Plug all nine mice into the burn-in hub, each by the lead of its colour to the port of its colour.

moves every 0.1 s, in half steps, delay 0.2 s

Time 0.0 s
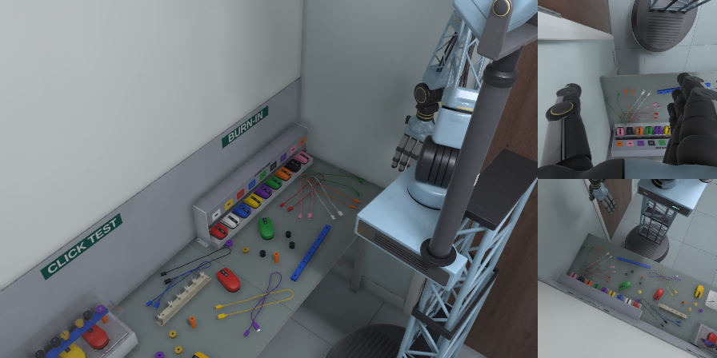C543 R641796602500600499431499428152t500408676i530590678m500590678r470590678e650616568

hold
B505500500
B516500500
B526500500
B526500500
B516500500
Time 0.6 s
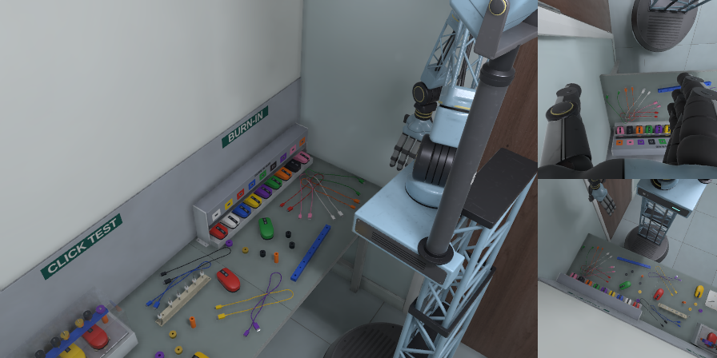C543 R639795604500600499431499428152t500408676i530590678m500590678r470590678e648616569

hold
hold
hold
hold
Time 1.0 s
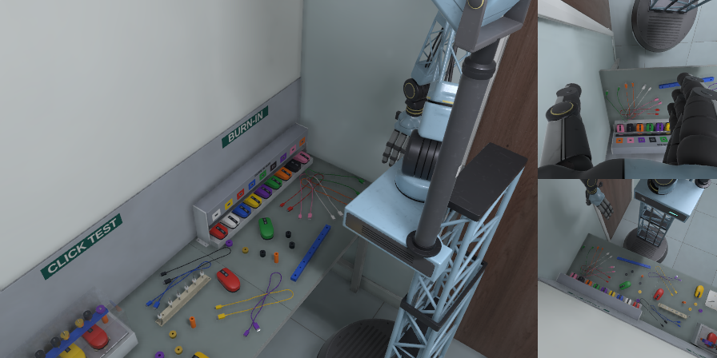C543 R634796609500600499431499428152t500408676i530590678m500590678r470590678e643616575

hold
hold
hold
hold
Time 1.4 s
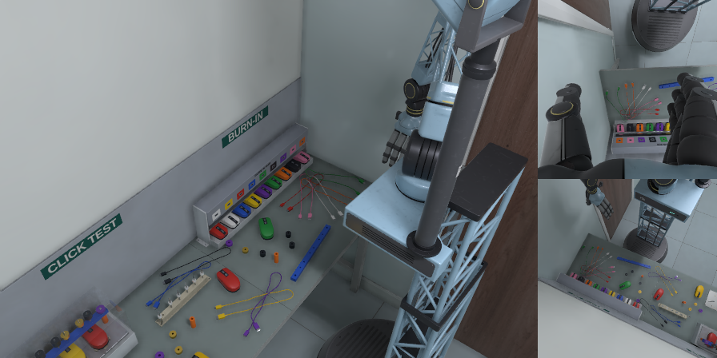C543 R634796609500600499431499428152t500408676i530590678m500590678r470590678e643616575

hold
Ri500504498r500504498
Ri500515493r500515493
Ri500524487r500524487
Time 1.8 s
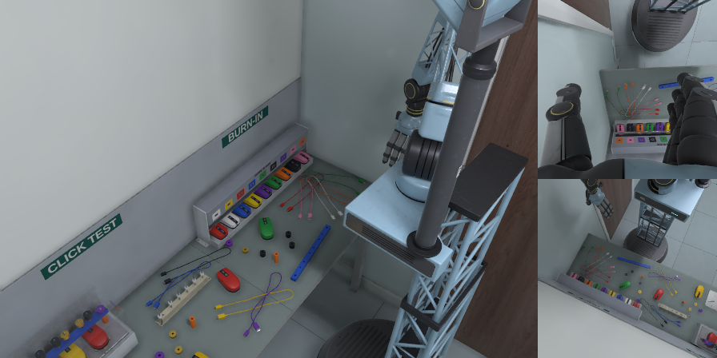C543 R634796609500600499431499428152t500408676i530590678m500590678r470590678e643616575

Ri500527483r500527483
Ri500520485r500520485
hold
hold
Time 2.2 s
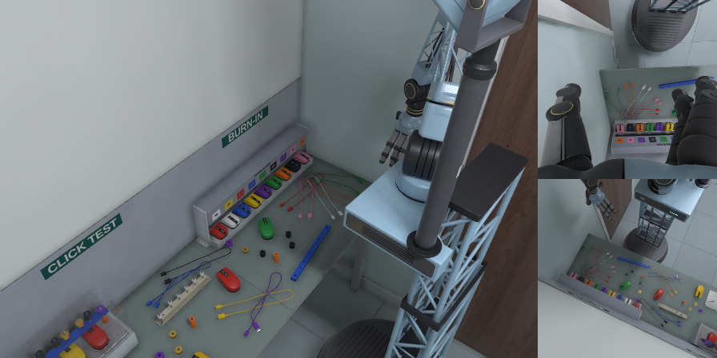C543 R634796609500600499431499428152t500407676i530617663m500590678r470617663e643616574

hold
R481504505t500501500m500499500
R457510510498498499500t500504500m500496500
R429516520497498497500t500508500m500493500e456514538
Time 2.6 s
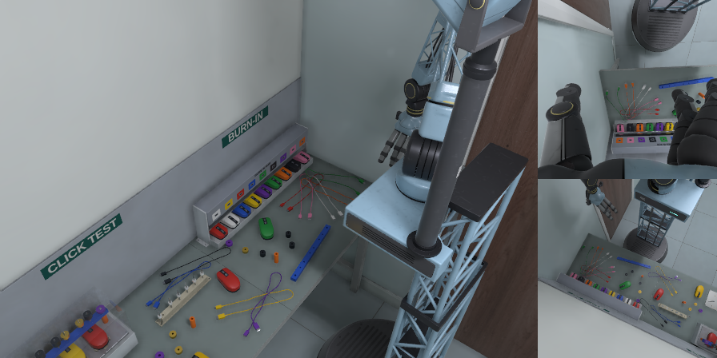C543 R634796609500600499431499428152t500407676i530624657m500590678r470624657e643616574

R409520524497498497500t500510500m500491500e449520543
R403520526497498497500t500510499m500490499e435522547
R401520524497496495500t500509499m500490499e427524545
R398522527497496495500t500507500m500490500e426528543
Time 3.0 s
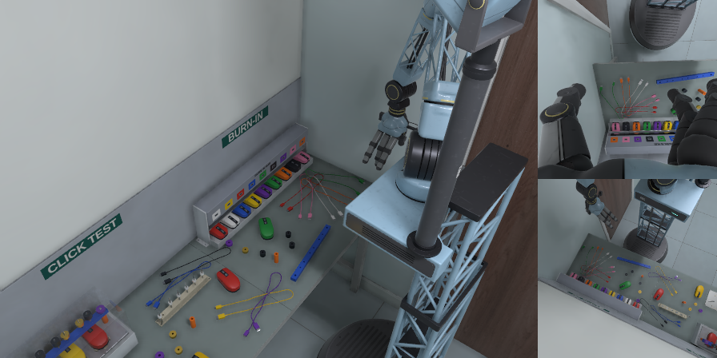C543 R618799613502600497432499427140t500417676i530624657m500580679r470624657e634619582

R393524526497496497500t500506500m500490500e428532540
R396522528497496497500t500506500m500489500e429532538
R396522528497496497500t500507500m500490500e431534538
R395522526497498497500t500508500m500495500e434536535
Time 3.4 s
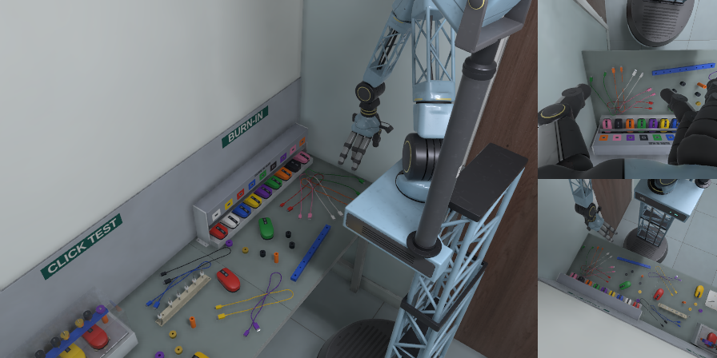C543 R596804619506600494434500425118t500426676i530624657m500567678r470624657e618625591

R395524526497498497500t500508500m500497500e435540530
R396522528497496497500t500503500e435542528
R396522528497496497500t500503500i500498502m500488500r500498502
R399522525497496497500t500498499i500501500m500499500r500501500
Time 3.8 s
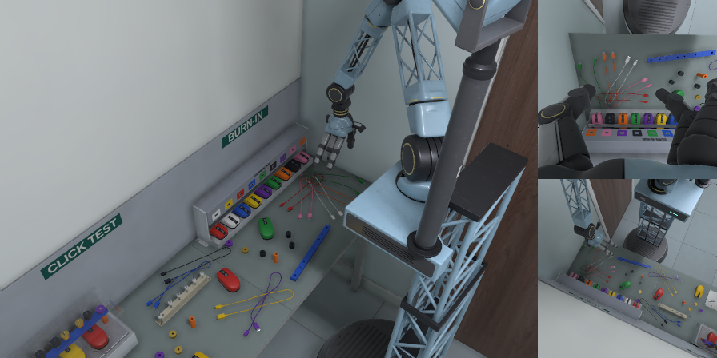C543 R573809625510599492436500424103t500434676i530624657m500560678r470624657e603633599

R407522523497496497500t500502500i500501500r500501500
R426516518t500502500m500502500
R449510512500498498500t500505500m500502500
R475504508
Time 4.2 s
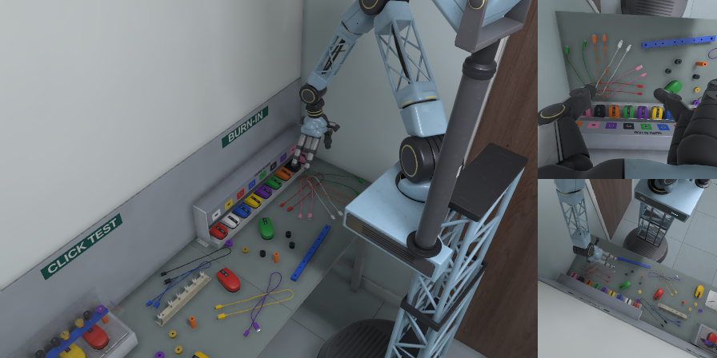C543 R552814630513599489438500422100t500434676i530626656m500557678r470626656e590643605

Rm500502500
R500500500t500501500
hold
hold
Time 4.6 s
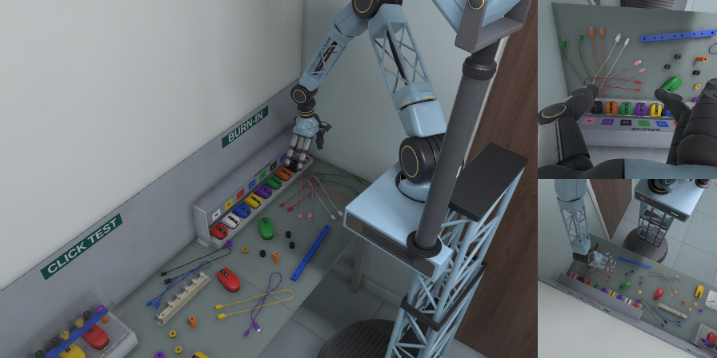C543 R547815632514598489438500421097t500438676i530624658m500559678r470624658e586647606

hold
R494496483500496502500t500503500m500497500
R484492461499488502500t500507500m500493500
R473486431499480502500t500510500m500490500
R462480411499474502500t500510500m500489498
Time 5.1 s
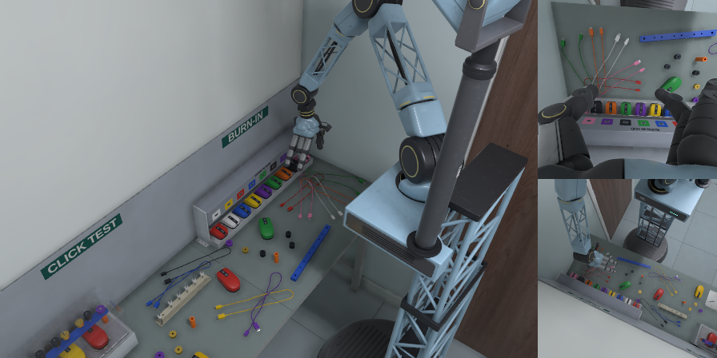C543 R547815630514599490439500421097t500439676i530624658m500559678r470624658e585646606

R455476394499470502500m500489493
R454476388499468502500t500507497m500489488
R453476384497468503500t500508492m500490485
R451476384497468505500t500510487m500490489
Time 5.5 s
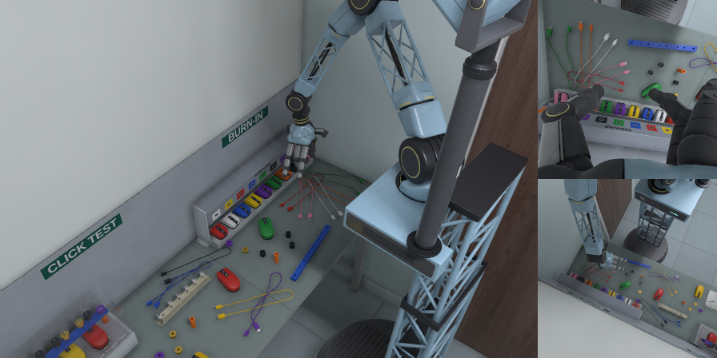C543 R539811612513599491455498411073t500449676i530624658m500545675r470624658e579640598

R453476386497468503500t500510485m500491495
R453476384497466503500t500510489m500490499
R453476384495468503500t500507494m500489500
R453476384495468503500t500505498m500489499
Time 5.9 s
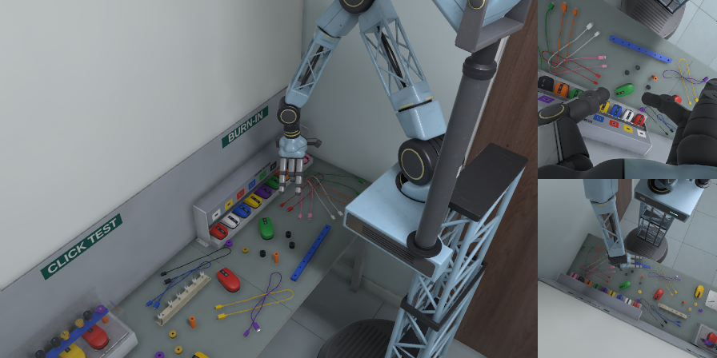C543 R529806587513599493478496402048t500461664i530624658m500532661r470624658e571633587

R453476386495466503500t500504500m500494499
R451476386494466501500t500504501m500496500
R453478384494468501500t500505501m500498500
R453478386496468501500t500506501
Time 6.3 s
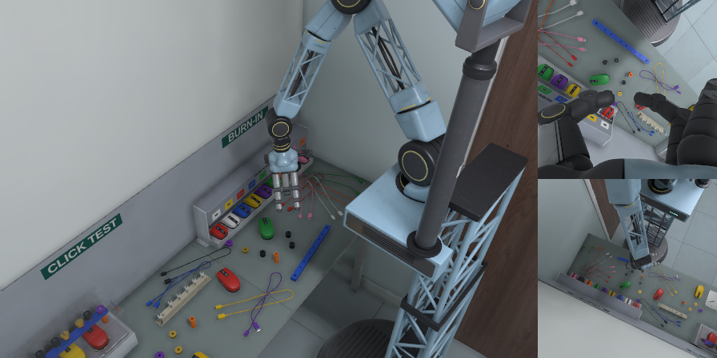C543 R519800562512599494504494400028t500469657i530624658m500520660r470624658e563629576

R453476384496468501500t500506500
R453474384494468501500t500505500
R453476386494466501500t500505500
R453476386494466501500t500500499m500499500
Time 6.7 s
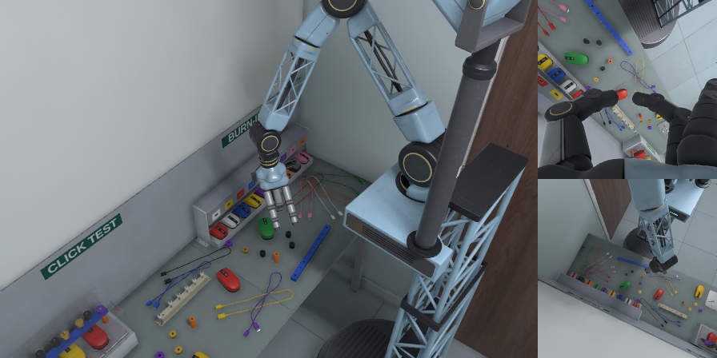C543 R508795537513599495528491404020t500475658i530624658m500518660r470624658e554628567

R453476384494468501500t500502498i500499500m500494497r500499500
R453476384494468501500t500501500i500501499m500499500r500501499
R453476386494466499500t500502500m500499500
R454476388494466499500t500502501m500503502
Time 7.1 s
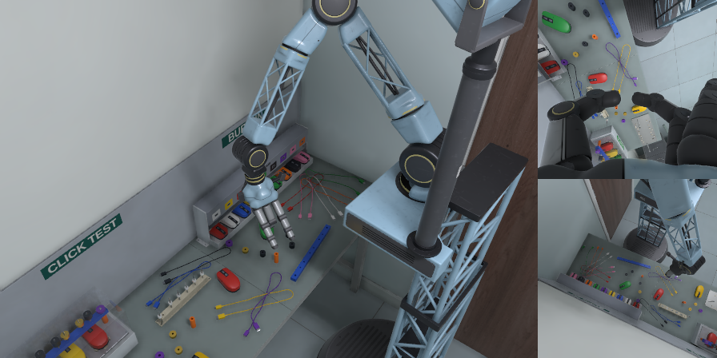C543 R498790512514599495551489415015t500478657i530623659m500516659r470623659e545630558

R456478396496470501500i500504497m500502501r500504497
R463482406496474501500
R474486428496480501500i500501499r500501499
R483490455498486499500
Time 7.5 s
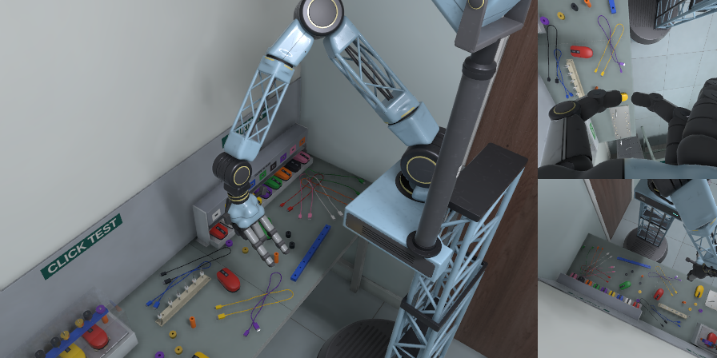C543 R488785488515599495571486431014t500480658i530623658m500517660r470623658e535635550

R491494480
hold
hold
hold
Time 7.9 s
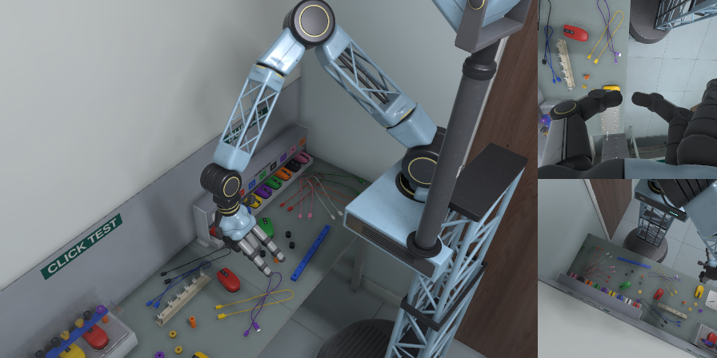C543 R484783477517599496578484439014t500480658i530625657m500517660r470625657e530638546

hold
R500504500e499506506
R500510500e499512506
R500516500e500518502
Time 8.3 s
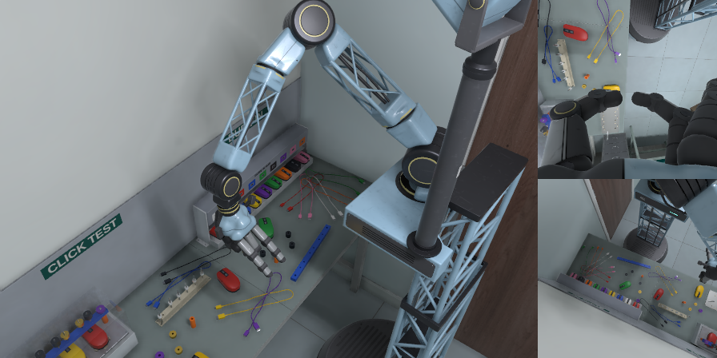C543 R484783477516599495578484439014t500480658i530625657m500517660r470625657e530638546

R500524500e502524501
R500530500e502532501
R500538500e502538501
R500544500e500542500
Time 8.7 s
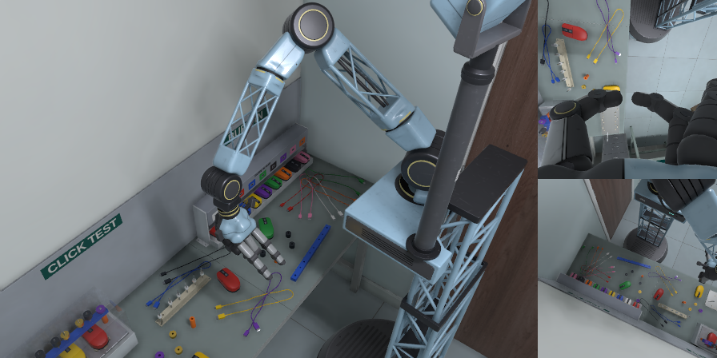C543 R484786477516599495578484439014t500480658i530625657m500517660r470625657e529642547

R502550500e498544500
R500552500e496546501
R500548500e498544500
R500544500e500542500
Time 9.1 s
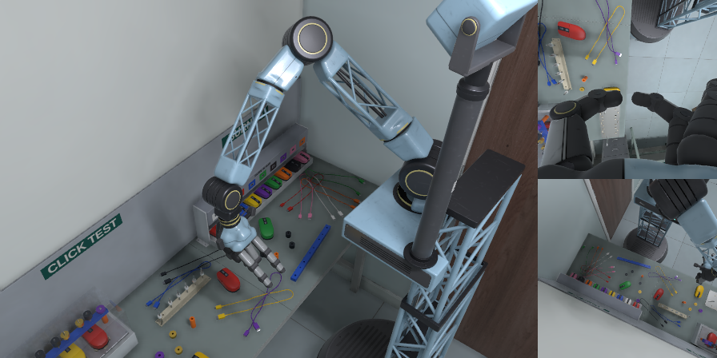C543 R484796477516599495578484439014t500480658i530625657m500517660r470625657e529652547

R500542502e502540501
R500540502e502540501
R500540500e502540501
R500542500e500542500
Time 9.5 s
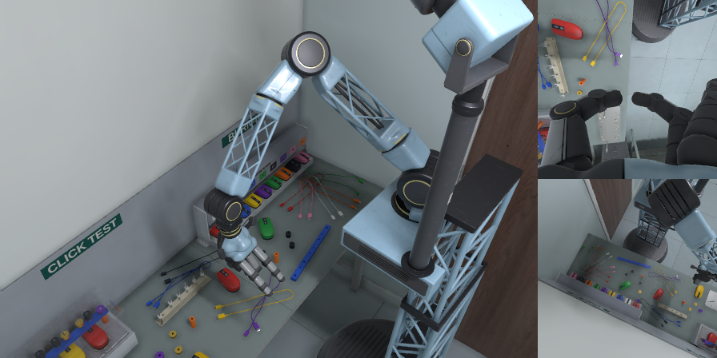C543 R484806477516599495578484439014t500480658i530625657m500517660r470625657e529661546

R500540500e500540500
R500538500e502538501
R502542500e502540501
R502544500e500544500
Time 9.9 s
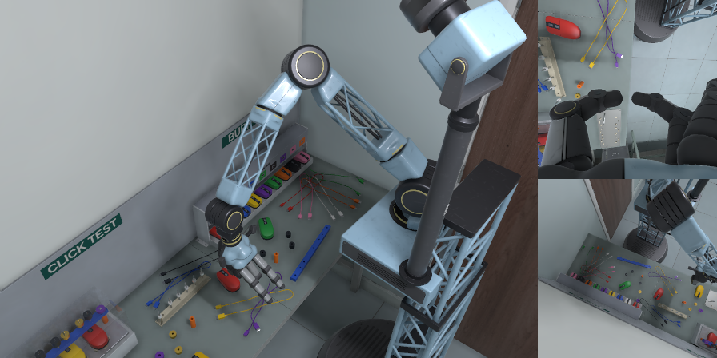C543 R483815477516599495578484439014t500480658i530625657m500517660r470625657e529671546

R500542500e500542502
R500540500e502540501
R500542500e502542500
R500544500e500544500
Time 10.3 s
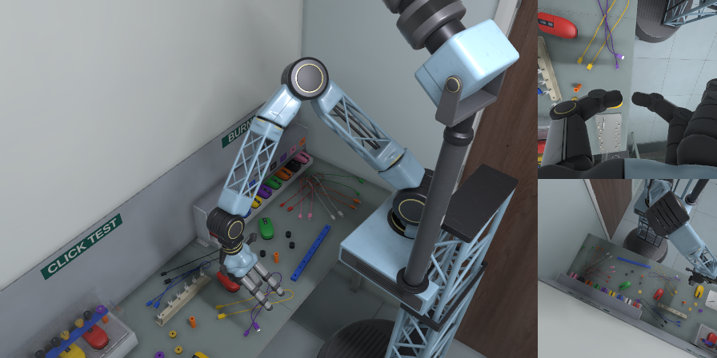C543 R484825477516599495578484439014t500480658i530625657m500517660r470625657e529680547

R500542500e500542502
R500542502e500542502
R500540502e502540501
R500542500e502540500
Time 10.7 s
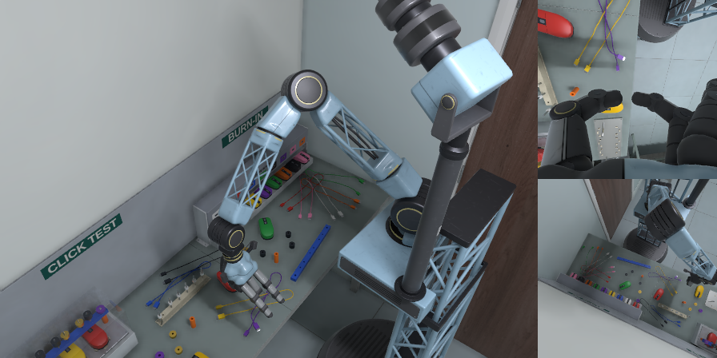C543 R484834477516599495578484439014t500480658i530625657m500517660r470625657e529689547

R500544500e500542500
R502544500e500542500
R502542500e500542502
R500540500e502540501
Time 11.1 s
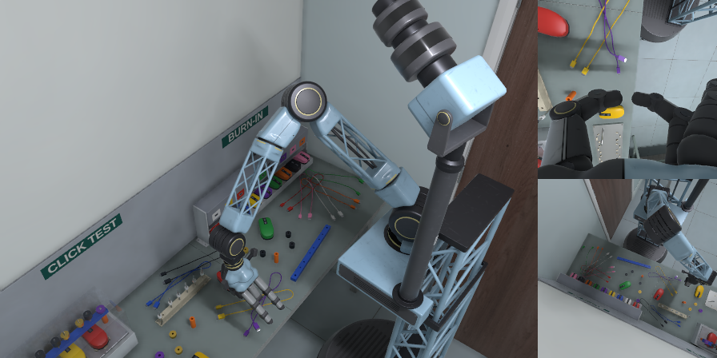C543 R484843477516599495578484439014t500480658i530625657m500517660r470625657e529699546

R500542500e502542501
R500542500e502542501
R500544500e500544500
R500544500e500542500
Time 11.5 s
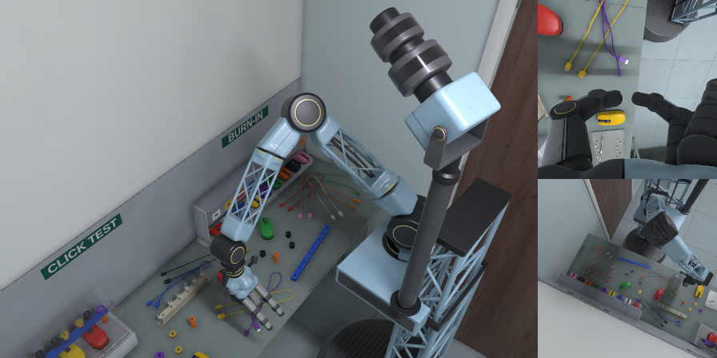C543 R484853477516599495578484439014t500480658i530625657m500517660r470625657e529708546

R500544500e500542500
R500542500e500542502
R500538500e502540501
R500534500e507536502
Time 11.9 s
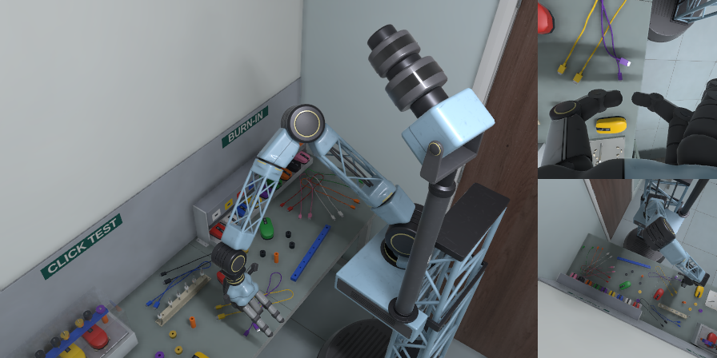C543 R484862477516599495578484439014t500480658i530625657m500517660r470625657e529717546

R500526500e507532502
R502520500e505522503
R502512501e500512502
hold
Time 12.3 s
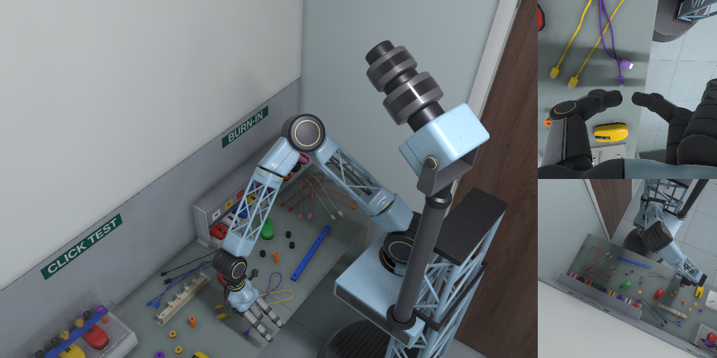C543 R483870477516599495578484439014t500480658i530625657m500517660r470625657e530726547

R500502500
hold
hold
hold
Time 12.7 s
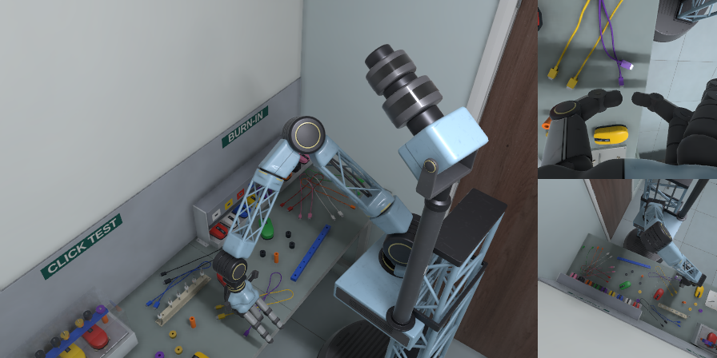C543 R484871477516599495578484439014t500480658i530625657m500517660r470625657e530727547

R501518504500494502500
R502538508500488502500
R504556509501484504500
R505564511503482503500
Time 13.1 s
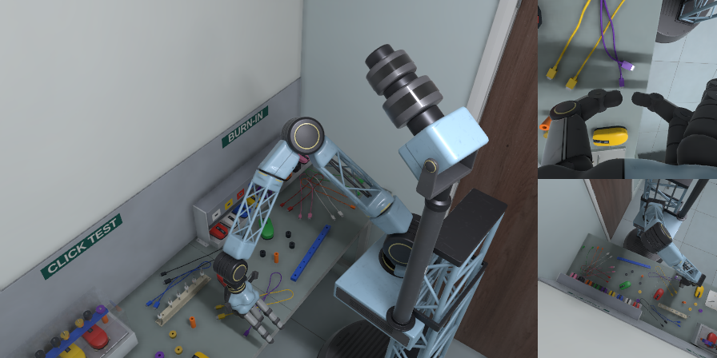C543 R484874477516599496580485442014t500480658i530625657m500517660r470625657e529728547

R504556509503484503500
R501540506501490504500
R503528505500494502500
R503524503
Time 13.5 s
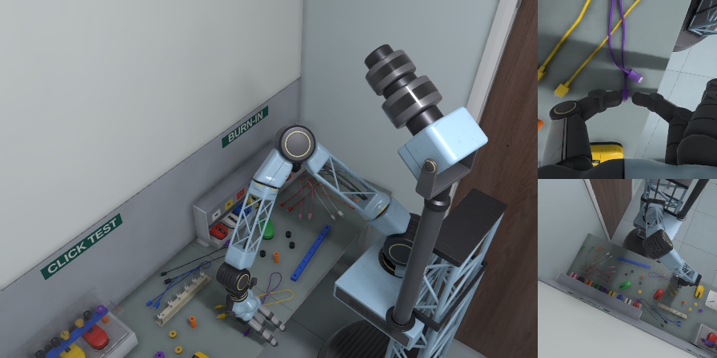C543 R484886479514599499586487451014t500480658i530625657m500517660r470625657e523734545

R500524502
R500522502
R500516502
R500510500
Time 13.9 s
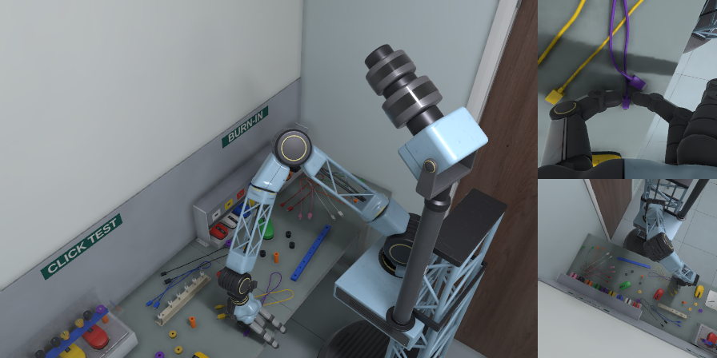C543 R485891480514599500587488453014t500480658i530625657m500517660r470625657e520737545

hold
hold
R500502502500498500500
R500504502t500502500m500498500
Rt500505500m500495500
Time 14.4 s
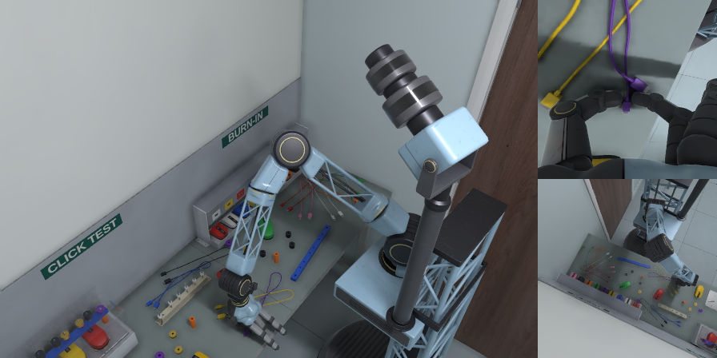C543 R485893480514599499587488453014t500480658i530625657m500517660r470625657e519739544

Rm500495500
Rm500495500
Rt500503501m500495500
Rt500503501m500495500
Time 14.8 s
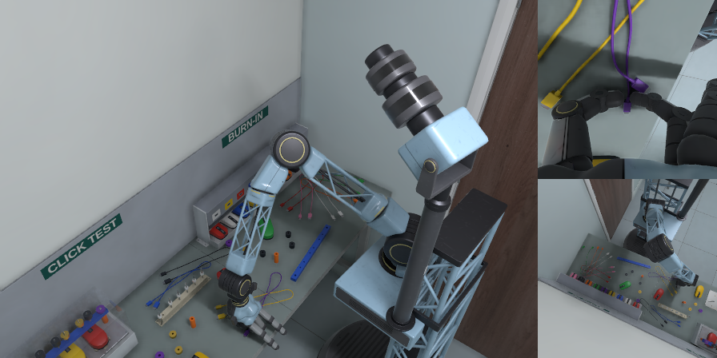C543 R484894480513599500588488453006t500484657i530625657m500513660r470625657e519739544

Rt500504500
Rt500504500
Rt500504500
R502494500t500501499i500499501m500496498r500499501
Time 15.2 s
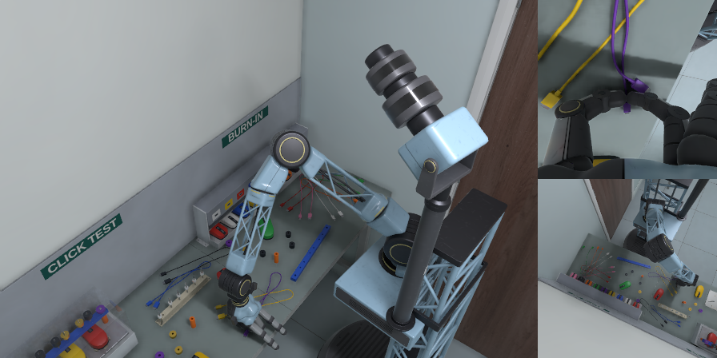C543 R484893480513599500588488453000t500487658i530625657m500508661r470625657e519739544

R502484500t500502498i500497502m500493496r500497502
R500470500i500497503r500497503
R500462500t500503498i500496504m500493496r500496504
R502464500t500504498i500494504m500492496r500494504
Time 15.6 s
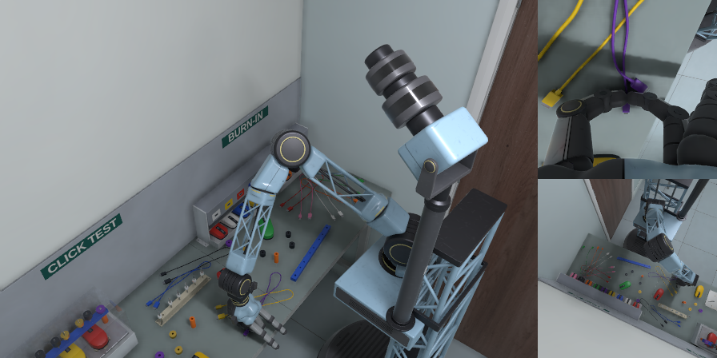C543 R485892480513599500588488453000t500488658i530623658m500507660r470623658e520738544

R500470500t500505497i500497502m500492495r500497502
R500482500i500497502m500491495r500497502
R500494500t500506497i500496503m500490494r500496503
Ri500495504m500489494r500495504
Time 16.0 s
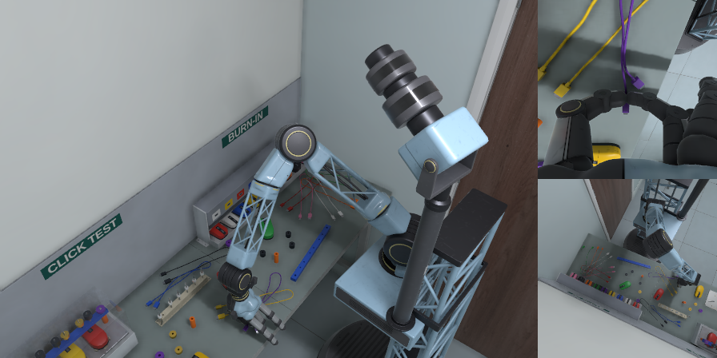C543 R485885480513599500588488453000t500488658i530617663m500507660r470617663e524733546

Rt500507496i500495503m500489493r500495503
Ri500497502m500488493r500497502
Rt500508495i500497502m500487492r500497502
R500496502500502500500m500486491
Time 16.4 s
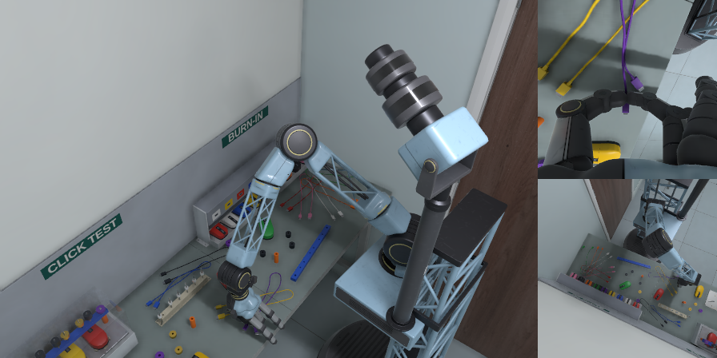C543 R485884480514599500588488453000t500488658i530612667m500507661r470612667e524733546

R504482507500508500500t500509495i500498502r500498502
R510460514500514502500i500498501m500485490r500498501
R516432525500520502500t500510494i500497501m500484490r500497502
R523410536502524500500i500498501m500483489
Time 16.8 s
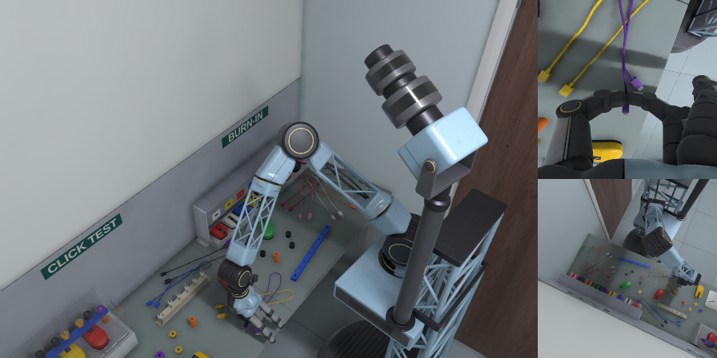C543 R485881481513599499586488450000t500488658i530610668m500507661r470610668e525732546

R525394541502528500500t500511493i500498501r500498501
R527386543502532500500m500482488r500498501
R529384544500534498500t500512493i500497502r500498501
R532384546500534498500m500481487r500498501
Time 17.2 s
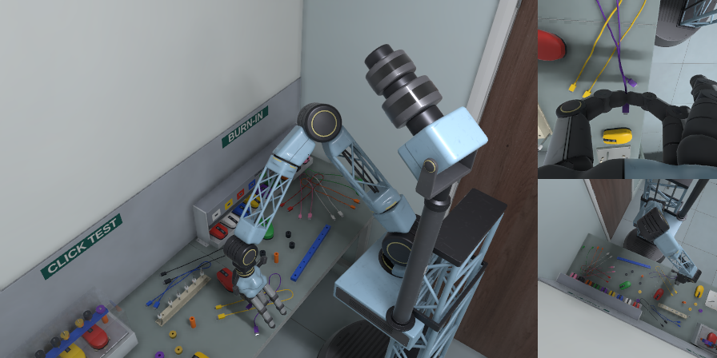C543 R490861489512599498575490434000t500488658i530607670m500507661r470606670e541717549

R529386544501532498500t500513492i500497502m500480486r500497501
R530388540501530498500
R529396536501530498500t500513491i500498501m500478485r500498501
R527402536501528498500
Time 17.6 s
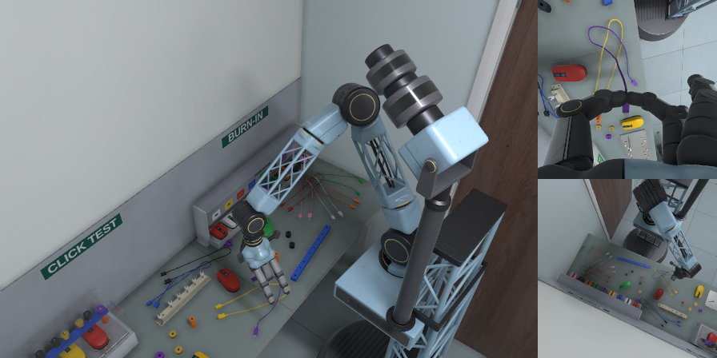C543 R496836498511599496556490418000t500488658i530604672m500507661r470603672e567701548

R525410533501526498500t500514490i500497501m500477483r500498502
R523420527501522498500
R522426523501520498500t500515490i500497501m500476482r500497502
R520428524501520498500
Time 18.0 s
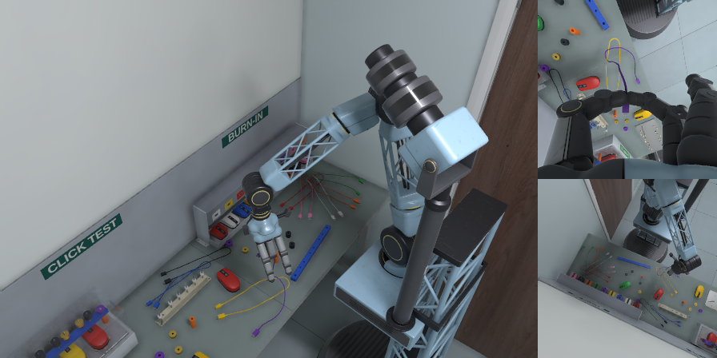C543 R502816505510599494538491408000t500488658i530601673m500507661r470602673e590690536

R518430522501520498500i500498501r500497501
R517432519501518498500t500513492i500500501m500479486r500499500
R516434517501518498500t500511493i500502500m500482488r500502499
R514426517501520498500t500509495i500505498m500486491r500505497
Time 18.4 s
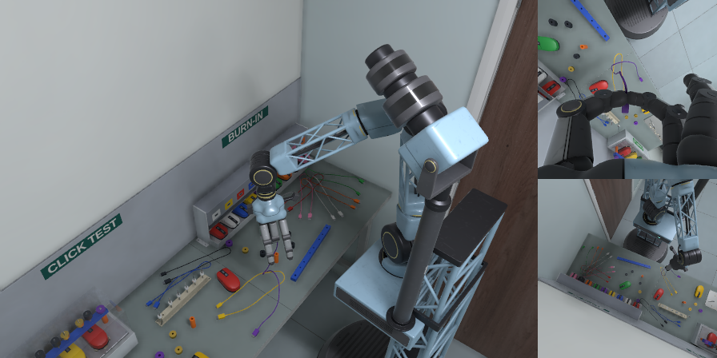C543 R506800510509599494524492403000t500488658i530598674m500507661r470598675e604685516

R512414516501524498500t500506496i500506496m500489493r500507496e528504439
R509404512501526498500t500504498i500508495m500493496r500509495e526504465
R508396508501528498500i500510494r500510494e523502484
R503394503501532498500i500509494r500509495e517500492
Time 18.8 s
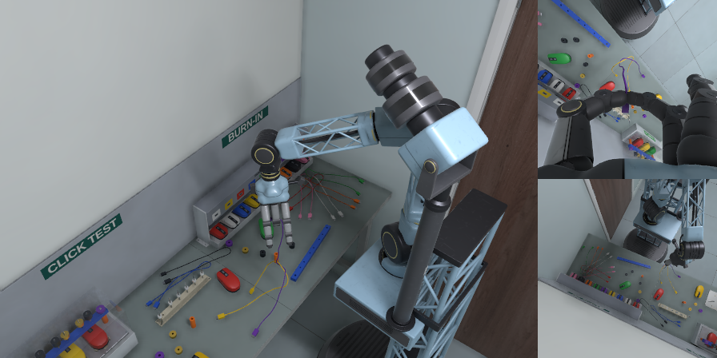C543 R509783513509599493507492401000t500488659i530604672m500507661r470604671e612685496

R500400500501534498500i500507496r500506496e511498503
R500410502501534496500i500504497r500503497
R501418504499532496500i500502498r500503497
R499426502500532498500i500503497r500502498
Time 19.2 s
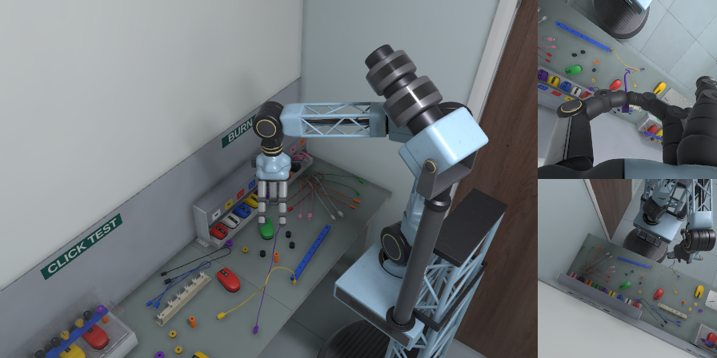C543 R509761513507599492484493402000t500488659i530616665m500507661r470614666e616685492

R500430500501532498500
R500432502501532496500
R499432502499530496500e496498524
R499436502500528498500e497498530
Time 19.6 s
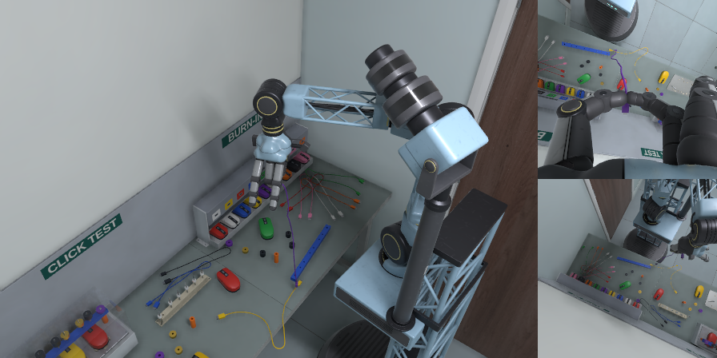C543 R509744514506599491461494408000t500488659i530614666m500507661r470616664e617685492

R500460502500516498500e497498521
hold
hold
hold
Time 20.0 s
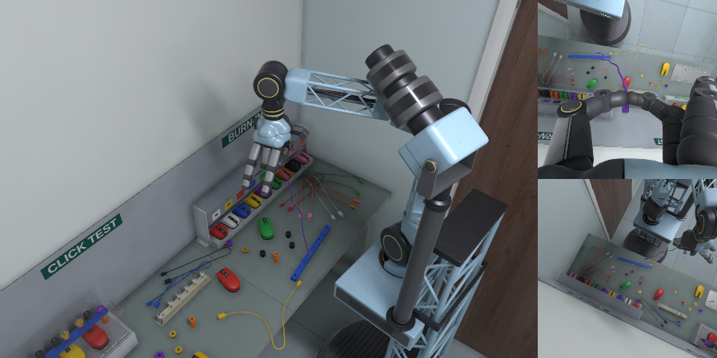C543 R509733514506599490446494416000t500488659i530614666m500507661r470616663e616685496

hold
hold
hold
hold
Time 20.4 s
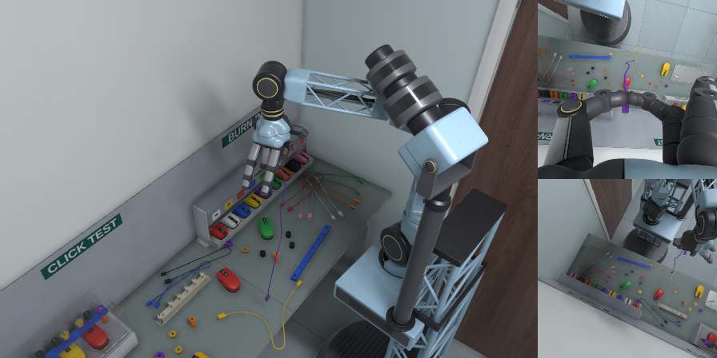C543 R509734514506599489447495416000t500488659i530614666m500507661r470616663e616685496

hold
hold
hold
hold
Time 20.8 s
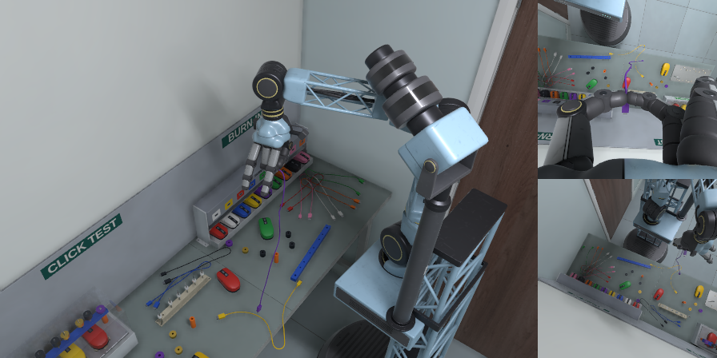C543 R509734514506599489447495416000t500488659i530614666m500507661r470616663e616685496

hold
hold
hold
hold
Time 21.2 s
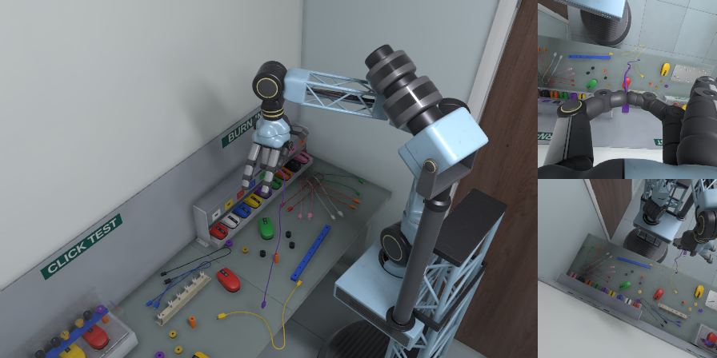C543 R509734514506599489447495416000t500488659i530614666m500507661r470616663e616685496

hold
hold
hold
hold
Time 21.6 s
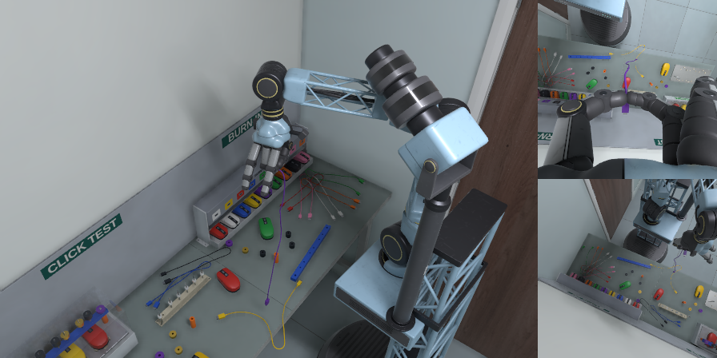C543 R509734514506599489447495416000t500488659i530614666m500507661r470616663e616685496

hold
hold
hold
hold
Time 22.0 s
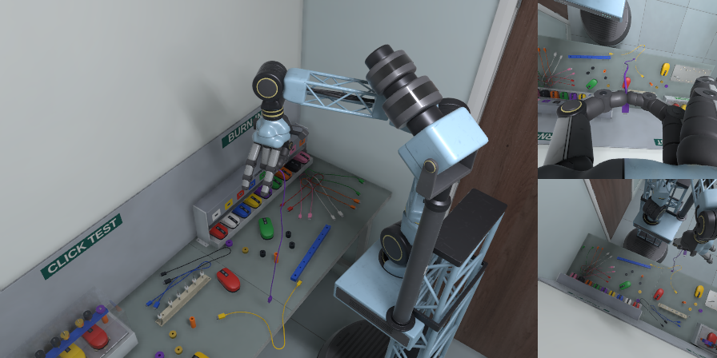C543 R509734514506599489447495416000t500488659i530614666m500507661r470616663e616685496

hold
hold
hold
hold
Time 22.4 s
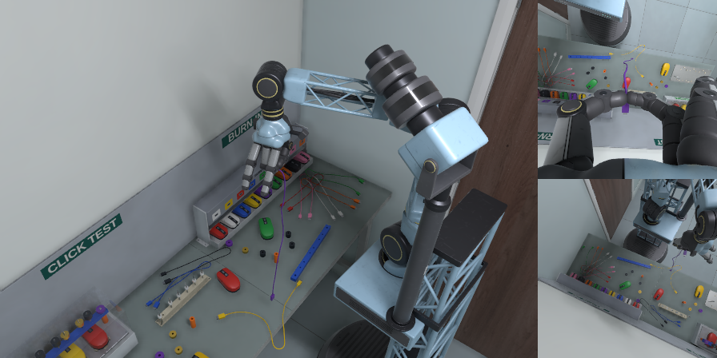C543 R509734514506599489447495416000t500488659i530614666m500507661r470616663e616685496

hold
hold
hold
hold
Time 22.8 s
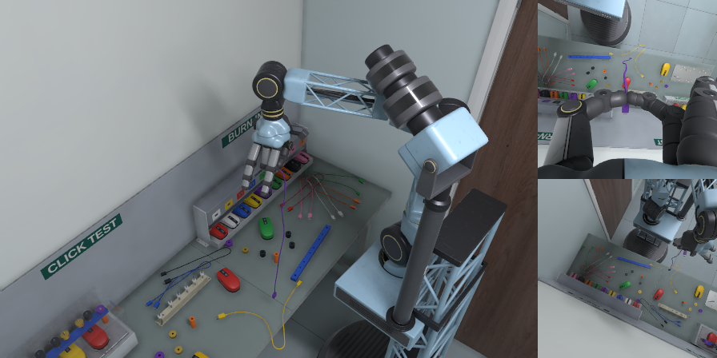C543 R509734514506599489447495416000t500488659i530614666m500507661r470616663e616685496

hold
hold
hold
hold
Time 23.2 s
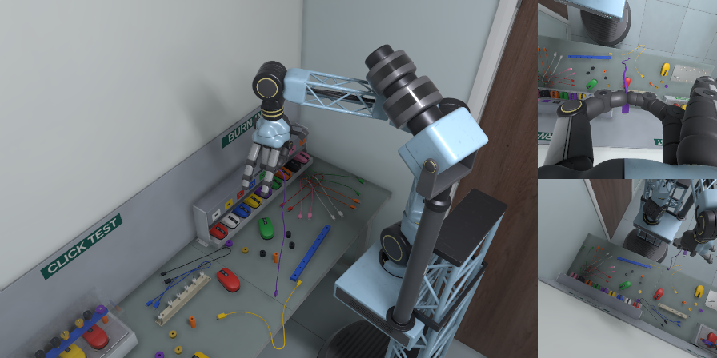C543 R509734514506599489447495416000t500488659i530614666m500507661r470616663e616685496

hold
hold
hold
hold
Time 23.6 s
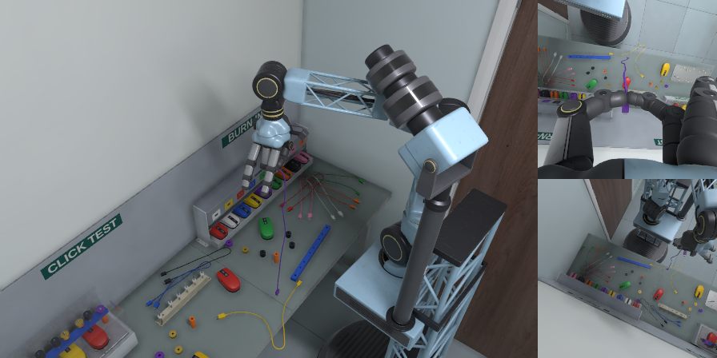C543 R509734514506599489447495416000t500488659i530614666m500507661r470616663e616685496

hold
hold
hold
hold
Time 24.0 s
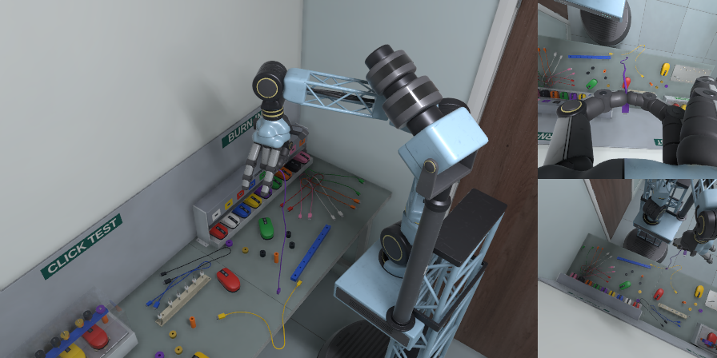C543 R509734514506599489447495416000t500488659i530614666m500507661r470616663e616685496

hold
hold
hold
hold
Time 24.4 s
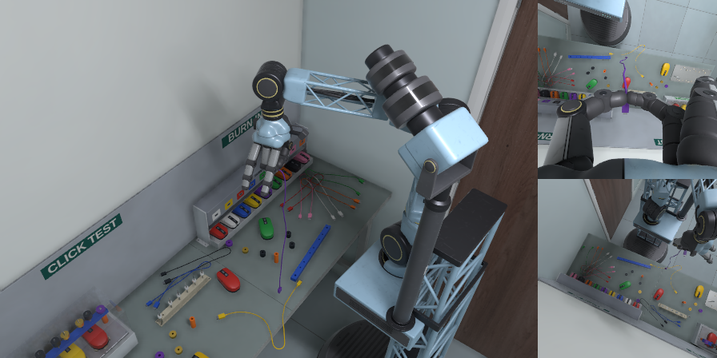C543 R509734514506599489447495416000t500488659i530614666m500507661r470616663e616685496

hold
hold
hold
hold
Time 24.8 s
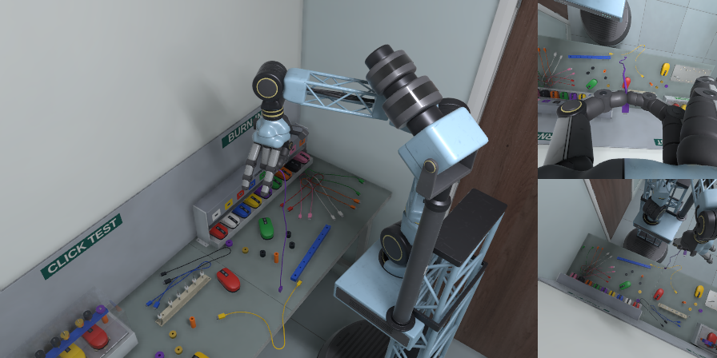C543 R509734514506599489447495416000t500488659i530614666m500507661r470616663e616685496

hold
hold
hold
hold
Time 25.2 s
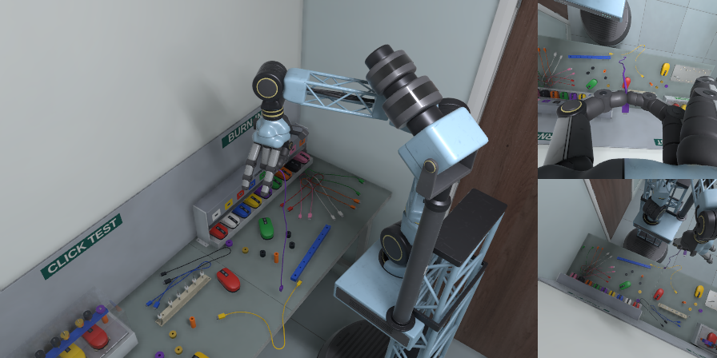C543 R509734514506599489447495416000t500488659i530614666m500507661r470616663e616685496

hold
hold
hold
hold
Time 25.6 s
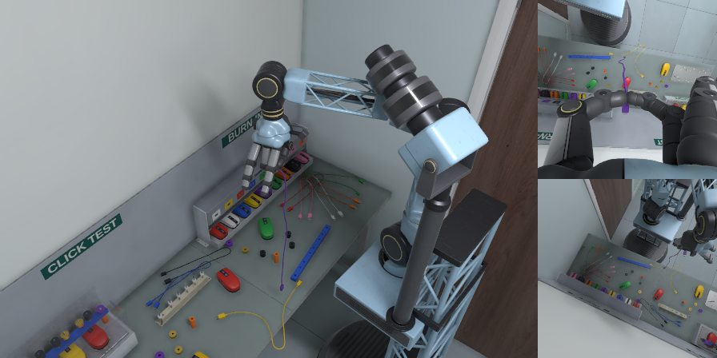C543 R509734514506599489447495416000t500488659i530614666m500507661r470616663e616685496

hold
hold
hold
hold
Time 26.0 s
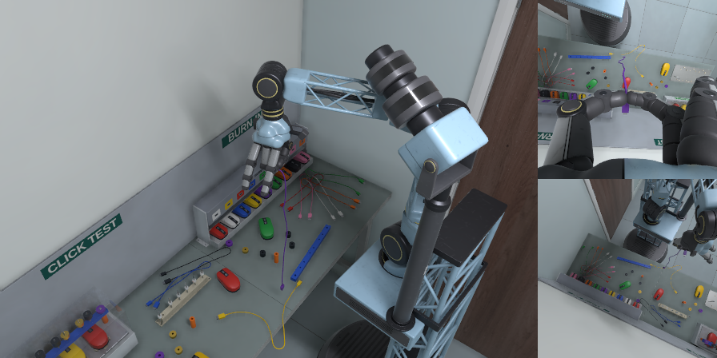C543 R509734514506599489447495416000t500488659i530614666m500507661r470616663e616685496

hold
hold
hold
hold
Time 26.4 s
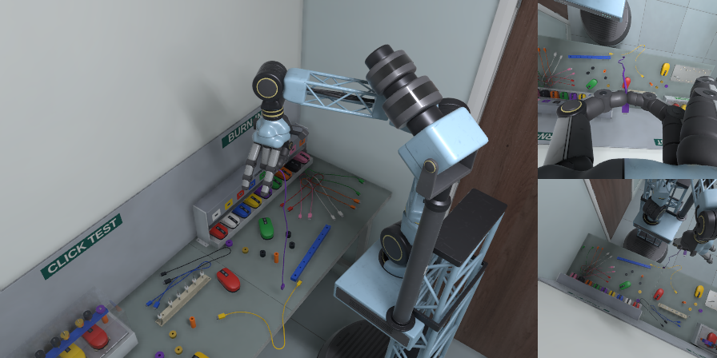C543 R509734514506599489447495416000t500488659i530614666m500507661r470616663e616685496

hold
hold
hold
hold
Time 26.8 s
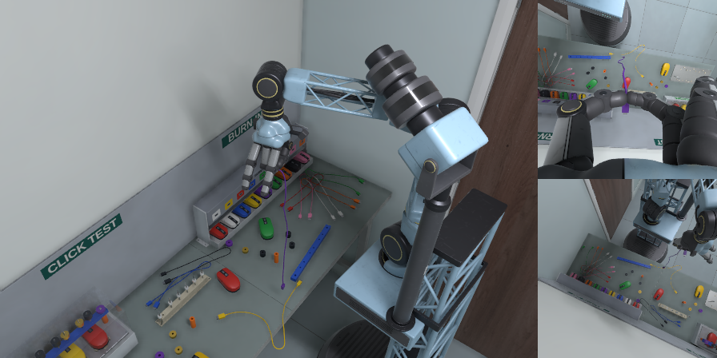C543 R509734514506599489447495416000t500488659i530614666m500507661r470616663e616685496

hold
R498514507500502500500
R495528514
R494538516
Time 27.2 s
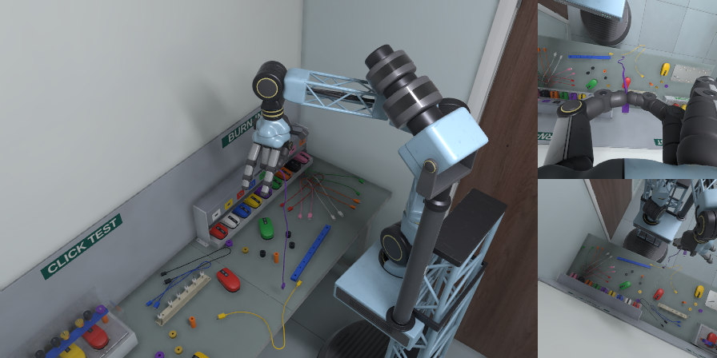C543 R509734514506599489447495416000t500488659i530614666m500507661r470616663e616685496

R494540518
R496540517500502500500t500505497i500505496m500491495r500499501
R497542521
R505546528t500506496i500504497m500490494r500498502
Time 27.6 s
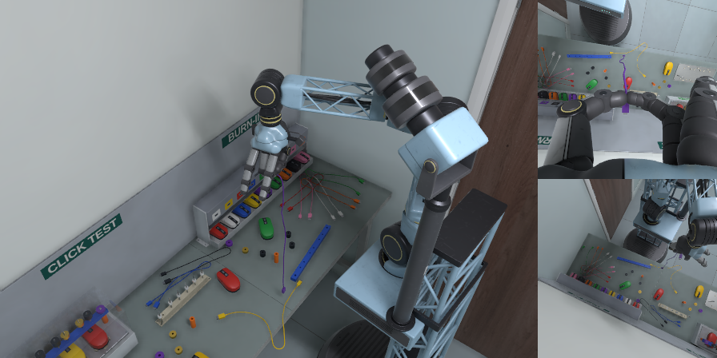C543 R508742518507599489446495416000t500488659i530614666m500507661r470616664e615685498

R512550534502502501500t500507496m500489493r500497502
R525554543i500502499m500488493r500497502
R535556551t500508495m500488492r500497502
R545558559500502500500i500499500m500487492
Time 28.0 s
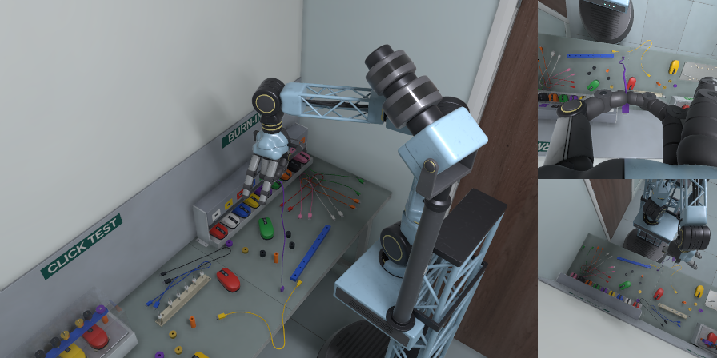C543 R509753524506599490444495417000t500488659i530618663m500507661r470613666e615685498

R555560565t500509495i500497502m500486491r500498502
R565562571t500509494i500495504r500498502
R570562575i500493505m500485490r500497502e508504475
R571566579502502500500t500510493i500495503m500484489r500498501e501502485
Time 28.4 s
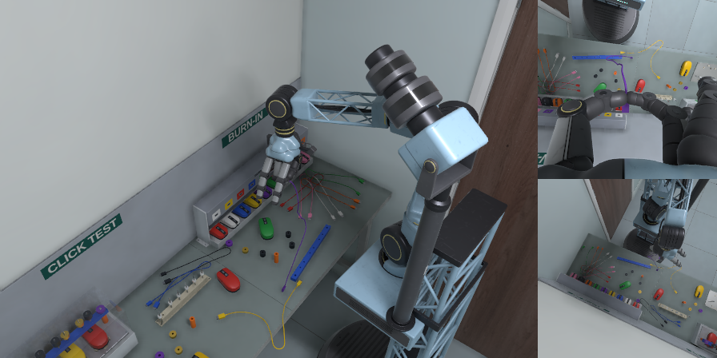C543 R520766537506599489444494418000t500488659i530615665m500507661r470611667e618685494

R567570580i500498501m500483489e496500501
R561576582t500511493i500497501m500483488r500498501e490498519
R553582582501502498500i500497502m500482488r500497502e484496535
R543588582t500512492i500496502m500481487
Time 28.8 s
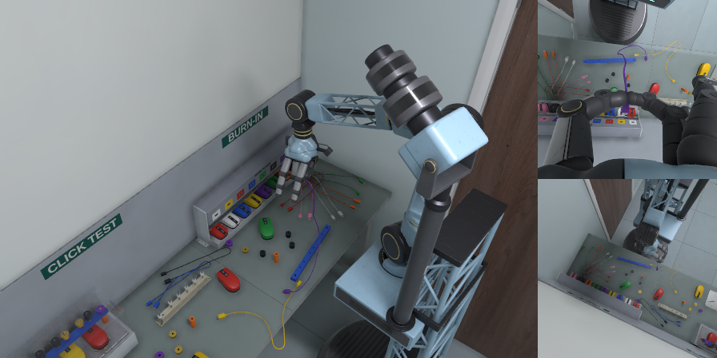C543 R535781554506599489443494418000t500488659i530610668m500507661r470609669e619685491

R535592584i500497502r500497501
R528594582m500480486r500497501
R520598580504502499500t500513491i500498501m500479485r500498501
R511600578i500498501r500499501
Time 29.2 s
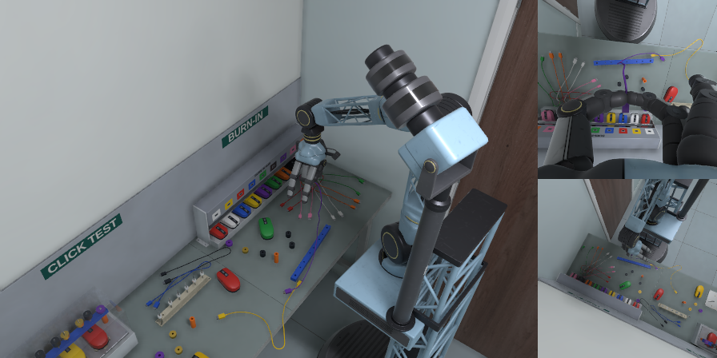C543 R544801572506599488442494419000t500488659i530605671m500507661r470605671e615684503

R507602579502502501500t500514491i500497501m500478484r500498501
R501604578i500498501m500477484r500497501
R494604576t500515490i500498501m500477483r500497501
R485600572502502500500i500498501m500476482r500498501
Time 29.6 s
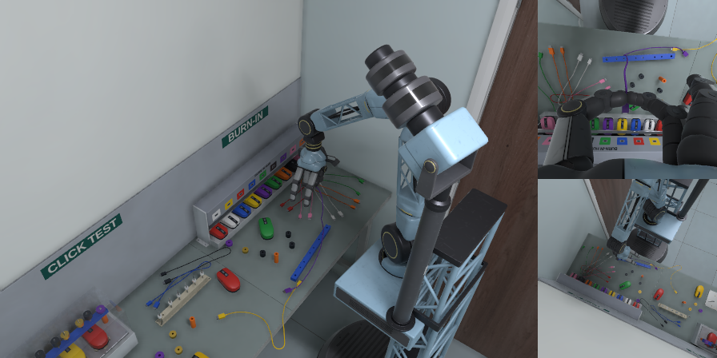C543 R547823589506599488441494420000t500488659i530602672m500507661r470602672e607685525

R479594567
R471592565t500516489i500497502m500474481r500498501
R461592561504502501500
R449592560t500517488i500497502m500474480r500497502
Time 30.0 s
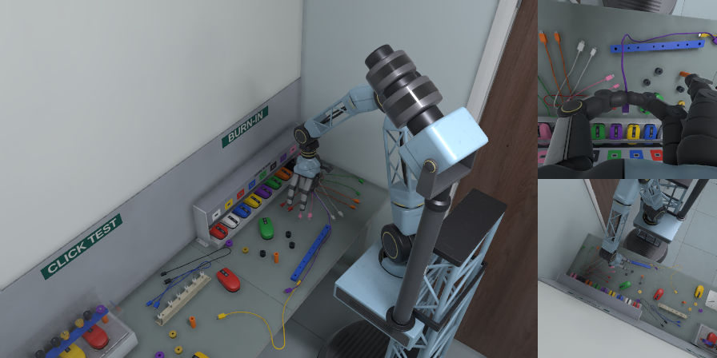C543 R544844604507599488440494420000t500488659i530600673m500507661r470600673e599692551

R441592560t500515489i500498501m500476482
R436590557t500513491i500501500m500479485r500500501
R433586555t500511493i500503498m500482488r500503498
R435574553t500509495i500506497m500486491r500506497
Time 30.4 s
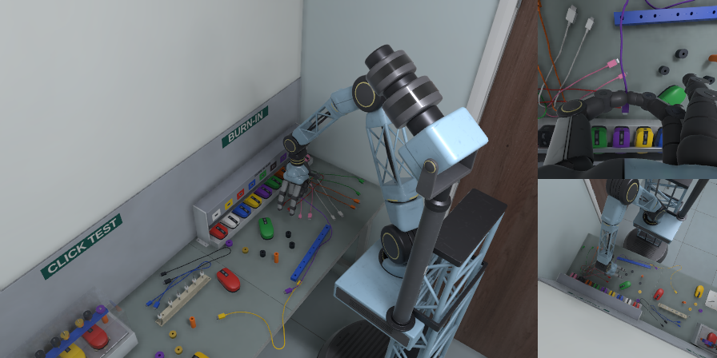C543 R534864616507599489439495421000t500488659i530597675m500506661r470597675e587705573

R436560549t500506496i500508496m500490494r500508495
R446542542t500505497i500510494m500493495r500510494
R456526531i500509494r500510494
R472512519i500508495r500509495
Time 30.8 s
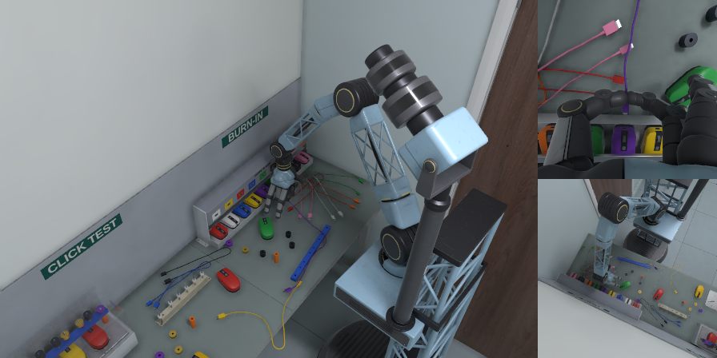C543 R521879627507599489439495421000t500488659i530605671m500506662r470604671e575720587

R487504507i500506496r500506496
Ri500504497m500492496r500503498
hold
hold
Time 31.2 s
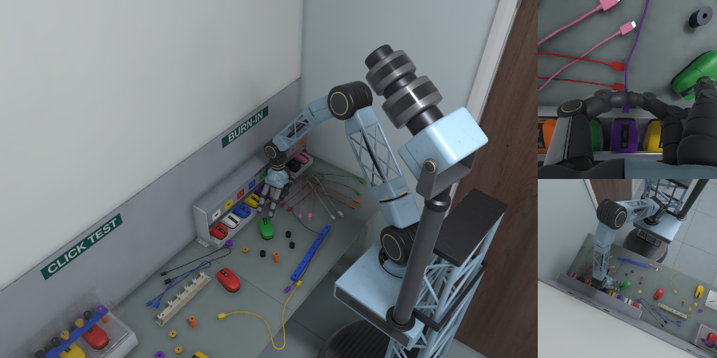C543 R516881631507599490439496421000t500488659i530615665m500507661r470615665e571725591

hold
hold
R493500506499502506500r500501499
R486502512500502510500
R487502514500500510500
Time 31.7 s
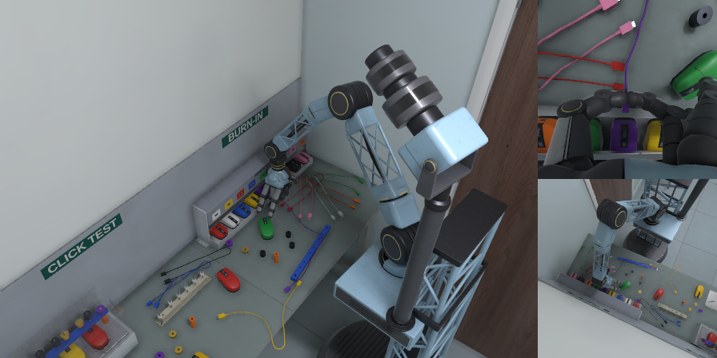C543 R516881631506599490439495421000t500488659i530616664m500507662r470616664e571725591

R486502510499500506500
R489502507
R493506504500500502500
R493506504
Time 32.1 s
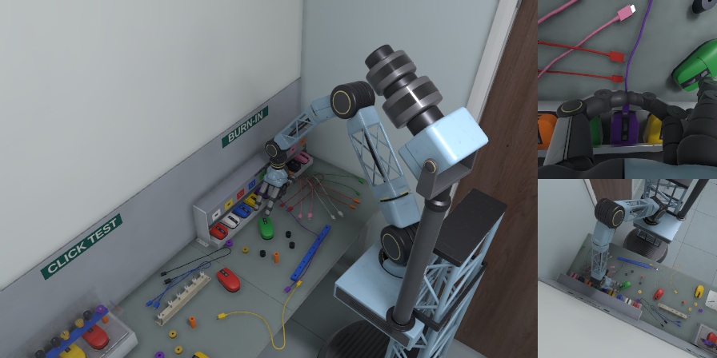C543 R513882633500599490439492421000t500488659i530616664m500507662r470617663e574726593

R495504503
R493502506
R491498506500496500500
R489496507500490502500m500491495r500499501
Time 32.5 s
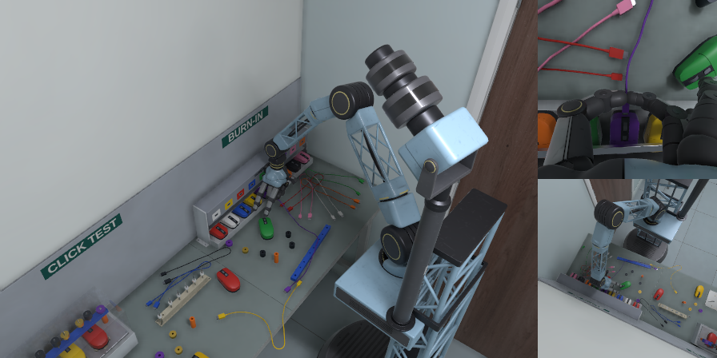C543 R511883634499599490439491421000t500488659i530616664m500507662r470617663e573728594

R487494507500486502500t500506496i500499501m500490494r500498501
R489494507500490502500
R489496505i500498502m500491494r500498501
Rt500505497i500499501m500492496
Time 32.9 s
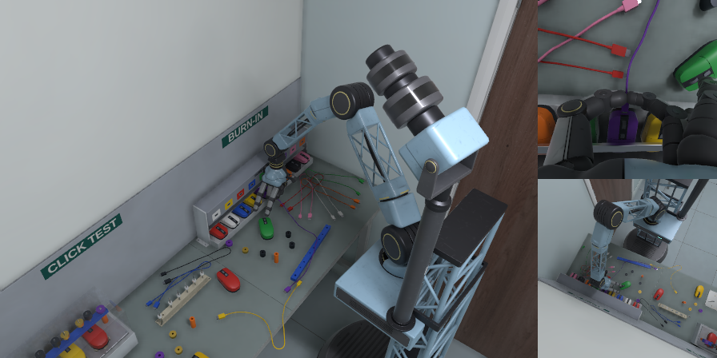C543 R511883635500599489445491417000t500488659i530616664m500507662r470615664e573728595

Ri500500499r500501499
Ri500503498r500502499
Ri500502498
hold
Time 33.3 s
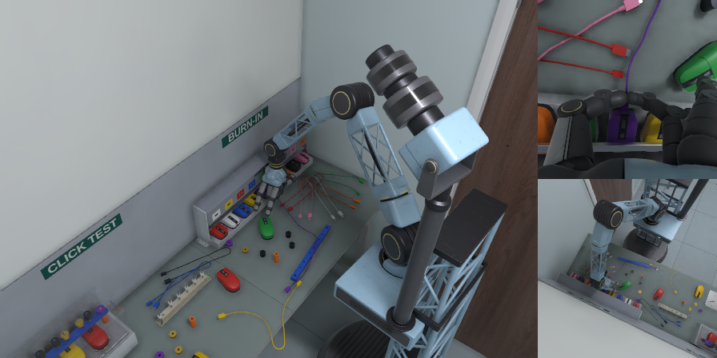C543 R511883635500599489445491417000t500488659i530615665m500506662r470615665e574729595

R485496506i500502498
R482494509
hold
hold
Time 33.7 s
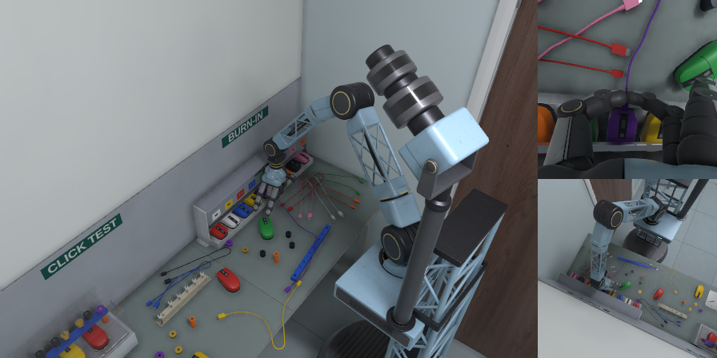C543 R510883635499599489445491417000t500487660i530614666m500506662r470616664e574729595

R487498505
hold
hold
R485498508
R485500508
R485500508
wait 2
R491500504
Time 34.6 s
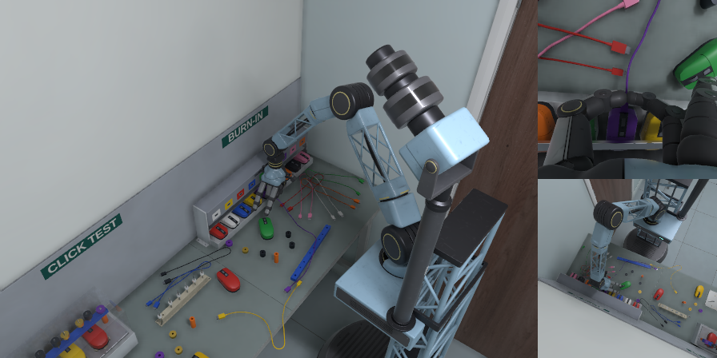C543 R510882635500599489445491417000t500487660i530616664m500506662r470616664e573729596

R499500502500500500500i500505496m500493495
Rt500502497m500497496r500502498
R498500500t500497498i500505496m500505498r500506495
Rt500493499i500505495m500510498r500508494
Rt500493500i500504496m500510500r500506495
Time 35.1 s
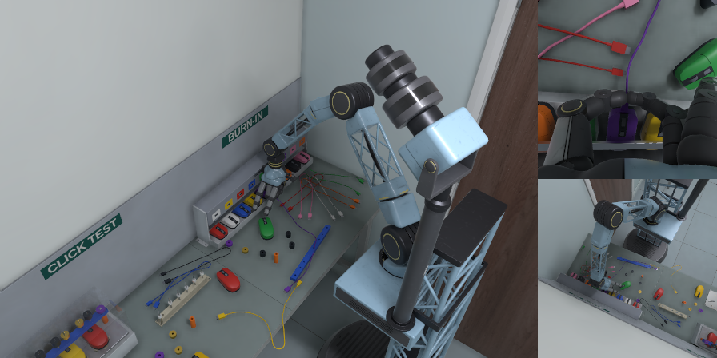C543 R510883635499599489445491417000t500488659i530619662m500507661r470617663e573729595

Rt500493500i500504496
Rt500496500i500503497
Rt500499500
hold
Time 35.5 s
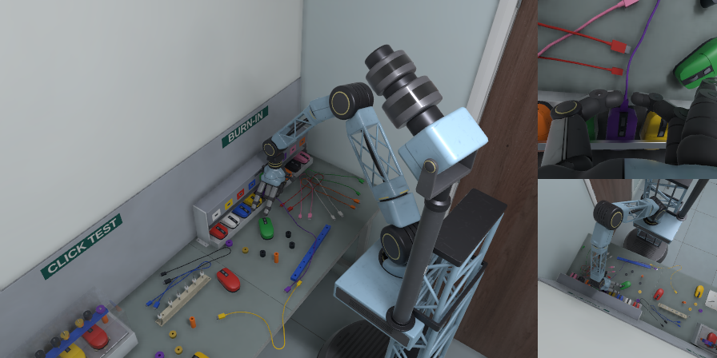C543 R510883635499599489445491417012t500481658i530620661m500516660r470624657e573729595

Rt500501500i500503497
Ri500503497
Ri500506494
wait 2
R500494500
R500486500e503488503
R500476500e501476504
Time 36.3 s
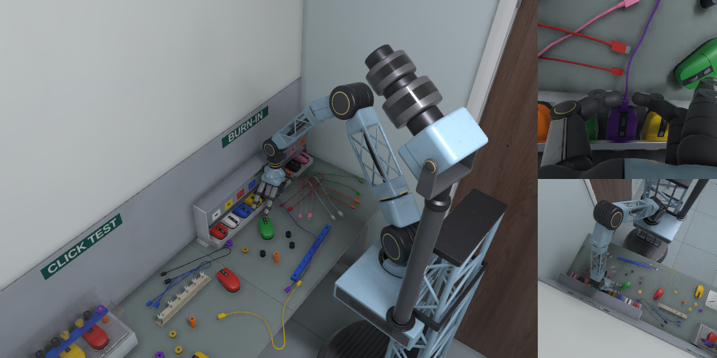C543 R510883635500599489445491417014t500480658i530619662m500517660r470624657e573729595

R500468502e499468502
R500462500e500462500
R500454500e501456498
R500448500e503452497
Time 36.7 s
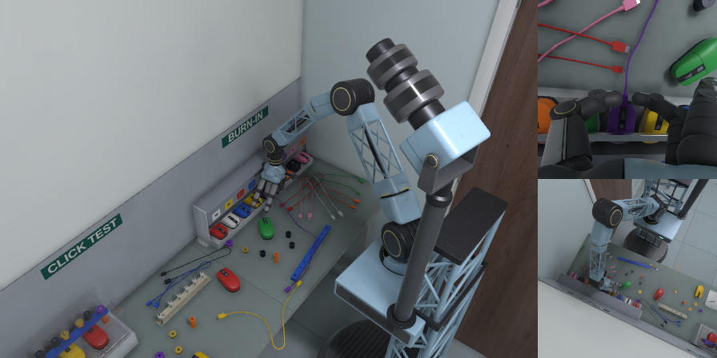C543 R510878635500599489445491417014t500480658i530619662m500517660r470624657e574724596

R500450500e501454498
R500456500e500458500
R500460500e500460500
R500460500e500460500
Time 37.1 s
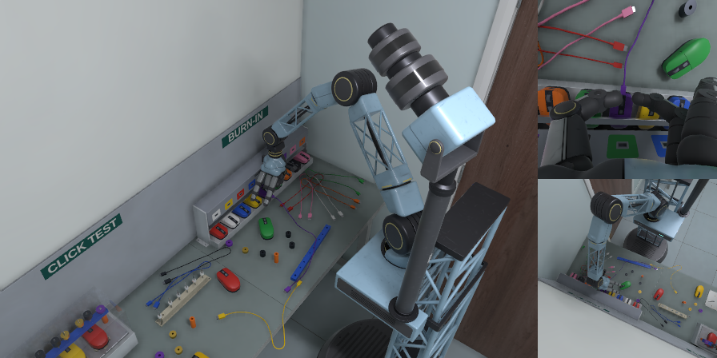C543 R510867635499599489445491417014t500480658i530619662m500517660r470624657e574714595

R500460500e500460500
R500458500e500460500
R500460500e500460500
R500462500e500460500
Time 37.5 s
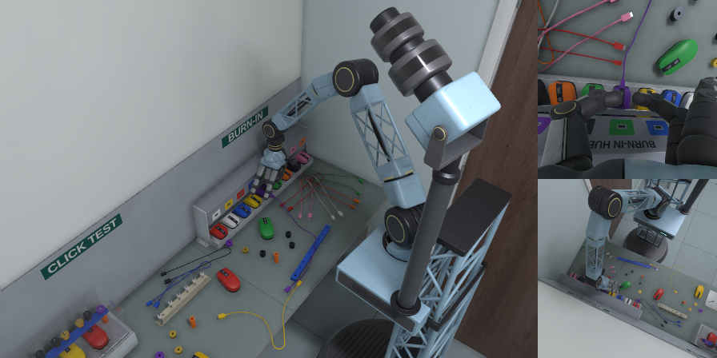C543 R510858635499599489445491417014t500480658i530619662m500517660r470624657e574705595

R500464500e499462502
R500460500e500460500
R500460500e500460500
R500458498e500458500
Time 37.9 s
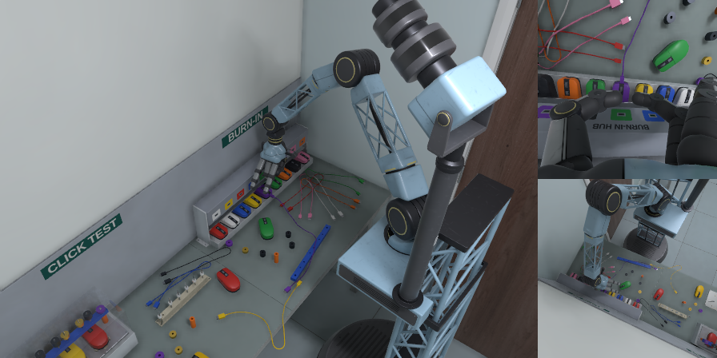C543 R510849635500599489445491417014t500480658i530619662m500517660r470624657e574697595

R500458500e500458500
R500456500e500458500
R502458500e500458500
R500458500e500458500
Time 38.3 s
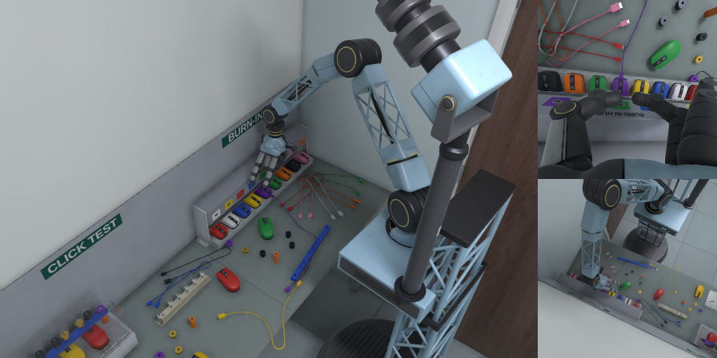C543 R510840635500599489445491417014t500480658i530619662m500517660r470624657e574687595

R500460500e500460500
R500462500e500460500
R500460500e500460500
R500460500e500460500
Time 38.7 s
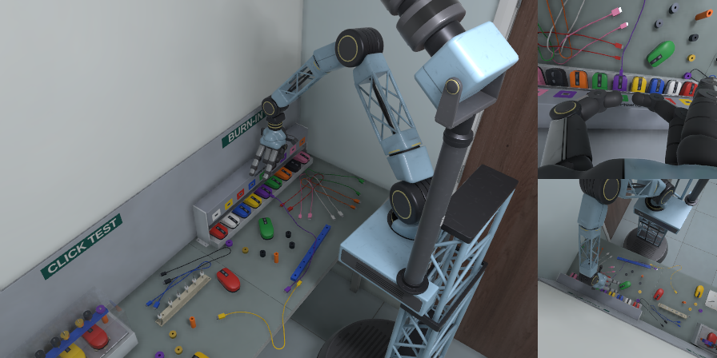C543 R510831635499599489445491417014t500480658i530619662m500517660r470624657e574678595

R500460500e500460500
R500466500e499464502
R500476500e497470505
R500486500e497482503
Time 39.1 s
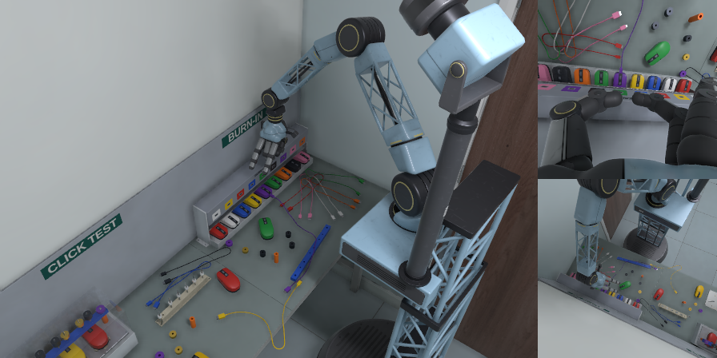C543 R510823635499599489445491417014t500480658i530619662m500517660r470624657e574670595

hold
hold
hold
hold
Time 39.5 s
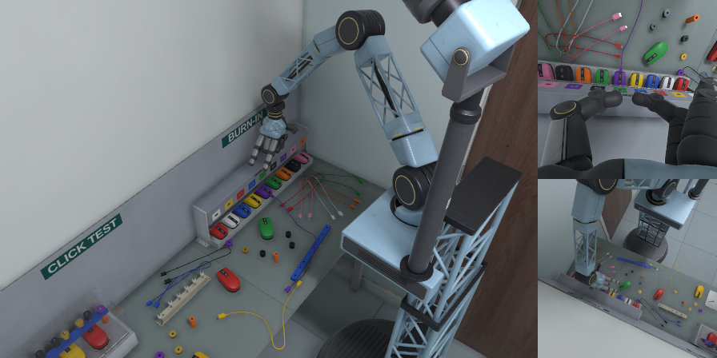C543 R510819635500599489445491417014t500480658i530619662m500517660r470624657e573666596

R501500498
R504506483500506500500
R508514465500514500500
R512526439500524500500
R515534420500532500500
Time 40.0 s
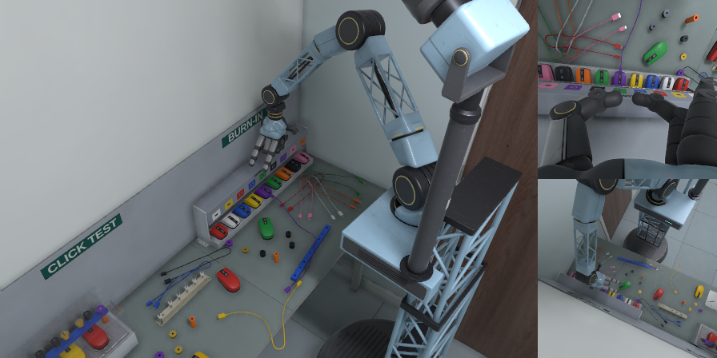C543 R510820634499599489444491418014t500480658i530619662m500517660r470624657e573665595

R519542403498536500500
R522546396499540502500
R523548393499542502500
R523546391498542500500
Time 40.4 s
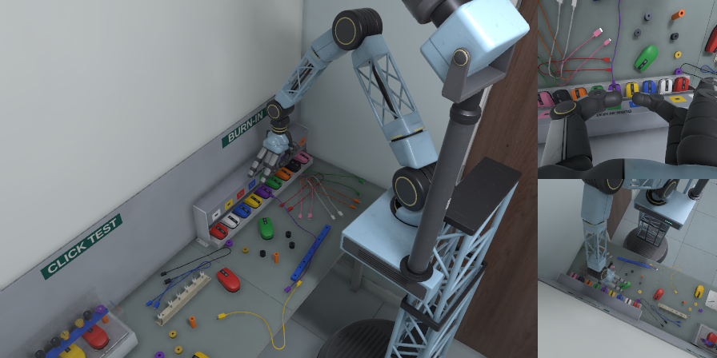C543 R513827617497599489427491433014t500480658i530619662m500517660r470624657e570662590

R523548391498542500500
R521548392498542500500
R523548391498540500500
R523548391500540500500
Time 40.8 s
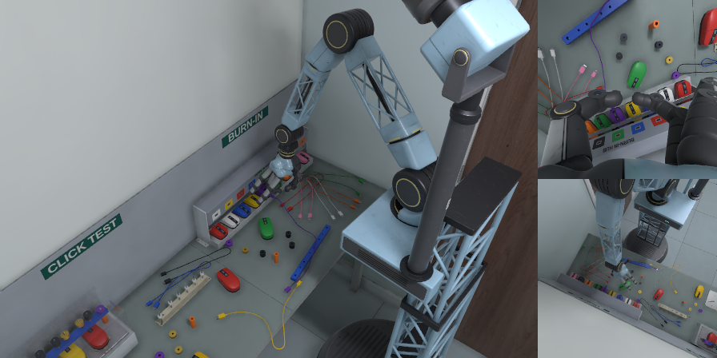C543 R518838594493599491409489460014t500480658i530619662m500517660r470624657e561661583

R523548391500542500500
R520548390499542502500
R523548391499542502500
R523550393500542500500e443560504
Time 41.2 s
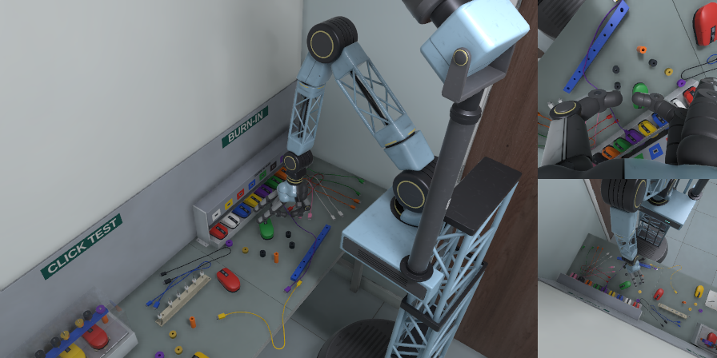C543 R523848571490599493401489491014t500480658i530619662m500517660r470624657e549665577

R521550392500540500500e441574510
R521552394499540502500e439586513
R520552405499536502500e441594512
R517550420499530502500
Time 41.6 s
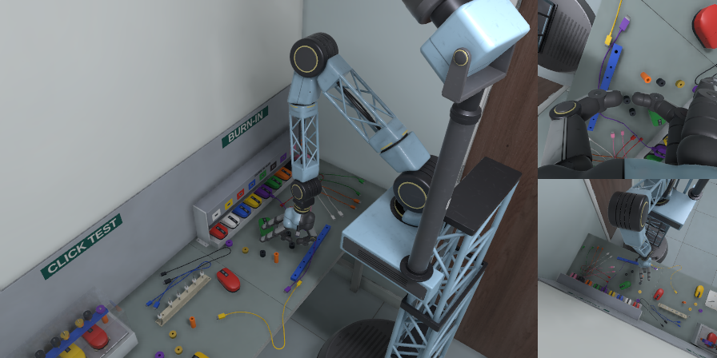C543 R528859547488599497403489523014t500480658i530619662m500517660r470624657e536678578

R511542446498520500500
R507534471500510500500
R503518489500504500500
R501506496
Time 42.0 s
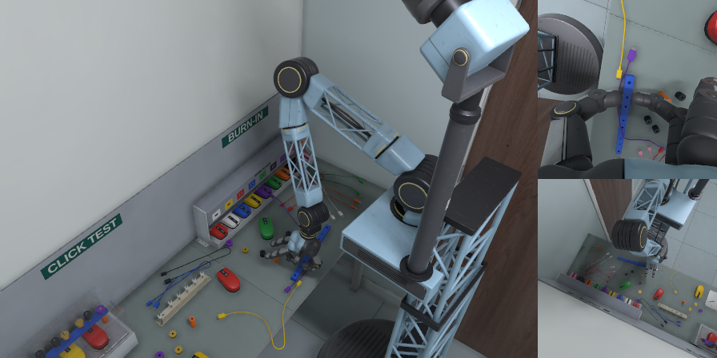C543 R531870530487599500411488544014t500480658i530619662m500517660r470624657e525697580

hold
hold
hold
R499516494
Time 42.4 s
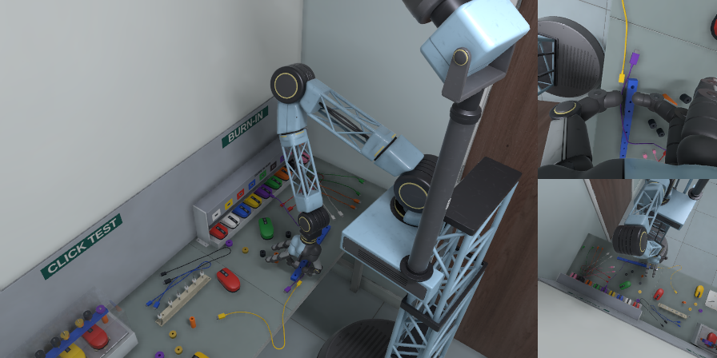C543 R532872529487599500412488546014t500480658i530619662m500517660r470624657e523701580

R499534488
R498552482500498500500
R497560480
R500554484500498500500
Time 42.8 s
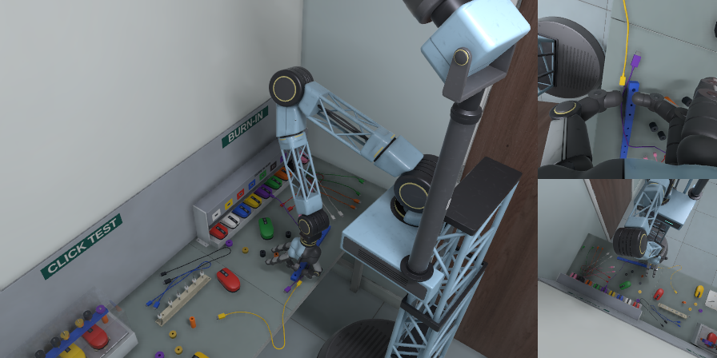C543 R532876527487599500412488546014t500480658i530619662m500517660r470624657e521706580

R498540490500498502500
R498528492e494536508
R501524494e498534511
R501522496e497530505
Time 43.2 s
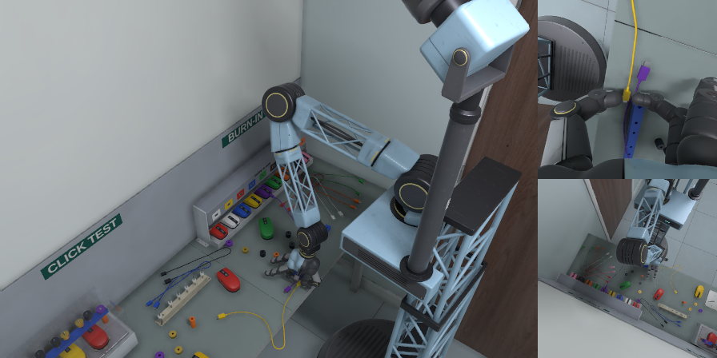C543 R531887524486599500411488544014t500480658i530619662m500517660r470624657e516720579

R501522496
R500516498
R500508500
hold
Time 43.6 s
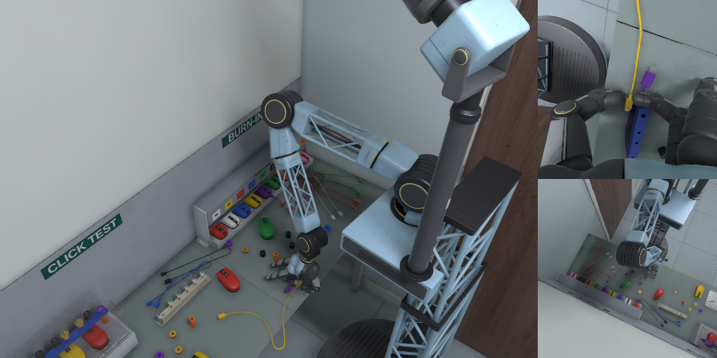C543 R531892523486599500411488544014t500480658i530619662m500517660r470624657e515726580

hold
Rt500502501m500496500
Rt500504501m500495500
Rm500495500
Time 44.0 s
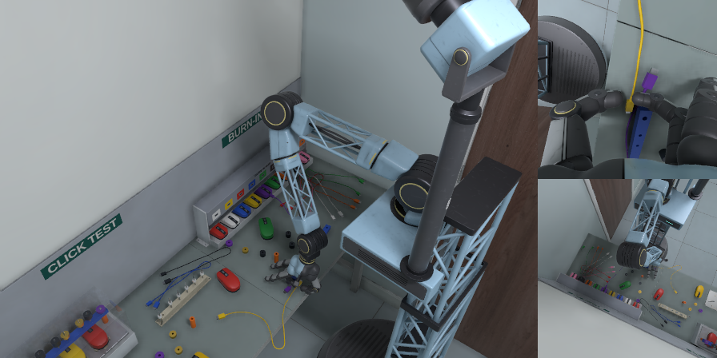C543 R531893523486599500411488544013t500481657i530619662m500517660r470624657e515727580

Rt500504501m500495500
Rt500504501m500495500
Rm500500499
Rt500504500
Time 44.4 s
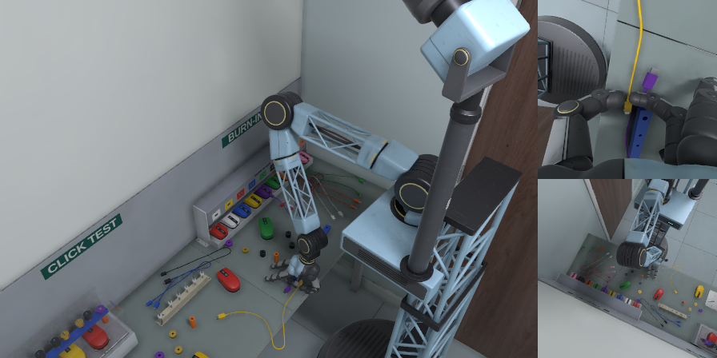C543 R531893523486599500411488544003t500485658i530619662m500511660r470624657e515727580

Rt500504500m500502500
R498498500t500504500
R498490500t500502498i500505496m500494497r500498502
R500478500t500507495i500502499m500484492r500493506
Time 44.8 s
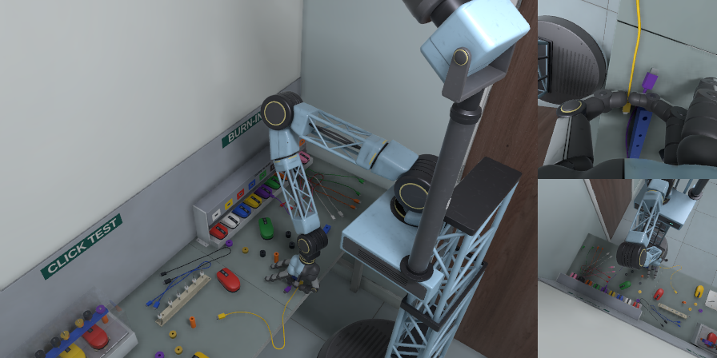C543 R531893523486599500411488544000t500489658i530619662m500512660r470624657e515727580

R502464500t500512491i500497502m500476485r500493506
R500462500t500514491i500493506m500476484r500492506
R500466500i500492506r500492506
R500476502t500515490i500492506m500475483r500492506
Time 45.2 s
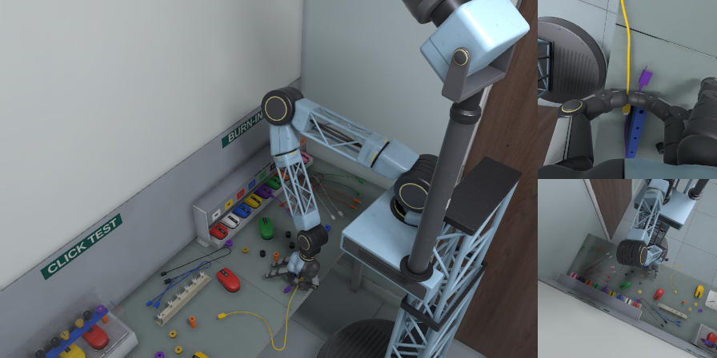C543 R531887523486599500411487544000t500490657i530618663m500509659r470618662e515722580

R500488500t500516489i500492505m500475482r500492505
Ri500493504r500492505
R500500500i500494504m500474482r500492505
Ri500493504r500492505
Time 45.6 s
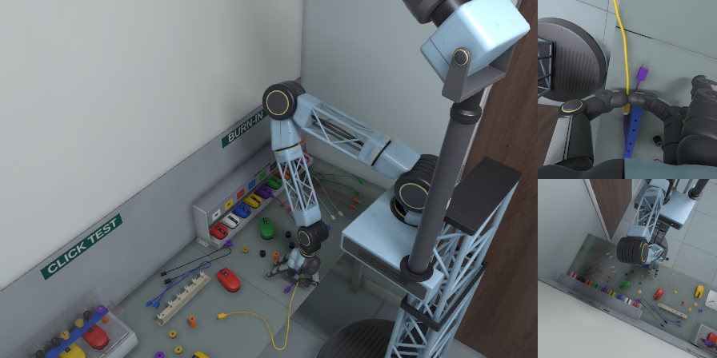C543 R531883523486599500411487544000t500490658i530608670m500509660r470608669e516716579

Rr500493503
Rt500517489i500498501m500474481r500496502
R497490497i500498501r500497501
R490470494i500498501r500496501
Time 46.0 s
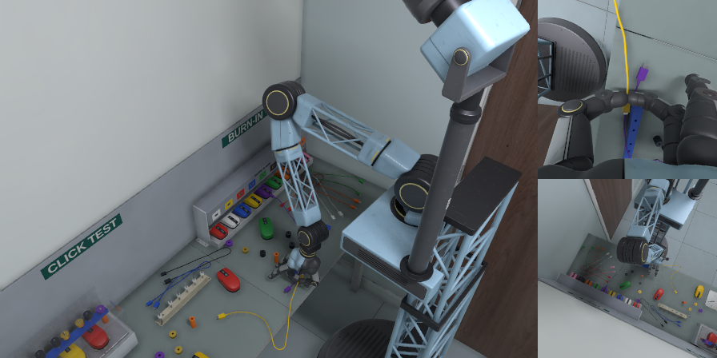C543 R531883523486599500411487544000t500490658i530601674m500508660r470599675e516716579

R485446489e511436487
R480426484500500498500t500517488r500498501e519412477
R477416483499500496500i500498500e520390454
R475420483499498494500
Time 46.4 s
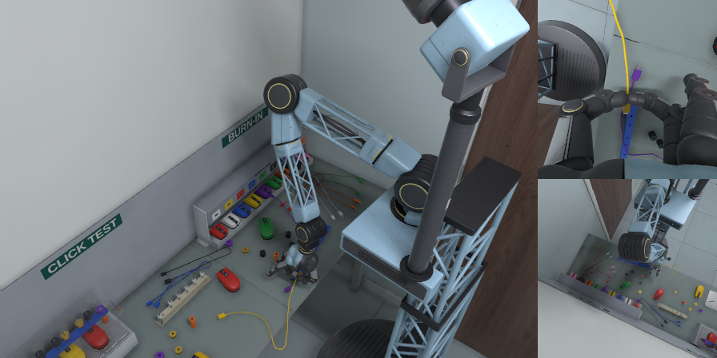C543 R529875521486599500411488544000t500490658i530599675m500509661r470594676e517709576

R477426483500498492500i500498501
R480430484500500490500i500497501
R483440488500500492500
R487456491499500494500
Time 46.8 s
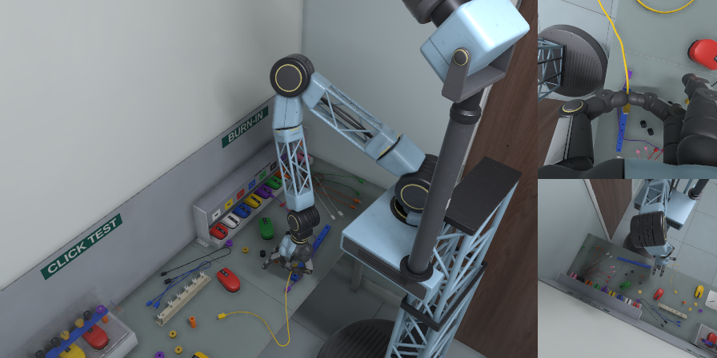C543 R524858518491600500410492544000t500490658i530597675m500509661r470594676e521685563

R490466494499500496500
R490470494501500496500
R492470494
R492470492500500498500
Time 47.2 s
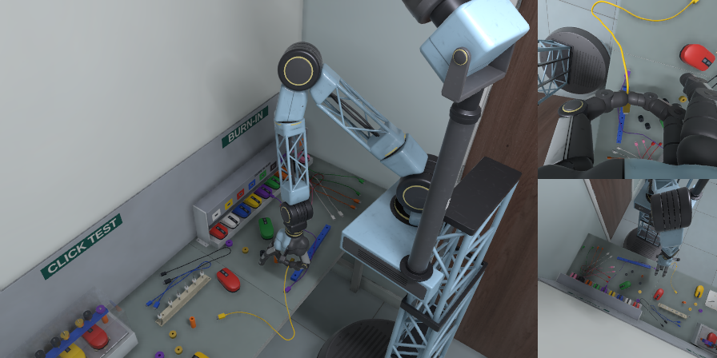C543 R521849516495600499410495544000t500490658i530594676m500509661r470594676e526668547

R493470496499500496500
R493470496
R492470492501498498500
R495472495
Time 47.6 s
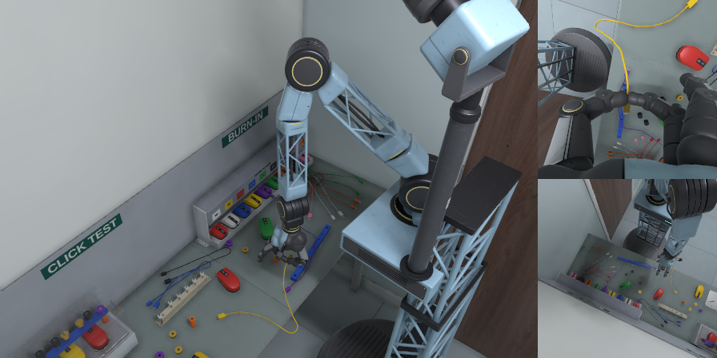C543 R519842515497600499410498544000t500490658i530594676m500509661r470594676e529659533

R495472497
R495474497
R495474497
R495474497
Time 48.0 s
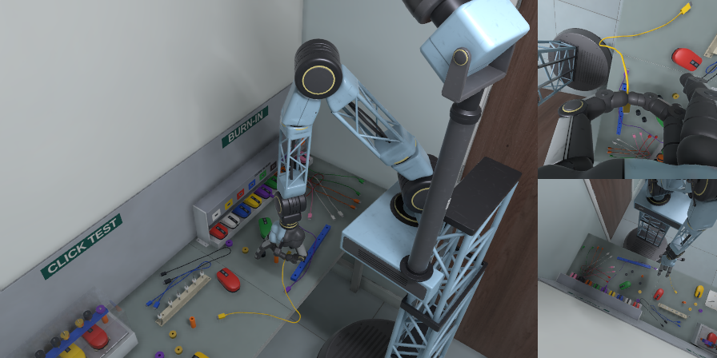C543 R518836514497600499410498544000t500490658i530594676m500509661r470594676e534652514

R496474499
R496474499
R495472497e526484463
R498466499e534480469
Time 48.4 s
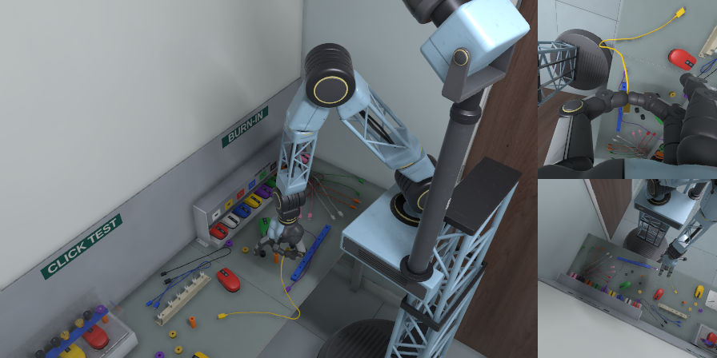C543 R517830513497600499410498544000t500490658i530594676m500509661r470594676e539648500

R499440502500500498500e560464469
R499412504e587448477
R505396513500496498500e605440491
R512392524500490498500e613442505
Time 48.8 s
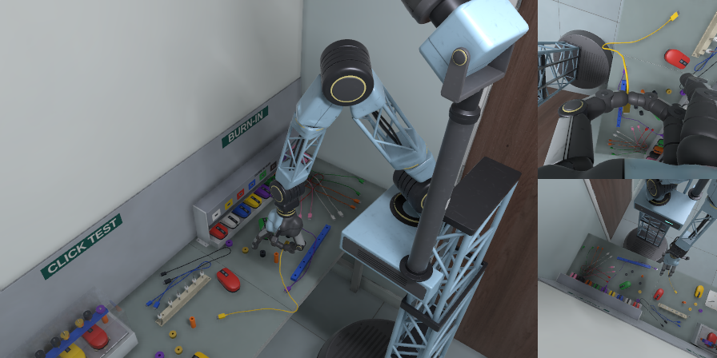C543 R516819513498600499410499544000t500490658i530594676m500509661r470594676e548643493

R518394531498486499500e613448517
R523406534497484497500e603456534
R527418536497482497500e594464549
R533424550496478499500e594470557
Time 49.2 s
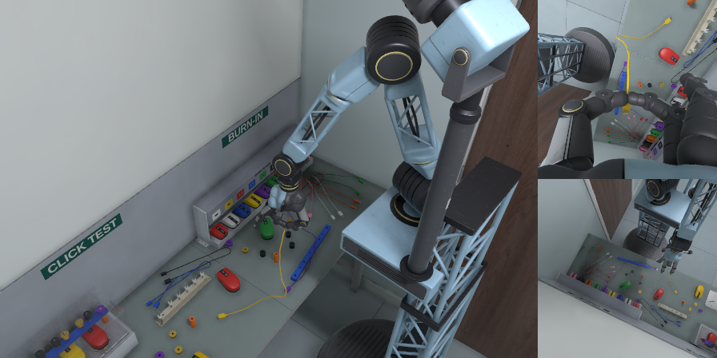C543 R519796518498600497407500537000t500490658i530594676m500509661r470594676e573630494

R548428569493474498500
R555452581491472496500
R551494582490474492500
R543528576489476490500
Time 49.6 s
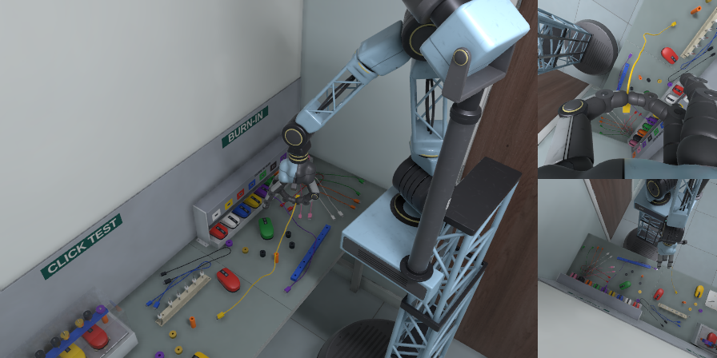C543 R527780530500600492402502520000t500490658i530594676m500509661r470594676e594623506

R534546564490478492500
R532554556490480494500
R531558550491480496500
R528560547492482500500
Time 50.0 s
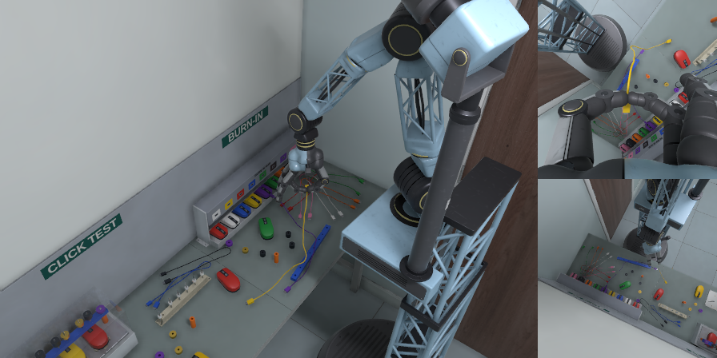C543 R537786544507598484400507502000t500490658i530594676m500509661r470594676e587624510

R526560545492482502500e421534538
R527558545495484503500e429534544
R525558543495484505500e440534556
R523558542498484509500e454532563
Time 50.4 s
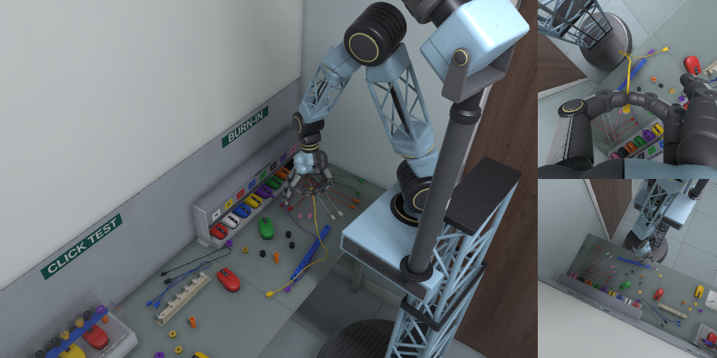C543 R543799554510597478401507487000t500490658i530594676m500509661r470594676e567631517

R521556542500486510500e467528566
R518554541501488512500e476528572
R516552539503488512500e483526572
R511546534505488511500e493522565
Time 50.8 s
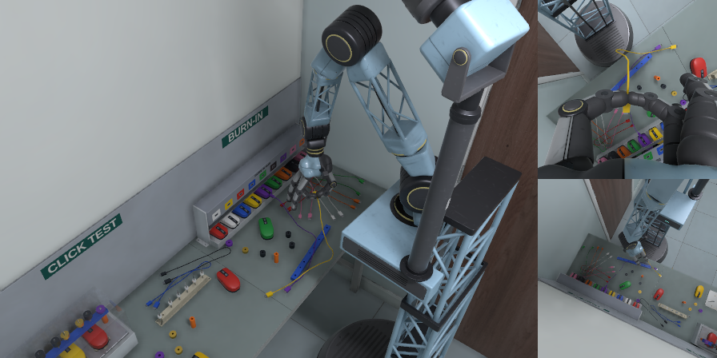C543 R547812563506597477403500476000t500490658i530594676m500509661r470594676e556639530

R503540530507490513500e500518560
R501538529509490512500e507516560
R501538529509490512500e514516567
R499542531507490511500e519522576
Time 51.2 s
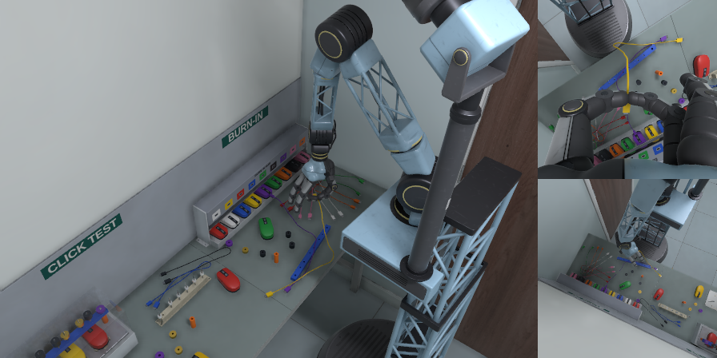C543 R549822571499598481405493468000t500490658i530594676m500509661r470594676e553644545

R488558544507484511500e508540593
R475576558506478509500e498562608
R457588566503474505500e477578598
R442590566501472504500e452588572
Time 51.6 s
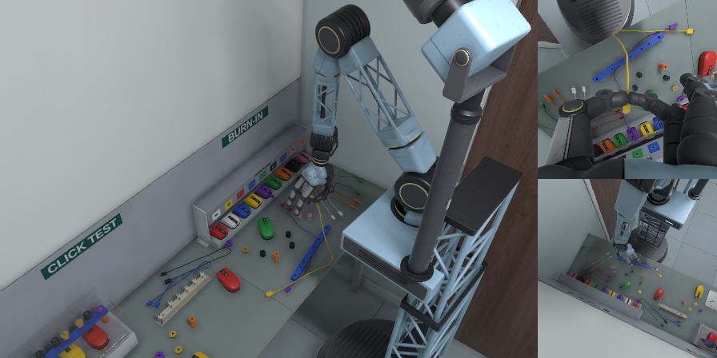C543 R547834579494599485410488457000t500490658i530594676m500509661r470594676e554650562

R431588562500470502500e433592545
R422584560502470501500e429594528
R420582561500470502500e430594517
R422580558500470502500
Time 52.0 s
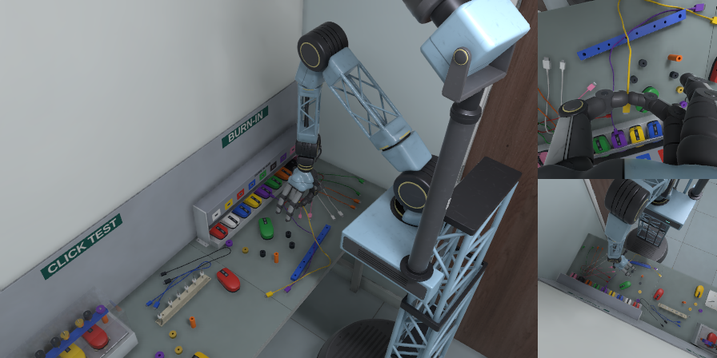C543 R534853593496599484422487439000t500490658i530594676m500509661r470594676e544670577

R426576557502474501500
R427572555502478500500
R430562552502486500500e455584501
R434552549502492501500e463574499
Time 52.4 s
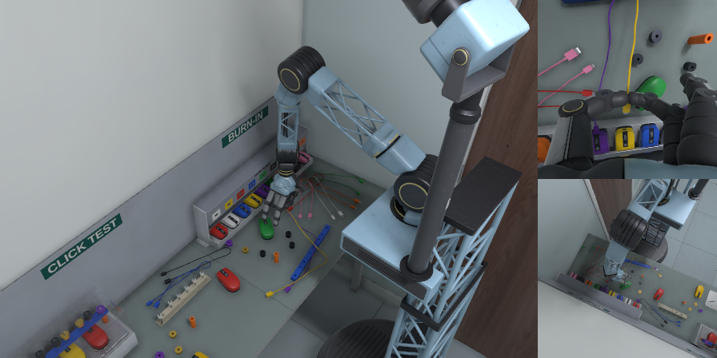C543 R518871606499599483436486424000t500490658i530594676m500509661r470594676e529690580

R446536542e475556500
R460522530500498502500e484540500
R476510518
hold
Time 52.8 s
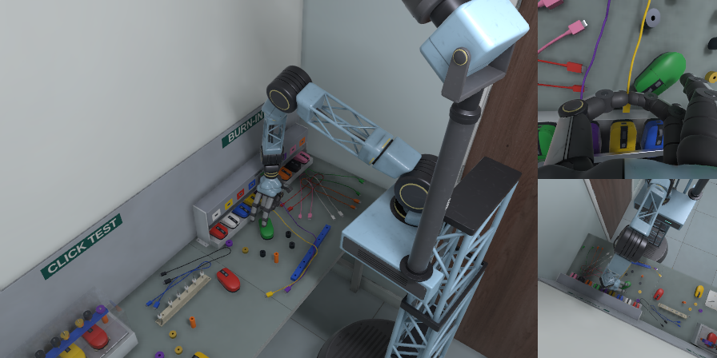C543 R505881616500599483441486421000t500490658i530594676m500509661r470594676e520707580

hold
hold
R500498500
hold
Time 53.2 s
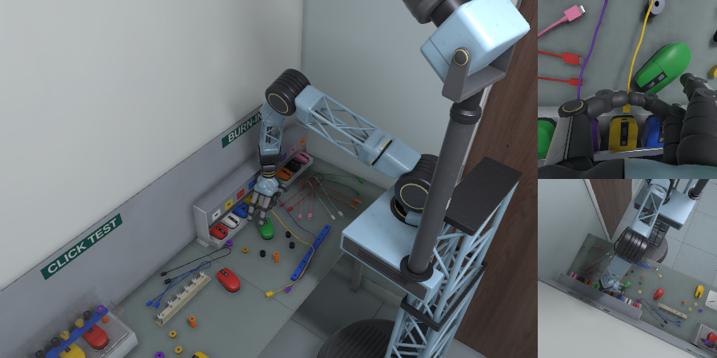C543 R503882617500599483441486420000t500490658i530594676m500509661r470594676e519710580

hold
R495498505502502501500
R493498512
R490498511500502500500
R492500508
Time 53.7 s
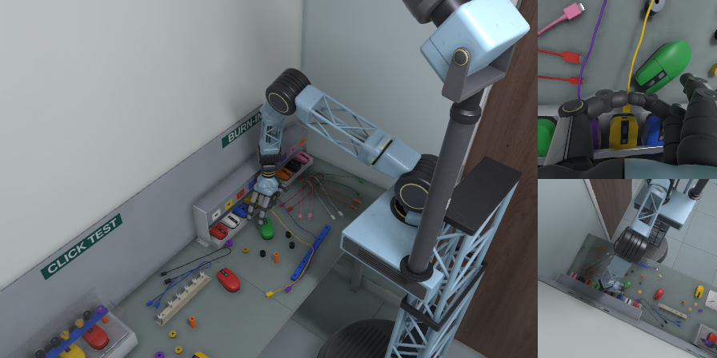C543 R502882618499599484440487421000t500490658i530594676m500509661r470594676e520710580

R493504504
R497506503
R497504503
R493502504
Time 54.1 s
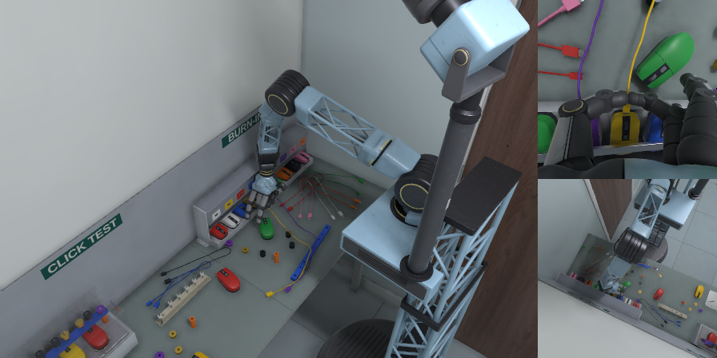C543 R501882619499599484440486421000t500490658i530594676m500509661r470594676e519711580

R491500506500498502500m500473480
R492498508500496502500
R490494511500492502500
R486494510500490502500
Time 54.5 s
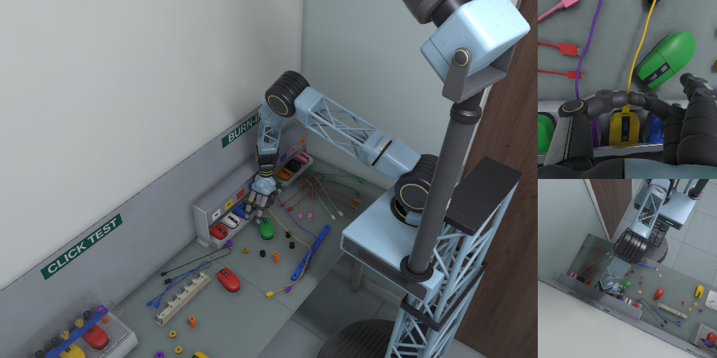C543 R500883620499599484441486421000t500490658i530594676m500509661r470594676e519712580

R486494510502492501500
hold
hold
hold
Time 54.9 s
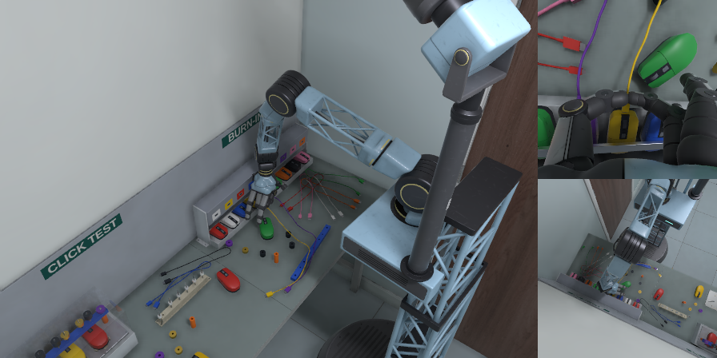C543 R500882620499599484445486417000t500490659i530594676m500509661r470594676e519712581

R486496510
R484496512
R484494512500500502500
hold
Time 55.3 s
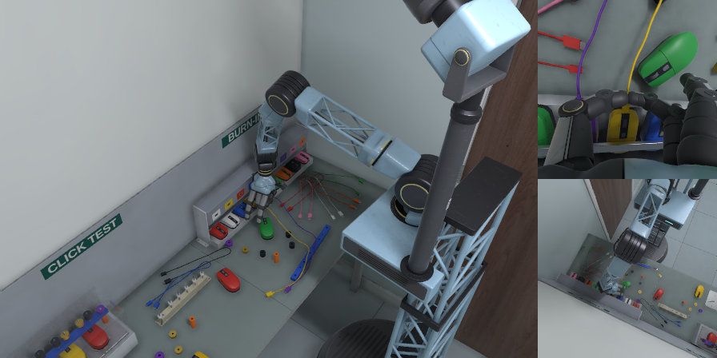C543 R499882621500599484445486417000t500490659i530594676m500509661r470594676e519712580

hold
R482494513
R479492513
hold
hold
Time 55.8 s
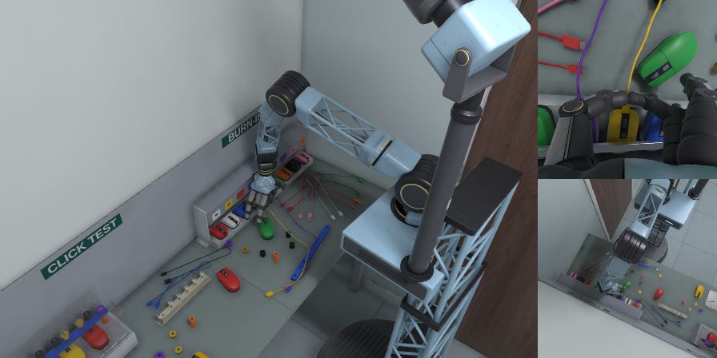C543 R499882621499599483445486418000t500490659i530594676m500509661r470594676e519712581

hold
R490496509
R497498503500500500500i500501500r500501500
R499498502t500511491i500508496m500480486r500508496
Rt500500497i500520489m500496494r500518490
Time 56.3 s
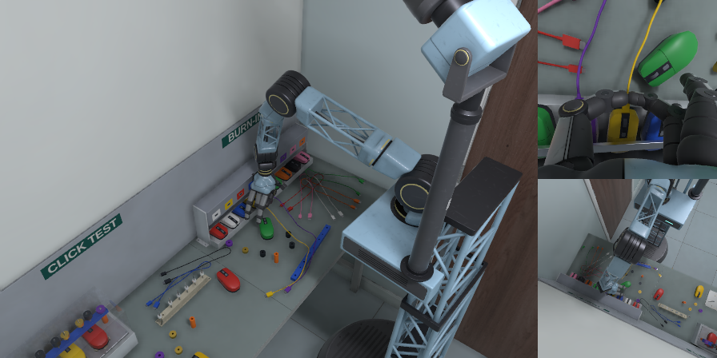C543 R499882621499599483445486418000t500490659i530594676m500509661r470594676e519712581

Rt500491500i500522487m500507498r500521488
Rt500490500i500520486m500510499r500519487
Rt500491500i500513490m500510500r500514489
Rt500496500m500505501
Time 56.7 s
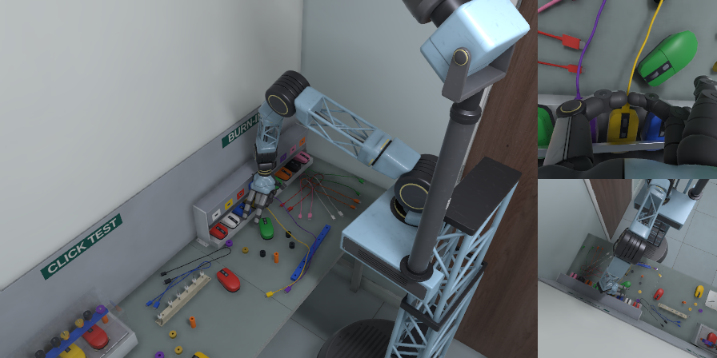C543 R499882621500599483445486418002t500486658i530615665m500511659r470614666e519712581

Rm500501501
hold
Rm500499500
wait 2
R503482495t500498500m500502500
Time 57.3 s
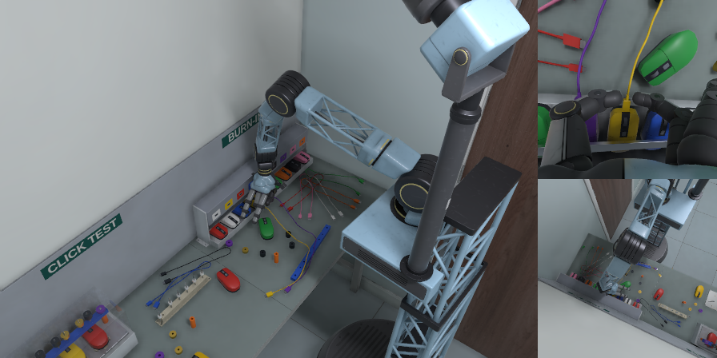C543 R499882621500599483445486418015t500480658i530625657m500518660r470624657e519712581

R505462488500502500500e502464485
R498442467500506500500e498444466
R487430446500512500500e496432451
R472428429502518501500e494424435
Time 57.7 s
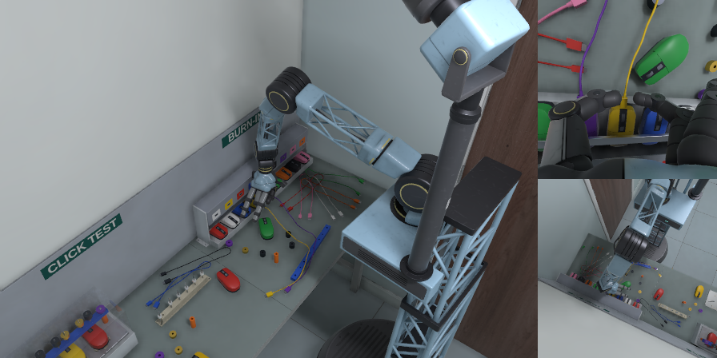C543 R499877619499599483444486418018t500479658i530625657m500519660r470624657e520708579

R461430417502522501500e492428424
R451430411500526500500e490434416
R448432414500526500500e489440412
R447432416500526500500e492444407
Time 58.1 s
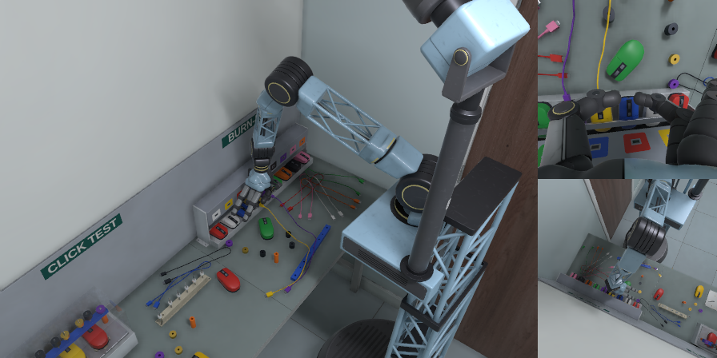C543 R492861603496599485433486427018t500478658i530625657m500520660r470624657e519692566

R445432417502528501500e495446404
R439432420502530501500e498450400
R436430423502530500500e499458397
R432430426502530500500e501464397
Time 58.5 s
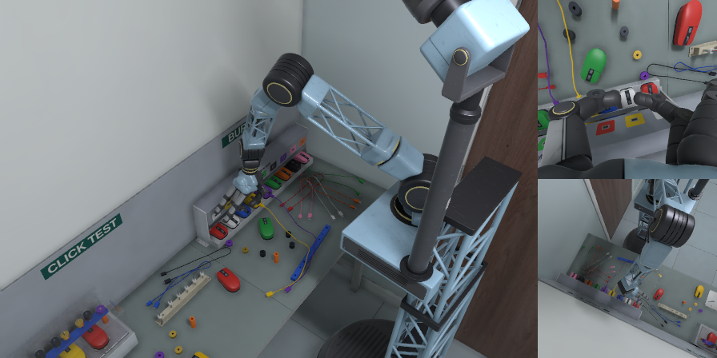C543 R480846585492599488419487443018t500478658i530625657m500520660r470624657e517679546

R429430429502530501500e501470397
R428432431502530501500e502478399
R424434434502530500500e504486400
R420434435502530500500e505494404
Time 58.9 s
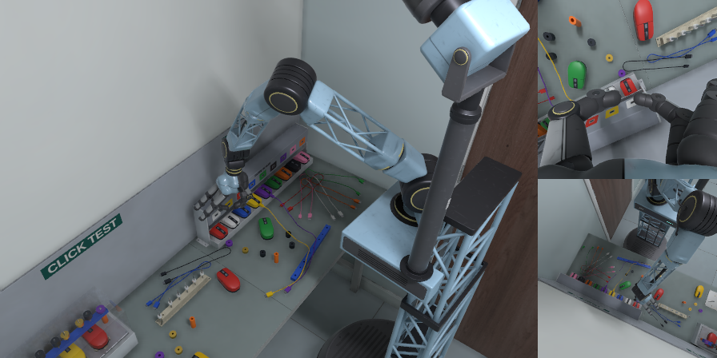C543 R465831569489599492408487463018t500478658i530625657m500520660r470624657e518671524

R423436437502530500500e504498408
R428440441502526501500e503502419
R436448450502522501500e502506434
R452462464502518500500
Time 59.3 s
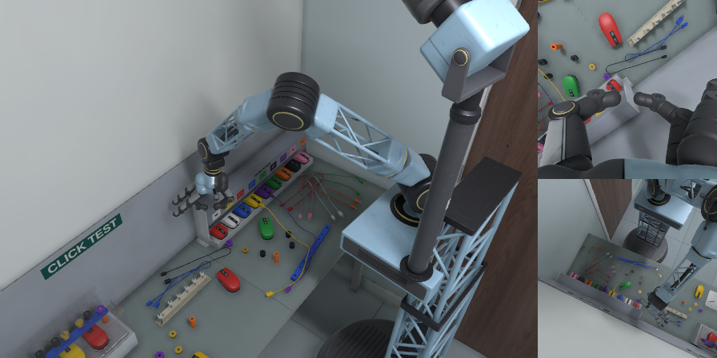C543 R448816556488599497402488485019t500478658i530625657m500520660r470624657e519669503

R468474477500512500500
R485488487500506500500
hold
hold
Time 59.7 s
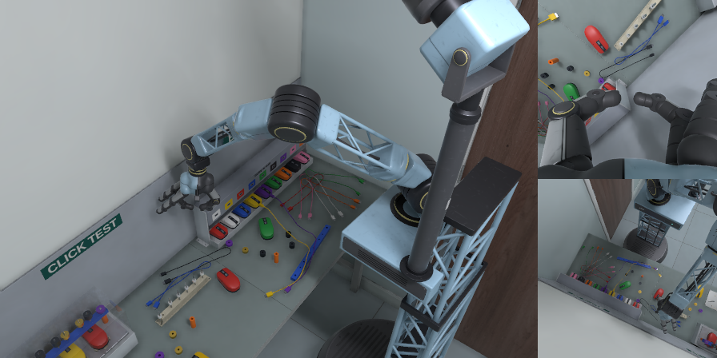C543 R439809548488599499401488496019t500478658i530625657m500520660r470624657e519670492

hold
hold
R500508502e500508500
R500518500e500518500
R500528500e502528500
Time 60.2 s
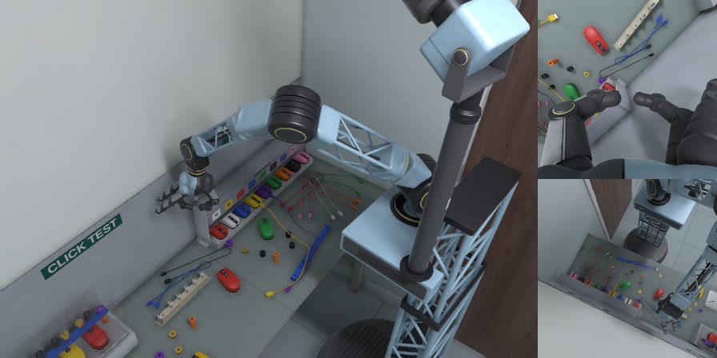C543 R439809548488599500401488496019t500478658i530625657m500520660r470624657e519670491

R500534500e502536500
R502542501e500542500
R500550502e498544500
R500552500e496546501
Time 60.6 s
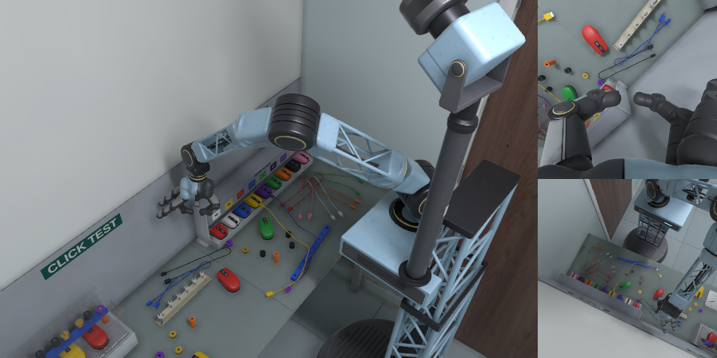C543 R439816548488599500401488496019t500478658i530625657m500520660r470624657e519676491

R500544500e500542500
R502542500e500542500
R502540501e502540500
R500540502e502540500
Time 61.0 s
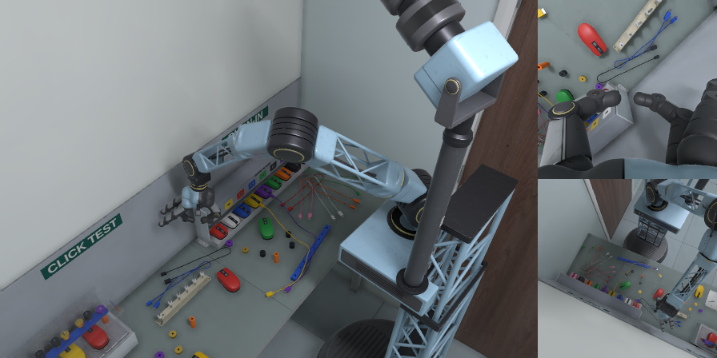C543 R439827548488599500401488496019t500478658i530625657m500520660r470624657e518686491

R500540500e500540500
R500540500e500540500
R500542500e500540500
R500540500e500540500
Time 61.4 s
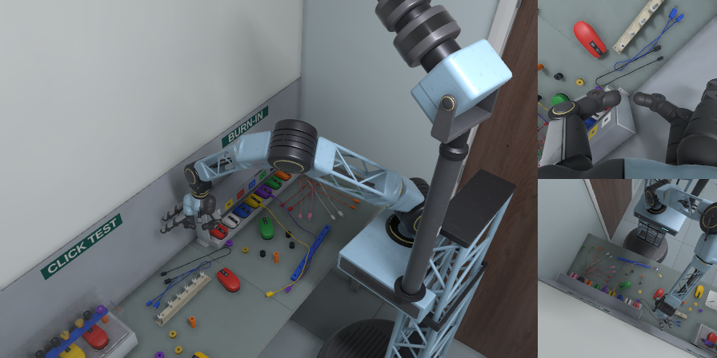C543 R439836548488599500401488496019t500478658i530625657m500520660r470624657e518695491

R502538500e502538500
R502540500e502540500
R500542500e500542500
R500540502e500540500
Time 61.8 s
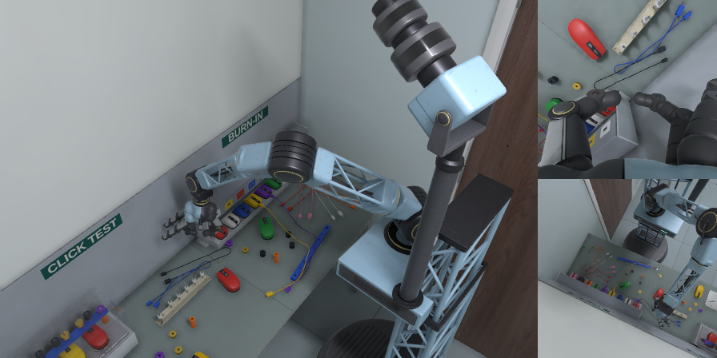C543 R439845548488599500401488496019t500478658i530625657m500520660r470624657e518704491

R500538502e500540500
R502540500e500540500
R500540500e500540500
R500538500e502540500
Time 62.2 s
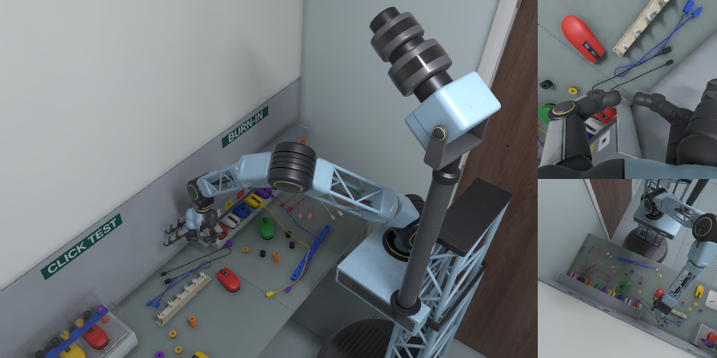C543 R439854548488599500401488496019t500478658i530625657m500520660r470624657e518713491

R500540500e502542500
R500542500e500542500
R500540500e500540500
R500538502e500540500
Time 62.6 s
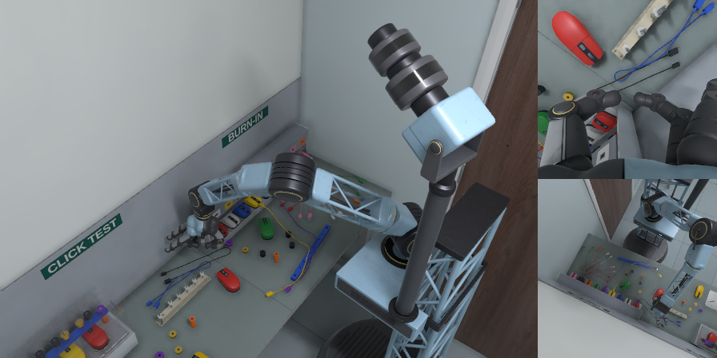C543 R439863548488599500401488496019t500478658i530625657m500520660r470624657e518722491

R502536501e501538498
R500528500e505534497
R500518500e505524497
R500508500
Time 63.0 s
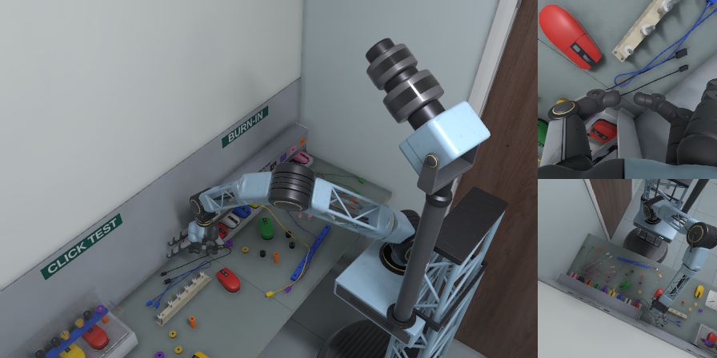C543 R439871548488599499401488496019t500478658i530625657m500520660r470624657e518730491

hold
hold
hold
hold
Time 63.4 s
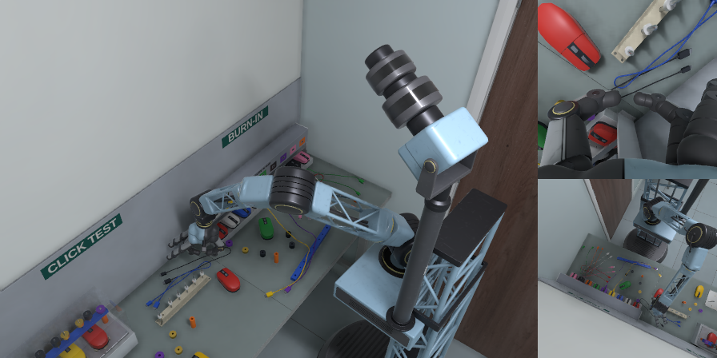C543 R439872548488599500401488496019t500478658i530625657m500520660r470624657e519734491

R504520501500498500500
R508540500
R513558501500496502500
R515564501e481524513
R511554502500498500500e482524509
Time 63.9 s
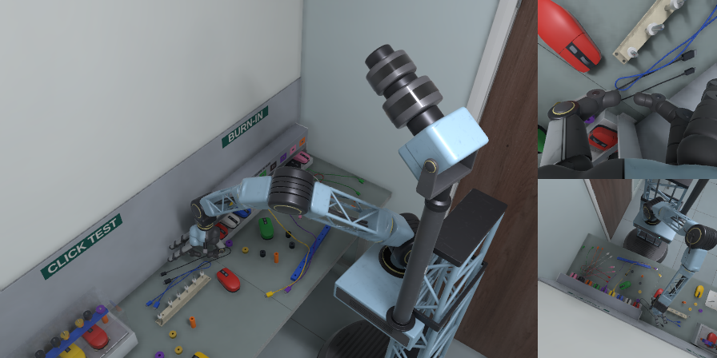C543 R439876548488599499401488495019t500478658i530625657m500520660r470624657e518735492

R506540499500498500500e485520508
R504530501
R502526501
R500524500
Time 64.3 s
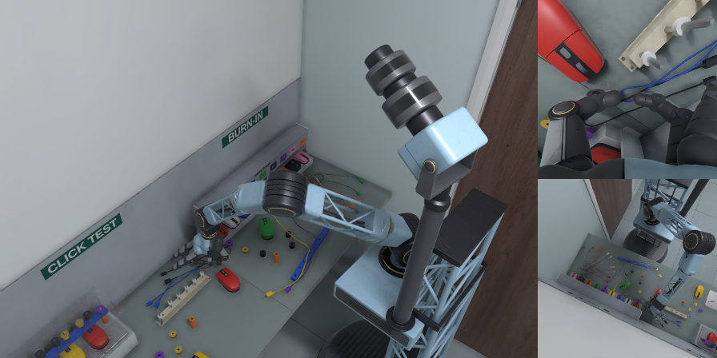C543 R442888548488599499401488493019t500478658i530625657m500520660r470624657e514740494

R500522500
R502514500
hold
Rt500503501m500496500
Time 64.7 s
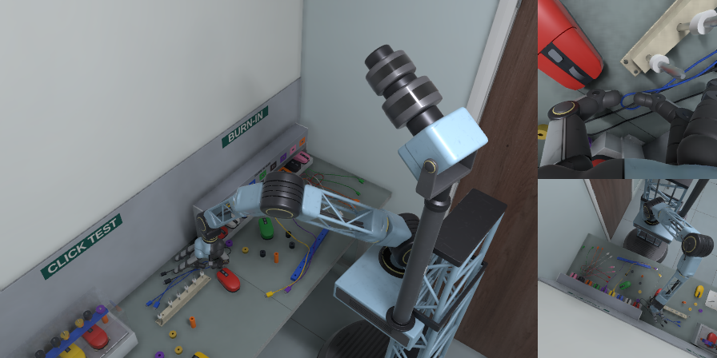C543 R442893548488599499401488493018t500478658i530625657m500520660r470624657e512742496

Rt500505501m500495500
Rm500495500
Rm500495500
Rt500503501m500494500
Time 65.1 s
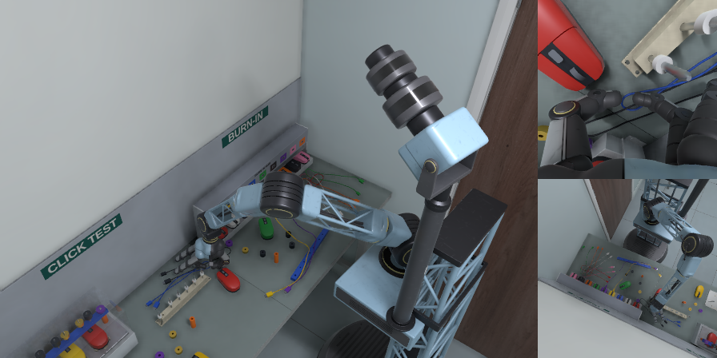C543 R442894548488599499401488493013t500480657i530625657m500517660r470624657e512742496

Rt500503500m500498499
Rt500504500m500499499
Rt500504500
Rt500504500
Rt500504500m500499499
Rt500504500
Rt500499499
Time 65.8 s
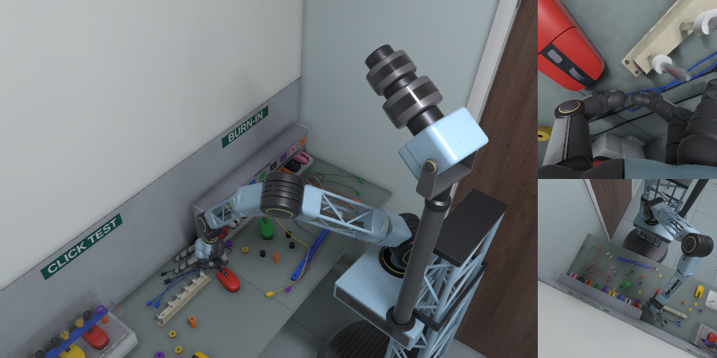C543 R442894548488599499401488493007t500486658i530625657m500516661r470624657e512742496

Rt500505497i500498502m500489495r500497502
Rt500510493i500495505m500480488r500494505
Rt500515490i500492507m500474483r500493506
Rt500513492i500492507m500481488r500492506
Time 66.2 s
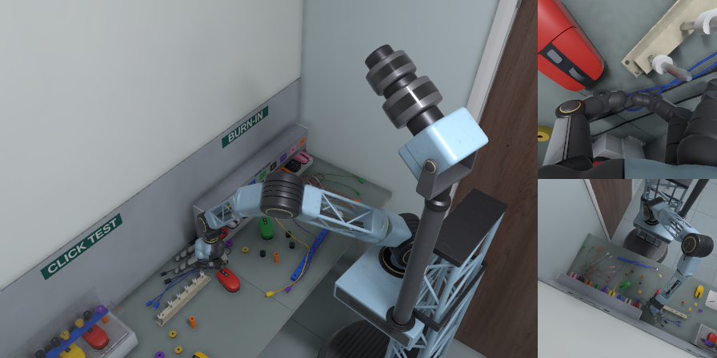C543 R442894548488599499401488493005t500487657i530624657m500515660r470624658e512742496

Ri500492506r500492506
Rt500513493i500492506r500492506
R500496500i500493505m500480488r500492505
R500488500t500513492i500494504r500492505
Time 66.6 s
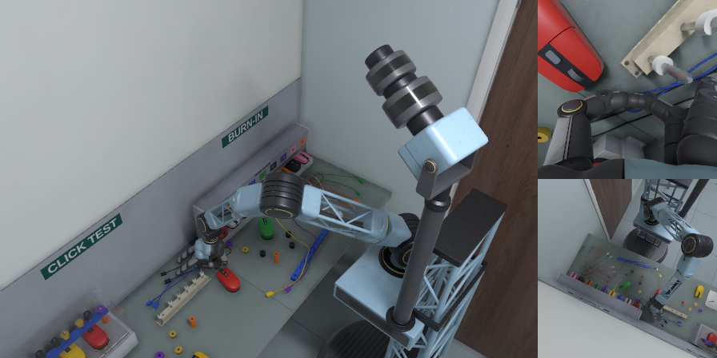C543 R442894548488599499401488493000t500491655i530615665m500508656r470614665e512743496

R500476500i500497502r500492505
R500466500t500514492i500498501m500479487r500492505
R500462502i500498501e514482488
R502464501i500497501e514484488
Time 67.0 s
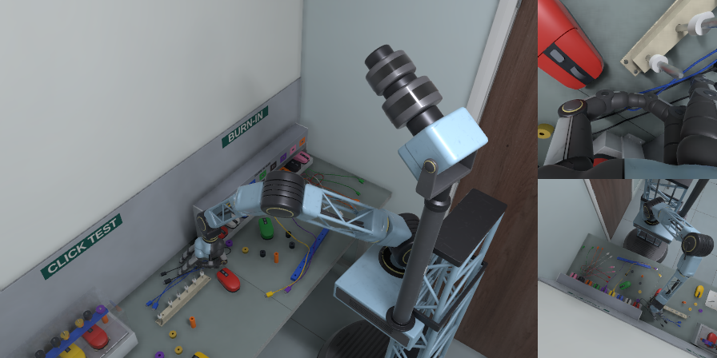C543 R442892548487599499401487493000t500491656i530608670m500508657r470605672e513741496

R502474500t500514491i500496502r500499500
R500488500i500495502
Ri500494503m500478486r500499500
Ri500495503r500497501
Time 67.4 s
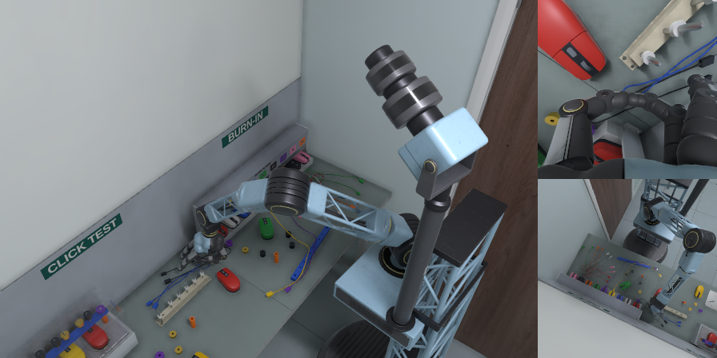C543 R442884548487599499401487493000t500492656i530604672m500508657r470599675e516737494

Ri500495502
Rt500512492i500495502m500481488r500494502
Rt500508495i500492503m500486492r500491504
R503506503500502500500t500506495i500498501m500489493r500496502
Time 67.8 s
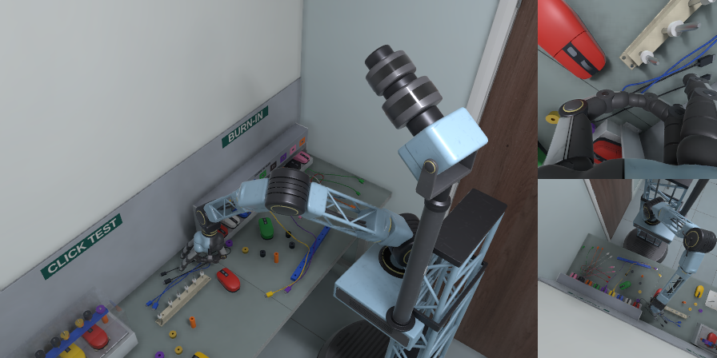C543 R442884548488599499401488493000t500492656i530597675m500508657r470596676e516737494

R507516511500510500500t500498498i500512494m500498498r500513494
R507524513500514500500t500489501i500523488m500509502r500528484
R507526511500512500500t500486502i500527482m500513503r500522487
R506524507500506500500t500490502i500519486m500510503r500516489
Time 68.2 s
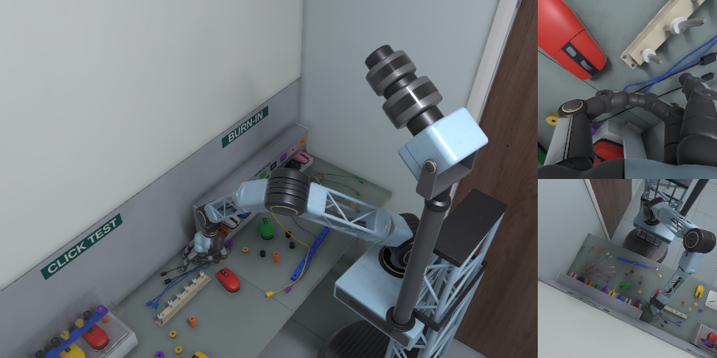C543 R443886549488599500401488496000t500490656i530596676m500508657r470594677e515738494

R505522505500504500500i500510492r500512490
R502520501t500499500i500508493r500509493
R500520500i500504496m500499500
R500516500t500501500
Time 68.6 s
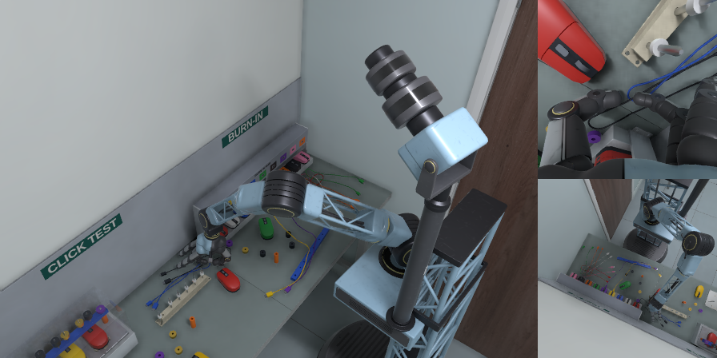C543 R444891551488599500401488502018t500479658i530620661m500519660r470619661e513741495

Re495506497
Rt500501501
hold
Rt500501502m500499500
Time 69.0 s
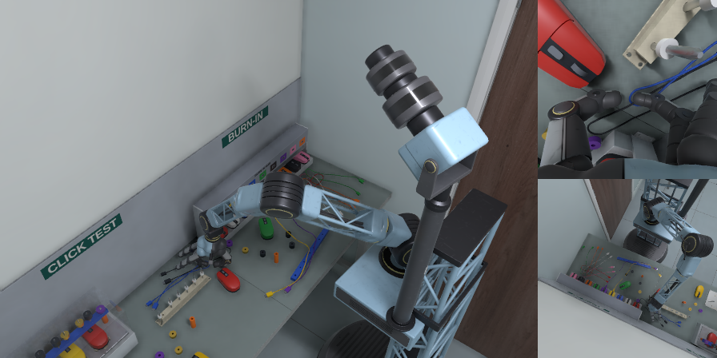C543 R444894551488599501401488503016t500479657i530624657m500519660r470625657e512743495

Rt500502502
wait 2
R498506500t500501502
Rt500502501m500497500
Rt500504500m500495500
hold
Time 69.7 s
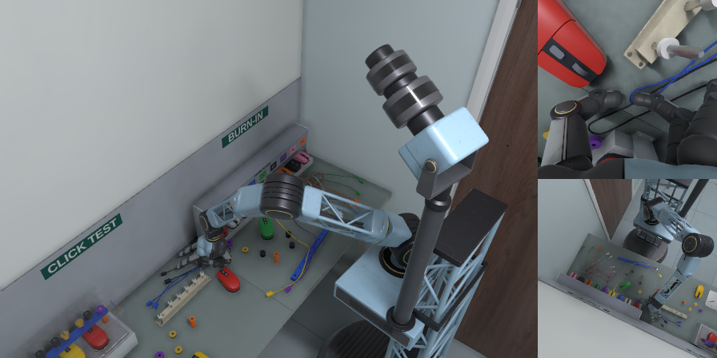C543 R444894551488599501401488503013t500481657i530624657m500518660r470625657e512743495

R496506499m500495500
Rt500503501m500495500
Rm500495500
Rt500503501m500495500
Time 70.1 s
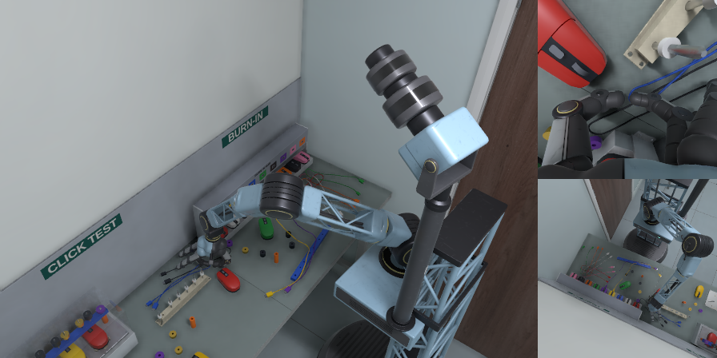C543 R444894551488599501401488503006t500484657i530624657m500513660r470625657e512743495

Rt500503501m500495500
R498502500t500504501m500495500
R500494500t500504501m500495500
R500480500t500504500m500500499
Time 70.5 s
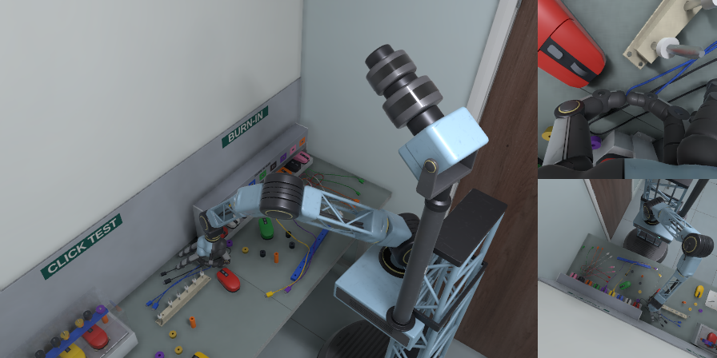C543 R444894551488599501401488503000t500486657i530624657m500508660r470625657e512743495

R500466500t500505499
R500460500t500505499
R502462500t500505500m500498499e516482488
R500472500t500505500m500498499
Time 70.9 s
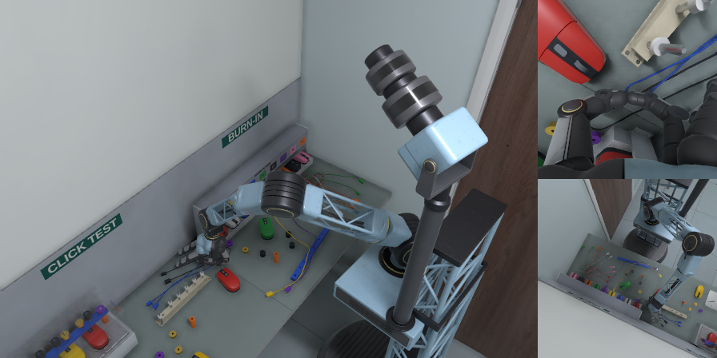C543 R444890551488599501401488503000t500489659i530624657m500509661r470625657e514740495

R500488500t500501498i500497503m500494497r500498502
Ri500495504m500494497r500497503
Rt500500498i500495504m500495497
Ri500495504m500495497r500497503
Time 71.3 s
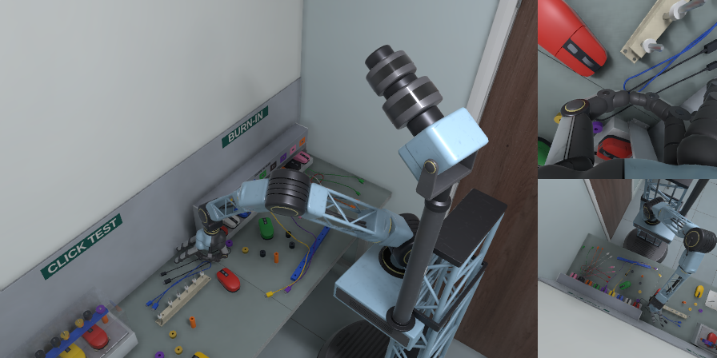C543 R444884551488599501401488503000t500492659i530624657m500511662r470624657e516737493

Ri500494504r500496503
Ri500494505r500496503
R502508500500498498500t500501499i500497502m500497498r500500499
R506524499501492494500t500496499i500504498m500502498r500505496
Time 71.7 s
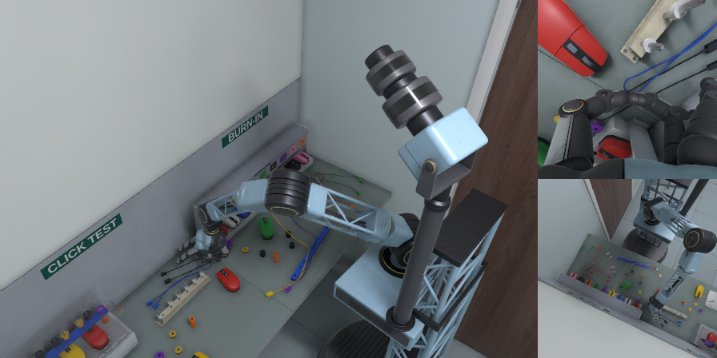C543 R444884551488599501401488503000t500490658i530617663m500509661r470619662e516738493

R506536499500490492500t500491500i500509493m500508499r500506495
R503534497499492494500t500490500i500509492m500509500
R504528499i500506495r500505496
R502526500m500503500
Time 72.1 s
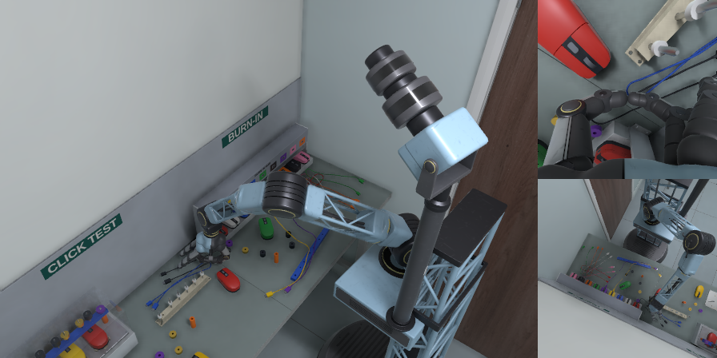C543 R445889551492600500400492498002t500487658i530619662m500512659r470618663e513741494

R500520500
Rr500505496
R500504500t500500501m500499500r500504496
Rt500502501
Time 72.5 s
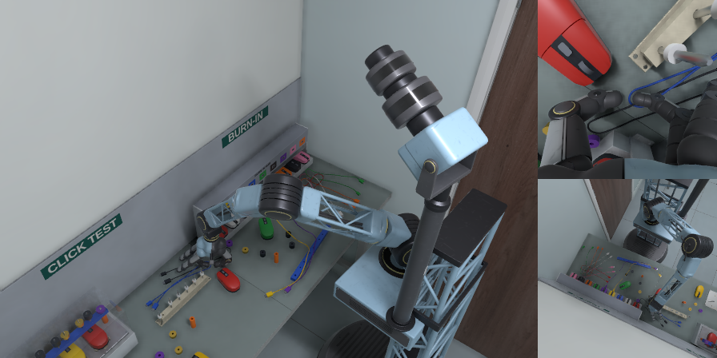C543 R445894551493600500400493496015t500480657i530625657m500518660r470621661e511744495

Rt500504501m500495500
Rt500504501
Rm500495500
Rt500503501m500495500
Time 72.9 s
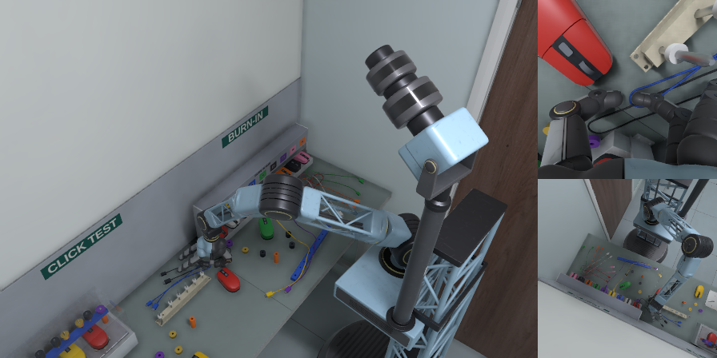C543 R445894551493600500400493497012t500481657i530625657m500517660r470624657e511744495

Rt500503501m500495500
Rt500503501m500495500
Rt500504501m500495500
Rm500495500
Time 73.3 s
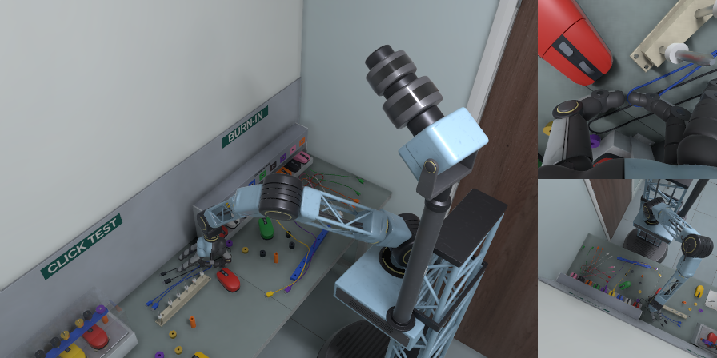C543 R445894551493600500400493497003t500484657i530625657m500511660r470625657e511744495

Rt500504501m500494500
Rt500504500m500499499
R500496500t500505500
R500488500e503496489
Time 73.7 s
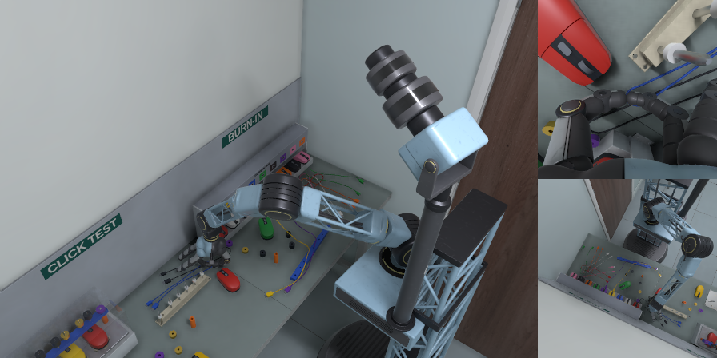C543 R445894551493600500400492496000t500488658i530625657m500508661r470625657e511744495

R500478500t500505500m500499499e507492486
R501470498t500505499e512484491
R500462500t500505496i500498502m500489494r500497503
R500462502t500511491i500495505m500479486r500493506
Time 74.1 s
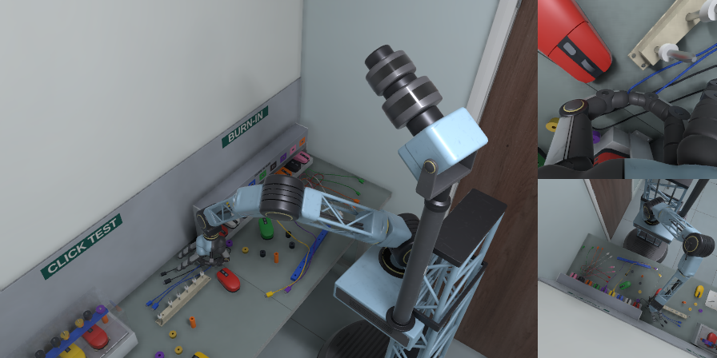C543 R445891550492600499400492496000t500491659i530625657m500510661r470625657e512743494

R502476500t500516487i500491507m500471479r500493506
Rt500516488i500492507r500492506
Ri500492506r500492506
Ri500492506r500492506
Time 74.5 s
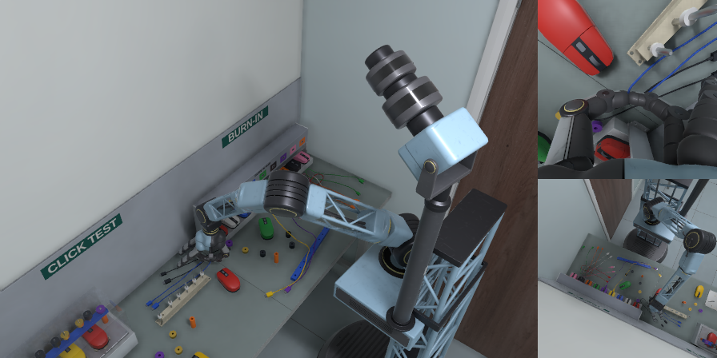C543 R445884550492600499400492496000t500492658i530618663m500510661r470618662e515739493

Ri500492505r500492505
Ri500492505r500492505
Ri500493504r500492505
R500496500i500493504r500492505
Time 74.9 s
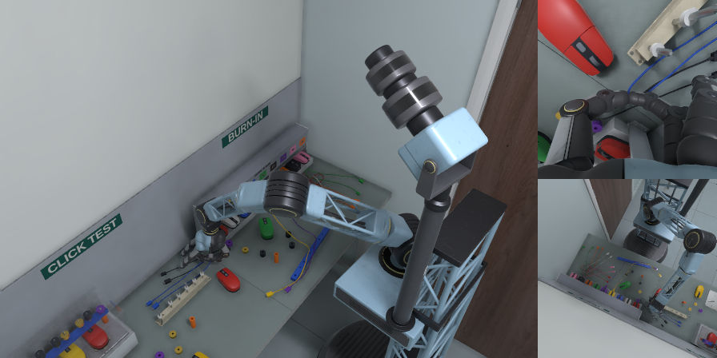C543 R445884550492600499400492497000t500491659i530608670m500509661r470608669e515739493

R498478500r500493504
R494456499i500496502r500496502
R491424496i500497501e525470484
R488400493i500497501r500498501
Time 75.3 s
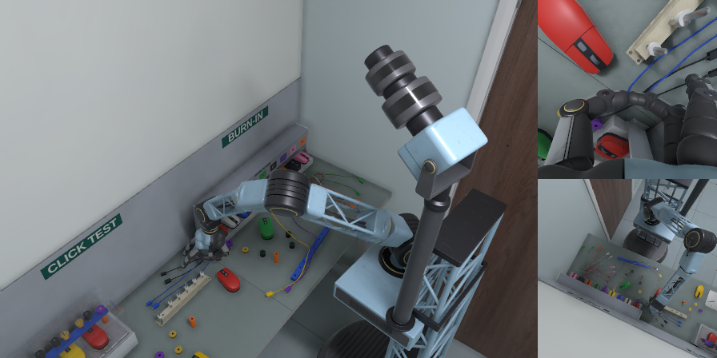C543 R445881551492600500400492497000t500491659i530601674m500509661r470599675e516738493

R486384493i500497501
R484378496i500496501e540456486
R489380497r500499500e537462485
R490386494
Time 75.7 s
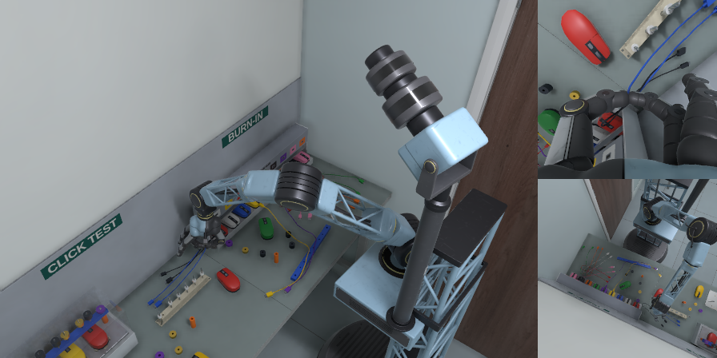C543 R442859549492600499400492497000t500491659i530597675m500509661r470597676e523729490

R493390496r500499500
R493394496r500498500
R496400493e528474495
R499404494
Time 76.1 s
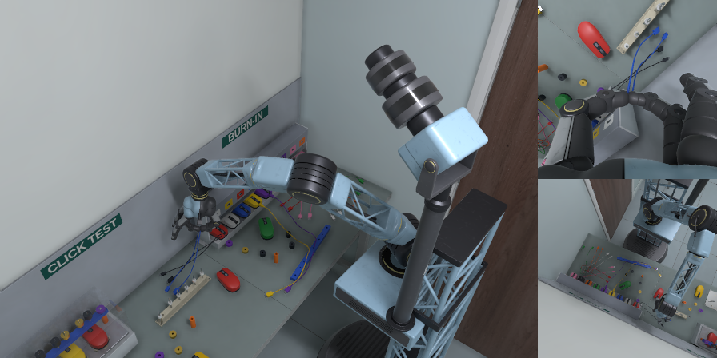C543 R440834548492600500400492497000t500491659i530594676m500509661r470596676e532720488

R499408494
R503412495
R507414488500502498500e530478495
R515418478500504498500e534478488
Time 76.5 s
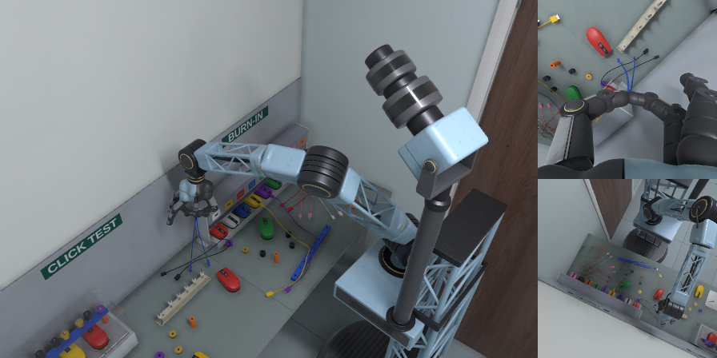C543 R439814547492600500400492497000t500491659i530594676m500509661r470594676e539714488

R525430469500510500500
R533444467500514500500
R523466476498510500500
hold
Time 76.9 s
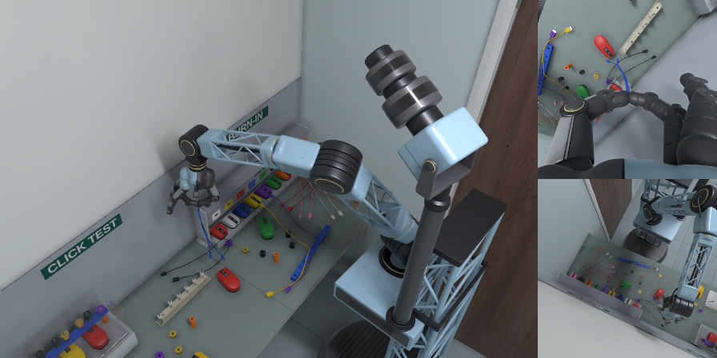C543 R443797542492600500400492502000t500491659i530594676m500509661r470594676e547708486

hold
hold
hold
hold
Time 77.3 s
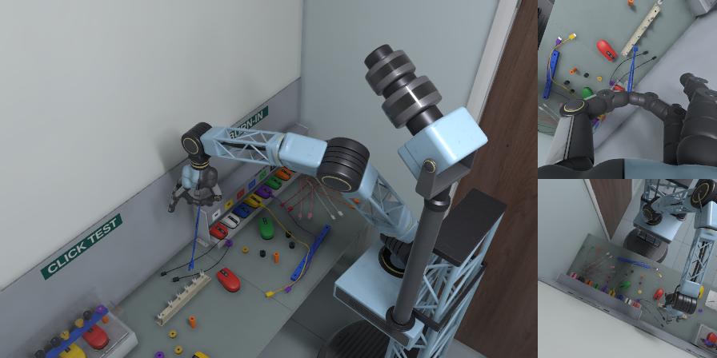C543 R445795540492600500400492505000t500491659i530594676m500509661r470594676e551706485

hold
hold
hold
hold
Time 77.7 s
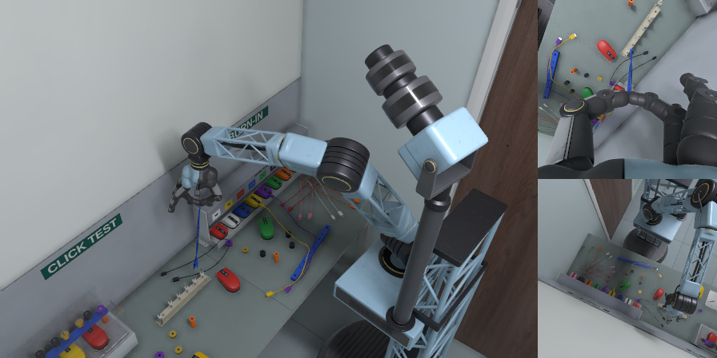C543 R445795540492600500400492505000t500491659i530594676m500509661r470594676e551706485

hold
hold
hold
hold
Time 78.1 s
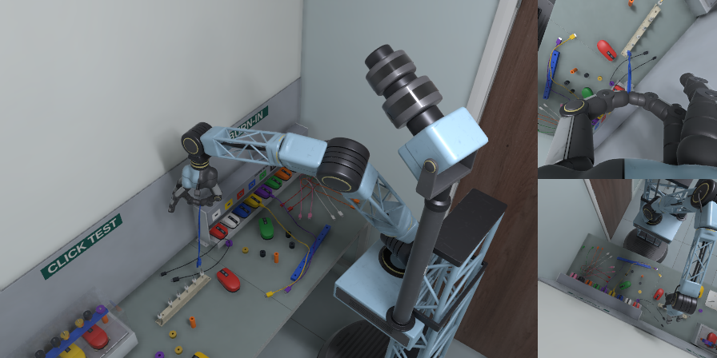C543 R445795540492600500400492505000t500491659i530594676m500509661r470594676e551706485

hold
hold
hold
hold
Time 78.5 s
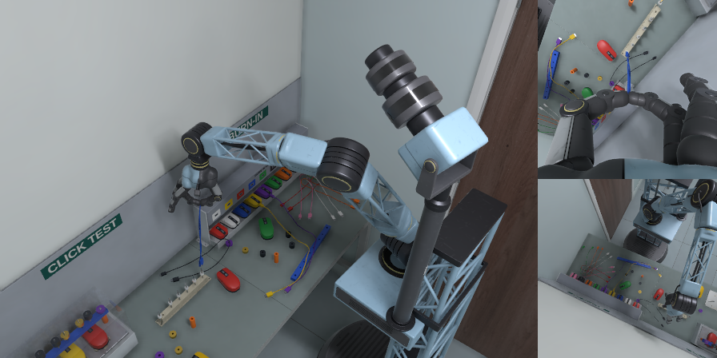C543 R445795540492600500400492505000t500491659i530594676m500509661r470594676e551706485

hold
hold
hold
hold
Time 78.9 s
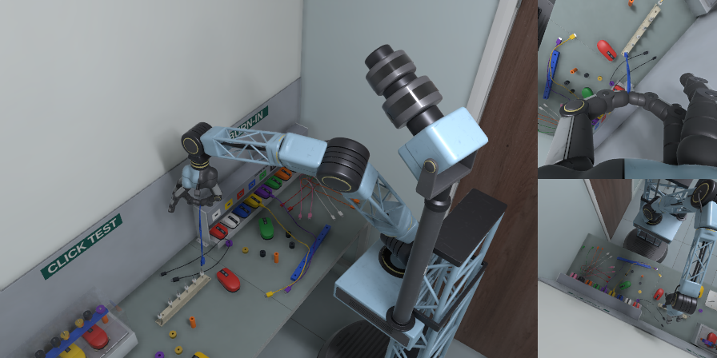C543 R445795540492600500400492505000t500491659i530594676m500509661r470594676e551706485

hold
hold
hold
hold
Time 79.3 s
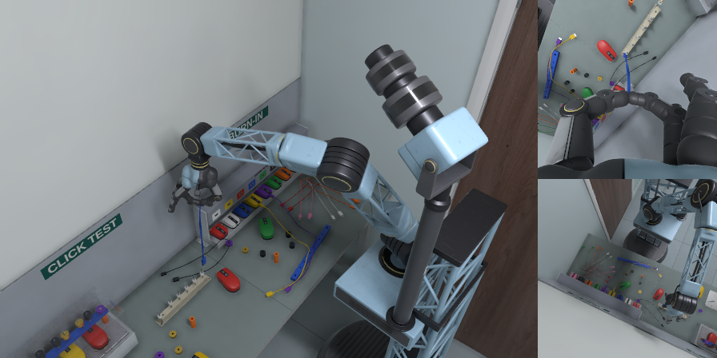C543 R445795540492600500400492505000t500491659i530594676m500509661r470594676e551706485

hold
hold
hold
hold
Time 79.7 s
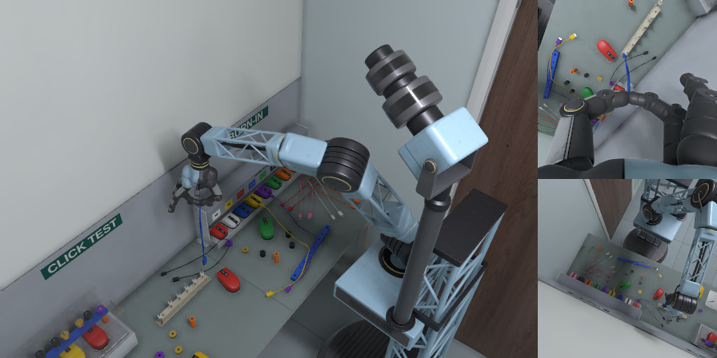C543 R445795540492600500400492505000t500491659i530594676m500509661r470594676e551706485

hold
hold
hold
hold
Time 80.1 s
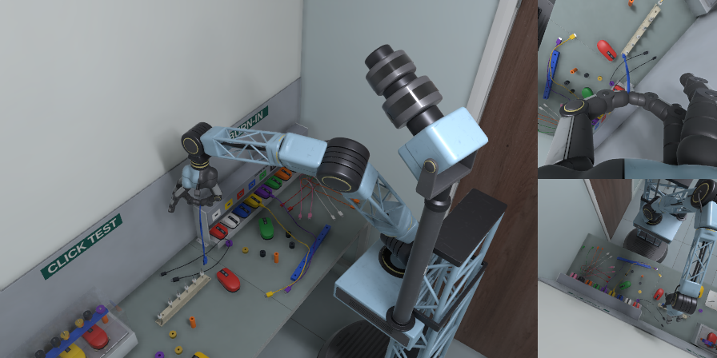C543 R445795540492600500400492505000t500491659i530594676m500509661r470594676e551706485

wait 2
Re509492518
Re513486530
Re514484532
Re512486530
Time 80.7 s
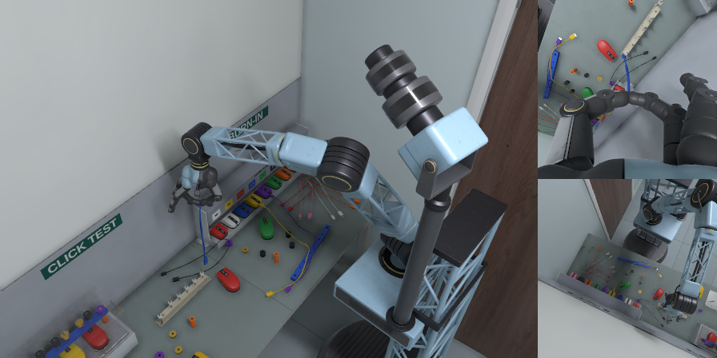C543 R445795539492600500400492505000t500491659i530594676m500509661r470594676e551705487

Re512488530
Re511490528
Re511490528
R500498500e511490528
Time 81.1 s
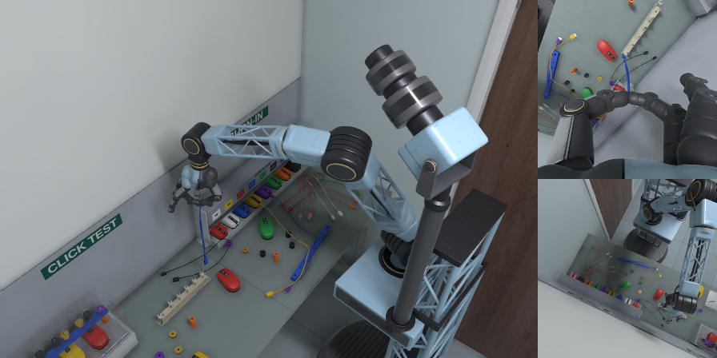C543 R445795539492600500400492505000t500491659i530594676m500509661r470594676e554702493

Re509492527
Re509494527
Re509494527
Re508494525
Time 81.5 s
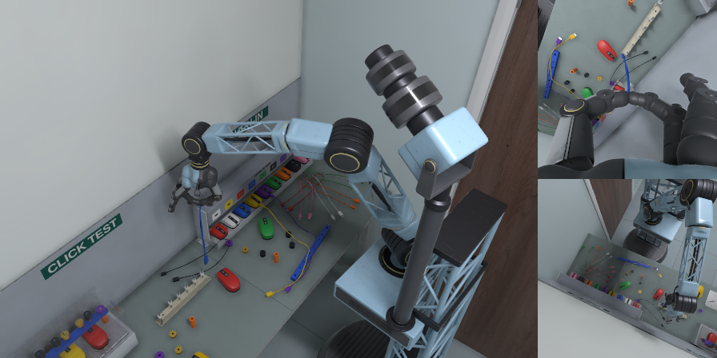C543 R445795540492600500400492505000t500491659i530594676m500509661r470594676e556700499

R508494492500504500500e518488522
R528486471498516500500e542478510
R546480454499524502500
R555484445499528502500
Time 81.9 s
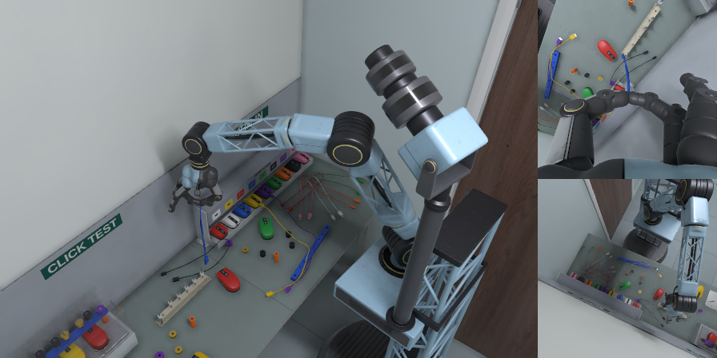C543 R446794539492600500400492506000t500491659i530594676m500509661r470594676e559699504

R553494446499528502500
R549502449498528500500
R552506450498528500500
R550510451499530502500
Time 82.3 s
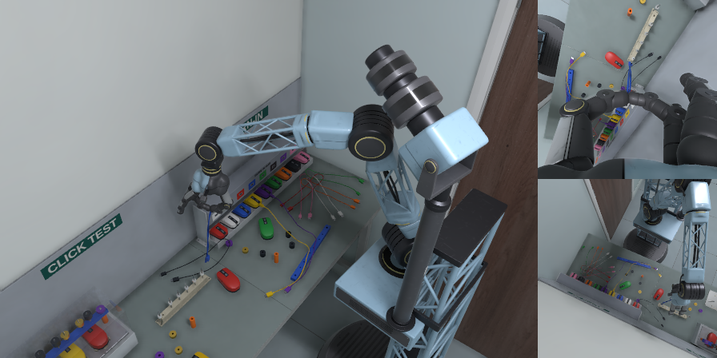C543 R456792528490600501404490526000t500491659i530594676m500509661r470594676e572693503

R550514451499530502500
R550518451498528500500
R546524452498528500500
R543532457499528502500
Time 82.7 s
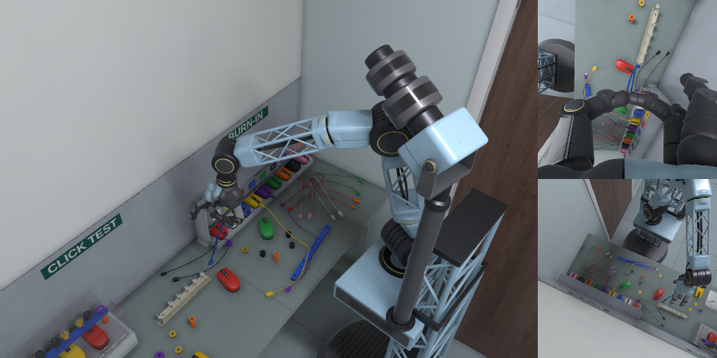C543 R467794517489599502412489547000t500491659i530594676m500509661r470594676e584689502

R537542464499526502500
R525552475498524500500
R512562483498522500500
R504566484500516500500
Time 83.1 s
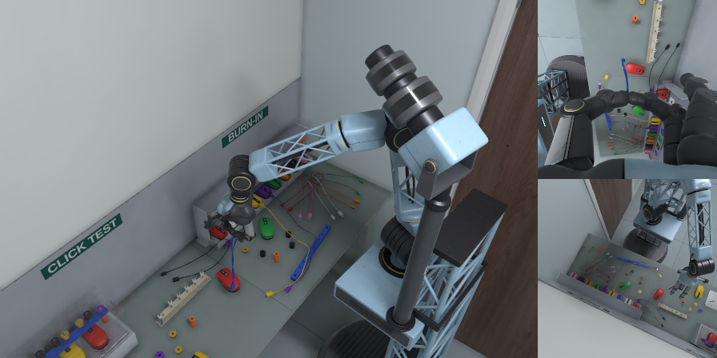C543 R476801508488599504424488564000t500492659i530594676m500509661r470594676e591687502

R502564481500510502500
R495558470500506502500e470510470
R492550461
R490540449
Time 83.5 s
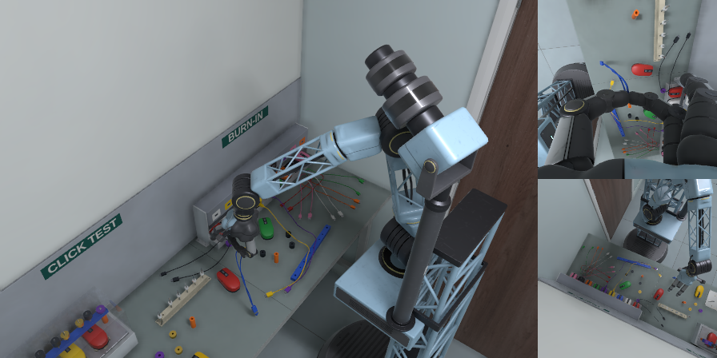C543 R478815504488599506433488573000t500492659i530594676m500509661r470594676e587688499

R492536444
R500542440
R512552439
R527566442498500500500
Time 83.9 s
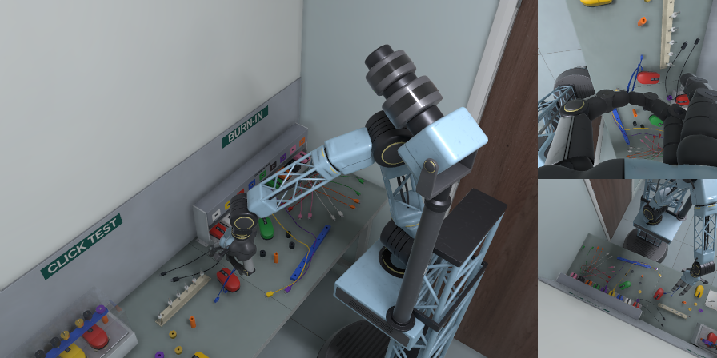C543 R476824494488599506434487574000t500491659i530594676m500509661r470594676e580691492

R541576449
R552584452
R561590456
R568594457
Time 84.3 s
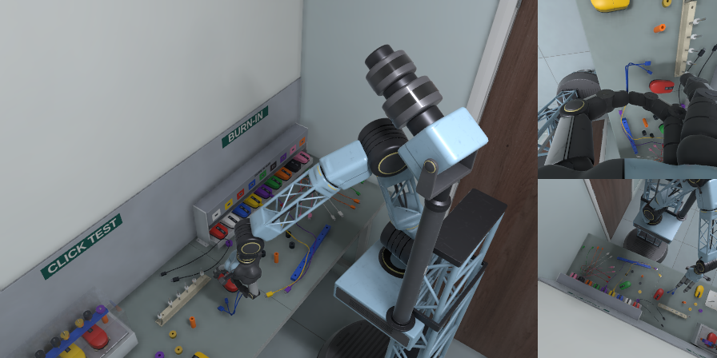C543 R481838481488599506434487574000t500492659i530594676m500509661r470594676e576693486

R571598460
R571598460
R571596462
R569594462
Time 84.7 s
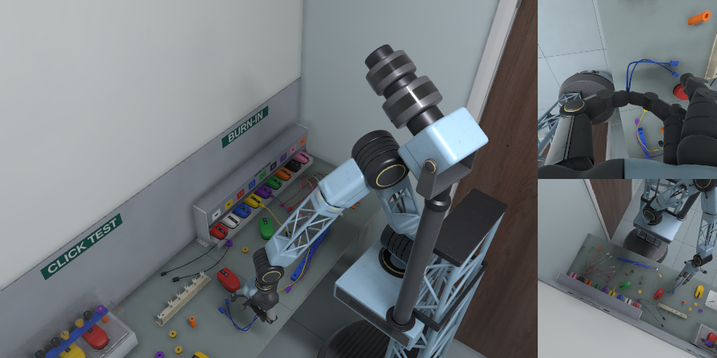C543 R495859472487599506434487574000t500491659i530594676m500509661r470594676e572697478

R563590464
R556580468
R546566476
R529550485
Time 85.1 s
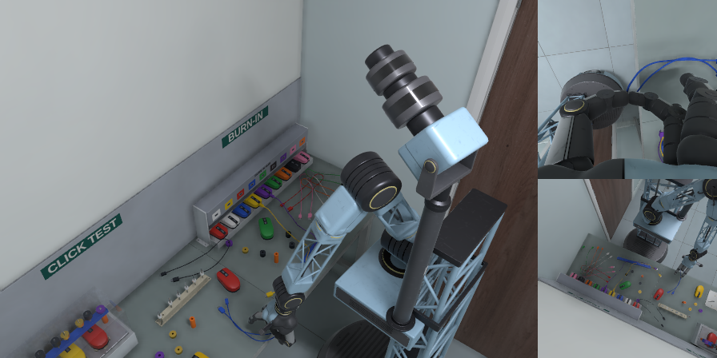C543 R510880464487599506434487574000t500491659i530594676m500509661r470594676e564705465

R517534492t500515488i500502500m500473480r500502500
R507516496t500507493i500511495m500484488r500511495
Rt500495498i500521488m500500496r500521488
Rt500489499i500522486m500508499r500517490
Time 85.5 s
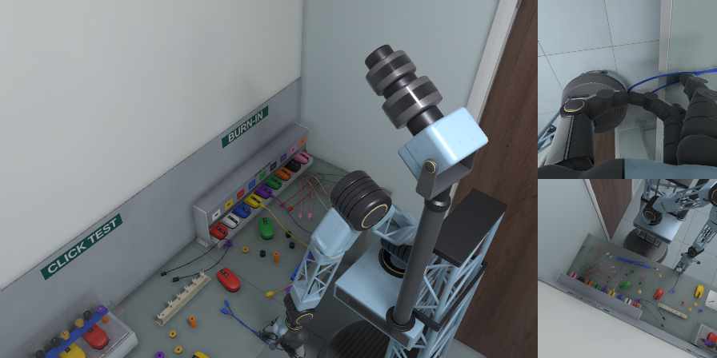C543 R517891460487599506434487574000t500491659i530595676m500509661r470595676e558712458

Rt500489500i500516489m500510500r500516489
Rt500492501i500511491m500508501r500512490
Rt500497500i500507494m500503500r500509493
hold
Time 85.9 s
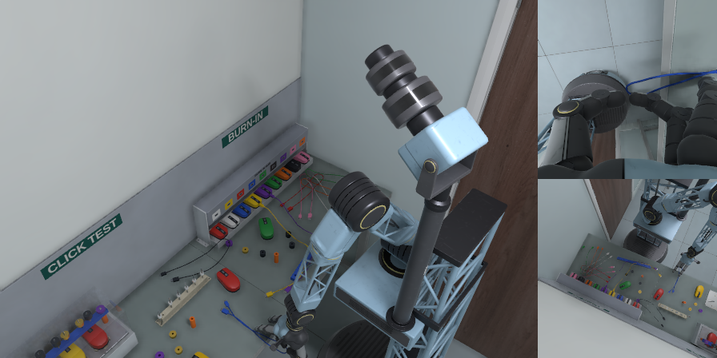C543 R517892460487599506434487574009t500483657i530618662m500515660r470616664e558712458

hold
hold
R500482502t500497500m500502500
R495462505500498500500m500503500
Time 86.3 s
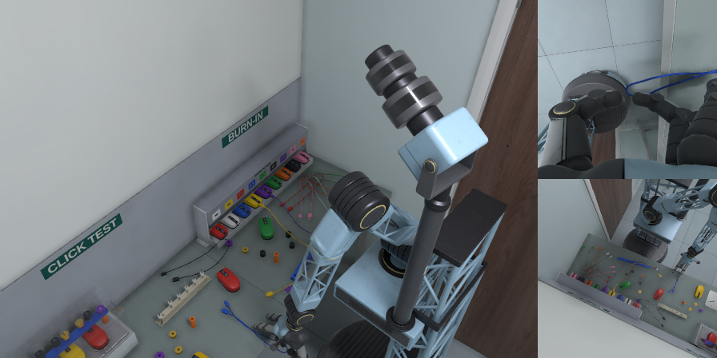C543 R517892460487599506434487574014t500480657i530624657m500518660r470625657e558712458

R480448519500494500500t500497501
R458446539502488501500
R438456558502482501500
R426468570502478501500e479488559
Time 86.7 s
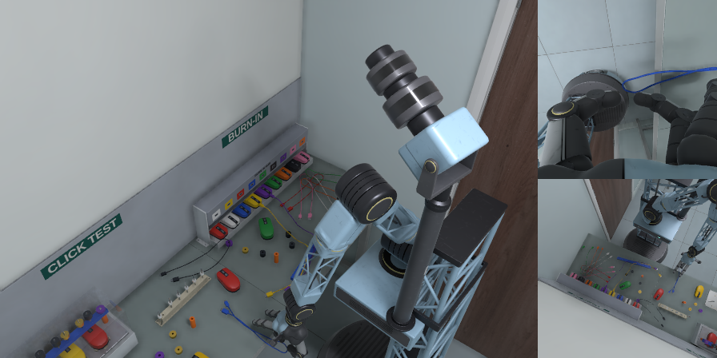C543 R515885461487599505432487573019t500478657i530624657m500520660r470624657e562707463

R418474576502476501500e477496549
R418476576503474503500e475500541
R418476576503476503500e476502535
R420476577503476503500e474504535
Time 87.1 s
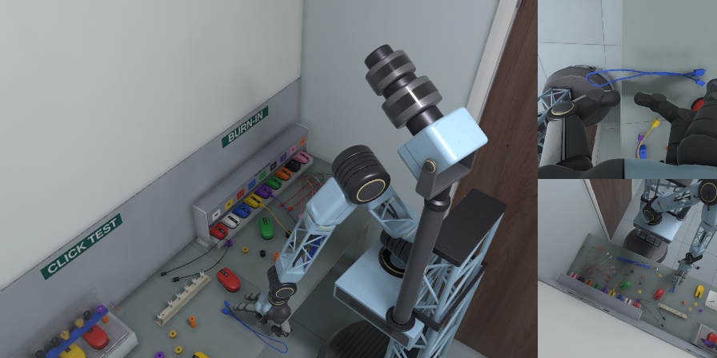C543 R500877475485599504422486561020t500477658i530624657m500521660r470624657e560704475

R422478575501476504500e474506537
R422478575501476504500e470506546
R426484570501478504500e468508553
R431490564501480504500e466510556
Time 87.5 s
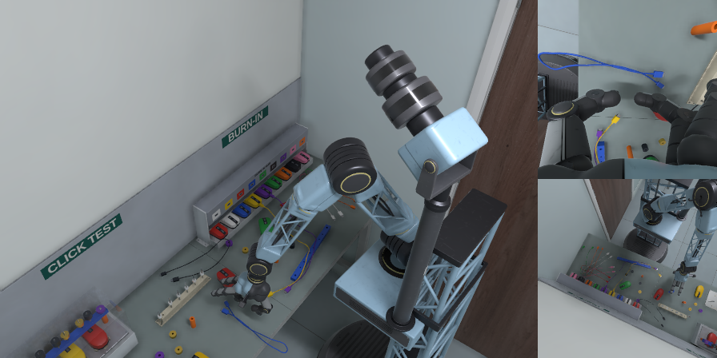C543 R482872492483598502412484545020t500477658i530624657m500521660r470624657e554705483

R450504547501484504500
R470516528501490504500
R486516512
hold
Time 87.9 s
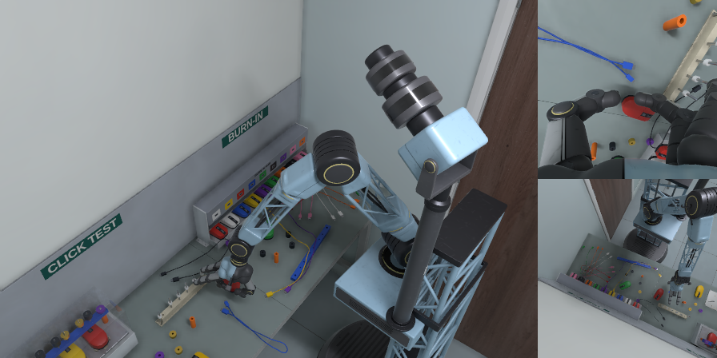C543 R468870505481598500407482531020t500477658i530625657m500521660r470624657e546707494

hold
hold
hold
R499516496500498500500
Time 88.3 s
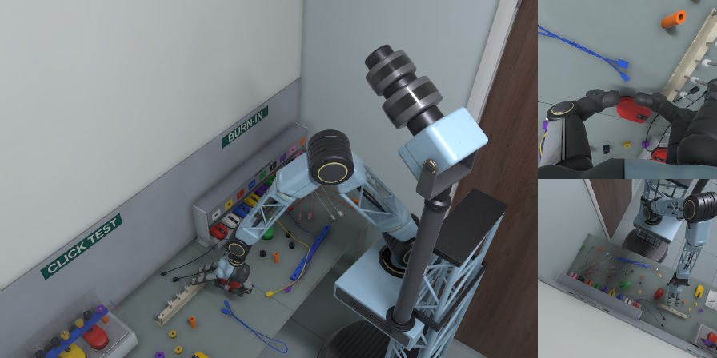C543 R466872506480598500406481529020t500477658i530625657m500521660r470624657e544708496

R498536492
R497554486500496500500
R496560483500494500500
R497552488
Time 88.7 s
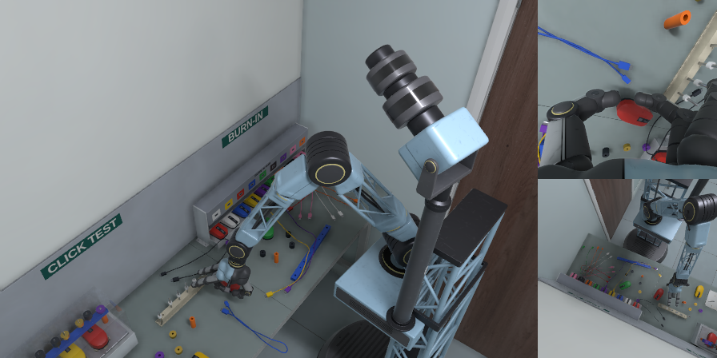C543 R466876506480598500406481529020t500477658i530625657m500521660r470624657e541711497

R498538492500498500500
R501526494
R501524494
R499522496
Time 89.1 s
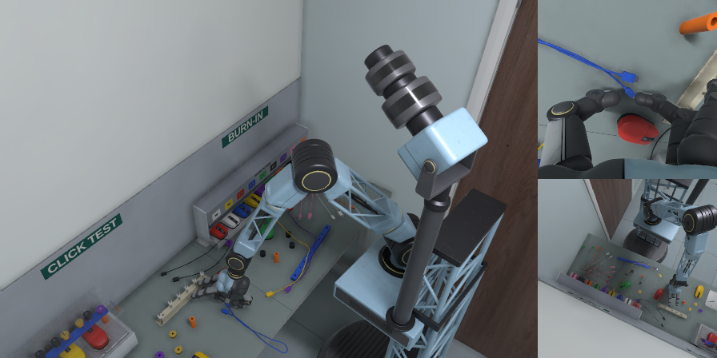C543 R465887503480598499405481526020t500477658i530625657m500521660r470624657e533717497

R500520498
R500514500
R500508500
R500504500
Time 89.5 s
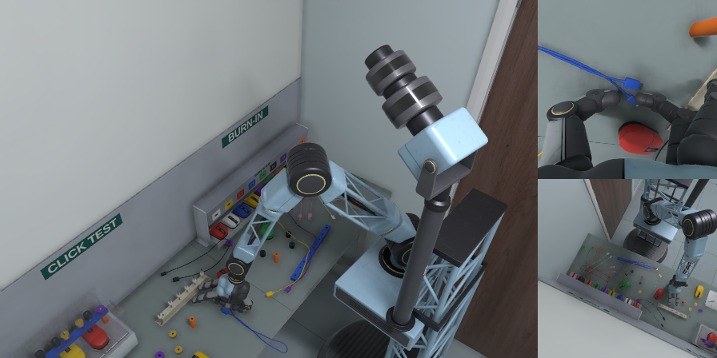C543 R465892502480598499405481526020t500477658i530625657m500521660r470624657e530720498

Rt500502500m500499500
Rt500505500m500495500
Rt500505501
Rm500495500
Rt500504500m500495500
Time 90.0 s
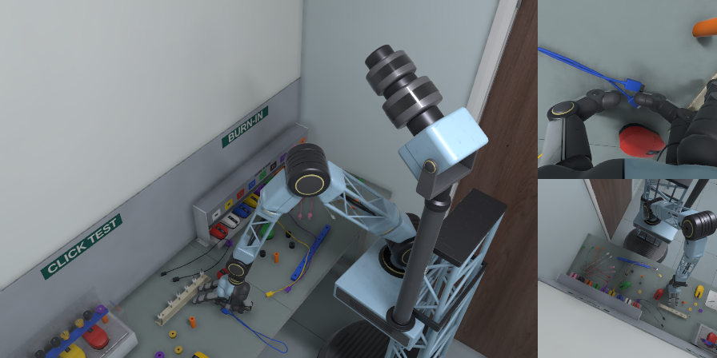C543 R465893502480598499405481526018t500479657i530625657m500519660r470624657e529721498

Rm500495500
Rt500504500m500495500
Rt500504500m500495500
Rt500504500m500499500
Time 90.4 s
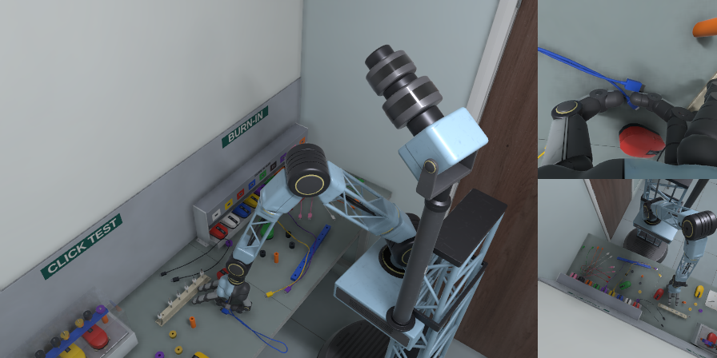C543 R465893502480598499405481526008t500482658i530625657m500513660r470624657e529721498

Rt500504500m500501500
R500500502t500504500
R500492502t500504500
R500482500t500505500
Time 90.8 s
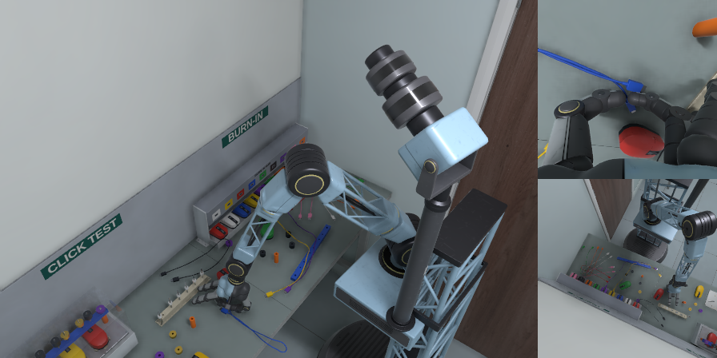C543 R465893502480598499405481526002t500486658i530625657m500511660r470624657e529721498

R500470500t500505500
R500462500t500505500
R500464500t500505500
R500470500t500503497i500498502m500492496r500499501
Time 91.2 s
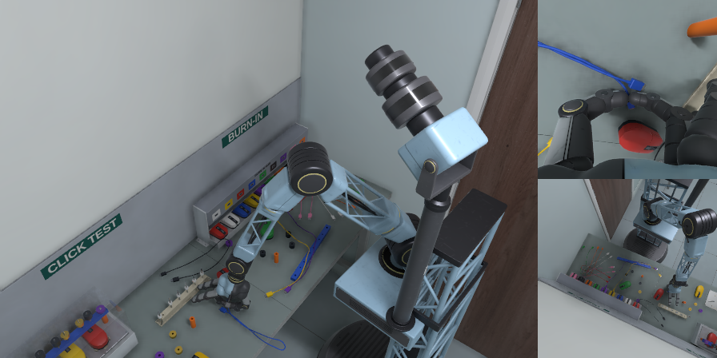C543 R465890502480598499405481525000t500491658i530625657m500512661r470624657e532719498

R500482500t500508493i500495504m500483490r500496503
Rt500513489i500493506m500475483r500493506
Rt500510493i500492506m500481488r500492506
Rt500505495i500492506m500487492r500492506
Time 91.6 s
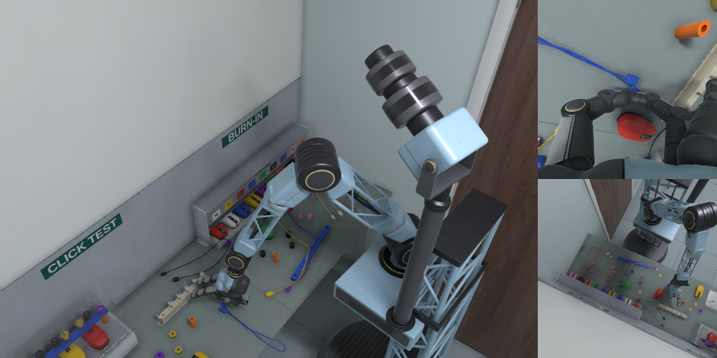C543 R465884502480598499405481526000t500493657i530623658m500511660r470623659e536715496

Rt500501498i500492506m500493496r500492506
Rt500498500i500492505m500499500r500492505
R504500499498498499500t500498500i500493504m500501500r500493504
R517496496491496490500t500496500i500501500m500503500r500500499
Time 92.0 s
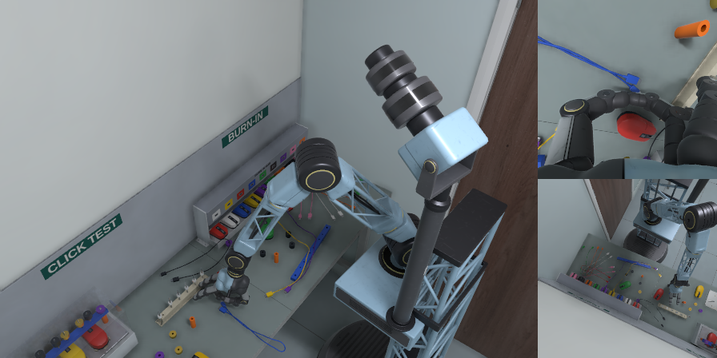C543 R465883502480598499405481526000t500492657i530613666m500510659r470613666e536715496

R535492491485492481500t500491500i500510493m500506500r500511492
R554490485478486468500t500488501i500516489m500508501r500514490
R568490481472482462500i500513490r500511492
R562494483473482465500t500495500m500503500r500508494
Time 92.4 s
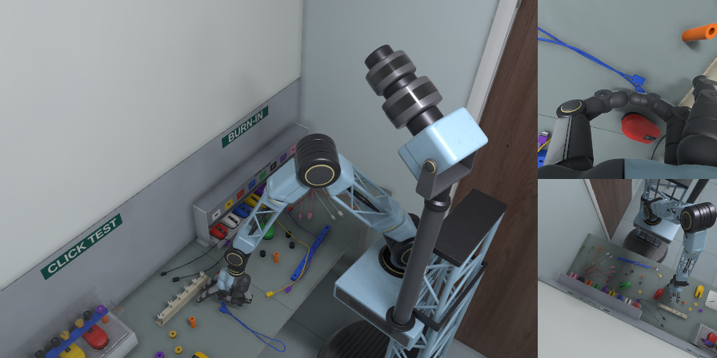C543 R469883501487599493403489523003t500487657i530612667m500513659r470611667e536714501

R546498487479486472500r500505496e479518534
R529512491487490481500
R515524494t500501500m500499500
R511522502497498497500t500501501
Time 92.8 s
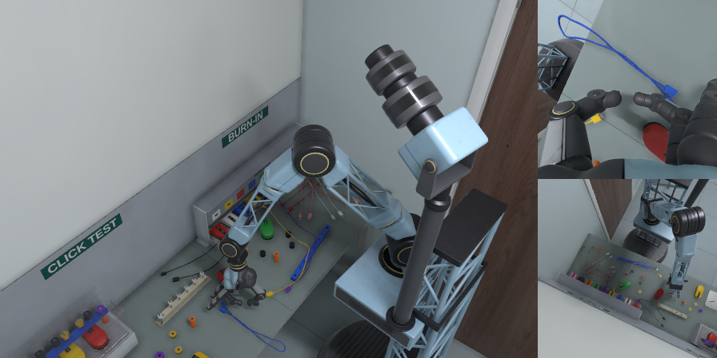C543 R482881497512596476402515511017t500479657i530625657m500519660r470624658e534716512

R513514503
R517508504m500499500
R520502505t500501500
R523500509
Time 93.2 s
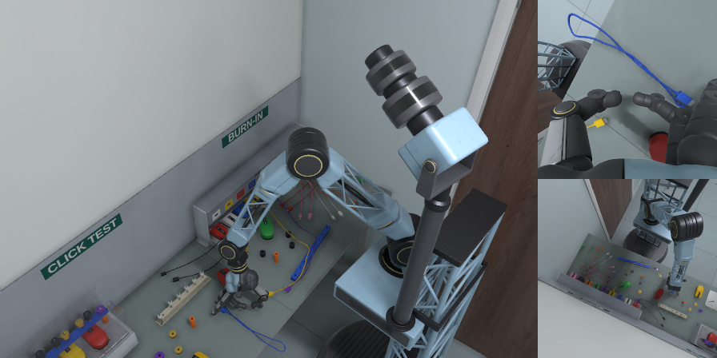C543 R485885496517595474402520508016t500479658i530625657m500518660r470625657e530719514

R521500511
R519500510
R521500509
R521500509r500499501
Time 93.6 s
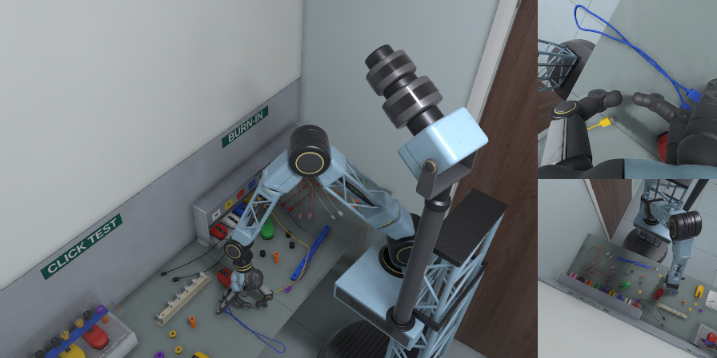C543 R489886498517595474402519508014t500480658i530625657m500518660r470625656e532718515

R518498508
R512486505
R501472504502498500500
R479466507505488505500
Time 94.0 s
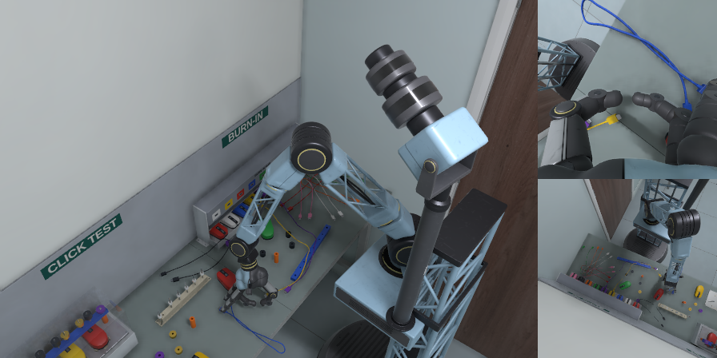C543 R493886500517595474402519508014t500480658i530625657m500518660r470625656e534716517

R458468512509474512500
R439472519512458522500
R426472526513446530500
R422474527510444533500
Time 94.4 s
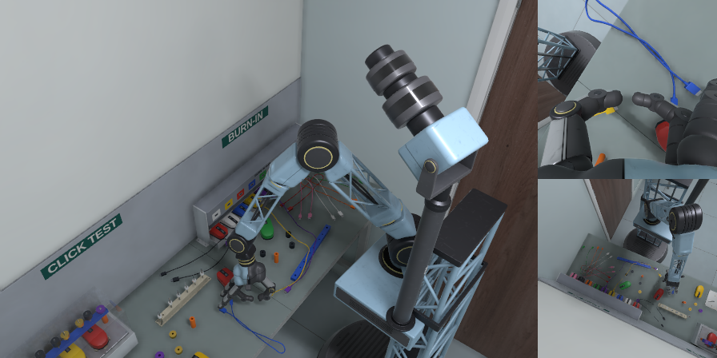C543 R489879502515597479401515499014t500480658i530625657m500518660r470625657e538713514

R428476526508446531500
R444482524504458524500
R463488515502472516500
R480494509500486510500
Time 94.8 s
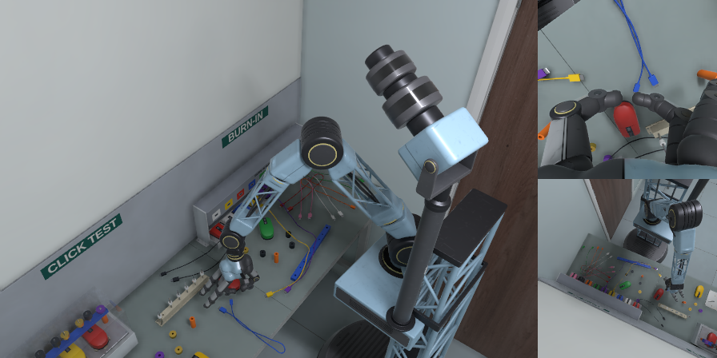C543 R473874508499599488409495460014t500480658i530625657m500518660r470625657e540711516

R495498503
hold
hold
hold
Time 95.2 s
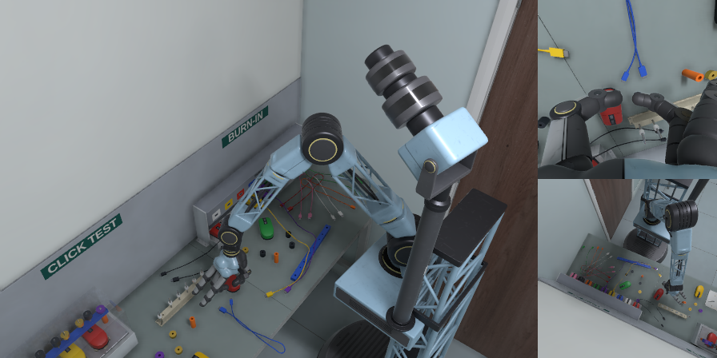C543 R467872510493599489416488448014t500480658i530625657m500518660r470625657e541710520

R501514496500514500500
R502530489500530500500
R502548481500546500500e473520457
R503556479500556500500e468524446
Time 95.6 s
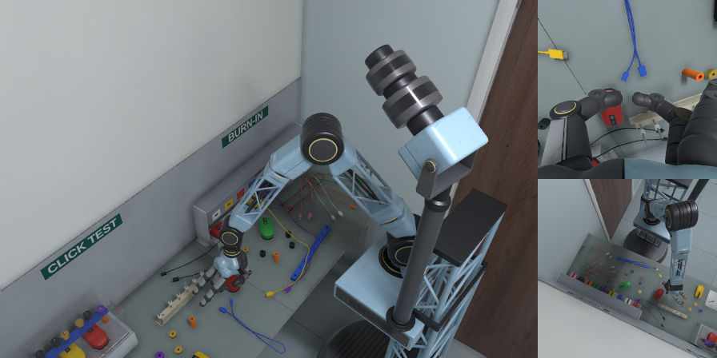C543 R468873510492599489413488451014t500480658i530625657m500518660r470625657e540711519

R503552481500550500500e470524452
R502542485500538500500e474522463
R502532491500526502500e482518476
R502528493500516502500e484516485
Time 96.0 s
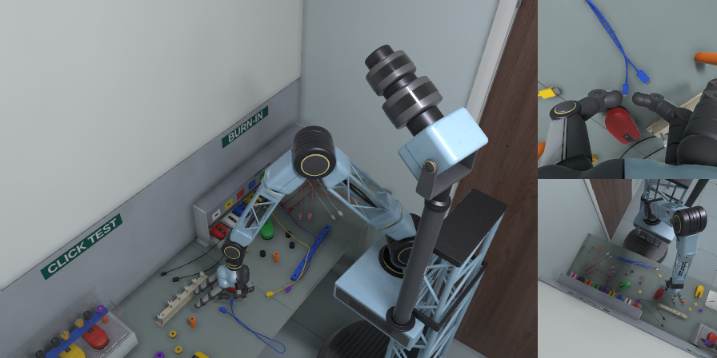C543 R468885505489599492402488486014t500480658i530625657m500518660r470625657e534716509

R502526493e484516492
R501524496500502500500
R500516498
R500508498
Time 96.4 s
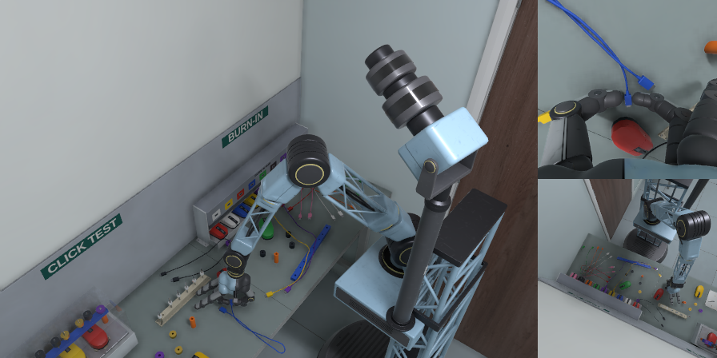C543 R468891504488599494401488499014t500480658i530625657m500518660r470625657e530720505

R500504500
hold
hold
R500504500
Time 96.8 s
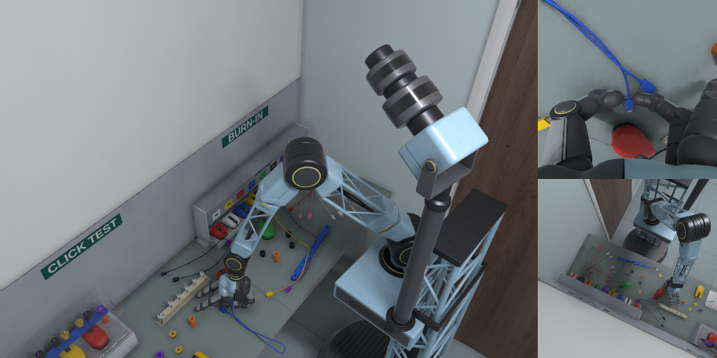C543 R468894503488599494401488500014t500481657i530625657m500518660r470625657e528721505

Rt500501500m500498500
R500504500t500504501m500495500
hold
Rm500495500
Rt500503501m500495500
R498504500t500503501m500495500
Rt500504500m500495500
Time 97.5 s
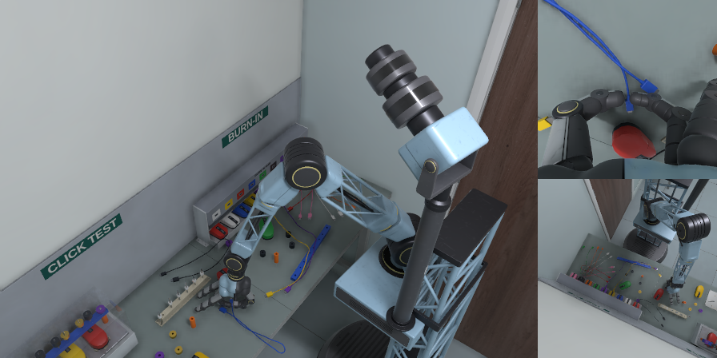C543 R468894503488599494401488500006t500484657i530625657m500513660r470625657e528721505

Rt500504500
R498502500t500504500m500499500
R498494500
R500486500t500499500
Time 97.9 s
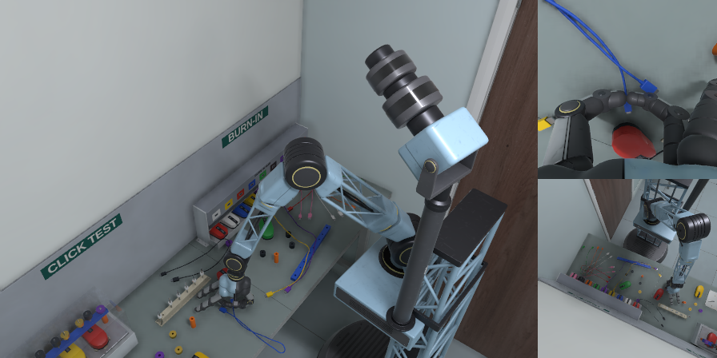C543 R468894503488599494401488500000t500487657i530625657m500508660r470625657e528721505

R500472500t500505497i500498502m500489494r500497503
R500462500t500511493i500494505m500480487r500493506
R500462500t500516489i500491508m500474481r500493506
R502470501i500492506r500492506
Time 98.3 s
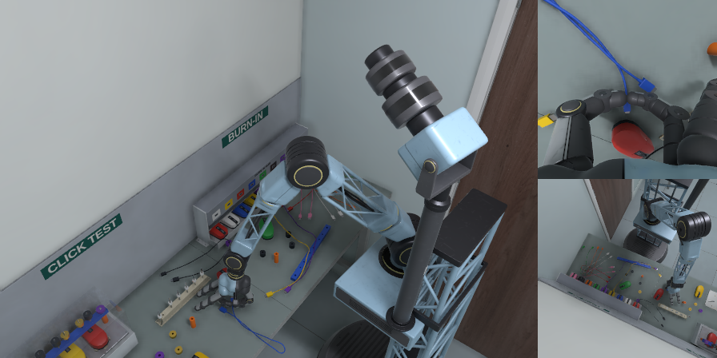C543 R468891503488599494401488500000t500488658i530625657m500508660r470624658e530719505

R500482502t500517489i500492506r500492506
Ri500492506m500474480r500492506
Ri500492505r500492505
Ri500492505m500473480r500492505
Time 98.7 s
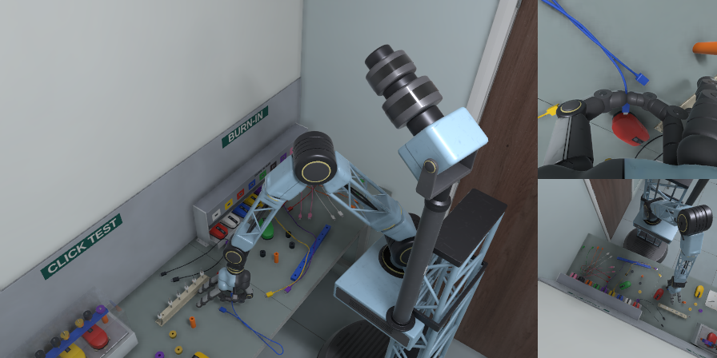C543 R468884504488599494401488500000t500488658i530614665m500507661r470614665e534715504

hold
Rt500517488i500494504r500493504
R501496498
R505480495
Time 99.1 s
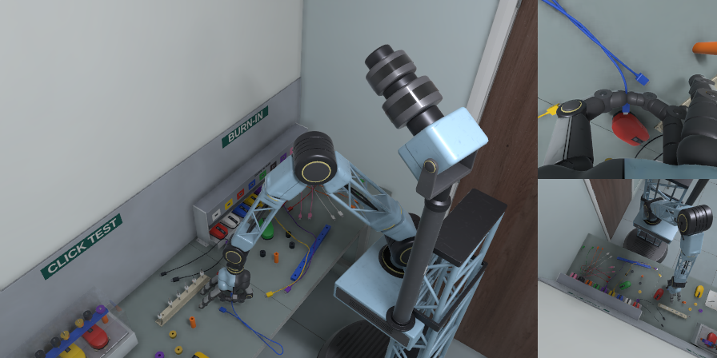C543 R468884504488599494401488500000t500488658i530605671m500507661r470605671e534715504

R508456490i500500499r500497501
R510426481
R515404476500502500500i500500499r500497501
R518388471i500496502r500496501
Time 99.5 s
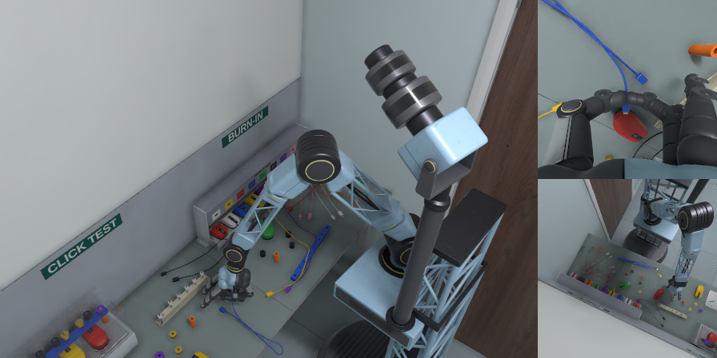C543 R469880502488599494401488500000t500488658i530601674m500507661r470599675e538712503

R517378469i500494503
R514374472500502498500
R511372477
R507372480
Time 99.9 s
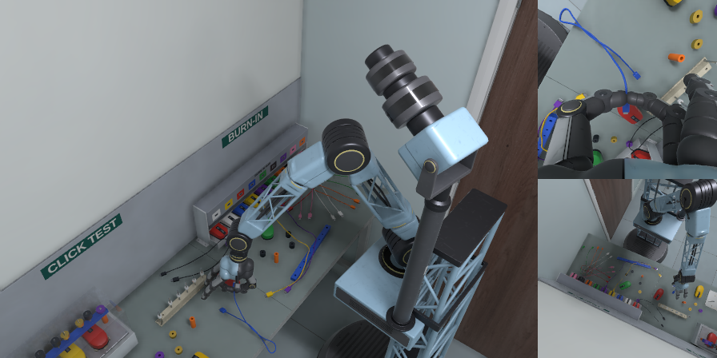C543 R472857496487599494401487501000t500488658i530598675m500507661r470595676e557700499

R504372483501502498500
R502372485e571476505
R499372488500502500500e565480507
R497370488500502500500
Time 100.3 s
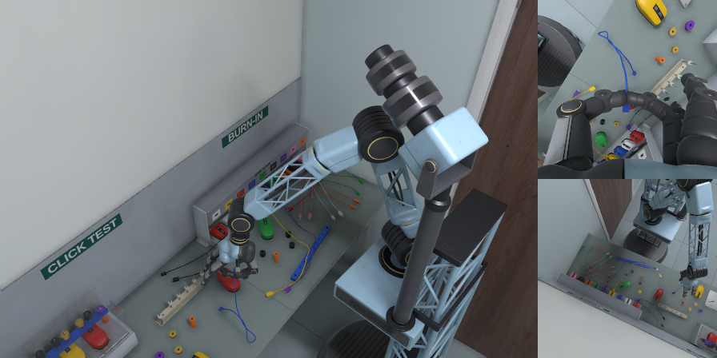C543 R474829492487599494401487502000t500488658i530596676m500507661r470594676e576691500

R498370490
R497372488501502498500
R497372488
R496376491500502498500
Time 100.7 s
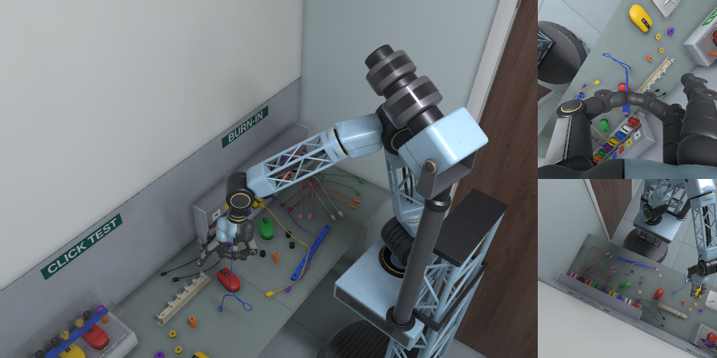C543 R474801489487599495401487504000t500488658i530595676m500507661r470594676e589687502

R496382493
R496394493
R496408493500502500500
R499432494
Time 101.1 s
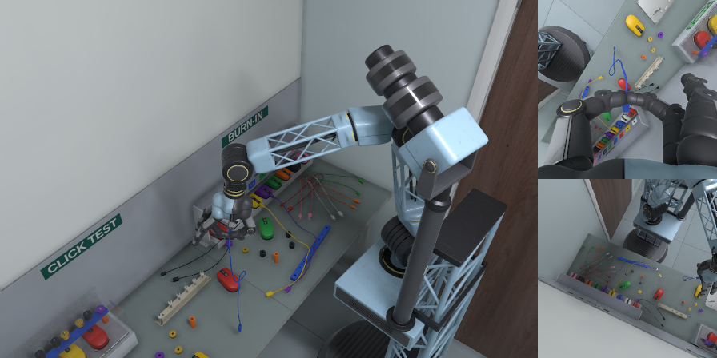C543 R473774487487599495401488505000t500488658i530595676m500507661r470594676e595686504

R500454498
R500476500
hold
hold
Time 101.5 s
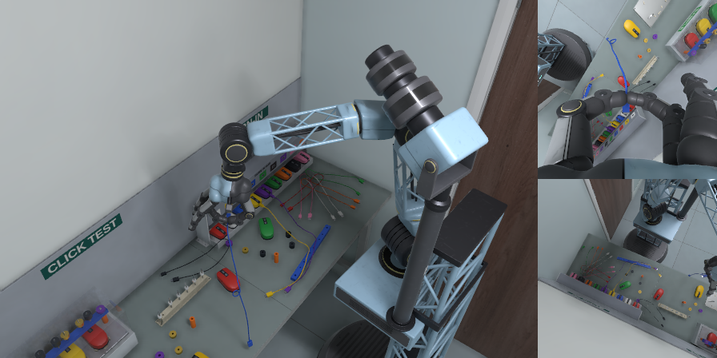C543 R473759486487599495401488506000t500488658i530595676m500507661r470594676e596686505

hold
hold
R500500500
hold
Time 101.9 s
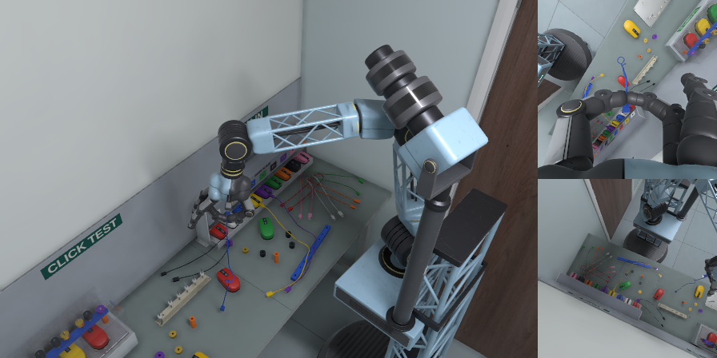C543 R473758486487599495401488506000t500488658i530595676m500507661r470594676e596686505

hold
hold
hold
hold
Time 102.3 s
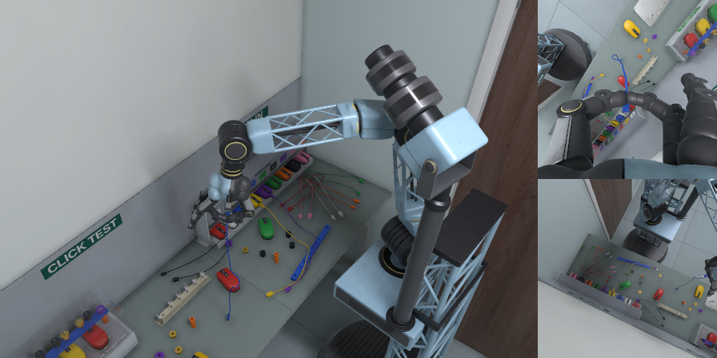C543 R473758486487599495401488506000t500488658i530595676m500507661r470594676e596686505

hold
hold
hold
hold
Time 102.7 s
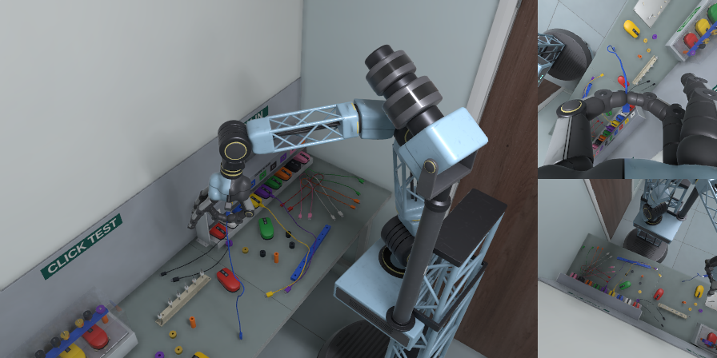C543 R473758486487599495401488506000t500488658i530595676m500507661r470594676e596686505

hold
hold
hold
hold
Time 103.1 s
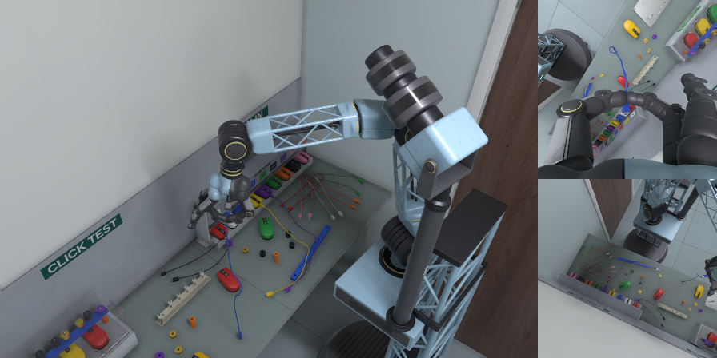C543 R473758486487599495401488506000t500488658i530595676m500507661r470594676e596686505

hold
hold
hold
hold
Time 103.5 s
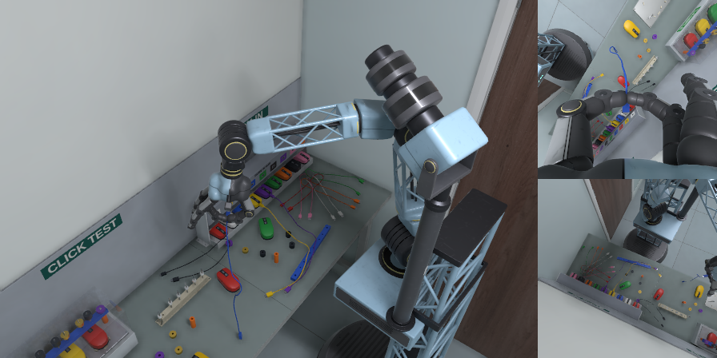C543 R473758486487599495401488506000t500488658i530595676m500507661r470594676e596686505

R503514512
R506534523
R510556541
R511572555
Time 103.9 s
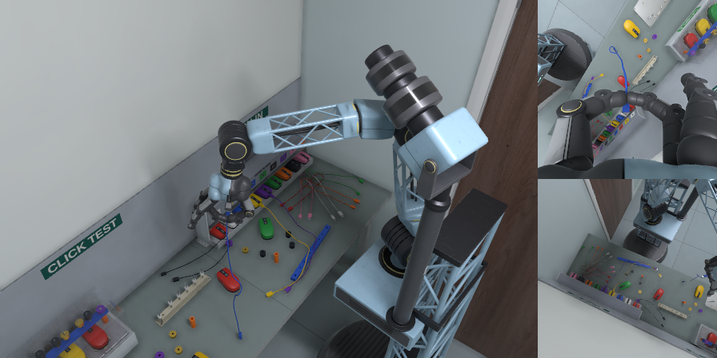C543 R473759487487599495401488506000t500488658i530595676m500507661r470594676e596686505

R512584567
R515588577
R517586584
R518582588502498500500
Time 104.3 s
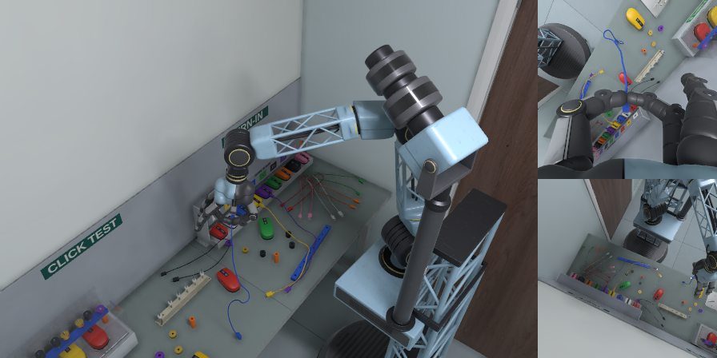C543 R475774498488599495401488506000t500488658i530595676m500507661r470594676e598686507

R516580591502494500500
R514578591500490500500
R515578593500482500500
R515578593500476500500e462508505
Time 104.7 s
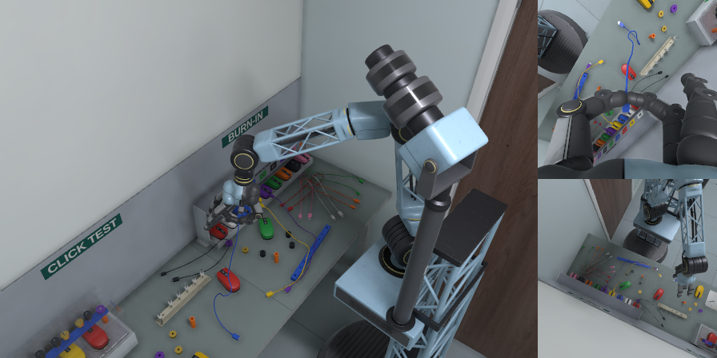C543 R479792516488599495401488504000t500488658i530595676m500507661r470594676e596686509

R514580591500472500500e452510506
R513582587500470500500
R516584589500470500500
R513586587500470500500
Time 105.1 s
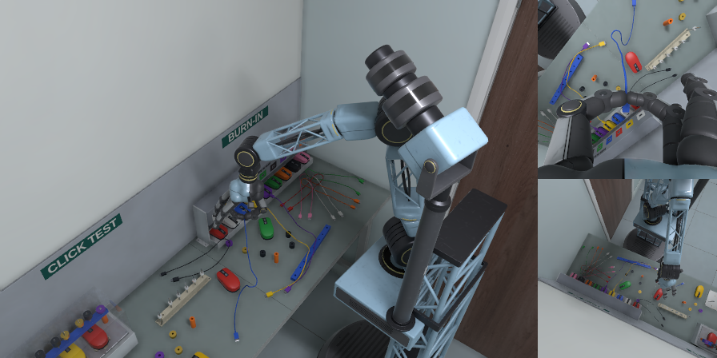C543 R482810536489599492402488487000t500488658i530595676m500507661r470594676e587688511

R512588583500468500500
R514590581500468500500
R514590583500470500500
R514590581500470500500
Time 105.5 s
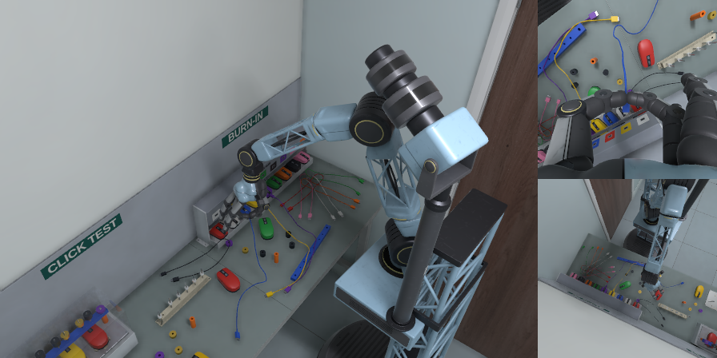C543 R485829555492599488407488464000t500488658i530595676m500507661r470594676e572692517

R516590581500470500500e433542555
R519590578500470500500
R523590577502470500500
R527590578502470500500
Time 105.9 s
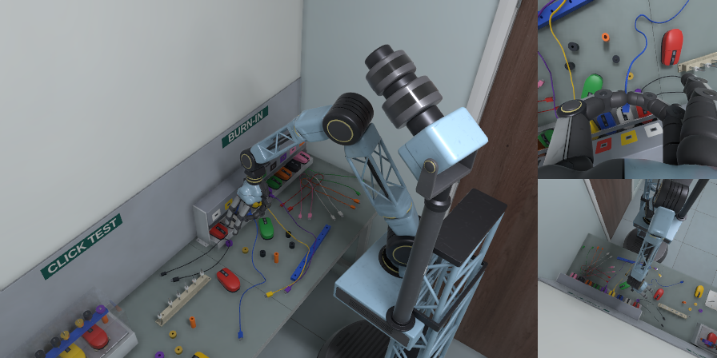C543 R488849572496599485418488444000t500488658i530595676m500507661r470594676e557701529

R530588573500472500500
R531584569500476500500
R514572565500482500500e467550558
R489554556500490502500
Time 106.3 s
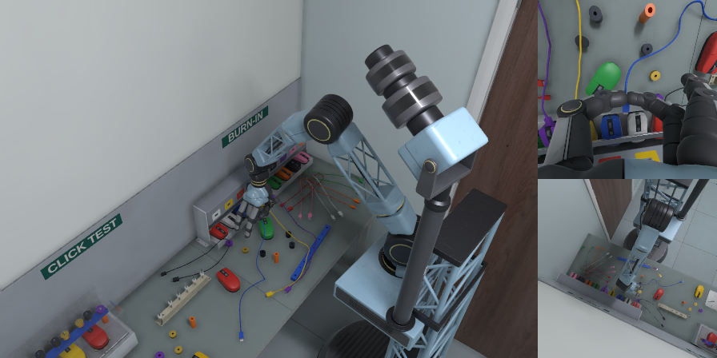C543 R494868589500599484433488427000t500488658i530595676m500507661r470594676e547712546

R477536541
R476518527502500500500
R482506513
hold
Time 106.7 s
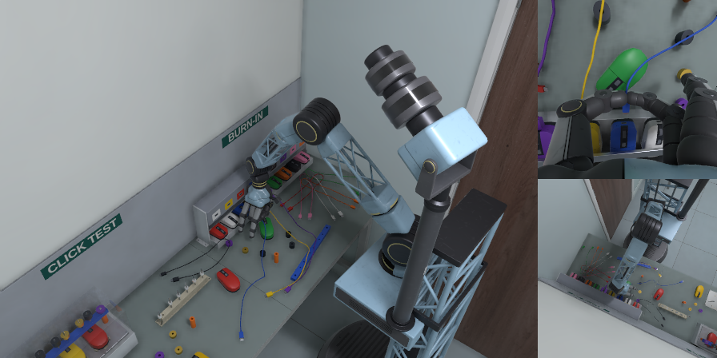C543 R493881601501599484439487422000t500488658i530595676m500507661r470594676e540722557

hold
hold
hold
hold
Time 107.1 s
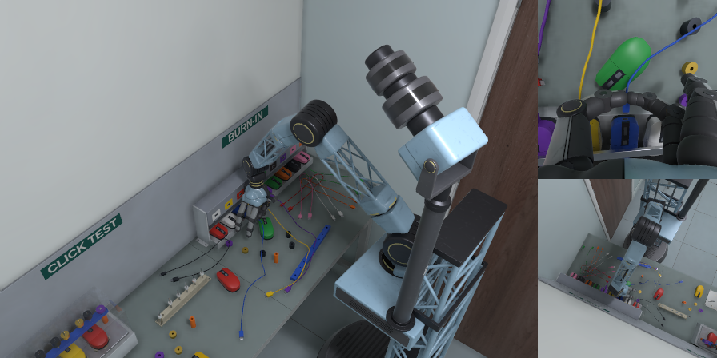C543 R491882603501599484439488421000t500488658i530595676m500507661r470594676e538724557

hold
R497498505502498501500
R492498510504496501500
R490500511504496499500
R491502506
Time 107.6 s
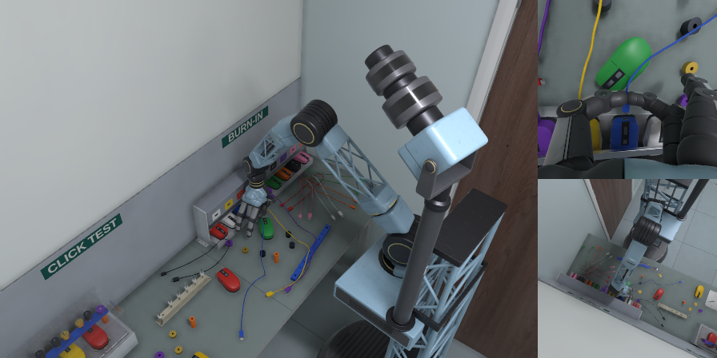C543 R491882603501599485440489421000t500488658i530595676m500507661r470594676e539724557

R493504504
R495504503
R495504503
R495502503
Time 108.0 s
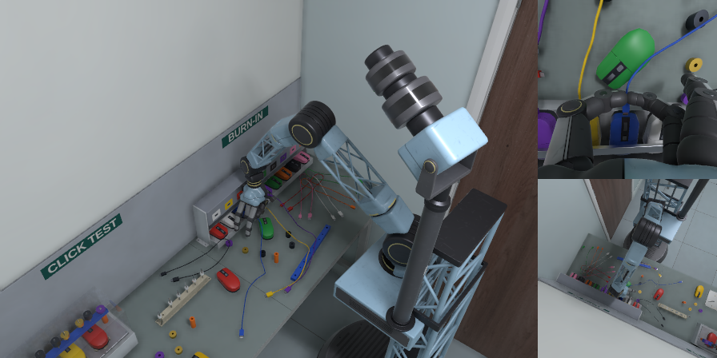C543 R489882605502599487441490420000t500488658i530595676m500507661r470594676e537725557

R495498503500498500500
R493496506500496500500
R489496507500494502500
R487494507500492502500
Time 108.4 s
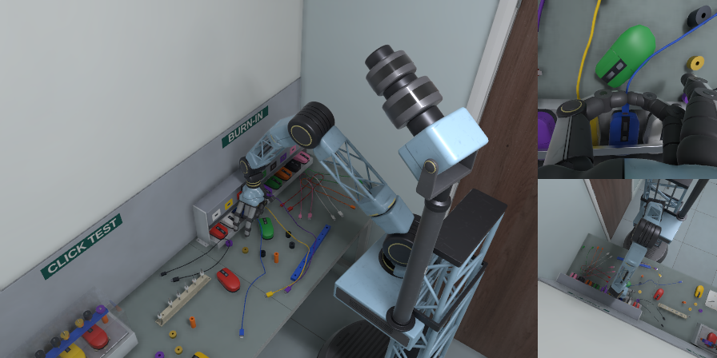C543 R488883605502599487442490419000t500488658i530595676m500507661r470594676e536726557

hold
hold
R491496504
hold
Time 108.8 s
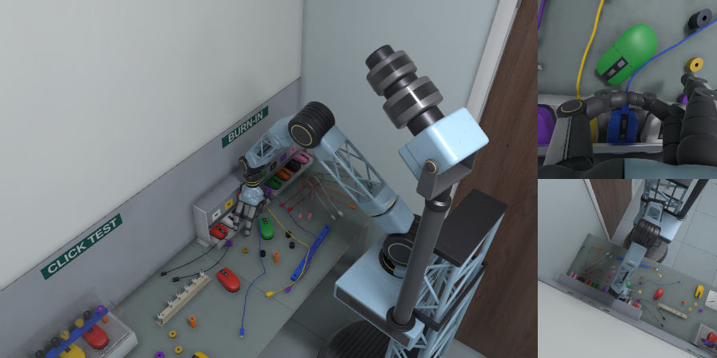C543 R488882605502599486445490417000t500488659i530595676m500507661r470594676e537726558

hold
R487494507
R484494510
hold
hold
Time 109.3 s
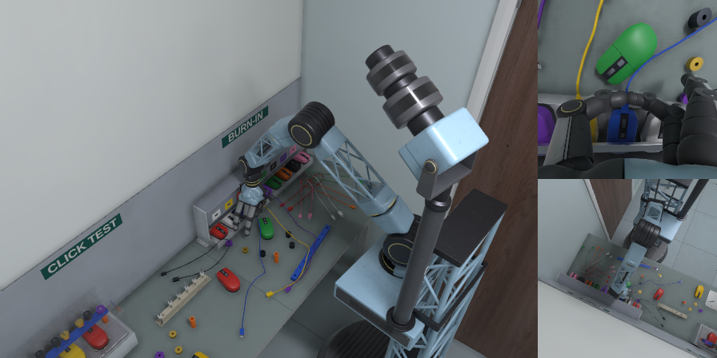C543 R487882606502599486445490417000t500488659i530595676m500507661r470594676e536726558

hold
R495496503t500518488i500499500m500472479
R499498502500500500500m500473479
R500500500t500512491i500507496m500481485r500508497
Rt500501496i500520489m500497494r500514493
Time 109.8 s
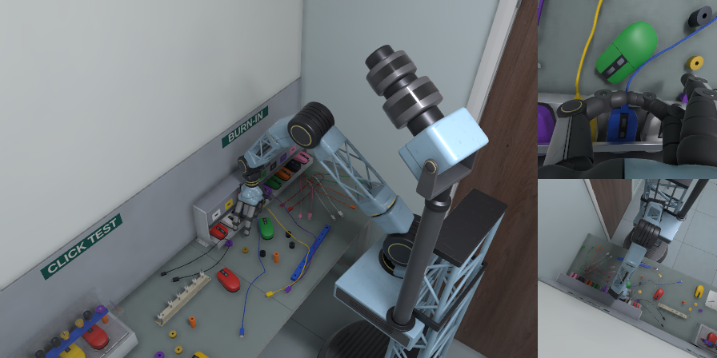C543 R487882606502599486445490417000t500488659i530595676m500507661r470594676e536727558

Rt500493498i500520488m500509498r500521487
Rt500492499i500520486m500511499r500520487
Rt500491501i500513490m500511501r500517488
Rt500496501m500505501
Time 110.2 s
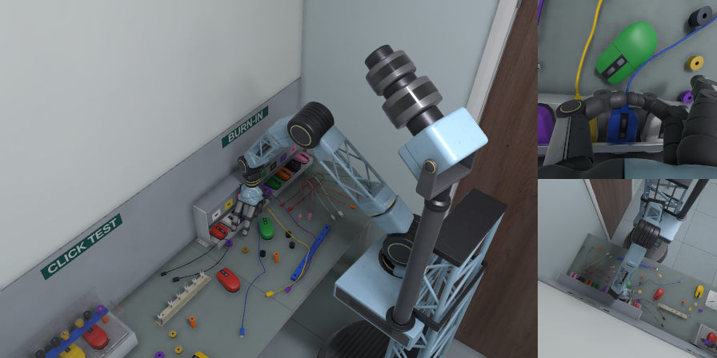C543 R487882606502599486445490417000t500487657i530611668m500508659r470608669e536727558

R500500500i500504497
hold
Rm500499500
hold
hold
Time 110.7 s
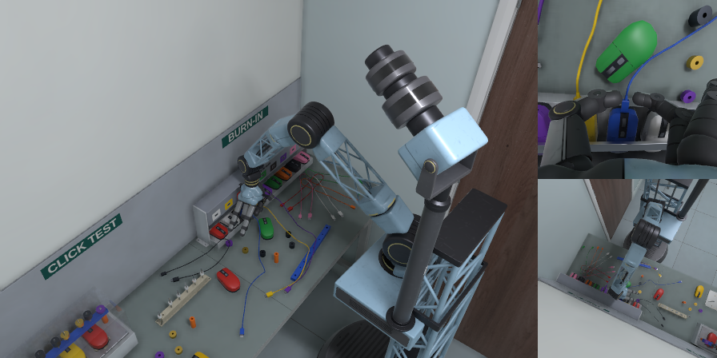C543 R487882606502599486445490417015t500480658i530625657m500518660r470624658e536727558

R503482495
R507464486500496500500e513474478
R508456457500484500500e518462463
R507462426500472500500e522458454
R500474401502460501500e520460446
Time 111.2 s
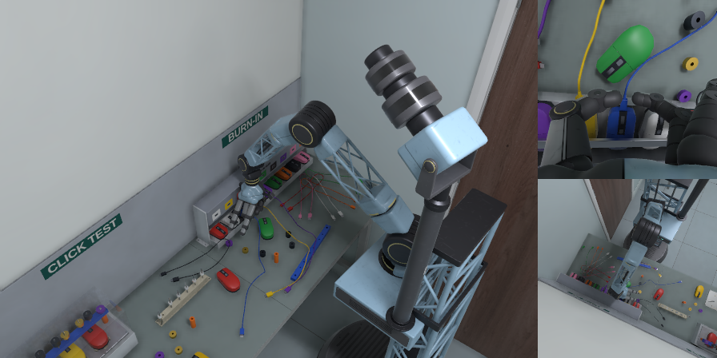C543 R488878604502599486446490417014t500480658i530625657m500517660r470624658e538724556

R495484386502452501500e515466445
R491492379500448500500e508474447
R489496379500448500500
R489498379500448500500
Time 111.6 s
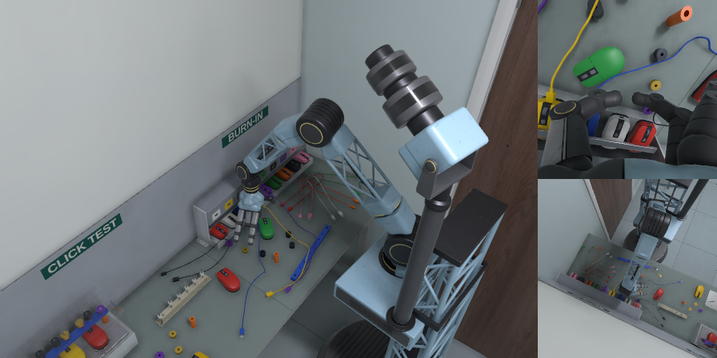C543 R488872585505599489471490405014t500480658i530625657m500517660r470624658e542715545

R489500379500448500500
R487498380500448500500
R487498380499448502500e500490451
R487500380499448502500
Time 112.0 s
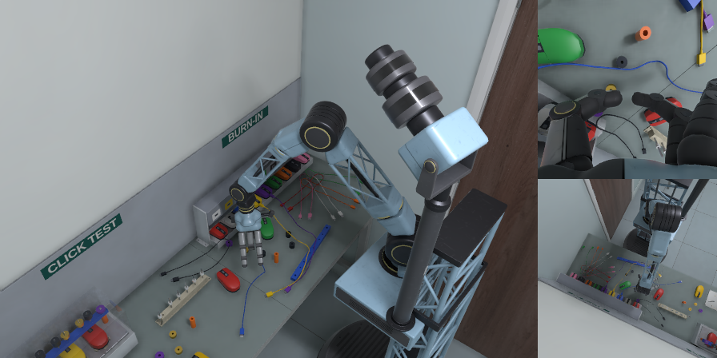C543 R486872558509599492511491401014t500480658i530625657m500517660r470624658e543711534

R489500379498448500500
R487498380498448500500
R487498380499450502500
R489500379499450502500e494500450
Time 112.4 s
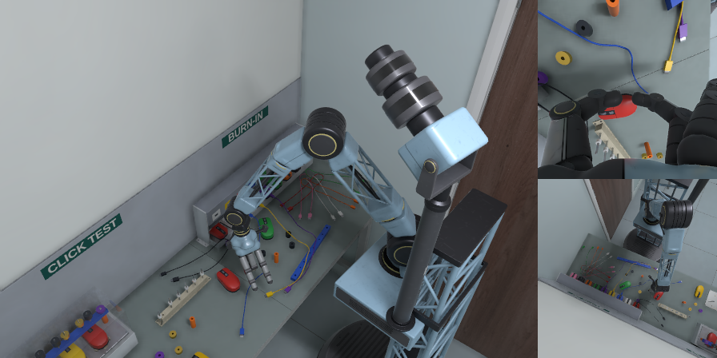C543 R483872532510599495549491413014t500480658i530625657m500517660r470624658e543709523

R489500379498448500500
R487502380498448500500
R488504384499448502500
R490508391499452502500
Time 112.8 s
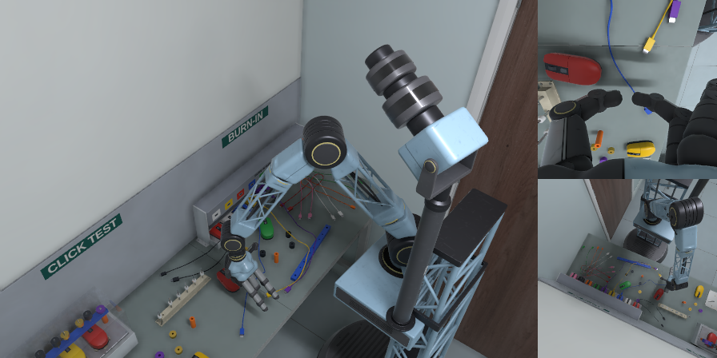C543 R480872506511599499579491439014t500480658i530625657m500517660r470624658e541710513

R491512405498460500500
R494518435498472500500e480518470
R497520464498484500500
R500514484
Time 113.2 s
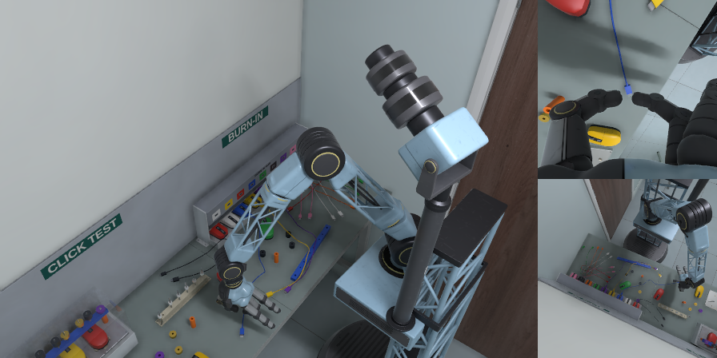C543 R478874483510600502595491471014t500480658i530625657m500517660r470624658e537713505

hold
hold
hold
hold
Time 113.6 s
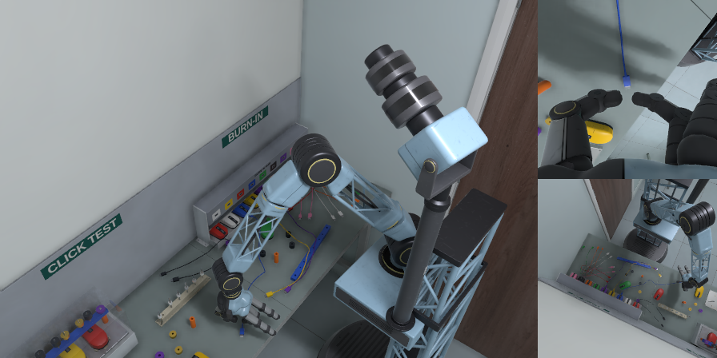C543 R477877478510600502597491478014t500480658i530625657m500517660r470624658e535715502

R502520508
R504540516
R503552520
R502550518500502500500
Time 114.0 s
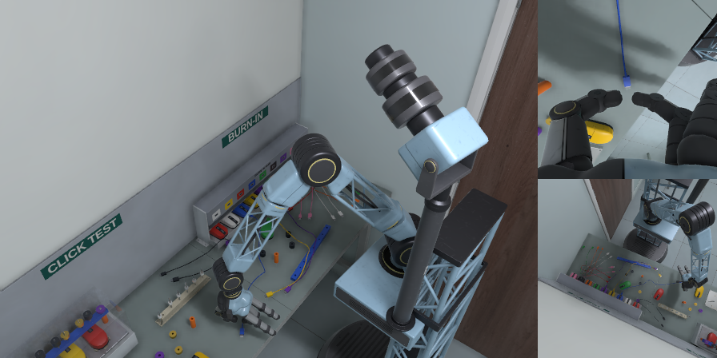C543 R477878478509600502597491478014t500480658i530625657m500517660r470624658e534715502

R503540514
R502532510
R503526505
R503524503
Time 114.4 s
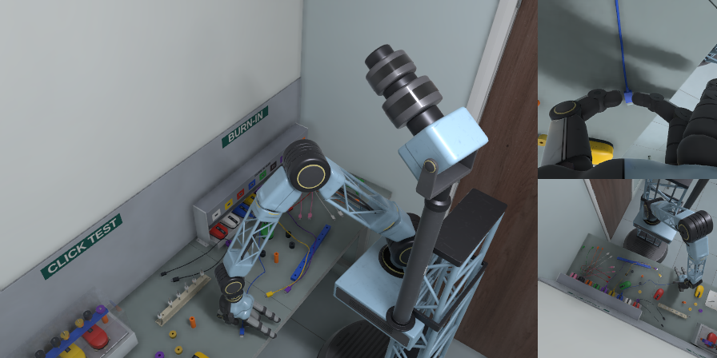C543 R478888482510600501597491477014t500480658i530625657m500517660r470624658e528721503

R500516502
R500508500
R500504500
Rt500501500m500498500
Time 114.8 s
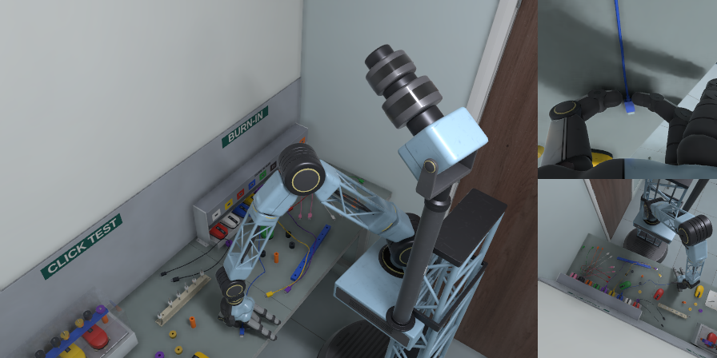C543 R478893483510600502597491477014t500480658i530625657m500517660r470624658e525724503

Rt500504500m500495500
hold
Rt500504500m500495500
Rt500504501m500495500
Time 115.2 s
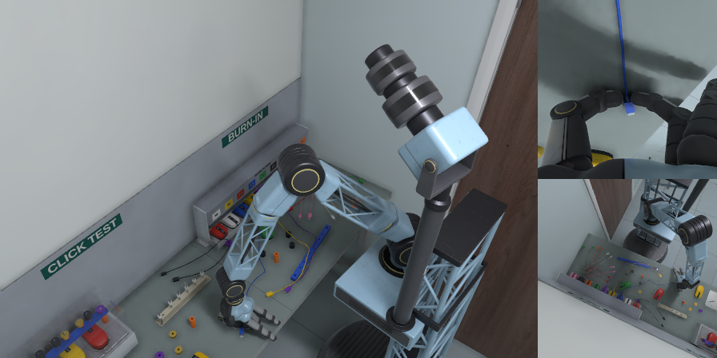C543 R478894483509600502597491477009t500482657i530625657m500514660r470624658e525724503

Rm500495500
Rt500504501m500495500
Rt500504500m500495500
Rt500501500m500495500
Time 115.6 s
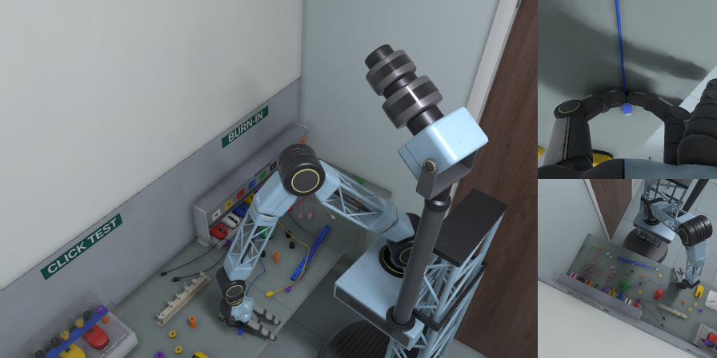C543 R478894483509600502597491477000t500486658i530625657m500509660r470624658e525724503

Rt500503498m500494496
R502502500t500504498i500498502m500494496r500499501
R502494500i500497503r500498502
R502484500i500497503r500497502e512488497
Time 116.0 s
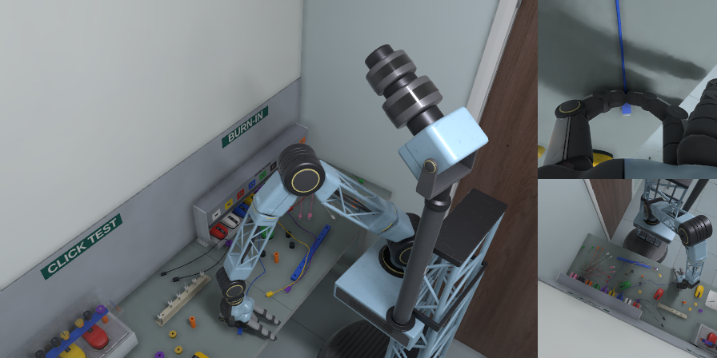C543 R478894483509600502597491477000t500486658i530625657m500507661r470624658e525724503

R502470500e520480497
R500462500i500498501r500499501
R500462502r500497503
R500470502
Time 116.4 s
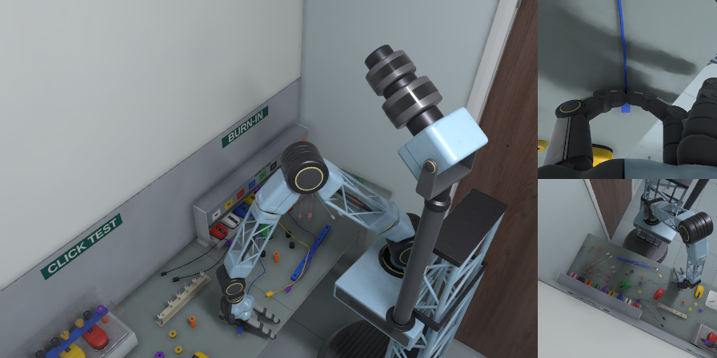C543 R478889482509600502597491477000t500487658i530621661m500507661r470620660e528722502

R500482500i500503497r500499500
hold
hold
hold
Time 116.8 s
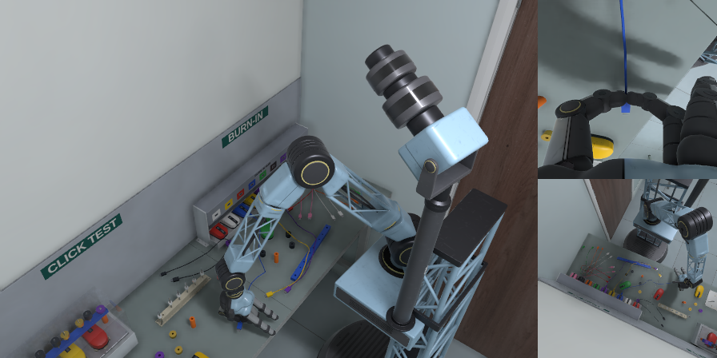C543 R478884483509600502597491477000t500487658i530615665m500507661r470617664e531718504

R500480508500508500500
R498458517500516500500
R499430529500524500500
R497410540500528500500e560450518
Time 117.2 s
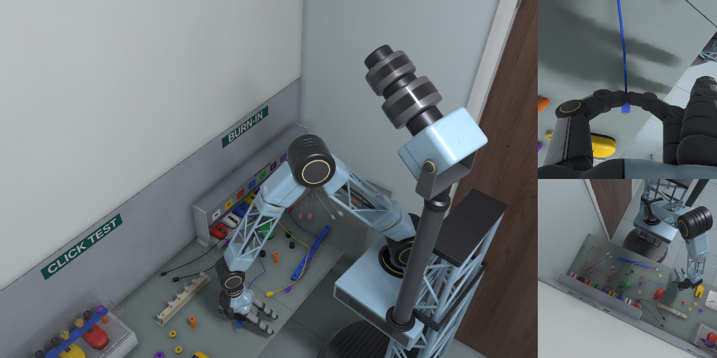C543 R478881484510600501596491473000t500487658i530615665m500507661r470614666e532717504

R497392548500530500500e573446519
R498386550500532500500e575448521
R497386556500534500500e575452519
R499388562500534498500
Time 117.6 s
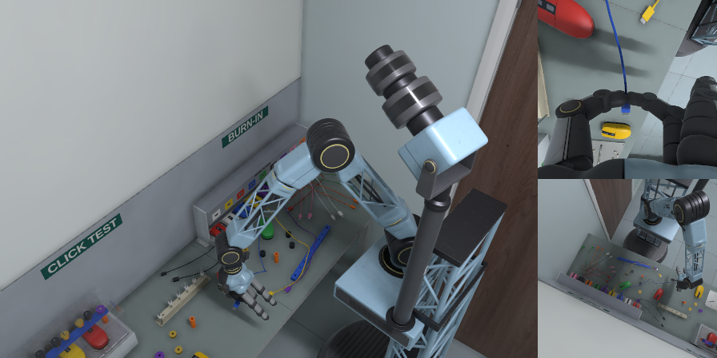C543 R477861492509600499588492453000t500487658i530615666m500507661r470614666e545707508

R504392567500534498500
R506396575500534498500
R508400582502534500500
R511406588502534500500
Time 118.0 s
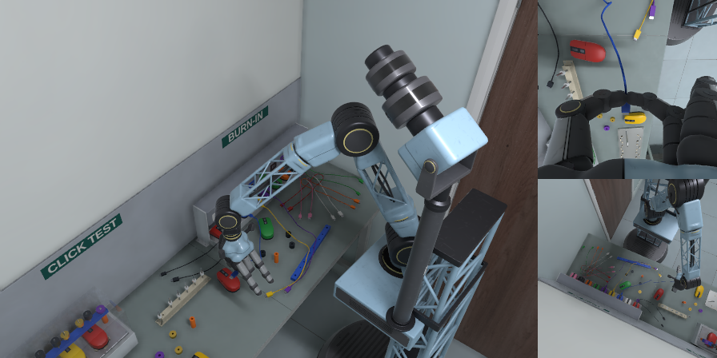C543 R478837506508600496573492432000t500487658i530615666m500507661r470614666e561697512

R515414593501534498500
R515418595500534498500
R518420597500532500500
R520420598502532500500
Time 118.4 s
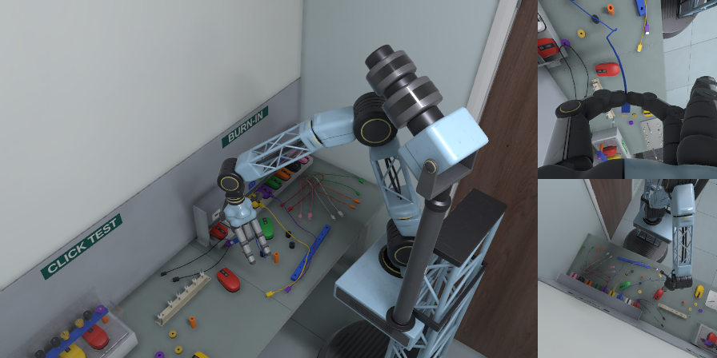C543 R480817525507600495553492416000t500487658i530615666m500507661r470614666e574692516

R523426601501534498500
R524434605501534498500
R533446609500534498500
R542456611500534500500
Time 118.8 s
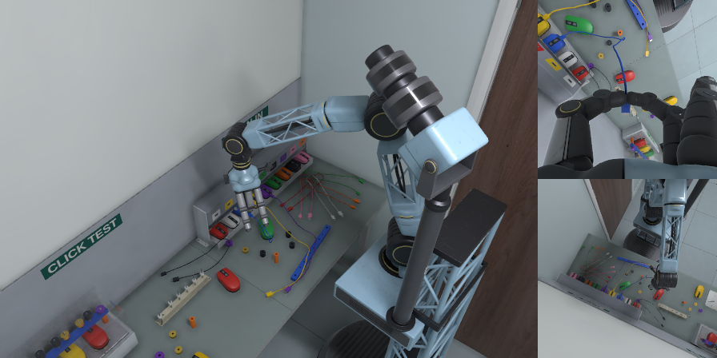C543 R485800546506600493530492405000t500487658i530615666m500507661r470614666e583689519

R550474613502532500500
R558492611502532500500
R564510608502534500500e507500511
R567524605502534500500
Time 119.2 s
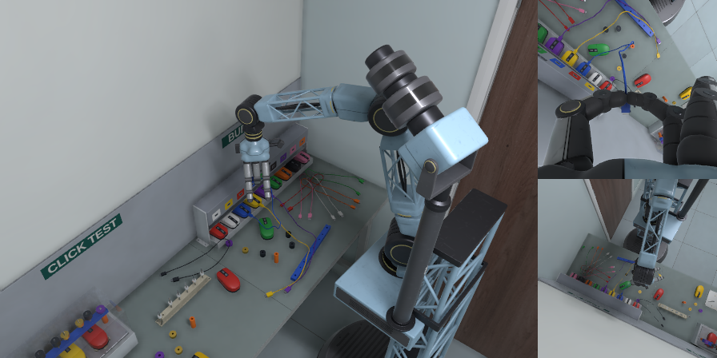C543 R494792571504600492505492401000t500487658i530615666m500507661r470614666e588688523

R564538600502534500500
R561552598501534498500
R551572590501532498500
R538588577502532500500
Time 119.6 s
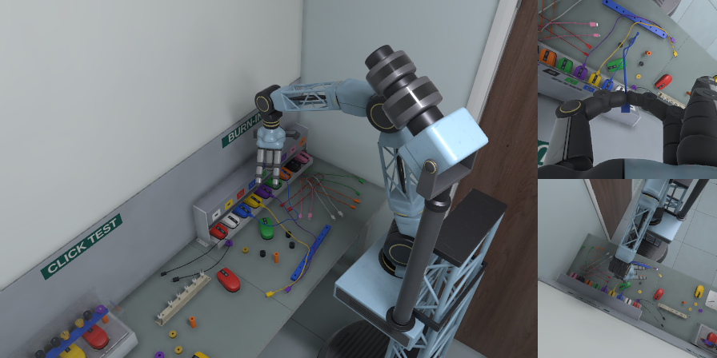C543 R508798593502600491479492402000t500487658i530615666m500507661r470614666e589689526

R519604559502532501500
R500616543502532500500
R484622527502530500500e428534542
R476624518502528501500e425540539
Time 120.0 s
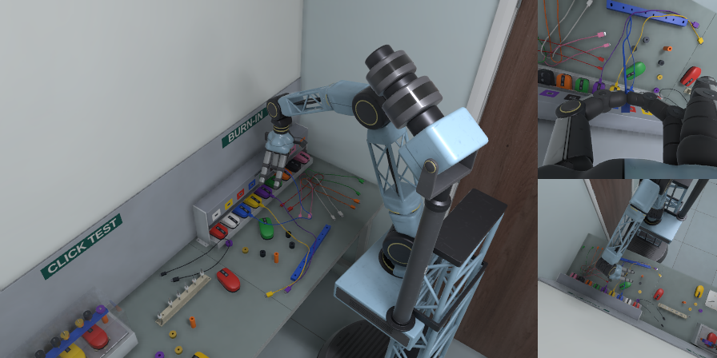C543 R515818609500600491456492411000t500487658i530615666m500507661r470614666e581692535

R467620518502520501500
R460614522500510502500
R446590532
R439562536
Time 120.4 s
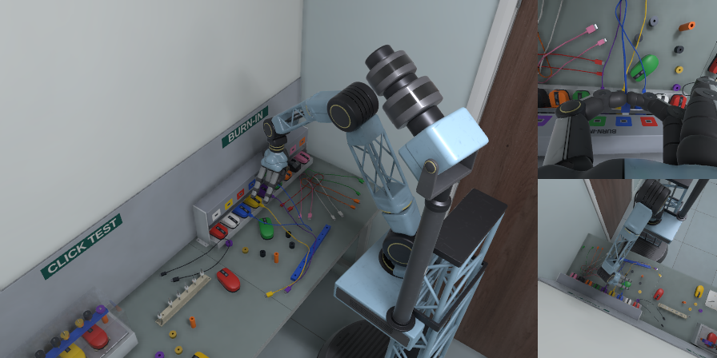C543 R510845614499600491440493420000t500487658i530615666m500507661r470614666e565701545

R446536532502500501500
R461520524
R481506513
hold
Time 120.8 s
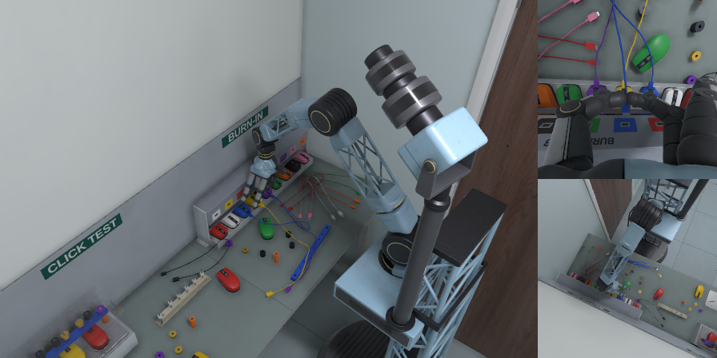C543 R499857621499600491439493421000t500487658i530615666m500507661r470614666e552712555

hold
hold
hold
hold
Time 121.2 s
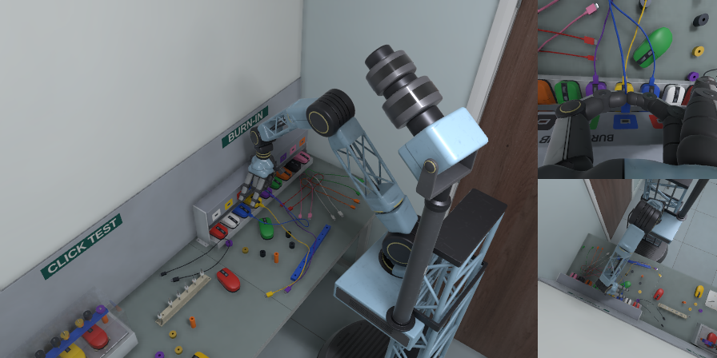C543 R497857622499600492440493421000t500487658i530615666m500507661r470614666e551714556

hold
R495502503507500504500
R489502507515500509500e502490481
R487502507513500509500e500492484
R489502507510500506500
R490502509
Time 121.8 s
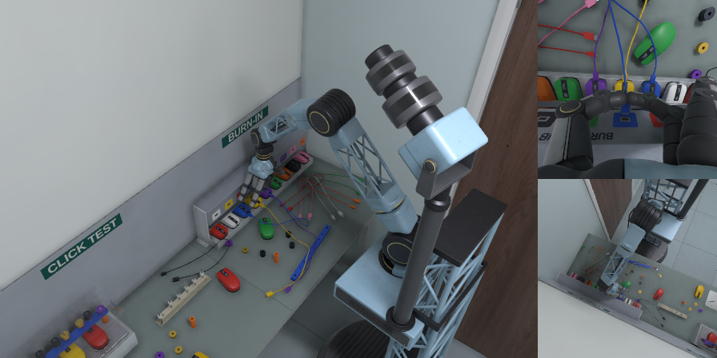C543 R496858623495600497440495420000t500487658i530615666m500507661r470614666e551713554

R491502504502500501500
R493504504
R495504505
R495504503
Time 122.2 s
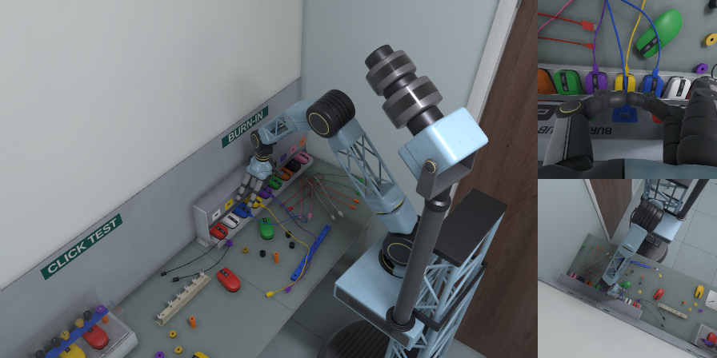C543 R494858624493600501440497420000t500487658i530615666m500507661r470614666e550713554

R493502504
R491500504500496500500
R489496507500492500500
R487494507502490501500
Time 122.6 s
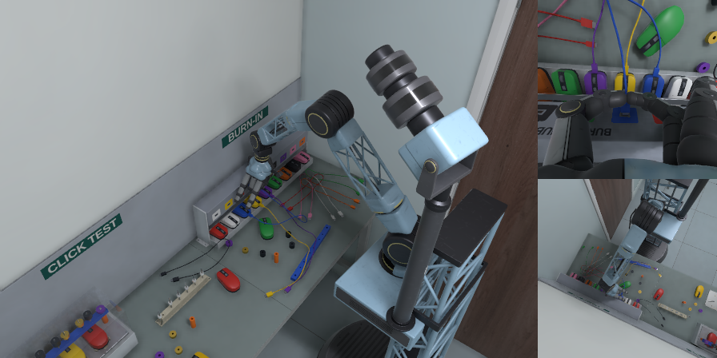C543 R493859625493600501440497420000t500487658i530615666m500507661r470614666e549714554

R483494506502488501500t500504497i500505496m500493496r500505496
hold
Rt500506497i500504497m500492495r500504497
hold
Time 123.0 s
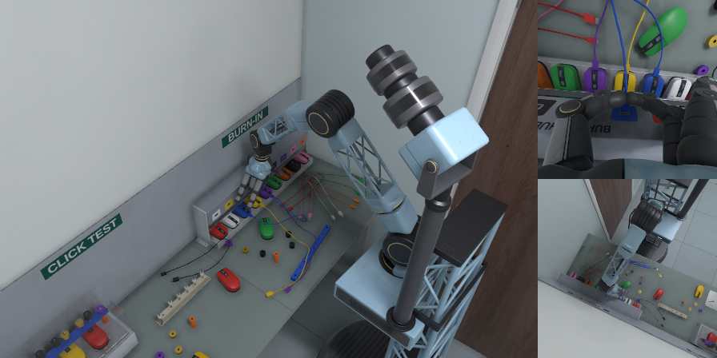C543 R492859626492600501445497416000t500486658i530615665m500507660r470615665e550714555

Rt500507496i500501499m500491494r500501499
hold
Rt500508495m500489493
R484498504i500498502m500488493r500498502
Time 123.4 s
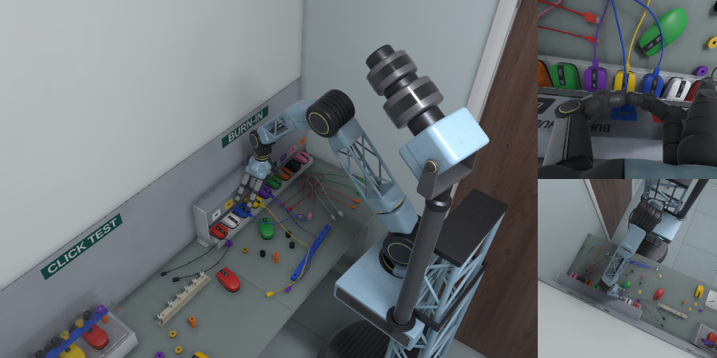C543 R492859626492600501446497416000t500486658i530618663m500506660r470618663e550714555

R483498504t500509495i500496503m500488492r500497502
R479498505
R477496506t500510494i500498501m500486491r500498501
R480498503i500498501r500496503
Rt500511494i500497502m500485490r500495503
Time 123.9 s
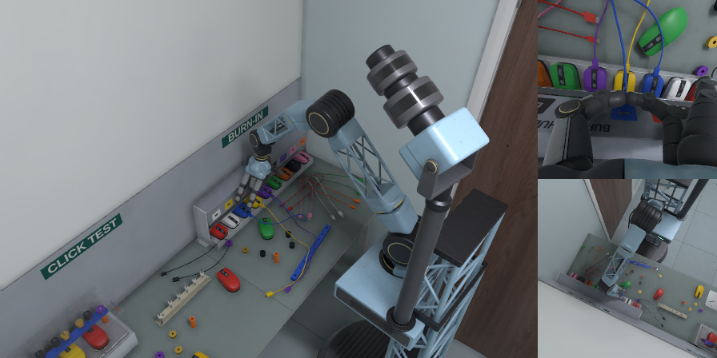C543 R492859626492600502445497416000t500486658i530614666m500506660r470614666e550714555

Ri500495503m500484489r500495503
hold
R483500504500496500500t500512493i500496503m500483489r500496502
Rt500513492i500496502m500482488
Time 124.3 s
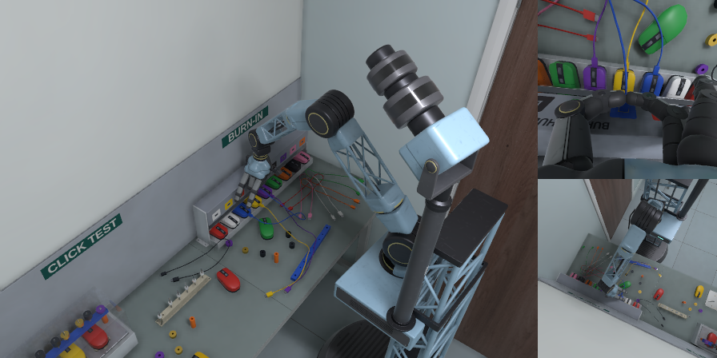C543 R491858626492600502445497416000t500486658i530610668m500506660r470609669e549714555

Ri500496502m500481487r500497502
hold
R481502505t500514491i500498501m500480486r500497502
R479502507
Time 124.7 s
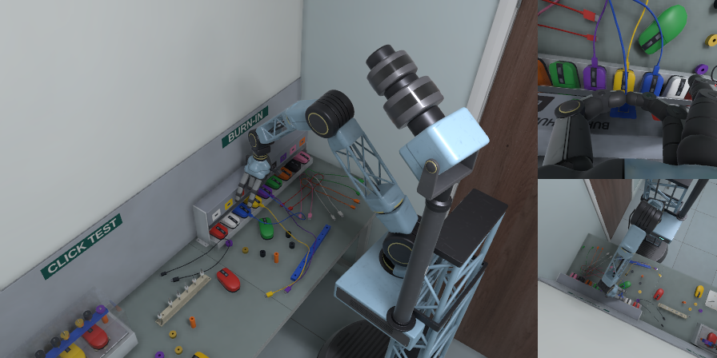C543 R491858626492600501445497416000t500486658i530604672m500506660r470605671e549714555

Rt500515491i500497502m500479485r500497502
hold
Rt500516490i500497502m500477484r500497501
hold
Ri500497501m500476483r500498501
Rt500517489m500476482r500498501
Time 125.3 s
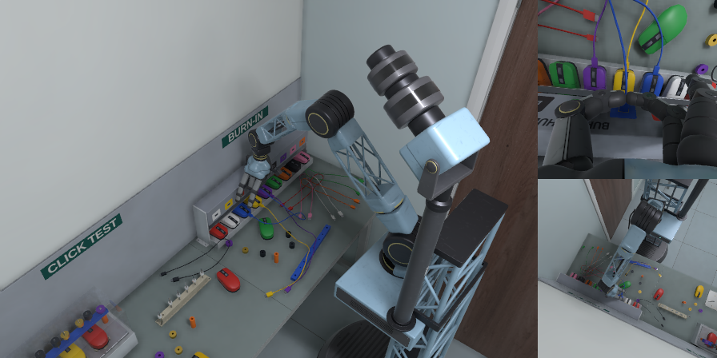C543 R491859626492600501445497416000t500486658i530601674m500506660r470600674e549714555

R481502507i500497501m500475482r500497501
R488502503500498500500t500518489i500498501m500474481r500497501
R496500501m500475481
R498500500500498500500t500512492i500506497m500483487r500507497
Rt500502497i500517490m500498495r500516491
Rt500495499i500526483m500509499r500522487
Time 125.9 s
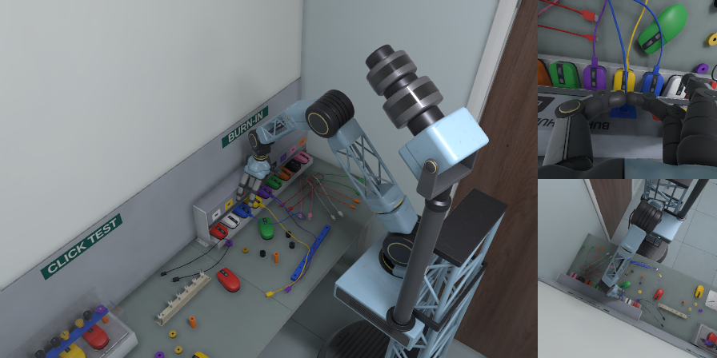C543 R491858626492600502445497417000t500486659i530596675m500506660r470596675e550714555

Rt500493500i500519487m500512500
Rt500493501i500512491r500513490
Rt500494501m500505501
hold
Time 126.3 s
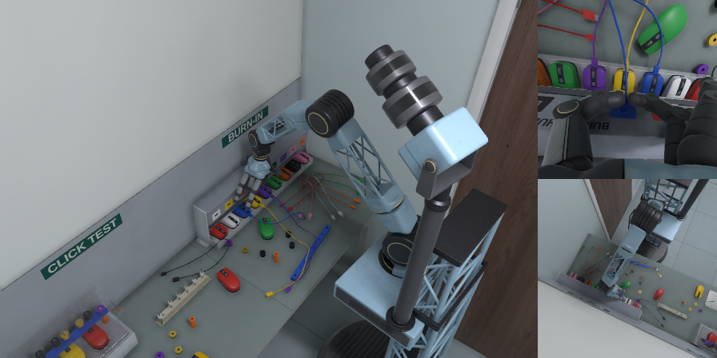C543 R491858626492600502445497416006t500483657i530620661m500513659r470618663e550714555

Rr500502498
Rt500501500
hold
Rt500502500r500502498
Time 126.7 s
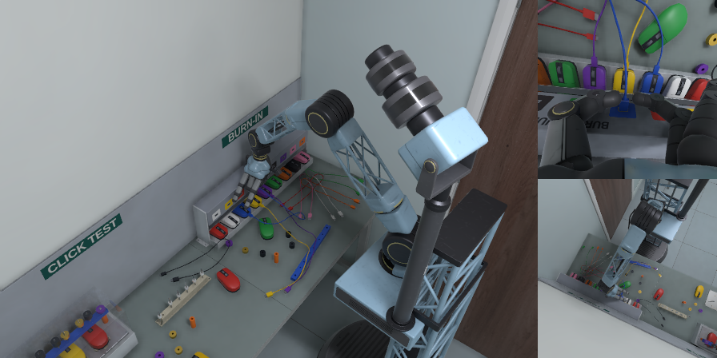C543 R491859626492600502445497416016t500478658i530625657m500518660r470624658e550714555

Rr500503497
R502496500
R506480499500502500500
R517462496500506500500
R548450492504520499500
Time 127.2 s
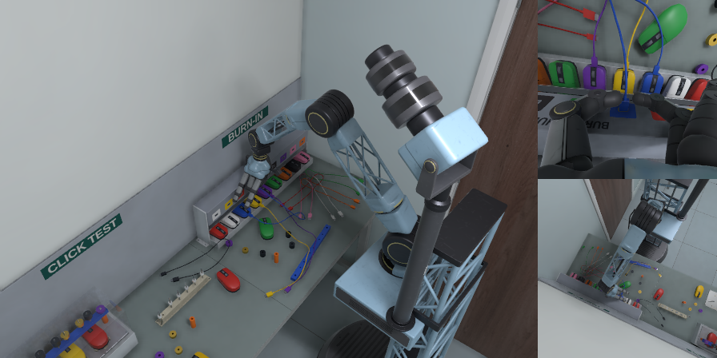C543 R491858626492600502445497416015t500480658i530625657m500518660r470622659e550714555

R579448493508538498500r500504496
R604460497510554498500e539454439
R618476504512564497500e531464441
R624490511511564495500e521476452
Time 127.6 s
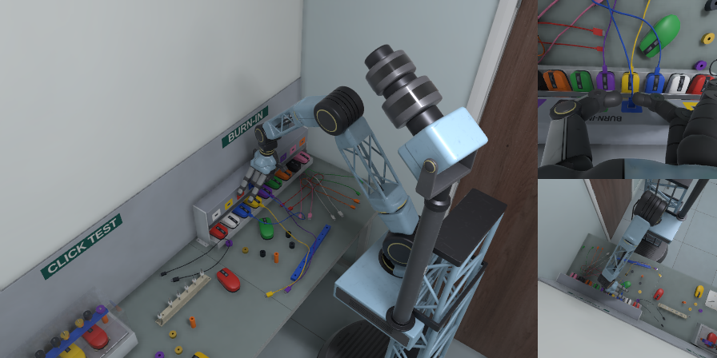C543 R501849625493600506433500426015t500480658i530625657m500518660r470622659e557706548

R627502514511562493500e507488463
R624518517510564491500
R615534515510566489500
R596556507507568488500
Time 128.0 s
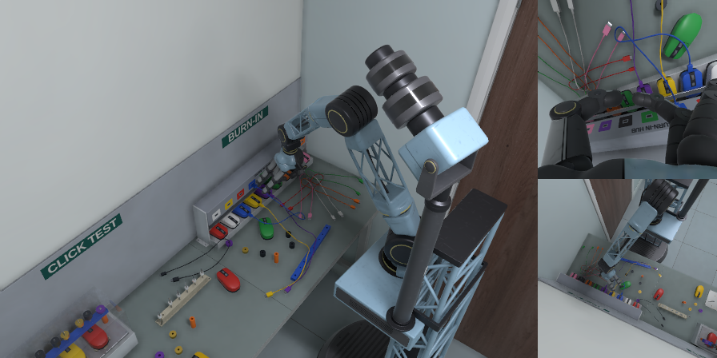C543 R527846627500599516407506464015t500480658i530625657m500518660r470622659e563700538

R574576498507570486500
R547594490507568486500e400570520
R529606485505562486500e418572543
R519608487503546489500e437568555
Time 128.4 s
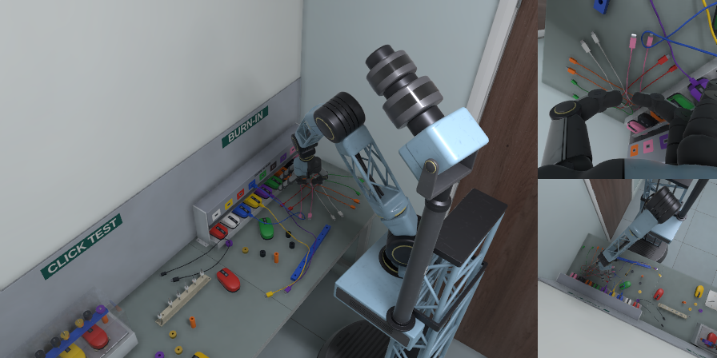C543 R549857628516597517402514515015t500480658i530625657m500518660r470622659e551706537

R508598492501528494500e448564550
R503574495500512498500
R503552497
R509526494
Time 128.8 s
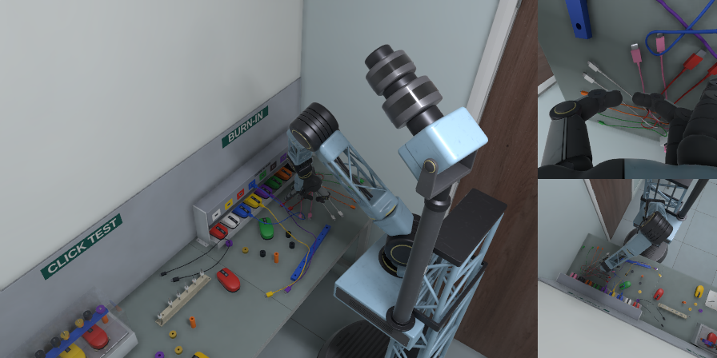C543 R554879626529595511415520549015t500480658i530625657m500518660r470622659e536721547

R515508486
R520500483
R521498485
R521498485
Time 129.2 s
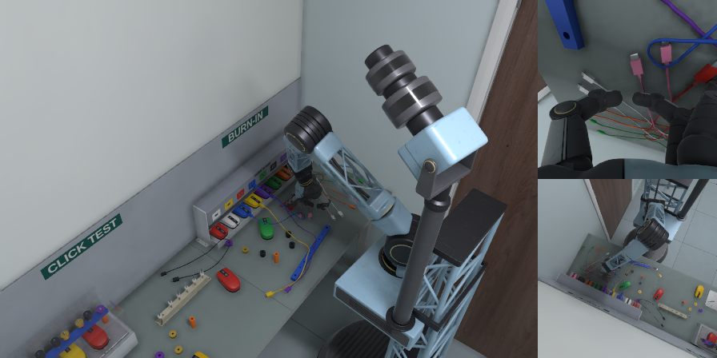C543 R555886624530595511416521550015t500480658i530625657m500518660r470622659e534725550

R518494487
R507482496
R494468510
R479472530
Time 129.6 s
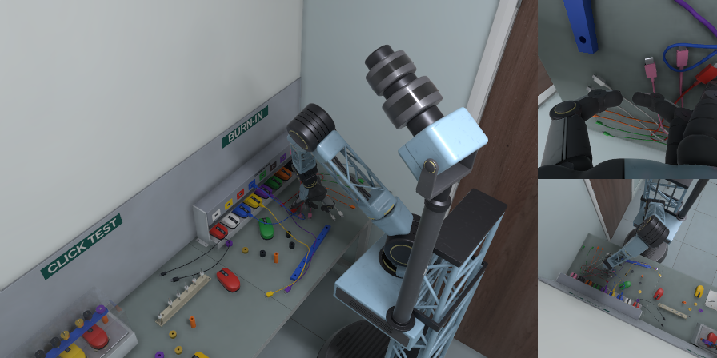C543 R560885621529595511416520550015t500480658i530625657m500518660r470622659e536723550

R468486547
R466500554
R469502551
R478512536
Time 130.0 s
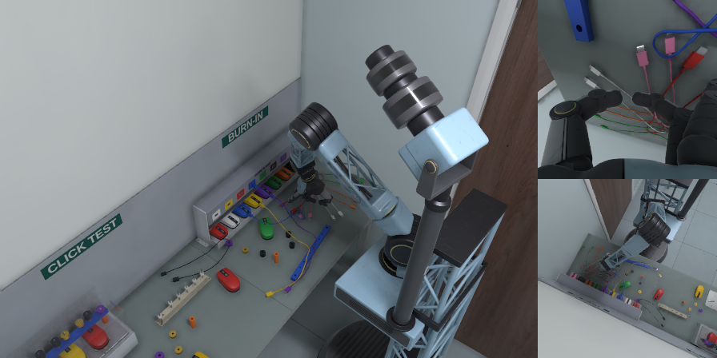C543 R556880626529595511416520550015t500480658i530625657m500518660r470622659e537722549

R486524520e481526513
R499526504e483520508
R507520494e493508506
R516510490e503498503
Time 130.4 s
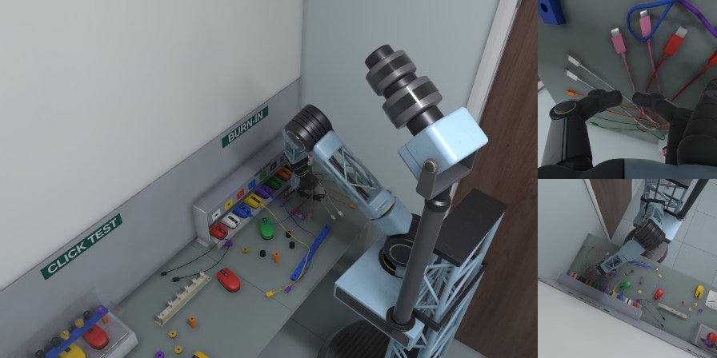C543 R551883634530595511416521550015t500480658i530625657m500518660r470622659e533728554

R522504488e508492500
R523500486e510490498
R523498486e510488498
R518492489e509486496
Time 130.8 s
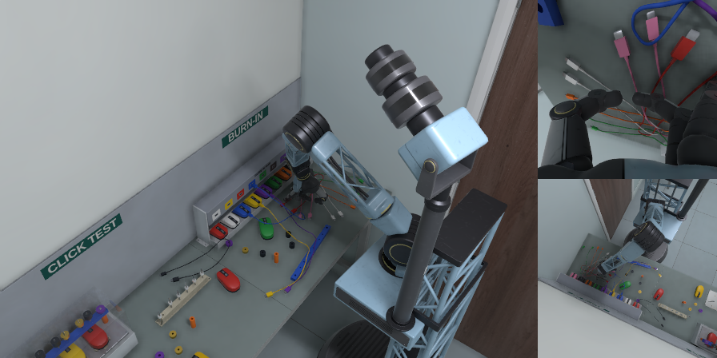C543 R554886633530595511416521550015t500480658i530625657m500518660r470622659e533728555

R513484493e510484491
R502470500500492502500e524472490
R491460506499480506500e544458493
R486458512495468512500e566448509
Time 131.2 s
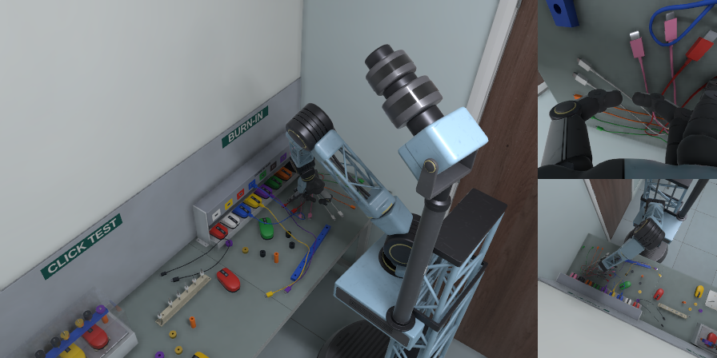C543 R558884630529595511416520550015t500480658i530625657m500518660r470622659e535725554

R487462514491458515500
R487468514491452515500
R487470514491454515500
R486472512489456515500
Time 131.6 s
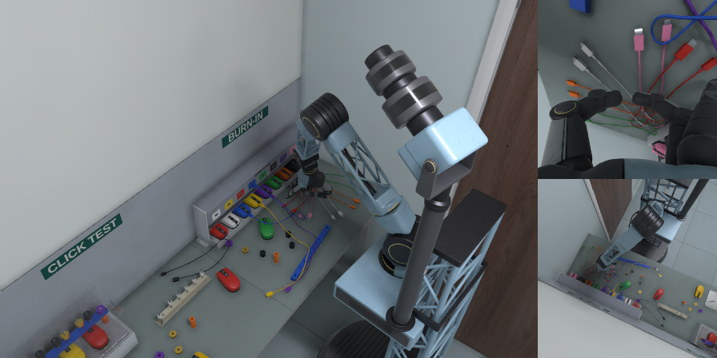C543 R555876632519597513405515529015t500480658i530625657m500518660r470622659e549715555

R487472514489454513500
R484476512488448511500
R480480509488444509500
R477488508487438507500
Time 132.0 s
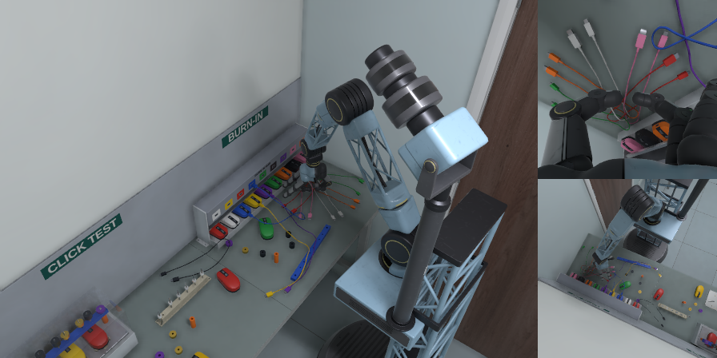C543 R552870635505599510400506493015t500480658i530625657m500518660r470622659e567707562

R475494506489432505500e538506538
R474500504490430502500e526512537
R472504503490430502500e519516536
R472504503490430500500
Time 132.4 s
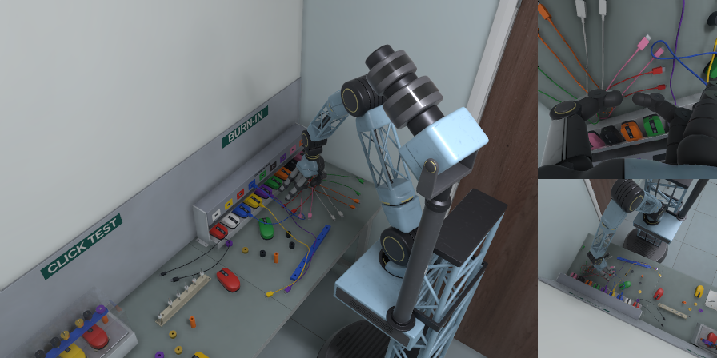C543 R546867636497600502415499448015t500480658i530625657m500518660r470622659e578706570

R471504501491430498500
R471504499493430498500
R471504499493432498500
R471506501493434498500
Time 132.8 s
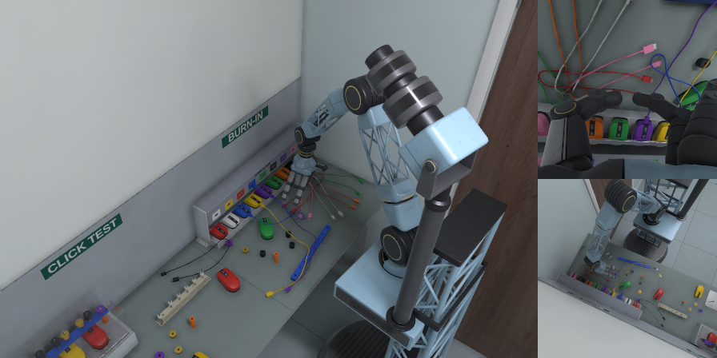C543 R540868637499600493453493412015t500480658i530625657m500518660r470622659e581710577

R473506500495438495500
R479502499497452497500
R485500499498468499500
R494500499500484498500
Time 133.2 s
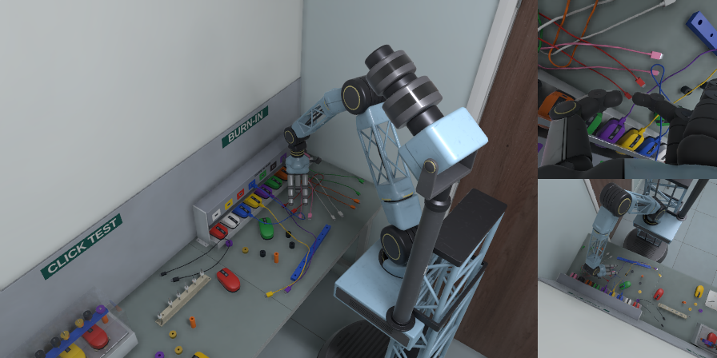C543 R534869637506599489502489401015t500480658i530625657m500518660r470622659e580715583

hold
R500500500500500500500
hold
hold
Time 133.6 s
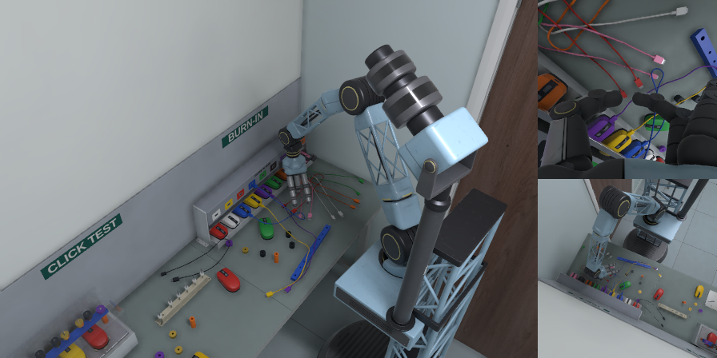C543 R532869636508599489517488402015t500480658i530625657m500518660r470622659e579716584

hold
hold
R500500500
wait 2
R492520500500504500500t500498500m500501500
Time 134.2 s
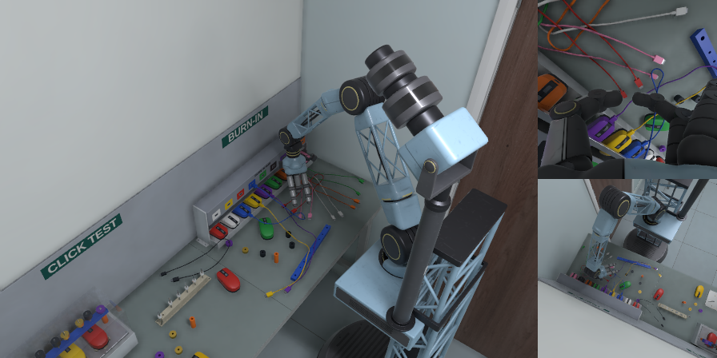C543 R533869637508599489517488402015t500480658i530625657m500518660r470622659e579716584

R484542500502510501500
R475564500504514501500m500501500e459532518
R470570497504516501500e451538518
R472564496502514501500
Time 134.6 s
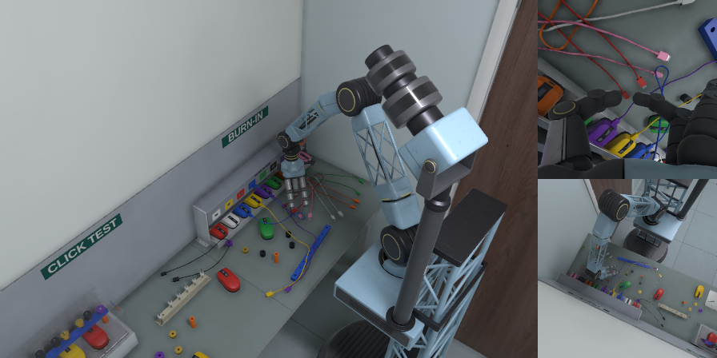C543 R530875637507599490512489401017t500479658i530625657m500519660r470622659e577718586

R483550498502510500500
R489534498502506500500
R491528498
R494526501
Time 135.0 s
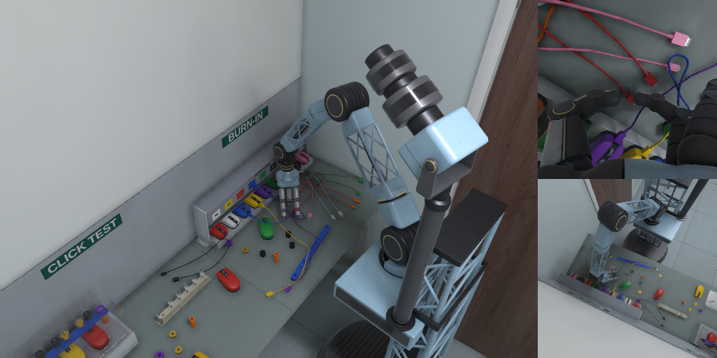C543 R525888636507599491503490401017t500478658i530625657m500519660r470622659e568726590

R496524501
R498516500
R500508500
R500502500r500505496
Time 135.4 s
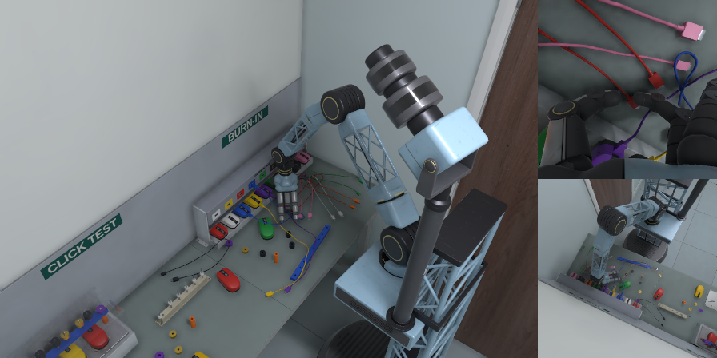C543 R524893636507599491502491400017t500478658i530625657m500519660r470622659e566730592

R500502500r500505495
Rr500502498
hold
Rr500499501
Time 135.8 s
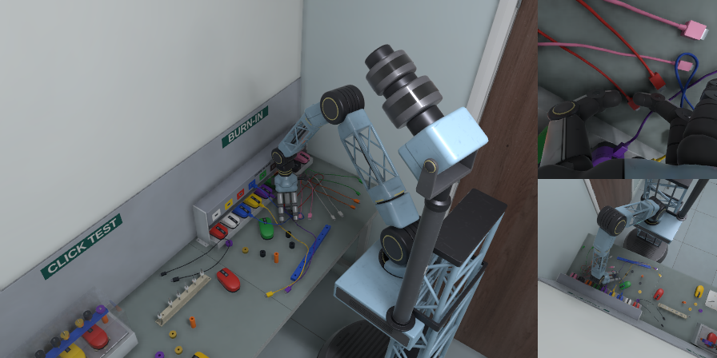C543 R524894636507599491502491400017t500479657i530625657m500519660r470626656e565731593

R500504500
Rt500501501m500498500
R500504498500502500500t500504501m500495500
R500504498t500504501
R500504498500500500500t500504501m500495500
Rt500504500m500499500
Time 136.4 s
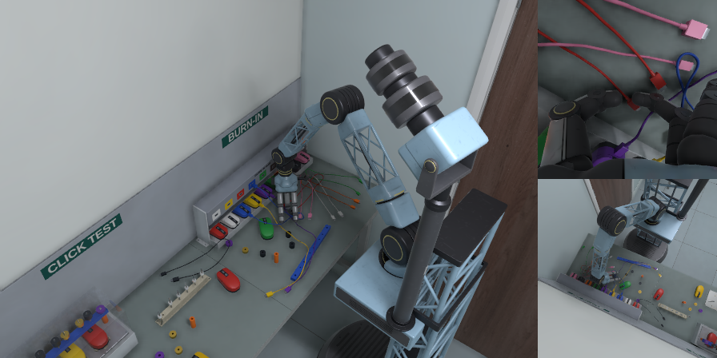C543 R524894636506599492502491400013t500480658i530625657m500516660r470625656e565731593

Rt500504500m500501500
Rt500504500
Rt500504500
Rt500504500
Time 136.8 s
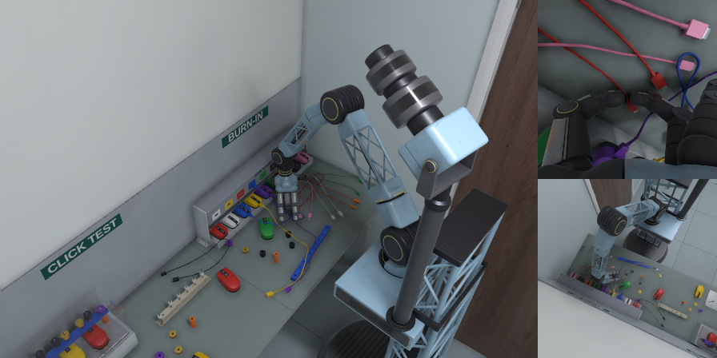C543 R524894637506599492502492400008t500484658i530625657m500515660r470625656e565731593

Rt500504500
hold
Rt500503501
Rt500503501
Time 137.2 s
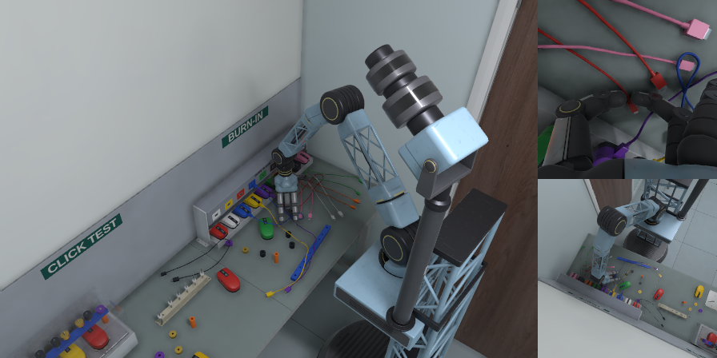C543 R524894637506599492502492400005t500487657i530625657m500516660r470625656e565731593

Rt500503501
Rt500504500
Rt500504500
Rt500504500
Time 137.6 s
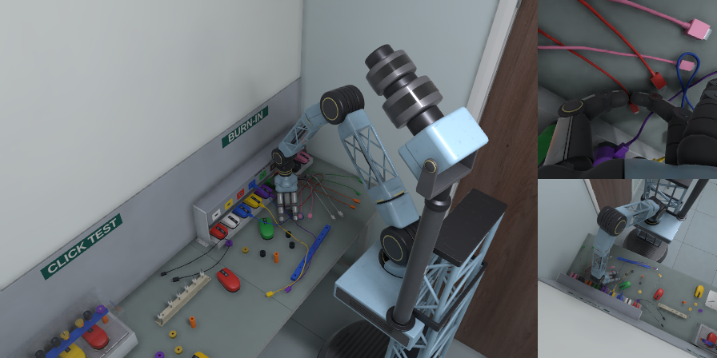C543 R524894637506599492502492400003t500490658i530625657m500516660r470625656e565731593

R501494498t500504500
R501484498t500500499m500496498r500499501
R500472498t500501498i500498502m500493497r500496504
R500464498t500502498i500496503m500493497r500494505
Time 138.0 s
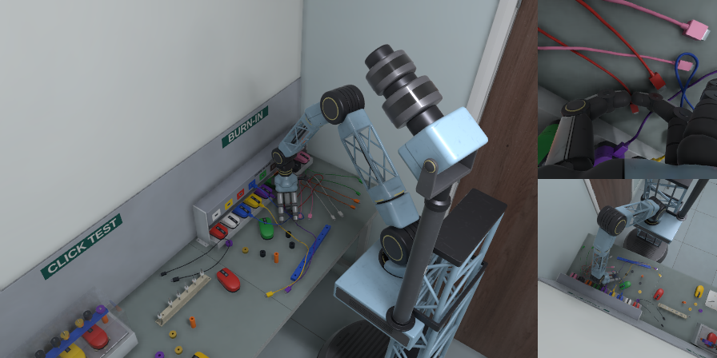C543 R524893636506599491502491400000t500493658i530625657m500516660r470625656e565730593

R500462500i500495504m500494497
R500468500t500503498i500496503m500494497r500496504
R500482500i500493505m500493496r500494505
Rt500504497i500492506m500492496r500493505
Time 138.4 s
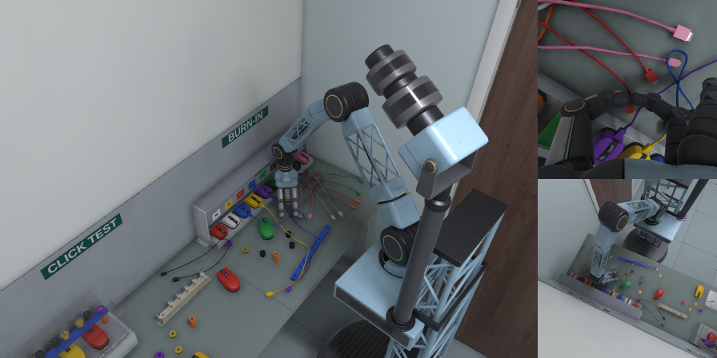C543 R524886636506599492502492400000t500493657i530620661m500513659r470619661e568726590

R500500500i500492505m500491496r500496503
Rt500505497i500494504m500491495r500497502
Rm500490495r500496502
Rt500506496i500497502m500489494
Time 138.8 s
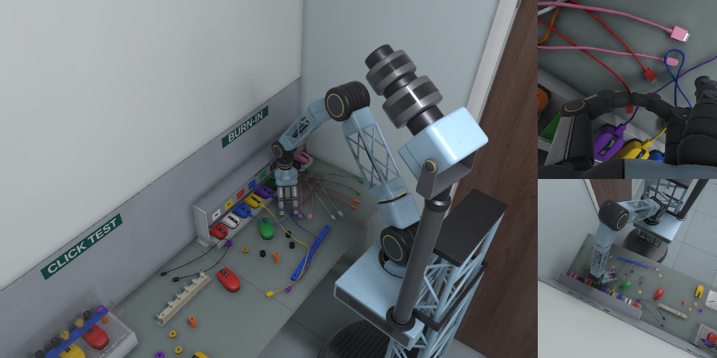C543 R524884636506599491502491400000t500493657i530611667m500513660r470613666e569725589

R500496500t500507496i500497502r500496503
R506480501i500497502m500488493r500496502
R513458501i500495503r500494504
R519430503i500492504m500488494r500493504
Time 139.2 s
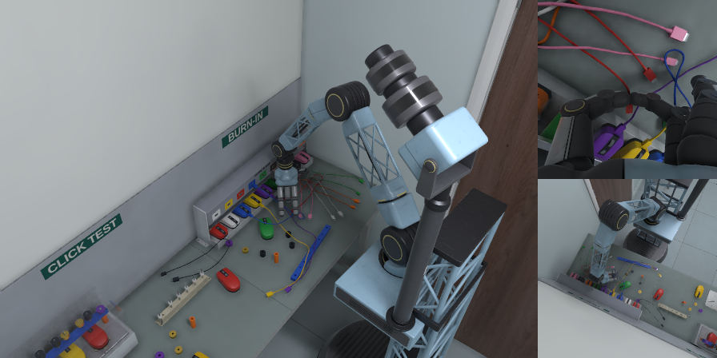C543 R524884636506599491502491400000t500493657i530607670m500512660r470609669e569725589

R527406508500502502500i500492504r500492504e541446457
R541394517503504503500t500508495i500493503m500487493
R552392528505506503500t500510494i500496502m500484491r500495502
R562402544505508505500t500509495m500486492
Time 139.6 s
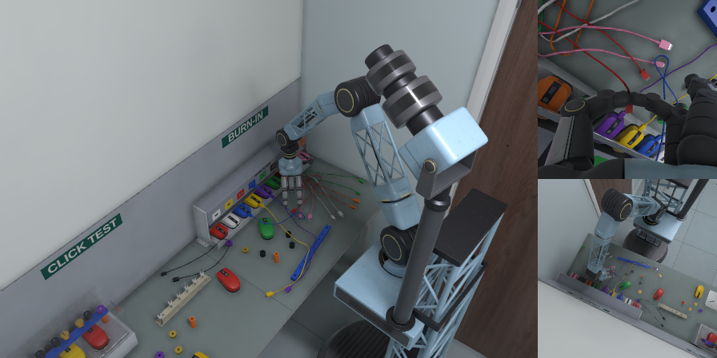C543 R529867638505600492501492400000t500493658i530599674m500512660r470600674e575716583

R569412555505508505500t500507496i500503499m500489494r500502499
R577422563505508505500t500504497i500508496m500493496r500507497
R579428569505508505500t500503498i500512494m500495497r500512494
R577426572505510505500i500512493r500512493
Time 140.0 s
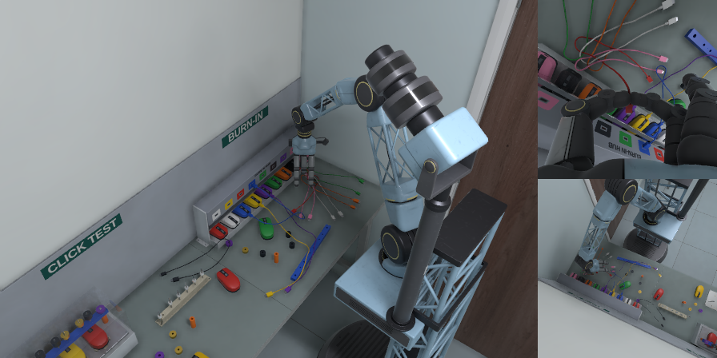C543 R543846648501600497496497400000t500493658i530599674m500512660r470598674e589705574

R572422567508510506500t500504498i500509494m500494497r500510494
R561408557508508506500t500504497m500493496
R549396548507508504500t500505497m500492496
R533386535507508504500
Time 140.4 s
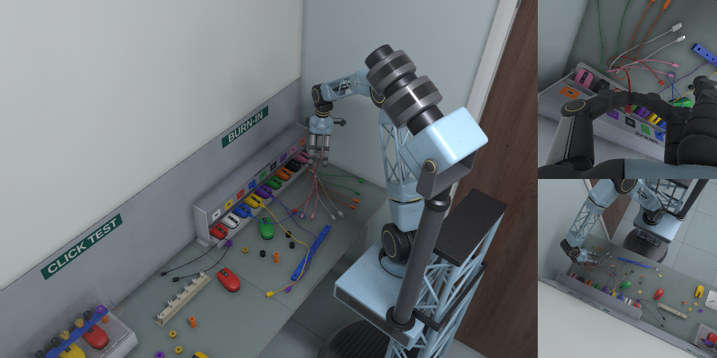C543 R559830663496600502489501401000t500493658i530612667m500513660r470612667e600701571

R522380523507510504500m500491495
R511376512507510504500t500506496i500499501m500490494
R501374506507508504500
R494374501507508504500t500507496i500498502m500489494r500499500
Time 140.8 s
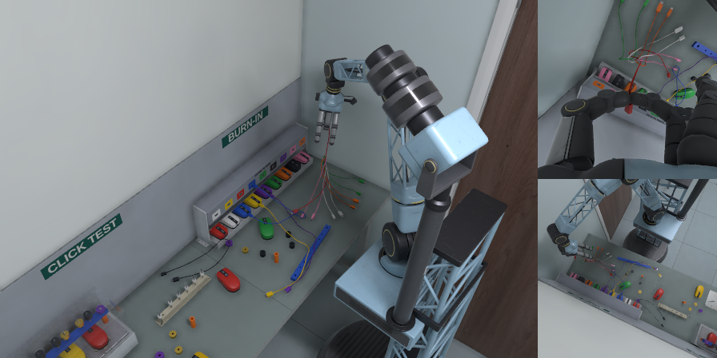C543 R565804670492599507482506402000t500493658i530613666m500513660r470614666e606696563

R492374500507510504500t500507495i500498502m500488493
R491374498507510504500t500508495i500498502m500487493r500498501
R493374498507508504500t500507495i500498501m500488493r500497502
R493374498507508504500t500505497i500501499m500492496
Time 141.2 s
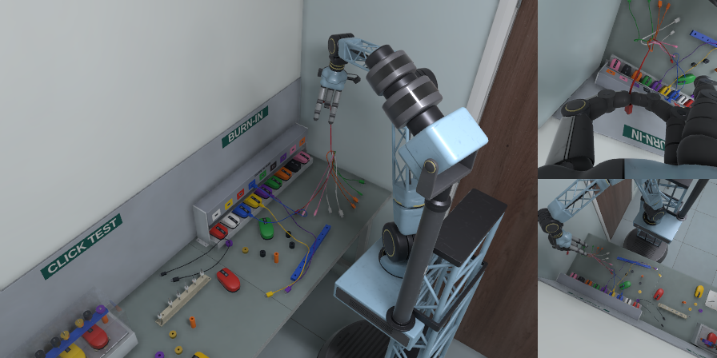C543 R564777670490599514475511404000t500493658i530611668m500513660r470613666e608692553

R494374499507510504500t500503498m500495497r500501500
R494376499507510504500i500504497r500503498
R494376499507510504500m500494496r500503498
R493376498509510504500t500504497m500493496
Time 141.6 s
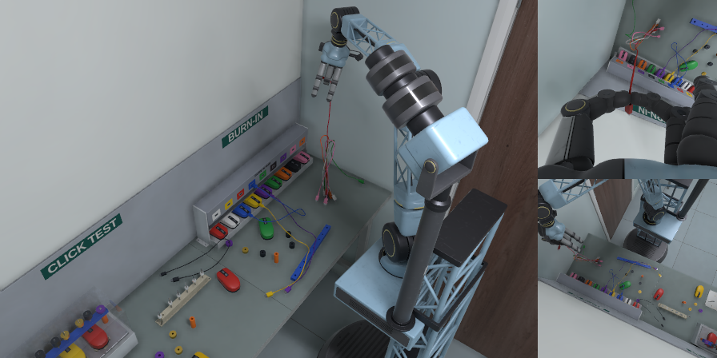C543 R563749670488597520468515407000t500493658i530612667m500513660r470612667e608690547

R491378498509510504500t500505497m500492496
R492380500507508502500m500491495
R494386501507508502500t500506496i500499501m500490495r500499500
R494400501505506503500i500498501m500490494r500498501
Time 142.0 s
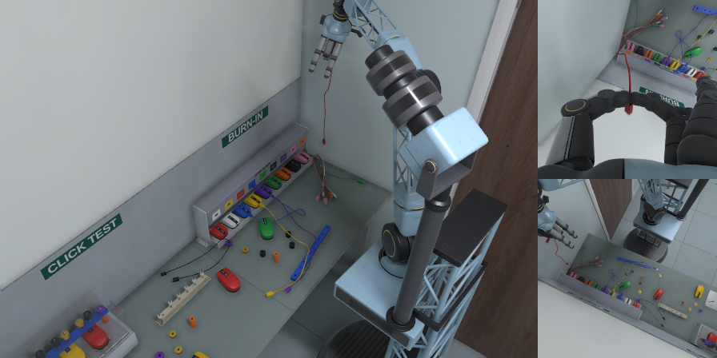C543 R561721670486595527461520410000t500493658i530614665m500513660r470614666e608690546

R496414499502504501500i500498502m500489494
R496436501t500507495i500498501m500488493r500499501
R497460503i500498502r500498501
R499480502t500508495i500498501m500487493r500498502
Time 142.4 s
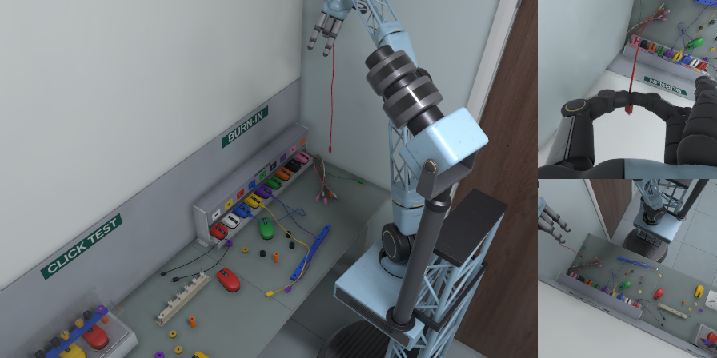C543 R560700670486594530457522412000t500493658i530613667m500513660r470612667e605693554

Ri500497501m500486492r500498502
Ri500499500r500498502
Rt500506496i500499500m500490494r500499500
Rt500503498i500502499m500494497r500502498
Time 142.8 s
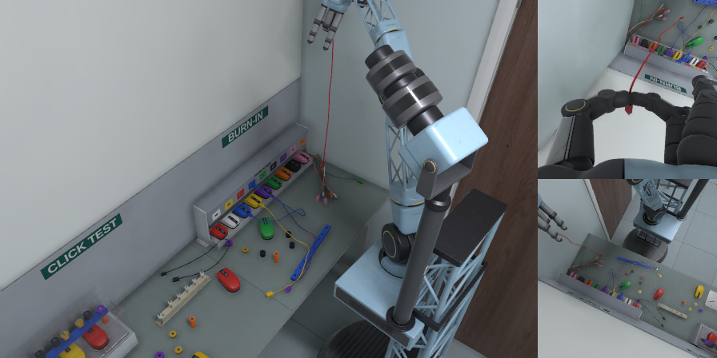C543 R560696670486594530457522412000t500493658i530609669m500512660r470610668e603695558

Ri500504498m500495497r500504497
Ri500505497m500494497r500505497
Rt500504497m500493496
Rm500492496r500501499
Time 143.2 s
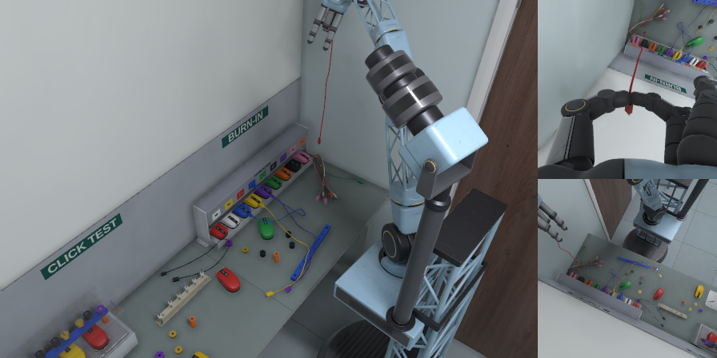C543 R560696670486594530457522412000t500493658i530612667m500513660r470612667e603695558

Rt500505497
Ri500499501m500491495r500499500
Rt500506496m500490494r500499501
Ri500498501m500489494r500498501
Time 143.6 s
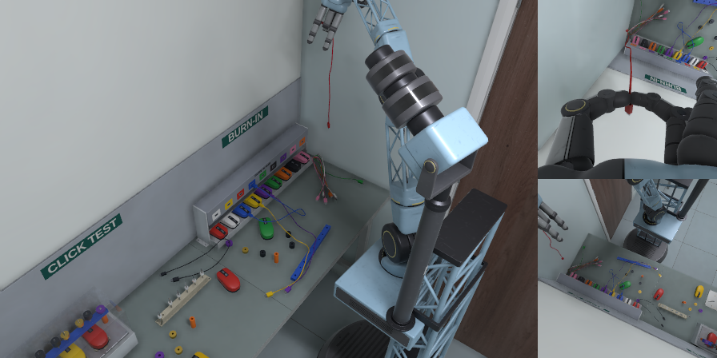C543 R560696670486594530457522412000t500493658i530614665m500513660r470614666e603695558

Rt500507496i500498501r500498502
Rt500507495i500498501m500488493r500498501
Ri500498501m500487493r500498501
Rt500508494i500498502m500487492r500498501
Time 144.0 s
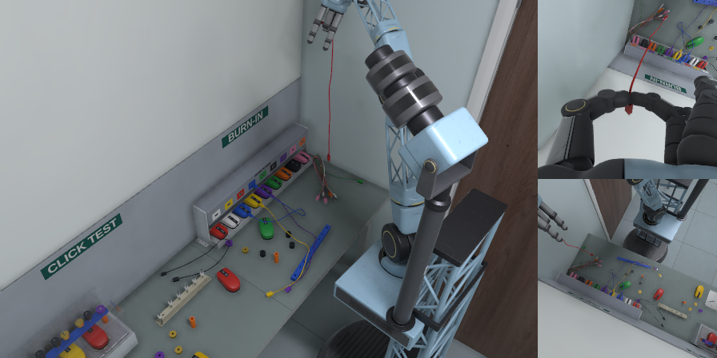C543 R560696670486594530457522412000t500493658i530612667m500513660r470612667e603695558

Ri500498502r500498501
Rt500505497i500499501m500490495r500499501
Rt500503498i500501499m500494497r500501499
Ri500504497m500495497r500504497
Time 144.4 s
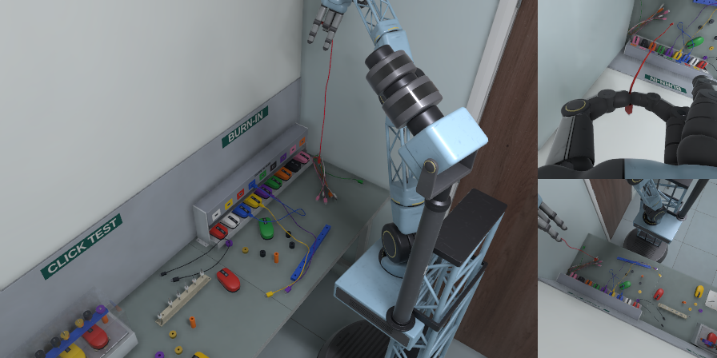C543 R560696670486594530457522412000t500493658i530610669m500513660r470609668e603695558

Ri500505496m500494497r500505497
Rt500504497m500493496
Ri500501499m500492496
Rt500505496m500491495r500499501
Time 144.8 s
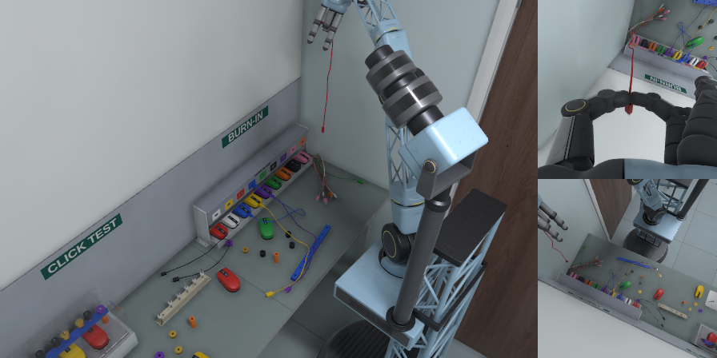C543 R560696670486594530457522412000t500493658i530613666m500513661r470614665e603695558

Ri500499501
Rt500506496m500490494r500498501
Ri500498502m500489494
Rt500507496r500498501
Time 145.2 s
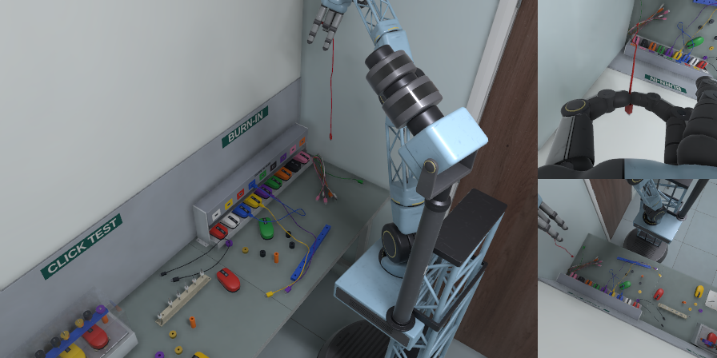C543 R560696670486594530457522412000t500493658i530614666m500513660r470614666e603695558

Rt500507495i500497502m500488493r500498501
Rt500508495i500498501m500487493
Ri500498501m500486492r500498502
Ri500498501m500487493r500498501
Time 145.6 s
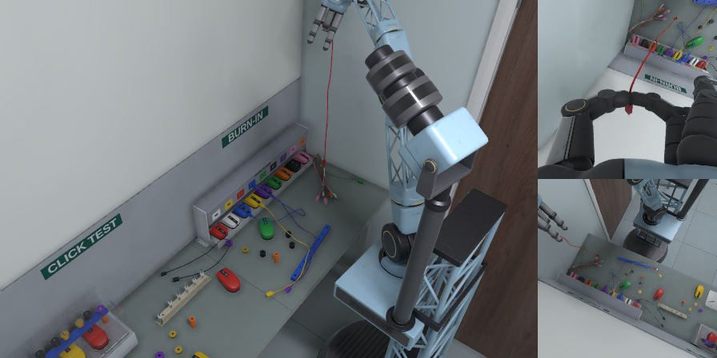C543 R560696670486594530457522412000t500493658i530611668m500513660r470611667e603695558

Rt500505496i500499500m500491495r500499501
Rt500503498i500502499m500495497r500502499
Ri500505497r500505497
Ri500505497m500494497r500504497
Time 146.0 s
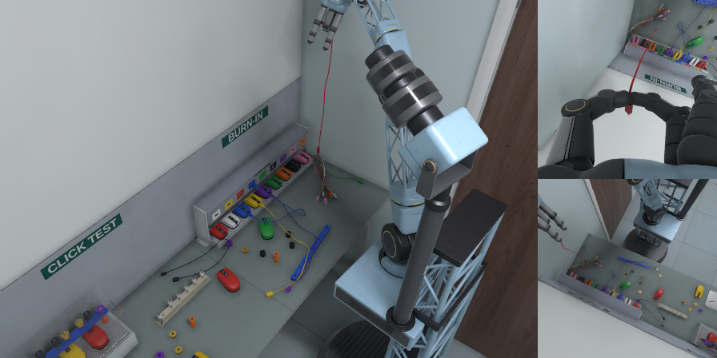C543 R560696670486594530457522412000t500493658i530609669m500513660r470609669e603695558

Rt500504497m500493496
Rt500505497i500501499m500492496r500501499
Rm500491495
Rt500506496i500499501m500490495r500499501
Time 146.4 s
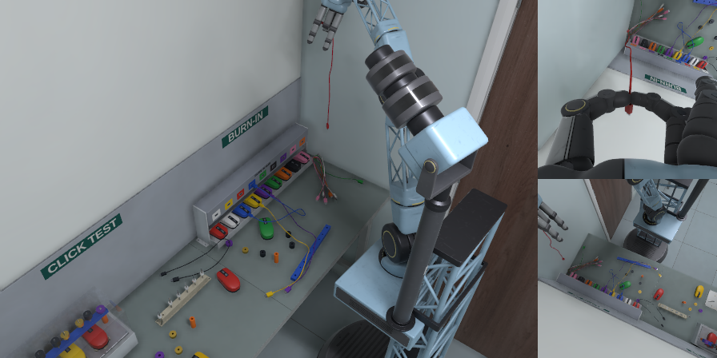C543 R560696670486594530457522412000t500493658i530614666m500513661r470614666e603695558

Ri500499501m500490494
Ri500498501m500489494r500498501
Rt500507495i500498501m500488493r500498501
Ri500498501r500498501
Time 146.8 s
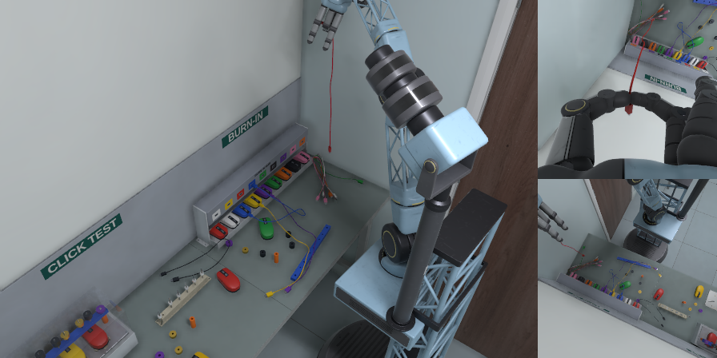C543 R560696670486594530457522412000t500493658i530613666m500513660r470613666e603695558

Rt500508495i500498501m500487493r500498501
Ri500498502m500486492r500498502
Ri500498502m500487493r500498502
Rt500506497i500499501m500491495r500499501
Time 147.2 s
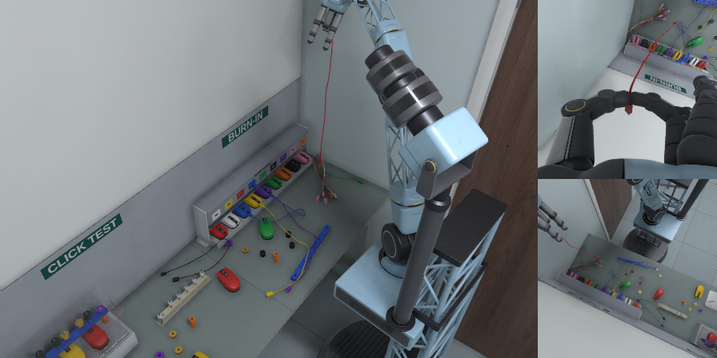C543 R560696670486594530457522412000t500493658i530610668m500512660r470610668e603695558

Rt500503498i500501499m500494497r500501499
Ri500504497r500504497
Rt500504497i500505497r500505497
Rm500493496
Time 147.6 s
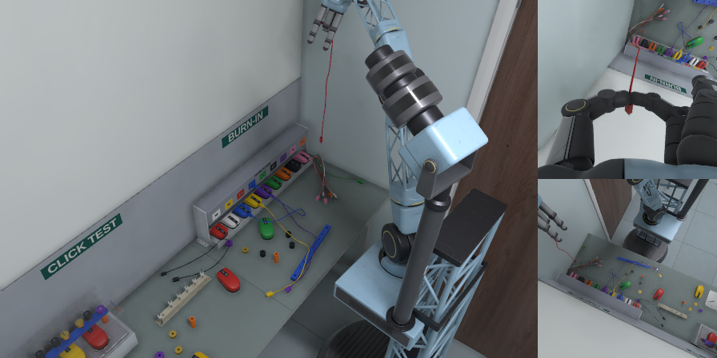C543 R560696670486594530457522412000t500493658i530610668m500513661r470610668e603695558

Rm500492495r500501499
Rt500505496i500503497m500491495r500502498
Rt500506496r500502498
Ri500502498m500490494r500498501
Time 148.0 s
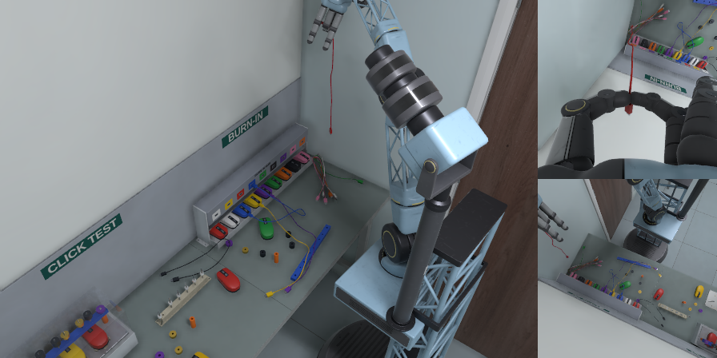C543 R560696670486594530457522412000t500493658i530615666m500513661r470614666e603695558

Rt500507496i500496503m500489494r500496503
Rt500507495i500494504m500488493r500496503
Rr500497502
Rt500508494i500496502m500487492
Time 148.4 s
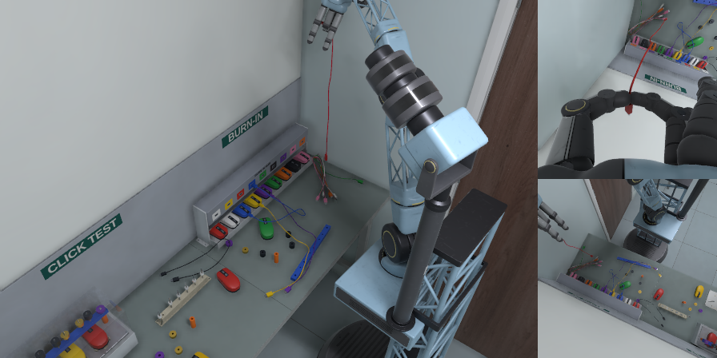C543 R560696670486594530457522412000t500493658i530615665m500513661r470613666e603695558

R498502492i500498502m500486492r500498501
R494506475t500507495i500498501m500487493r500498501
R485510448t500505496i500499500m500491495r500499500
R476514419t500503498i500502498m500495497r500503498
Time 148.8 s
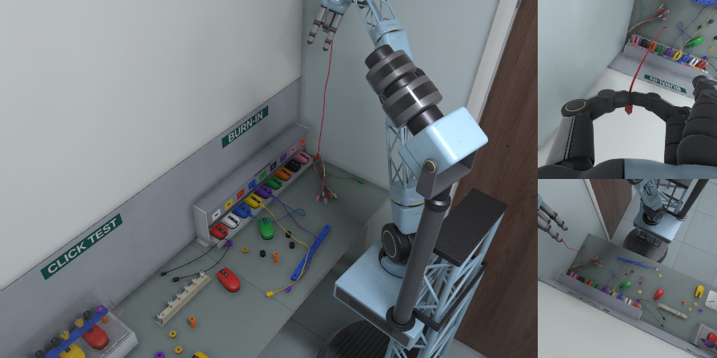C543 R559697669487594530457522412000t500493658i530610668m500512660r470609668e603694558

R469520400i500506497r500505497
R466524387t500504497i500505497m500493496r500505497
R465528383
R467528381t500505497i500501499m500492496
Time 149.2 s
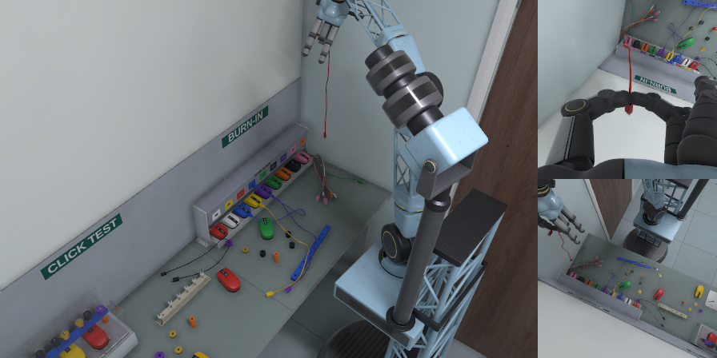C543 R554701651487594531457522413000t500493658i530614666m500513661r470612667e607688539

R466528379498504500500i500499500m500491495
R464526379496508499500t500506496r500499501
R463526381496510499500i500498501m500490494
R463528381494514499500t500507496i500499501m500489494r500498501
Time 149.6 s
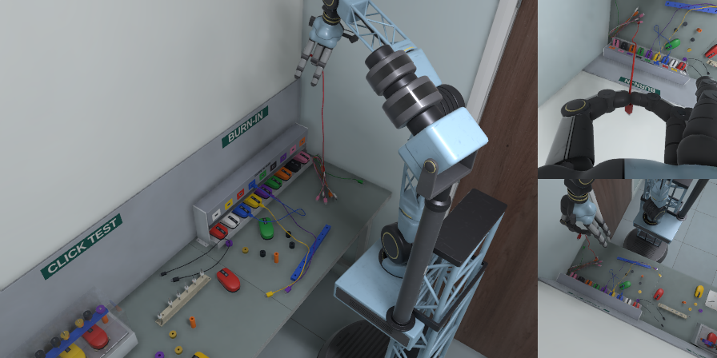C543 R546708625487594531455522414000t500493658i530613666m500513661r470614665e613684515

R465528381491518498500t500507495i500499501m500488493r500498501
R465528381491520498500i500498502m500487493r500498501
R463530383493520498500t500508495r500498501
R465528381491520498500i500498502r500498502
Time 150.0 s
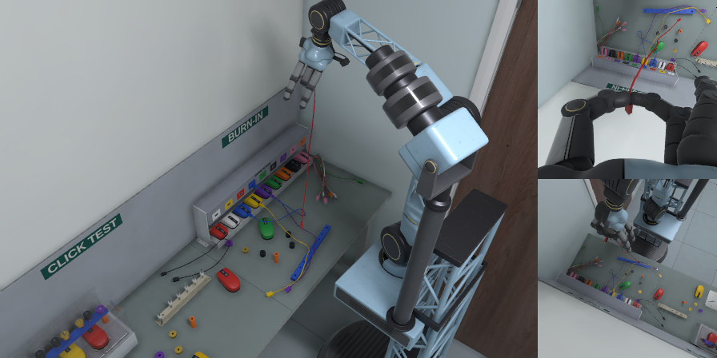C543 R539714599492595529445520419000t500493658i530612667m500513660r470612667e619685500

R464526387492518500500t500505496i500499500m500491495r500499501
R469524409494516499500t500503498i500501499m500494497r500502499
R474522426494514499500i500504497r500504497
R473522432494512501500i500505497
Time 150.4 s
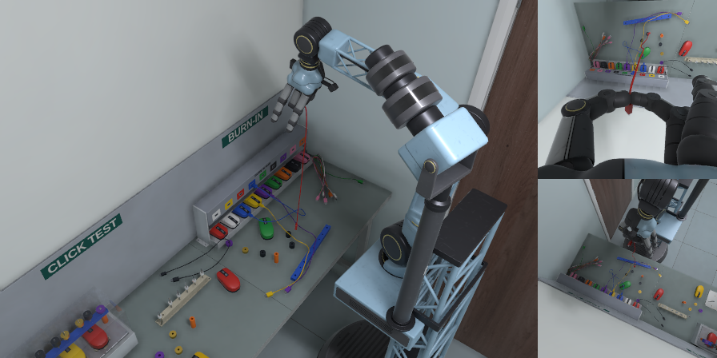C543 R531720574497596526434518427000t500493658i530609669m500513661r470610668e623686491

R473524432494512501500t500504497i500503498m500493496e509500504
R473522431494512499500t500505497m500492496e512498516
R472522435494512499500i500499500m500491495e507496519
R470526435494512501500t500506496i500499501r500499501e501498512
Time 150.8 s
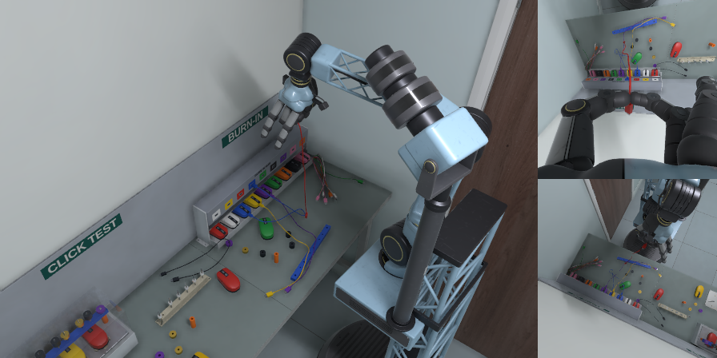C543 R525725558500597524427516434000t500493658i530614665m500513661r470614666e624686489

R469526433494512501500i500499501m500490494
R470526435494512501500t500507496i500498501m500489494r500498501e496498516
R464532429494512501500t500507495i500498501m500488493r500498501e492496525
R454540414494516501500i500498501r500498501
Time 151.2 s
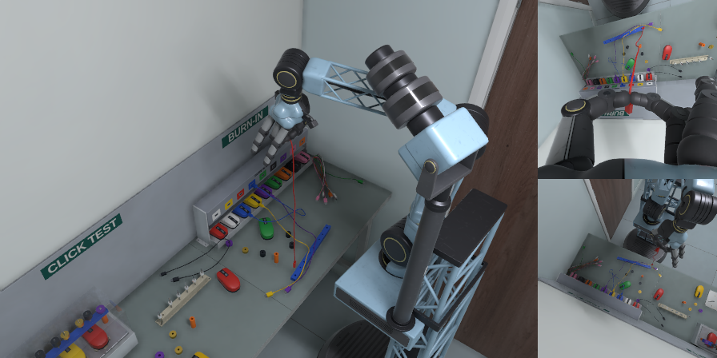C543 R519731544502598521421514441000t500493658i530613666m500513661r470613666e625686492

R447546400492520502500t500508494i500498501m500487492r500498501
R444550396492522502500i500498502m500486492r500498502
R446554398492520502500t500509494i500498502m500485491r500498502
R447558402492520502500t500507495m500487493
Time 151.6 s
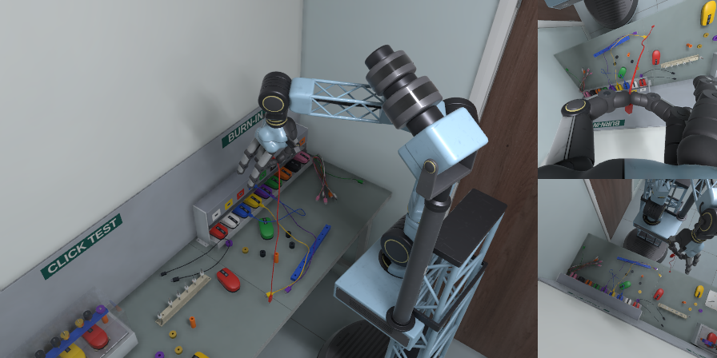C543 R509740524504599517413511451000t500493658i530610668m500513660r470610668e621685497

R448568406490520502500t500505496i500499500m500491495r500499500
R453578411491520504500t500503498i500502498m500495497r500502498
R462590423493522504500i500505496m500494497r500505496
R473604439493522504500t500504497m500493496
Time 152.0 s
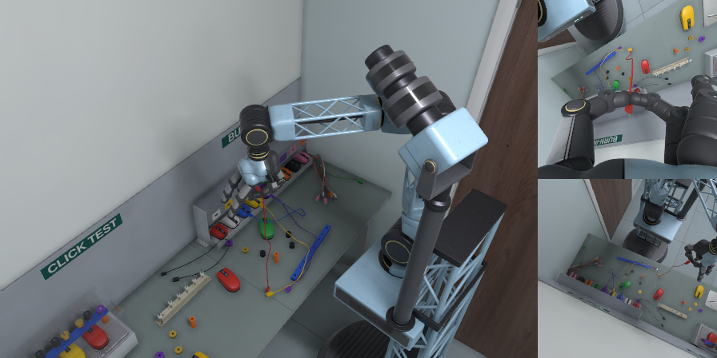C543 R497754503505599512407509465000t500493658i530609669m500513661r470609669e610684506

R477616456491520504500m500492496
R481622472491520506500t500505497
R480624484493520506500m500491495
R478626495493522506500t500506496i500499501m500490494r500499501
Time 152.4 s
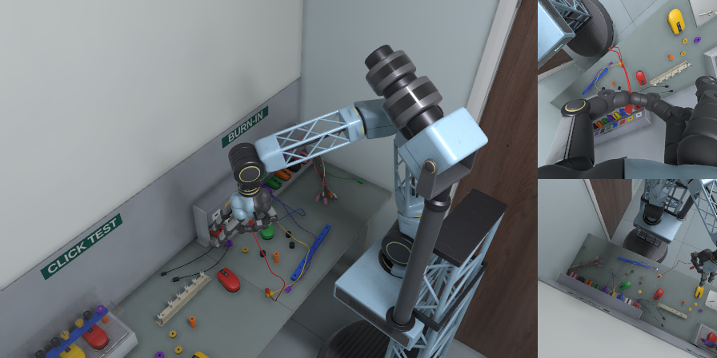C543 R491777490505600507402506481000t500493658i530613666m500513661r470613666e599685513

R477626508493522506500m500489494
R478626518493522506500t500507496i500498502r500498502
R480624530496520507500t500507495i500498502m500488493r500498502
R488622544496520507500t500508495i500498502m500487493r500498502e452518539
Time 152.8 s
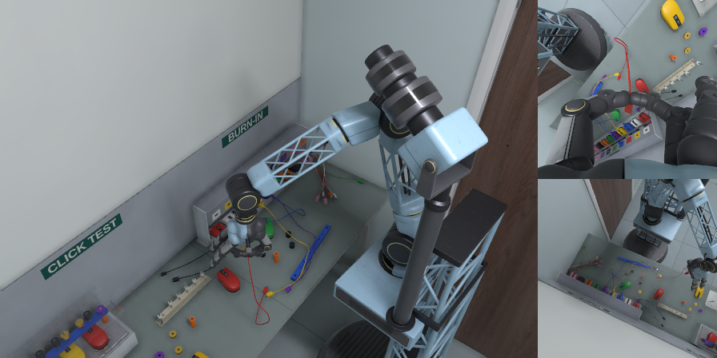C543 R487804489503600502400503497000t500493658i530613666m500513661r470613666e588688519

R497616556496522507500i500498501m500487492r500498501
R501612570496522507500t500508494i500499500m500486492r500499500
R506608575496522507500t500509494m500485491
R509604580496522507500i500498501r500498501
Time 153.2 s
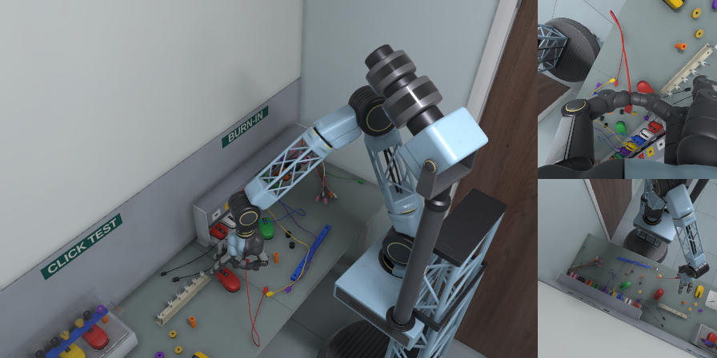C543 R485830498500600499401500513000t500493658i530610668m500512660r470610668e575692527

R513602585498520507500t500506496i500498501m500489494r500498501
R513600587499516506500t500504497i500501500m500493496r500501500
R509598588499512504500t500503498i500504498m500494497r500504498
R508594591499508504500i500504497r500504497
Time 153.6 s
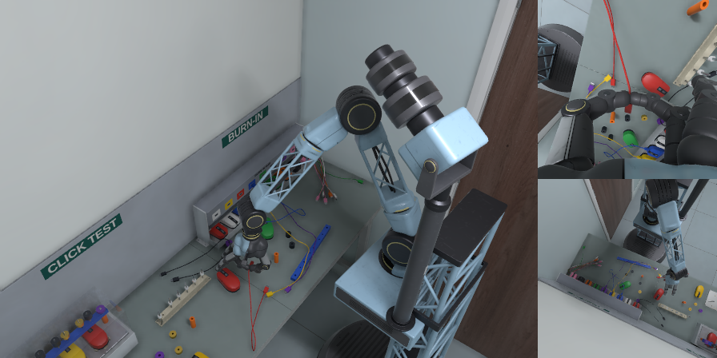C543 R487853515495600496404497528000t500493658i530609669m500513661r470609669e567697536

R507592595500506502500t500504497m500493496
R503588596t500505497m500492496e453550561
R498582591m500491495
R496576577t500506496
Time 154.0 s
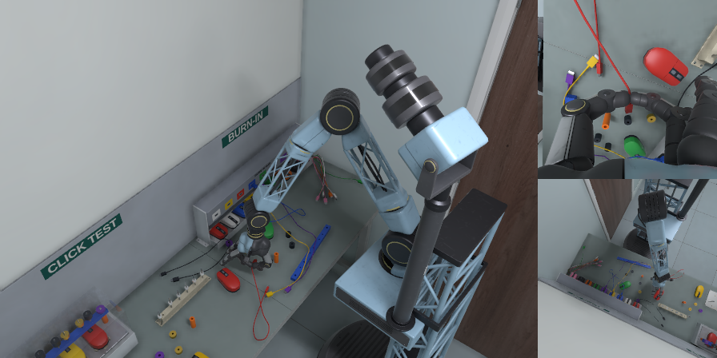C543 R488873534494600495406496534000t500493658i530613666m500513661r470613666e556706547

R497566554i500499501m500490494r500499501
R498554527t500507496m500489494
R500536508t500505496m500490494
R500516500t500499498i500504497m500495497r500504497
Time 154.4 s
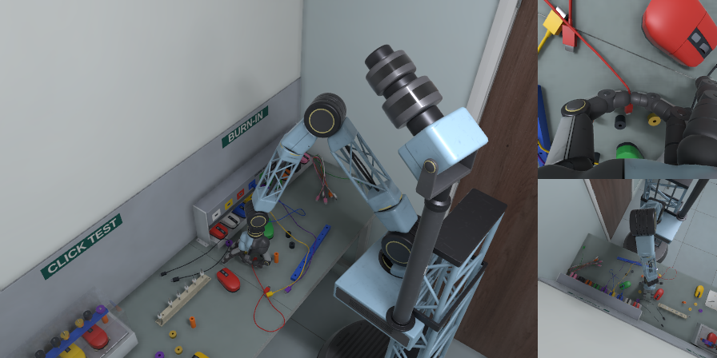C543 R487889548494600495406496534000t500493658i530613666m500513661r470613666e547717558

Rt500491499i500510492m500502499r500510492
Rt500488500i500512491m500505500r500512491
Rt500489501
hold
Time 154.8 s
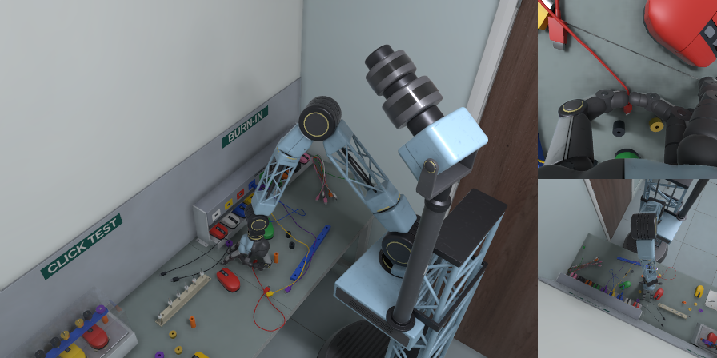C543 R487893548493600496406495534001t500489657i530619662m500513659r470619662e543720558

Rt500497500
hold
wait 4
R505498503498502507500
R508494506495506514500
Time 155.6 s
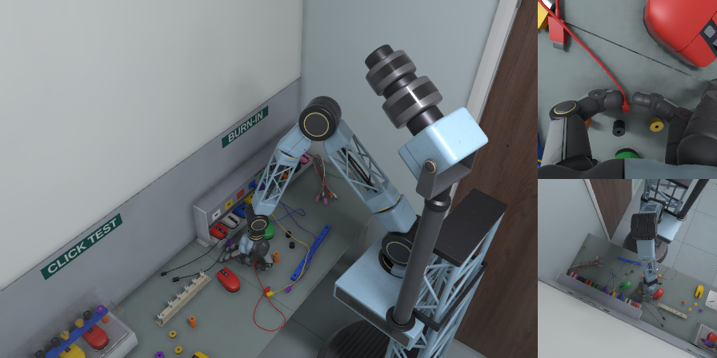C543 R487892548493600496406495534013t500480658i530625657m500517660r470625657e543720558

R508492506494506516500
R507496504495504514500
R505502503498504507500
R502504501499502502500
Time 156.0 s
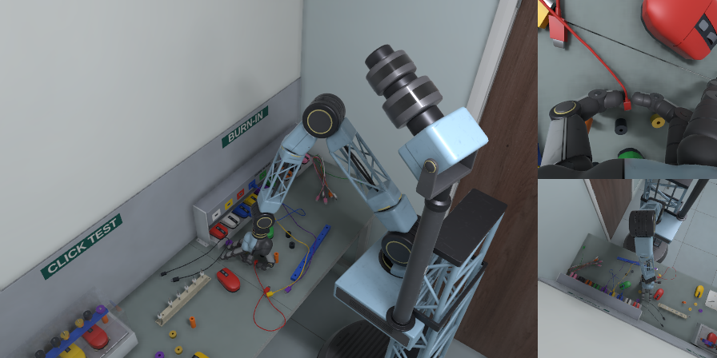C543 R488891549485599494408489537014t500480658i530625657m500517660r470625657e547718560

hold
hold
Rt500503500m500498500
Rt500506500m500495500
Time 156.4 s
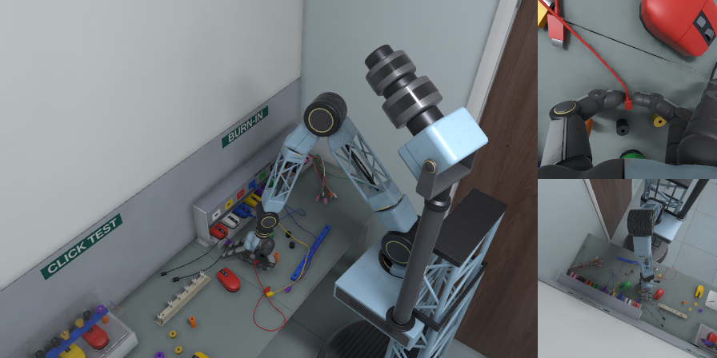C543 R489892549482598493409486539014t500480658i530625657m500517660r470625657e548718561

Rm500495500
Rt500504500m500495500
Rt500504500m500495500
Rm500495500
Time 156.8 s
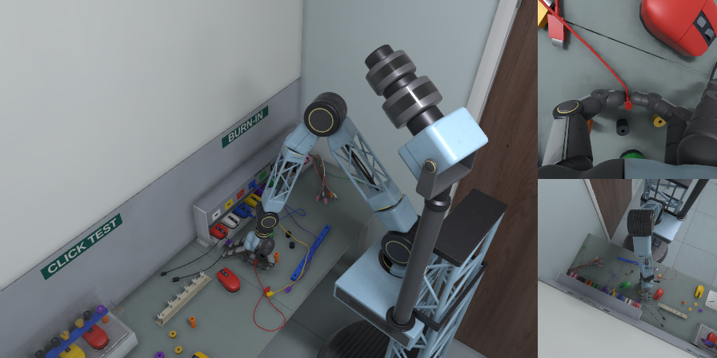C543 R489892549482598493409486539006t500485658i530625657m500513660r470625657e548718561

R500498500t500504500m500494500
R500492500t500504500m500499500
R500482500t500503498i500498501m500493496r500499501
R500470500t500504497i500497502r500497502
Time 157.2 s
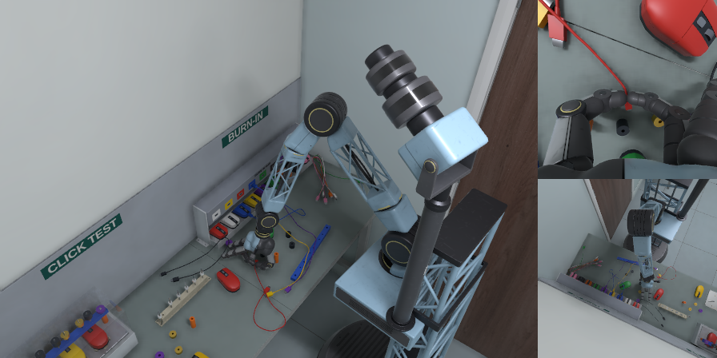C543 R489892549482598493409486539000t500487659i530625657m500509661r470625657e548718561

R500462502i500496504m500492495r500496503
R500462500t500504497i500495504m500492495r500496503
R500470500t500505497i500494505m500491495r500494505
R500484500i500495504m500490495
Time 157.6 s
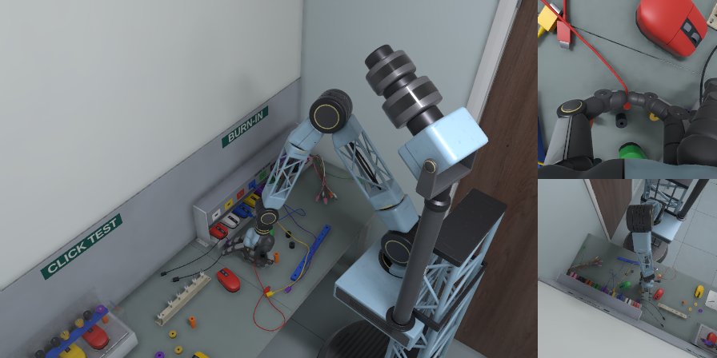C543 R489886549482598493409486539000t500488659i530622659m500509661r470622659e553715561

Rt500506496i500496503m500489494r500495504
R500500500i500496503r500496503
Rt500507496m500488493r500496502
Ri500497502r500497502
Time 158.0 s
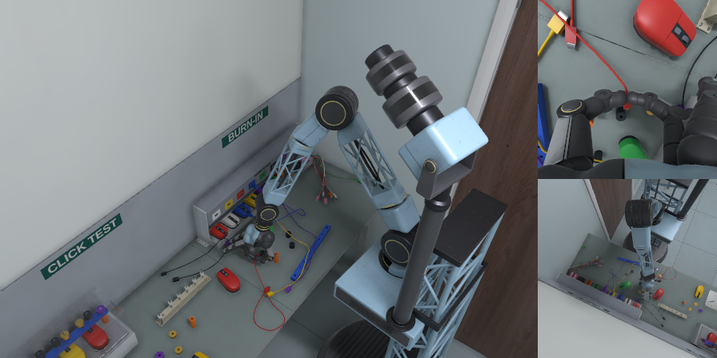C543 R489882549482598493409486539000t500488659i530616664m500509661r470616664e556712561

Rt500508495i500497502m500487492r500498502
R500498498500498500500m500486491r500498501
R492484492502492500500i500497502m500485491r500497502
R482466484504482499500t500509494m500485490
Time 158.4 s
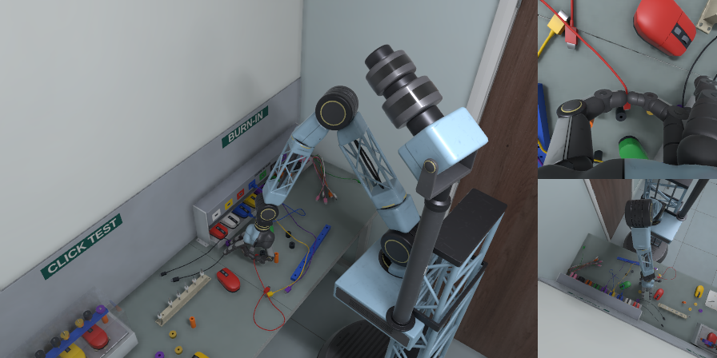C543 R489882549482598492409486539000t500488659i530612667m500509661r470612667e556712561

R469446473506474499500i500497502m500484490r500498501
R458428463508470498500m500483489r500498501
R450414455510468498500t500510494i500498501r500498501e522478482
R443406452510466498500t500511493i500498501m500482488r500498501e520480483
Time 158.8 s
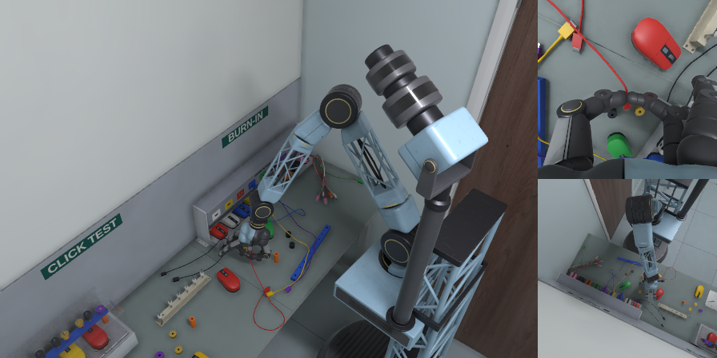C543 R484873545484598493404486524000t500488658i530609669m500508661r470608669e559710560

R441404459508466498500i500498501m500481488
R436404466508466500500i500498501m500481487r500497502
R430404482508464500500t500512492i500497501m500480486
R426410502508464500500i500497502m500479486r500497502
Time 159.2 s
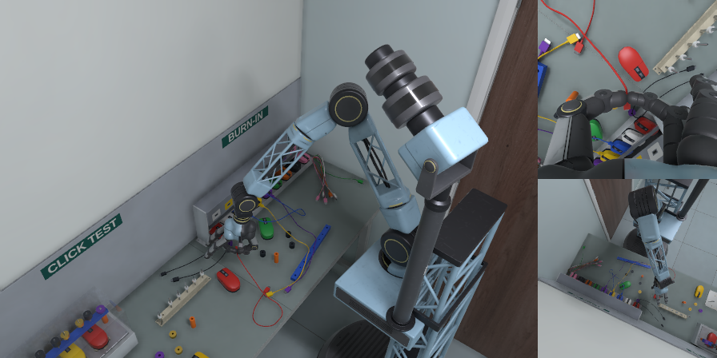C543 R471853535486599497401486498000t500488658i530606670m500508661r470606670e563705555

R434432533509466502500t500513491m500479485
R455462559509466502500i500498501m500478485r500498501
R499516570509466504500t500514491i500497501m500477484r500498501
R539564567507466504500i500497501r500497501e518514547
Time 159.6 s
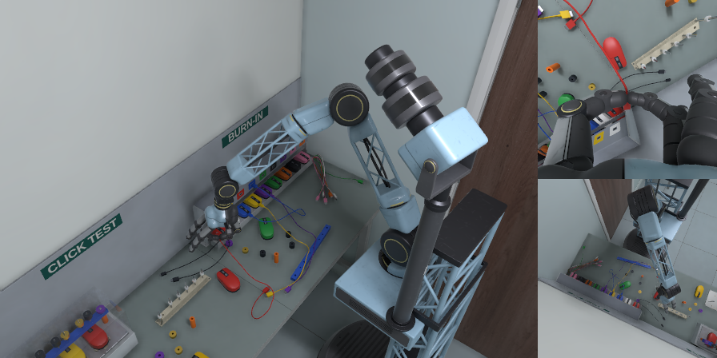C543 R457836538486599500405487470000t500488658i530604672m500508661r470604672e563706556

R562588559507466504500t500515490i500498501m500476483r500497502e522514546
R567592556510466506500i500498501m500475482e518512539
R564594550510466506500r500498501e511516536
R558594550507466504500t500516489i500498501m500474481r500497501e501522539
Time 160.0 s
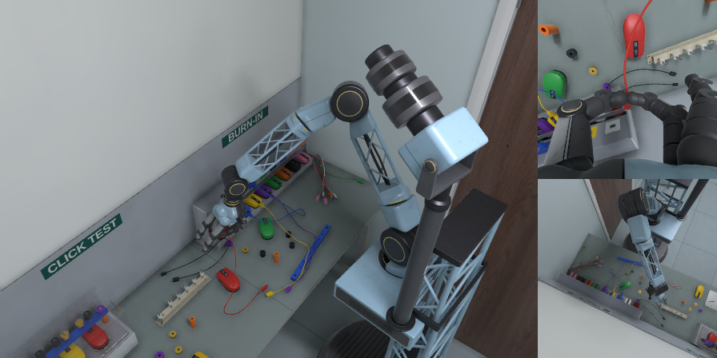C543 R465849552483599501417487446000t500489658i530600673m500508661r470601673e566709565

R540598554507466504500i500497502r500497501e488534542
R519598553506470507500m500473480r500498501
R492582551503480505500t500517488i500497501r500498501
R470558546502490501500i500498501
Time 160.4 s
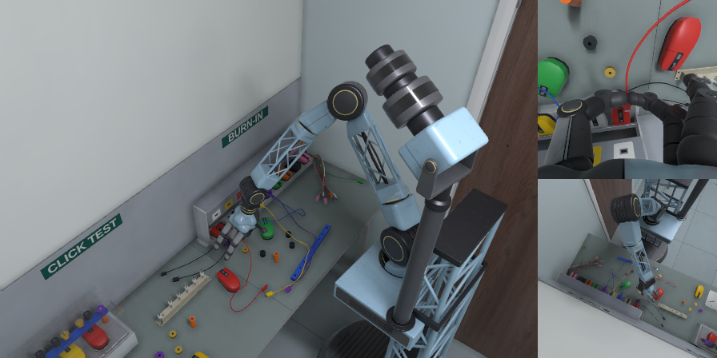C543 R475870563479598502434487426000t500489658i530598675m500508661r470597675e566714574

R464534538r500498501
R469518526
R483506514i500499500
hold
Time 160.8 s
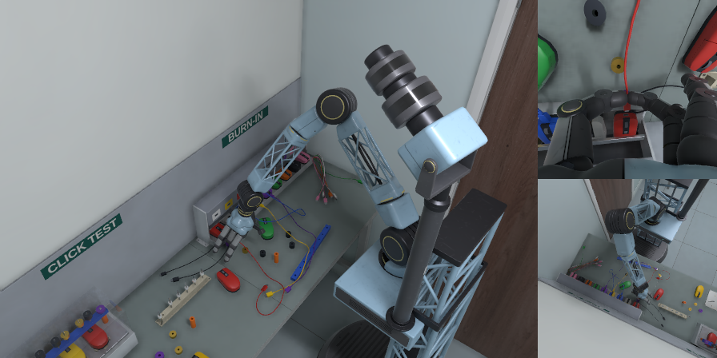C543 R469882572478597501440487421000t500489658i530596676m500508661r470595676e560725583

R500498500502500501500
hold
hold
hold
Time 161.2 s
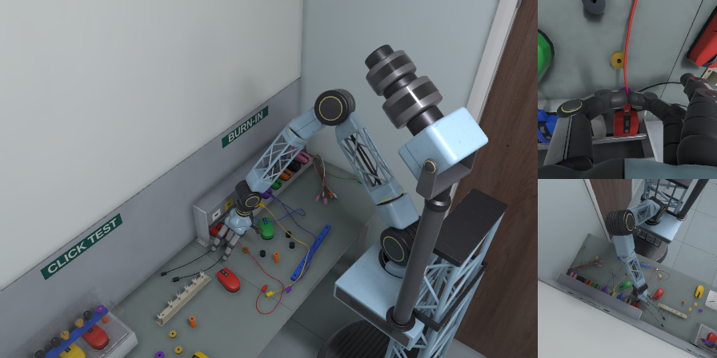C543 R468882573477597502440488421000t500489658i530594676m500508661r470595676e558727584

hold
R502500500498500499500
R503500497497500497500
R505502497497500497500
R505502497497500497500
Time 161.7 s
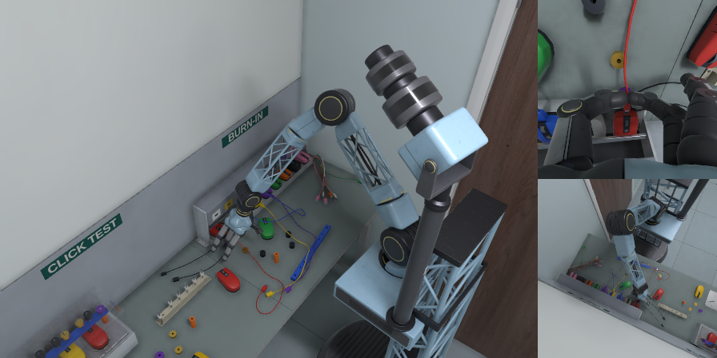C543 R468882573478597501440487421000t500489658i530594676m500508661r470595676e558727584

R503502497495500497500
R503500497497500497500
hold
hold
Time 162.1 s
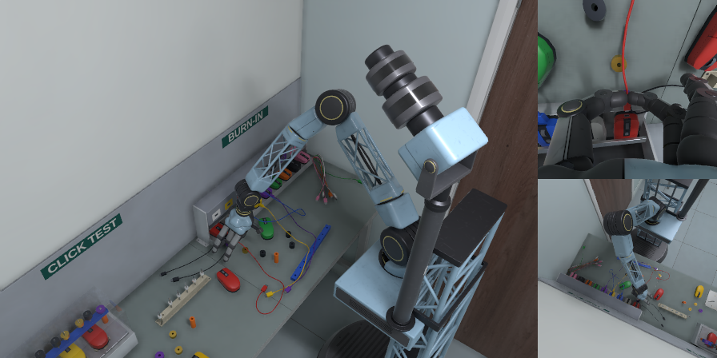C543 R469882573480598499440487421000t500489658i530594676m500508661r470595676e559728586

hold
hold
hold
R494500508496502499500
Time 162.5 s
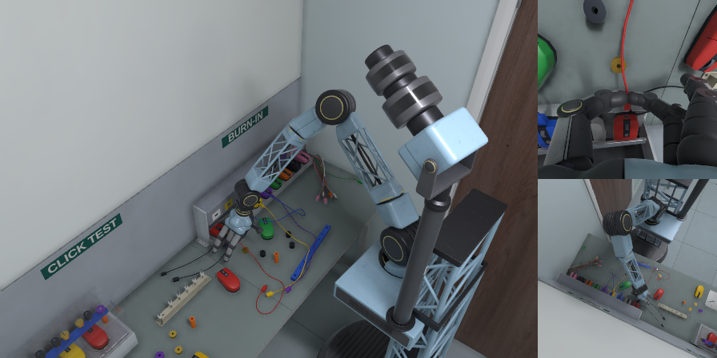C543 R470882572481598499439487421000t500489658i530594676m500508661r470595676e559729587

R487498514491502498500
R485498516493500498500
R488498509
R491500504498500500500
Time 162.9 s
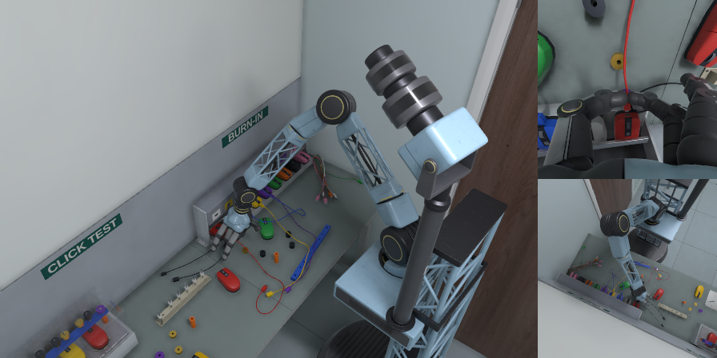C543 R468882574482598495439485423000t500489658i530594676m500508661r470595676e561731590

R491504504
R493506506
R494504501
R495502503
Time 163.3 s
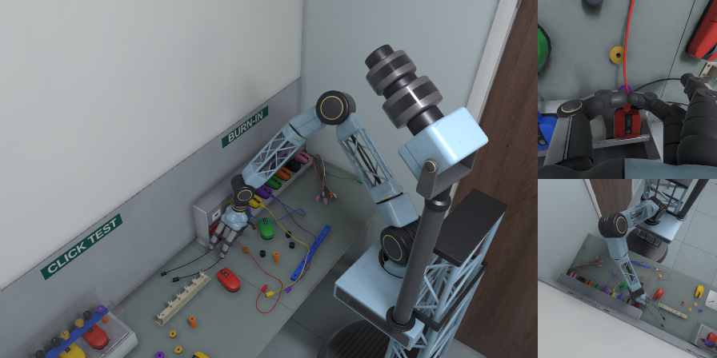C543 R466883576482598494439484423000t500489658i530594676m500508661r470595676e561734593

R493500506
R489496507
R487494507500498502500
R489494507
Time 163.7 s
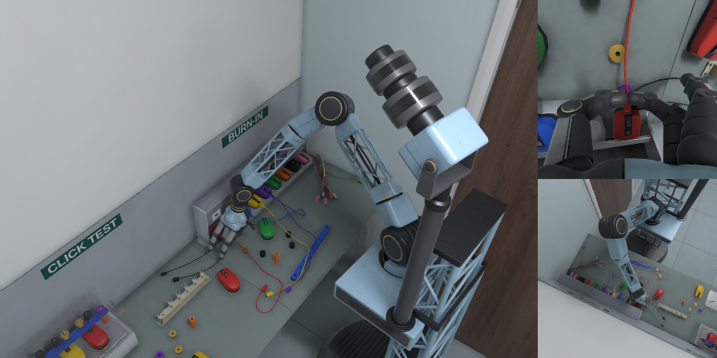C543 R465883576482598494439484423000t500489658i530594676m500508661r470595676e560735593

hold
hold
R491496506m500472479
hold
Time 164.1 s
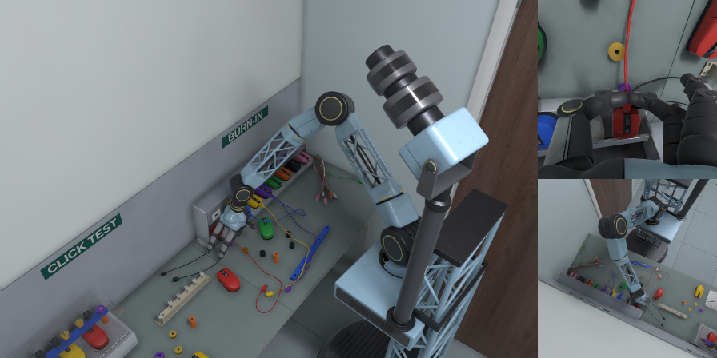C543 R464883576482598494439484422000t500489659i530594676m500508661r470595676e560736594

hold
R488494509
R484492512
hold
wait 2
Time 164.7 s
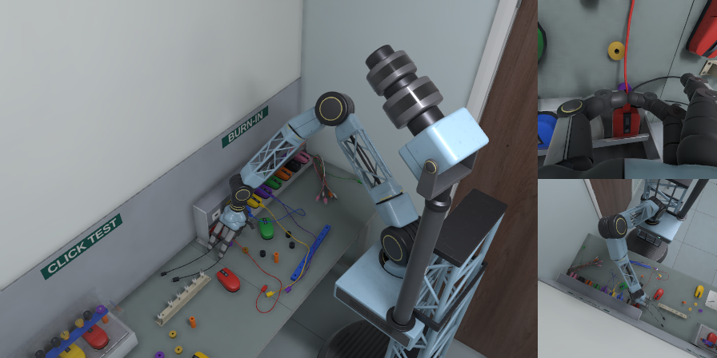C543 R464883576482598494439484422000t500489659i530594676m500508662r470595676e560736594

hold
R490496511
R488496511
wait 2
R488496511502500501500
hold
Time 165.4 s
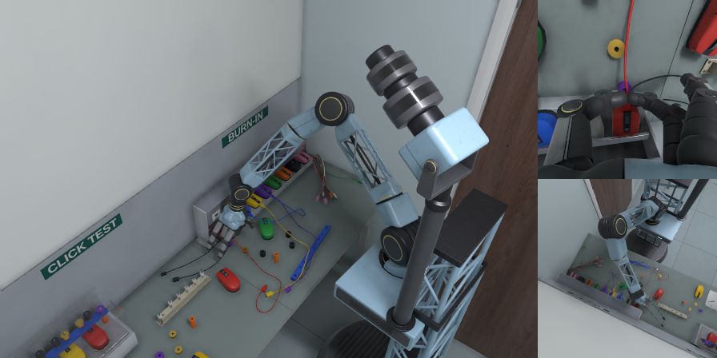C543 R464883576482598493439484422000t500489659i530594676m500508662r470595676e560736594

hold
R494498508
R499500502500500500500
Rt500512491i500508497m500480485r500508496
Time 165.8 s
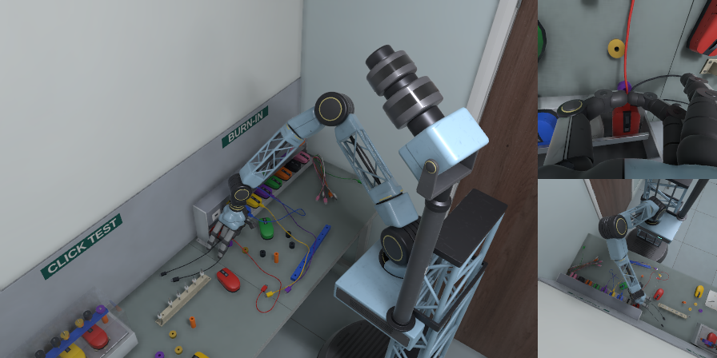C543 R464883576482598494439484422000t500489659i530594676m500508662r470595676e559736594

R499500502t500501497i500516491m500496494r500517491
Rt500493500i500522487m500508498r500522487
Rt500491500m500510499r500519487
Rt500492500i500513490m500510500r500513489
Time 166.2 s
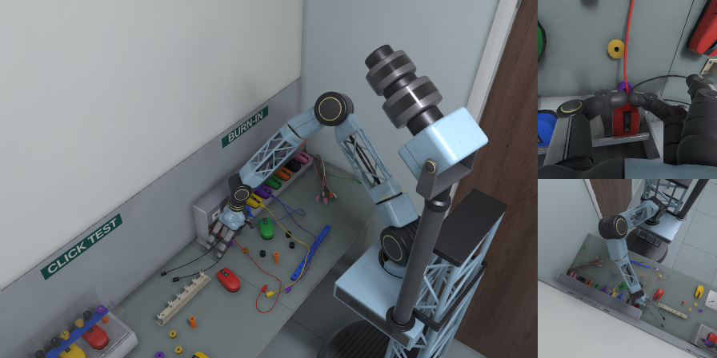C543 R464883576483598494439484422000t500488658i530606671m500509660r470607670e559736594

Ri500509493m500504501r500508493
Rt500499500
hold
hold
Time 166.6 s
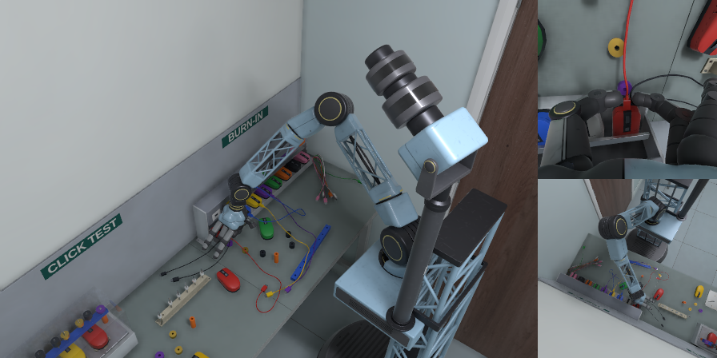C543 R463883577483598494439484422015t500480658i530623658m500518660r470623658e559736594

R508480498t500497500m500503500
R518460500500502500500e531476501
R545448514500506498500e554462501
R572450532498512499500e574452498
R592456547498516499500e586450497
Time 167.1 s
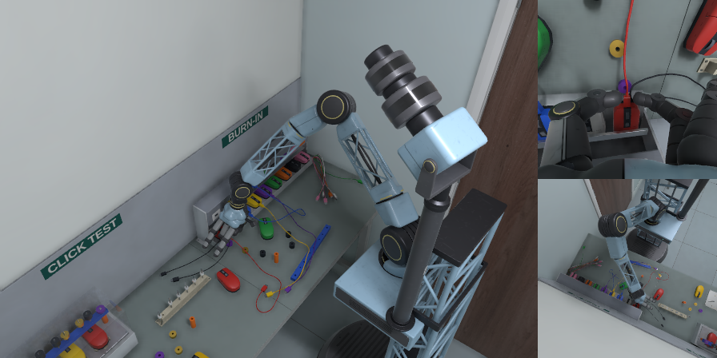C543 R465878576482598494439485423018t500478658i530625657m500520660r470625657e563733593

R601464560499520496500e590456498
R605472567499520494500
R605476569497520495500
R605478569497522497500
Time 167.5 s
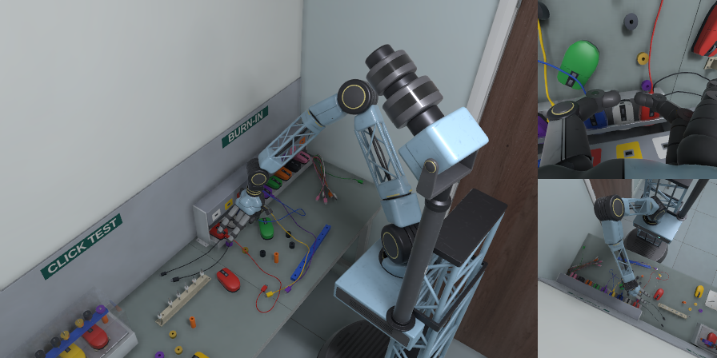C543 R483869586483598496430485430020t500477658i530625657m500521660r470625657e580722592

R604482571499522496500
R604482571499522494500
R604484571497522495500e579484495
R604488573497524495500e575490496
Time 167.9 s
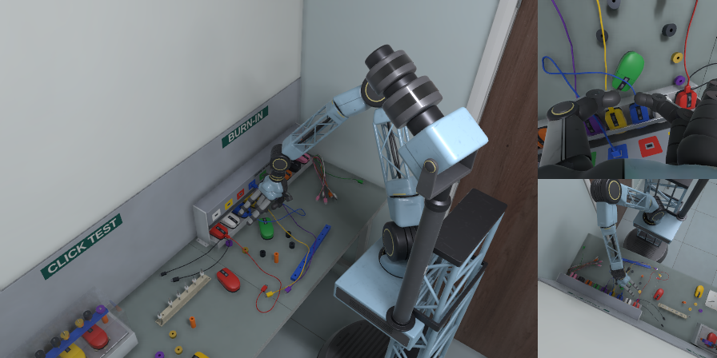C543 R506864601485599497419486443020t500477658i530625657m500521660r470625657e599715591

R601490576497526495500e568492494
R598490579497526497500e563494495
R596492581497528497500e557498496
R593496586497530495500e548504503
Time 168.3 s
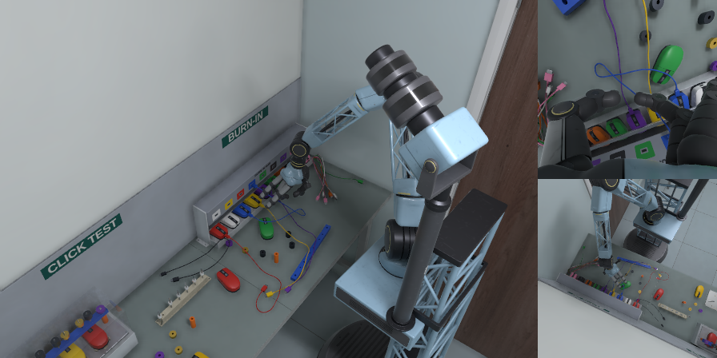C543 R529861617487599497410487459020t500477658i530625657m500521660r470625657e616712589

R588498590497532495500e541510508
R583500595497534495500e536516514
R580504598497534495500
R572512593495532497500
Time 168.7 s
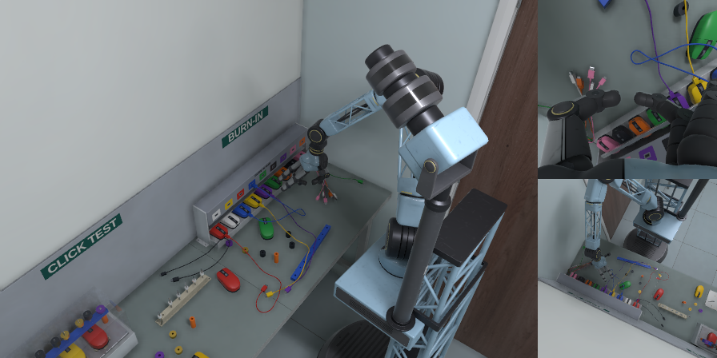C543 R549860635489599497403488480020t500477658i530625657m500521660r470625657e628713590

R559516582495530497500
R541522558497522497500
R523524534501512498500
R510516514
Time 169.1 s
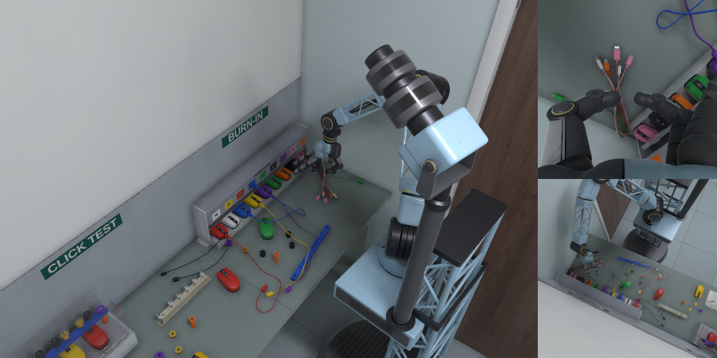C543 R565862655490599495401490505020t500477658i530625657m500521660r470625657e634719595

R503504503502502500500
hold
hold
hold
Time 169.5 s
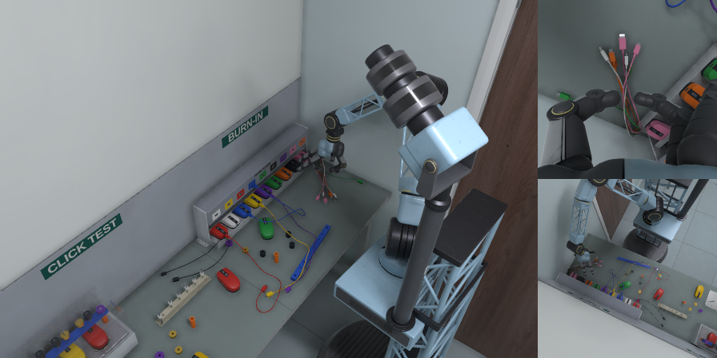C543 R568865660491599496401491511020t500477658i530625657m500521660r470625657e634722598

R498500499500512500500t500503500m500498500
R497500497500528500500t500503499m500498499
R494500493500546500500t500506497i500497502m500492496r500496504
R494500491500558502500t500499500i500499500m500499500r500501500
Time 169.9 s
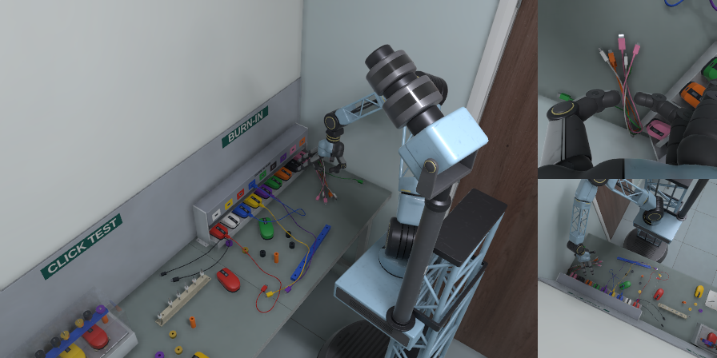C543 R568865660491599496401491515020t500478658i530625657m500520660r470625657e633721597

R493500489500566502500t500503499i500498502m500494498r500497502e468476479
R496500491500570502500t500499502i500502498m500502502r500501499
R495502489500570500500t500501500i500501500m500498500r500501499
R493500489500570500500t500499501i500500499m500503502
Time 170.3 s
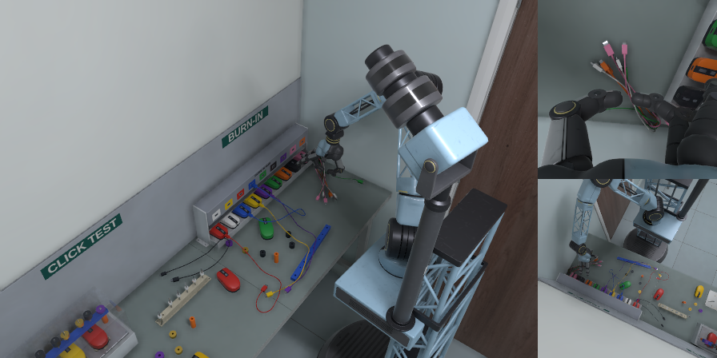C543 R566865658489599500416491553012t500480657i530623658m500516659r470623659e627716593

R491500490500570500500i500503497m500502501r500505496
R494500491500570502500i500502498
R493502489502570501500r500503497
R493502487502570500500
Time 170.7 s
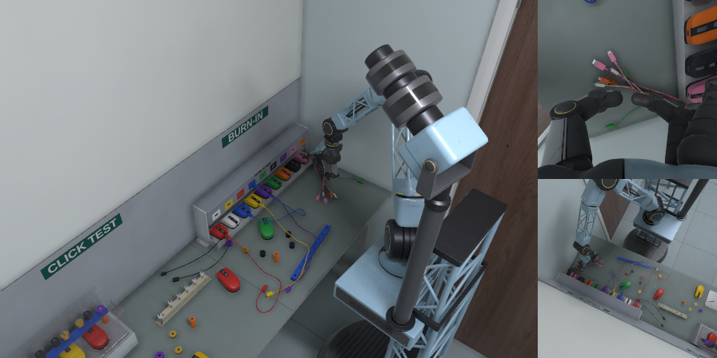C543 R565866656491599506455491589013t500481658i530624658m500517660r470622659e616711588

R491500490500570500500
R494502491500568500500
R496502491500568500500e445494478
R493500489500570500500e445496478
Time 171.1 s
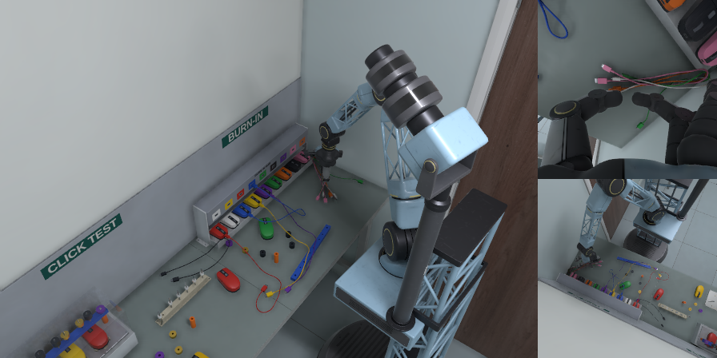C543 R564866654495599510507490599014t500480658i530625657m500517660r470625657e603708582

R493500489502570500500e443498477
R491502490501570498500e441502479
R491502490500570498500e444504481
R494502491500570500500
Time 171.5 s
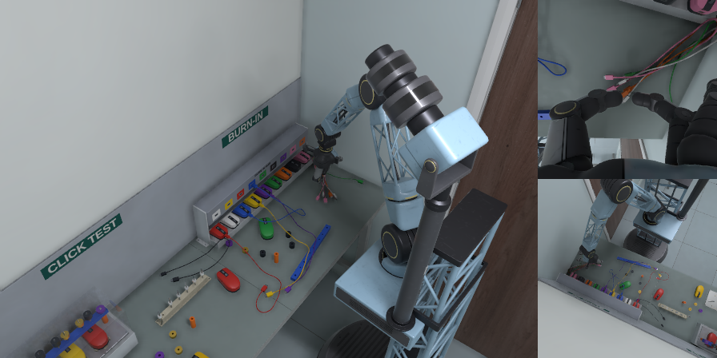C543 R563867652501599512557490582014t500480658i530625657m500517660r470625657e591707578

R493502489500570500500
R493502489500570498500
R493504489500570498500
R493504489500570498500
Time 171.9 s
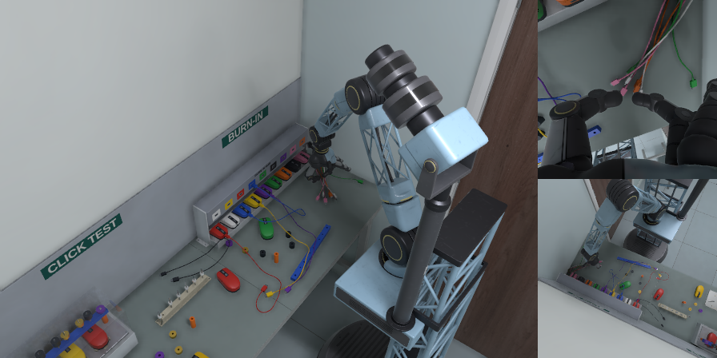C543 R562867650507599510591490541014t500480658i530625657m500517660r470625657e580708574

R494504491500570500500
R494506491500568500500
R494512491500566498500e465518498
R494514491500562498500
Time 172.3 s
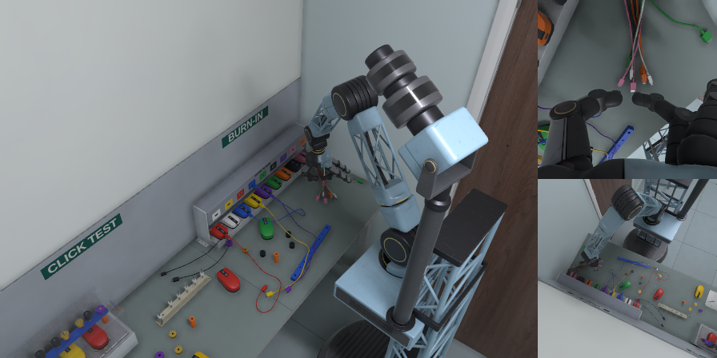C543 R560867648512599504599489489014t500480658i530625657m500517660r470625657e570711571

R496520493500546500500
R499522494500530500500
R500514498500514500500
R500506500
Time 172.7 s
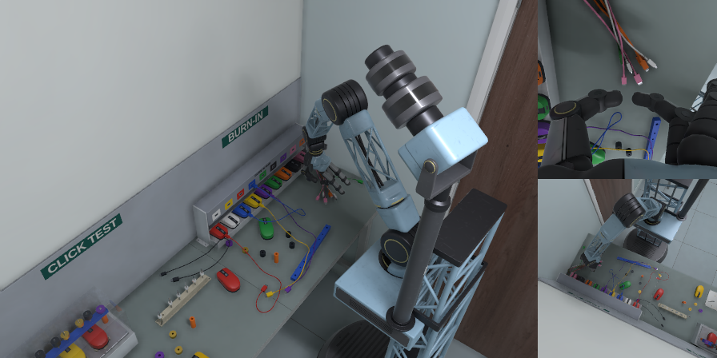C543 R559871646513599499584488447014t500480658i530625657m500517660r470625657e563715571

R500500500500500500500
hold
R500500500
hold
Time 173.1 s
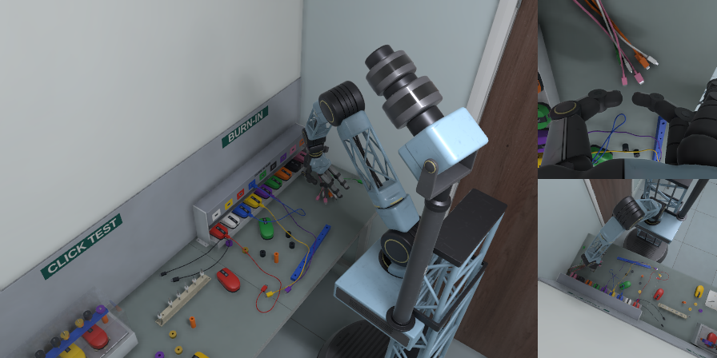C543 R559873645513599498580488441014t500480658i530625657m500517660r470625657e561716572

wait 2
R503514503505498497500
R503532505513498493500
R504550507518498489500
R504556509521496487500
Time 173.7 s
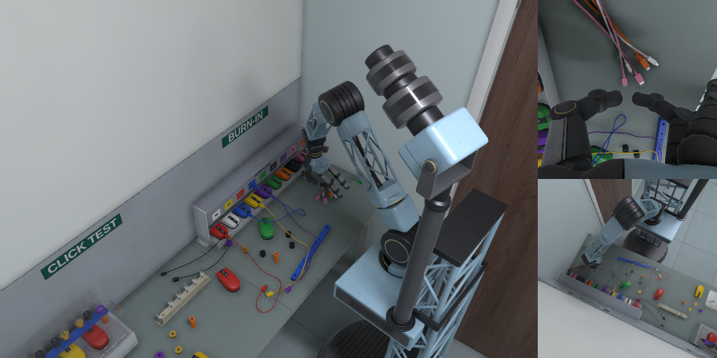C543 R559874646514599499580488442014t500480658i530625657m500517660r470625657e560717572

R504548507518498489500
R501536504513498493500
R503526503509498496500
R503524503
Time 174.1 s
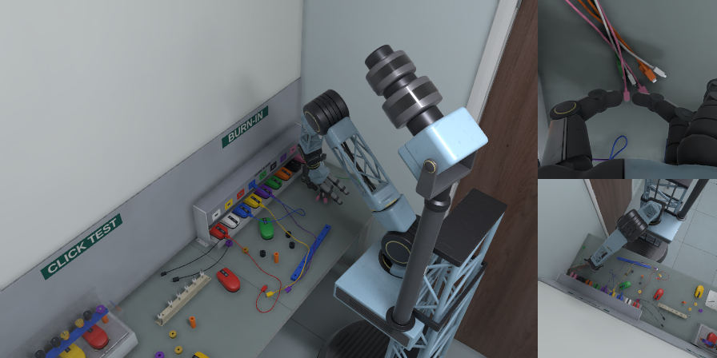C543 R560885648522597512581489442014t500480658i530625657m500517660r470625657e548724571

R500522502
R500520502502500500500
R500516500
R500510500
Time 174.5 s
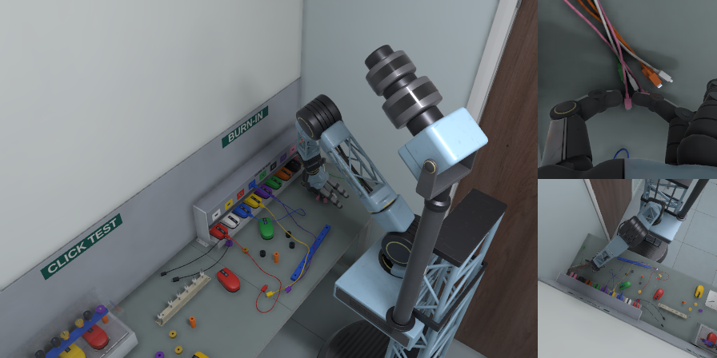C543 R561890648524596516581490442014t500480658i530625657m500517660r470625657e544728571

hold
hold
Rt500502500m500499500
Rt500505500m500495500
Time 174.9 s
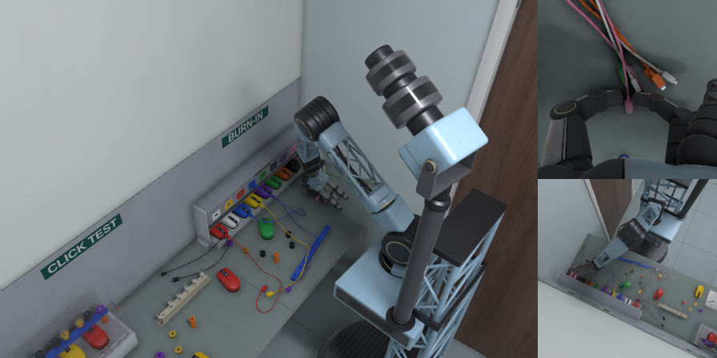C543 R561892649524596517581490442014t500480658i530625657m500517660r470625657e542730572

Rt500505500
Rt500504500m500495500
Rt500504500m500495500
Rt500504500m500495500
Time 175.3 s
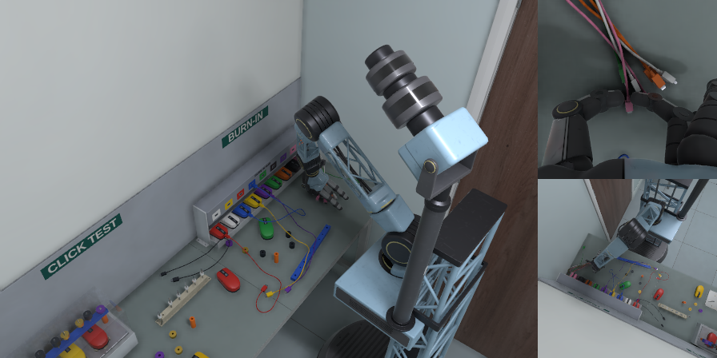C543 R561892649524596517581490442007t500484658i530625657m500514660r470625657e542730572

Rt500504500m500495500
Rt500500499m500499500
Rt500503498i500497502m500494497r500497503
R500492500i500495504r500495505
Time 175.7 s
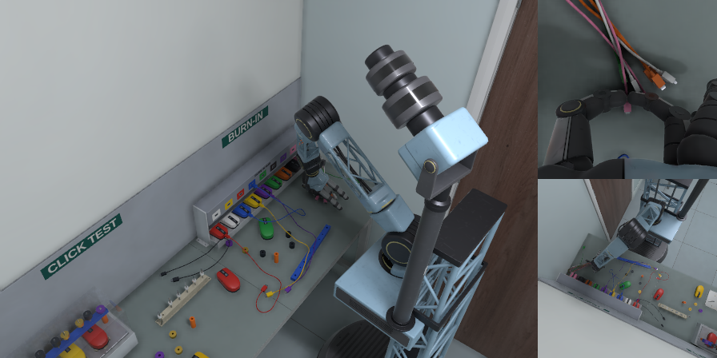C543 R561892649524596517581490442000t500487658i530625657m500510661r470625657e542730572

R500482500i500495504
R500470498t500503498i500497503m500495497r500498502
R500462498t500504498i500496503m500494497r500499501e515474484
R500462500i500495504m500493496r500498501e515474486
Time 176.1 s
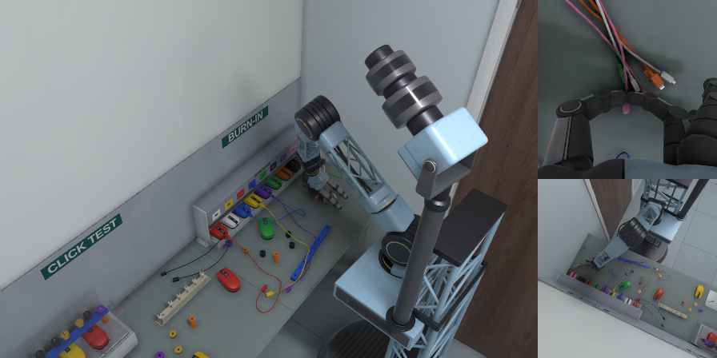C543 R561890649524596517581490442000t500488658i530621660m500508660r470621660e543729571

R502470500t500505498e511482487
R500484500t500505497i500496503m500492495r500498501
Rt500506497m500491495r500494504
Ri500497502m500490494
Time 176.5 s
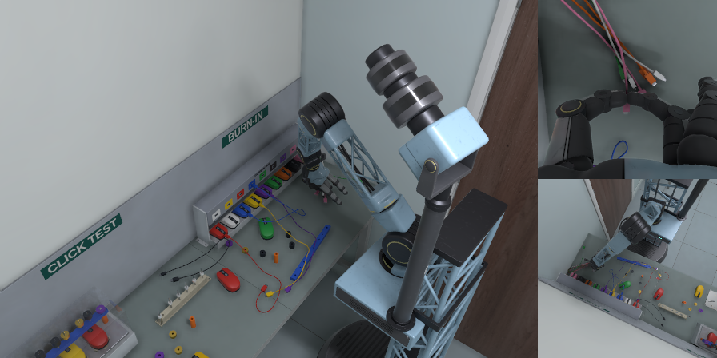C543 R561883649524596517581490442000t500488658i530616664m500508660r470618662e546724568

Rt500507496m500489494r500495504
Ri500497502m500488493r500497503
Rr500497502
R502498500t500508495i500497502m500487492
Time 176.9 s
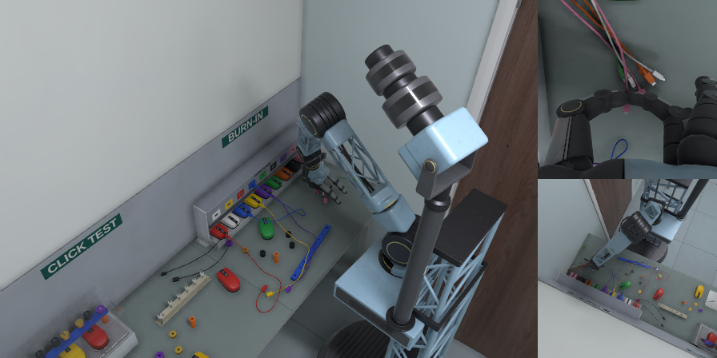C543 R561882649524596517581490442000t500488658i530612666m500508660r470613666e546723567

R507482494m500486492
R511460487t500509495i500497502m500485491r500498501
R519434477t500510494r500497502
R524412471i500497502m500484490
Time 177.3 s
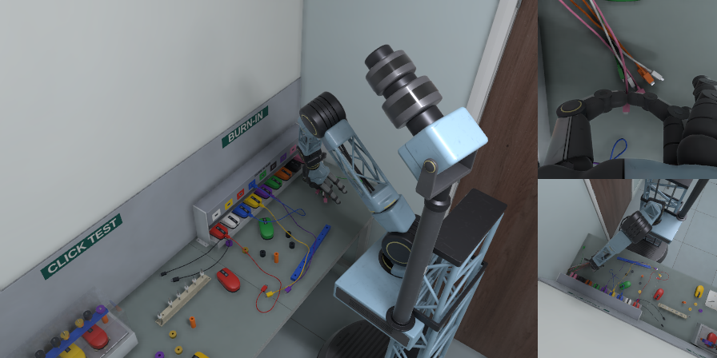C543 R562881648524596517581490442000t500488658i530610668m500508660r470610668e547722566

R527394469t500511493m500483489r500497502e556430433
R525384469e564430427
R522380474t500512493i500498501m500482488r500498501e568434426
R521380476e573440429
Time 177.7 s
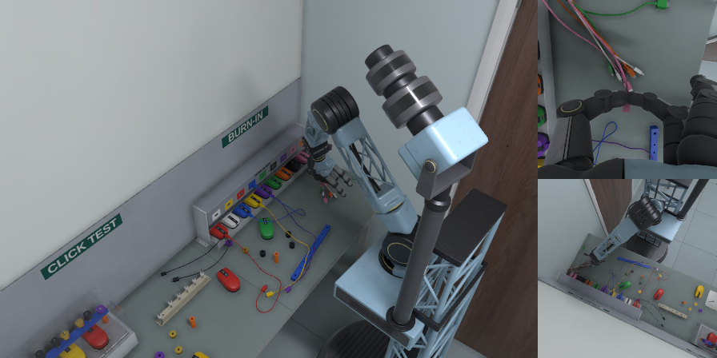C543 R566863642523596517581491442000t500488658i530607670m500508660r470607670e556709554

R519380479498492499500t500512492i500497502m500480487r500498501
R519382479498484499500
R518392479496472499500t500513491i500497502m500479485r500497502
R516404482494460501500
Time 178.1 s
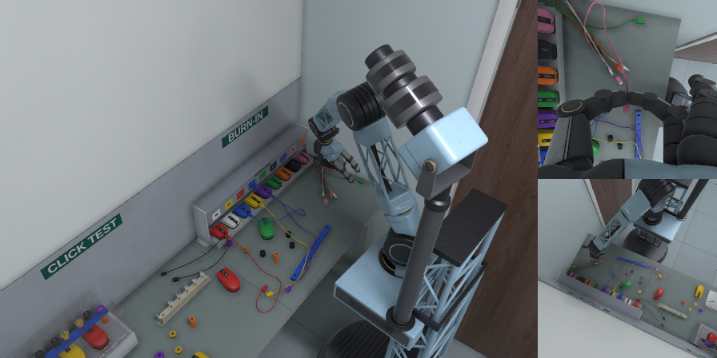C543 R571837637523596518582491444000t500489658i530605671m500508661r470604671e573696538

R517408484494452501500t500514490i500497501m500477484r500497502
R518406481494448501500
R519404479492448500500t500515490i500498501m500476483r500497501
R521398476492444500500
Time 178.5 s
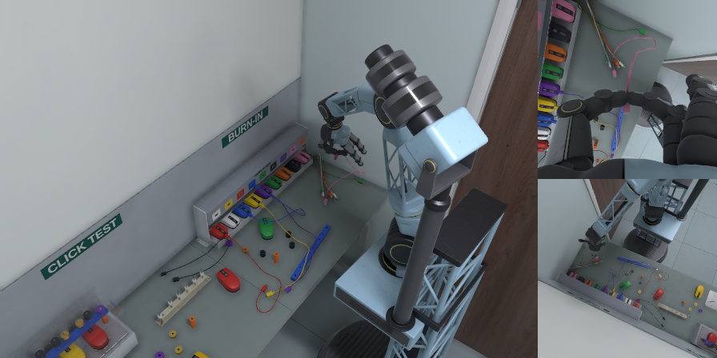C543 R574815633516597520595490469000t500489658i530601673m500508661r470602673e597687527

R522392474490440500500t500516489i500497501m500475482r500497501
R526386471489436498500e604502464
R526386471491434496500t500517488i500497501m500474480r500498501
R526388473491434496500
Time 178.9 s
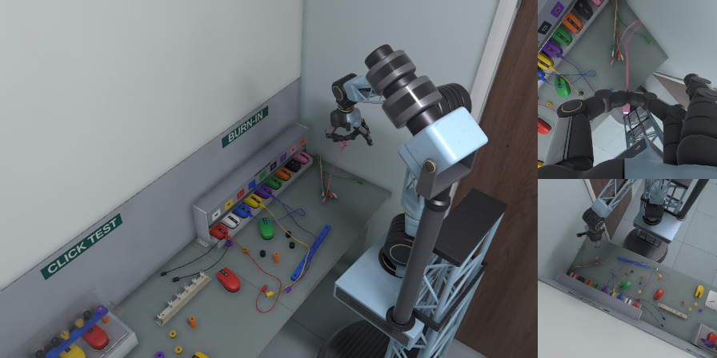C543 R579793627507598520599491512000t500489658i530599674m500508661r470598674e621684516

R526392473490434494500e557508480
R521406476490434494500i500498501m500473480r500498501e524504482
R514424480490436492500e505502488
R507446488492448494500e492500494
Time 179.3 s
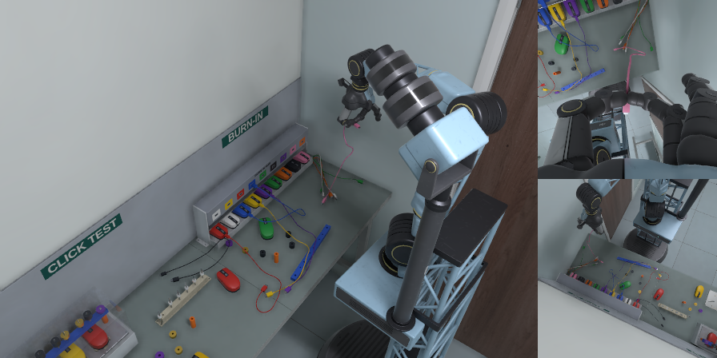C543 R584769621501599516580490559000t500489658i530596675m500508661r470597675e640686510

R503466495495462495500e487498497
R500482500497478497500e488496501
hold
R500498500t500516489i500499501m500475482r500499501
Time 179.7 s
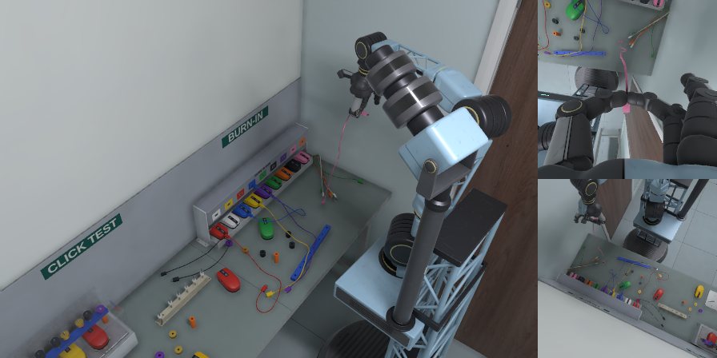C543 R587756618499599511551491586000t500489658i530595676m500508661r470595676e641687508

Rt500512492i500496502m500480487r500496502
R500500500500500500500t500509494i500495502m500485491r500495502
Rt500509495i500498501m500486492r500497501
Ri500501500r500501499
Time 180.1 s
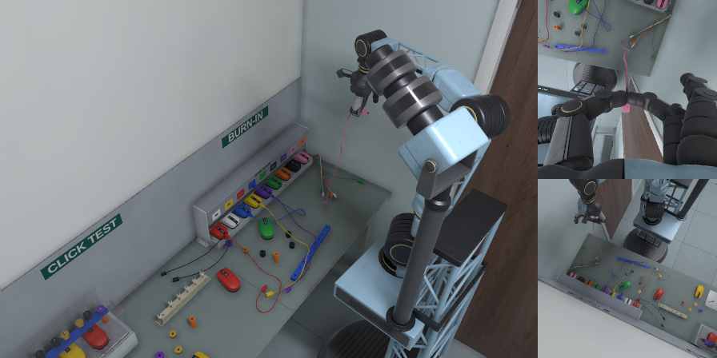C543 R587755618500599510547491588000t500489658i530594677m500508661r470594677e640686508

Ri500502499m500486491
hold
hold
hold
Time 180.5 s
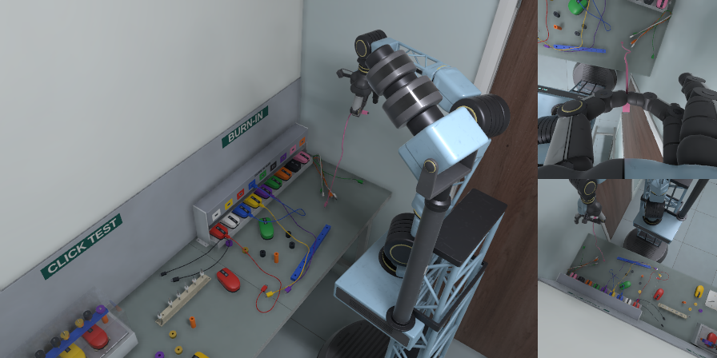C543 R587755618499599510547491588000t500489659i530593677m500508661r470592677e640686508

hold
Ri500501500r500501500
hold
Re491500496
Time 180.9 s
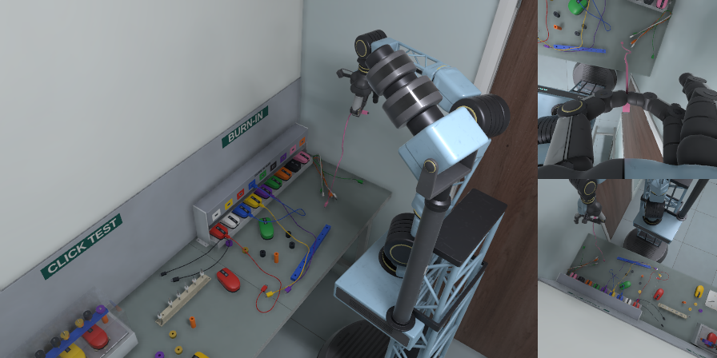C543 R587755618499599510547491588000t500489659i530593677m500508661r470593677e640686508

Re484498492
hold
Re484496492
R500500500
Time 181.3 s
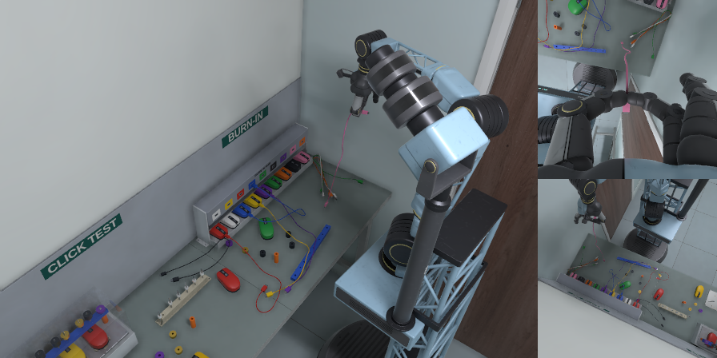C543 R587755618500599510547491588000t500489659i530594677m500508661r470594677e639686507

Re482498492
hold
Re484498494
hold
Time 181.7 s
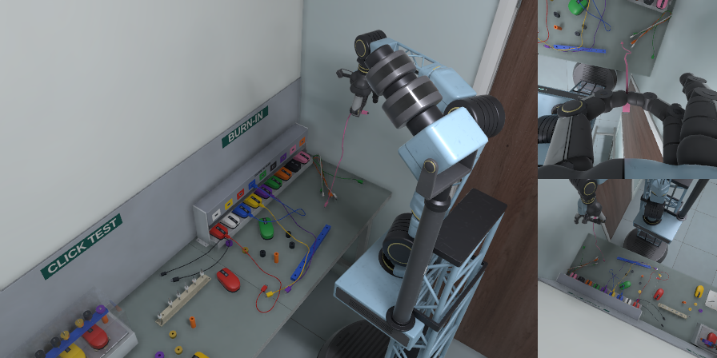C543 R586755618499599510547491588000t500489659i530594677m500508661r470594677e635685506

Re484498494
hold
Re484498494
hold
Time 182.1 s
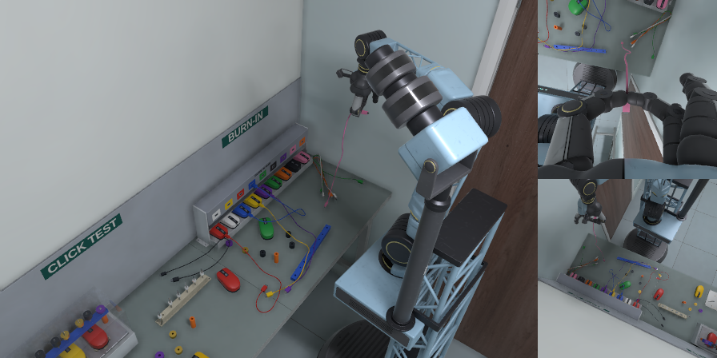C543 R586755618499599510547491588000t500489659i530594677m500508661r470594677e633685504

Re486500495
hold
Re486498495
hold
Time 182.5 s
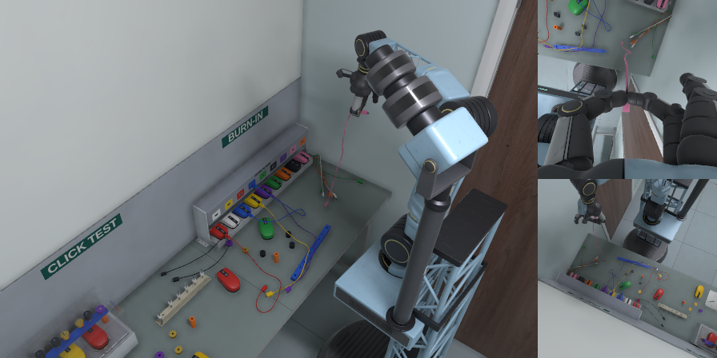C543 R586755618499600510547492588000t500489659i530594677m500508661r470594677e630685503

Re486500495
hold
Re486500495
hold
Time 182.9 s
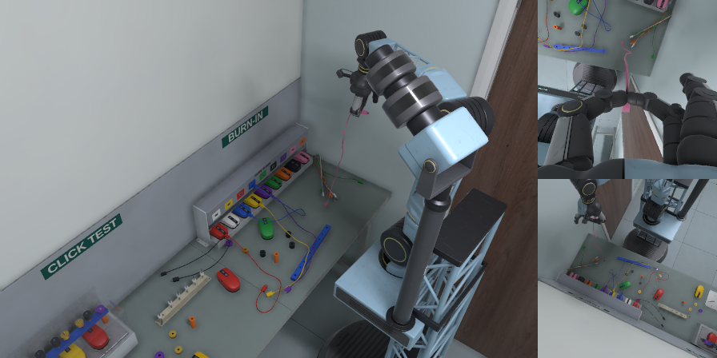C543 R586755618499600510547492588000t500489659i530594677m500508661r470594677e627685502

Re489498497
hold
Re486500495
hold
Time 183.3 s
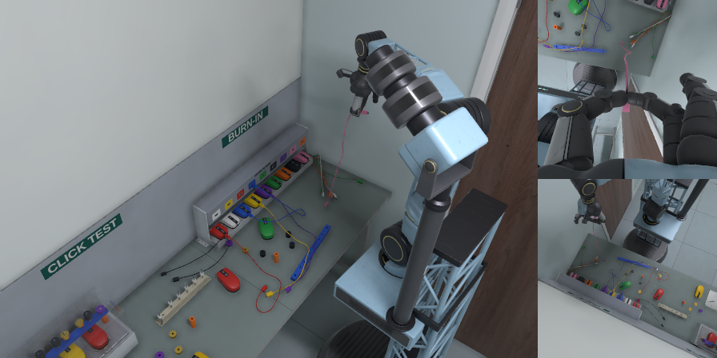C543 R586755618499599510547492588000t500489659i530594677m500508661r470594677e625685502

Re489500497
hold
Re489500497
hold
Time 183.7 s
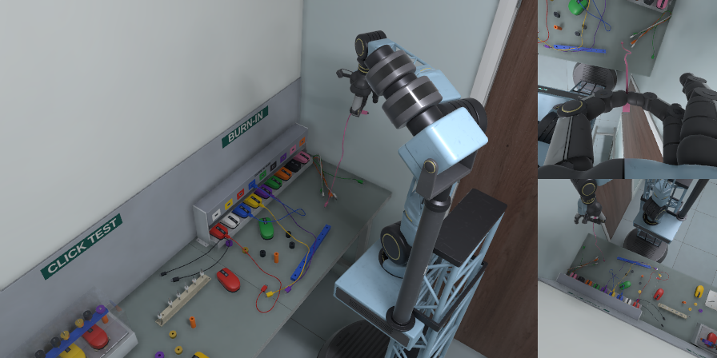C543 R586755618499600510547492588000t500489659i530594677m500508661r470594677e623685501

Re486500495
hold
R502496493500494500500
R509486479500482500500e500502475
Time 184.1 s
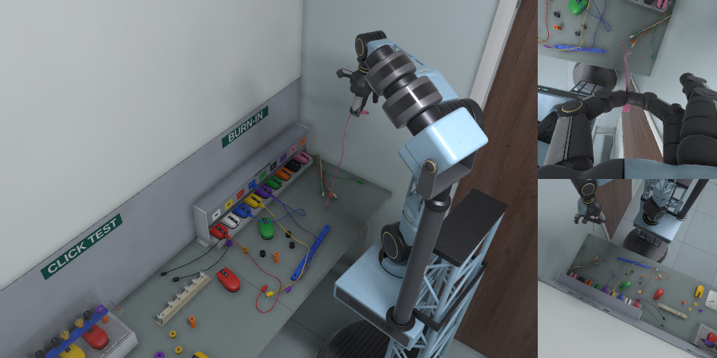C543 R586755618499600510547492588000t500489659i530594677m500508661r470594677e620685500

R522476462502470500500
R537470440502458500500t500510493i500501500m500484489
R534478444500464500500t500512492m500481487r500501500
R518490473t500514491m500478485
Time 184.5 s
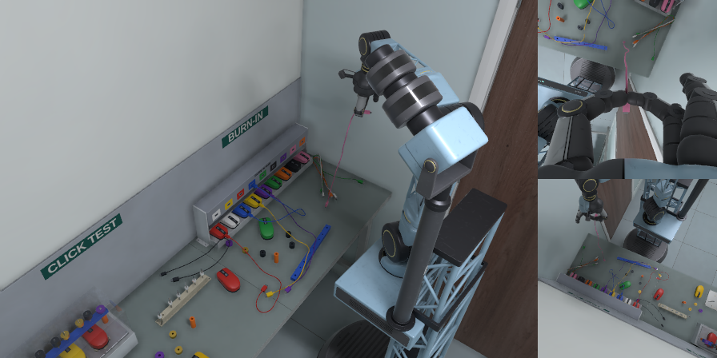C543 R589752614498599510536491593000t500489659i530594677m500508661r470594677e620685495

Rt500515490m500476483
R499502504498500499500t500515489r500499500
Rt500512492i500498500m500481487r500498501
Rt500509494m500486491r500497501
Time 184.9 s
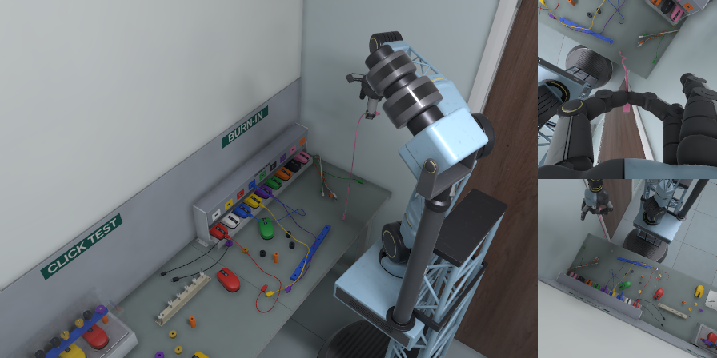C543 R593750607496599510521491597000t500489659i530595677m500508661r470595676e623686487

R498500500i500498500
Rr500500499
Ri500501500
hold
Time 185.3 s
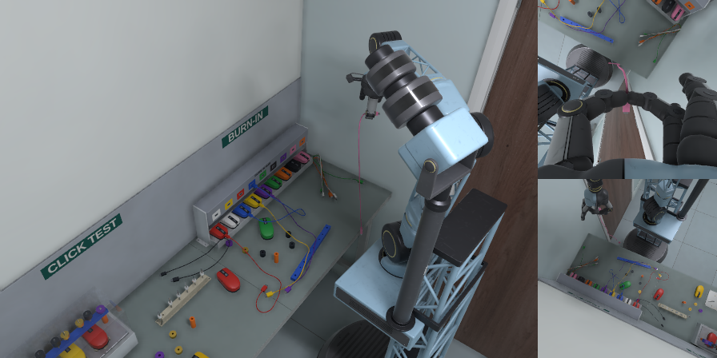C543 R593750607497599510520491597000t500489659i530593677m500508661r470592677e623686488

hold
hold
hold
hold
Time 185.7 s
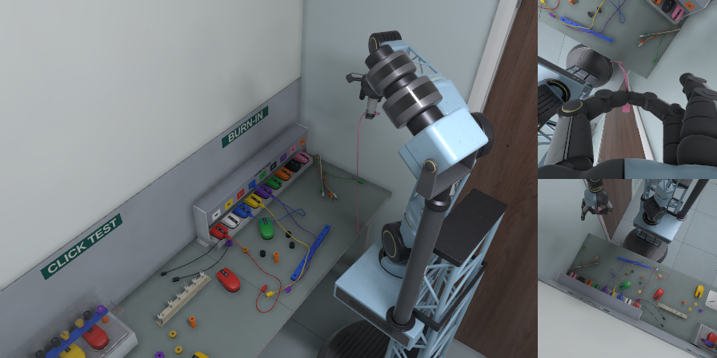C543 R593750607497599510520491597000t500489659i530594677m500508661r470593676e623686488

hold
hold
hold
hold
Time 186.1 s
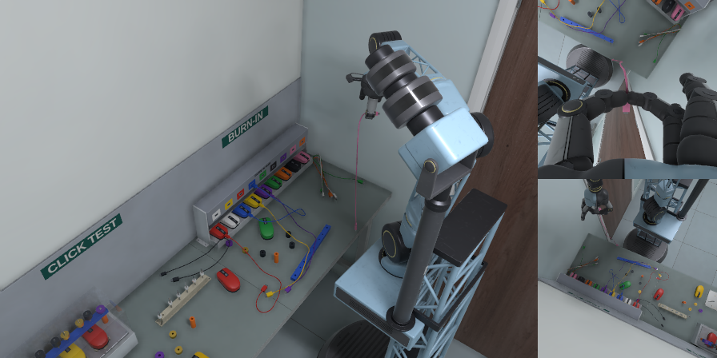C543 R593750607497599510520491597000t500489659i530594677m500508661r470593676e623686488

hold
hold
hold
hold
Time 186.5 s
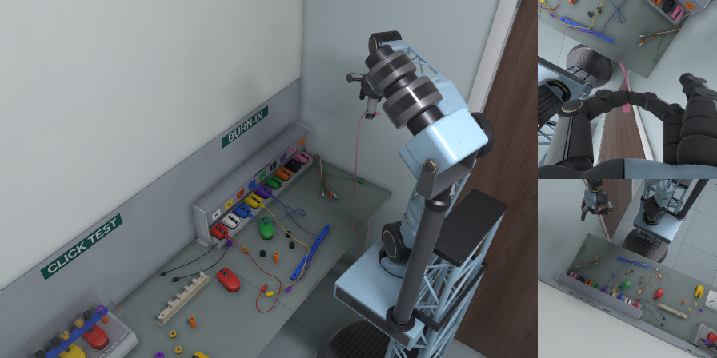C543 R593750607497599510520491597000t500489659i530594677m500508661r470593676e623686488

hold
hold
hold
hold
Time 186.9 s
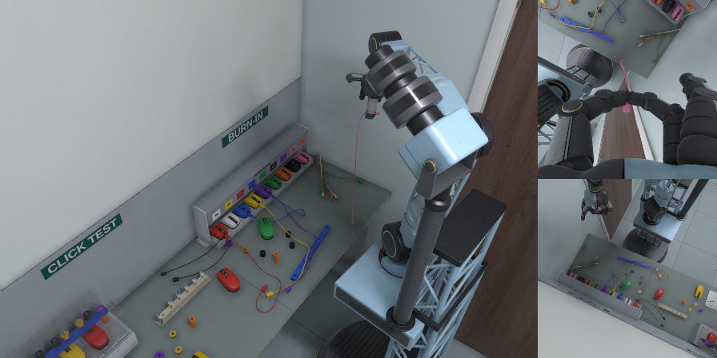C543 R593750607497599510520491597000t500489659i530594677m500508661r470593676e623686488

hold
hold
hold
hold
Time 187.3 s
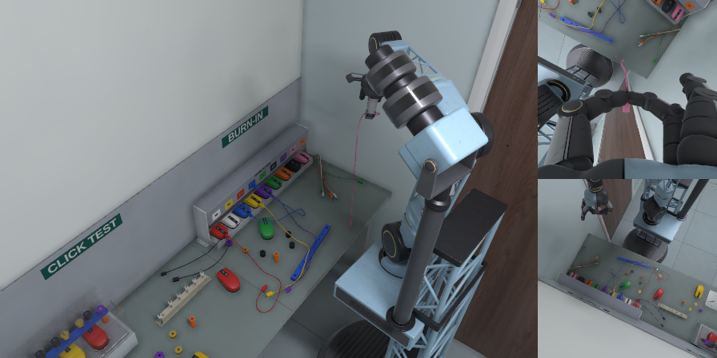C543 R593750607497599510520491597000t500489659i530594677m500508661r470593676e623686488

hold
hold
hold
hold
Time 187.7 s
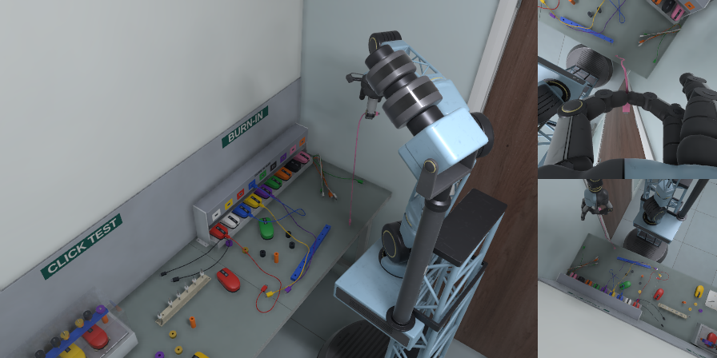C543 R593750607497599510520491597000t500489659i530594677m500508661r470593676e623686488

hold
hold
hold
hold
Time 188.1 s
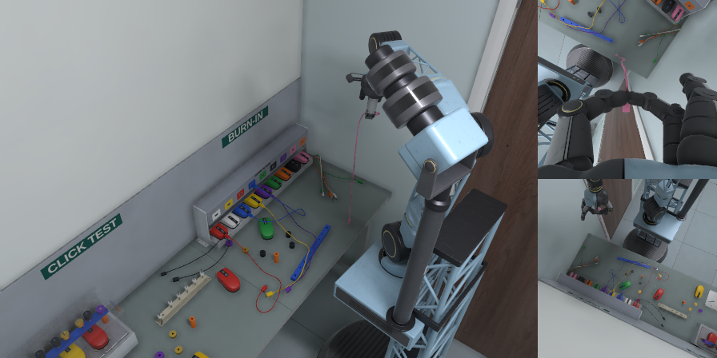C543 R593750607497599510520491597000t500489659i530594677m500508661r470593676e623686488

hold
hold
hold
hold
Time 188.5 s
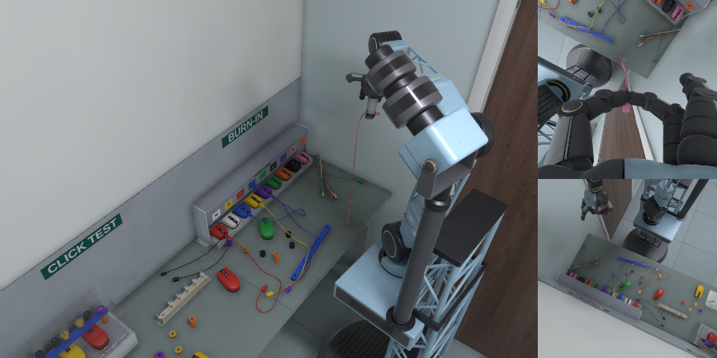C543 R593750607497599510520491597000t500489659i530594677m500508661r470593676e623686488

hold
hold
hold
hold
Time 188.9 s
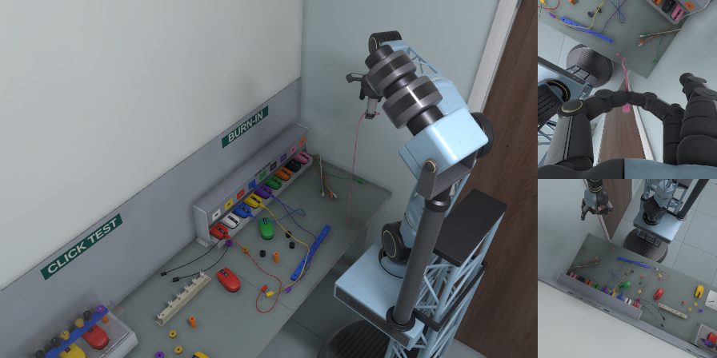C543 R593750607497599510520491597000t500489659i530594677m500508661r470593676e623686488

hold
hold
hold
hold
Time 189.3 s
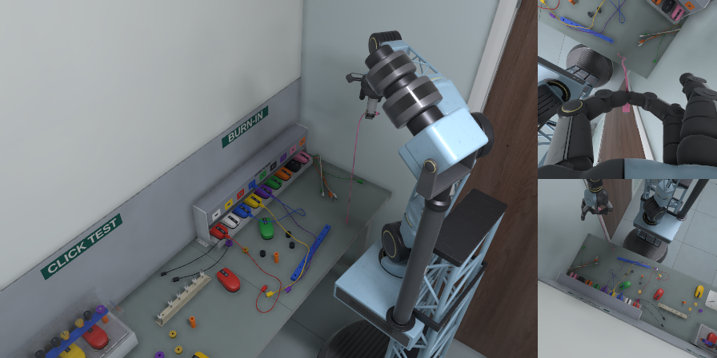C543 R593750607497599510520491597000t500489659i530594677m500508661r470593676e623686488

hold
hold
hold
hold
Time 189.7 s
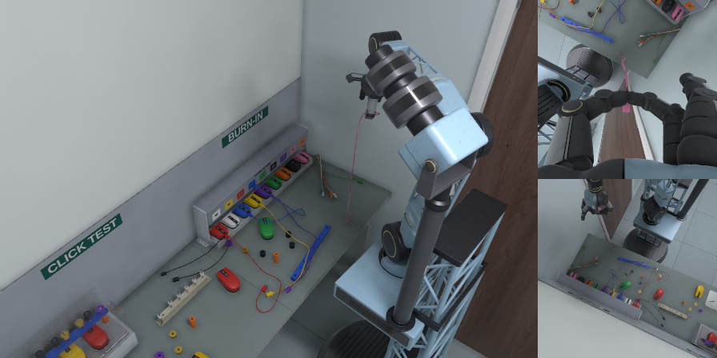C543 R593750607497599510520491597000t500489659i530594677m500508661r470593676e623686488

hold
R503516503500488500500
R504534507500472500500
R507546511500460502500t500510494i500501499m500484490r500501500
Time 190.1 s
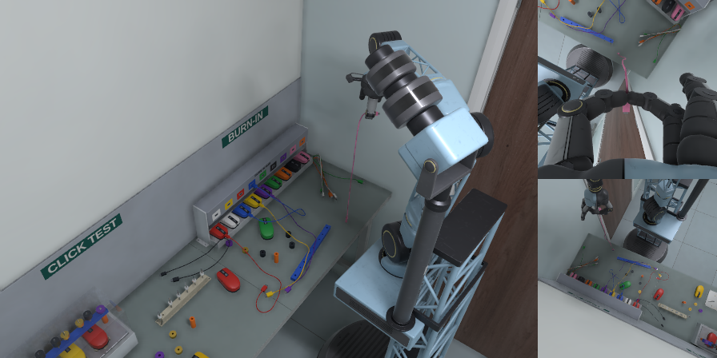C543 R593750607497599510520491597000t500489659i530594677m500508661r470593676e623686488

R508552515502454501500t500512492m500482488
R513560519502450500500t500513491m500479486
R519566528500450500500t500515490m500477484
R524572537500450500500t500516489m500475482
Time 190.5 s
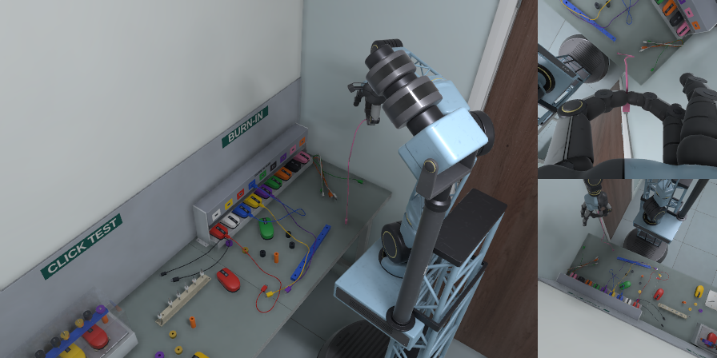C543 R594759609493599509493491599000t500489659i530594676m500508661r470594676e624686490

R529578544500450502500t500518487m500473479
R534586554502450501500
R537592559502450500500
R538598563502450500500
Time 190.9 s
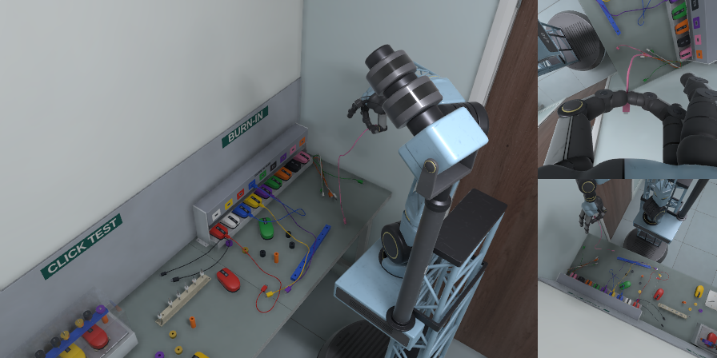C543 R599775616490599505456491590000t500489659i530595676m500508661r470594676e623685500

R534602564500450500500
R527606561500450500500
R517610560502450500500
R505614554502448501500
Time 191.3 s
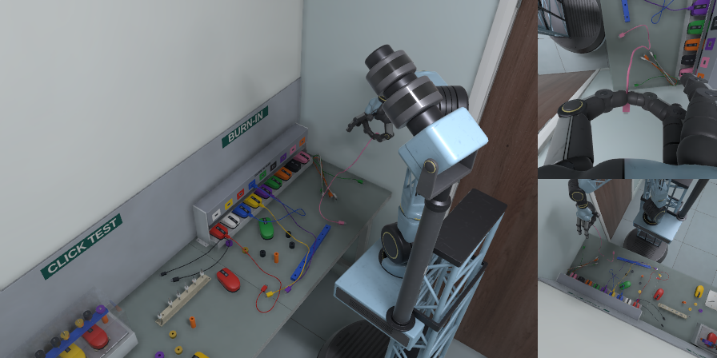C543 R607796629487599500426490567000t500489659i530595676m500508661r470594676e617685521

R494614551502448501500
R483616547502450500500
R476616543502450500500
R464612546502448501500
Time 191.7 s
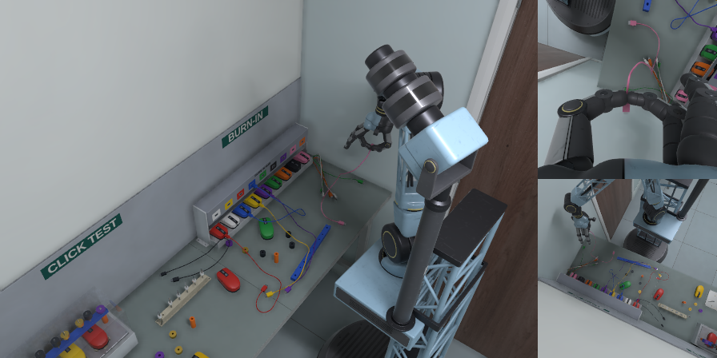C543 R608820641487599495406489534000t500489659i530595676m500508661r470594676e610690547

R457608552502448501500
R448600556500450500500
R439592560500450500500
R430582569502450501500
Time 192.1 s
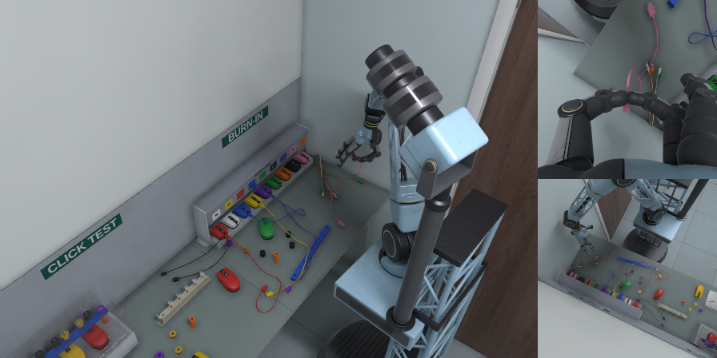C543 R602845651489599490401488496000t500489659i530595676m500508661r470594676e605700571

R425572572502448501500
R421562573500448502500
R419558573500450500500
R423552570502452500500
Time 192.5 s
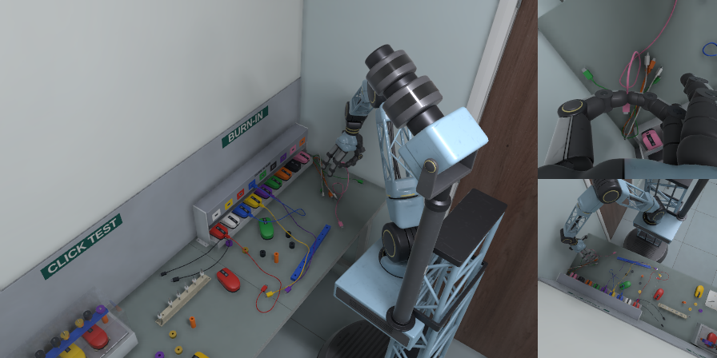C543 R588864665493599486410488459000t500489659i530595676m500508661r470594676e600715591

R426548568502456501500
R435540561502466501500
R442534556502478501500
R453524544502490501500
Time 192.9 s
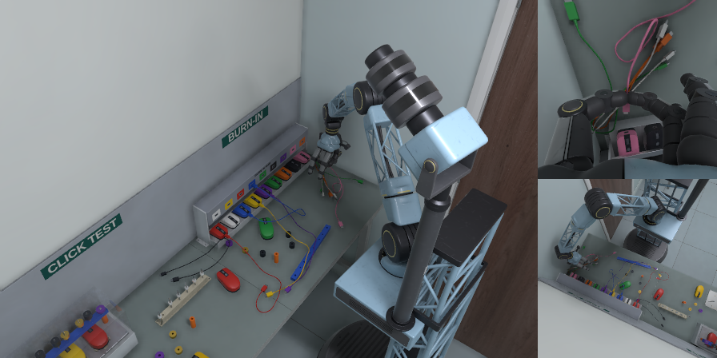C543 R571875681499599483431487429000t500489659i530595676m500508661r470594676e593732606

R468516528
R483508514502500500500t500516488i500499501m500474481
Rt500513491i500497502m500479486r500497501
R500498500t500510494i500495502m500484490r500495502
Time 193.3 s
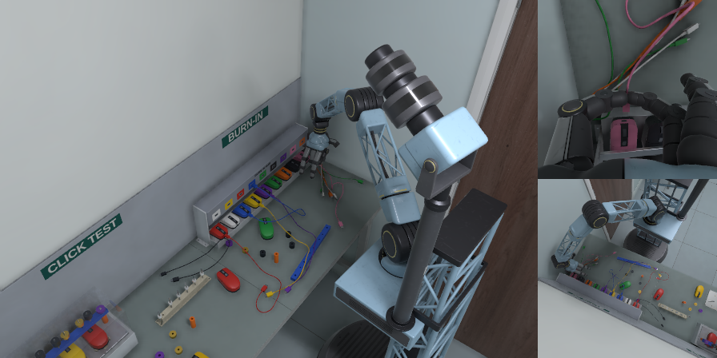C543 R562882690500599483438487422000t500489659i530595676m500508661r470594676e588744613

Rt500509494i500498501m500485491r500498501
Rr500501500
Ri500502499
hold
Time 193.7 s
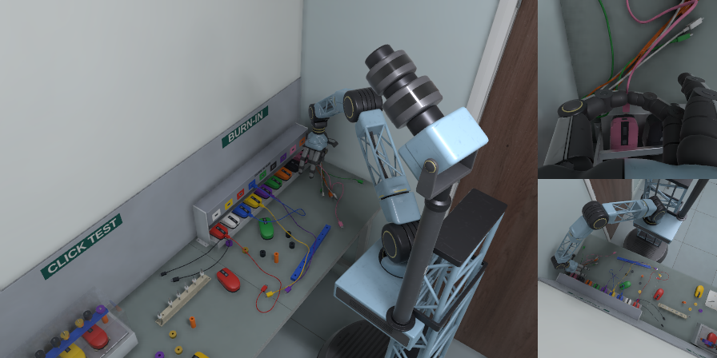C543 R561882691500599484438487422000t500489659i530592678m500508661r470592677e587744613

hold
R499500504510498506500i500502499r500501499
R498502509517494512500
R498500509517496510500t500510493m500484490
R494500508510498506500t500512492m500482488r500501500
R491502506505498503500
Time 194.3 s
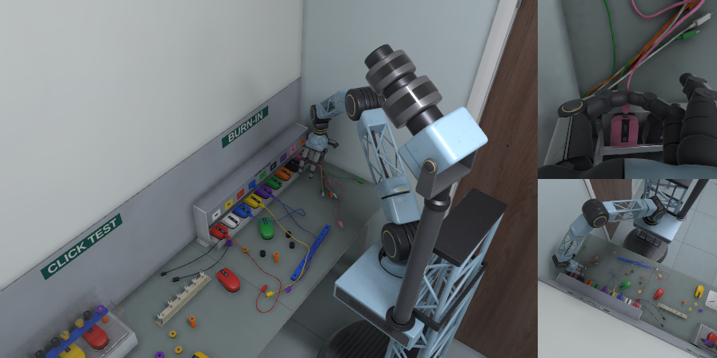C543 R560882692496599490440490420000t500489659i530594676m500508661r470593676e590742612

R493504506t500510493i500499500m500484489r500499501
R495506503t500509494m500485491
R493506504i500500501
R493502504i500501500r500501500
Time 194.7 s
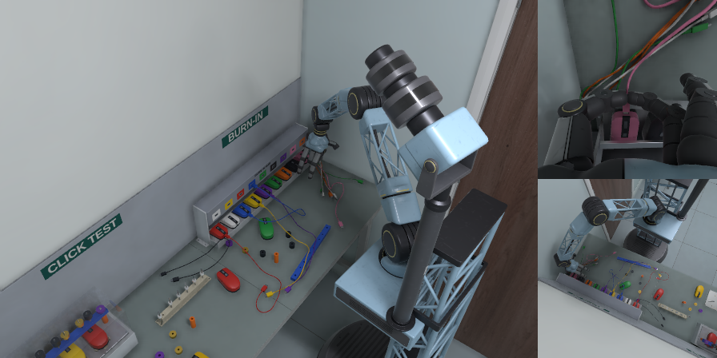C543 R559883694494600495442492419000t500489659i530594676m500508661r470594676e591741611

R493498504500498502500
R489494505500494502500t500511493m500483489
R487492505502492501500t500513492m500480487
R486494503t500514490m500478484
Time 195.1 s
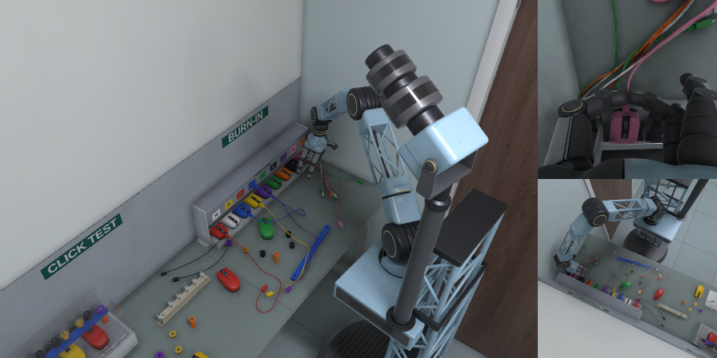C543 R558884694493600495442492419000t500489659i530594677m500508661r470595677e590742612

Rt500516489m500476482
R488496503500500500500t500518487m500473480
Rm500472479
hold
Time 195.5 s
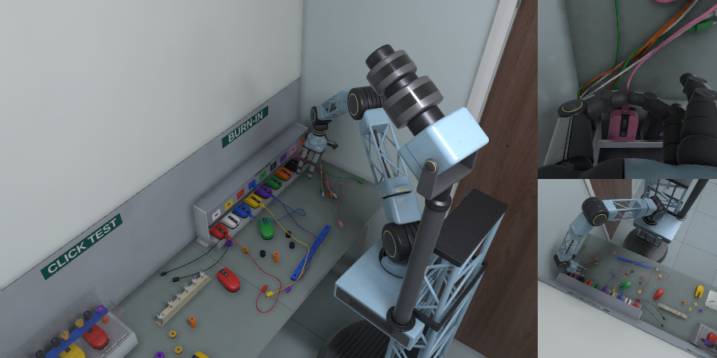C543 R558883694493600495445492417000t500489659i530594676m500508662r470595677e591742612

Rt500519486m500472478
hold
R487494505
R483494506
R481494505
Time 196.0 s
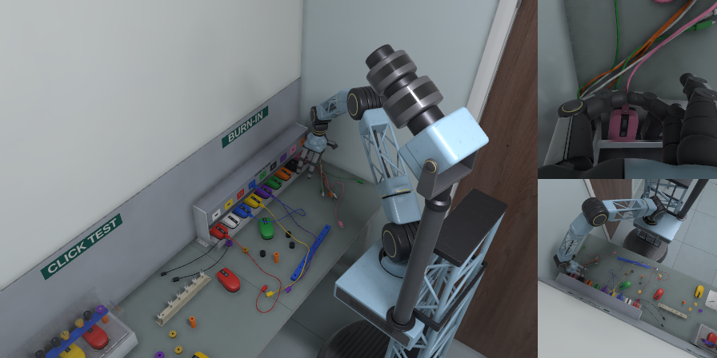C543 R558883694494600495444492417000t500489660i530594676m500507662r470595677e590742612

R479492507
R479492507
hold
hold
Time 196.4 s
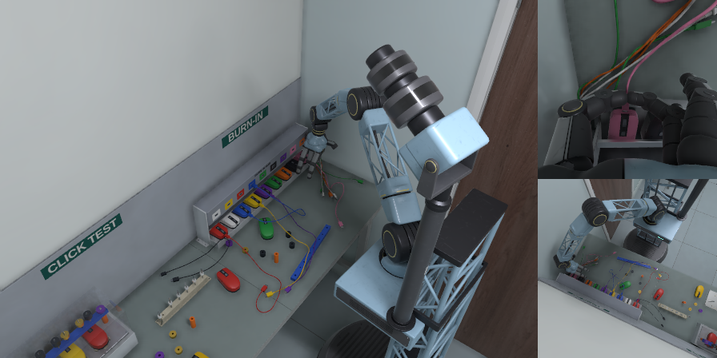C543 R558883694494600494444492417000t500489660i530594676m500507662r470595677e590742612

R475492508
R471492509
hold
hold
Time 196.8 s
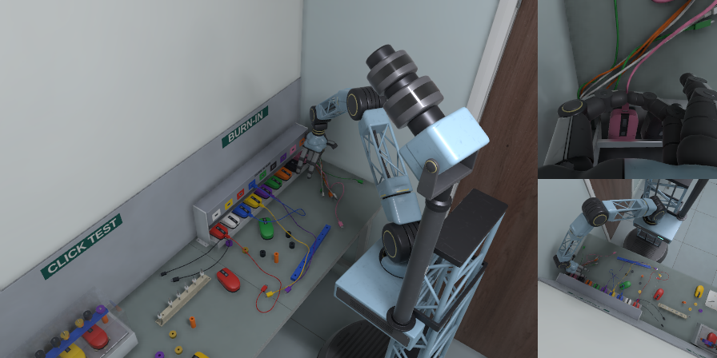C543 R558883694494600494444492418000t500489660i530594676m500507662r470595677e590742612

hold
hold
hold
R475494508
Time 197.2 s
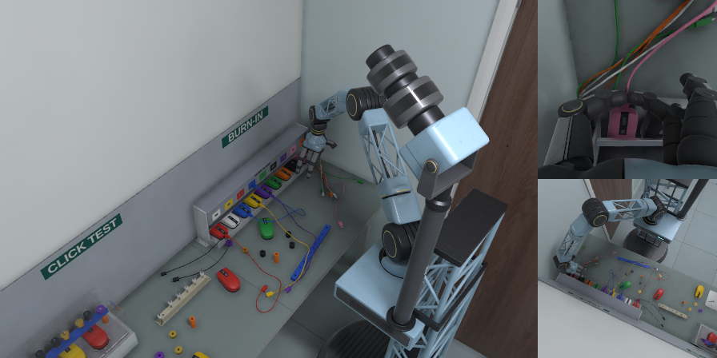C543 R557883695494600495445492417000t500489660i530594676m500507662r470594677e589742612

R473496509t500517488i500501499m500475481r500501499
Rt500515490i500504498m500478485r500503498
Rt500512492i500506497m500482488r500506497
Rt500510493i500508496m500485490r500509495
Rt500508495i500509496m500489493r500510495
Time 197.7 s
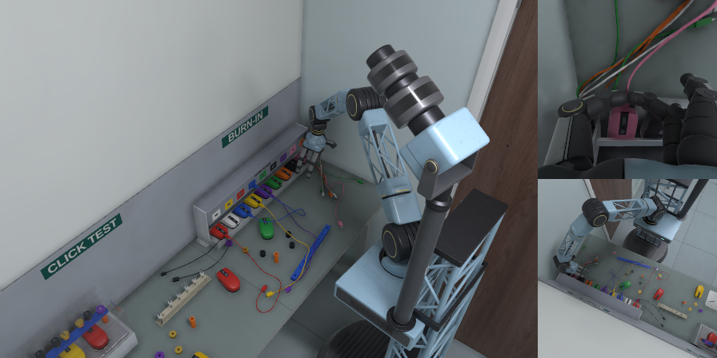C543 R557883695494600494445492417000t500489660i530595676m500508662r470594677e589742612

Rt500506496i500510495m500492495r500511494
Ri500510494r500510494
R477496508i500508495r500509494
R487498505i500506496e489502498
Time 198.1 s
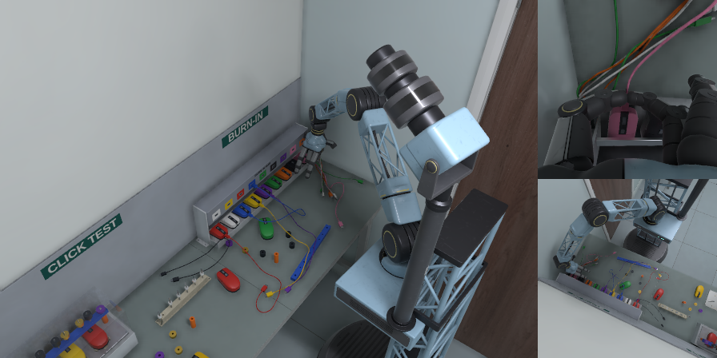C543 R557883695494600495444492417000t500488660i530606671m500507662r470606671e589742612

R499500502500500500500i500504497r500504497e493500498
R498502500t500503497i500504497m500496497r500504497
Rt500497498i500507494m500504498r500507494
R498500500t500493498i500509493m500509498r500509493
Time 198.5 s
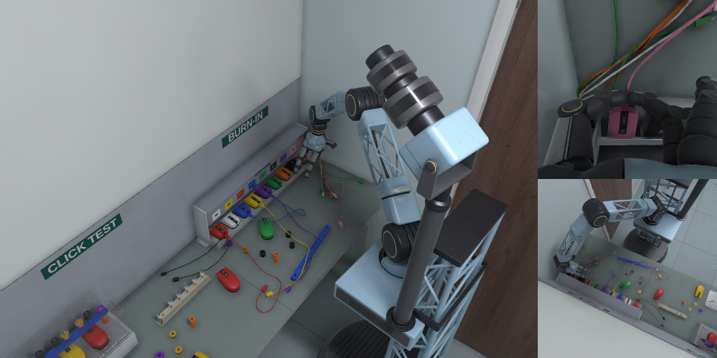C543 R557882695494600495444492418000t500488660i530615665m500508662r470614665e589742612

Rt500492499i500507494m500510499
Rt500493500r500504497
R500500500t500496500m500503501
Rt500499500
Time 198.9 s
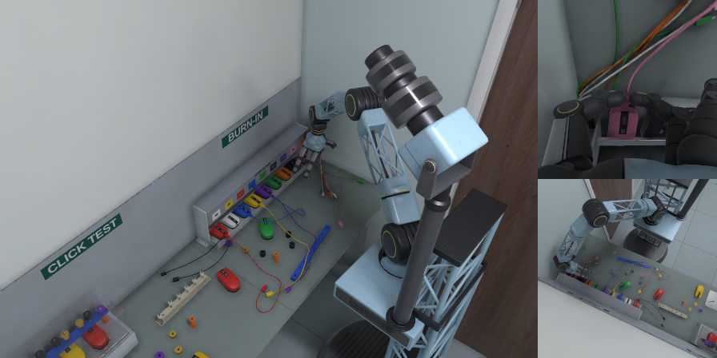C543 R557883695494600495444492417008t500483658i530623658m500515659r470624658e589742612

hold
R498500499
Rt500501500
hold
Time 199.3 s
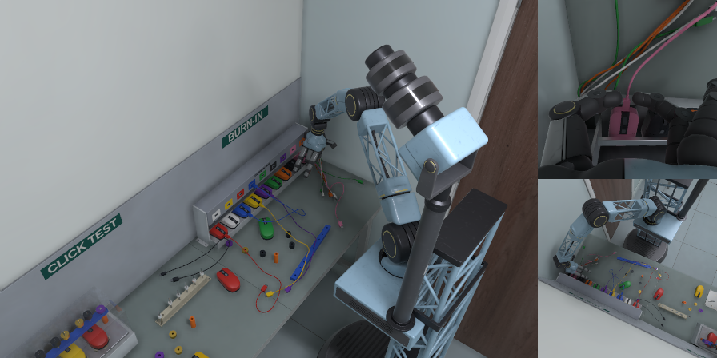C543 R557883695494600495444492417015t500480658i530625657m500518660r470625657e589742612

hold
R505480497500502500500t500499500m500501500
R510462489500508500500
R519454475498530500500
R524460463496552501500t500499500
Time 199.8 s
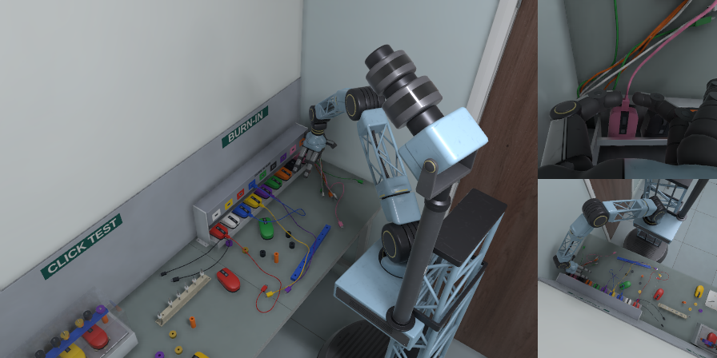C543 R557881695494600495444492418014t500480658i530625657m500518660r470625657e589741611

R525468459498564500500
R521478458498568500500
R517486461496568501500
R516490465497568503500e481468465
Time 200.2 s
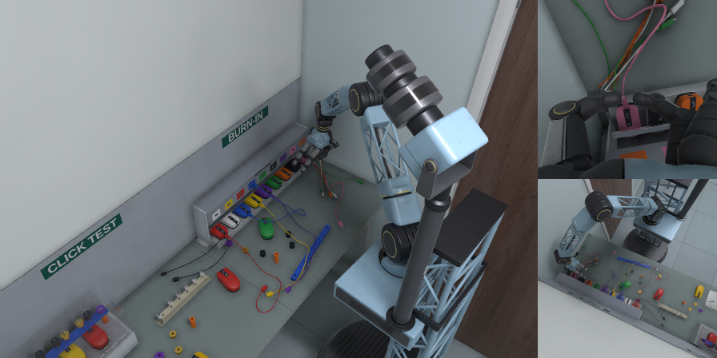C543 R561873688492600496419491441016t500479658i530625657m500519660r470625657e590730603

R514492466499568502500
R510492467499568502500
R510494467499570502500
R509496469499570502500
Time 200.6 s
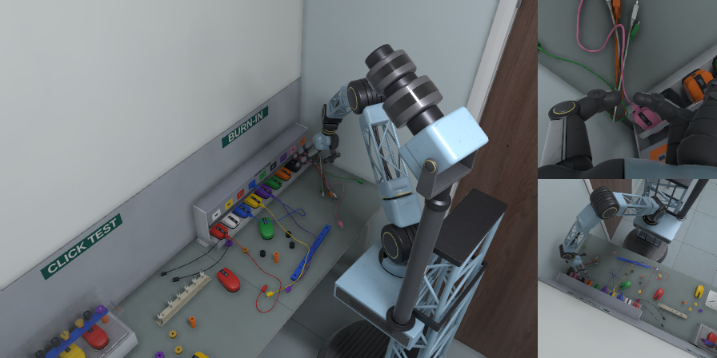C543 R565870680489599500401489490016t500479658i530625657m500519660r470625657e586723596

R503498470499568502500
R502500475499568502500
R502502475499568502500
R500502475499568502500
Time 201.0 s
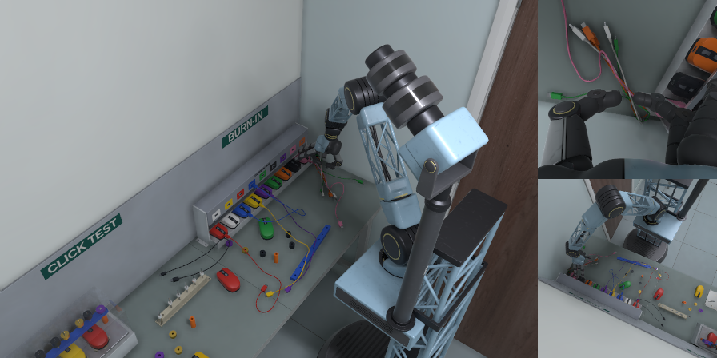C543 R566869673488599505410487542016t500479658i530625657m500519660r470625657e582718588

R497500478500568502500e451496467
R497502478500568502500
R495504479500570500500
R496504483500570500500
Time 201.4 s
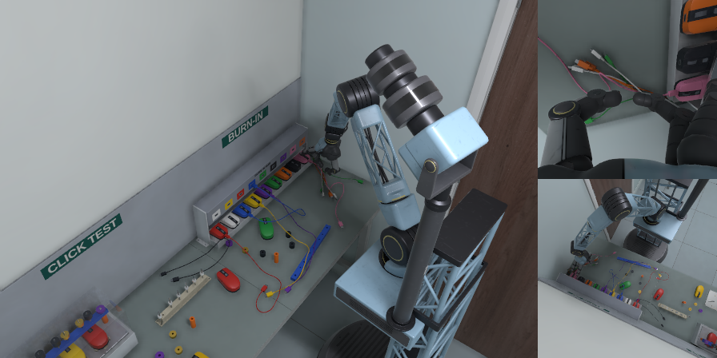C543 R567870668491599510444486581016t500479658i530625657m500519660r470625657e574716582

R496502483502568501500
R496502483502568501500
R495502481502568500500
R493502481502568500500e424526461
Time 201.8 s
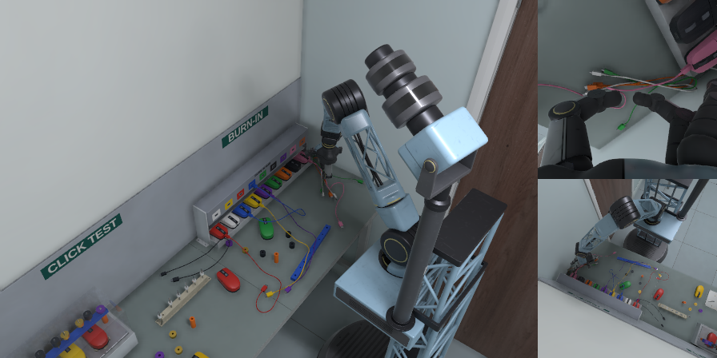C543 R566870664496599515493485599016t500479658i530625657m500519660r470625657e562717575

R496500483502570500500
R498498484502570500500
R498498484502568500500
R500498482502568500500
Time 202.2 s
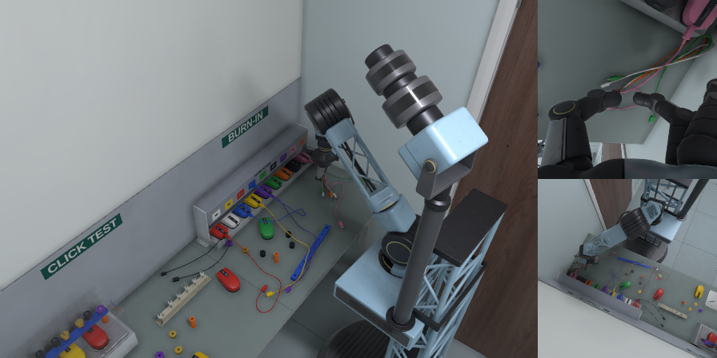C543 R565870660504599516544484588016t500479658i530625657m500519660r470625657e548722567

R500498482501570498500
R500498482501570498500e432552467
R500498482501568498500e439554472
R502496483500568498500e447552478
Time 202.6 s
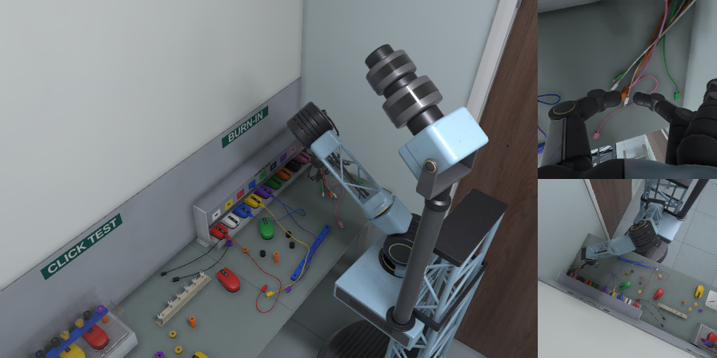C543 R565869656513598513582482554016t500479658i530625657m500519660r470625657e534730560

R504498483500570498500e453552485
R504500483500568498500e458550490
R504502483500566498500
R502506485500560498500
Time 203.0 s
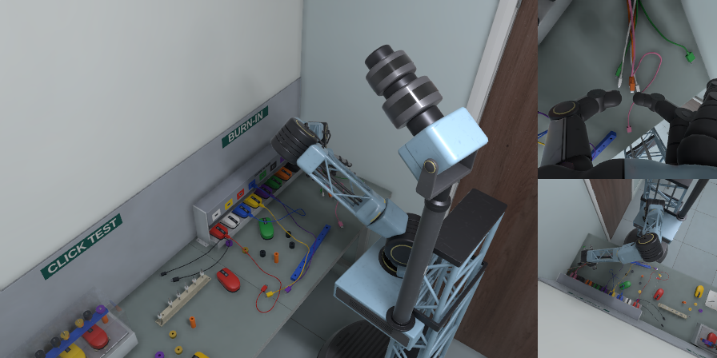C543 R566869652519598505598481505016t500479658i530625657m500519660r470625657e522741554

R503514487500546498500
R502518491500530498500
R501512496500514500500
R502504500500504500500
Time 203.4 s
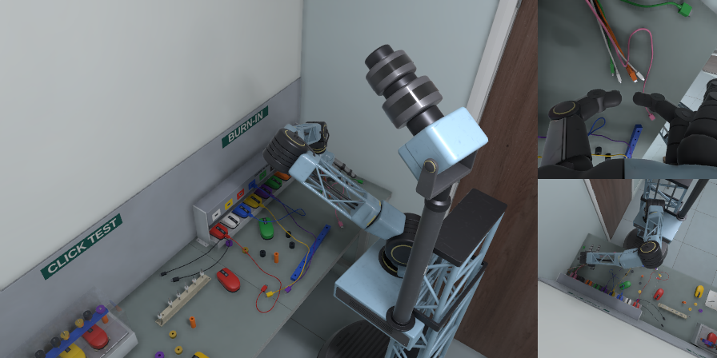C543 R566870649521598497590479462016t500479658i530625657m500519660r470625657e516750554

hold
hold
hold
R498518500500498500500
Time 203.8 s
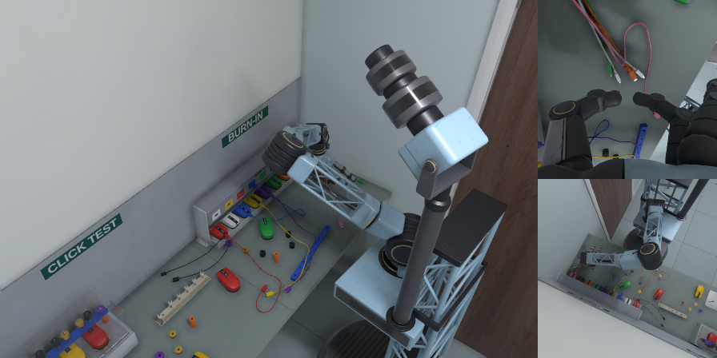C543 R567872648521598496587479456016t500479658i530625657m500519660r470625657e515752555

R496540501
R496558501500496500500e490532517
R496562501e490534519
R499550502500496500500e494528516
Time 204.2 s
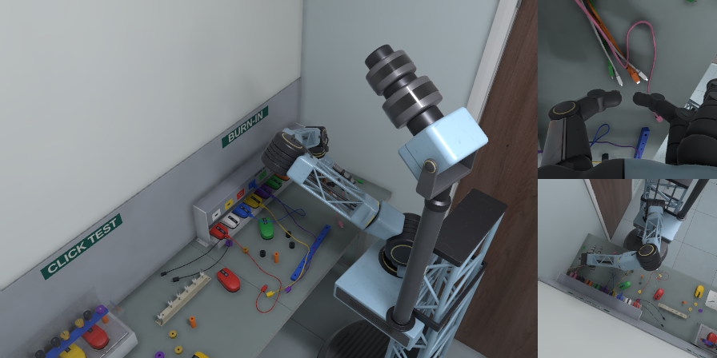C543 R566877648521598496588479457016t500479658i530625657m500519660r470625657e515754556

R498536500e497518511
R498528500e498514507
R498526500e498514507
R500524500e498514507
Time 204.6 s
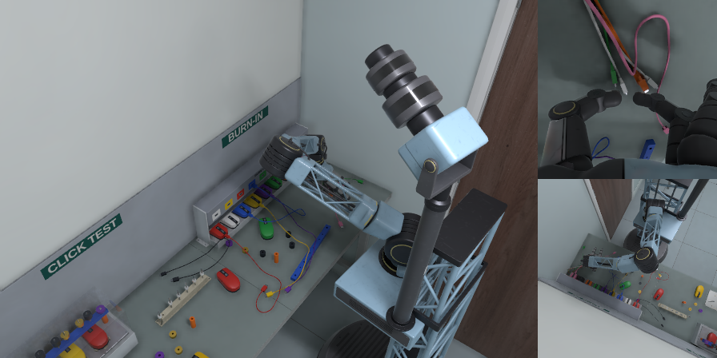C543 R566887649521598496589479459016t500479658i530625657m500519660r470625657e513760560

R500520500e498510507
R500514500e499506504
Re500502502
hold
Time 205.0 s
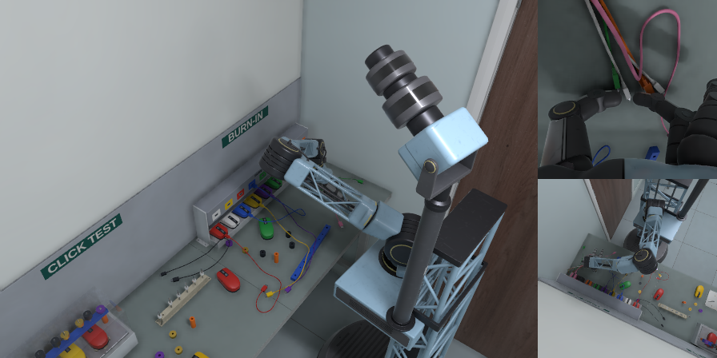C543 R565892649521598496589479459016t500479658i530625657m500519660r470625657e513763561

hold
Rt500503501m500496500
Rt500505501m500495500
Rt500505500m500495500
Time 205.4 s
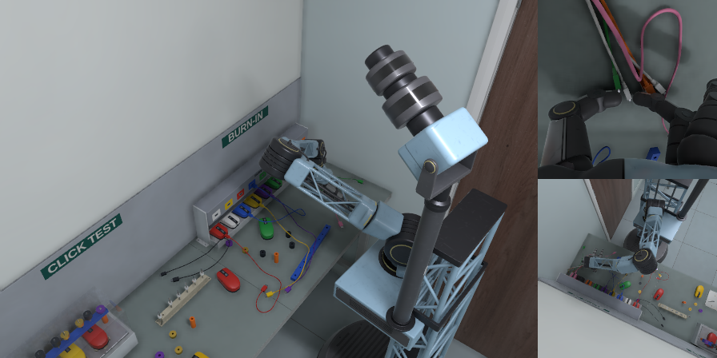C543 R565893649521598496589479459016t500479658i530625657m500519660r470625657e513763561

Rt500504500m500498500
Rt500504500m500501500
Rt500499499m500499499
Rt500500498i500498502m500495497r500499501
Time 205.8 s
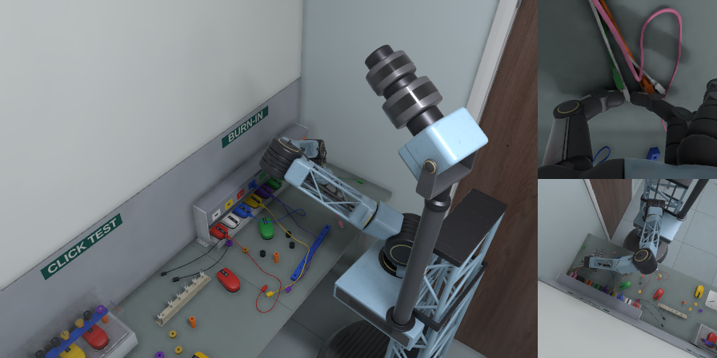C543 R566893649521598496589479459007t500484658i530625657m500514660r470625657e513763561

Rt500502497i500493506m500491496r500495504
Rt500505497i500493506m500490495r500491508
Ri500492506m500493497
Rt500505498i500492506r500492506
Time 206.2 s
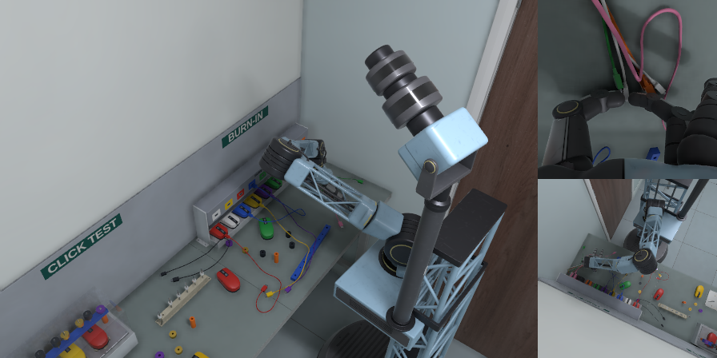C543 R566893649521598496589479459003t500484657i530621660m500511658r470621660e513763561

Ri500492506m500494498r500492506
Rt500506497i500492505m500493497r500492506
Ri500492505r500493505
Ri500492505m500492497r500497502
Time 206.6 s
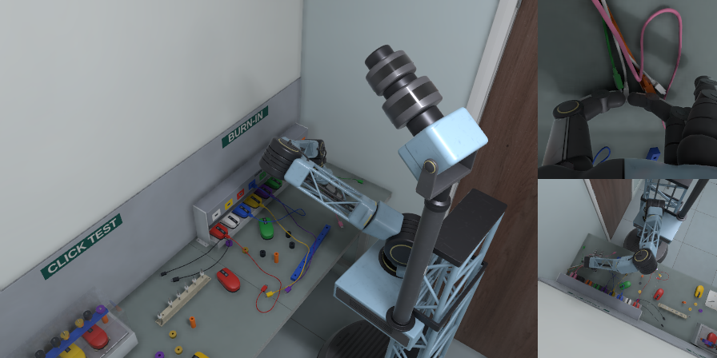C543 R566893649521598496589479459002t500485657i530611668m500510659r470612668e513763561

R502492500i500492505
R500480498i500493504
R495474489500498500500
R489478472r500499500
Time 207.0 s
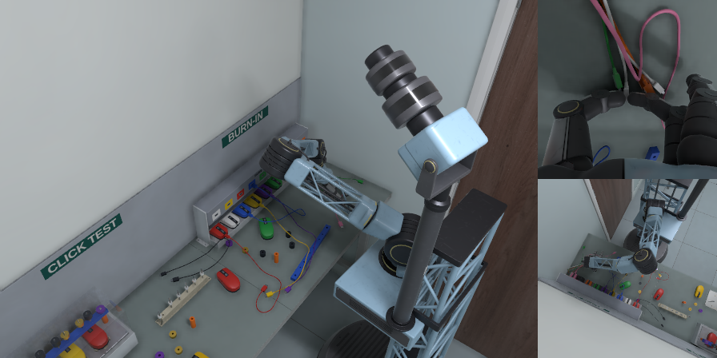C543 R566892649521598496589479459002t500485657i530601674m500510659r470607671e513763561

R480486453500496498500e486484452
R475494438499494496500i500498500r500497501e479490439
R471500431499494496500r500495503e480490435
R473500432497494497500i500498501r500493503e484488436
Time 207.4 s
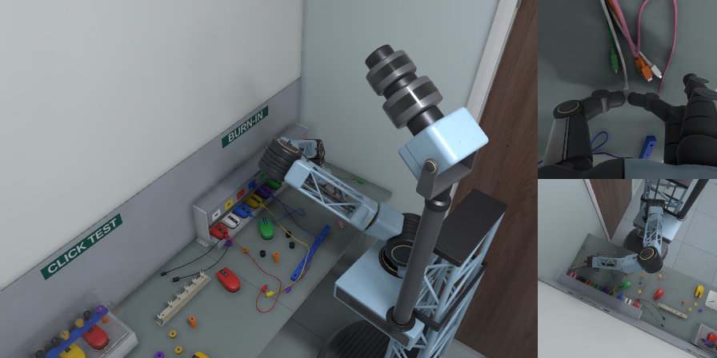C543 R563888641522597497590478462002t500485657i530598675m500510659r470606671e512758555

R478504444498496499500e488492449
R484512461500498498500i500498501r500496502
R490520478500498498500r500496502
R496524491
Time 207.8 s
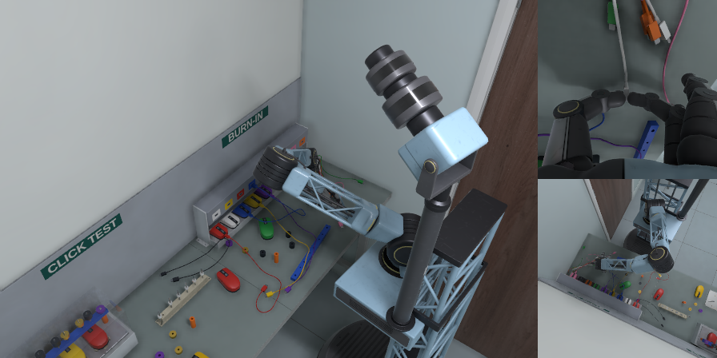C543 R557888628524597497591477465002t500485657i530596676m500510659r470598674e508756541

R500520498t500503499m500496498r500499500
Rt500499500i500501500m500499500r500502499
Rm500501500
Rr500502499
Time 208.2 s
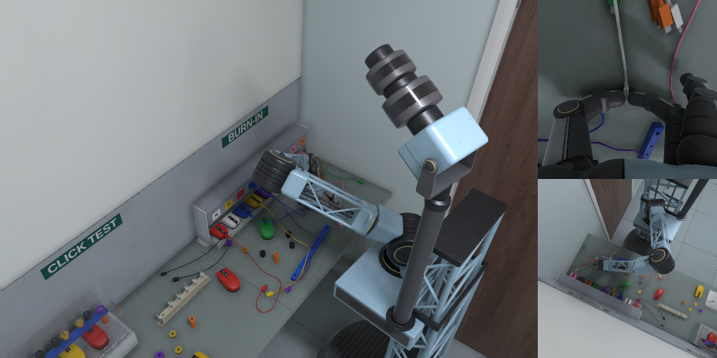C543 R557893626525597497591476466002t500485658i530594676m500510659r470596676e507758540

Rt500499500m500501500
Rt500498500m500501500
Rt500494500i500502499m500505500r500502499
Rt500491501i500515491m500510500r500514492
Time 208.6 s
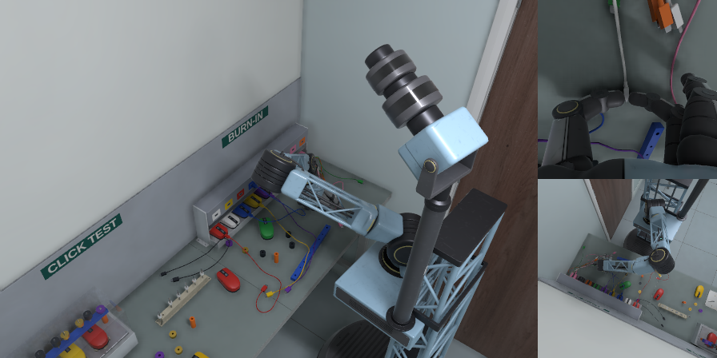C543 R557892626525597497591476466005t500484658i530595676m500512660r470598675e507758540

Rt500491501i500517490m500508500r500516490
Rt500492500i500518489m500504500r500516490
Ri500514490r500513491
Ri500511491r500510492
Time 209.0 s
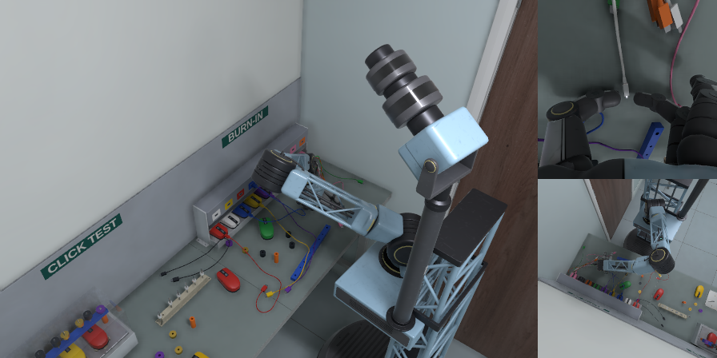C543 R557892626524597497591476466021t500477657i530610668m500520660r470611667e507758540

Rt500497501i500508494r500506495
Rt500498502r500504497
hold
Rt500499502i500501499
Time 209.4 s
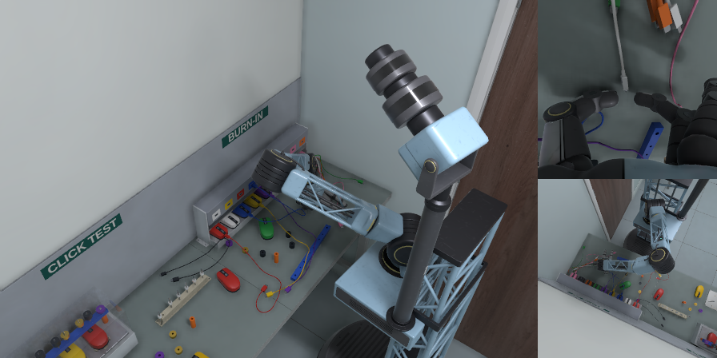C543 R557892626524597497591476466023t500474657i530623658m500521660r470623658e507758540

Rt500499502
Rr500502498
Rt500500502r500502498
R500494500
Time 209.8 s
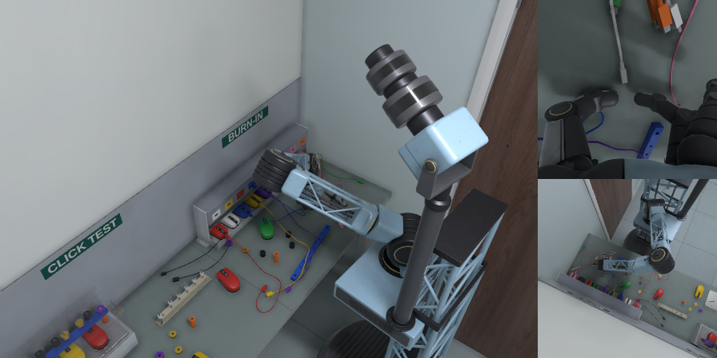C543 R557892626524597497591476466023t500474658i530624657m500521660r470623659e507757540

R500480500500498500500t500500501
R500464498501492506500t500505499m500497500r500502498
R501456496505484511500t500503498m500498499
R503460497505482513500t500501499m500500501
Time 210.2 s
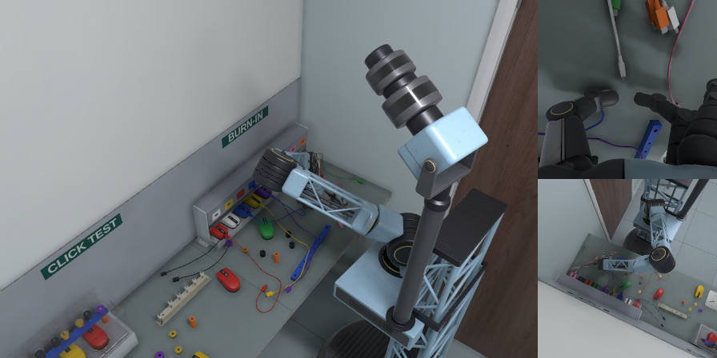C543 R556889626523597497592477467023t500475659i530624657m500521660r470623659e507756539

R501468498503484514500t500503500m500499501e534444498
R500482500502488510500t500501499i500500501m500498499r500502498e523466501
Rt500500499i500501500m500499500r500503497e510486500
Rt500500499r500503497
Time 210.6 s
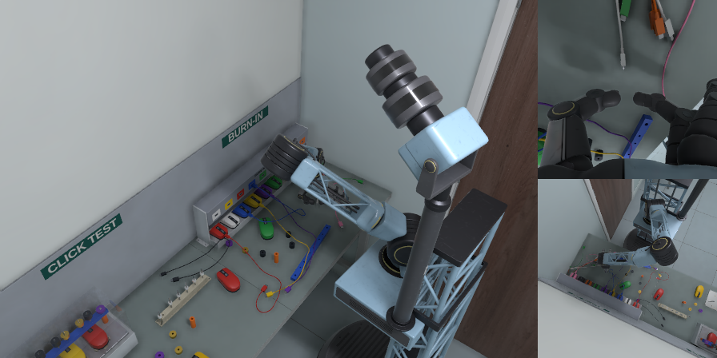C543 R556882625514599503597487478018t500478658i530624657m500519660r470622659e515742538

R500500500t500502499i500499501m500497499r500502498
Rt500502500i500500499m500499500r500503497
Rt500501500i500499501m500498499
Rt500500501i500499500m500501501
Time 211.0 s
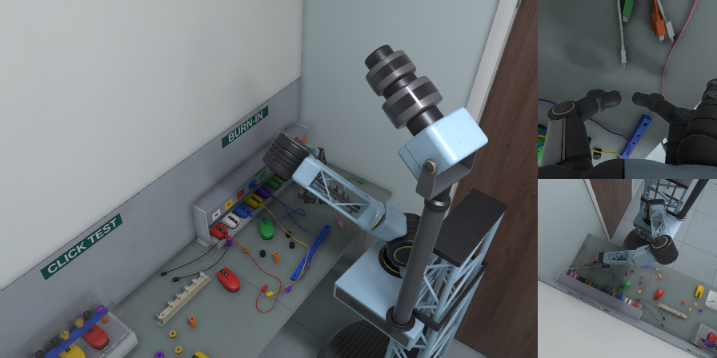C543 R556881625513599503597488479015t500479657i530625657m500517659r470621661e516741538

Rt500500501i500503497r500505496
Rt500501501
R501504512500496500500t500501500i500503497
R503512530500492502500i500503497r500501499
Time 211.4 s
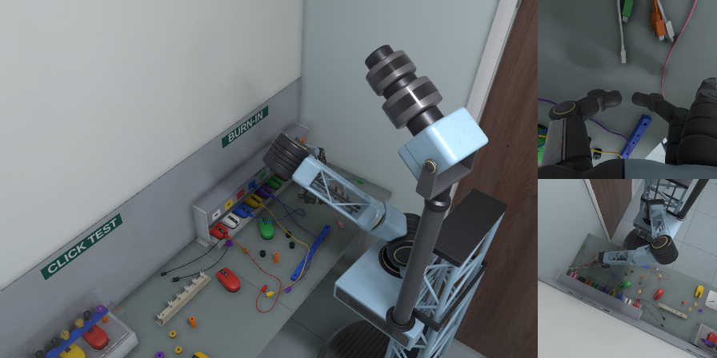C543 R556881625513599503597488479015t500479658i530621660m500517660r470623659e516741538

R508520550500486502500
R509526564501482504500i500503497
R507526560501482504500
R505522544501486504500
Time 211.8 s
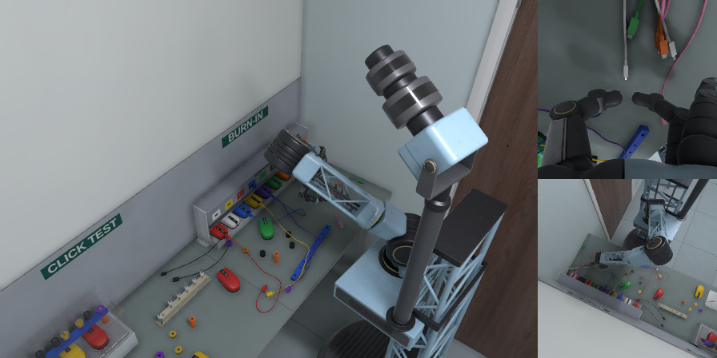C543 R557884633512599505599489487014t500480658i530620661m500517660r470625657e517742544

R503518528500492502500i500503497
R503516520500496502500
R502520516i500503497
R501520512i500503497
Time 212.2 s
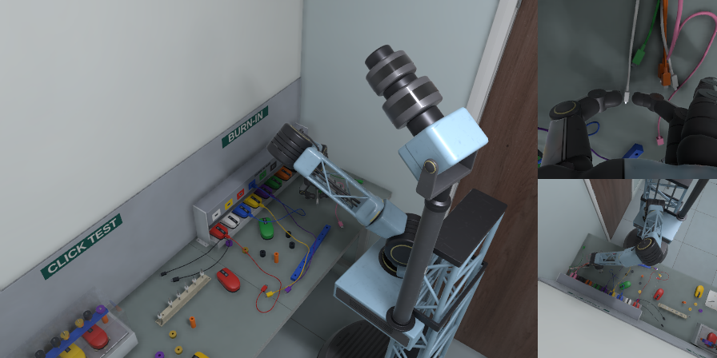C543 R558889642509599505599491496014t500480658i530618663m500517660r470625657e520745556

R501516506
R500510502
R500504500i500506495
R500502500
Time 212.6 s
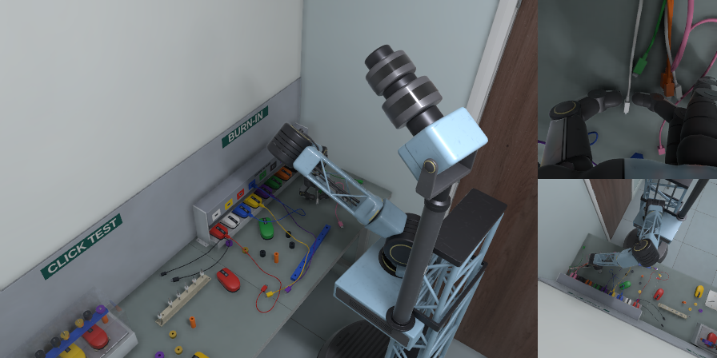C543 R559893644509599505600491496014t500480658i530616665m500517660r470625657e520748560

Ri500509492m500499500e495504495
Rt500504500m500496500
Rt500505500m500495500
Rm500495500
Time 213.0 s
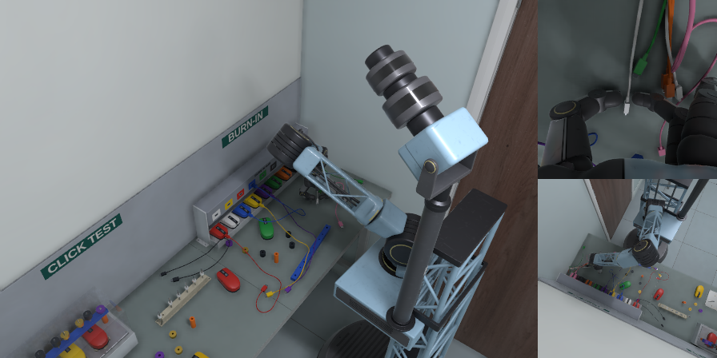C543 R559893644509599506600491496013t500480657i530620662m500517660r470625657e520748560

Rt500504501m500495500
Rm500495500
Rt500504500i500504496m500495500
Rt500504500
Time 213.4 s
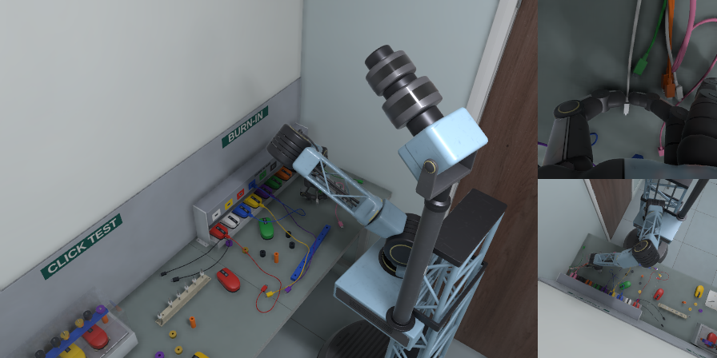C543 R558894644509599506600491496002t500485658i530621661m500511660r470625657e520749560

Rt500503498i500503497m500494497r500499501
Rt500503498i500502498r500497503
Ri500502498m500494496
R500494500i500502498
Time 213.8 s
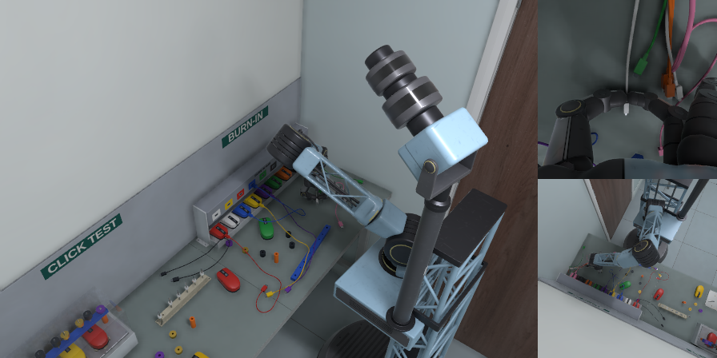C543 R558893644509599506600491496000t500487658i530620661m500509661r470624657e520748560

R500486500i500502498r500498501
R500474500
R502464500
R502462500r500497502
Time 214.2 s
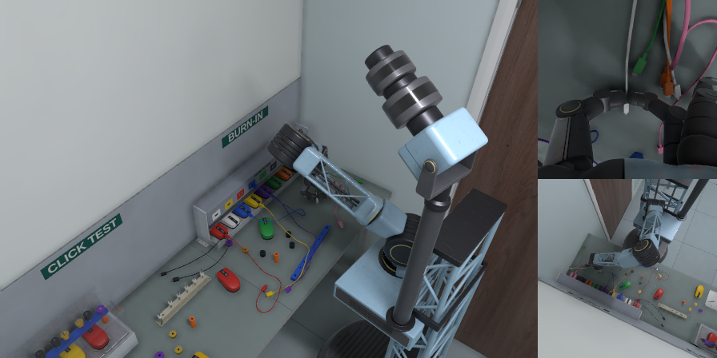C543 R558892644509599505600492496000t500487658i530617664m500508660r470620661e520748559

R500468500
R500478500
hold
hold
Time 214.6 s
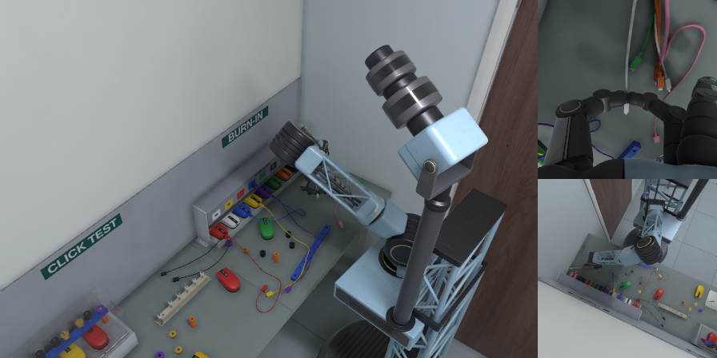C543 R559884644509599506600492496000t500487658i530616664m500508660r470618662e521743556

hold
hold
hold
Re510488506
Re531468517
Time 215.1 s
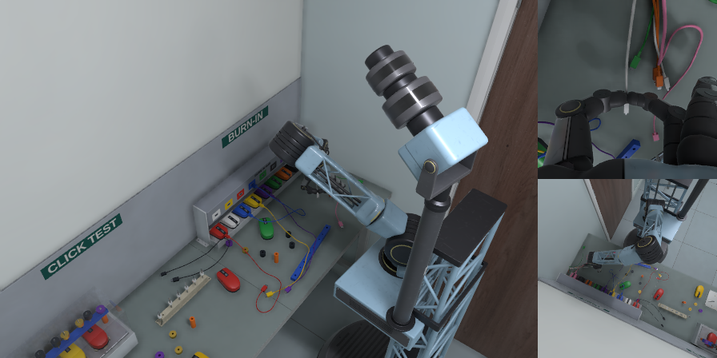C543 R559884644509599505600491496000t500487658i530616664m500508660r470617663e521743555

Re545456524
Re549456525
Re549460525
Re547464523
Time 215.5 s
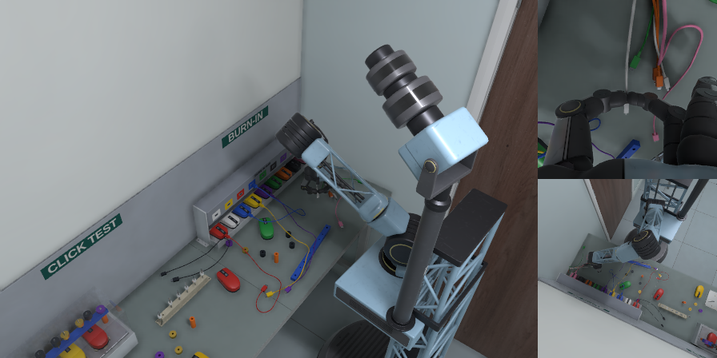C543 R559884644509599505600491496000t500487658i530616664m500508660r470617663e527737559

Re545468524
Re545470524
R500498502e545472524
Re545476522
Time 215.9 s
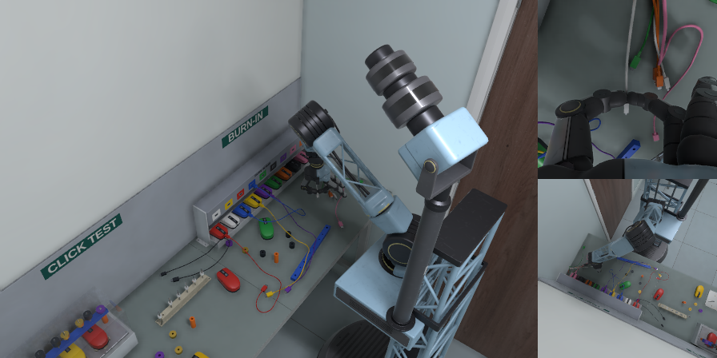C543 R559884644509599505600491496000t500487658i530616664m500508660r470617663e537729564

Re544478520
Re542480521
Re540480521
Re538484522
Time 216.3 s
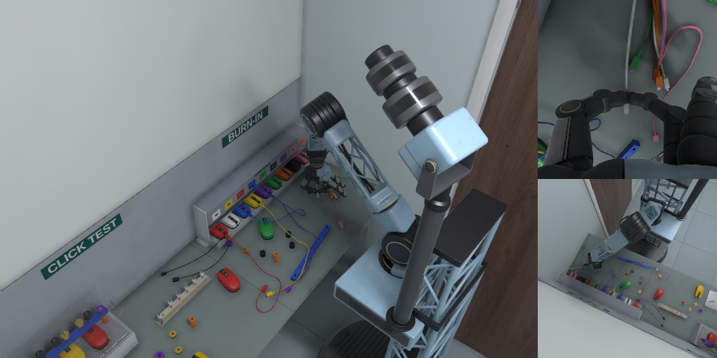C543 R559884644509599505600491496000t500487658i530616664m500508660r470617663e547724569

Re540486519
Re535488516
hold
hold
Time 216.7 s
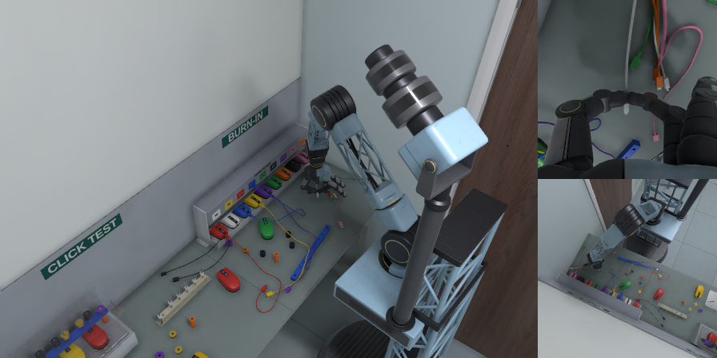C543 R559884644509599505600491496000t500487658i530616664m500508660r470617663e555721573

hold
R496494483
R490490461502500500500
R484482434
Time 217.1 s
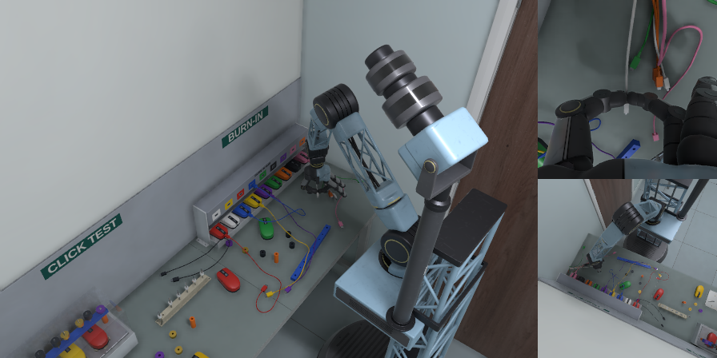C543 R559884644509599505600491496000t500487658i530616664m500508660r470617663e557720574

R482474412500502500500e503460437
R481456404500506500500e511450419
R479436404500506500500e515444404
R478414419498506500500
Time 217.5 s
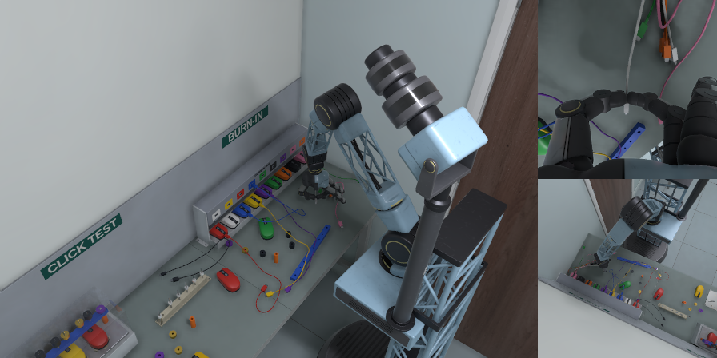C543 R555879629509599506600491495000t500487658i530616664m500508660r470617663e557714564

R481398439498508499500
R485388456498508499500
R486382468498508499500
R493378479498508499500
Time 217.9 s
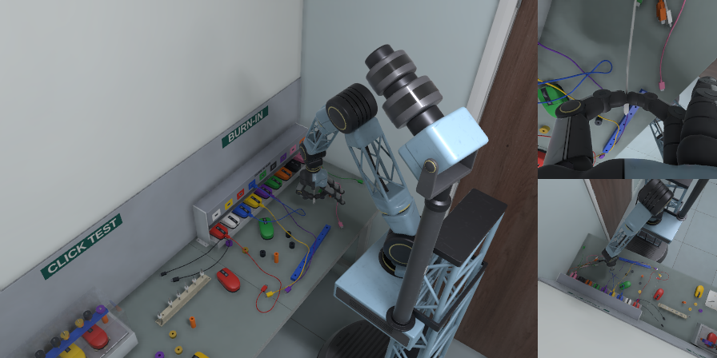C543 R551859613509599506599492490000t500487658i530616664m500508660r470617663e563701543

R495378487498508499500
R497376495498508500500
R500374502498508500500
R504374507500508498500
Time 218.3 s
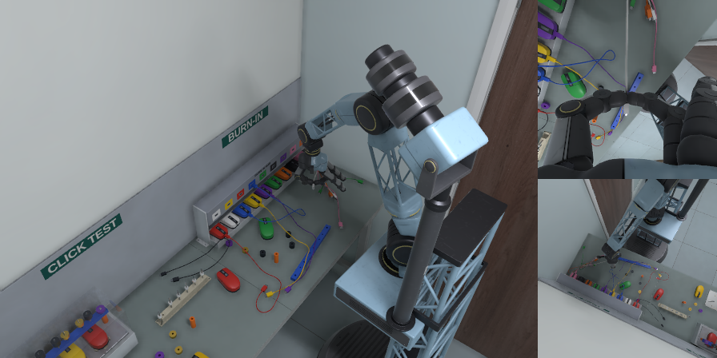C543 R549833608509599505598492484000t500487658i530616664m500508660r470617663e580691527

R507376513500506498500
R508376517498506499500
R511376520498508499500
R513378526500508498500
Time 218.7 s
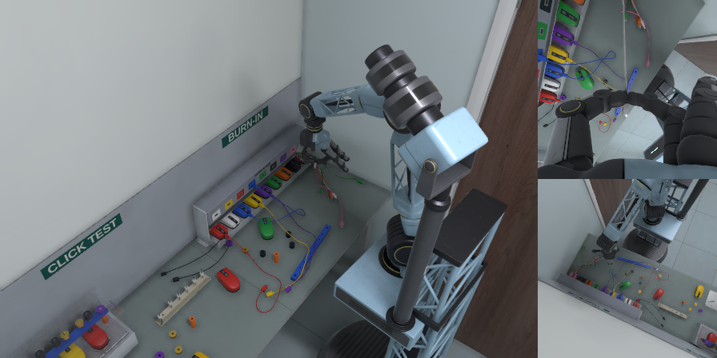C543 R550807609509599505597492479000t500487658i530616664m500508660r470617663e599686521

R515380529500508498500
R520382532498508500500
R523386536498508500500
R523398534500506498500
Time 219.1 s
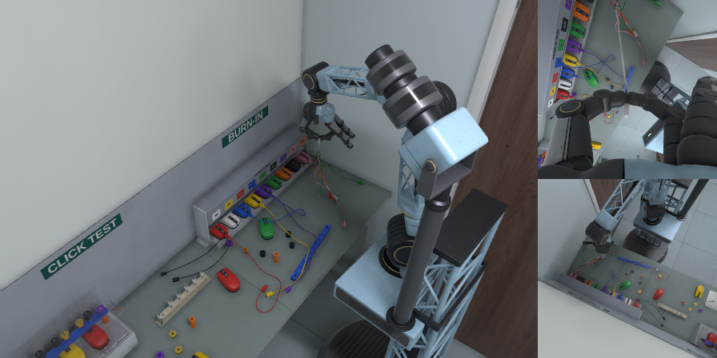C543 R553781615510599504596492473000t500487658i530616664m500508660r470617663e609685519

R517416529500504498500
R511436520
R507456513
R503476505
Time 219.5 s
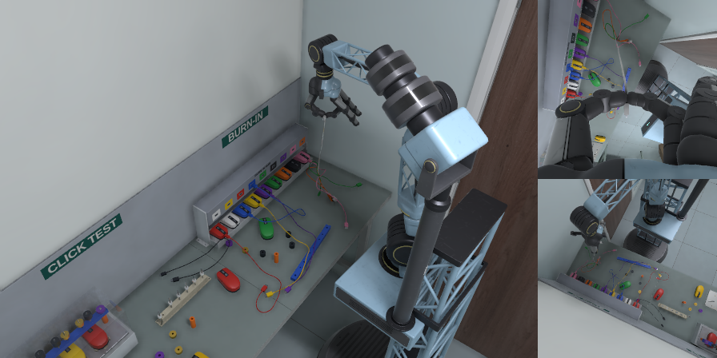C543 R557761621510600503595492470000t500487658i530616664m500508660r470617663e610685520

R500492502
hold
hold
hold
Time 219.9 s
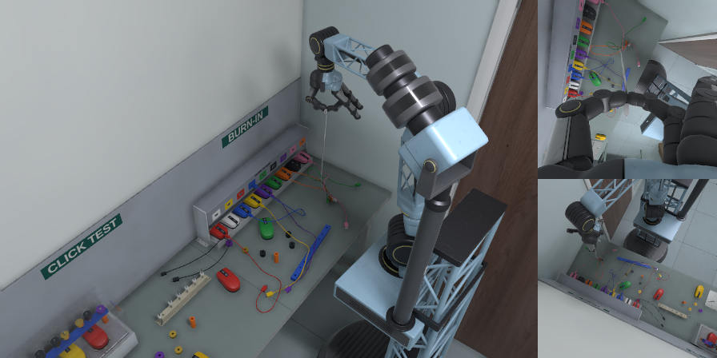C543 R557756622510599503595491470000t500487658i530616664m500508660r470617663e609685520

hold
hold
hold
hold
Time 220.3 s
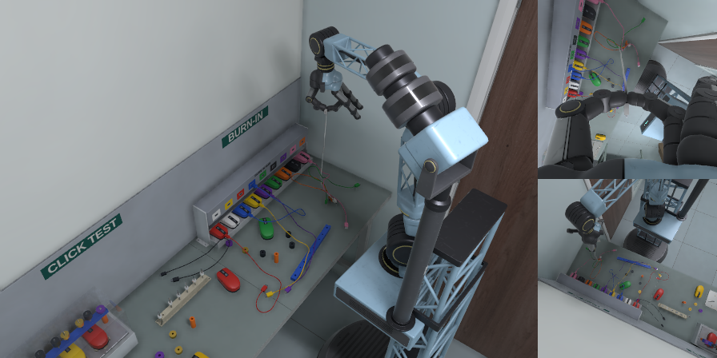C543 R557757622510599503595491470000t500487658i530616664m500508660r470617663e609685520

hold
hold
hold
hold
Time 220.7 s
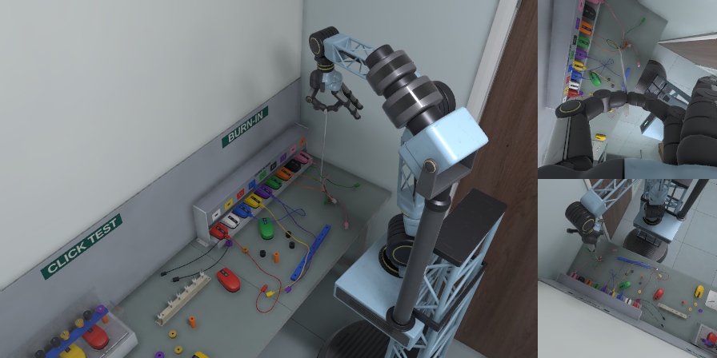C543 R557757622510599503595491470000t500487658i530616664m500508660r470617663e609685520

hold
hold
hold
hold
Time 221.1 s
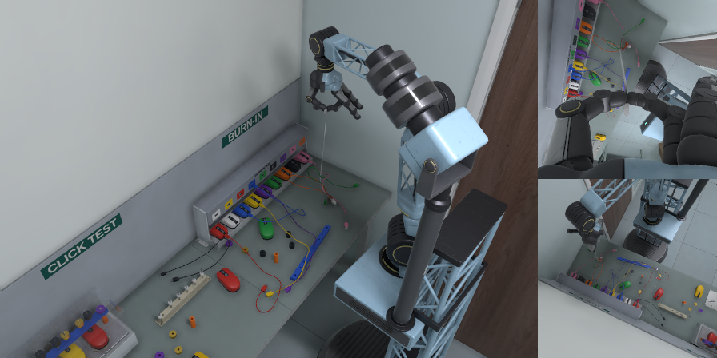C543 R557757622510599503595491470000t500487658i530616664m500508660r470617663e609685520

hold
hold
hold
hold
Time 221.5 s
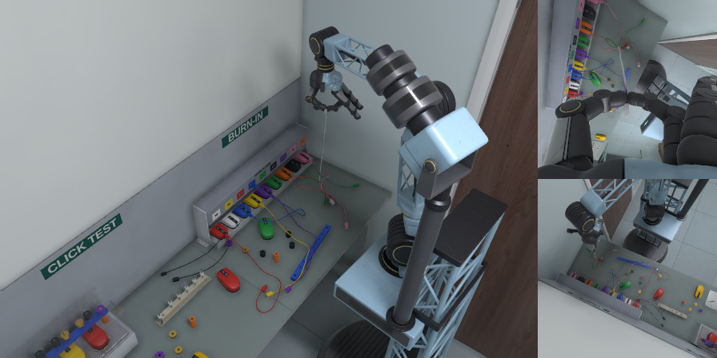C543 R557757622510599503595491470000t500487658i530616664m500508660r470617663e609685520

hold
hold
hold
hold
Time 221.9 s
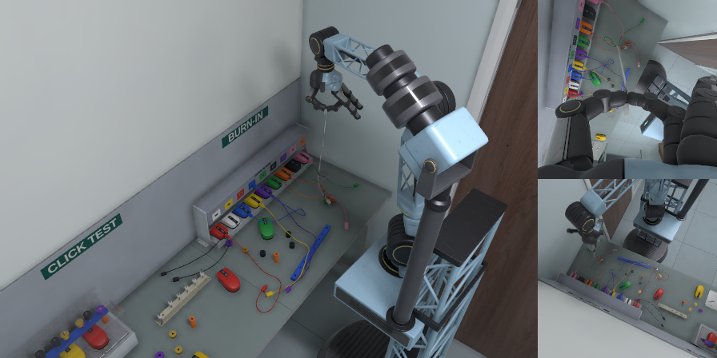C543 R557757622510599503595491470000t500487658i530616664m500508660r470617663e609685520

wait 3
R505482505
R511462510502500501500
R516446515505500505500
R520440516508500506500
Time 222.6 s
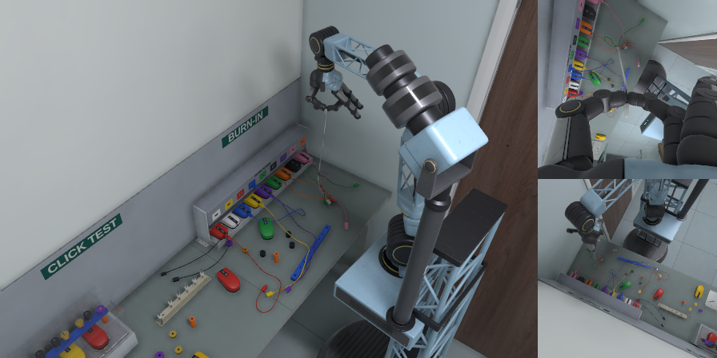C543 R558755622510599503595491470000t500487658i530616664m500508660r470617663e609685520

R520436516510500506500
R518432516510500506500
R518424516510498506500
R518416516508498508500
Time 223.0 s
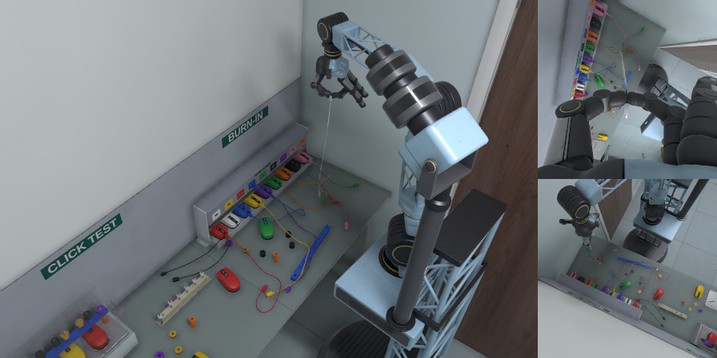C543 R562743626506599508595497469000t500487658i530616664m500508660r470617663e613684519

R518402514508498508500
R515392513510500506500
R513398509510500506500
R508412508508498506500
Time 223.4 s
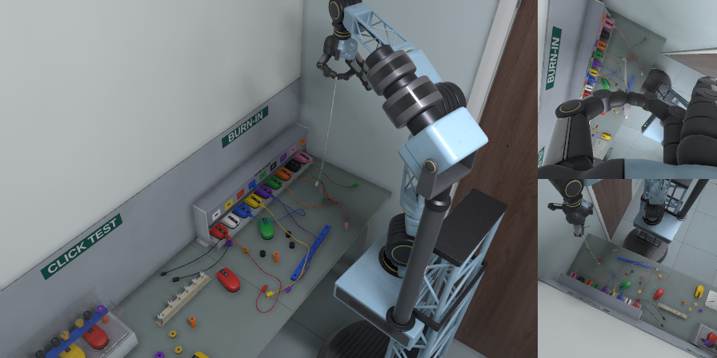C543 R565724630500599515595504471000t500487658i530616664m500508660r470617663e615684519

R505432505505498505500
R503454503504500501500
R500478502
hold
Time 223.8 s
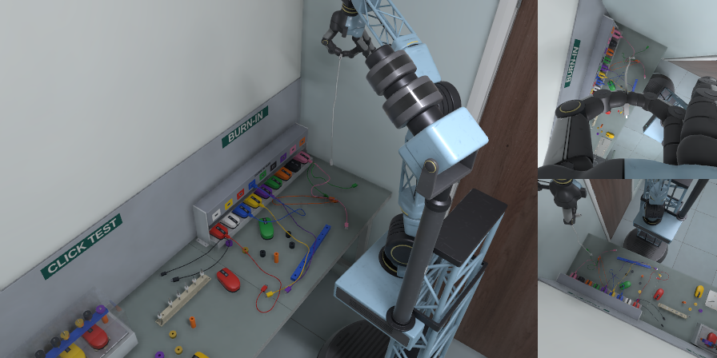C543 R567704632496598521595510472000t500487658i530616664m500508660r470617663e612685520

R500500500
hold
hold
hold
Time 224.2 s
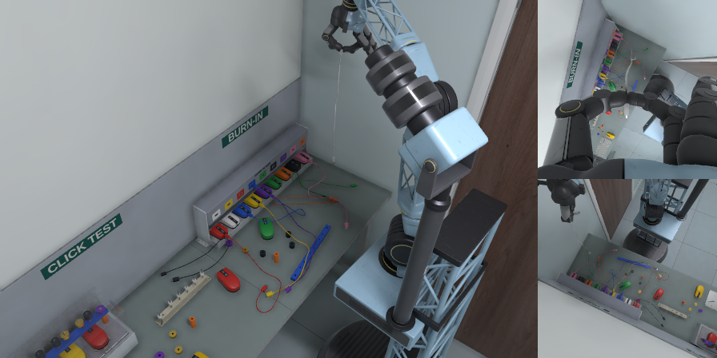C543 R567701632496598521595510472000t500487658i530616664m500508660r470617663e611685521

hold
hold
hold
hold
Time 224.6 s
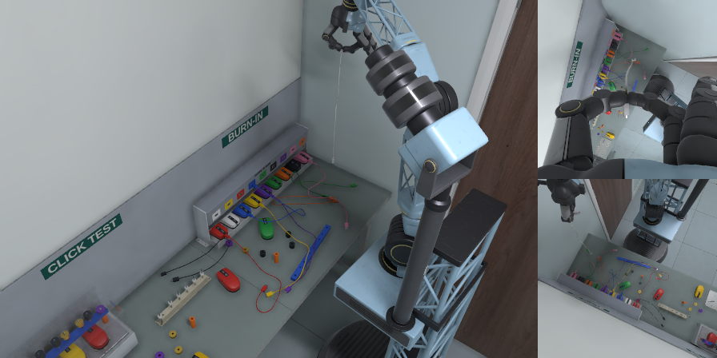C543 R567701632496598521595510472000t500487658i530616664m500508660r470617663e611685521

hold
hold
hold
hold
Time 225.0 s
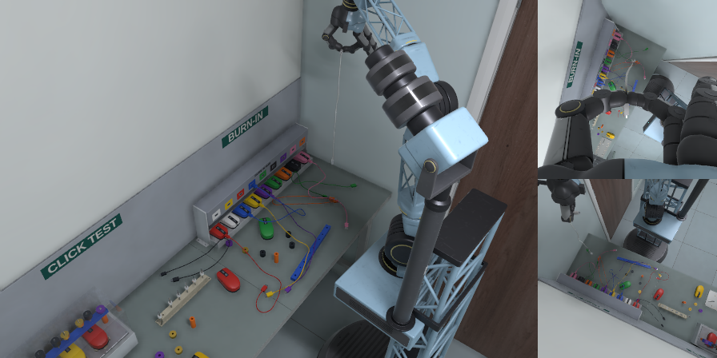C543 R567701632496598521595510472000t500487658i530616664m500508660r470617663e611685521

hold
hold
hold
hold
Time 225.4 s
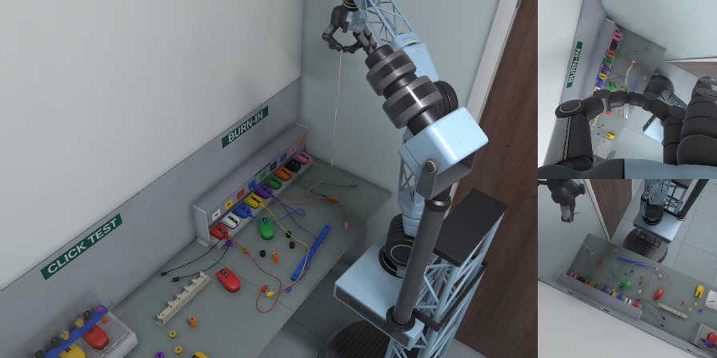C543 R567701632496598521595510472000t500487658i530616664m500508660r470617663e611685521

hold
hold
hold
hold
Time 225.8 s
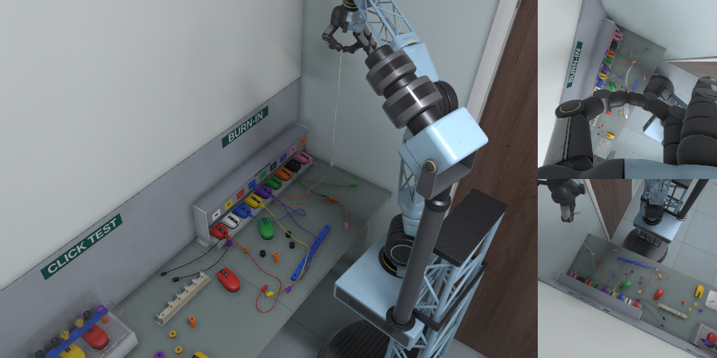C543 R567701632496598521595510472000t500487658i530616664m500508660r470617663e611685521

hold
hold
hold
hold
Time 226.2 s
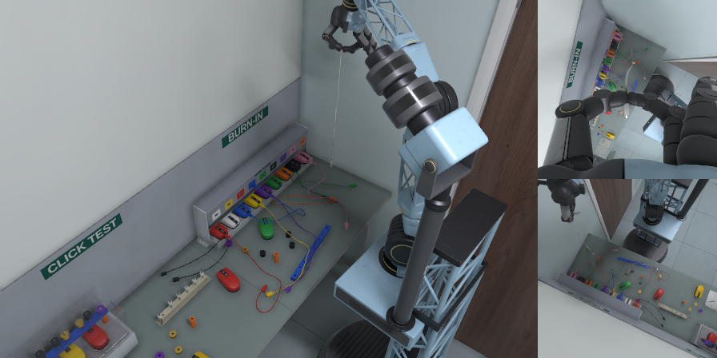C543 R567701632496598521595510472000t500487658i530616664m500508660r470617663e611685521

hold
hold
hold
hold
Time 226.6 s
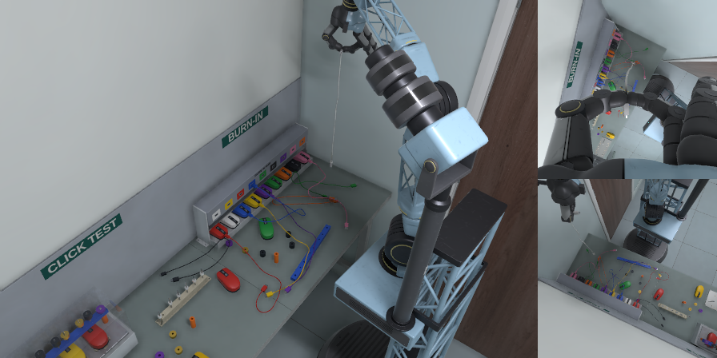C543 R567701632496598521595510472000t500487658i530616664m500508660r470617663e611685521

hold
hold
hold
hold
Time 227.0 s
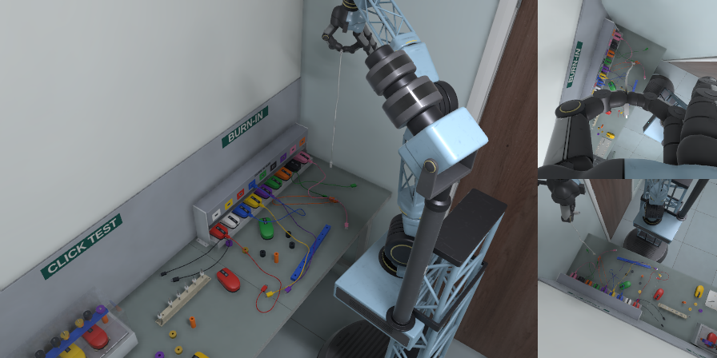C543 R567701632496598521595510472000t500487658i530616664m500508660r470617663e611685521

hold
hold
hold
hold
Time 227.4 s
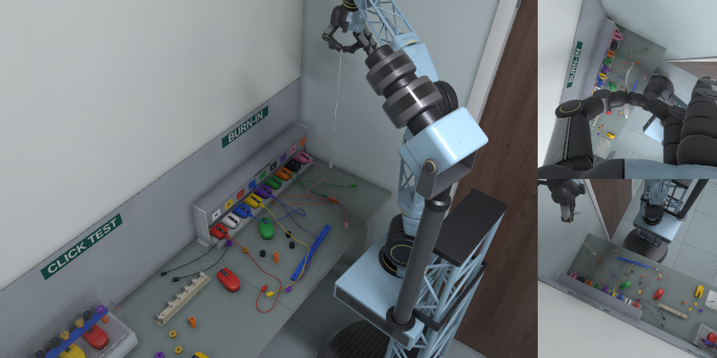C543 R567701632496598521595510472000t500487658i530616664m500508660r470617663e611685521

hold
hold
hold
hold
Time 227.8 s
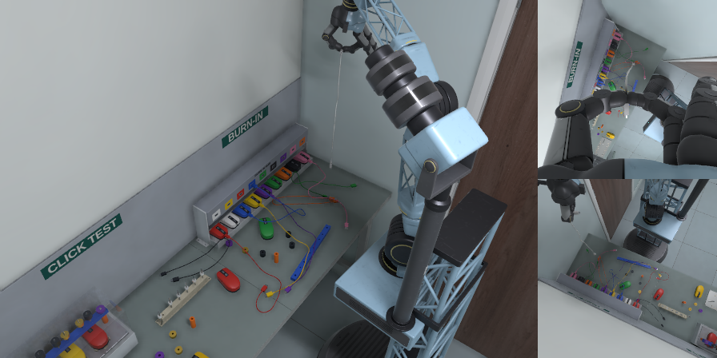C543 R567701632496598521595510472000t500487658i530616664m500508660r470617663e611685521

R506520507500474500500
R514542515500450500500
R527568526500444500500
R533590533500448500500
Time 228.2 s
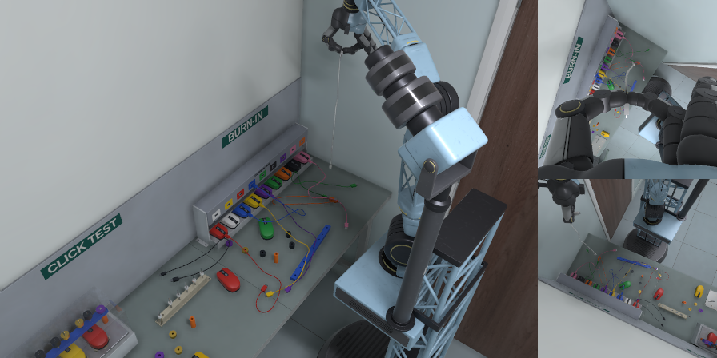C543 R568704633493598521598510484000t500487658i530616664m500508660r470617663e611685521

R534606537500448498500
R536614538499446496500
R536620538501448494500
R530624532501450494500
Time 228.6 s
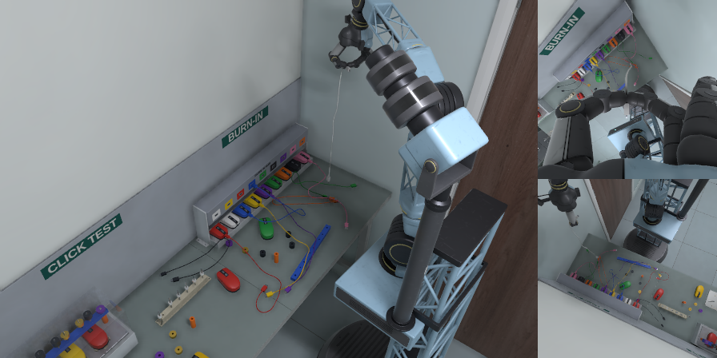C543 R575725640487598515596509525000t500487658i530616664m500508660r470617663e614684520

R521626518501452496500
R507626504503456495500
R487622481502464493500
R467616459502472493500
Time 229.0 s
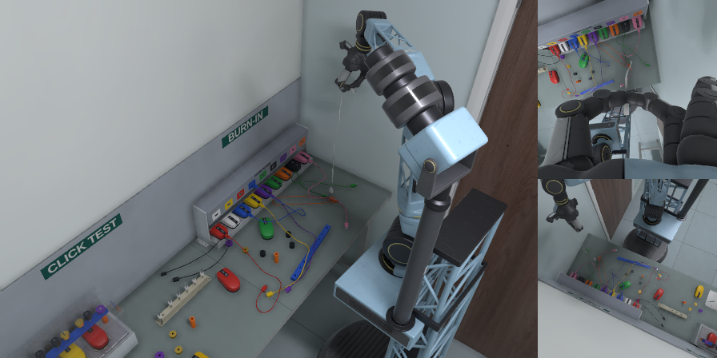C543 R580752645485598509581507559000t500487658i530616664m500508660r470617663e610685524

R454608445503478495500
R450602440503482495500
R447600437503482495500
R447600437503478495500
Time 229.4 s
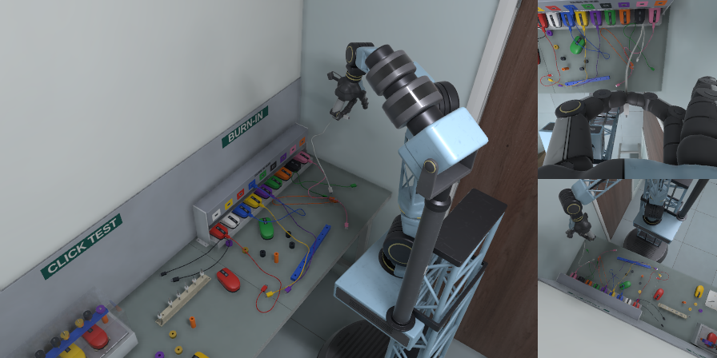C543 R573777636487599508567503574000t500487658i530616664m500508660r470617663e612685522

R454602437503472495500
R463606443503466495500
R476614454503460495500
R493620465503456497500e446506515
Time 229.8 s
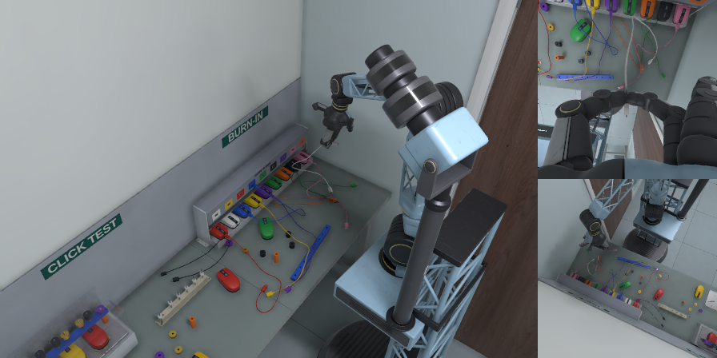C543 R563799622490599508551498586000t500487658i530616664m500508660r470617663e613684520

R513616478503456497500e435508522
R527622485503452497500
R536612497503458497500
R543592508504464499500
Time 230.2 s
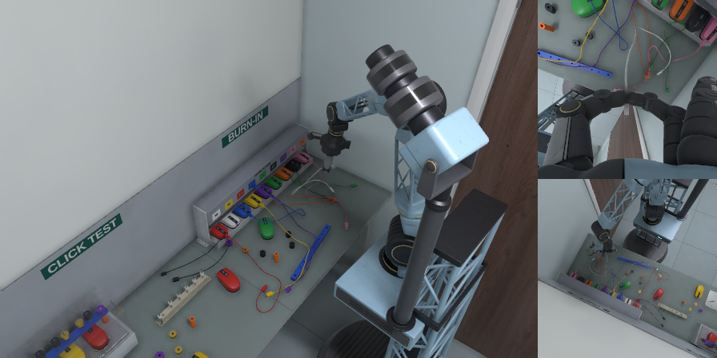C543 R563824615490599507521496598000t500487658i530616665m500508660r470617663e603685523

R548582513504466499500
R547574515504468499500
R543568516504470499500
R545564514504472499500
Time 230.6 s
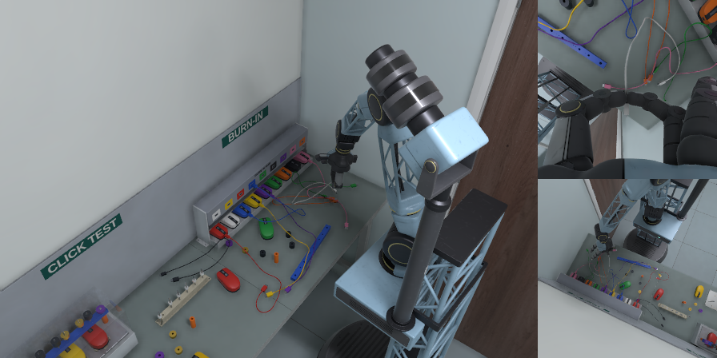C543 R571844617490599506493493600000t500487658i530616665m500508660r470617663e590689534

R544560518504474499500e484522562
R545554522504474499500
R545552522504474499500
R547550523504474499500
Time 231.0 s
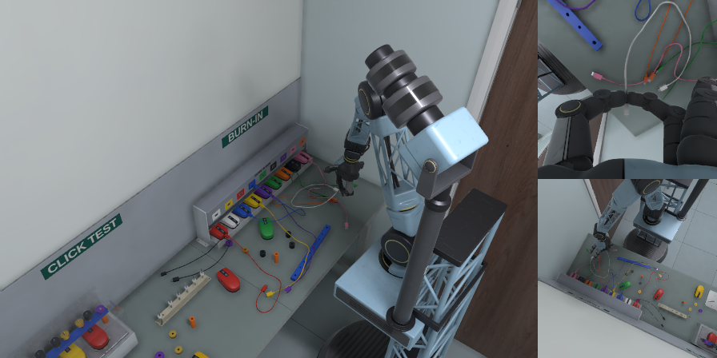C543 R581858621489599506473491596000t500487658i530616665m500508660r470617663e586694548

R551550531504472499500e502528567
R556548536504472499500e494536569
R557546540504472499500e507536570
R561546541504472499500e528534573
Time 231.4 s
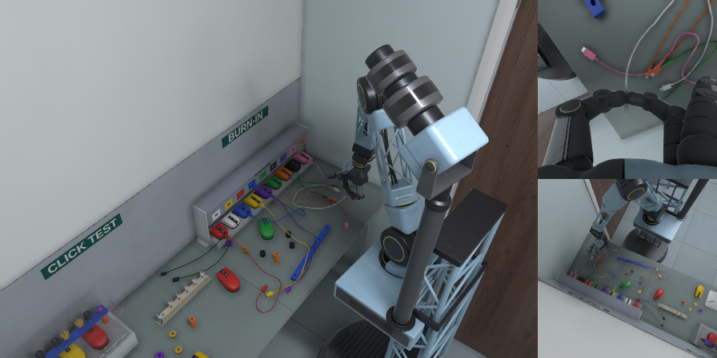C543 R591869627488599506454489588000t500487658i530616665m500508660r470617663e587700563

R564548544504472501500e541536574
R562552544504476501500e547540575
R557558546504480499500
R550560543502482500500
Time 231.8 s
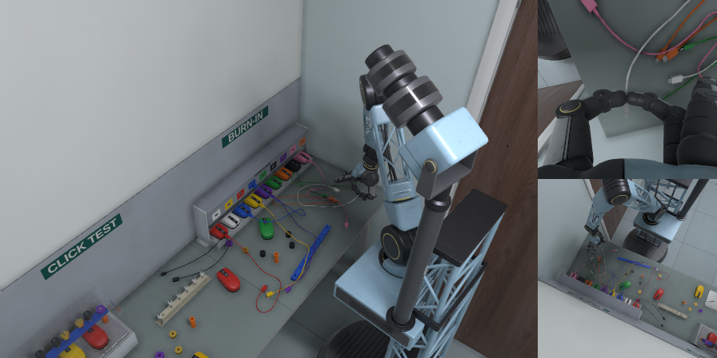C543 R605880636486599506436487576000t500487658i530616665m500508660r470617663e591708579

R535550535502488500500
R522534521502494500500i500505496
R508514508t500499499m500500499r500502499
Rt500493500i500505496m500508499r500506496
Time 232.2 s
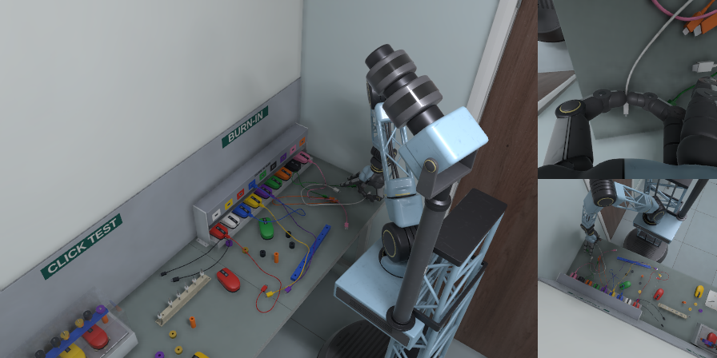C543 R614892644486599505428486568000t500487658i530616664m500508660r470617663e600718594

Rt500490501i500505496m500513500r500507495
Rt500492500i500505496
hold
hold
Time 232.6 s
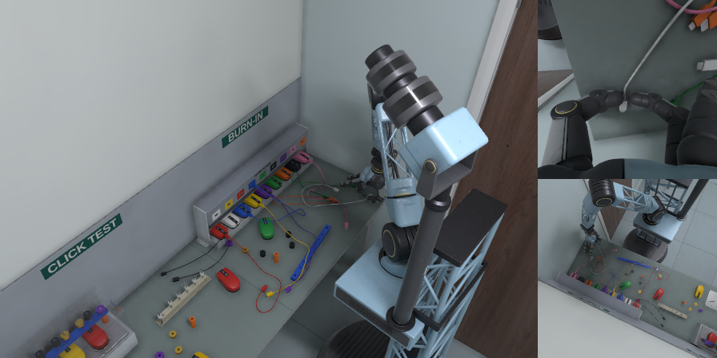C543 R614893645486599505428486568013t500480658i530621660m500517659r470624658e601720596

Rt500499500r500502498
hold
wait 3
R505502497498498500500t500503500m500498500r500502498
R508502492498496499500t500502499m500497499
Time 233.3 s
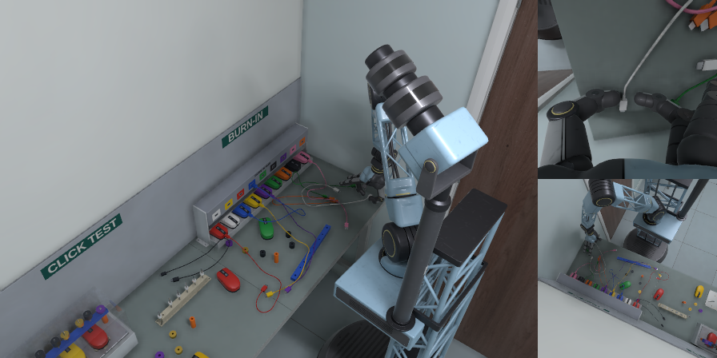C543 R614893645486599505428486568021t500477658i530625657m500521660r470623659e601720596

R505504495t500507497i500496503m500490495r500499500
R500506498t500502500i500500499m500498500r500503497
Rt500503499i500499501m500495499r500502498
Rt500498502i500503498m500503503r500505495
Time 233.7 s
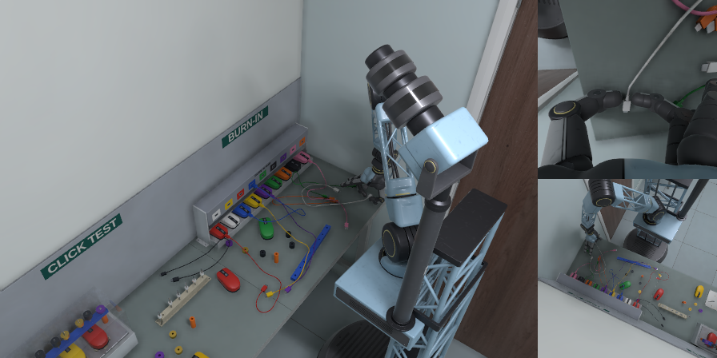C543 R615893644487599504426487567011t500481656i530622659m500515657r470620661e601720597

Rt500498502r500503497
hold
Rt500500501m500499500r500506495
Rt500504501m500495500
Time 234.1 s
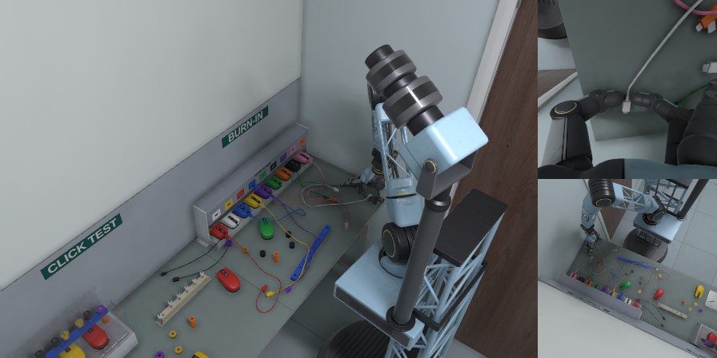C543 R615894644487599504426487567012t500482657i530625657m500516660r470619662e601720597

hold
Rt500504501m500495500
Rt500504500m500495500r500501499
Rm500495500
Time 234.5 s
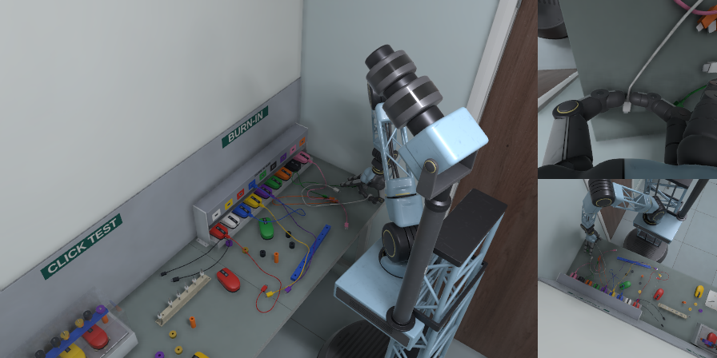C543 R616894644487599504426487567005t500485657i530625657m500513660r470624658e601720597

Rt500504500m500496500
R500494500
R500482500t500504501m500500499
R500470500t500502498i500498501m500494496r500500499
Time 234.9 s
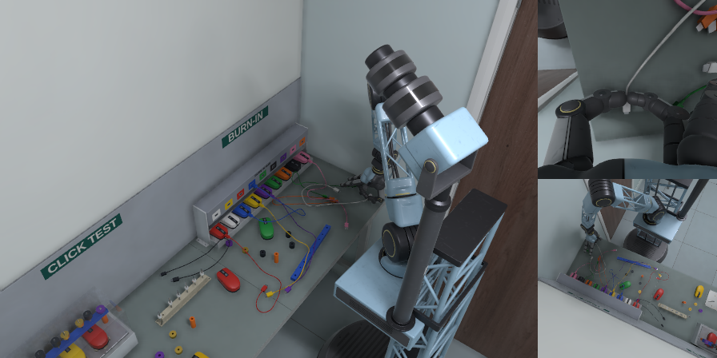C543 R616893644487599504426487567000t500488658i530625657m500509661r470623658e601720597

R500462498i500497503m500493496r500499501
R500464500t500503497i500496504m500491495r500498502
R500470500i500493506m500491495r500499501e483486480
R500484500t500505497i500496503m500491495r500498501e485494489
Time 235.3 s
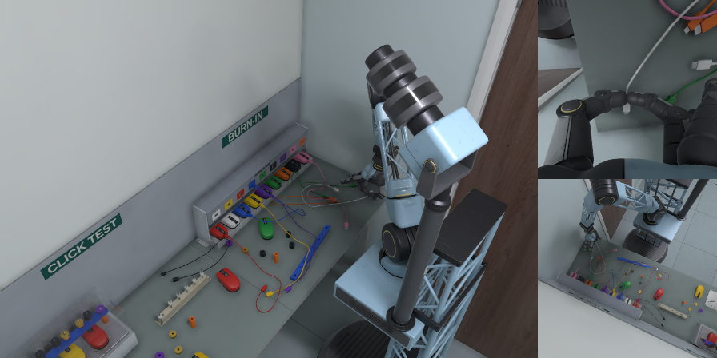C543 R616887644487599504426487567000t500488658i530623659m500508660r470620661e600717593

Ri500499501m500490495r500498502e493498498
R500500500i500502498m500489494r500498501
Rt500506496i500502498r500496503
Rt500507496m500488493r500496503
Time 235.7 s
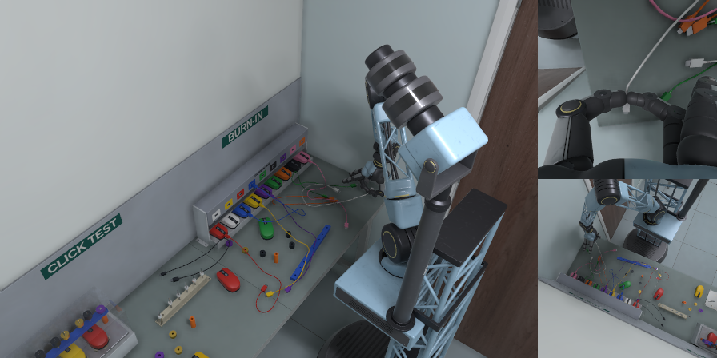C543 R616884644487599504426487567000t500488658i530616665m500508660r470618662e598715590

Ri500496503m500487492r500495504
R498496500t500508495i500494504r500496503
R487484499m500486491
R472470496t500509495i500496503m500485491
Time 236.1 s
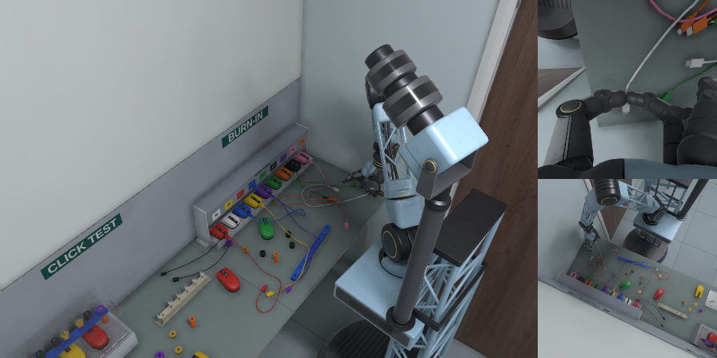C543 R616884644487599504426487567000t500488658i530615665m500507660r470613666e598715590

R453450495t500509494i500496502m500484490r500499501
R438432492
R426418491t500511494i500497502m500483489
R420410493500498498500t500511493i500498501m500482488r500501499
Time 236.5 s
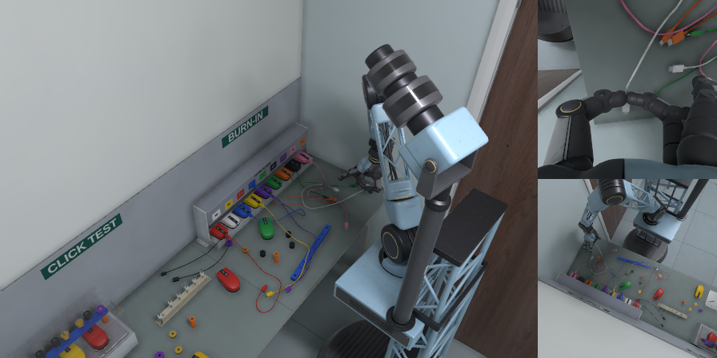C543 R608876643487599504427487567000t500488658i530608669m500507660r470612668e594711584

R423406496
R427402497500498498500t500512492i500497502m500480487r500500499
R432398500r500497502e487468421
R437394505500498498500t500513492i500497502m500479486r500495503e494472427
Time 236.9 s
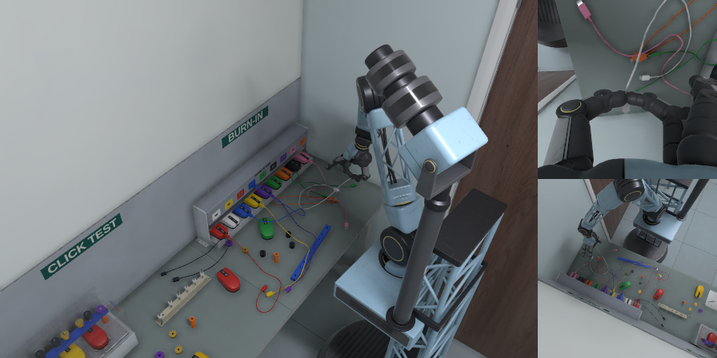C543 R592856642488599505426488566000t500488658i530605671m500507661r470612667e587701566

R444392508m500478485r500493504e507474436
R451390512t500514491i500497501m500478484r500495503e515478445
R456388515500498500500t500515490i500497501m500477483r500495503
R461386516m500476483r500495502
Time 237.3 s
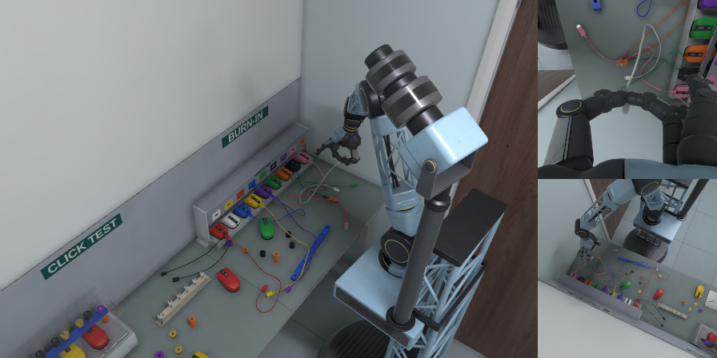C543 R579832643489599505425489565000t500488658i530603672m500507661r470605671e586694549

R467384516500498498500i500498501
R472384519500498498500t500516489i500498501m500475481r500496502
R478382520
R486380520500498498500t500517488i500497501m500474480r500497501
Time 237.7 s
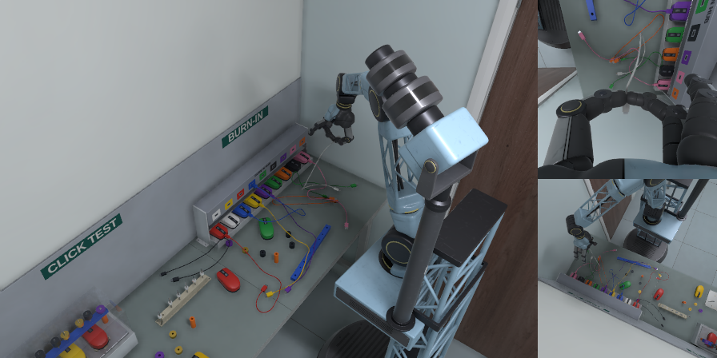C543 R571807646490599505424489564000t500488658i530600674m500507661r470600674e591690539

R496380517
R502380518500498500500i500497502m500473479r500498501
R513382518500498500500
R519382518500498498500e497500505
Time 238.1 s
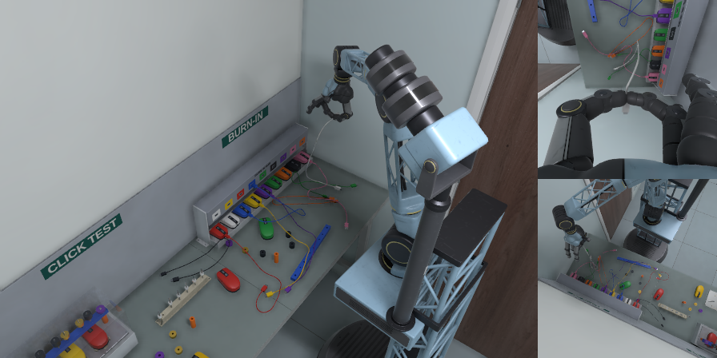C543 R568781650491599505423490563000t500488658i530597675m500507661r470596675e595689535

R527384518500498498500
R529386518500496498500
R535390516
R532396515
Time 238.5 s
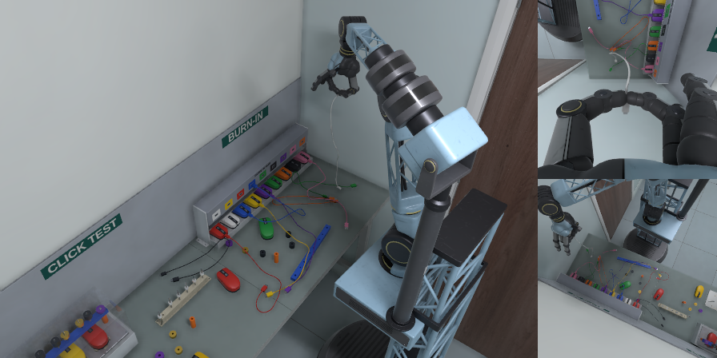C543 R573755653492600506422490562000t500488658i530595676m500507661r470596676e596688535

R526410512500498498500
R521424511
R515442509
R508460508
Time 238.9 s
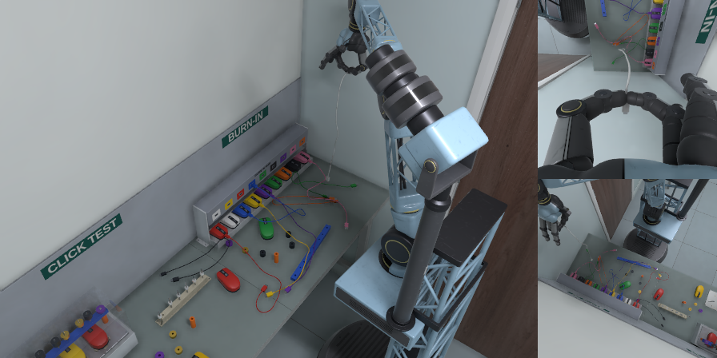C543 R579734656493600506422491561000t500488658i530595676m500507661r470596676e596689539

R503480505
hold
R500500500i500499500r500499501
hold
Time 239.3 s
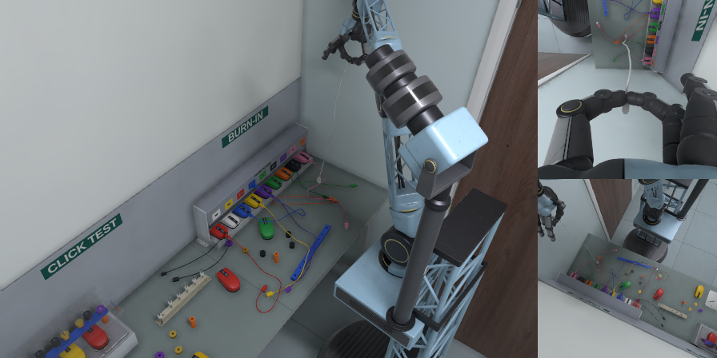C543 R581726657493600505421491561000t500488658i530595676m500507661r470596676e595690543

hold
hold
hold
hold
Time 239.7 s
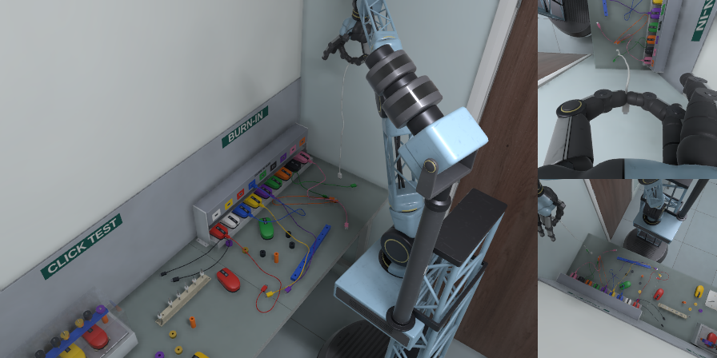C543 R581726657493600505421491561000t500488658i530594676m500507661r470595677e595690543

hold
hold
hold
R487498482
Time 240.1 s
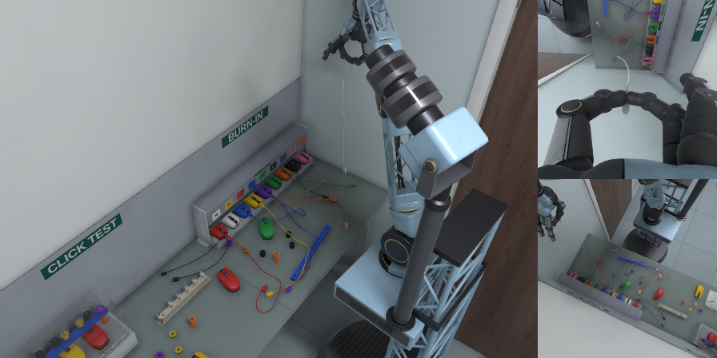C543 R581726657493600505421491561000t500488658i530594676m500507661r470595677e595690543

R473496464
R456492437
R443490419500498500500
R433490405498496500500
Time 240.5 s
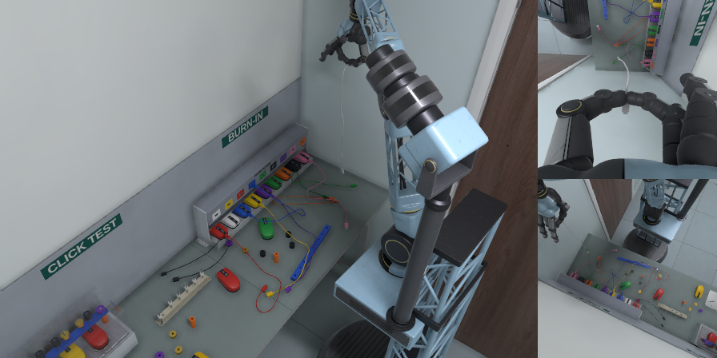C543 R577726652493600505421491561000t500488658i530594676m500507661r470595677e596689539

R426488399499494502500
R423488397499490502500
R427488396498488500500
R427490396498488500500
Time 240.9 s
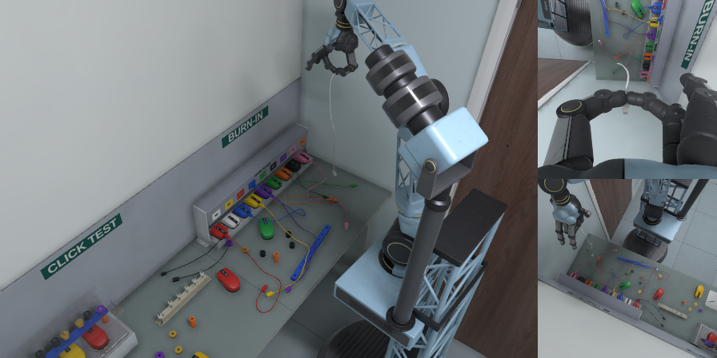C543 R562724631493600505419491558000t500488658i530594676m500507661r470595677e606685525

R425490397496488501500
R423488397496486501500
R423488397496486501500
R425488397497488503500
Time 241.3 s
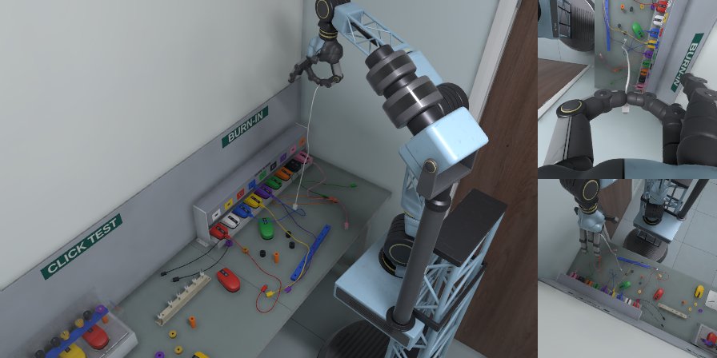C543 R546721609492600504414491551000t500488658i530594676m500507661r470595677e616684517

R425488397497488503500
R425490397498488500500
R425492397498486500500
R429492394497486503500
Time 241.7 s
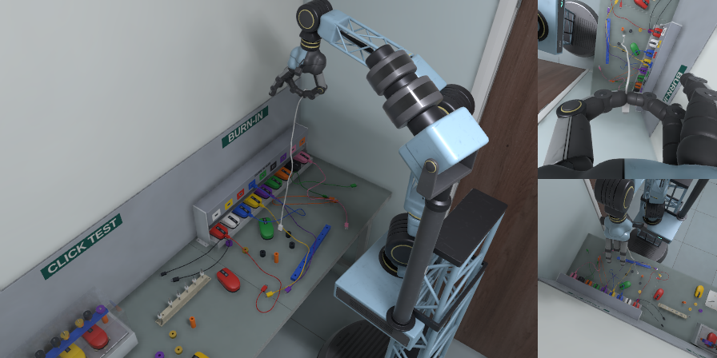C543 R529719586492600503410491542000t500488658i530594676m500507661r470595677e620684513

R432494391497488503500
R434498391496488501500
R435502388496488501500
R441504387496488501500
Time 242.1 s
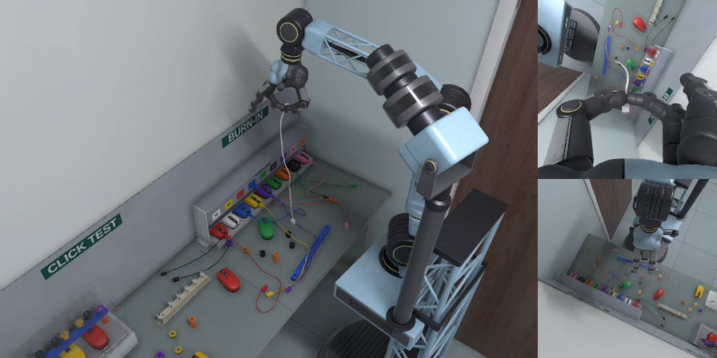C543 R514718563491600501406491534000t500488658i530594676m500507661r470595677e619684512

R447506385499486502500
R449510385499486502500
R452512382496488501500
R452512382496488501500
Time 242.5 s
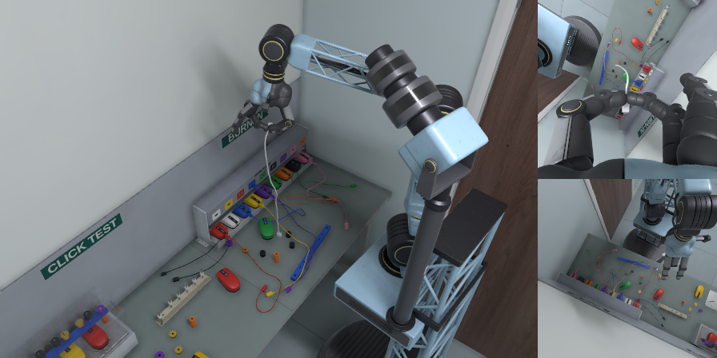C543 R501719537491600500403491524000t500488658i530594676m500507661r470595677e616684511

R454514381496488501500
R454514381498486500500
R455514383498486500500
R457522383496488501500
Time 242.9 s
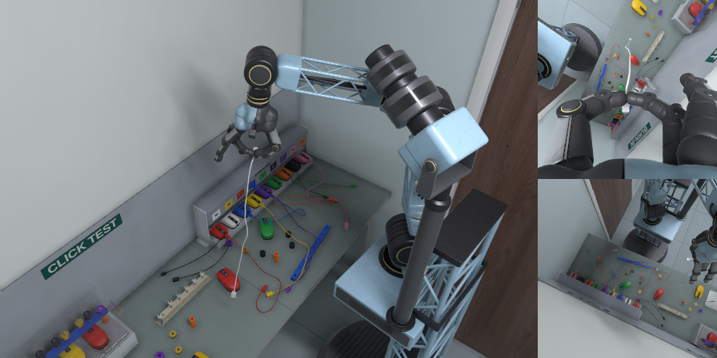C543 R491722511491600498402492515000t500488658i530594676m500507661r470595677e610684510

R457530385496490501500
R459544391499492502500
R461562400e464508478
R470586421498498500500
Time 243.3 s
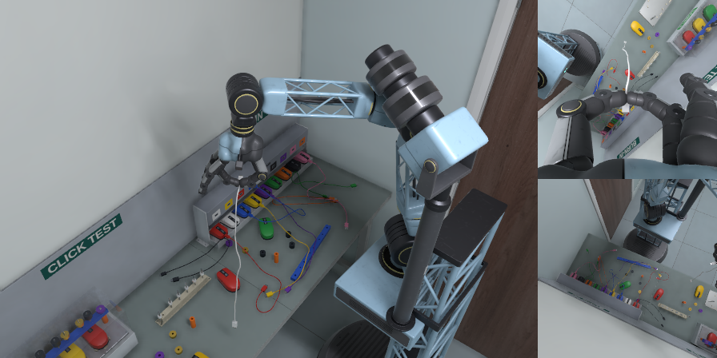C543 R481727486491600496401492507000t500488658i530594676m500507661r470595677e600685508

R476608434
R481608457
R491588480
R498556490
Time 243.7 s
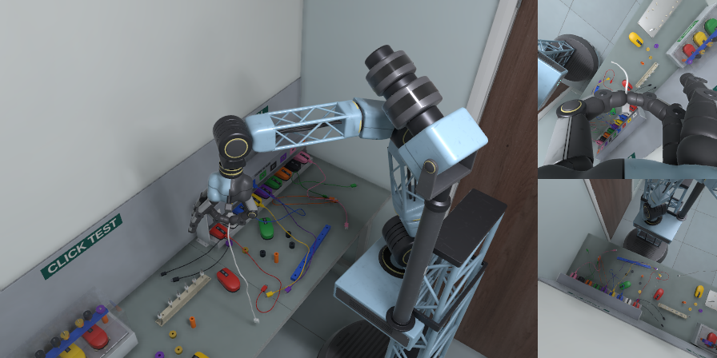C543 R475747470492600496400492505000t500488658i530594676m500507661r470595677e593687504

R498528492
R499510496
hold
hold
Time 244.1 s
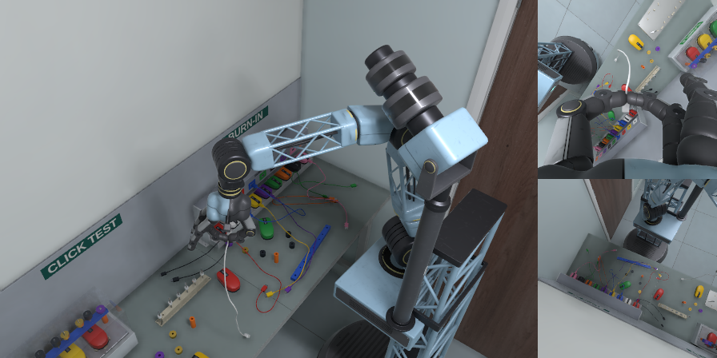C543 R474757467491600496400492505000t500488658i530594676m500507661r470595677e591687504

hold
hold
hold
hold
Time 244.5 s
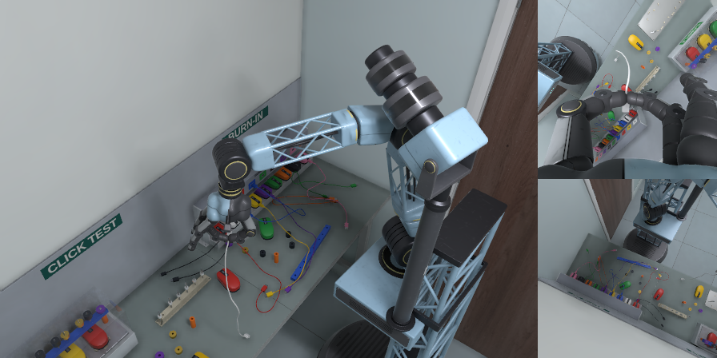C543 R474757467491600495401491505000t500488658i530594676m500507661r470595677e592687504

hold
hold
R493482496
R485466487
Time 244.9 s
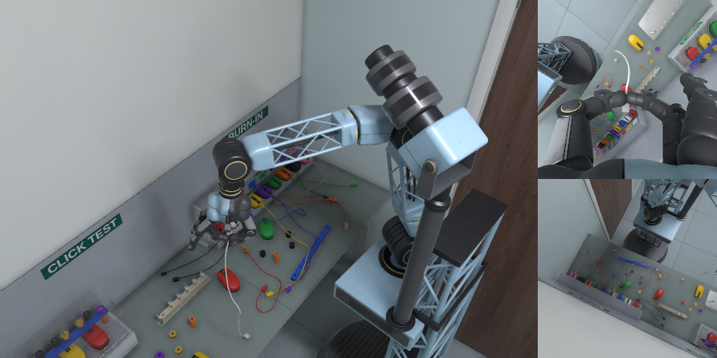C543 R474757467491600495401491505000t500488658i530594676m500507661r470595677e592687504

R474468480
R470486480
R480532511
R498574552
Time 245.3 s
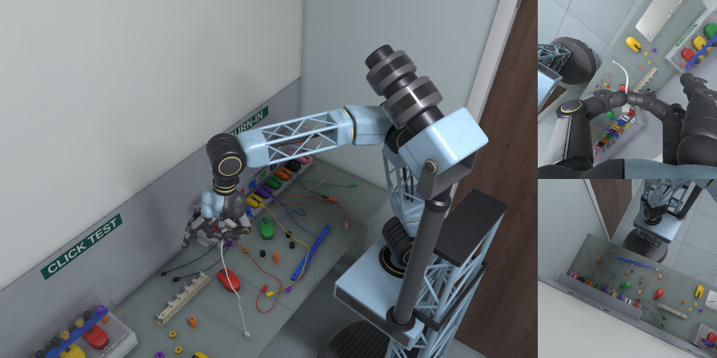C543 R470752464491600496401491505000t500488658i530594676m500507661r470595677e588688503

R513584585
R517574601
R518566605
R518564607500496500500
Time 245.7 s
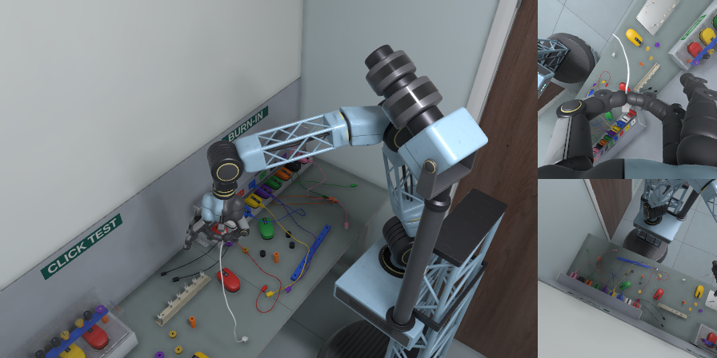C543 R470766476491600495400492505000t500488658i530594676m500507661r470595677e588688505

R518564605500490502500
R517568603500484502500
R518570600500480500500
R517572601500476500500
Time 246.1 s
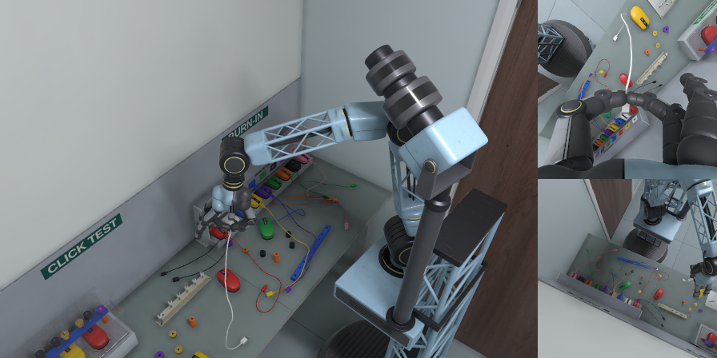C543 R474781499491599494400491500000t500488658i530594676m500507661r470595677e593686509

R516576599500474502500
R516578597500474502500
R517578595500474500500
R517580595502472500500
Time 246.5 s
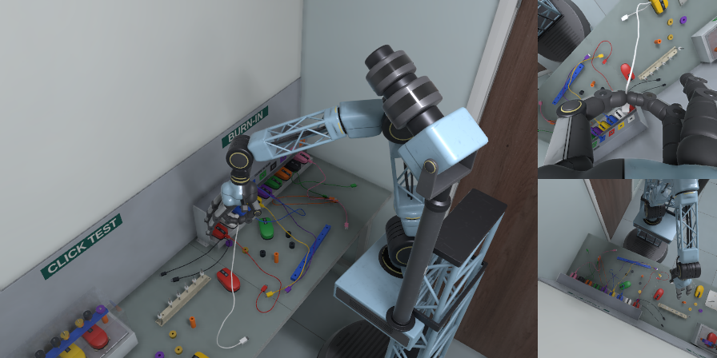C543 R478797521491599491402490482000t500488658i530594676m500507661r470595677e592687512

R517584593502472501500
R516584591500474502500e453514526
R516586589500474500500
R516586589500474500500
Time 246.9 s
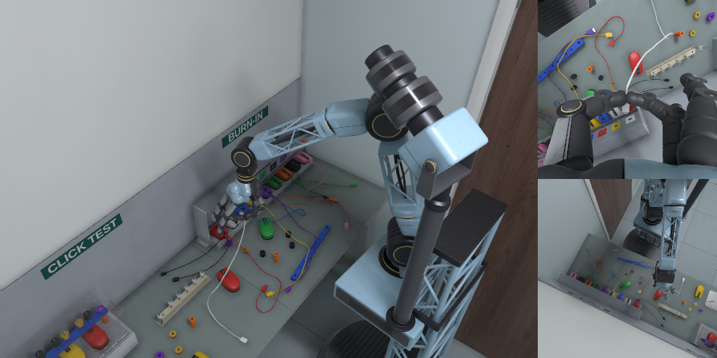C543 R481815541493599490408489462000t500488658i530594676m500507661r470595677e584689518

R517588586500474500500
R519590586500472502500
R516592583500472502500
R513594579500474500500
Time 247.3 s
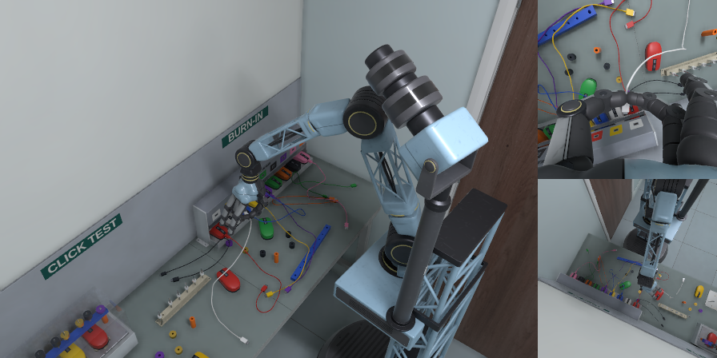C543 R485834560495599487418489444000t500488658i530594676m500507661r470595677e572694527

R512598575500474500500
R510604567500474502500e442550566
R504610549500476502500
R493610531502482500500
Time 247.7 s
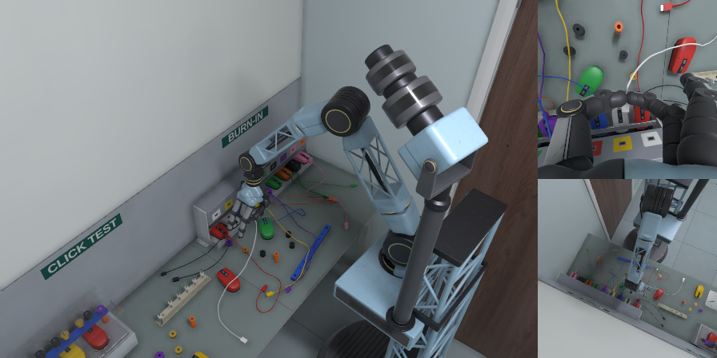C543 R488856576498599485431488429000t500488658i530594676m500507661r470595677e559703542

R476594527502488500500
R463570526500494502500
R461542526
R468520522
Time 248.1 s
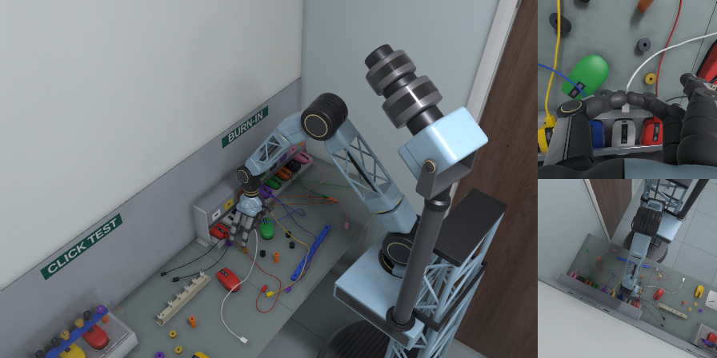C543 R485877584500599485440488421000t500488658i530594676m500507661r470595677e546716554

R482506513
hold
hold
R500498500
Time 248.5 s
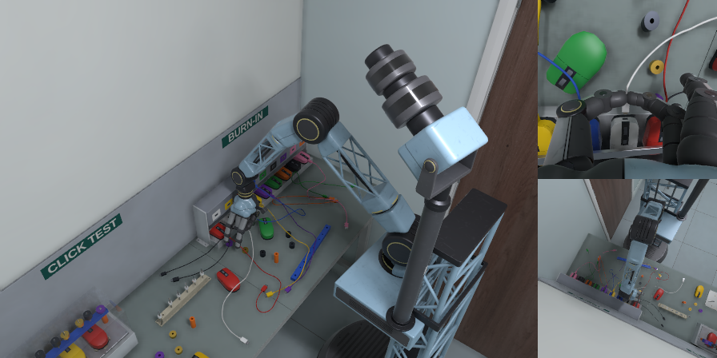C543 R480882588500599485440487421000t500488658i530594676m500507661r470595677e540723559

hold
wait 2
R495500505503498497500
R490500509507496496500
R487502507
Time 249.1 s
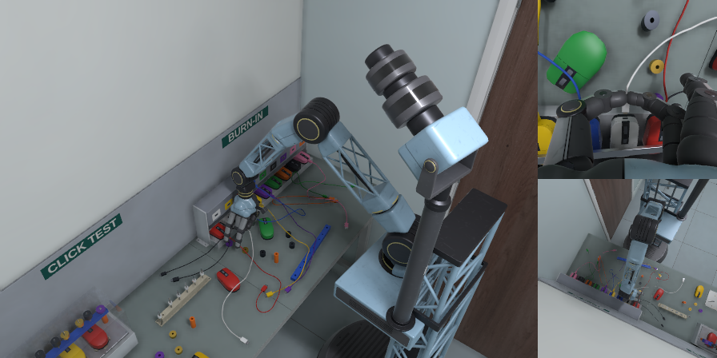C543 R480882588499599485440487421000t500488658i530594676m500507661r470595677e541723559

R491502506
R495504505
R495504503
R494504501
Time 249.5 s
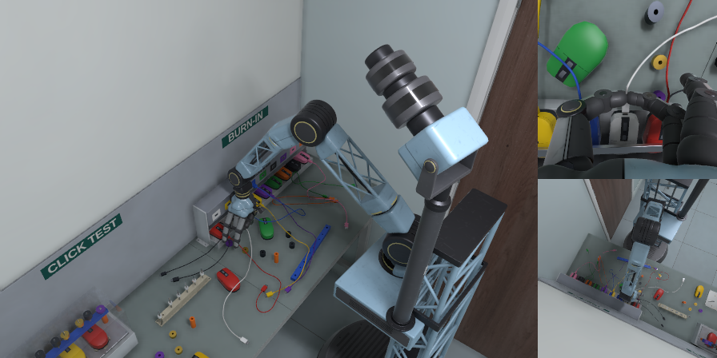C543 R477882590501599488442491419000t500488658i530594676m500507661r470595677e538724557

R495504503
R493500506502498500500
R491496506502496500500
R489494507500494500500
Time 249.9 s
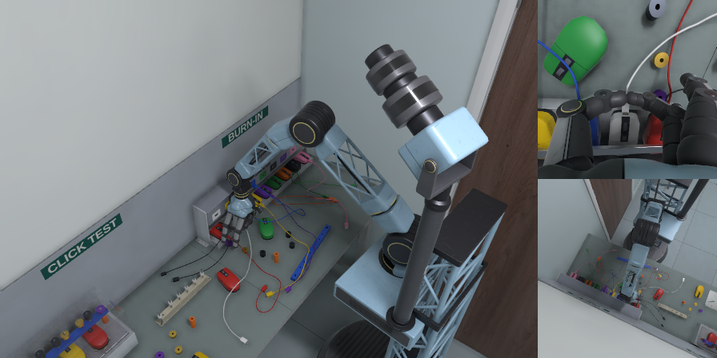C543 R477883590501599488442491419000t500488658i530594676m500507661r470595677e537725558

R488492509500494502500
R488494509500496502500
hold
hold
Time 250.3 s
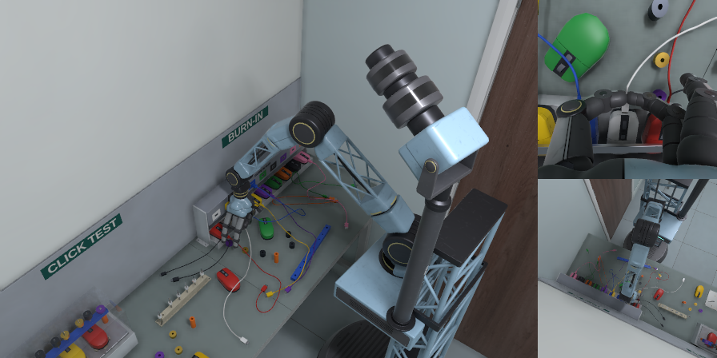C543 R476883591502599488445491417000t500488659i530594676m500507661r470595677e537725558

hold
R487494507
R483492508
R482492511
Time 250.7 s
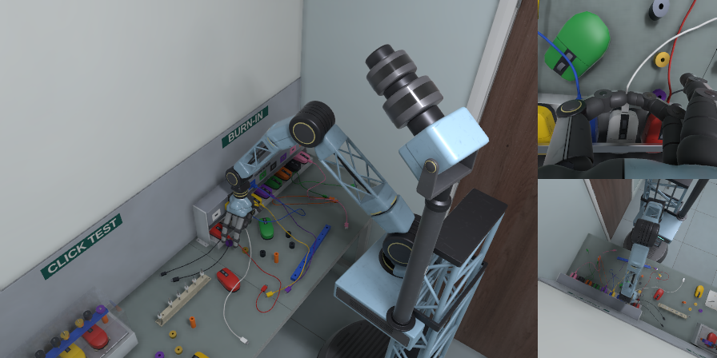C543 R476883591502599488445491417000t500488659i530594676m500507661r470595677e537726558

hold
R486492510
hold
hold
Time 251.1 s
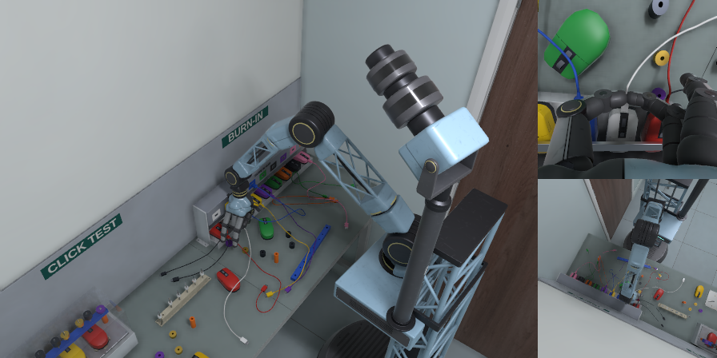C543 R475882591503599488445491417000t500488659i530594676m500507661r470595677e537726558

R493496506500500502500e496500493
R499498502500500500500t500518488i500501500r500501499e498500492
R500498502t500512491i500508496m500481485r500508496
Rt500501497i500517491m500497494r500514493
Rt500493499i500522487m500509499r500523485
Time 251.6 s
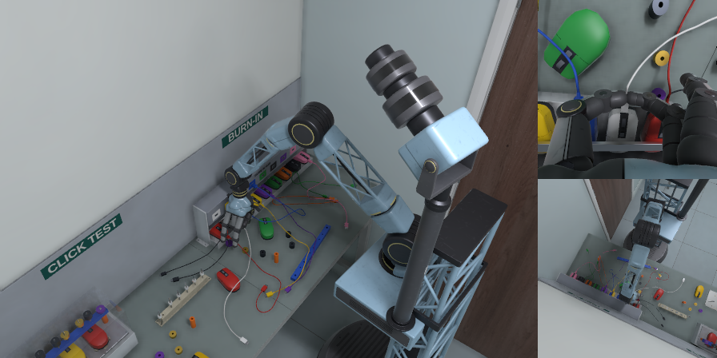C543 R475882591503599488445491417000t500488659i530594676m500507661r470595677e536726557

Rt500492499i500519487m500511499r500520486
R500498500t500491501i500514489m500511501r500516488
Rt500496501m500505501
Rt500499500
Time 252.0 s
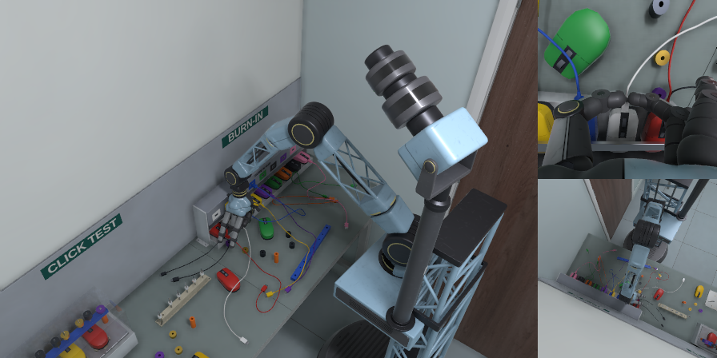C543 R475882591503599488445491417006t500484657i530616664m500513659r470617664e536726557

Rm500499500
Ri500501499m500499500r500502498
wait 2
R505480495500502500500
R508460484500508500500r500503497
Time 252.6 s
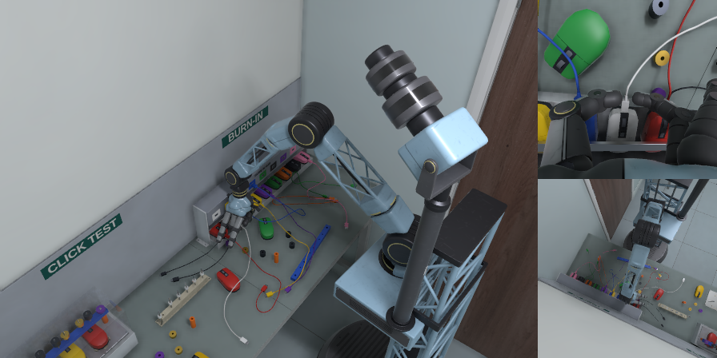C543 R475882591503599488445491417014t500480658i530624657m500517660r470623659e537726557

R513454453500528500500
R514464422500550500500
R511476403500564502500
R506486400500570502500
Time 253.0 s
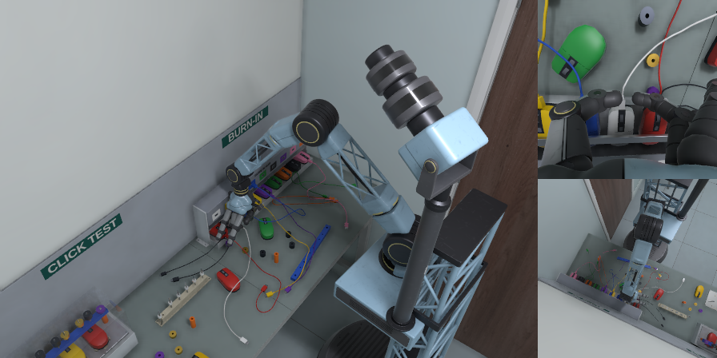C543 R477876586501599488437491423014t500480658i530625657m500517660r470623659e540720553

R504494400500572500500
R502498401500572500500e499476412
R502498407500568500500e499480412
R501498413500562500500
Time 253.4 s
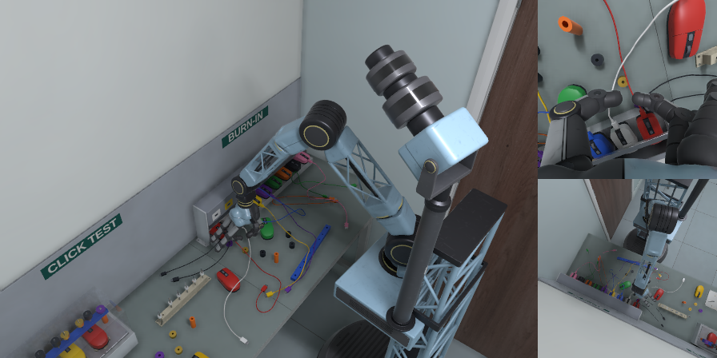C543 R478872565494599490407491464014t500480658i530625657m500517660r470622659e543712536

R501498419500558500500
R502498423500556500500
R500500426500554500500
R501500428500552500500e508496440
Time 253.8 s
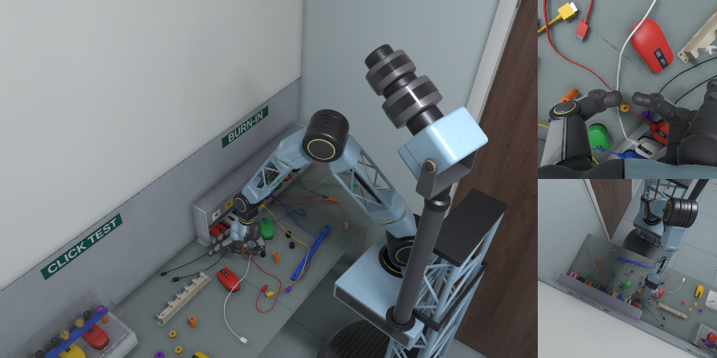C543 R479872546490599494401491512014t500480658i530625657m500517660r470622659e544708518

R501498428500552500500e510494450
R503498429500552498500e510496450
R501500428500552498500e509500446
R501500428500552500500e509502444
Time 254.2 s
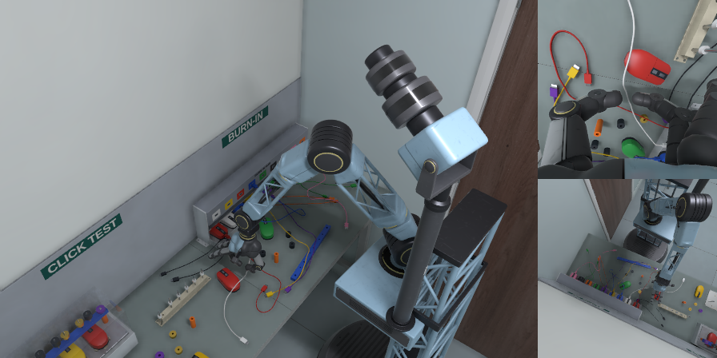C543 R479872530489599499414491550014t500480658i530625657m500517660r470622659e545707504

R501498428500552500500e510502442
R501498430500552500500e509504444
R501500430500552498500e509506446
R501500428500552498500e509508446
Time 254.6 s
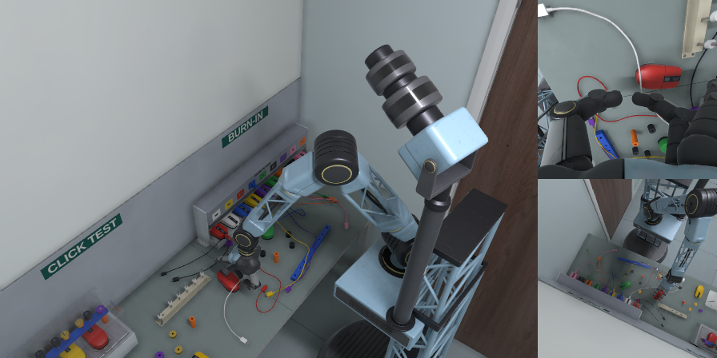C543 R479872515490599504440491580014t500480658i530625657m500517660r470622659e547707492

R501500428500552500500e509510438
R501500430500552500500
R502502425500554498500
R501502419500556498500
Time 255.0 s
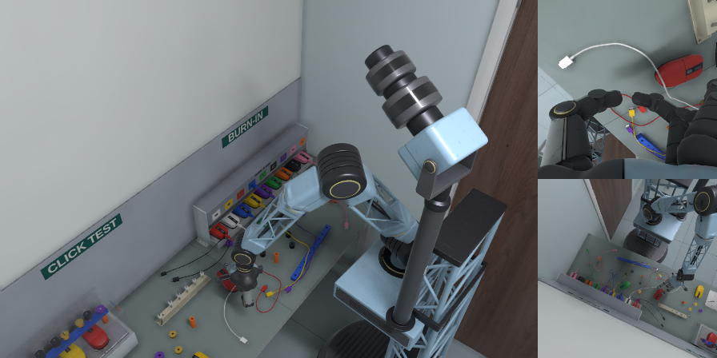C543 R479871500493599507475491597014t500480658i530625657m500517660r470622659e550708479

R502504415500560498500
R503510413500564498500
R503516419500560500500
R500522440498542500500
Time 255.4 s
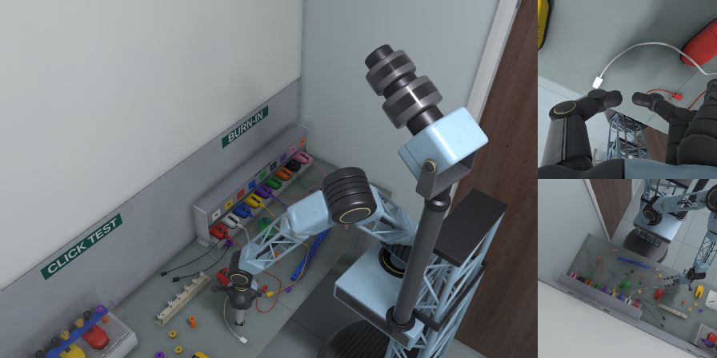C543 R480872482498600509518491598014t500480658i530625657m500517660r470622659e553713461

R500520467498524500500
R499512488498510500500
hold
R500498502500500500500
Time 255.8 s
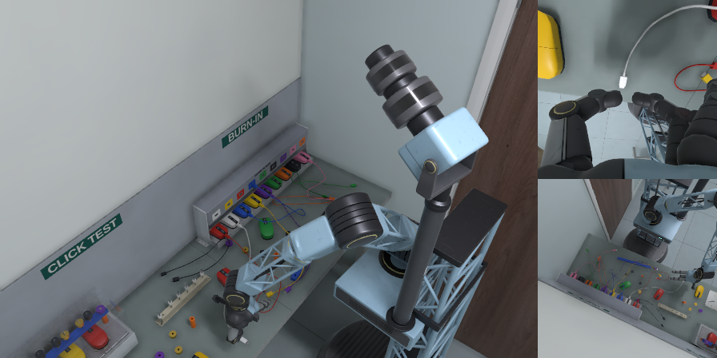C543 R480876469501600510550491586014t500480658i530625657m500517660r470622659e554720449

hold
hold
hold
R495520505500496500500
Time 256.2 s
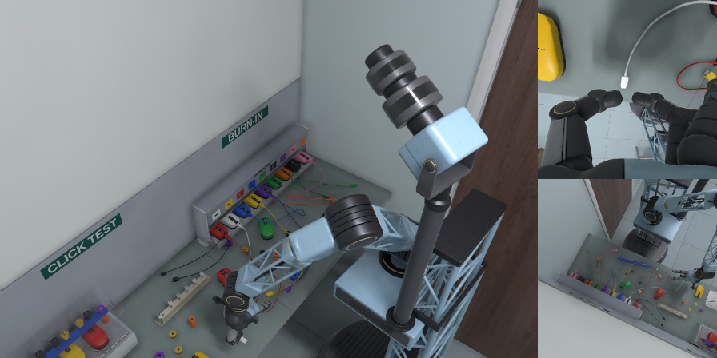C543 R480876469501600510551491586014t500480658i530625657m500517660r470622659e554720448

R490540509500494500500
R486552510500494500500
R486550510500494500500
R491540506
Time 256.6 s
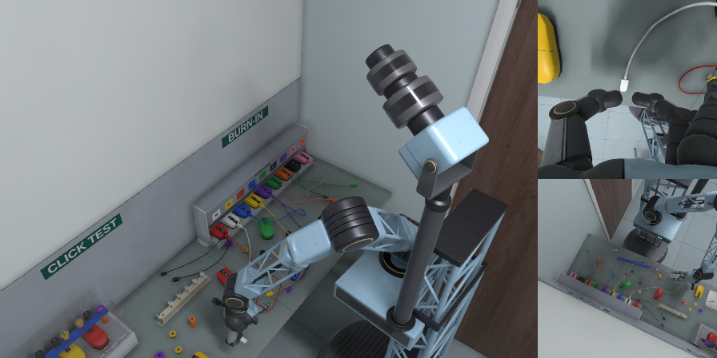C543 R479881470501600510549491587014t500480658i530625657m500517660r470622659e551723448

R495532503498498500500
R497526503
R497524503
R498516500
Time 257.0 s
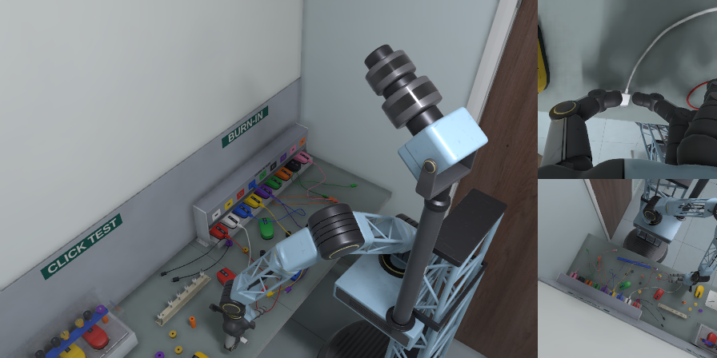C543 R476890471501600510546491588014t500480658i530625657m500517660r470622659e544728449

R500508500
hold
hold
Rt500501501m500498500r500502498
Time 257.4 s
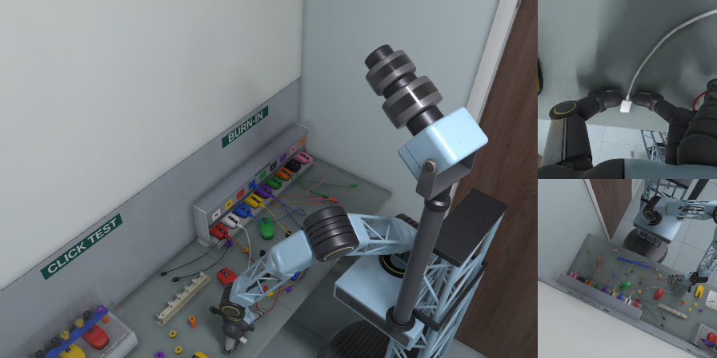C543 R476894471501600509546491588014t500480657i530625657m500517660r470622659e541731449

Rt500504501m500495500
Rm500495500
Rt500504500m500495500
Rt500504500m500495500
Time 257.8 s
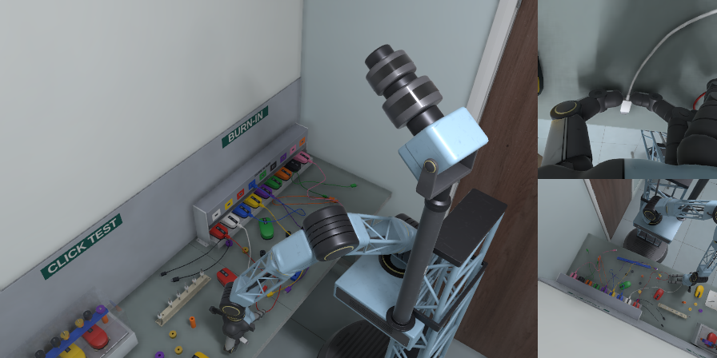C543 R476894471501600509546492588009t500482658i530625657m500514660r470622660e541731449

Rt500499500m500499500
Rt500505497i500497503m500490494r500501499
Rt500512493i500493506m500480487r500498502
Rt500517490i500493506m500474482r500494505
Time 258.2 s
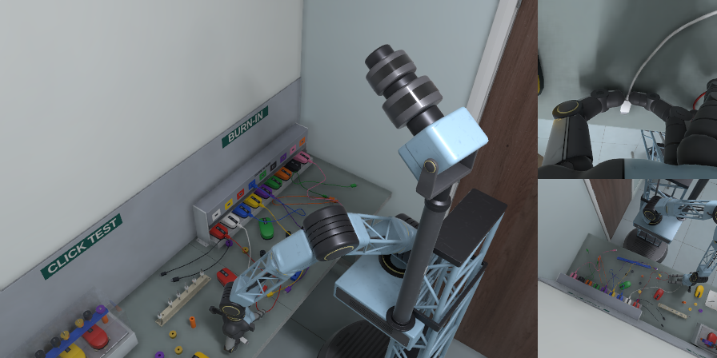C543 R476894471501600509546492588005t500483658i530625657m500512661r470621660e541730449

R502494501i500492506r500492506
R502484501i500492506m500480487r500492506
R500468500t500514492i500492506m500481488r500494505
R500460500i500492505m500480487r500494504
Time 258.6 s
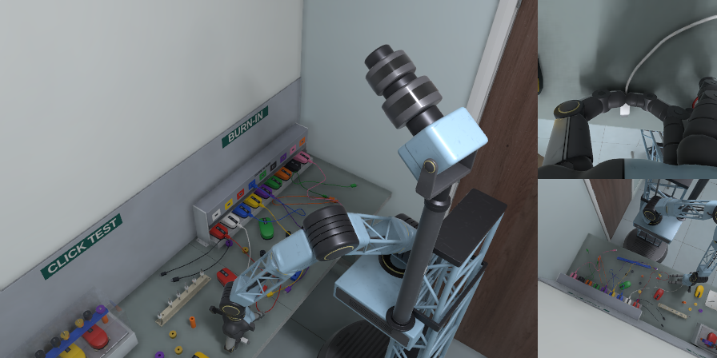C543 R476893471501600509546492588000t500486657i530616664m500507658r470614666e541730449

R500464500t500515491i500492505m500479486r500496502
R500470500t500515490i500492505m500478485
R500482502t500516490i500492505m500477485
Ri500493504m500477484
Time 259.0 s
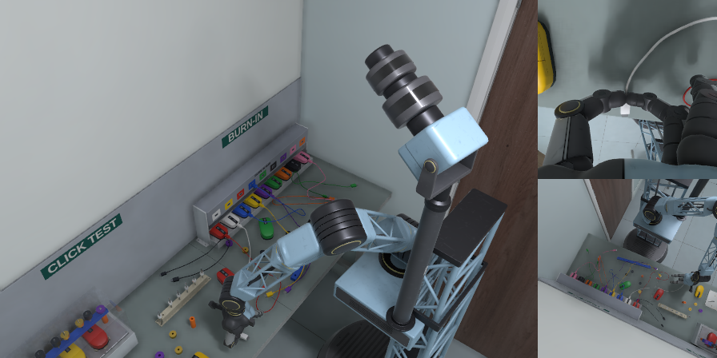C543 R476885471501600509546492588000t500487658i530606671m500507659r470604673e545726450

Rt500517489i500496502m500476483
Rm500475483
hold
Ri500498500
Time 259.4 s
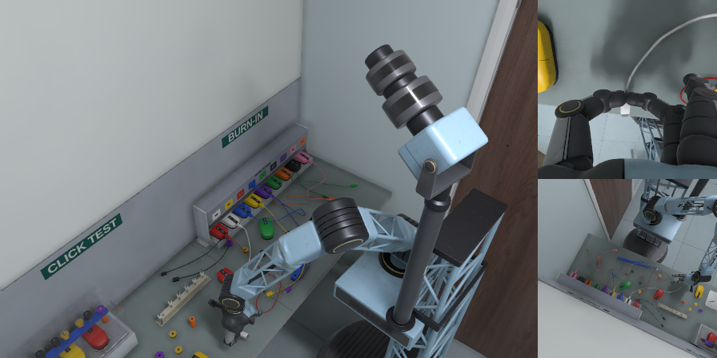C543 R476884472501600509546492588000t500487658i530599675m500507659r470602674e547725450

R500498500500498500500
R500492508502486500500t500518488i500497501m500475482
R500482518502472500500
R502468534500454500500
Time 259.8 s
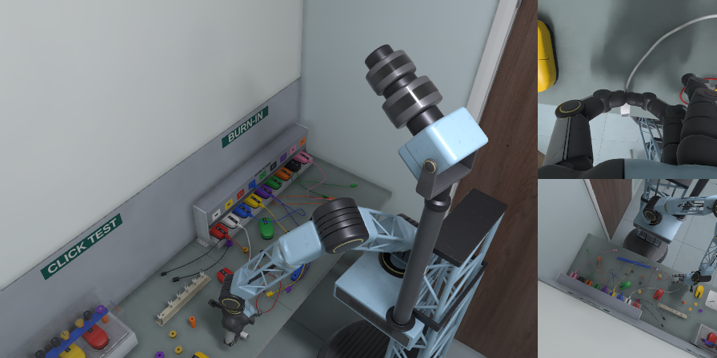C543 R476884472501600509544491589000t500487658i530596675m500507660r470602674e547725450

R502456549500440500500
R501444562502432501500
R501436570502428501500
R502434576502428500500
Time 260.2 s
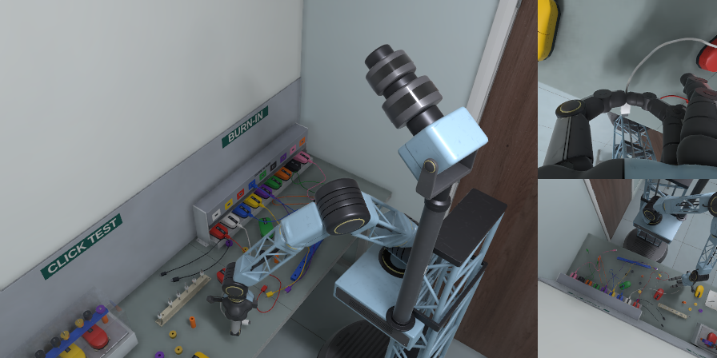C543 R476876480497599510508491599000t500487659i530595676m500507660r470602674e548718459

R501436580502430500500e530450589
R501446578502434500500e527458586
R500454576502436500500e525466585
R500462576500440500500e520472580
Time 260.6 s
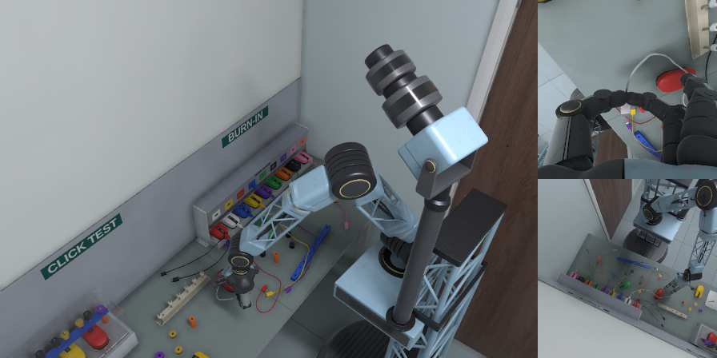C543 R476862496492599508456489589000t500487659i530595676m500507660r470602674e554705479

R500468574500444500500
R499474570500448502500
R500478568500450502500
R500480568500450500500
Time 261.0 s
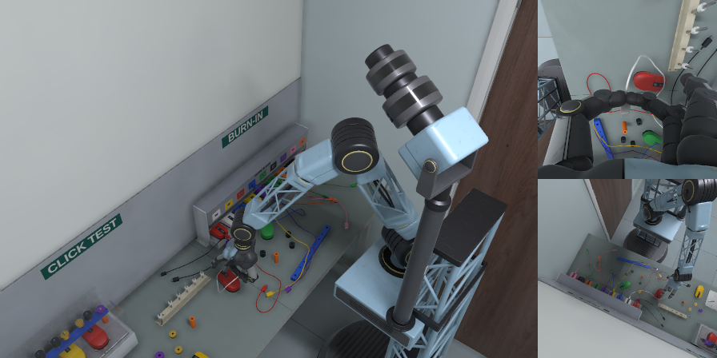C543 R476854512489599503421489561000t500487659i530595676m500507660r470602674e559699496

R500484568502450500500
R498486568500450502500
R500488568500450500500
R501490572500450500500
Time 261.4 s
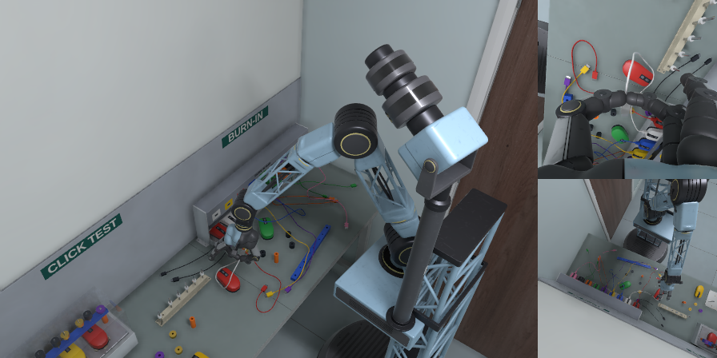C543 R476851527488599499404488527000t500487659i530595676m500507660r470602674e561697510

R499494572500450500500
R500496574500448502500
R500502576500444502500
R501512580500440500500
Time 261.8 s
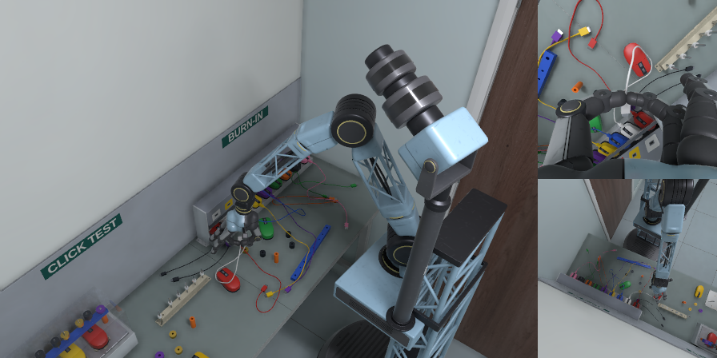C543 R476849542488599494401488489000t500487659i530595676m500507660r470602674e562697523

R498520585500438500500
R487524590498434500500
R472526589498434500500e463544575
R452524580500448502500
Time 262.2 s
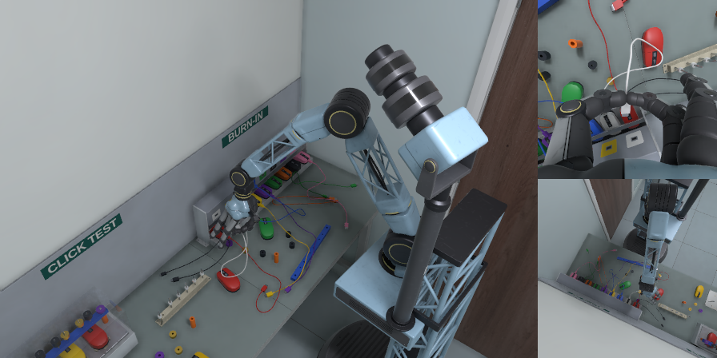C543 R476852559492599489416487447000t500488659i530595676m500507660r470602674e560701537

R441520560500466502500
R450516541
R465514527
R484506510502500501500
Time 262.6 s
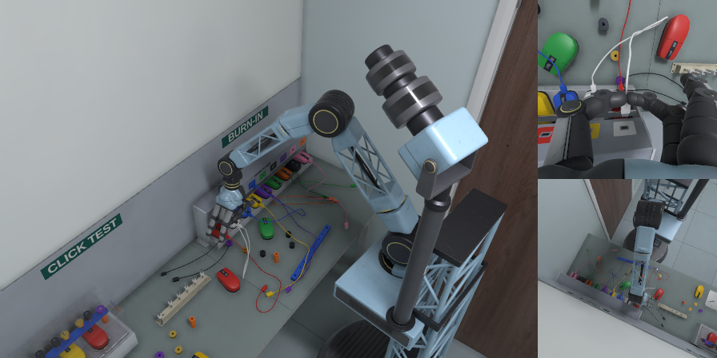C543 R465856575496599485440486422000t500488658i530595676m500507660r470602674e551711552

hold
hold
hold
R500500500500500500500
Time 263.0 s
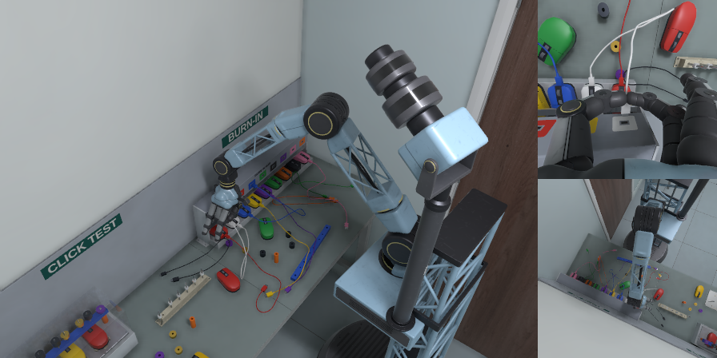C543 R462858577496599486440486421000t500488658i530595676m500507660r470602674e547715554

hold
hold
R496500507497498503500
R489500513495498505500
R487502515495498505500
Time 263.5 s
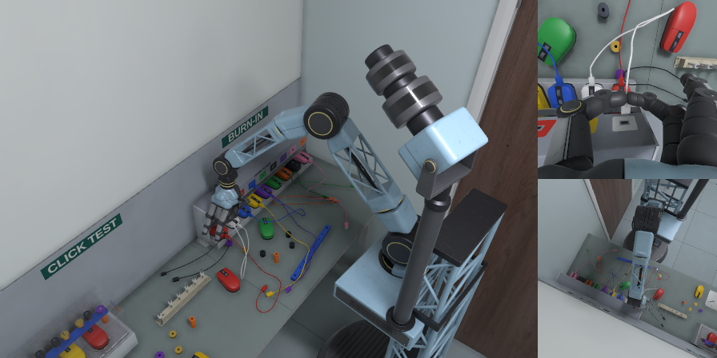C543 R462858577495599486440486421000t500488658i530595676m500507660r470602674e548715554

R488502509
R491502506499500502500
R493502506
R495504505
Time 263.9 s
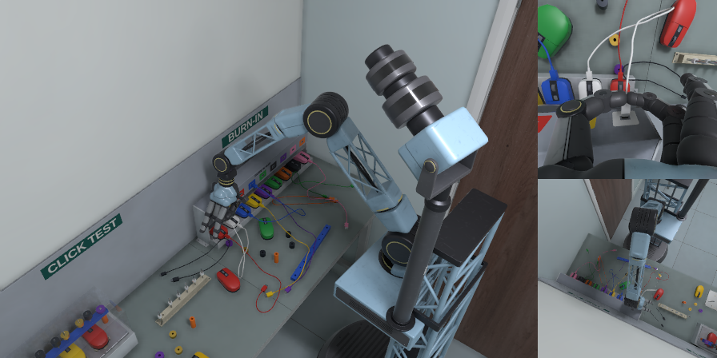C543 R459858580493598483442482421000t500488658i530595676m500507660r470602674e548717558

R495504503
R494502501
R495500503
R493500506
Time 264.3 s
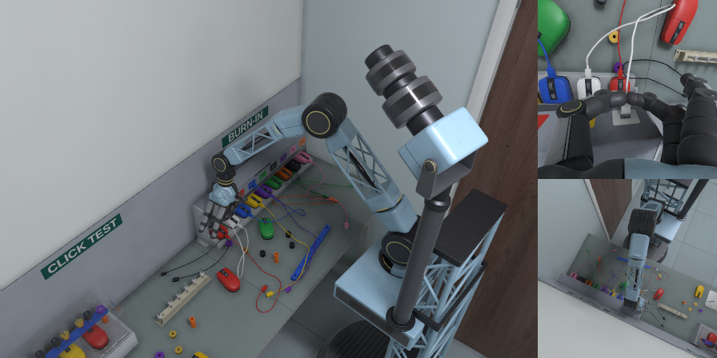C543 R458859580492598482442481421000t500488658i530595676m500507660r470602674e547718559

R492496508
R490494509
R486492512
Rm500473480
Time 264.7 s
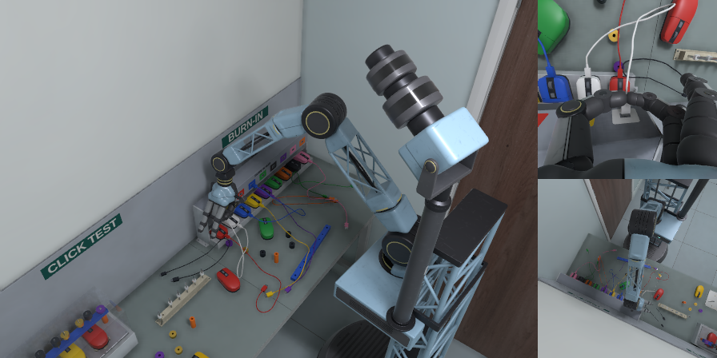C543 R457859581492598482442481421000t500488658i530595676m500507661r470602674e546718559

hold
hold
R488498511
R487496514
R485496514
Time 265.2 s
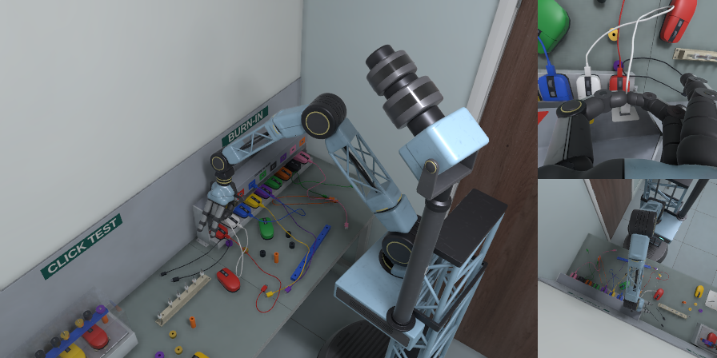C543 R457858581493598482442481421000t500488659i530595676m500507661r470602674e546719559

R488498511
hold
hold
hold
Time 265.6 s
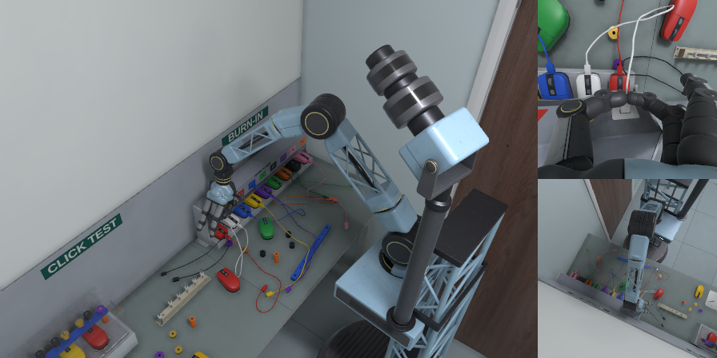C543 R456858582493598482441481421000t500488659i530595676m500507661r470602674e545719560

R489496515
R488498517
hold
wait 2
R494498508
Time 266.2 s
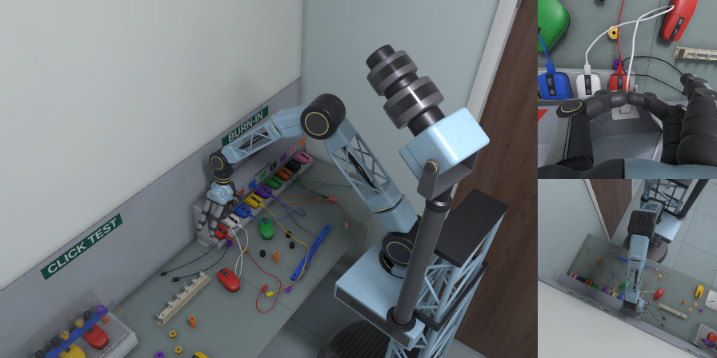C543 R456858582493598482442481421000t500488659i530595676m500507661r470602674e545719560

R499500502500500500500t500517488r500506497
R500500500t500512491i500508496m500481485r500509494
Rt500501497i500520489m500497494r500514490
Rt500493499i500520488m500509499r500518486
Rt500492500i500516489m500511500r500515488
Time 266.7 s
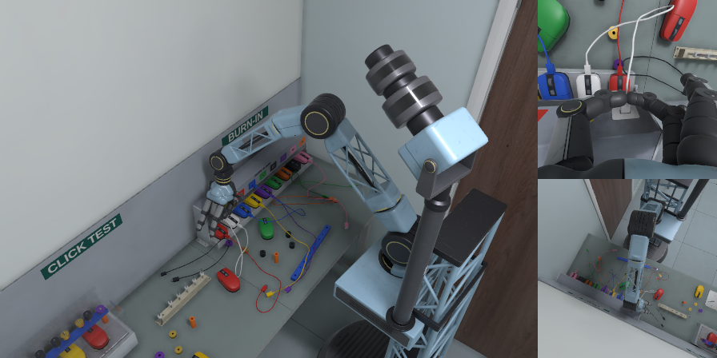C543 R456858582493598482441481421000t500488659i530596675m500507661r470606672e546719560

R499498502t500491501i500514489m500510501
Rt500495501m500505501r500503497
Rt500499500m500501500
hold
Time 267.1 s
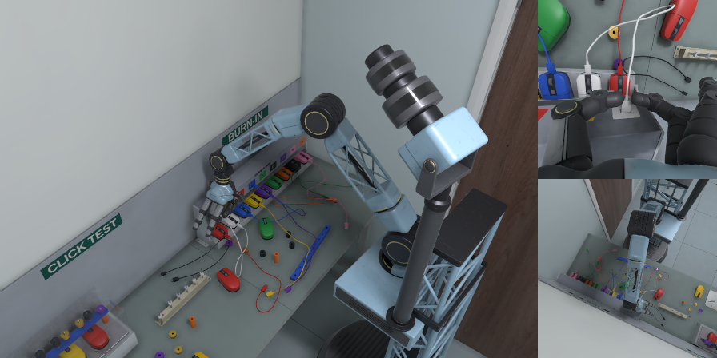C543 R456858582493598482441481421012t500481658i530619661m500517660r470624658e546719560

hold
hold
R505482497
R512462489500502500500
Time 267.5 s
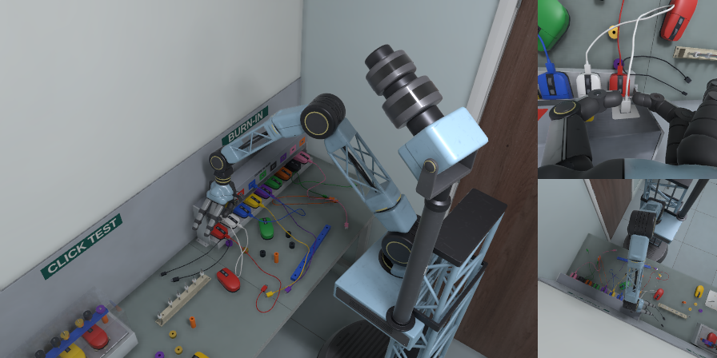C543 R456858582493598482441481421015t500480658i530625657m500518660r470624657e546719560

R527446467502508500500
R540446443502516500500
R550466418504526499500
R557492404503534497500
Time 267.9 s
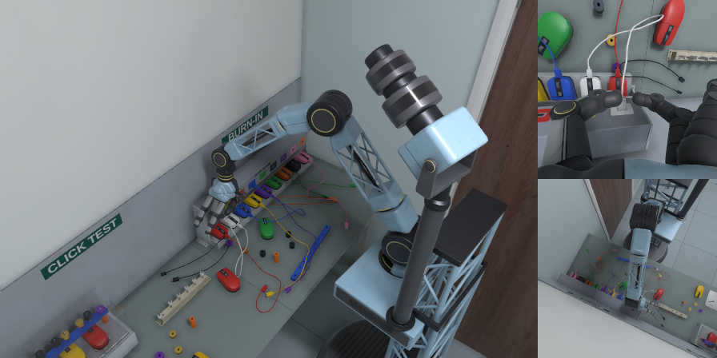C543 R460850577492598483438482424014t500480658i530625657m500518660r470624657e550714556

R557518395503536497500
R553534396503536497500e513472427
R549546399503534495500
R547550398503532495500
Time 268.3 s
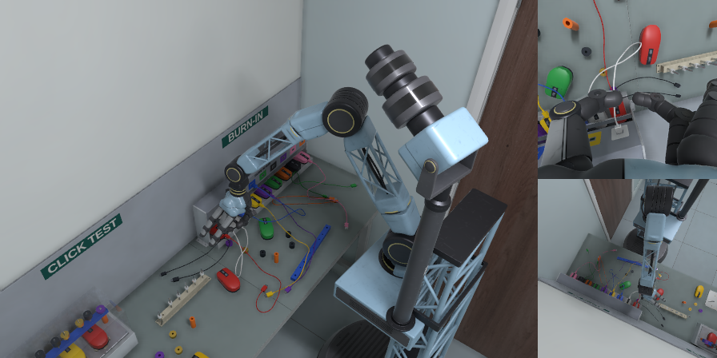C543 R472850556489599489421485441014t500480658i530625657m500518660r470624657e559703541

R542550403503530497500
R538548404503530497500
R534546405503530495500e483504447
R530542406503530495500e484506461
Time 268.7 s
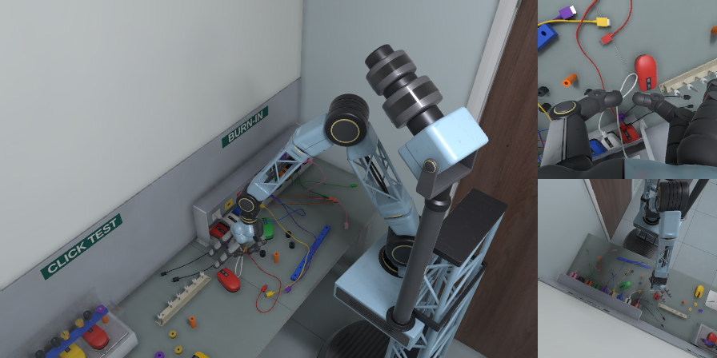C543 R482860535490599494408488462014t500480658i530625657m500518660r470624657e558700527

R527538409501530496500e480510468
R524540412501528496500e474512469
R515540428501522498500e471516472
R509536454500514498500
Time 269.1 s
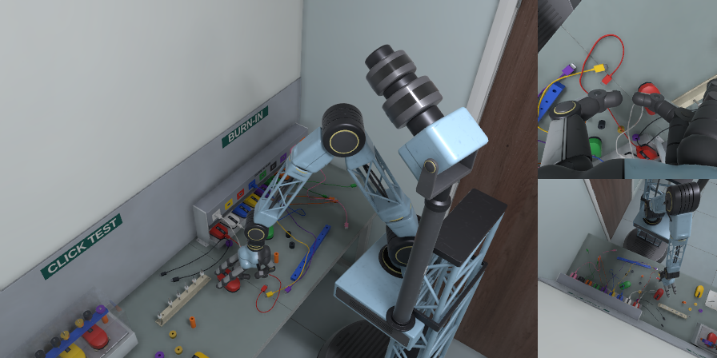C543 R488870515492600498402492484014t500480658i530625657m500518660r470624657e554701517

R505524478500506500500
R502512493
hold
hold
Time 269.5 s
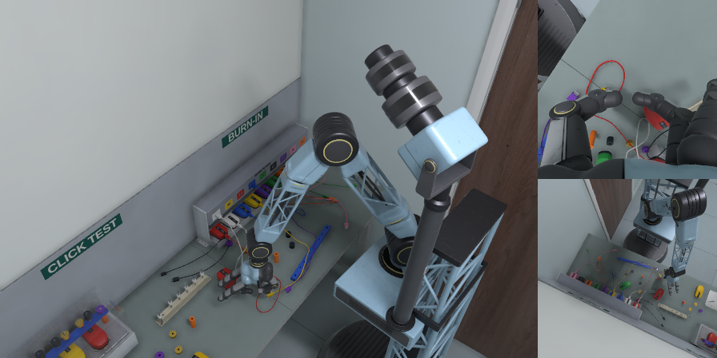C543 R490876506493600500401493493014t500480658i530625657m500518660r470624657e549704511

hold
hold
R500514500
R502532500
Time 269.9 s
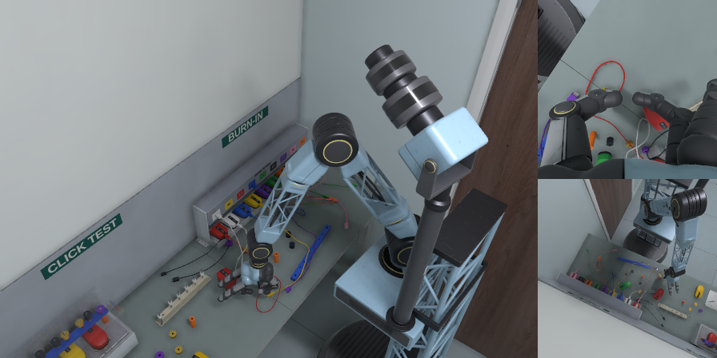C543 R490877506493600500401493493014t500480658i530625657m500518660r470624657e548705511

R504548499
R506552499
R503542497
R501530498
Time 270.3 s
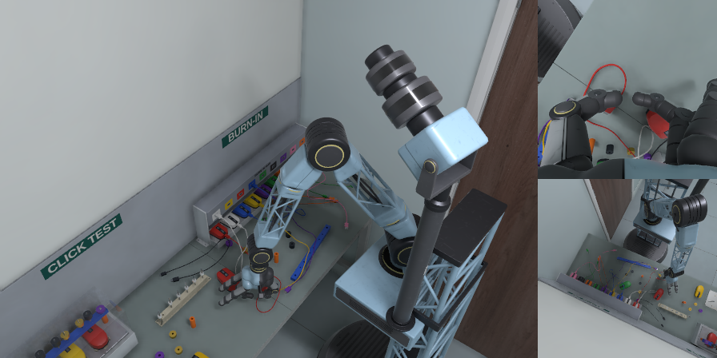C543 R491884506493600500401493493014t500480658i530625657m500518660r470624657e543708510

R502524500
R502522501
R500522500
R500520500
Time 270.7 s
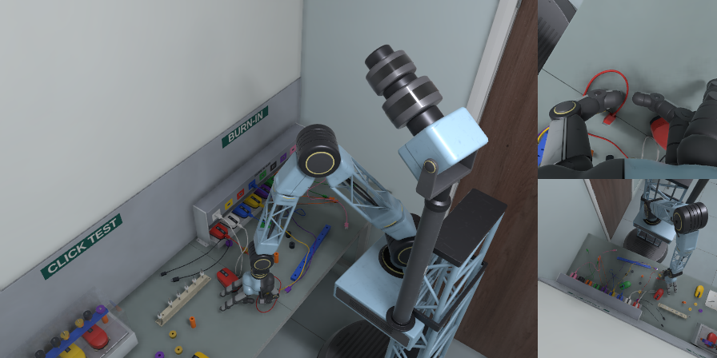C543 R491891506493600500401493493014t500480658i530625657m500518660r470624657e537713509

R500512500
hold
Rt500503501m500496500
Rt500504501m500495500
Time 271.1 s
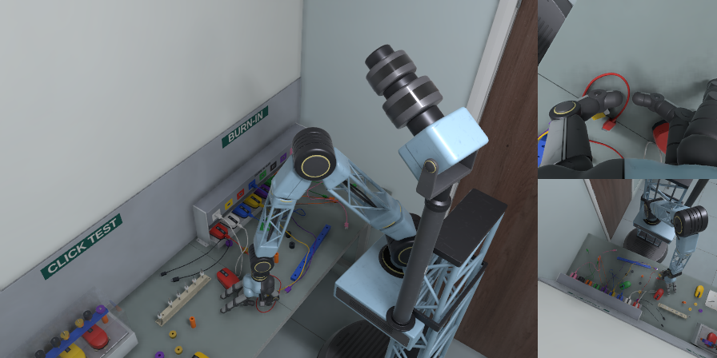C543 R491894506493600500401493493014t500481657i530625657m500518660r470624657e534715509

Rm500495500
Rt500503501m500495500
Rt500503501m500495500
Rt500503501m500495500
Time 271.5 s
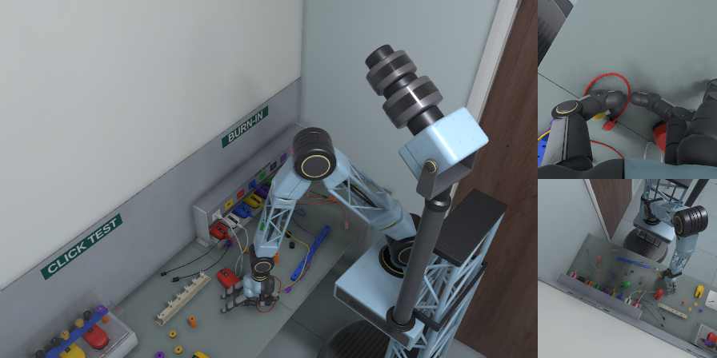C543 R491894506493600500400493493006t500484657i530625657m500513660r470624657e534715509

Rt500503501m500495500
Rt500504501m500495500
Rm500495500
Rt500504501
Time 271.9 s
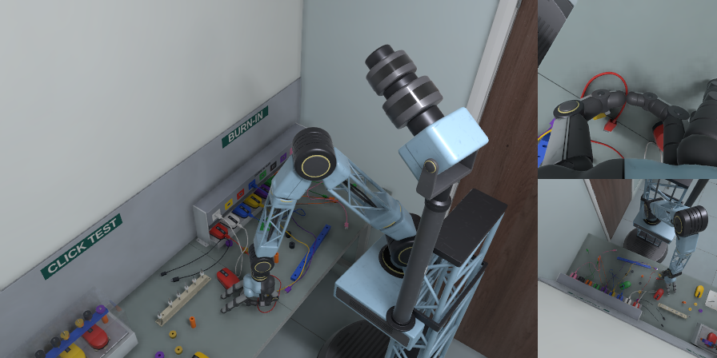C543 R491894506493600500400493493000t500486657i530625657m500507660r470624657e534715509

R498500500t500504500
R498492500t500505500
R498482500t500501499m500497498
R500474500t500507495i500496503m500487491r500497503
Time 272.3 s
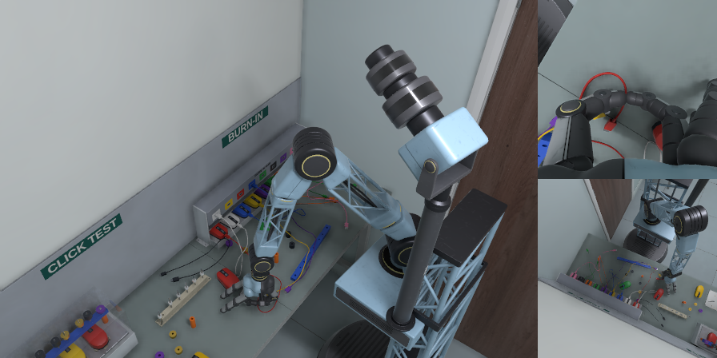C543 R491893506493600500401493493000t500488659i530625657m500506662r470624657e534715509

R502466500t500513491i500493506m500477484r500493506
R500462500t500517488i500493506m500472478r500493506
R500468502i500492506r500492506
R502484501i500492506m500472478r500492506
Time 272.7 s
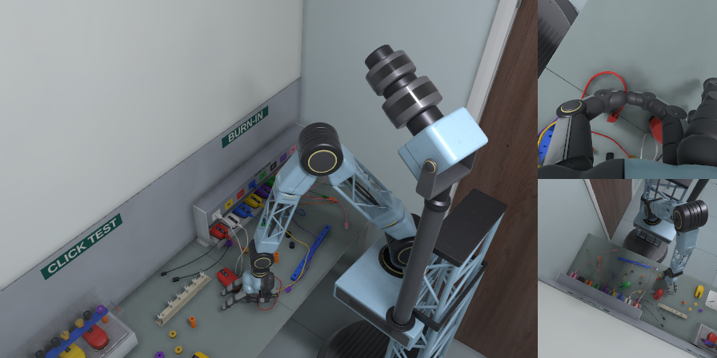C543 R491887506493600500401493493000t500488658i530620661m500506662r470620661e539712509

R500496500i500492506r500492506
Ri500492505r500492505
Ri500492505r500492505
Ri500492505r500492505
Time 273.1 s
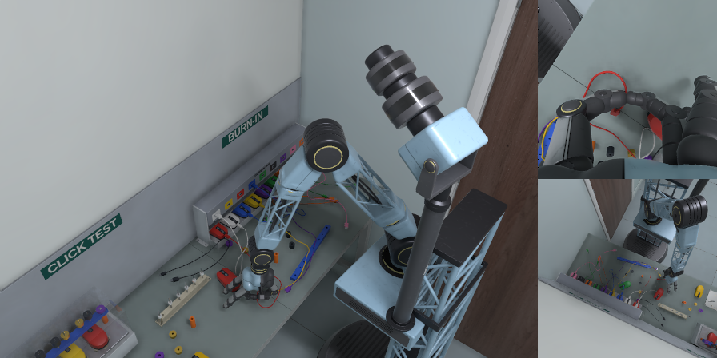C543 R491884506493600500401493493000t500488658i530611668m500506662r470611668e542709510

Ri500492505r500492505
Ri500493503
Ri500497502
Ri500497501r500499500
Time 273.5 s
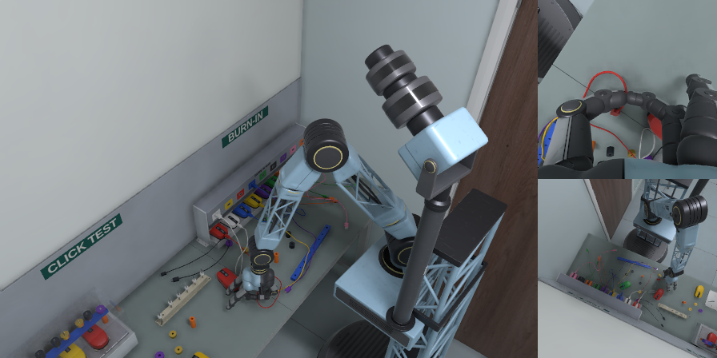C543 R491884506493600500401493493000t500488658i530601674m500506662r470601674e542709510

R498502492498492500500i500497501
R498504482498482500500i500498500r500499500
R496504474498464500500i500498501r500497501
R494504468498446500500
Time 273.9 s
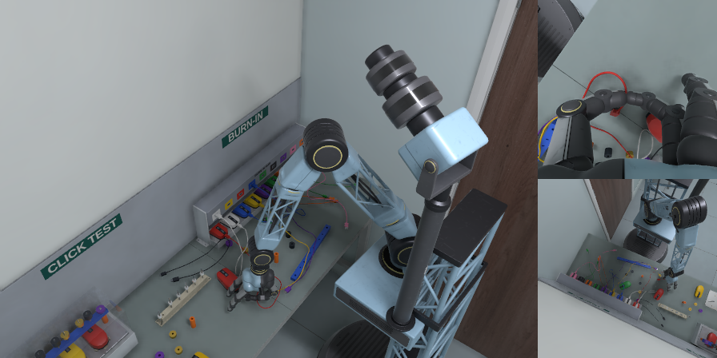C543 R491885505493600499401493488000t500488658i530596676m500506662r470599675e542709511

R493506465498434500500r500497501
R493508456496430501500i500499500
R492510450496430501500
R492512450496430501500
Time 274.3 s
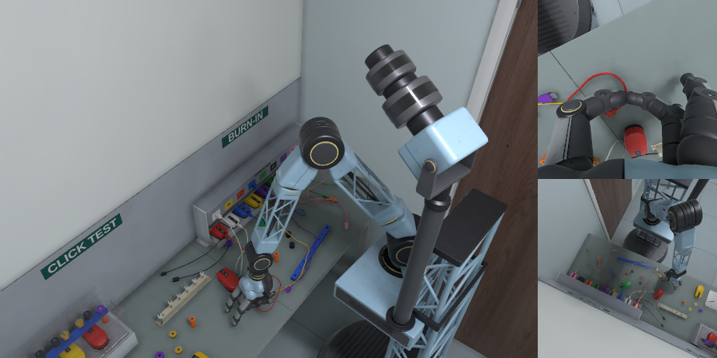C543 R490886497494600495414492449000t500488658i530595677m500506662r470595676e540711515

R493512454496430499500
R494512460496430499500
R497512470496432499500
R496510476496436499500
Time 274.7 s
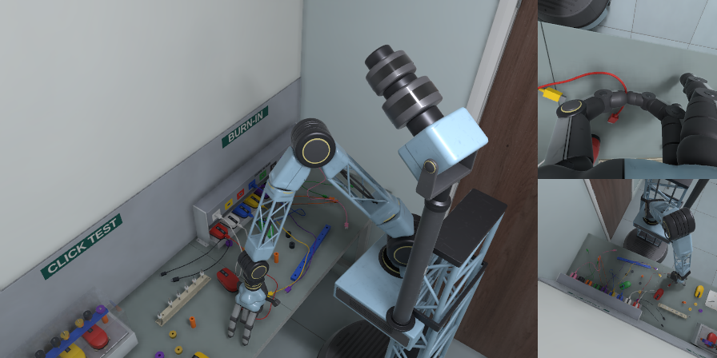C543 R488888487499599490453490412000t500488658i530594676m500506662r470594676e535716522

R498514484496448499500
R498516490498464499500
R499512496500482500500t500513490i500505498m500477482r500505498
R500506498500494500500t500503496i500518491m500493492r500516492
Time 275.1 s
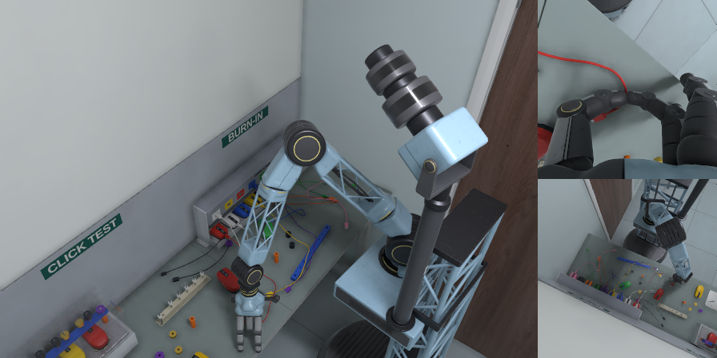C543 R488891482504599488495488401000t500488658i530594676m500506662r470594676e529723531

R502500500t500493500i500519489m500509497r500525484
Rt500490501i500518488m500513499r500522485
Rt500490502i500514490m500514501r500515488
Rt500495500i500511491m500508501
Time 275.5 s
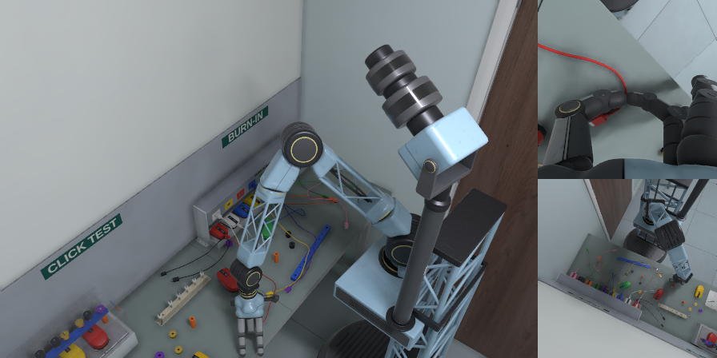C543 R488892482505599488500488401000t500486657i530611668m500509659r470614666e527725532

Rm500502500
hold
hold
hold
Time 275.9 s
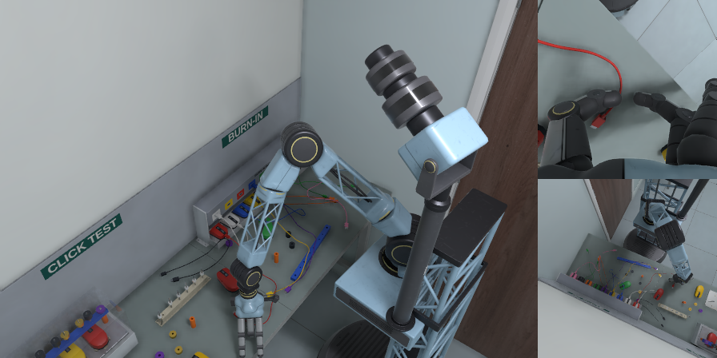C543 R488892482505599488500488401017t500479658i530624658m500519660r470624657e527725532

hold
R500482500500502500500t500502500m500498500
R497466503500504500500i500499501m500497499r500499501
R491460513500516500500i500501500m500499500r500501500
R483464523500530500500
R471466534502546501500
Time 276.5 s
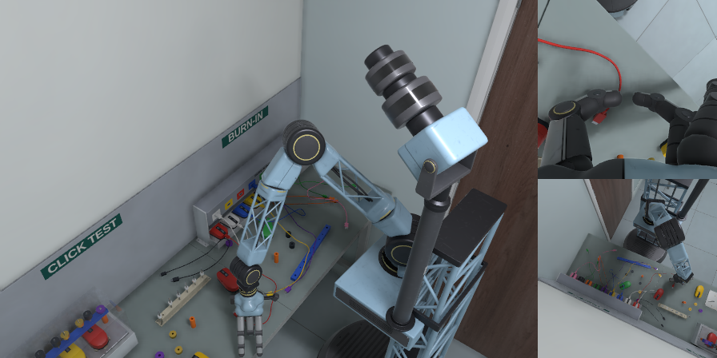C543 R487889482505599488499488401014t500480657i530624657m500518660r470624657e530722533

R465470542504558501500
R463470542502560500500
R467472541502556500500
R475478533502544500500
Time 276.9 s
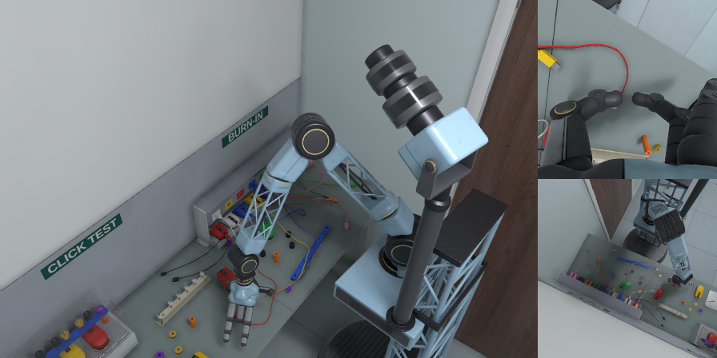C543 R481881488500599489467490406013t500481657i530623658m500517660r470625656e536717532

R482486519502528500500
R490494511502514500500
hold
R500498500
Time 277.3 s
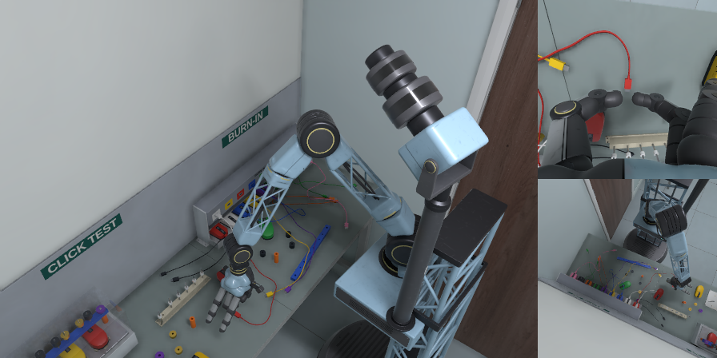C543 R475877495498599490438491422013t500481657i530623658m500517660r470625656e539714530

hold
hold
hold
R505520495500496500500
R507542488500494500500
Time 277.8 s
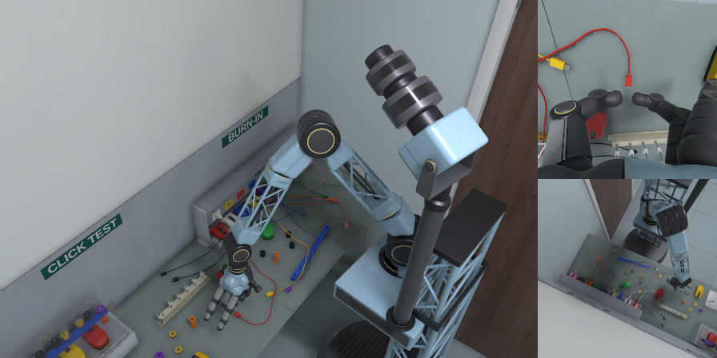C543 R475876496498600491436491424013t500481657i530623658m500517660r470625656e539713529

R508552484500492500500
R508550484500492502500
R507540488500494502500
R504532493500496500500
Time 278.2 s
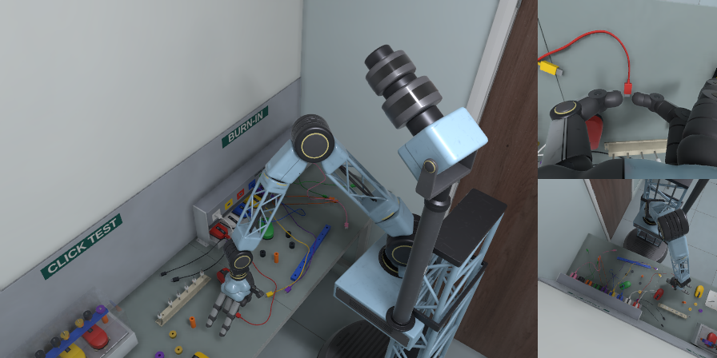C543 R476884494498600491439491421013t500481657i530623658m500517660r470625656e534717528

R503526495
R503524497
R502518500
R500508500
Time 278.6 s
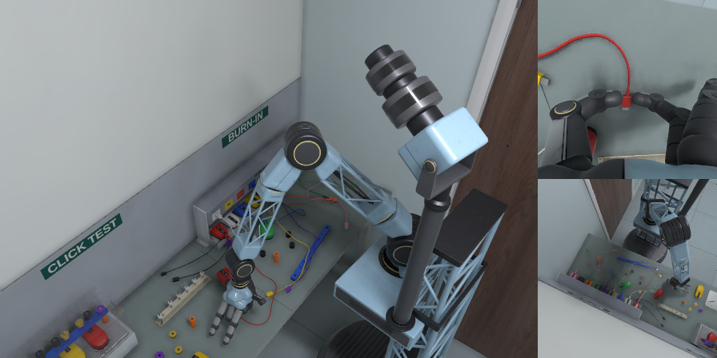C543 R477891492498600491442491419013t500481657i530623658m500517660r470625656e529722526

R500502500
Rm500499501
Rt500504501m500496501
Rm500495500
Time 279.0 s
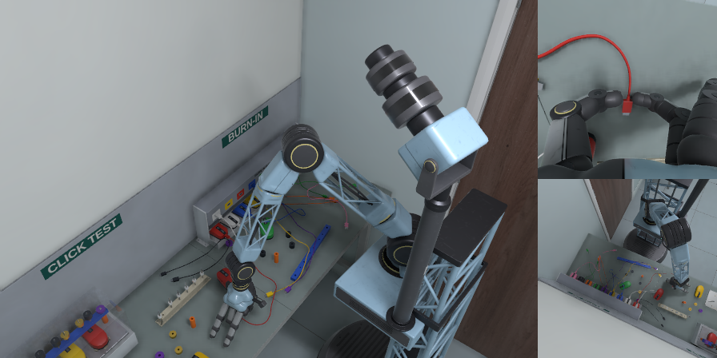C543 R478894491498600491442491419013t500481657i530623658m500517660r470625656e527723525

Rm500494500
Rt500504500m500494499
Rm500495500
Rt500504500m500496500
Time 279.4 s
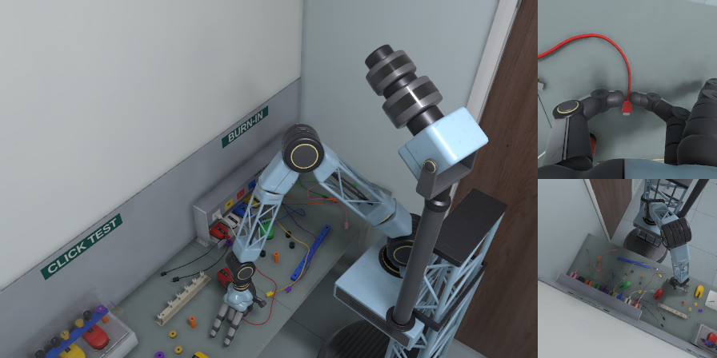C543 R478894492498600491442491419005t500484658i530623658m500512660r470625656e527723525

Rt500504500m500497500
Rt500504500m500500499
Rt500499500m500499499
Rt500502498i500500499m500494497r500498502
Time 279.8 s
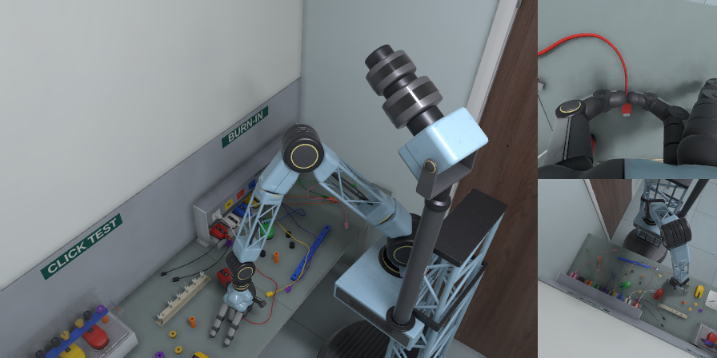C543 R478894491498600491442491419000t500487658i530623658m500509661r470625656e527723525

R500494498i500499501r500497503
R500482500i500499501r500496503
R500470500
R500462502t500503498i500499500m500494497r500498502
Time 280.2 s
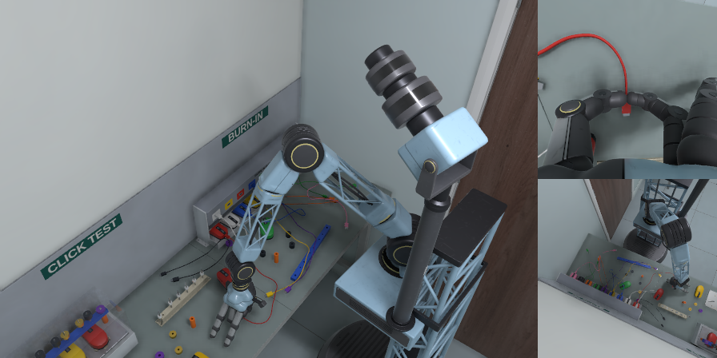C543 R477893491498600491442491419000t500487658i530620661m500508660r470623658e528723525

R500462502t500504498i500498502m500493496r500494505
R500468500i500496503r500492506
R500482500t500505497i500492506m500492495r500494504
Rm500491495r500494504
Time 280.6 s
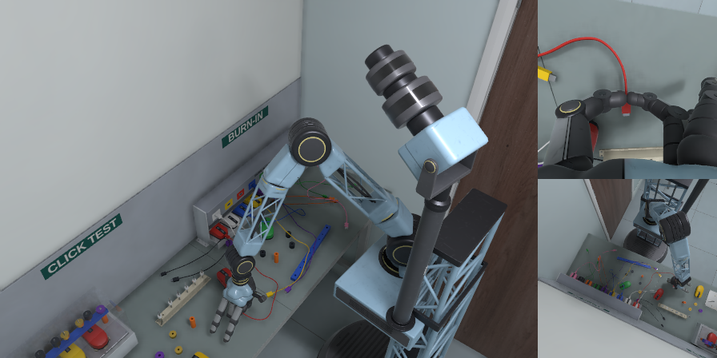C543 R477885491498600491442491419000t500487658i530619662m500507660r470618663e532718527

Rt500506497i500493505m500490494r500492505
Ri500493504r500492505
Rt500507496i500493504m500489493r500492505
R500500500i500493504m500488493r500492504
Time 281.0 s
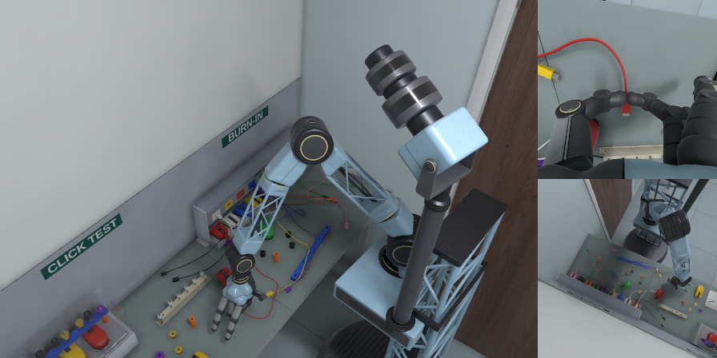C543 R477884491498600491442491419000t500487658i530611668m500507660r470609669e534717527

R500496500i500492504r500493504
R503480505i500492504r500494503
R507458511t500508496i500493503r500495502
R513428518i500495502
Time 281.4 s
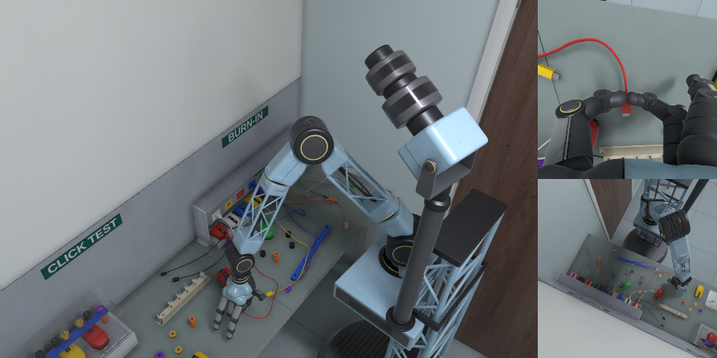C543 R477883491498600491442491419000t500487658i530601673m500507660r470600674e534717527

R516406523m500487492r500498501
R519388526500500500500t500509495m500486491
R518380531t500510494m500483489
R515378535500502500500t500511493m500482488
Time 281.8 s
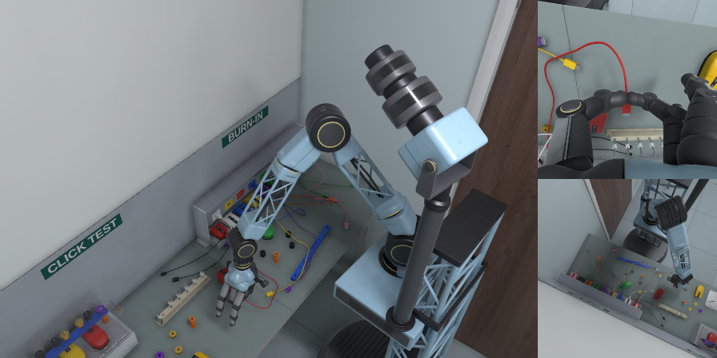C543 R480866496497600491442491419000t500488658i530595676m500507660r470595676e546708530

R510380543i500501500m500481488r500501499
R505384552t500512493i500503499m500480487r500502499
R501388562t500512492i500504499m500480486r500504498
R495394571t500513491i500503499m500479485r500504498
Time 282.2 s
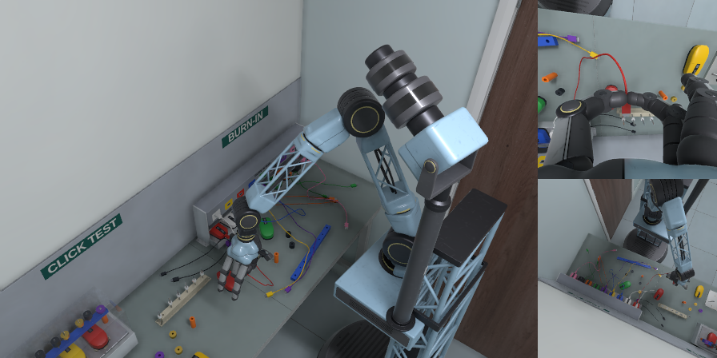C543 R483840504496600491441490420000t500488658i530596675m500507661r470595676e568696531

R490398579t500514491i500502499m500478485
R486404584500502500500m500477484
R485408588
R489418597t500515490i500499500m500476483r500499501
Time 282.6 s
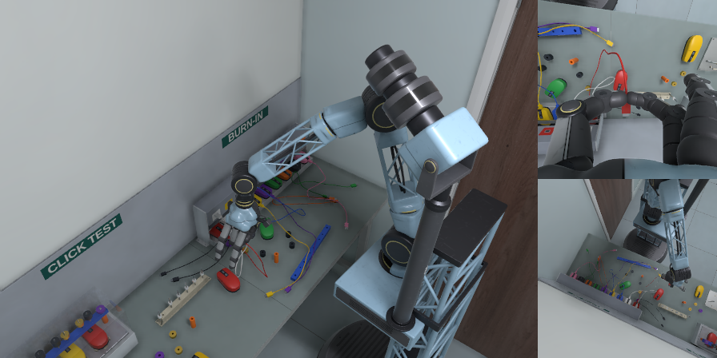C543 R481817519496599491441490420000t500488658i530600674m500507661r470599674e583690529

R493428607
R503446614t500516489i500498501m500475481r500498501
R515462620500502500500
R528486623t500517489i500498501m500474480r500498501
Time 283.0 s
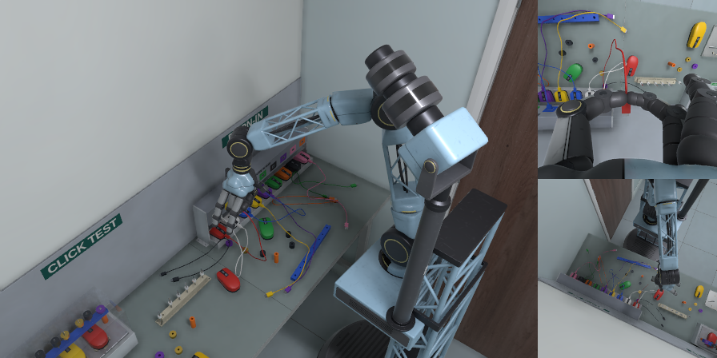C543 R479800541496599490441490420000t500488658i530599674m500507661r470599674e589689530

R536506623
R543526617i500497501m500473480r500498501
R546540610
R544558604
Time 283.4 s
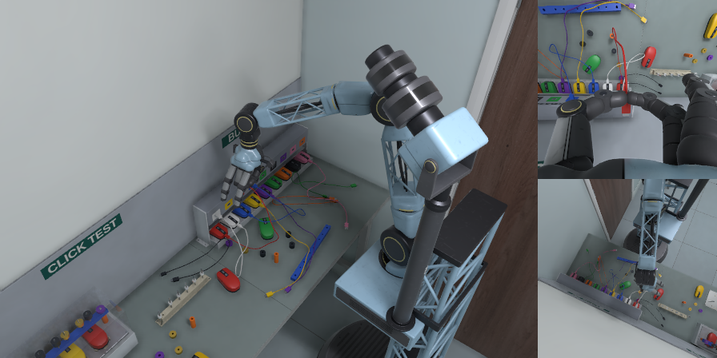C543 R486799567495599490440489421000t500488658i530597675m500507661r470597675e591690536

R538574596
R530592579500502502500
R521606561
R512616540
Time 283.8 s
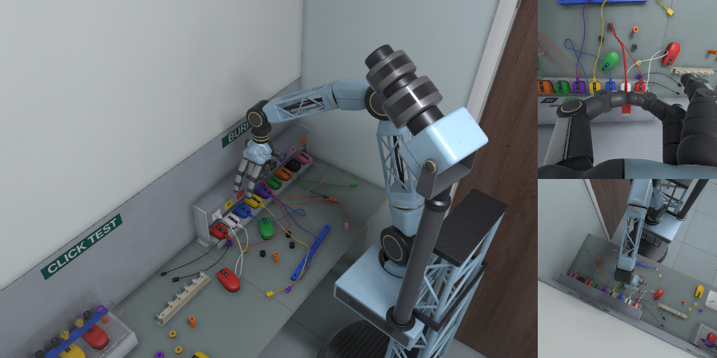C543 R495813589495599489440489421000t500488659i530595676m500507661r470596676e590692545

R503622528
R495626522
R485620524502502501500
R464592531
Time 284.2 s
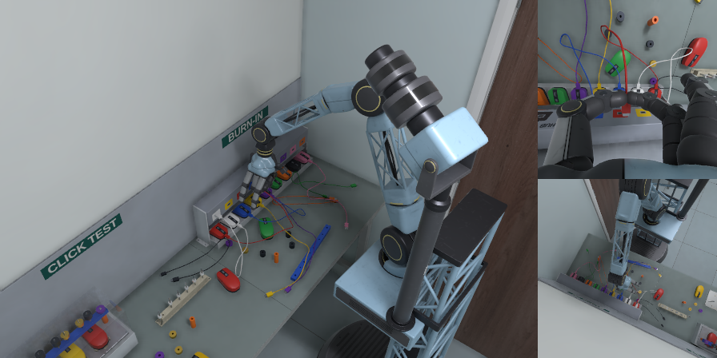C543 R497838597495599489439488421000t500488659i530595676m500507661r470596676e584699559

R447560538
R448534533
R463520524
R481506513i500499501m500474481r500498501
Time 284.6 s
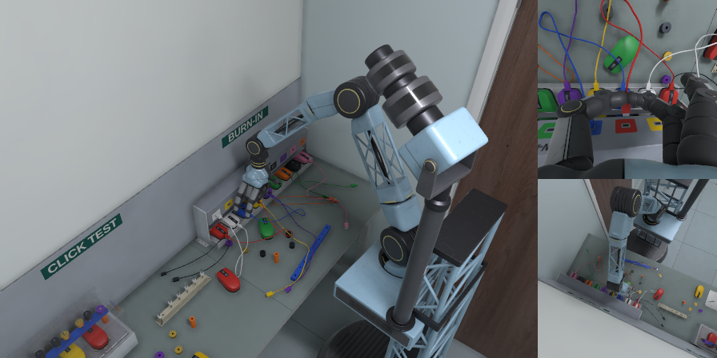C543 R489856605495599489439488422000t500488659i530595676m500507661r470596676e573710573

Rt500515490m500477483
Rt500512493i500496502m500481488r500495502
Rt500509495m500485491
Ri500499500r500499500
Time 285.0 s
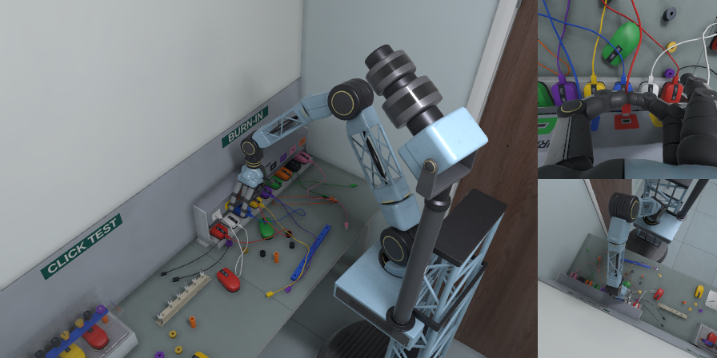C543 R486858607494599490439488422000t500488659i530594677m500507661r470594676e569714576

Rt500509494i500501499r500501499
hold
hold
R493500506498498499500i500502500r500502500
R486500512
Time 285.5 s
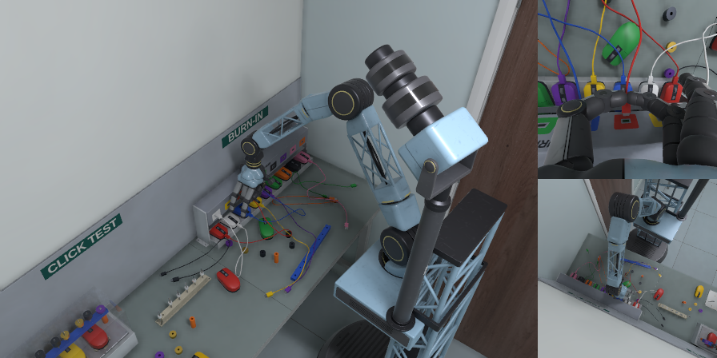C543 R486858607494599490439488422000t500488659i530592677m500507662r470592677e569714575

R485502514498498499500
R488500509
R491502506
R493504504
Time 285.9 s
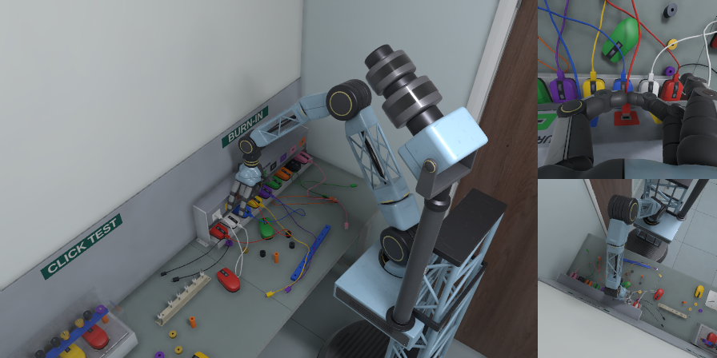C543 R483858609495599488440488421000t500488659i530595677m500507662r470595677e567716577

R493506504
R493504504
R493500506500498500500
R491496506500494502500t500511493m500483489
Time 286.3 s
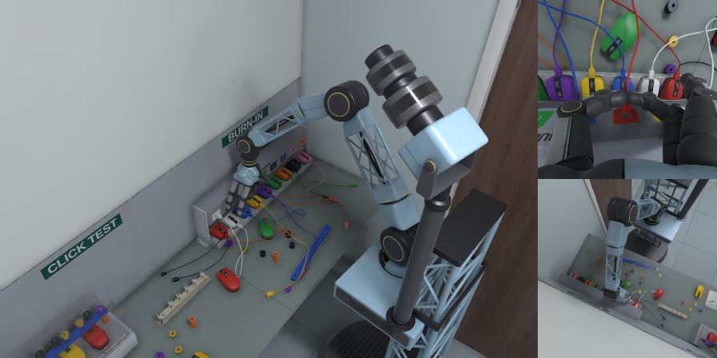C543 R482859610496599488440488421000t500488659i530595677m500507662r470594677e566718579

R487496507500488502500t500513492m500480487
R483494508502486501500t500514490m500478484
Rt500516489m500476482
R483496506500496502500t500517488m500473480
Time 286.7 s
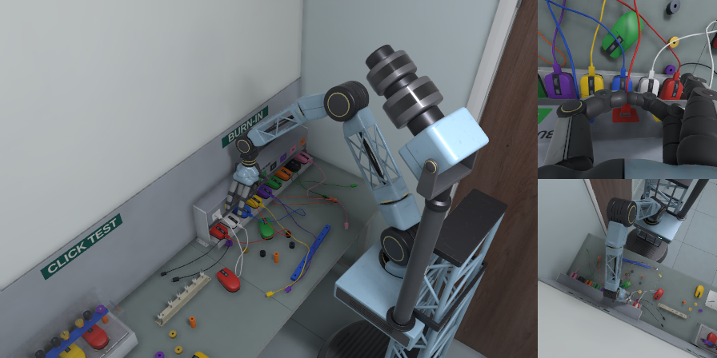C543 R481858611496599488444487418000t500488659i530595677m500507662r470594677e566718579

Rt500518487m500472478
hold
hold
R483496504
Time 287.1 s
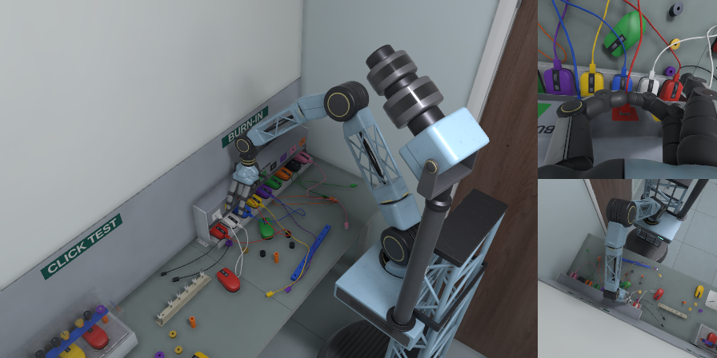C543 R481858611496599488447488416000t500488659i530595677m500507662r470594677e566719580

R481494505
R477494506
R480496503
hold
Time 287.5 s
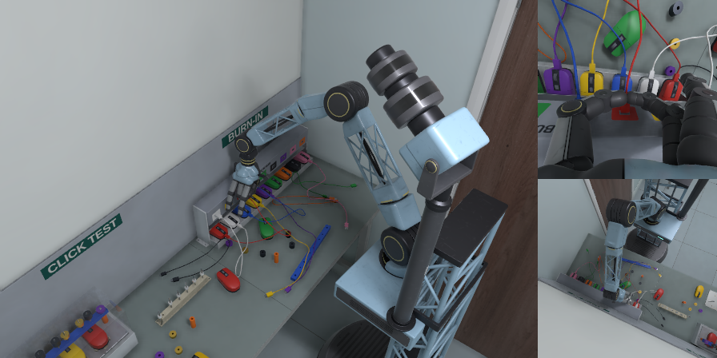C543 R480858611496599488446488416000t500488659i530595677m500507662r470594677e566719580

hold
hold
R490498502
R497500503500500500500i500500499m500473479r500501499
R498500500t500513491i500508496m500481485r500505497
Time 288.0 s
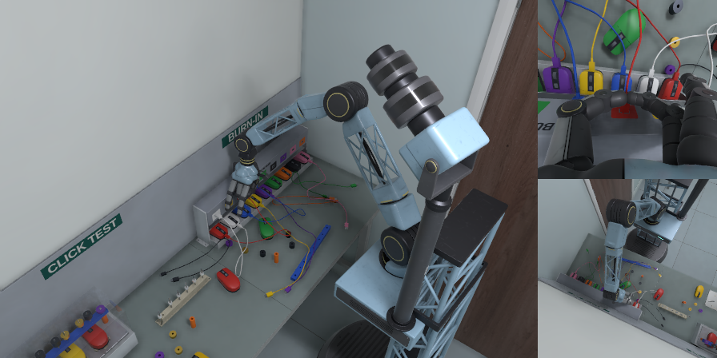C543 R480858611496599488447488416000t500488659i530595677m500507662r470594677e565719580

Rt500501496i500517491m500497494r500517491
Rt500493498i500522487m500509498r500521488
Rt500492499i500518488m500511499r500517490
Rt500492500i500514489m500511501r500512491
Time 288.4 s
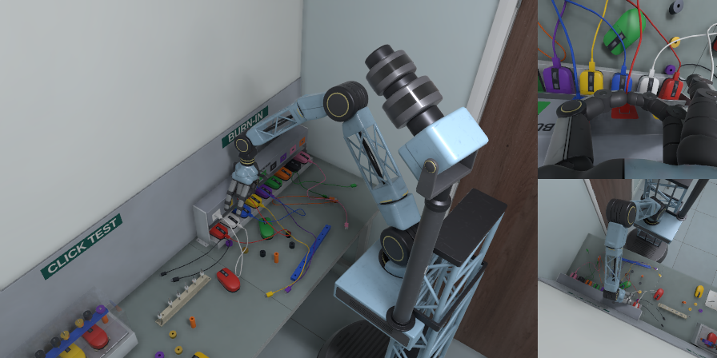C543 R480858611496599488446488416000t500487658i530606671m500507660r470604672e566719580

Rt500494501i500509493m500505501r500511491
Rt500498500m500501500r500511490
Rt500501500r500513488
Rr500505495
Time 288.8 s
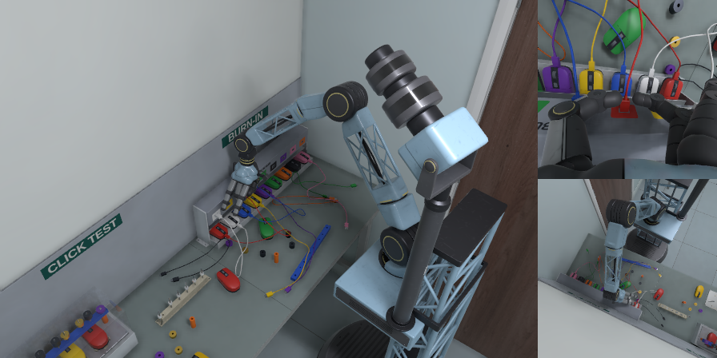C543 R480858611496599488447488416016t500479658i530624657m500518660r470621660e566719580

Rr500499501
Ri500502498r500496504
Rr500497503
R502496500
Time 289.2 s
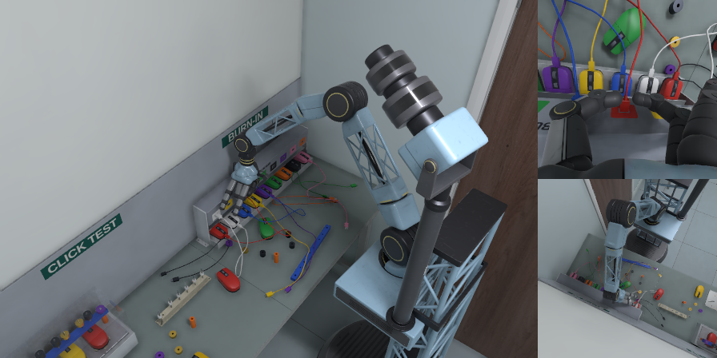C543 R480858611496599488447488416014t500480658i530623659m500518660r470627654e566719580

R505482497
R509466487500496500500
R519460460500488500500
R526466432500480500500
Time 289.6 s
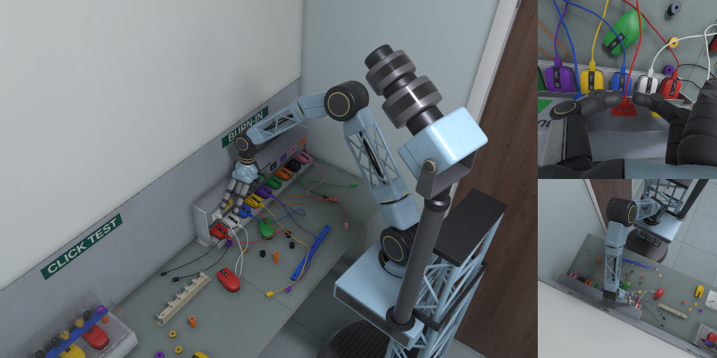C543 R480855611496599488447488416014t500480658i530623659m500518660r470625657e566718579

R528482405501472498500
R527502390501464498500
R525518383500462498500
R525524385500462500500
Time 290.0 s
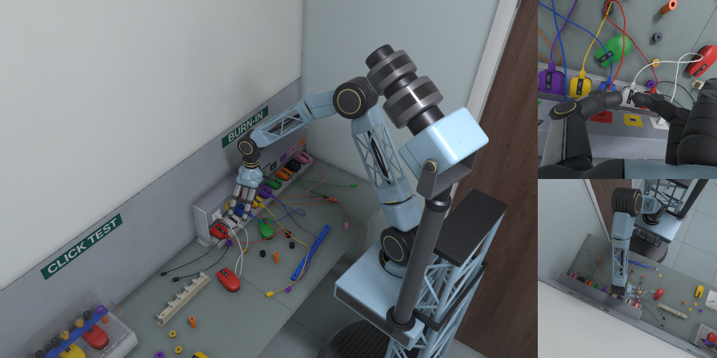C543 R486850594498599488462489408014t500480658i530623659m500518660r470625657e572710571

R526530387500462500500
R526536389500464498500
R524538389500464498500
R524538389500464500500
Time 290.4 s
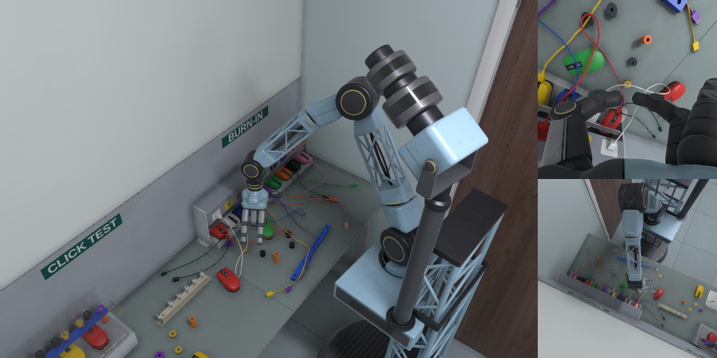C543 R491856569502599489490489401014t500480658i530623659m500518660r470625657e572706564

R526536387502464500500
R526534387502464500500
R525532385500462500500
R524532387500464500500
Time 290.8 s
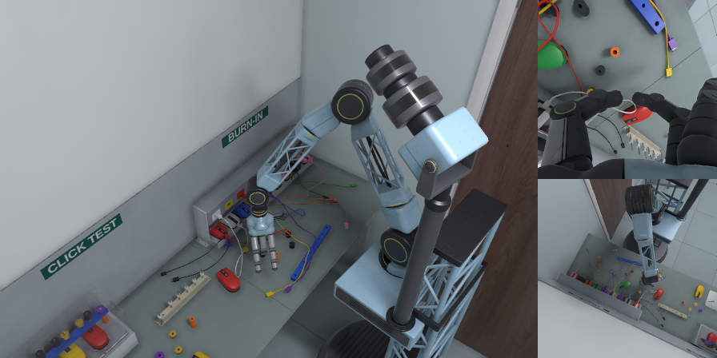C543 R497864545505600492517491402014t500480658i530623659m500518660r470625657e567705558

R522534398500468500500
R520534413500472500500
R512532441498480500500
R506528468498488500500
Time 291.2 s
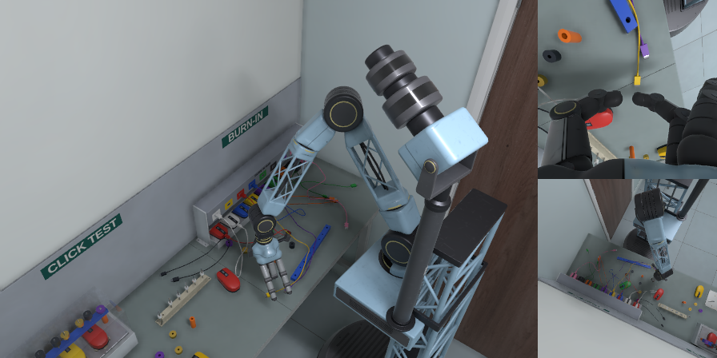C543 R502871522507600494542492410014t500480658i530623659m500518660r470625657e559706550

R503516489
hold
R500500500
R500500500e499498494
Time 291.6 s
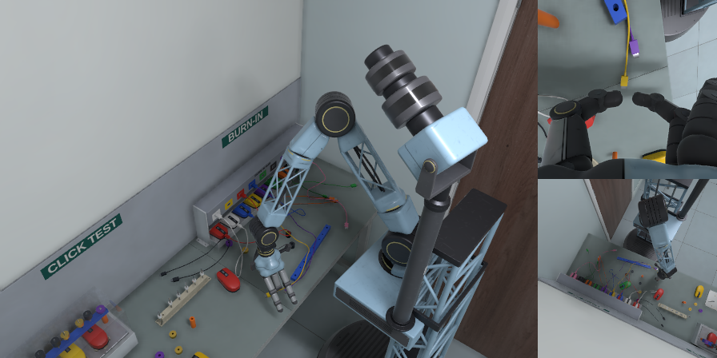C543 R504876516507600494549491413014t500480658i530623659m500518660r470625657e553708547

hold
hold
hold
hold
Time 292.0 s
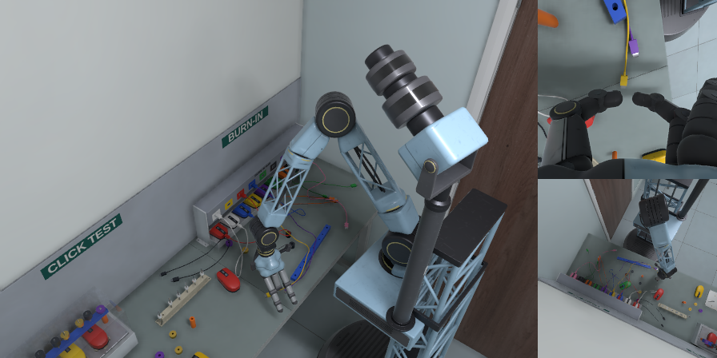C543 R504876515507600494549491413014t500480658i530623659m500518660r470625657e552708546

R507520504
R513540509
R515552511
R516550508
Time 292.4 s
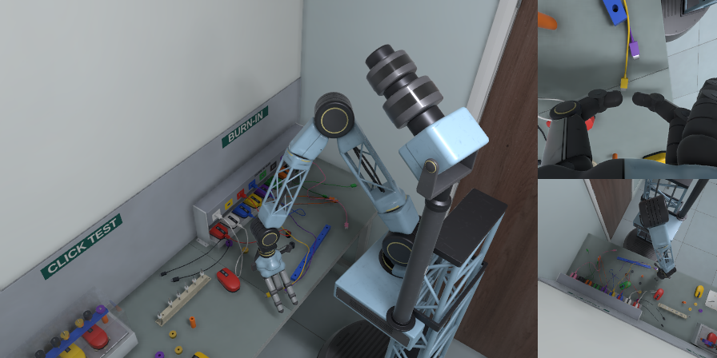C543 R505879516507600494549491413014t500480658i530623659m500518660r470625657e551709546

R512540507
R507532504
R505526503
R502524501
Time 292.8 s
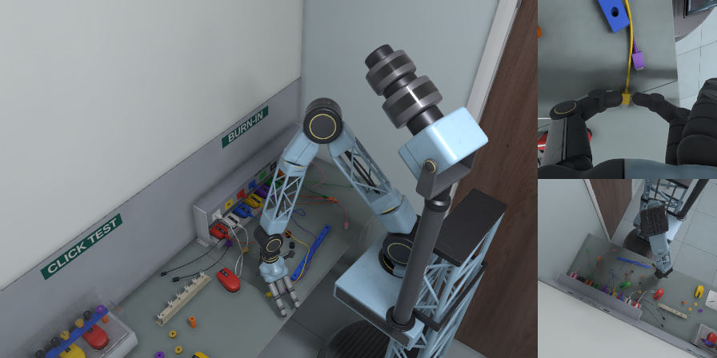C543 R507889518507600494549491413014t500480658i530623659m500518660r470625657e544714547

R500516502
R500508500
hold
R502502500
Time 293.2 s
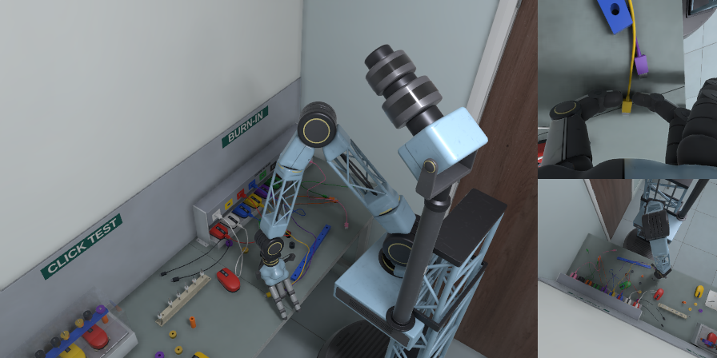C543 R508893518507600494549491413014t500480658i530623659m500518660r470625657e540717546

hold
Rt500501501i500502498m500498500
Rt500504501m500495500
hold
Rt500504500m500495500
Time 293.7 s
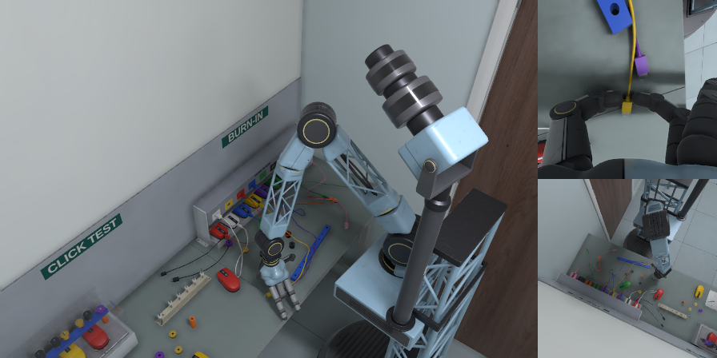C543 R508894518507600494549491413013t500481657i530623659m500517660r470625657e540717546

Rt500504500m500495500
Rm500495500
Rt500504500m500495500
Rt500504500m500500501
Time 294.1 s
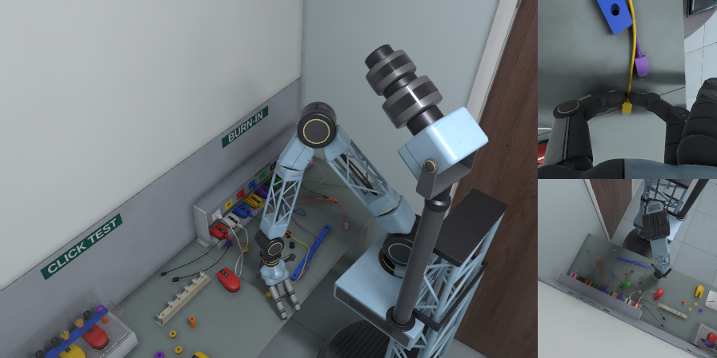C543 R508894519507600494549492413004t500485658i530622660m500511660r470625657e540717546

Rt500504500m500501500
Rt500499500m500499499
R500500498t500501498i500501499m500494497r500497502
R500492498r500495504
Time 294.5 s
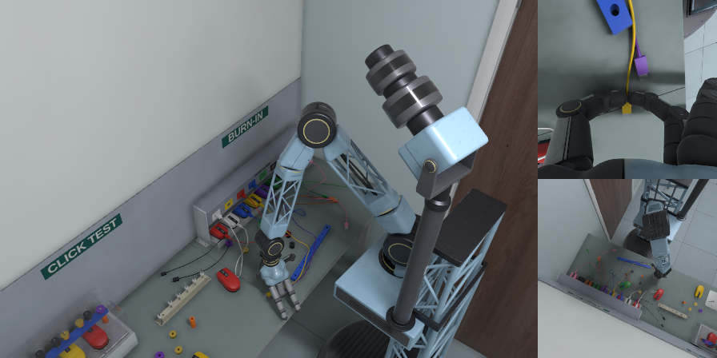C543 R508894519507600494549491413000t500488658i530622660m500510661r470625657e540717546

R500482500t500502499i500499500r500495504
R500470502m500495498r500497503
R500462500t500503499i500500499m500494497r500496503
R502464500t500504498i500501499m500493496r500494505
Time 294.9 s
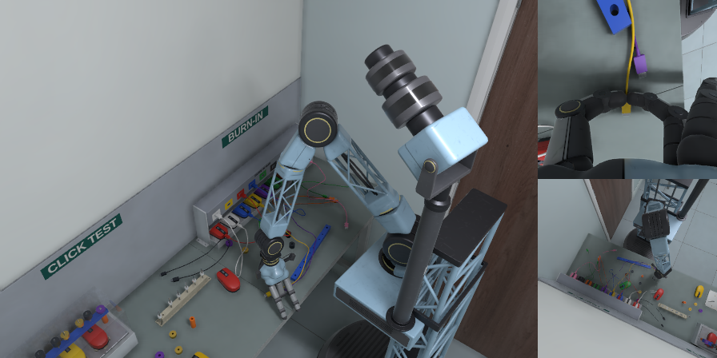C543 R508892518507600494549491413000t500487657i530620662m500508660r470621660e541716546

R500470500i500501499m500492496r500492506
R500484502t500505497i500500499m500492495r500492505
Ri500499500m500491495r500492505
R500500500t500506497m500490494r500492505
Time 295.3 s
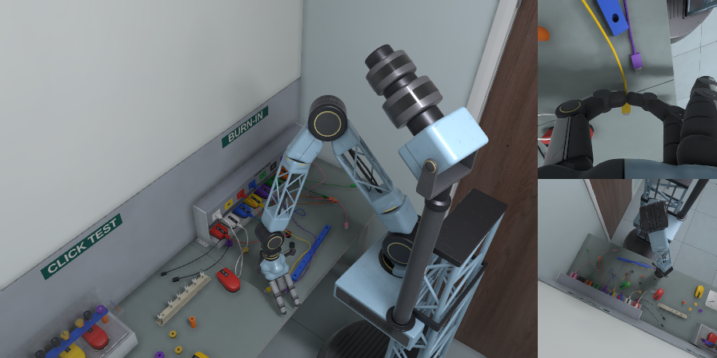C543 R508884518507600494549492413000t500487658i530614666m500507660r470614665e548711547

Ri500502499r500493504
Rt500507496i500502498m500489493r500493504
Rt500508496i500502499m500488493r500494503
R500498502i500501499r500494503
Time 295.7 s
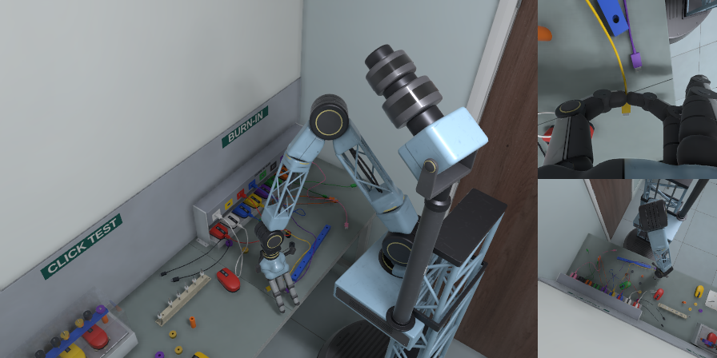C543 R508884518507600494549491413000t500487658i530608670m500507660r470605671e549711547

R507484513i500502499r500495502
R517468527m500487492r500496502
R529446544500504500500i500502499e568456494
R537428557500508498500e587442470
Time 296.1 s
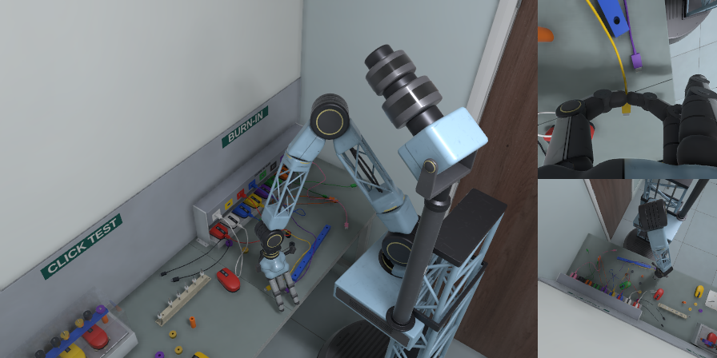C543 R508882519507600494549491413000t500488658i530606672m500508660r470597675e550710548

R540418562500518498500t500509495m500486491e598438462
R541418566500526498500t500511494m500483489e599446467
R535418576498534499500t500511493m500482488e601456473
R531414583498538499500i500502498m500481487r500501499e594462471
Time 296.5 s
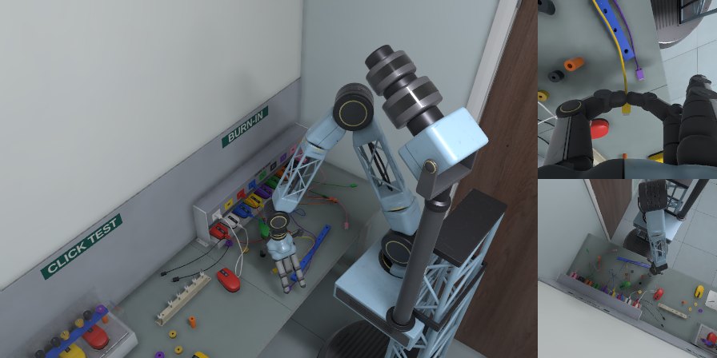C543 R516868531507600493543491410000t500488658i530607671m500508660r470595676e568699544

R519414592500540498500t500512492i500503498m500480486r500503499e578472473
R504418600500540498500i500504497m500479486r500504498e555482482
R485430607498542499500t500513492
R469440609498542499500t500513491i500504497m500478485r500502499
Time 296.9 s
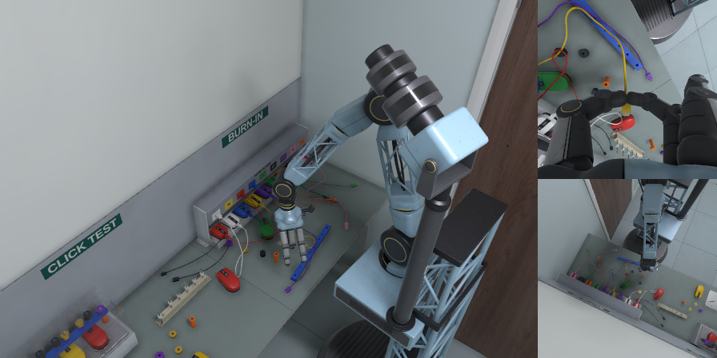C543 R522850548505599490517490402000t500488658i530605672m500508660r470596675e589690537

R447462604500540498500t500514491m500477484
R424488595500540498500
R409524574498540499500t500515490m500476483r500499501
R400552547498540500500
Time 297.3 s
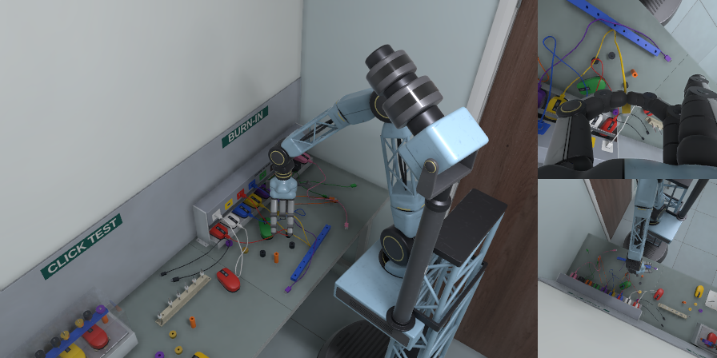C543 R515837570502599488487488402000t500488658i530606672m500507661r470600674e591691541

R396568530500540502500t500516489i500504497m500475481r500498501
R396570528500540502500
R405562534500534502500t500517488i500503498m500473480r500497501
R418548543501528504500
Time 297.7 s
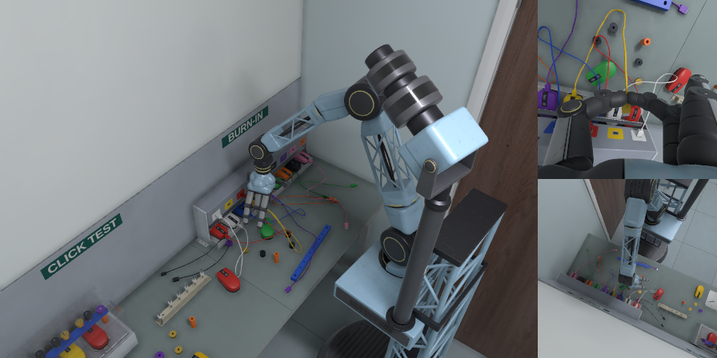C543 R495846582499599486458486410000t500488658i530606672m500507661r470599675e575701556

R438532540501518504500
R456520529
R476512518i500503498r500499501
Rt500514491i500501499m500478485r500497501
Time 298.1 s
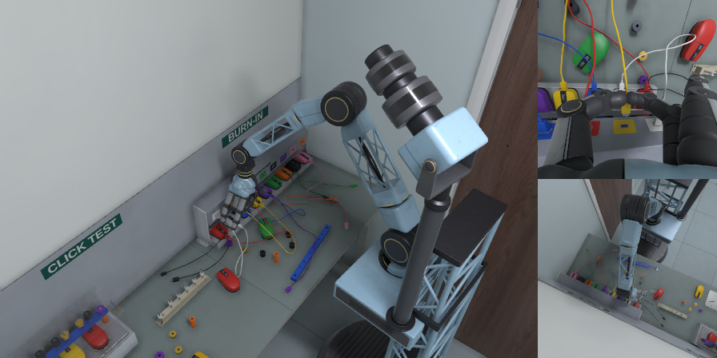C543 R477856590495599486440486421000t500488658i530605672m500507661r470596676e561712565

R498500500t500510494i500499500m500483489r500494502
Rt500509495i500501499m500486491r500496501
R500500500i500504497r500500501
Ri500507496r500502499
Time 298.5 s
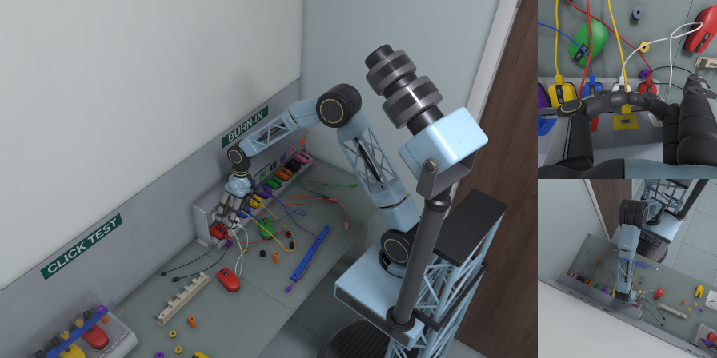C543 R474858593495599486440486421000t500488658i530602674m500507661r470592677e558714567

hold
hold
R493500506501500498500r500502499
R486500512503502495500
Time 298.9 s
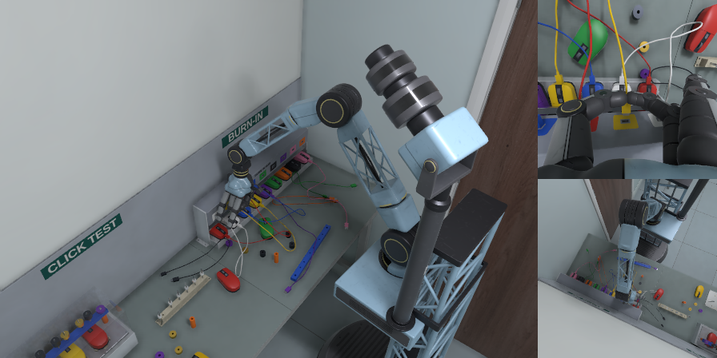C543 R474858593494599486440486421000t500488659i530604673m500507661r470592677e559714567

R484500512
R488500509i500501499m500485490
R493504506m500485491
R493506504m500486491
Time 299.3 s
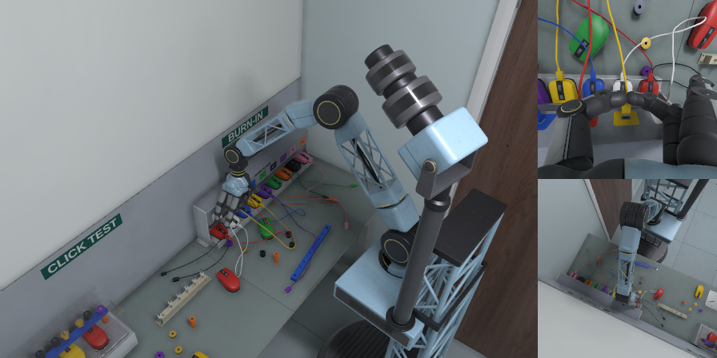C543 R471858595496599488439488421000t500488659i530607671m500507661r470594676e556716567

R493504504t500510493m500483489
R495502505t500510494m500484490r500499501
R493500506500496500500
R489498507500492500500t500511493m500482488r500499501
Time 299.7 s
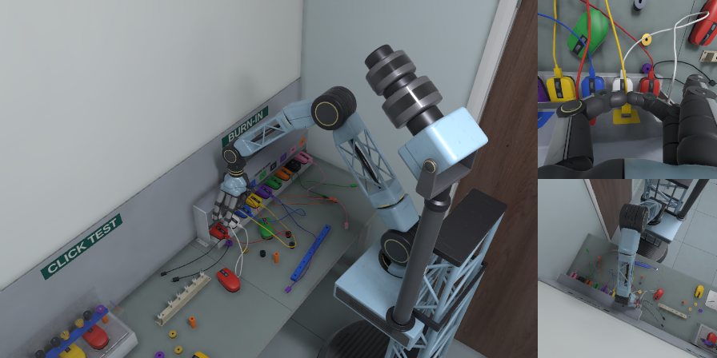C543 R470859595497599487439488421000t500488659i530603673m500507661r470594676e555717568

R487496507500490502500t500513492m500480486
R485494508500488502500t500515490m500477483
R485496508500490502500t500516489m500475481
Rt500518488m500473479
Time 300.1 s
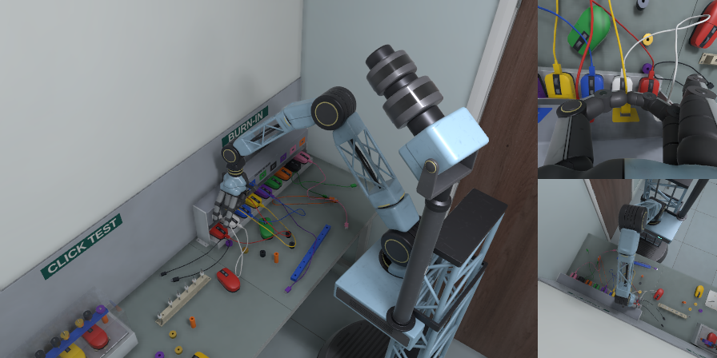C543 R469858596497599487443488418000t500488659i530603673m500507661r470594677e555718569

R487496505
hold
hold
hold
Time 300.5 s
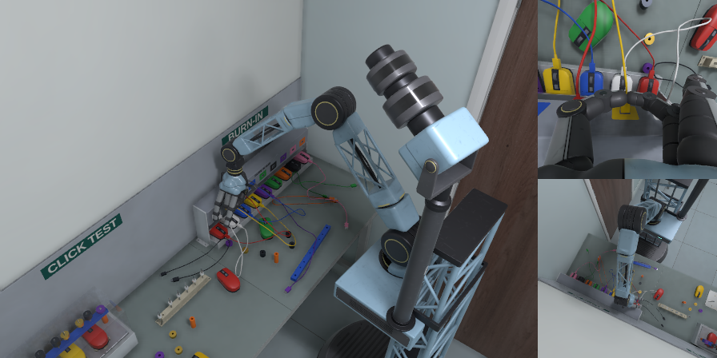C543 R469858597497599487447487416000t500488659i530603673m500507661r470594677e555718570

R488496503
R485496506
hold
hold
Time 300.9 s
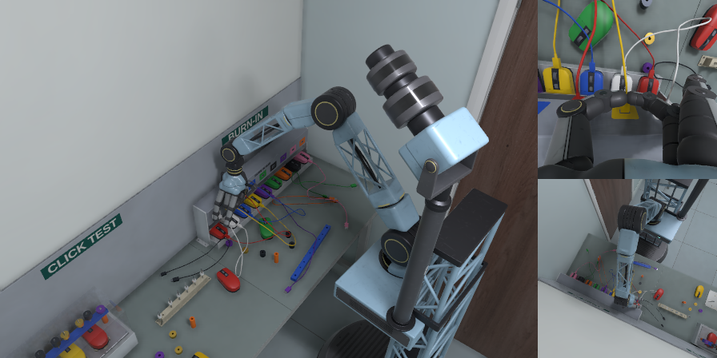C543 R468858597497599487447487416000t500488659i530603673m500507661r470594677e555718570

hold
R493498504500500500500
R498500500i500506496m500473479r500502499
Rt500512491m500481485r500506497
R498500500t500501497i500512492m500497494r500511494
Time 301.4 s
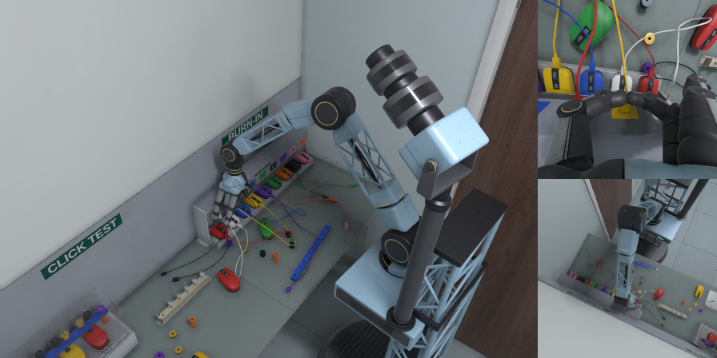C543 R468858597497599487447487416000t500488659i530603673m500507661r470593677e555719570

Rt500493499i500519486m500509499r500523487
Rt500492499i500516488m500511499r500526483
Rt500491501i500509493m500511501r500521484
Ri500505495m500505501r500514488
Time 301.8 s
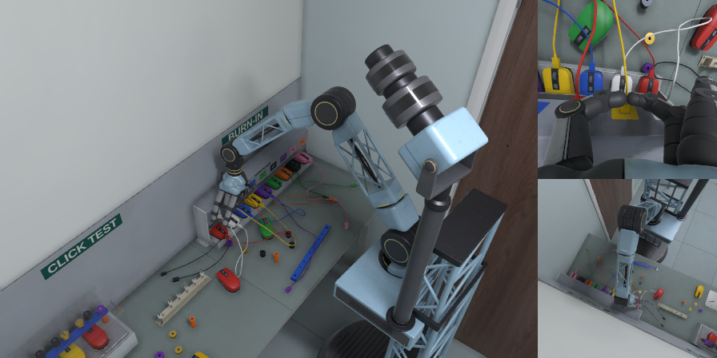C543 R468858597497599487447487416002t500486657i530617664m500511659r470611668e555718570

Rt500498500i500503497m500501500r500512488
Rt500501500i500504496r500510490
Rm500499500r500499501
Rr500494506
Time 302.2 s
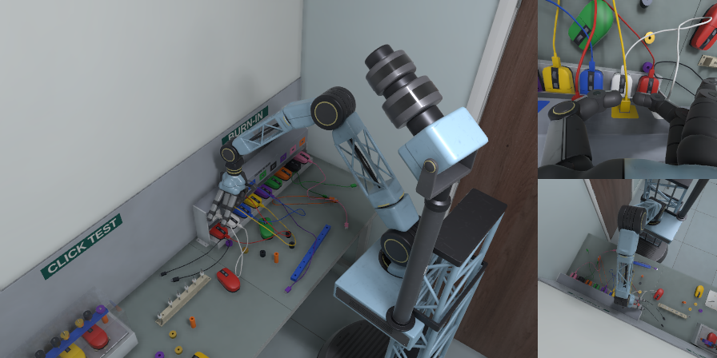C543 R468858597497599487447487416016t500479658i530620661m500518660r470630652e555718570

hold
hold
R508482498500502500500t500498500m500502500e505488486
R518464498500506500500
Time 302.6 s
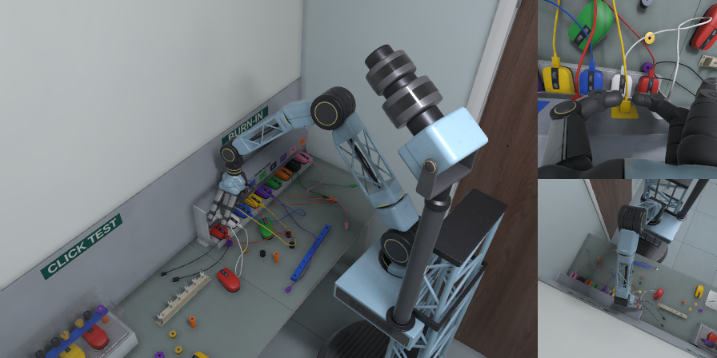C543 R468858597497599487447487416014t500480658i530621661m500517660r470626656e555719570

R545452497500522500500m500501500
R575456502500540500500
R596464505500556500500
R603474510500566500500
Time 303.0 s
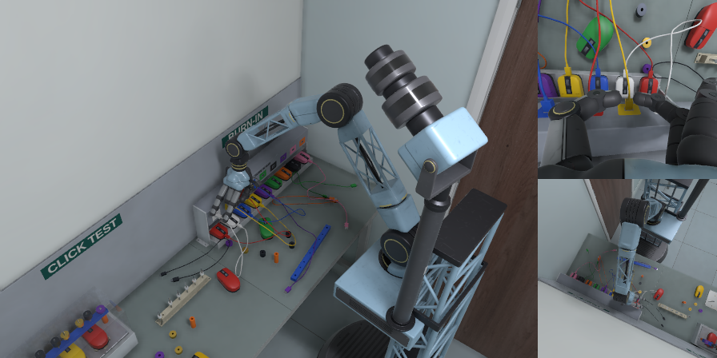C543 R475851597495599488437488423017t500479658i530621661m500519660r470625656e559713565

R603484516500568498500
R599488519500568498500
R594492522500568498500
R591496525500566498500
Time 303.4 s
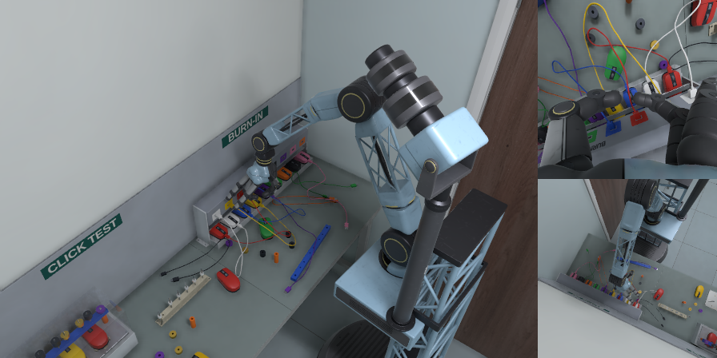C543 R497846599490599492408488462017t500478658i530621660m500519660r470625656e573701556

R586502532500566498500
R579508538500568498500
R570514543500568498500
R561518549500566498500
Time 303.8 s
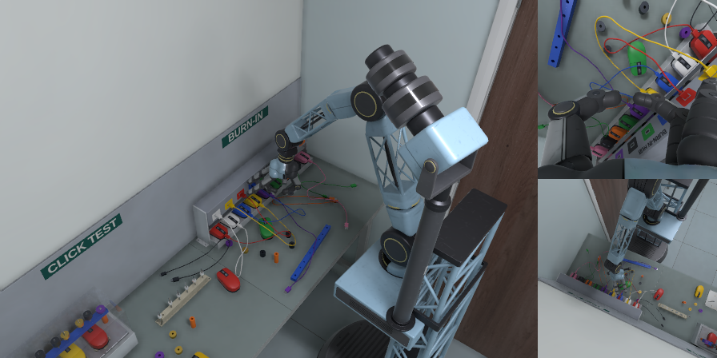C543 R516845605488599497401488512017t500478658i530621660m500519660r470625656e582696549

R557524556500566498500
R556530558500568498500
R556532558500568498500
R557532554500566498500
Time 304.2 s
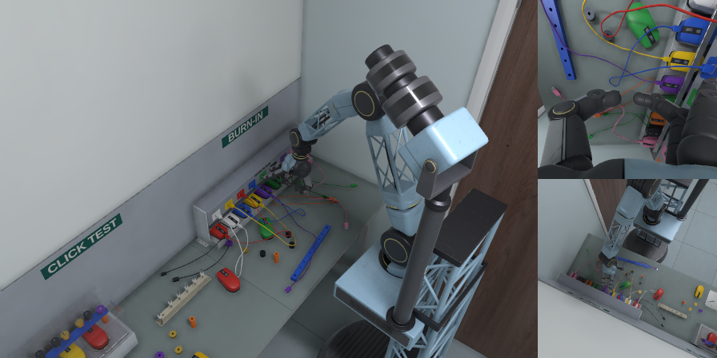C543 R530850617489599503421489560017t500478658i530621660m500519660r470625656e583696550

R557532554501566498500
R558534554501568498500
R558536554500568500500
R562536553500568500500
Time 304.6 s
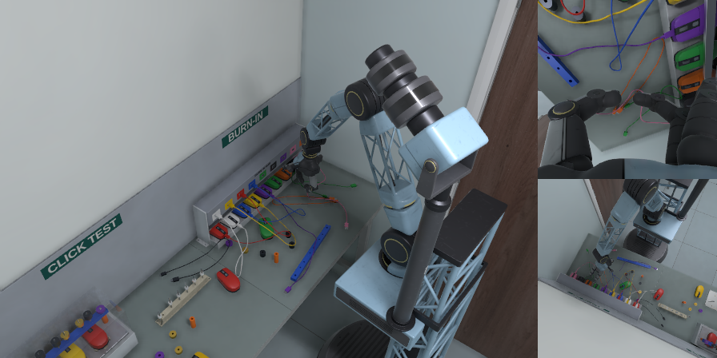C543 R542857629493599507460491591017t500478658i530621660m500519660r470625656e578699555

R564536550500568498500e464528527
R563538546500566498500e462532530
R560542545502562500500e466534537
R556542542502558500500
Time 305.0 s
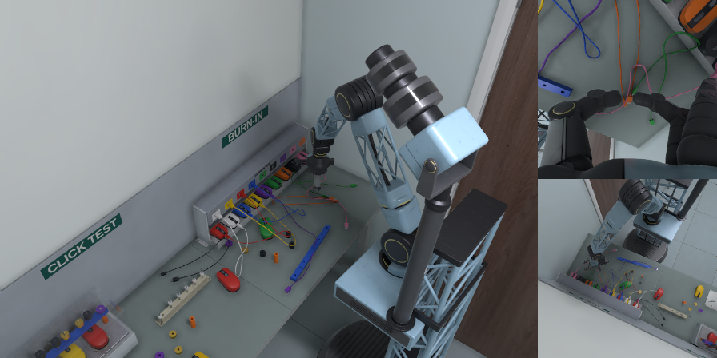C543 R556865640497600509512492599017t500478658i530621660m500519660r470625656e572705562

R541538531500542500500
R523532517500526500500
R512518507
hold
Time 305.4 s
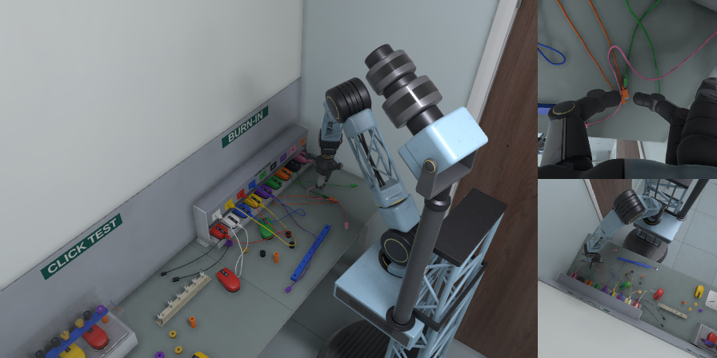C543 R566874648501600509547492588017t500478658i530621660m500519660r470625656e566712571

hold
hold
R500500500
hold
hold
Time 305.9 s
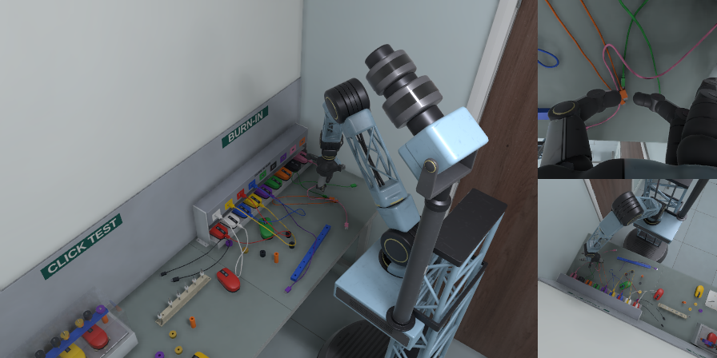C543 R567875648501600509550491586017t500478658i530621660m500519660r470625656e565714572

R496516501498500500500t500501500i500503497m500499500
R492532502496500501500
R488548503494500501500
R486552501494500501500i500503497
R490544502496500501500
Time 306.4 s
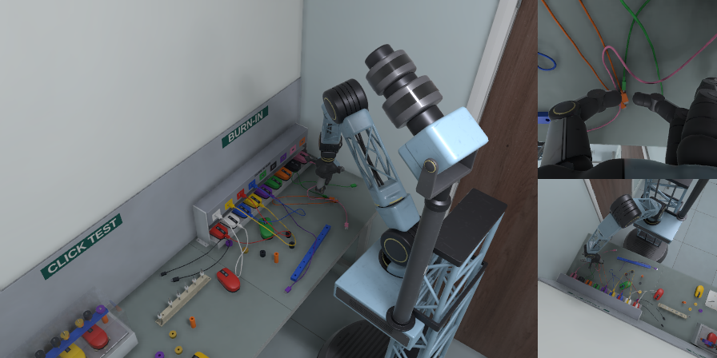C543 R566880649501600507550493587016t500479658i530620661m500518660r470625656e564716575

R492530502498500500500i500503497
R498524499i500506495
R498522499
R500522500i500505496
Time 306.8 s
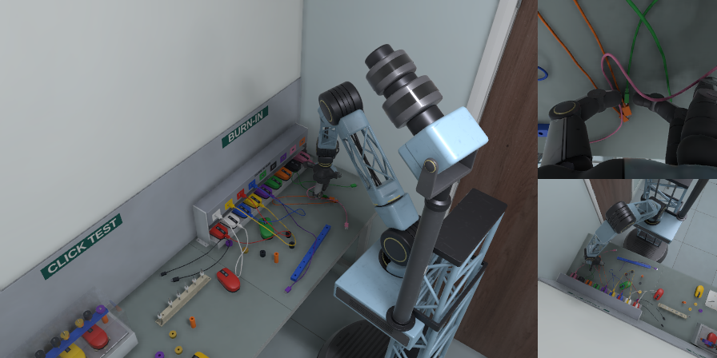C543 R564889649501600504550496587016t500479658i530618663m500518660r470625656e562722582

R500520502i500503497
R500512500498500500500
hold
hold
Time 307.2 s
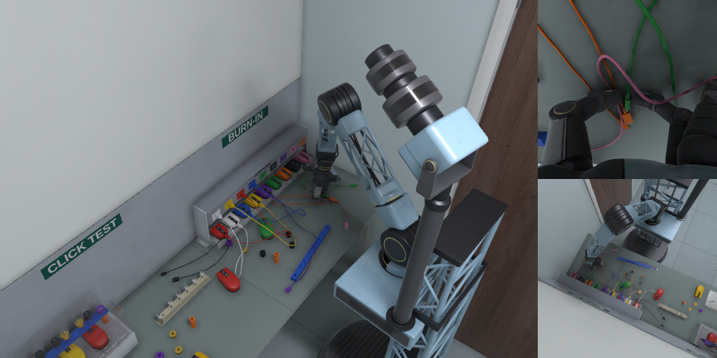C543 R564893649501600504550496587015t500479658i530624658m500518660r470625656e562725585

Rt500501500m500498500
Rt500505500m500495500
hold
Rm500495500
Rt500504500m500495500
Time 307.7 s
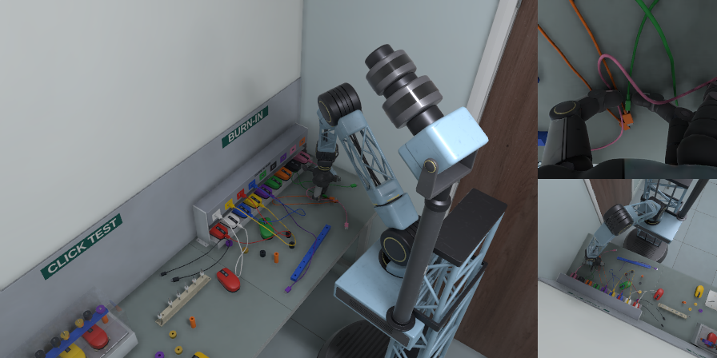C543 R564893649500600503550497587012t500481658i530625657m500516660r470625656e562726585

Rt500504500m500495500
Rt500504500m500499500
Rt500505500m500501500
Rt500503498i500499501m500494497r500498501
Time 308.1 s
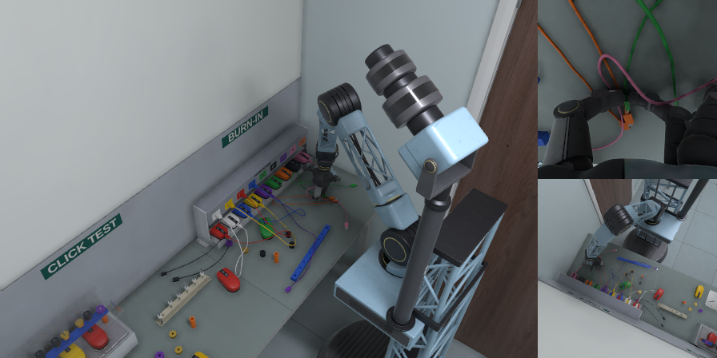C543 R564893649500600503550497587002t500485658i530625657m500510660r470625656e562726585

Rt500508494i500494505m500484491r500493506
Rt500514490i500493506m500475483r500493506
Rt500512492i500492506m500480487r500492506
R500500500t500508495i500492506m500485491r500492506
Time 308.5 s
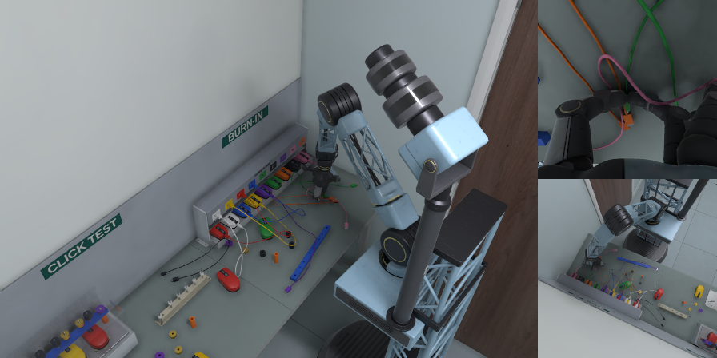C543 R564893649500600504550497587000t500487657i530623658m500508659r470622658e562726585

Rt500506496i500492506m500488493r500492506
Rt500507496i500492505r500492505
R500492500i500492505r500492505
R500482500i500492505m500486492r500492505
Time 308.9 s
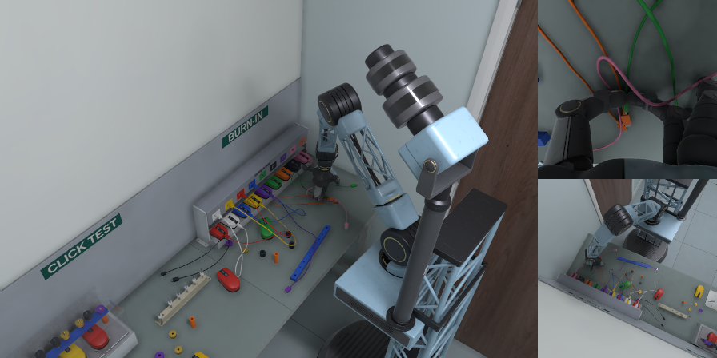C543 R564893649500600503550497587000t500488657i530613666m500508660r470613666e562726585

R500474498i500492505m500487493r500492505
R500472500i500492505m500488493r500492505
R500484500i500493504r500492504
R500496500m500487493
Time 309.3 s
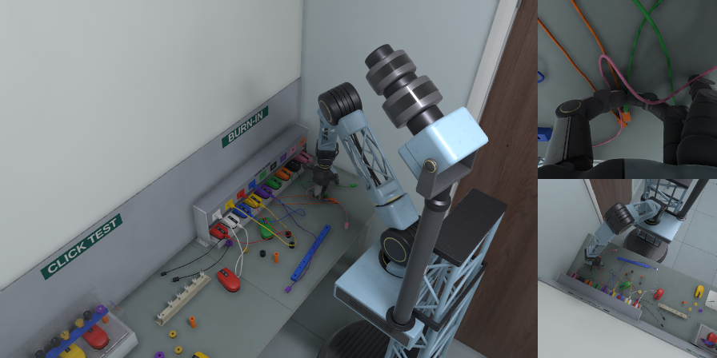C543 R564890649500600504550497587000t500488658i530603672m500508660r470604672e562724583

hold
Ri500499500r500498501
R504498499502498500500
R518498498504490499500
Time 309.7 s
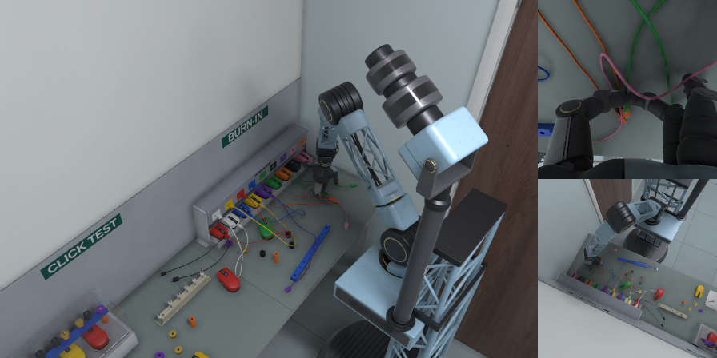C543 R564888649500600504550497587000t500487658i530597676m500507660r470596676e562722582

R538498497508480498500t500508495i500498500
R561500497512470497500t500509495m500486491
R573500496516462498500t500511494m500483489
R567500496514464499500t500513492m500480487e582476515
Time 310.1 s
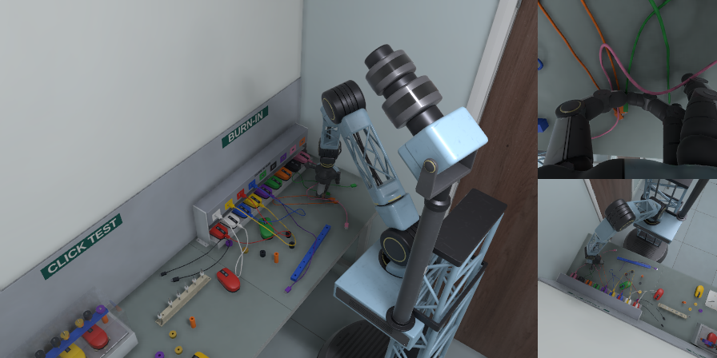C543 R568888649501600507543494590000t500487658i530596676m500507660r470595676e566721582

R557500496510472500500t500514491m500478485e574482515
R545502497508476500500t500516490m500475482
R545502499508478500500t500517488m500474480
R545506499509480502500
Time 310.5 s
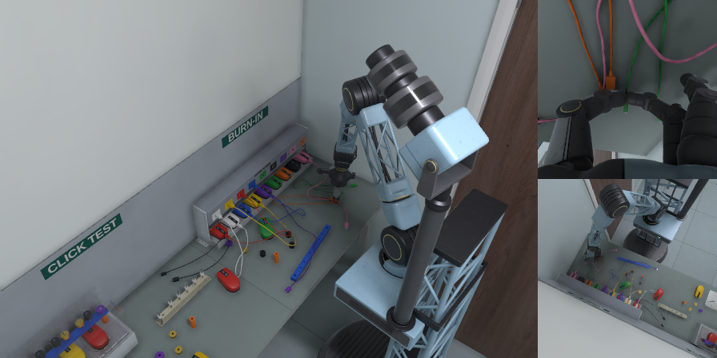C543 R582888648499599517519484597000t500488658i530594676m500507660r470595677e582716585

R541508498509480502500
R534512498506484501500
R520518499504490501500
R508520500t500515489i500503499m500476482r500502499
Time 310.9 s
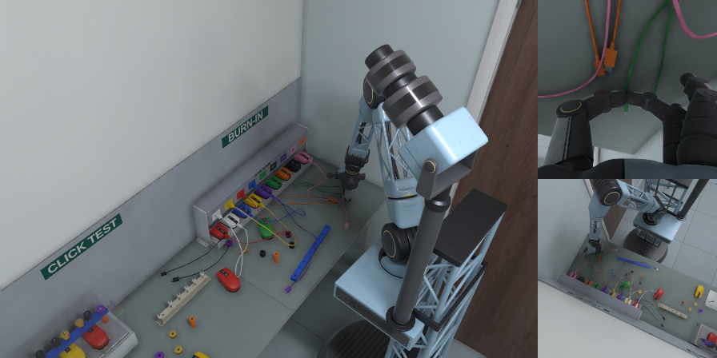C543 R591889648495597522503478597000t500488658i530594676m500507661r470595677e600714590

Rt500506494i500513494m500489490r500513493
Rt500494500i500518490m500506498r500520489
Rt500489500i500521487m500513500r500520487
Rt500488501i500518487m500515501r500515489
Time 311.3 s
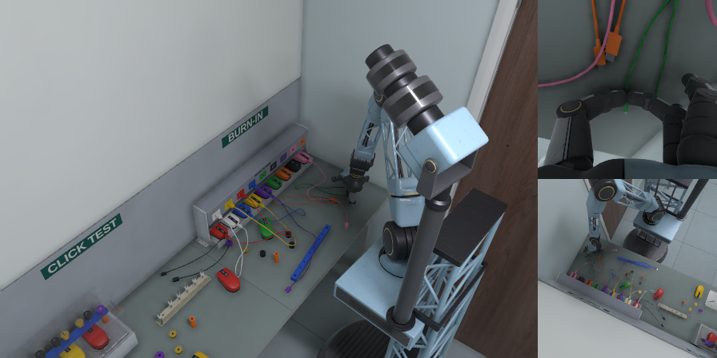C543 R594892648494597524498476597000t500488658i530599674m500507660r470598675e607716593

Rt500492500i500512490m500510501r500506495
Rt500497500m500503500r500506495
Rr500505496
Ri500502499r500505496
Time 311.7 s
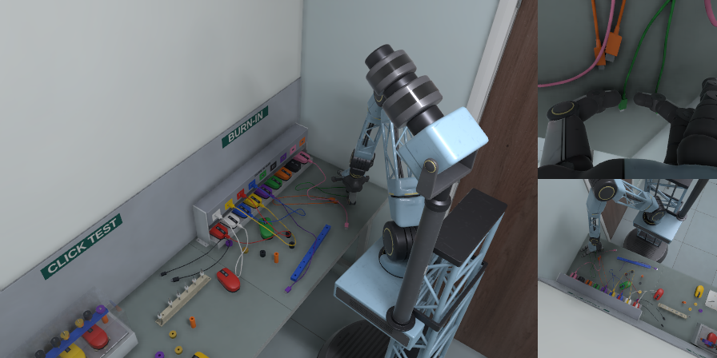C543 R594892648494597524498476597020t500477658i530622659m500521660r470617664e607716593

Ri500501500r500505496
Rr500504496
hold
hold
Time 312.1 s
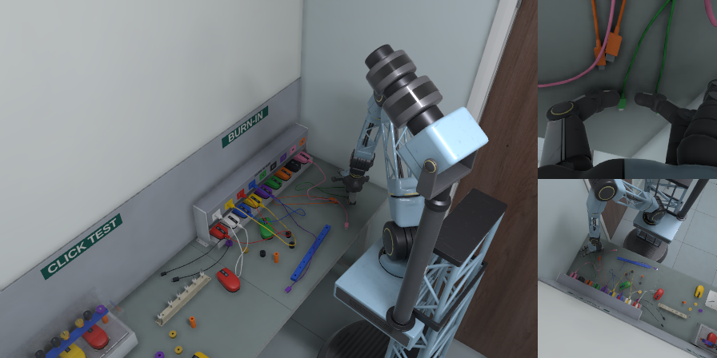C543 R594892648494597524498476597021t500476658i530626656m500521660r470622660e607716593

R500486500500498500500
R502472500498496500500t500502500m500499500
R511462502492490500500t500501500
R519458503485484499500t500504498i500498501m500493497r500497502
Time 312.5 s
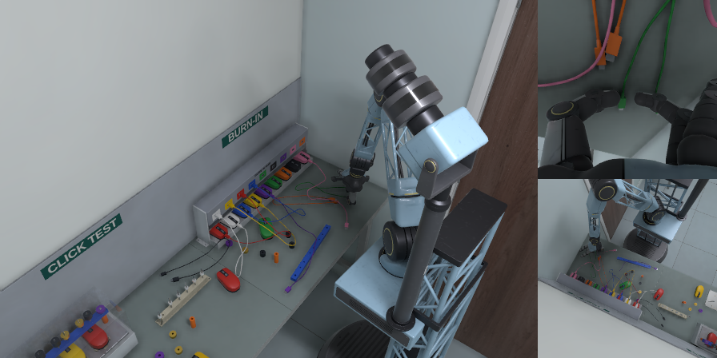C543 R594891648493597524498476597021t500476658i530625657m500521660r470624657e607715592

R524464504485482498500t500501500i500500499m500499500r500501500
R519472503487484497500t500501500i500501499m500498500r500501499
R511486502491490498500t500506497i500497503m500490496r500497503
Rt500500501i500501500m500500501r500501500
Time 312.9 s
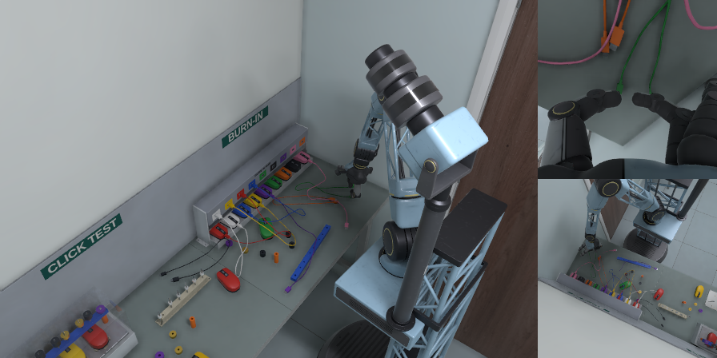C543 R597883648492598515488484598015t500479657i530623658m500517658r470623658e608711587

R502500500t500501500i500500501m500499500r500501500
Rt500499502i500502498m500505503r500502498
hold
Rr500501499
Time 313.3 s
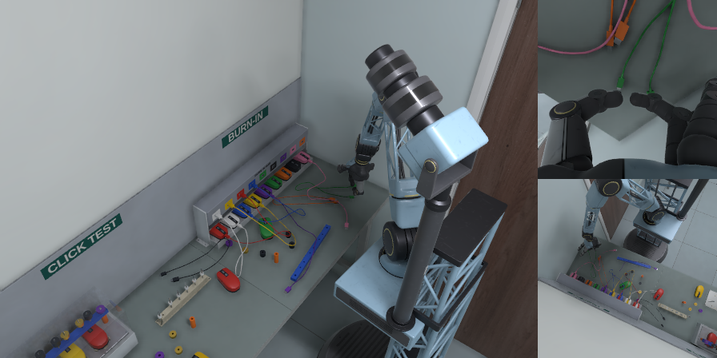C543 R598881648492599511483488598011t500481657i530624658m500515658r470624657e608710586

Ri500504497r500504496
hold
R498502499i500502498
R491514496500506500500
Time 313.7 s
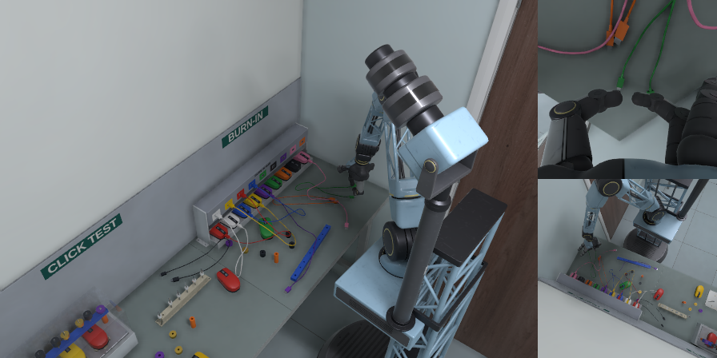C543 R599881648492599511483488598014t500480658i530622659m500517660r470622660e607710586

R484526492500510500500
R479532491500510500500
R482532492500510500500
R486528495
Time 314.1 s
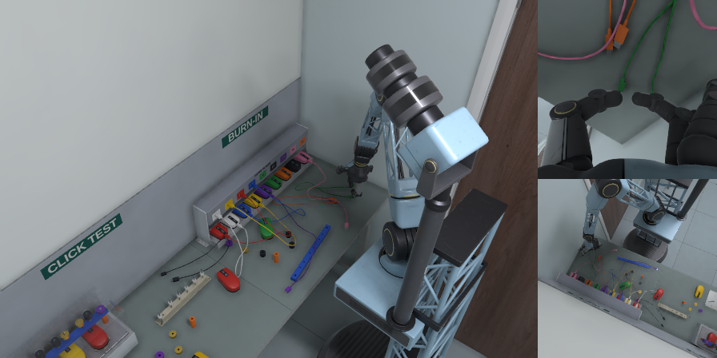C543 R597884647493599511487488598014t500480658i530625657m500517660r470622660e606712588

R491524496500504500500
R493520498
R496520499
R500516500
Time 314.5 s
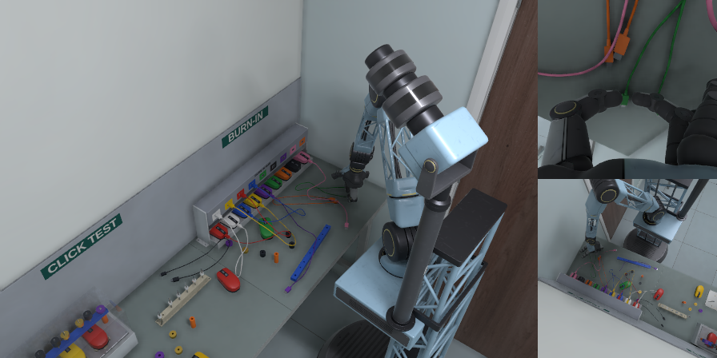C543 R594890646493599512493488599014t500480658i530624657m500517660r470622660e603716592

R500510500
hold
hold
Rt500501501m500498500r500503497
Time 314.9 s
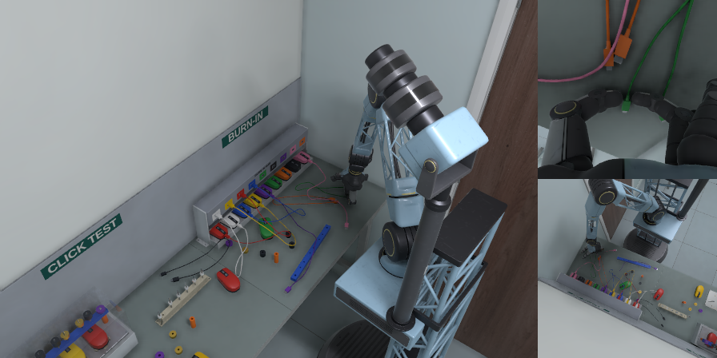C543 R593894646493599512493488599013t500481657i530624657m500517660r470622660e603718594

Rt500504501m500495500
hold
Rt500504501m500495500
Rt500504500m500495500
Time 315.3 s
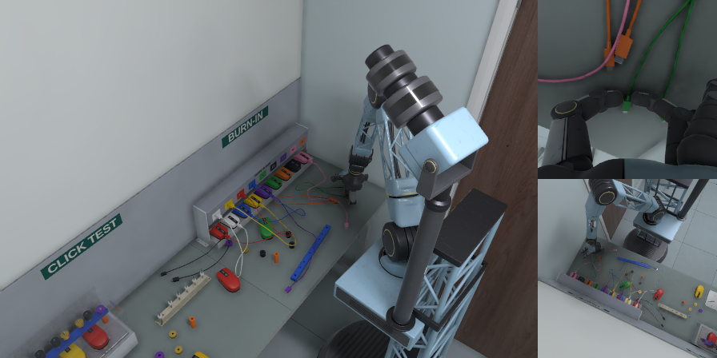C543 R593894646493599511493488599009t500482657i530624657m500514660r470621660e603718594

Rm500495500
Rt500504500m500496500
Rm500499500
Rt500501501
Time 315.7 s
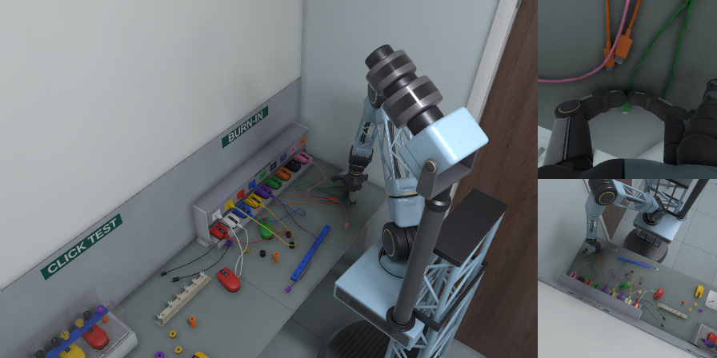C543 R593894646493599511493488599000t500486657i530624657m500509660r470621660e603718594

Rt500501499i500498502m500494497r500502498
R500500500i500496504m500494497r500501499
R500494500t500502499m500494497r500501499
R500482500m500494497r500501499
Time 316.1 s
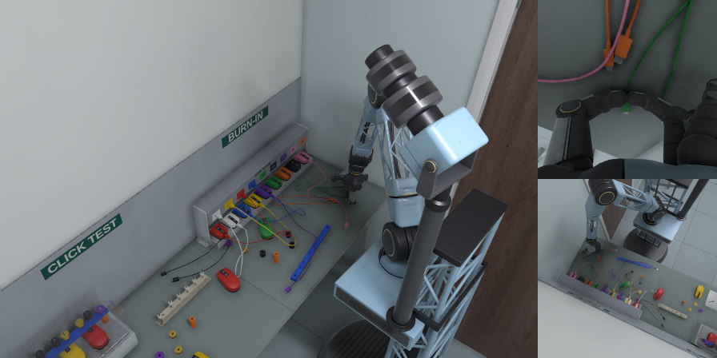C543 R593894646493599512493488599000t500487657i530624658m500508660r470620661e603718594

R500470500t500503498r500501499
R500462500t500504498i500499501m500493496r500501499
R500464500i500499501m500492496r500501499
R500468500t500505497m500491495r500501499
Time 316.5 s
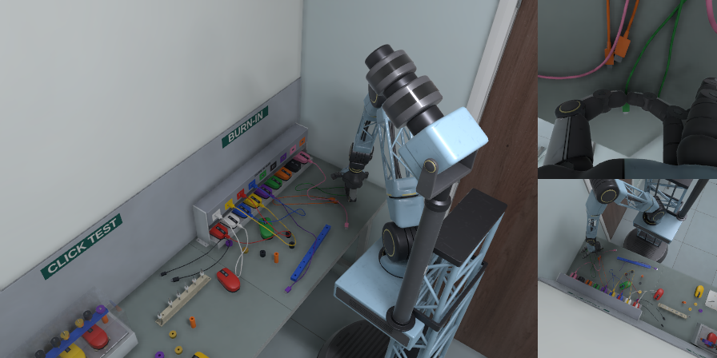C543 R593889646493599512493488599000t500487657i530620661m500507660r470617663e602715592

R500482500
Rt500506497i500498501m500490494r500502498
hold
Rt500507496i500498501m500488493r500502498
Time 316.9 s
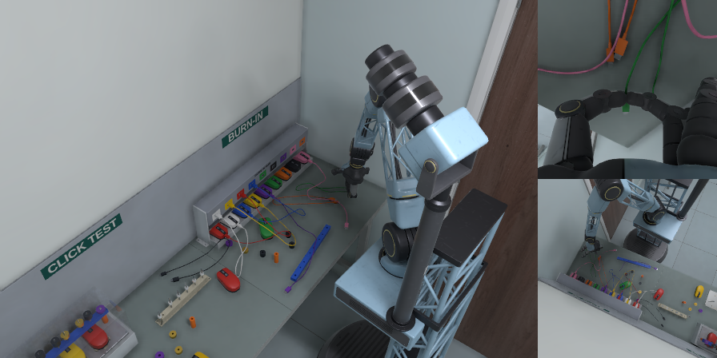C543 R593884646493599512493488599000t500487658i530619662m500507660r470615665e602711587

Rt500508496i500494504m500487492
Ri500493505
Rt500509495i500493505m500486491r500504497
hold
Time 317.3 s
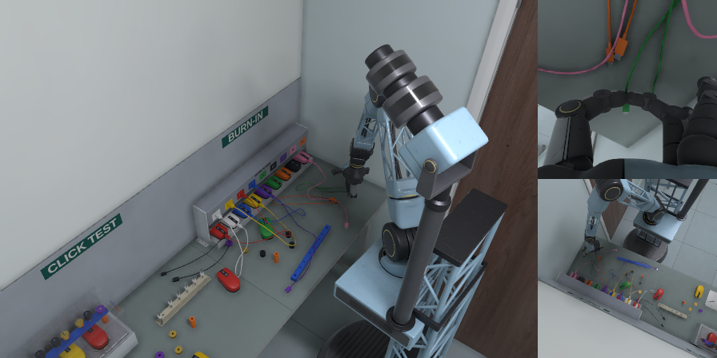C543 R593884646493599512493488599000t500487658i530614666m500507660r470611668e602711587

R503496497t500510494i500497502m500484490r500504497
R516484490
R533468482i500497501m500483489r500502498
R553448473t500511493i500497501m500482488r500502499
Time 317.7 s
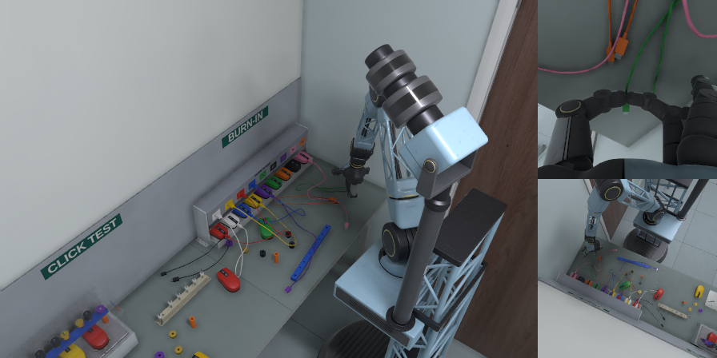C543 R594883646493599512493488599000t500487658i530608669m500507660r470612667e602711586

R568430465
R569410462t500512493i500498501m500481487r500502498
R560398467
R541386475t500513492i500498502m500479486r500497502
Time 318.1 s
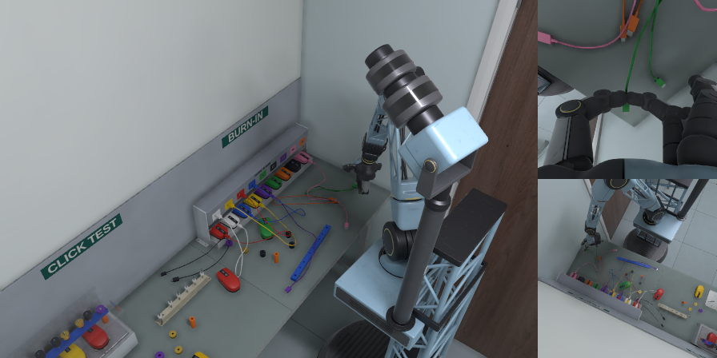C543 R606871639493599512493487599000t500487658i530605671m500507661r470613667e609703576

R523378486498494499500i500498502m500478485r500494504
R506372492498482499500
R498372499498470499500t500515491i500497501m500477484r500496503
R491372504498460499500t500515490m500476483r500497502
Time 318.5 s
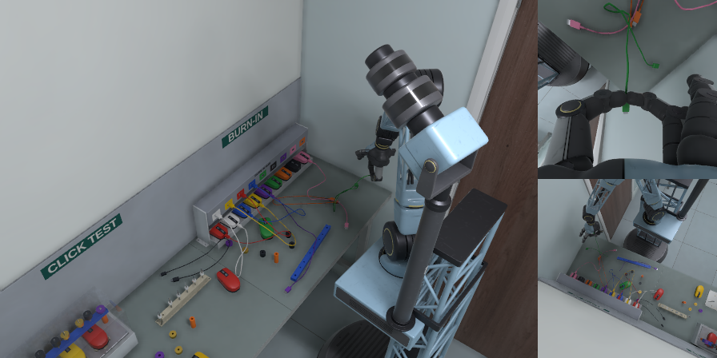C543 R613846635493599512489487599000t500488658i530603673m500507661r470609670e613691552

R485372508500452500500t500516490i500497501m500475482r500498501
R481372507500450500500t500516489i500498501m500474481r500500499
R479374505498450499500t500517489i500497501r500499500
R473374509498450499500t500517488i500497501m500473479r500496502
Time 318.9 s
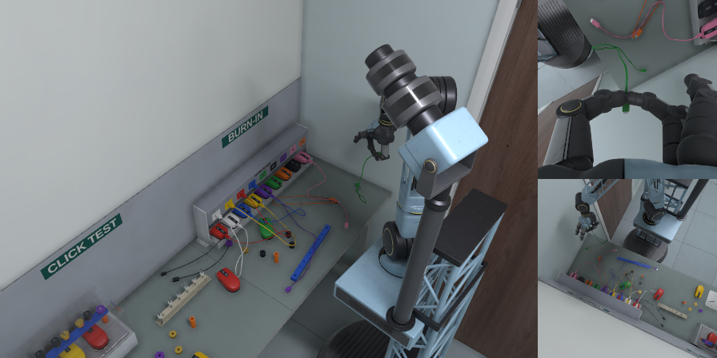C543 R611818635490599510460487591000t500488659i530600674m500507661r470605672e616686533

R469374510498450500500t500518488i500498501r500493503
R465376509498450500500
R461378510500450500500i500498501m500472479r500494503
R459382510500450498500
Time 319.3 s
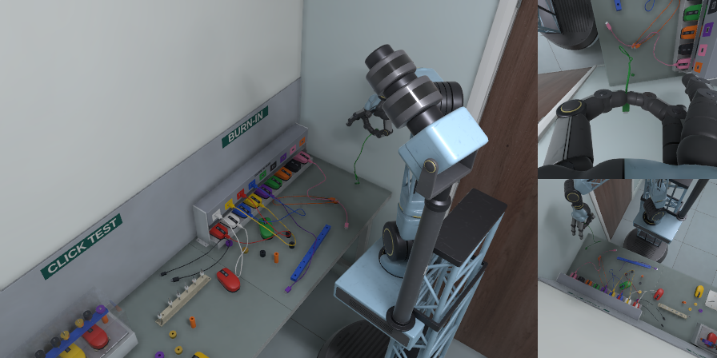C543 R606791636487599505429487570000t500488659i530597675m500507661r470599674e616685524

R461388508498450499500
R465404507498450500500
R471422507498454500500
R481444505498462500500
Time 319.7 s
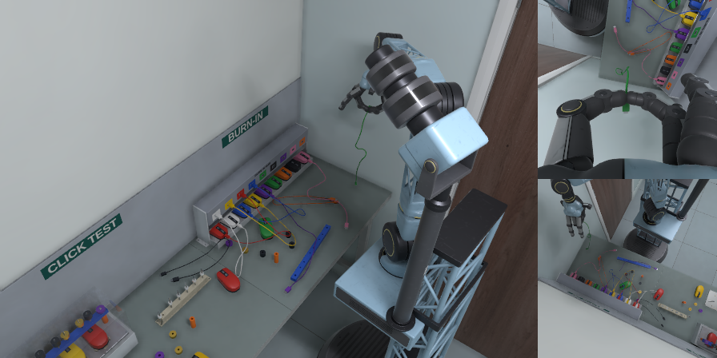C543 R598766638487599500409488539000t500488659i530595676m500507662r470595676e616685522

R488466503500472500500
R497484503500484500500
hold
hold
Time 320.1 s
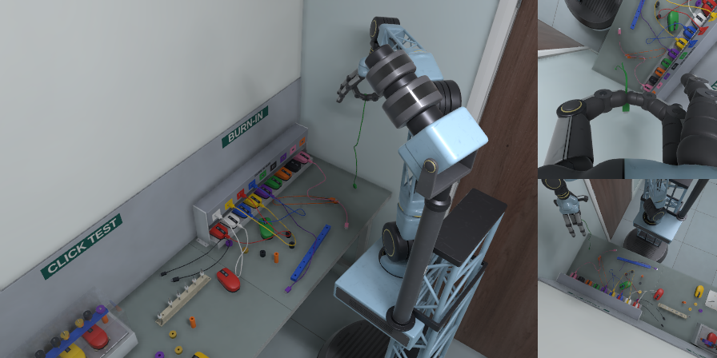C543 R595755638488599497402488515000t500488659i530595676m500507662r470595676e615685525

R498500500
hold
hold
hold
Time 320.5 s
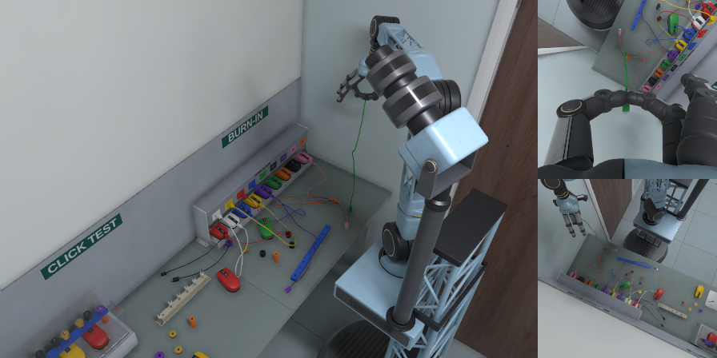C543 R595755638488599497402488514000t500488659i530595676m500507662r470595676e615685526

R498500500
hold
hold
hold
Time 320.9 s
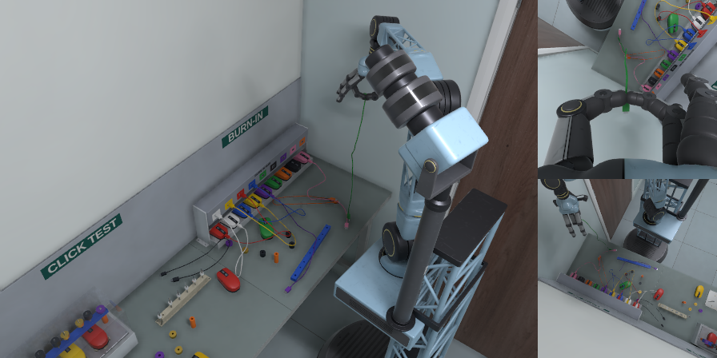C543 R594755639488599497402488514000t500488659i530595676m500507662r470595676e615685526

hold
hold
hold
hold
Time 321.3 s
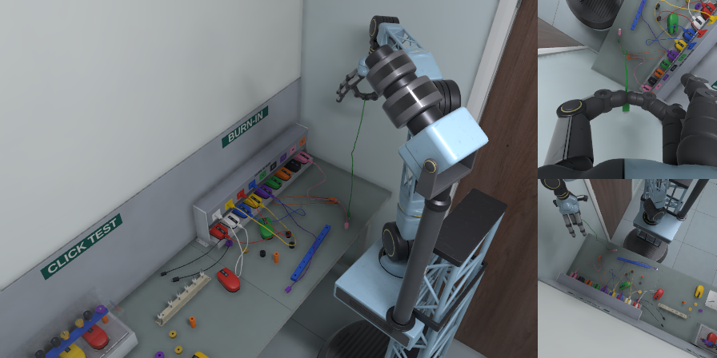C543 R594755639488599497402488514000t500488659i530595676m500507662r470595676e615685526

hold
hold
hold
hold
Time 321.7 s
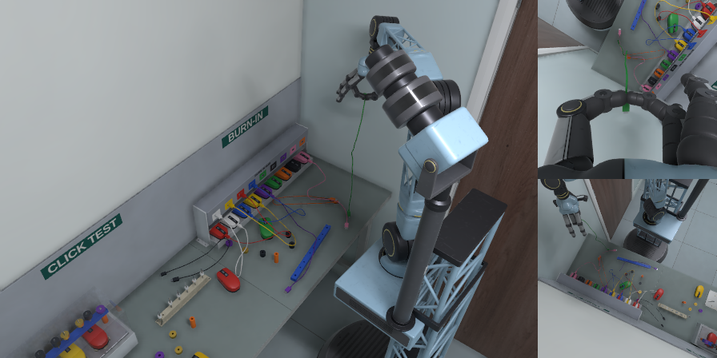C543 R594755639488599497402488514000t500488659i530595676m500507662r470595676e615685526

hold
hold
hold
hold
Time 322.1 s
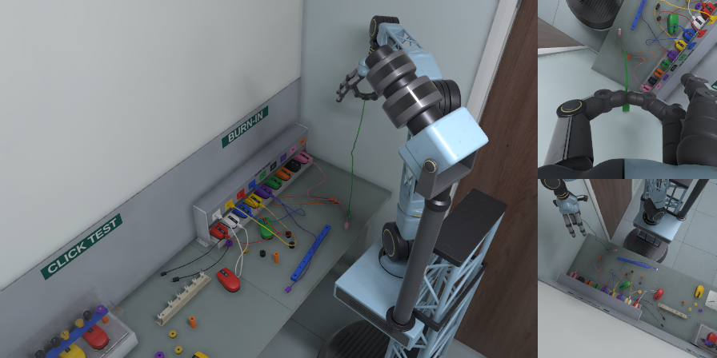C543 R594755639488599497402488514000t500488659i530595676m500507662r470595676e615685526

hold
R507482502500490500500
R514460505500480500500
R523434509498472500500
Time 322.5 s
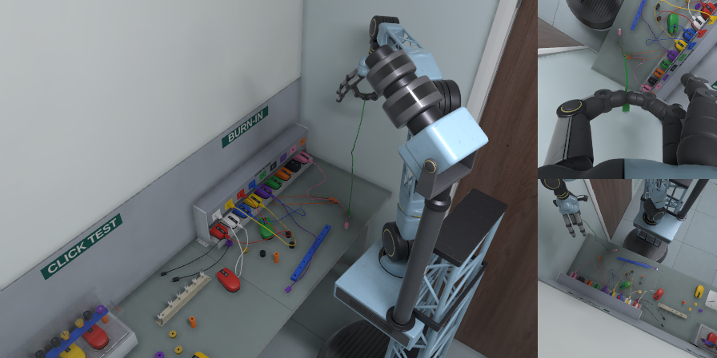C543 R594755639488599496402488513000t500488659i530595676m500507662r470595676e615685526

R523428509498464499500
R502486489498460499500
R475556465498460499500
R461596452498460499500
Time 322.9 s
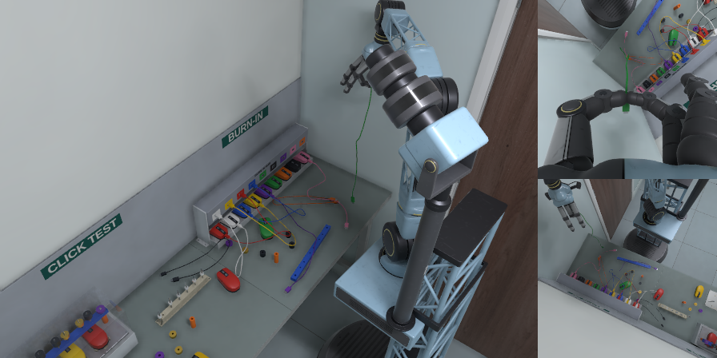C543 R599742640489599493401488490000t500488659i530595676m500507662r470595676e615686530

R460606454500460498500
R461608458500458498500
R459606459498458499500
R457606459498460499500
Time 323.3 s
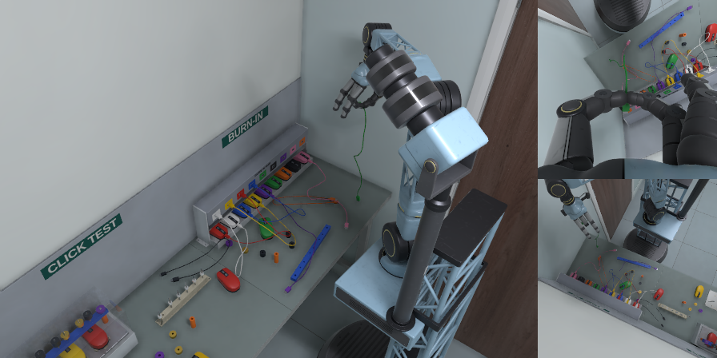C543 R591763630493599489409489461000t500488659i530595676m500507662r470595676e615685525

R459608461500460500500
R458608463500460500500
R458606465500464500500
R455608474500472500500
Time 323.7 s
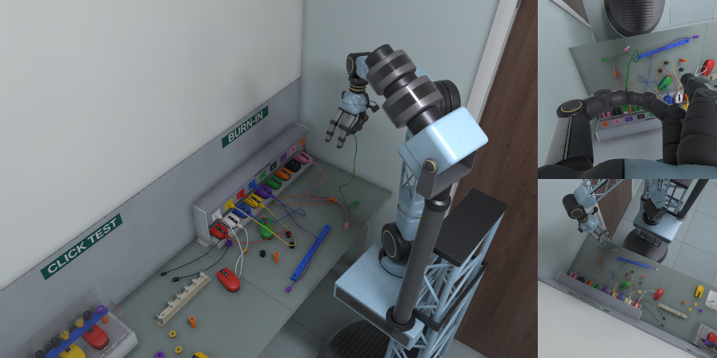C543 R582787621498599486425489434000t500488659i530595676m500507662r470595676e613685524

R453610483500482500500
R450610496500492500500
R448608505
R446606515
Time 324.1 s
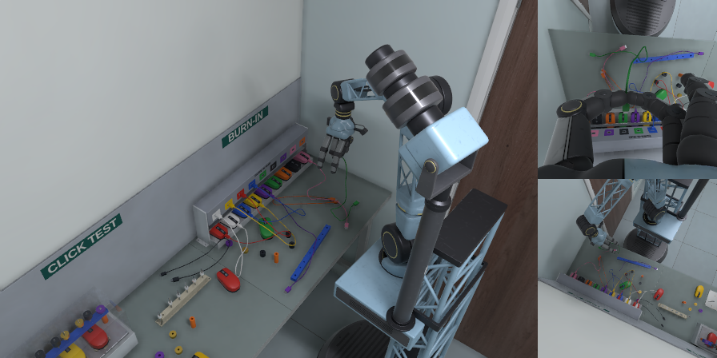C543 R572811616501599485439489422000t500488659i530595676m500507662r470595676e610686531

R446606524
R445602534
R443600543
R442598547
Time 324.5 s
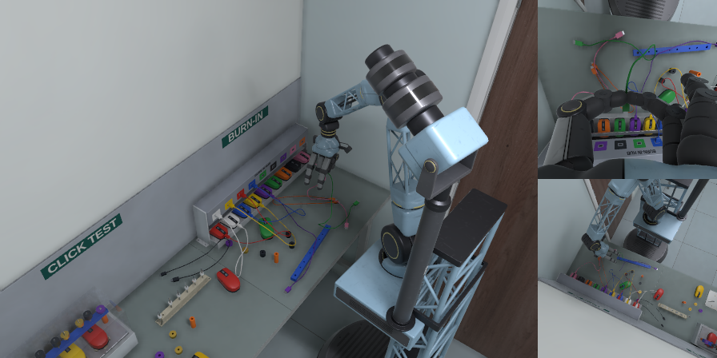C543 R560834620501599485439489422000t500488659i530595676m500507662r470595676e601691548

R442598547
R442596547
R442596547
R440594550502500501500
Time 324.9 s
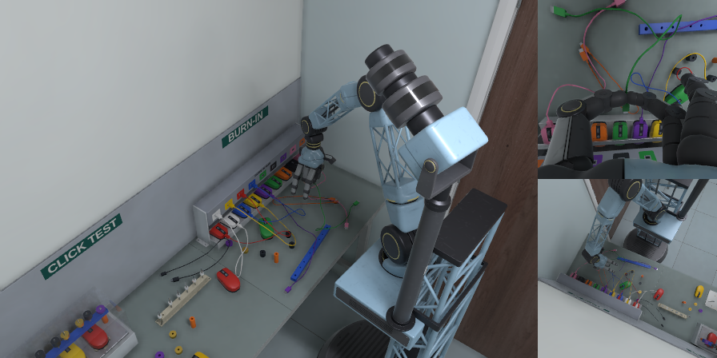C543 R548856629501599485439489422000t500488659i530595676m500507662r470595676e590702569

R441590552
R441570552
R442548547
R452528539
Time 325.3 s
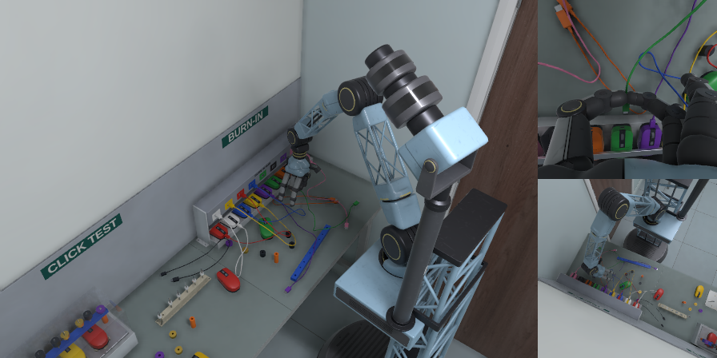C543 R535876639502599485439489421000t500488659i530595676m500507662r470595676e578718586

R466516529
R483506516
R495500505
hold
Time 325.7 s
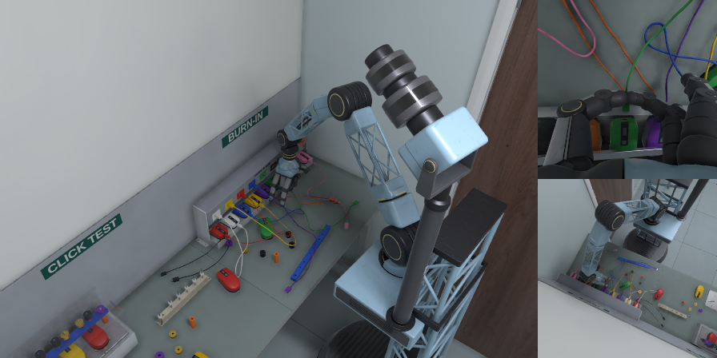C543 R526882647501599485439489421000t500488659i530595676m500507662r470595676e571728593

hold
hold
hold
hold
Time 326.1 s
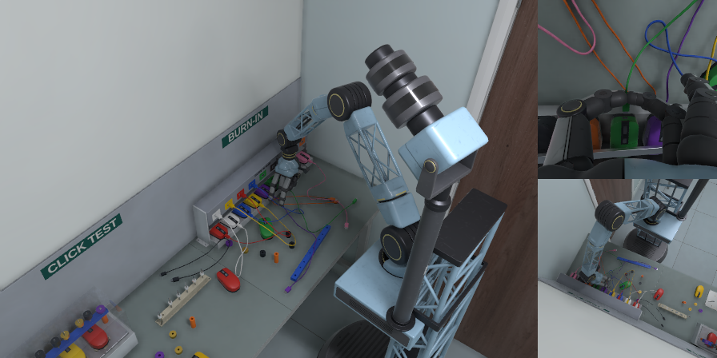C543 R526882647501599486439489421000t500488659i530595676m500507662r470595676e571728594

hold
R495498505
R490498511
R488502511
R491504506
R493504504
R495504503
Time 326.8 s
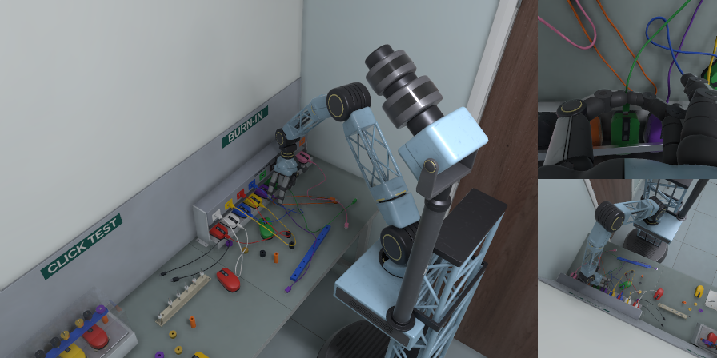C543 R524882649501599486439489421000t500488659i530595676m500507662r470595676e571729594

R493504504
R491500506502498500500
R487498507502492500500
R485496506500488502500
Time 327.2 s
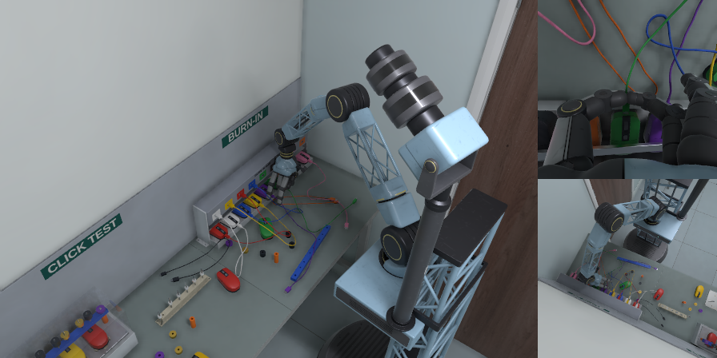C543 R523883649501599485440489421000t500488659i530595676m500507662r470596676e570730595

R487496505500492502500
hold
hold
R485496506
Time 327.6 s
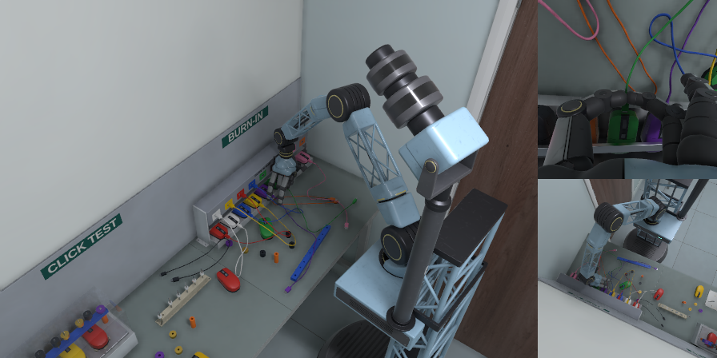C543 R523882650501599485445488418000t500488659i530595676m500506662r470595676e570731596

R483496508
R482496509
R480494509
hold
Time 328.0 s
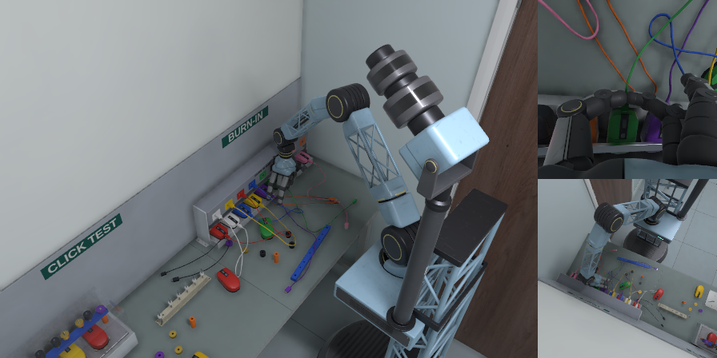C543 R522882650501599485444489418000t500488659i530595676m500506662r470595676e570731596

hold
hold
hold
hold
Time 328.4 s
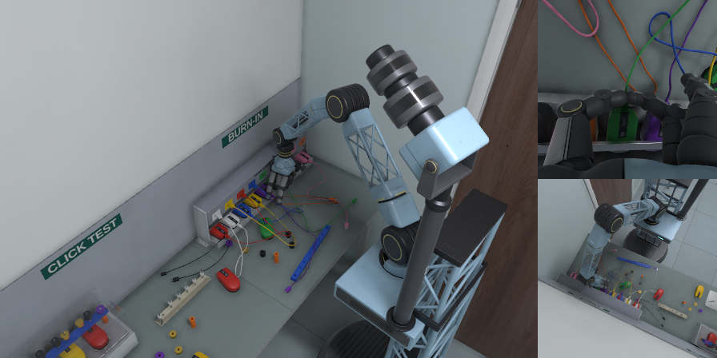C543 R522882650502599485445489417000t500488659i530595676m500506662r470595677e570731596

hold
hold
hold
R493498504
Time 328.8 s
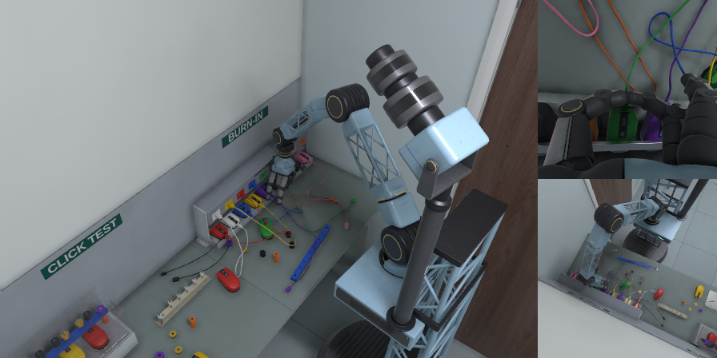C543 R522882650502599485445489417000t500488659i530595676m500506662r470595677e570731596

R497500503500500500500t500519487
R499500502t500513490i500507497m500480484r500505497
Rt500501496i500520489m500497493r500513493
Rt500493500i500523486m500510498r500525485
Rt500492500i500519487m500512499r500517489
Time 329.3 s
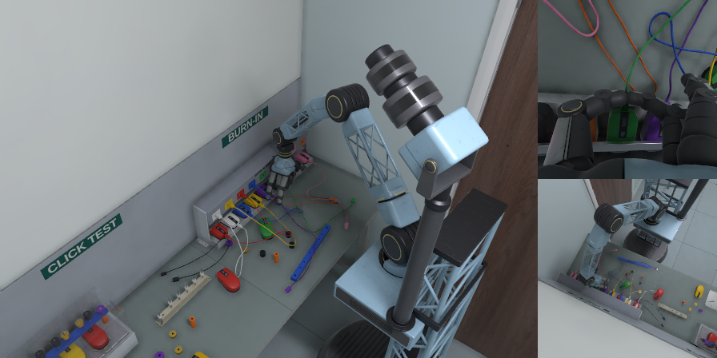C543 R522882650502599485445489417000t500488659i530596675m500506662r470596676e570731596

Rt500492500i500513490m500512501r500515489
Rt500494500m500505501r500509492
Rt500498499m500501500
Rt500501500m500499500
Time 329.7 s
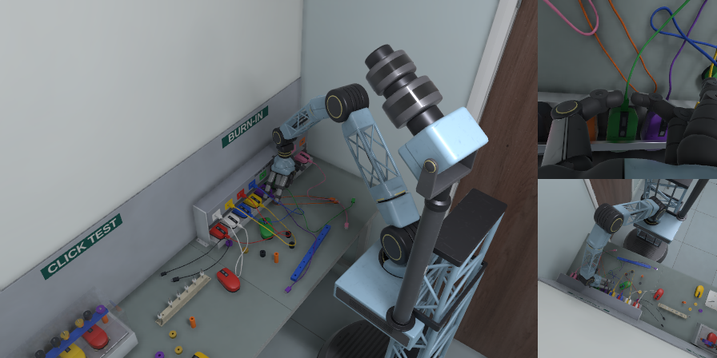C543 R521882650501599485445489417012t500481658i530622660m500517660r470618662e570731596

Rr500503497
Rr500503497
Rr500503497
hold
Rr500503497
Rr500503497
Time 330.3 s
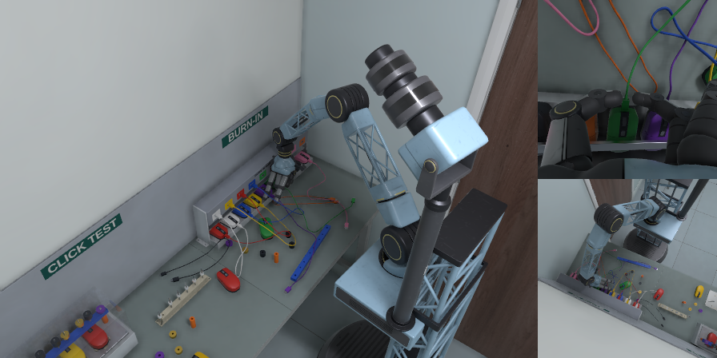C543 R521882650502599485445489417014t500480658i530625657m500518660r470618662e570731596

Rr500503497
R502500500
Rr500505496
hold
Rr500506495
Rr500505496
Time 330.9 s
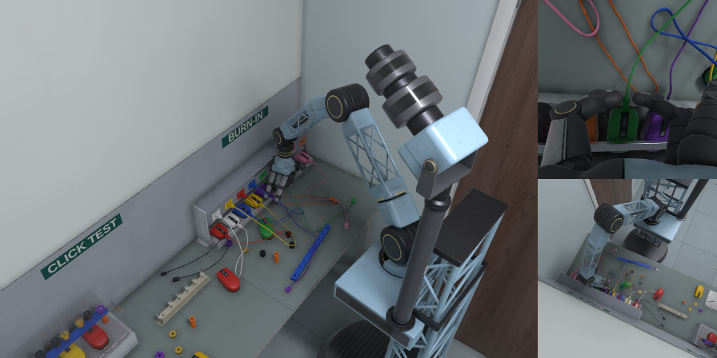C543 R522882650502599485445489417014t500480658i530625657m500518660r470617664e570731596

R503488497r500505496
R507470494500502500500
R522450490500514500500
R546438487500534500500r500502498
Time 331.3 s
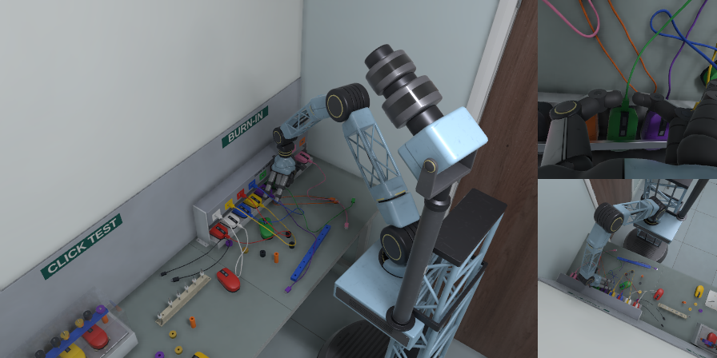C543 R522881650501599485445489418014t500480658i530625657m500518660r470623658e570730595

R566436484502552501500
R574446484502564501500
R585466485500570500500r500503497e536450454
R597484484500570500500e533458459
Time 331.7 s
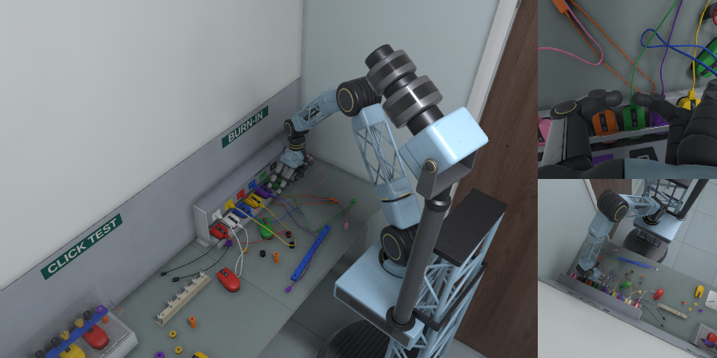C543 R533868647497599488423490437014t500480658i530625657m500518660r470623659e577719588

R609500483502566500500
R617514482502562500500
R622524485502558500500
R624526486501556498500
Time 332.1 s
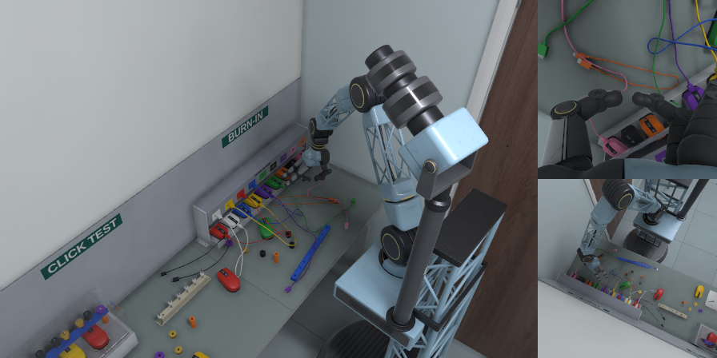C543 R554865644491599492402490484014t500480658i530625657m500518660r470623659e586709579

R627522489501558498500
R626518494501562498500
R621516497501564498500
R611516500501562498500
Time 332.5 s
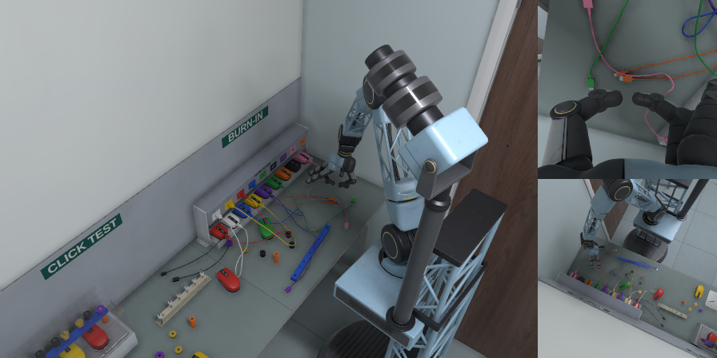C543 R581871641489599498405490528014t500480658i530625657m500518660r470622659e595706577

R587518501501550498500
R556524501500532498500
R529522501500516498500
hold
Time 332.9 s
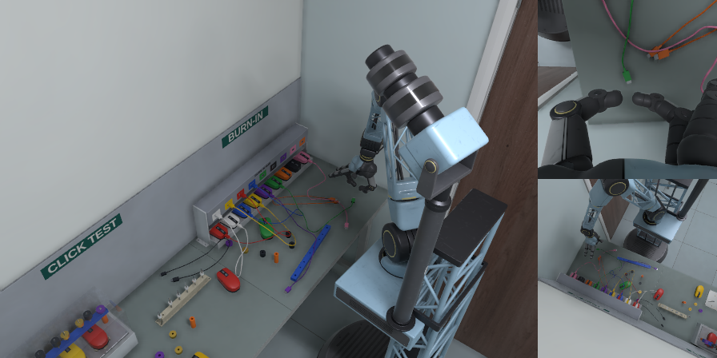C543 R603874641490599503424491565014t500480658i530625657m500518660r470622659e602706579

hold
hold
hold
hold
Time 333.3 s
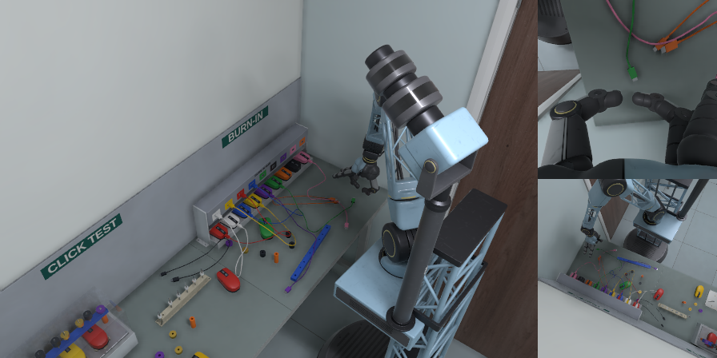C543 R605876641491600503427491568014t500480658i530625657m500518660r470622659e603707581

R493510496500488500500
R487524491500474500500
R480538484500460500500e504518526
R474544480500450500500
R477542483500458500500
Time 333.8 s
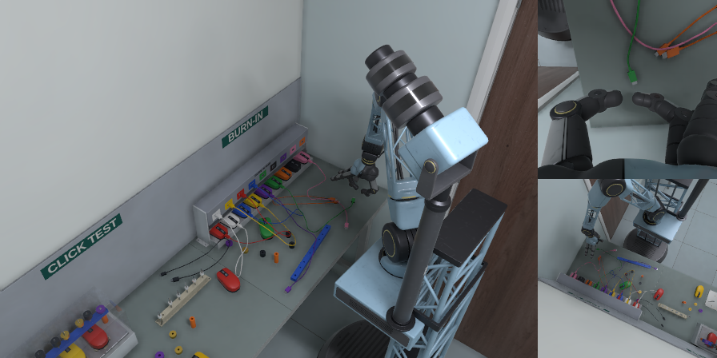C543 R604879640491600502421491561014t500480658i530625657m500518660r470622659e604708583

R485534487500470500500
R489526490500480500500
R490524492500486500500
R494524493
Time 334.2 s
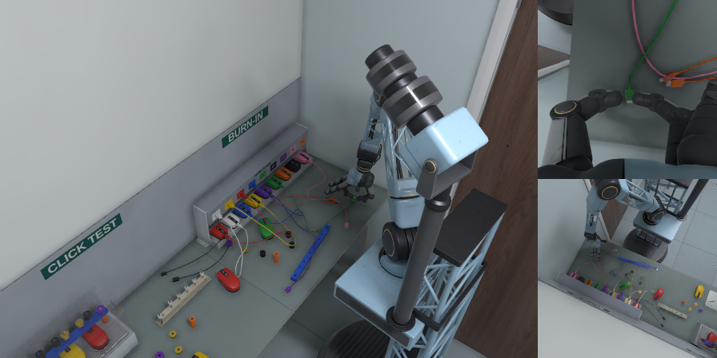C543 R599888636491600499406492534014t500480658i530625657m500518660r470622659e605713589

R497522497500498500500
R498516499
R498510499t500502500m500498500r500502498
Rt500505500m500495500
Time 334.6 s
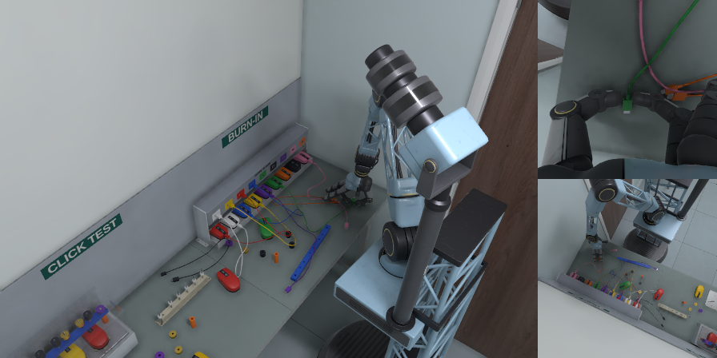C543 R598893635491600499404492528014t500480658i530625657m500518660r470622659e605716593

hold
Rm500495500
Rt500503501m500495500
Rt500503501m500495500
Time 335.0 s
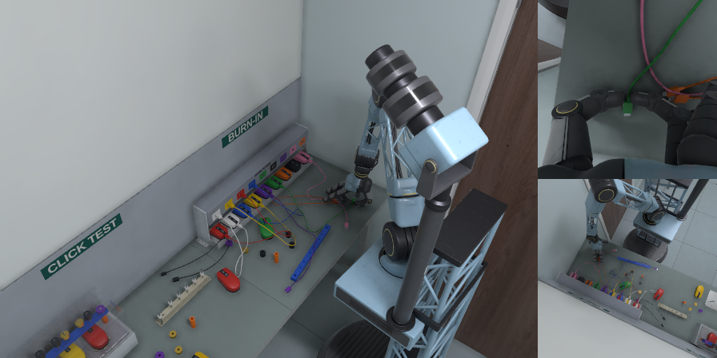C543 R598894635491600499404492528007t500484657i530625657m500514660r470621660e605717594

Rt500503501m500495500
Rt500504500
R498502500t500504500m500499500
R498494500t500502499i500499501m500494497
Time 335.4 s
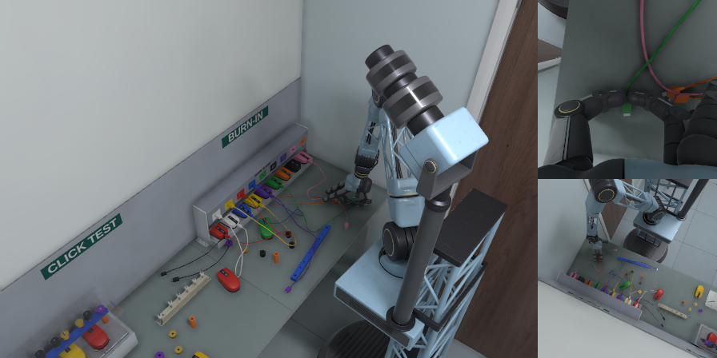C543 R598894635491600499404492527000t500486658i530625657m500509660r470621660e605717594

R498484500t500502498i500498502r500501499
R500472500t500502498i500497503m500494497
R500462500t500503498i500496503m500494497r500499500
R500462500t500504498i500497503m500493496
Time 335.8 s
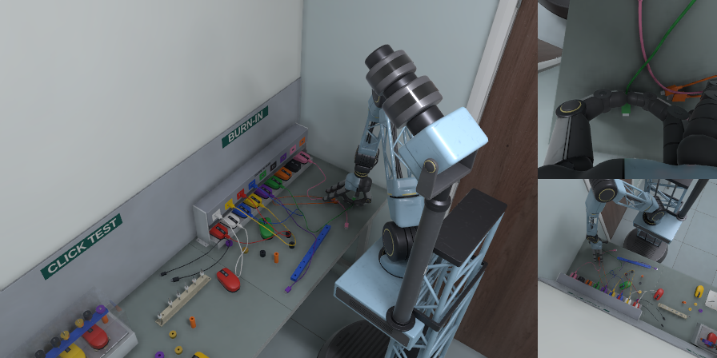C543 R597892635491600499404492527000t500487658i530624657m500507660r470621660e605716592

R500470500i500497502m500492496r500500499
R500482502t500505497i500495504m500492495r500502498
R500494500t500506497m500491495
Ri500495504m500490494r500504497
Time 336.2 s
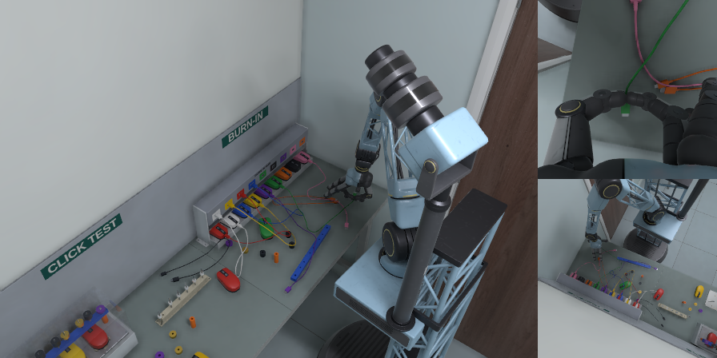C543 R597885635491600499404492527000t500487658i530620661m500507660r470615665e605711587

Rt500507496i500496503r500504497
Rm500488493r500503498
hold
R498498500500498500500t500508495i500498501m500487492
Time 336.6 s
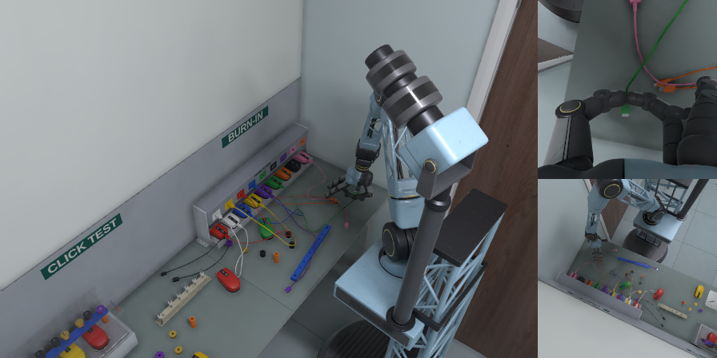C543 R598884635491600499404492528000t500487658i530614666m500507660r470616665e605710586

R489484498500490500500
R478464495502480500500t500509495i500497502m500485491r500499501
R463438491501470498500t500510494i500496502m500485490
R450418488500464498500
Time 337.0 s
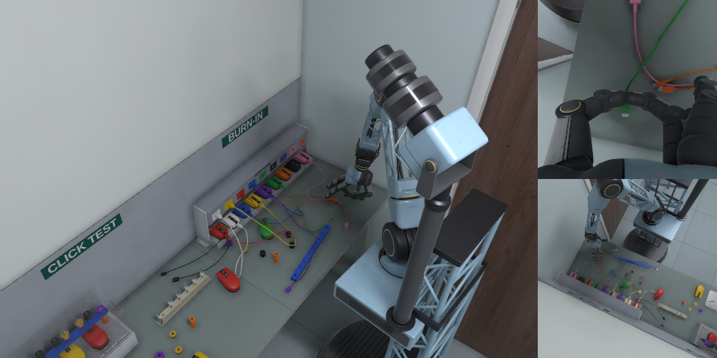C543 R597883635491600498403492524000t500487658i530611667m500507660r470617664e604710585

R435406487500462498500t500511494i500497502m500483489r500498501
R426404485500462498500
R411412483500462498500t500512493i500498502m500482488r500499500
R401426481500462498500i500497502m500481487
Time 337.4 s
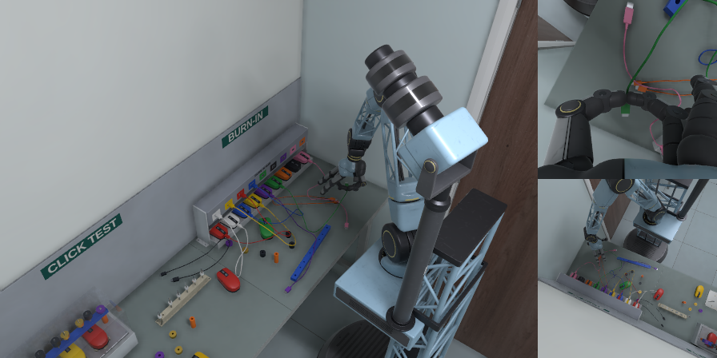C543 R586866633492600497400492499000t500487658i530607670m500507661r470614666e601701571

R390442482500460498500
R384456481500460498500t500513492m500479486r500504497e465496476
R378468481500462498500
R376476481500462500500t500514491i500498501m500478485r500504497
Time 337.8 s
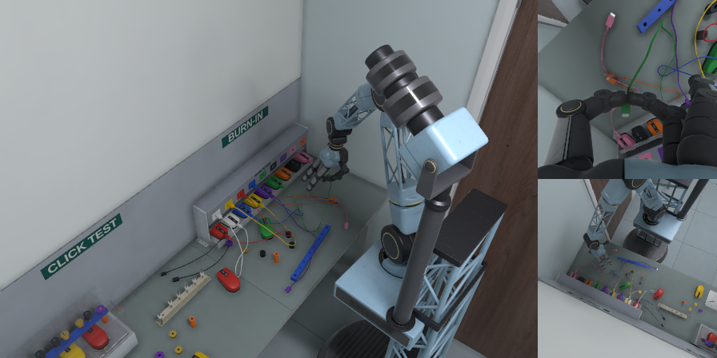C543 R565850629495600496405494470000t500488658i530605672m500507661r470608670e597696558

R378488489500460500500t500515490i500497501m500477483
R378502497500460500500
R386530514502462500500i500497502m500476482r500503498
R400552529502464500500
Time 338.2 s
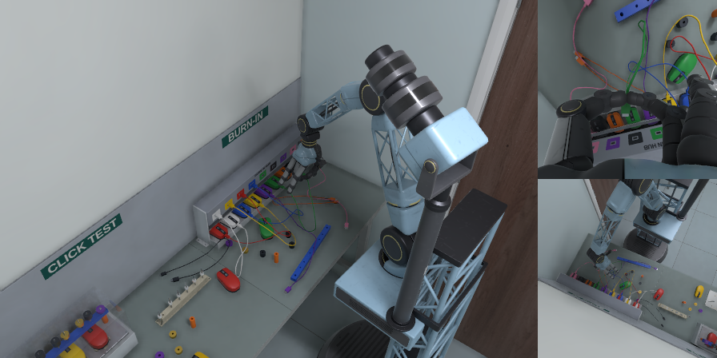C543 R539844625498600495418496443000t500488659i530603673m500507661r470607671e588697558

R417554541500472502500t500516489i500497502m500475481r500503498
R432546543500480502500
R451530537t500517488m500473480r500501499
R467518527
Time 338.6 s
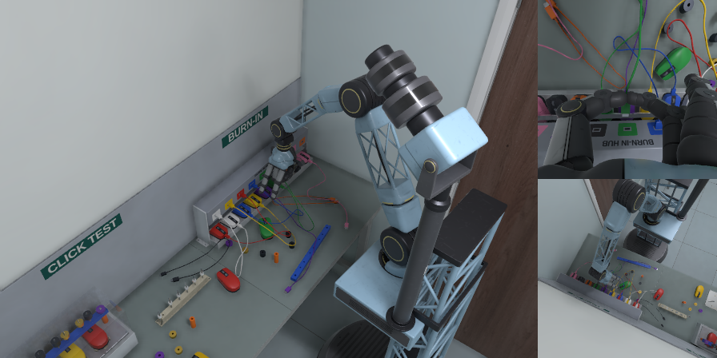C543 R517853630501600495435496424000t500488659i530600674m500507661r470608670e575707570

R485508514i500498501m500473479
R497502505
R500500502502500501500
hold
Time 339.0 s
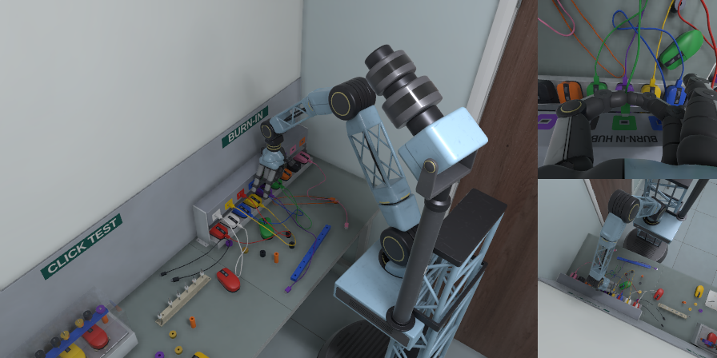C543 R509858636501600495439496421000t500488659i530598675m500507661r470605672e570714576

Rt500518488i500499500r500504498
hold
Ri500498500
hold
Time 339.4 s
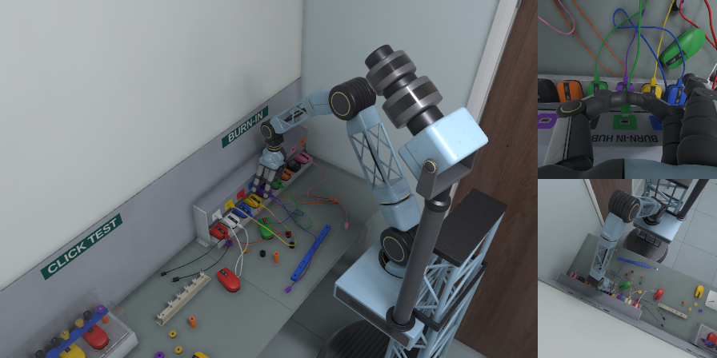C543 R509858636500600496439497421000t500488659i530597676m500507661r470605672e570714575

Rr500499501
hold
hold
R493500506498498500500r500501499
R487500514496498501500
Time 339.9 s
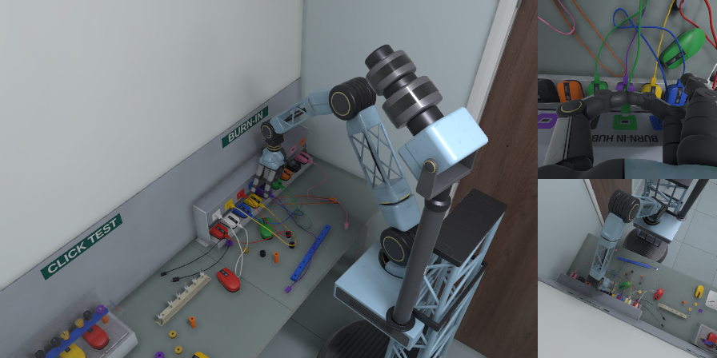C543 R509858636500600496439497421000t500488659i530595676m500507661r470607671e570714575

R485500514r500501499
R488500511r500497502
R491502506
R495506503
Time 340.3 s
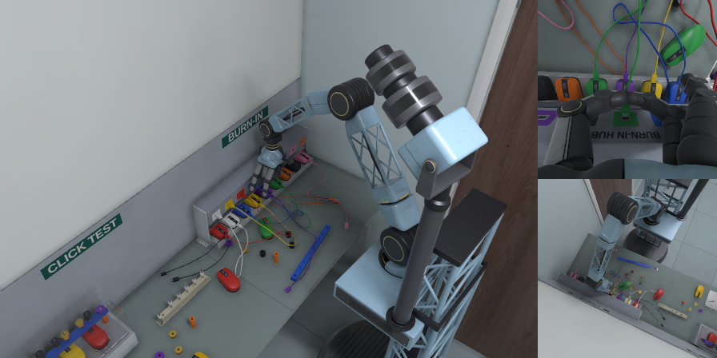C543 R507858639500600494439495421000t500488659i530595676m500507661r470607671e569716578

R495506503
R495504503r500501499
R493500504500496500500
R491496506500494500500r500500499
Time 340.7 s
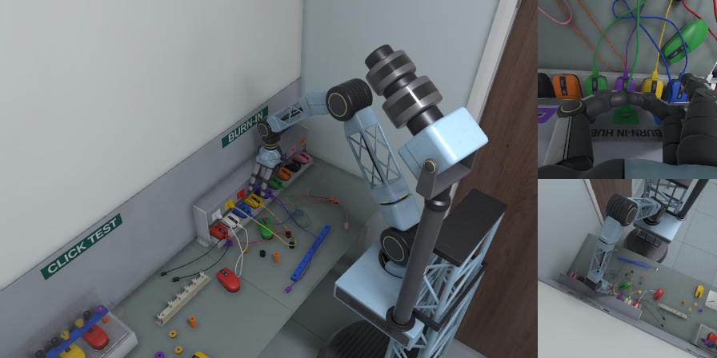C543 R505859640500600494439495421000t500488659i530595676m500507661r470604673e568717579

R487494507500490500500r500497501
R483494508500486502500m500472479r500495502
Rr500494503
Rr500494503
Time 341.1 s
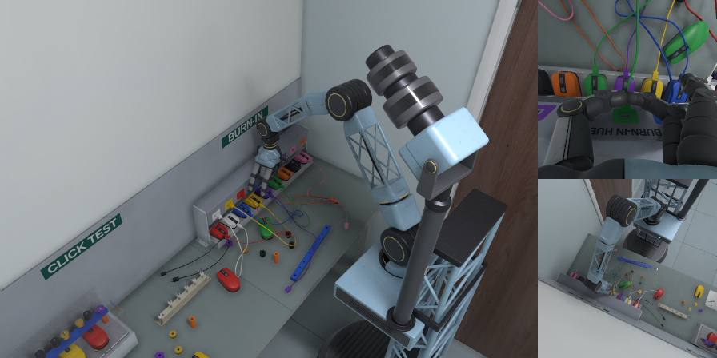C543 R504859640500600494443495418000t500488659i530595676m500507661r470603672e568718580

hold
hold
hold
R486498503
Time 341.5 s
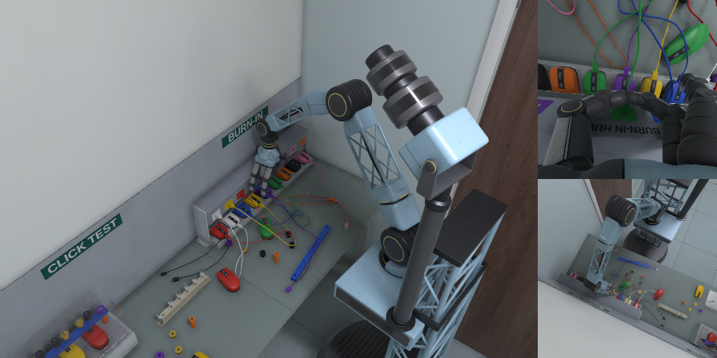C543 R504859641500600494446495416000t500488659i530595676m500506662r470596676e568718580

R483496506
hold
hold
R485498506
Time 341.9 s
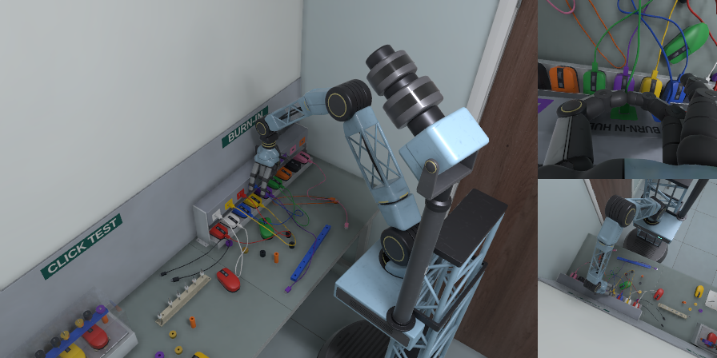C543 R503858641500600494446495416000t500488659i530595676m500506662r470596676e567718580

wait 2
R493498504
R499500502500500500500r500499500
R500500500t500513491i500508497m500481485r500505497
Rt500501497i500520489m500497494r500520488
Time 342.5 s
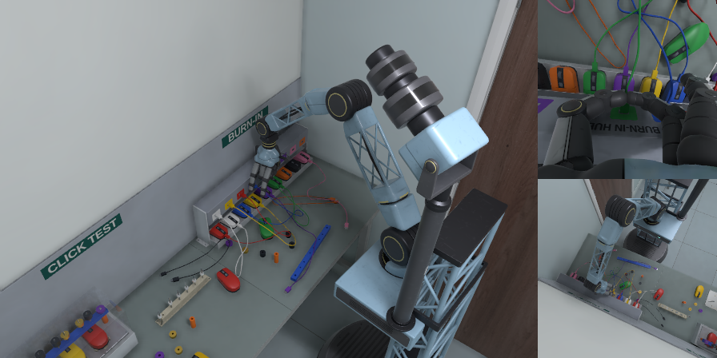C543 R503858641500600494446495416000t500488659i530595676m500506662r470595676e568718580

R498500500t500493498i500522487m500510498r500518490
Rt500492499i500518488m500512499r500522485
Rt500492500i500513490m500512501r500515489
Rm500505501r500509493
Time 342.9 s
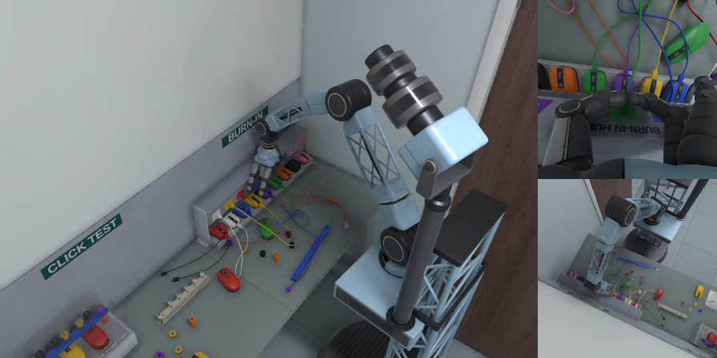C543 R503859641500600494446495416002t500485657i530615665m500510659r470612667e568718580

Rt500499500m500501500r500506495
Rm500499500r500501499
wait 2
R507480496500502500500
R517460492500506500500e512474474
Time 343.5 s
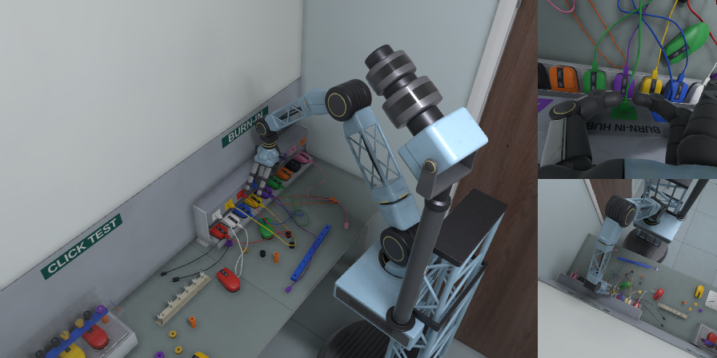C543 R503858641500600494446495416015t500480657i530624657m500518660r470624658e568718580

R541450484500526500500
R566458476500548500500
R581470478500564502500
R582482482500570502500
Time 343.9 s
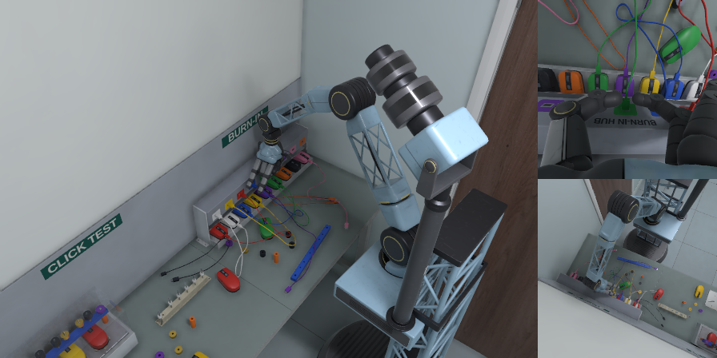C543 R507852639499600494439495421014t500480658i530625657m500517660r470623658e571713575

R582492488498572500500
R581498493498572500500
R582504498500572500500
R577510504500572500500
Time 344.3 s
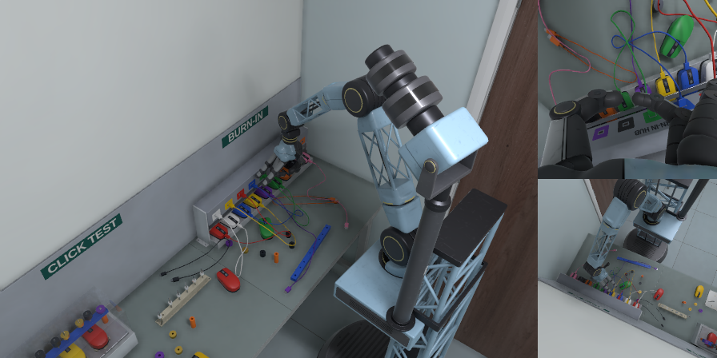C543 R525847635495600496408494461014t500480658i530625657m500517660r470623658e579703565

R567520506500572500500
R560530508500570500500
R547540507502570500500
R538548505502572500500
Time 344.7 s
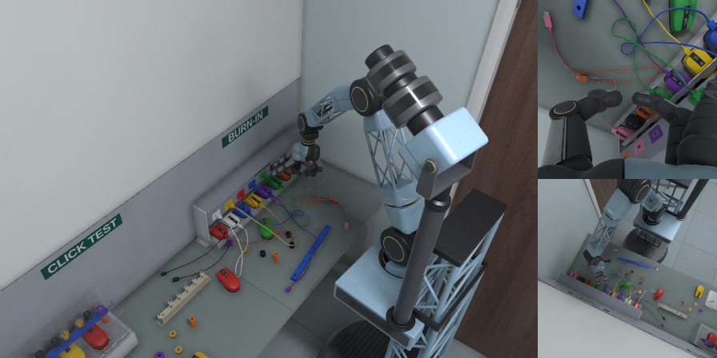C543 R541850635493600499402493516014t500480658i530625657m500517660r470623658e583700561

R530554503502572500500e461518508
R525558502502570500500
R519566502501568498500
R517568502502564500500
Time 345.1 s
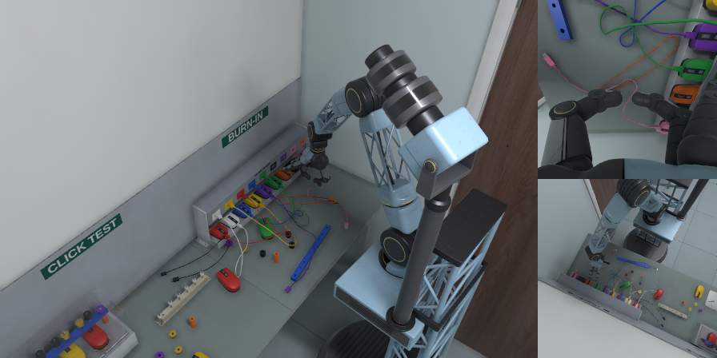C543 R550860637494600504424493565014t500480658i530625657m500517660r470623658e578702563

R511560502502546500500
R506546499500526500500
R504524499500512500500
R502508500
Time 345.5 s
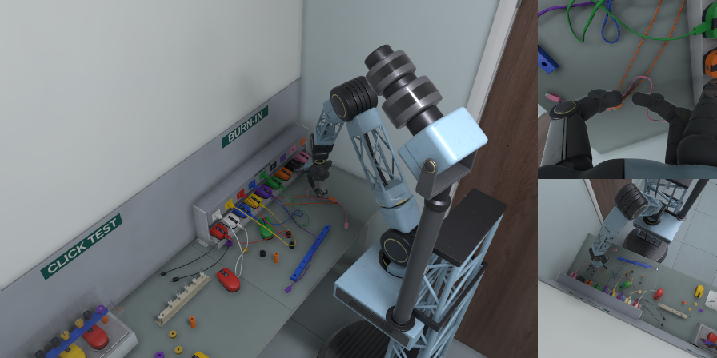C543 R554874637497600506461493592014t500480658i530625657m500517660r470623658e568709568

hold
hold
hold
R504514499500504500500
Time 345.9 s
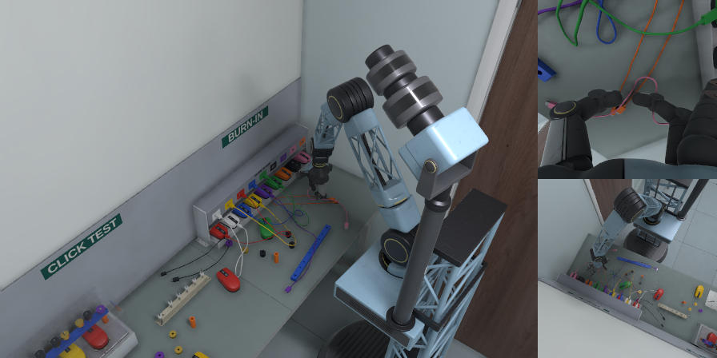C543 R555877637498600507466493594014t500480658i530625657m500517660r470623658e567711569

R510532500500510500500
R514546499500514500500
R514550499500516500500
R512542499500512500500
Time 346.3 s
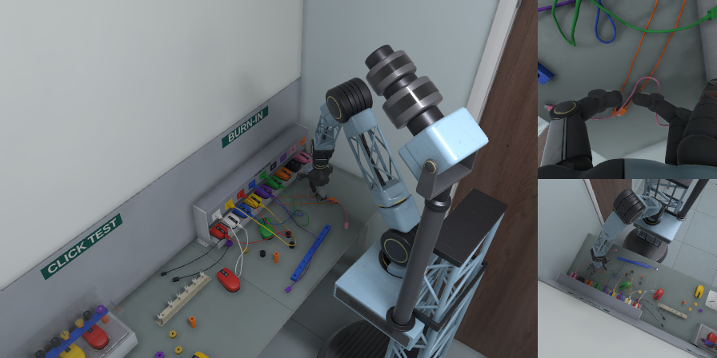C543 R556880637498600507469493595014t500480658i530625657m500517660r470623658e566713572

R508532500500508500500
R504524499
R502522500
R502522500
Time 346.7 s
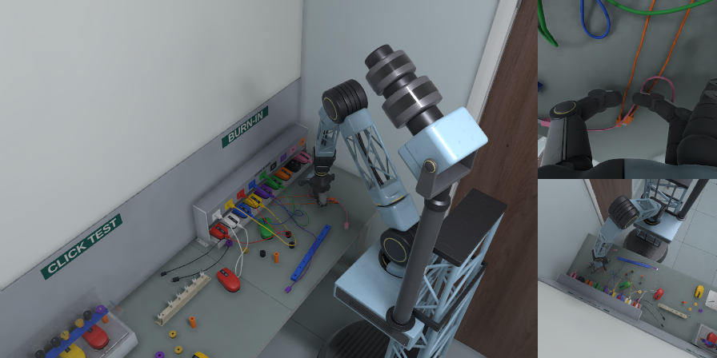C543 R558889637499600506478493597014t500480658i530625657m500517660r470623658e564718578

R500520500
R500512500500502500500
Rt500500501
R498504500t500502501m500497500
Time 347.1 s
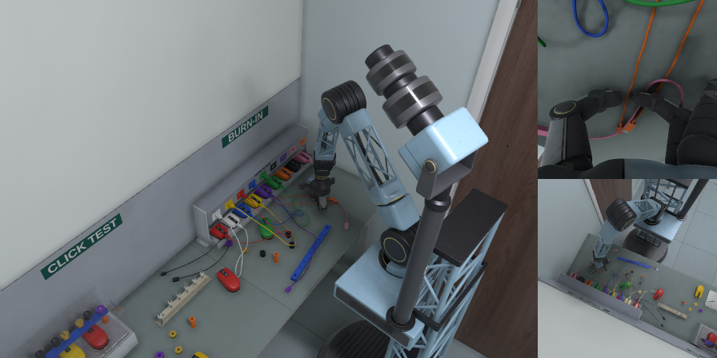C543 R559894636499600506478493597014t500480657i530625657m500517660r470623658e564721581

Rt500503501m500495500
Rt500504501m500495500
Rm500495500
R499504502t500503501m500495500
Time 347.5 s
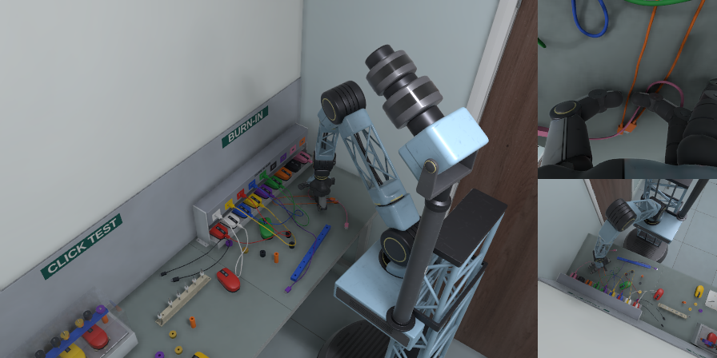C543 R559894636499600506479494598010t500481657i530625657m500515660r470623658e564721581

Rt500503501m500495500
Rt500503501m500495500
Rt500504501m500495500
Rt500504501m500495500
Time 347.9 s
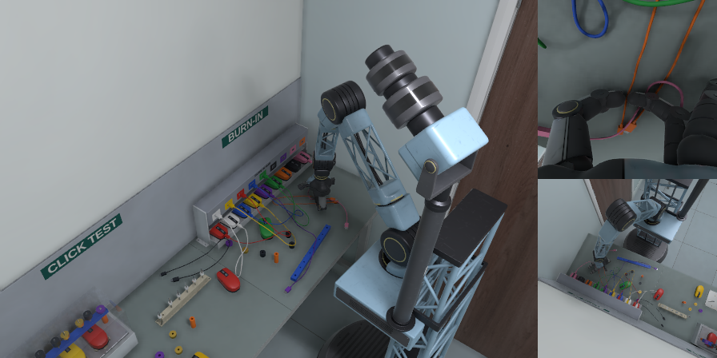C543 R558894636499600506479494598002t500484657i530625657m500509660r470623658e564721581

Rt500504501m500495500
R500500500t500504500m500499499
R500494500t500505500
R500484498t500505500
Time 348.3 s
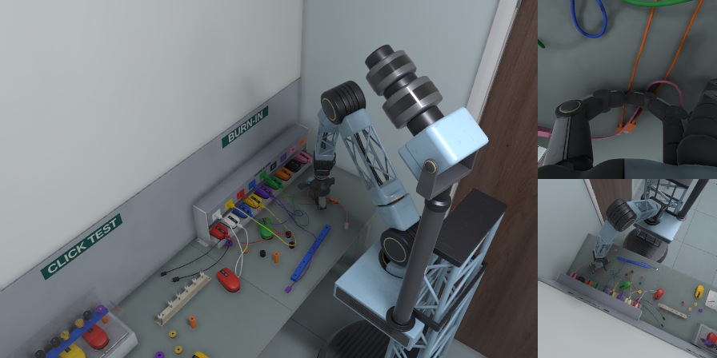C543 R558894637499600506479493598000t500487658i530625657m500507661r470623658e564721581

R500476498t500505500
R500478500t500505499
Rt500505496i500498501m500488493r500499500
Rt500511491i500495504m500478485r500497503
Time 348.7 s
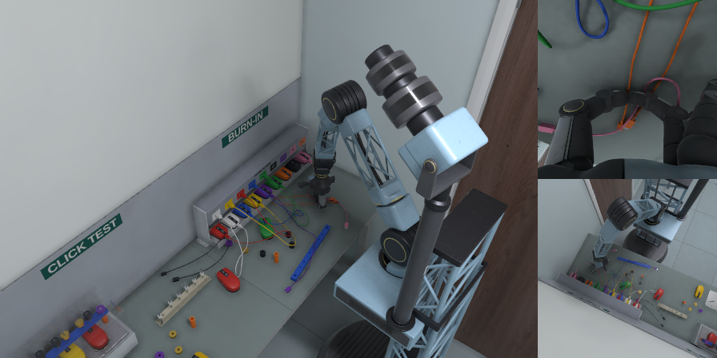C543 R558891636499600507479493598000t500491659i530625657m500509662r470623658e564719579

Rt500516487i500493506m500471478r500493505
Ri500492506r500493505
Rt500516488i500492506r500492506
R493498498505502503500i500492506r500492505
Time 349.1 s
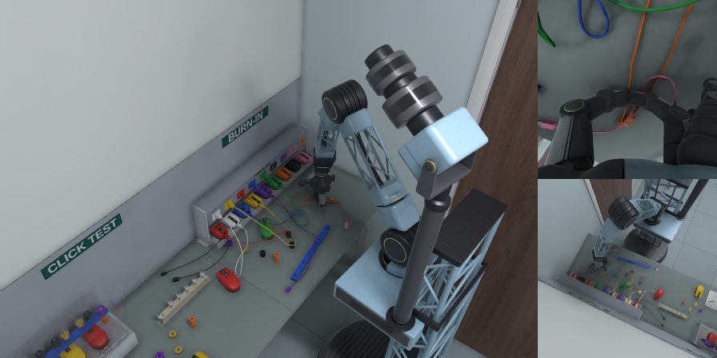C543 R558890637499600507479493598000t500491658i530620661m500509662r470618663e564718578

R482494494514510507500i500492505r500492505
R477488491522524507500i500492505r500492505
R475486490524538506500i500492505r500492505
R481490488519546503500i500492505r500493504
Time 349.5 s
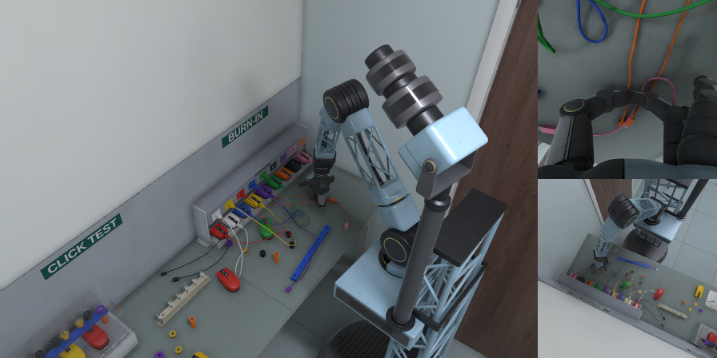C543 R557889636497599511483488598000t500491658i530610668m500509662r470607670e566717577

R494494491511550502500i500493504r500496502
R501496494504550501500i500496502r500498501e433514453
R502498493502552500500r500498501e431520453
R504498493502556500500i500498500e426526448
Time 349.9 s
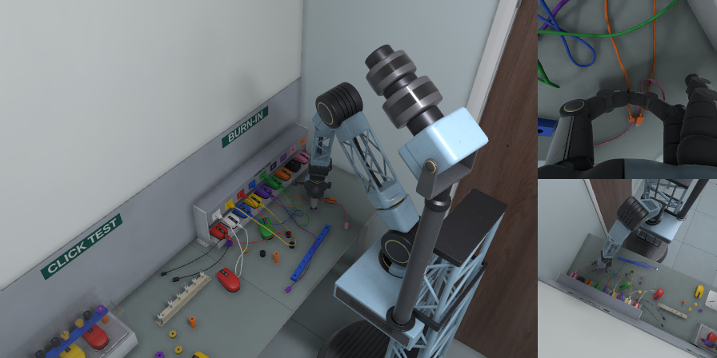C543 R553887634500597525515475596000t500491658i530600674m500509662r470600675e557715567

R502498493501558498500e420534443
R504498493501558498500i500497501
R509506494498554500500
R511520493496544507500i500498501
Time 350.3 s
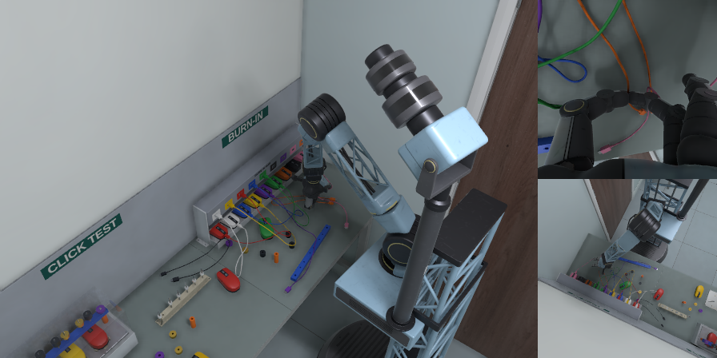C543 R554886633511596524552474581000t500491658i530597675m500509662r470599675e542720557

R513530495493532512500
R512534497492520516500r500499500
R508526498493512514500t500514489i500502499m500474481r500501499
R506512499t500505494i500513493m500486489r500511493
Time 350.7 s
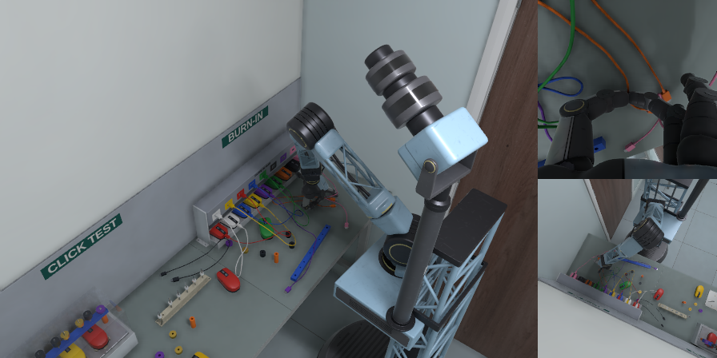C543 R556890632513598517577479560000t500491658i530595676m500509662r470598675e536726557

Rt500493498i500523486m500502496r500518489
Rt500488500i500521487m500510499r500516490
Rt500488501i500515490m500512500r500515489
Ri500510492m500509501r500511491
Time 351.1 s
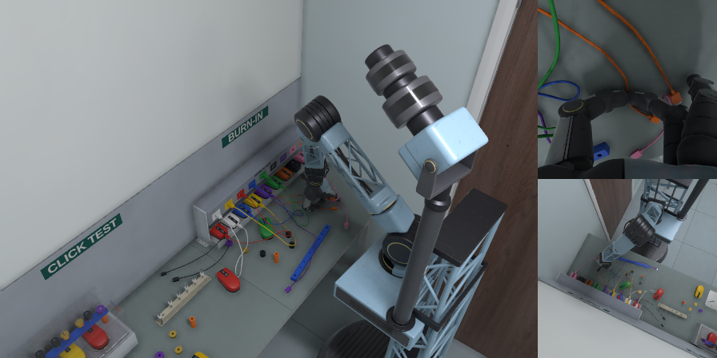C543 R557893631509599513581485557000t500489657i530607670m500509660r470608669e542725564

Rm500503500
hold
Rr500501499
hold
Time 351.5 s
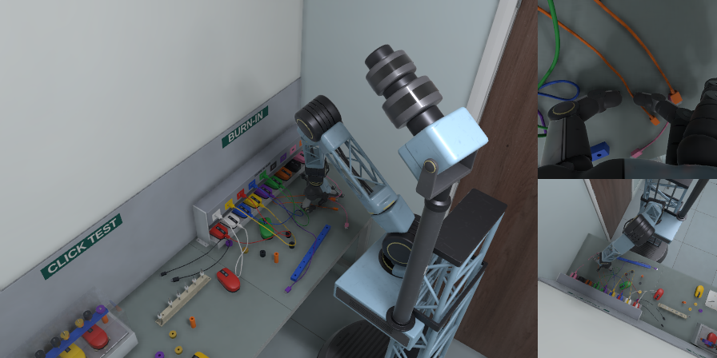C543 R557893631508599513581486557017t500479657i530624658m500520660r470624658e542725565

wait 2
R500484500
R502470500t500503499i500498502m500495498r500498502
R511462495500492500500t500507497i500493506m500489495r500494505
R522460488500482500500t500511494i500493506m500483491r500493506
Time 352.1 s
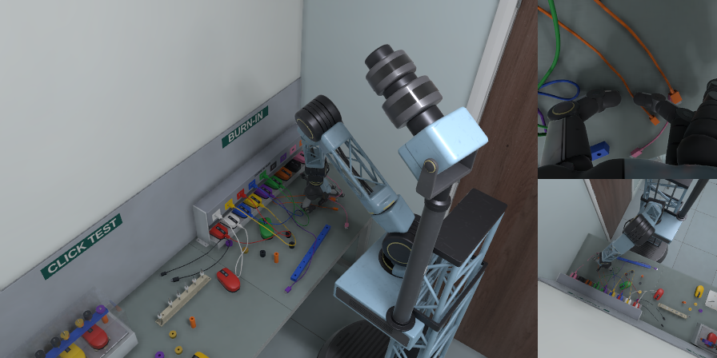C543 R557892631508599513581486557018t500478658i530625657m500520660r470625657e543724564

R540456480498468500500t500499501i500502498m500502502r500502498
R554452470498456500500t500497503m500508505
R561452471498452500500r500506495
R559456471498454500500
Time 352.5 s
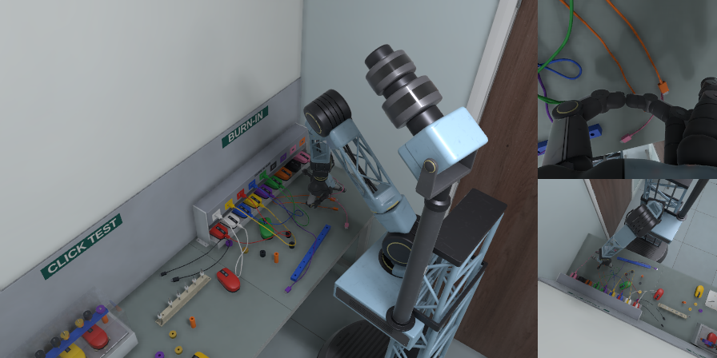C543 R562883629506599514573486567000t500485655i530620661m500508654r470620661e551715560

R546466476498464500500r500502498
R531476484498478500500t500499500
R515490492500490500500
R503498497
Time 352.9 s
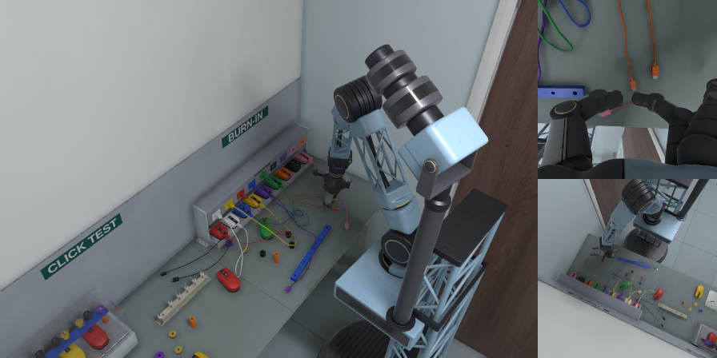C543 R573874623500599514547487588012t500481658i530624657m500517660r470626656e572703559

Rr500500501
R500500502
hold
Rr500498502
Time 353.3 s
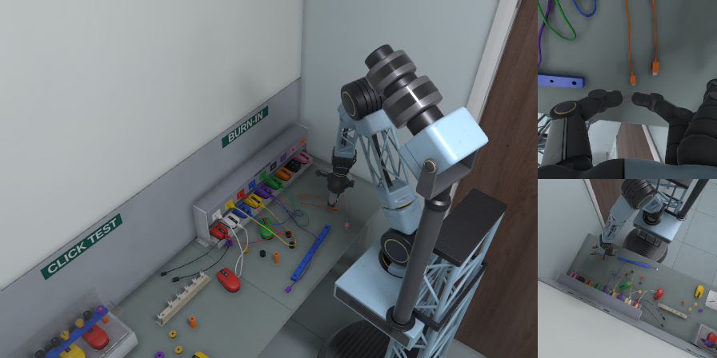C543 R575873622500599514542487590013t500481658i530625657m500517660r470626655e575701558

R500500500500500500500
hold
R500502500498500500500
R503510495490498502500r500501499e502508516
R506520492483496506500e509514537
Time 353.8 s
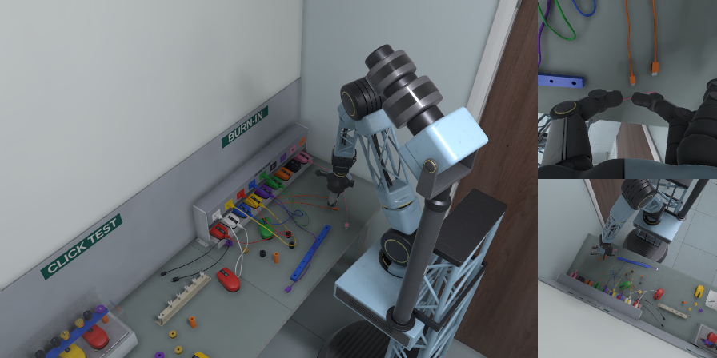C543 R575873622500599514542488590013t500481658i530625657m500517660r470624658e575701558

R508530490473496509500e514522558
R505534488468496512500e517532570
R496534484470492512500e511534563
R487526481475488508500e502530549
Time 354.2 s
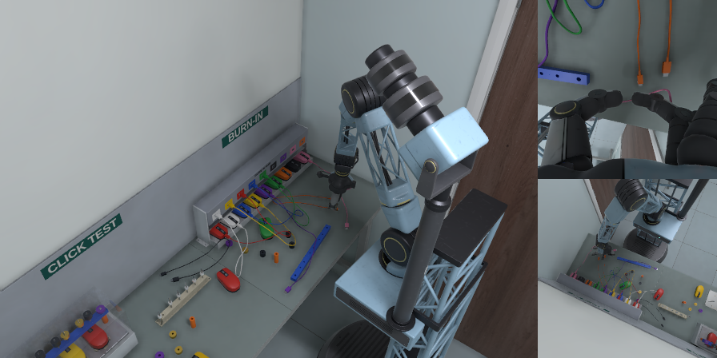C543 R576878619495600498540504592013t500481658i530625657m500517660r470624658e577704566

R474514480486486503500
R471506482496488501500
R481500488
R495500495500498500500
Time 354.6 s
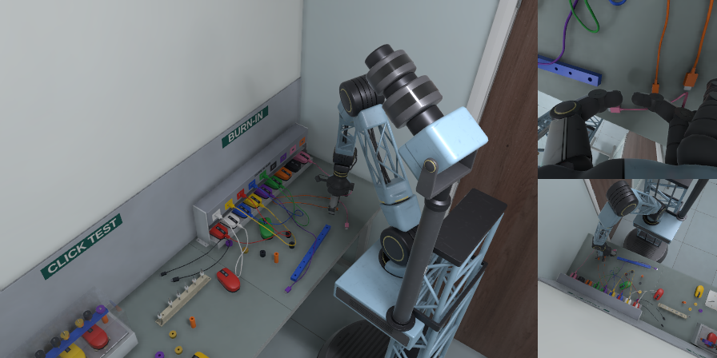C543 R572882615491598483531519593013t500481658i530625657m500517660r470624658e577710576

R500500500
hold
hold
hold
R501504512508490500500
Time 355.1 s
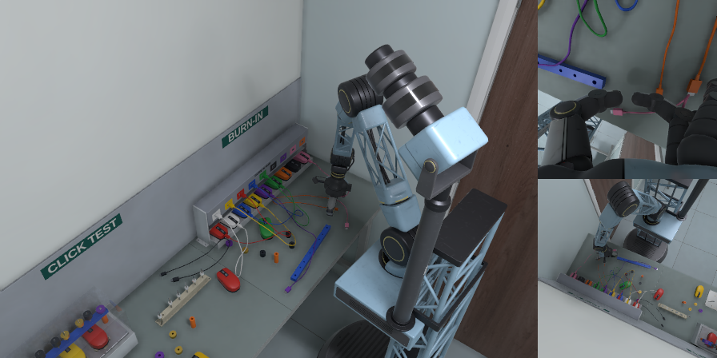C543 R571882614491598483530519594013t500481658i530625657m500517660r470624658e576710575

R504510524516480498500
R506516533526472496500
R506522540532466496500
R507522537531470499500
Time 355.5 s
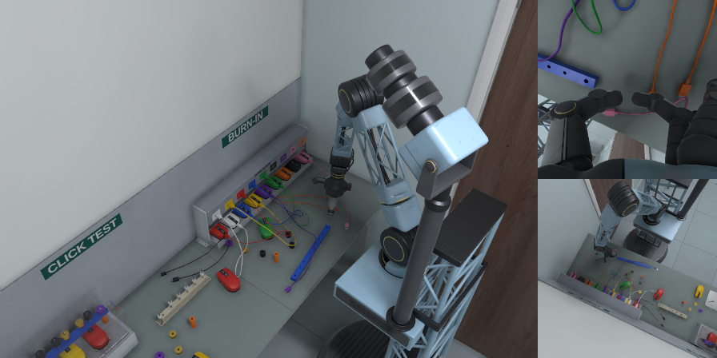C543 R571884618494599490520511597013t500481658i530625657m500517660r470624658e576710575

R505520530523478501500
R505518521515484502500
R503520514511490502500
R503520512
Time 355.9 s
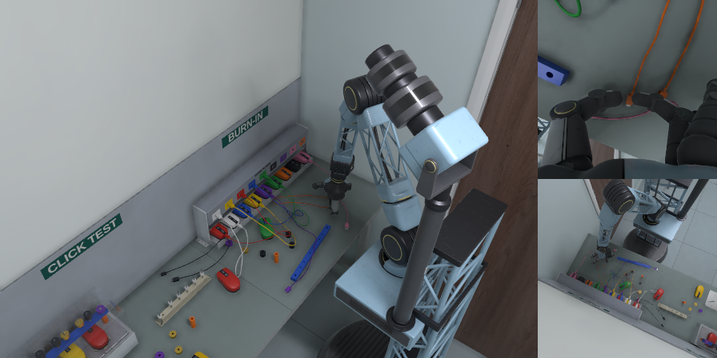C543 R572889626495600508500492600013t500481658i530625657m500517660r470624658e581711579

R500520508502498501500
R501516504
R502510501t500502500m500499500r500501499
Rt500505500m500495500
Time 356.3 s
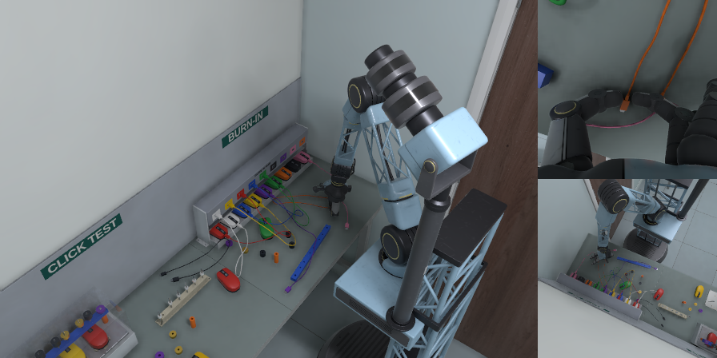C543 R573893628493599512496488599013t500481658i530625657m500517660r470624658e585714585

Rt500504501
Rt500504501m500495501
Rt500503501m500495500
Rt500503500m500495500
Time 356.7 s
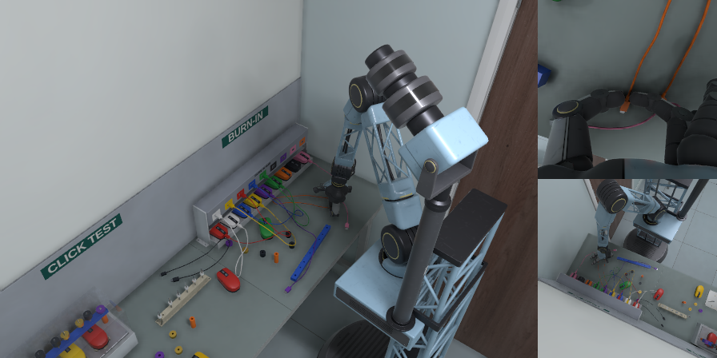C543 R573894628493599512496488599005t500484657i530625657m500513660r470623659e586715586

Rt500504500m500495499
Rm500498500
Rt500502499i500499501m500495498
Rt500502499i500497503m500494497r500499500
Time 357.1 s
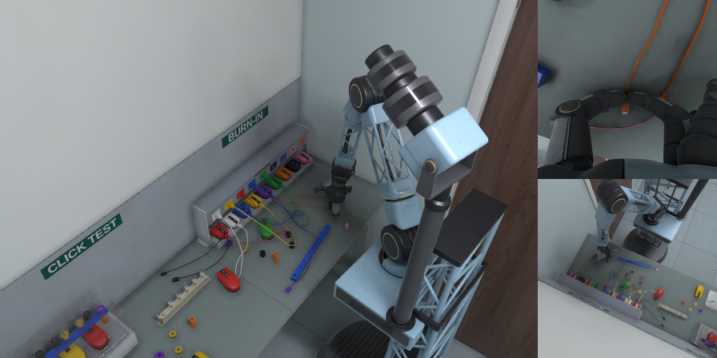C543 R573894628493599512496488599000t500487658i530625657m500508660r470623659e586715586

R500500500i500495504r500499501
R500492500t500503499i500495504m500494497r500499501
R500484500t500504498i500495504m500493496r500500499
R500470498i500495504m500492496r500499501
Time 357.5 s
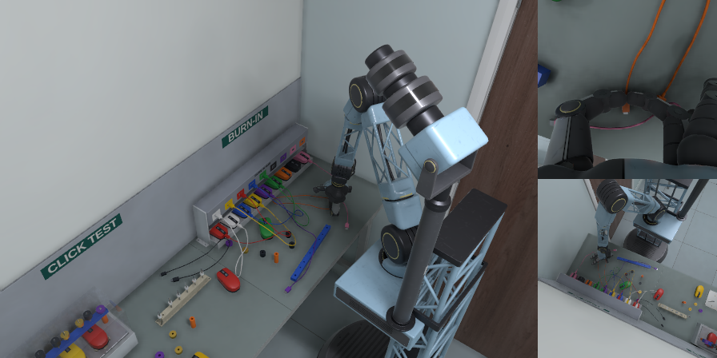C543 R573893628493599512496488599000t500487658i530621660m500507660r470620661e587714586

R500462498t500505497i500495504m500491495r500498502
R500462500i500496503r500495504
R500470500t500506497i500497502m500490494r500498502
R500484500
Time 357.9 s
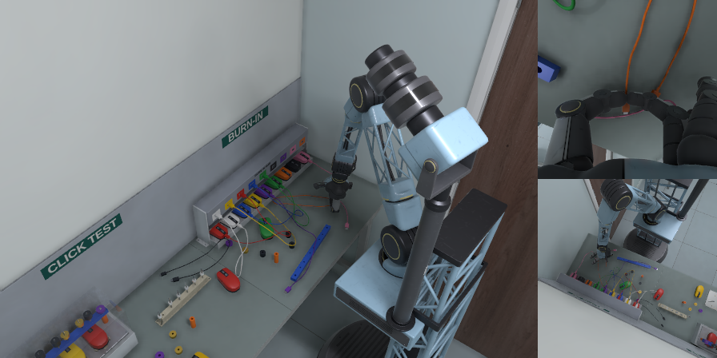C543 R573887628493599512496488599000t500487658i530615665m500507660r470619662e586710580

Rt500507496i500497502m500488493r500498501
R500500502r500498501
Rt500508496i500497502m500487492r500498502
Rt500508495m500486491r500495503
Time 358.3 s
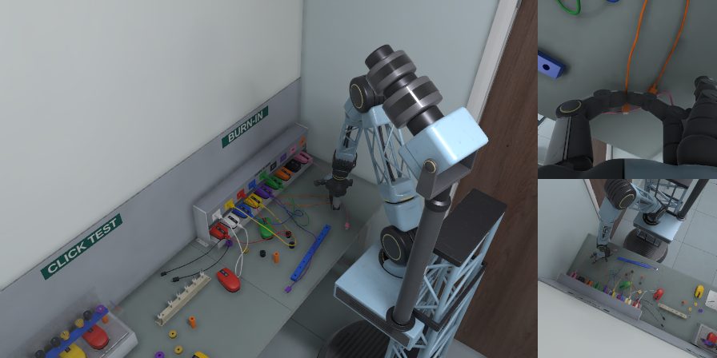C543 R573884628493599512496488599000t500487658i530612667m500507660r470615665e585708576

Rt500509495i500497502m500485491
hold
Rt500510494i500497502m500484489r500496502
hold
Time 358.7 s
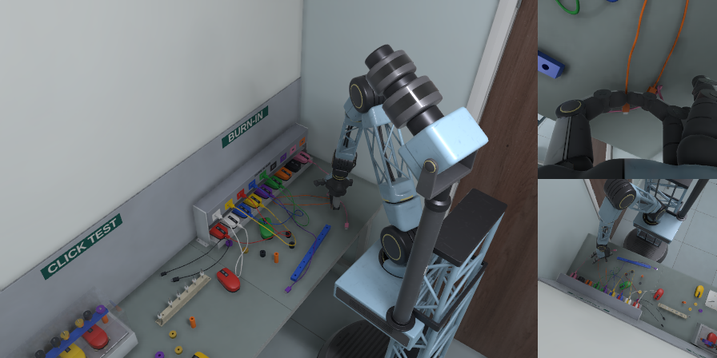C543 R573884628493599512496488599000t500488658i530609669m500507661r470610668e585708576

Rt500511493i500497501m500482488r500496502
hold
Rt500512493i500498501m500481487r500497502
hold
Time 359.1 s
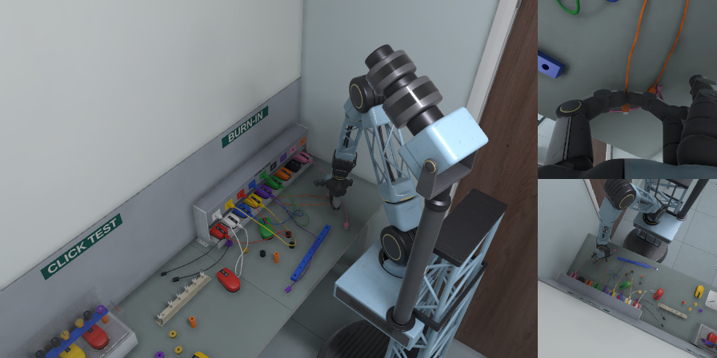C543 R573884628493599512496488599000t500488658i530605671m500507661r470606670e585708576

Rt500513492i500498502m500479486r500497502
hold
Rt500514491i500497502m500478484r500497502
hold
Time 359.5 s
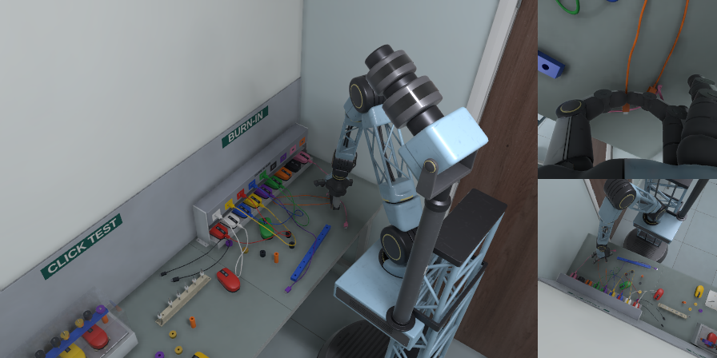C543 R573884628493599512496488599000t500488658i530604672m500507661r470604672e585708576

Rt500515490m500476483r500497502
hold
Rt500516490i500498501m500475482r500497501
hold
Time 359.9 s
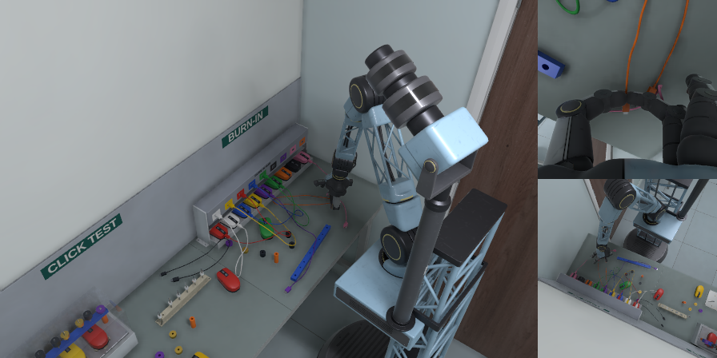C543 R573884628493599512496488599000t500488658i530602673m500507661r470601673e585708576

Rt500517489i500497501m500474480r500497501
hold
Rt500518488i500497501m500472479r500497502
Ri500497501
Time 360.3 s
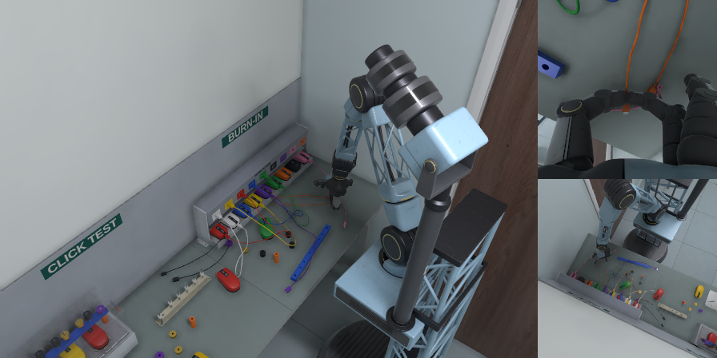C543 R573884628493599512496488599000t500488659i530599674m500507661r470598674e585708576

R507488496
R516470490
R531444482
R545422474
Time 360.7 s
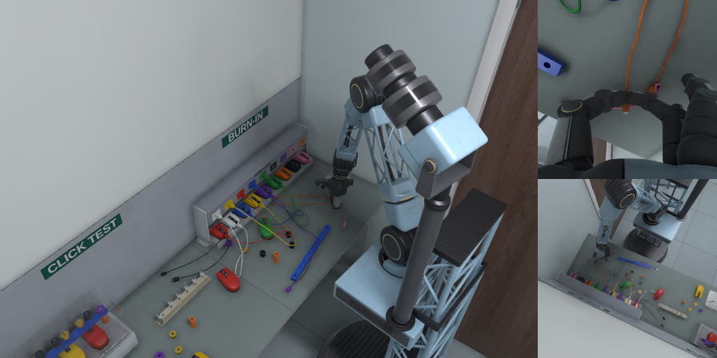C543 R574882627493599512496488599000t500488659i530596675m500507662r470596676e585707576

R549406472
R543394475
R533386484500496498500
R524378488500490498500i500499501m500472478r500499500
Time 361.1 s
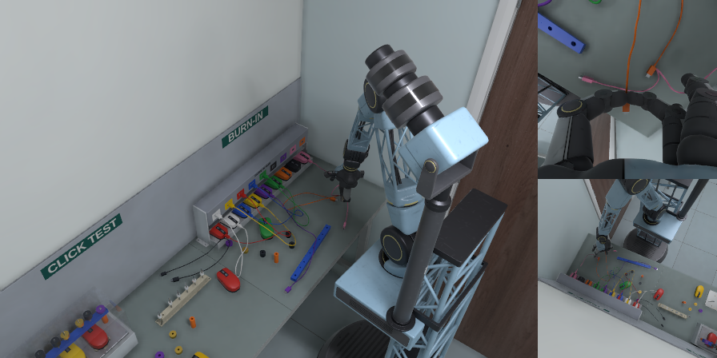C543 R583864622493599512496487599000t500488659i530596676m500507662r470596676e592697559

R513374495498478499500
R504372501497462497500
R496372509499454496500
R492372510500452498500
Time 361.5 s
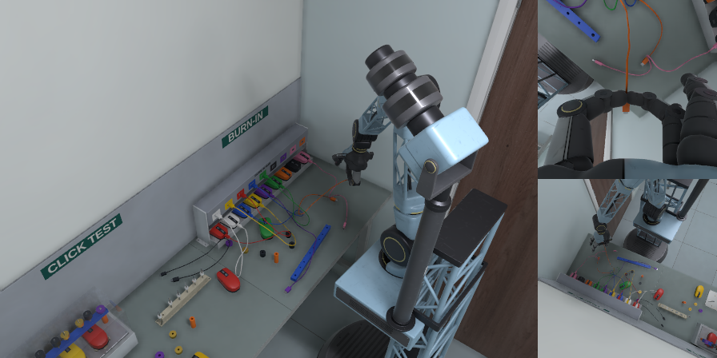C543 R587838620491599511484487598000t500488659i530595676m500507662r470594676e604687535

R488372511500450498500
R487372515500448498500
R484374518498448499500
R482374521498450500500
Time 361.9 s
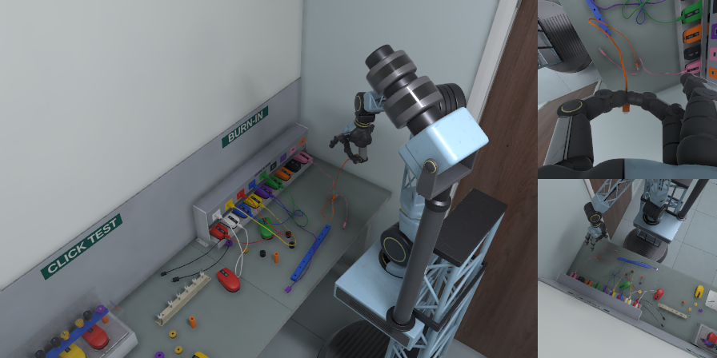C543 R585810622489599508449487585000t500488659i530595676m500507662r470594676e615684519

R479376524500450500500
R477376524500450498500
R476378527498450499500
R476384527498450500500
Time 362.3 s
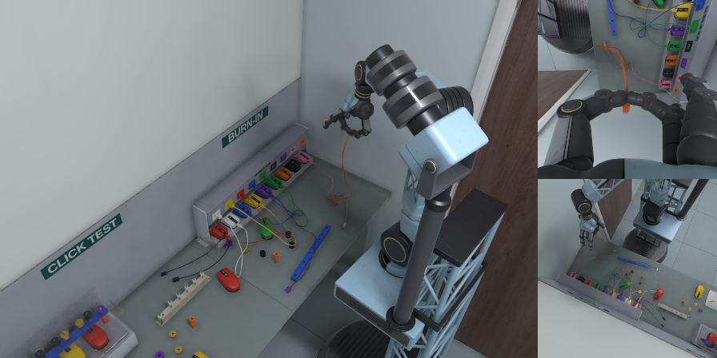C543 R582783626487599504421487561000t500488659i530595676m500507662r470594676e619684515

R478396526500450500500
R481408521500450500500
R485430514500456498500
R490452511500464498500
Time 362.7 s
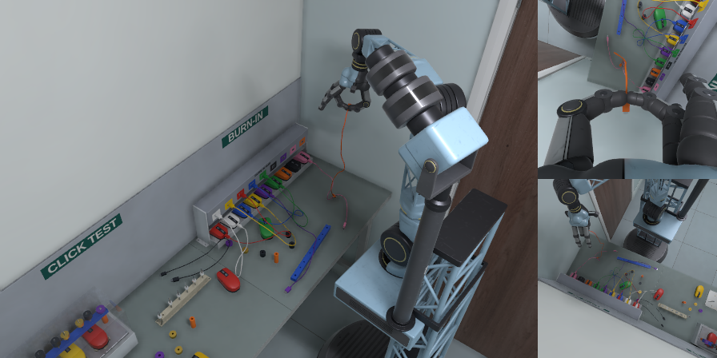C543 R578759631487599499405488528000t500488659i530595676m500507662r470594676e616684519

R495472505500476500500
R497490503
hold
hold
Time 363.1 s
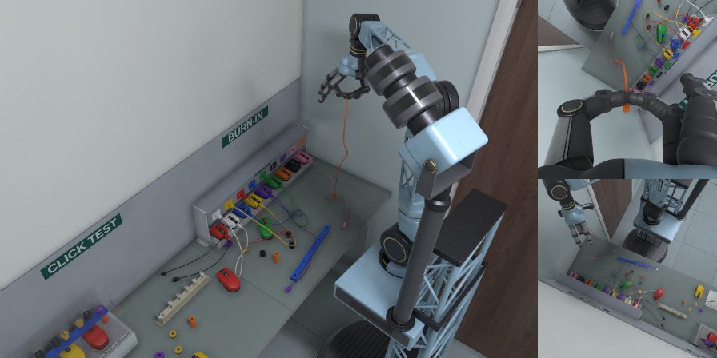C543 R576750633488599496401488506000t500488659i530595676m500507662r470594676e612685523

hold
hold
hold
hold
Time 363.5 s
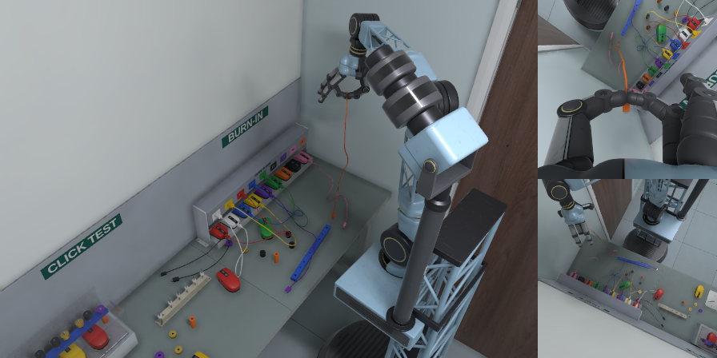C543 R576750633488599496401488506000t500488659i530595676m500507662r470594676e612685523

hold
hold
hold
hold
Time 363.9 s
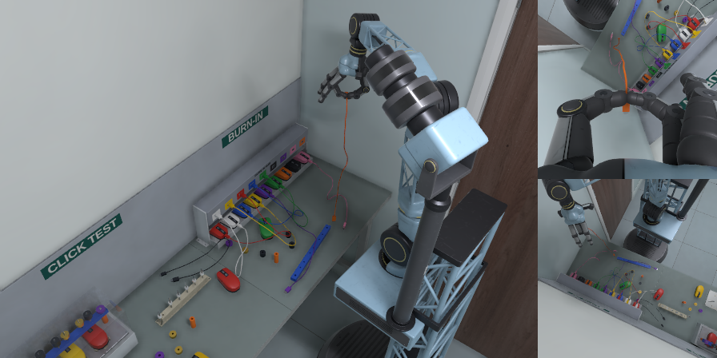C543 R576750633488599496401488506000t500488659i530595676m500507662r470594676e612685523

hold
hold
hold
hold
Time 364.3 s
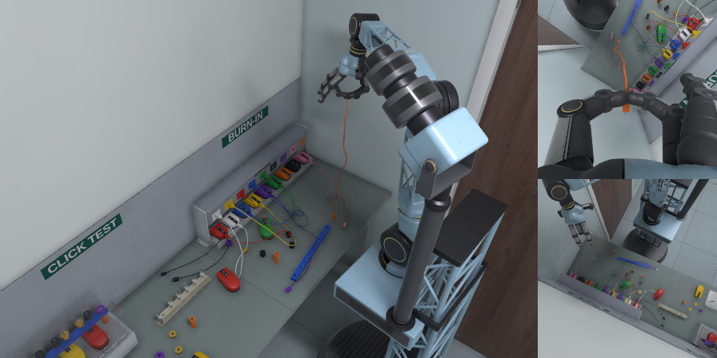C543 R576750633488599496401488506000t500488659i530595676m500507662r470594676e612685523

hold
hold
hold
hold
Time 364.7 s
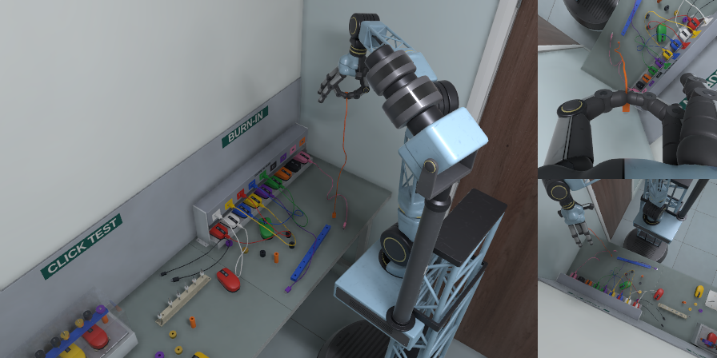C543 R576750633488599496401488506000t500488659i530595676m500507662r470594676e612685523

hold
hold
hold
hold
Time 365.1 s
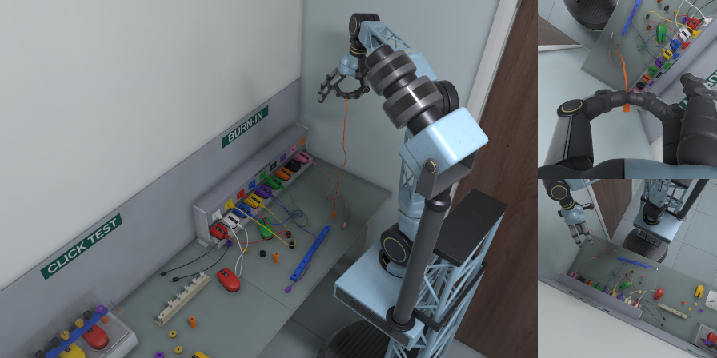C543 R576750633488599496401488506000t500488659i530595676m500507662r470594676e612685523

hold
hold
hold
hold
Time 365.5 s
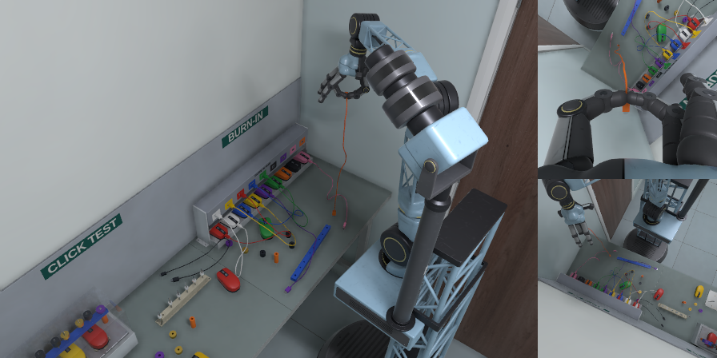C543 R576750633488599496401488506000t500488659i530595676m500507662r470594676e612685523

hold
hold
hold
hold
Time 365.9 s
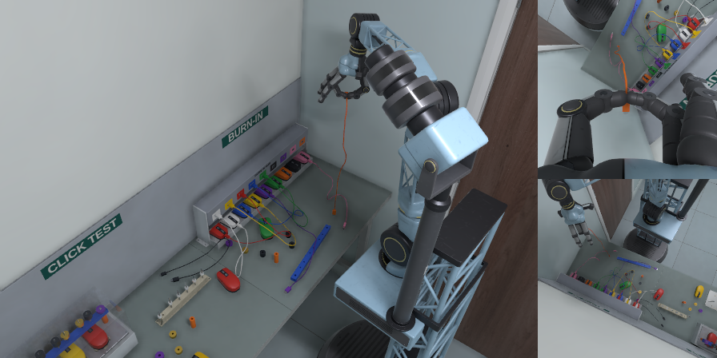C543 R576750633488599496401488506000t500488659i530595676m500507662r470594676e612685523

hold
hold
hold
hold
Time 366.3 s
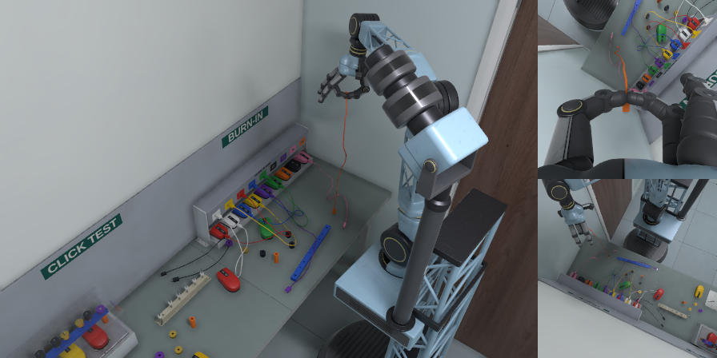C543 R576750633488599496401488506000t500488659i530595676m500507662r470594676e612685523

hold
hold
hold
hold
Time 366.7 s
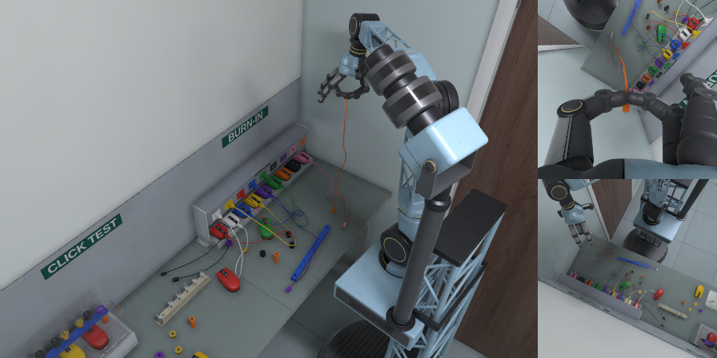C543 R576750633488599496401488506000t500488659i530595676m500507662r470594676e612685523

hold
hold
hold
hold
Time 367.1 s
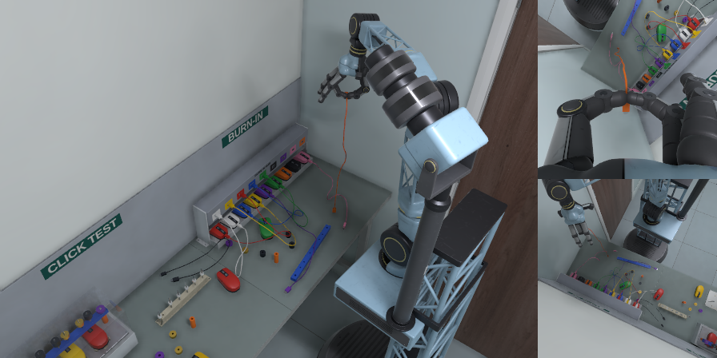C543 R576750633488599496401488506000t500488659i530595676m500507662r470594676e612685523

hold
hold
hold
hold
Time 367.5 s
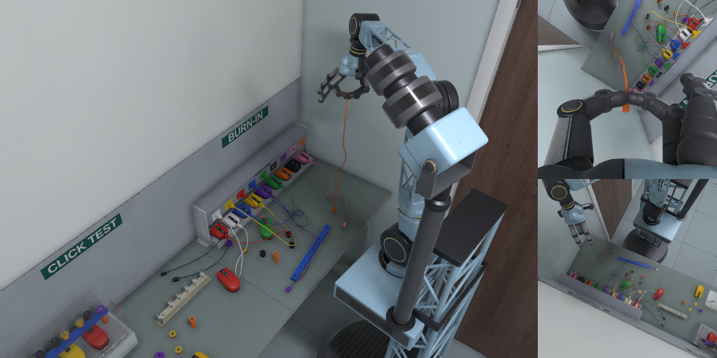C543 R576750633488599496401488506000t500488659i530595676m500507662r470594676e612685523

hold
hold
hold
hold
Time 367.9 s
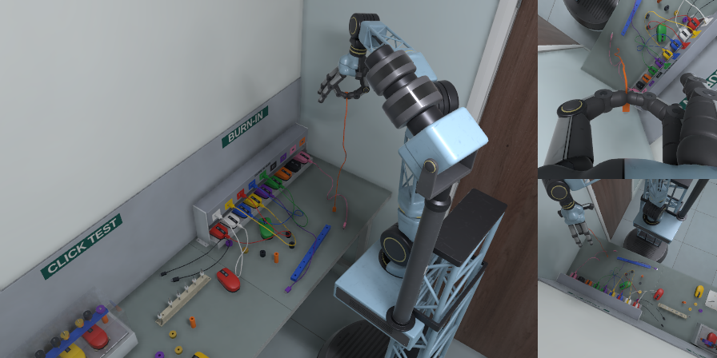C543 R576750633488599496401488506000t500488659i530595676m500507662r470594676e612685523

R517490504498492500500
R537480509498482500500
R561466520500474498500
R580456526500470498500
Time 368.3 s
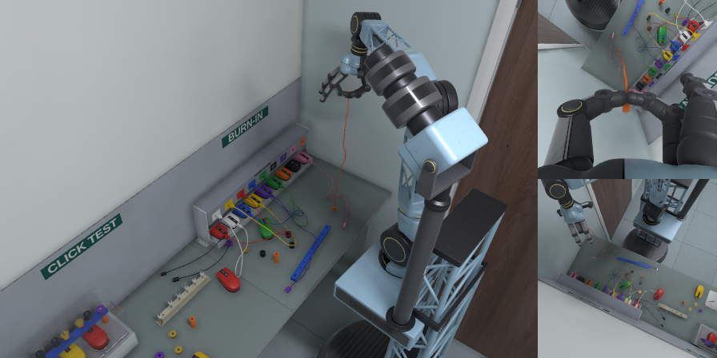C543 R578749633488599495401488501000t500488659i530595676m500507662r470594676e612685524

R595452528500466498500
R600466523498466499500
R566520502498466499500
R522578480499464496500
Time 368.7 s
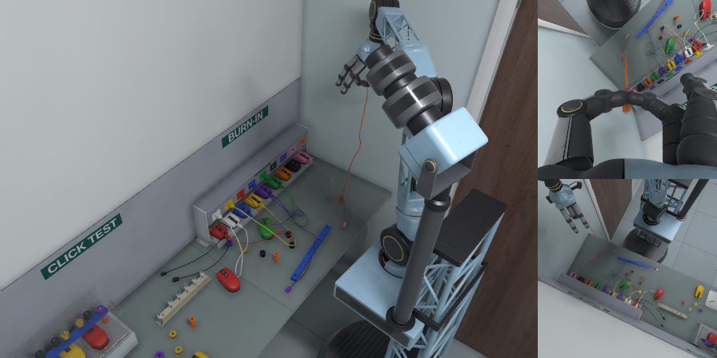C543 R597739639490599492403488478000t500488659i530595676m500507662r470594676e611686529

R483606465499464496500
R462608462500466498500
R452608462500464498500
R449608461500464498500
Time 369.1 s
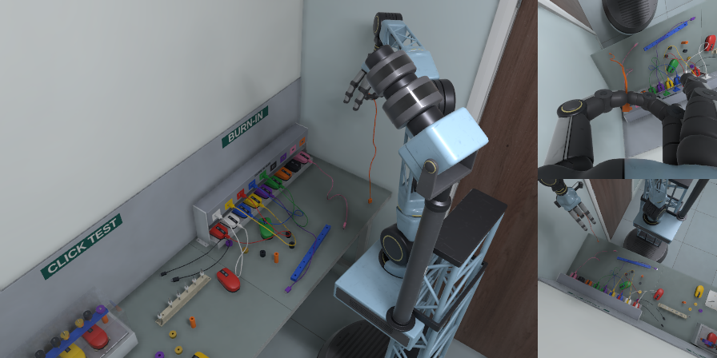C543 R600756634493599488412489453000t500488659i530595676m500507662r470594676e612685527

R451606461501466498500
R452606462502466500500
R452606462500470500500
R451608467500476500500
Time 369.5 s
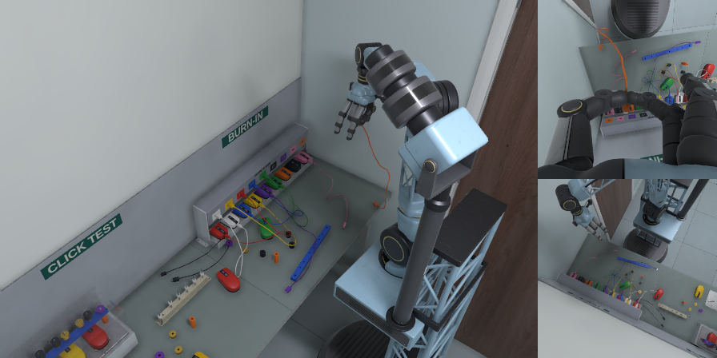C543 R589780626498599487428490432000t500488659i530595676m500507662r470594676e613685524

R450610479500484500500
R450610490
R449612502500498502500e446514550
R452612514
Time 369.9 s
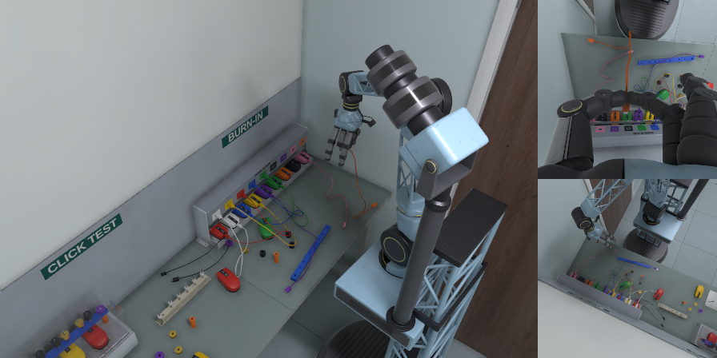C543 R579804620501599487439490421000t500488659i530595676m500507662r470594676e609686527

R452608530
R455606544
R458602554
R459600561
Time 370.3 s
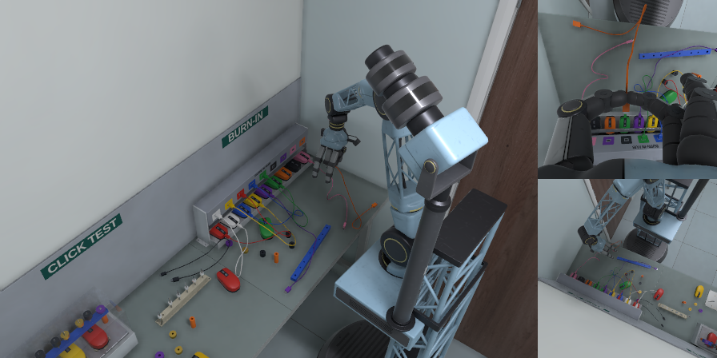C543 R568828624501599486440490421000t500488659i530595676m500507662r470594676e595690541

R458598566
R459598568
R457596568e440568585
R457596568
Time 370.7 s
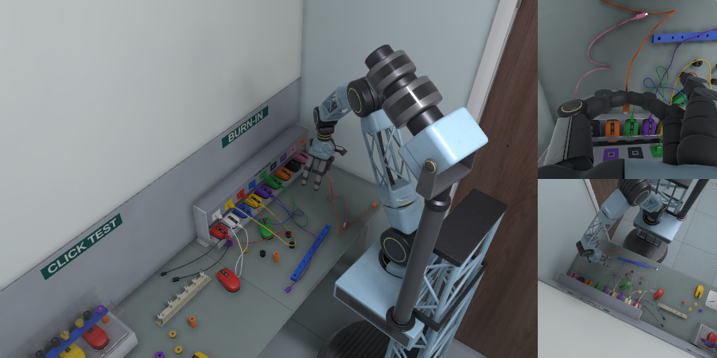C543 R559850637501599486440489421000t500488659i530595676m500507662r470594676e581701561

R455596567
R454590565
R447572560
R443550553
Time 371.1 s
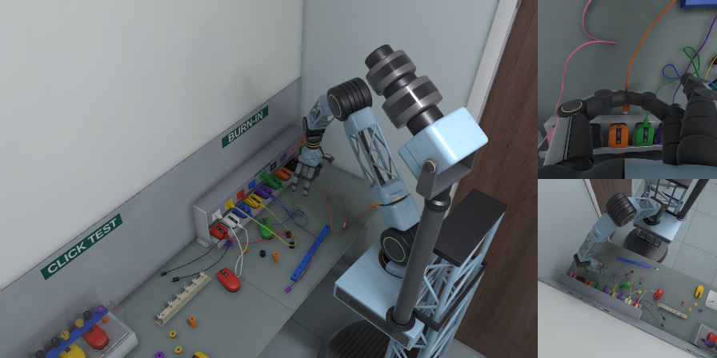C543 R550871650501599486440489421000t500488659i530595676m500507662r470594676e568717580

R452530541e469546524
R466516529e477530514
R483506516
hold
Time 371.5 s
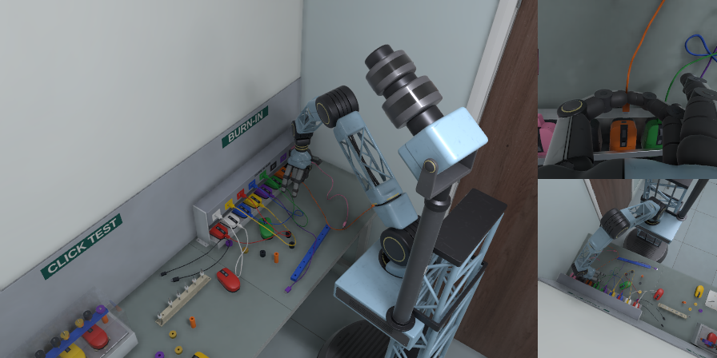C543 R539882660501599486440490421000t500488659i530595676m500507662r470594676e561731590

R500500500
hold
hold
hold
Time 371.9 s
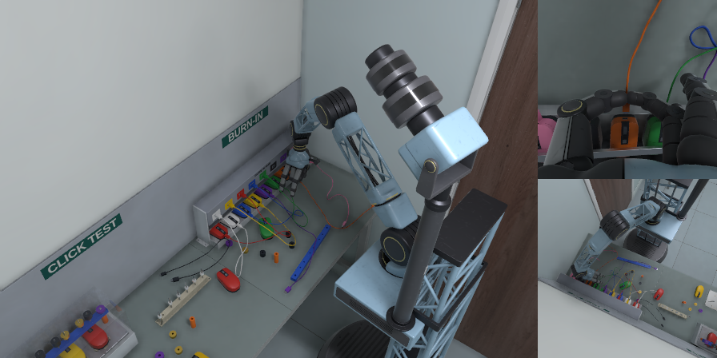C543 R538882662500599487440490421000t500488659i530595676m500507662r470594676e559733591

hold
hold
R495498505502498500500
R492498510502496500500
R490500511
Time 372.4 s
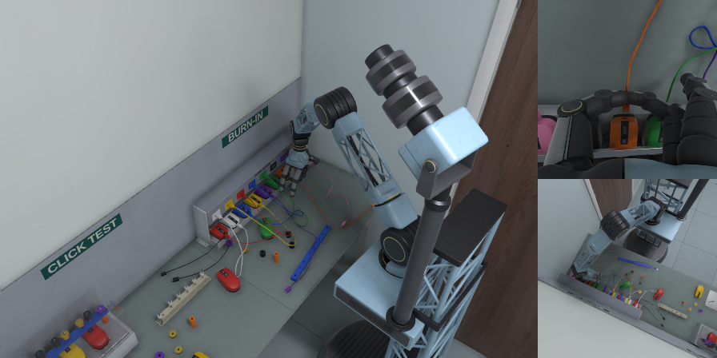C543 R538882662500599487440490421000t500488659i530595676m500507662r470594676e559732591

R492502508
R493504506
R495504503
R497504503
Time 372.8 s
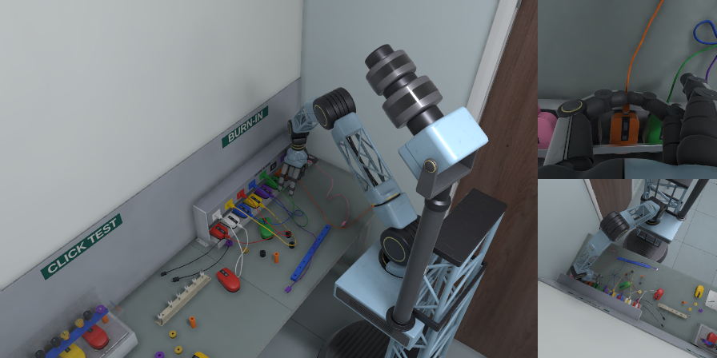C543 R536882664501599488441491420000t500488659i530595676m500507662r470594676e559734591

R495502503
R493500504
R491498504500496500500
R489494505500492500500
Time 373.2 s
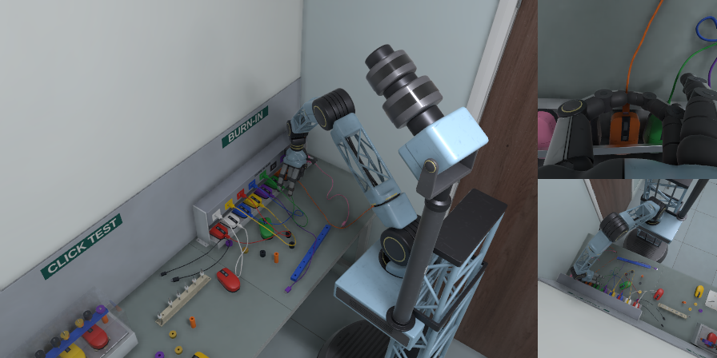C543 R535883664501599488441491420000t500488659i530595676m500507662r470594676e558735592

R487494507500492500500
R487494507
R489496505500498502500
hold
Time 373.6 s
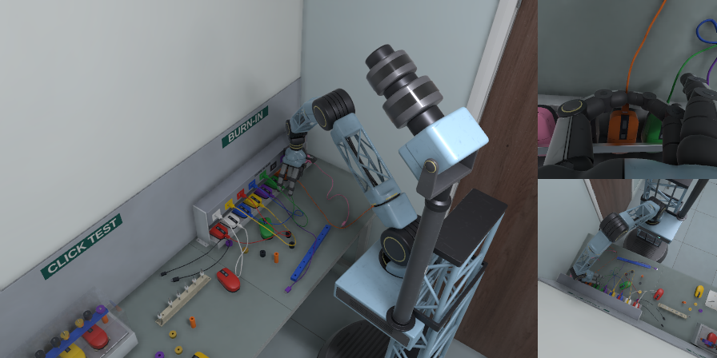C543 R534882665502599487444490417000t500488659i530595676m500507662r470594676e558735592

hold
R487496505
R485496506
R483496508
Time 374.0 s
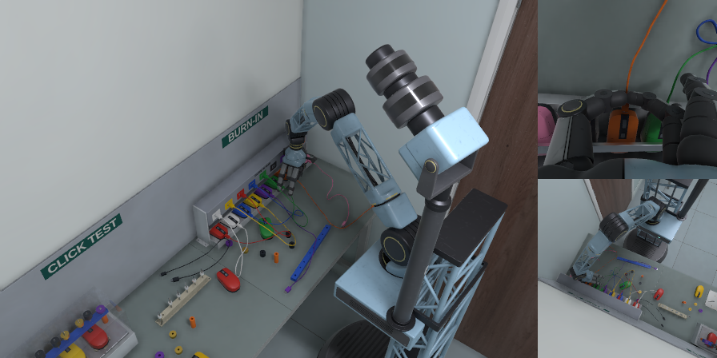C543 R534882665501599487445490417000t500488659i530595676m500507662r470594676e558735592

hold
R485496506
hold
hold
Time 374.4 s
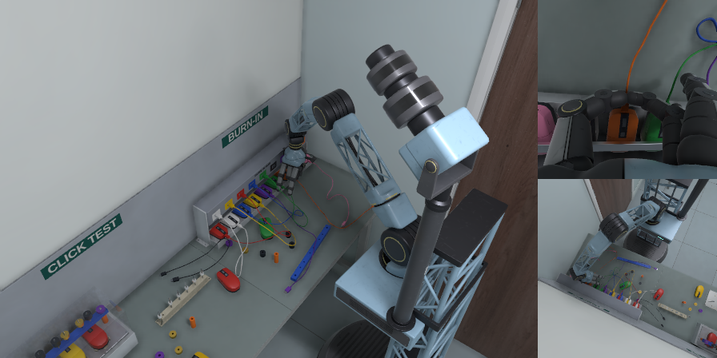C543 R534882665501599487445490417000t500488659i530595676m500507662r470594676e558736593

R493498504
R498498500500500500500t500518487
R500500500t500512491i500508496m500480485r500506497
Rt500501497i500517491m500497494r500518490
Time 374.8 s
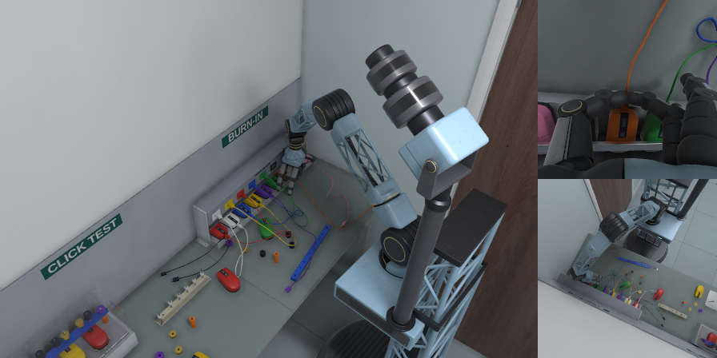C543 R534882665501599487445490417000t500488659i530595676m500507662r470594676e558736592

Rt500493500i500521488m500509498r500523486
Rt500492500i500518488m500511499r500521486
Rt500491500i500512491m500512501r500515489
Rt500495499i500508493m500505500
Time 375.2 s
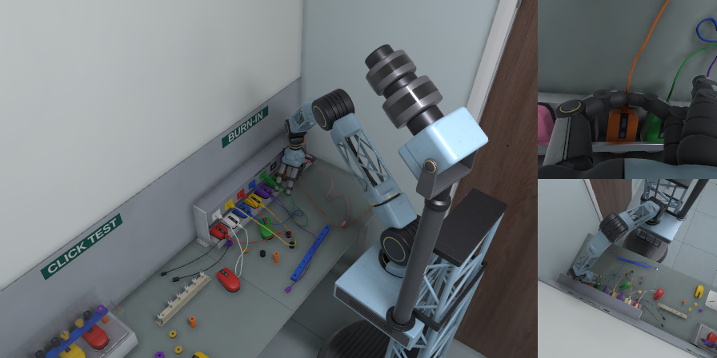C543 R533882665501599487445490417002t500486658i530613666m500510659r470614665e558736593

Rt500499499i500505495m500501500
hold
Ri500505496
Ri500503497
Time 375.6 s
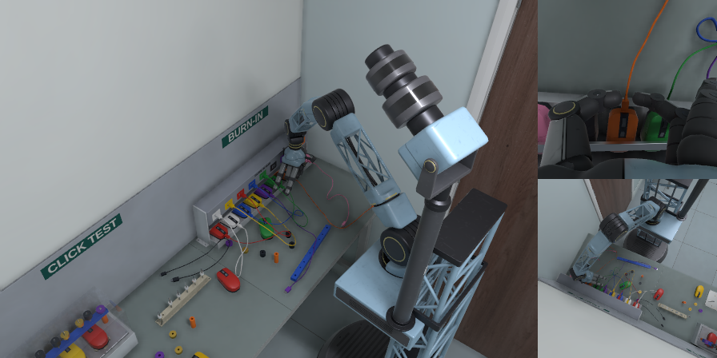C543 R533882665501599487445490417015t500480658i530621661m500518660r470625657e558736593

Ri500503497
Ri500505496
R500496500t500498500i500505496m500502500
R502478500t500495500m500504500
R501454496m500504500
R500424484500498502500t500497500e513452462
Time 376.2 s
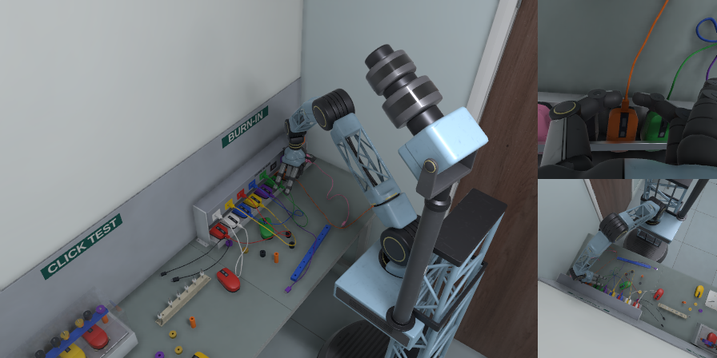C543 R534882665501599487445490417016t500479658i530623658m500519660r470625657e558735592

R499404469503498503500e519434444
R491396447503496505500e527420427
R480400427504494507500
R466414412506492509500
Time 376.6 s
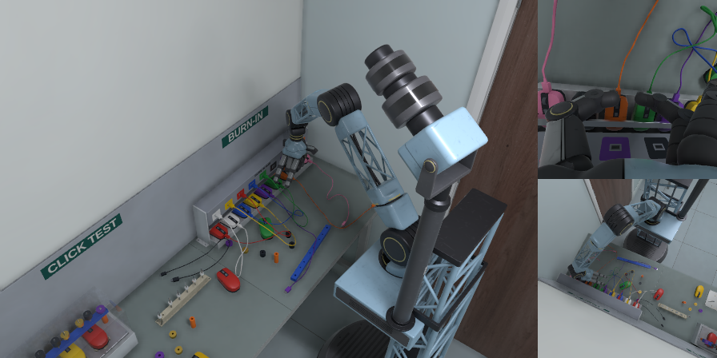C543 R533864660499599489446490416023t500476657i530625657m500522660r470625657e561725584

R459428401506492509500
R451442393504492509500
R446454390504490509500
R442466389504492509500e521458425
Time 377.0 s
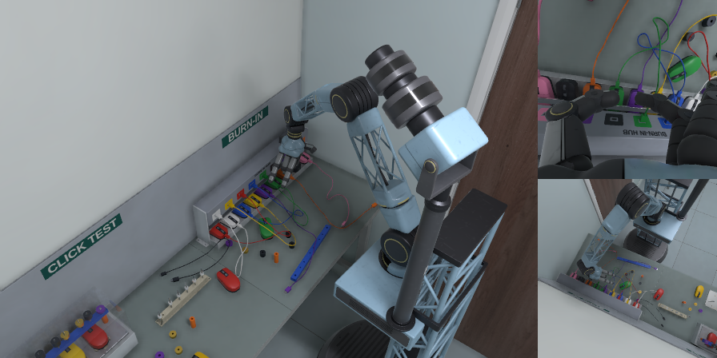C543 R526847641493600494452491413023t500476657i530625657m500522660r470625657e569708566

R438476390502494510500e514468431
R432486389502494508500
R430492392502494508500
R428500392502494508500
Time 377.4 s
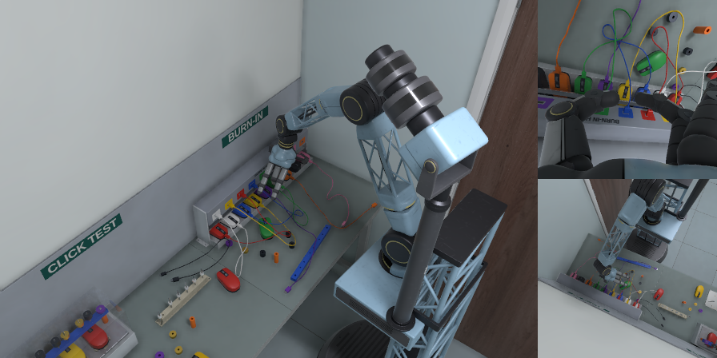C543 R512840616486599497457491410023t500476657i530625657m500522660r470625657e574698549

R425506395501494506500
R419512398501496506500
R418516401501496506500e470504468
R415520404501496506500e459510469
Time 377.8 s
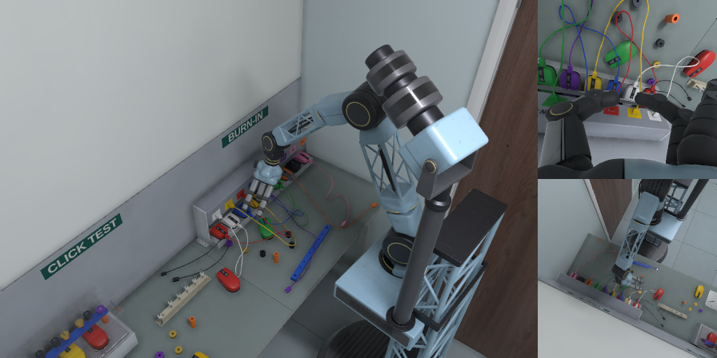C543 R496840593482598498461492408023t500476657i530625657m500522660r470625657e574695539

R408524409501496506500
R405528414
R402530421501496506500
R397530426
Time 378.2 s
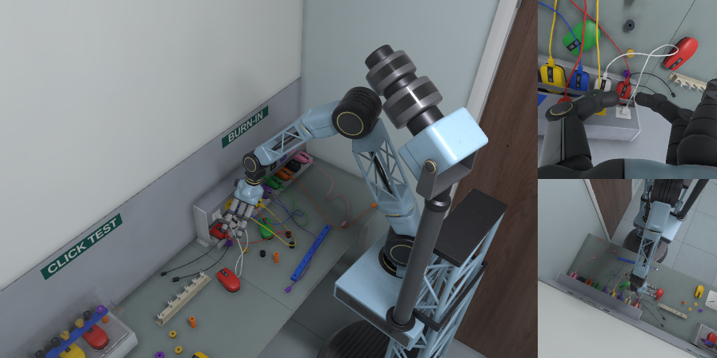C543 R477845573479598499464492407023t500476657i530625657m500522660r470625657e566697532

R395532431501496506500e430536476
R392536438502496508500e426542475
R390538445502496508500e425548479
R387538451502496508500e425554481
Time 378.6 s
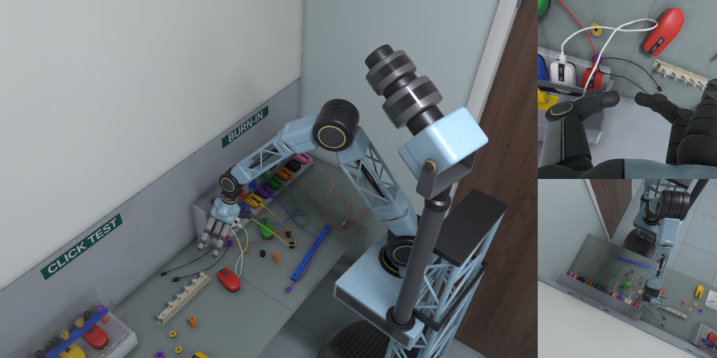C543 R454852557476597500466492406023t500476657i530625657m500522660r470625657e551704527

R385540458502496508500e425560481
R386542462502496508500e424566484
R387546468502496508500e425572488
R395550474e430574490
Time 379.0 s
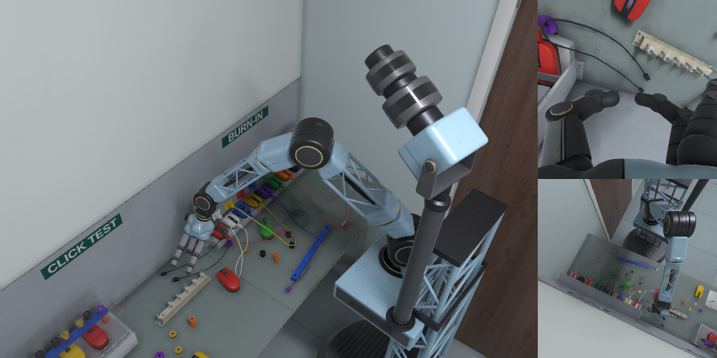C543 R429861546472596501469492405023t500476657i530625657m500522660r470625657e534716522

R407552484501498506500e437574495
R433544496501498506500e455558501
R462534503e473540507
R485518506e487518507
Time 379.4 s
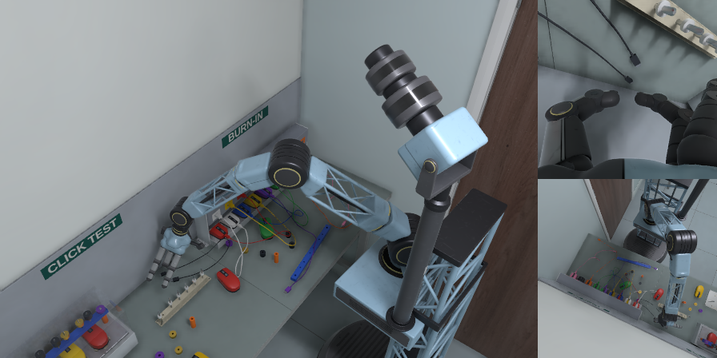C543 R408872541470595501471492405023t500476657i530625657m500522660r470625657e518732518

R497506505e497504505
Re501498504
hold
hold
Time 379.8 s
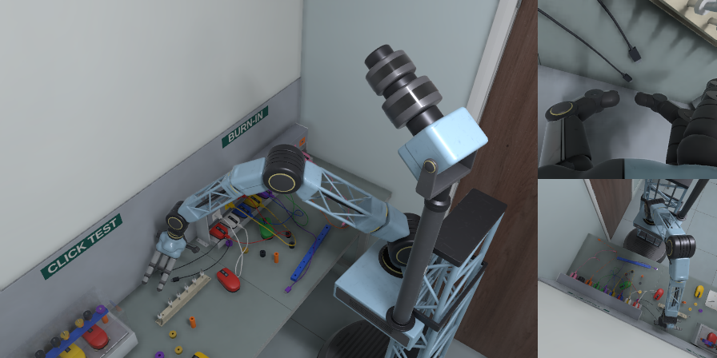C543 R404876541469595502471492405023t500476657i530625657m500522660r470625657e514738519

hold
R499514502500498500500t500502500m500498500
R497530505500496500500t500503500i500499501m500497499r500499500
R496546507500494500500t500501500i500500499m500499500r500499500
R496552509500494502500i500500499r500501499
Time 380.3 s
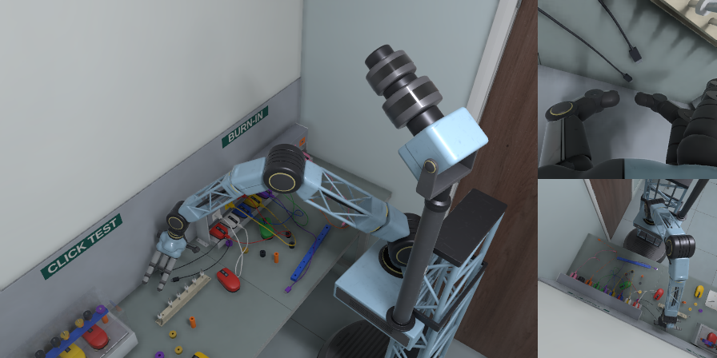C543 R404876542468595501472492404022t500476657i530625657m500522660r470625657e514738520

R496544509499494502500i500501499
R497532503
R499522502500498500500
R500520500
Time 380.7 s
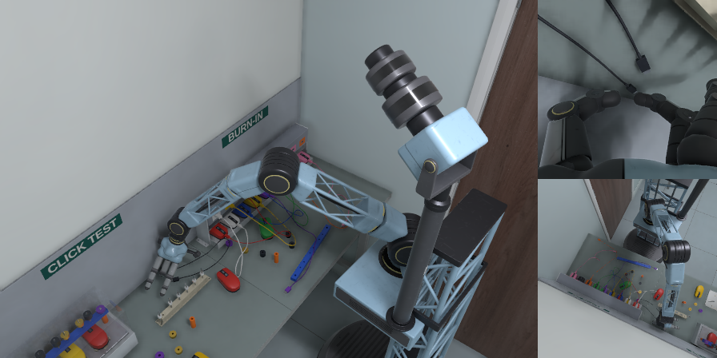C543 R403887543468595500476492403020t500477657i530624657m500520660r470625656e511745524

R500522502
R500520502e491514498
R500514500e495508495
R500508500
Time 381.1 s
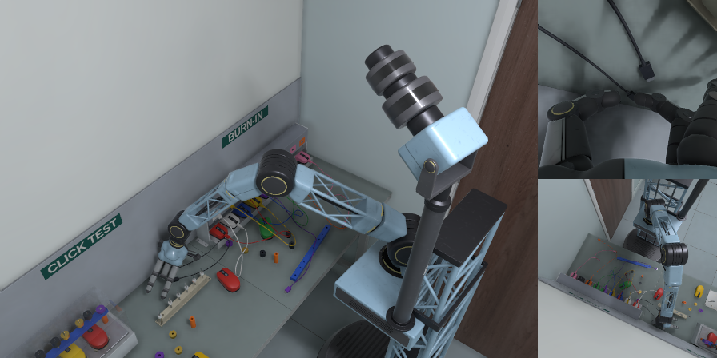C543 R403892543468595500477492403020t500477657i530625657m500520660r470625656e509748526

hold
hold
Rt500501501m500499500
Rt500505501m500495500
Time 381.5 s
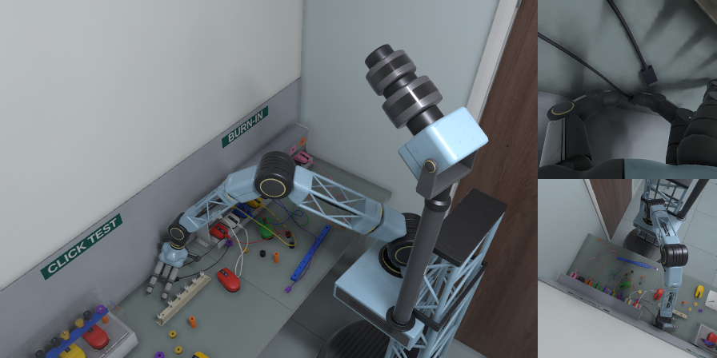C543 R403894544468595499477492403019t500477657i530625657m500520660r470625656e508749525

hold
Rt500504500m500495500
Rt500504500m500495500
Rm500495500
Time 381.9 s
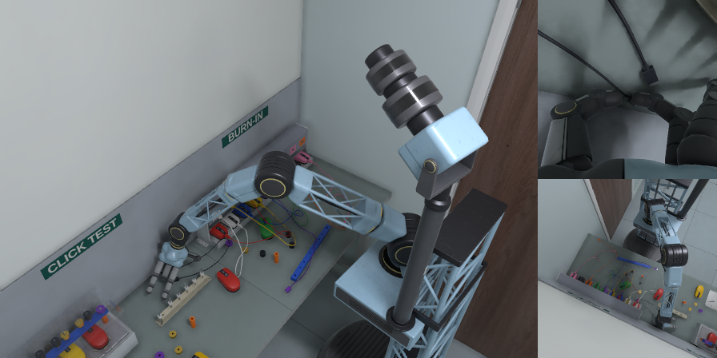C543 R403894544468595500477492403012t500481658i530625657m500516660r470625656e508749525

Rt500504500m500495500
Rt500504500m500495500
Rt500504500m500501500
Rt500505500m500502500
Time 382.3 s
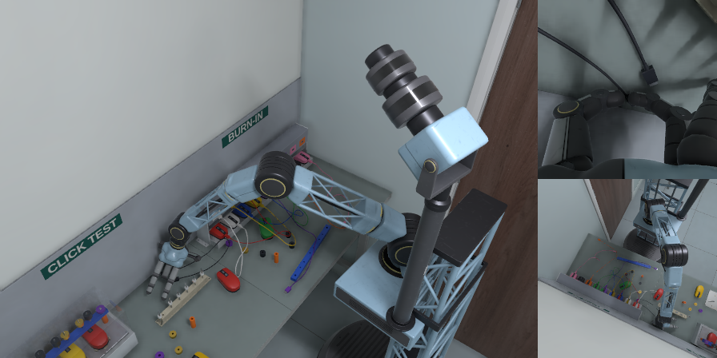C543 R403894544468595500477492403003t500484658i530625657m500511660r470625656e508749525

R500500500t500505500
R500492498t500505500
R500482498t500505500
R500468500t500505500
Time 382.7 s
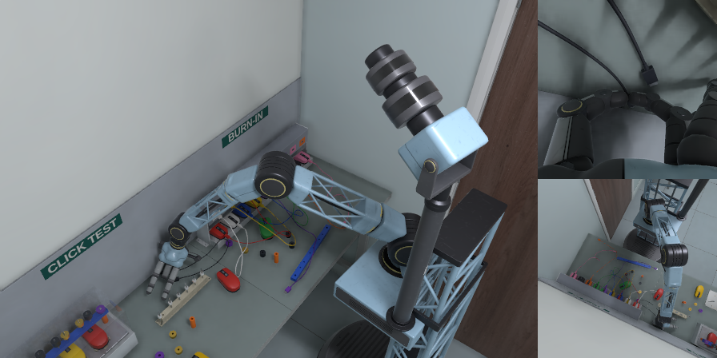C543 R403894544468595499477492403000t500489658i530625657m500512660r470625656e508749525

R500462502t500501499m500497499r500499501
R500462502t500505495i500495504m500488494r500495504
R500470500t500511491i500493506m500479487r500493506
R500482500t500513491i500493506m500478486r500493506
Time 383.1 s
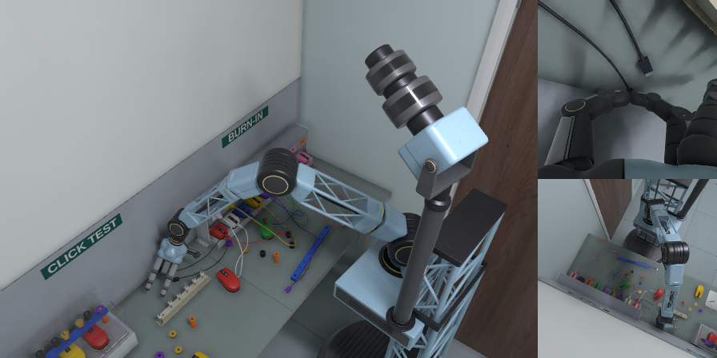C543 R403887543468595499477492403000t500492658i530625657m500512660r470625657e510746525

Rt500508494i500492506m500485491r500492506
Rt500504497i500492506m500491495r500492506
Rt500500499i500492506m500497498r500492506
Rt500498500i500492505m500501500r500492505
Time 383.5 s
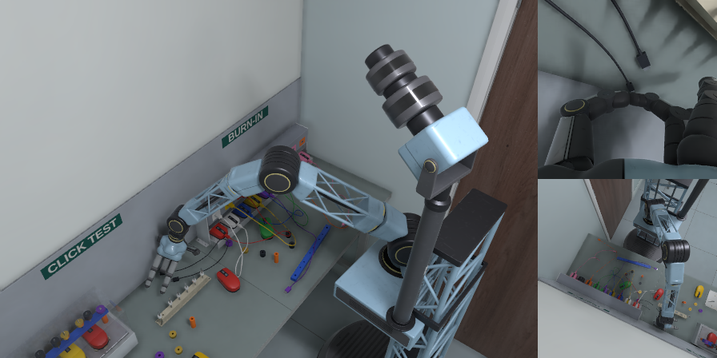C543 R403884543468595500477492403000t500493657i530615664m500510659r470615665e511743524

Ri500492505r500492505
Rt500499499i500496502r500497502
R500506498499508494500t500496500i500504498m500502500r500505497
R499514496497516488500t500491500i500513491m500506500r500513491
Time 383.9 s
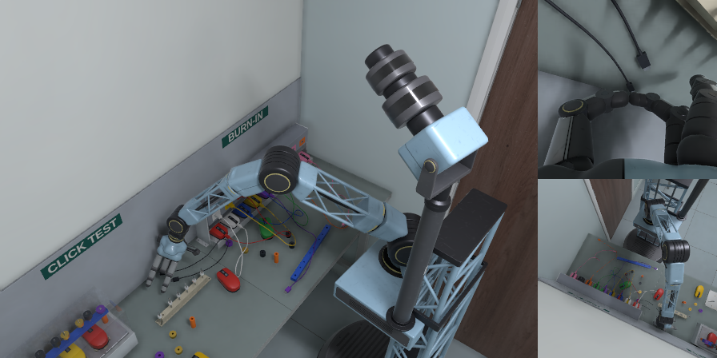C543 R403884543468595500477492403000t500490657i530606671m500512660r470606671e511743524

R499520494499518486500t500488501i500516489m500508501r500517487
R499520496499516488500i500513490r500512490
R500522498498512492500t500495500i500508493r500507494
R500524498499508494500m500501500
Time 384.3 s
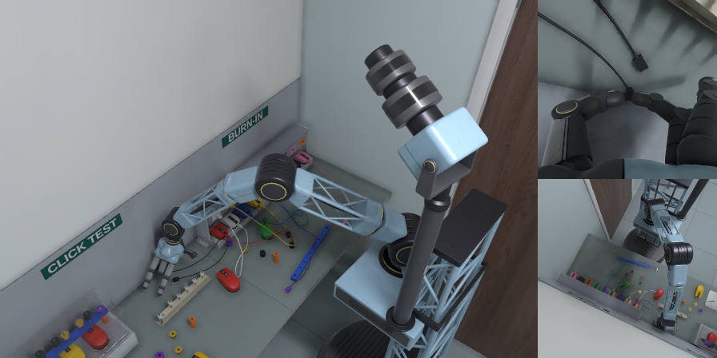C543 R403887543476597501466493406013t500481658i530619662m500518660r470620661e508747520

R500524500499504496500
R500522500i500504496
R500516502t500500501
R500510502t500501501i500505496m500499500
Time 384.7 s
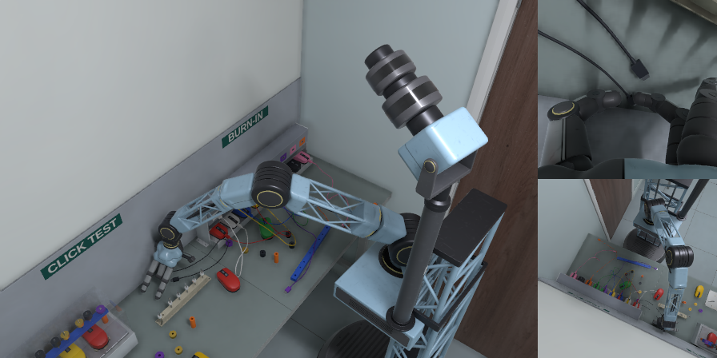C543 R403892542480598501461493408018t500478657i530621661m500519660r470624657e505753518

Ri500505496
Ri500503497
R500502498
hold
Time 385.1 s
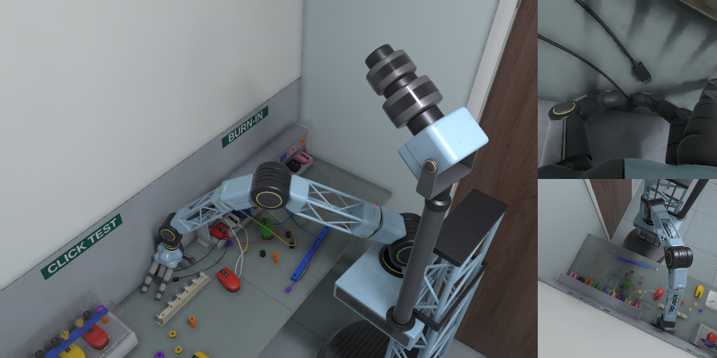C543 R403894543480598501461493408017t500479658i530625657m500519660r470624657e505754519

Rt500501500i500502498m500498500
R500502500496500501500t500505500m500495500
R500500500492500502500m500495500
R500500500492500502500m500495500
Rt500504500m500495500e501500504
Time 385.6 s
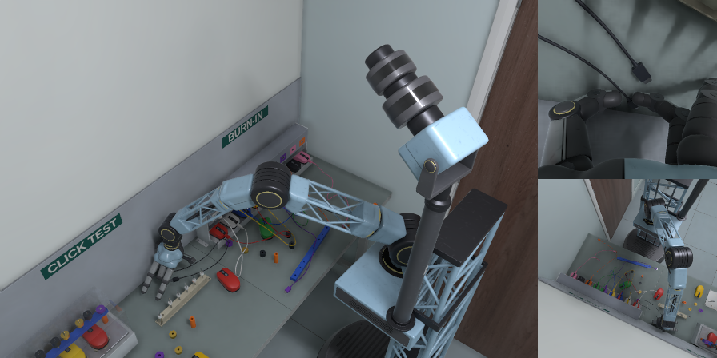C543 R403894543480598501461493408014t500480658i530622660m500517660r470624657e505754519

Rm500495500
R500500500t500504500m500495500
R500492500t500504500m500494499
R500484500t500504500m500500499
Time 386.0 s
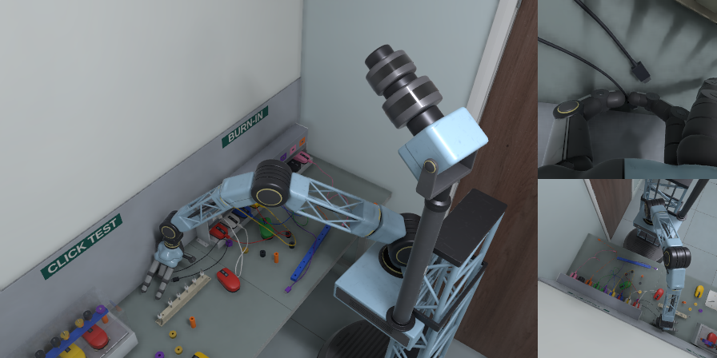C543 R403894542479598498461489408003t500484658i530622660m500511660r470624657e505754521

R502472500t500504500
R502464500t500505500
R500462500t500505500
R500466500t500505500
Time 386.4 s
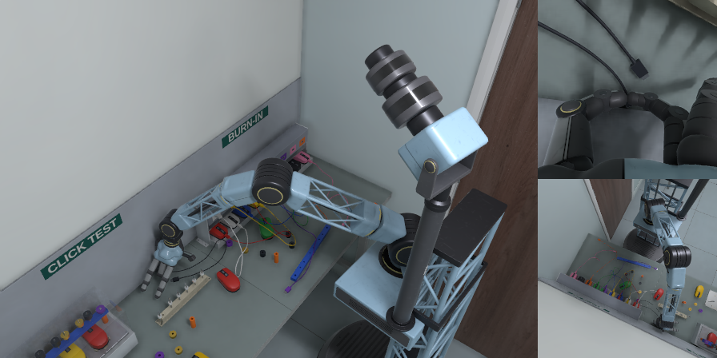C543 R403891542479598497461489408000t500488658i530622660m500509660r470624657e506752521

R500480502t500505500
Rt500503497i500502498m500492496r500498502
R500500500t500501498i500496503m500495498r500493506
Ri500496503m500495498r500493506
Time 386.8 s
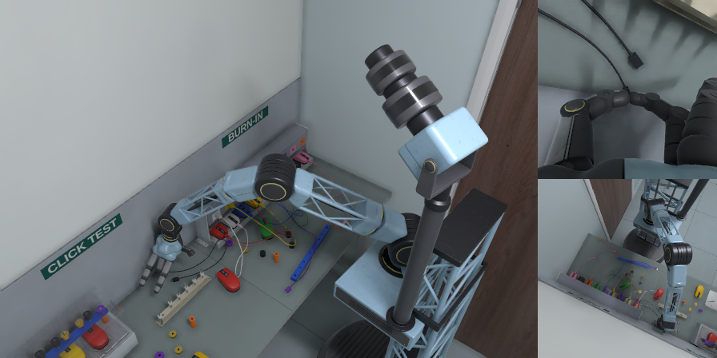C543 R403884542479598497461489408000t500492659i530622660m500512661r470624657e508748521

Rt500501499i500498502r500493505
Rt500501499r500495504
R502500500i500504497m500497498
R506506501499502496500t500497499i500504496m500500499r500501499
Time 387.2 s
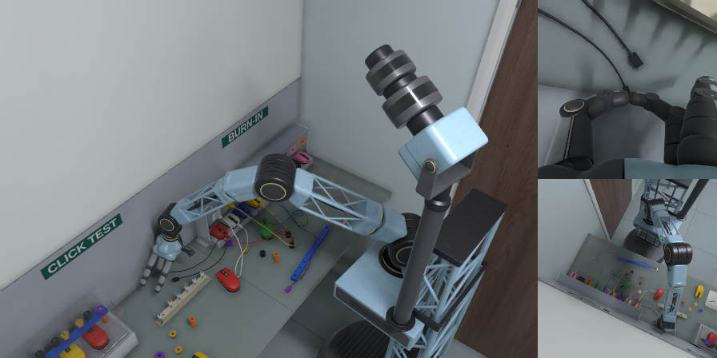C543 R403884542479598497461489408000t500491658i530614666m500511660r470617663e508748521

R511510503498506490500t500492499i500505496m500505499r500506495
R512514505497508488500t500488501i500509492m500508500r500509492
R511516503499508488500t500490500r500508493
R511518503500508490500t500494500i500505496
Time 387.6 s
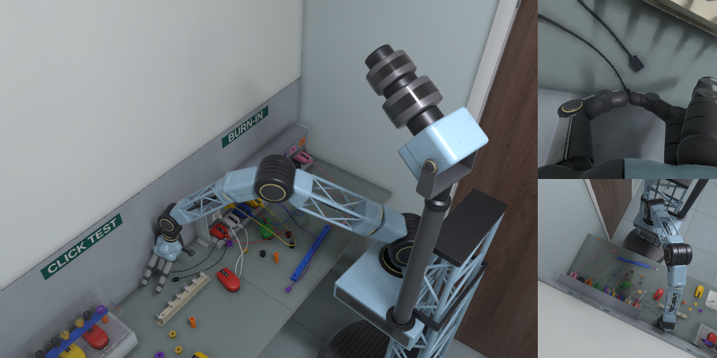C543 R404885543482598497459490409000t500488658i530616664m500512660r470617664e507749521

R509518502498506492500i500504496
R507522502499504494500t500499500i500502498
R504524501499502496500t500500501
R500524500
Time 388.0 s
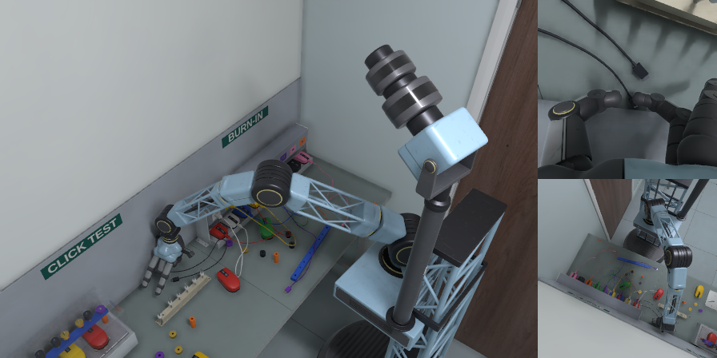C543 R406889543489599497453492412016t500479658i530624658m500519660r470624657e505753520

R500520502t500501500
R500514502
hold
Rt500501501m500498500
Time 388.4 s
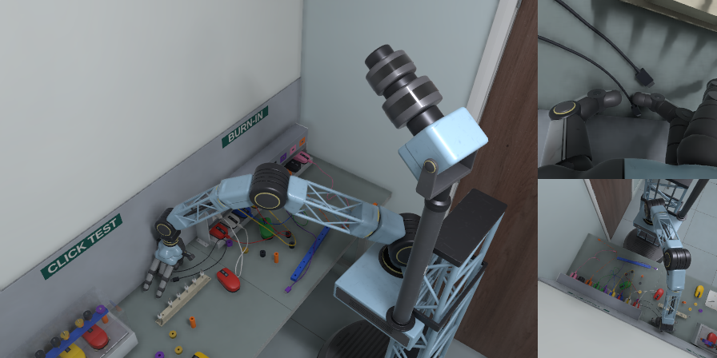C543 R407894544491600496452493412016t500479658i530625657m500519660r470624657e504757521

Rt500504501m500495500
Rm500495500
Rt500504501m500495500
Rt500504500m500495500
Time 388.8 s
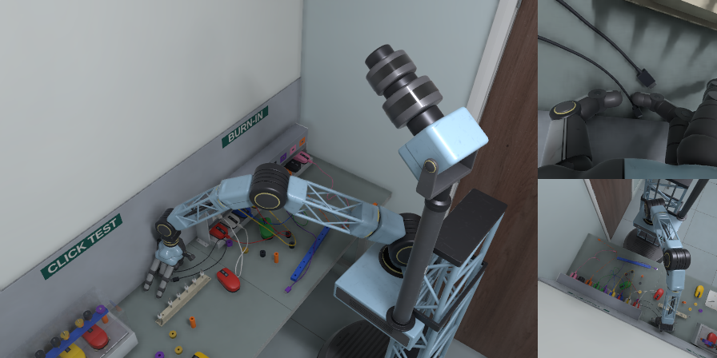C543 R407894544491600497452493412013t500481657i530625657m500517660r470624657e503757521

Rm500495500
R501504496t500504500m500495500
Rt500504500m500495499
Rm500494499
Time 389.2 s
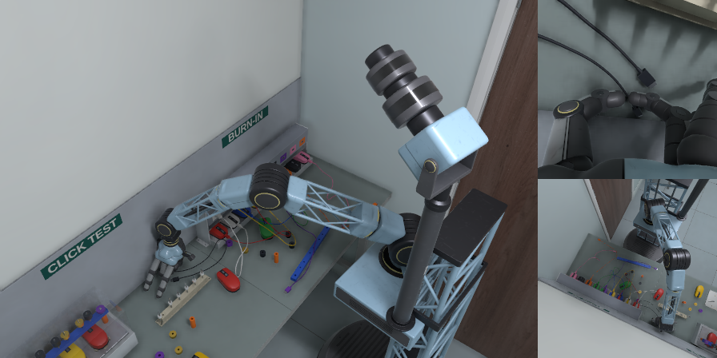C543 R407894544491600497452493412003t500485658i530625657m500511660r470624657e503757521

Rt500504500
Rt500504500m500495499
Rt500502500m500496499
R499502496t500506496i500497503m500489493r500497503
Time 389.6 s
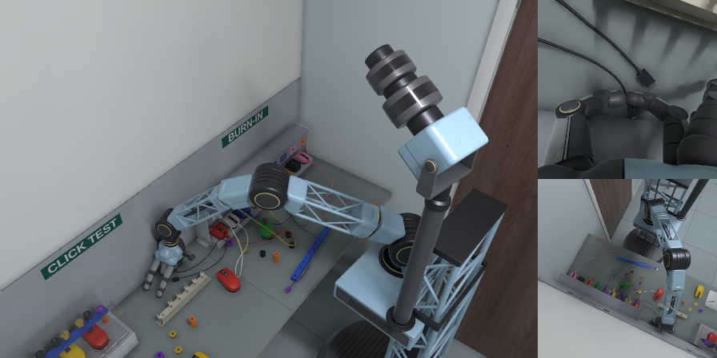C543 R407894544491600497452493412000t500487658i530625657m500507661r470624657e504757521

R499498496t500512492i500493506m500480486r500495505
R500490498t500517489i500493506m500473479r500493506
R502482500i500492506r500492506e506488492
R504478499i500492506r500492506
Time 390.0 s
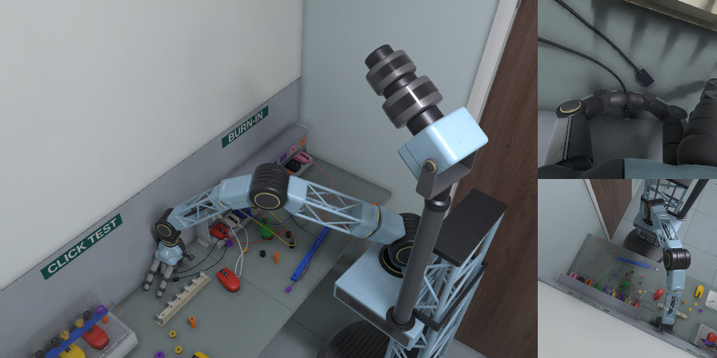C543 R407894544491600496452493412000t500487658i530622659m500506661r470622659e504757521

R505478495i500492506r500492506
R507478496i500492505m500473479r500492505
R506484499i500492505r500492505
Ri500493504r500492505
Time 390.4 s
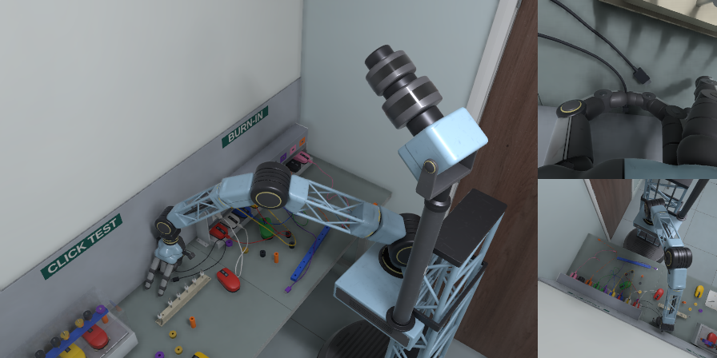C543 R407890543491600496452492412000t500488658i530612667m500506661r470613667e505754519

Ri500492504r500492505
Rr500493504
Ri500494503r500496502
Ri500494503
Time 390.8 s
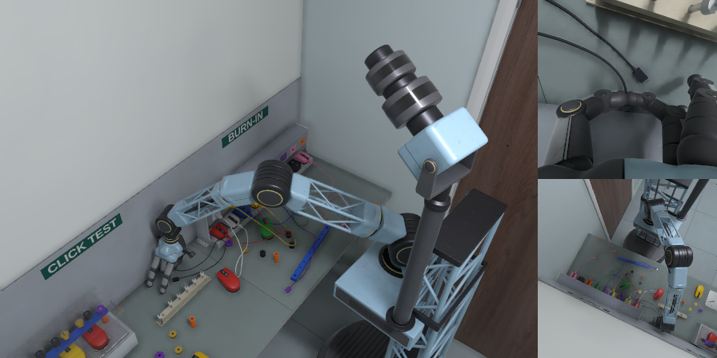C543 R408888543491600496452492412000t500488658i530603673m500506661r470603673e506753519

R502500501r500498500
R517498504497504497500
R535498510493510496500i500499500r500497501
R553498516490516492500
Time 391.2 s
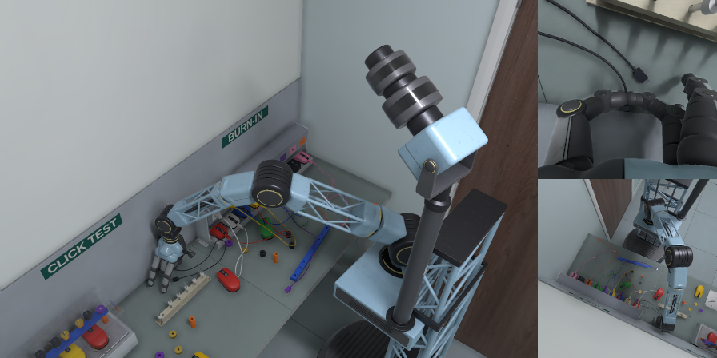C543 R408888543491600496452492412000t500488658i530596676m500506661r470598675e506753519

R566500517487520491500r500498501
R565508513490520494500
R556516511493520498500
R536524505495512497500e503496503
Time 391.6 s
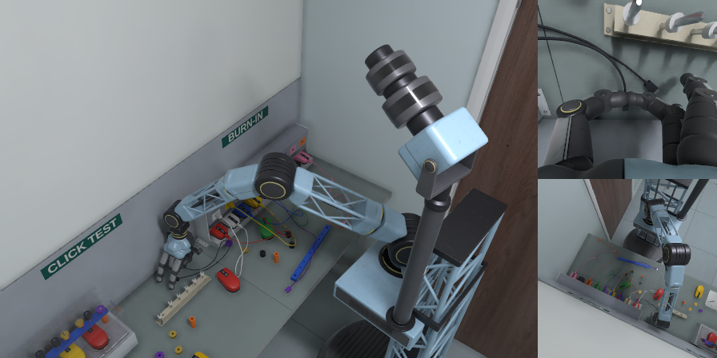C543 R419888545495599490443490419000t500488658i530594676m500506661r470595676e509748524

R517526504497506497500m500473480e492512502
R506518501t500510493i500508496m500482486r500507496
R502506501500500498500t500499498i500517491m500499495r500513493
Rt500491501i500525485m500512499r500516491
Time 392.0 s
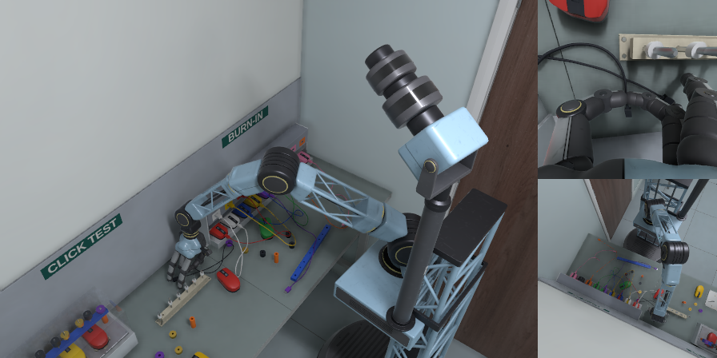C543 R427892547496599487435488425000t500488658i530594676m500506661r470596676e510745525

Rt500491500i500517489m500514499r500520486
Rt500492501i500513489r500517488
Rt500496500m500505501
Rt500499500
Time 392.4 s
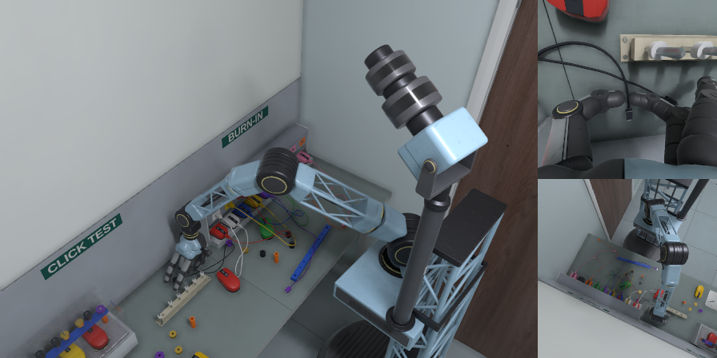C543 R428893547497599487435488425009t500482658i530617663m500514659r470614665e510746526

hold
hold
hold
hold
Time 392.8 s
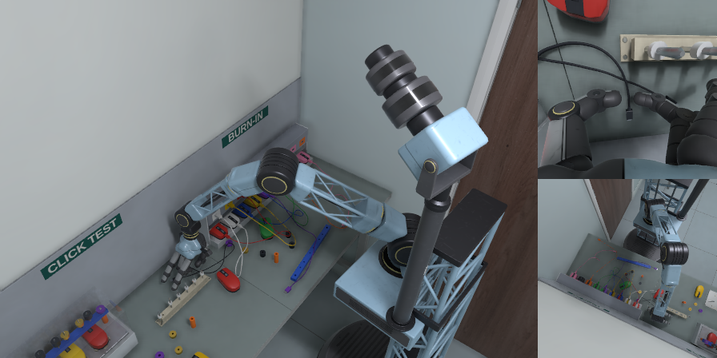C543 R428893547497599487435488425018t500479658i530624657m500520660r470625657e510746526

R500484500t500501499m500499499
R500470500t500504499i500499501m500495498r500497502
R499458502500498500500t500501500i500501500m500499500r500499500
R497452503500496500500t500503499i500499501m500495498r500497502
R492438508500490500500t500500501i500500501m500500501r500502498
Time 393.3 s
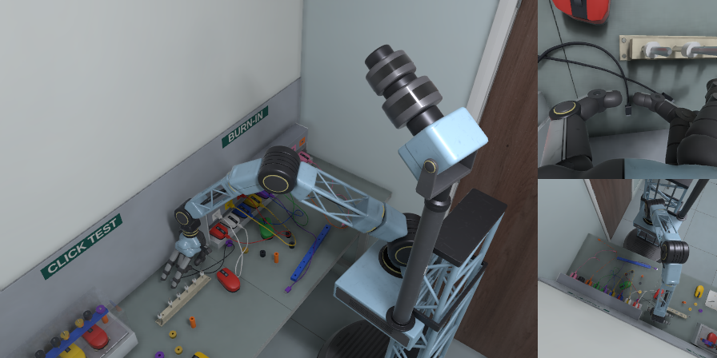C543 R428889547497599487435488425013t500481657i530624657m500517659r470623658e511744526

R490426511500486500500m500501501r500502499
R488422511500486500500i500501499e516476500
R488428511500486498500t500499500e514480499
R489442507500488498500e511486502
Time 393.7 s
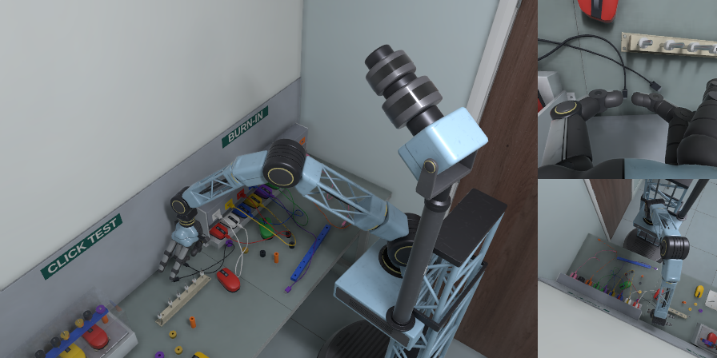C543 R426875549497599487441488420012t500481658i530624657m500517660r470625657e515738526

R491462506500492500500e507492502
R497482503
hold
hold
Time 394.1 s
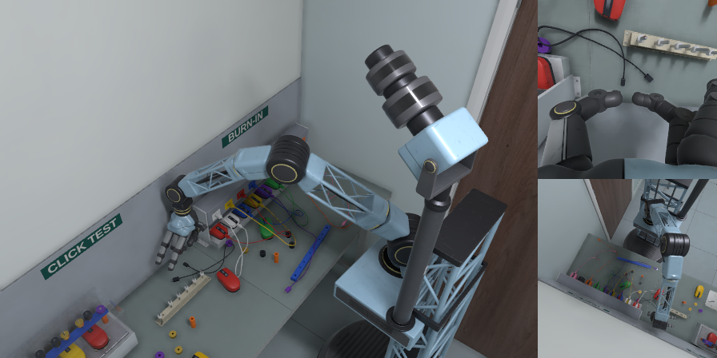C543 R424864550498599487447488416014t500480658i530625657m500517660r470624657e518735526

hold
hold
R500516500
R500536500500502500500
R500560500500504500500
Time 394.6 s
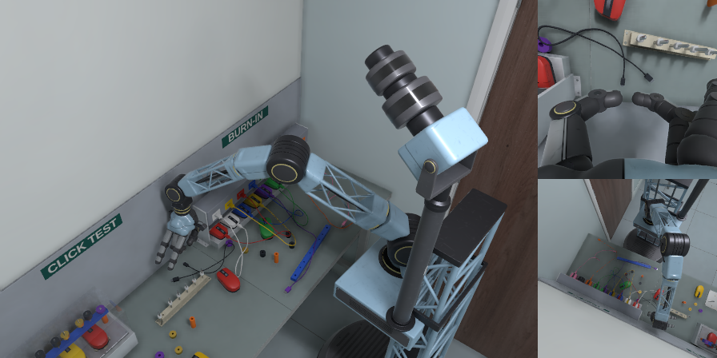C543 R424864550498599487447488416014t500480658i530625657m500517660r470624657e518735526

R498572500500506500500
R498574500500506500500
R500570500500506500500e476536502
R500552500e484528500
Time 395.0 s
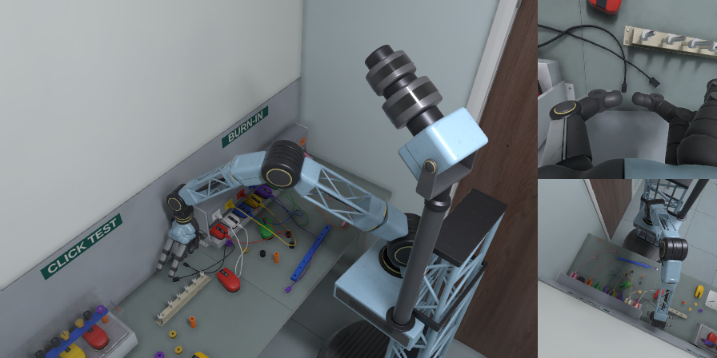C543 R423877550499599487444488418014t500480658i530625657m500517660r470624657e514741527

R500536500e490518500
R500526502e492514502
R500524500e494512501
R500524500e494512501
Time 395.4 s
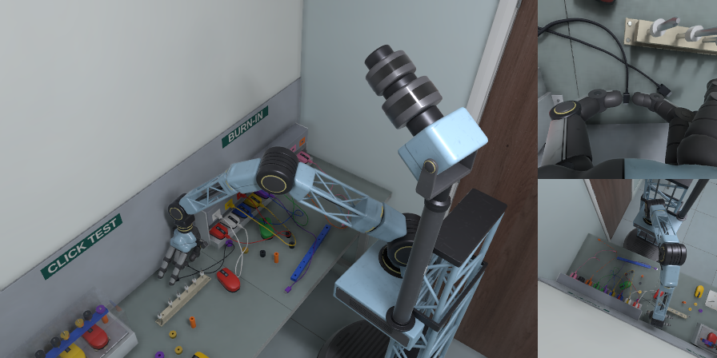C543 R423888550498599487443488419014t500480658i530625657m500517660r470624657e510747528

R500520500500502500500
R500514500
R500510500
hold
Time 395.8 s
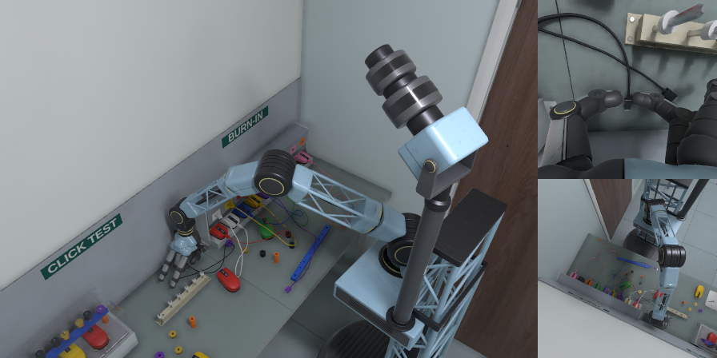C543 R423893550498599487442488419014t500480658i530625657m500517660r470624657e508750528

hold
R500502500
R500504500t500502501m500498500
Rt500505501m500495500
hold
R500504498m500495500
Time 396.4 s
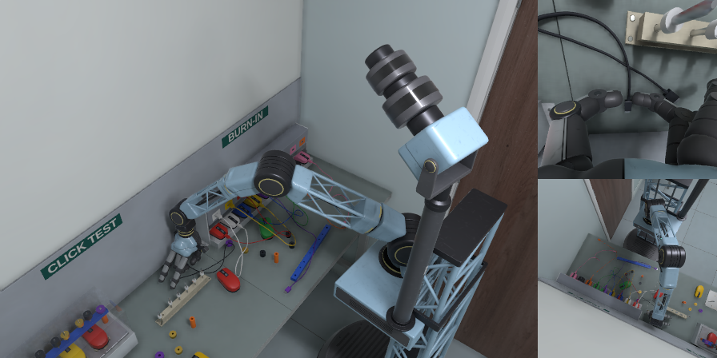C543 R423894550498599487442488420013t500481657i530625657m500517660r470624657e508751528

Rt500504500m500495500
Rm500495500
Rt500504500m500495500
Rm500497500
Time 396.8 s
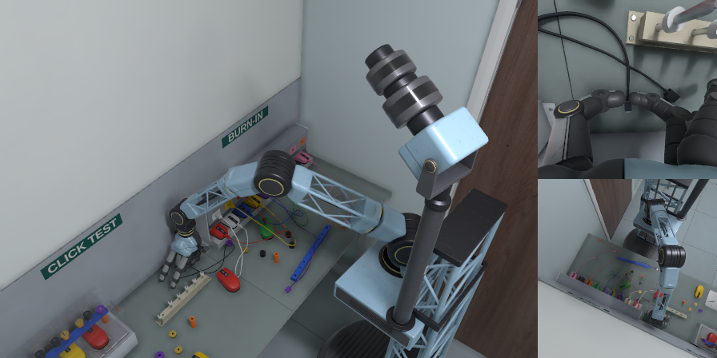C543 R423894550498599487442488420003t500485658i530625657m500511660r470624657e508751528

R500502498t500501501m500499500
R500494498t500502499i500498502m500494497r500498502
R500484498i500496504r500496503
R502472500t500503498i500495505m500494497
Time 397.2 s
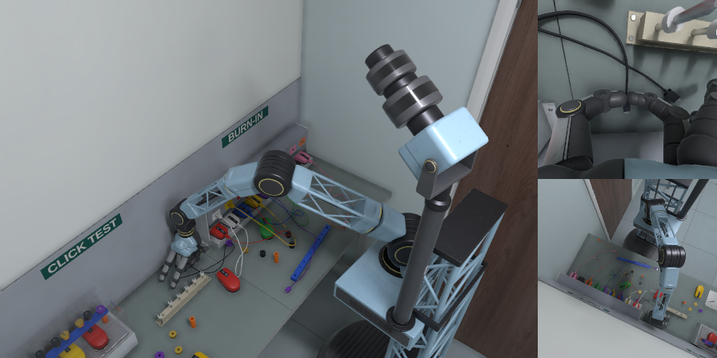C543 R423894550498599487442488419000t500487658i530625657m500509661r470624657e508751528

R502462501i500494505m500493496r500497503
R500462502t500504498i500498502r500495504
R500468500t500505497i500499501m500492495r500494504
R500484500i500498501m500491495r500496503
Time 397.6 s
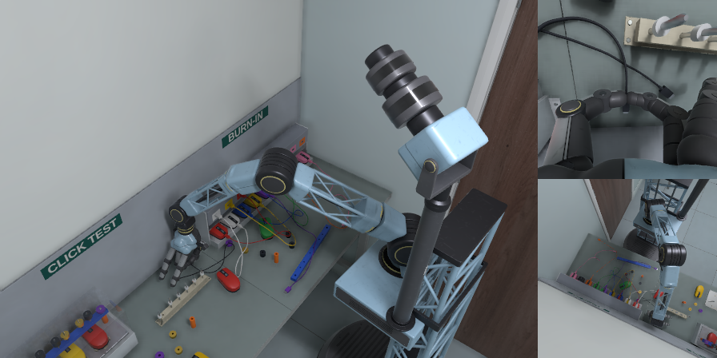C543 R423889550498599487442488420000t500487658i530620661m500507660r470620660e510747528

Ri500499501r500497502
R500500500t500506497i500499501m500490494r500497502
Rt500507496i500497502m500489493r500497502
Ri500499501m500488493r500497502
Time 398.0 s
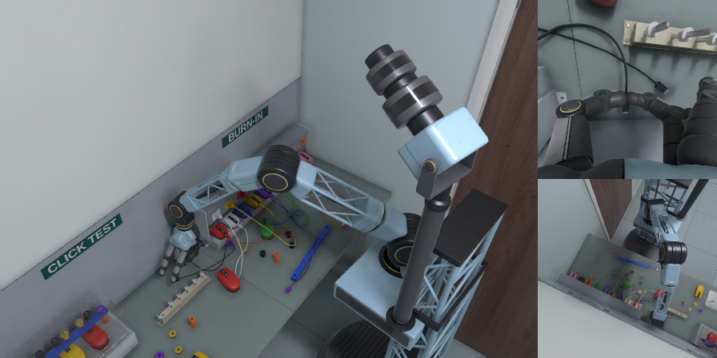C543 R423884550498599487442488419000t500487658i530617663m500507660r470615665e511745528

Ri500499500m500487492
R500496500t500508495i500498501r500497502
R502478501500500502500m500486491
R504456501t500509495i500494504m500485491r500497502
R507426502t500509494i500494504m500484490e526458489
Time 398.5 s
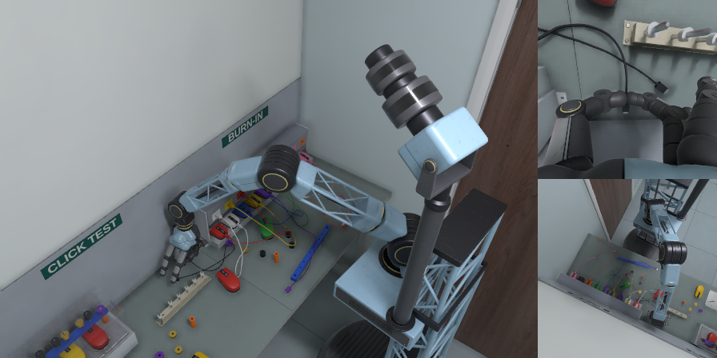C543 R423884550498599487442488420000t500487658i530615665m500507661r470611667e511745528

R509402502t500510494i500494504r500498502e536448487
R509380502i500496503m500483489r500498501e544440487
R511370503t500511493i500497502m500482488r500497502e547438489
R511368503e547442489
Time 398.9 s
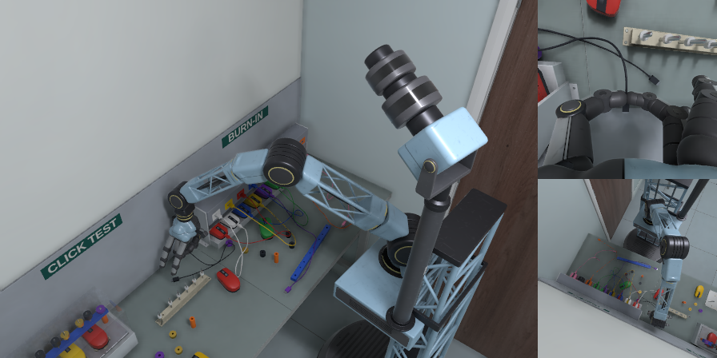C543 R424870550497599487442488419000t500487658i530609669m500507661r470608669e517736526

R511368503t500512492i500498501m500481487r500498501e547448490
R511366503e546452493
R511366503t500513492i500497501m500479486r500497501e544456493
R511366503e540462494
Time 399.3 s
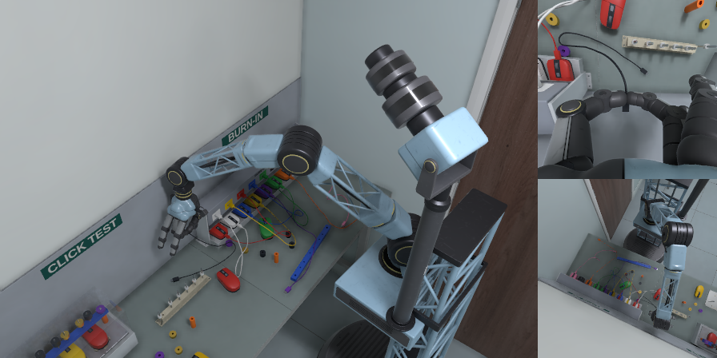C543 R426841551497599487442488419000t500488658i530606671m500507661r470605671e527723524

R511368502500502498500t500514491i500497501m500478485r500498501e536468495
R509366502t500515491i500498501m500477484r500498501e532474496
R509366502500500500500e530478497
R508368500501500506500t500516489i500498502m500476482r500497502e536472495
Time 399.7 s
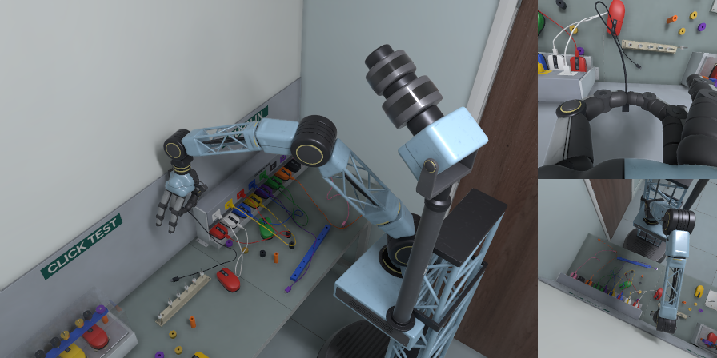C543 R429812552497599487442488420000t500488658i530602672m500507661r470602672e537714522

R510368498500500510500t500516489i500497502m500475481e544468493
R510366498501500514500
R508368500504500517500t500517488i500497501m500473480r500497501
R508366500505500519500
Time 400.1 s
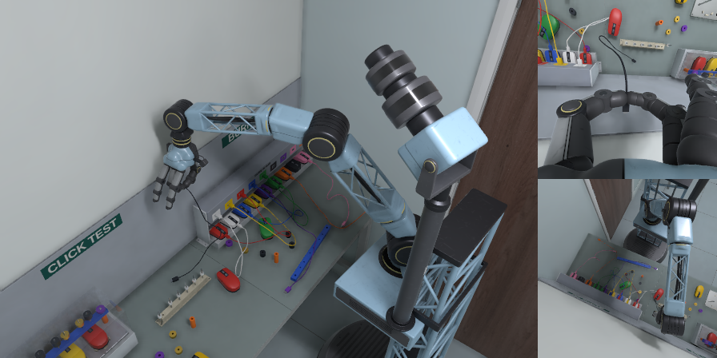C543 R431783551492599488442486420000t500488659i530600674m500507661r470600674e545707521

R510366498505500519500t500518488i500497501m500472479r500497501
R510368500504500517500
R512368499504500517500
R523370501505498519500
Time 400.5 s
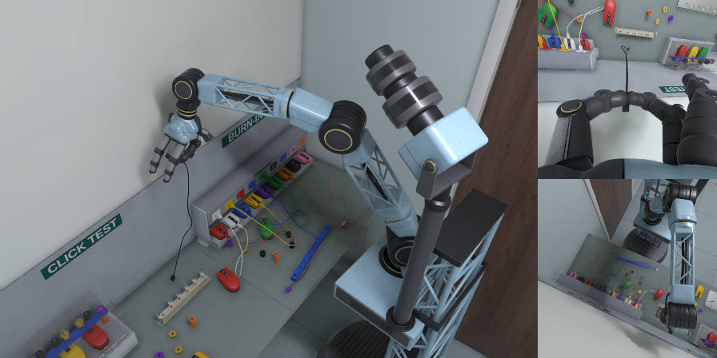C543 R432754551478597491444480419000t500488659i530597675m500507661r470596675e556701520

R540374505505498519500
R564384511503500514500e562472491
R584400516502500510500e571470489
R603424518503500503500
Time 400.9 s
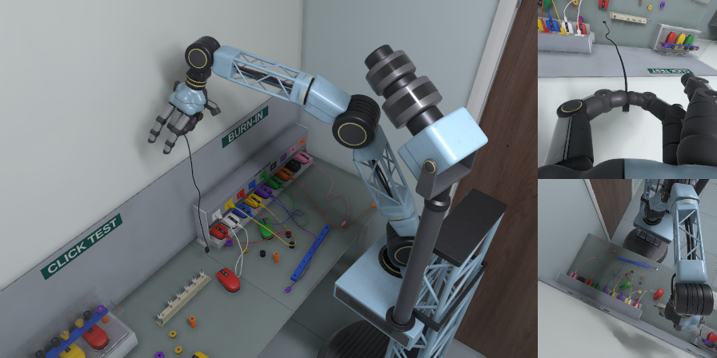C543 R437725552465594494448476418000t500488659i530596676m500507662r470596675e565696520

R619444524504502499500
R626462529504502499500
R630476534505502497500
R631482540505502497500
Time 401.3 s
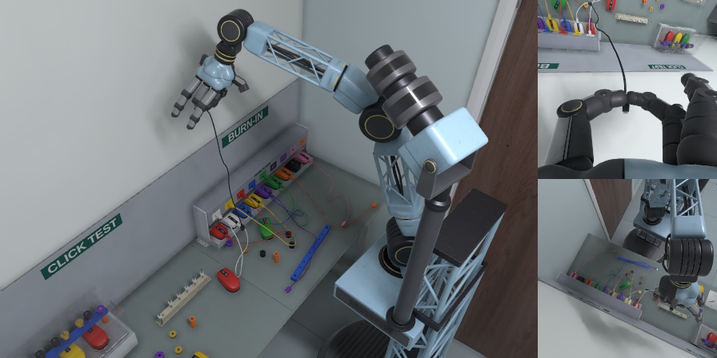C543 R458708556461592497449476418000t500488659i530595676m500507662r470596675e584689518

R627486549505502497500
R623490558507504494500
R619494566509504494500
R615500573509504494500
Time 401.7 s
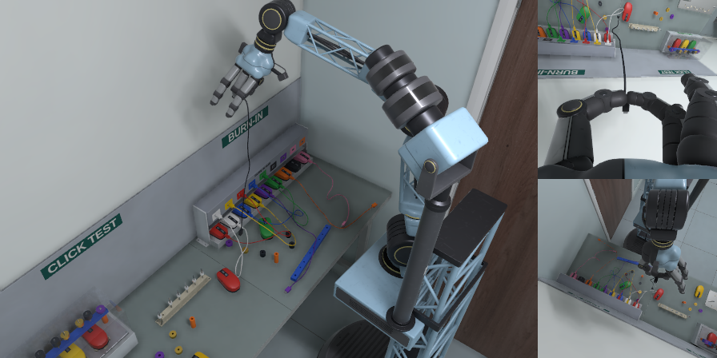C543 R486703565461592501448479418000t500488659i530595676m500507662r470596675e608685515

R613502581508504492500
R608504587508504492500
R602508590510506489500
R601508591510506489500
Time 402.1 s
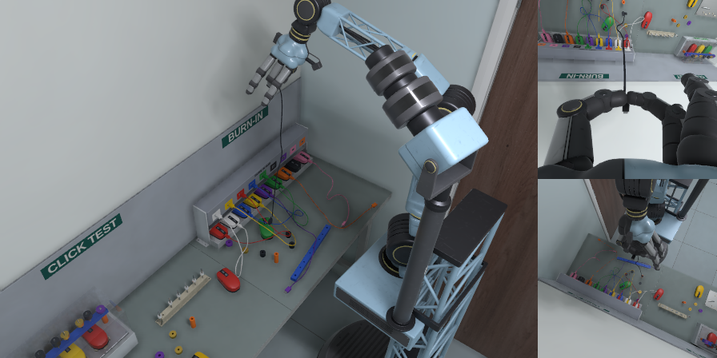C543 R512703580465593507445486418000t500488659i530595676m500507662r470596675e622684513

R601506593510504489500
R603508594510504489500
R603508592507506488500e504500507
R603508592507506488500
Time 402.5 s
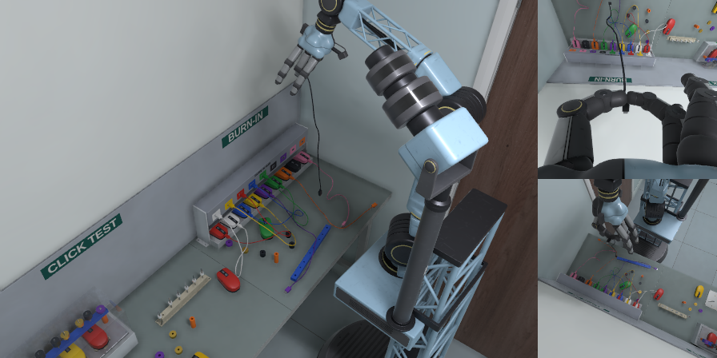C543 R535704600471594514442494419000t500488659i530595676m500507662r470596675e627685512

R601508593507504488500
R601508593507504488500
R601506593507504488500
R601508593505504488500
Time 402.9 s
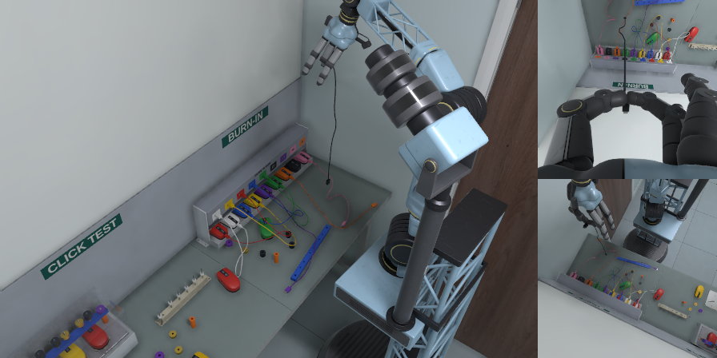C543 R558706620478596520439502421000t500488659i530595676m500507662r470596675e626684513

R599512591505504488500
R595524586503504489500
R591536578503504489500
R580558565500502490500
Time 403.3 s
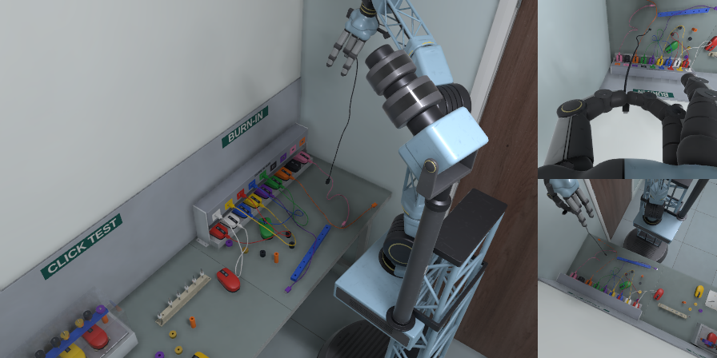C543 R580708639485596523438509422000t500488659i530595676m500507662r470596675e617684519

R563576546496502493500
R539594525492500494500
R524602506488500495500
R512608491486498495500
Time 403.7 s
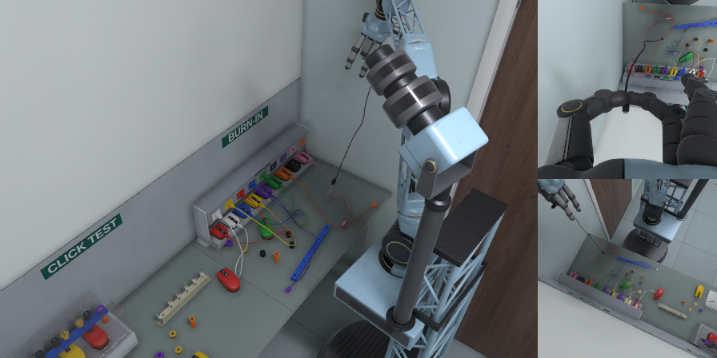C543 R598720653491597521437511423000t500488659i530595676m500507662r470596675e609685527

R504610484485498498500
R498600476485500498500
R490586469487500499500
R489562472492500500500
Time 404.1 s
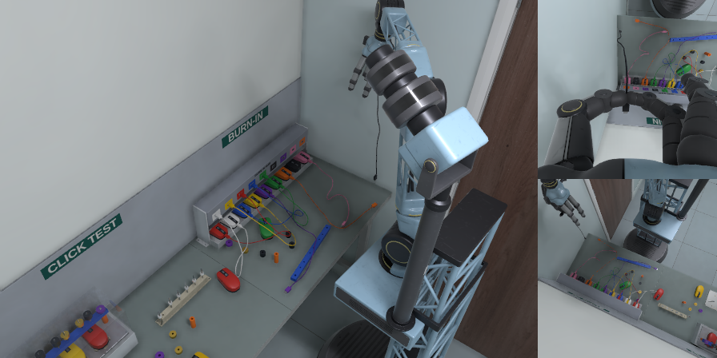C543 R601744652494599511439505421000t500488659i530595676m500507662r470596675e607686529

R491540480494500499500
R494520491
hold
hold
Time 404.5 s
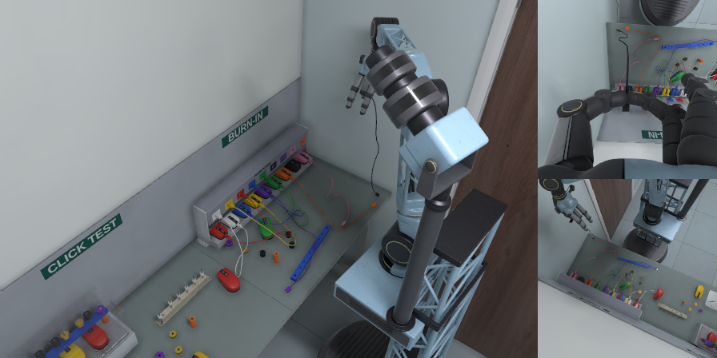C543 R600758646494600504439500421000t500488659i530595676m500507662r470596675e608685527

hold
R500500500
hold
hold
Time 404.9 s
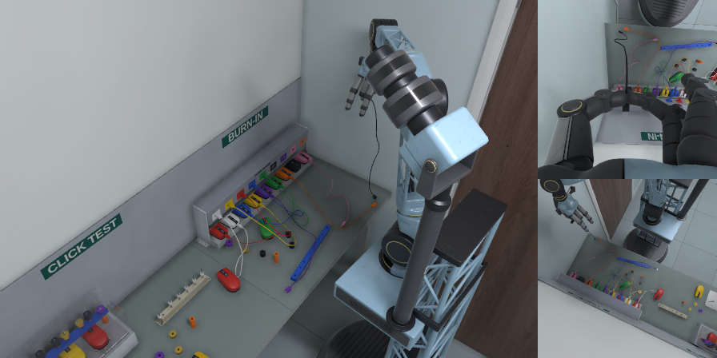C543 R599759646495600504439500421000t500488659i530595676m500507662r470596675e608685528

hold
hold
hold
hold
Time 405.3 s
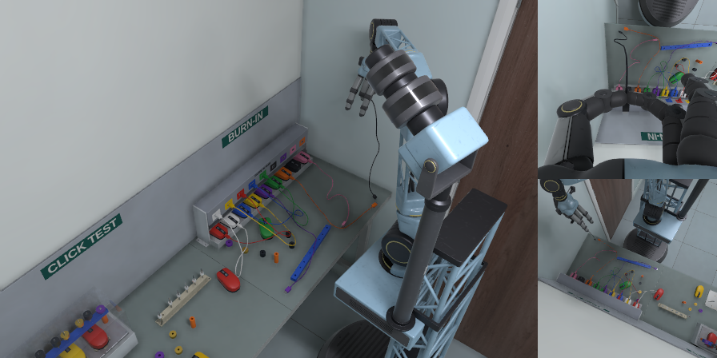C543 R599759646495600504439500421000t500488659i530595676m500507662r470596675e608685528

hold
R482498509498500500500e476504512
R459496518496500499500
R430496532495500497500
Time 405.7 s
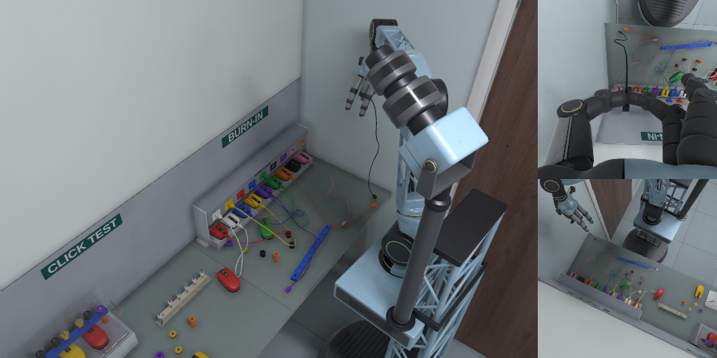C543 R599759646495600504439500421000t500488659i530595676m500507662r470596675e608685528

R412502536493500498500
R410532510493498498500
R416568477493498498500
R440586447494500499500
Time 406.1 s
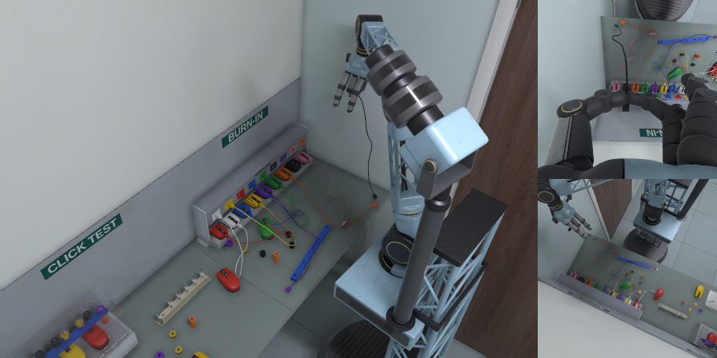C543 R586758651496600500439497421000t500488659i530595676m500507662r470596675e596689536

R457594434494500499500
R468598428494500499500e515492468
R473596424494500499500e511494470
R475596424494498499500
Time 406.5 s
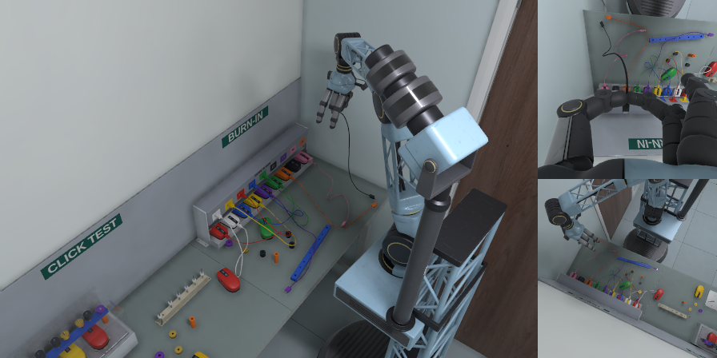C543 R572776642498600494439494421000t500488659i530595676m500507662r470596676e594688534

R478598427493498498500
R478604437493500498500
R476612452494500499500
R479618481
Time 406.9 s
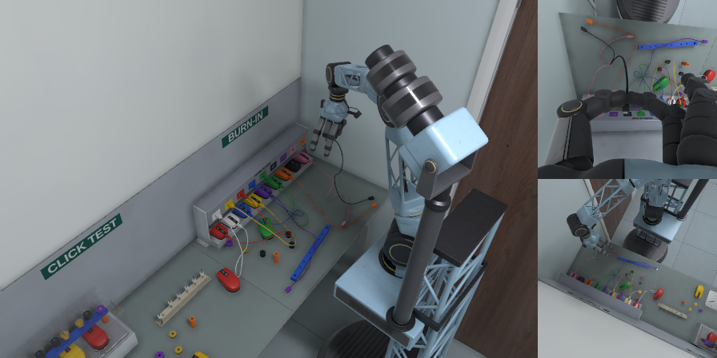C543 R566797626499599490439491421000t500488659i530595676m500507662r470596676e596687529

R483618506498500500500e419528547
R490610535e409540564
R493600557
R498590575
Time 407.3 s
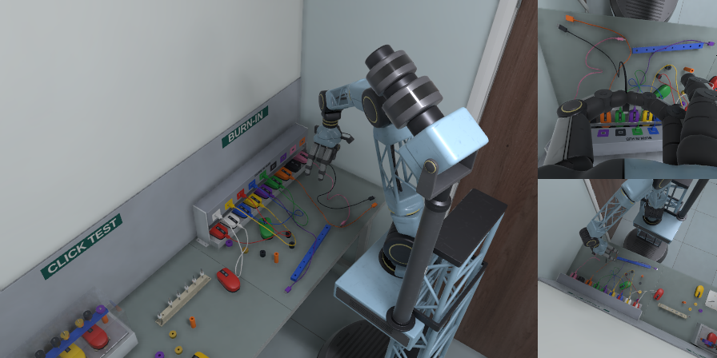C543 R562823620500599487439489421000t500488659i530595676m500507662r470596675e583691535

R501584586
R502582592
R501582597e452574596
R499584597e457578595
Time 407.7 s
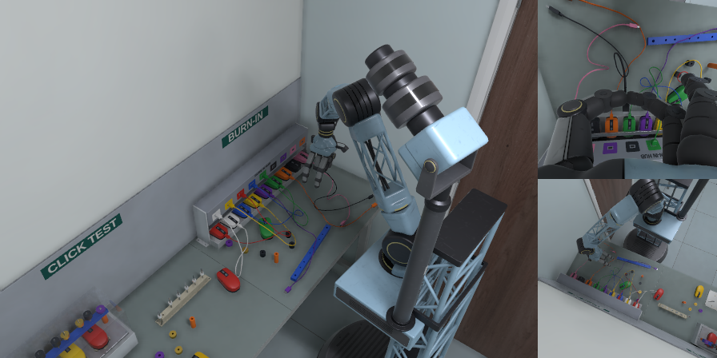C543 R561843635500599486439489421000t500488659i530595676m500507662r470596675e567703554

R497586596e468580594
R492586593e475584591
R483588591
R468576580
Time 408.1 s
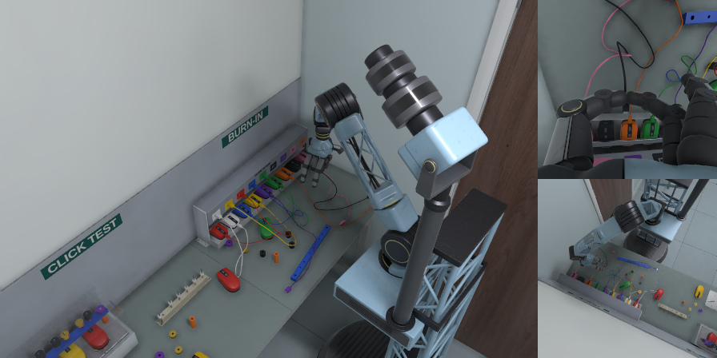C543 R561862655500599485439489422000t500488659i530595676m500507662r470596675e557720575

R457558568
R455538550e479554532
R461522534e481538517
R474508521
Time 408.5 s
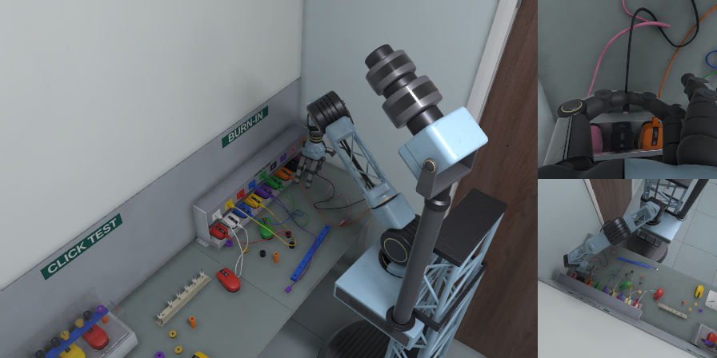C543 R555879672500599486439489422000t500488659i530595676m500507662r470596676e553738591

hold
R499496502
hold
hold
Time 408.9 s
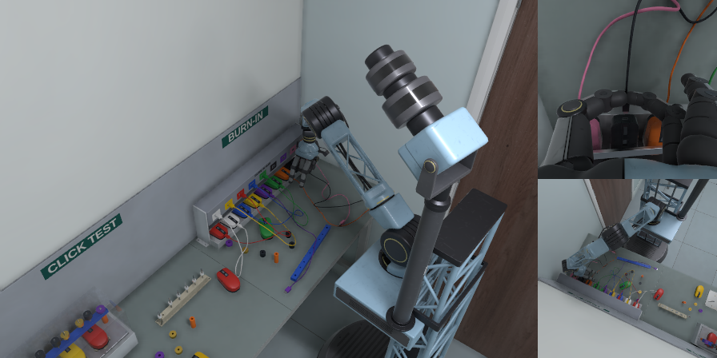C543 R549882677500599486439489421000t500488659i530595676m500507662r470596676e550744594

hold
hold
R495498505500498498500
R490498511501498498500
R488500511
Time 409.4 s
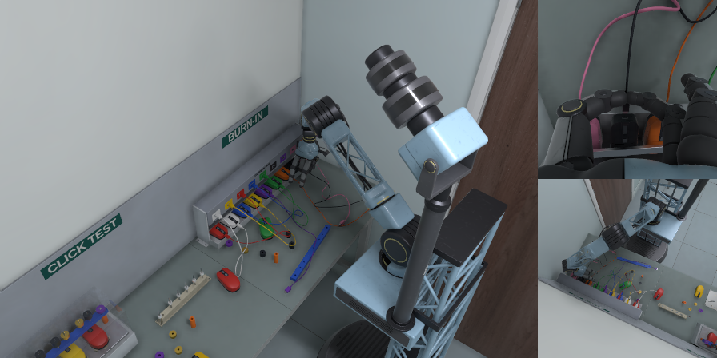C543 R549882677500599487439489421000t500488659i530595676m500507662r470596676e550744593

R491502506
R493504504
R495504503
R495504503
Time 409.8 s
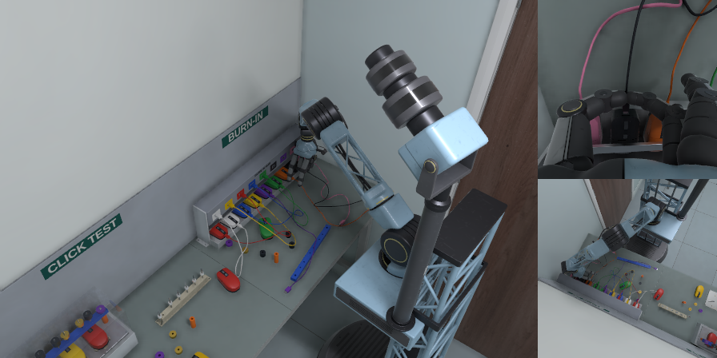C543 R547882679501599487440490421000t500488659i530595676m500507662r470596676e549745594

R495502503
R493502504500498500500
R489500505500496500500
R487496505500492500500
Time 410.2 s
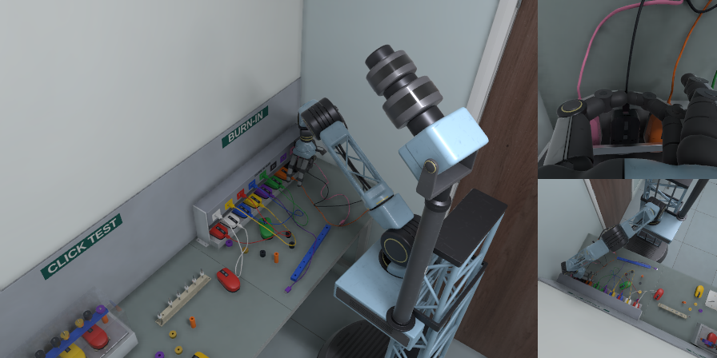C543 R547883679501599487440490421000t500488659i530595676m500507662r470596675e549746594

R485494506500490502500
hold
Rt500517488m500474480r500499501
Rt500515490i500501500m500477483r500501500
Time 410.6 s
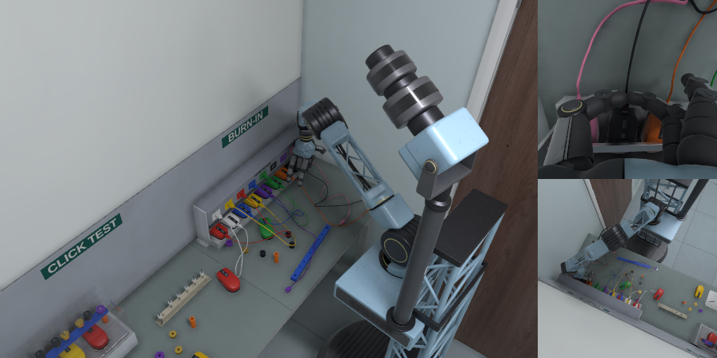C543 R546882680501599487445489417000t500488659i530595676m500507662r470596675e550746595

Rt500513491i500503499m500480486r500503499
R490496502500498500500t500511493i500506497m500483489r500506497
Rt500508495i500508496m500487492r500508496
Rt500506496i500510495m500491494r500510495
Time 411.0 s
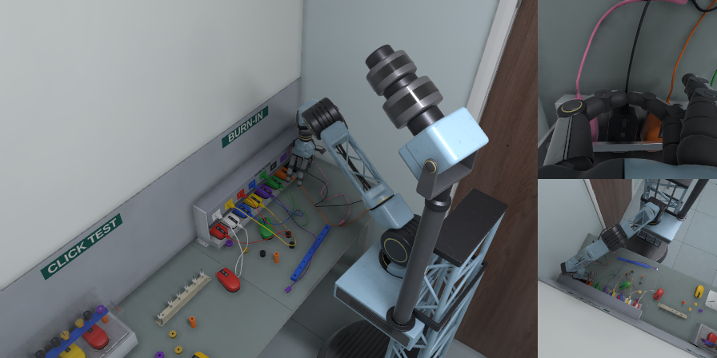C543 R545882680501599487445489417000t500488659i530597675m500507662r470597675e550746595

R489498505t500505496i500510494m500492495r500510494
R485496506i500509494r500509494
Ri500507495r500507495
Ri500505496r500505496
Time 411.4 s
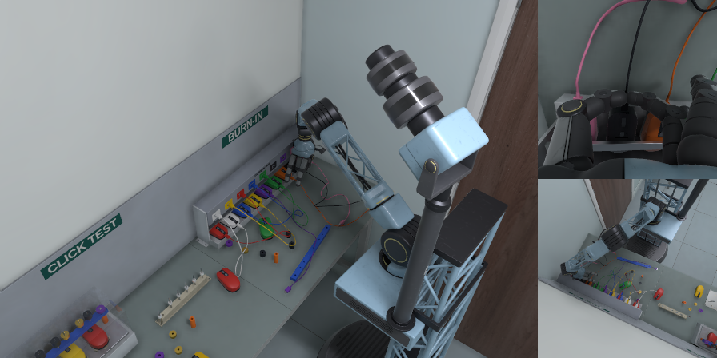C543 R545882680501599486445489417000t500488659i530609669m500507662r470609669e549747595

R487498507
Ri500503498r500503498
hold
hold
R493498504
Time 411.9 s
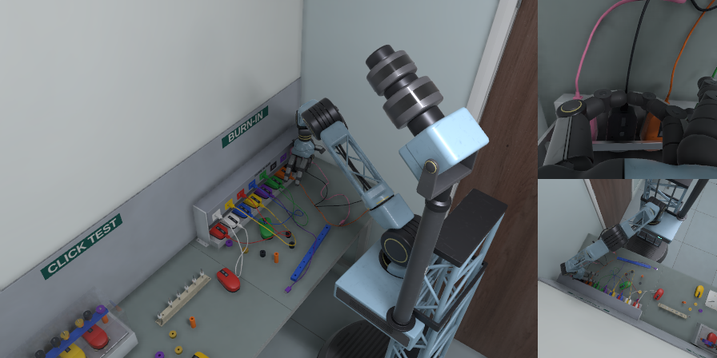C543 R545882680501599486445489417000t500487659i530617663m500506662r470617663e549747595

R499500502500500500500t500506497
Rt500503497i500502499m500497496r500502499
R499500502t500497498i500505496m500505498r500505496
Rt500493499i500507494m500510498r500507494
Rt500493500m500510500
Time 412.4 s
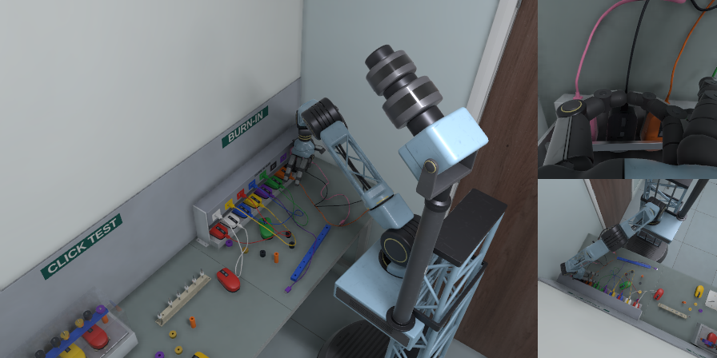C543 R545882680501599486444489418000t500487659i530618663m500507661r470618663e550747595

R498498500t500493500
Ri500505496r500504496
Rt500499500
Ri500502498
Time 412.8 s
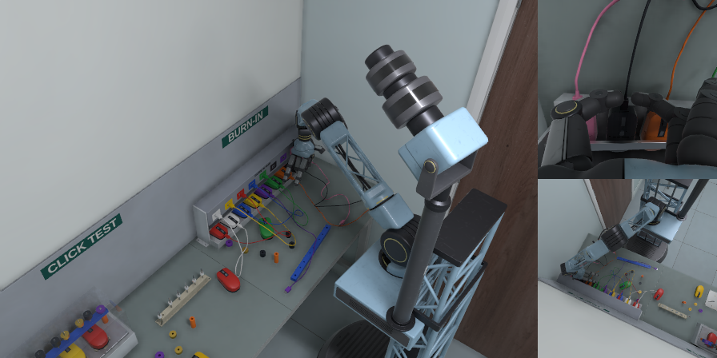C543 R545882680501599486445489417012t500481658i530622660m500516660r470622659e549747595

Rt500501500r500504496
hold
hold
R505482497
R515464492500504500500e502476485
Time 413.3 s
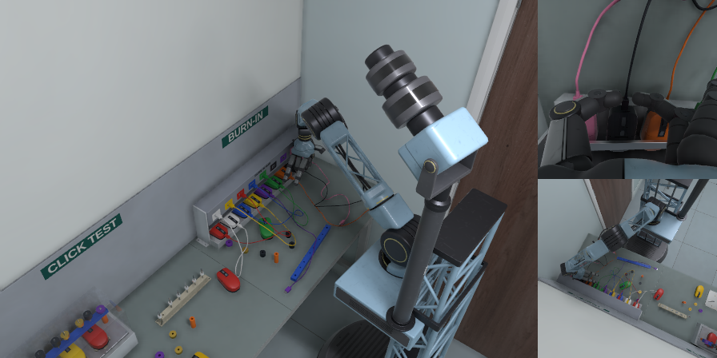C543 R545882680501599486445489417014t500480658i530625657m500517660r470622660e550747595

R538456480500520500500e508460475
R562460466500538500500e518450473
R581472460502554500500e522448472
R587484458502564500500e521456476
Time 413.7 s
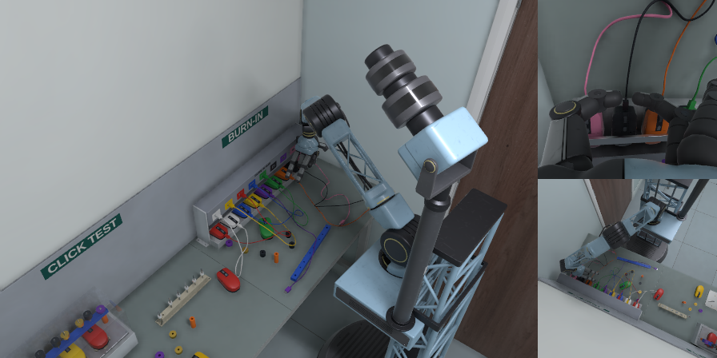C543 R551875677500599487436490424014t500480658i530625657m500517660r470622660e551742592

R585496459502566500500e520466481
R585498461502568500500e517472484
R587498460501568498500e515474486
R585498461500566498500e514478488
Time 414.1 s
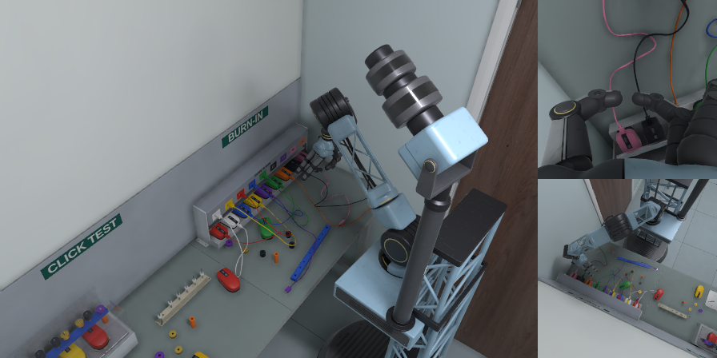C543 R569872668494599490408491461014t500480658i530625657m500517660r470622660e556731587

R585500459500566498500e514482488
R585500459501566498500e512484489
R585498459501566498500e510486491
R585500461500566498500e509490496
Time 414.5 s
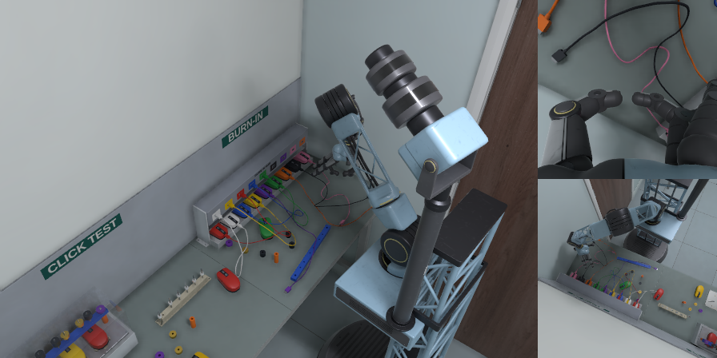C543 R587872659491599495401492512014t500480658i530625657m500517660r470622660e559726584

R585502461499566496500e508494500
R585502461499566496500e507496502
R581508462499564496500e506502509
R574514465499556496500e505508513
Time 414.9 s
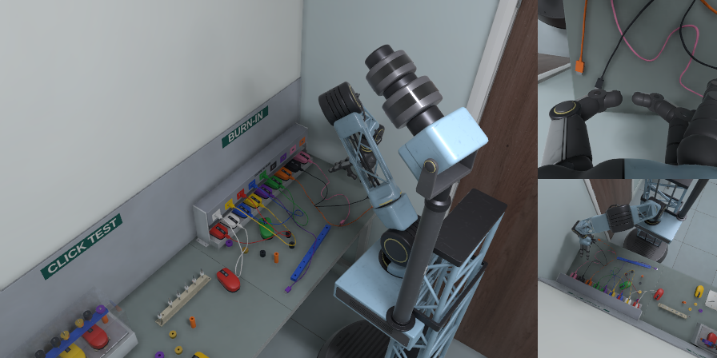C543 R606872651492600500419493559014t500480658i530625657m500517660r470622660e562723583

R553520475500540498500e502514518
R529524485500524498500e500516518
R513516493500510498500e498510511
hold
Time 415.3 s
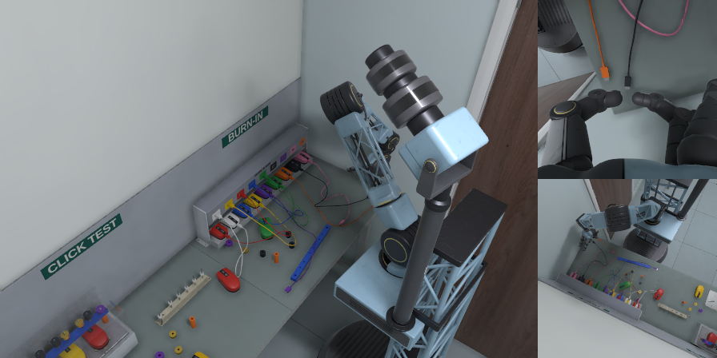C543 R620875644494600503446494584014t500480658i530625657m500517660r470622660e564725585

R500500500
hold
hold
hold
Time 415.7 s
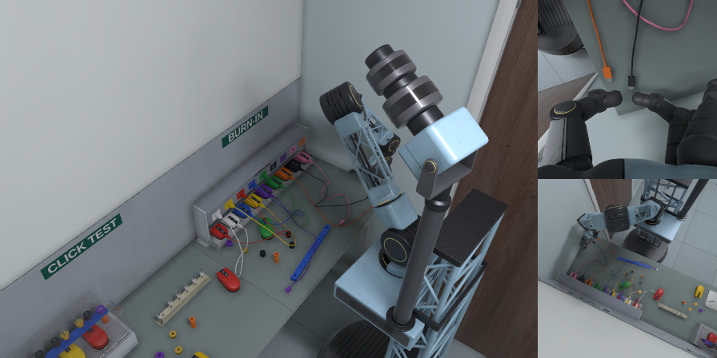C543 R620877644494600503448495586014t500480658i530625657m500517660r470622660e564726587

R494512499500502500500
R488528501
R482542500500502500500
R479546499500502500500
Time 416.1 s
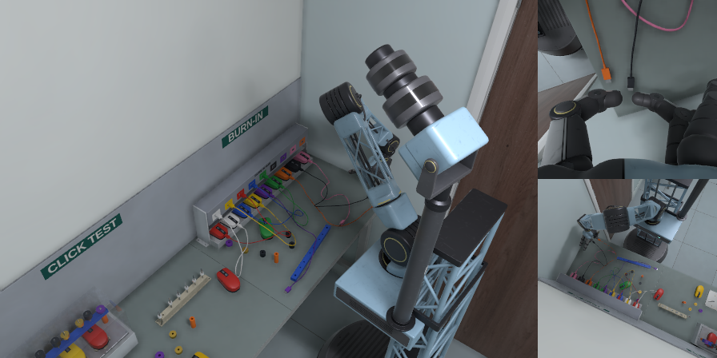C543 R620879644494600503449495586014t500480658i530625657m500517660r470622660e563726587

R483540498500502500500e490526517
R487530499
R492524500
R496520501
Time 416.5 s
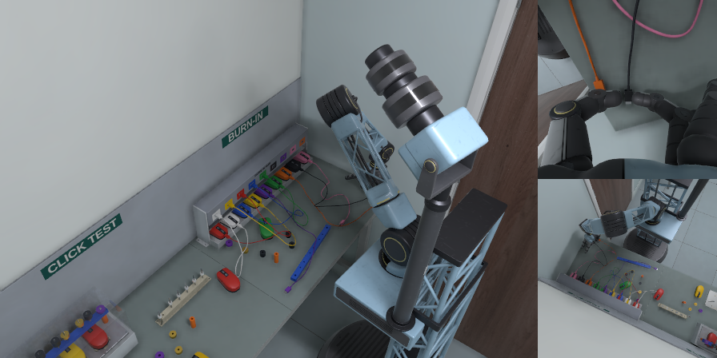C543 R616888644495600502450495587014t500480658i530625657m500517660r470622660e561732591

R496520501
R496520499
R498514499
R500512500t500501501m500498500r500503497
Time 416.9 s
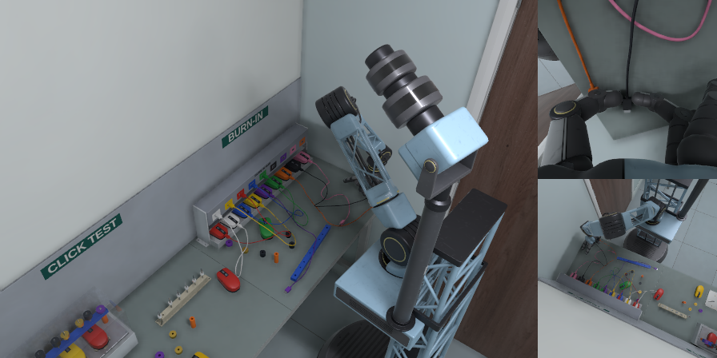C543 R615892644495600503450495587014t500480658i530625657m500517660r470622660e561734594

Rt500504501m500495500
Rt500504501m500495500
Rt500504501m500495500
R500510500t500503501m500495500
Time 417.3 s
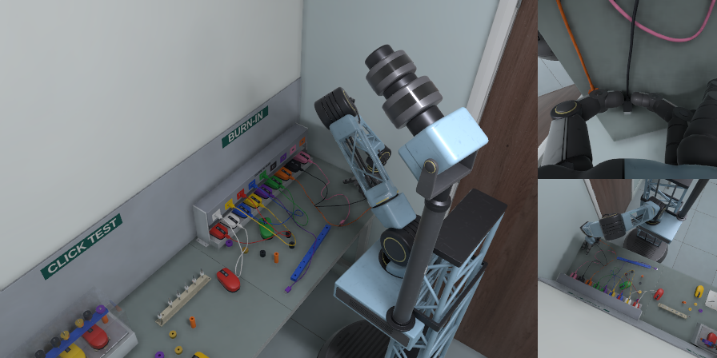C543 R615893644495600501450497587008t500483657i530625657m500514660r470621660e560736594

Rt500503502m500495500
Rt500503502m500496500
R501496498t500500499i500499501m500495497
R502486500t500507495i500494505m500484490r500500499
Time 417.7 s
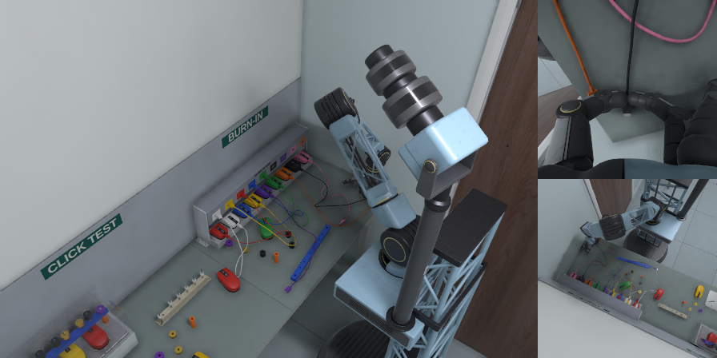C543 R614893644495600502450496587000t500489657i530625657m500510661r470621661e560736594

R502472500t500513491i500493506m500476483r500497503e500482484
R500462500t500516490i500493506m500474482r500494505
R498462500i500492506r500494505
R500468500t500516489i500492506m500474481r500493505
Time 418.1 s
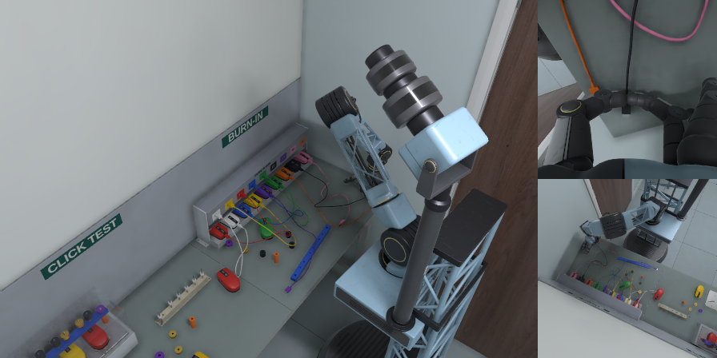C543 R615889644495600503450495587000t500488657i530619661m500508660r470617664e561734593

R500482500t500517489i500492506
Ri500492505r500496503
Ri500492505r500495503
hold
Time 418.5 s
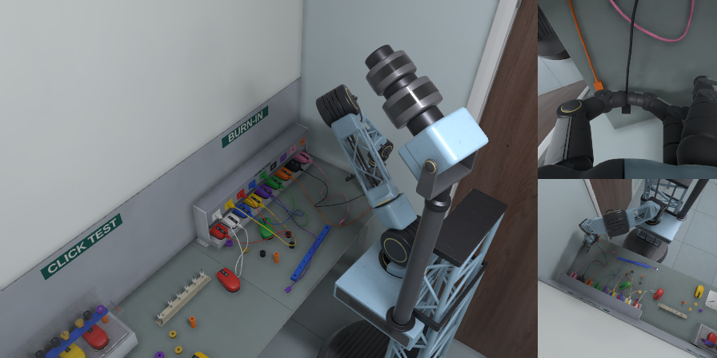C543 R614884644494600503450495587000t500489658i530610668m500508661r470610669e561730589

Ri500494503m500473480r500499501
Rr500497501
R500498500
R491484498500494500500t500517488i500496502r500498501
R482464494500484500500i500496502r500495502
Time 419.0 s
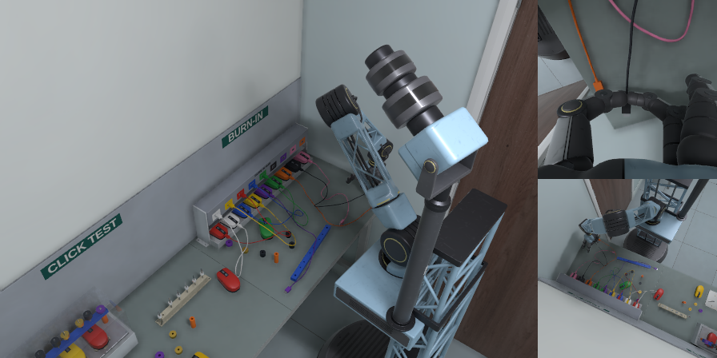C543 R614884644494600503450495587000t500489658i530601674m500508661r470606672e561730589

R469440489500466500500e493458448
R460420487498450499500e494448432
R447408486498440499500i500498500r500495502e500438418
R437402487498436499500e505436412
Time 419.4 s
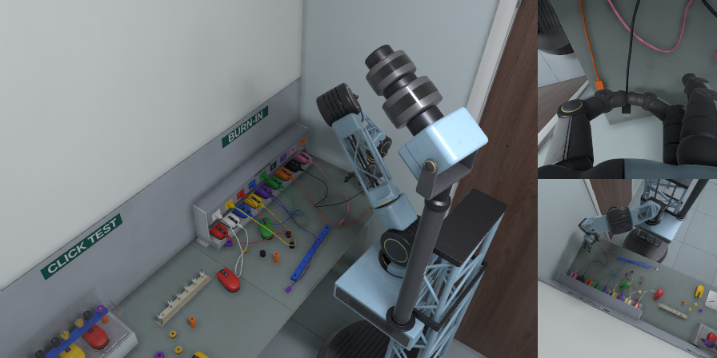C543 R611877643494600502439495579000t500489658i530597676m500508661r470599674e560724582

R425408488498434499500e506444414
R409420489498434499500e503456421
R397438492498434499500e498468433
R390450496500434498500e495478446
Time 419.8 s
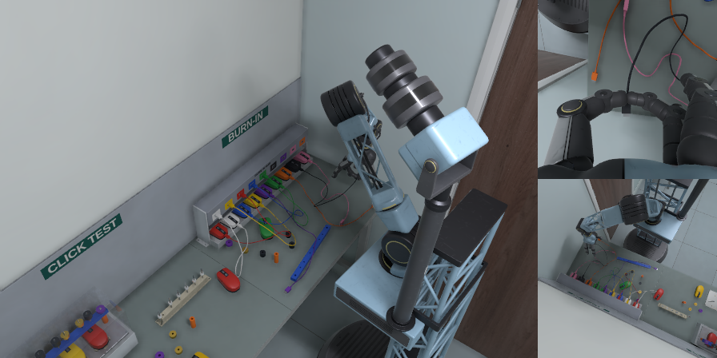C543 R597856640495600499410496543000t500489658i530595676m500508661r470595676e561711563

R382462498500434498500e492486459
R381472500498434499500e489496472
R379482501498434500500e483504481
R380490505500434500500
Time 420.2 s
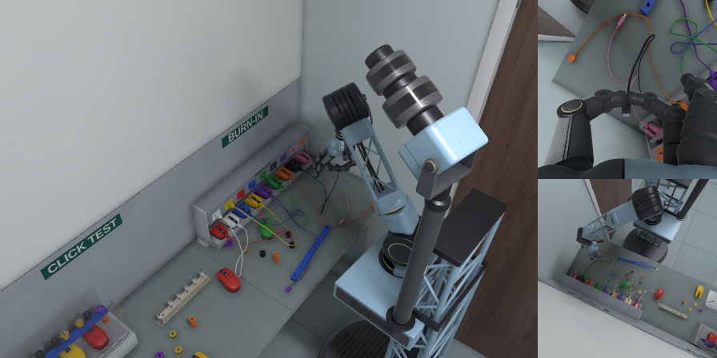C543 R574845639498600496400498494000t500489658i530595676m500508661r470594676e560705551

R381502509500436500500
R383518516500436500500
R397542525500444500500e454540530
R413560532500454500500e450550539
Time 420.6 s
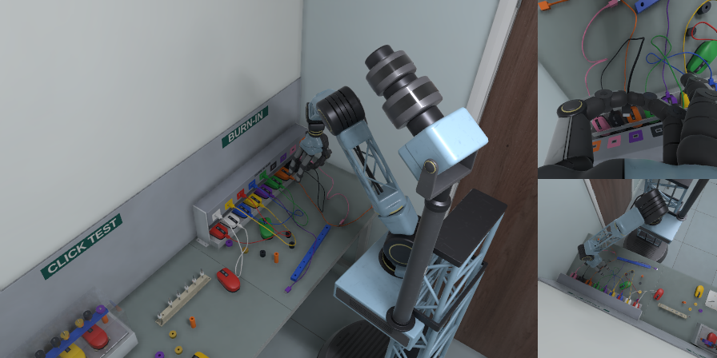C543 R548842640501600495415498447000t500489658i530595676m500508661r470594676e556707549

R429562536500474502500e455552542
R440548540502490501500
R455530534
R469518524
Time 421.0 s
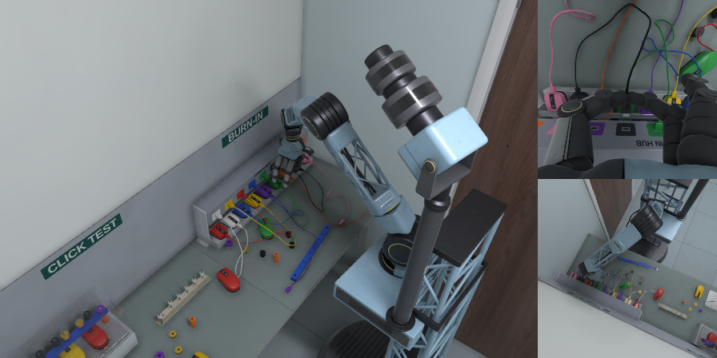C543 R528853646504600495438498421000t500489658i530595676m500508661r470594676e545718557

R487506515501502504500
hold
R500498500
hold
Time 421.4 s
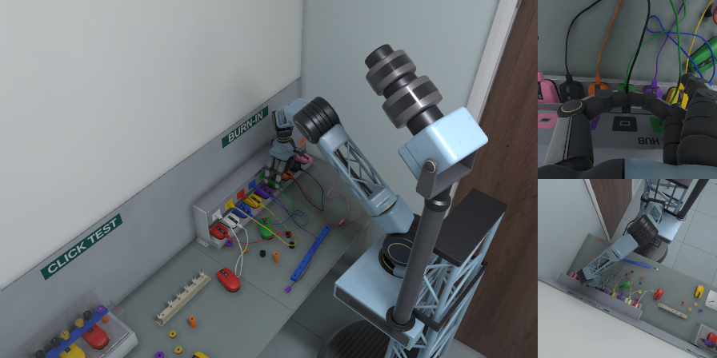C543 R521858652503600496439499421000t500489658i530595676m500508661r470594676e541724561

hold
hold
hold
hold
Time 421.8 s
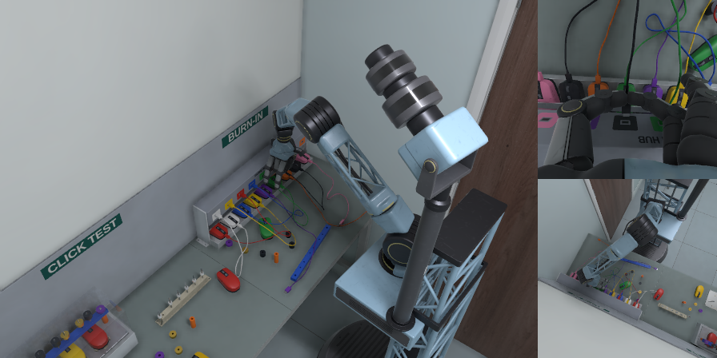C543 R521858652502600496439498421000t500489658i530595676m500508661r470594676e541724561

hold
hold
hold
hold
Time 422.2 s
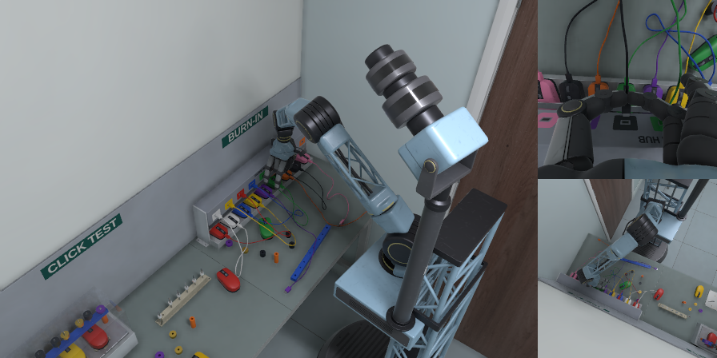C543 R521858652502600496439498421000t500489658i530595676m500508661r470594676e541724561

hold
R493500506501502498500
R486498512
R484498512501500498500
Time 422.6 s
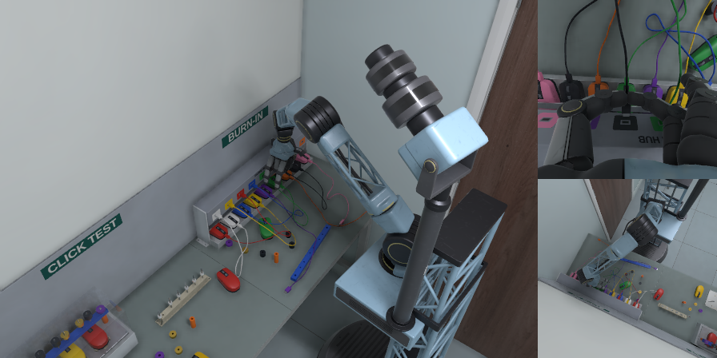C543 R521858652502600496439498421000t500489658i530595676m500508661r470594676e541724561

R490500511
R492504508
R493506506
R495506505
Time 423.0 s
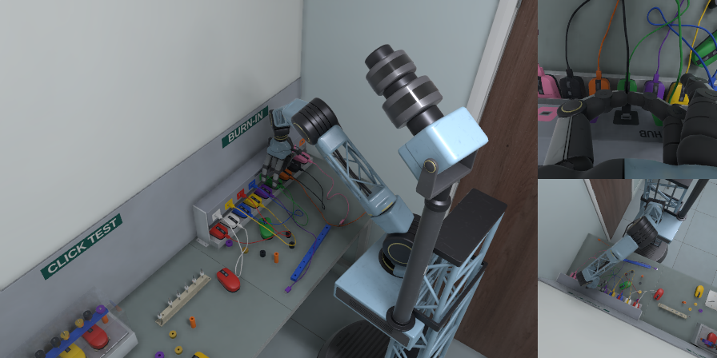C543 R518858654504600497439500421000t500489658i530595676m500508661r470595676e539726562

R495504505
R493500506500498500500
R489498507500494500500e493506498
R487494507502488500500
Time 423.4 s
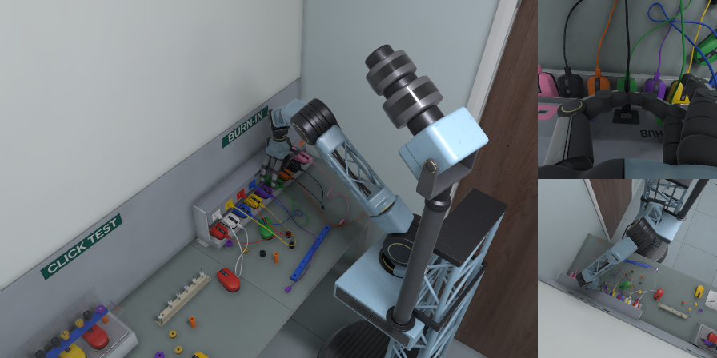C543 R517859655504600497439500421000t500489658i530595676m500508661r470596675e539727563

R483492506502486500500
R485494506500492500500
hold
hold
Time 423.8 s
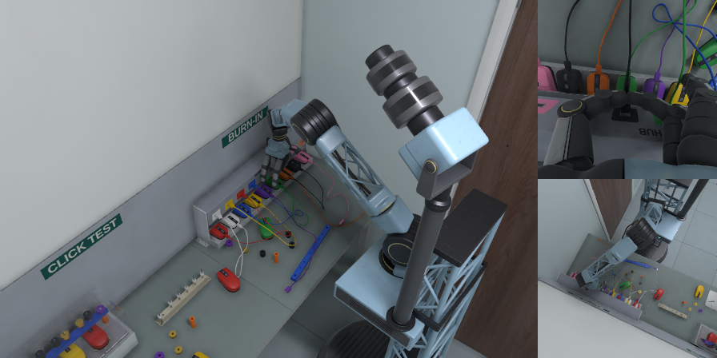C543 R516858656504600497445500416000t500489659i530595676m500507661r470595676e539727563

Rm500474481
Rt500515490i500502500m500477484r500501499
Rt500513492i500504499m500481487r500504498
Rt500511493i500506497m500484489r500507497
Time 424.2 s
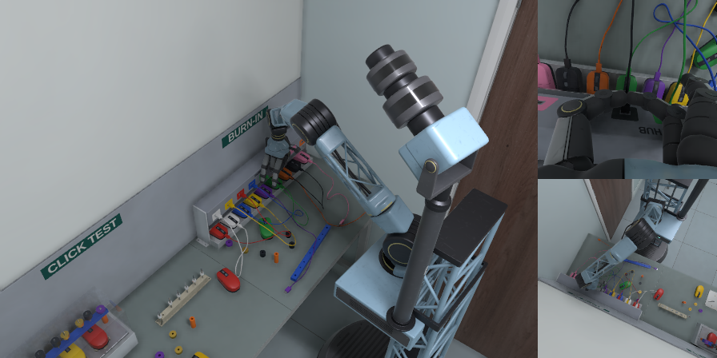C543 R516858656504600497446500416000t500488659i530595676m500507661r470595676e538728563

Rt500509495i500507496m500488492r500509496
Rt500506496i500509495m500491494r500510495
R490496500t500505497i500510494m500493496r500511494
R486496501i500510494r500510493
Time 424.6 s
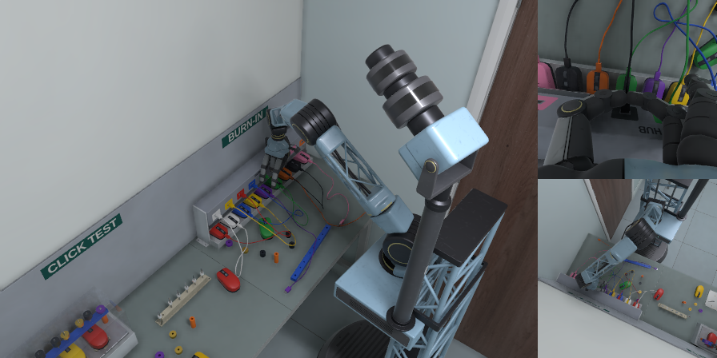C543 R515858656504600497446500416000t500488659i530601673m500507661r470600674e538728563

R482494502i500508495r500508494
Ri500505496r500506496
Ri500503498r500505497
hold
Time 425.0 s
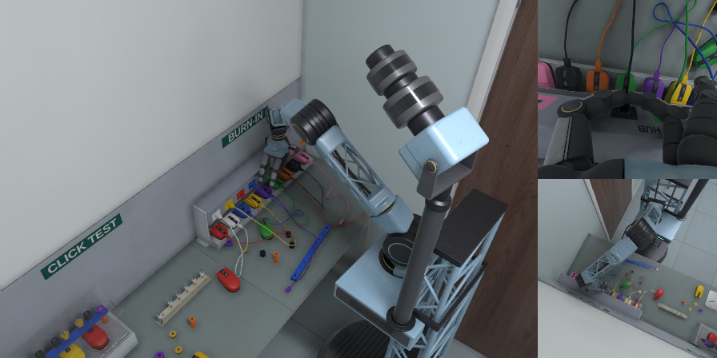C543 R515858656504600497446500416000t500488660i530613666m500507662r470611667e538728563

Rt500507496m500492495
Ri500498501m500491494r500499500
hold
R489498505t500508495i500498501m500489493r500499501
R495500503i500498501r500499501
R499500502500500500500i500499501r500499501
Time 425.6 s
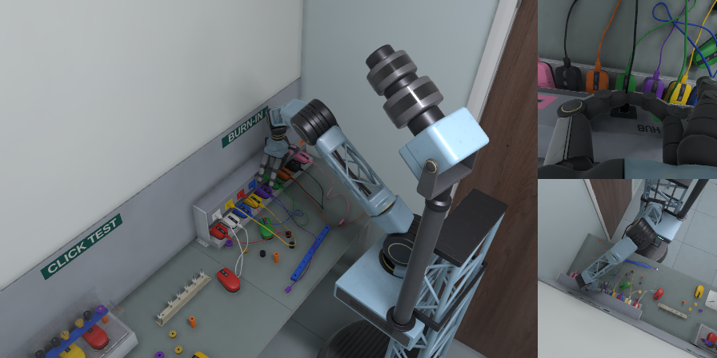C543 R515858656504600497446500416000t500488660i530614665m500507661r470613666e538727563

R500500500t500503496i500503498m500495495r500502498
R498500500t500496498i500509494m500505498r500505496
Rt500493499i500511492m500510499r500505496
Rt500492500m500511500r500506495
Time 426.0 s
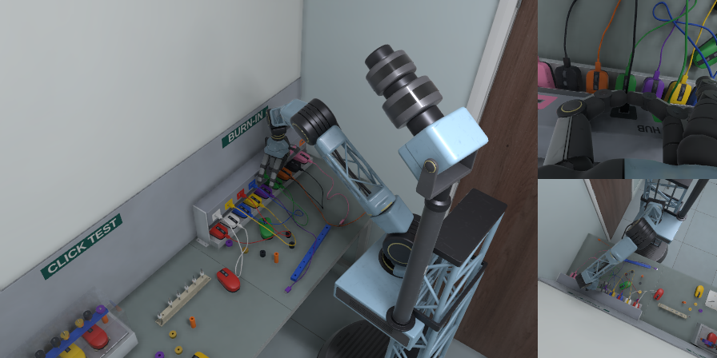C543 R515858656504600497446500416000t500487659i530615665m500507661r470614665e539727563

Rt500493500m500507501r500507494
R500498500t500497500r500507494
Rt500500499i500501499r500506495
Rt500501500
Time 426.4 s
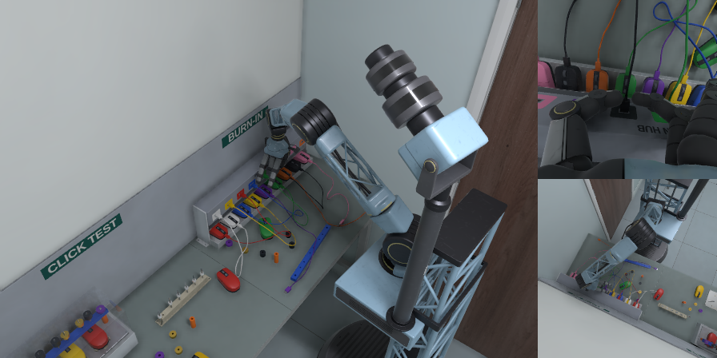C543 R515858656504600497446500416014t500480658i530624658m500517660r470621659e539727563

Rr500504497
Rr500504497
Rr500502498
Rr500501499
R502494500r500499501
R510478498500502500500
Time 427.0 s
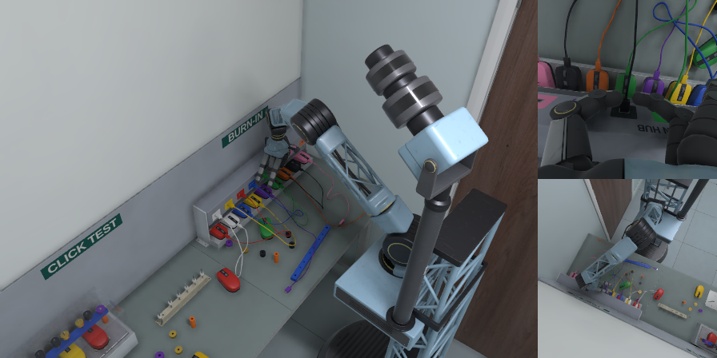C543 R515858656504600497446500416014t500480658i530625657m500518660r470628654e539727563

R525462492500510500500r500499501
R560460485498526500500r500499501e524466480
R592472481498542500500r500498501e530464480
R615492482499556502500e534466488
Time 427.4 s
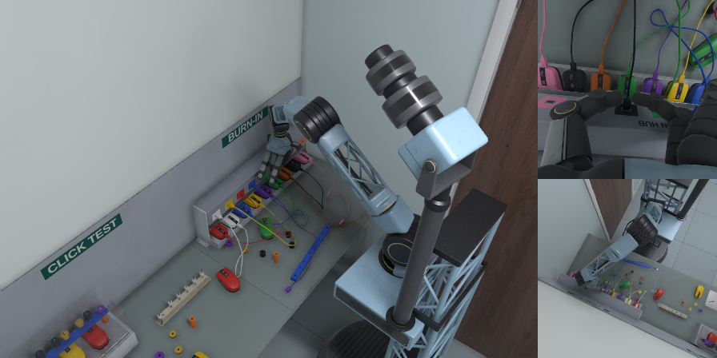C543 R519852655504600497441500419014t500480658i530625657m500518660r470626655e541724561

R625506482499564502500r500500499e532474496
R627518479497566503500r500505496e528480504
R626526475497566503500r500505496e527486508
R625532473499566502500e526488512
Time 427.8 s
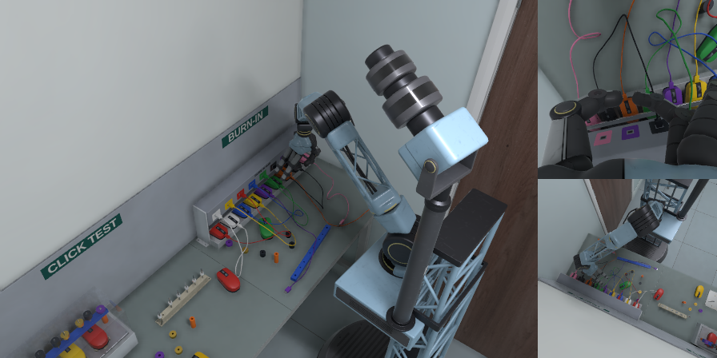C543 R544851650500600495413498451014t500480658i530625657m500518660r470620661e548717558

R622536470500564502500r500502498e524492515
R620538470500562502500e524496521
R620538468500562502500e525500527
R622536470500562502500e528500532
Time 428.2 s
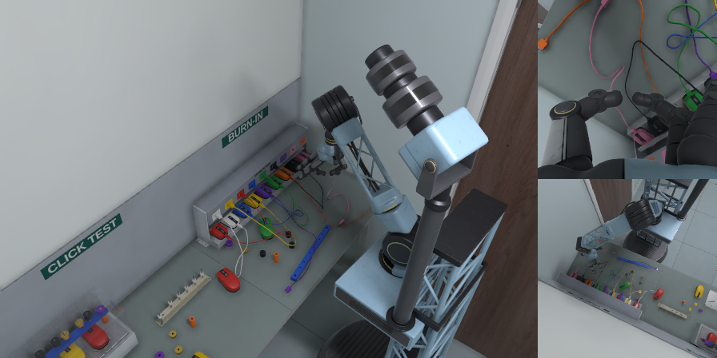C543 R571858644495600496400495499014t500480658i530625657m500518660r470625657e554714561

R624534469500560502500e530502538
R622532470500560502500e533506541
R619532473500560500500e536510545
R611534475502554500500e534514547
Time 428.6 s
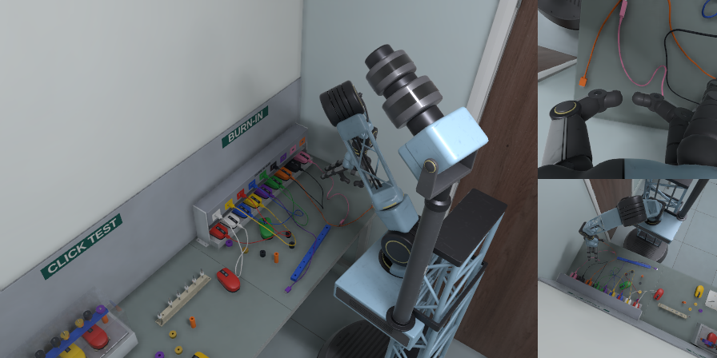C543 R597866638491600500411492545014t500480658i530625657m500518660r470625657e561713568

R594534479502546500500
R563534487500532500500
R535528493500516500500
R514516497501506498500
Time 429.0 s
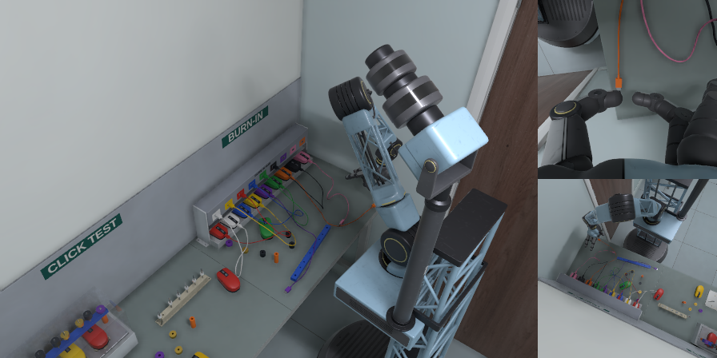C543 R619874633491600504434491575014t500480658i530625657m500518660r470625657e569716578

hold
hold
hold
hold
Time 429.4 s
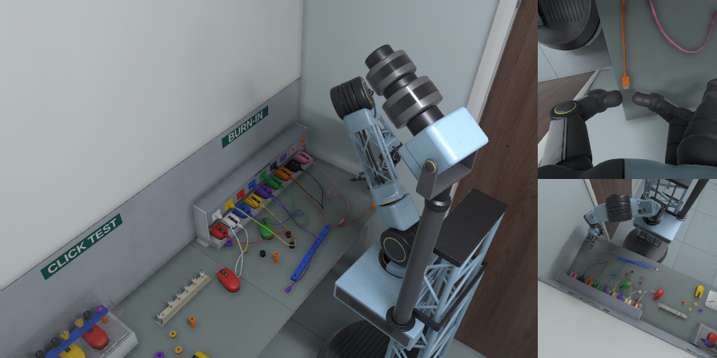C543 R622877632492600505438491578014t500480658i530625657m500518660r470625657e571718582

hold
R495520495
R490540492500498500500e498522525
R487550489e497528530
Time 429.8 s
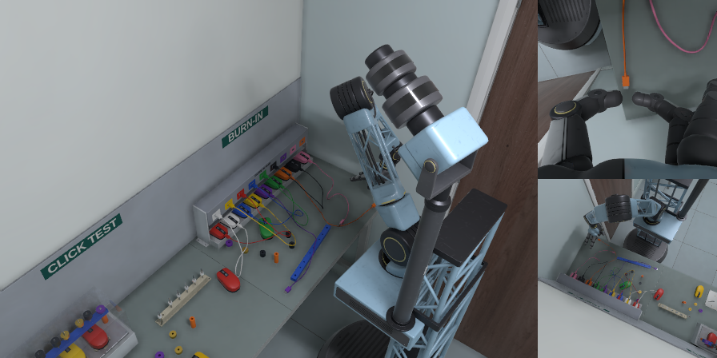C543 R622877632492600505438491578014t500480658i530625657m500518660r470625657e571718582

R487550489500498500500e501526529
R491542490500498500500e502522526
R494532493500498502500e503518522
R495526497
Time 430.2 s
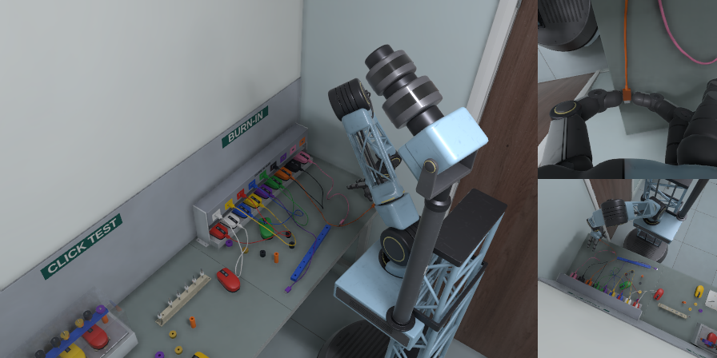C543 R619888630493600504437492577014t500480658i530625657m500518660r470625657e570723588

R497524497
R500516500
R500508500
hold
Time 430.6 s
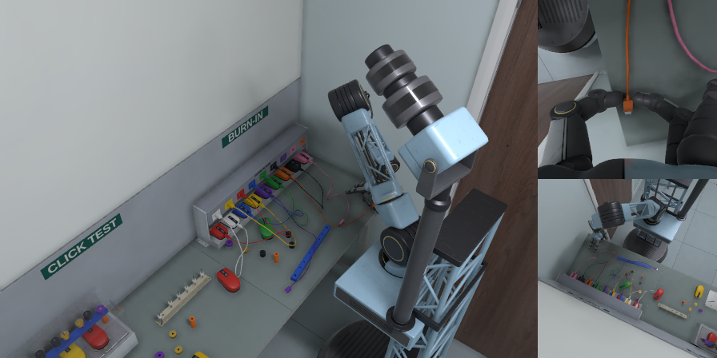C543 R618893629492600504436491577014t500480658i530625657m500518660r470625657e571727592

hold
Rt500500501m500498500
Rt500504501m500495500
Rm500494500
Rm500494500
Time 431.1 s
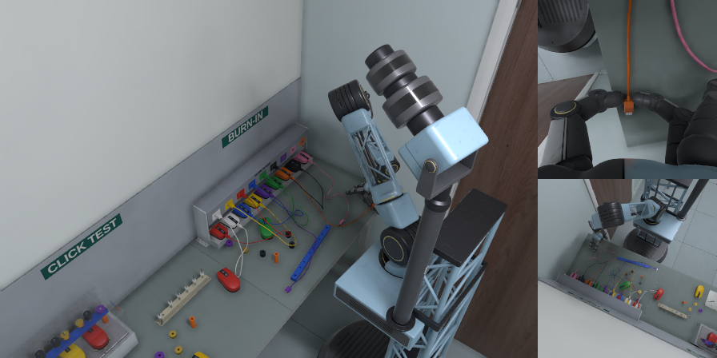C543 R619894629492600504436491577012t500481657i530625657m500517660r470625657e571727593

Rt500503501m500494500
Rt500503501m500499500
Rt500499500m500499499
Rt500504497i500497503m500490493r500496503
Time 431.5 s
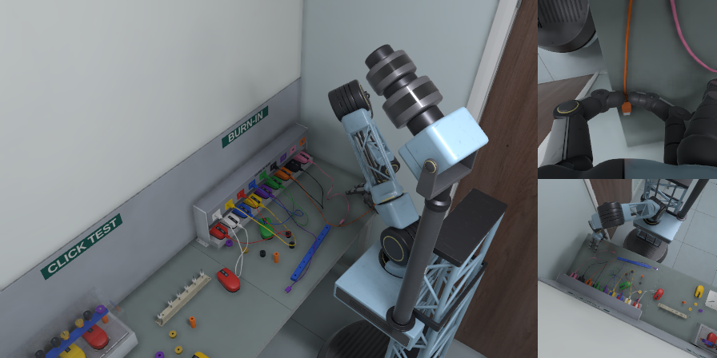C543 R619894629492600504436491577003t500484658i530625657m500511661r470625657e571727593

Rt500510493i500493506m500480487r500493506
Rt500515491i500493506m500475483r500493506
Ri500492506r500492506
R500492500t500515491i500492506r500492506
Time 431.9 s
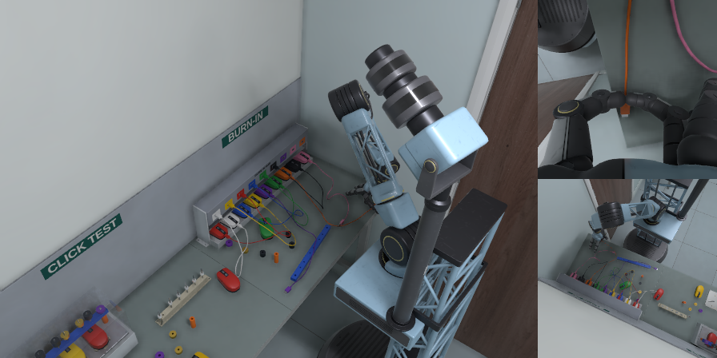C543 R618894629492600504436491577000t500486656i530620661m500506658r470620661e571727593

R500482500i500492506m500477484r500492506
R500470500t500516491i500492505m500476483r500492505
R500462500i500492505r500492505
R502464500i500493504r500492505
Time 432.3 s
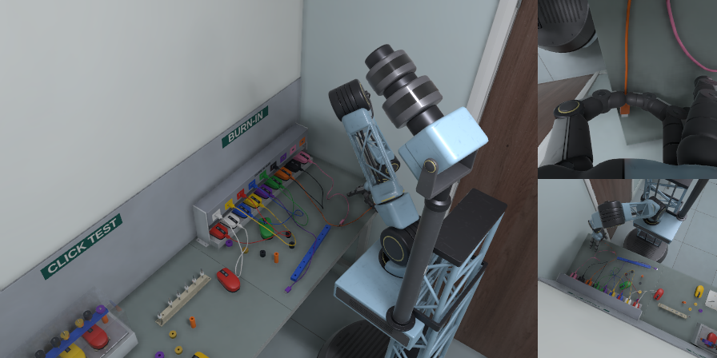C543 R618891629492600505436491577000t500486657i530611668m500506659r470611668e571726592

R500470500t500516490i500492504m500475482r500492505
R500484500
Rt500517489i500494503r500497501
Ri500494503m500474481r500499500
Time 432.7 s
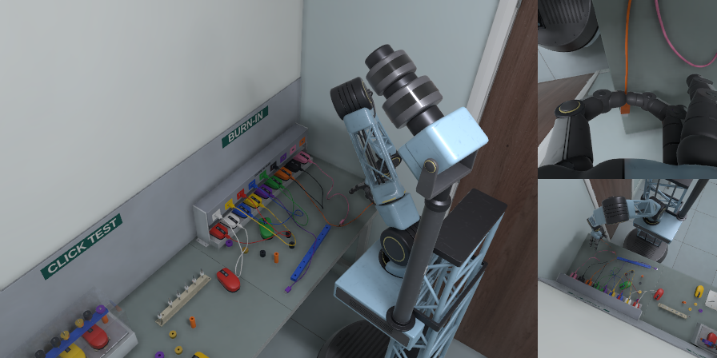C543 R618884629492600505436491577000t500487658i530601673m500506660r470601674e571721586

Rr500499500
Rr500497501
hold
R498496500r500497501
R488484495500494500500e489490480
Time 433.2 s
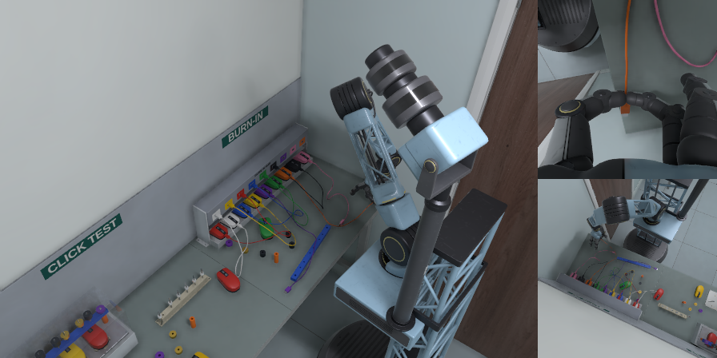C543 R618884629492600505436491577000t500487658i530595676m500506660r470597675e571720586

R476466487500488500500
R462444478500474500500
R450426471500460502500
R440412467500452502500e507432393
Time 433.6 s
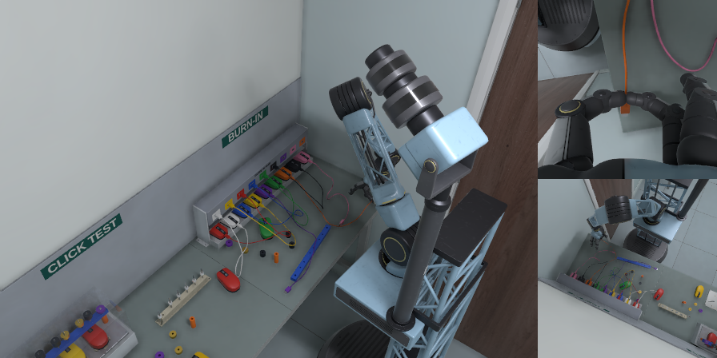C543 R616880628491600504433491574000t500487658i530595676m500506660r470595676e570718581

R434408467500448502500e509434387
R428406476499446502500e518442390
R426404493499446502500e526452405
R428412526499446502500e517472442
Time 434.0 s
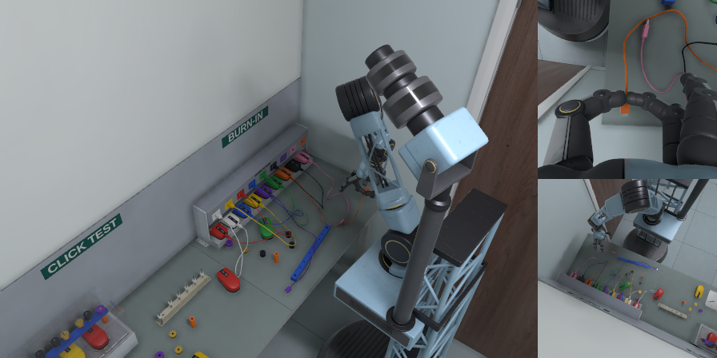C543 R603862621489599502412489547000t500487658i530595676m500506660r470594676e572703559

R428426559499446502500e499496486
R438448589497444503500e479520532
R449464609499444502500e469536565
R458480622499444502500e468546586
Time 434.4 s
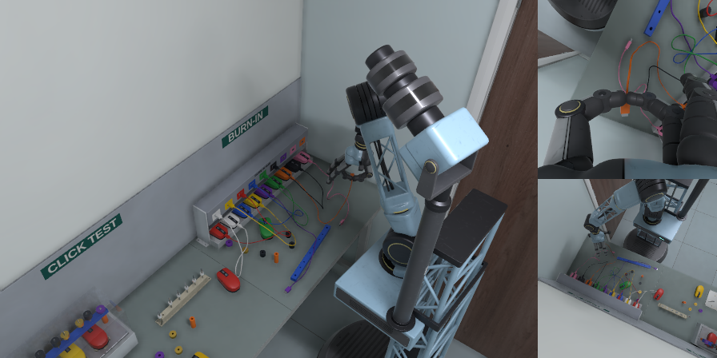C543 R588844626487599497401488508000t500487658i530595677m500506660r470594676e575697545

R464490622499446502500e472554595
R466500622499446502500e477562598
R464506622499444504500e483566599
R459520619499446504500e487574600
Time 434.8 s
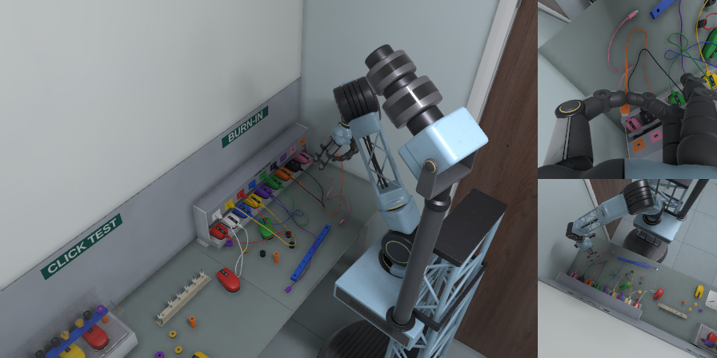C543 R578838650489599490407486467000t500487658i530595677m500506660r470594676e568706562

R458536613499448502500e489580597
R456556599500456502500e487584590
R455568587500466502500e484586578
R452566572502482501500e484578562
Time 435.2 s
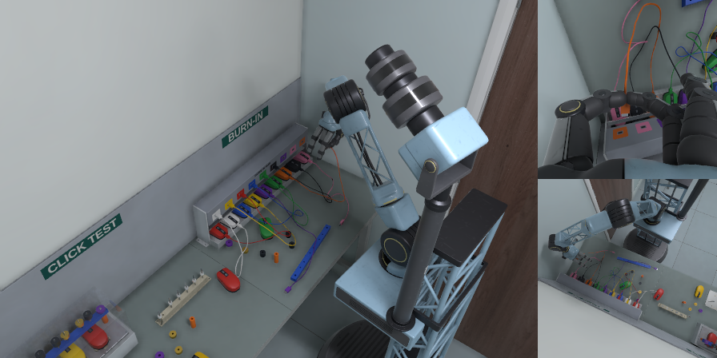C543 R570842676493598483428483433000t500487658i530595677m500506660r470594676e565723584

R449554560502494501500e485568547
R457534542e487550530
R466520529e490532517
R479510515
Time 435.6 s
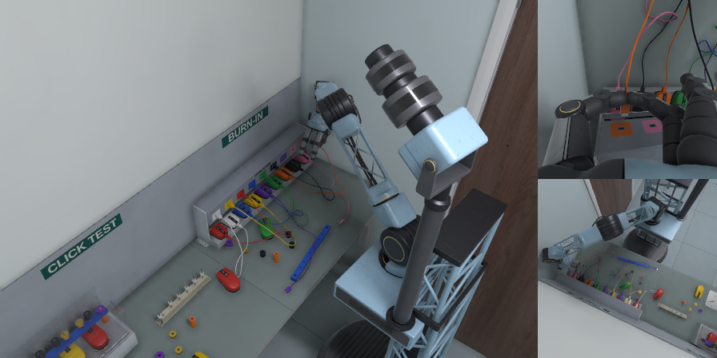C543 R560855692495598481440482422000t500487658i530595677m500506660r470594676e561740599

hold
hold
hold
hold
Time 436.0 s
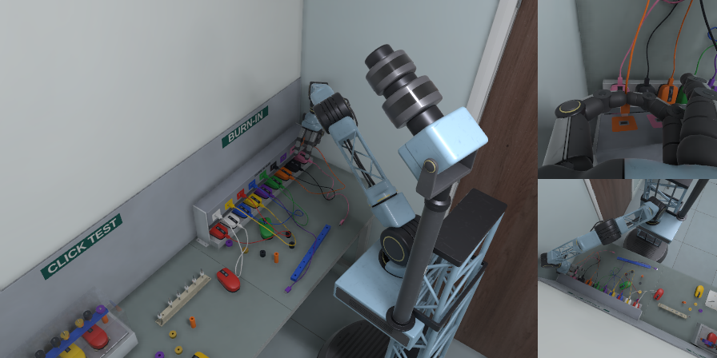C543 R555858696495598482440483422000t500487658i530595677m500506660r470594676e560745602

hold
hold
R493498506502500501500
R486496512
R487498514
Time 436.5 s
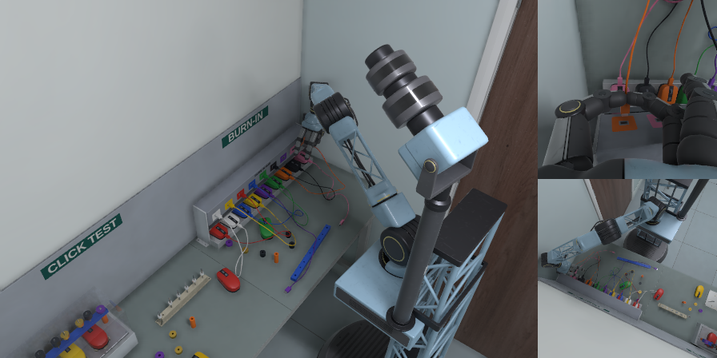C543 R555858696494598483440483422000t500487658i530595677m500506660r470594676e560745601

R490502511
R491502506500500502500
R493502504
R494504501
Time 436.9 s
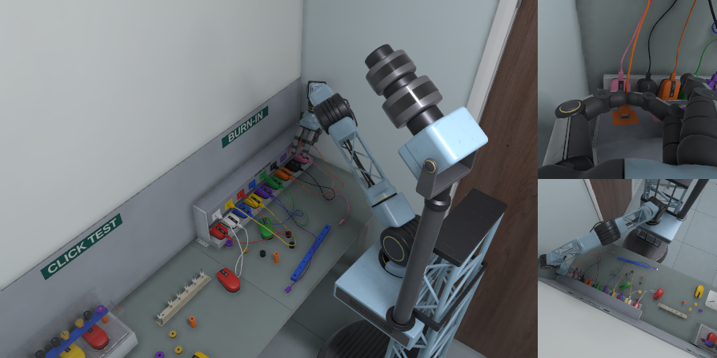C543 R552858699494598483440483422000t500487658i530595677m500506660r470594676e560747603

R495506503
R493500504500498500500
R491496504500494500500
R487494507500490502500
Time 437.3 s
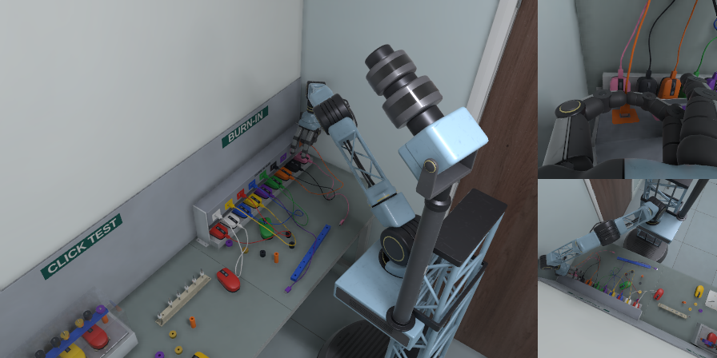C543 R551859699493598483441483421000t500487658i530595677m500506660r470595676e560748603

R485494508501486504500
hold
R491496504
hold
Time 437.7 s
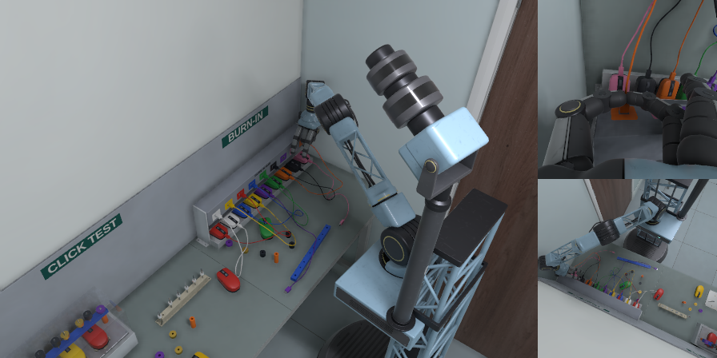C543 R550858700493598483447482417000t500487658i530595677m500506661r470594676e561748604

hold
R486496503
R484496504
R484496504
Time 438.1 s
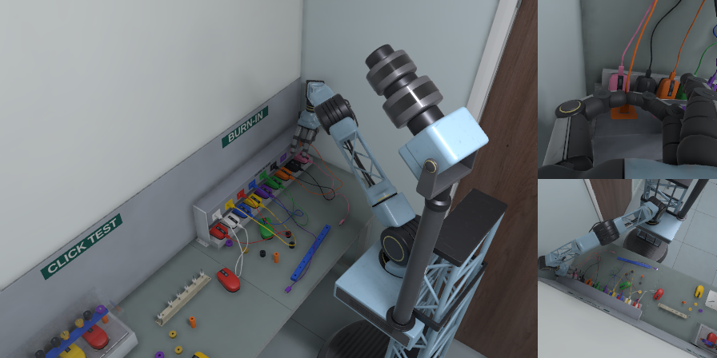C543 R550858700493598483447482417000t500487658i530595677m500506661r470594676e561748604

R484496504
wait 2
R492498502
R499498502500500500500t500518488m500474480r500501500
R500498502t500512492i500508496m500482486r500508496
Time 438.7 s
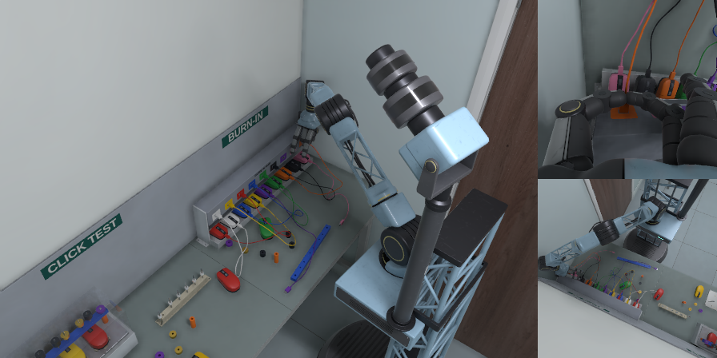C543 R550858700493598483447482417000t500487658i530595677m500506661r470594676e561749604

Rt500502497i500517491m500498495r500514493
Rt500494499i500521488m500510499r500525484
Rt500493500i500516489m500512500r500516490
R498498500t500492500i500512491m500511501r500516488
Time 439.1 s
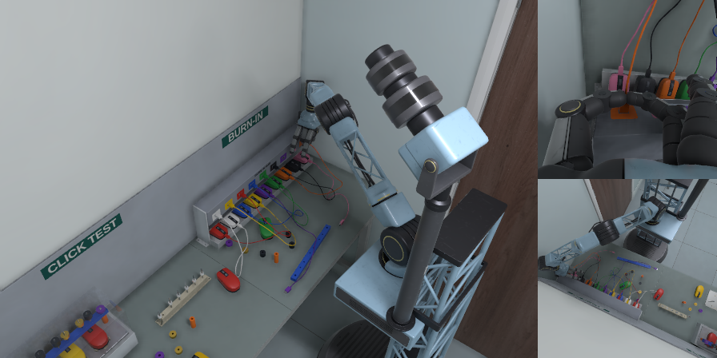C543 R550858700493598483447482417000t500487658i530607671m500507660r470604671e561748604

Ri500510492m500505501
Rt500498500m500501500
Rt500501500
hold
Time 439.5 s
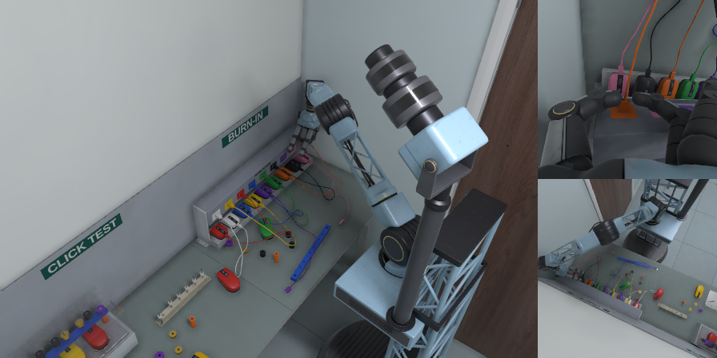C543 R550858700493598483447482417016t500479657i530623659m500518660r470624658e561748604

hold
R503482495t500498500m500502500
R509466487500496500500e498476482
R519458460502486500500
R528464431501476498500
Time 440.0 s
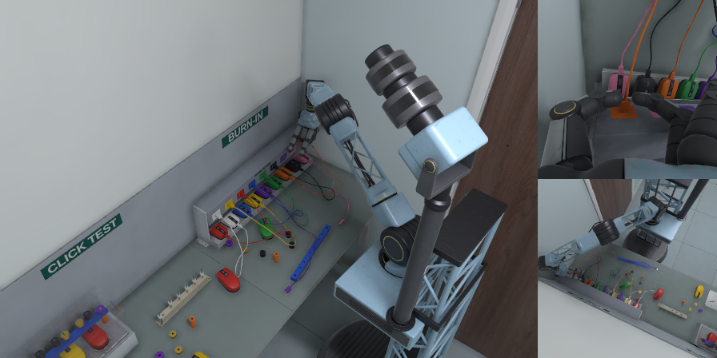C543 R550857700493598483447482417015t500480657i530625657m500518660r470625657e561748604

R532478406503464497500
R531494393503456497500e502420425
R527508399501456498500e502434432
R524514412501462498500e516444449
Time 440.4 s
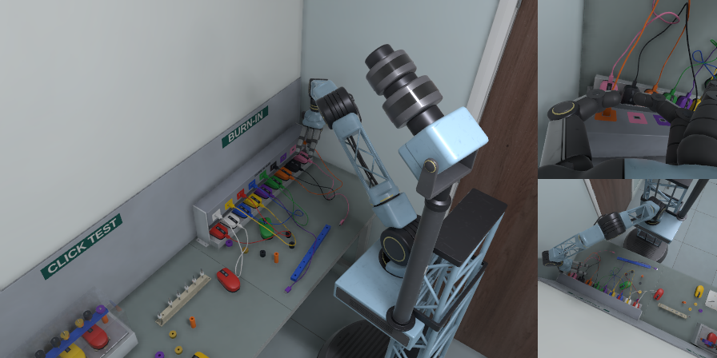C543 R556850687497599484462484409018t500478658i530625657m500520660r470625657e562733593

R526518420501464498500e554440466
R527522423501464498500e586440481
R525522426502466500500e596446489
R523524426502466500500e592456490
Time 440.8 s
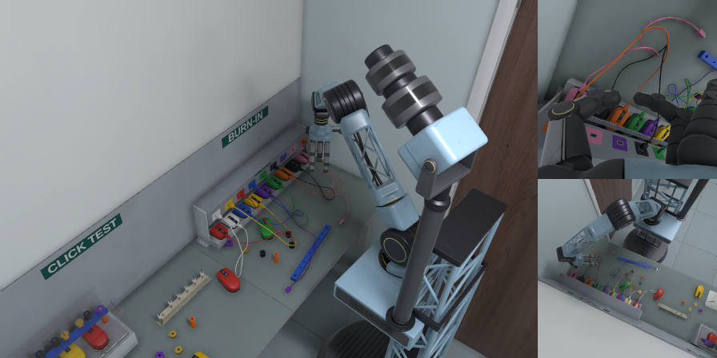C543 R561853667502599486491487401019t500478658i530625657m500520660r470625657e567719581

R524526428502466500500e584466492
R524526430502468500500e579472493
R524526428502468501500e574476492
R525524424502466501500e570478491
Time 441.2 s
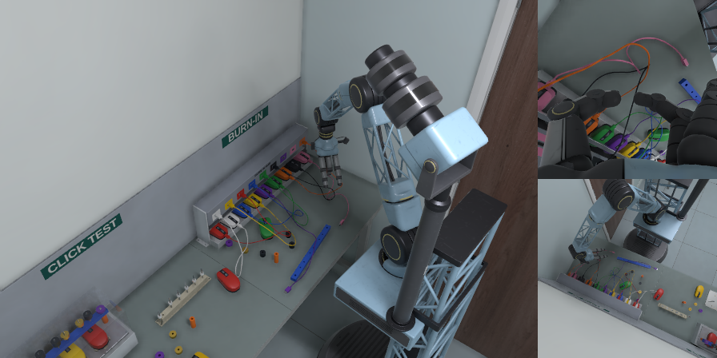C543 R567858651506599490517489402019t500478658i530625657m500520660r470625657e587709578

R528524419500464502500e566482490
R528526415500462502500e565484488
R530530406502460501500e562486485
R530530404502460501500e551486483
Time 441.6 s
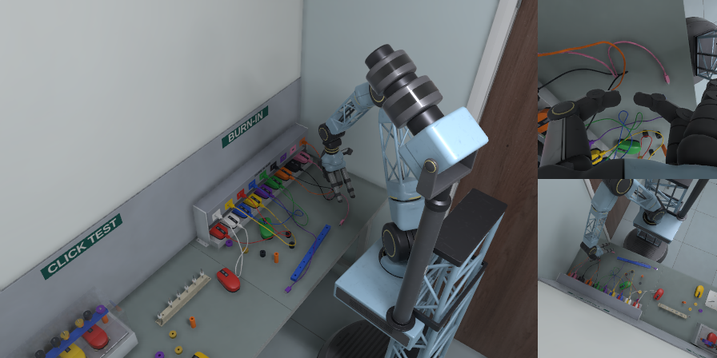C543 R572864634507600494543492410019t500478658i530625657m500520660r470625657e602703576

R529532410500462502500e536492489
R524534428500470502500e527498502
R515532453500482502500e520508516
R506524476500492500500e513510519
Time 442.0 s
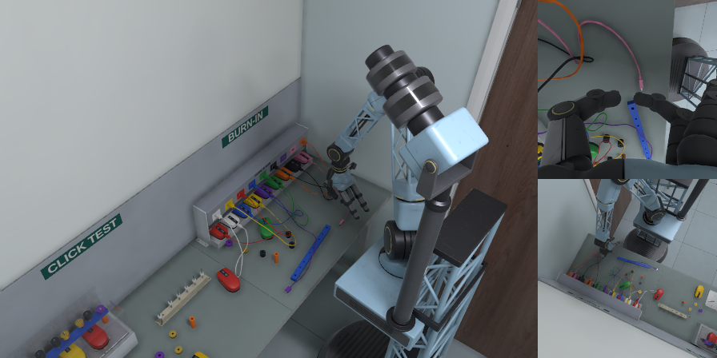C543 R579870614507600498568494427019t500478658i530625657m500520660r470625657e613701572

R502512491e505508513
Re503502503
R500500500498500500500
R500500500
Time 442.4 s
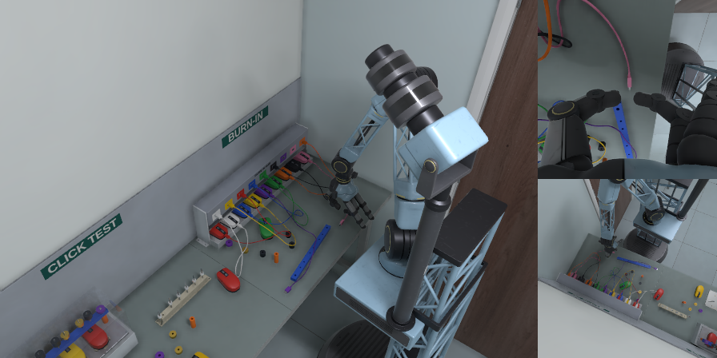C543 R581875607506600500574495433019t500478658i530625657m500520660r470625657e615702575

hold
hold
R501518498500498500500
R505540497e496524536
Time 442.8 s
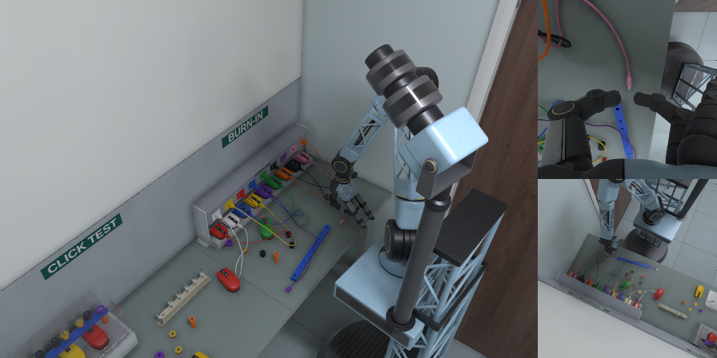C543 R581875607506600499574495433019t500478658i530625657m500520660r470625657e616702575

R507554494500496500500e501536553
R506558492502496500500e490536552
R504548493502496500500e477530539
R501536496e471520526
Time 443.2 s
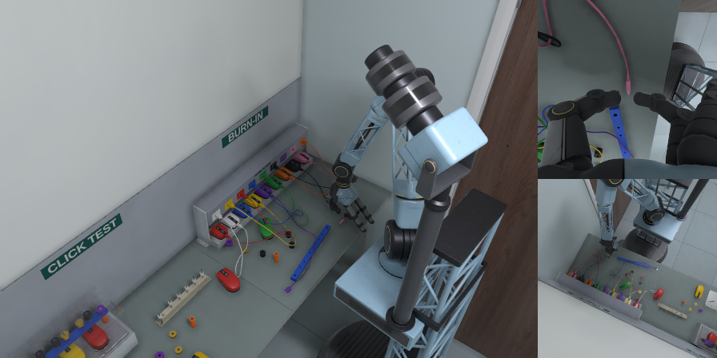C543 R582883607506600499576494435019t500478658i530625657m500520660r470625657e616707582

R501528498e472516519
R501526498e475516516
R503514497e485508508
R507500494e495498497
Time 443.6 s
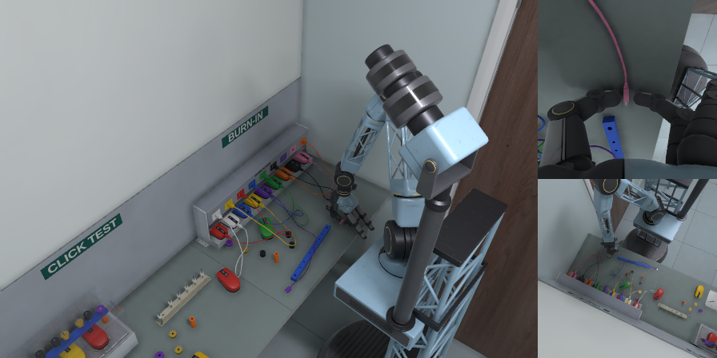C543 R583892606506600499577495436019t500478658i530625657m500520660r470625657e611713590

R509494494e502492491
R509492494e506494490
R511494493e506492492
R513494493t500502500m500498500e506494492
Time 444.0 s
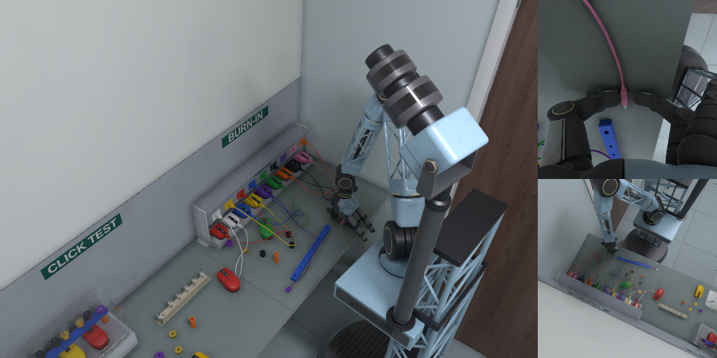C543 R584893605506600500577495436019t500478657i530625657m500520660r470625657e609713590

R511492493i500499500m500498499e510492491
R507486494t500505498i500497503m500492496r500497502e516490490
R500474500498498499500t500501500i500501500m500498499r500500499e525486484
R492462502497496497500t500503499i500497503m500495498r500497502e532484478
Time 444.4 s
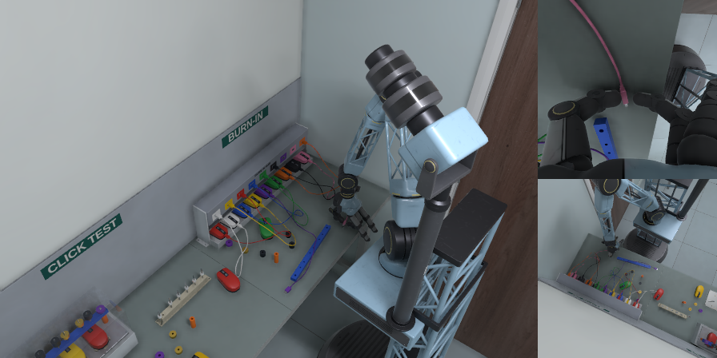C543 R586891603506600500577495436016t500479657i530624657m500519660r470625657e611711588

R488458503497496497500t500499501i500501499m500503502r500502498e531482476
R491464504497496497500e524486480
R493480504t500499501e514494490
Ri500503497e505498497
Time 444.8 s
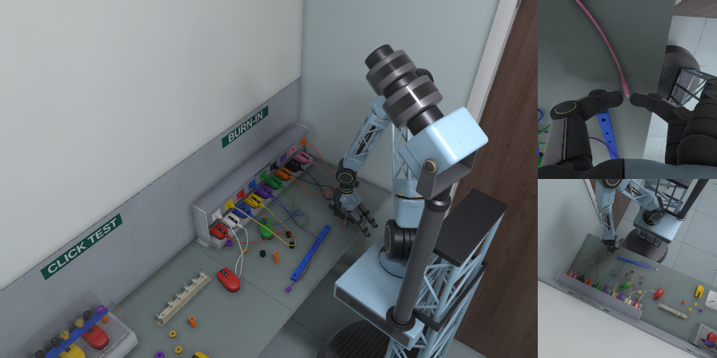C543 R585884603508600499578493438010t500481657i530623658m500514658r470622658e617707583

hold
hold
hold
R503518505503494503500t500497500m500503501
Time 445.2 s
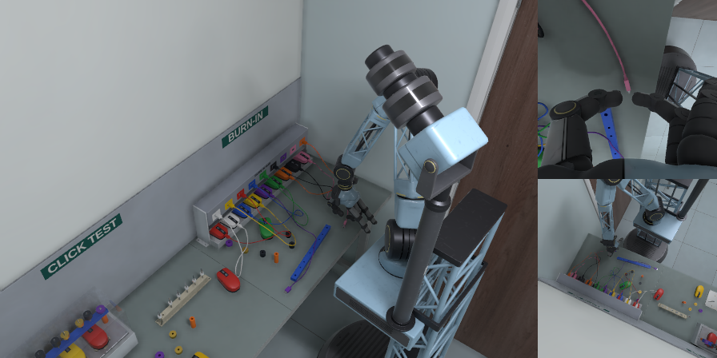C543 R584882604509600498579491439014t500480658i530622659m500517660r470624657e618707582

R504536509506490507500
R504540509504490509500
R503536505504494507500m500501500
R502532501
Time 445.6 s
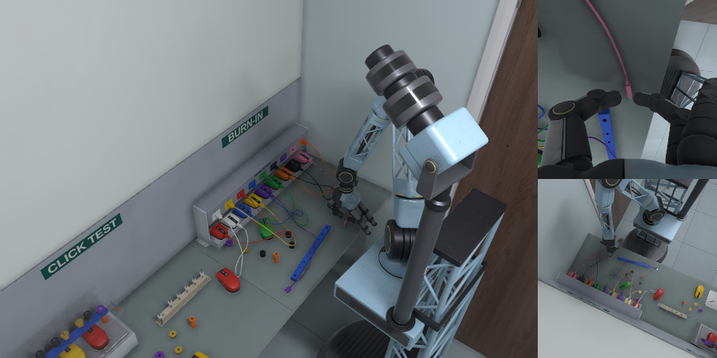C543 R585887605506600500582495442018t500478658i530622659m500520660r470624657e617708584

R500528500502498500500
R496514501
R494500501
R492494502
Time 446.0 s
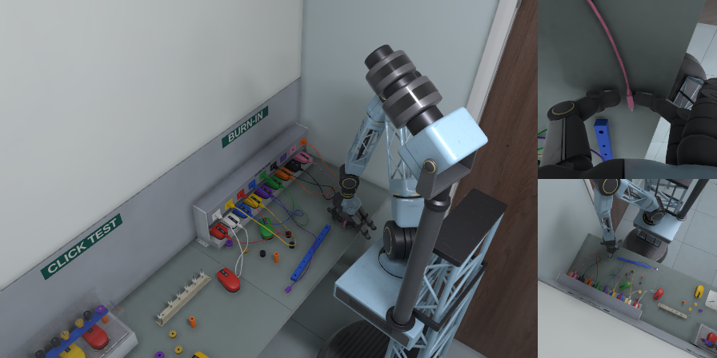C543 R585893606503600502583498445019t500478658i530622659m500520660r470624657e611712589

R490494502
R486494503
R486492503t500502500i500503498m500498500
R487492505i500502498m500497499r500500501
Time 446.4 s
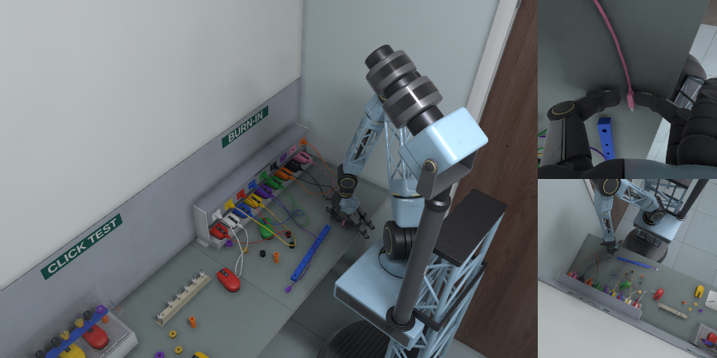C543 R583892606504600502583498444019t500478658i530622659m500520660r470624657e610712589

R488488503498500499500t500504499i500499500m500494498r500498502
R495476497497500497500t500504498i500495504m500494497r500495505
R504462491497500495500t500501500i500502499m500500501r500501499
R507458486494500493500r500502498
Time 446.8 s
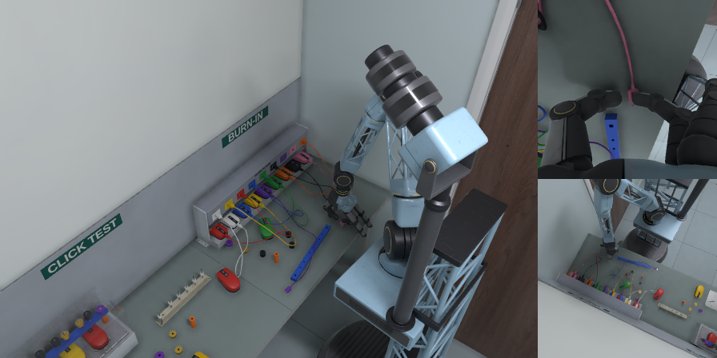C543 R580890607505600501583497444013t500480657i530622659m500516659r470623658e612712589

R505464488494500493500e533486482
R503480495r500504497e523494492
hold
Rr500503497
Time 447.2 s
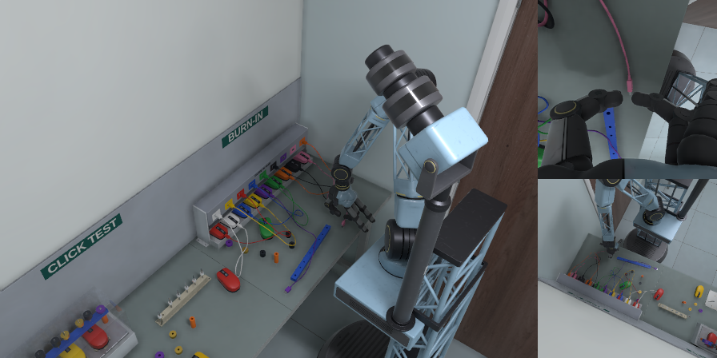C543 R581882605509600498583491445013t500481658i530624657m500517660r470621660e618708583

hold
hold
R497514505503500505500
R492528510506498509500
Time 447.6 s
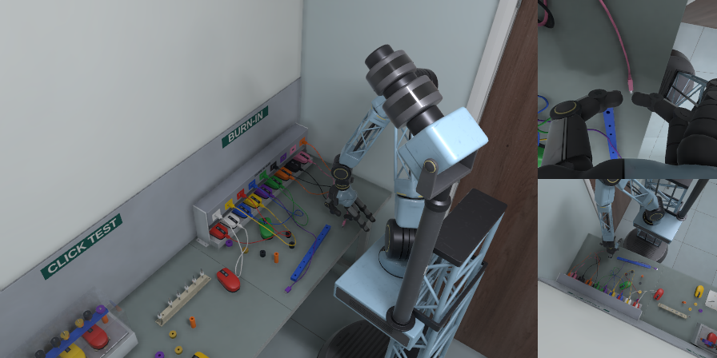C543 R582882605509600498583491445013t500481658i530624657m500517660r470625657e619708583

R492530508506498507500
R495524505503498505500
R499522502
R499520502
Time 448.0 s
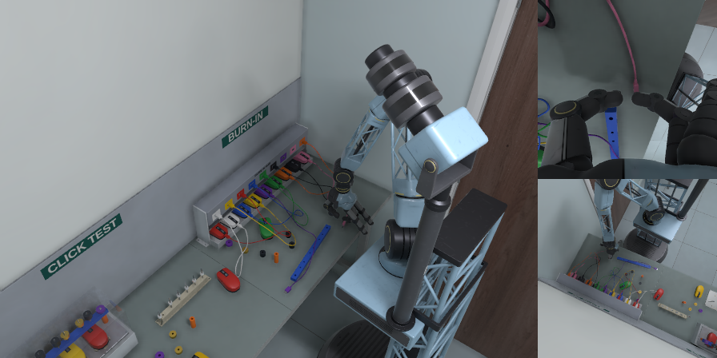C543 R580887606505600501584497445013t500481658i530624657m500517660r470625657e616710586

R494512501
R490502502
R489502505
R487502505
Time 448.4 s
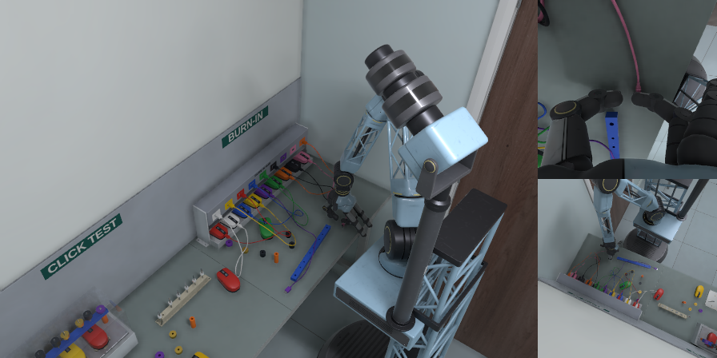C543 R579890607504600502584498446012t500481658i530624657m500516660r470625657e613712589

R489502505
R489504505m500501500
R489504505
R491504504
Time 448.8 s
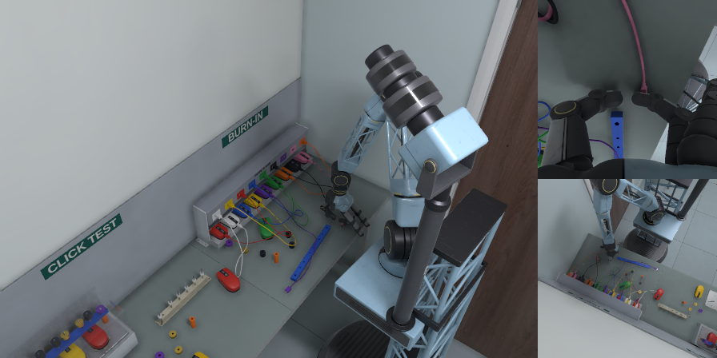C543 R577891608504600502584498446013t500481658i530624657m500517660r470625657e612713590

hold
R498502500
hold
Rm500501501
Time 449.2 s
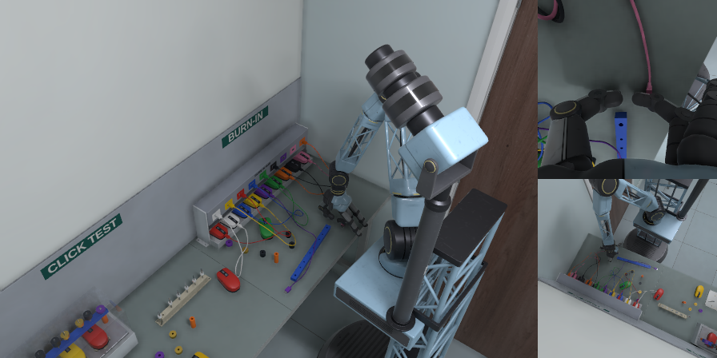C543 R575891608504600502584498446013t500481658i530624657m500517660r470625657e611714591

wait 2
R504486499
R507472496499498496500
R520466489493496487500
R530472480487492479500
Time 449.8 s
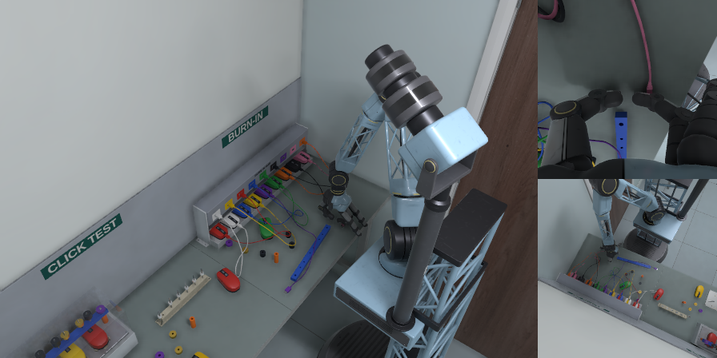C543 R575890608504600502584498446014t500481658i530624657m500518660r470625657e612713590

R534478479487492479500m500499500
R528482481487494482500
R516490490493496487500
hold
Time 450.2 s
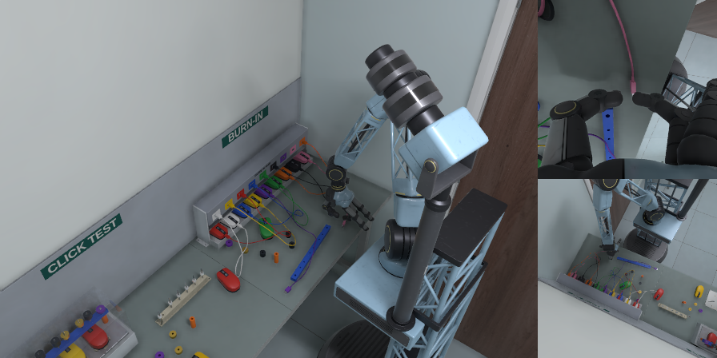C543 R581884605516599495585483450014t500481657i530625657m500518660r470625657e616711588

R500500500
hold
hold
hold
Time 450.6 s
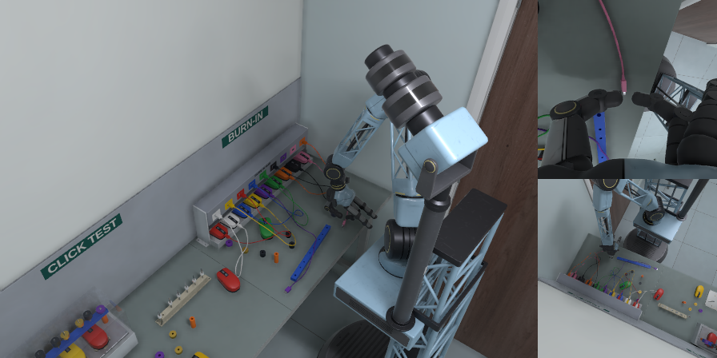C543 R583882603522597492585477453013t500481657i530625657m500517660r470625657e616712588

R504512509500498500500e517514519
R511522518e529528534
R512528522500496500500e521530534
R508528517500496500500e506524525
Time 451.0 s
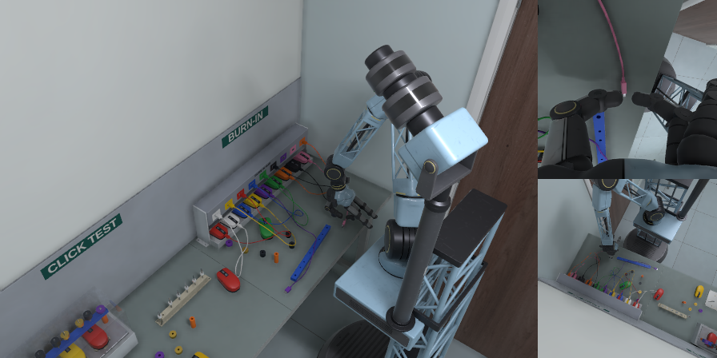C543 R584884605522597493585477453013t500481657i530625657m500517660r470625657e617713590

R504524509e497518519
R504522507e494514516
R503522503
R500520500
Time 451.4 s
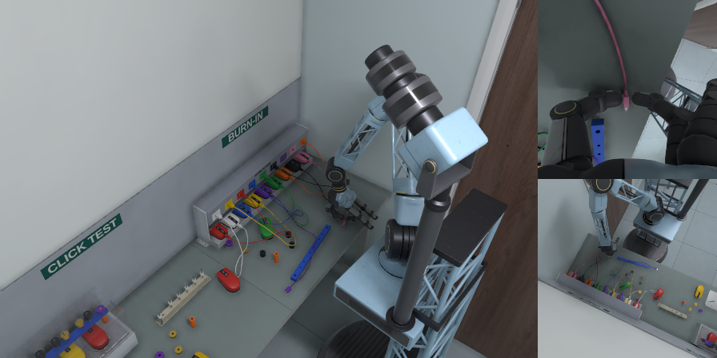C543 R586890608522597492586477455013t500481657i530625657m500517660r470625657e620718596

R500512500
hold
R500502500500498500500t500503501m500496500
Rt500504501m500495500
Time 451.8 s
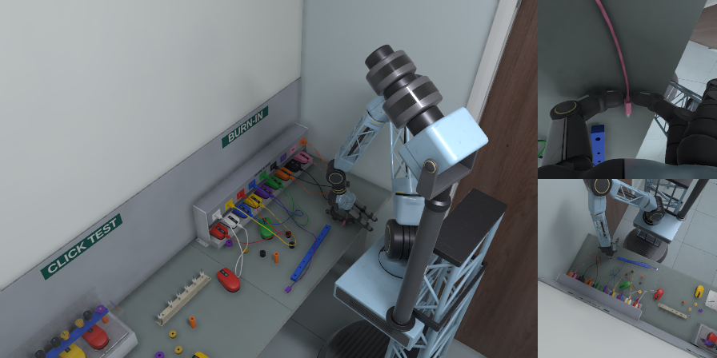C543 R586893608521597493586478455012t500481657i530625657m500517660r470625657e619721599

R501502498t500504501m500495500
Rt500504500m500494499
Rt500504500m500495500
Rt500504500m500500499
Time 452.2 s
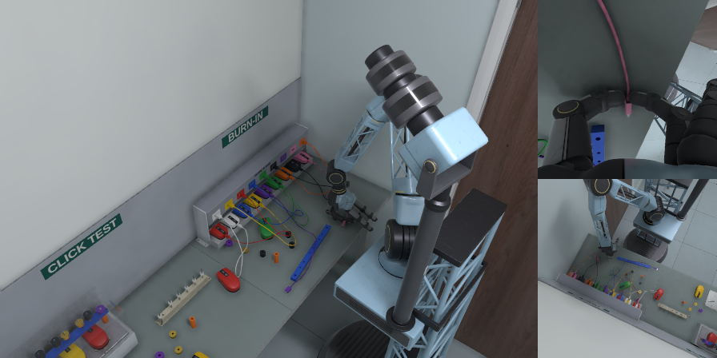C543 R586893608521598493587478456005t500484658i530625657m500512660r470625657e619721598

Rt500504500m500502500
Rt500502498i500499501m500495497r500499501
R500498500t500504497i500496504m500489495r500494505
R500492500t500501498i500495505m500493497r500493506
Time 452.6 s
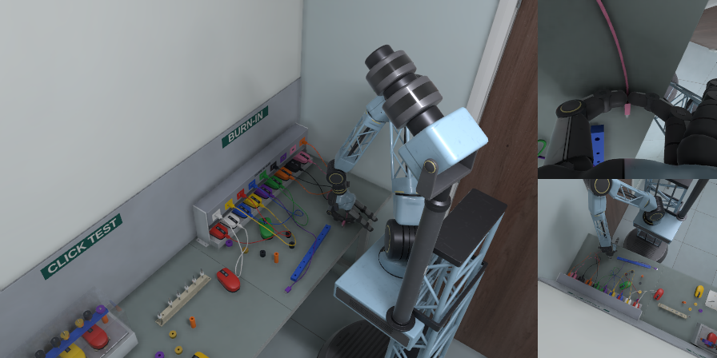C543 R586893608521597493587478456000t500488658i530625657m500511660r470625657e619721599

R500486500i500497503m500495498r500494505
R500482500
R500480500
R500478500
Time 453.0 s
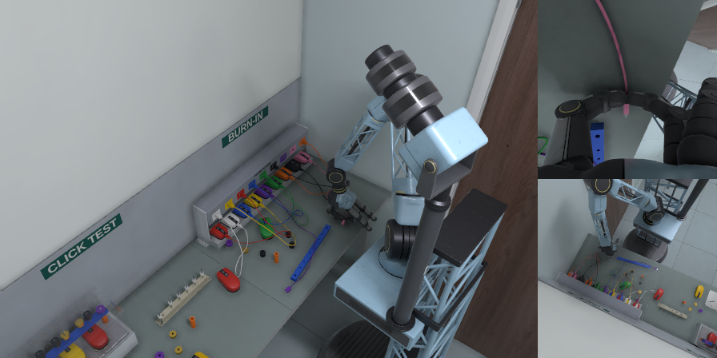C543 R586891608522597493587478456000t500487658i530621661m500508659r470618662e619720597

R500482500
R500490500
R500498500
hold
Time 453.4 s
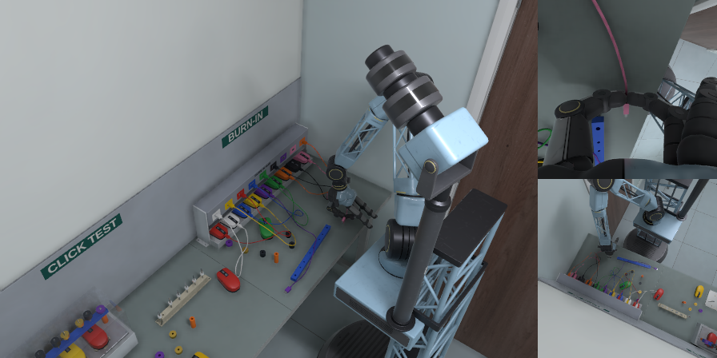C543 R586887608522597493587478456000t500487658i530619662m500508659r470618663e621717594

hold
R494496483500502498500
R487494462
R478492444500502498500
R471490431498502499500
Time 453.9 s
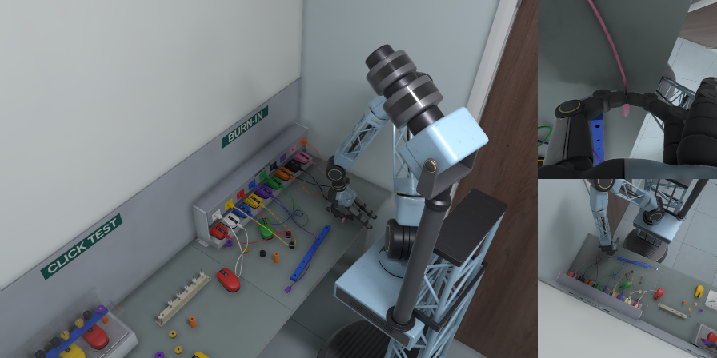C543 R585886606522597493586477455000t500487658i530619662m500508659r470618663e620716594

R466492428498502499500
R464496430
R461498431497500497500
R459500434
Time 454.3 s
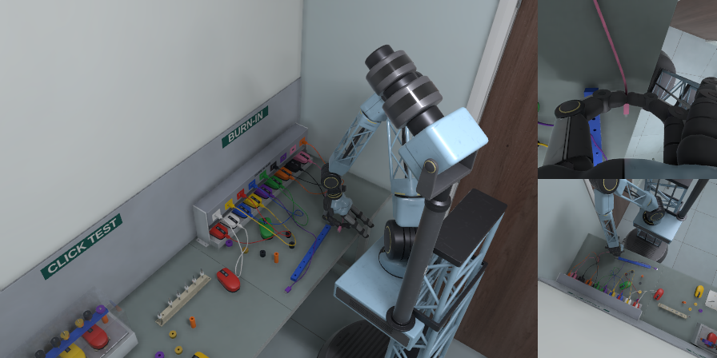C543 R579885591523597492585476454000t500487658i530619662m500508659r470618663e613713590

R461500433498500499500
R464498437498500499500
R469498448
R476500463498500499500
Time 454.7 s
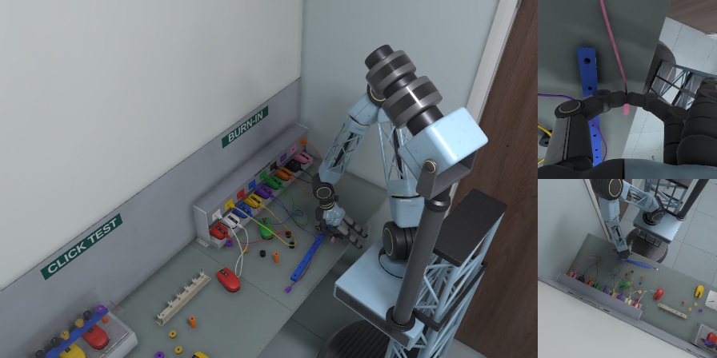C543 R570884577525596491585474454000t500487658i530619662m500508659r470618663e602713588

R489500480
hold
R500500500
hold
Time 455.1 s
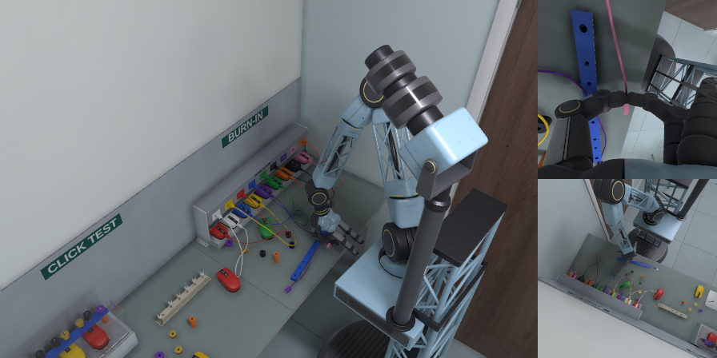C543 R566884570526596491584472454000t500487658i530619662m500508659r470618663e596713587

hold
R512502516501510504500
R527504533504520507500
R543504551507528511500
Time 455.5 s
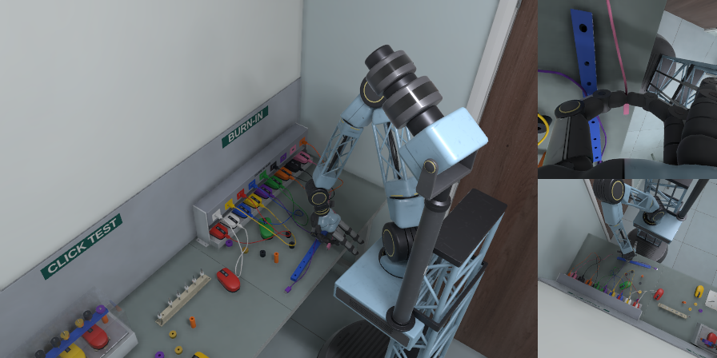C543 R566884570526596490584473454000t500487658i530619662m500508659r470618663e596713587

R550506562512536514500
R552506570516544515500
R545506567520548516500
R532506556519544512500
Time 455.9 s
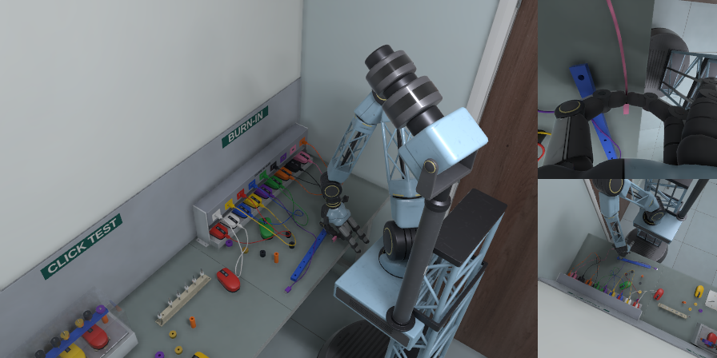C543 R575886582515598491572483433000t500487657i530619662m500508659r470618663e606710586

R521508542516536508500
R511516528514522505500
R505520513506510501500
R500514502t500500499i500502498m500500499r500501499
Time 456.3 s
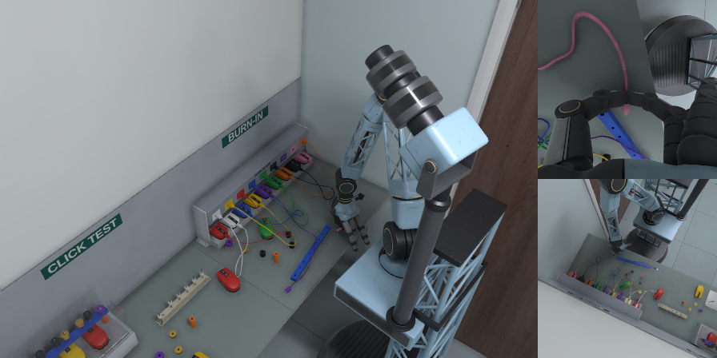C543 R582888593505600501549498413000t500487657i530619662m500508659r470618663e606707581

R500504502502500500500t500494500i500504496m500507500r500505496
Rt500491501i500505496m500512500r500507494
Rt500492501m500511501
hold
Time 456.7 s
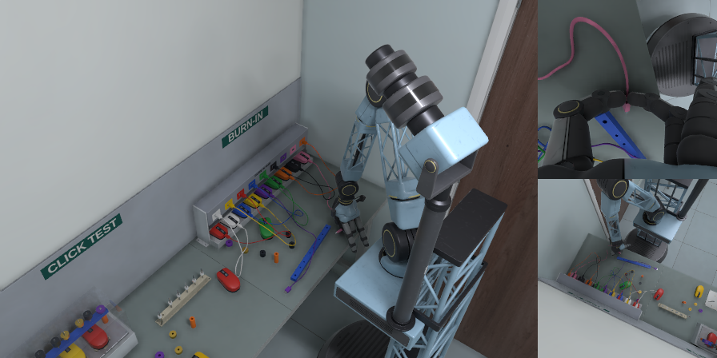C543 R582891594505600503547500412004t500484657i530618662m500512659r470620661e599708581

Ri500505496
hold
Ri500502498
hold
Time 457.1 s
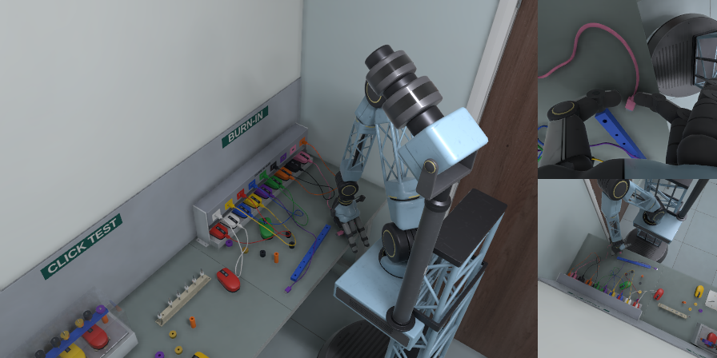C543 R582890594505600503547500412019t500478658i530623658m500520660r470624657e599708581

hold
hold
hold
R500488500
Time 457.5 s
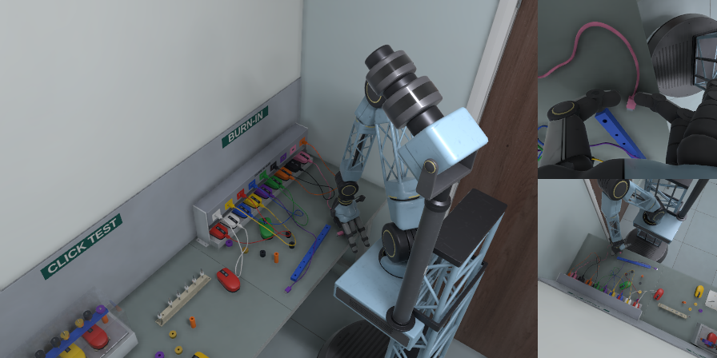C543 R582890594505600503547500412020t500477658i530625657m500521660r470624657e598708581

R498474499t500502500m500498500
R493464496496494499500t500502499m500498499
R487464491491488498500t500506497i500495504m500491496r500496504
R485470489489488498500t500502500i500500499m500498500r500501500
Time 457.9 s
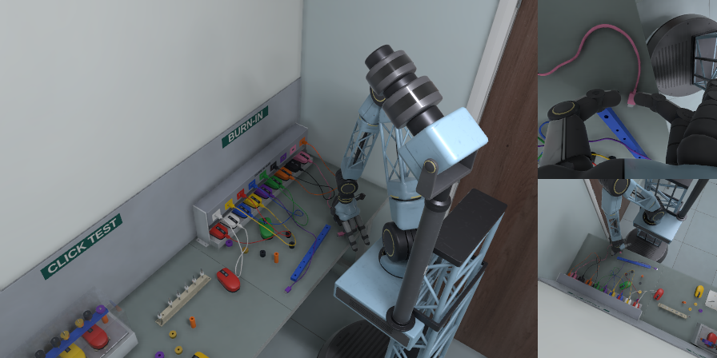C543 R582887594506600503548500412018t500478658i530625657m500520660r470624657e602706579

R485476489491488498500t500504499i500498502m500494498r500498502
R490488492494492499500t500499501i500503498m500502502r500501499
Rt500499501
Ri500501499r500502498
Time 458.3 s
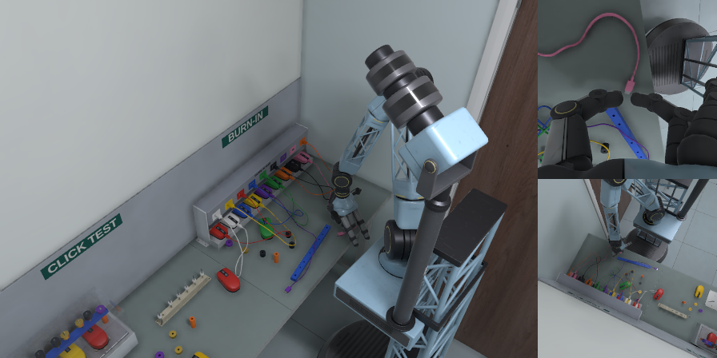C543 R578880592507600497556493417009t500482657i530623658m500514658r470623659e613704578

Rm500502501
Rr500503497
Ri500502498
Ri500503497
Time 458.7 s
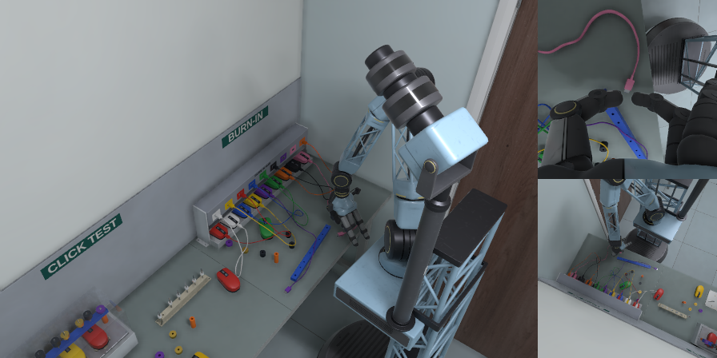C543 R578881592507600496556493417013t500481658i530622659m500517660r470622659e615704578

hold
R500502500500502500500
R508514500500512500500
R516528500498520500500
R520536499498522499500
R520536499498520499500
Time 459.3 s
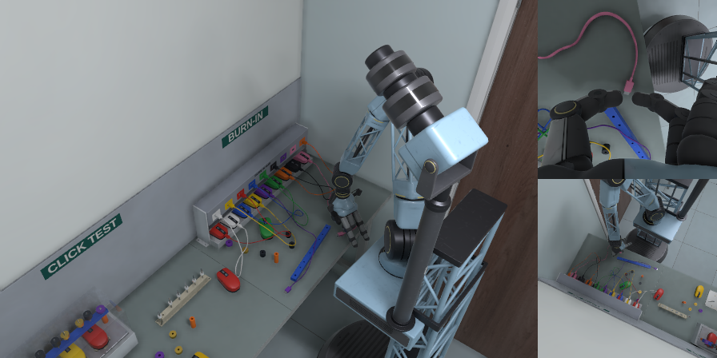C543 R580883592507600496551493414014t500481658i530622659m500517660r470622659e614705579

R512528499500514500500
R510524500500510500500
R506522499
R504520499
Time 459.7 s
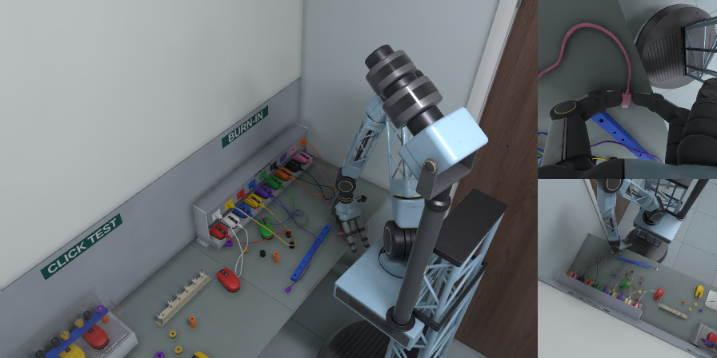C543 R583890591506600493539491408014t500481658i530622659m500517660r470622659e611709585

R500514500
R500508500
R500504500
hold
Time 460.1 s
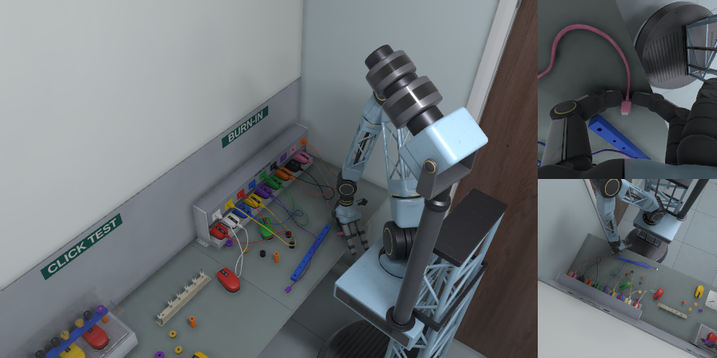C543 R584893591506600493538491408013t500481657i530622659m500517660r470622659e607712588

hold
Rt500500501i500503497m500498500r500502498
Rt500504501m500495500
hold
Ri500503497m500495500
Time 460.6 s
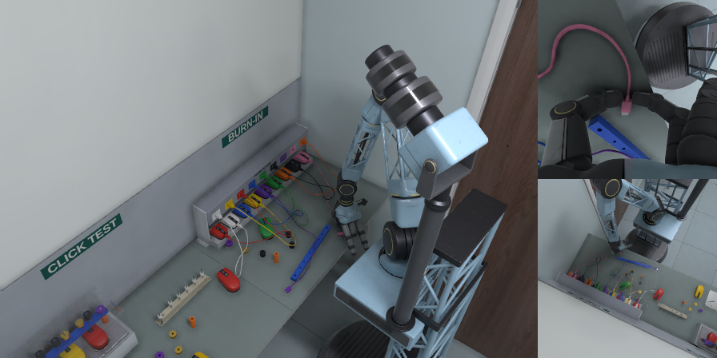C543 R584894591506600494538492408012t500481657i530622660m500516660r470622660e606712588

Rt500503501m500495500
Rt500503501m500495500
Rt500504501m500495500
Rt500501499m500496497
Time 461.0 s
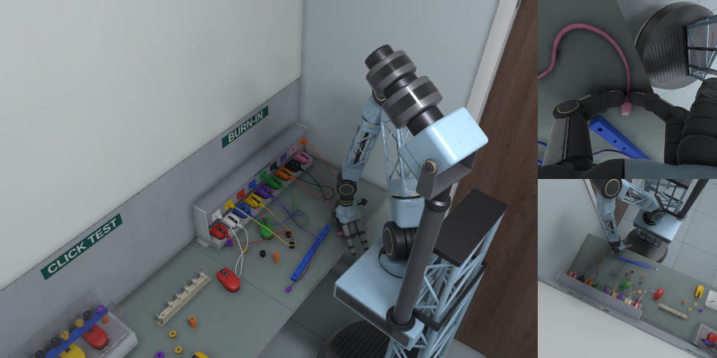C543 R584894592506600494538492408003t500484657i530621660m500511660r470621660e606712588

Rt500503499i500502498m500494497r500501499
R501496498i500501499
R501484498i500501499r500500499
R500470500i500501499m500496498r500500499
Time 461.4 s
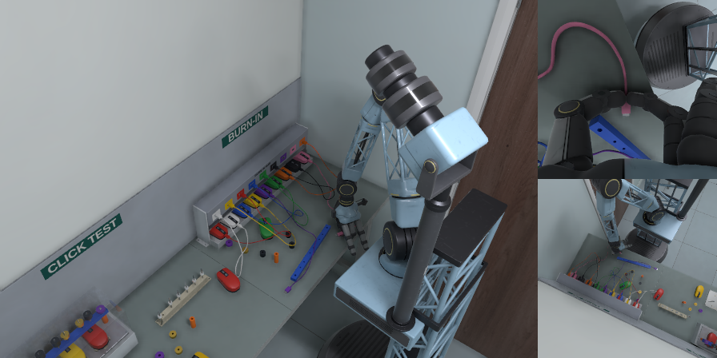C543 R584894591506600493538491408000t500486657i530620661m500507659r470621661e606712588

R500462500t500503498i500501499m500495497r500501499
R500464500t500504498i500501499m500494497r500502498
R500470500i500501499m500493496
R500484500t500505498m500492496r500503498
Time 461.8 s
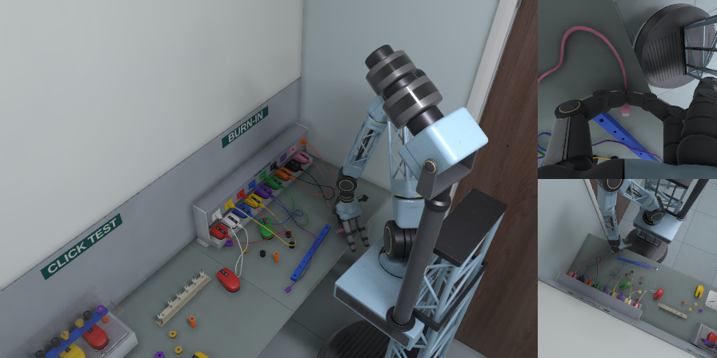C543 R584887591507600494538492408000t500487657i530617663m500507660r470616664e612709584

Ri500502499m500491495r500503497
Rt500506497
R500500500500502500500i500501499m500489494r500502498
Rt500507496i500499501m500489493
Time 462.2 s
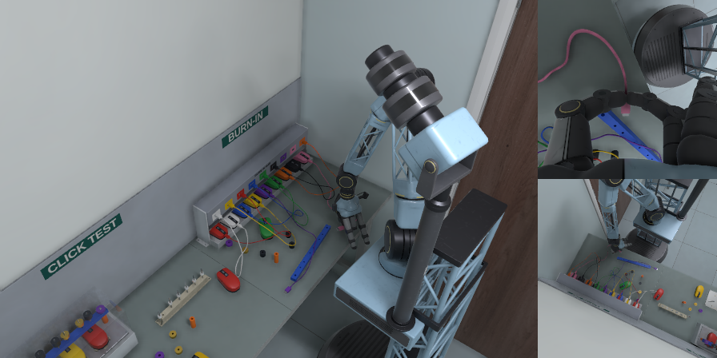C543 R584884591506600493538491408000t500487658i530617664m500507660r470615666e616706581

Ri500497502m500488493r500504497
R500498502
R506490517500504500500t500508495m500486491r500503497
R515478535500510500500t500509495i500496502
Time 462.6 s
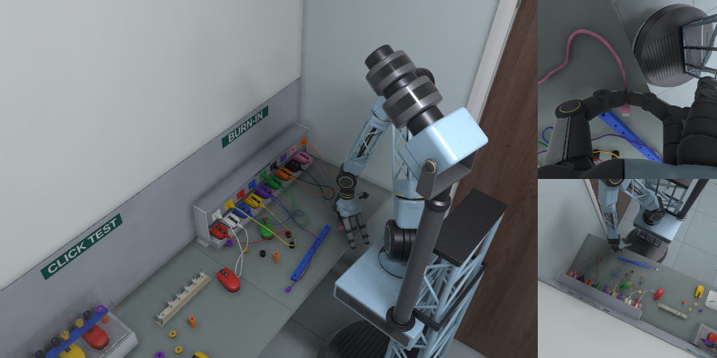C543 R584884591506600493538491408000t500487658i530615665m500507660r470613667e615706581

R527462559500520500500i500495503m500485491r500502499e542486479
R534450578500530500500t500510494i500494504m500484490r500503498e549484472
R539442591500536500500
R539438602500540500500t500511494i500496502m500483489
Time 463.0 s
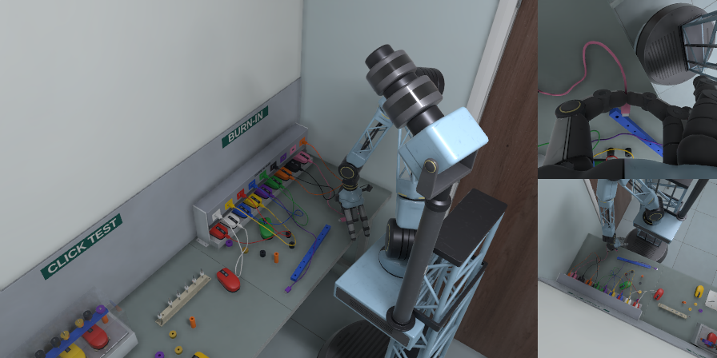C543 R588878601506600493527491404000t500487658i530610668m500507660r470613667e622704578

R528434606500540500500t500512493i500497502m500482488r500499500
R512434606500540500500
R489436606500540498500t500512492i500498501m500480486r500499501
R468438605501542498500t500513492i500497501r500494504
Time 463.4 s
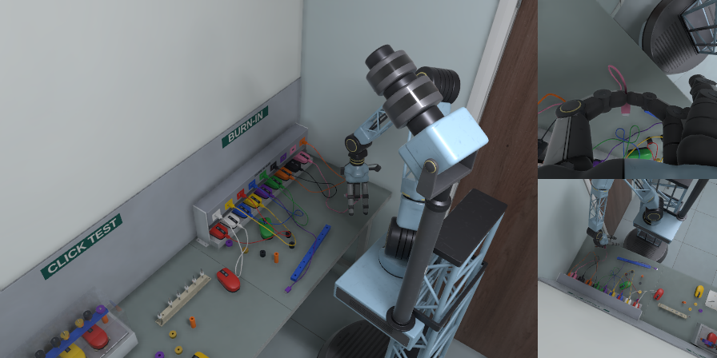C543 R594864623503600491498491400000t500487658i530606671m500507660r470613667e632702573

R446442600502542500500
R430446591500540500500t500514491i500498501m500478485r500499501
R420452586500538500500
R411460584502538500500t500515491i500497502m500477484r500507495
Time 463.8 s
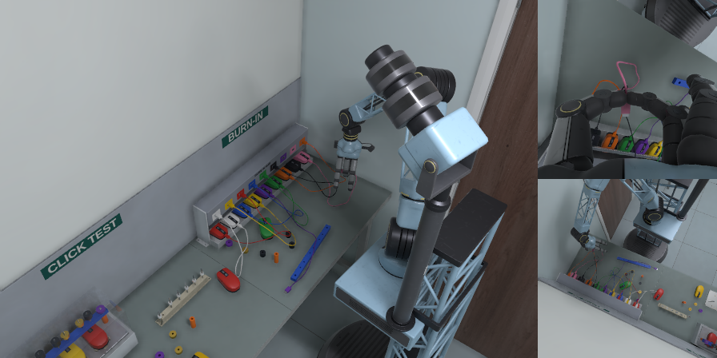C543 R586851645501599490467491406000t500488658i530602672m500507661r470604673e630704576

R409476582502534500500t500515490m500476483r500503498
R407496581502528500500
R411530573500516500500t500516489i500497501m500474481r500502499
R417554564
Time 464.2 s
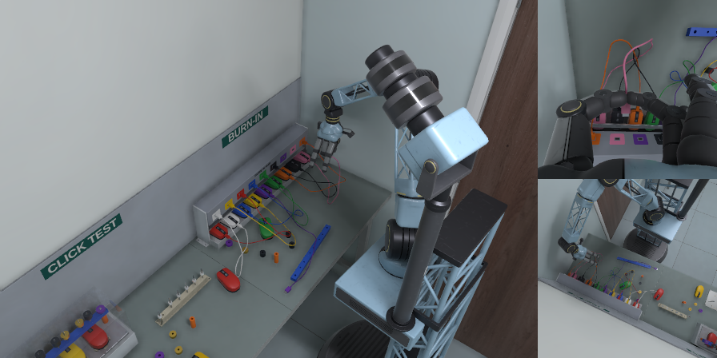C543 R567844663499599490443491418000t500488658i530600674m500507661r470608670e621710586

R427560555502500501500t500517488i500497501m500473480r500499500
R436550549
R451534537i500498501m500473479r500497502
R465520527r500494503
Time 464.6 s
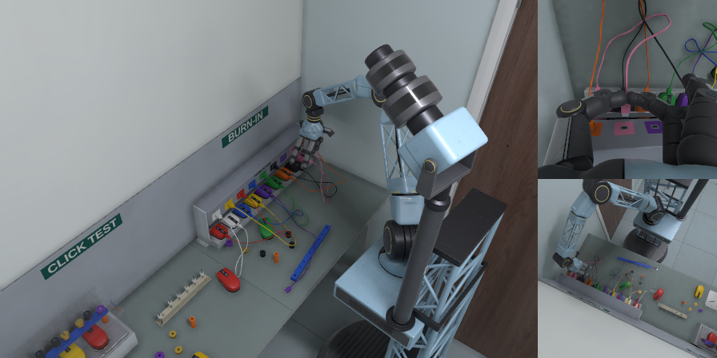C543 R550854677498599489439490421000t500488658i530597675m500507661r470608670e610724601

R482508513
R495502503
Rr500495502
Rr500494503
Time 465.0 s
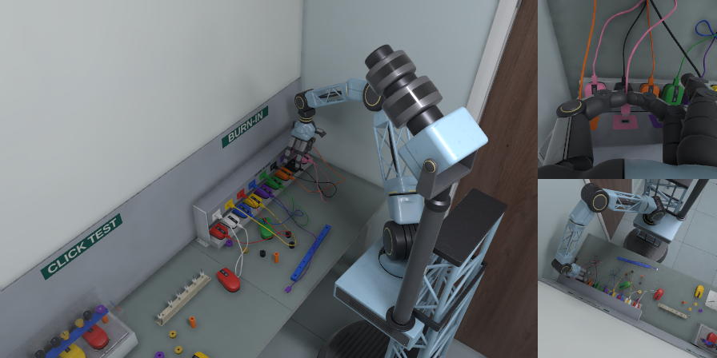C543 R543858681498599490439491421000t500488658i530595676m500507661r470602673e604731607

hold
hold
hold
R493500506495500503500
R488500511490500509500
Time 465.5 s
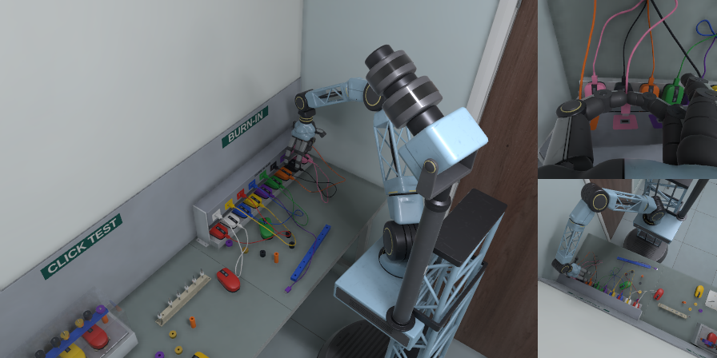C543 R543858681498600490440491421000t500488658i530595676m500507661r470596676e604731607

R489504513
R490502509497500503500
R489502505
R493506504
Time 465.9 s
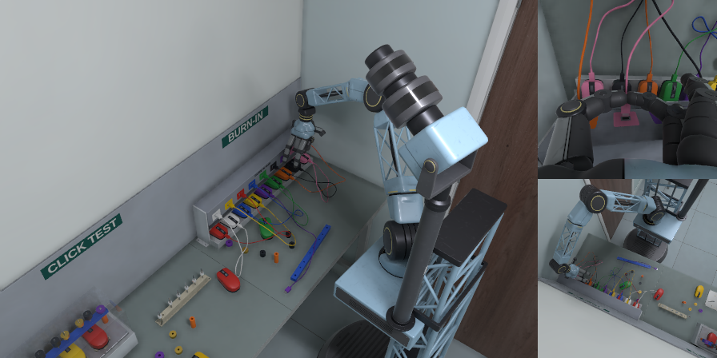C543 R542858683494599486440485421000t500488658i530595676m500507661r470596676e605735610

R495506503
R492502502
R493498504500496500500
R491496506500492502500
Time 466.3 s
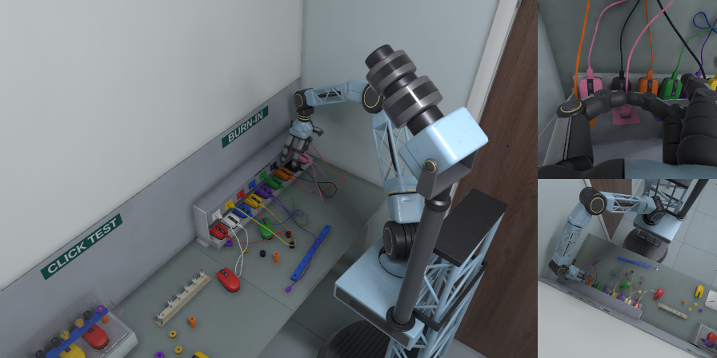C543 R540859684494599485440484422000t500488658i530595676m500507661r470596676e604737611

R487494507500490502500
R483492508502488501500
R483494508502490501500
hold
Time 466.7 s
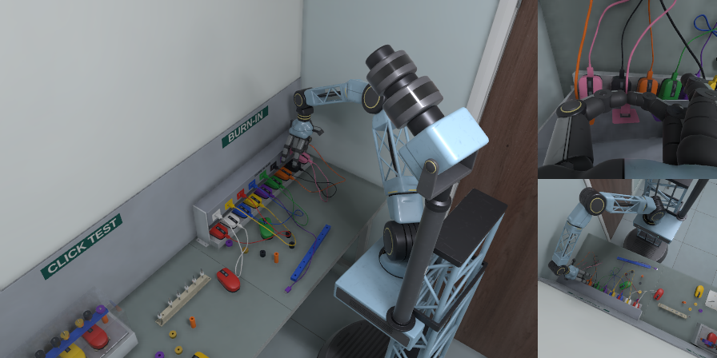C543 R540859685494599485444484419000t500488658i530595676m500507661r470596676e604738612

hold
R488496501500502502500
R493496498500504502500
R503496495500504500500
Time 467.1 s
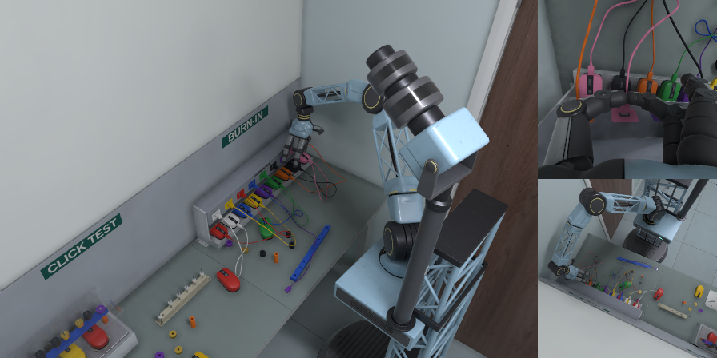C543 R540858685495599485447484417000t500488659i530595676m500507661r470596676e604738612

R508496492500504500500
R512496489500506500500
R516496490500506500500
R516500490500504500500
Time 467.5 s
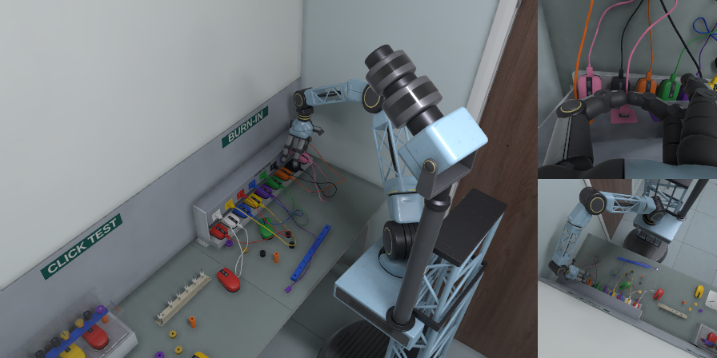C543 R540858684494599485444484419000t500488659i530595676m500507661r470596676e605736611

R515500492500504500500
R509500494
R501500496
R498500499500500498500
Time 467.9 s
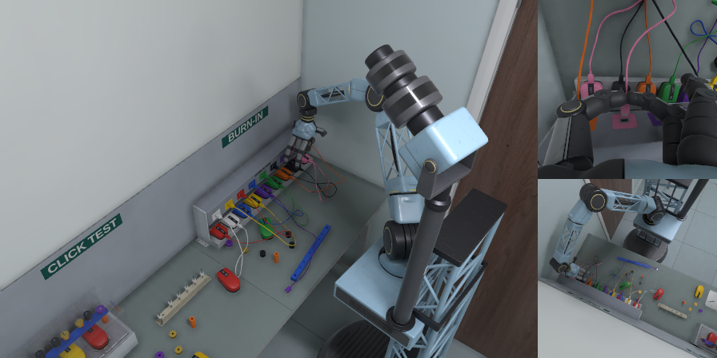C543 R543858682493599485441484421000t500488659i530595676m500507661r470596676e607734609

hold
hold
hold
hold
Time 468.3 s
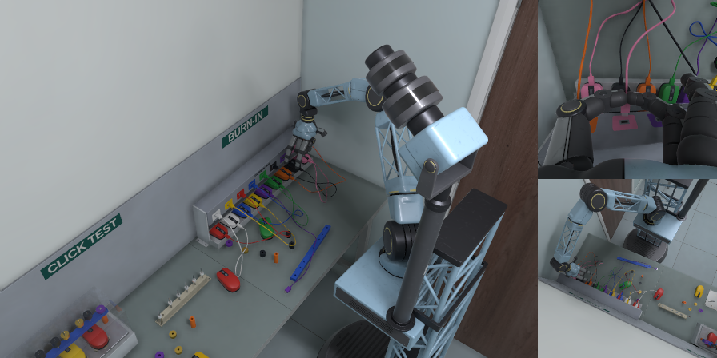C543 R543858681494599485440485421000t500488659i530595676m500507661r470596676e607733609

R493500506
R486500512500498498500
R484500512
R486500510
R491502506
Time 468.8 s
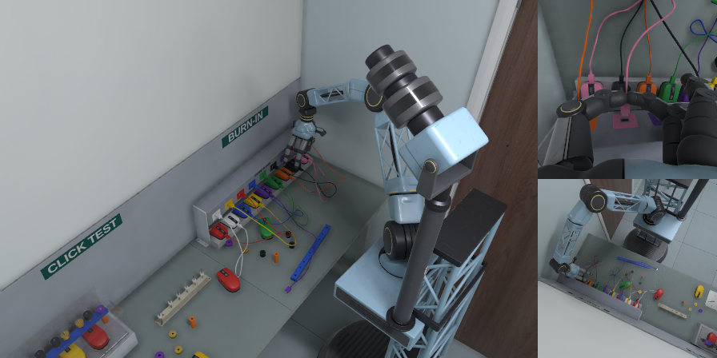C543 R542858682495599485441485421000t500488659i530595676m500507661r470596676e605735610

R493506504
R495506503
R495504503502498500500
R493500504
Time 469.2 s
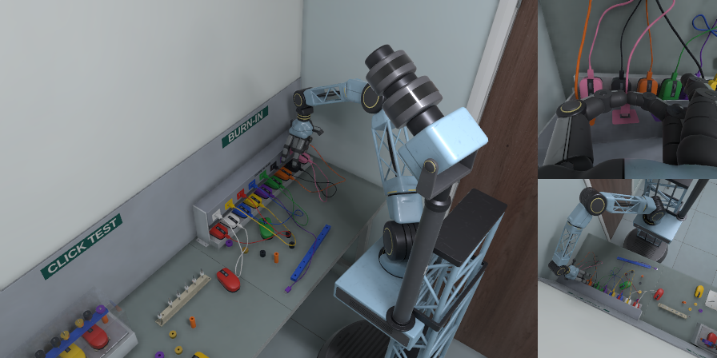C543 R540859684495599485441485421000t500488659i530595676m500507661r470596676e603737611

R491498504500496502500
R487494507500492502500
R486494510500488502500
R483494508
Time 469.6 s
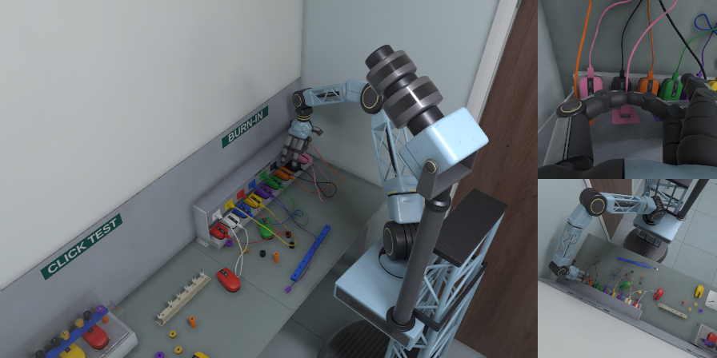C543 R539859684495599485442485420000t500488659i530595676m500507661r470596676e603737612

R483496508500496502500
hold
hold
R488496503502500501500
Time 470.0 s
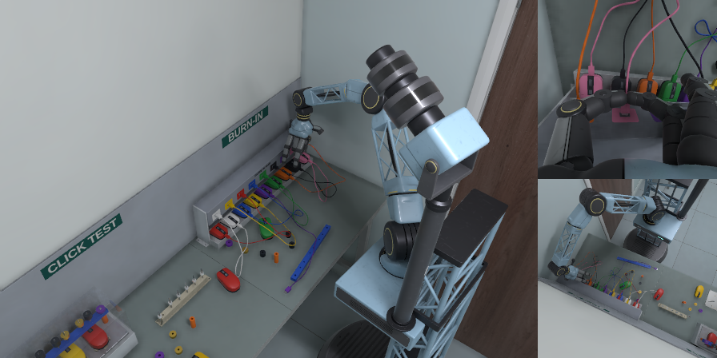C543 R540858685496599485446485417000t500488659i530595676m500507661r470596676e603738612

R493496498502502500500
R501496494500504500500
R506496490500504500500
R512496489500504500500
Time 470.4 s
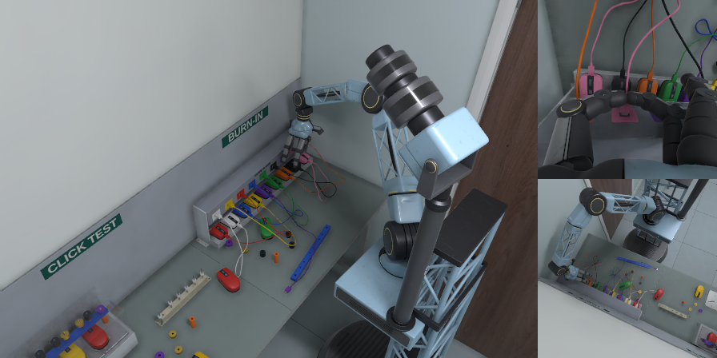C543 R540858685496599485446485417000t500488659i530595676m500507661r470596676e603737612

R514498488500504500500
R514502490498504500500
R515500492500504500500
hold
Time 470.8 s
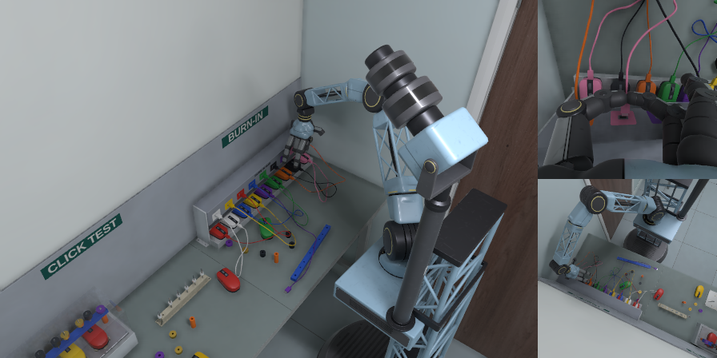C543 R541858682495599486443485419000t500488659i530595676m500507661r470596676e605735610

R501498498
hold
hold
hold
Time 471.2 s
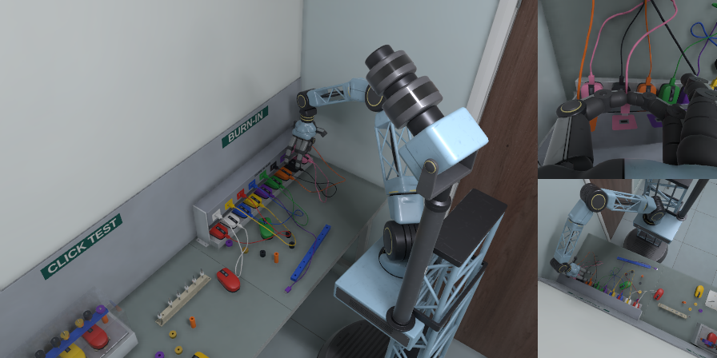C543 R543858681495599486441485420000t500488659i530595676m500507661r470596676e606733609

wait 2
R493500504507502496500
R485500508515502492500
R483498508515502492500
R487500507509500496500
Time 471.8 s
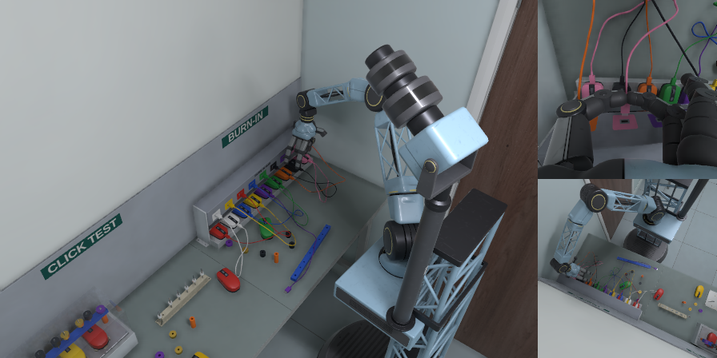C543 R543858682496599488441488420000t500488659i530595676m500507661r470596676e605733609

R492502508
R493504506
R495506503
R495506503
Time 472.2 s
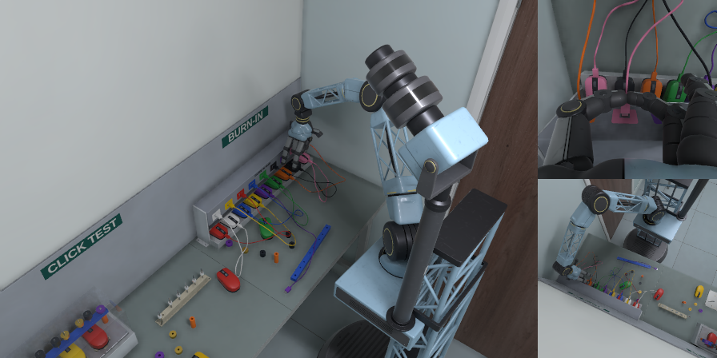C543 R540858684499600495440495420000t500488659i530595676m500507661r470596676e601732607

R491500504500498500500
R489498507500496500500
R487496507500490500500
R483494508500486502500
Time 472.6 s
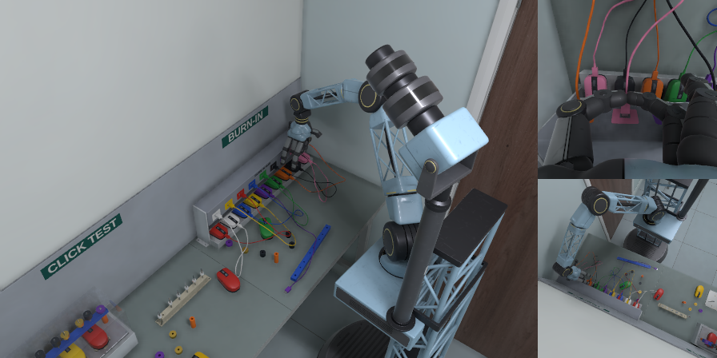C543 R539859684500600494441495420000t500488659i530595676m500507661r470596676e600733608

R485494508
hold
hold
R483494504
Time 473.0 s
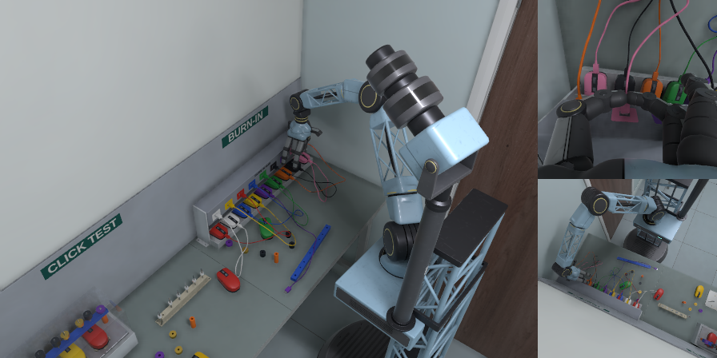C543 R539859685500600494446495416000t500488659i530595676m500507661r470596676e600734608

R479494505
R477494506
R478494503
R480494503
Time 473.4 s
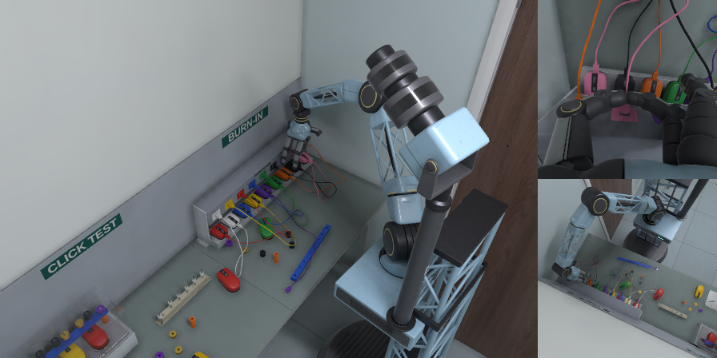C543 R539858685500600494446495416000t500488659i530595676m500507661r470596676e600734608

hold
hold
R479494505
R477494506
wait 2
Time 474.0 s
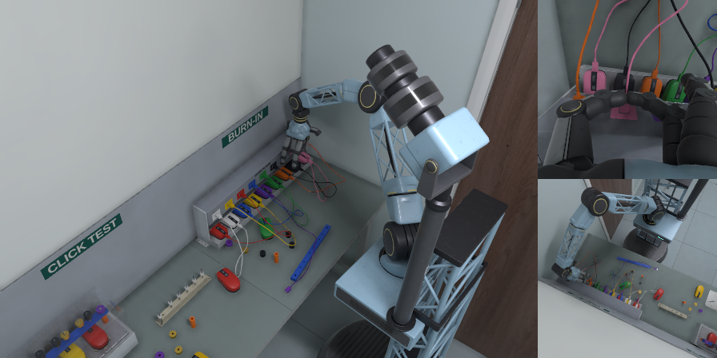C543 R538858685500600494446495416000t500488659i530595676m500507661r470595677e600734609

hold
R488498503
R496500501500500500500m500473480r500500499
R498500500t500512491i500507497m500481486r500505498
Rt500501497i500520489m500497495r500519489
Rt500493500i500523486m500509499r500527483
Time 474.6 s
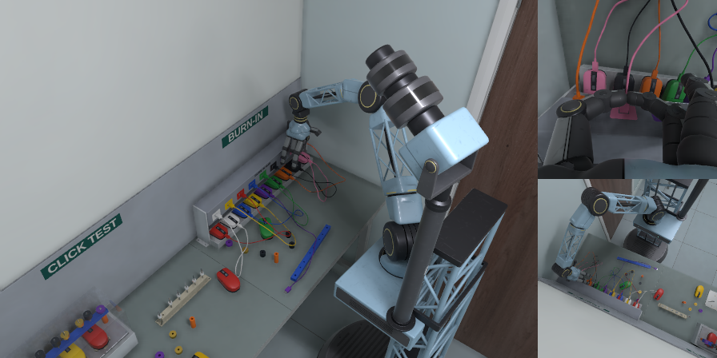C543 R538858685500600494446495416000t500488659i530595676m500507661r470594677e600734608

R496498501t500492500i500521485m500512499r500523484
Rt500492500m500511501r500515488
Rt500494500m500505501r500510491
Rt500498500r500508493
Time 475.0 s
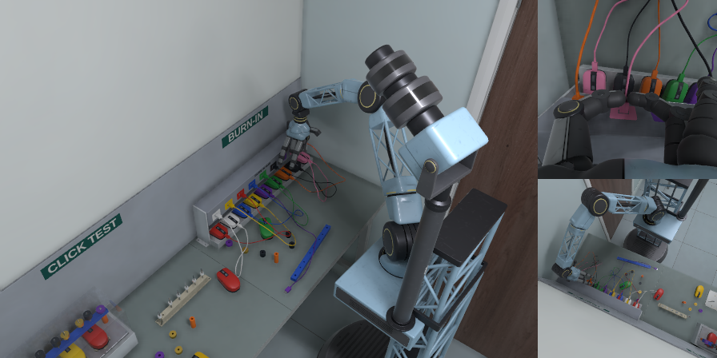C543 R538858685500600494446495416006t500484658i530618662m500513659r470618662e600734608

Rt500501500
Rr500501500
Rr500496503
Rr500495504
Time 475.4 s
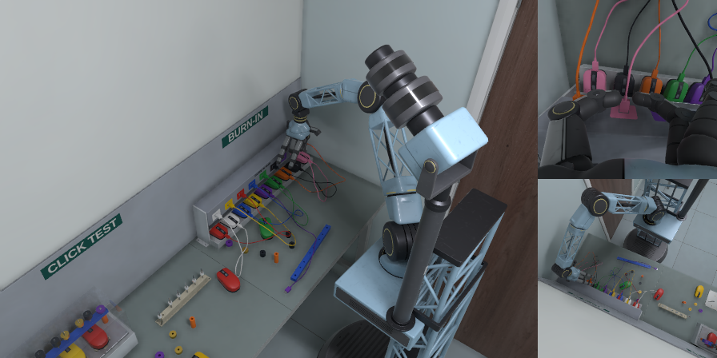C543 R538858685500600494446495416016t500479658i530624657m500518660r470629653e600734608

Rr500501500
R500498498r500503498
R505482495r500504496
R510466489r500499500
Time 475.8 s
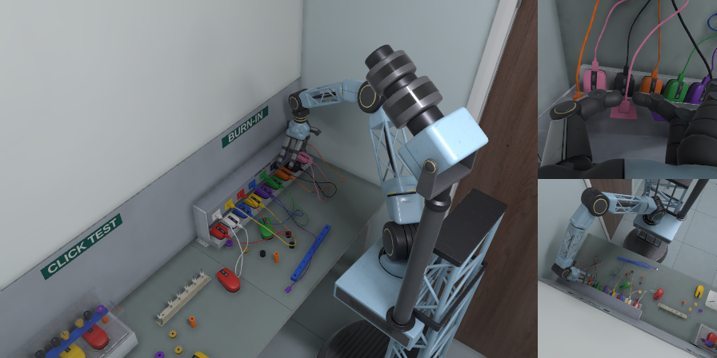C543 R538858685500600494446495416014t500480658i530624657m500518660r470623659e600734608

R512458481500498500500r500500499
R511460469500494500500r500501499
R507466443500488500500
R503474419498482499500r500503497
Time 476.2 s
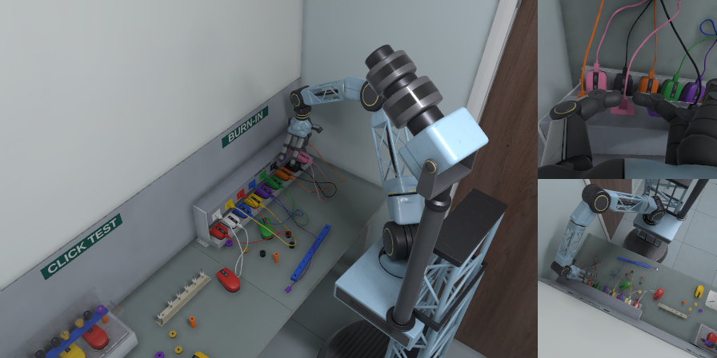C543 R540852683500600494446495416015t500480658i530624657m500518660r470621660e602729605

R498480402498478499500r500505496e521450452
R495484394498474500500
R495490388498472500500
R491498387498472500500
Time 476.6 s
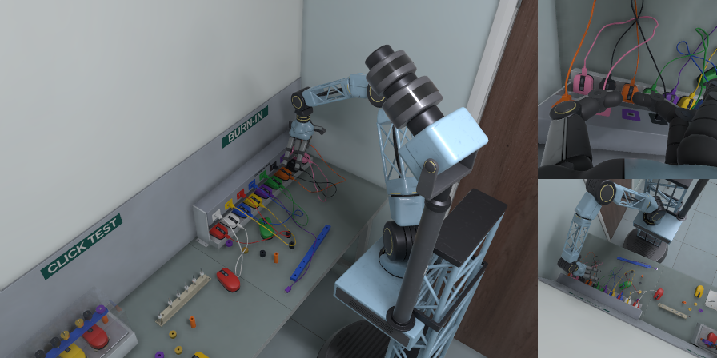C543 R540846667501600494457495410015t500480658i530624657m500518660r470621661e605719596

R487506388498470499500
R487510390498470499500
R485512390498470499500
R483512389496470501500
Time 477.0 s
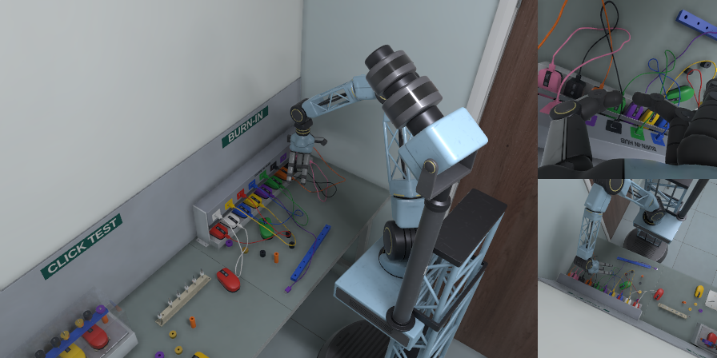C543 R539846643502600495478495403014t500480658i530624657m500518660r470623658e607709584

R483512389496472501500
R487514390498472500500
R485514390498470500500
R485512390498470499500
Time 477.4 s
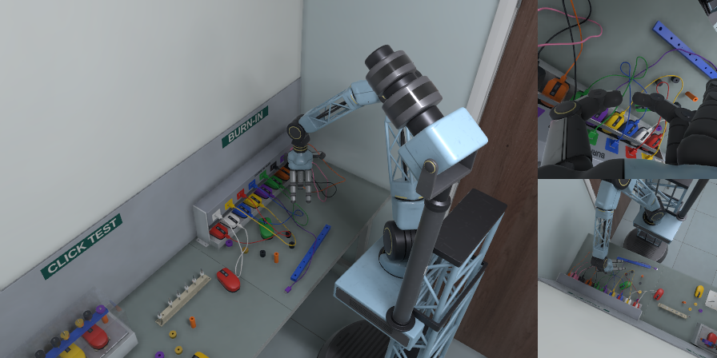C543 R536848619503600494500494400014t500480658i530624657m500518660r470623658e606703575

R485514390498470499500
R483516391498470500500
R485518390498472500500
R483520391498472499500
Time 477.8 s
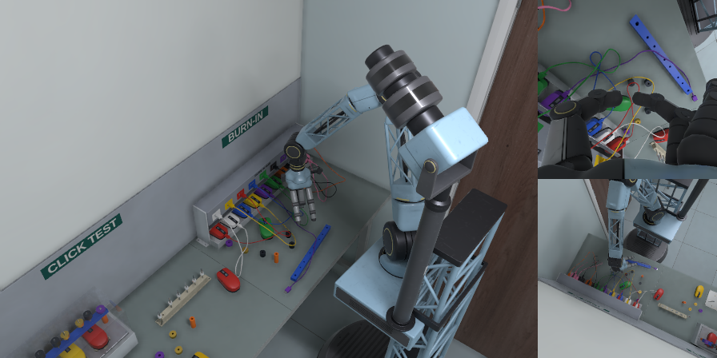C543 R532851595505600495523494403014t500480658i530624657m500518660r470623658e603699567

R483522391498472499500
R482524391496472499500
R482528393496472501500
R482532395498472500500
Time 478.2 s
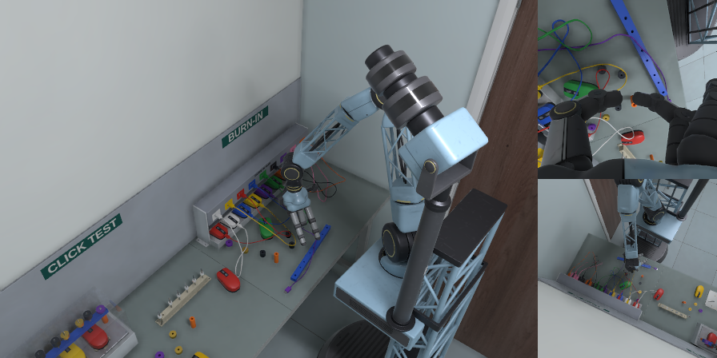C543 R529856571507600496543493410014t500480658i530624657m500518660r470623658e597697562

R484532393498472500500
R482534393498474500500
R483534397498474500500
R484532403498474499500e431526505
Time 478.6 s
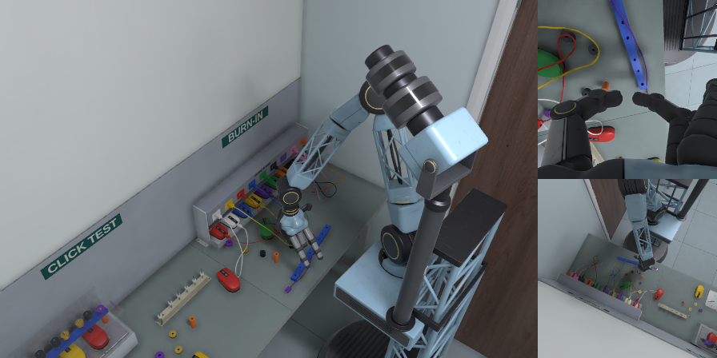C543 R525862547508600496561492421014t500480658i530624657m500518660r470623658e586699560

R488530417498478499500e435526506
R488530435498484500500e441524496
R491534457498490500500
R497534480498494500500
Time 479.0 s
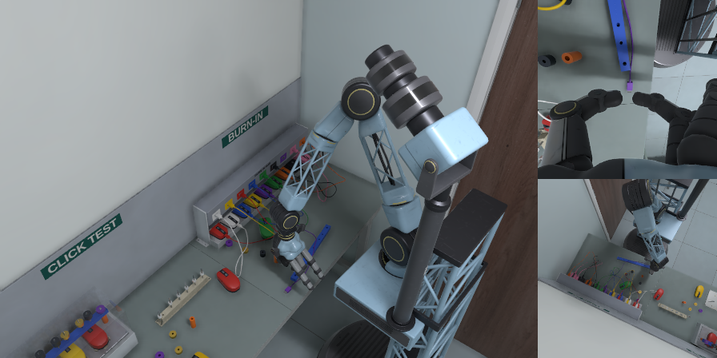C543 R522870527509600497575491434014t500480658i530624657m500518660r470623658e571704559

R499522496
R502508500
hold
hold
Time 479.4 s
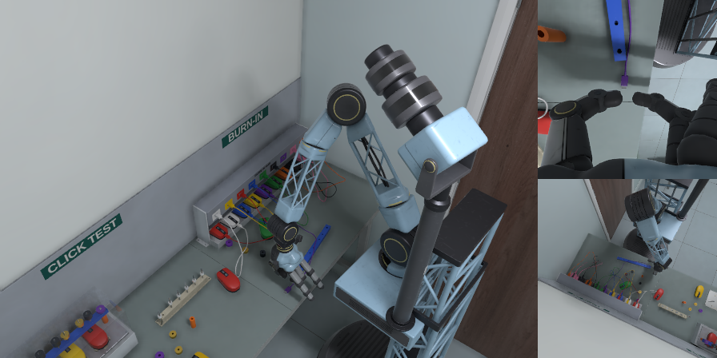C543 R521876521510600497578491438014t500480658i530624657m500518660r470623658e562708559

hold
hold
R503520505500502500500
R507540513500504500500
R510550516500504500500
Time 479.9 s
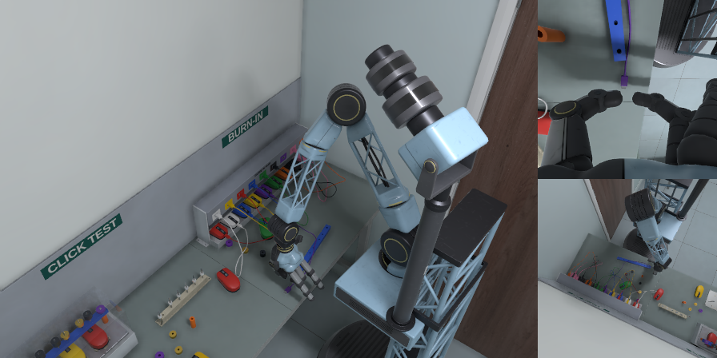C543 R521876521509600497578491438014t500480658i530624657m500518660r470623658e562708559

R512550516500504500500
R509540512
R506530507
R503526503
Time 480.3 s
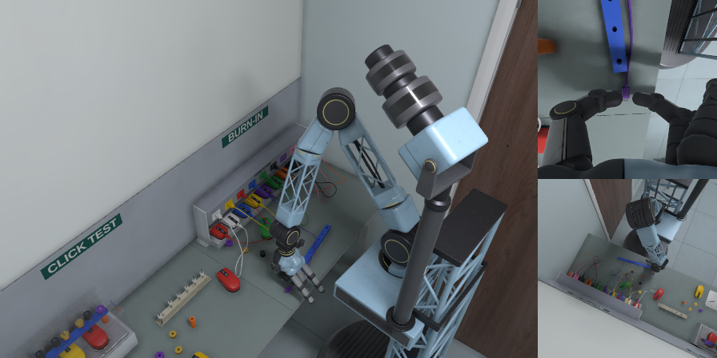C543 R523886524509599496576491436014t500480658i530624657m500518660r470623658e554713560

R503524503
R500516502
R500508500
hold
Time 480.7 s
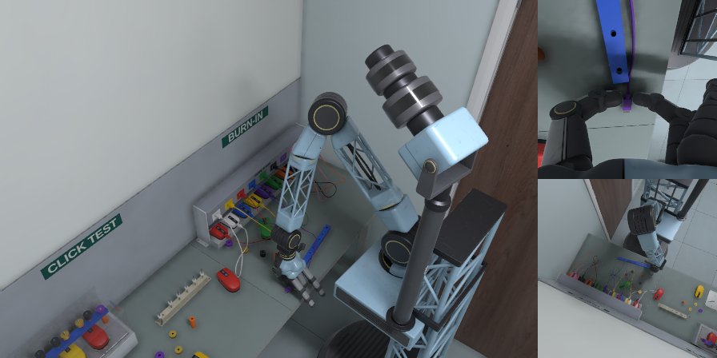C543 R524892525509599496576491436014t500480658i530624657m500518660r470623658e549717559

hold
hold
Rt500503501m500496500r500501499
Rt500504501m500495500
Rm500495500
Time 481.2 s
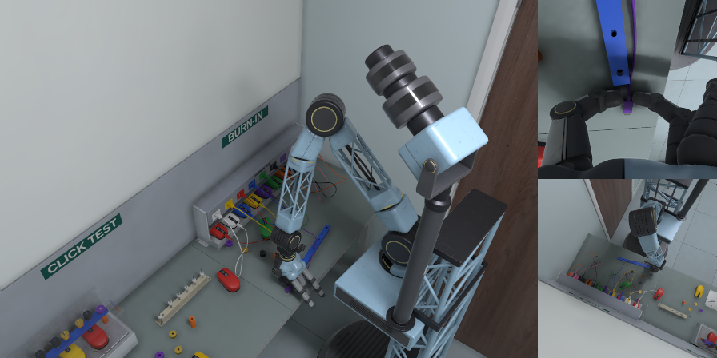C543 R524893525509600497576491436014t500481657i530624657m500518660r470623658e548717559

R502502500t500504500m500495500r500502498
Rt500504500m500495500
Rt500504500m500495500
Rt500504500m500499500
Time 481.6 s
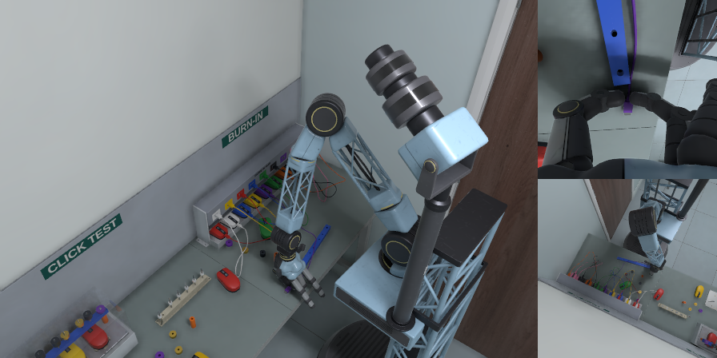C543 R524893525509600497576491436005t500484658i530624657m500513660r470622659e548717559

Rt500504500
Rt500504500
Rt500505500
hold
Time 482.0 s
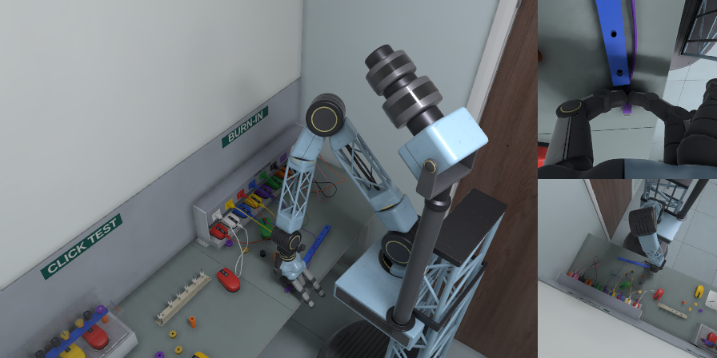C543 R524893525509600497576491436000t500488658i530624657m500510661r470622659e548717559

Rt500502498m500494497r500502498
R502498500t500502498i500497503r500501499
R502490500i500495504m500493497r500499500
R500476500i500495504
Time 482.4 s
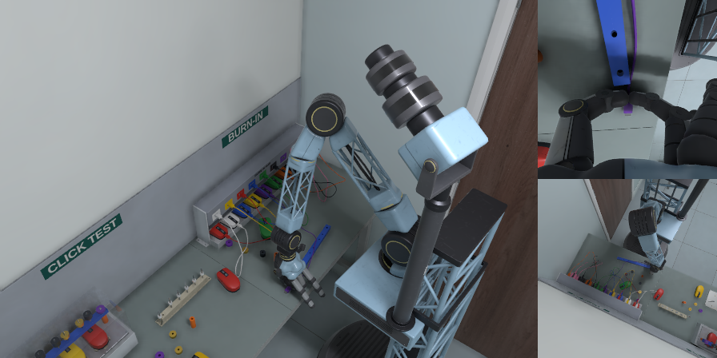C543 R524893525509600497576491436000t500490658i530624657m500511660r470621660e548717559

R500464500i500496503r500501499
R500462500i500496503r500502498
R500466500t500503498i500496503r500502498
R500476500i500496503
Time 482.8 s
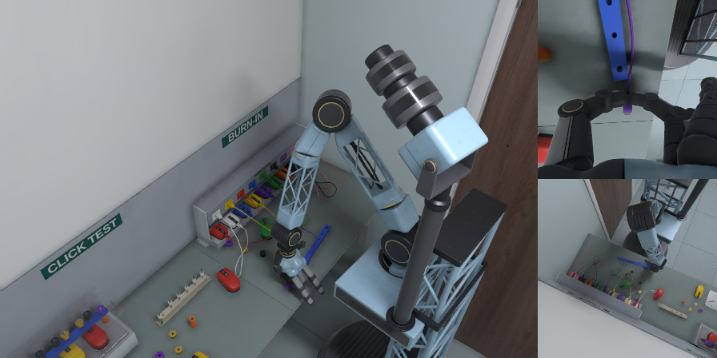C543 R524888525509600497576491436000t500490658i530619662m500510661r470617664e553714559

hold
Ri500498502r500504497
hold
hold
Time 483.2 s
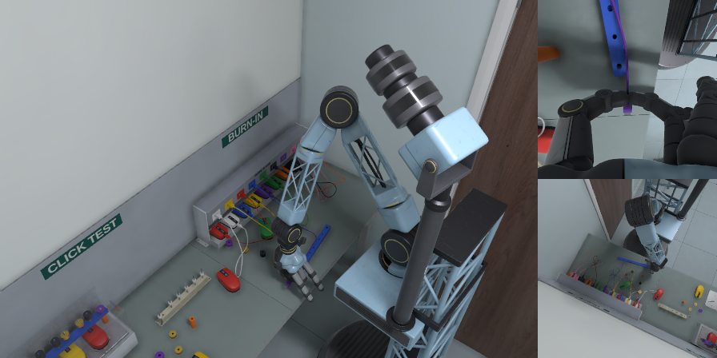C543 R524884525509600497576491436000t500490658i530614665m500510661r470614666e558711560

R505486513500504500500
R511468528500508500500
R520448549502518501500i500501499e572454484
R526436564502528500500e588438456
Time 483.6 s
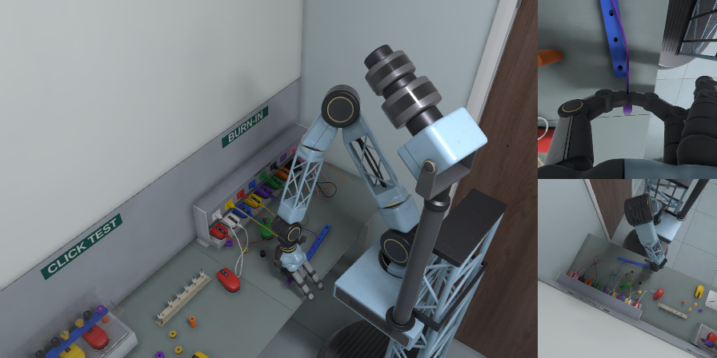C543 R525882527509600497575491434000t500490658i530614666m500510661r470618663e559710561

R525428570500534500500e592438440
R528426573500536498500r500501499e586444431
R532428581501538498500e578452431
R536434586502540500500i500501499e573464445
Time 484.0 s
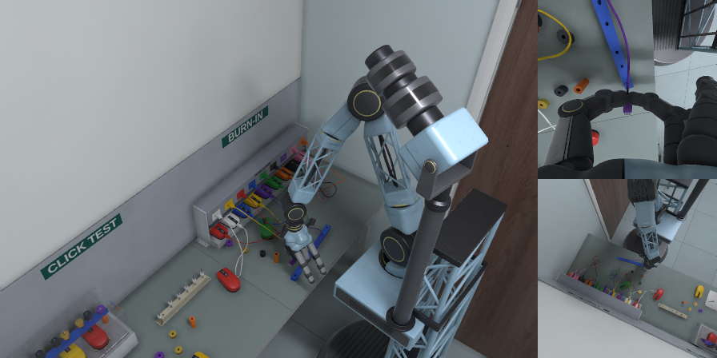C543 R530867541508600495559492420000t500490658i530614665m500510661r470618663e578699553

R542442595502540501500r500503497
R548450604504542501500i500502499
R551458607504542499500
R553466608504542499500r500505496
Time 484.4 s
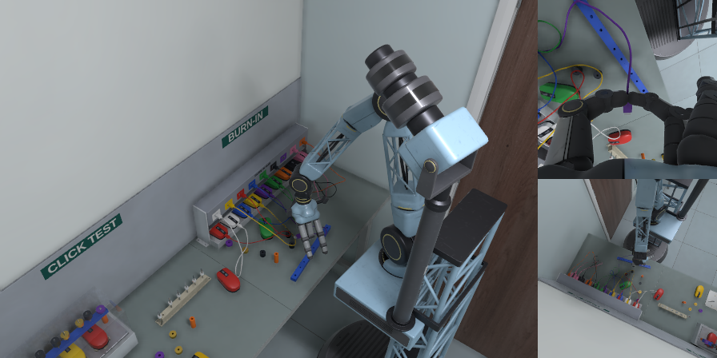C543 R538854560506600494533493406000t500490658i530615665m500510661r470615665e594690541

R556474610504542499500i500503497
R556480610504542499500
R554482610504542499500
R552482613503542497500
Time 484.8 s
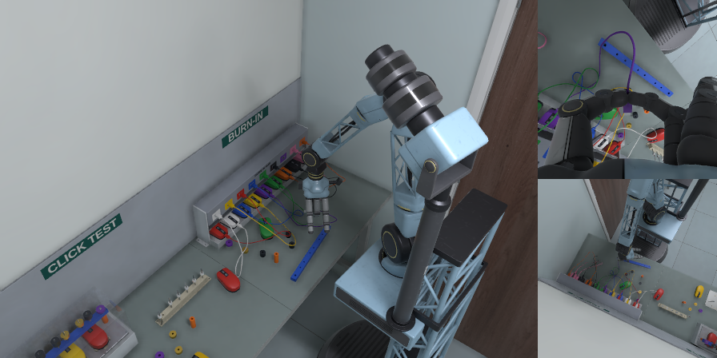C543 R550847583503600495501494400000t500490658i530617664m500510661r470617664e603688539

R545482615503542497500
R533484618503542497500
R517484621503542497500
R499486622504540499500
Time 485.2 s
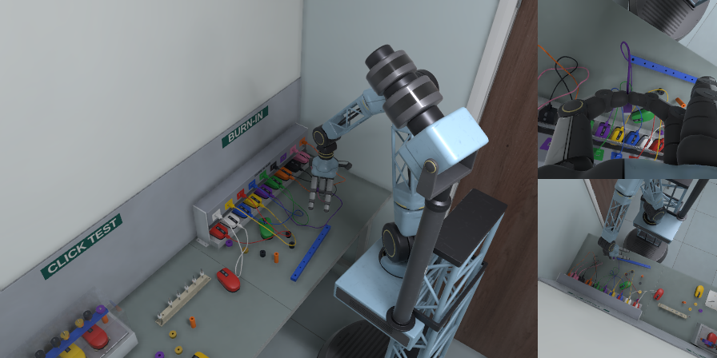C543 R560843608503600495469496405000t500490658i530615665m500510661r470618663e605690545

R478488621504534499500
R461490617502528500500
R447502610502518500500
R441516603
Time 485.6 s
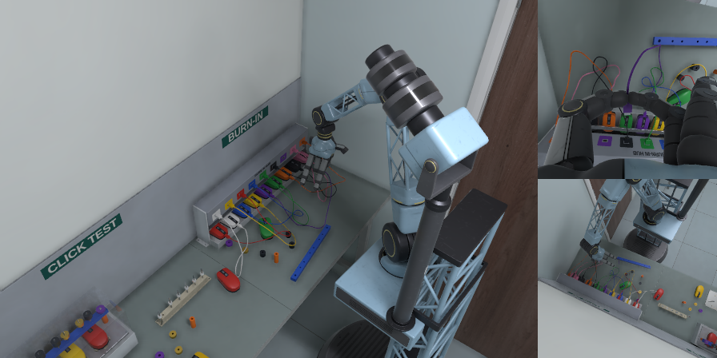C543 R559839634502600495444497417000t500490658i530615665m500510661r470618663e604695559

R438540589
R435566572
R436574557
R437564546
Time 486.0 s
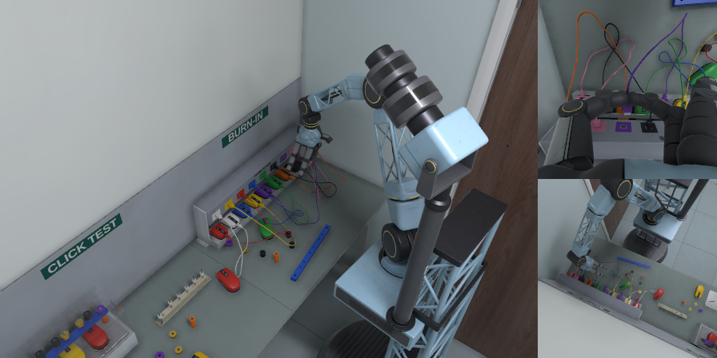C543 R546845656502600495439497421000t500490658i530615665m500510661r470618663e596706578

R447542538
R459526527
R475512514
R489504505i500505496
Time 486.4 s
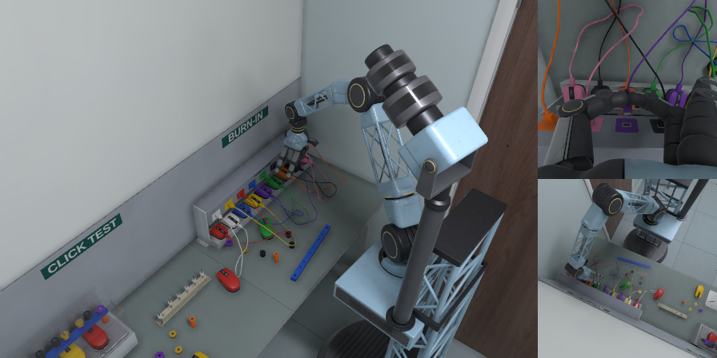C543 R534857666502600495439498421000t500490658i530615665m500510661r470618663e587719591

hold
Ri500504497r500501499
Ri500502498
Ri500501499r500501499
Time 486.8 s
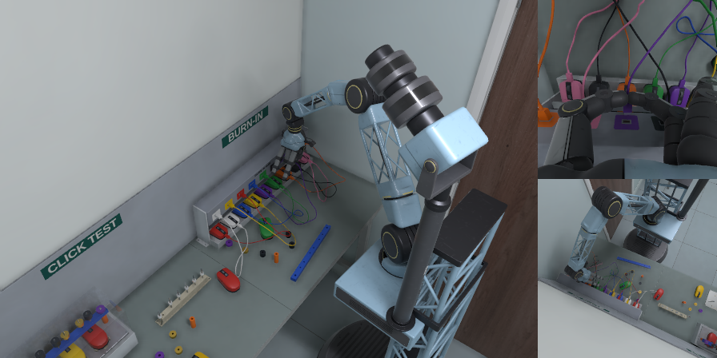C543 R532858667502600496440498420000t500490658i530617664m500510661r470618663e585721593

hold
Ri500497502
hold
Ri500497502
Ri500497502
R497500503495500505500
R494500508489500513500
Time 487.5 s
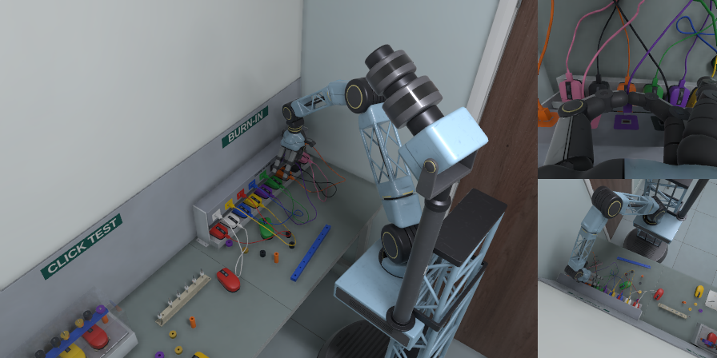C543 R532858667502600496440498420000t500490658i530615665m500510661r470615665e585721593

R495498512483500516500
R495498512482500519500
R492500510487500514500
R494502508i500501500
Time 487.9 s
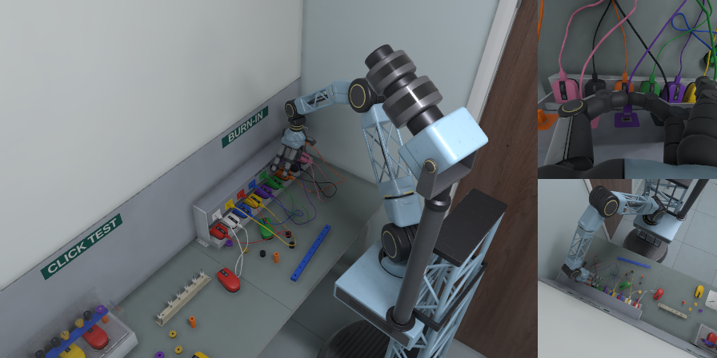C543 R531858668495599489440488421000t500490658i530613666m500510661r470615665e590724598

R491502504499500502500
R492504502
R495504505i500503497
R495504503
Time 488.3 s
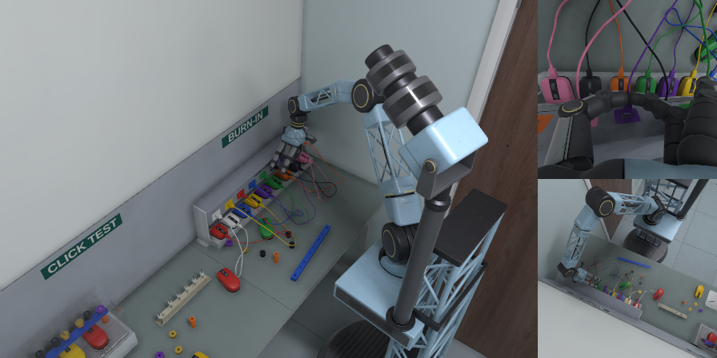C543 R529858670489598483441479422000t500490658i530615666m500510661r470615665e593727602

R493502504m500494496r500502498
R491500504500496502500t500504497i500504497m500493496
R487496505500492502500i500504497m500492495r500502498
R485496506502488501500t500505497
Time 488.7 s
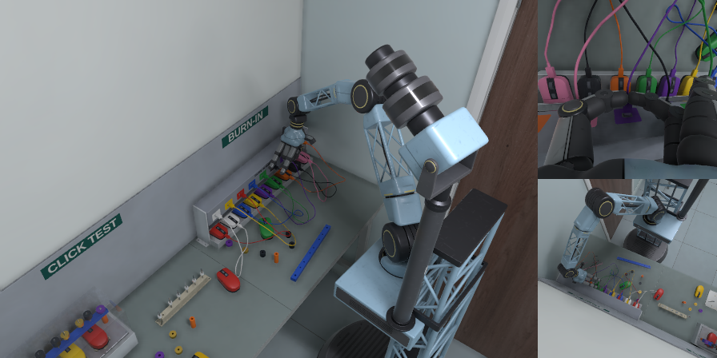C543 R528859670488598483441479422000t500489658i530612667m500510661r470615666e592729603

R483498506502488501500m500491495
Rt500506496m500490494
Rm500489494
R483498504t500507496
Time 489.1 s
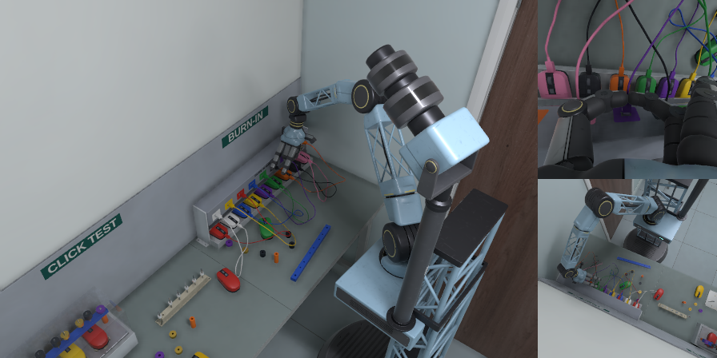C543 R528859671488598483447479418000t500489658i530614666m500510660r470611668e593729603

Rm500488493r500505496
hold
Rt500508495i500502498m500486492
hold
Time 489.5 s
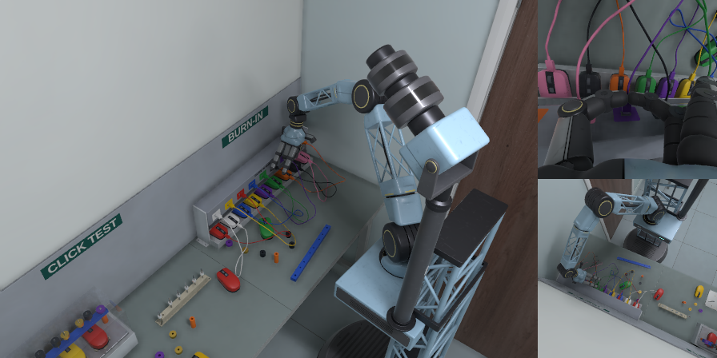C543 R528858671488598483447479418000t500489658i530614666m500509660r470611668e593729603

R479500505t500509494i500502499m500485491r500504497
R475502506
R473502507t500511493i500502498m500484489r500503498
hold
R473500507i500497502m500482489r500501499
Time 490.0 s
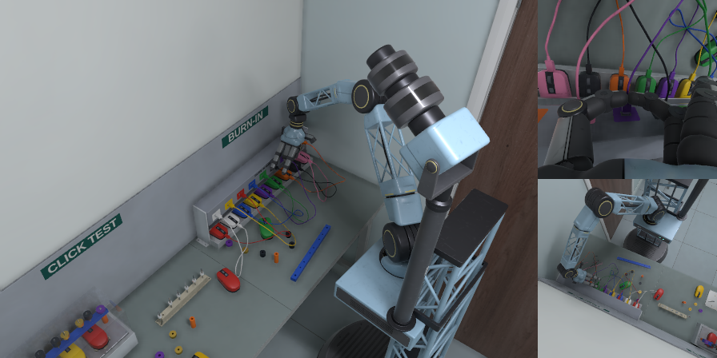C543 R528859670488598483447479418000t500489658i530614666m500509661r470612668e593729603

Rt500512493i500494504m500482488
hold
Rt500513492i500495503m500480487r500497502
Ri500496502m500480486r500496503
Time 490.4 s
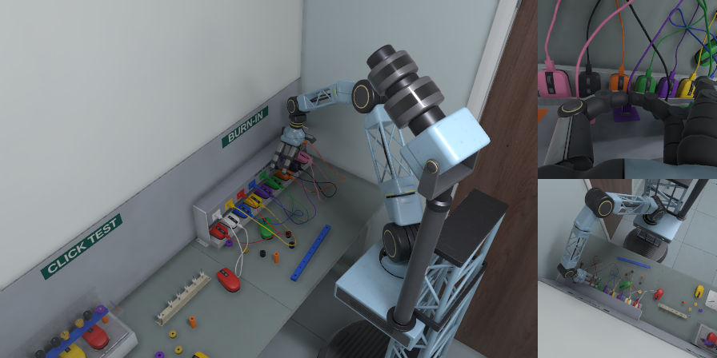C543 R528859670488598483447479418000t500489658i530611668m500509661r470613667e593729603

Rt500514491i500496502m500479485r500495503
R475500506i500496502m500478485
R479500505502498500500i500495502m500478484r500498501
R482500502504498499500t500515490i500495502m500477484r500496502
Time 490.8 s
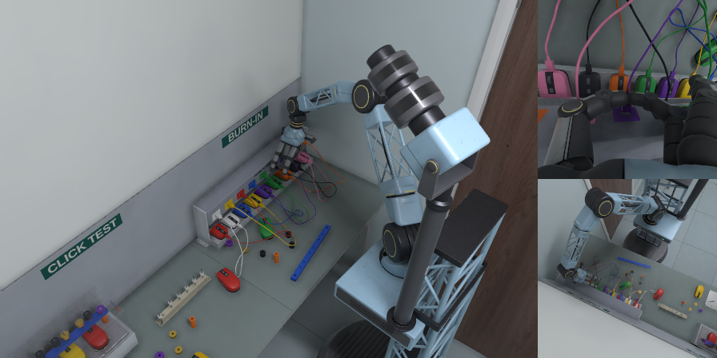C543 R528859670488598483447479418000t500489658i530605671m500509661r470609669e593729603

R485500499503496497500i500496502m500476483r500495503
R485500499505496495500
R487500497507498494500t500517489i500498501m500475482r500495502
R485498498507498496500
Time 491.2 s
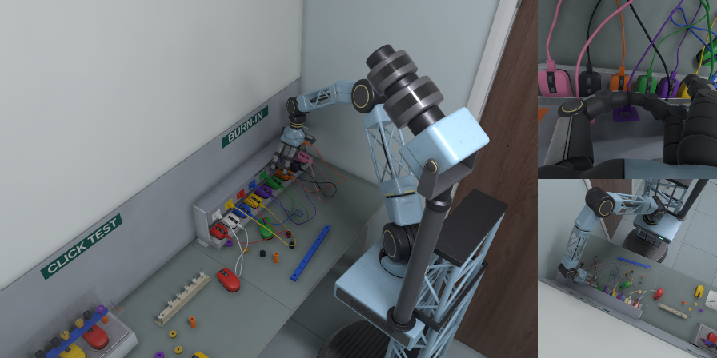C543 R528859670489598485447481417000t500489658i530599674m500509661r470605672e592728602

R484500500t500518488i500497501m500474481r500496502
R482500502501496498500m500474480r500496502
R480500503
R479500505
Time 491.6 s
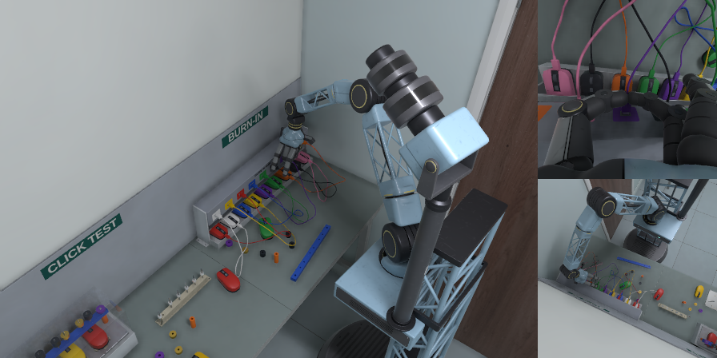C543 R528859670492599489446486417000t500489659i530597675m500509661r470599674e590726600

R479500505
Ri500499501r500498501
hold
R480500503
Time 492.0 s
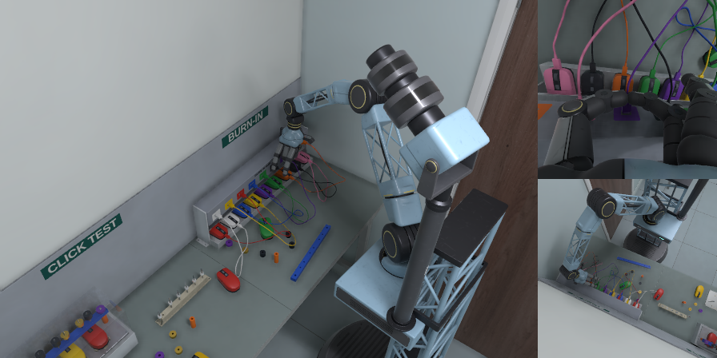C543 R528859671493599489446487417000t500489658i530596675m500509661r470596676e589727600

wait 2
R476500504
R474500504
R472500505
R476502502
R476502502
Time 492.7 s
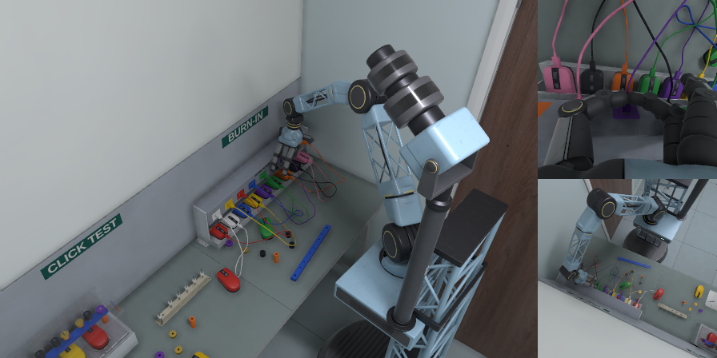C543 R527859671493599489446487417000t500489658i530595676m500509661r470595676e589727600

hold
hold
R488500501500498500500
R496500501500500500500m500474481
R498500500t500512491i500508496m500481486r500506497
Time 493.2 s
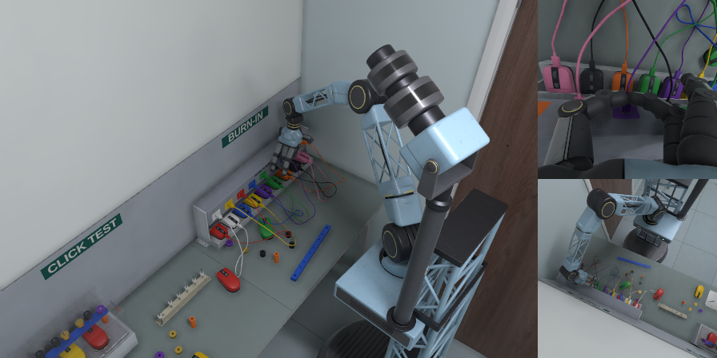C543 R527858671493599489446487417000t500489658i530595676m500509661r470594677e589727600

Rt500500497i500520489m500496495r500513493
Rt500492500i500522487m500507499r500525485
R496500501t500491500i500516489m500509499r500518489
Rt500491501i500513490m500510501r500513490
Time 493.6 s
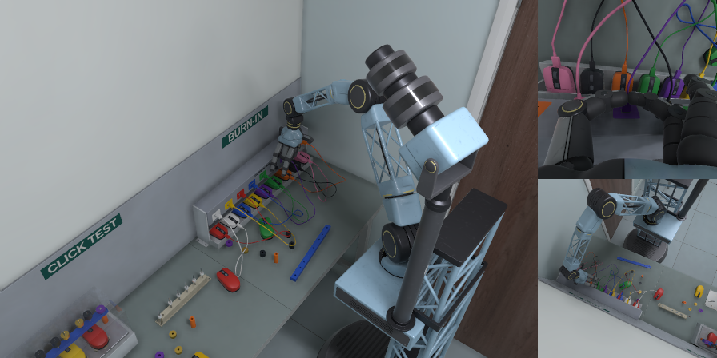C543 R527858671493599489446487417000t500489658i530604672m500509660r470599674e589727600

Rt500493500m500504501r500510492
Rt500497500r500512490
Rt500501500r500511489
Rr500503497
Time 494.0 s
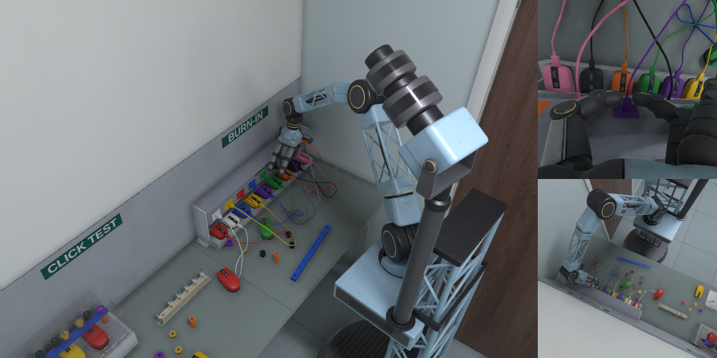C543 R526859671493599489446487417015t500480658i530623658m500518660r470620661e589727600

Rr500499501
Rr500498502
Rr500499500
R500496498t500498500m500502500
R503482497t500495500m500505500r500502498
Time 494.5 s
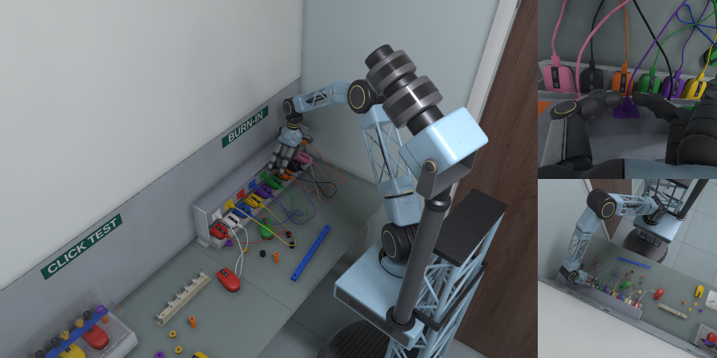C543 R527858671493599489446487417014t500480658i530625657m500518660r470625657e589727600

R510462491t500491500m500508500r500503497
R524444473502502500500t500489501m500510500r500503497
R538434452504502501500t500491501m500509500r500505496
R545436433509504502500t500494500e545422423
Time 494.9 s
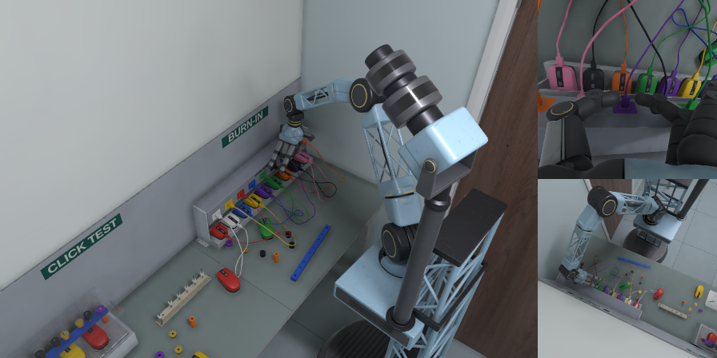C543 R528853670493599489446487417026t500474658i530625657m500523660r470621660e590725598

R547444425511506502500r500504497
R548448420511506502500
R545448417511506502500
R546450419511506502500
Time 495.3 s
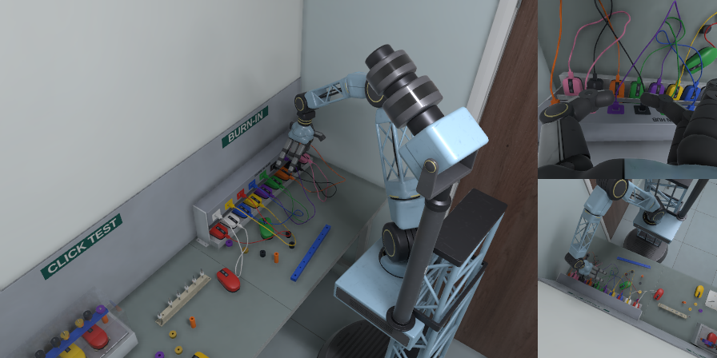C543 R538840656491600497443492418040t500468658i530625657m500531660r470626656e599708582

R544454421509506502500
R539460433507504502500
R529470452506504501500
R516482473
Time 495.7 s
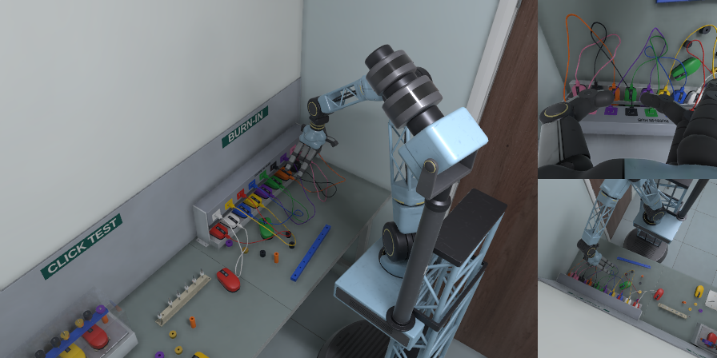C543 R548830638489599506440498420041t500467658i530625657m500531660r470624658e606694558

R506494490
R502500500
hold
hold
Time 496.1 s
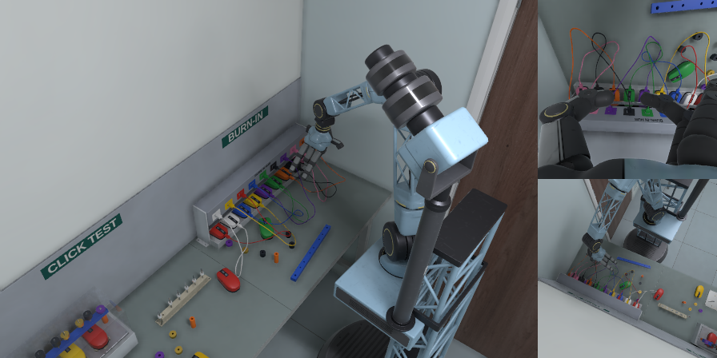C543 R551826633489599509439500421041t500467658i530625657m500531660r470624658e608690547

hold
hold
hold
hold
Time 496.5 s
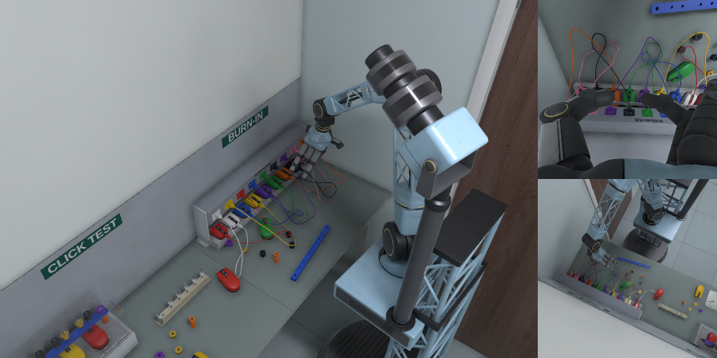C543 R551826633489599508439500421041t500467658i530625657m500531660r470624658e608690548

hold
hold
hold
hold
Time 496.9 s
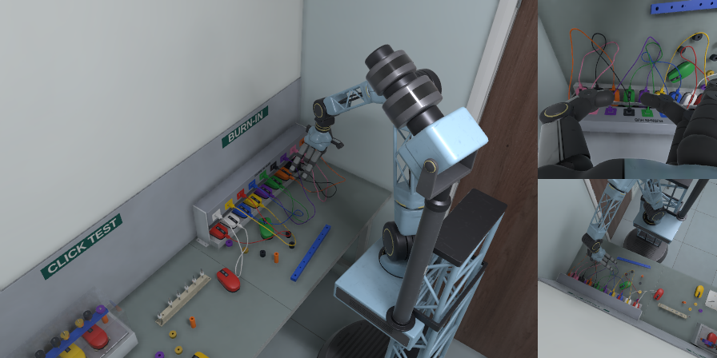C543 R551826633489599508439500421041t500467658i530625657m500531660r470624658e608690548

done
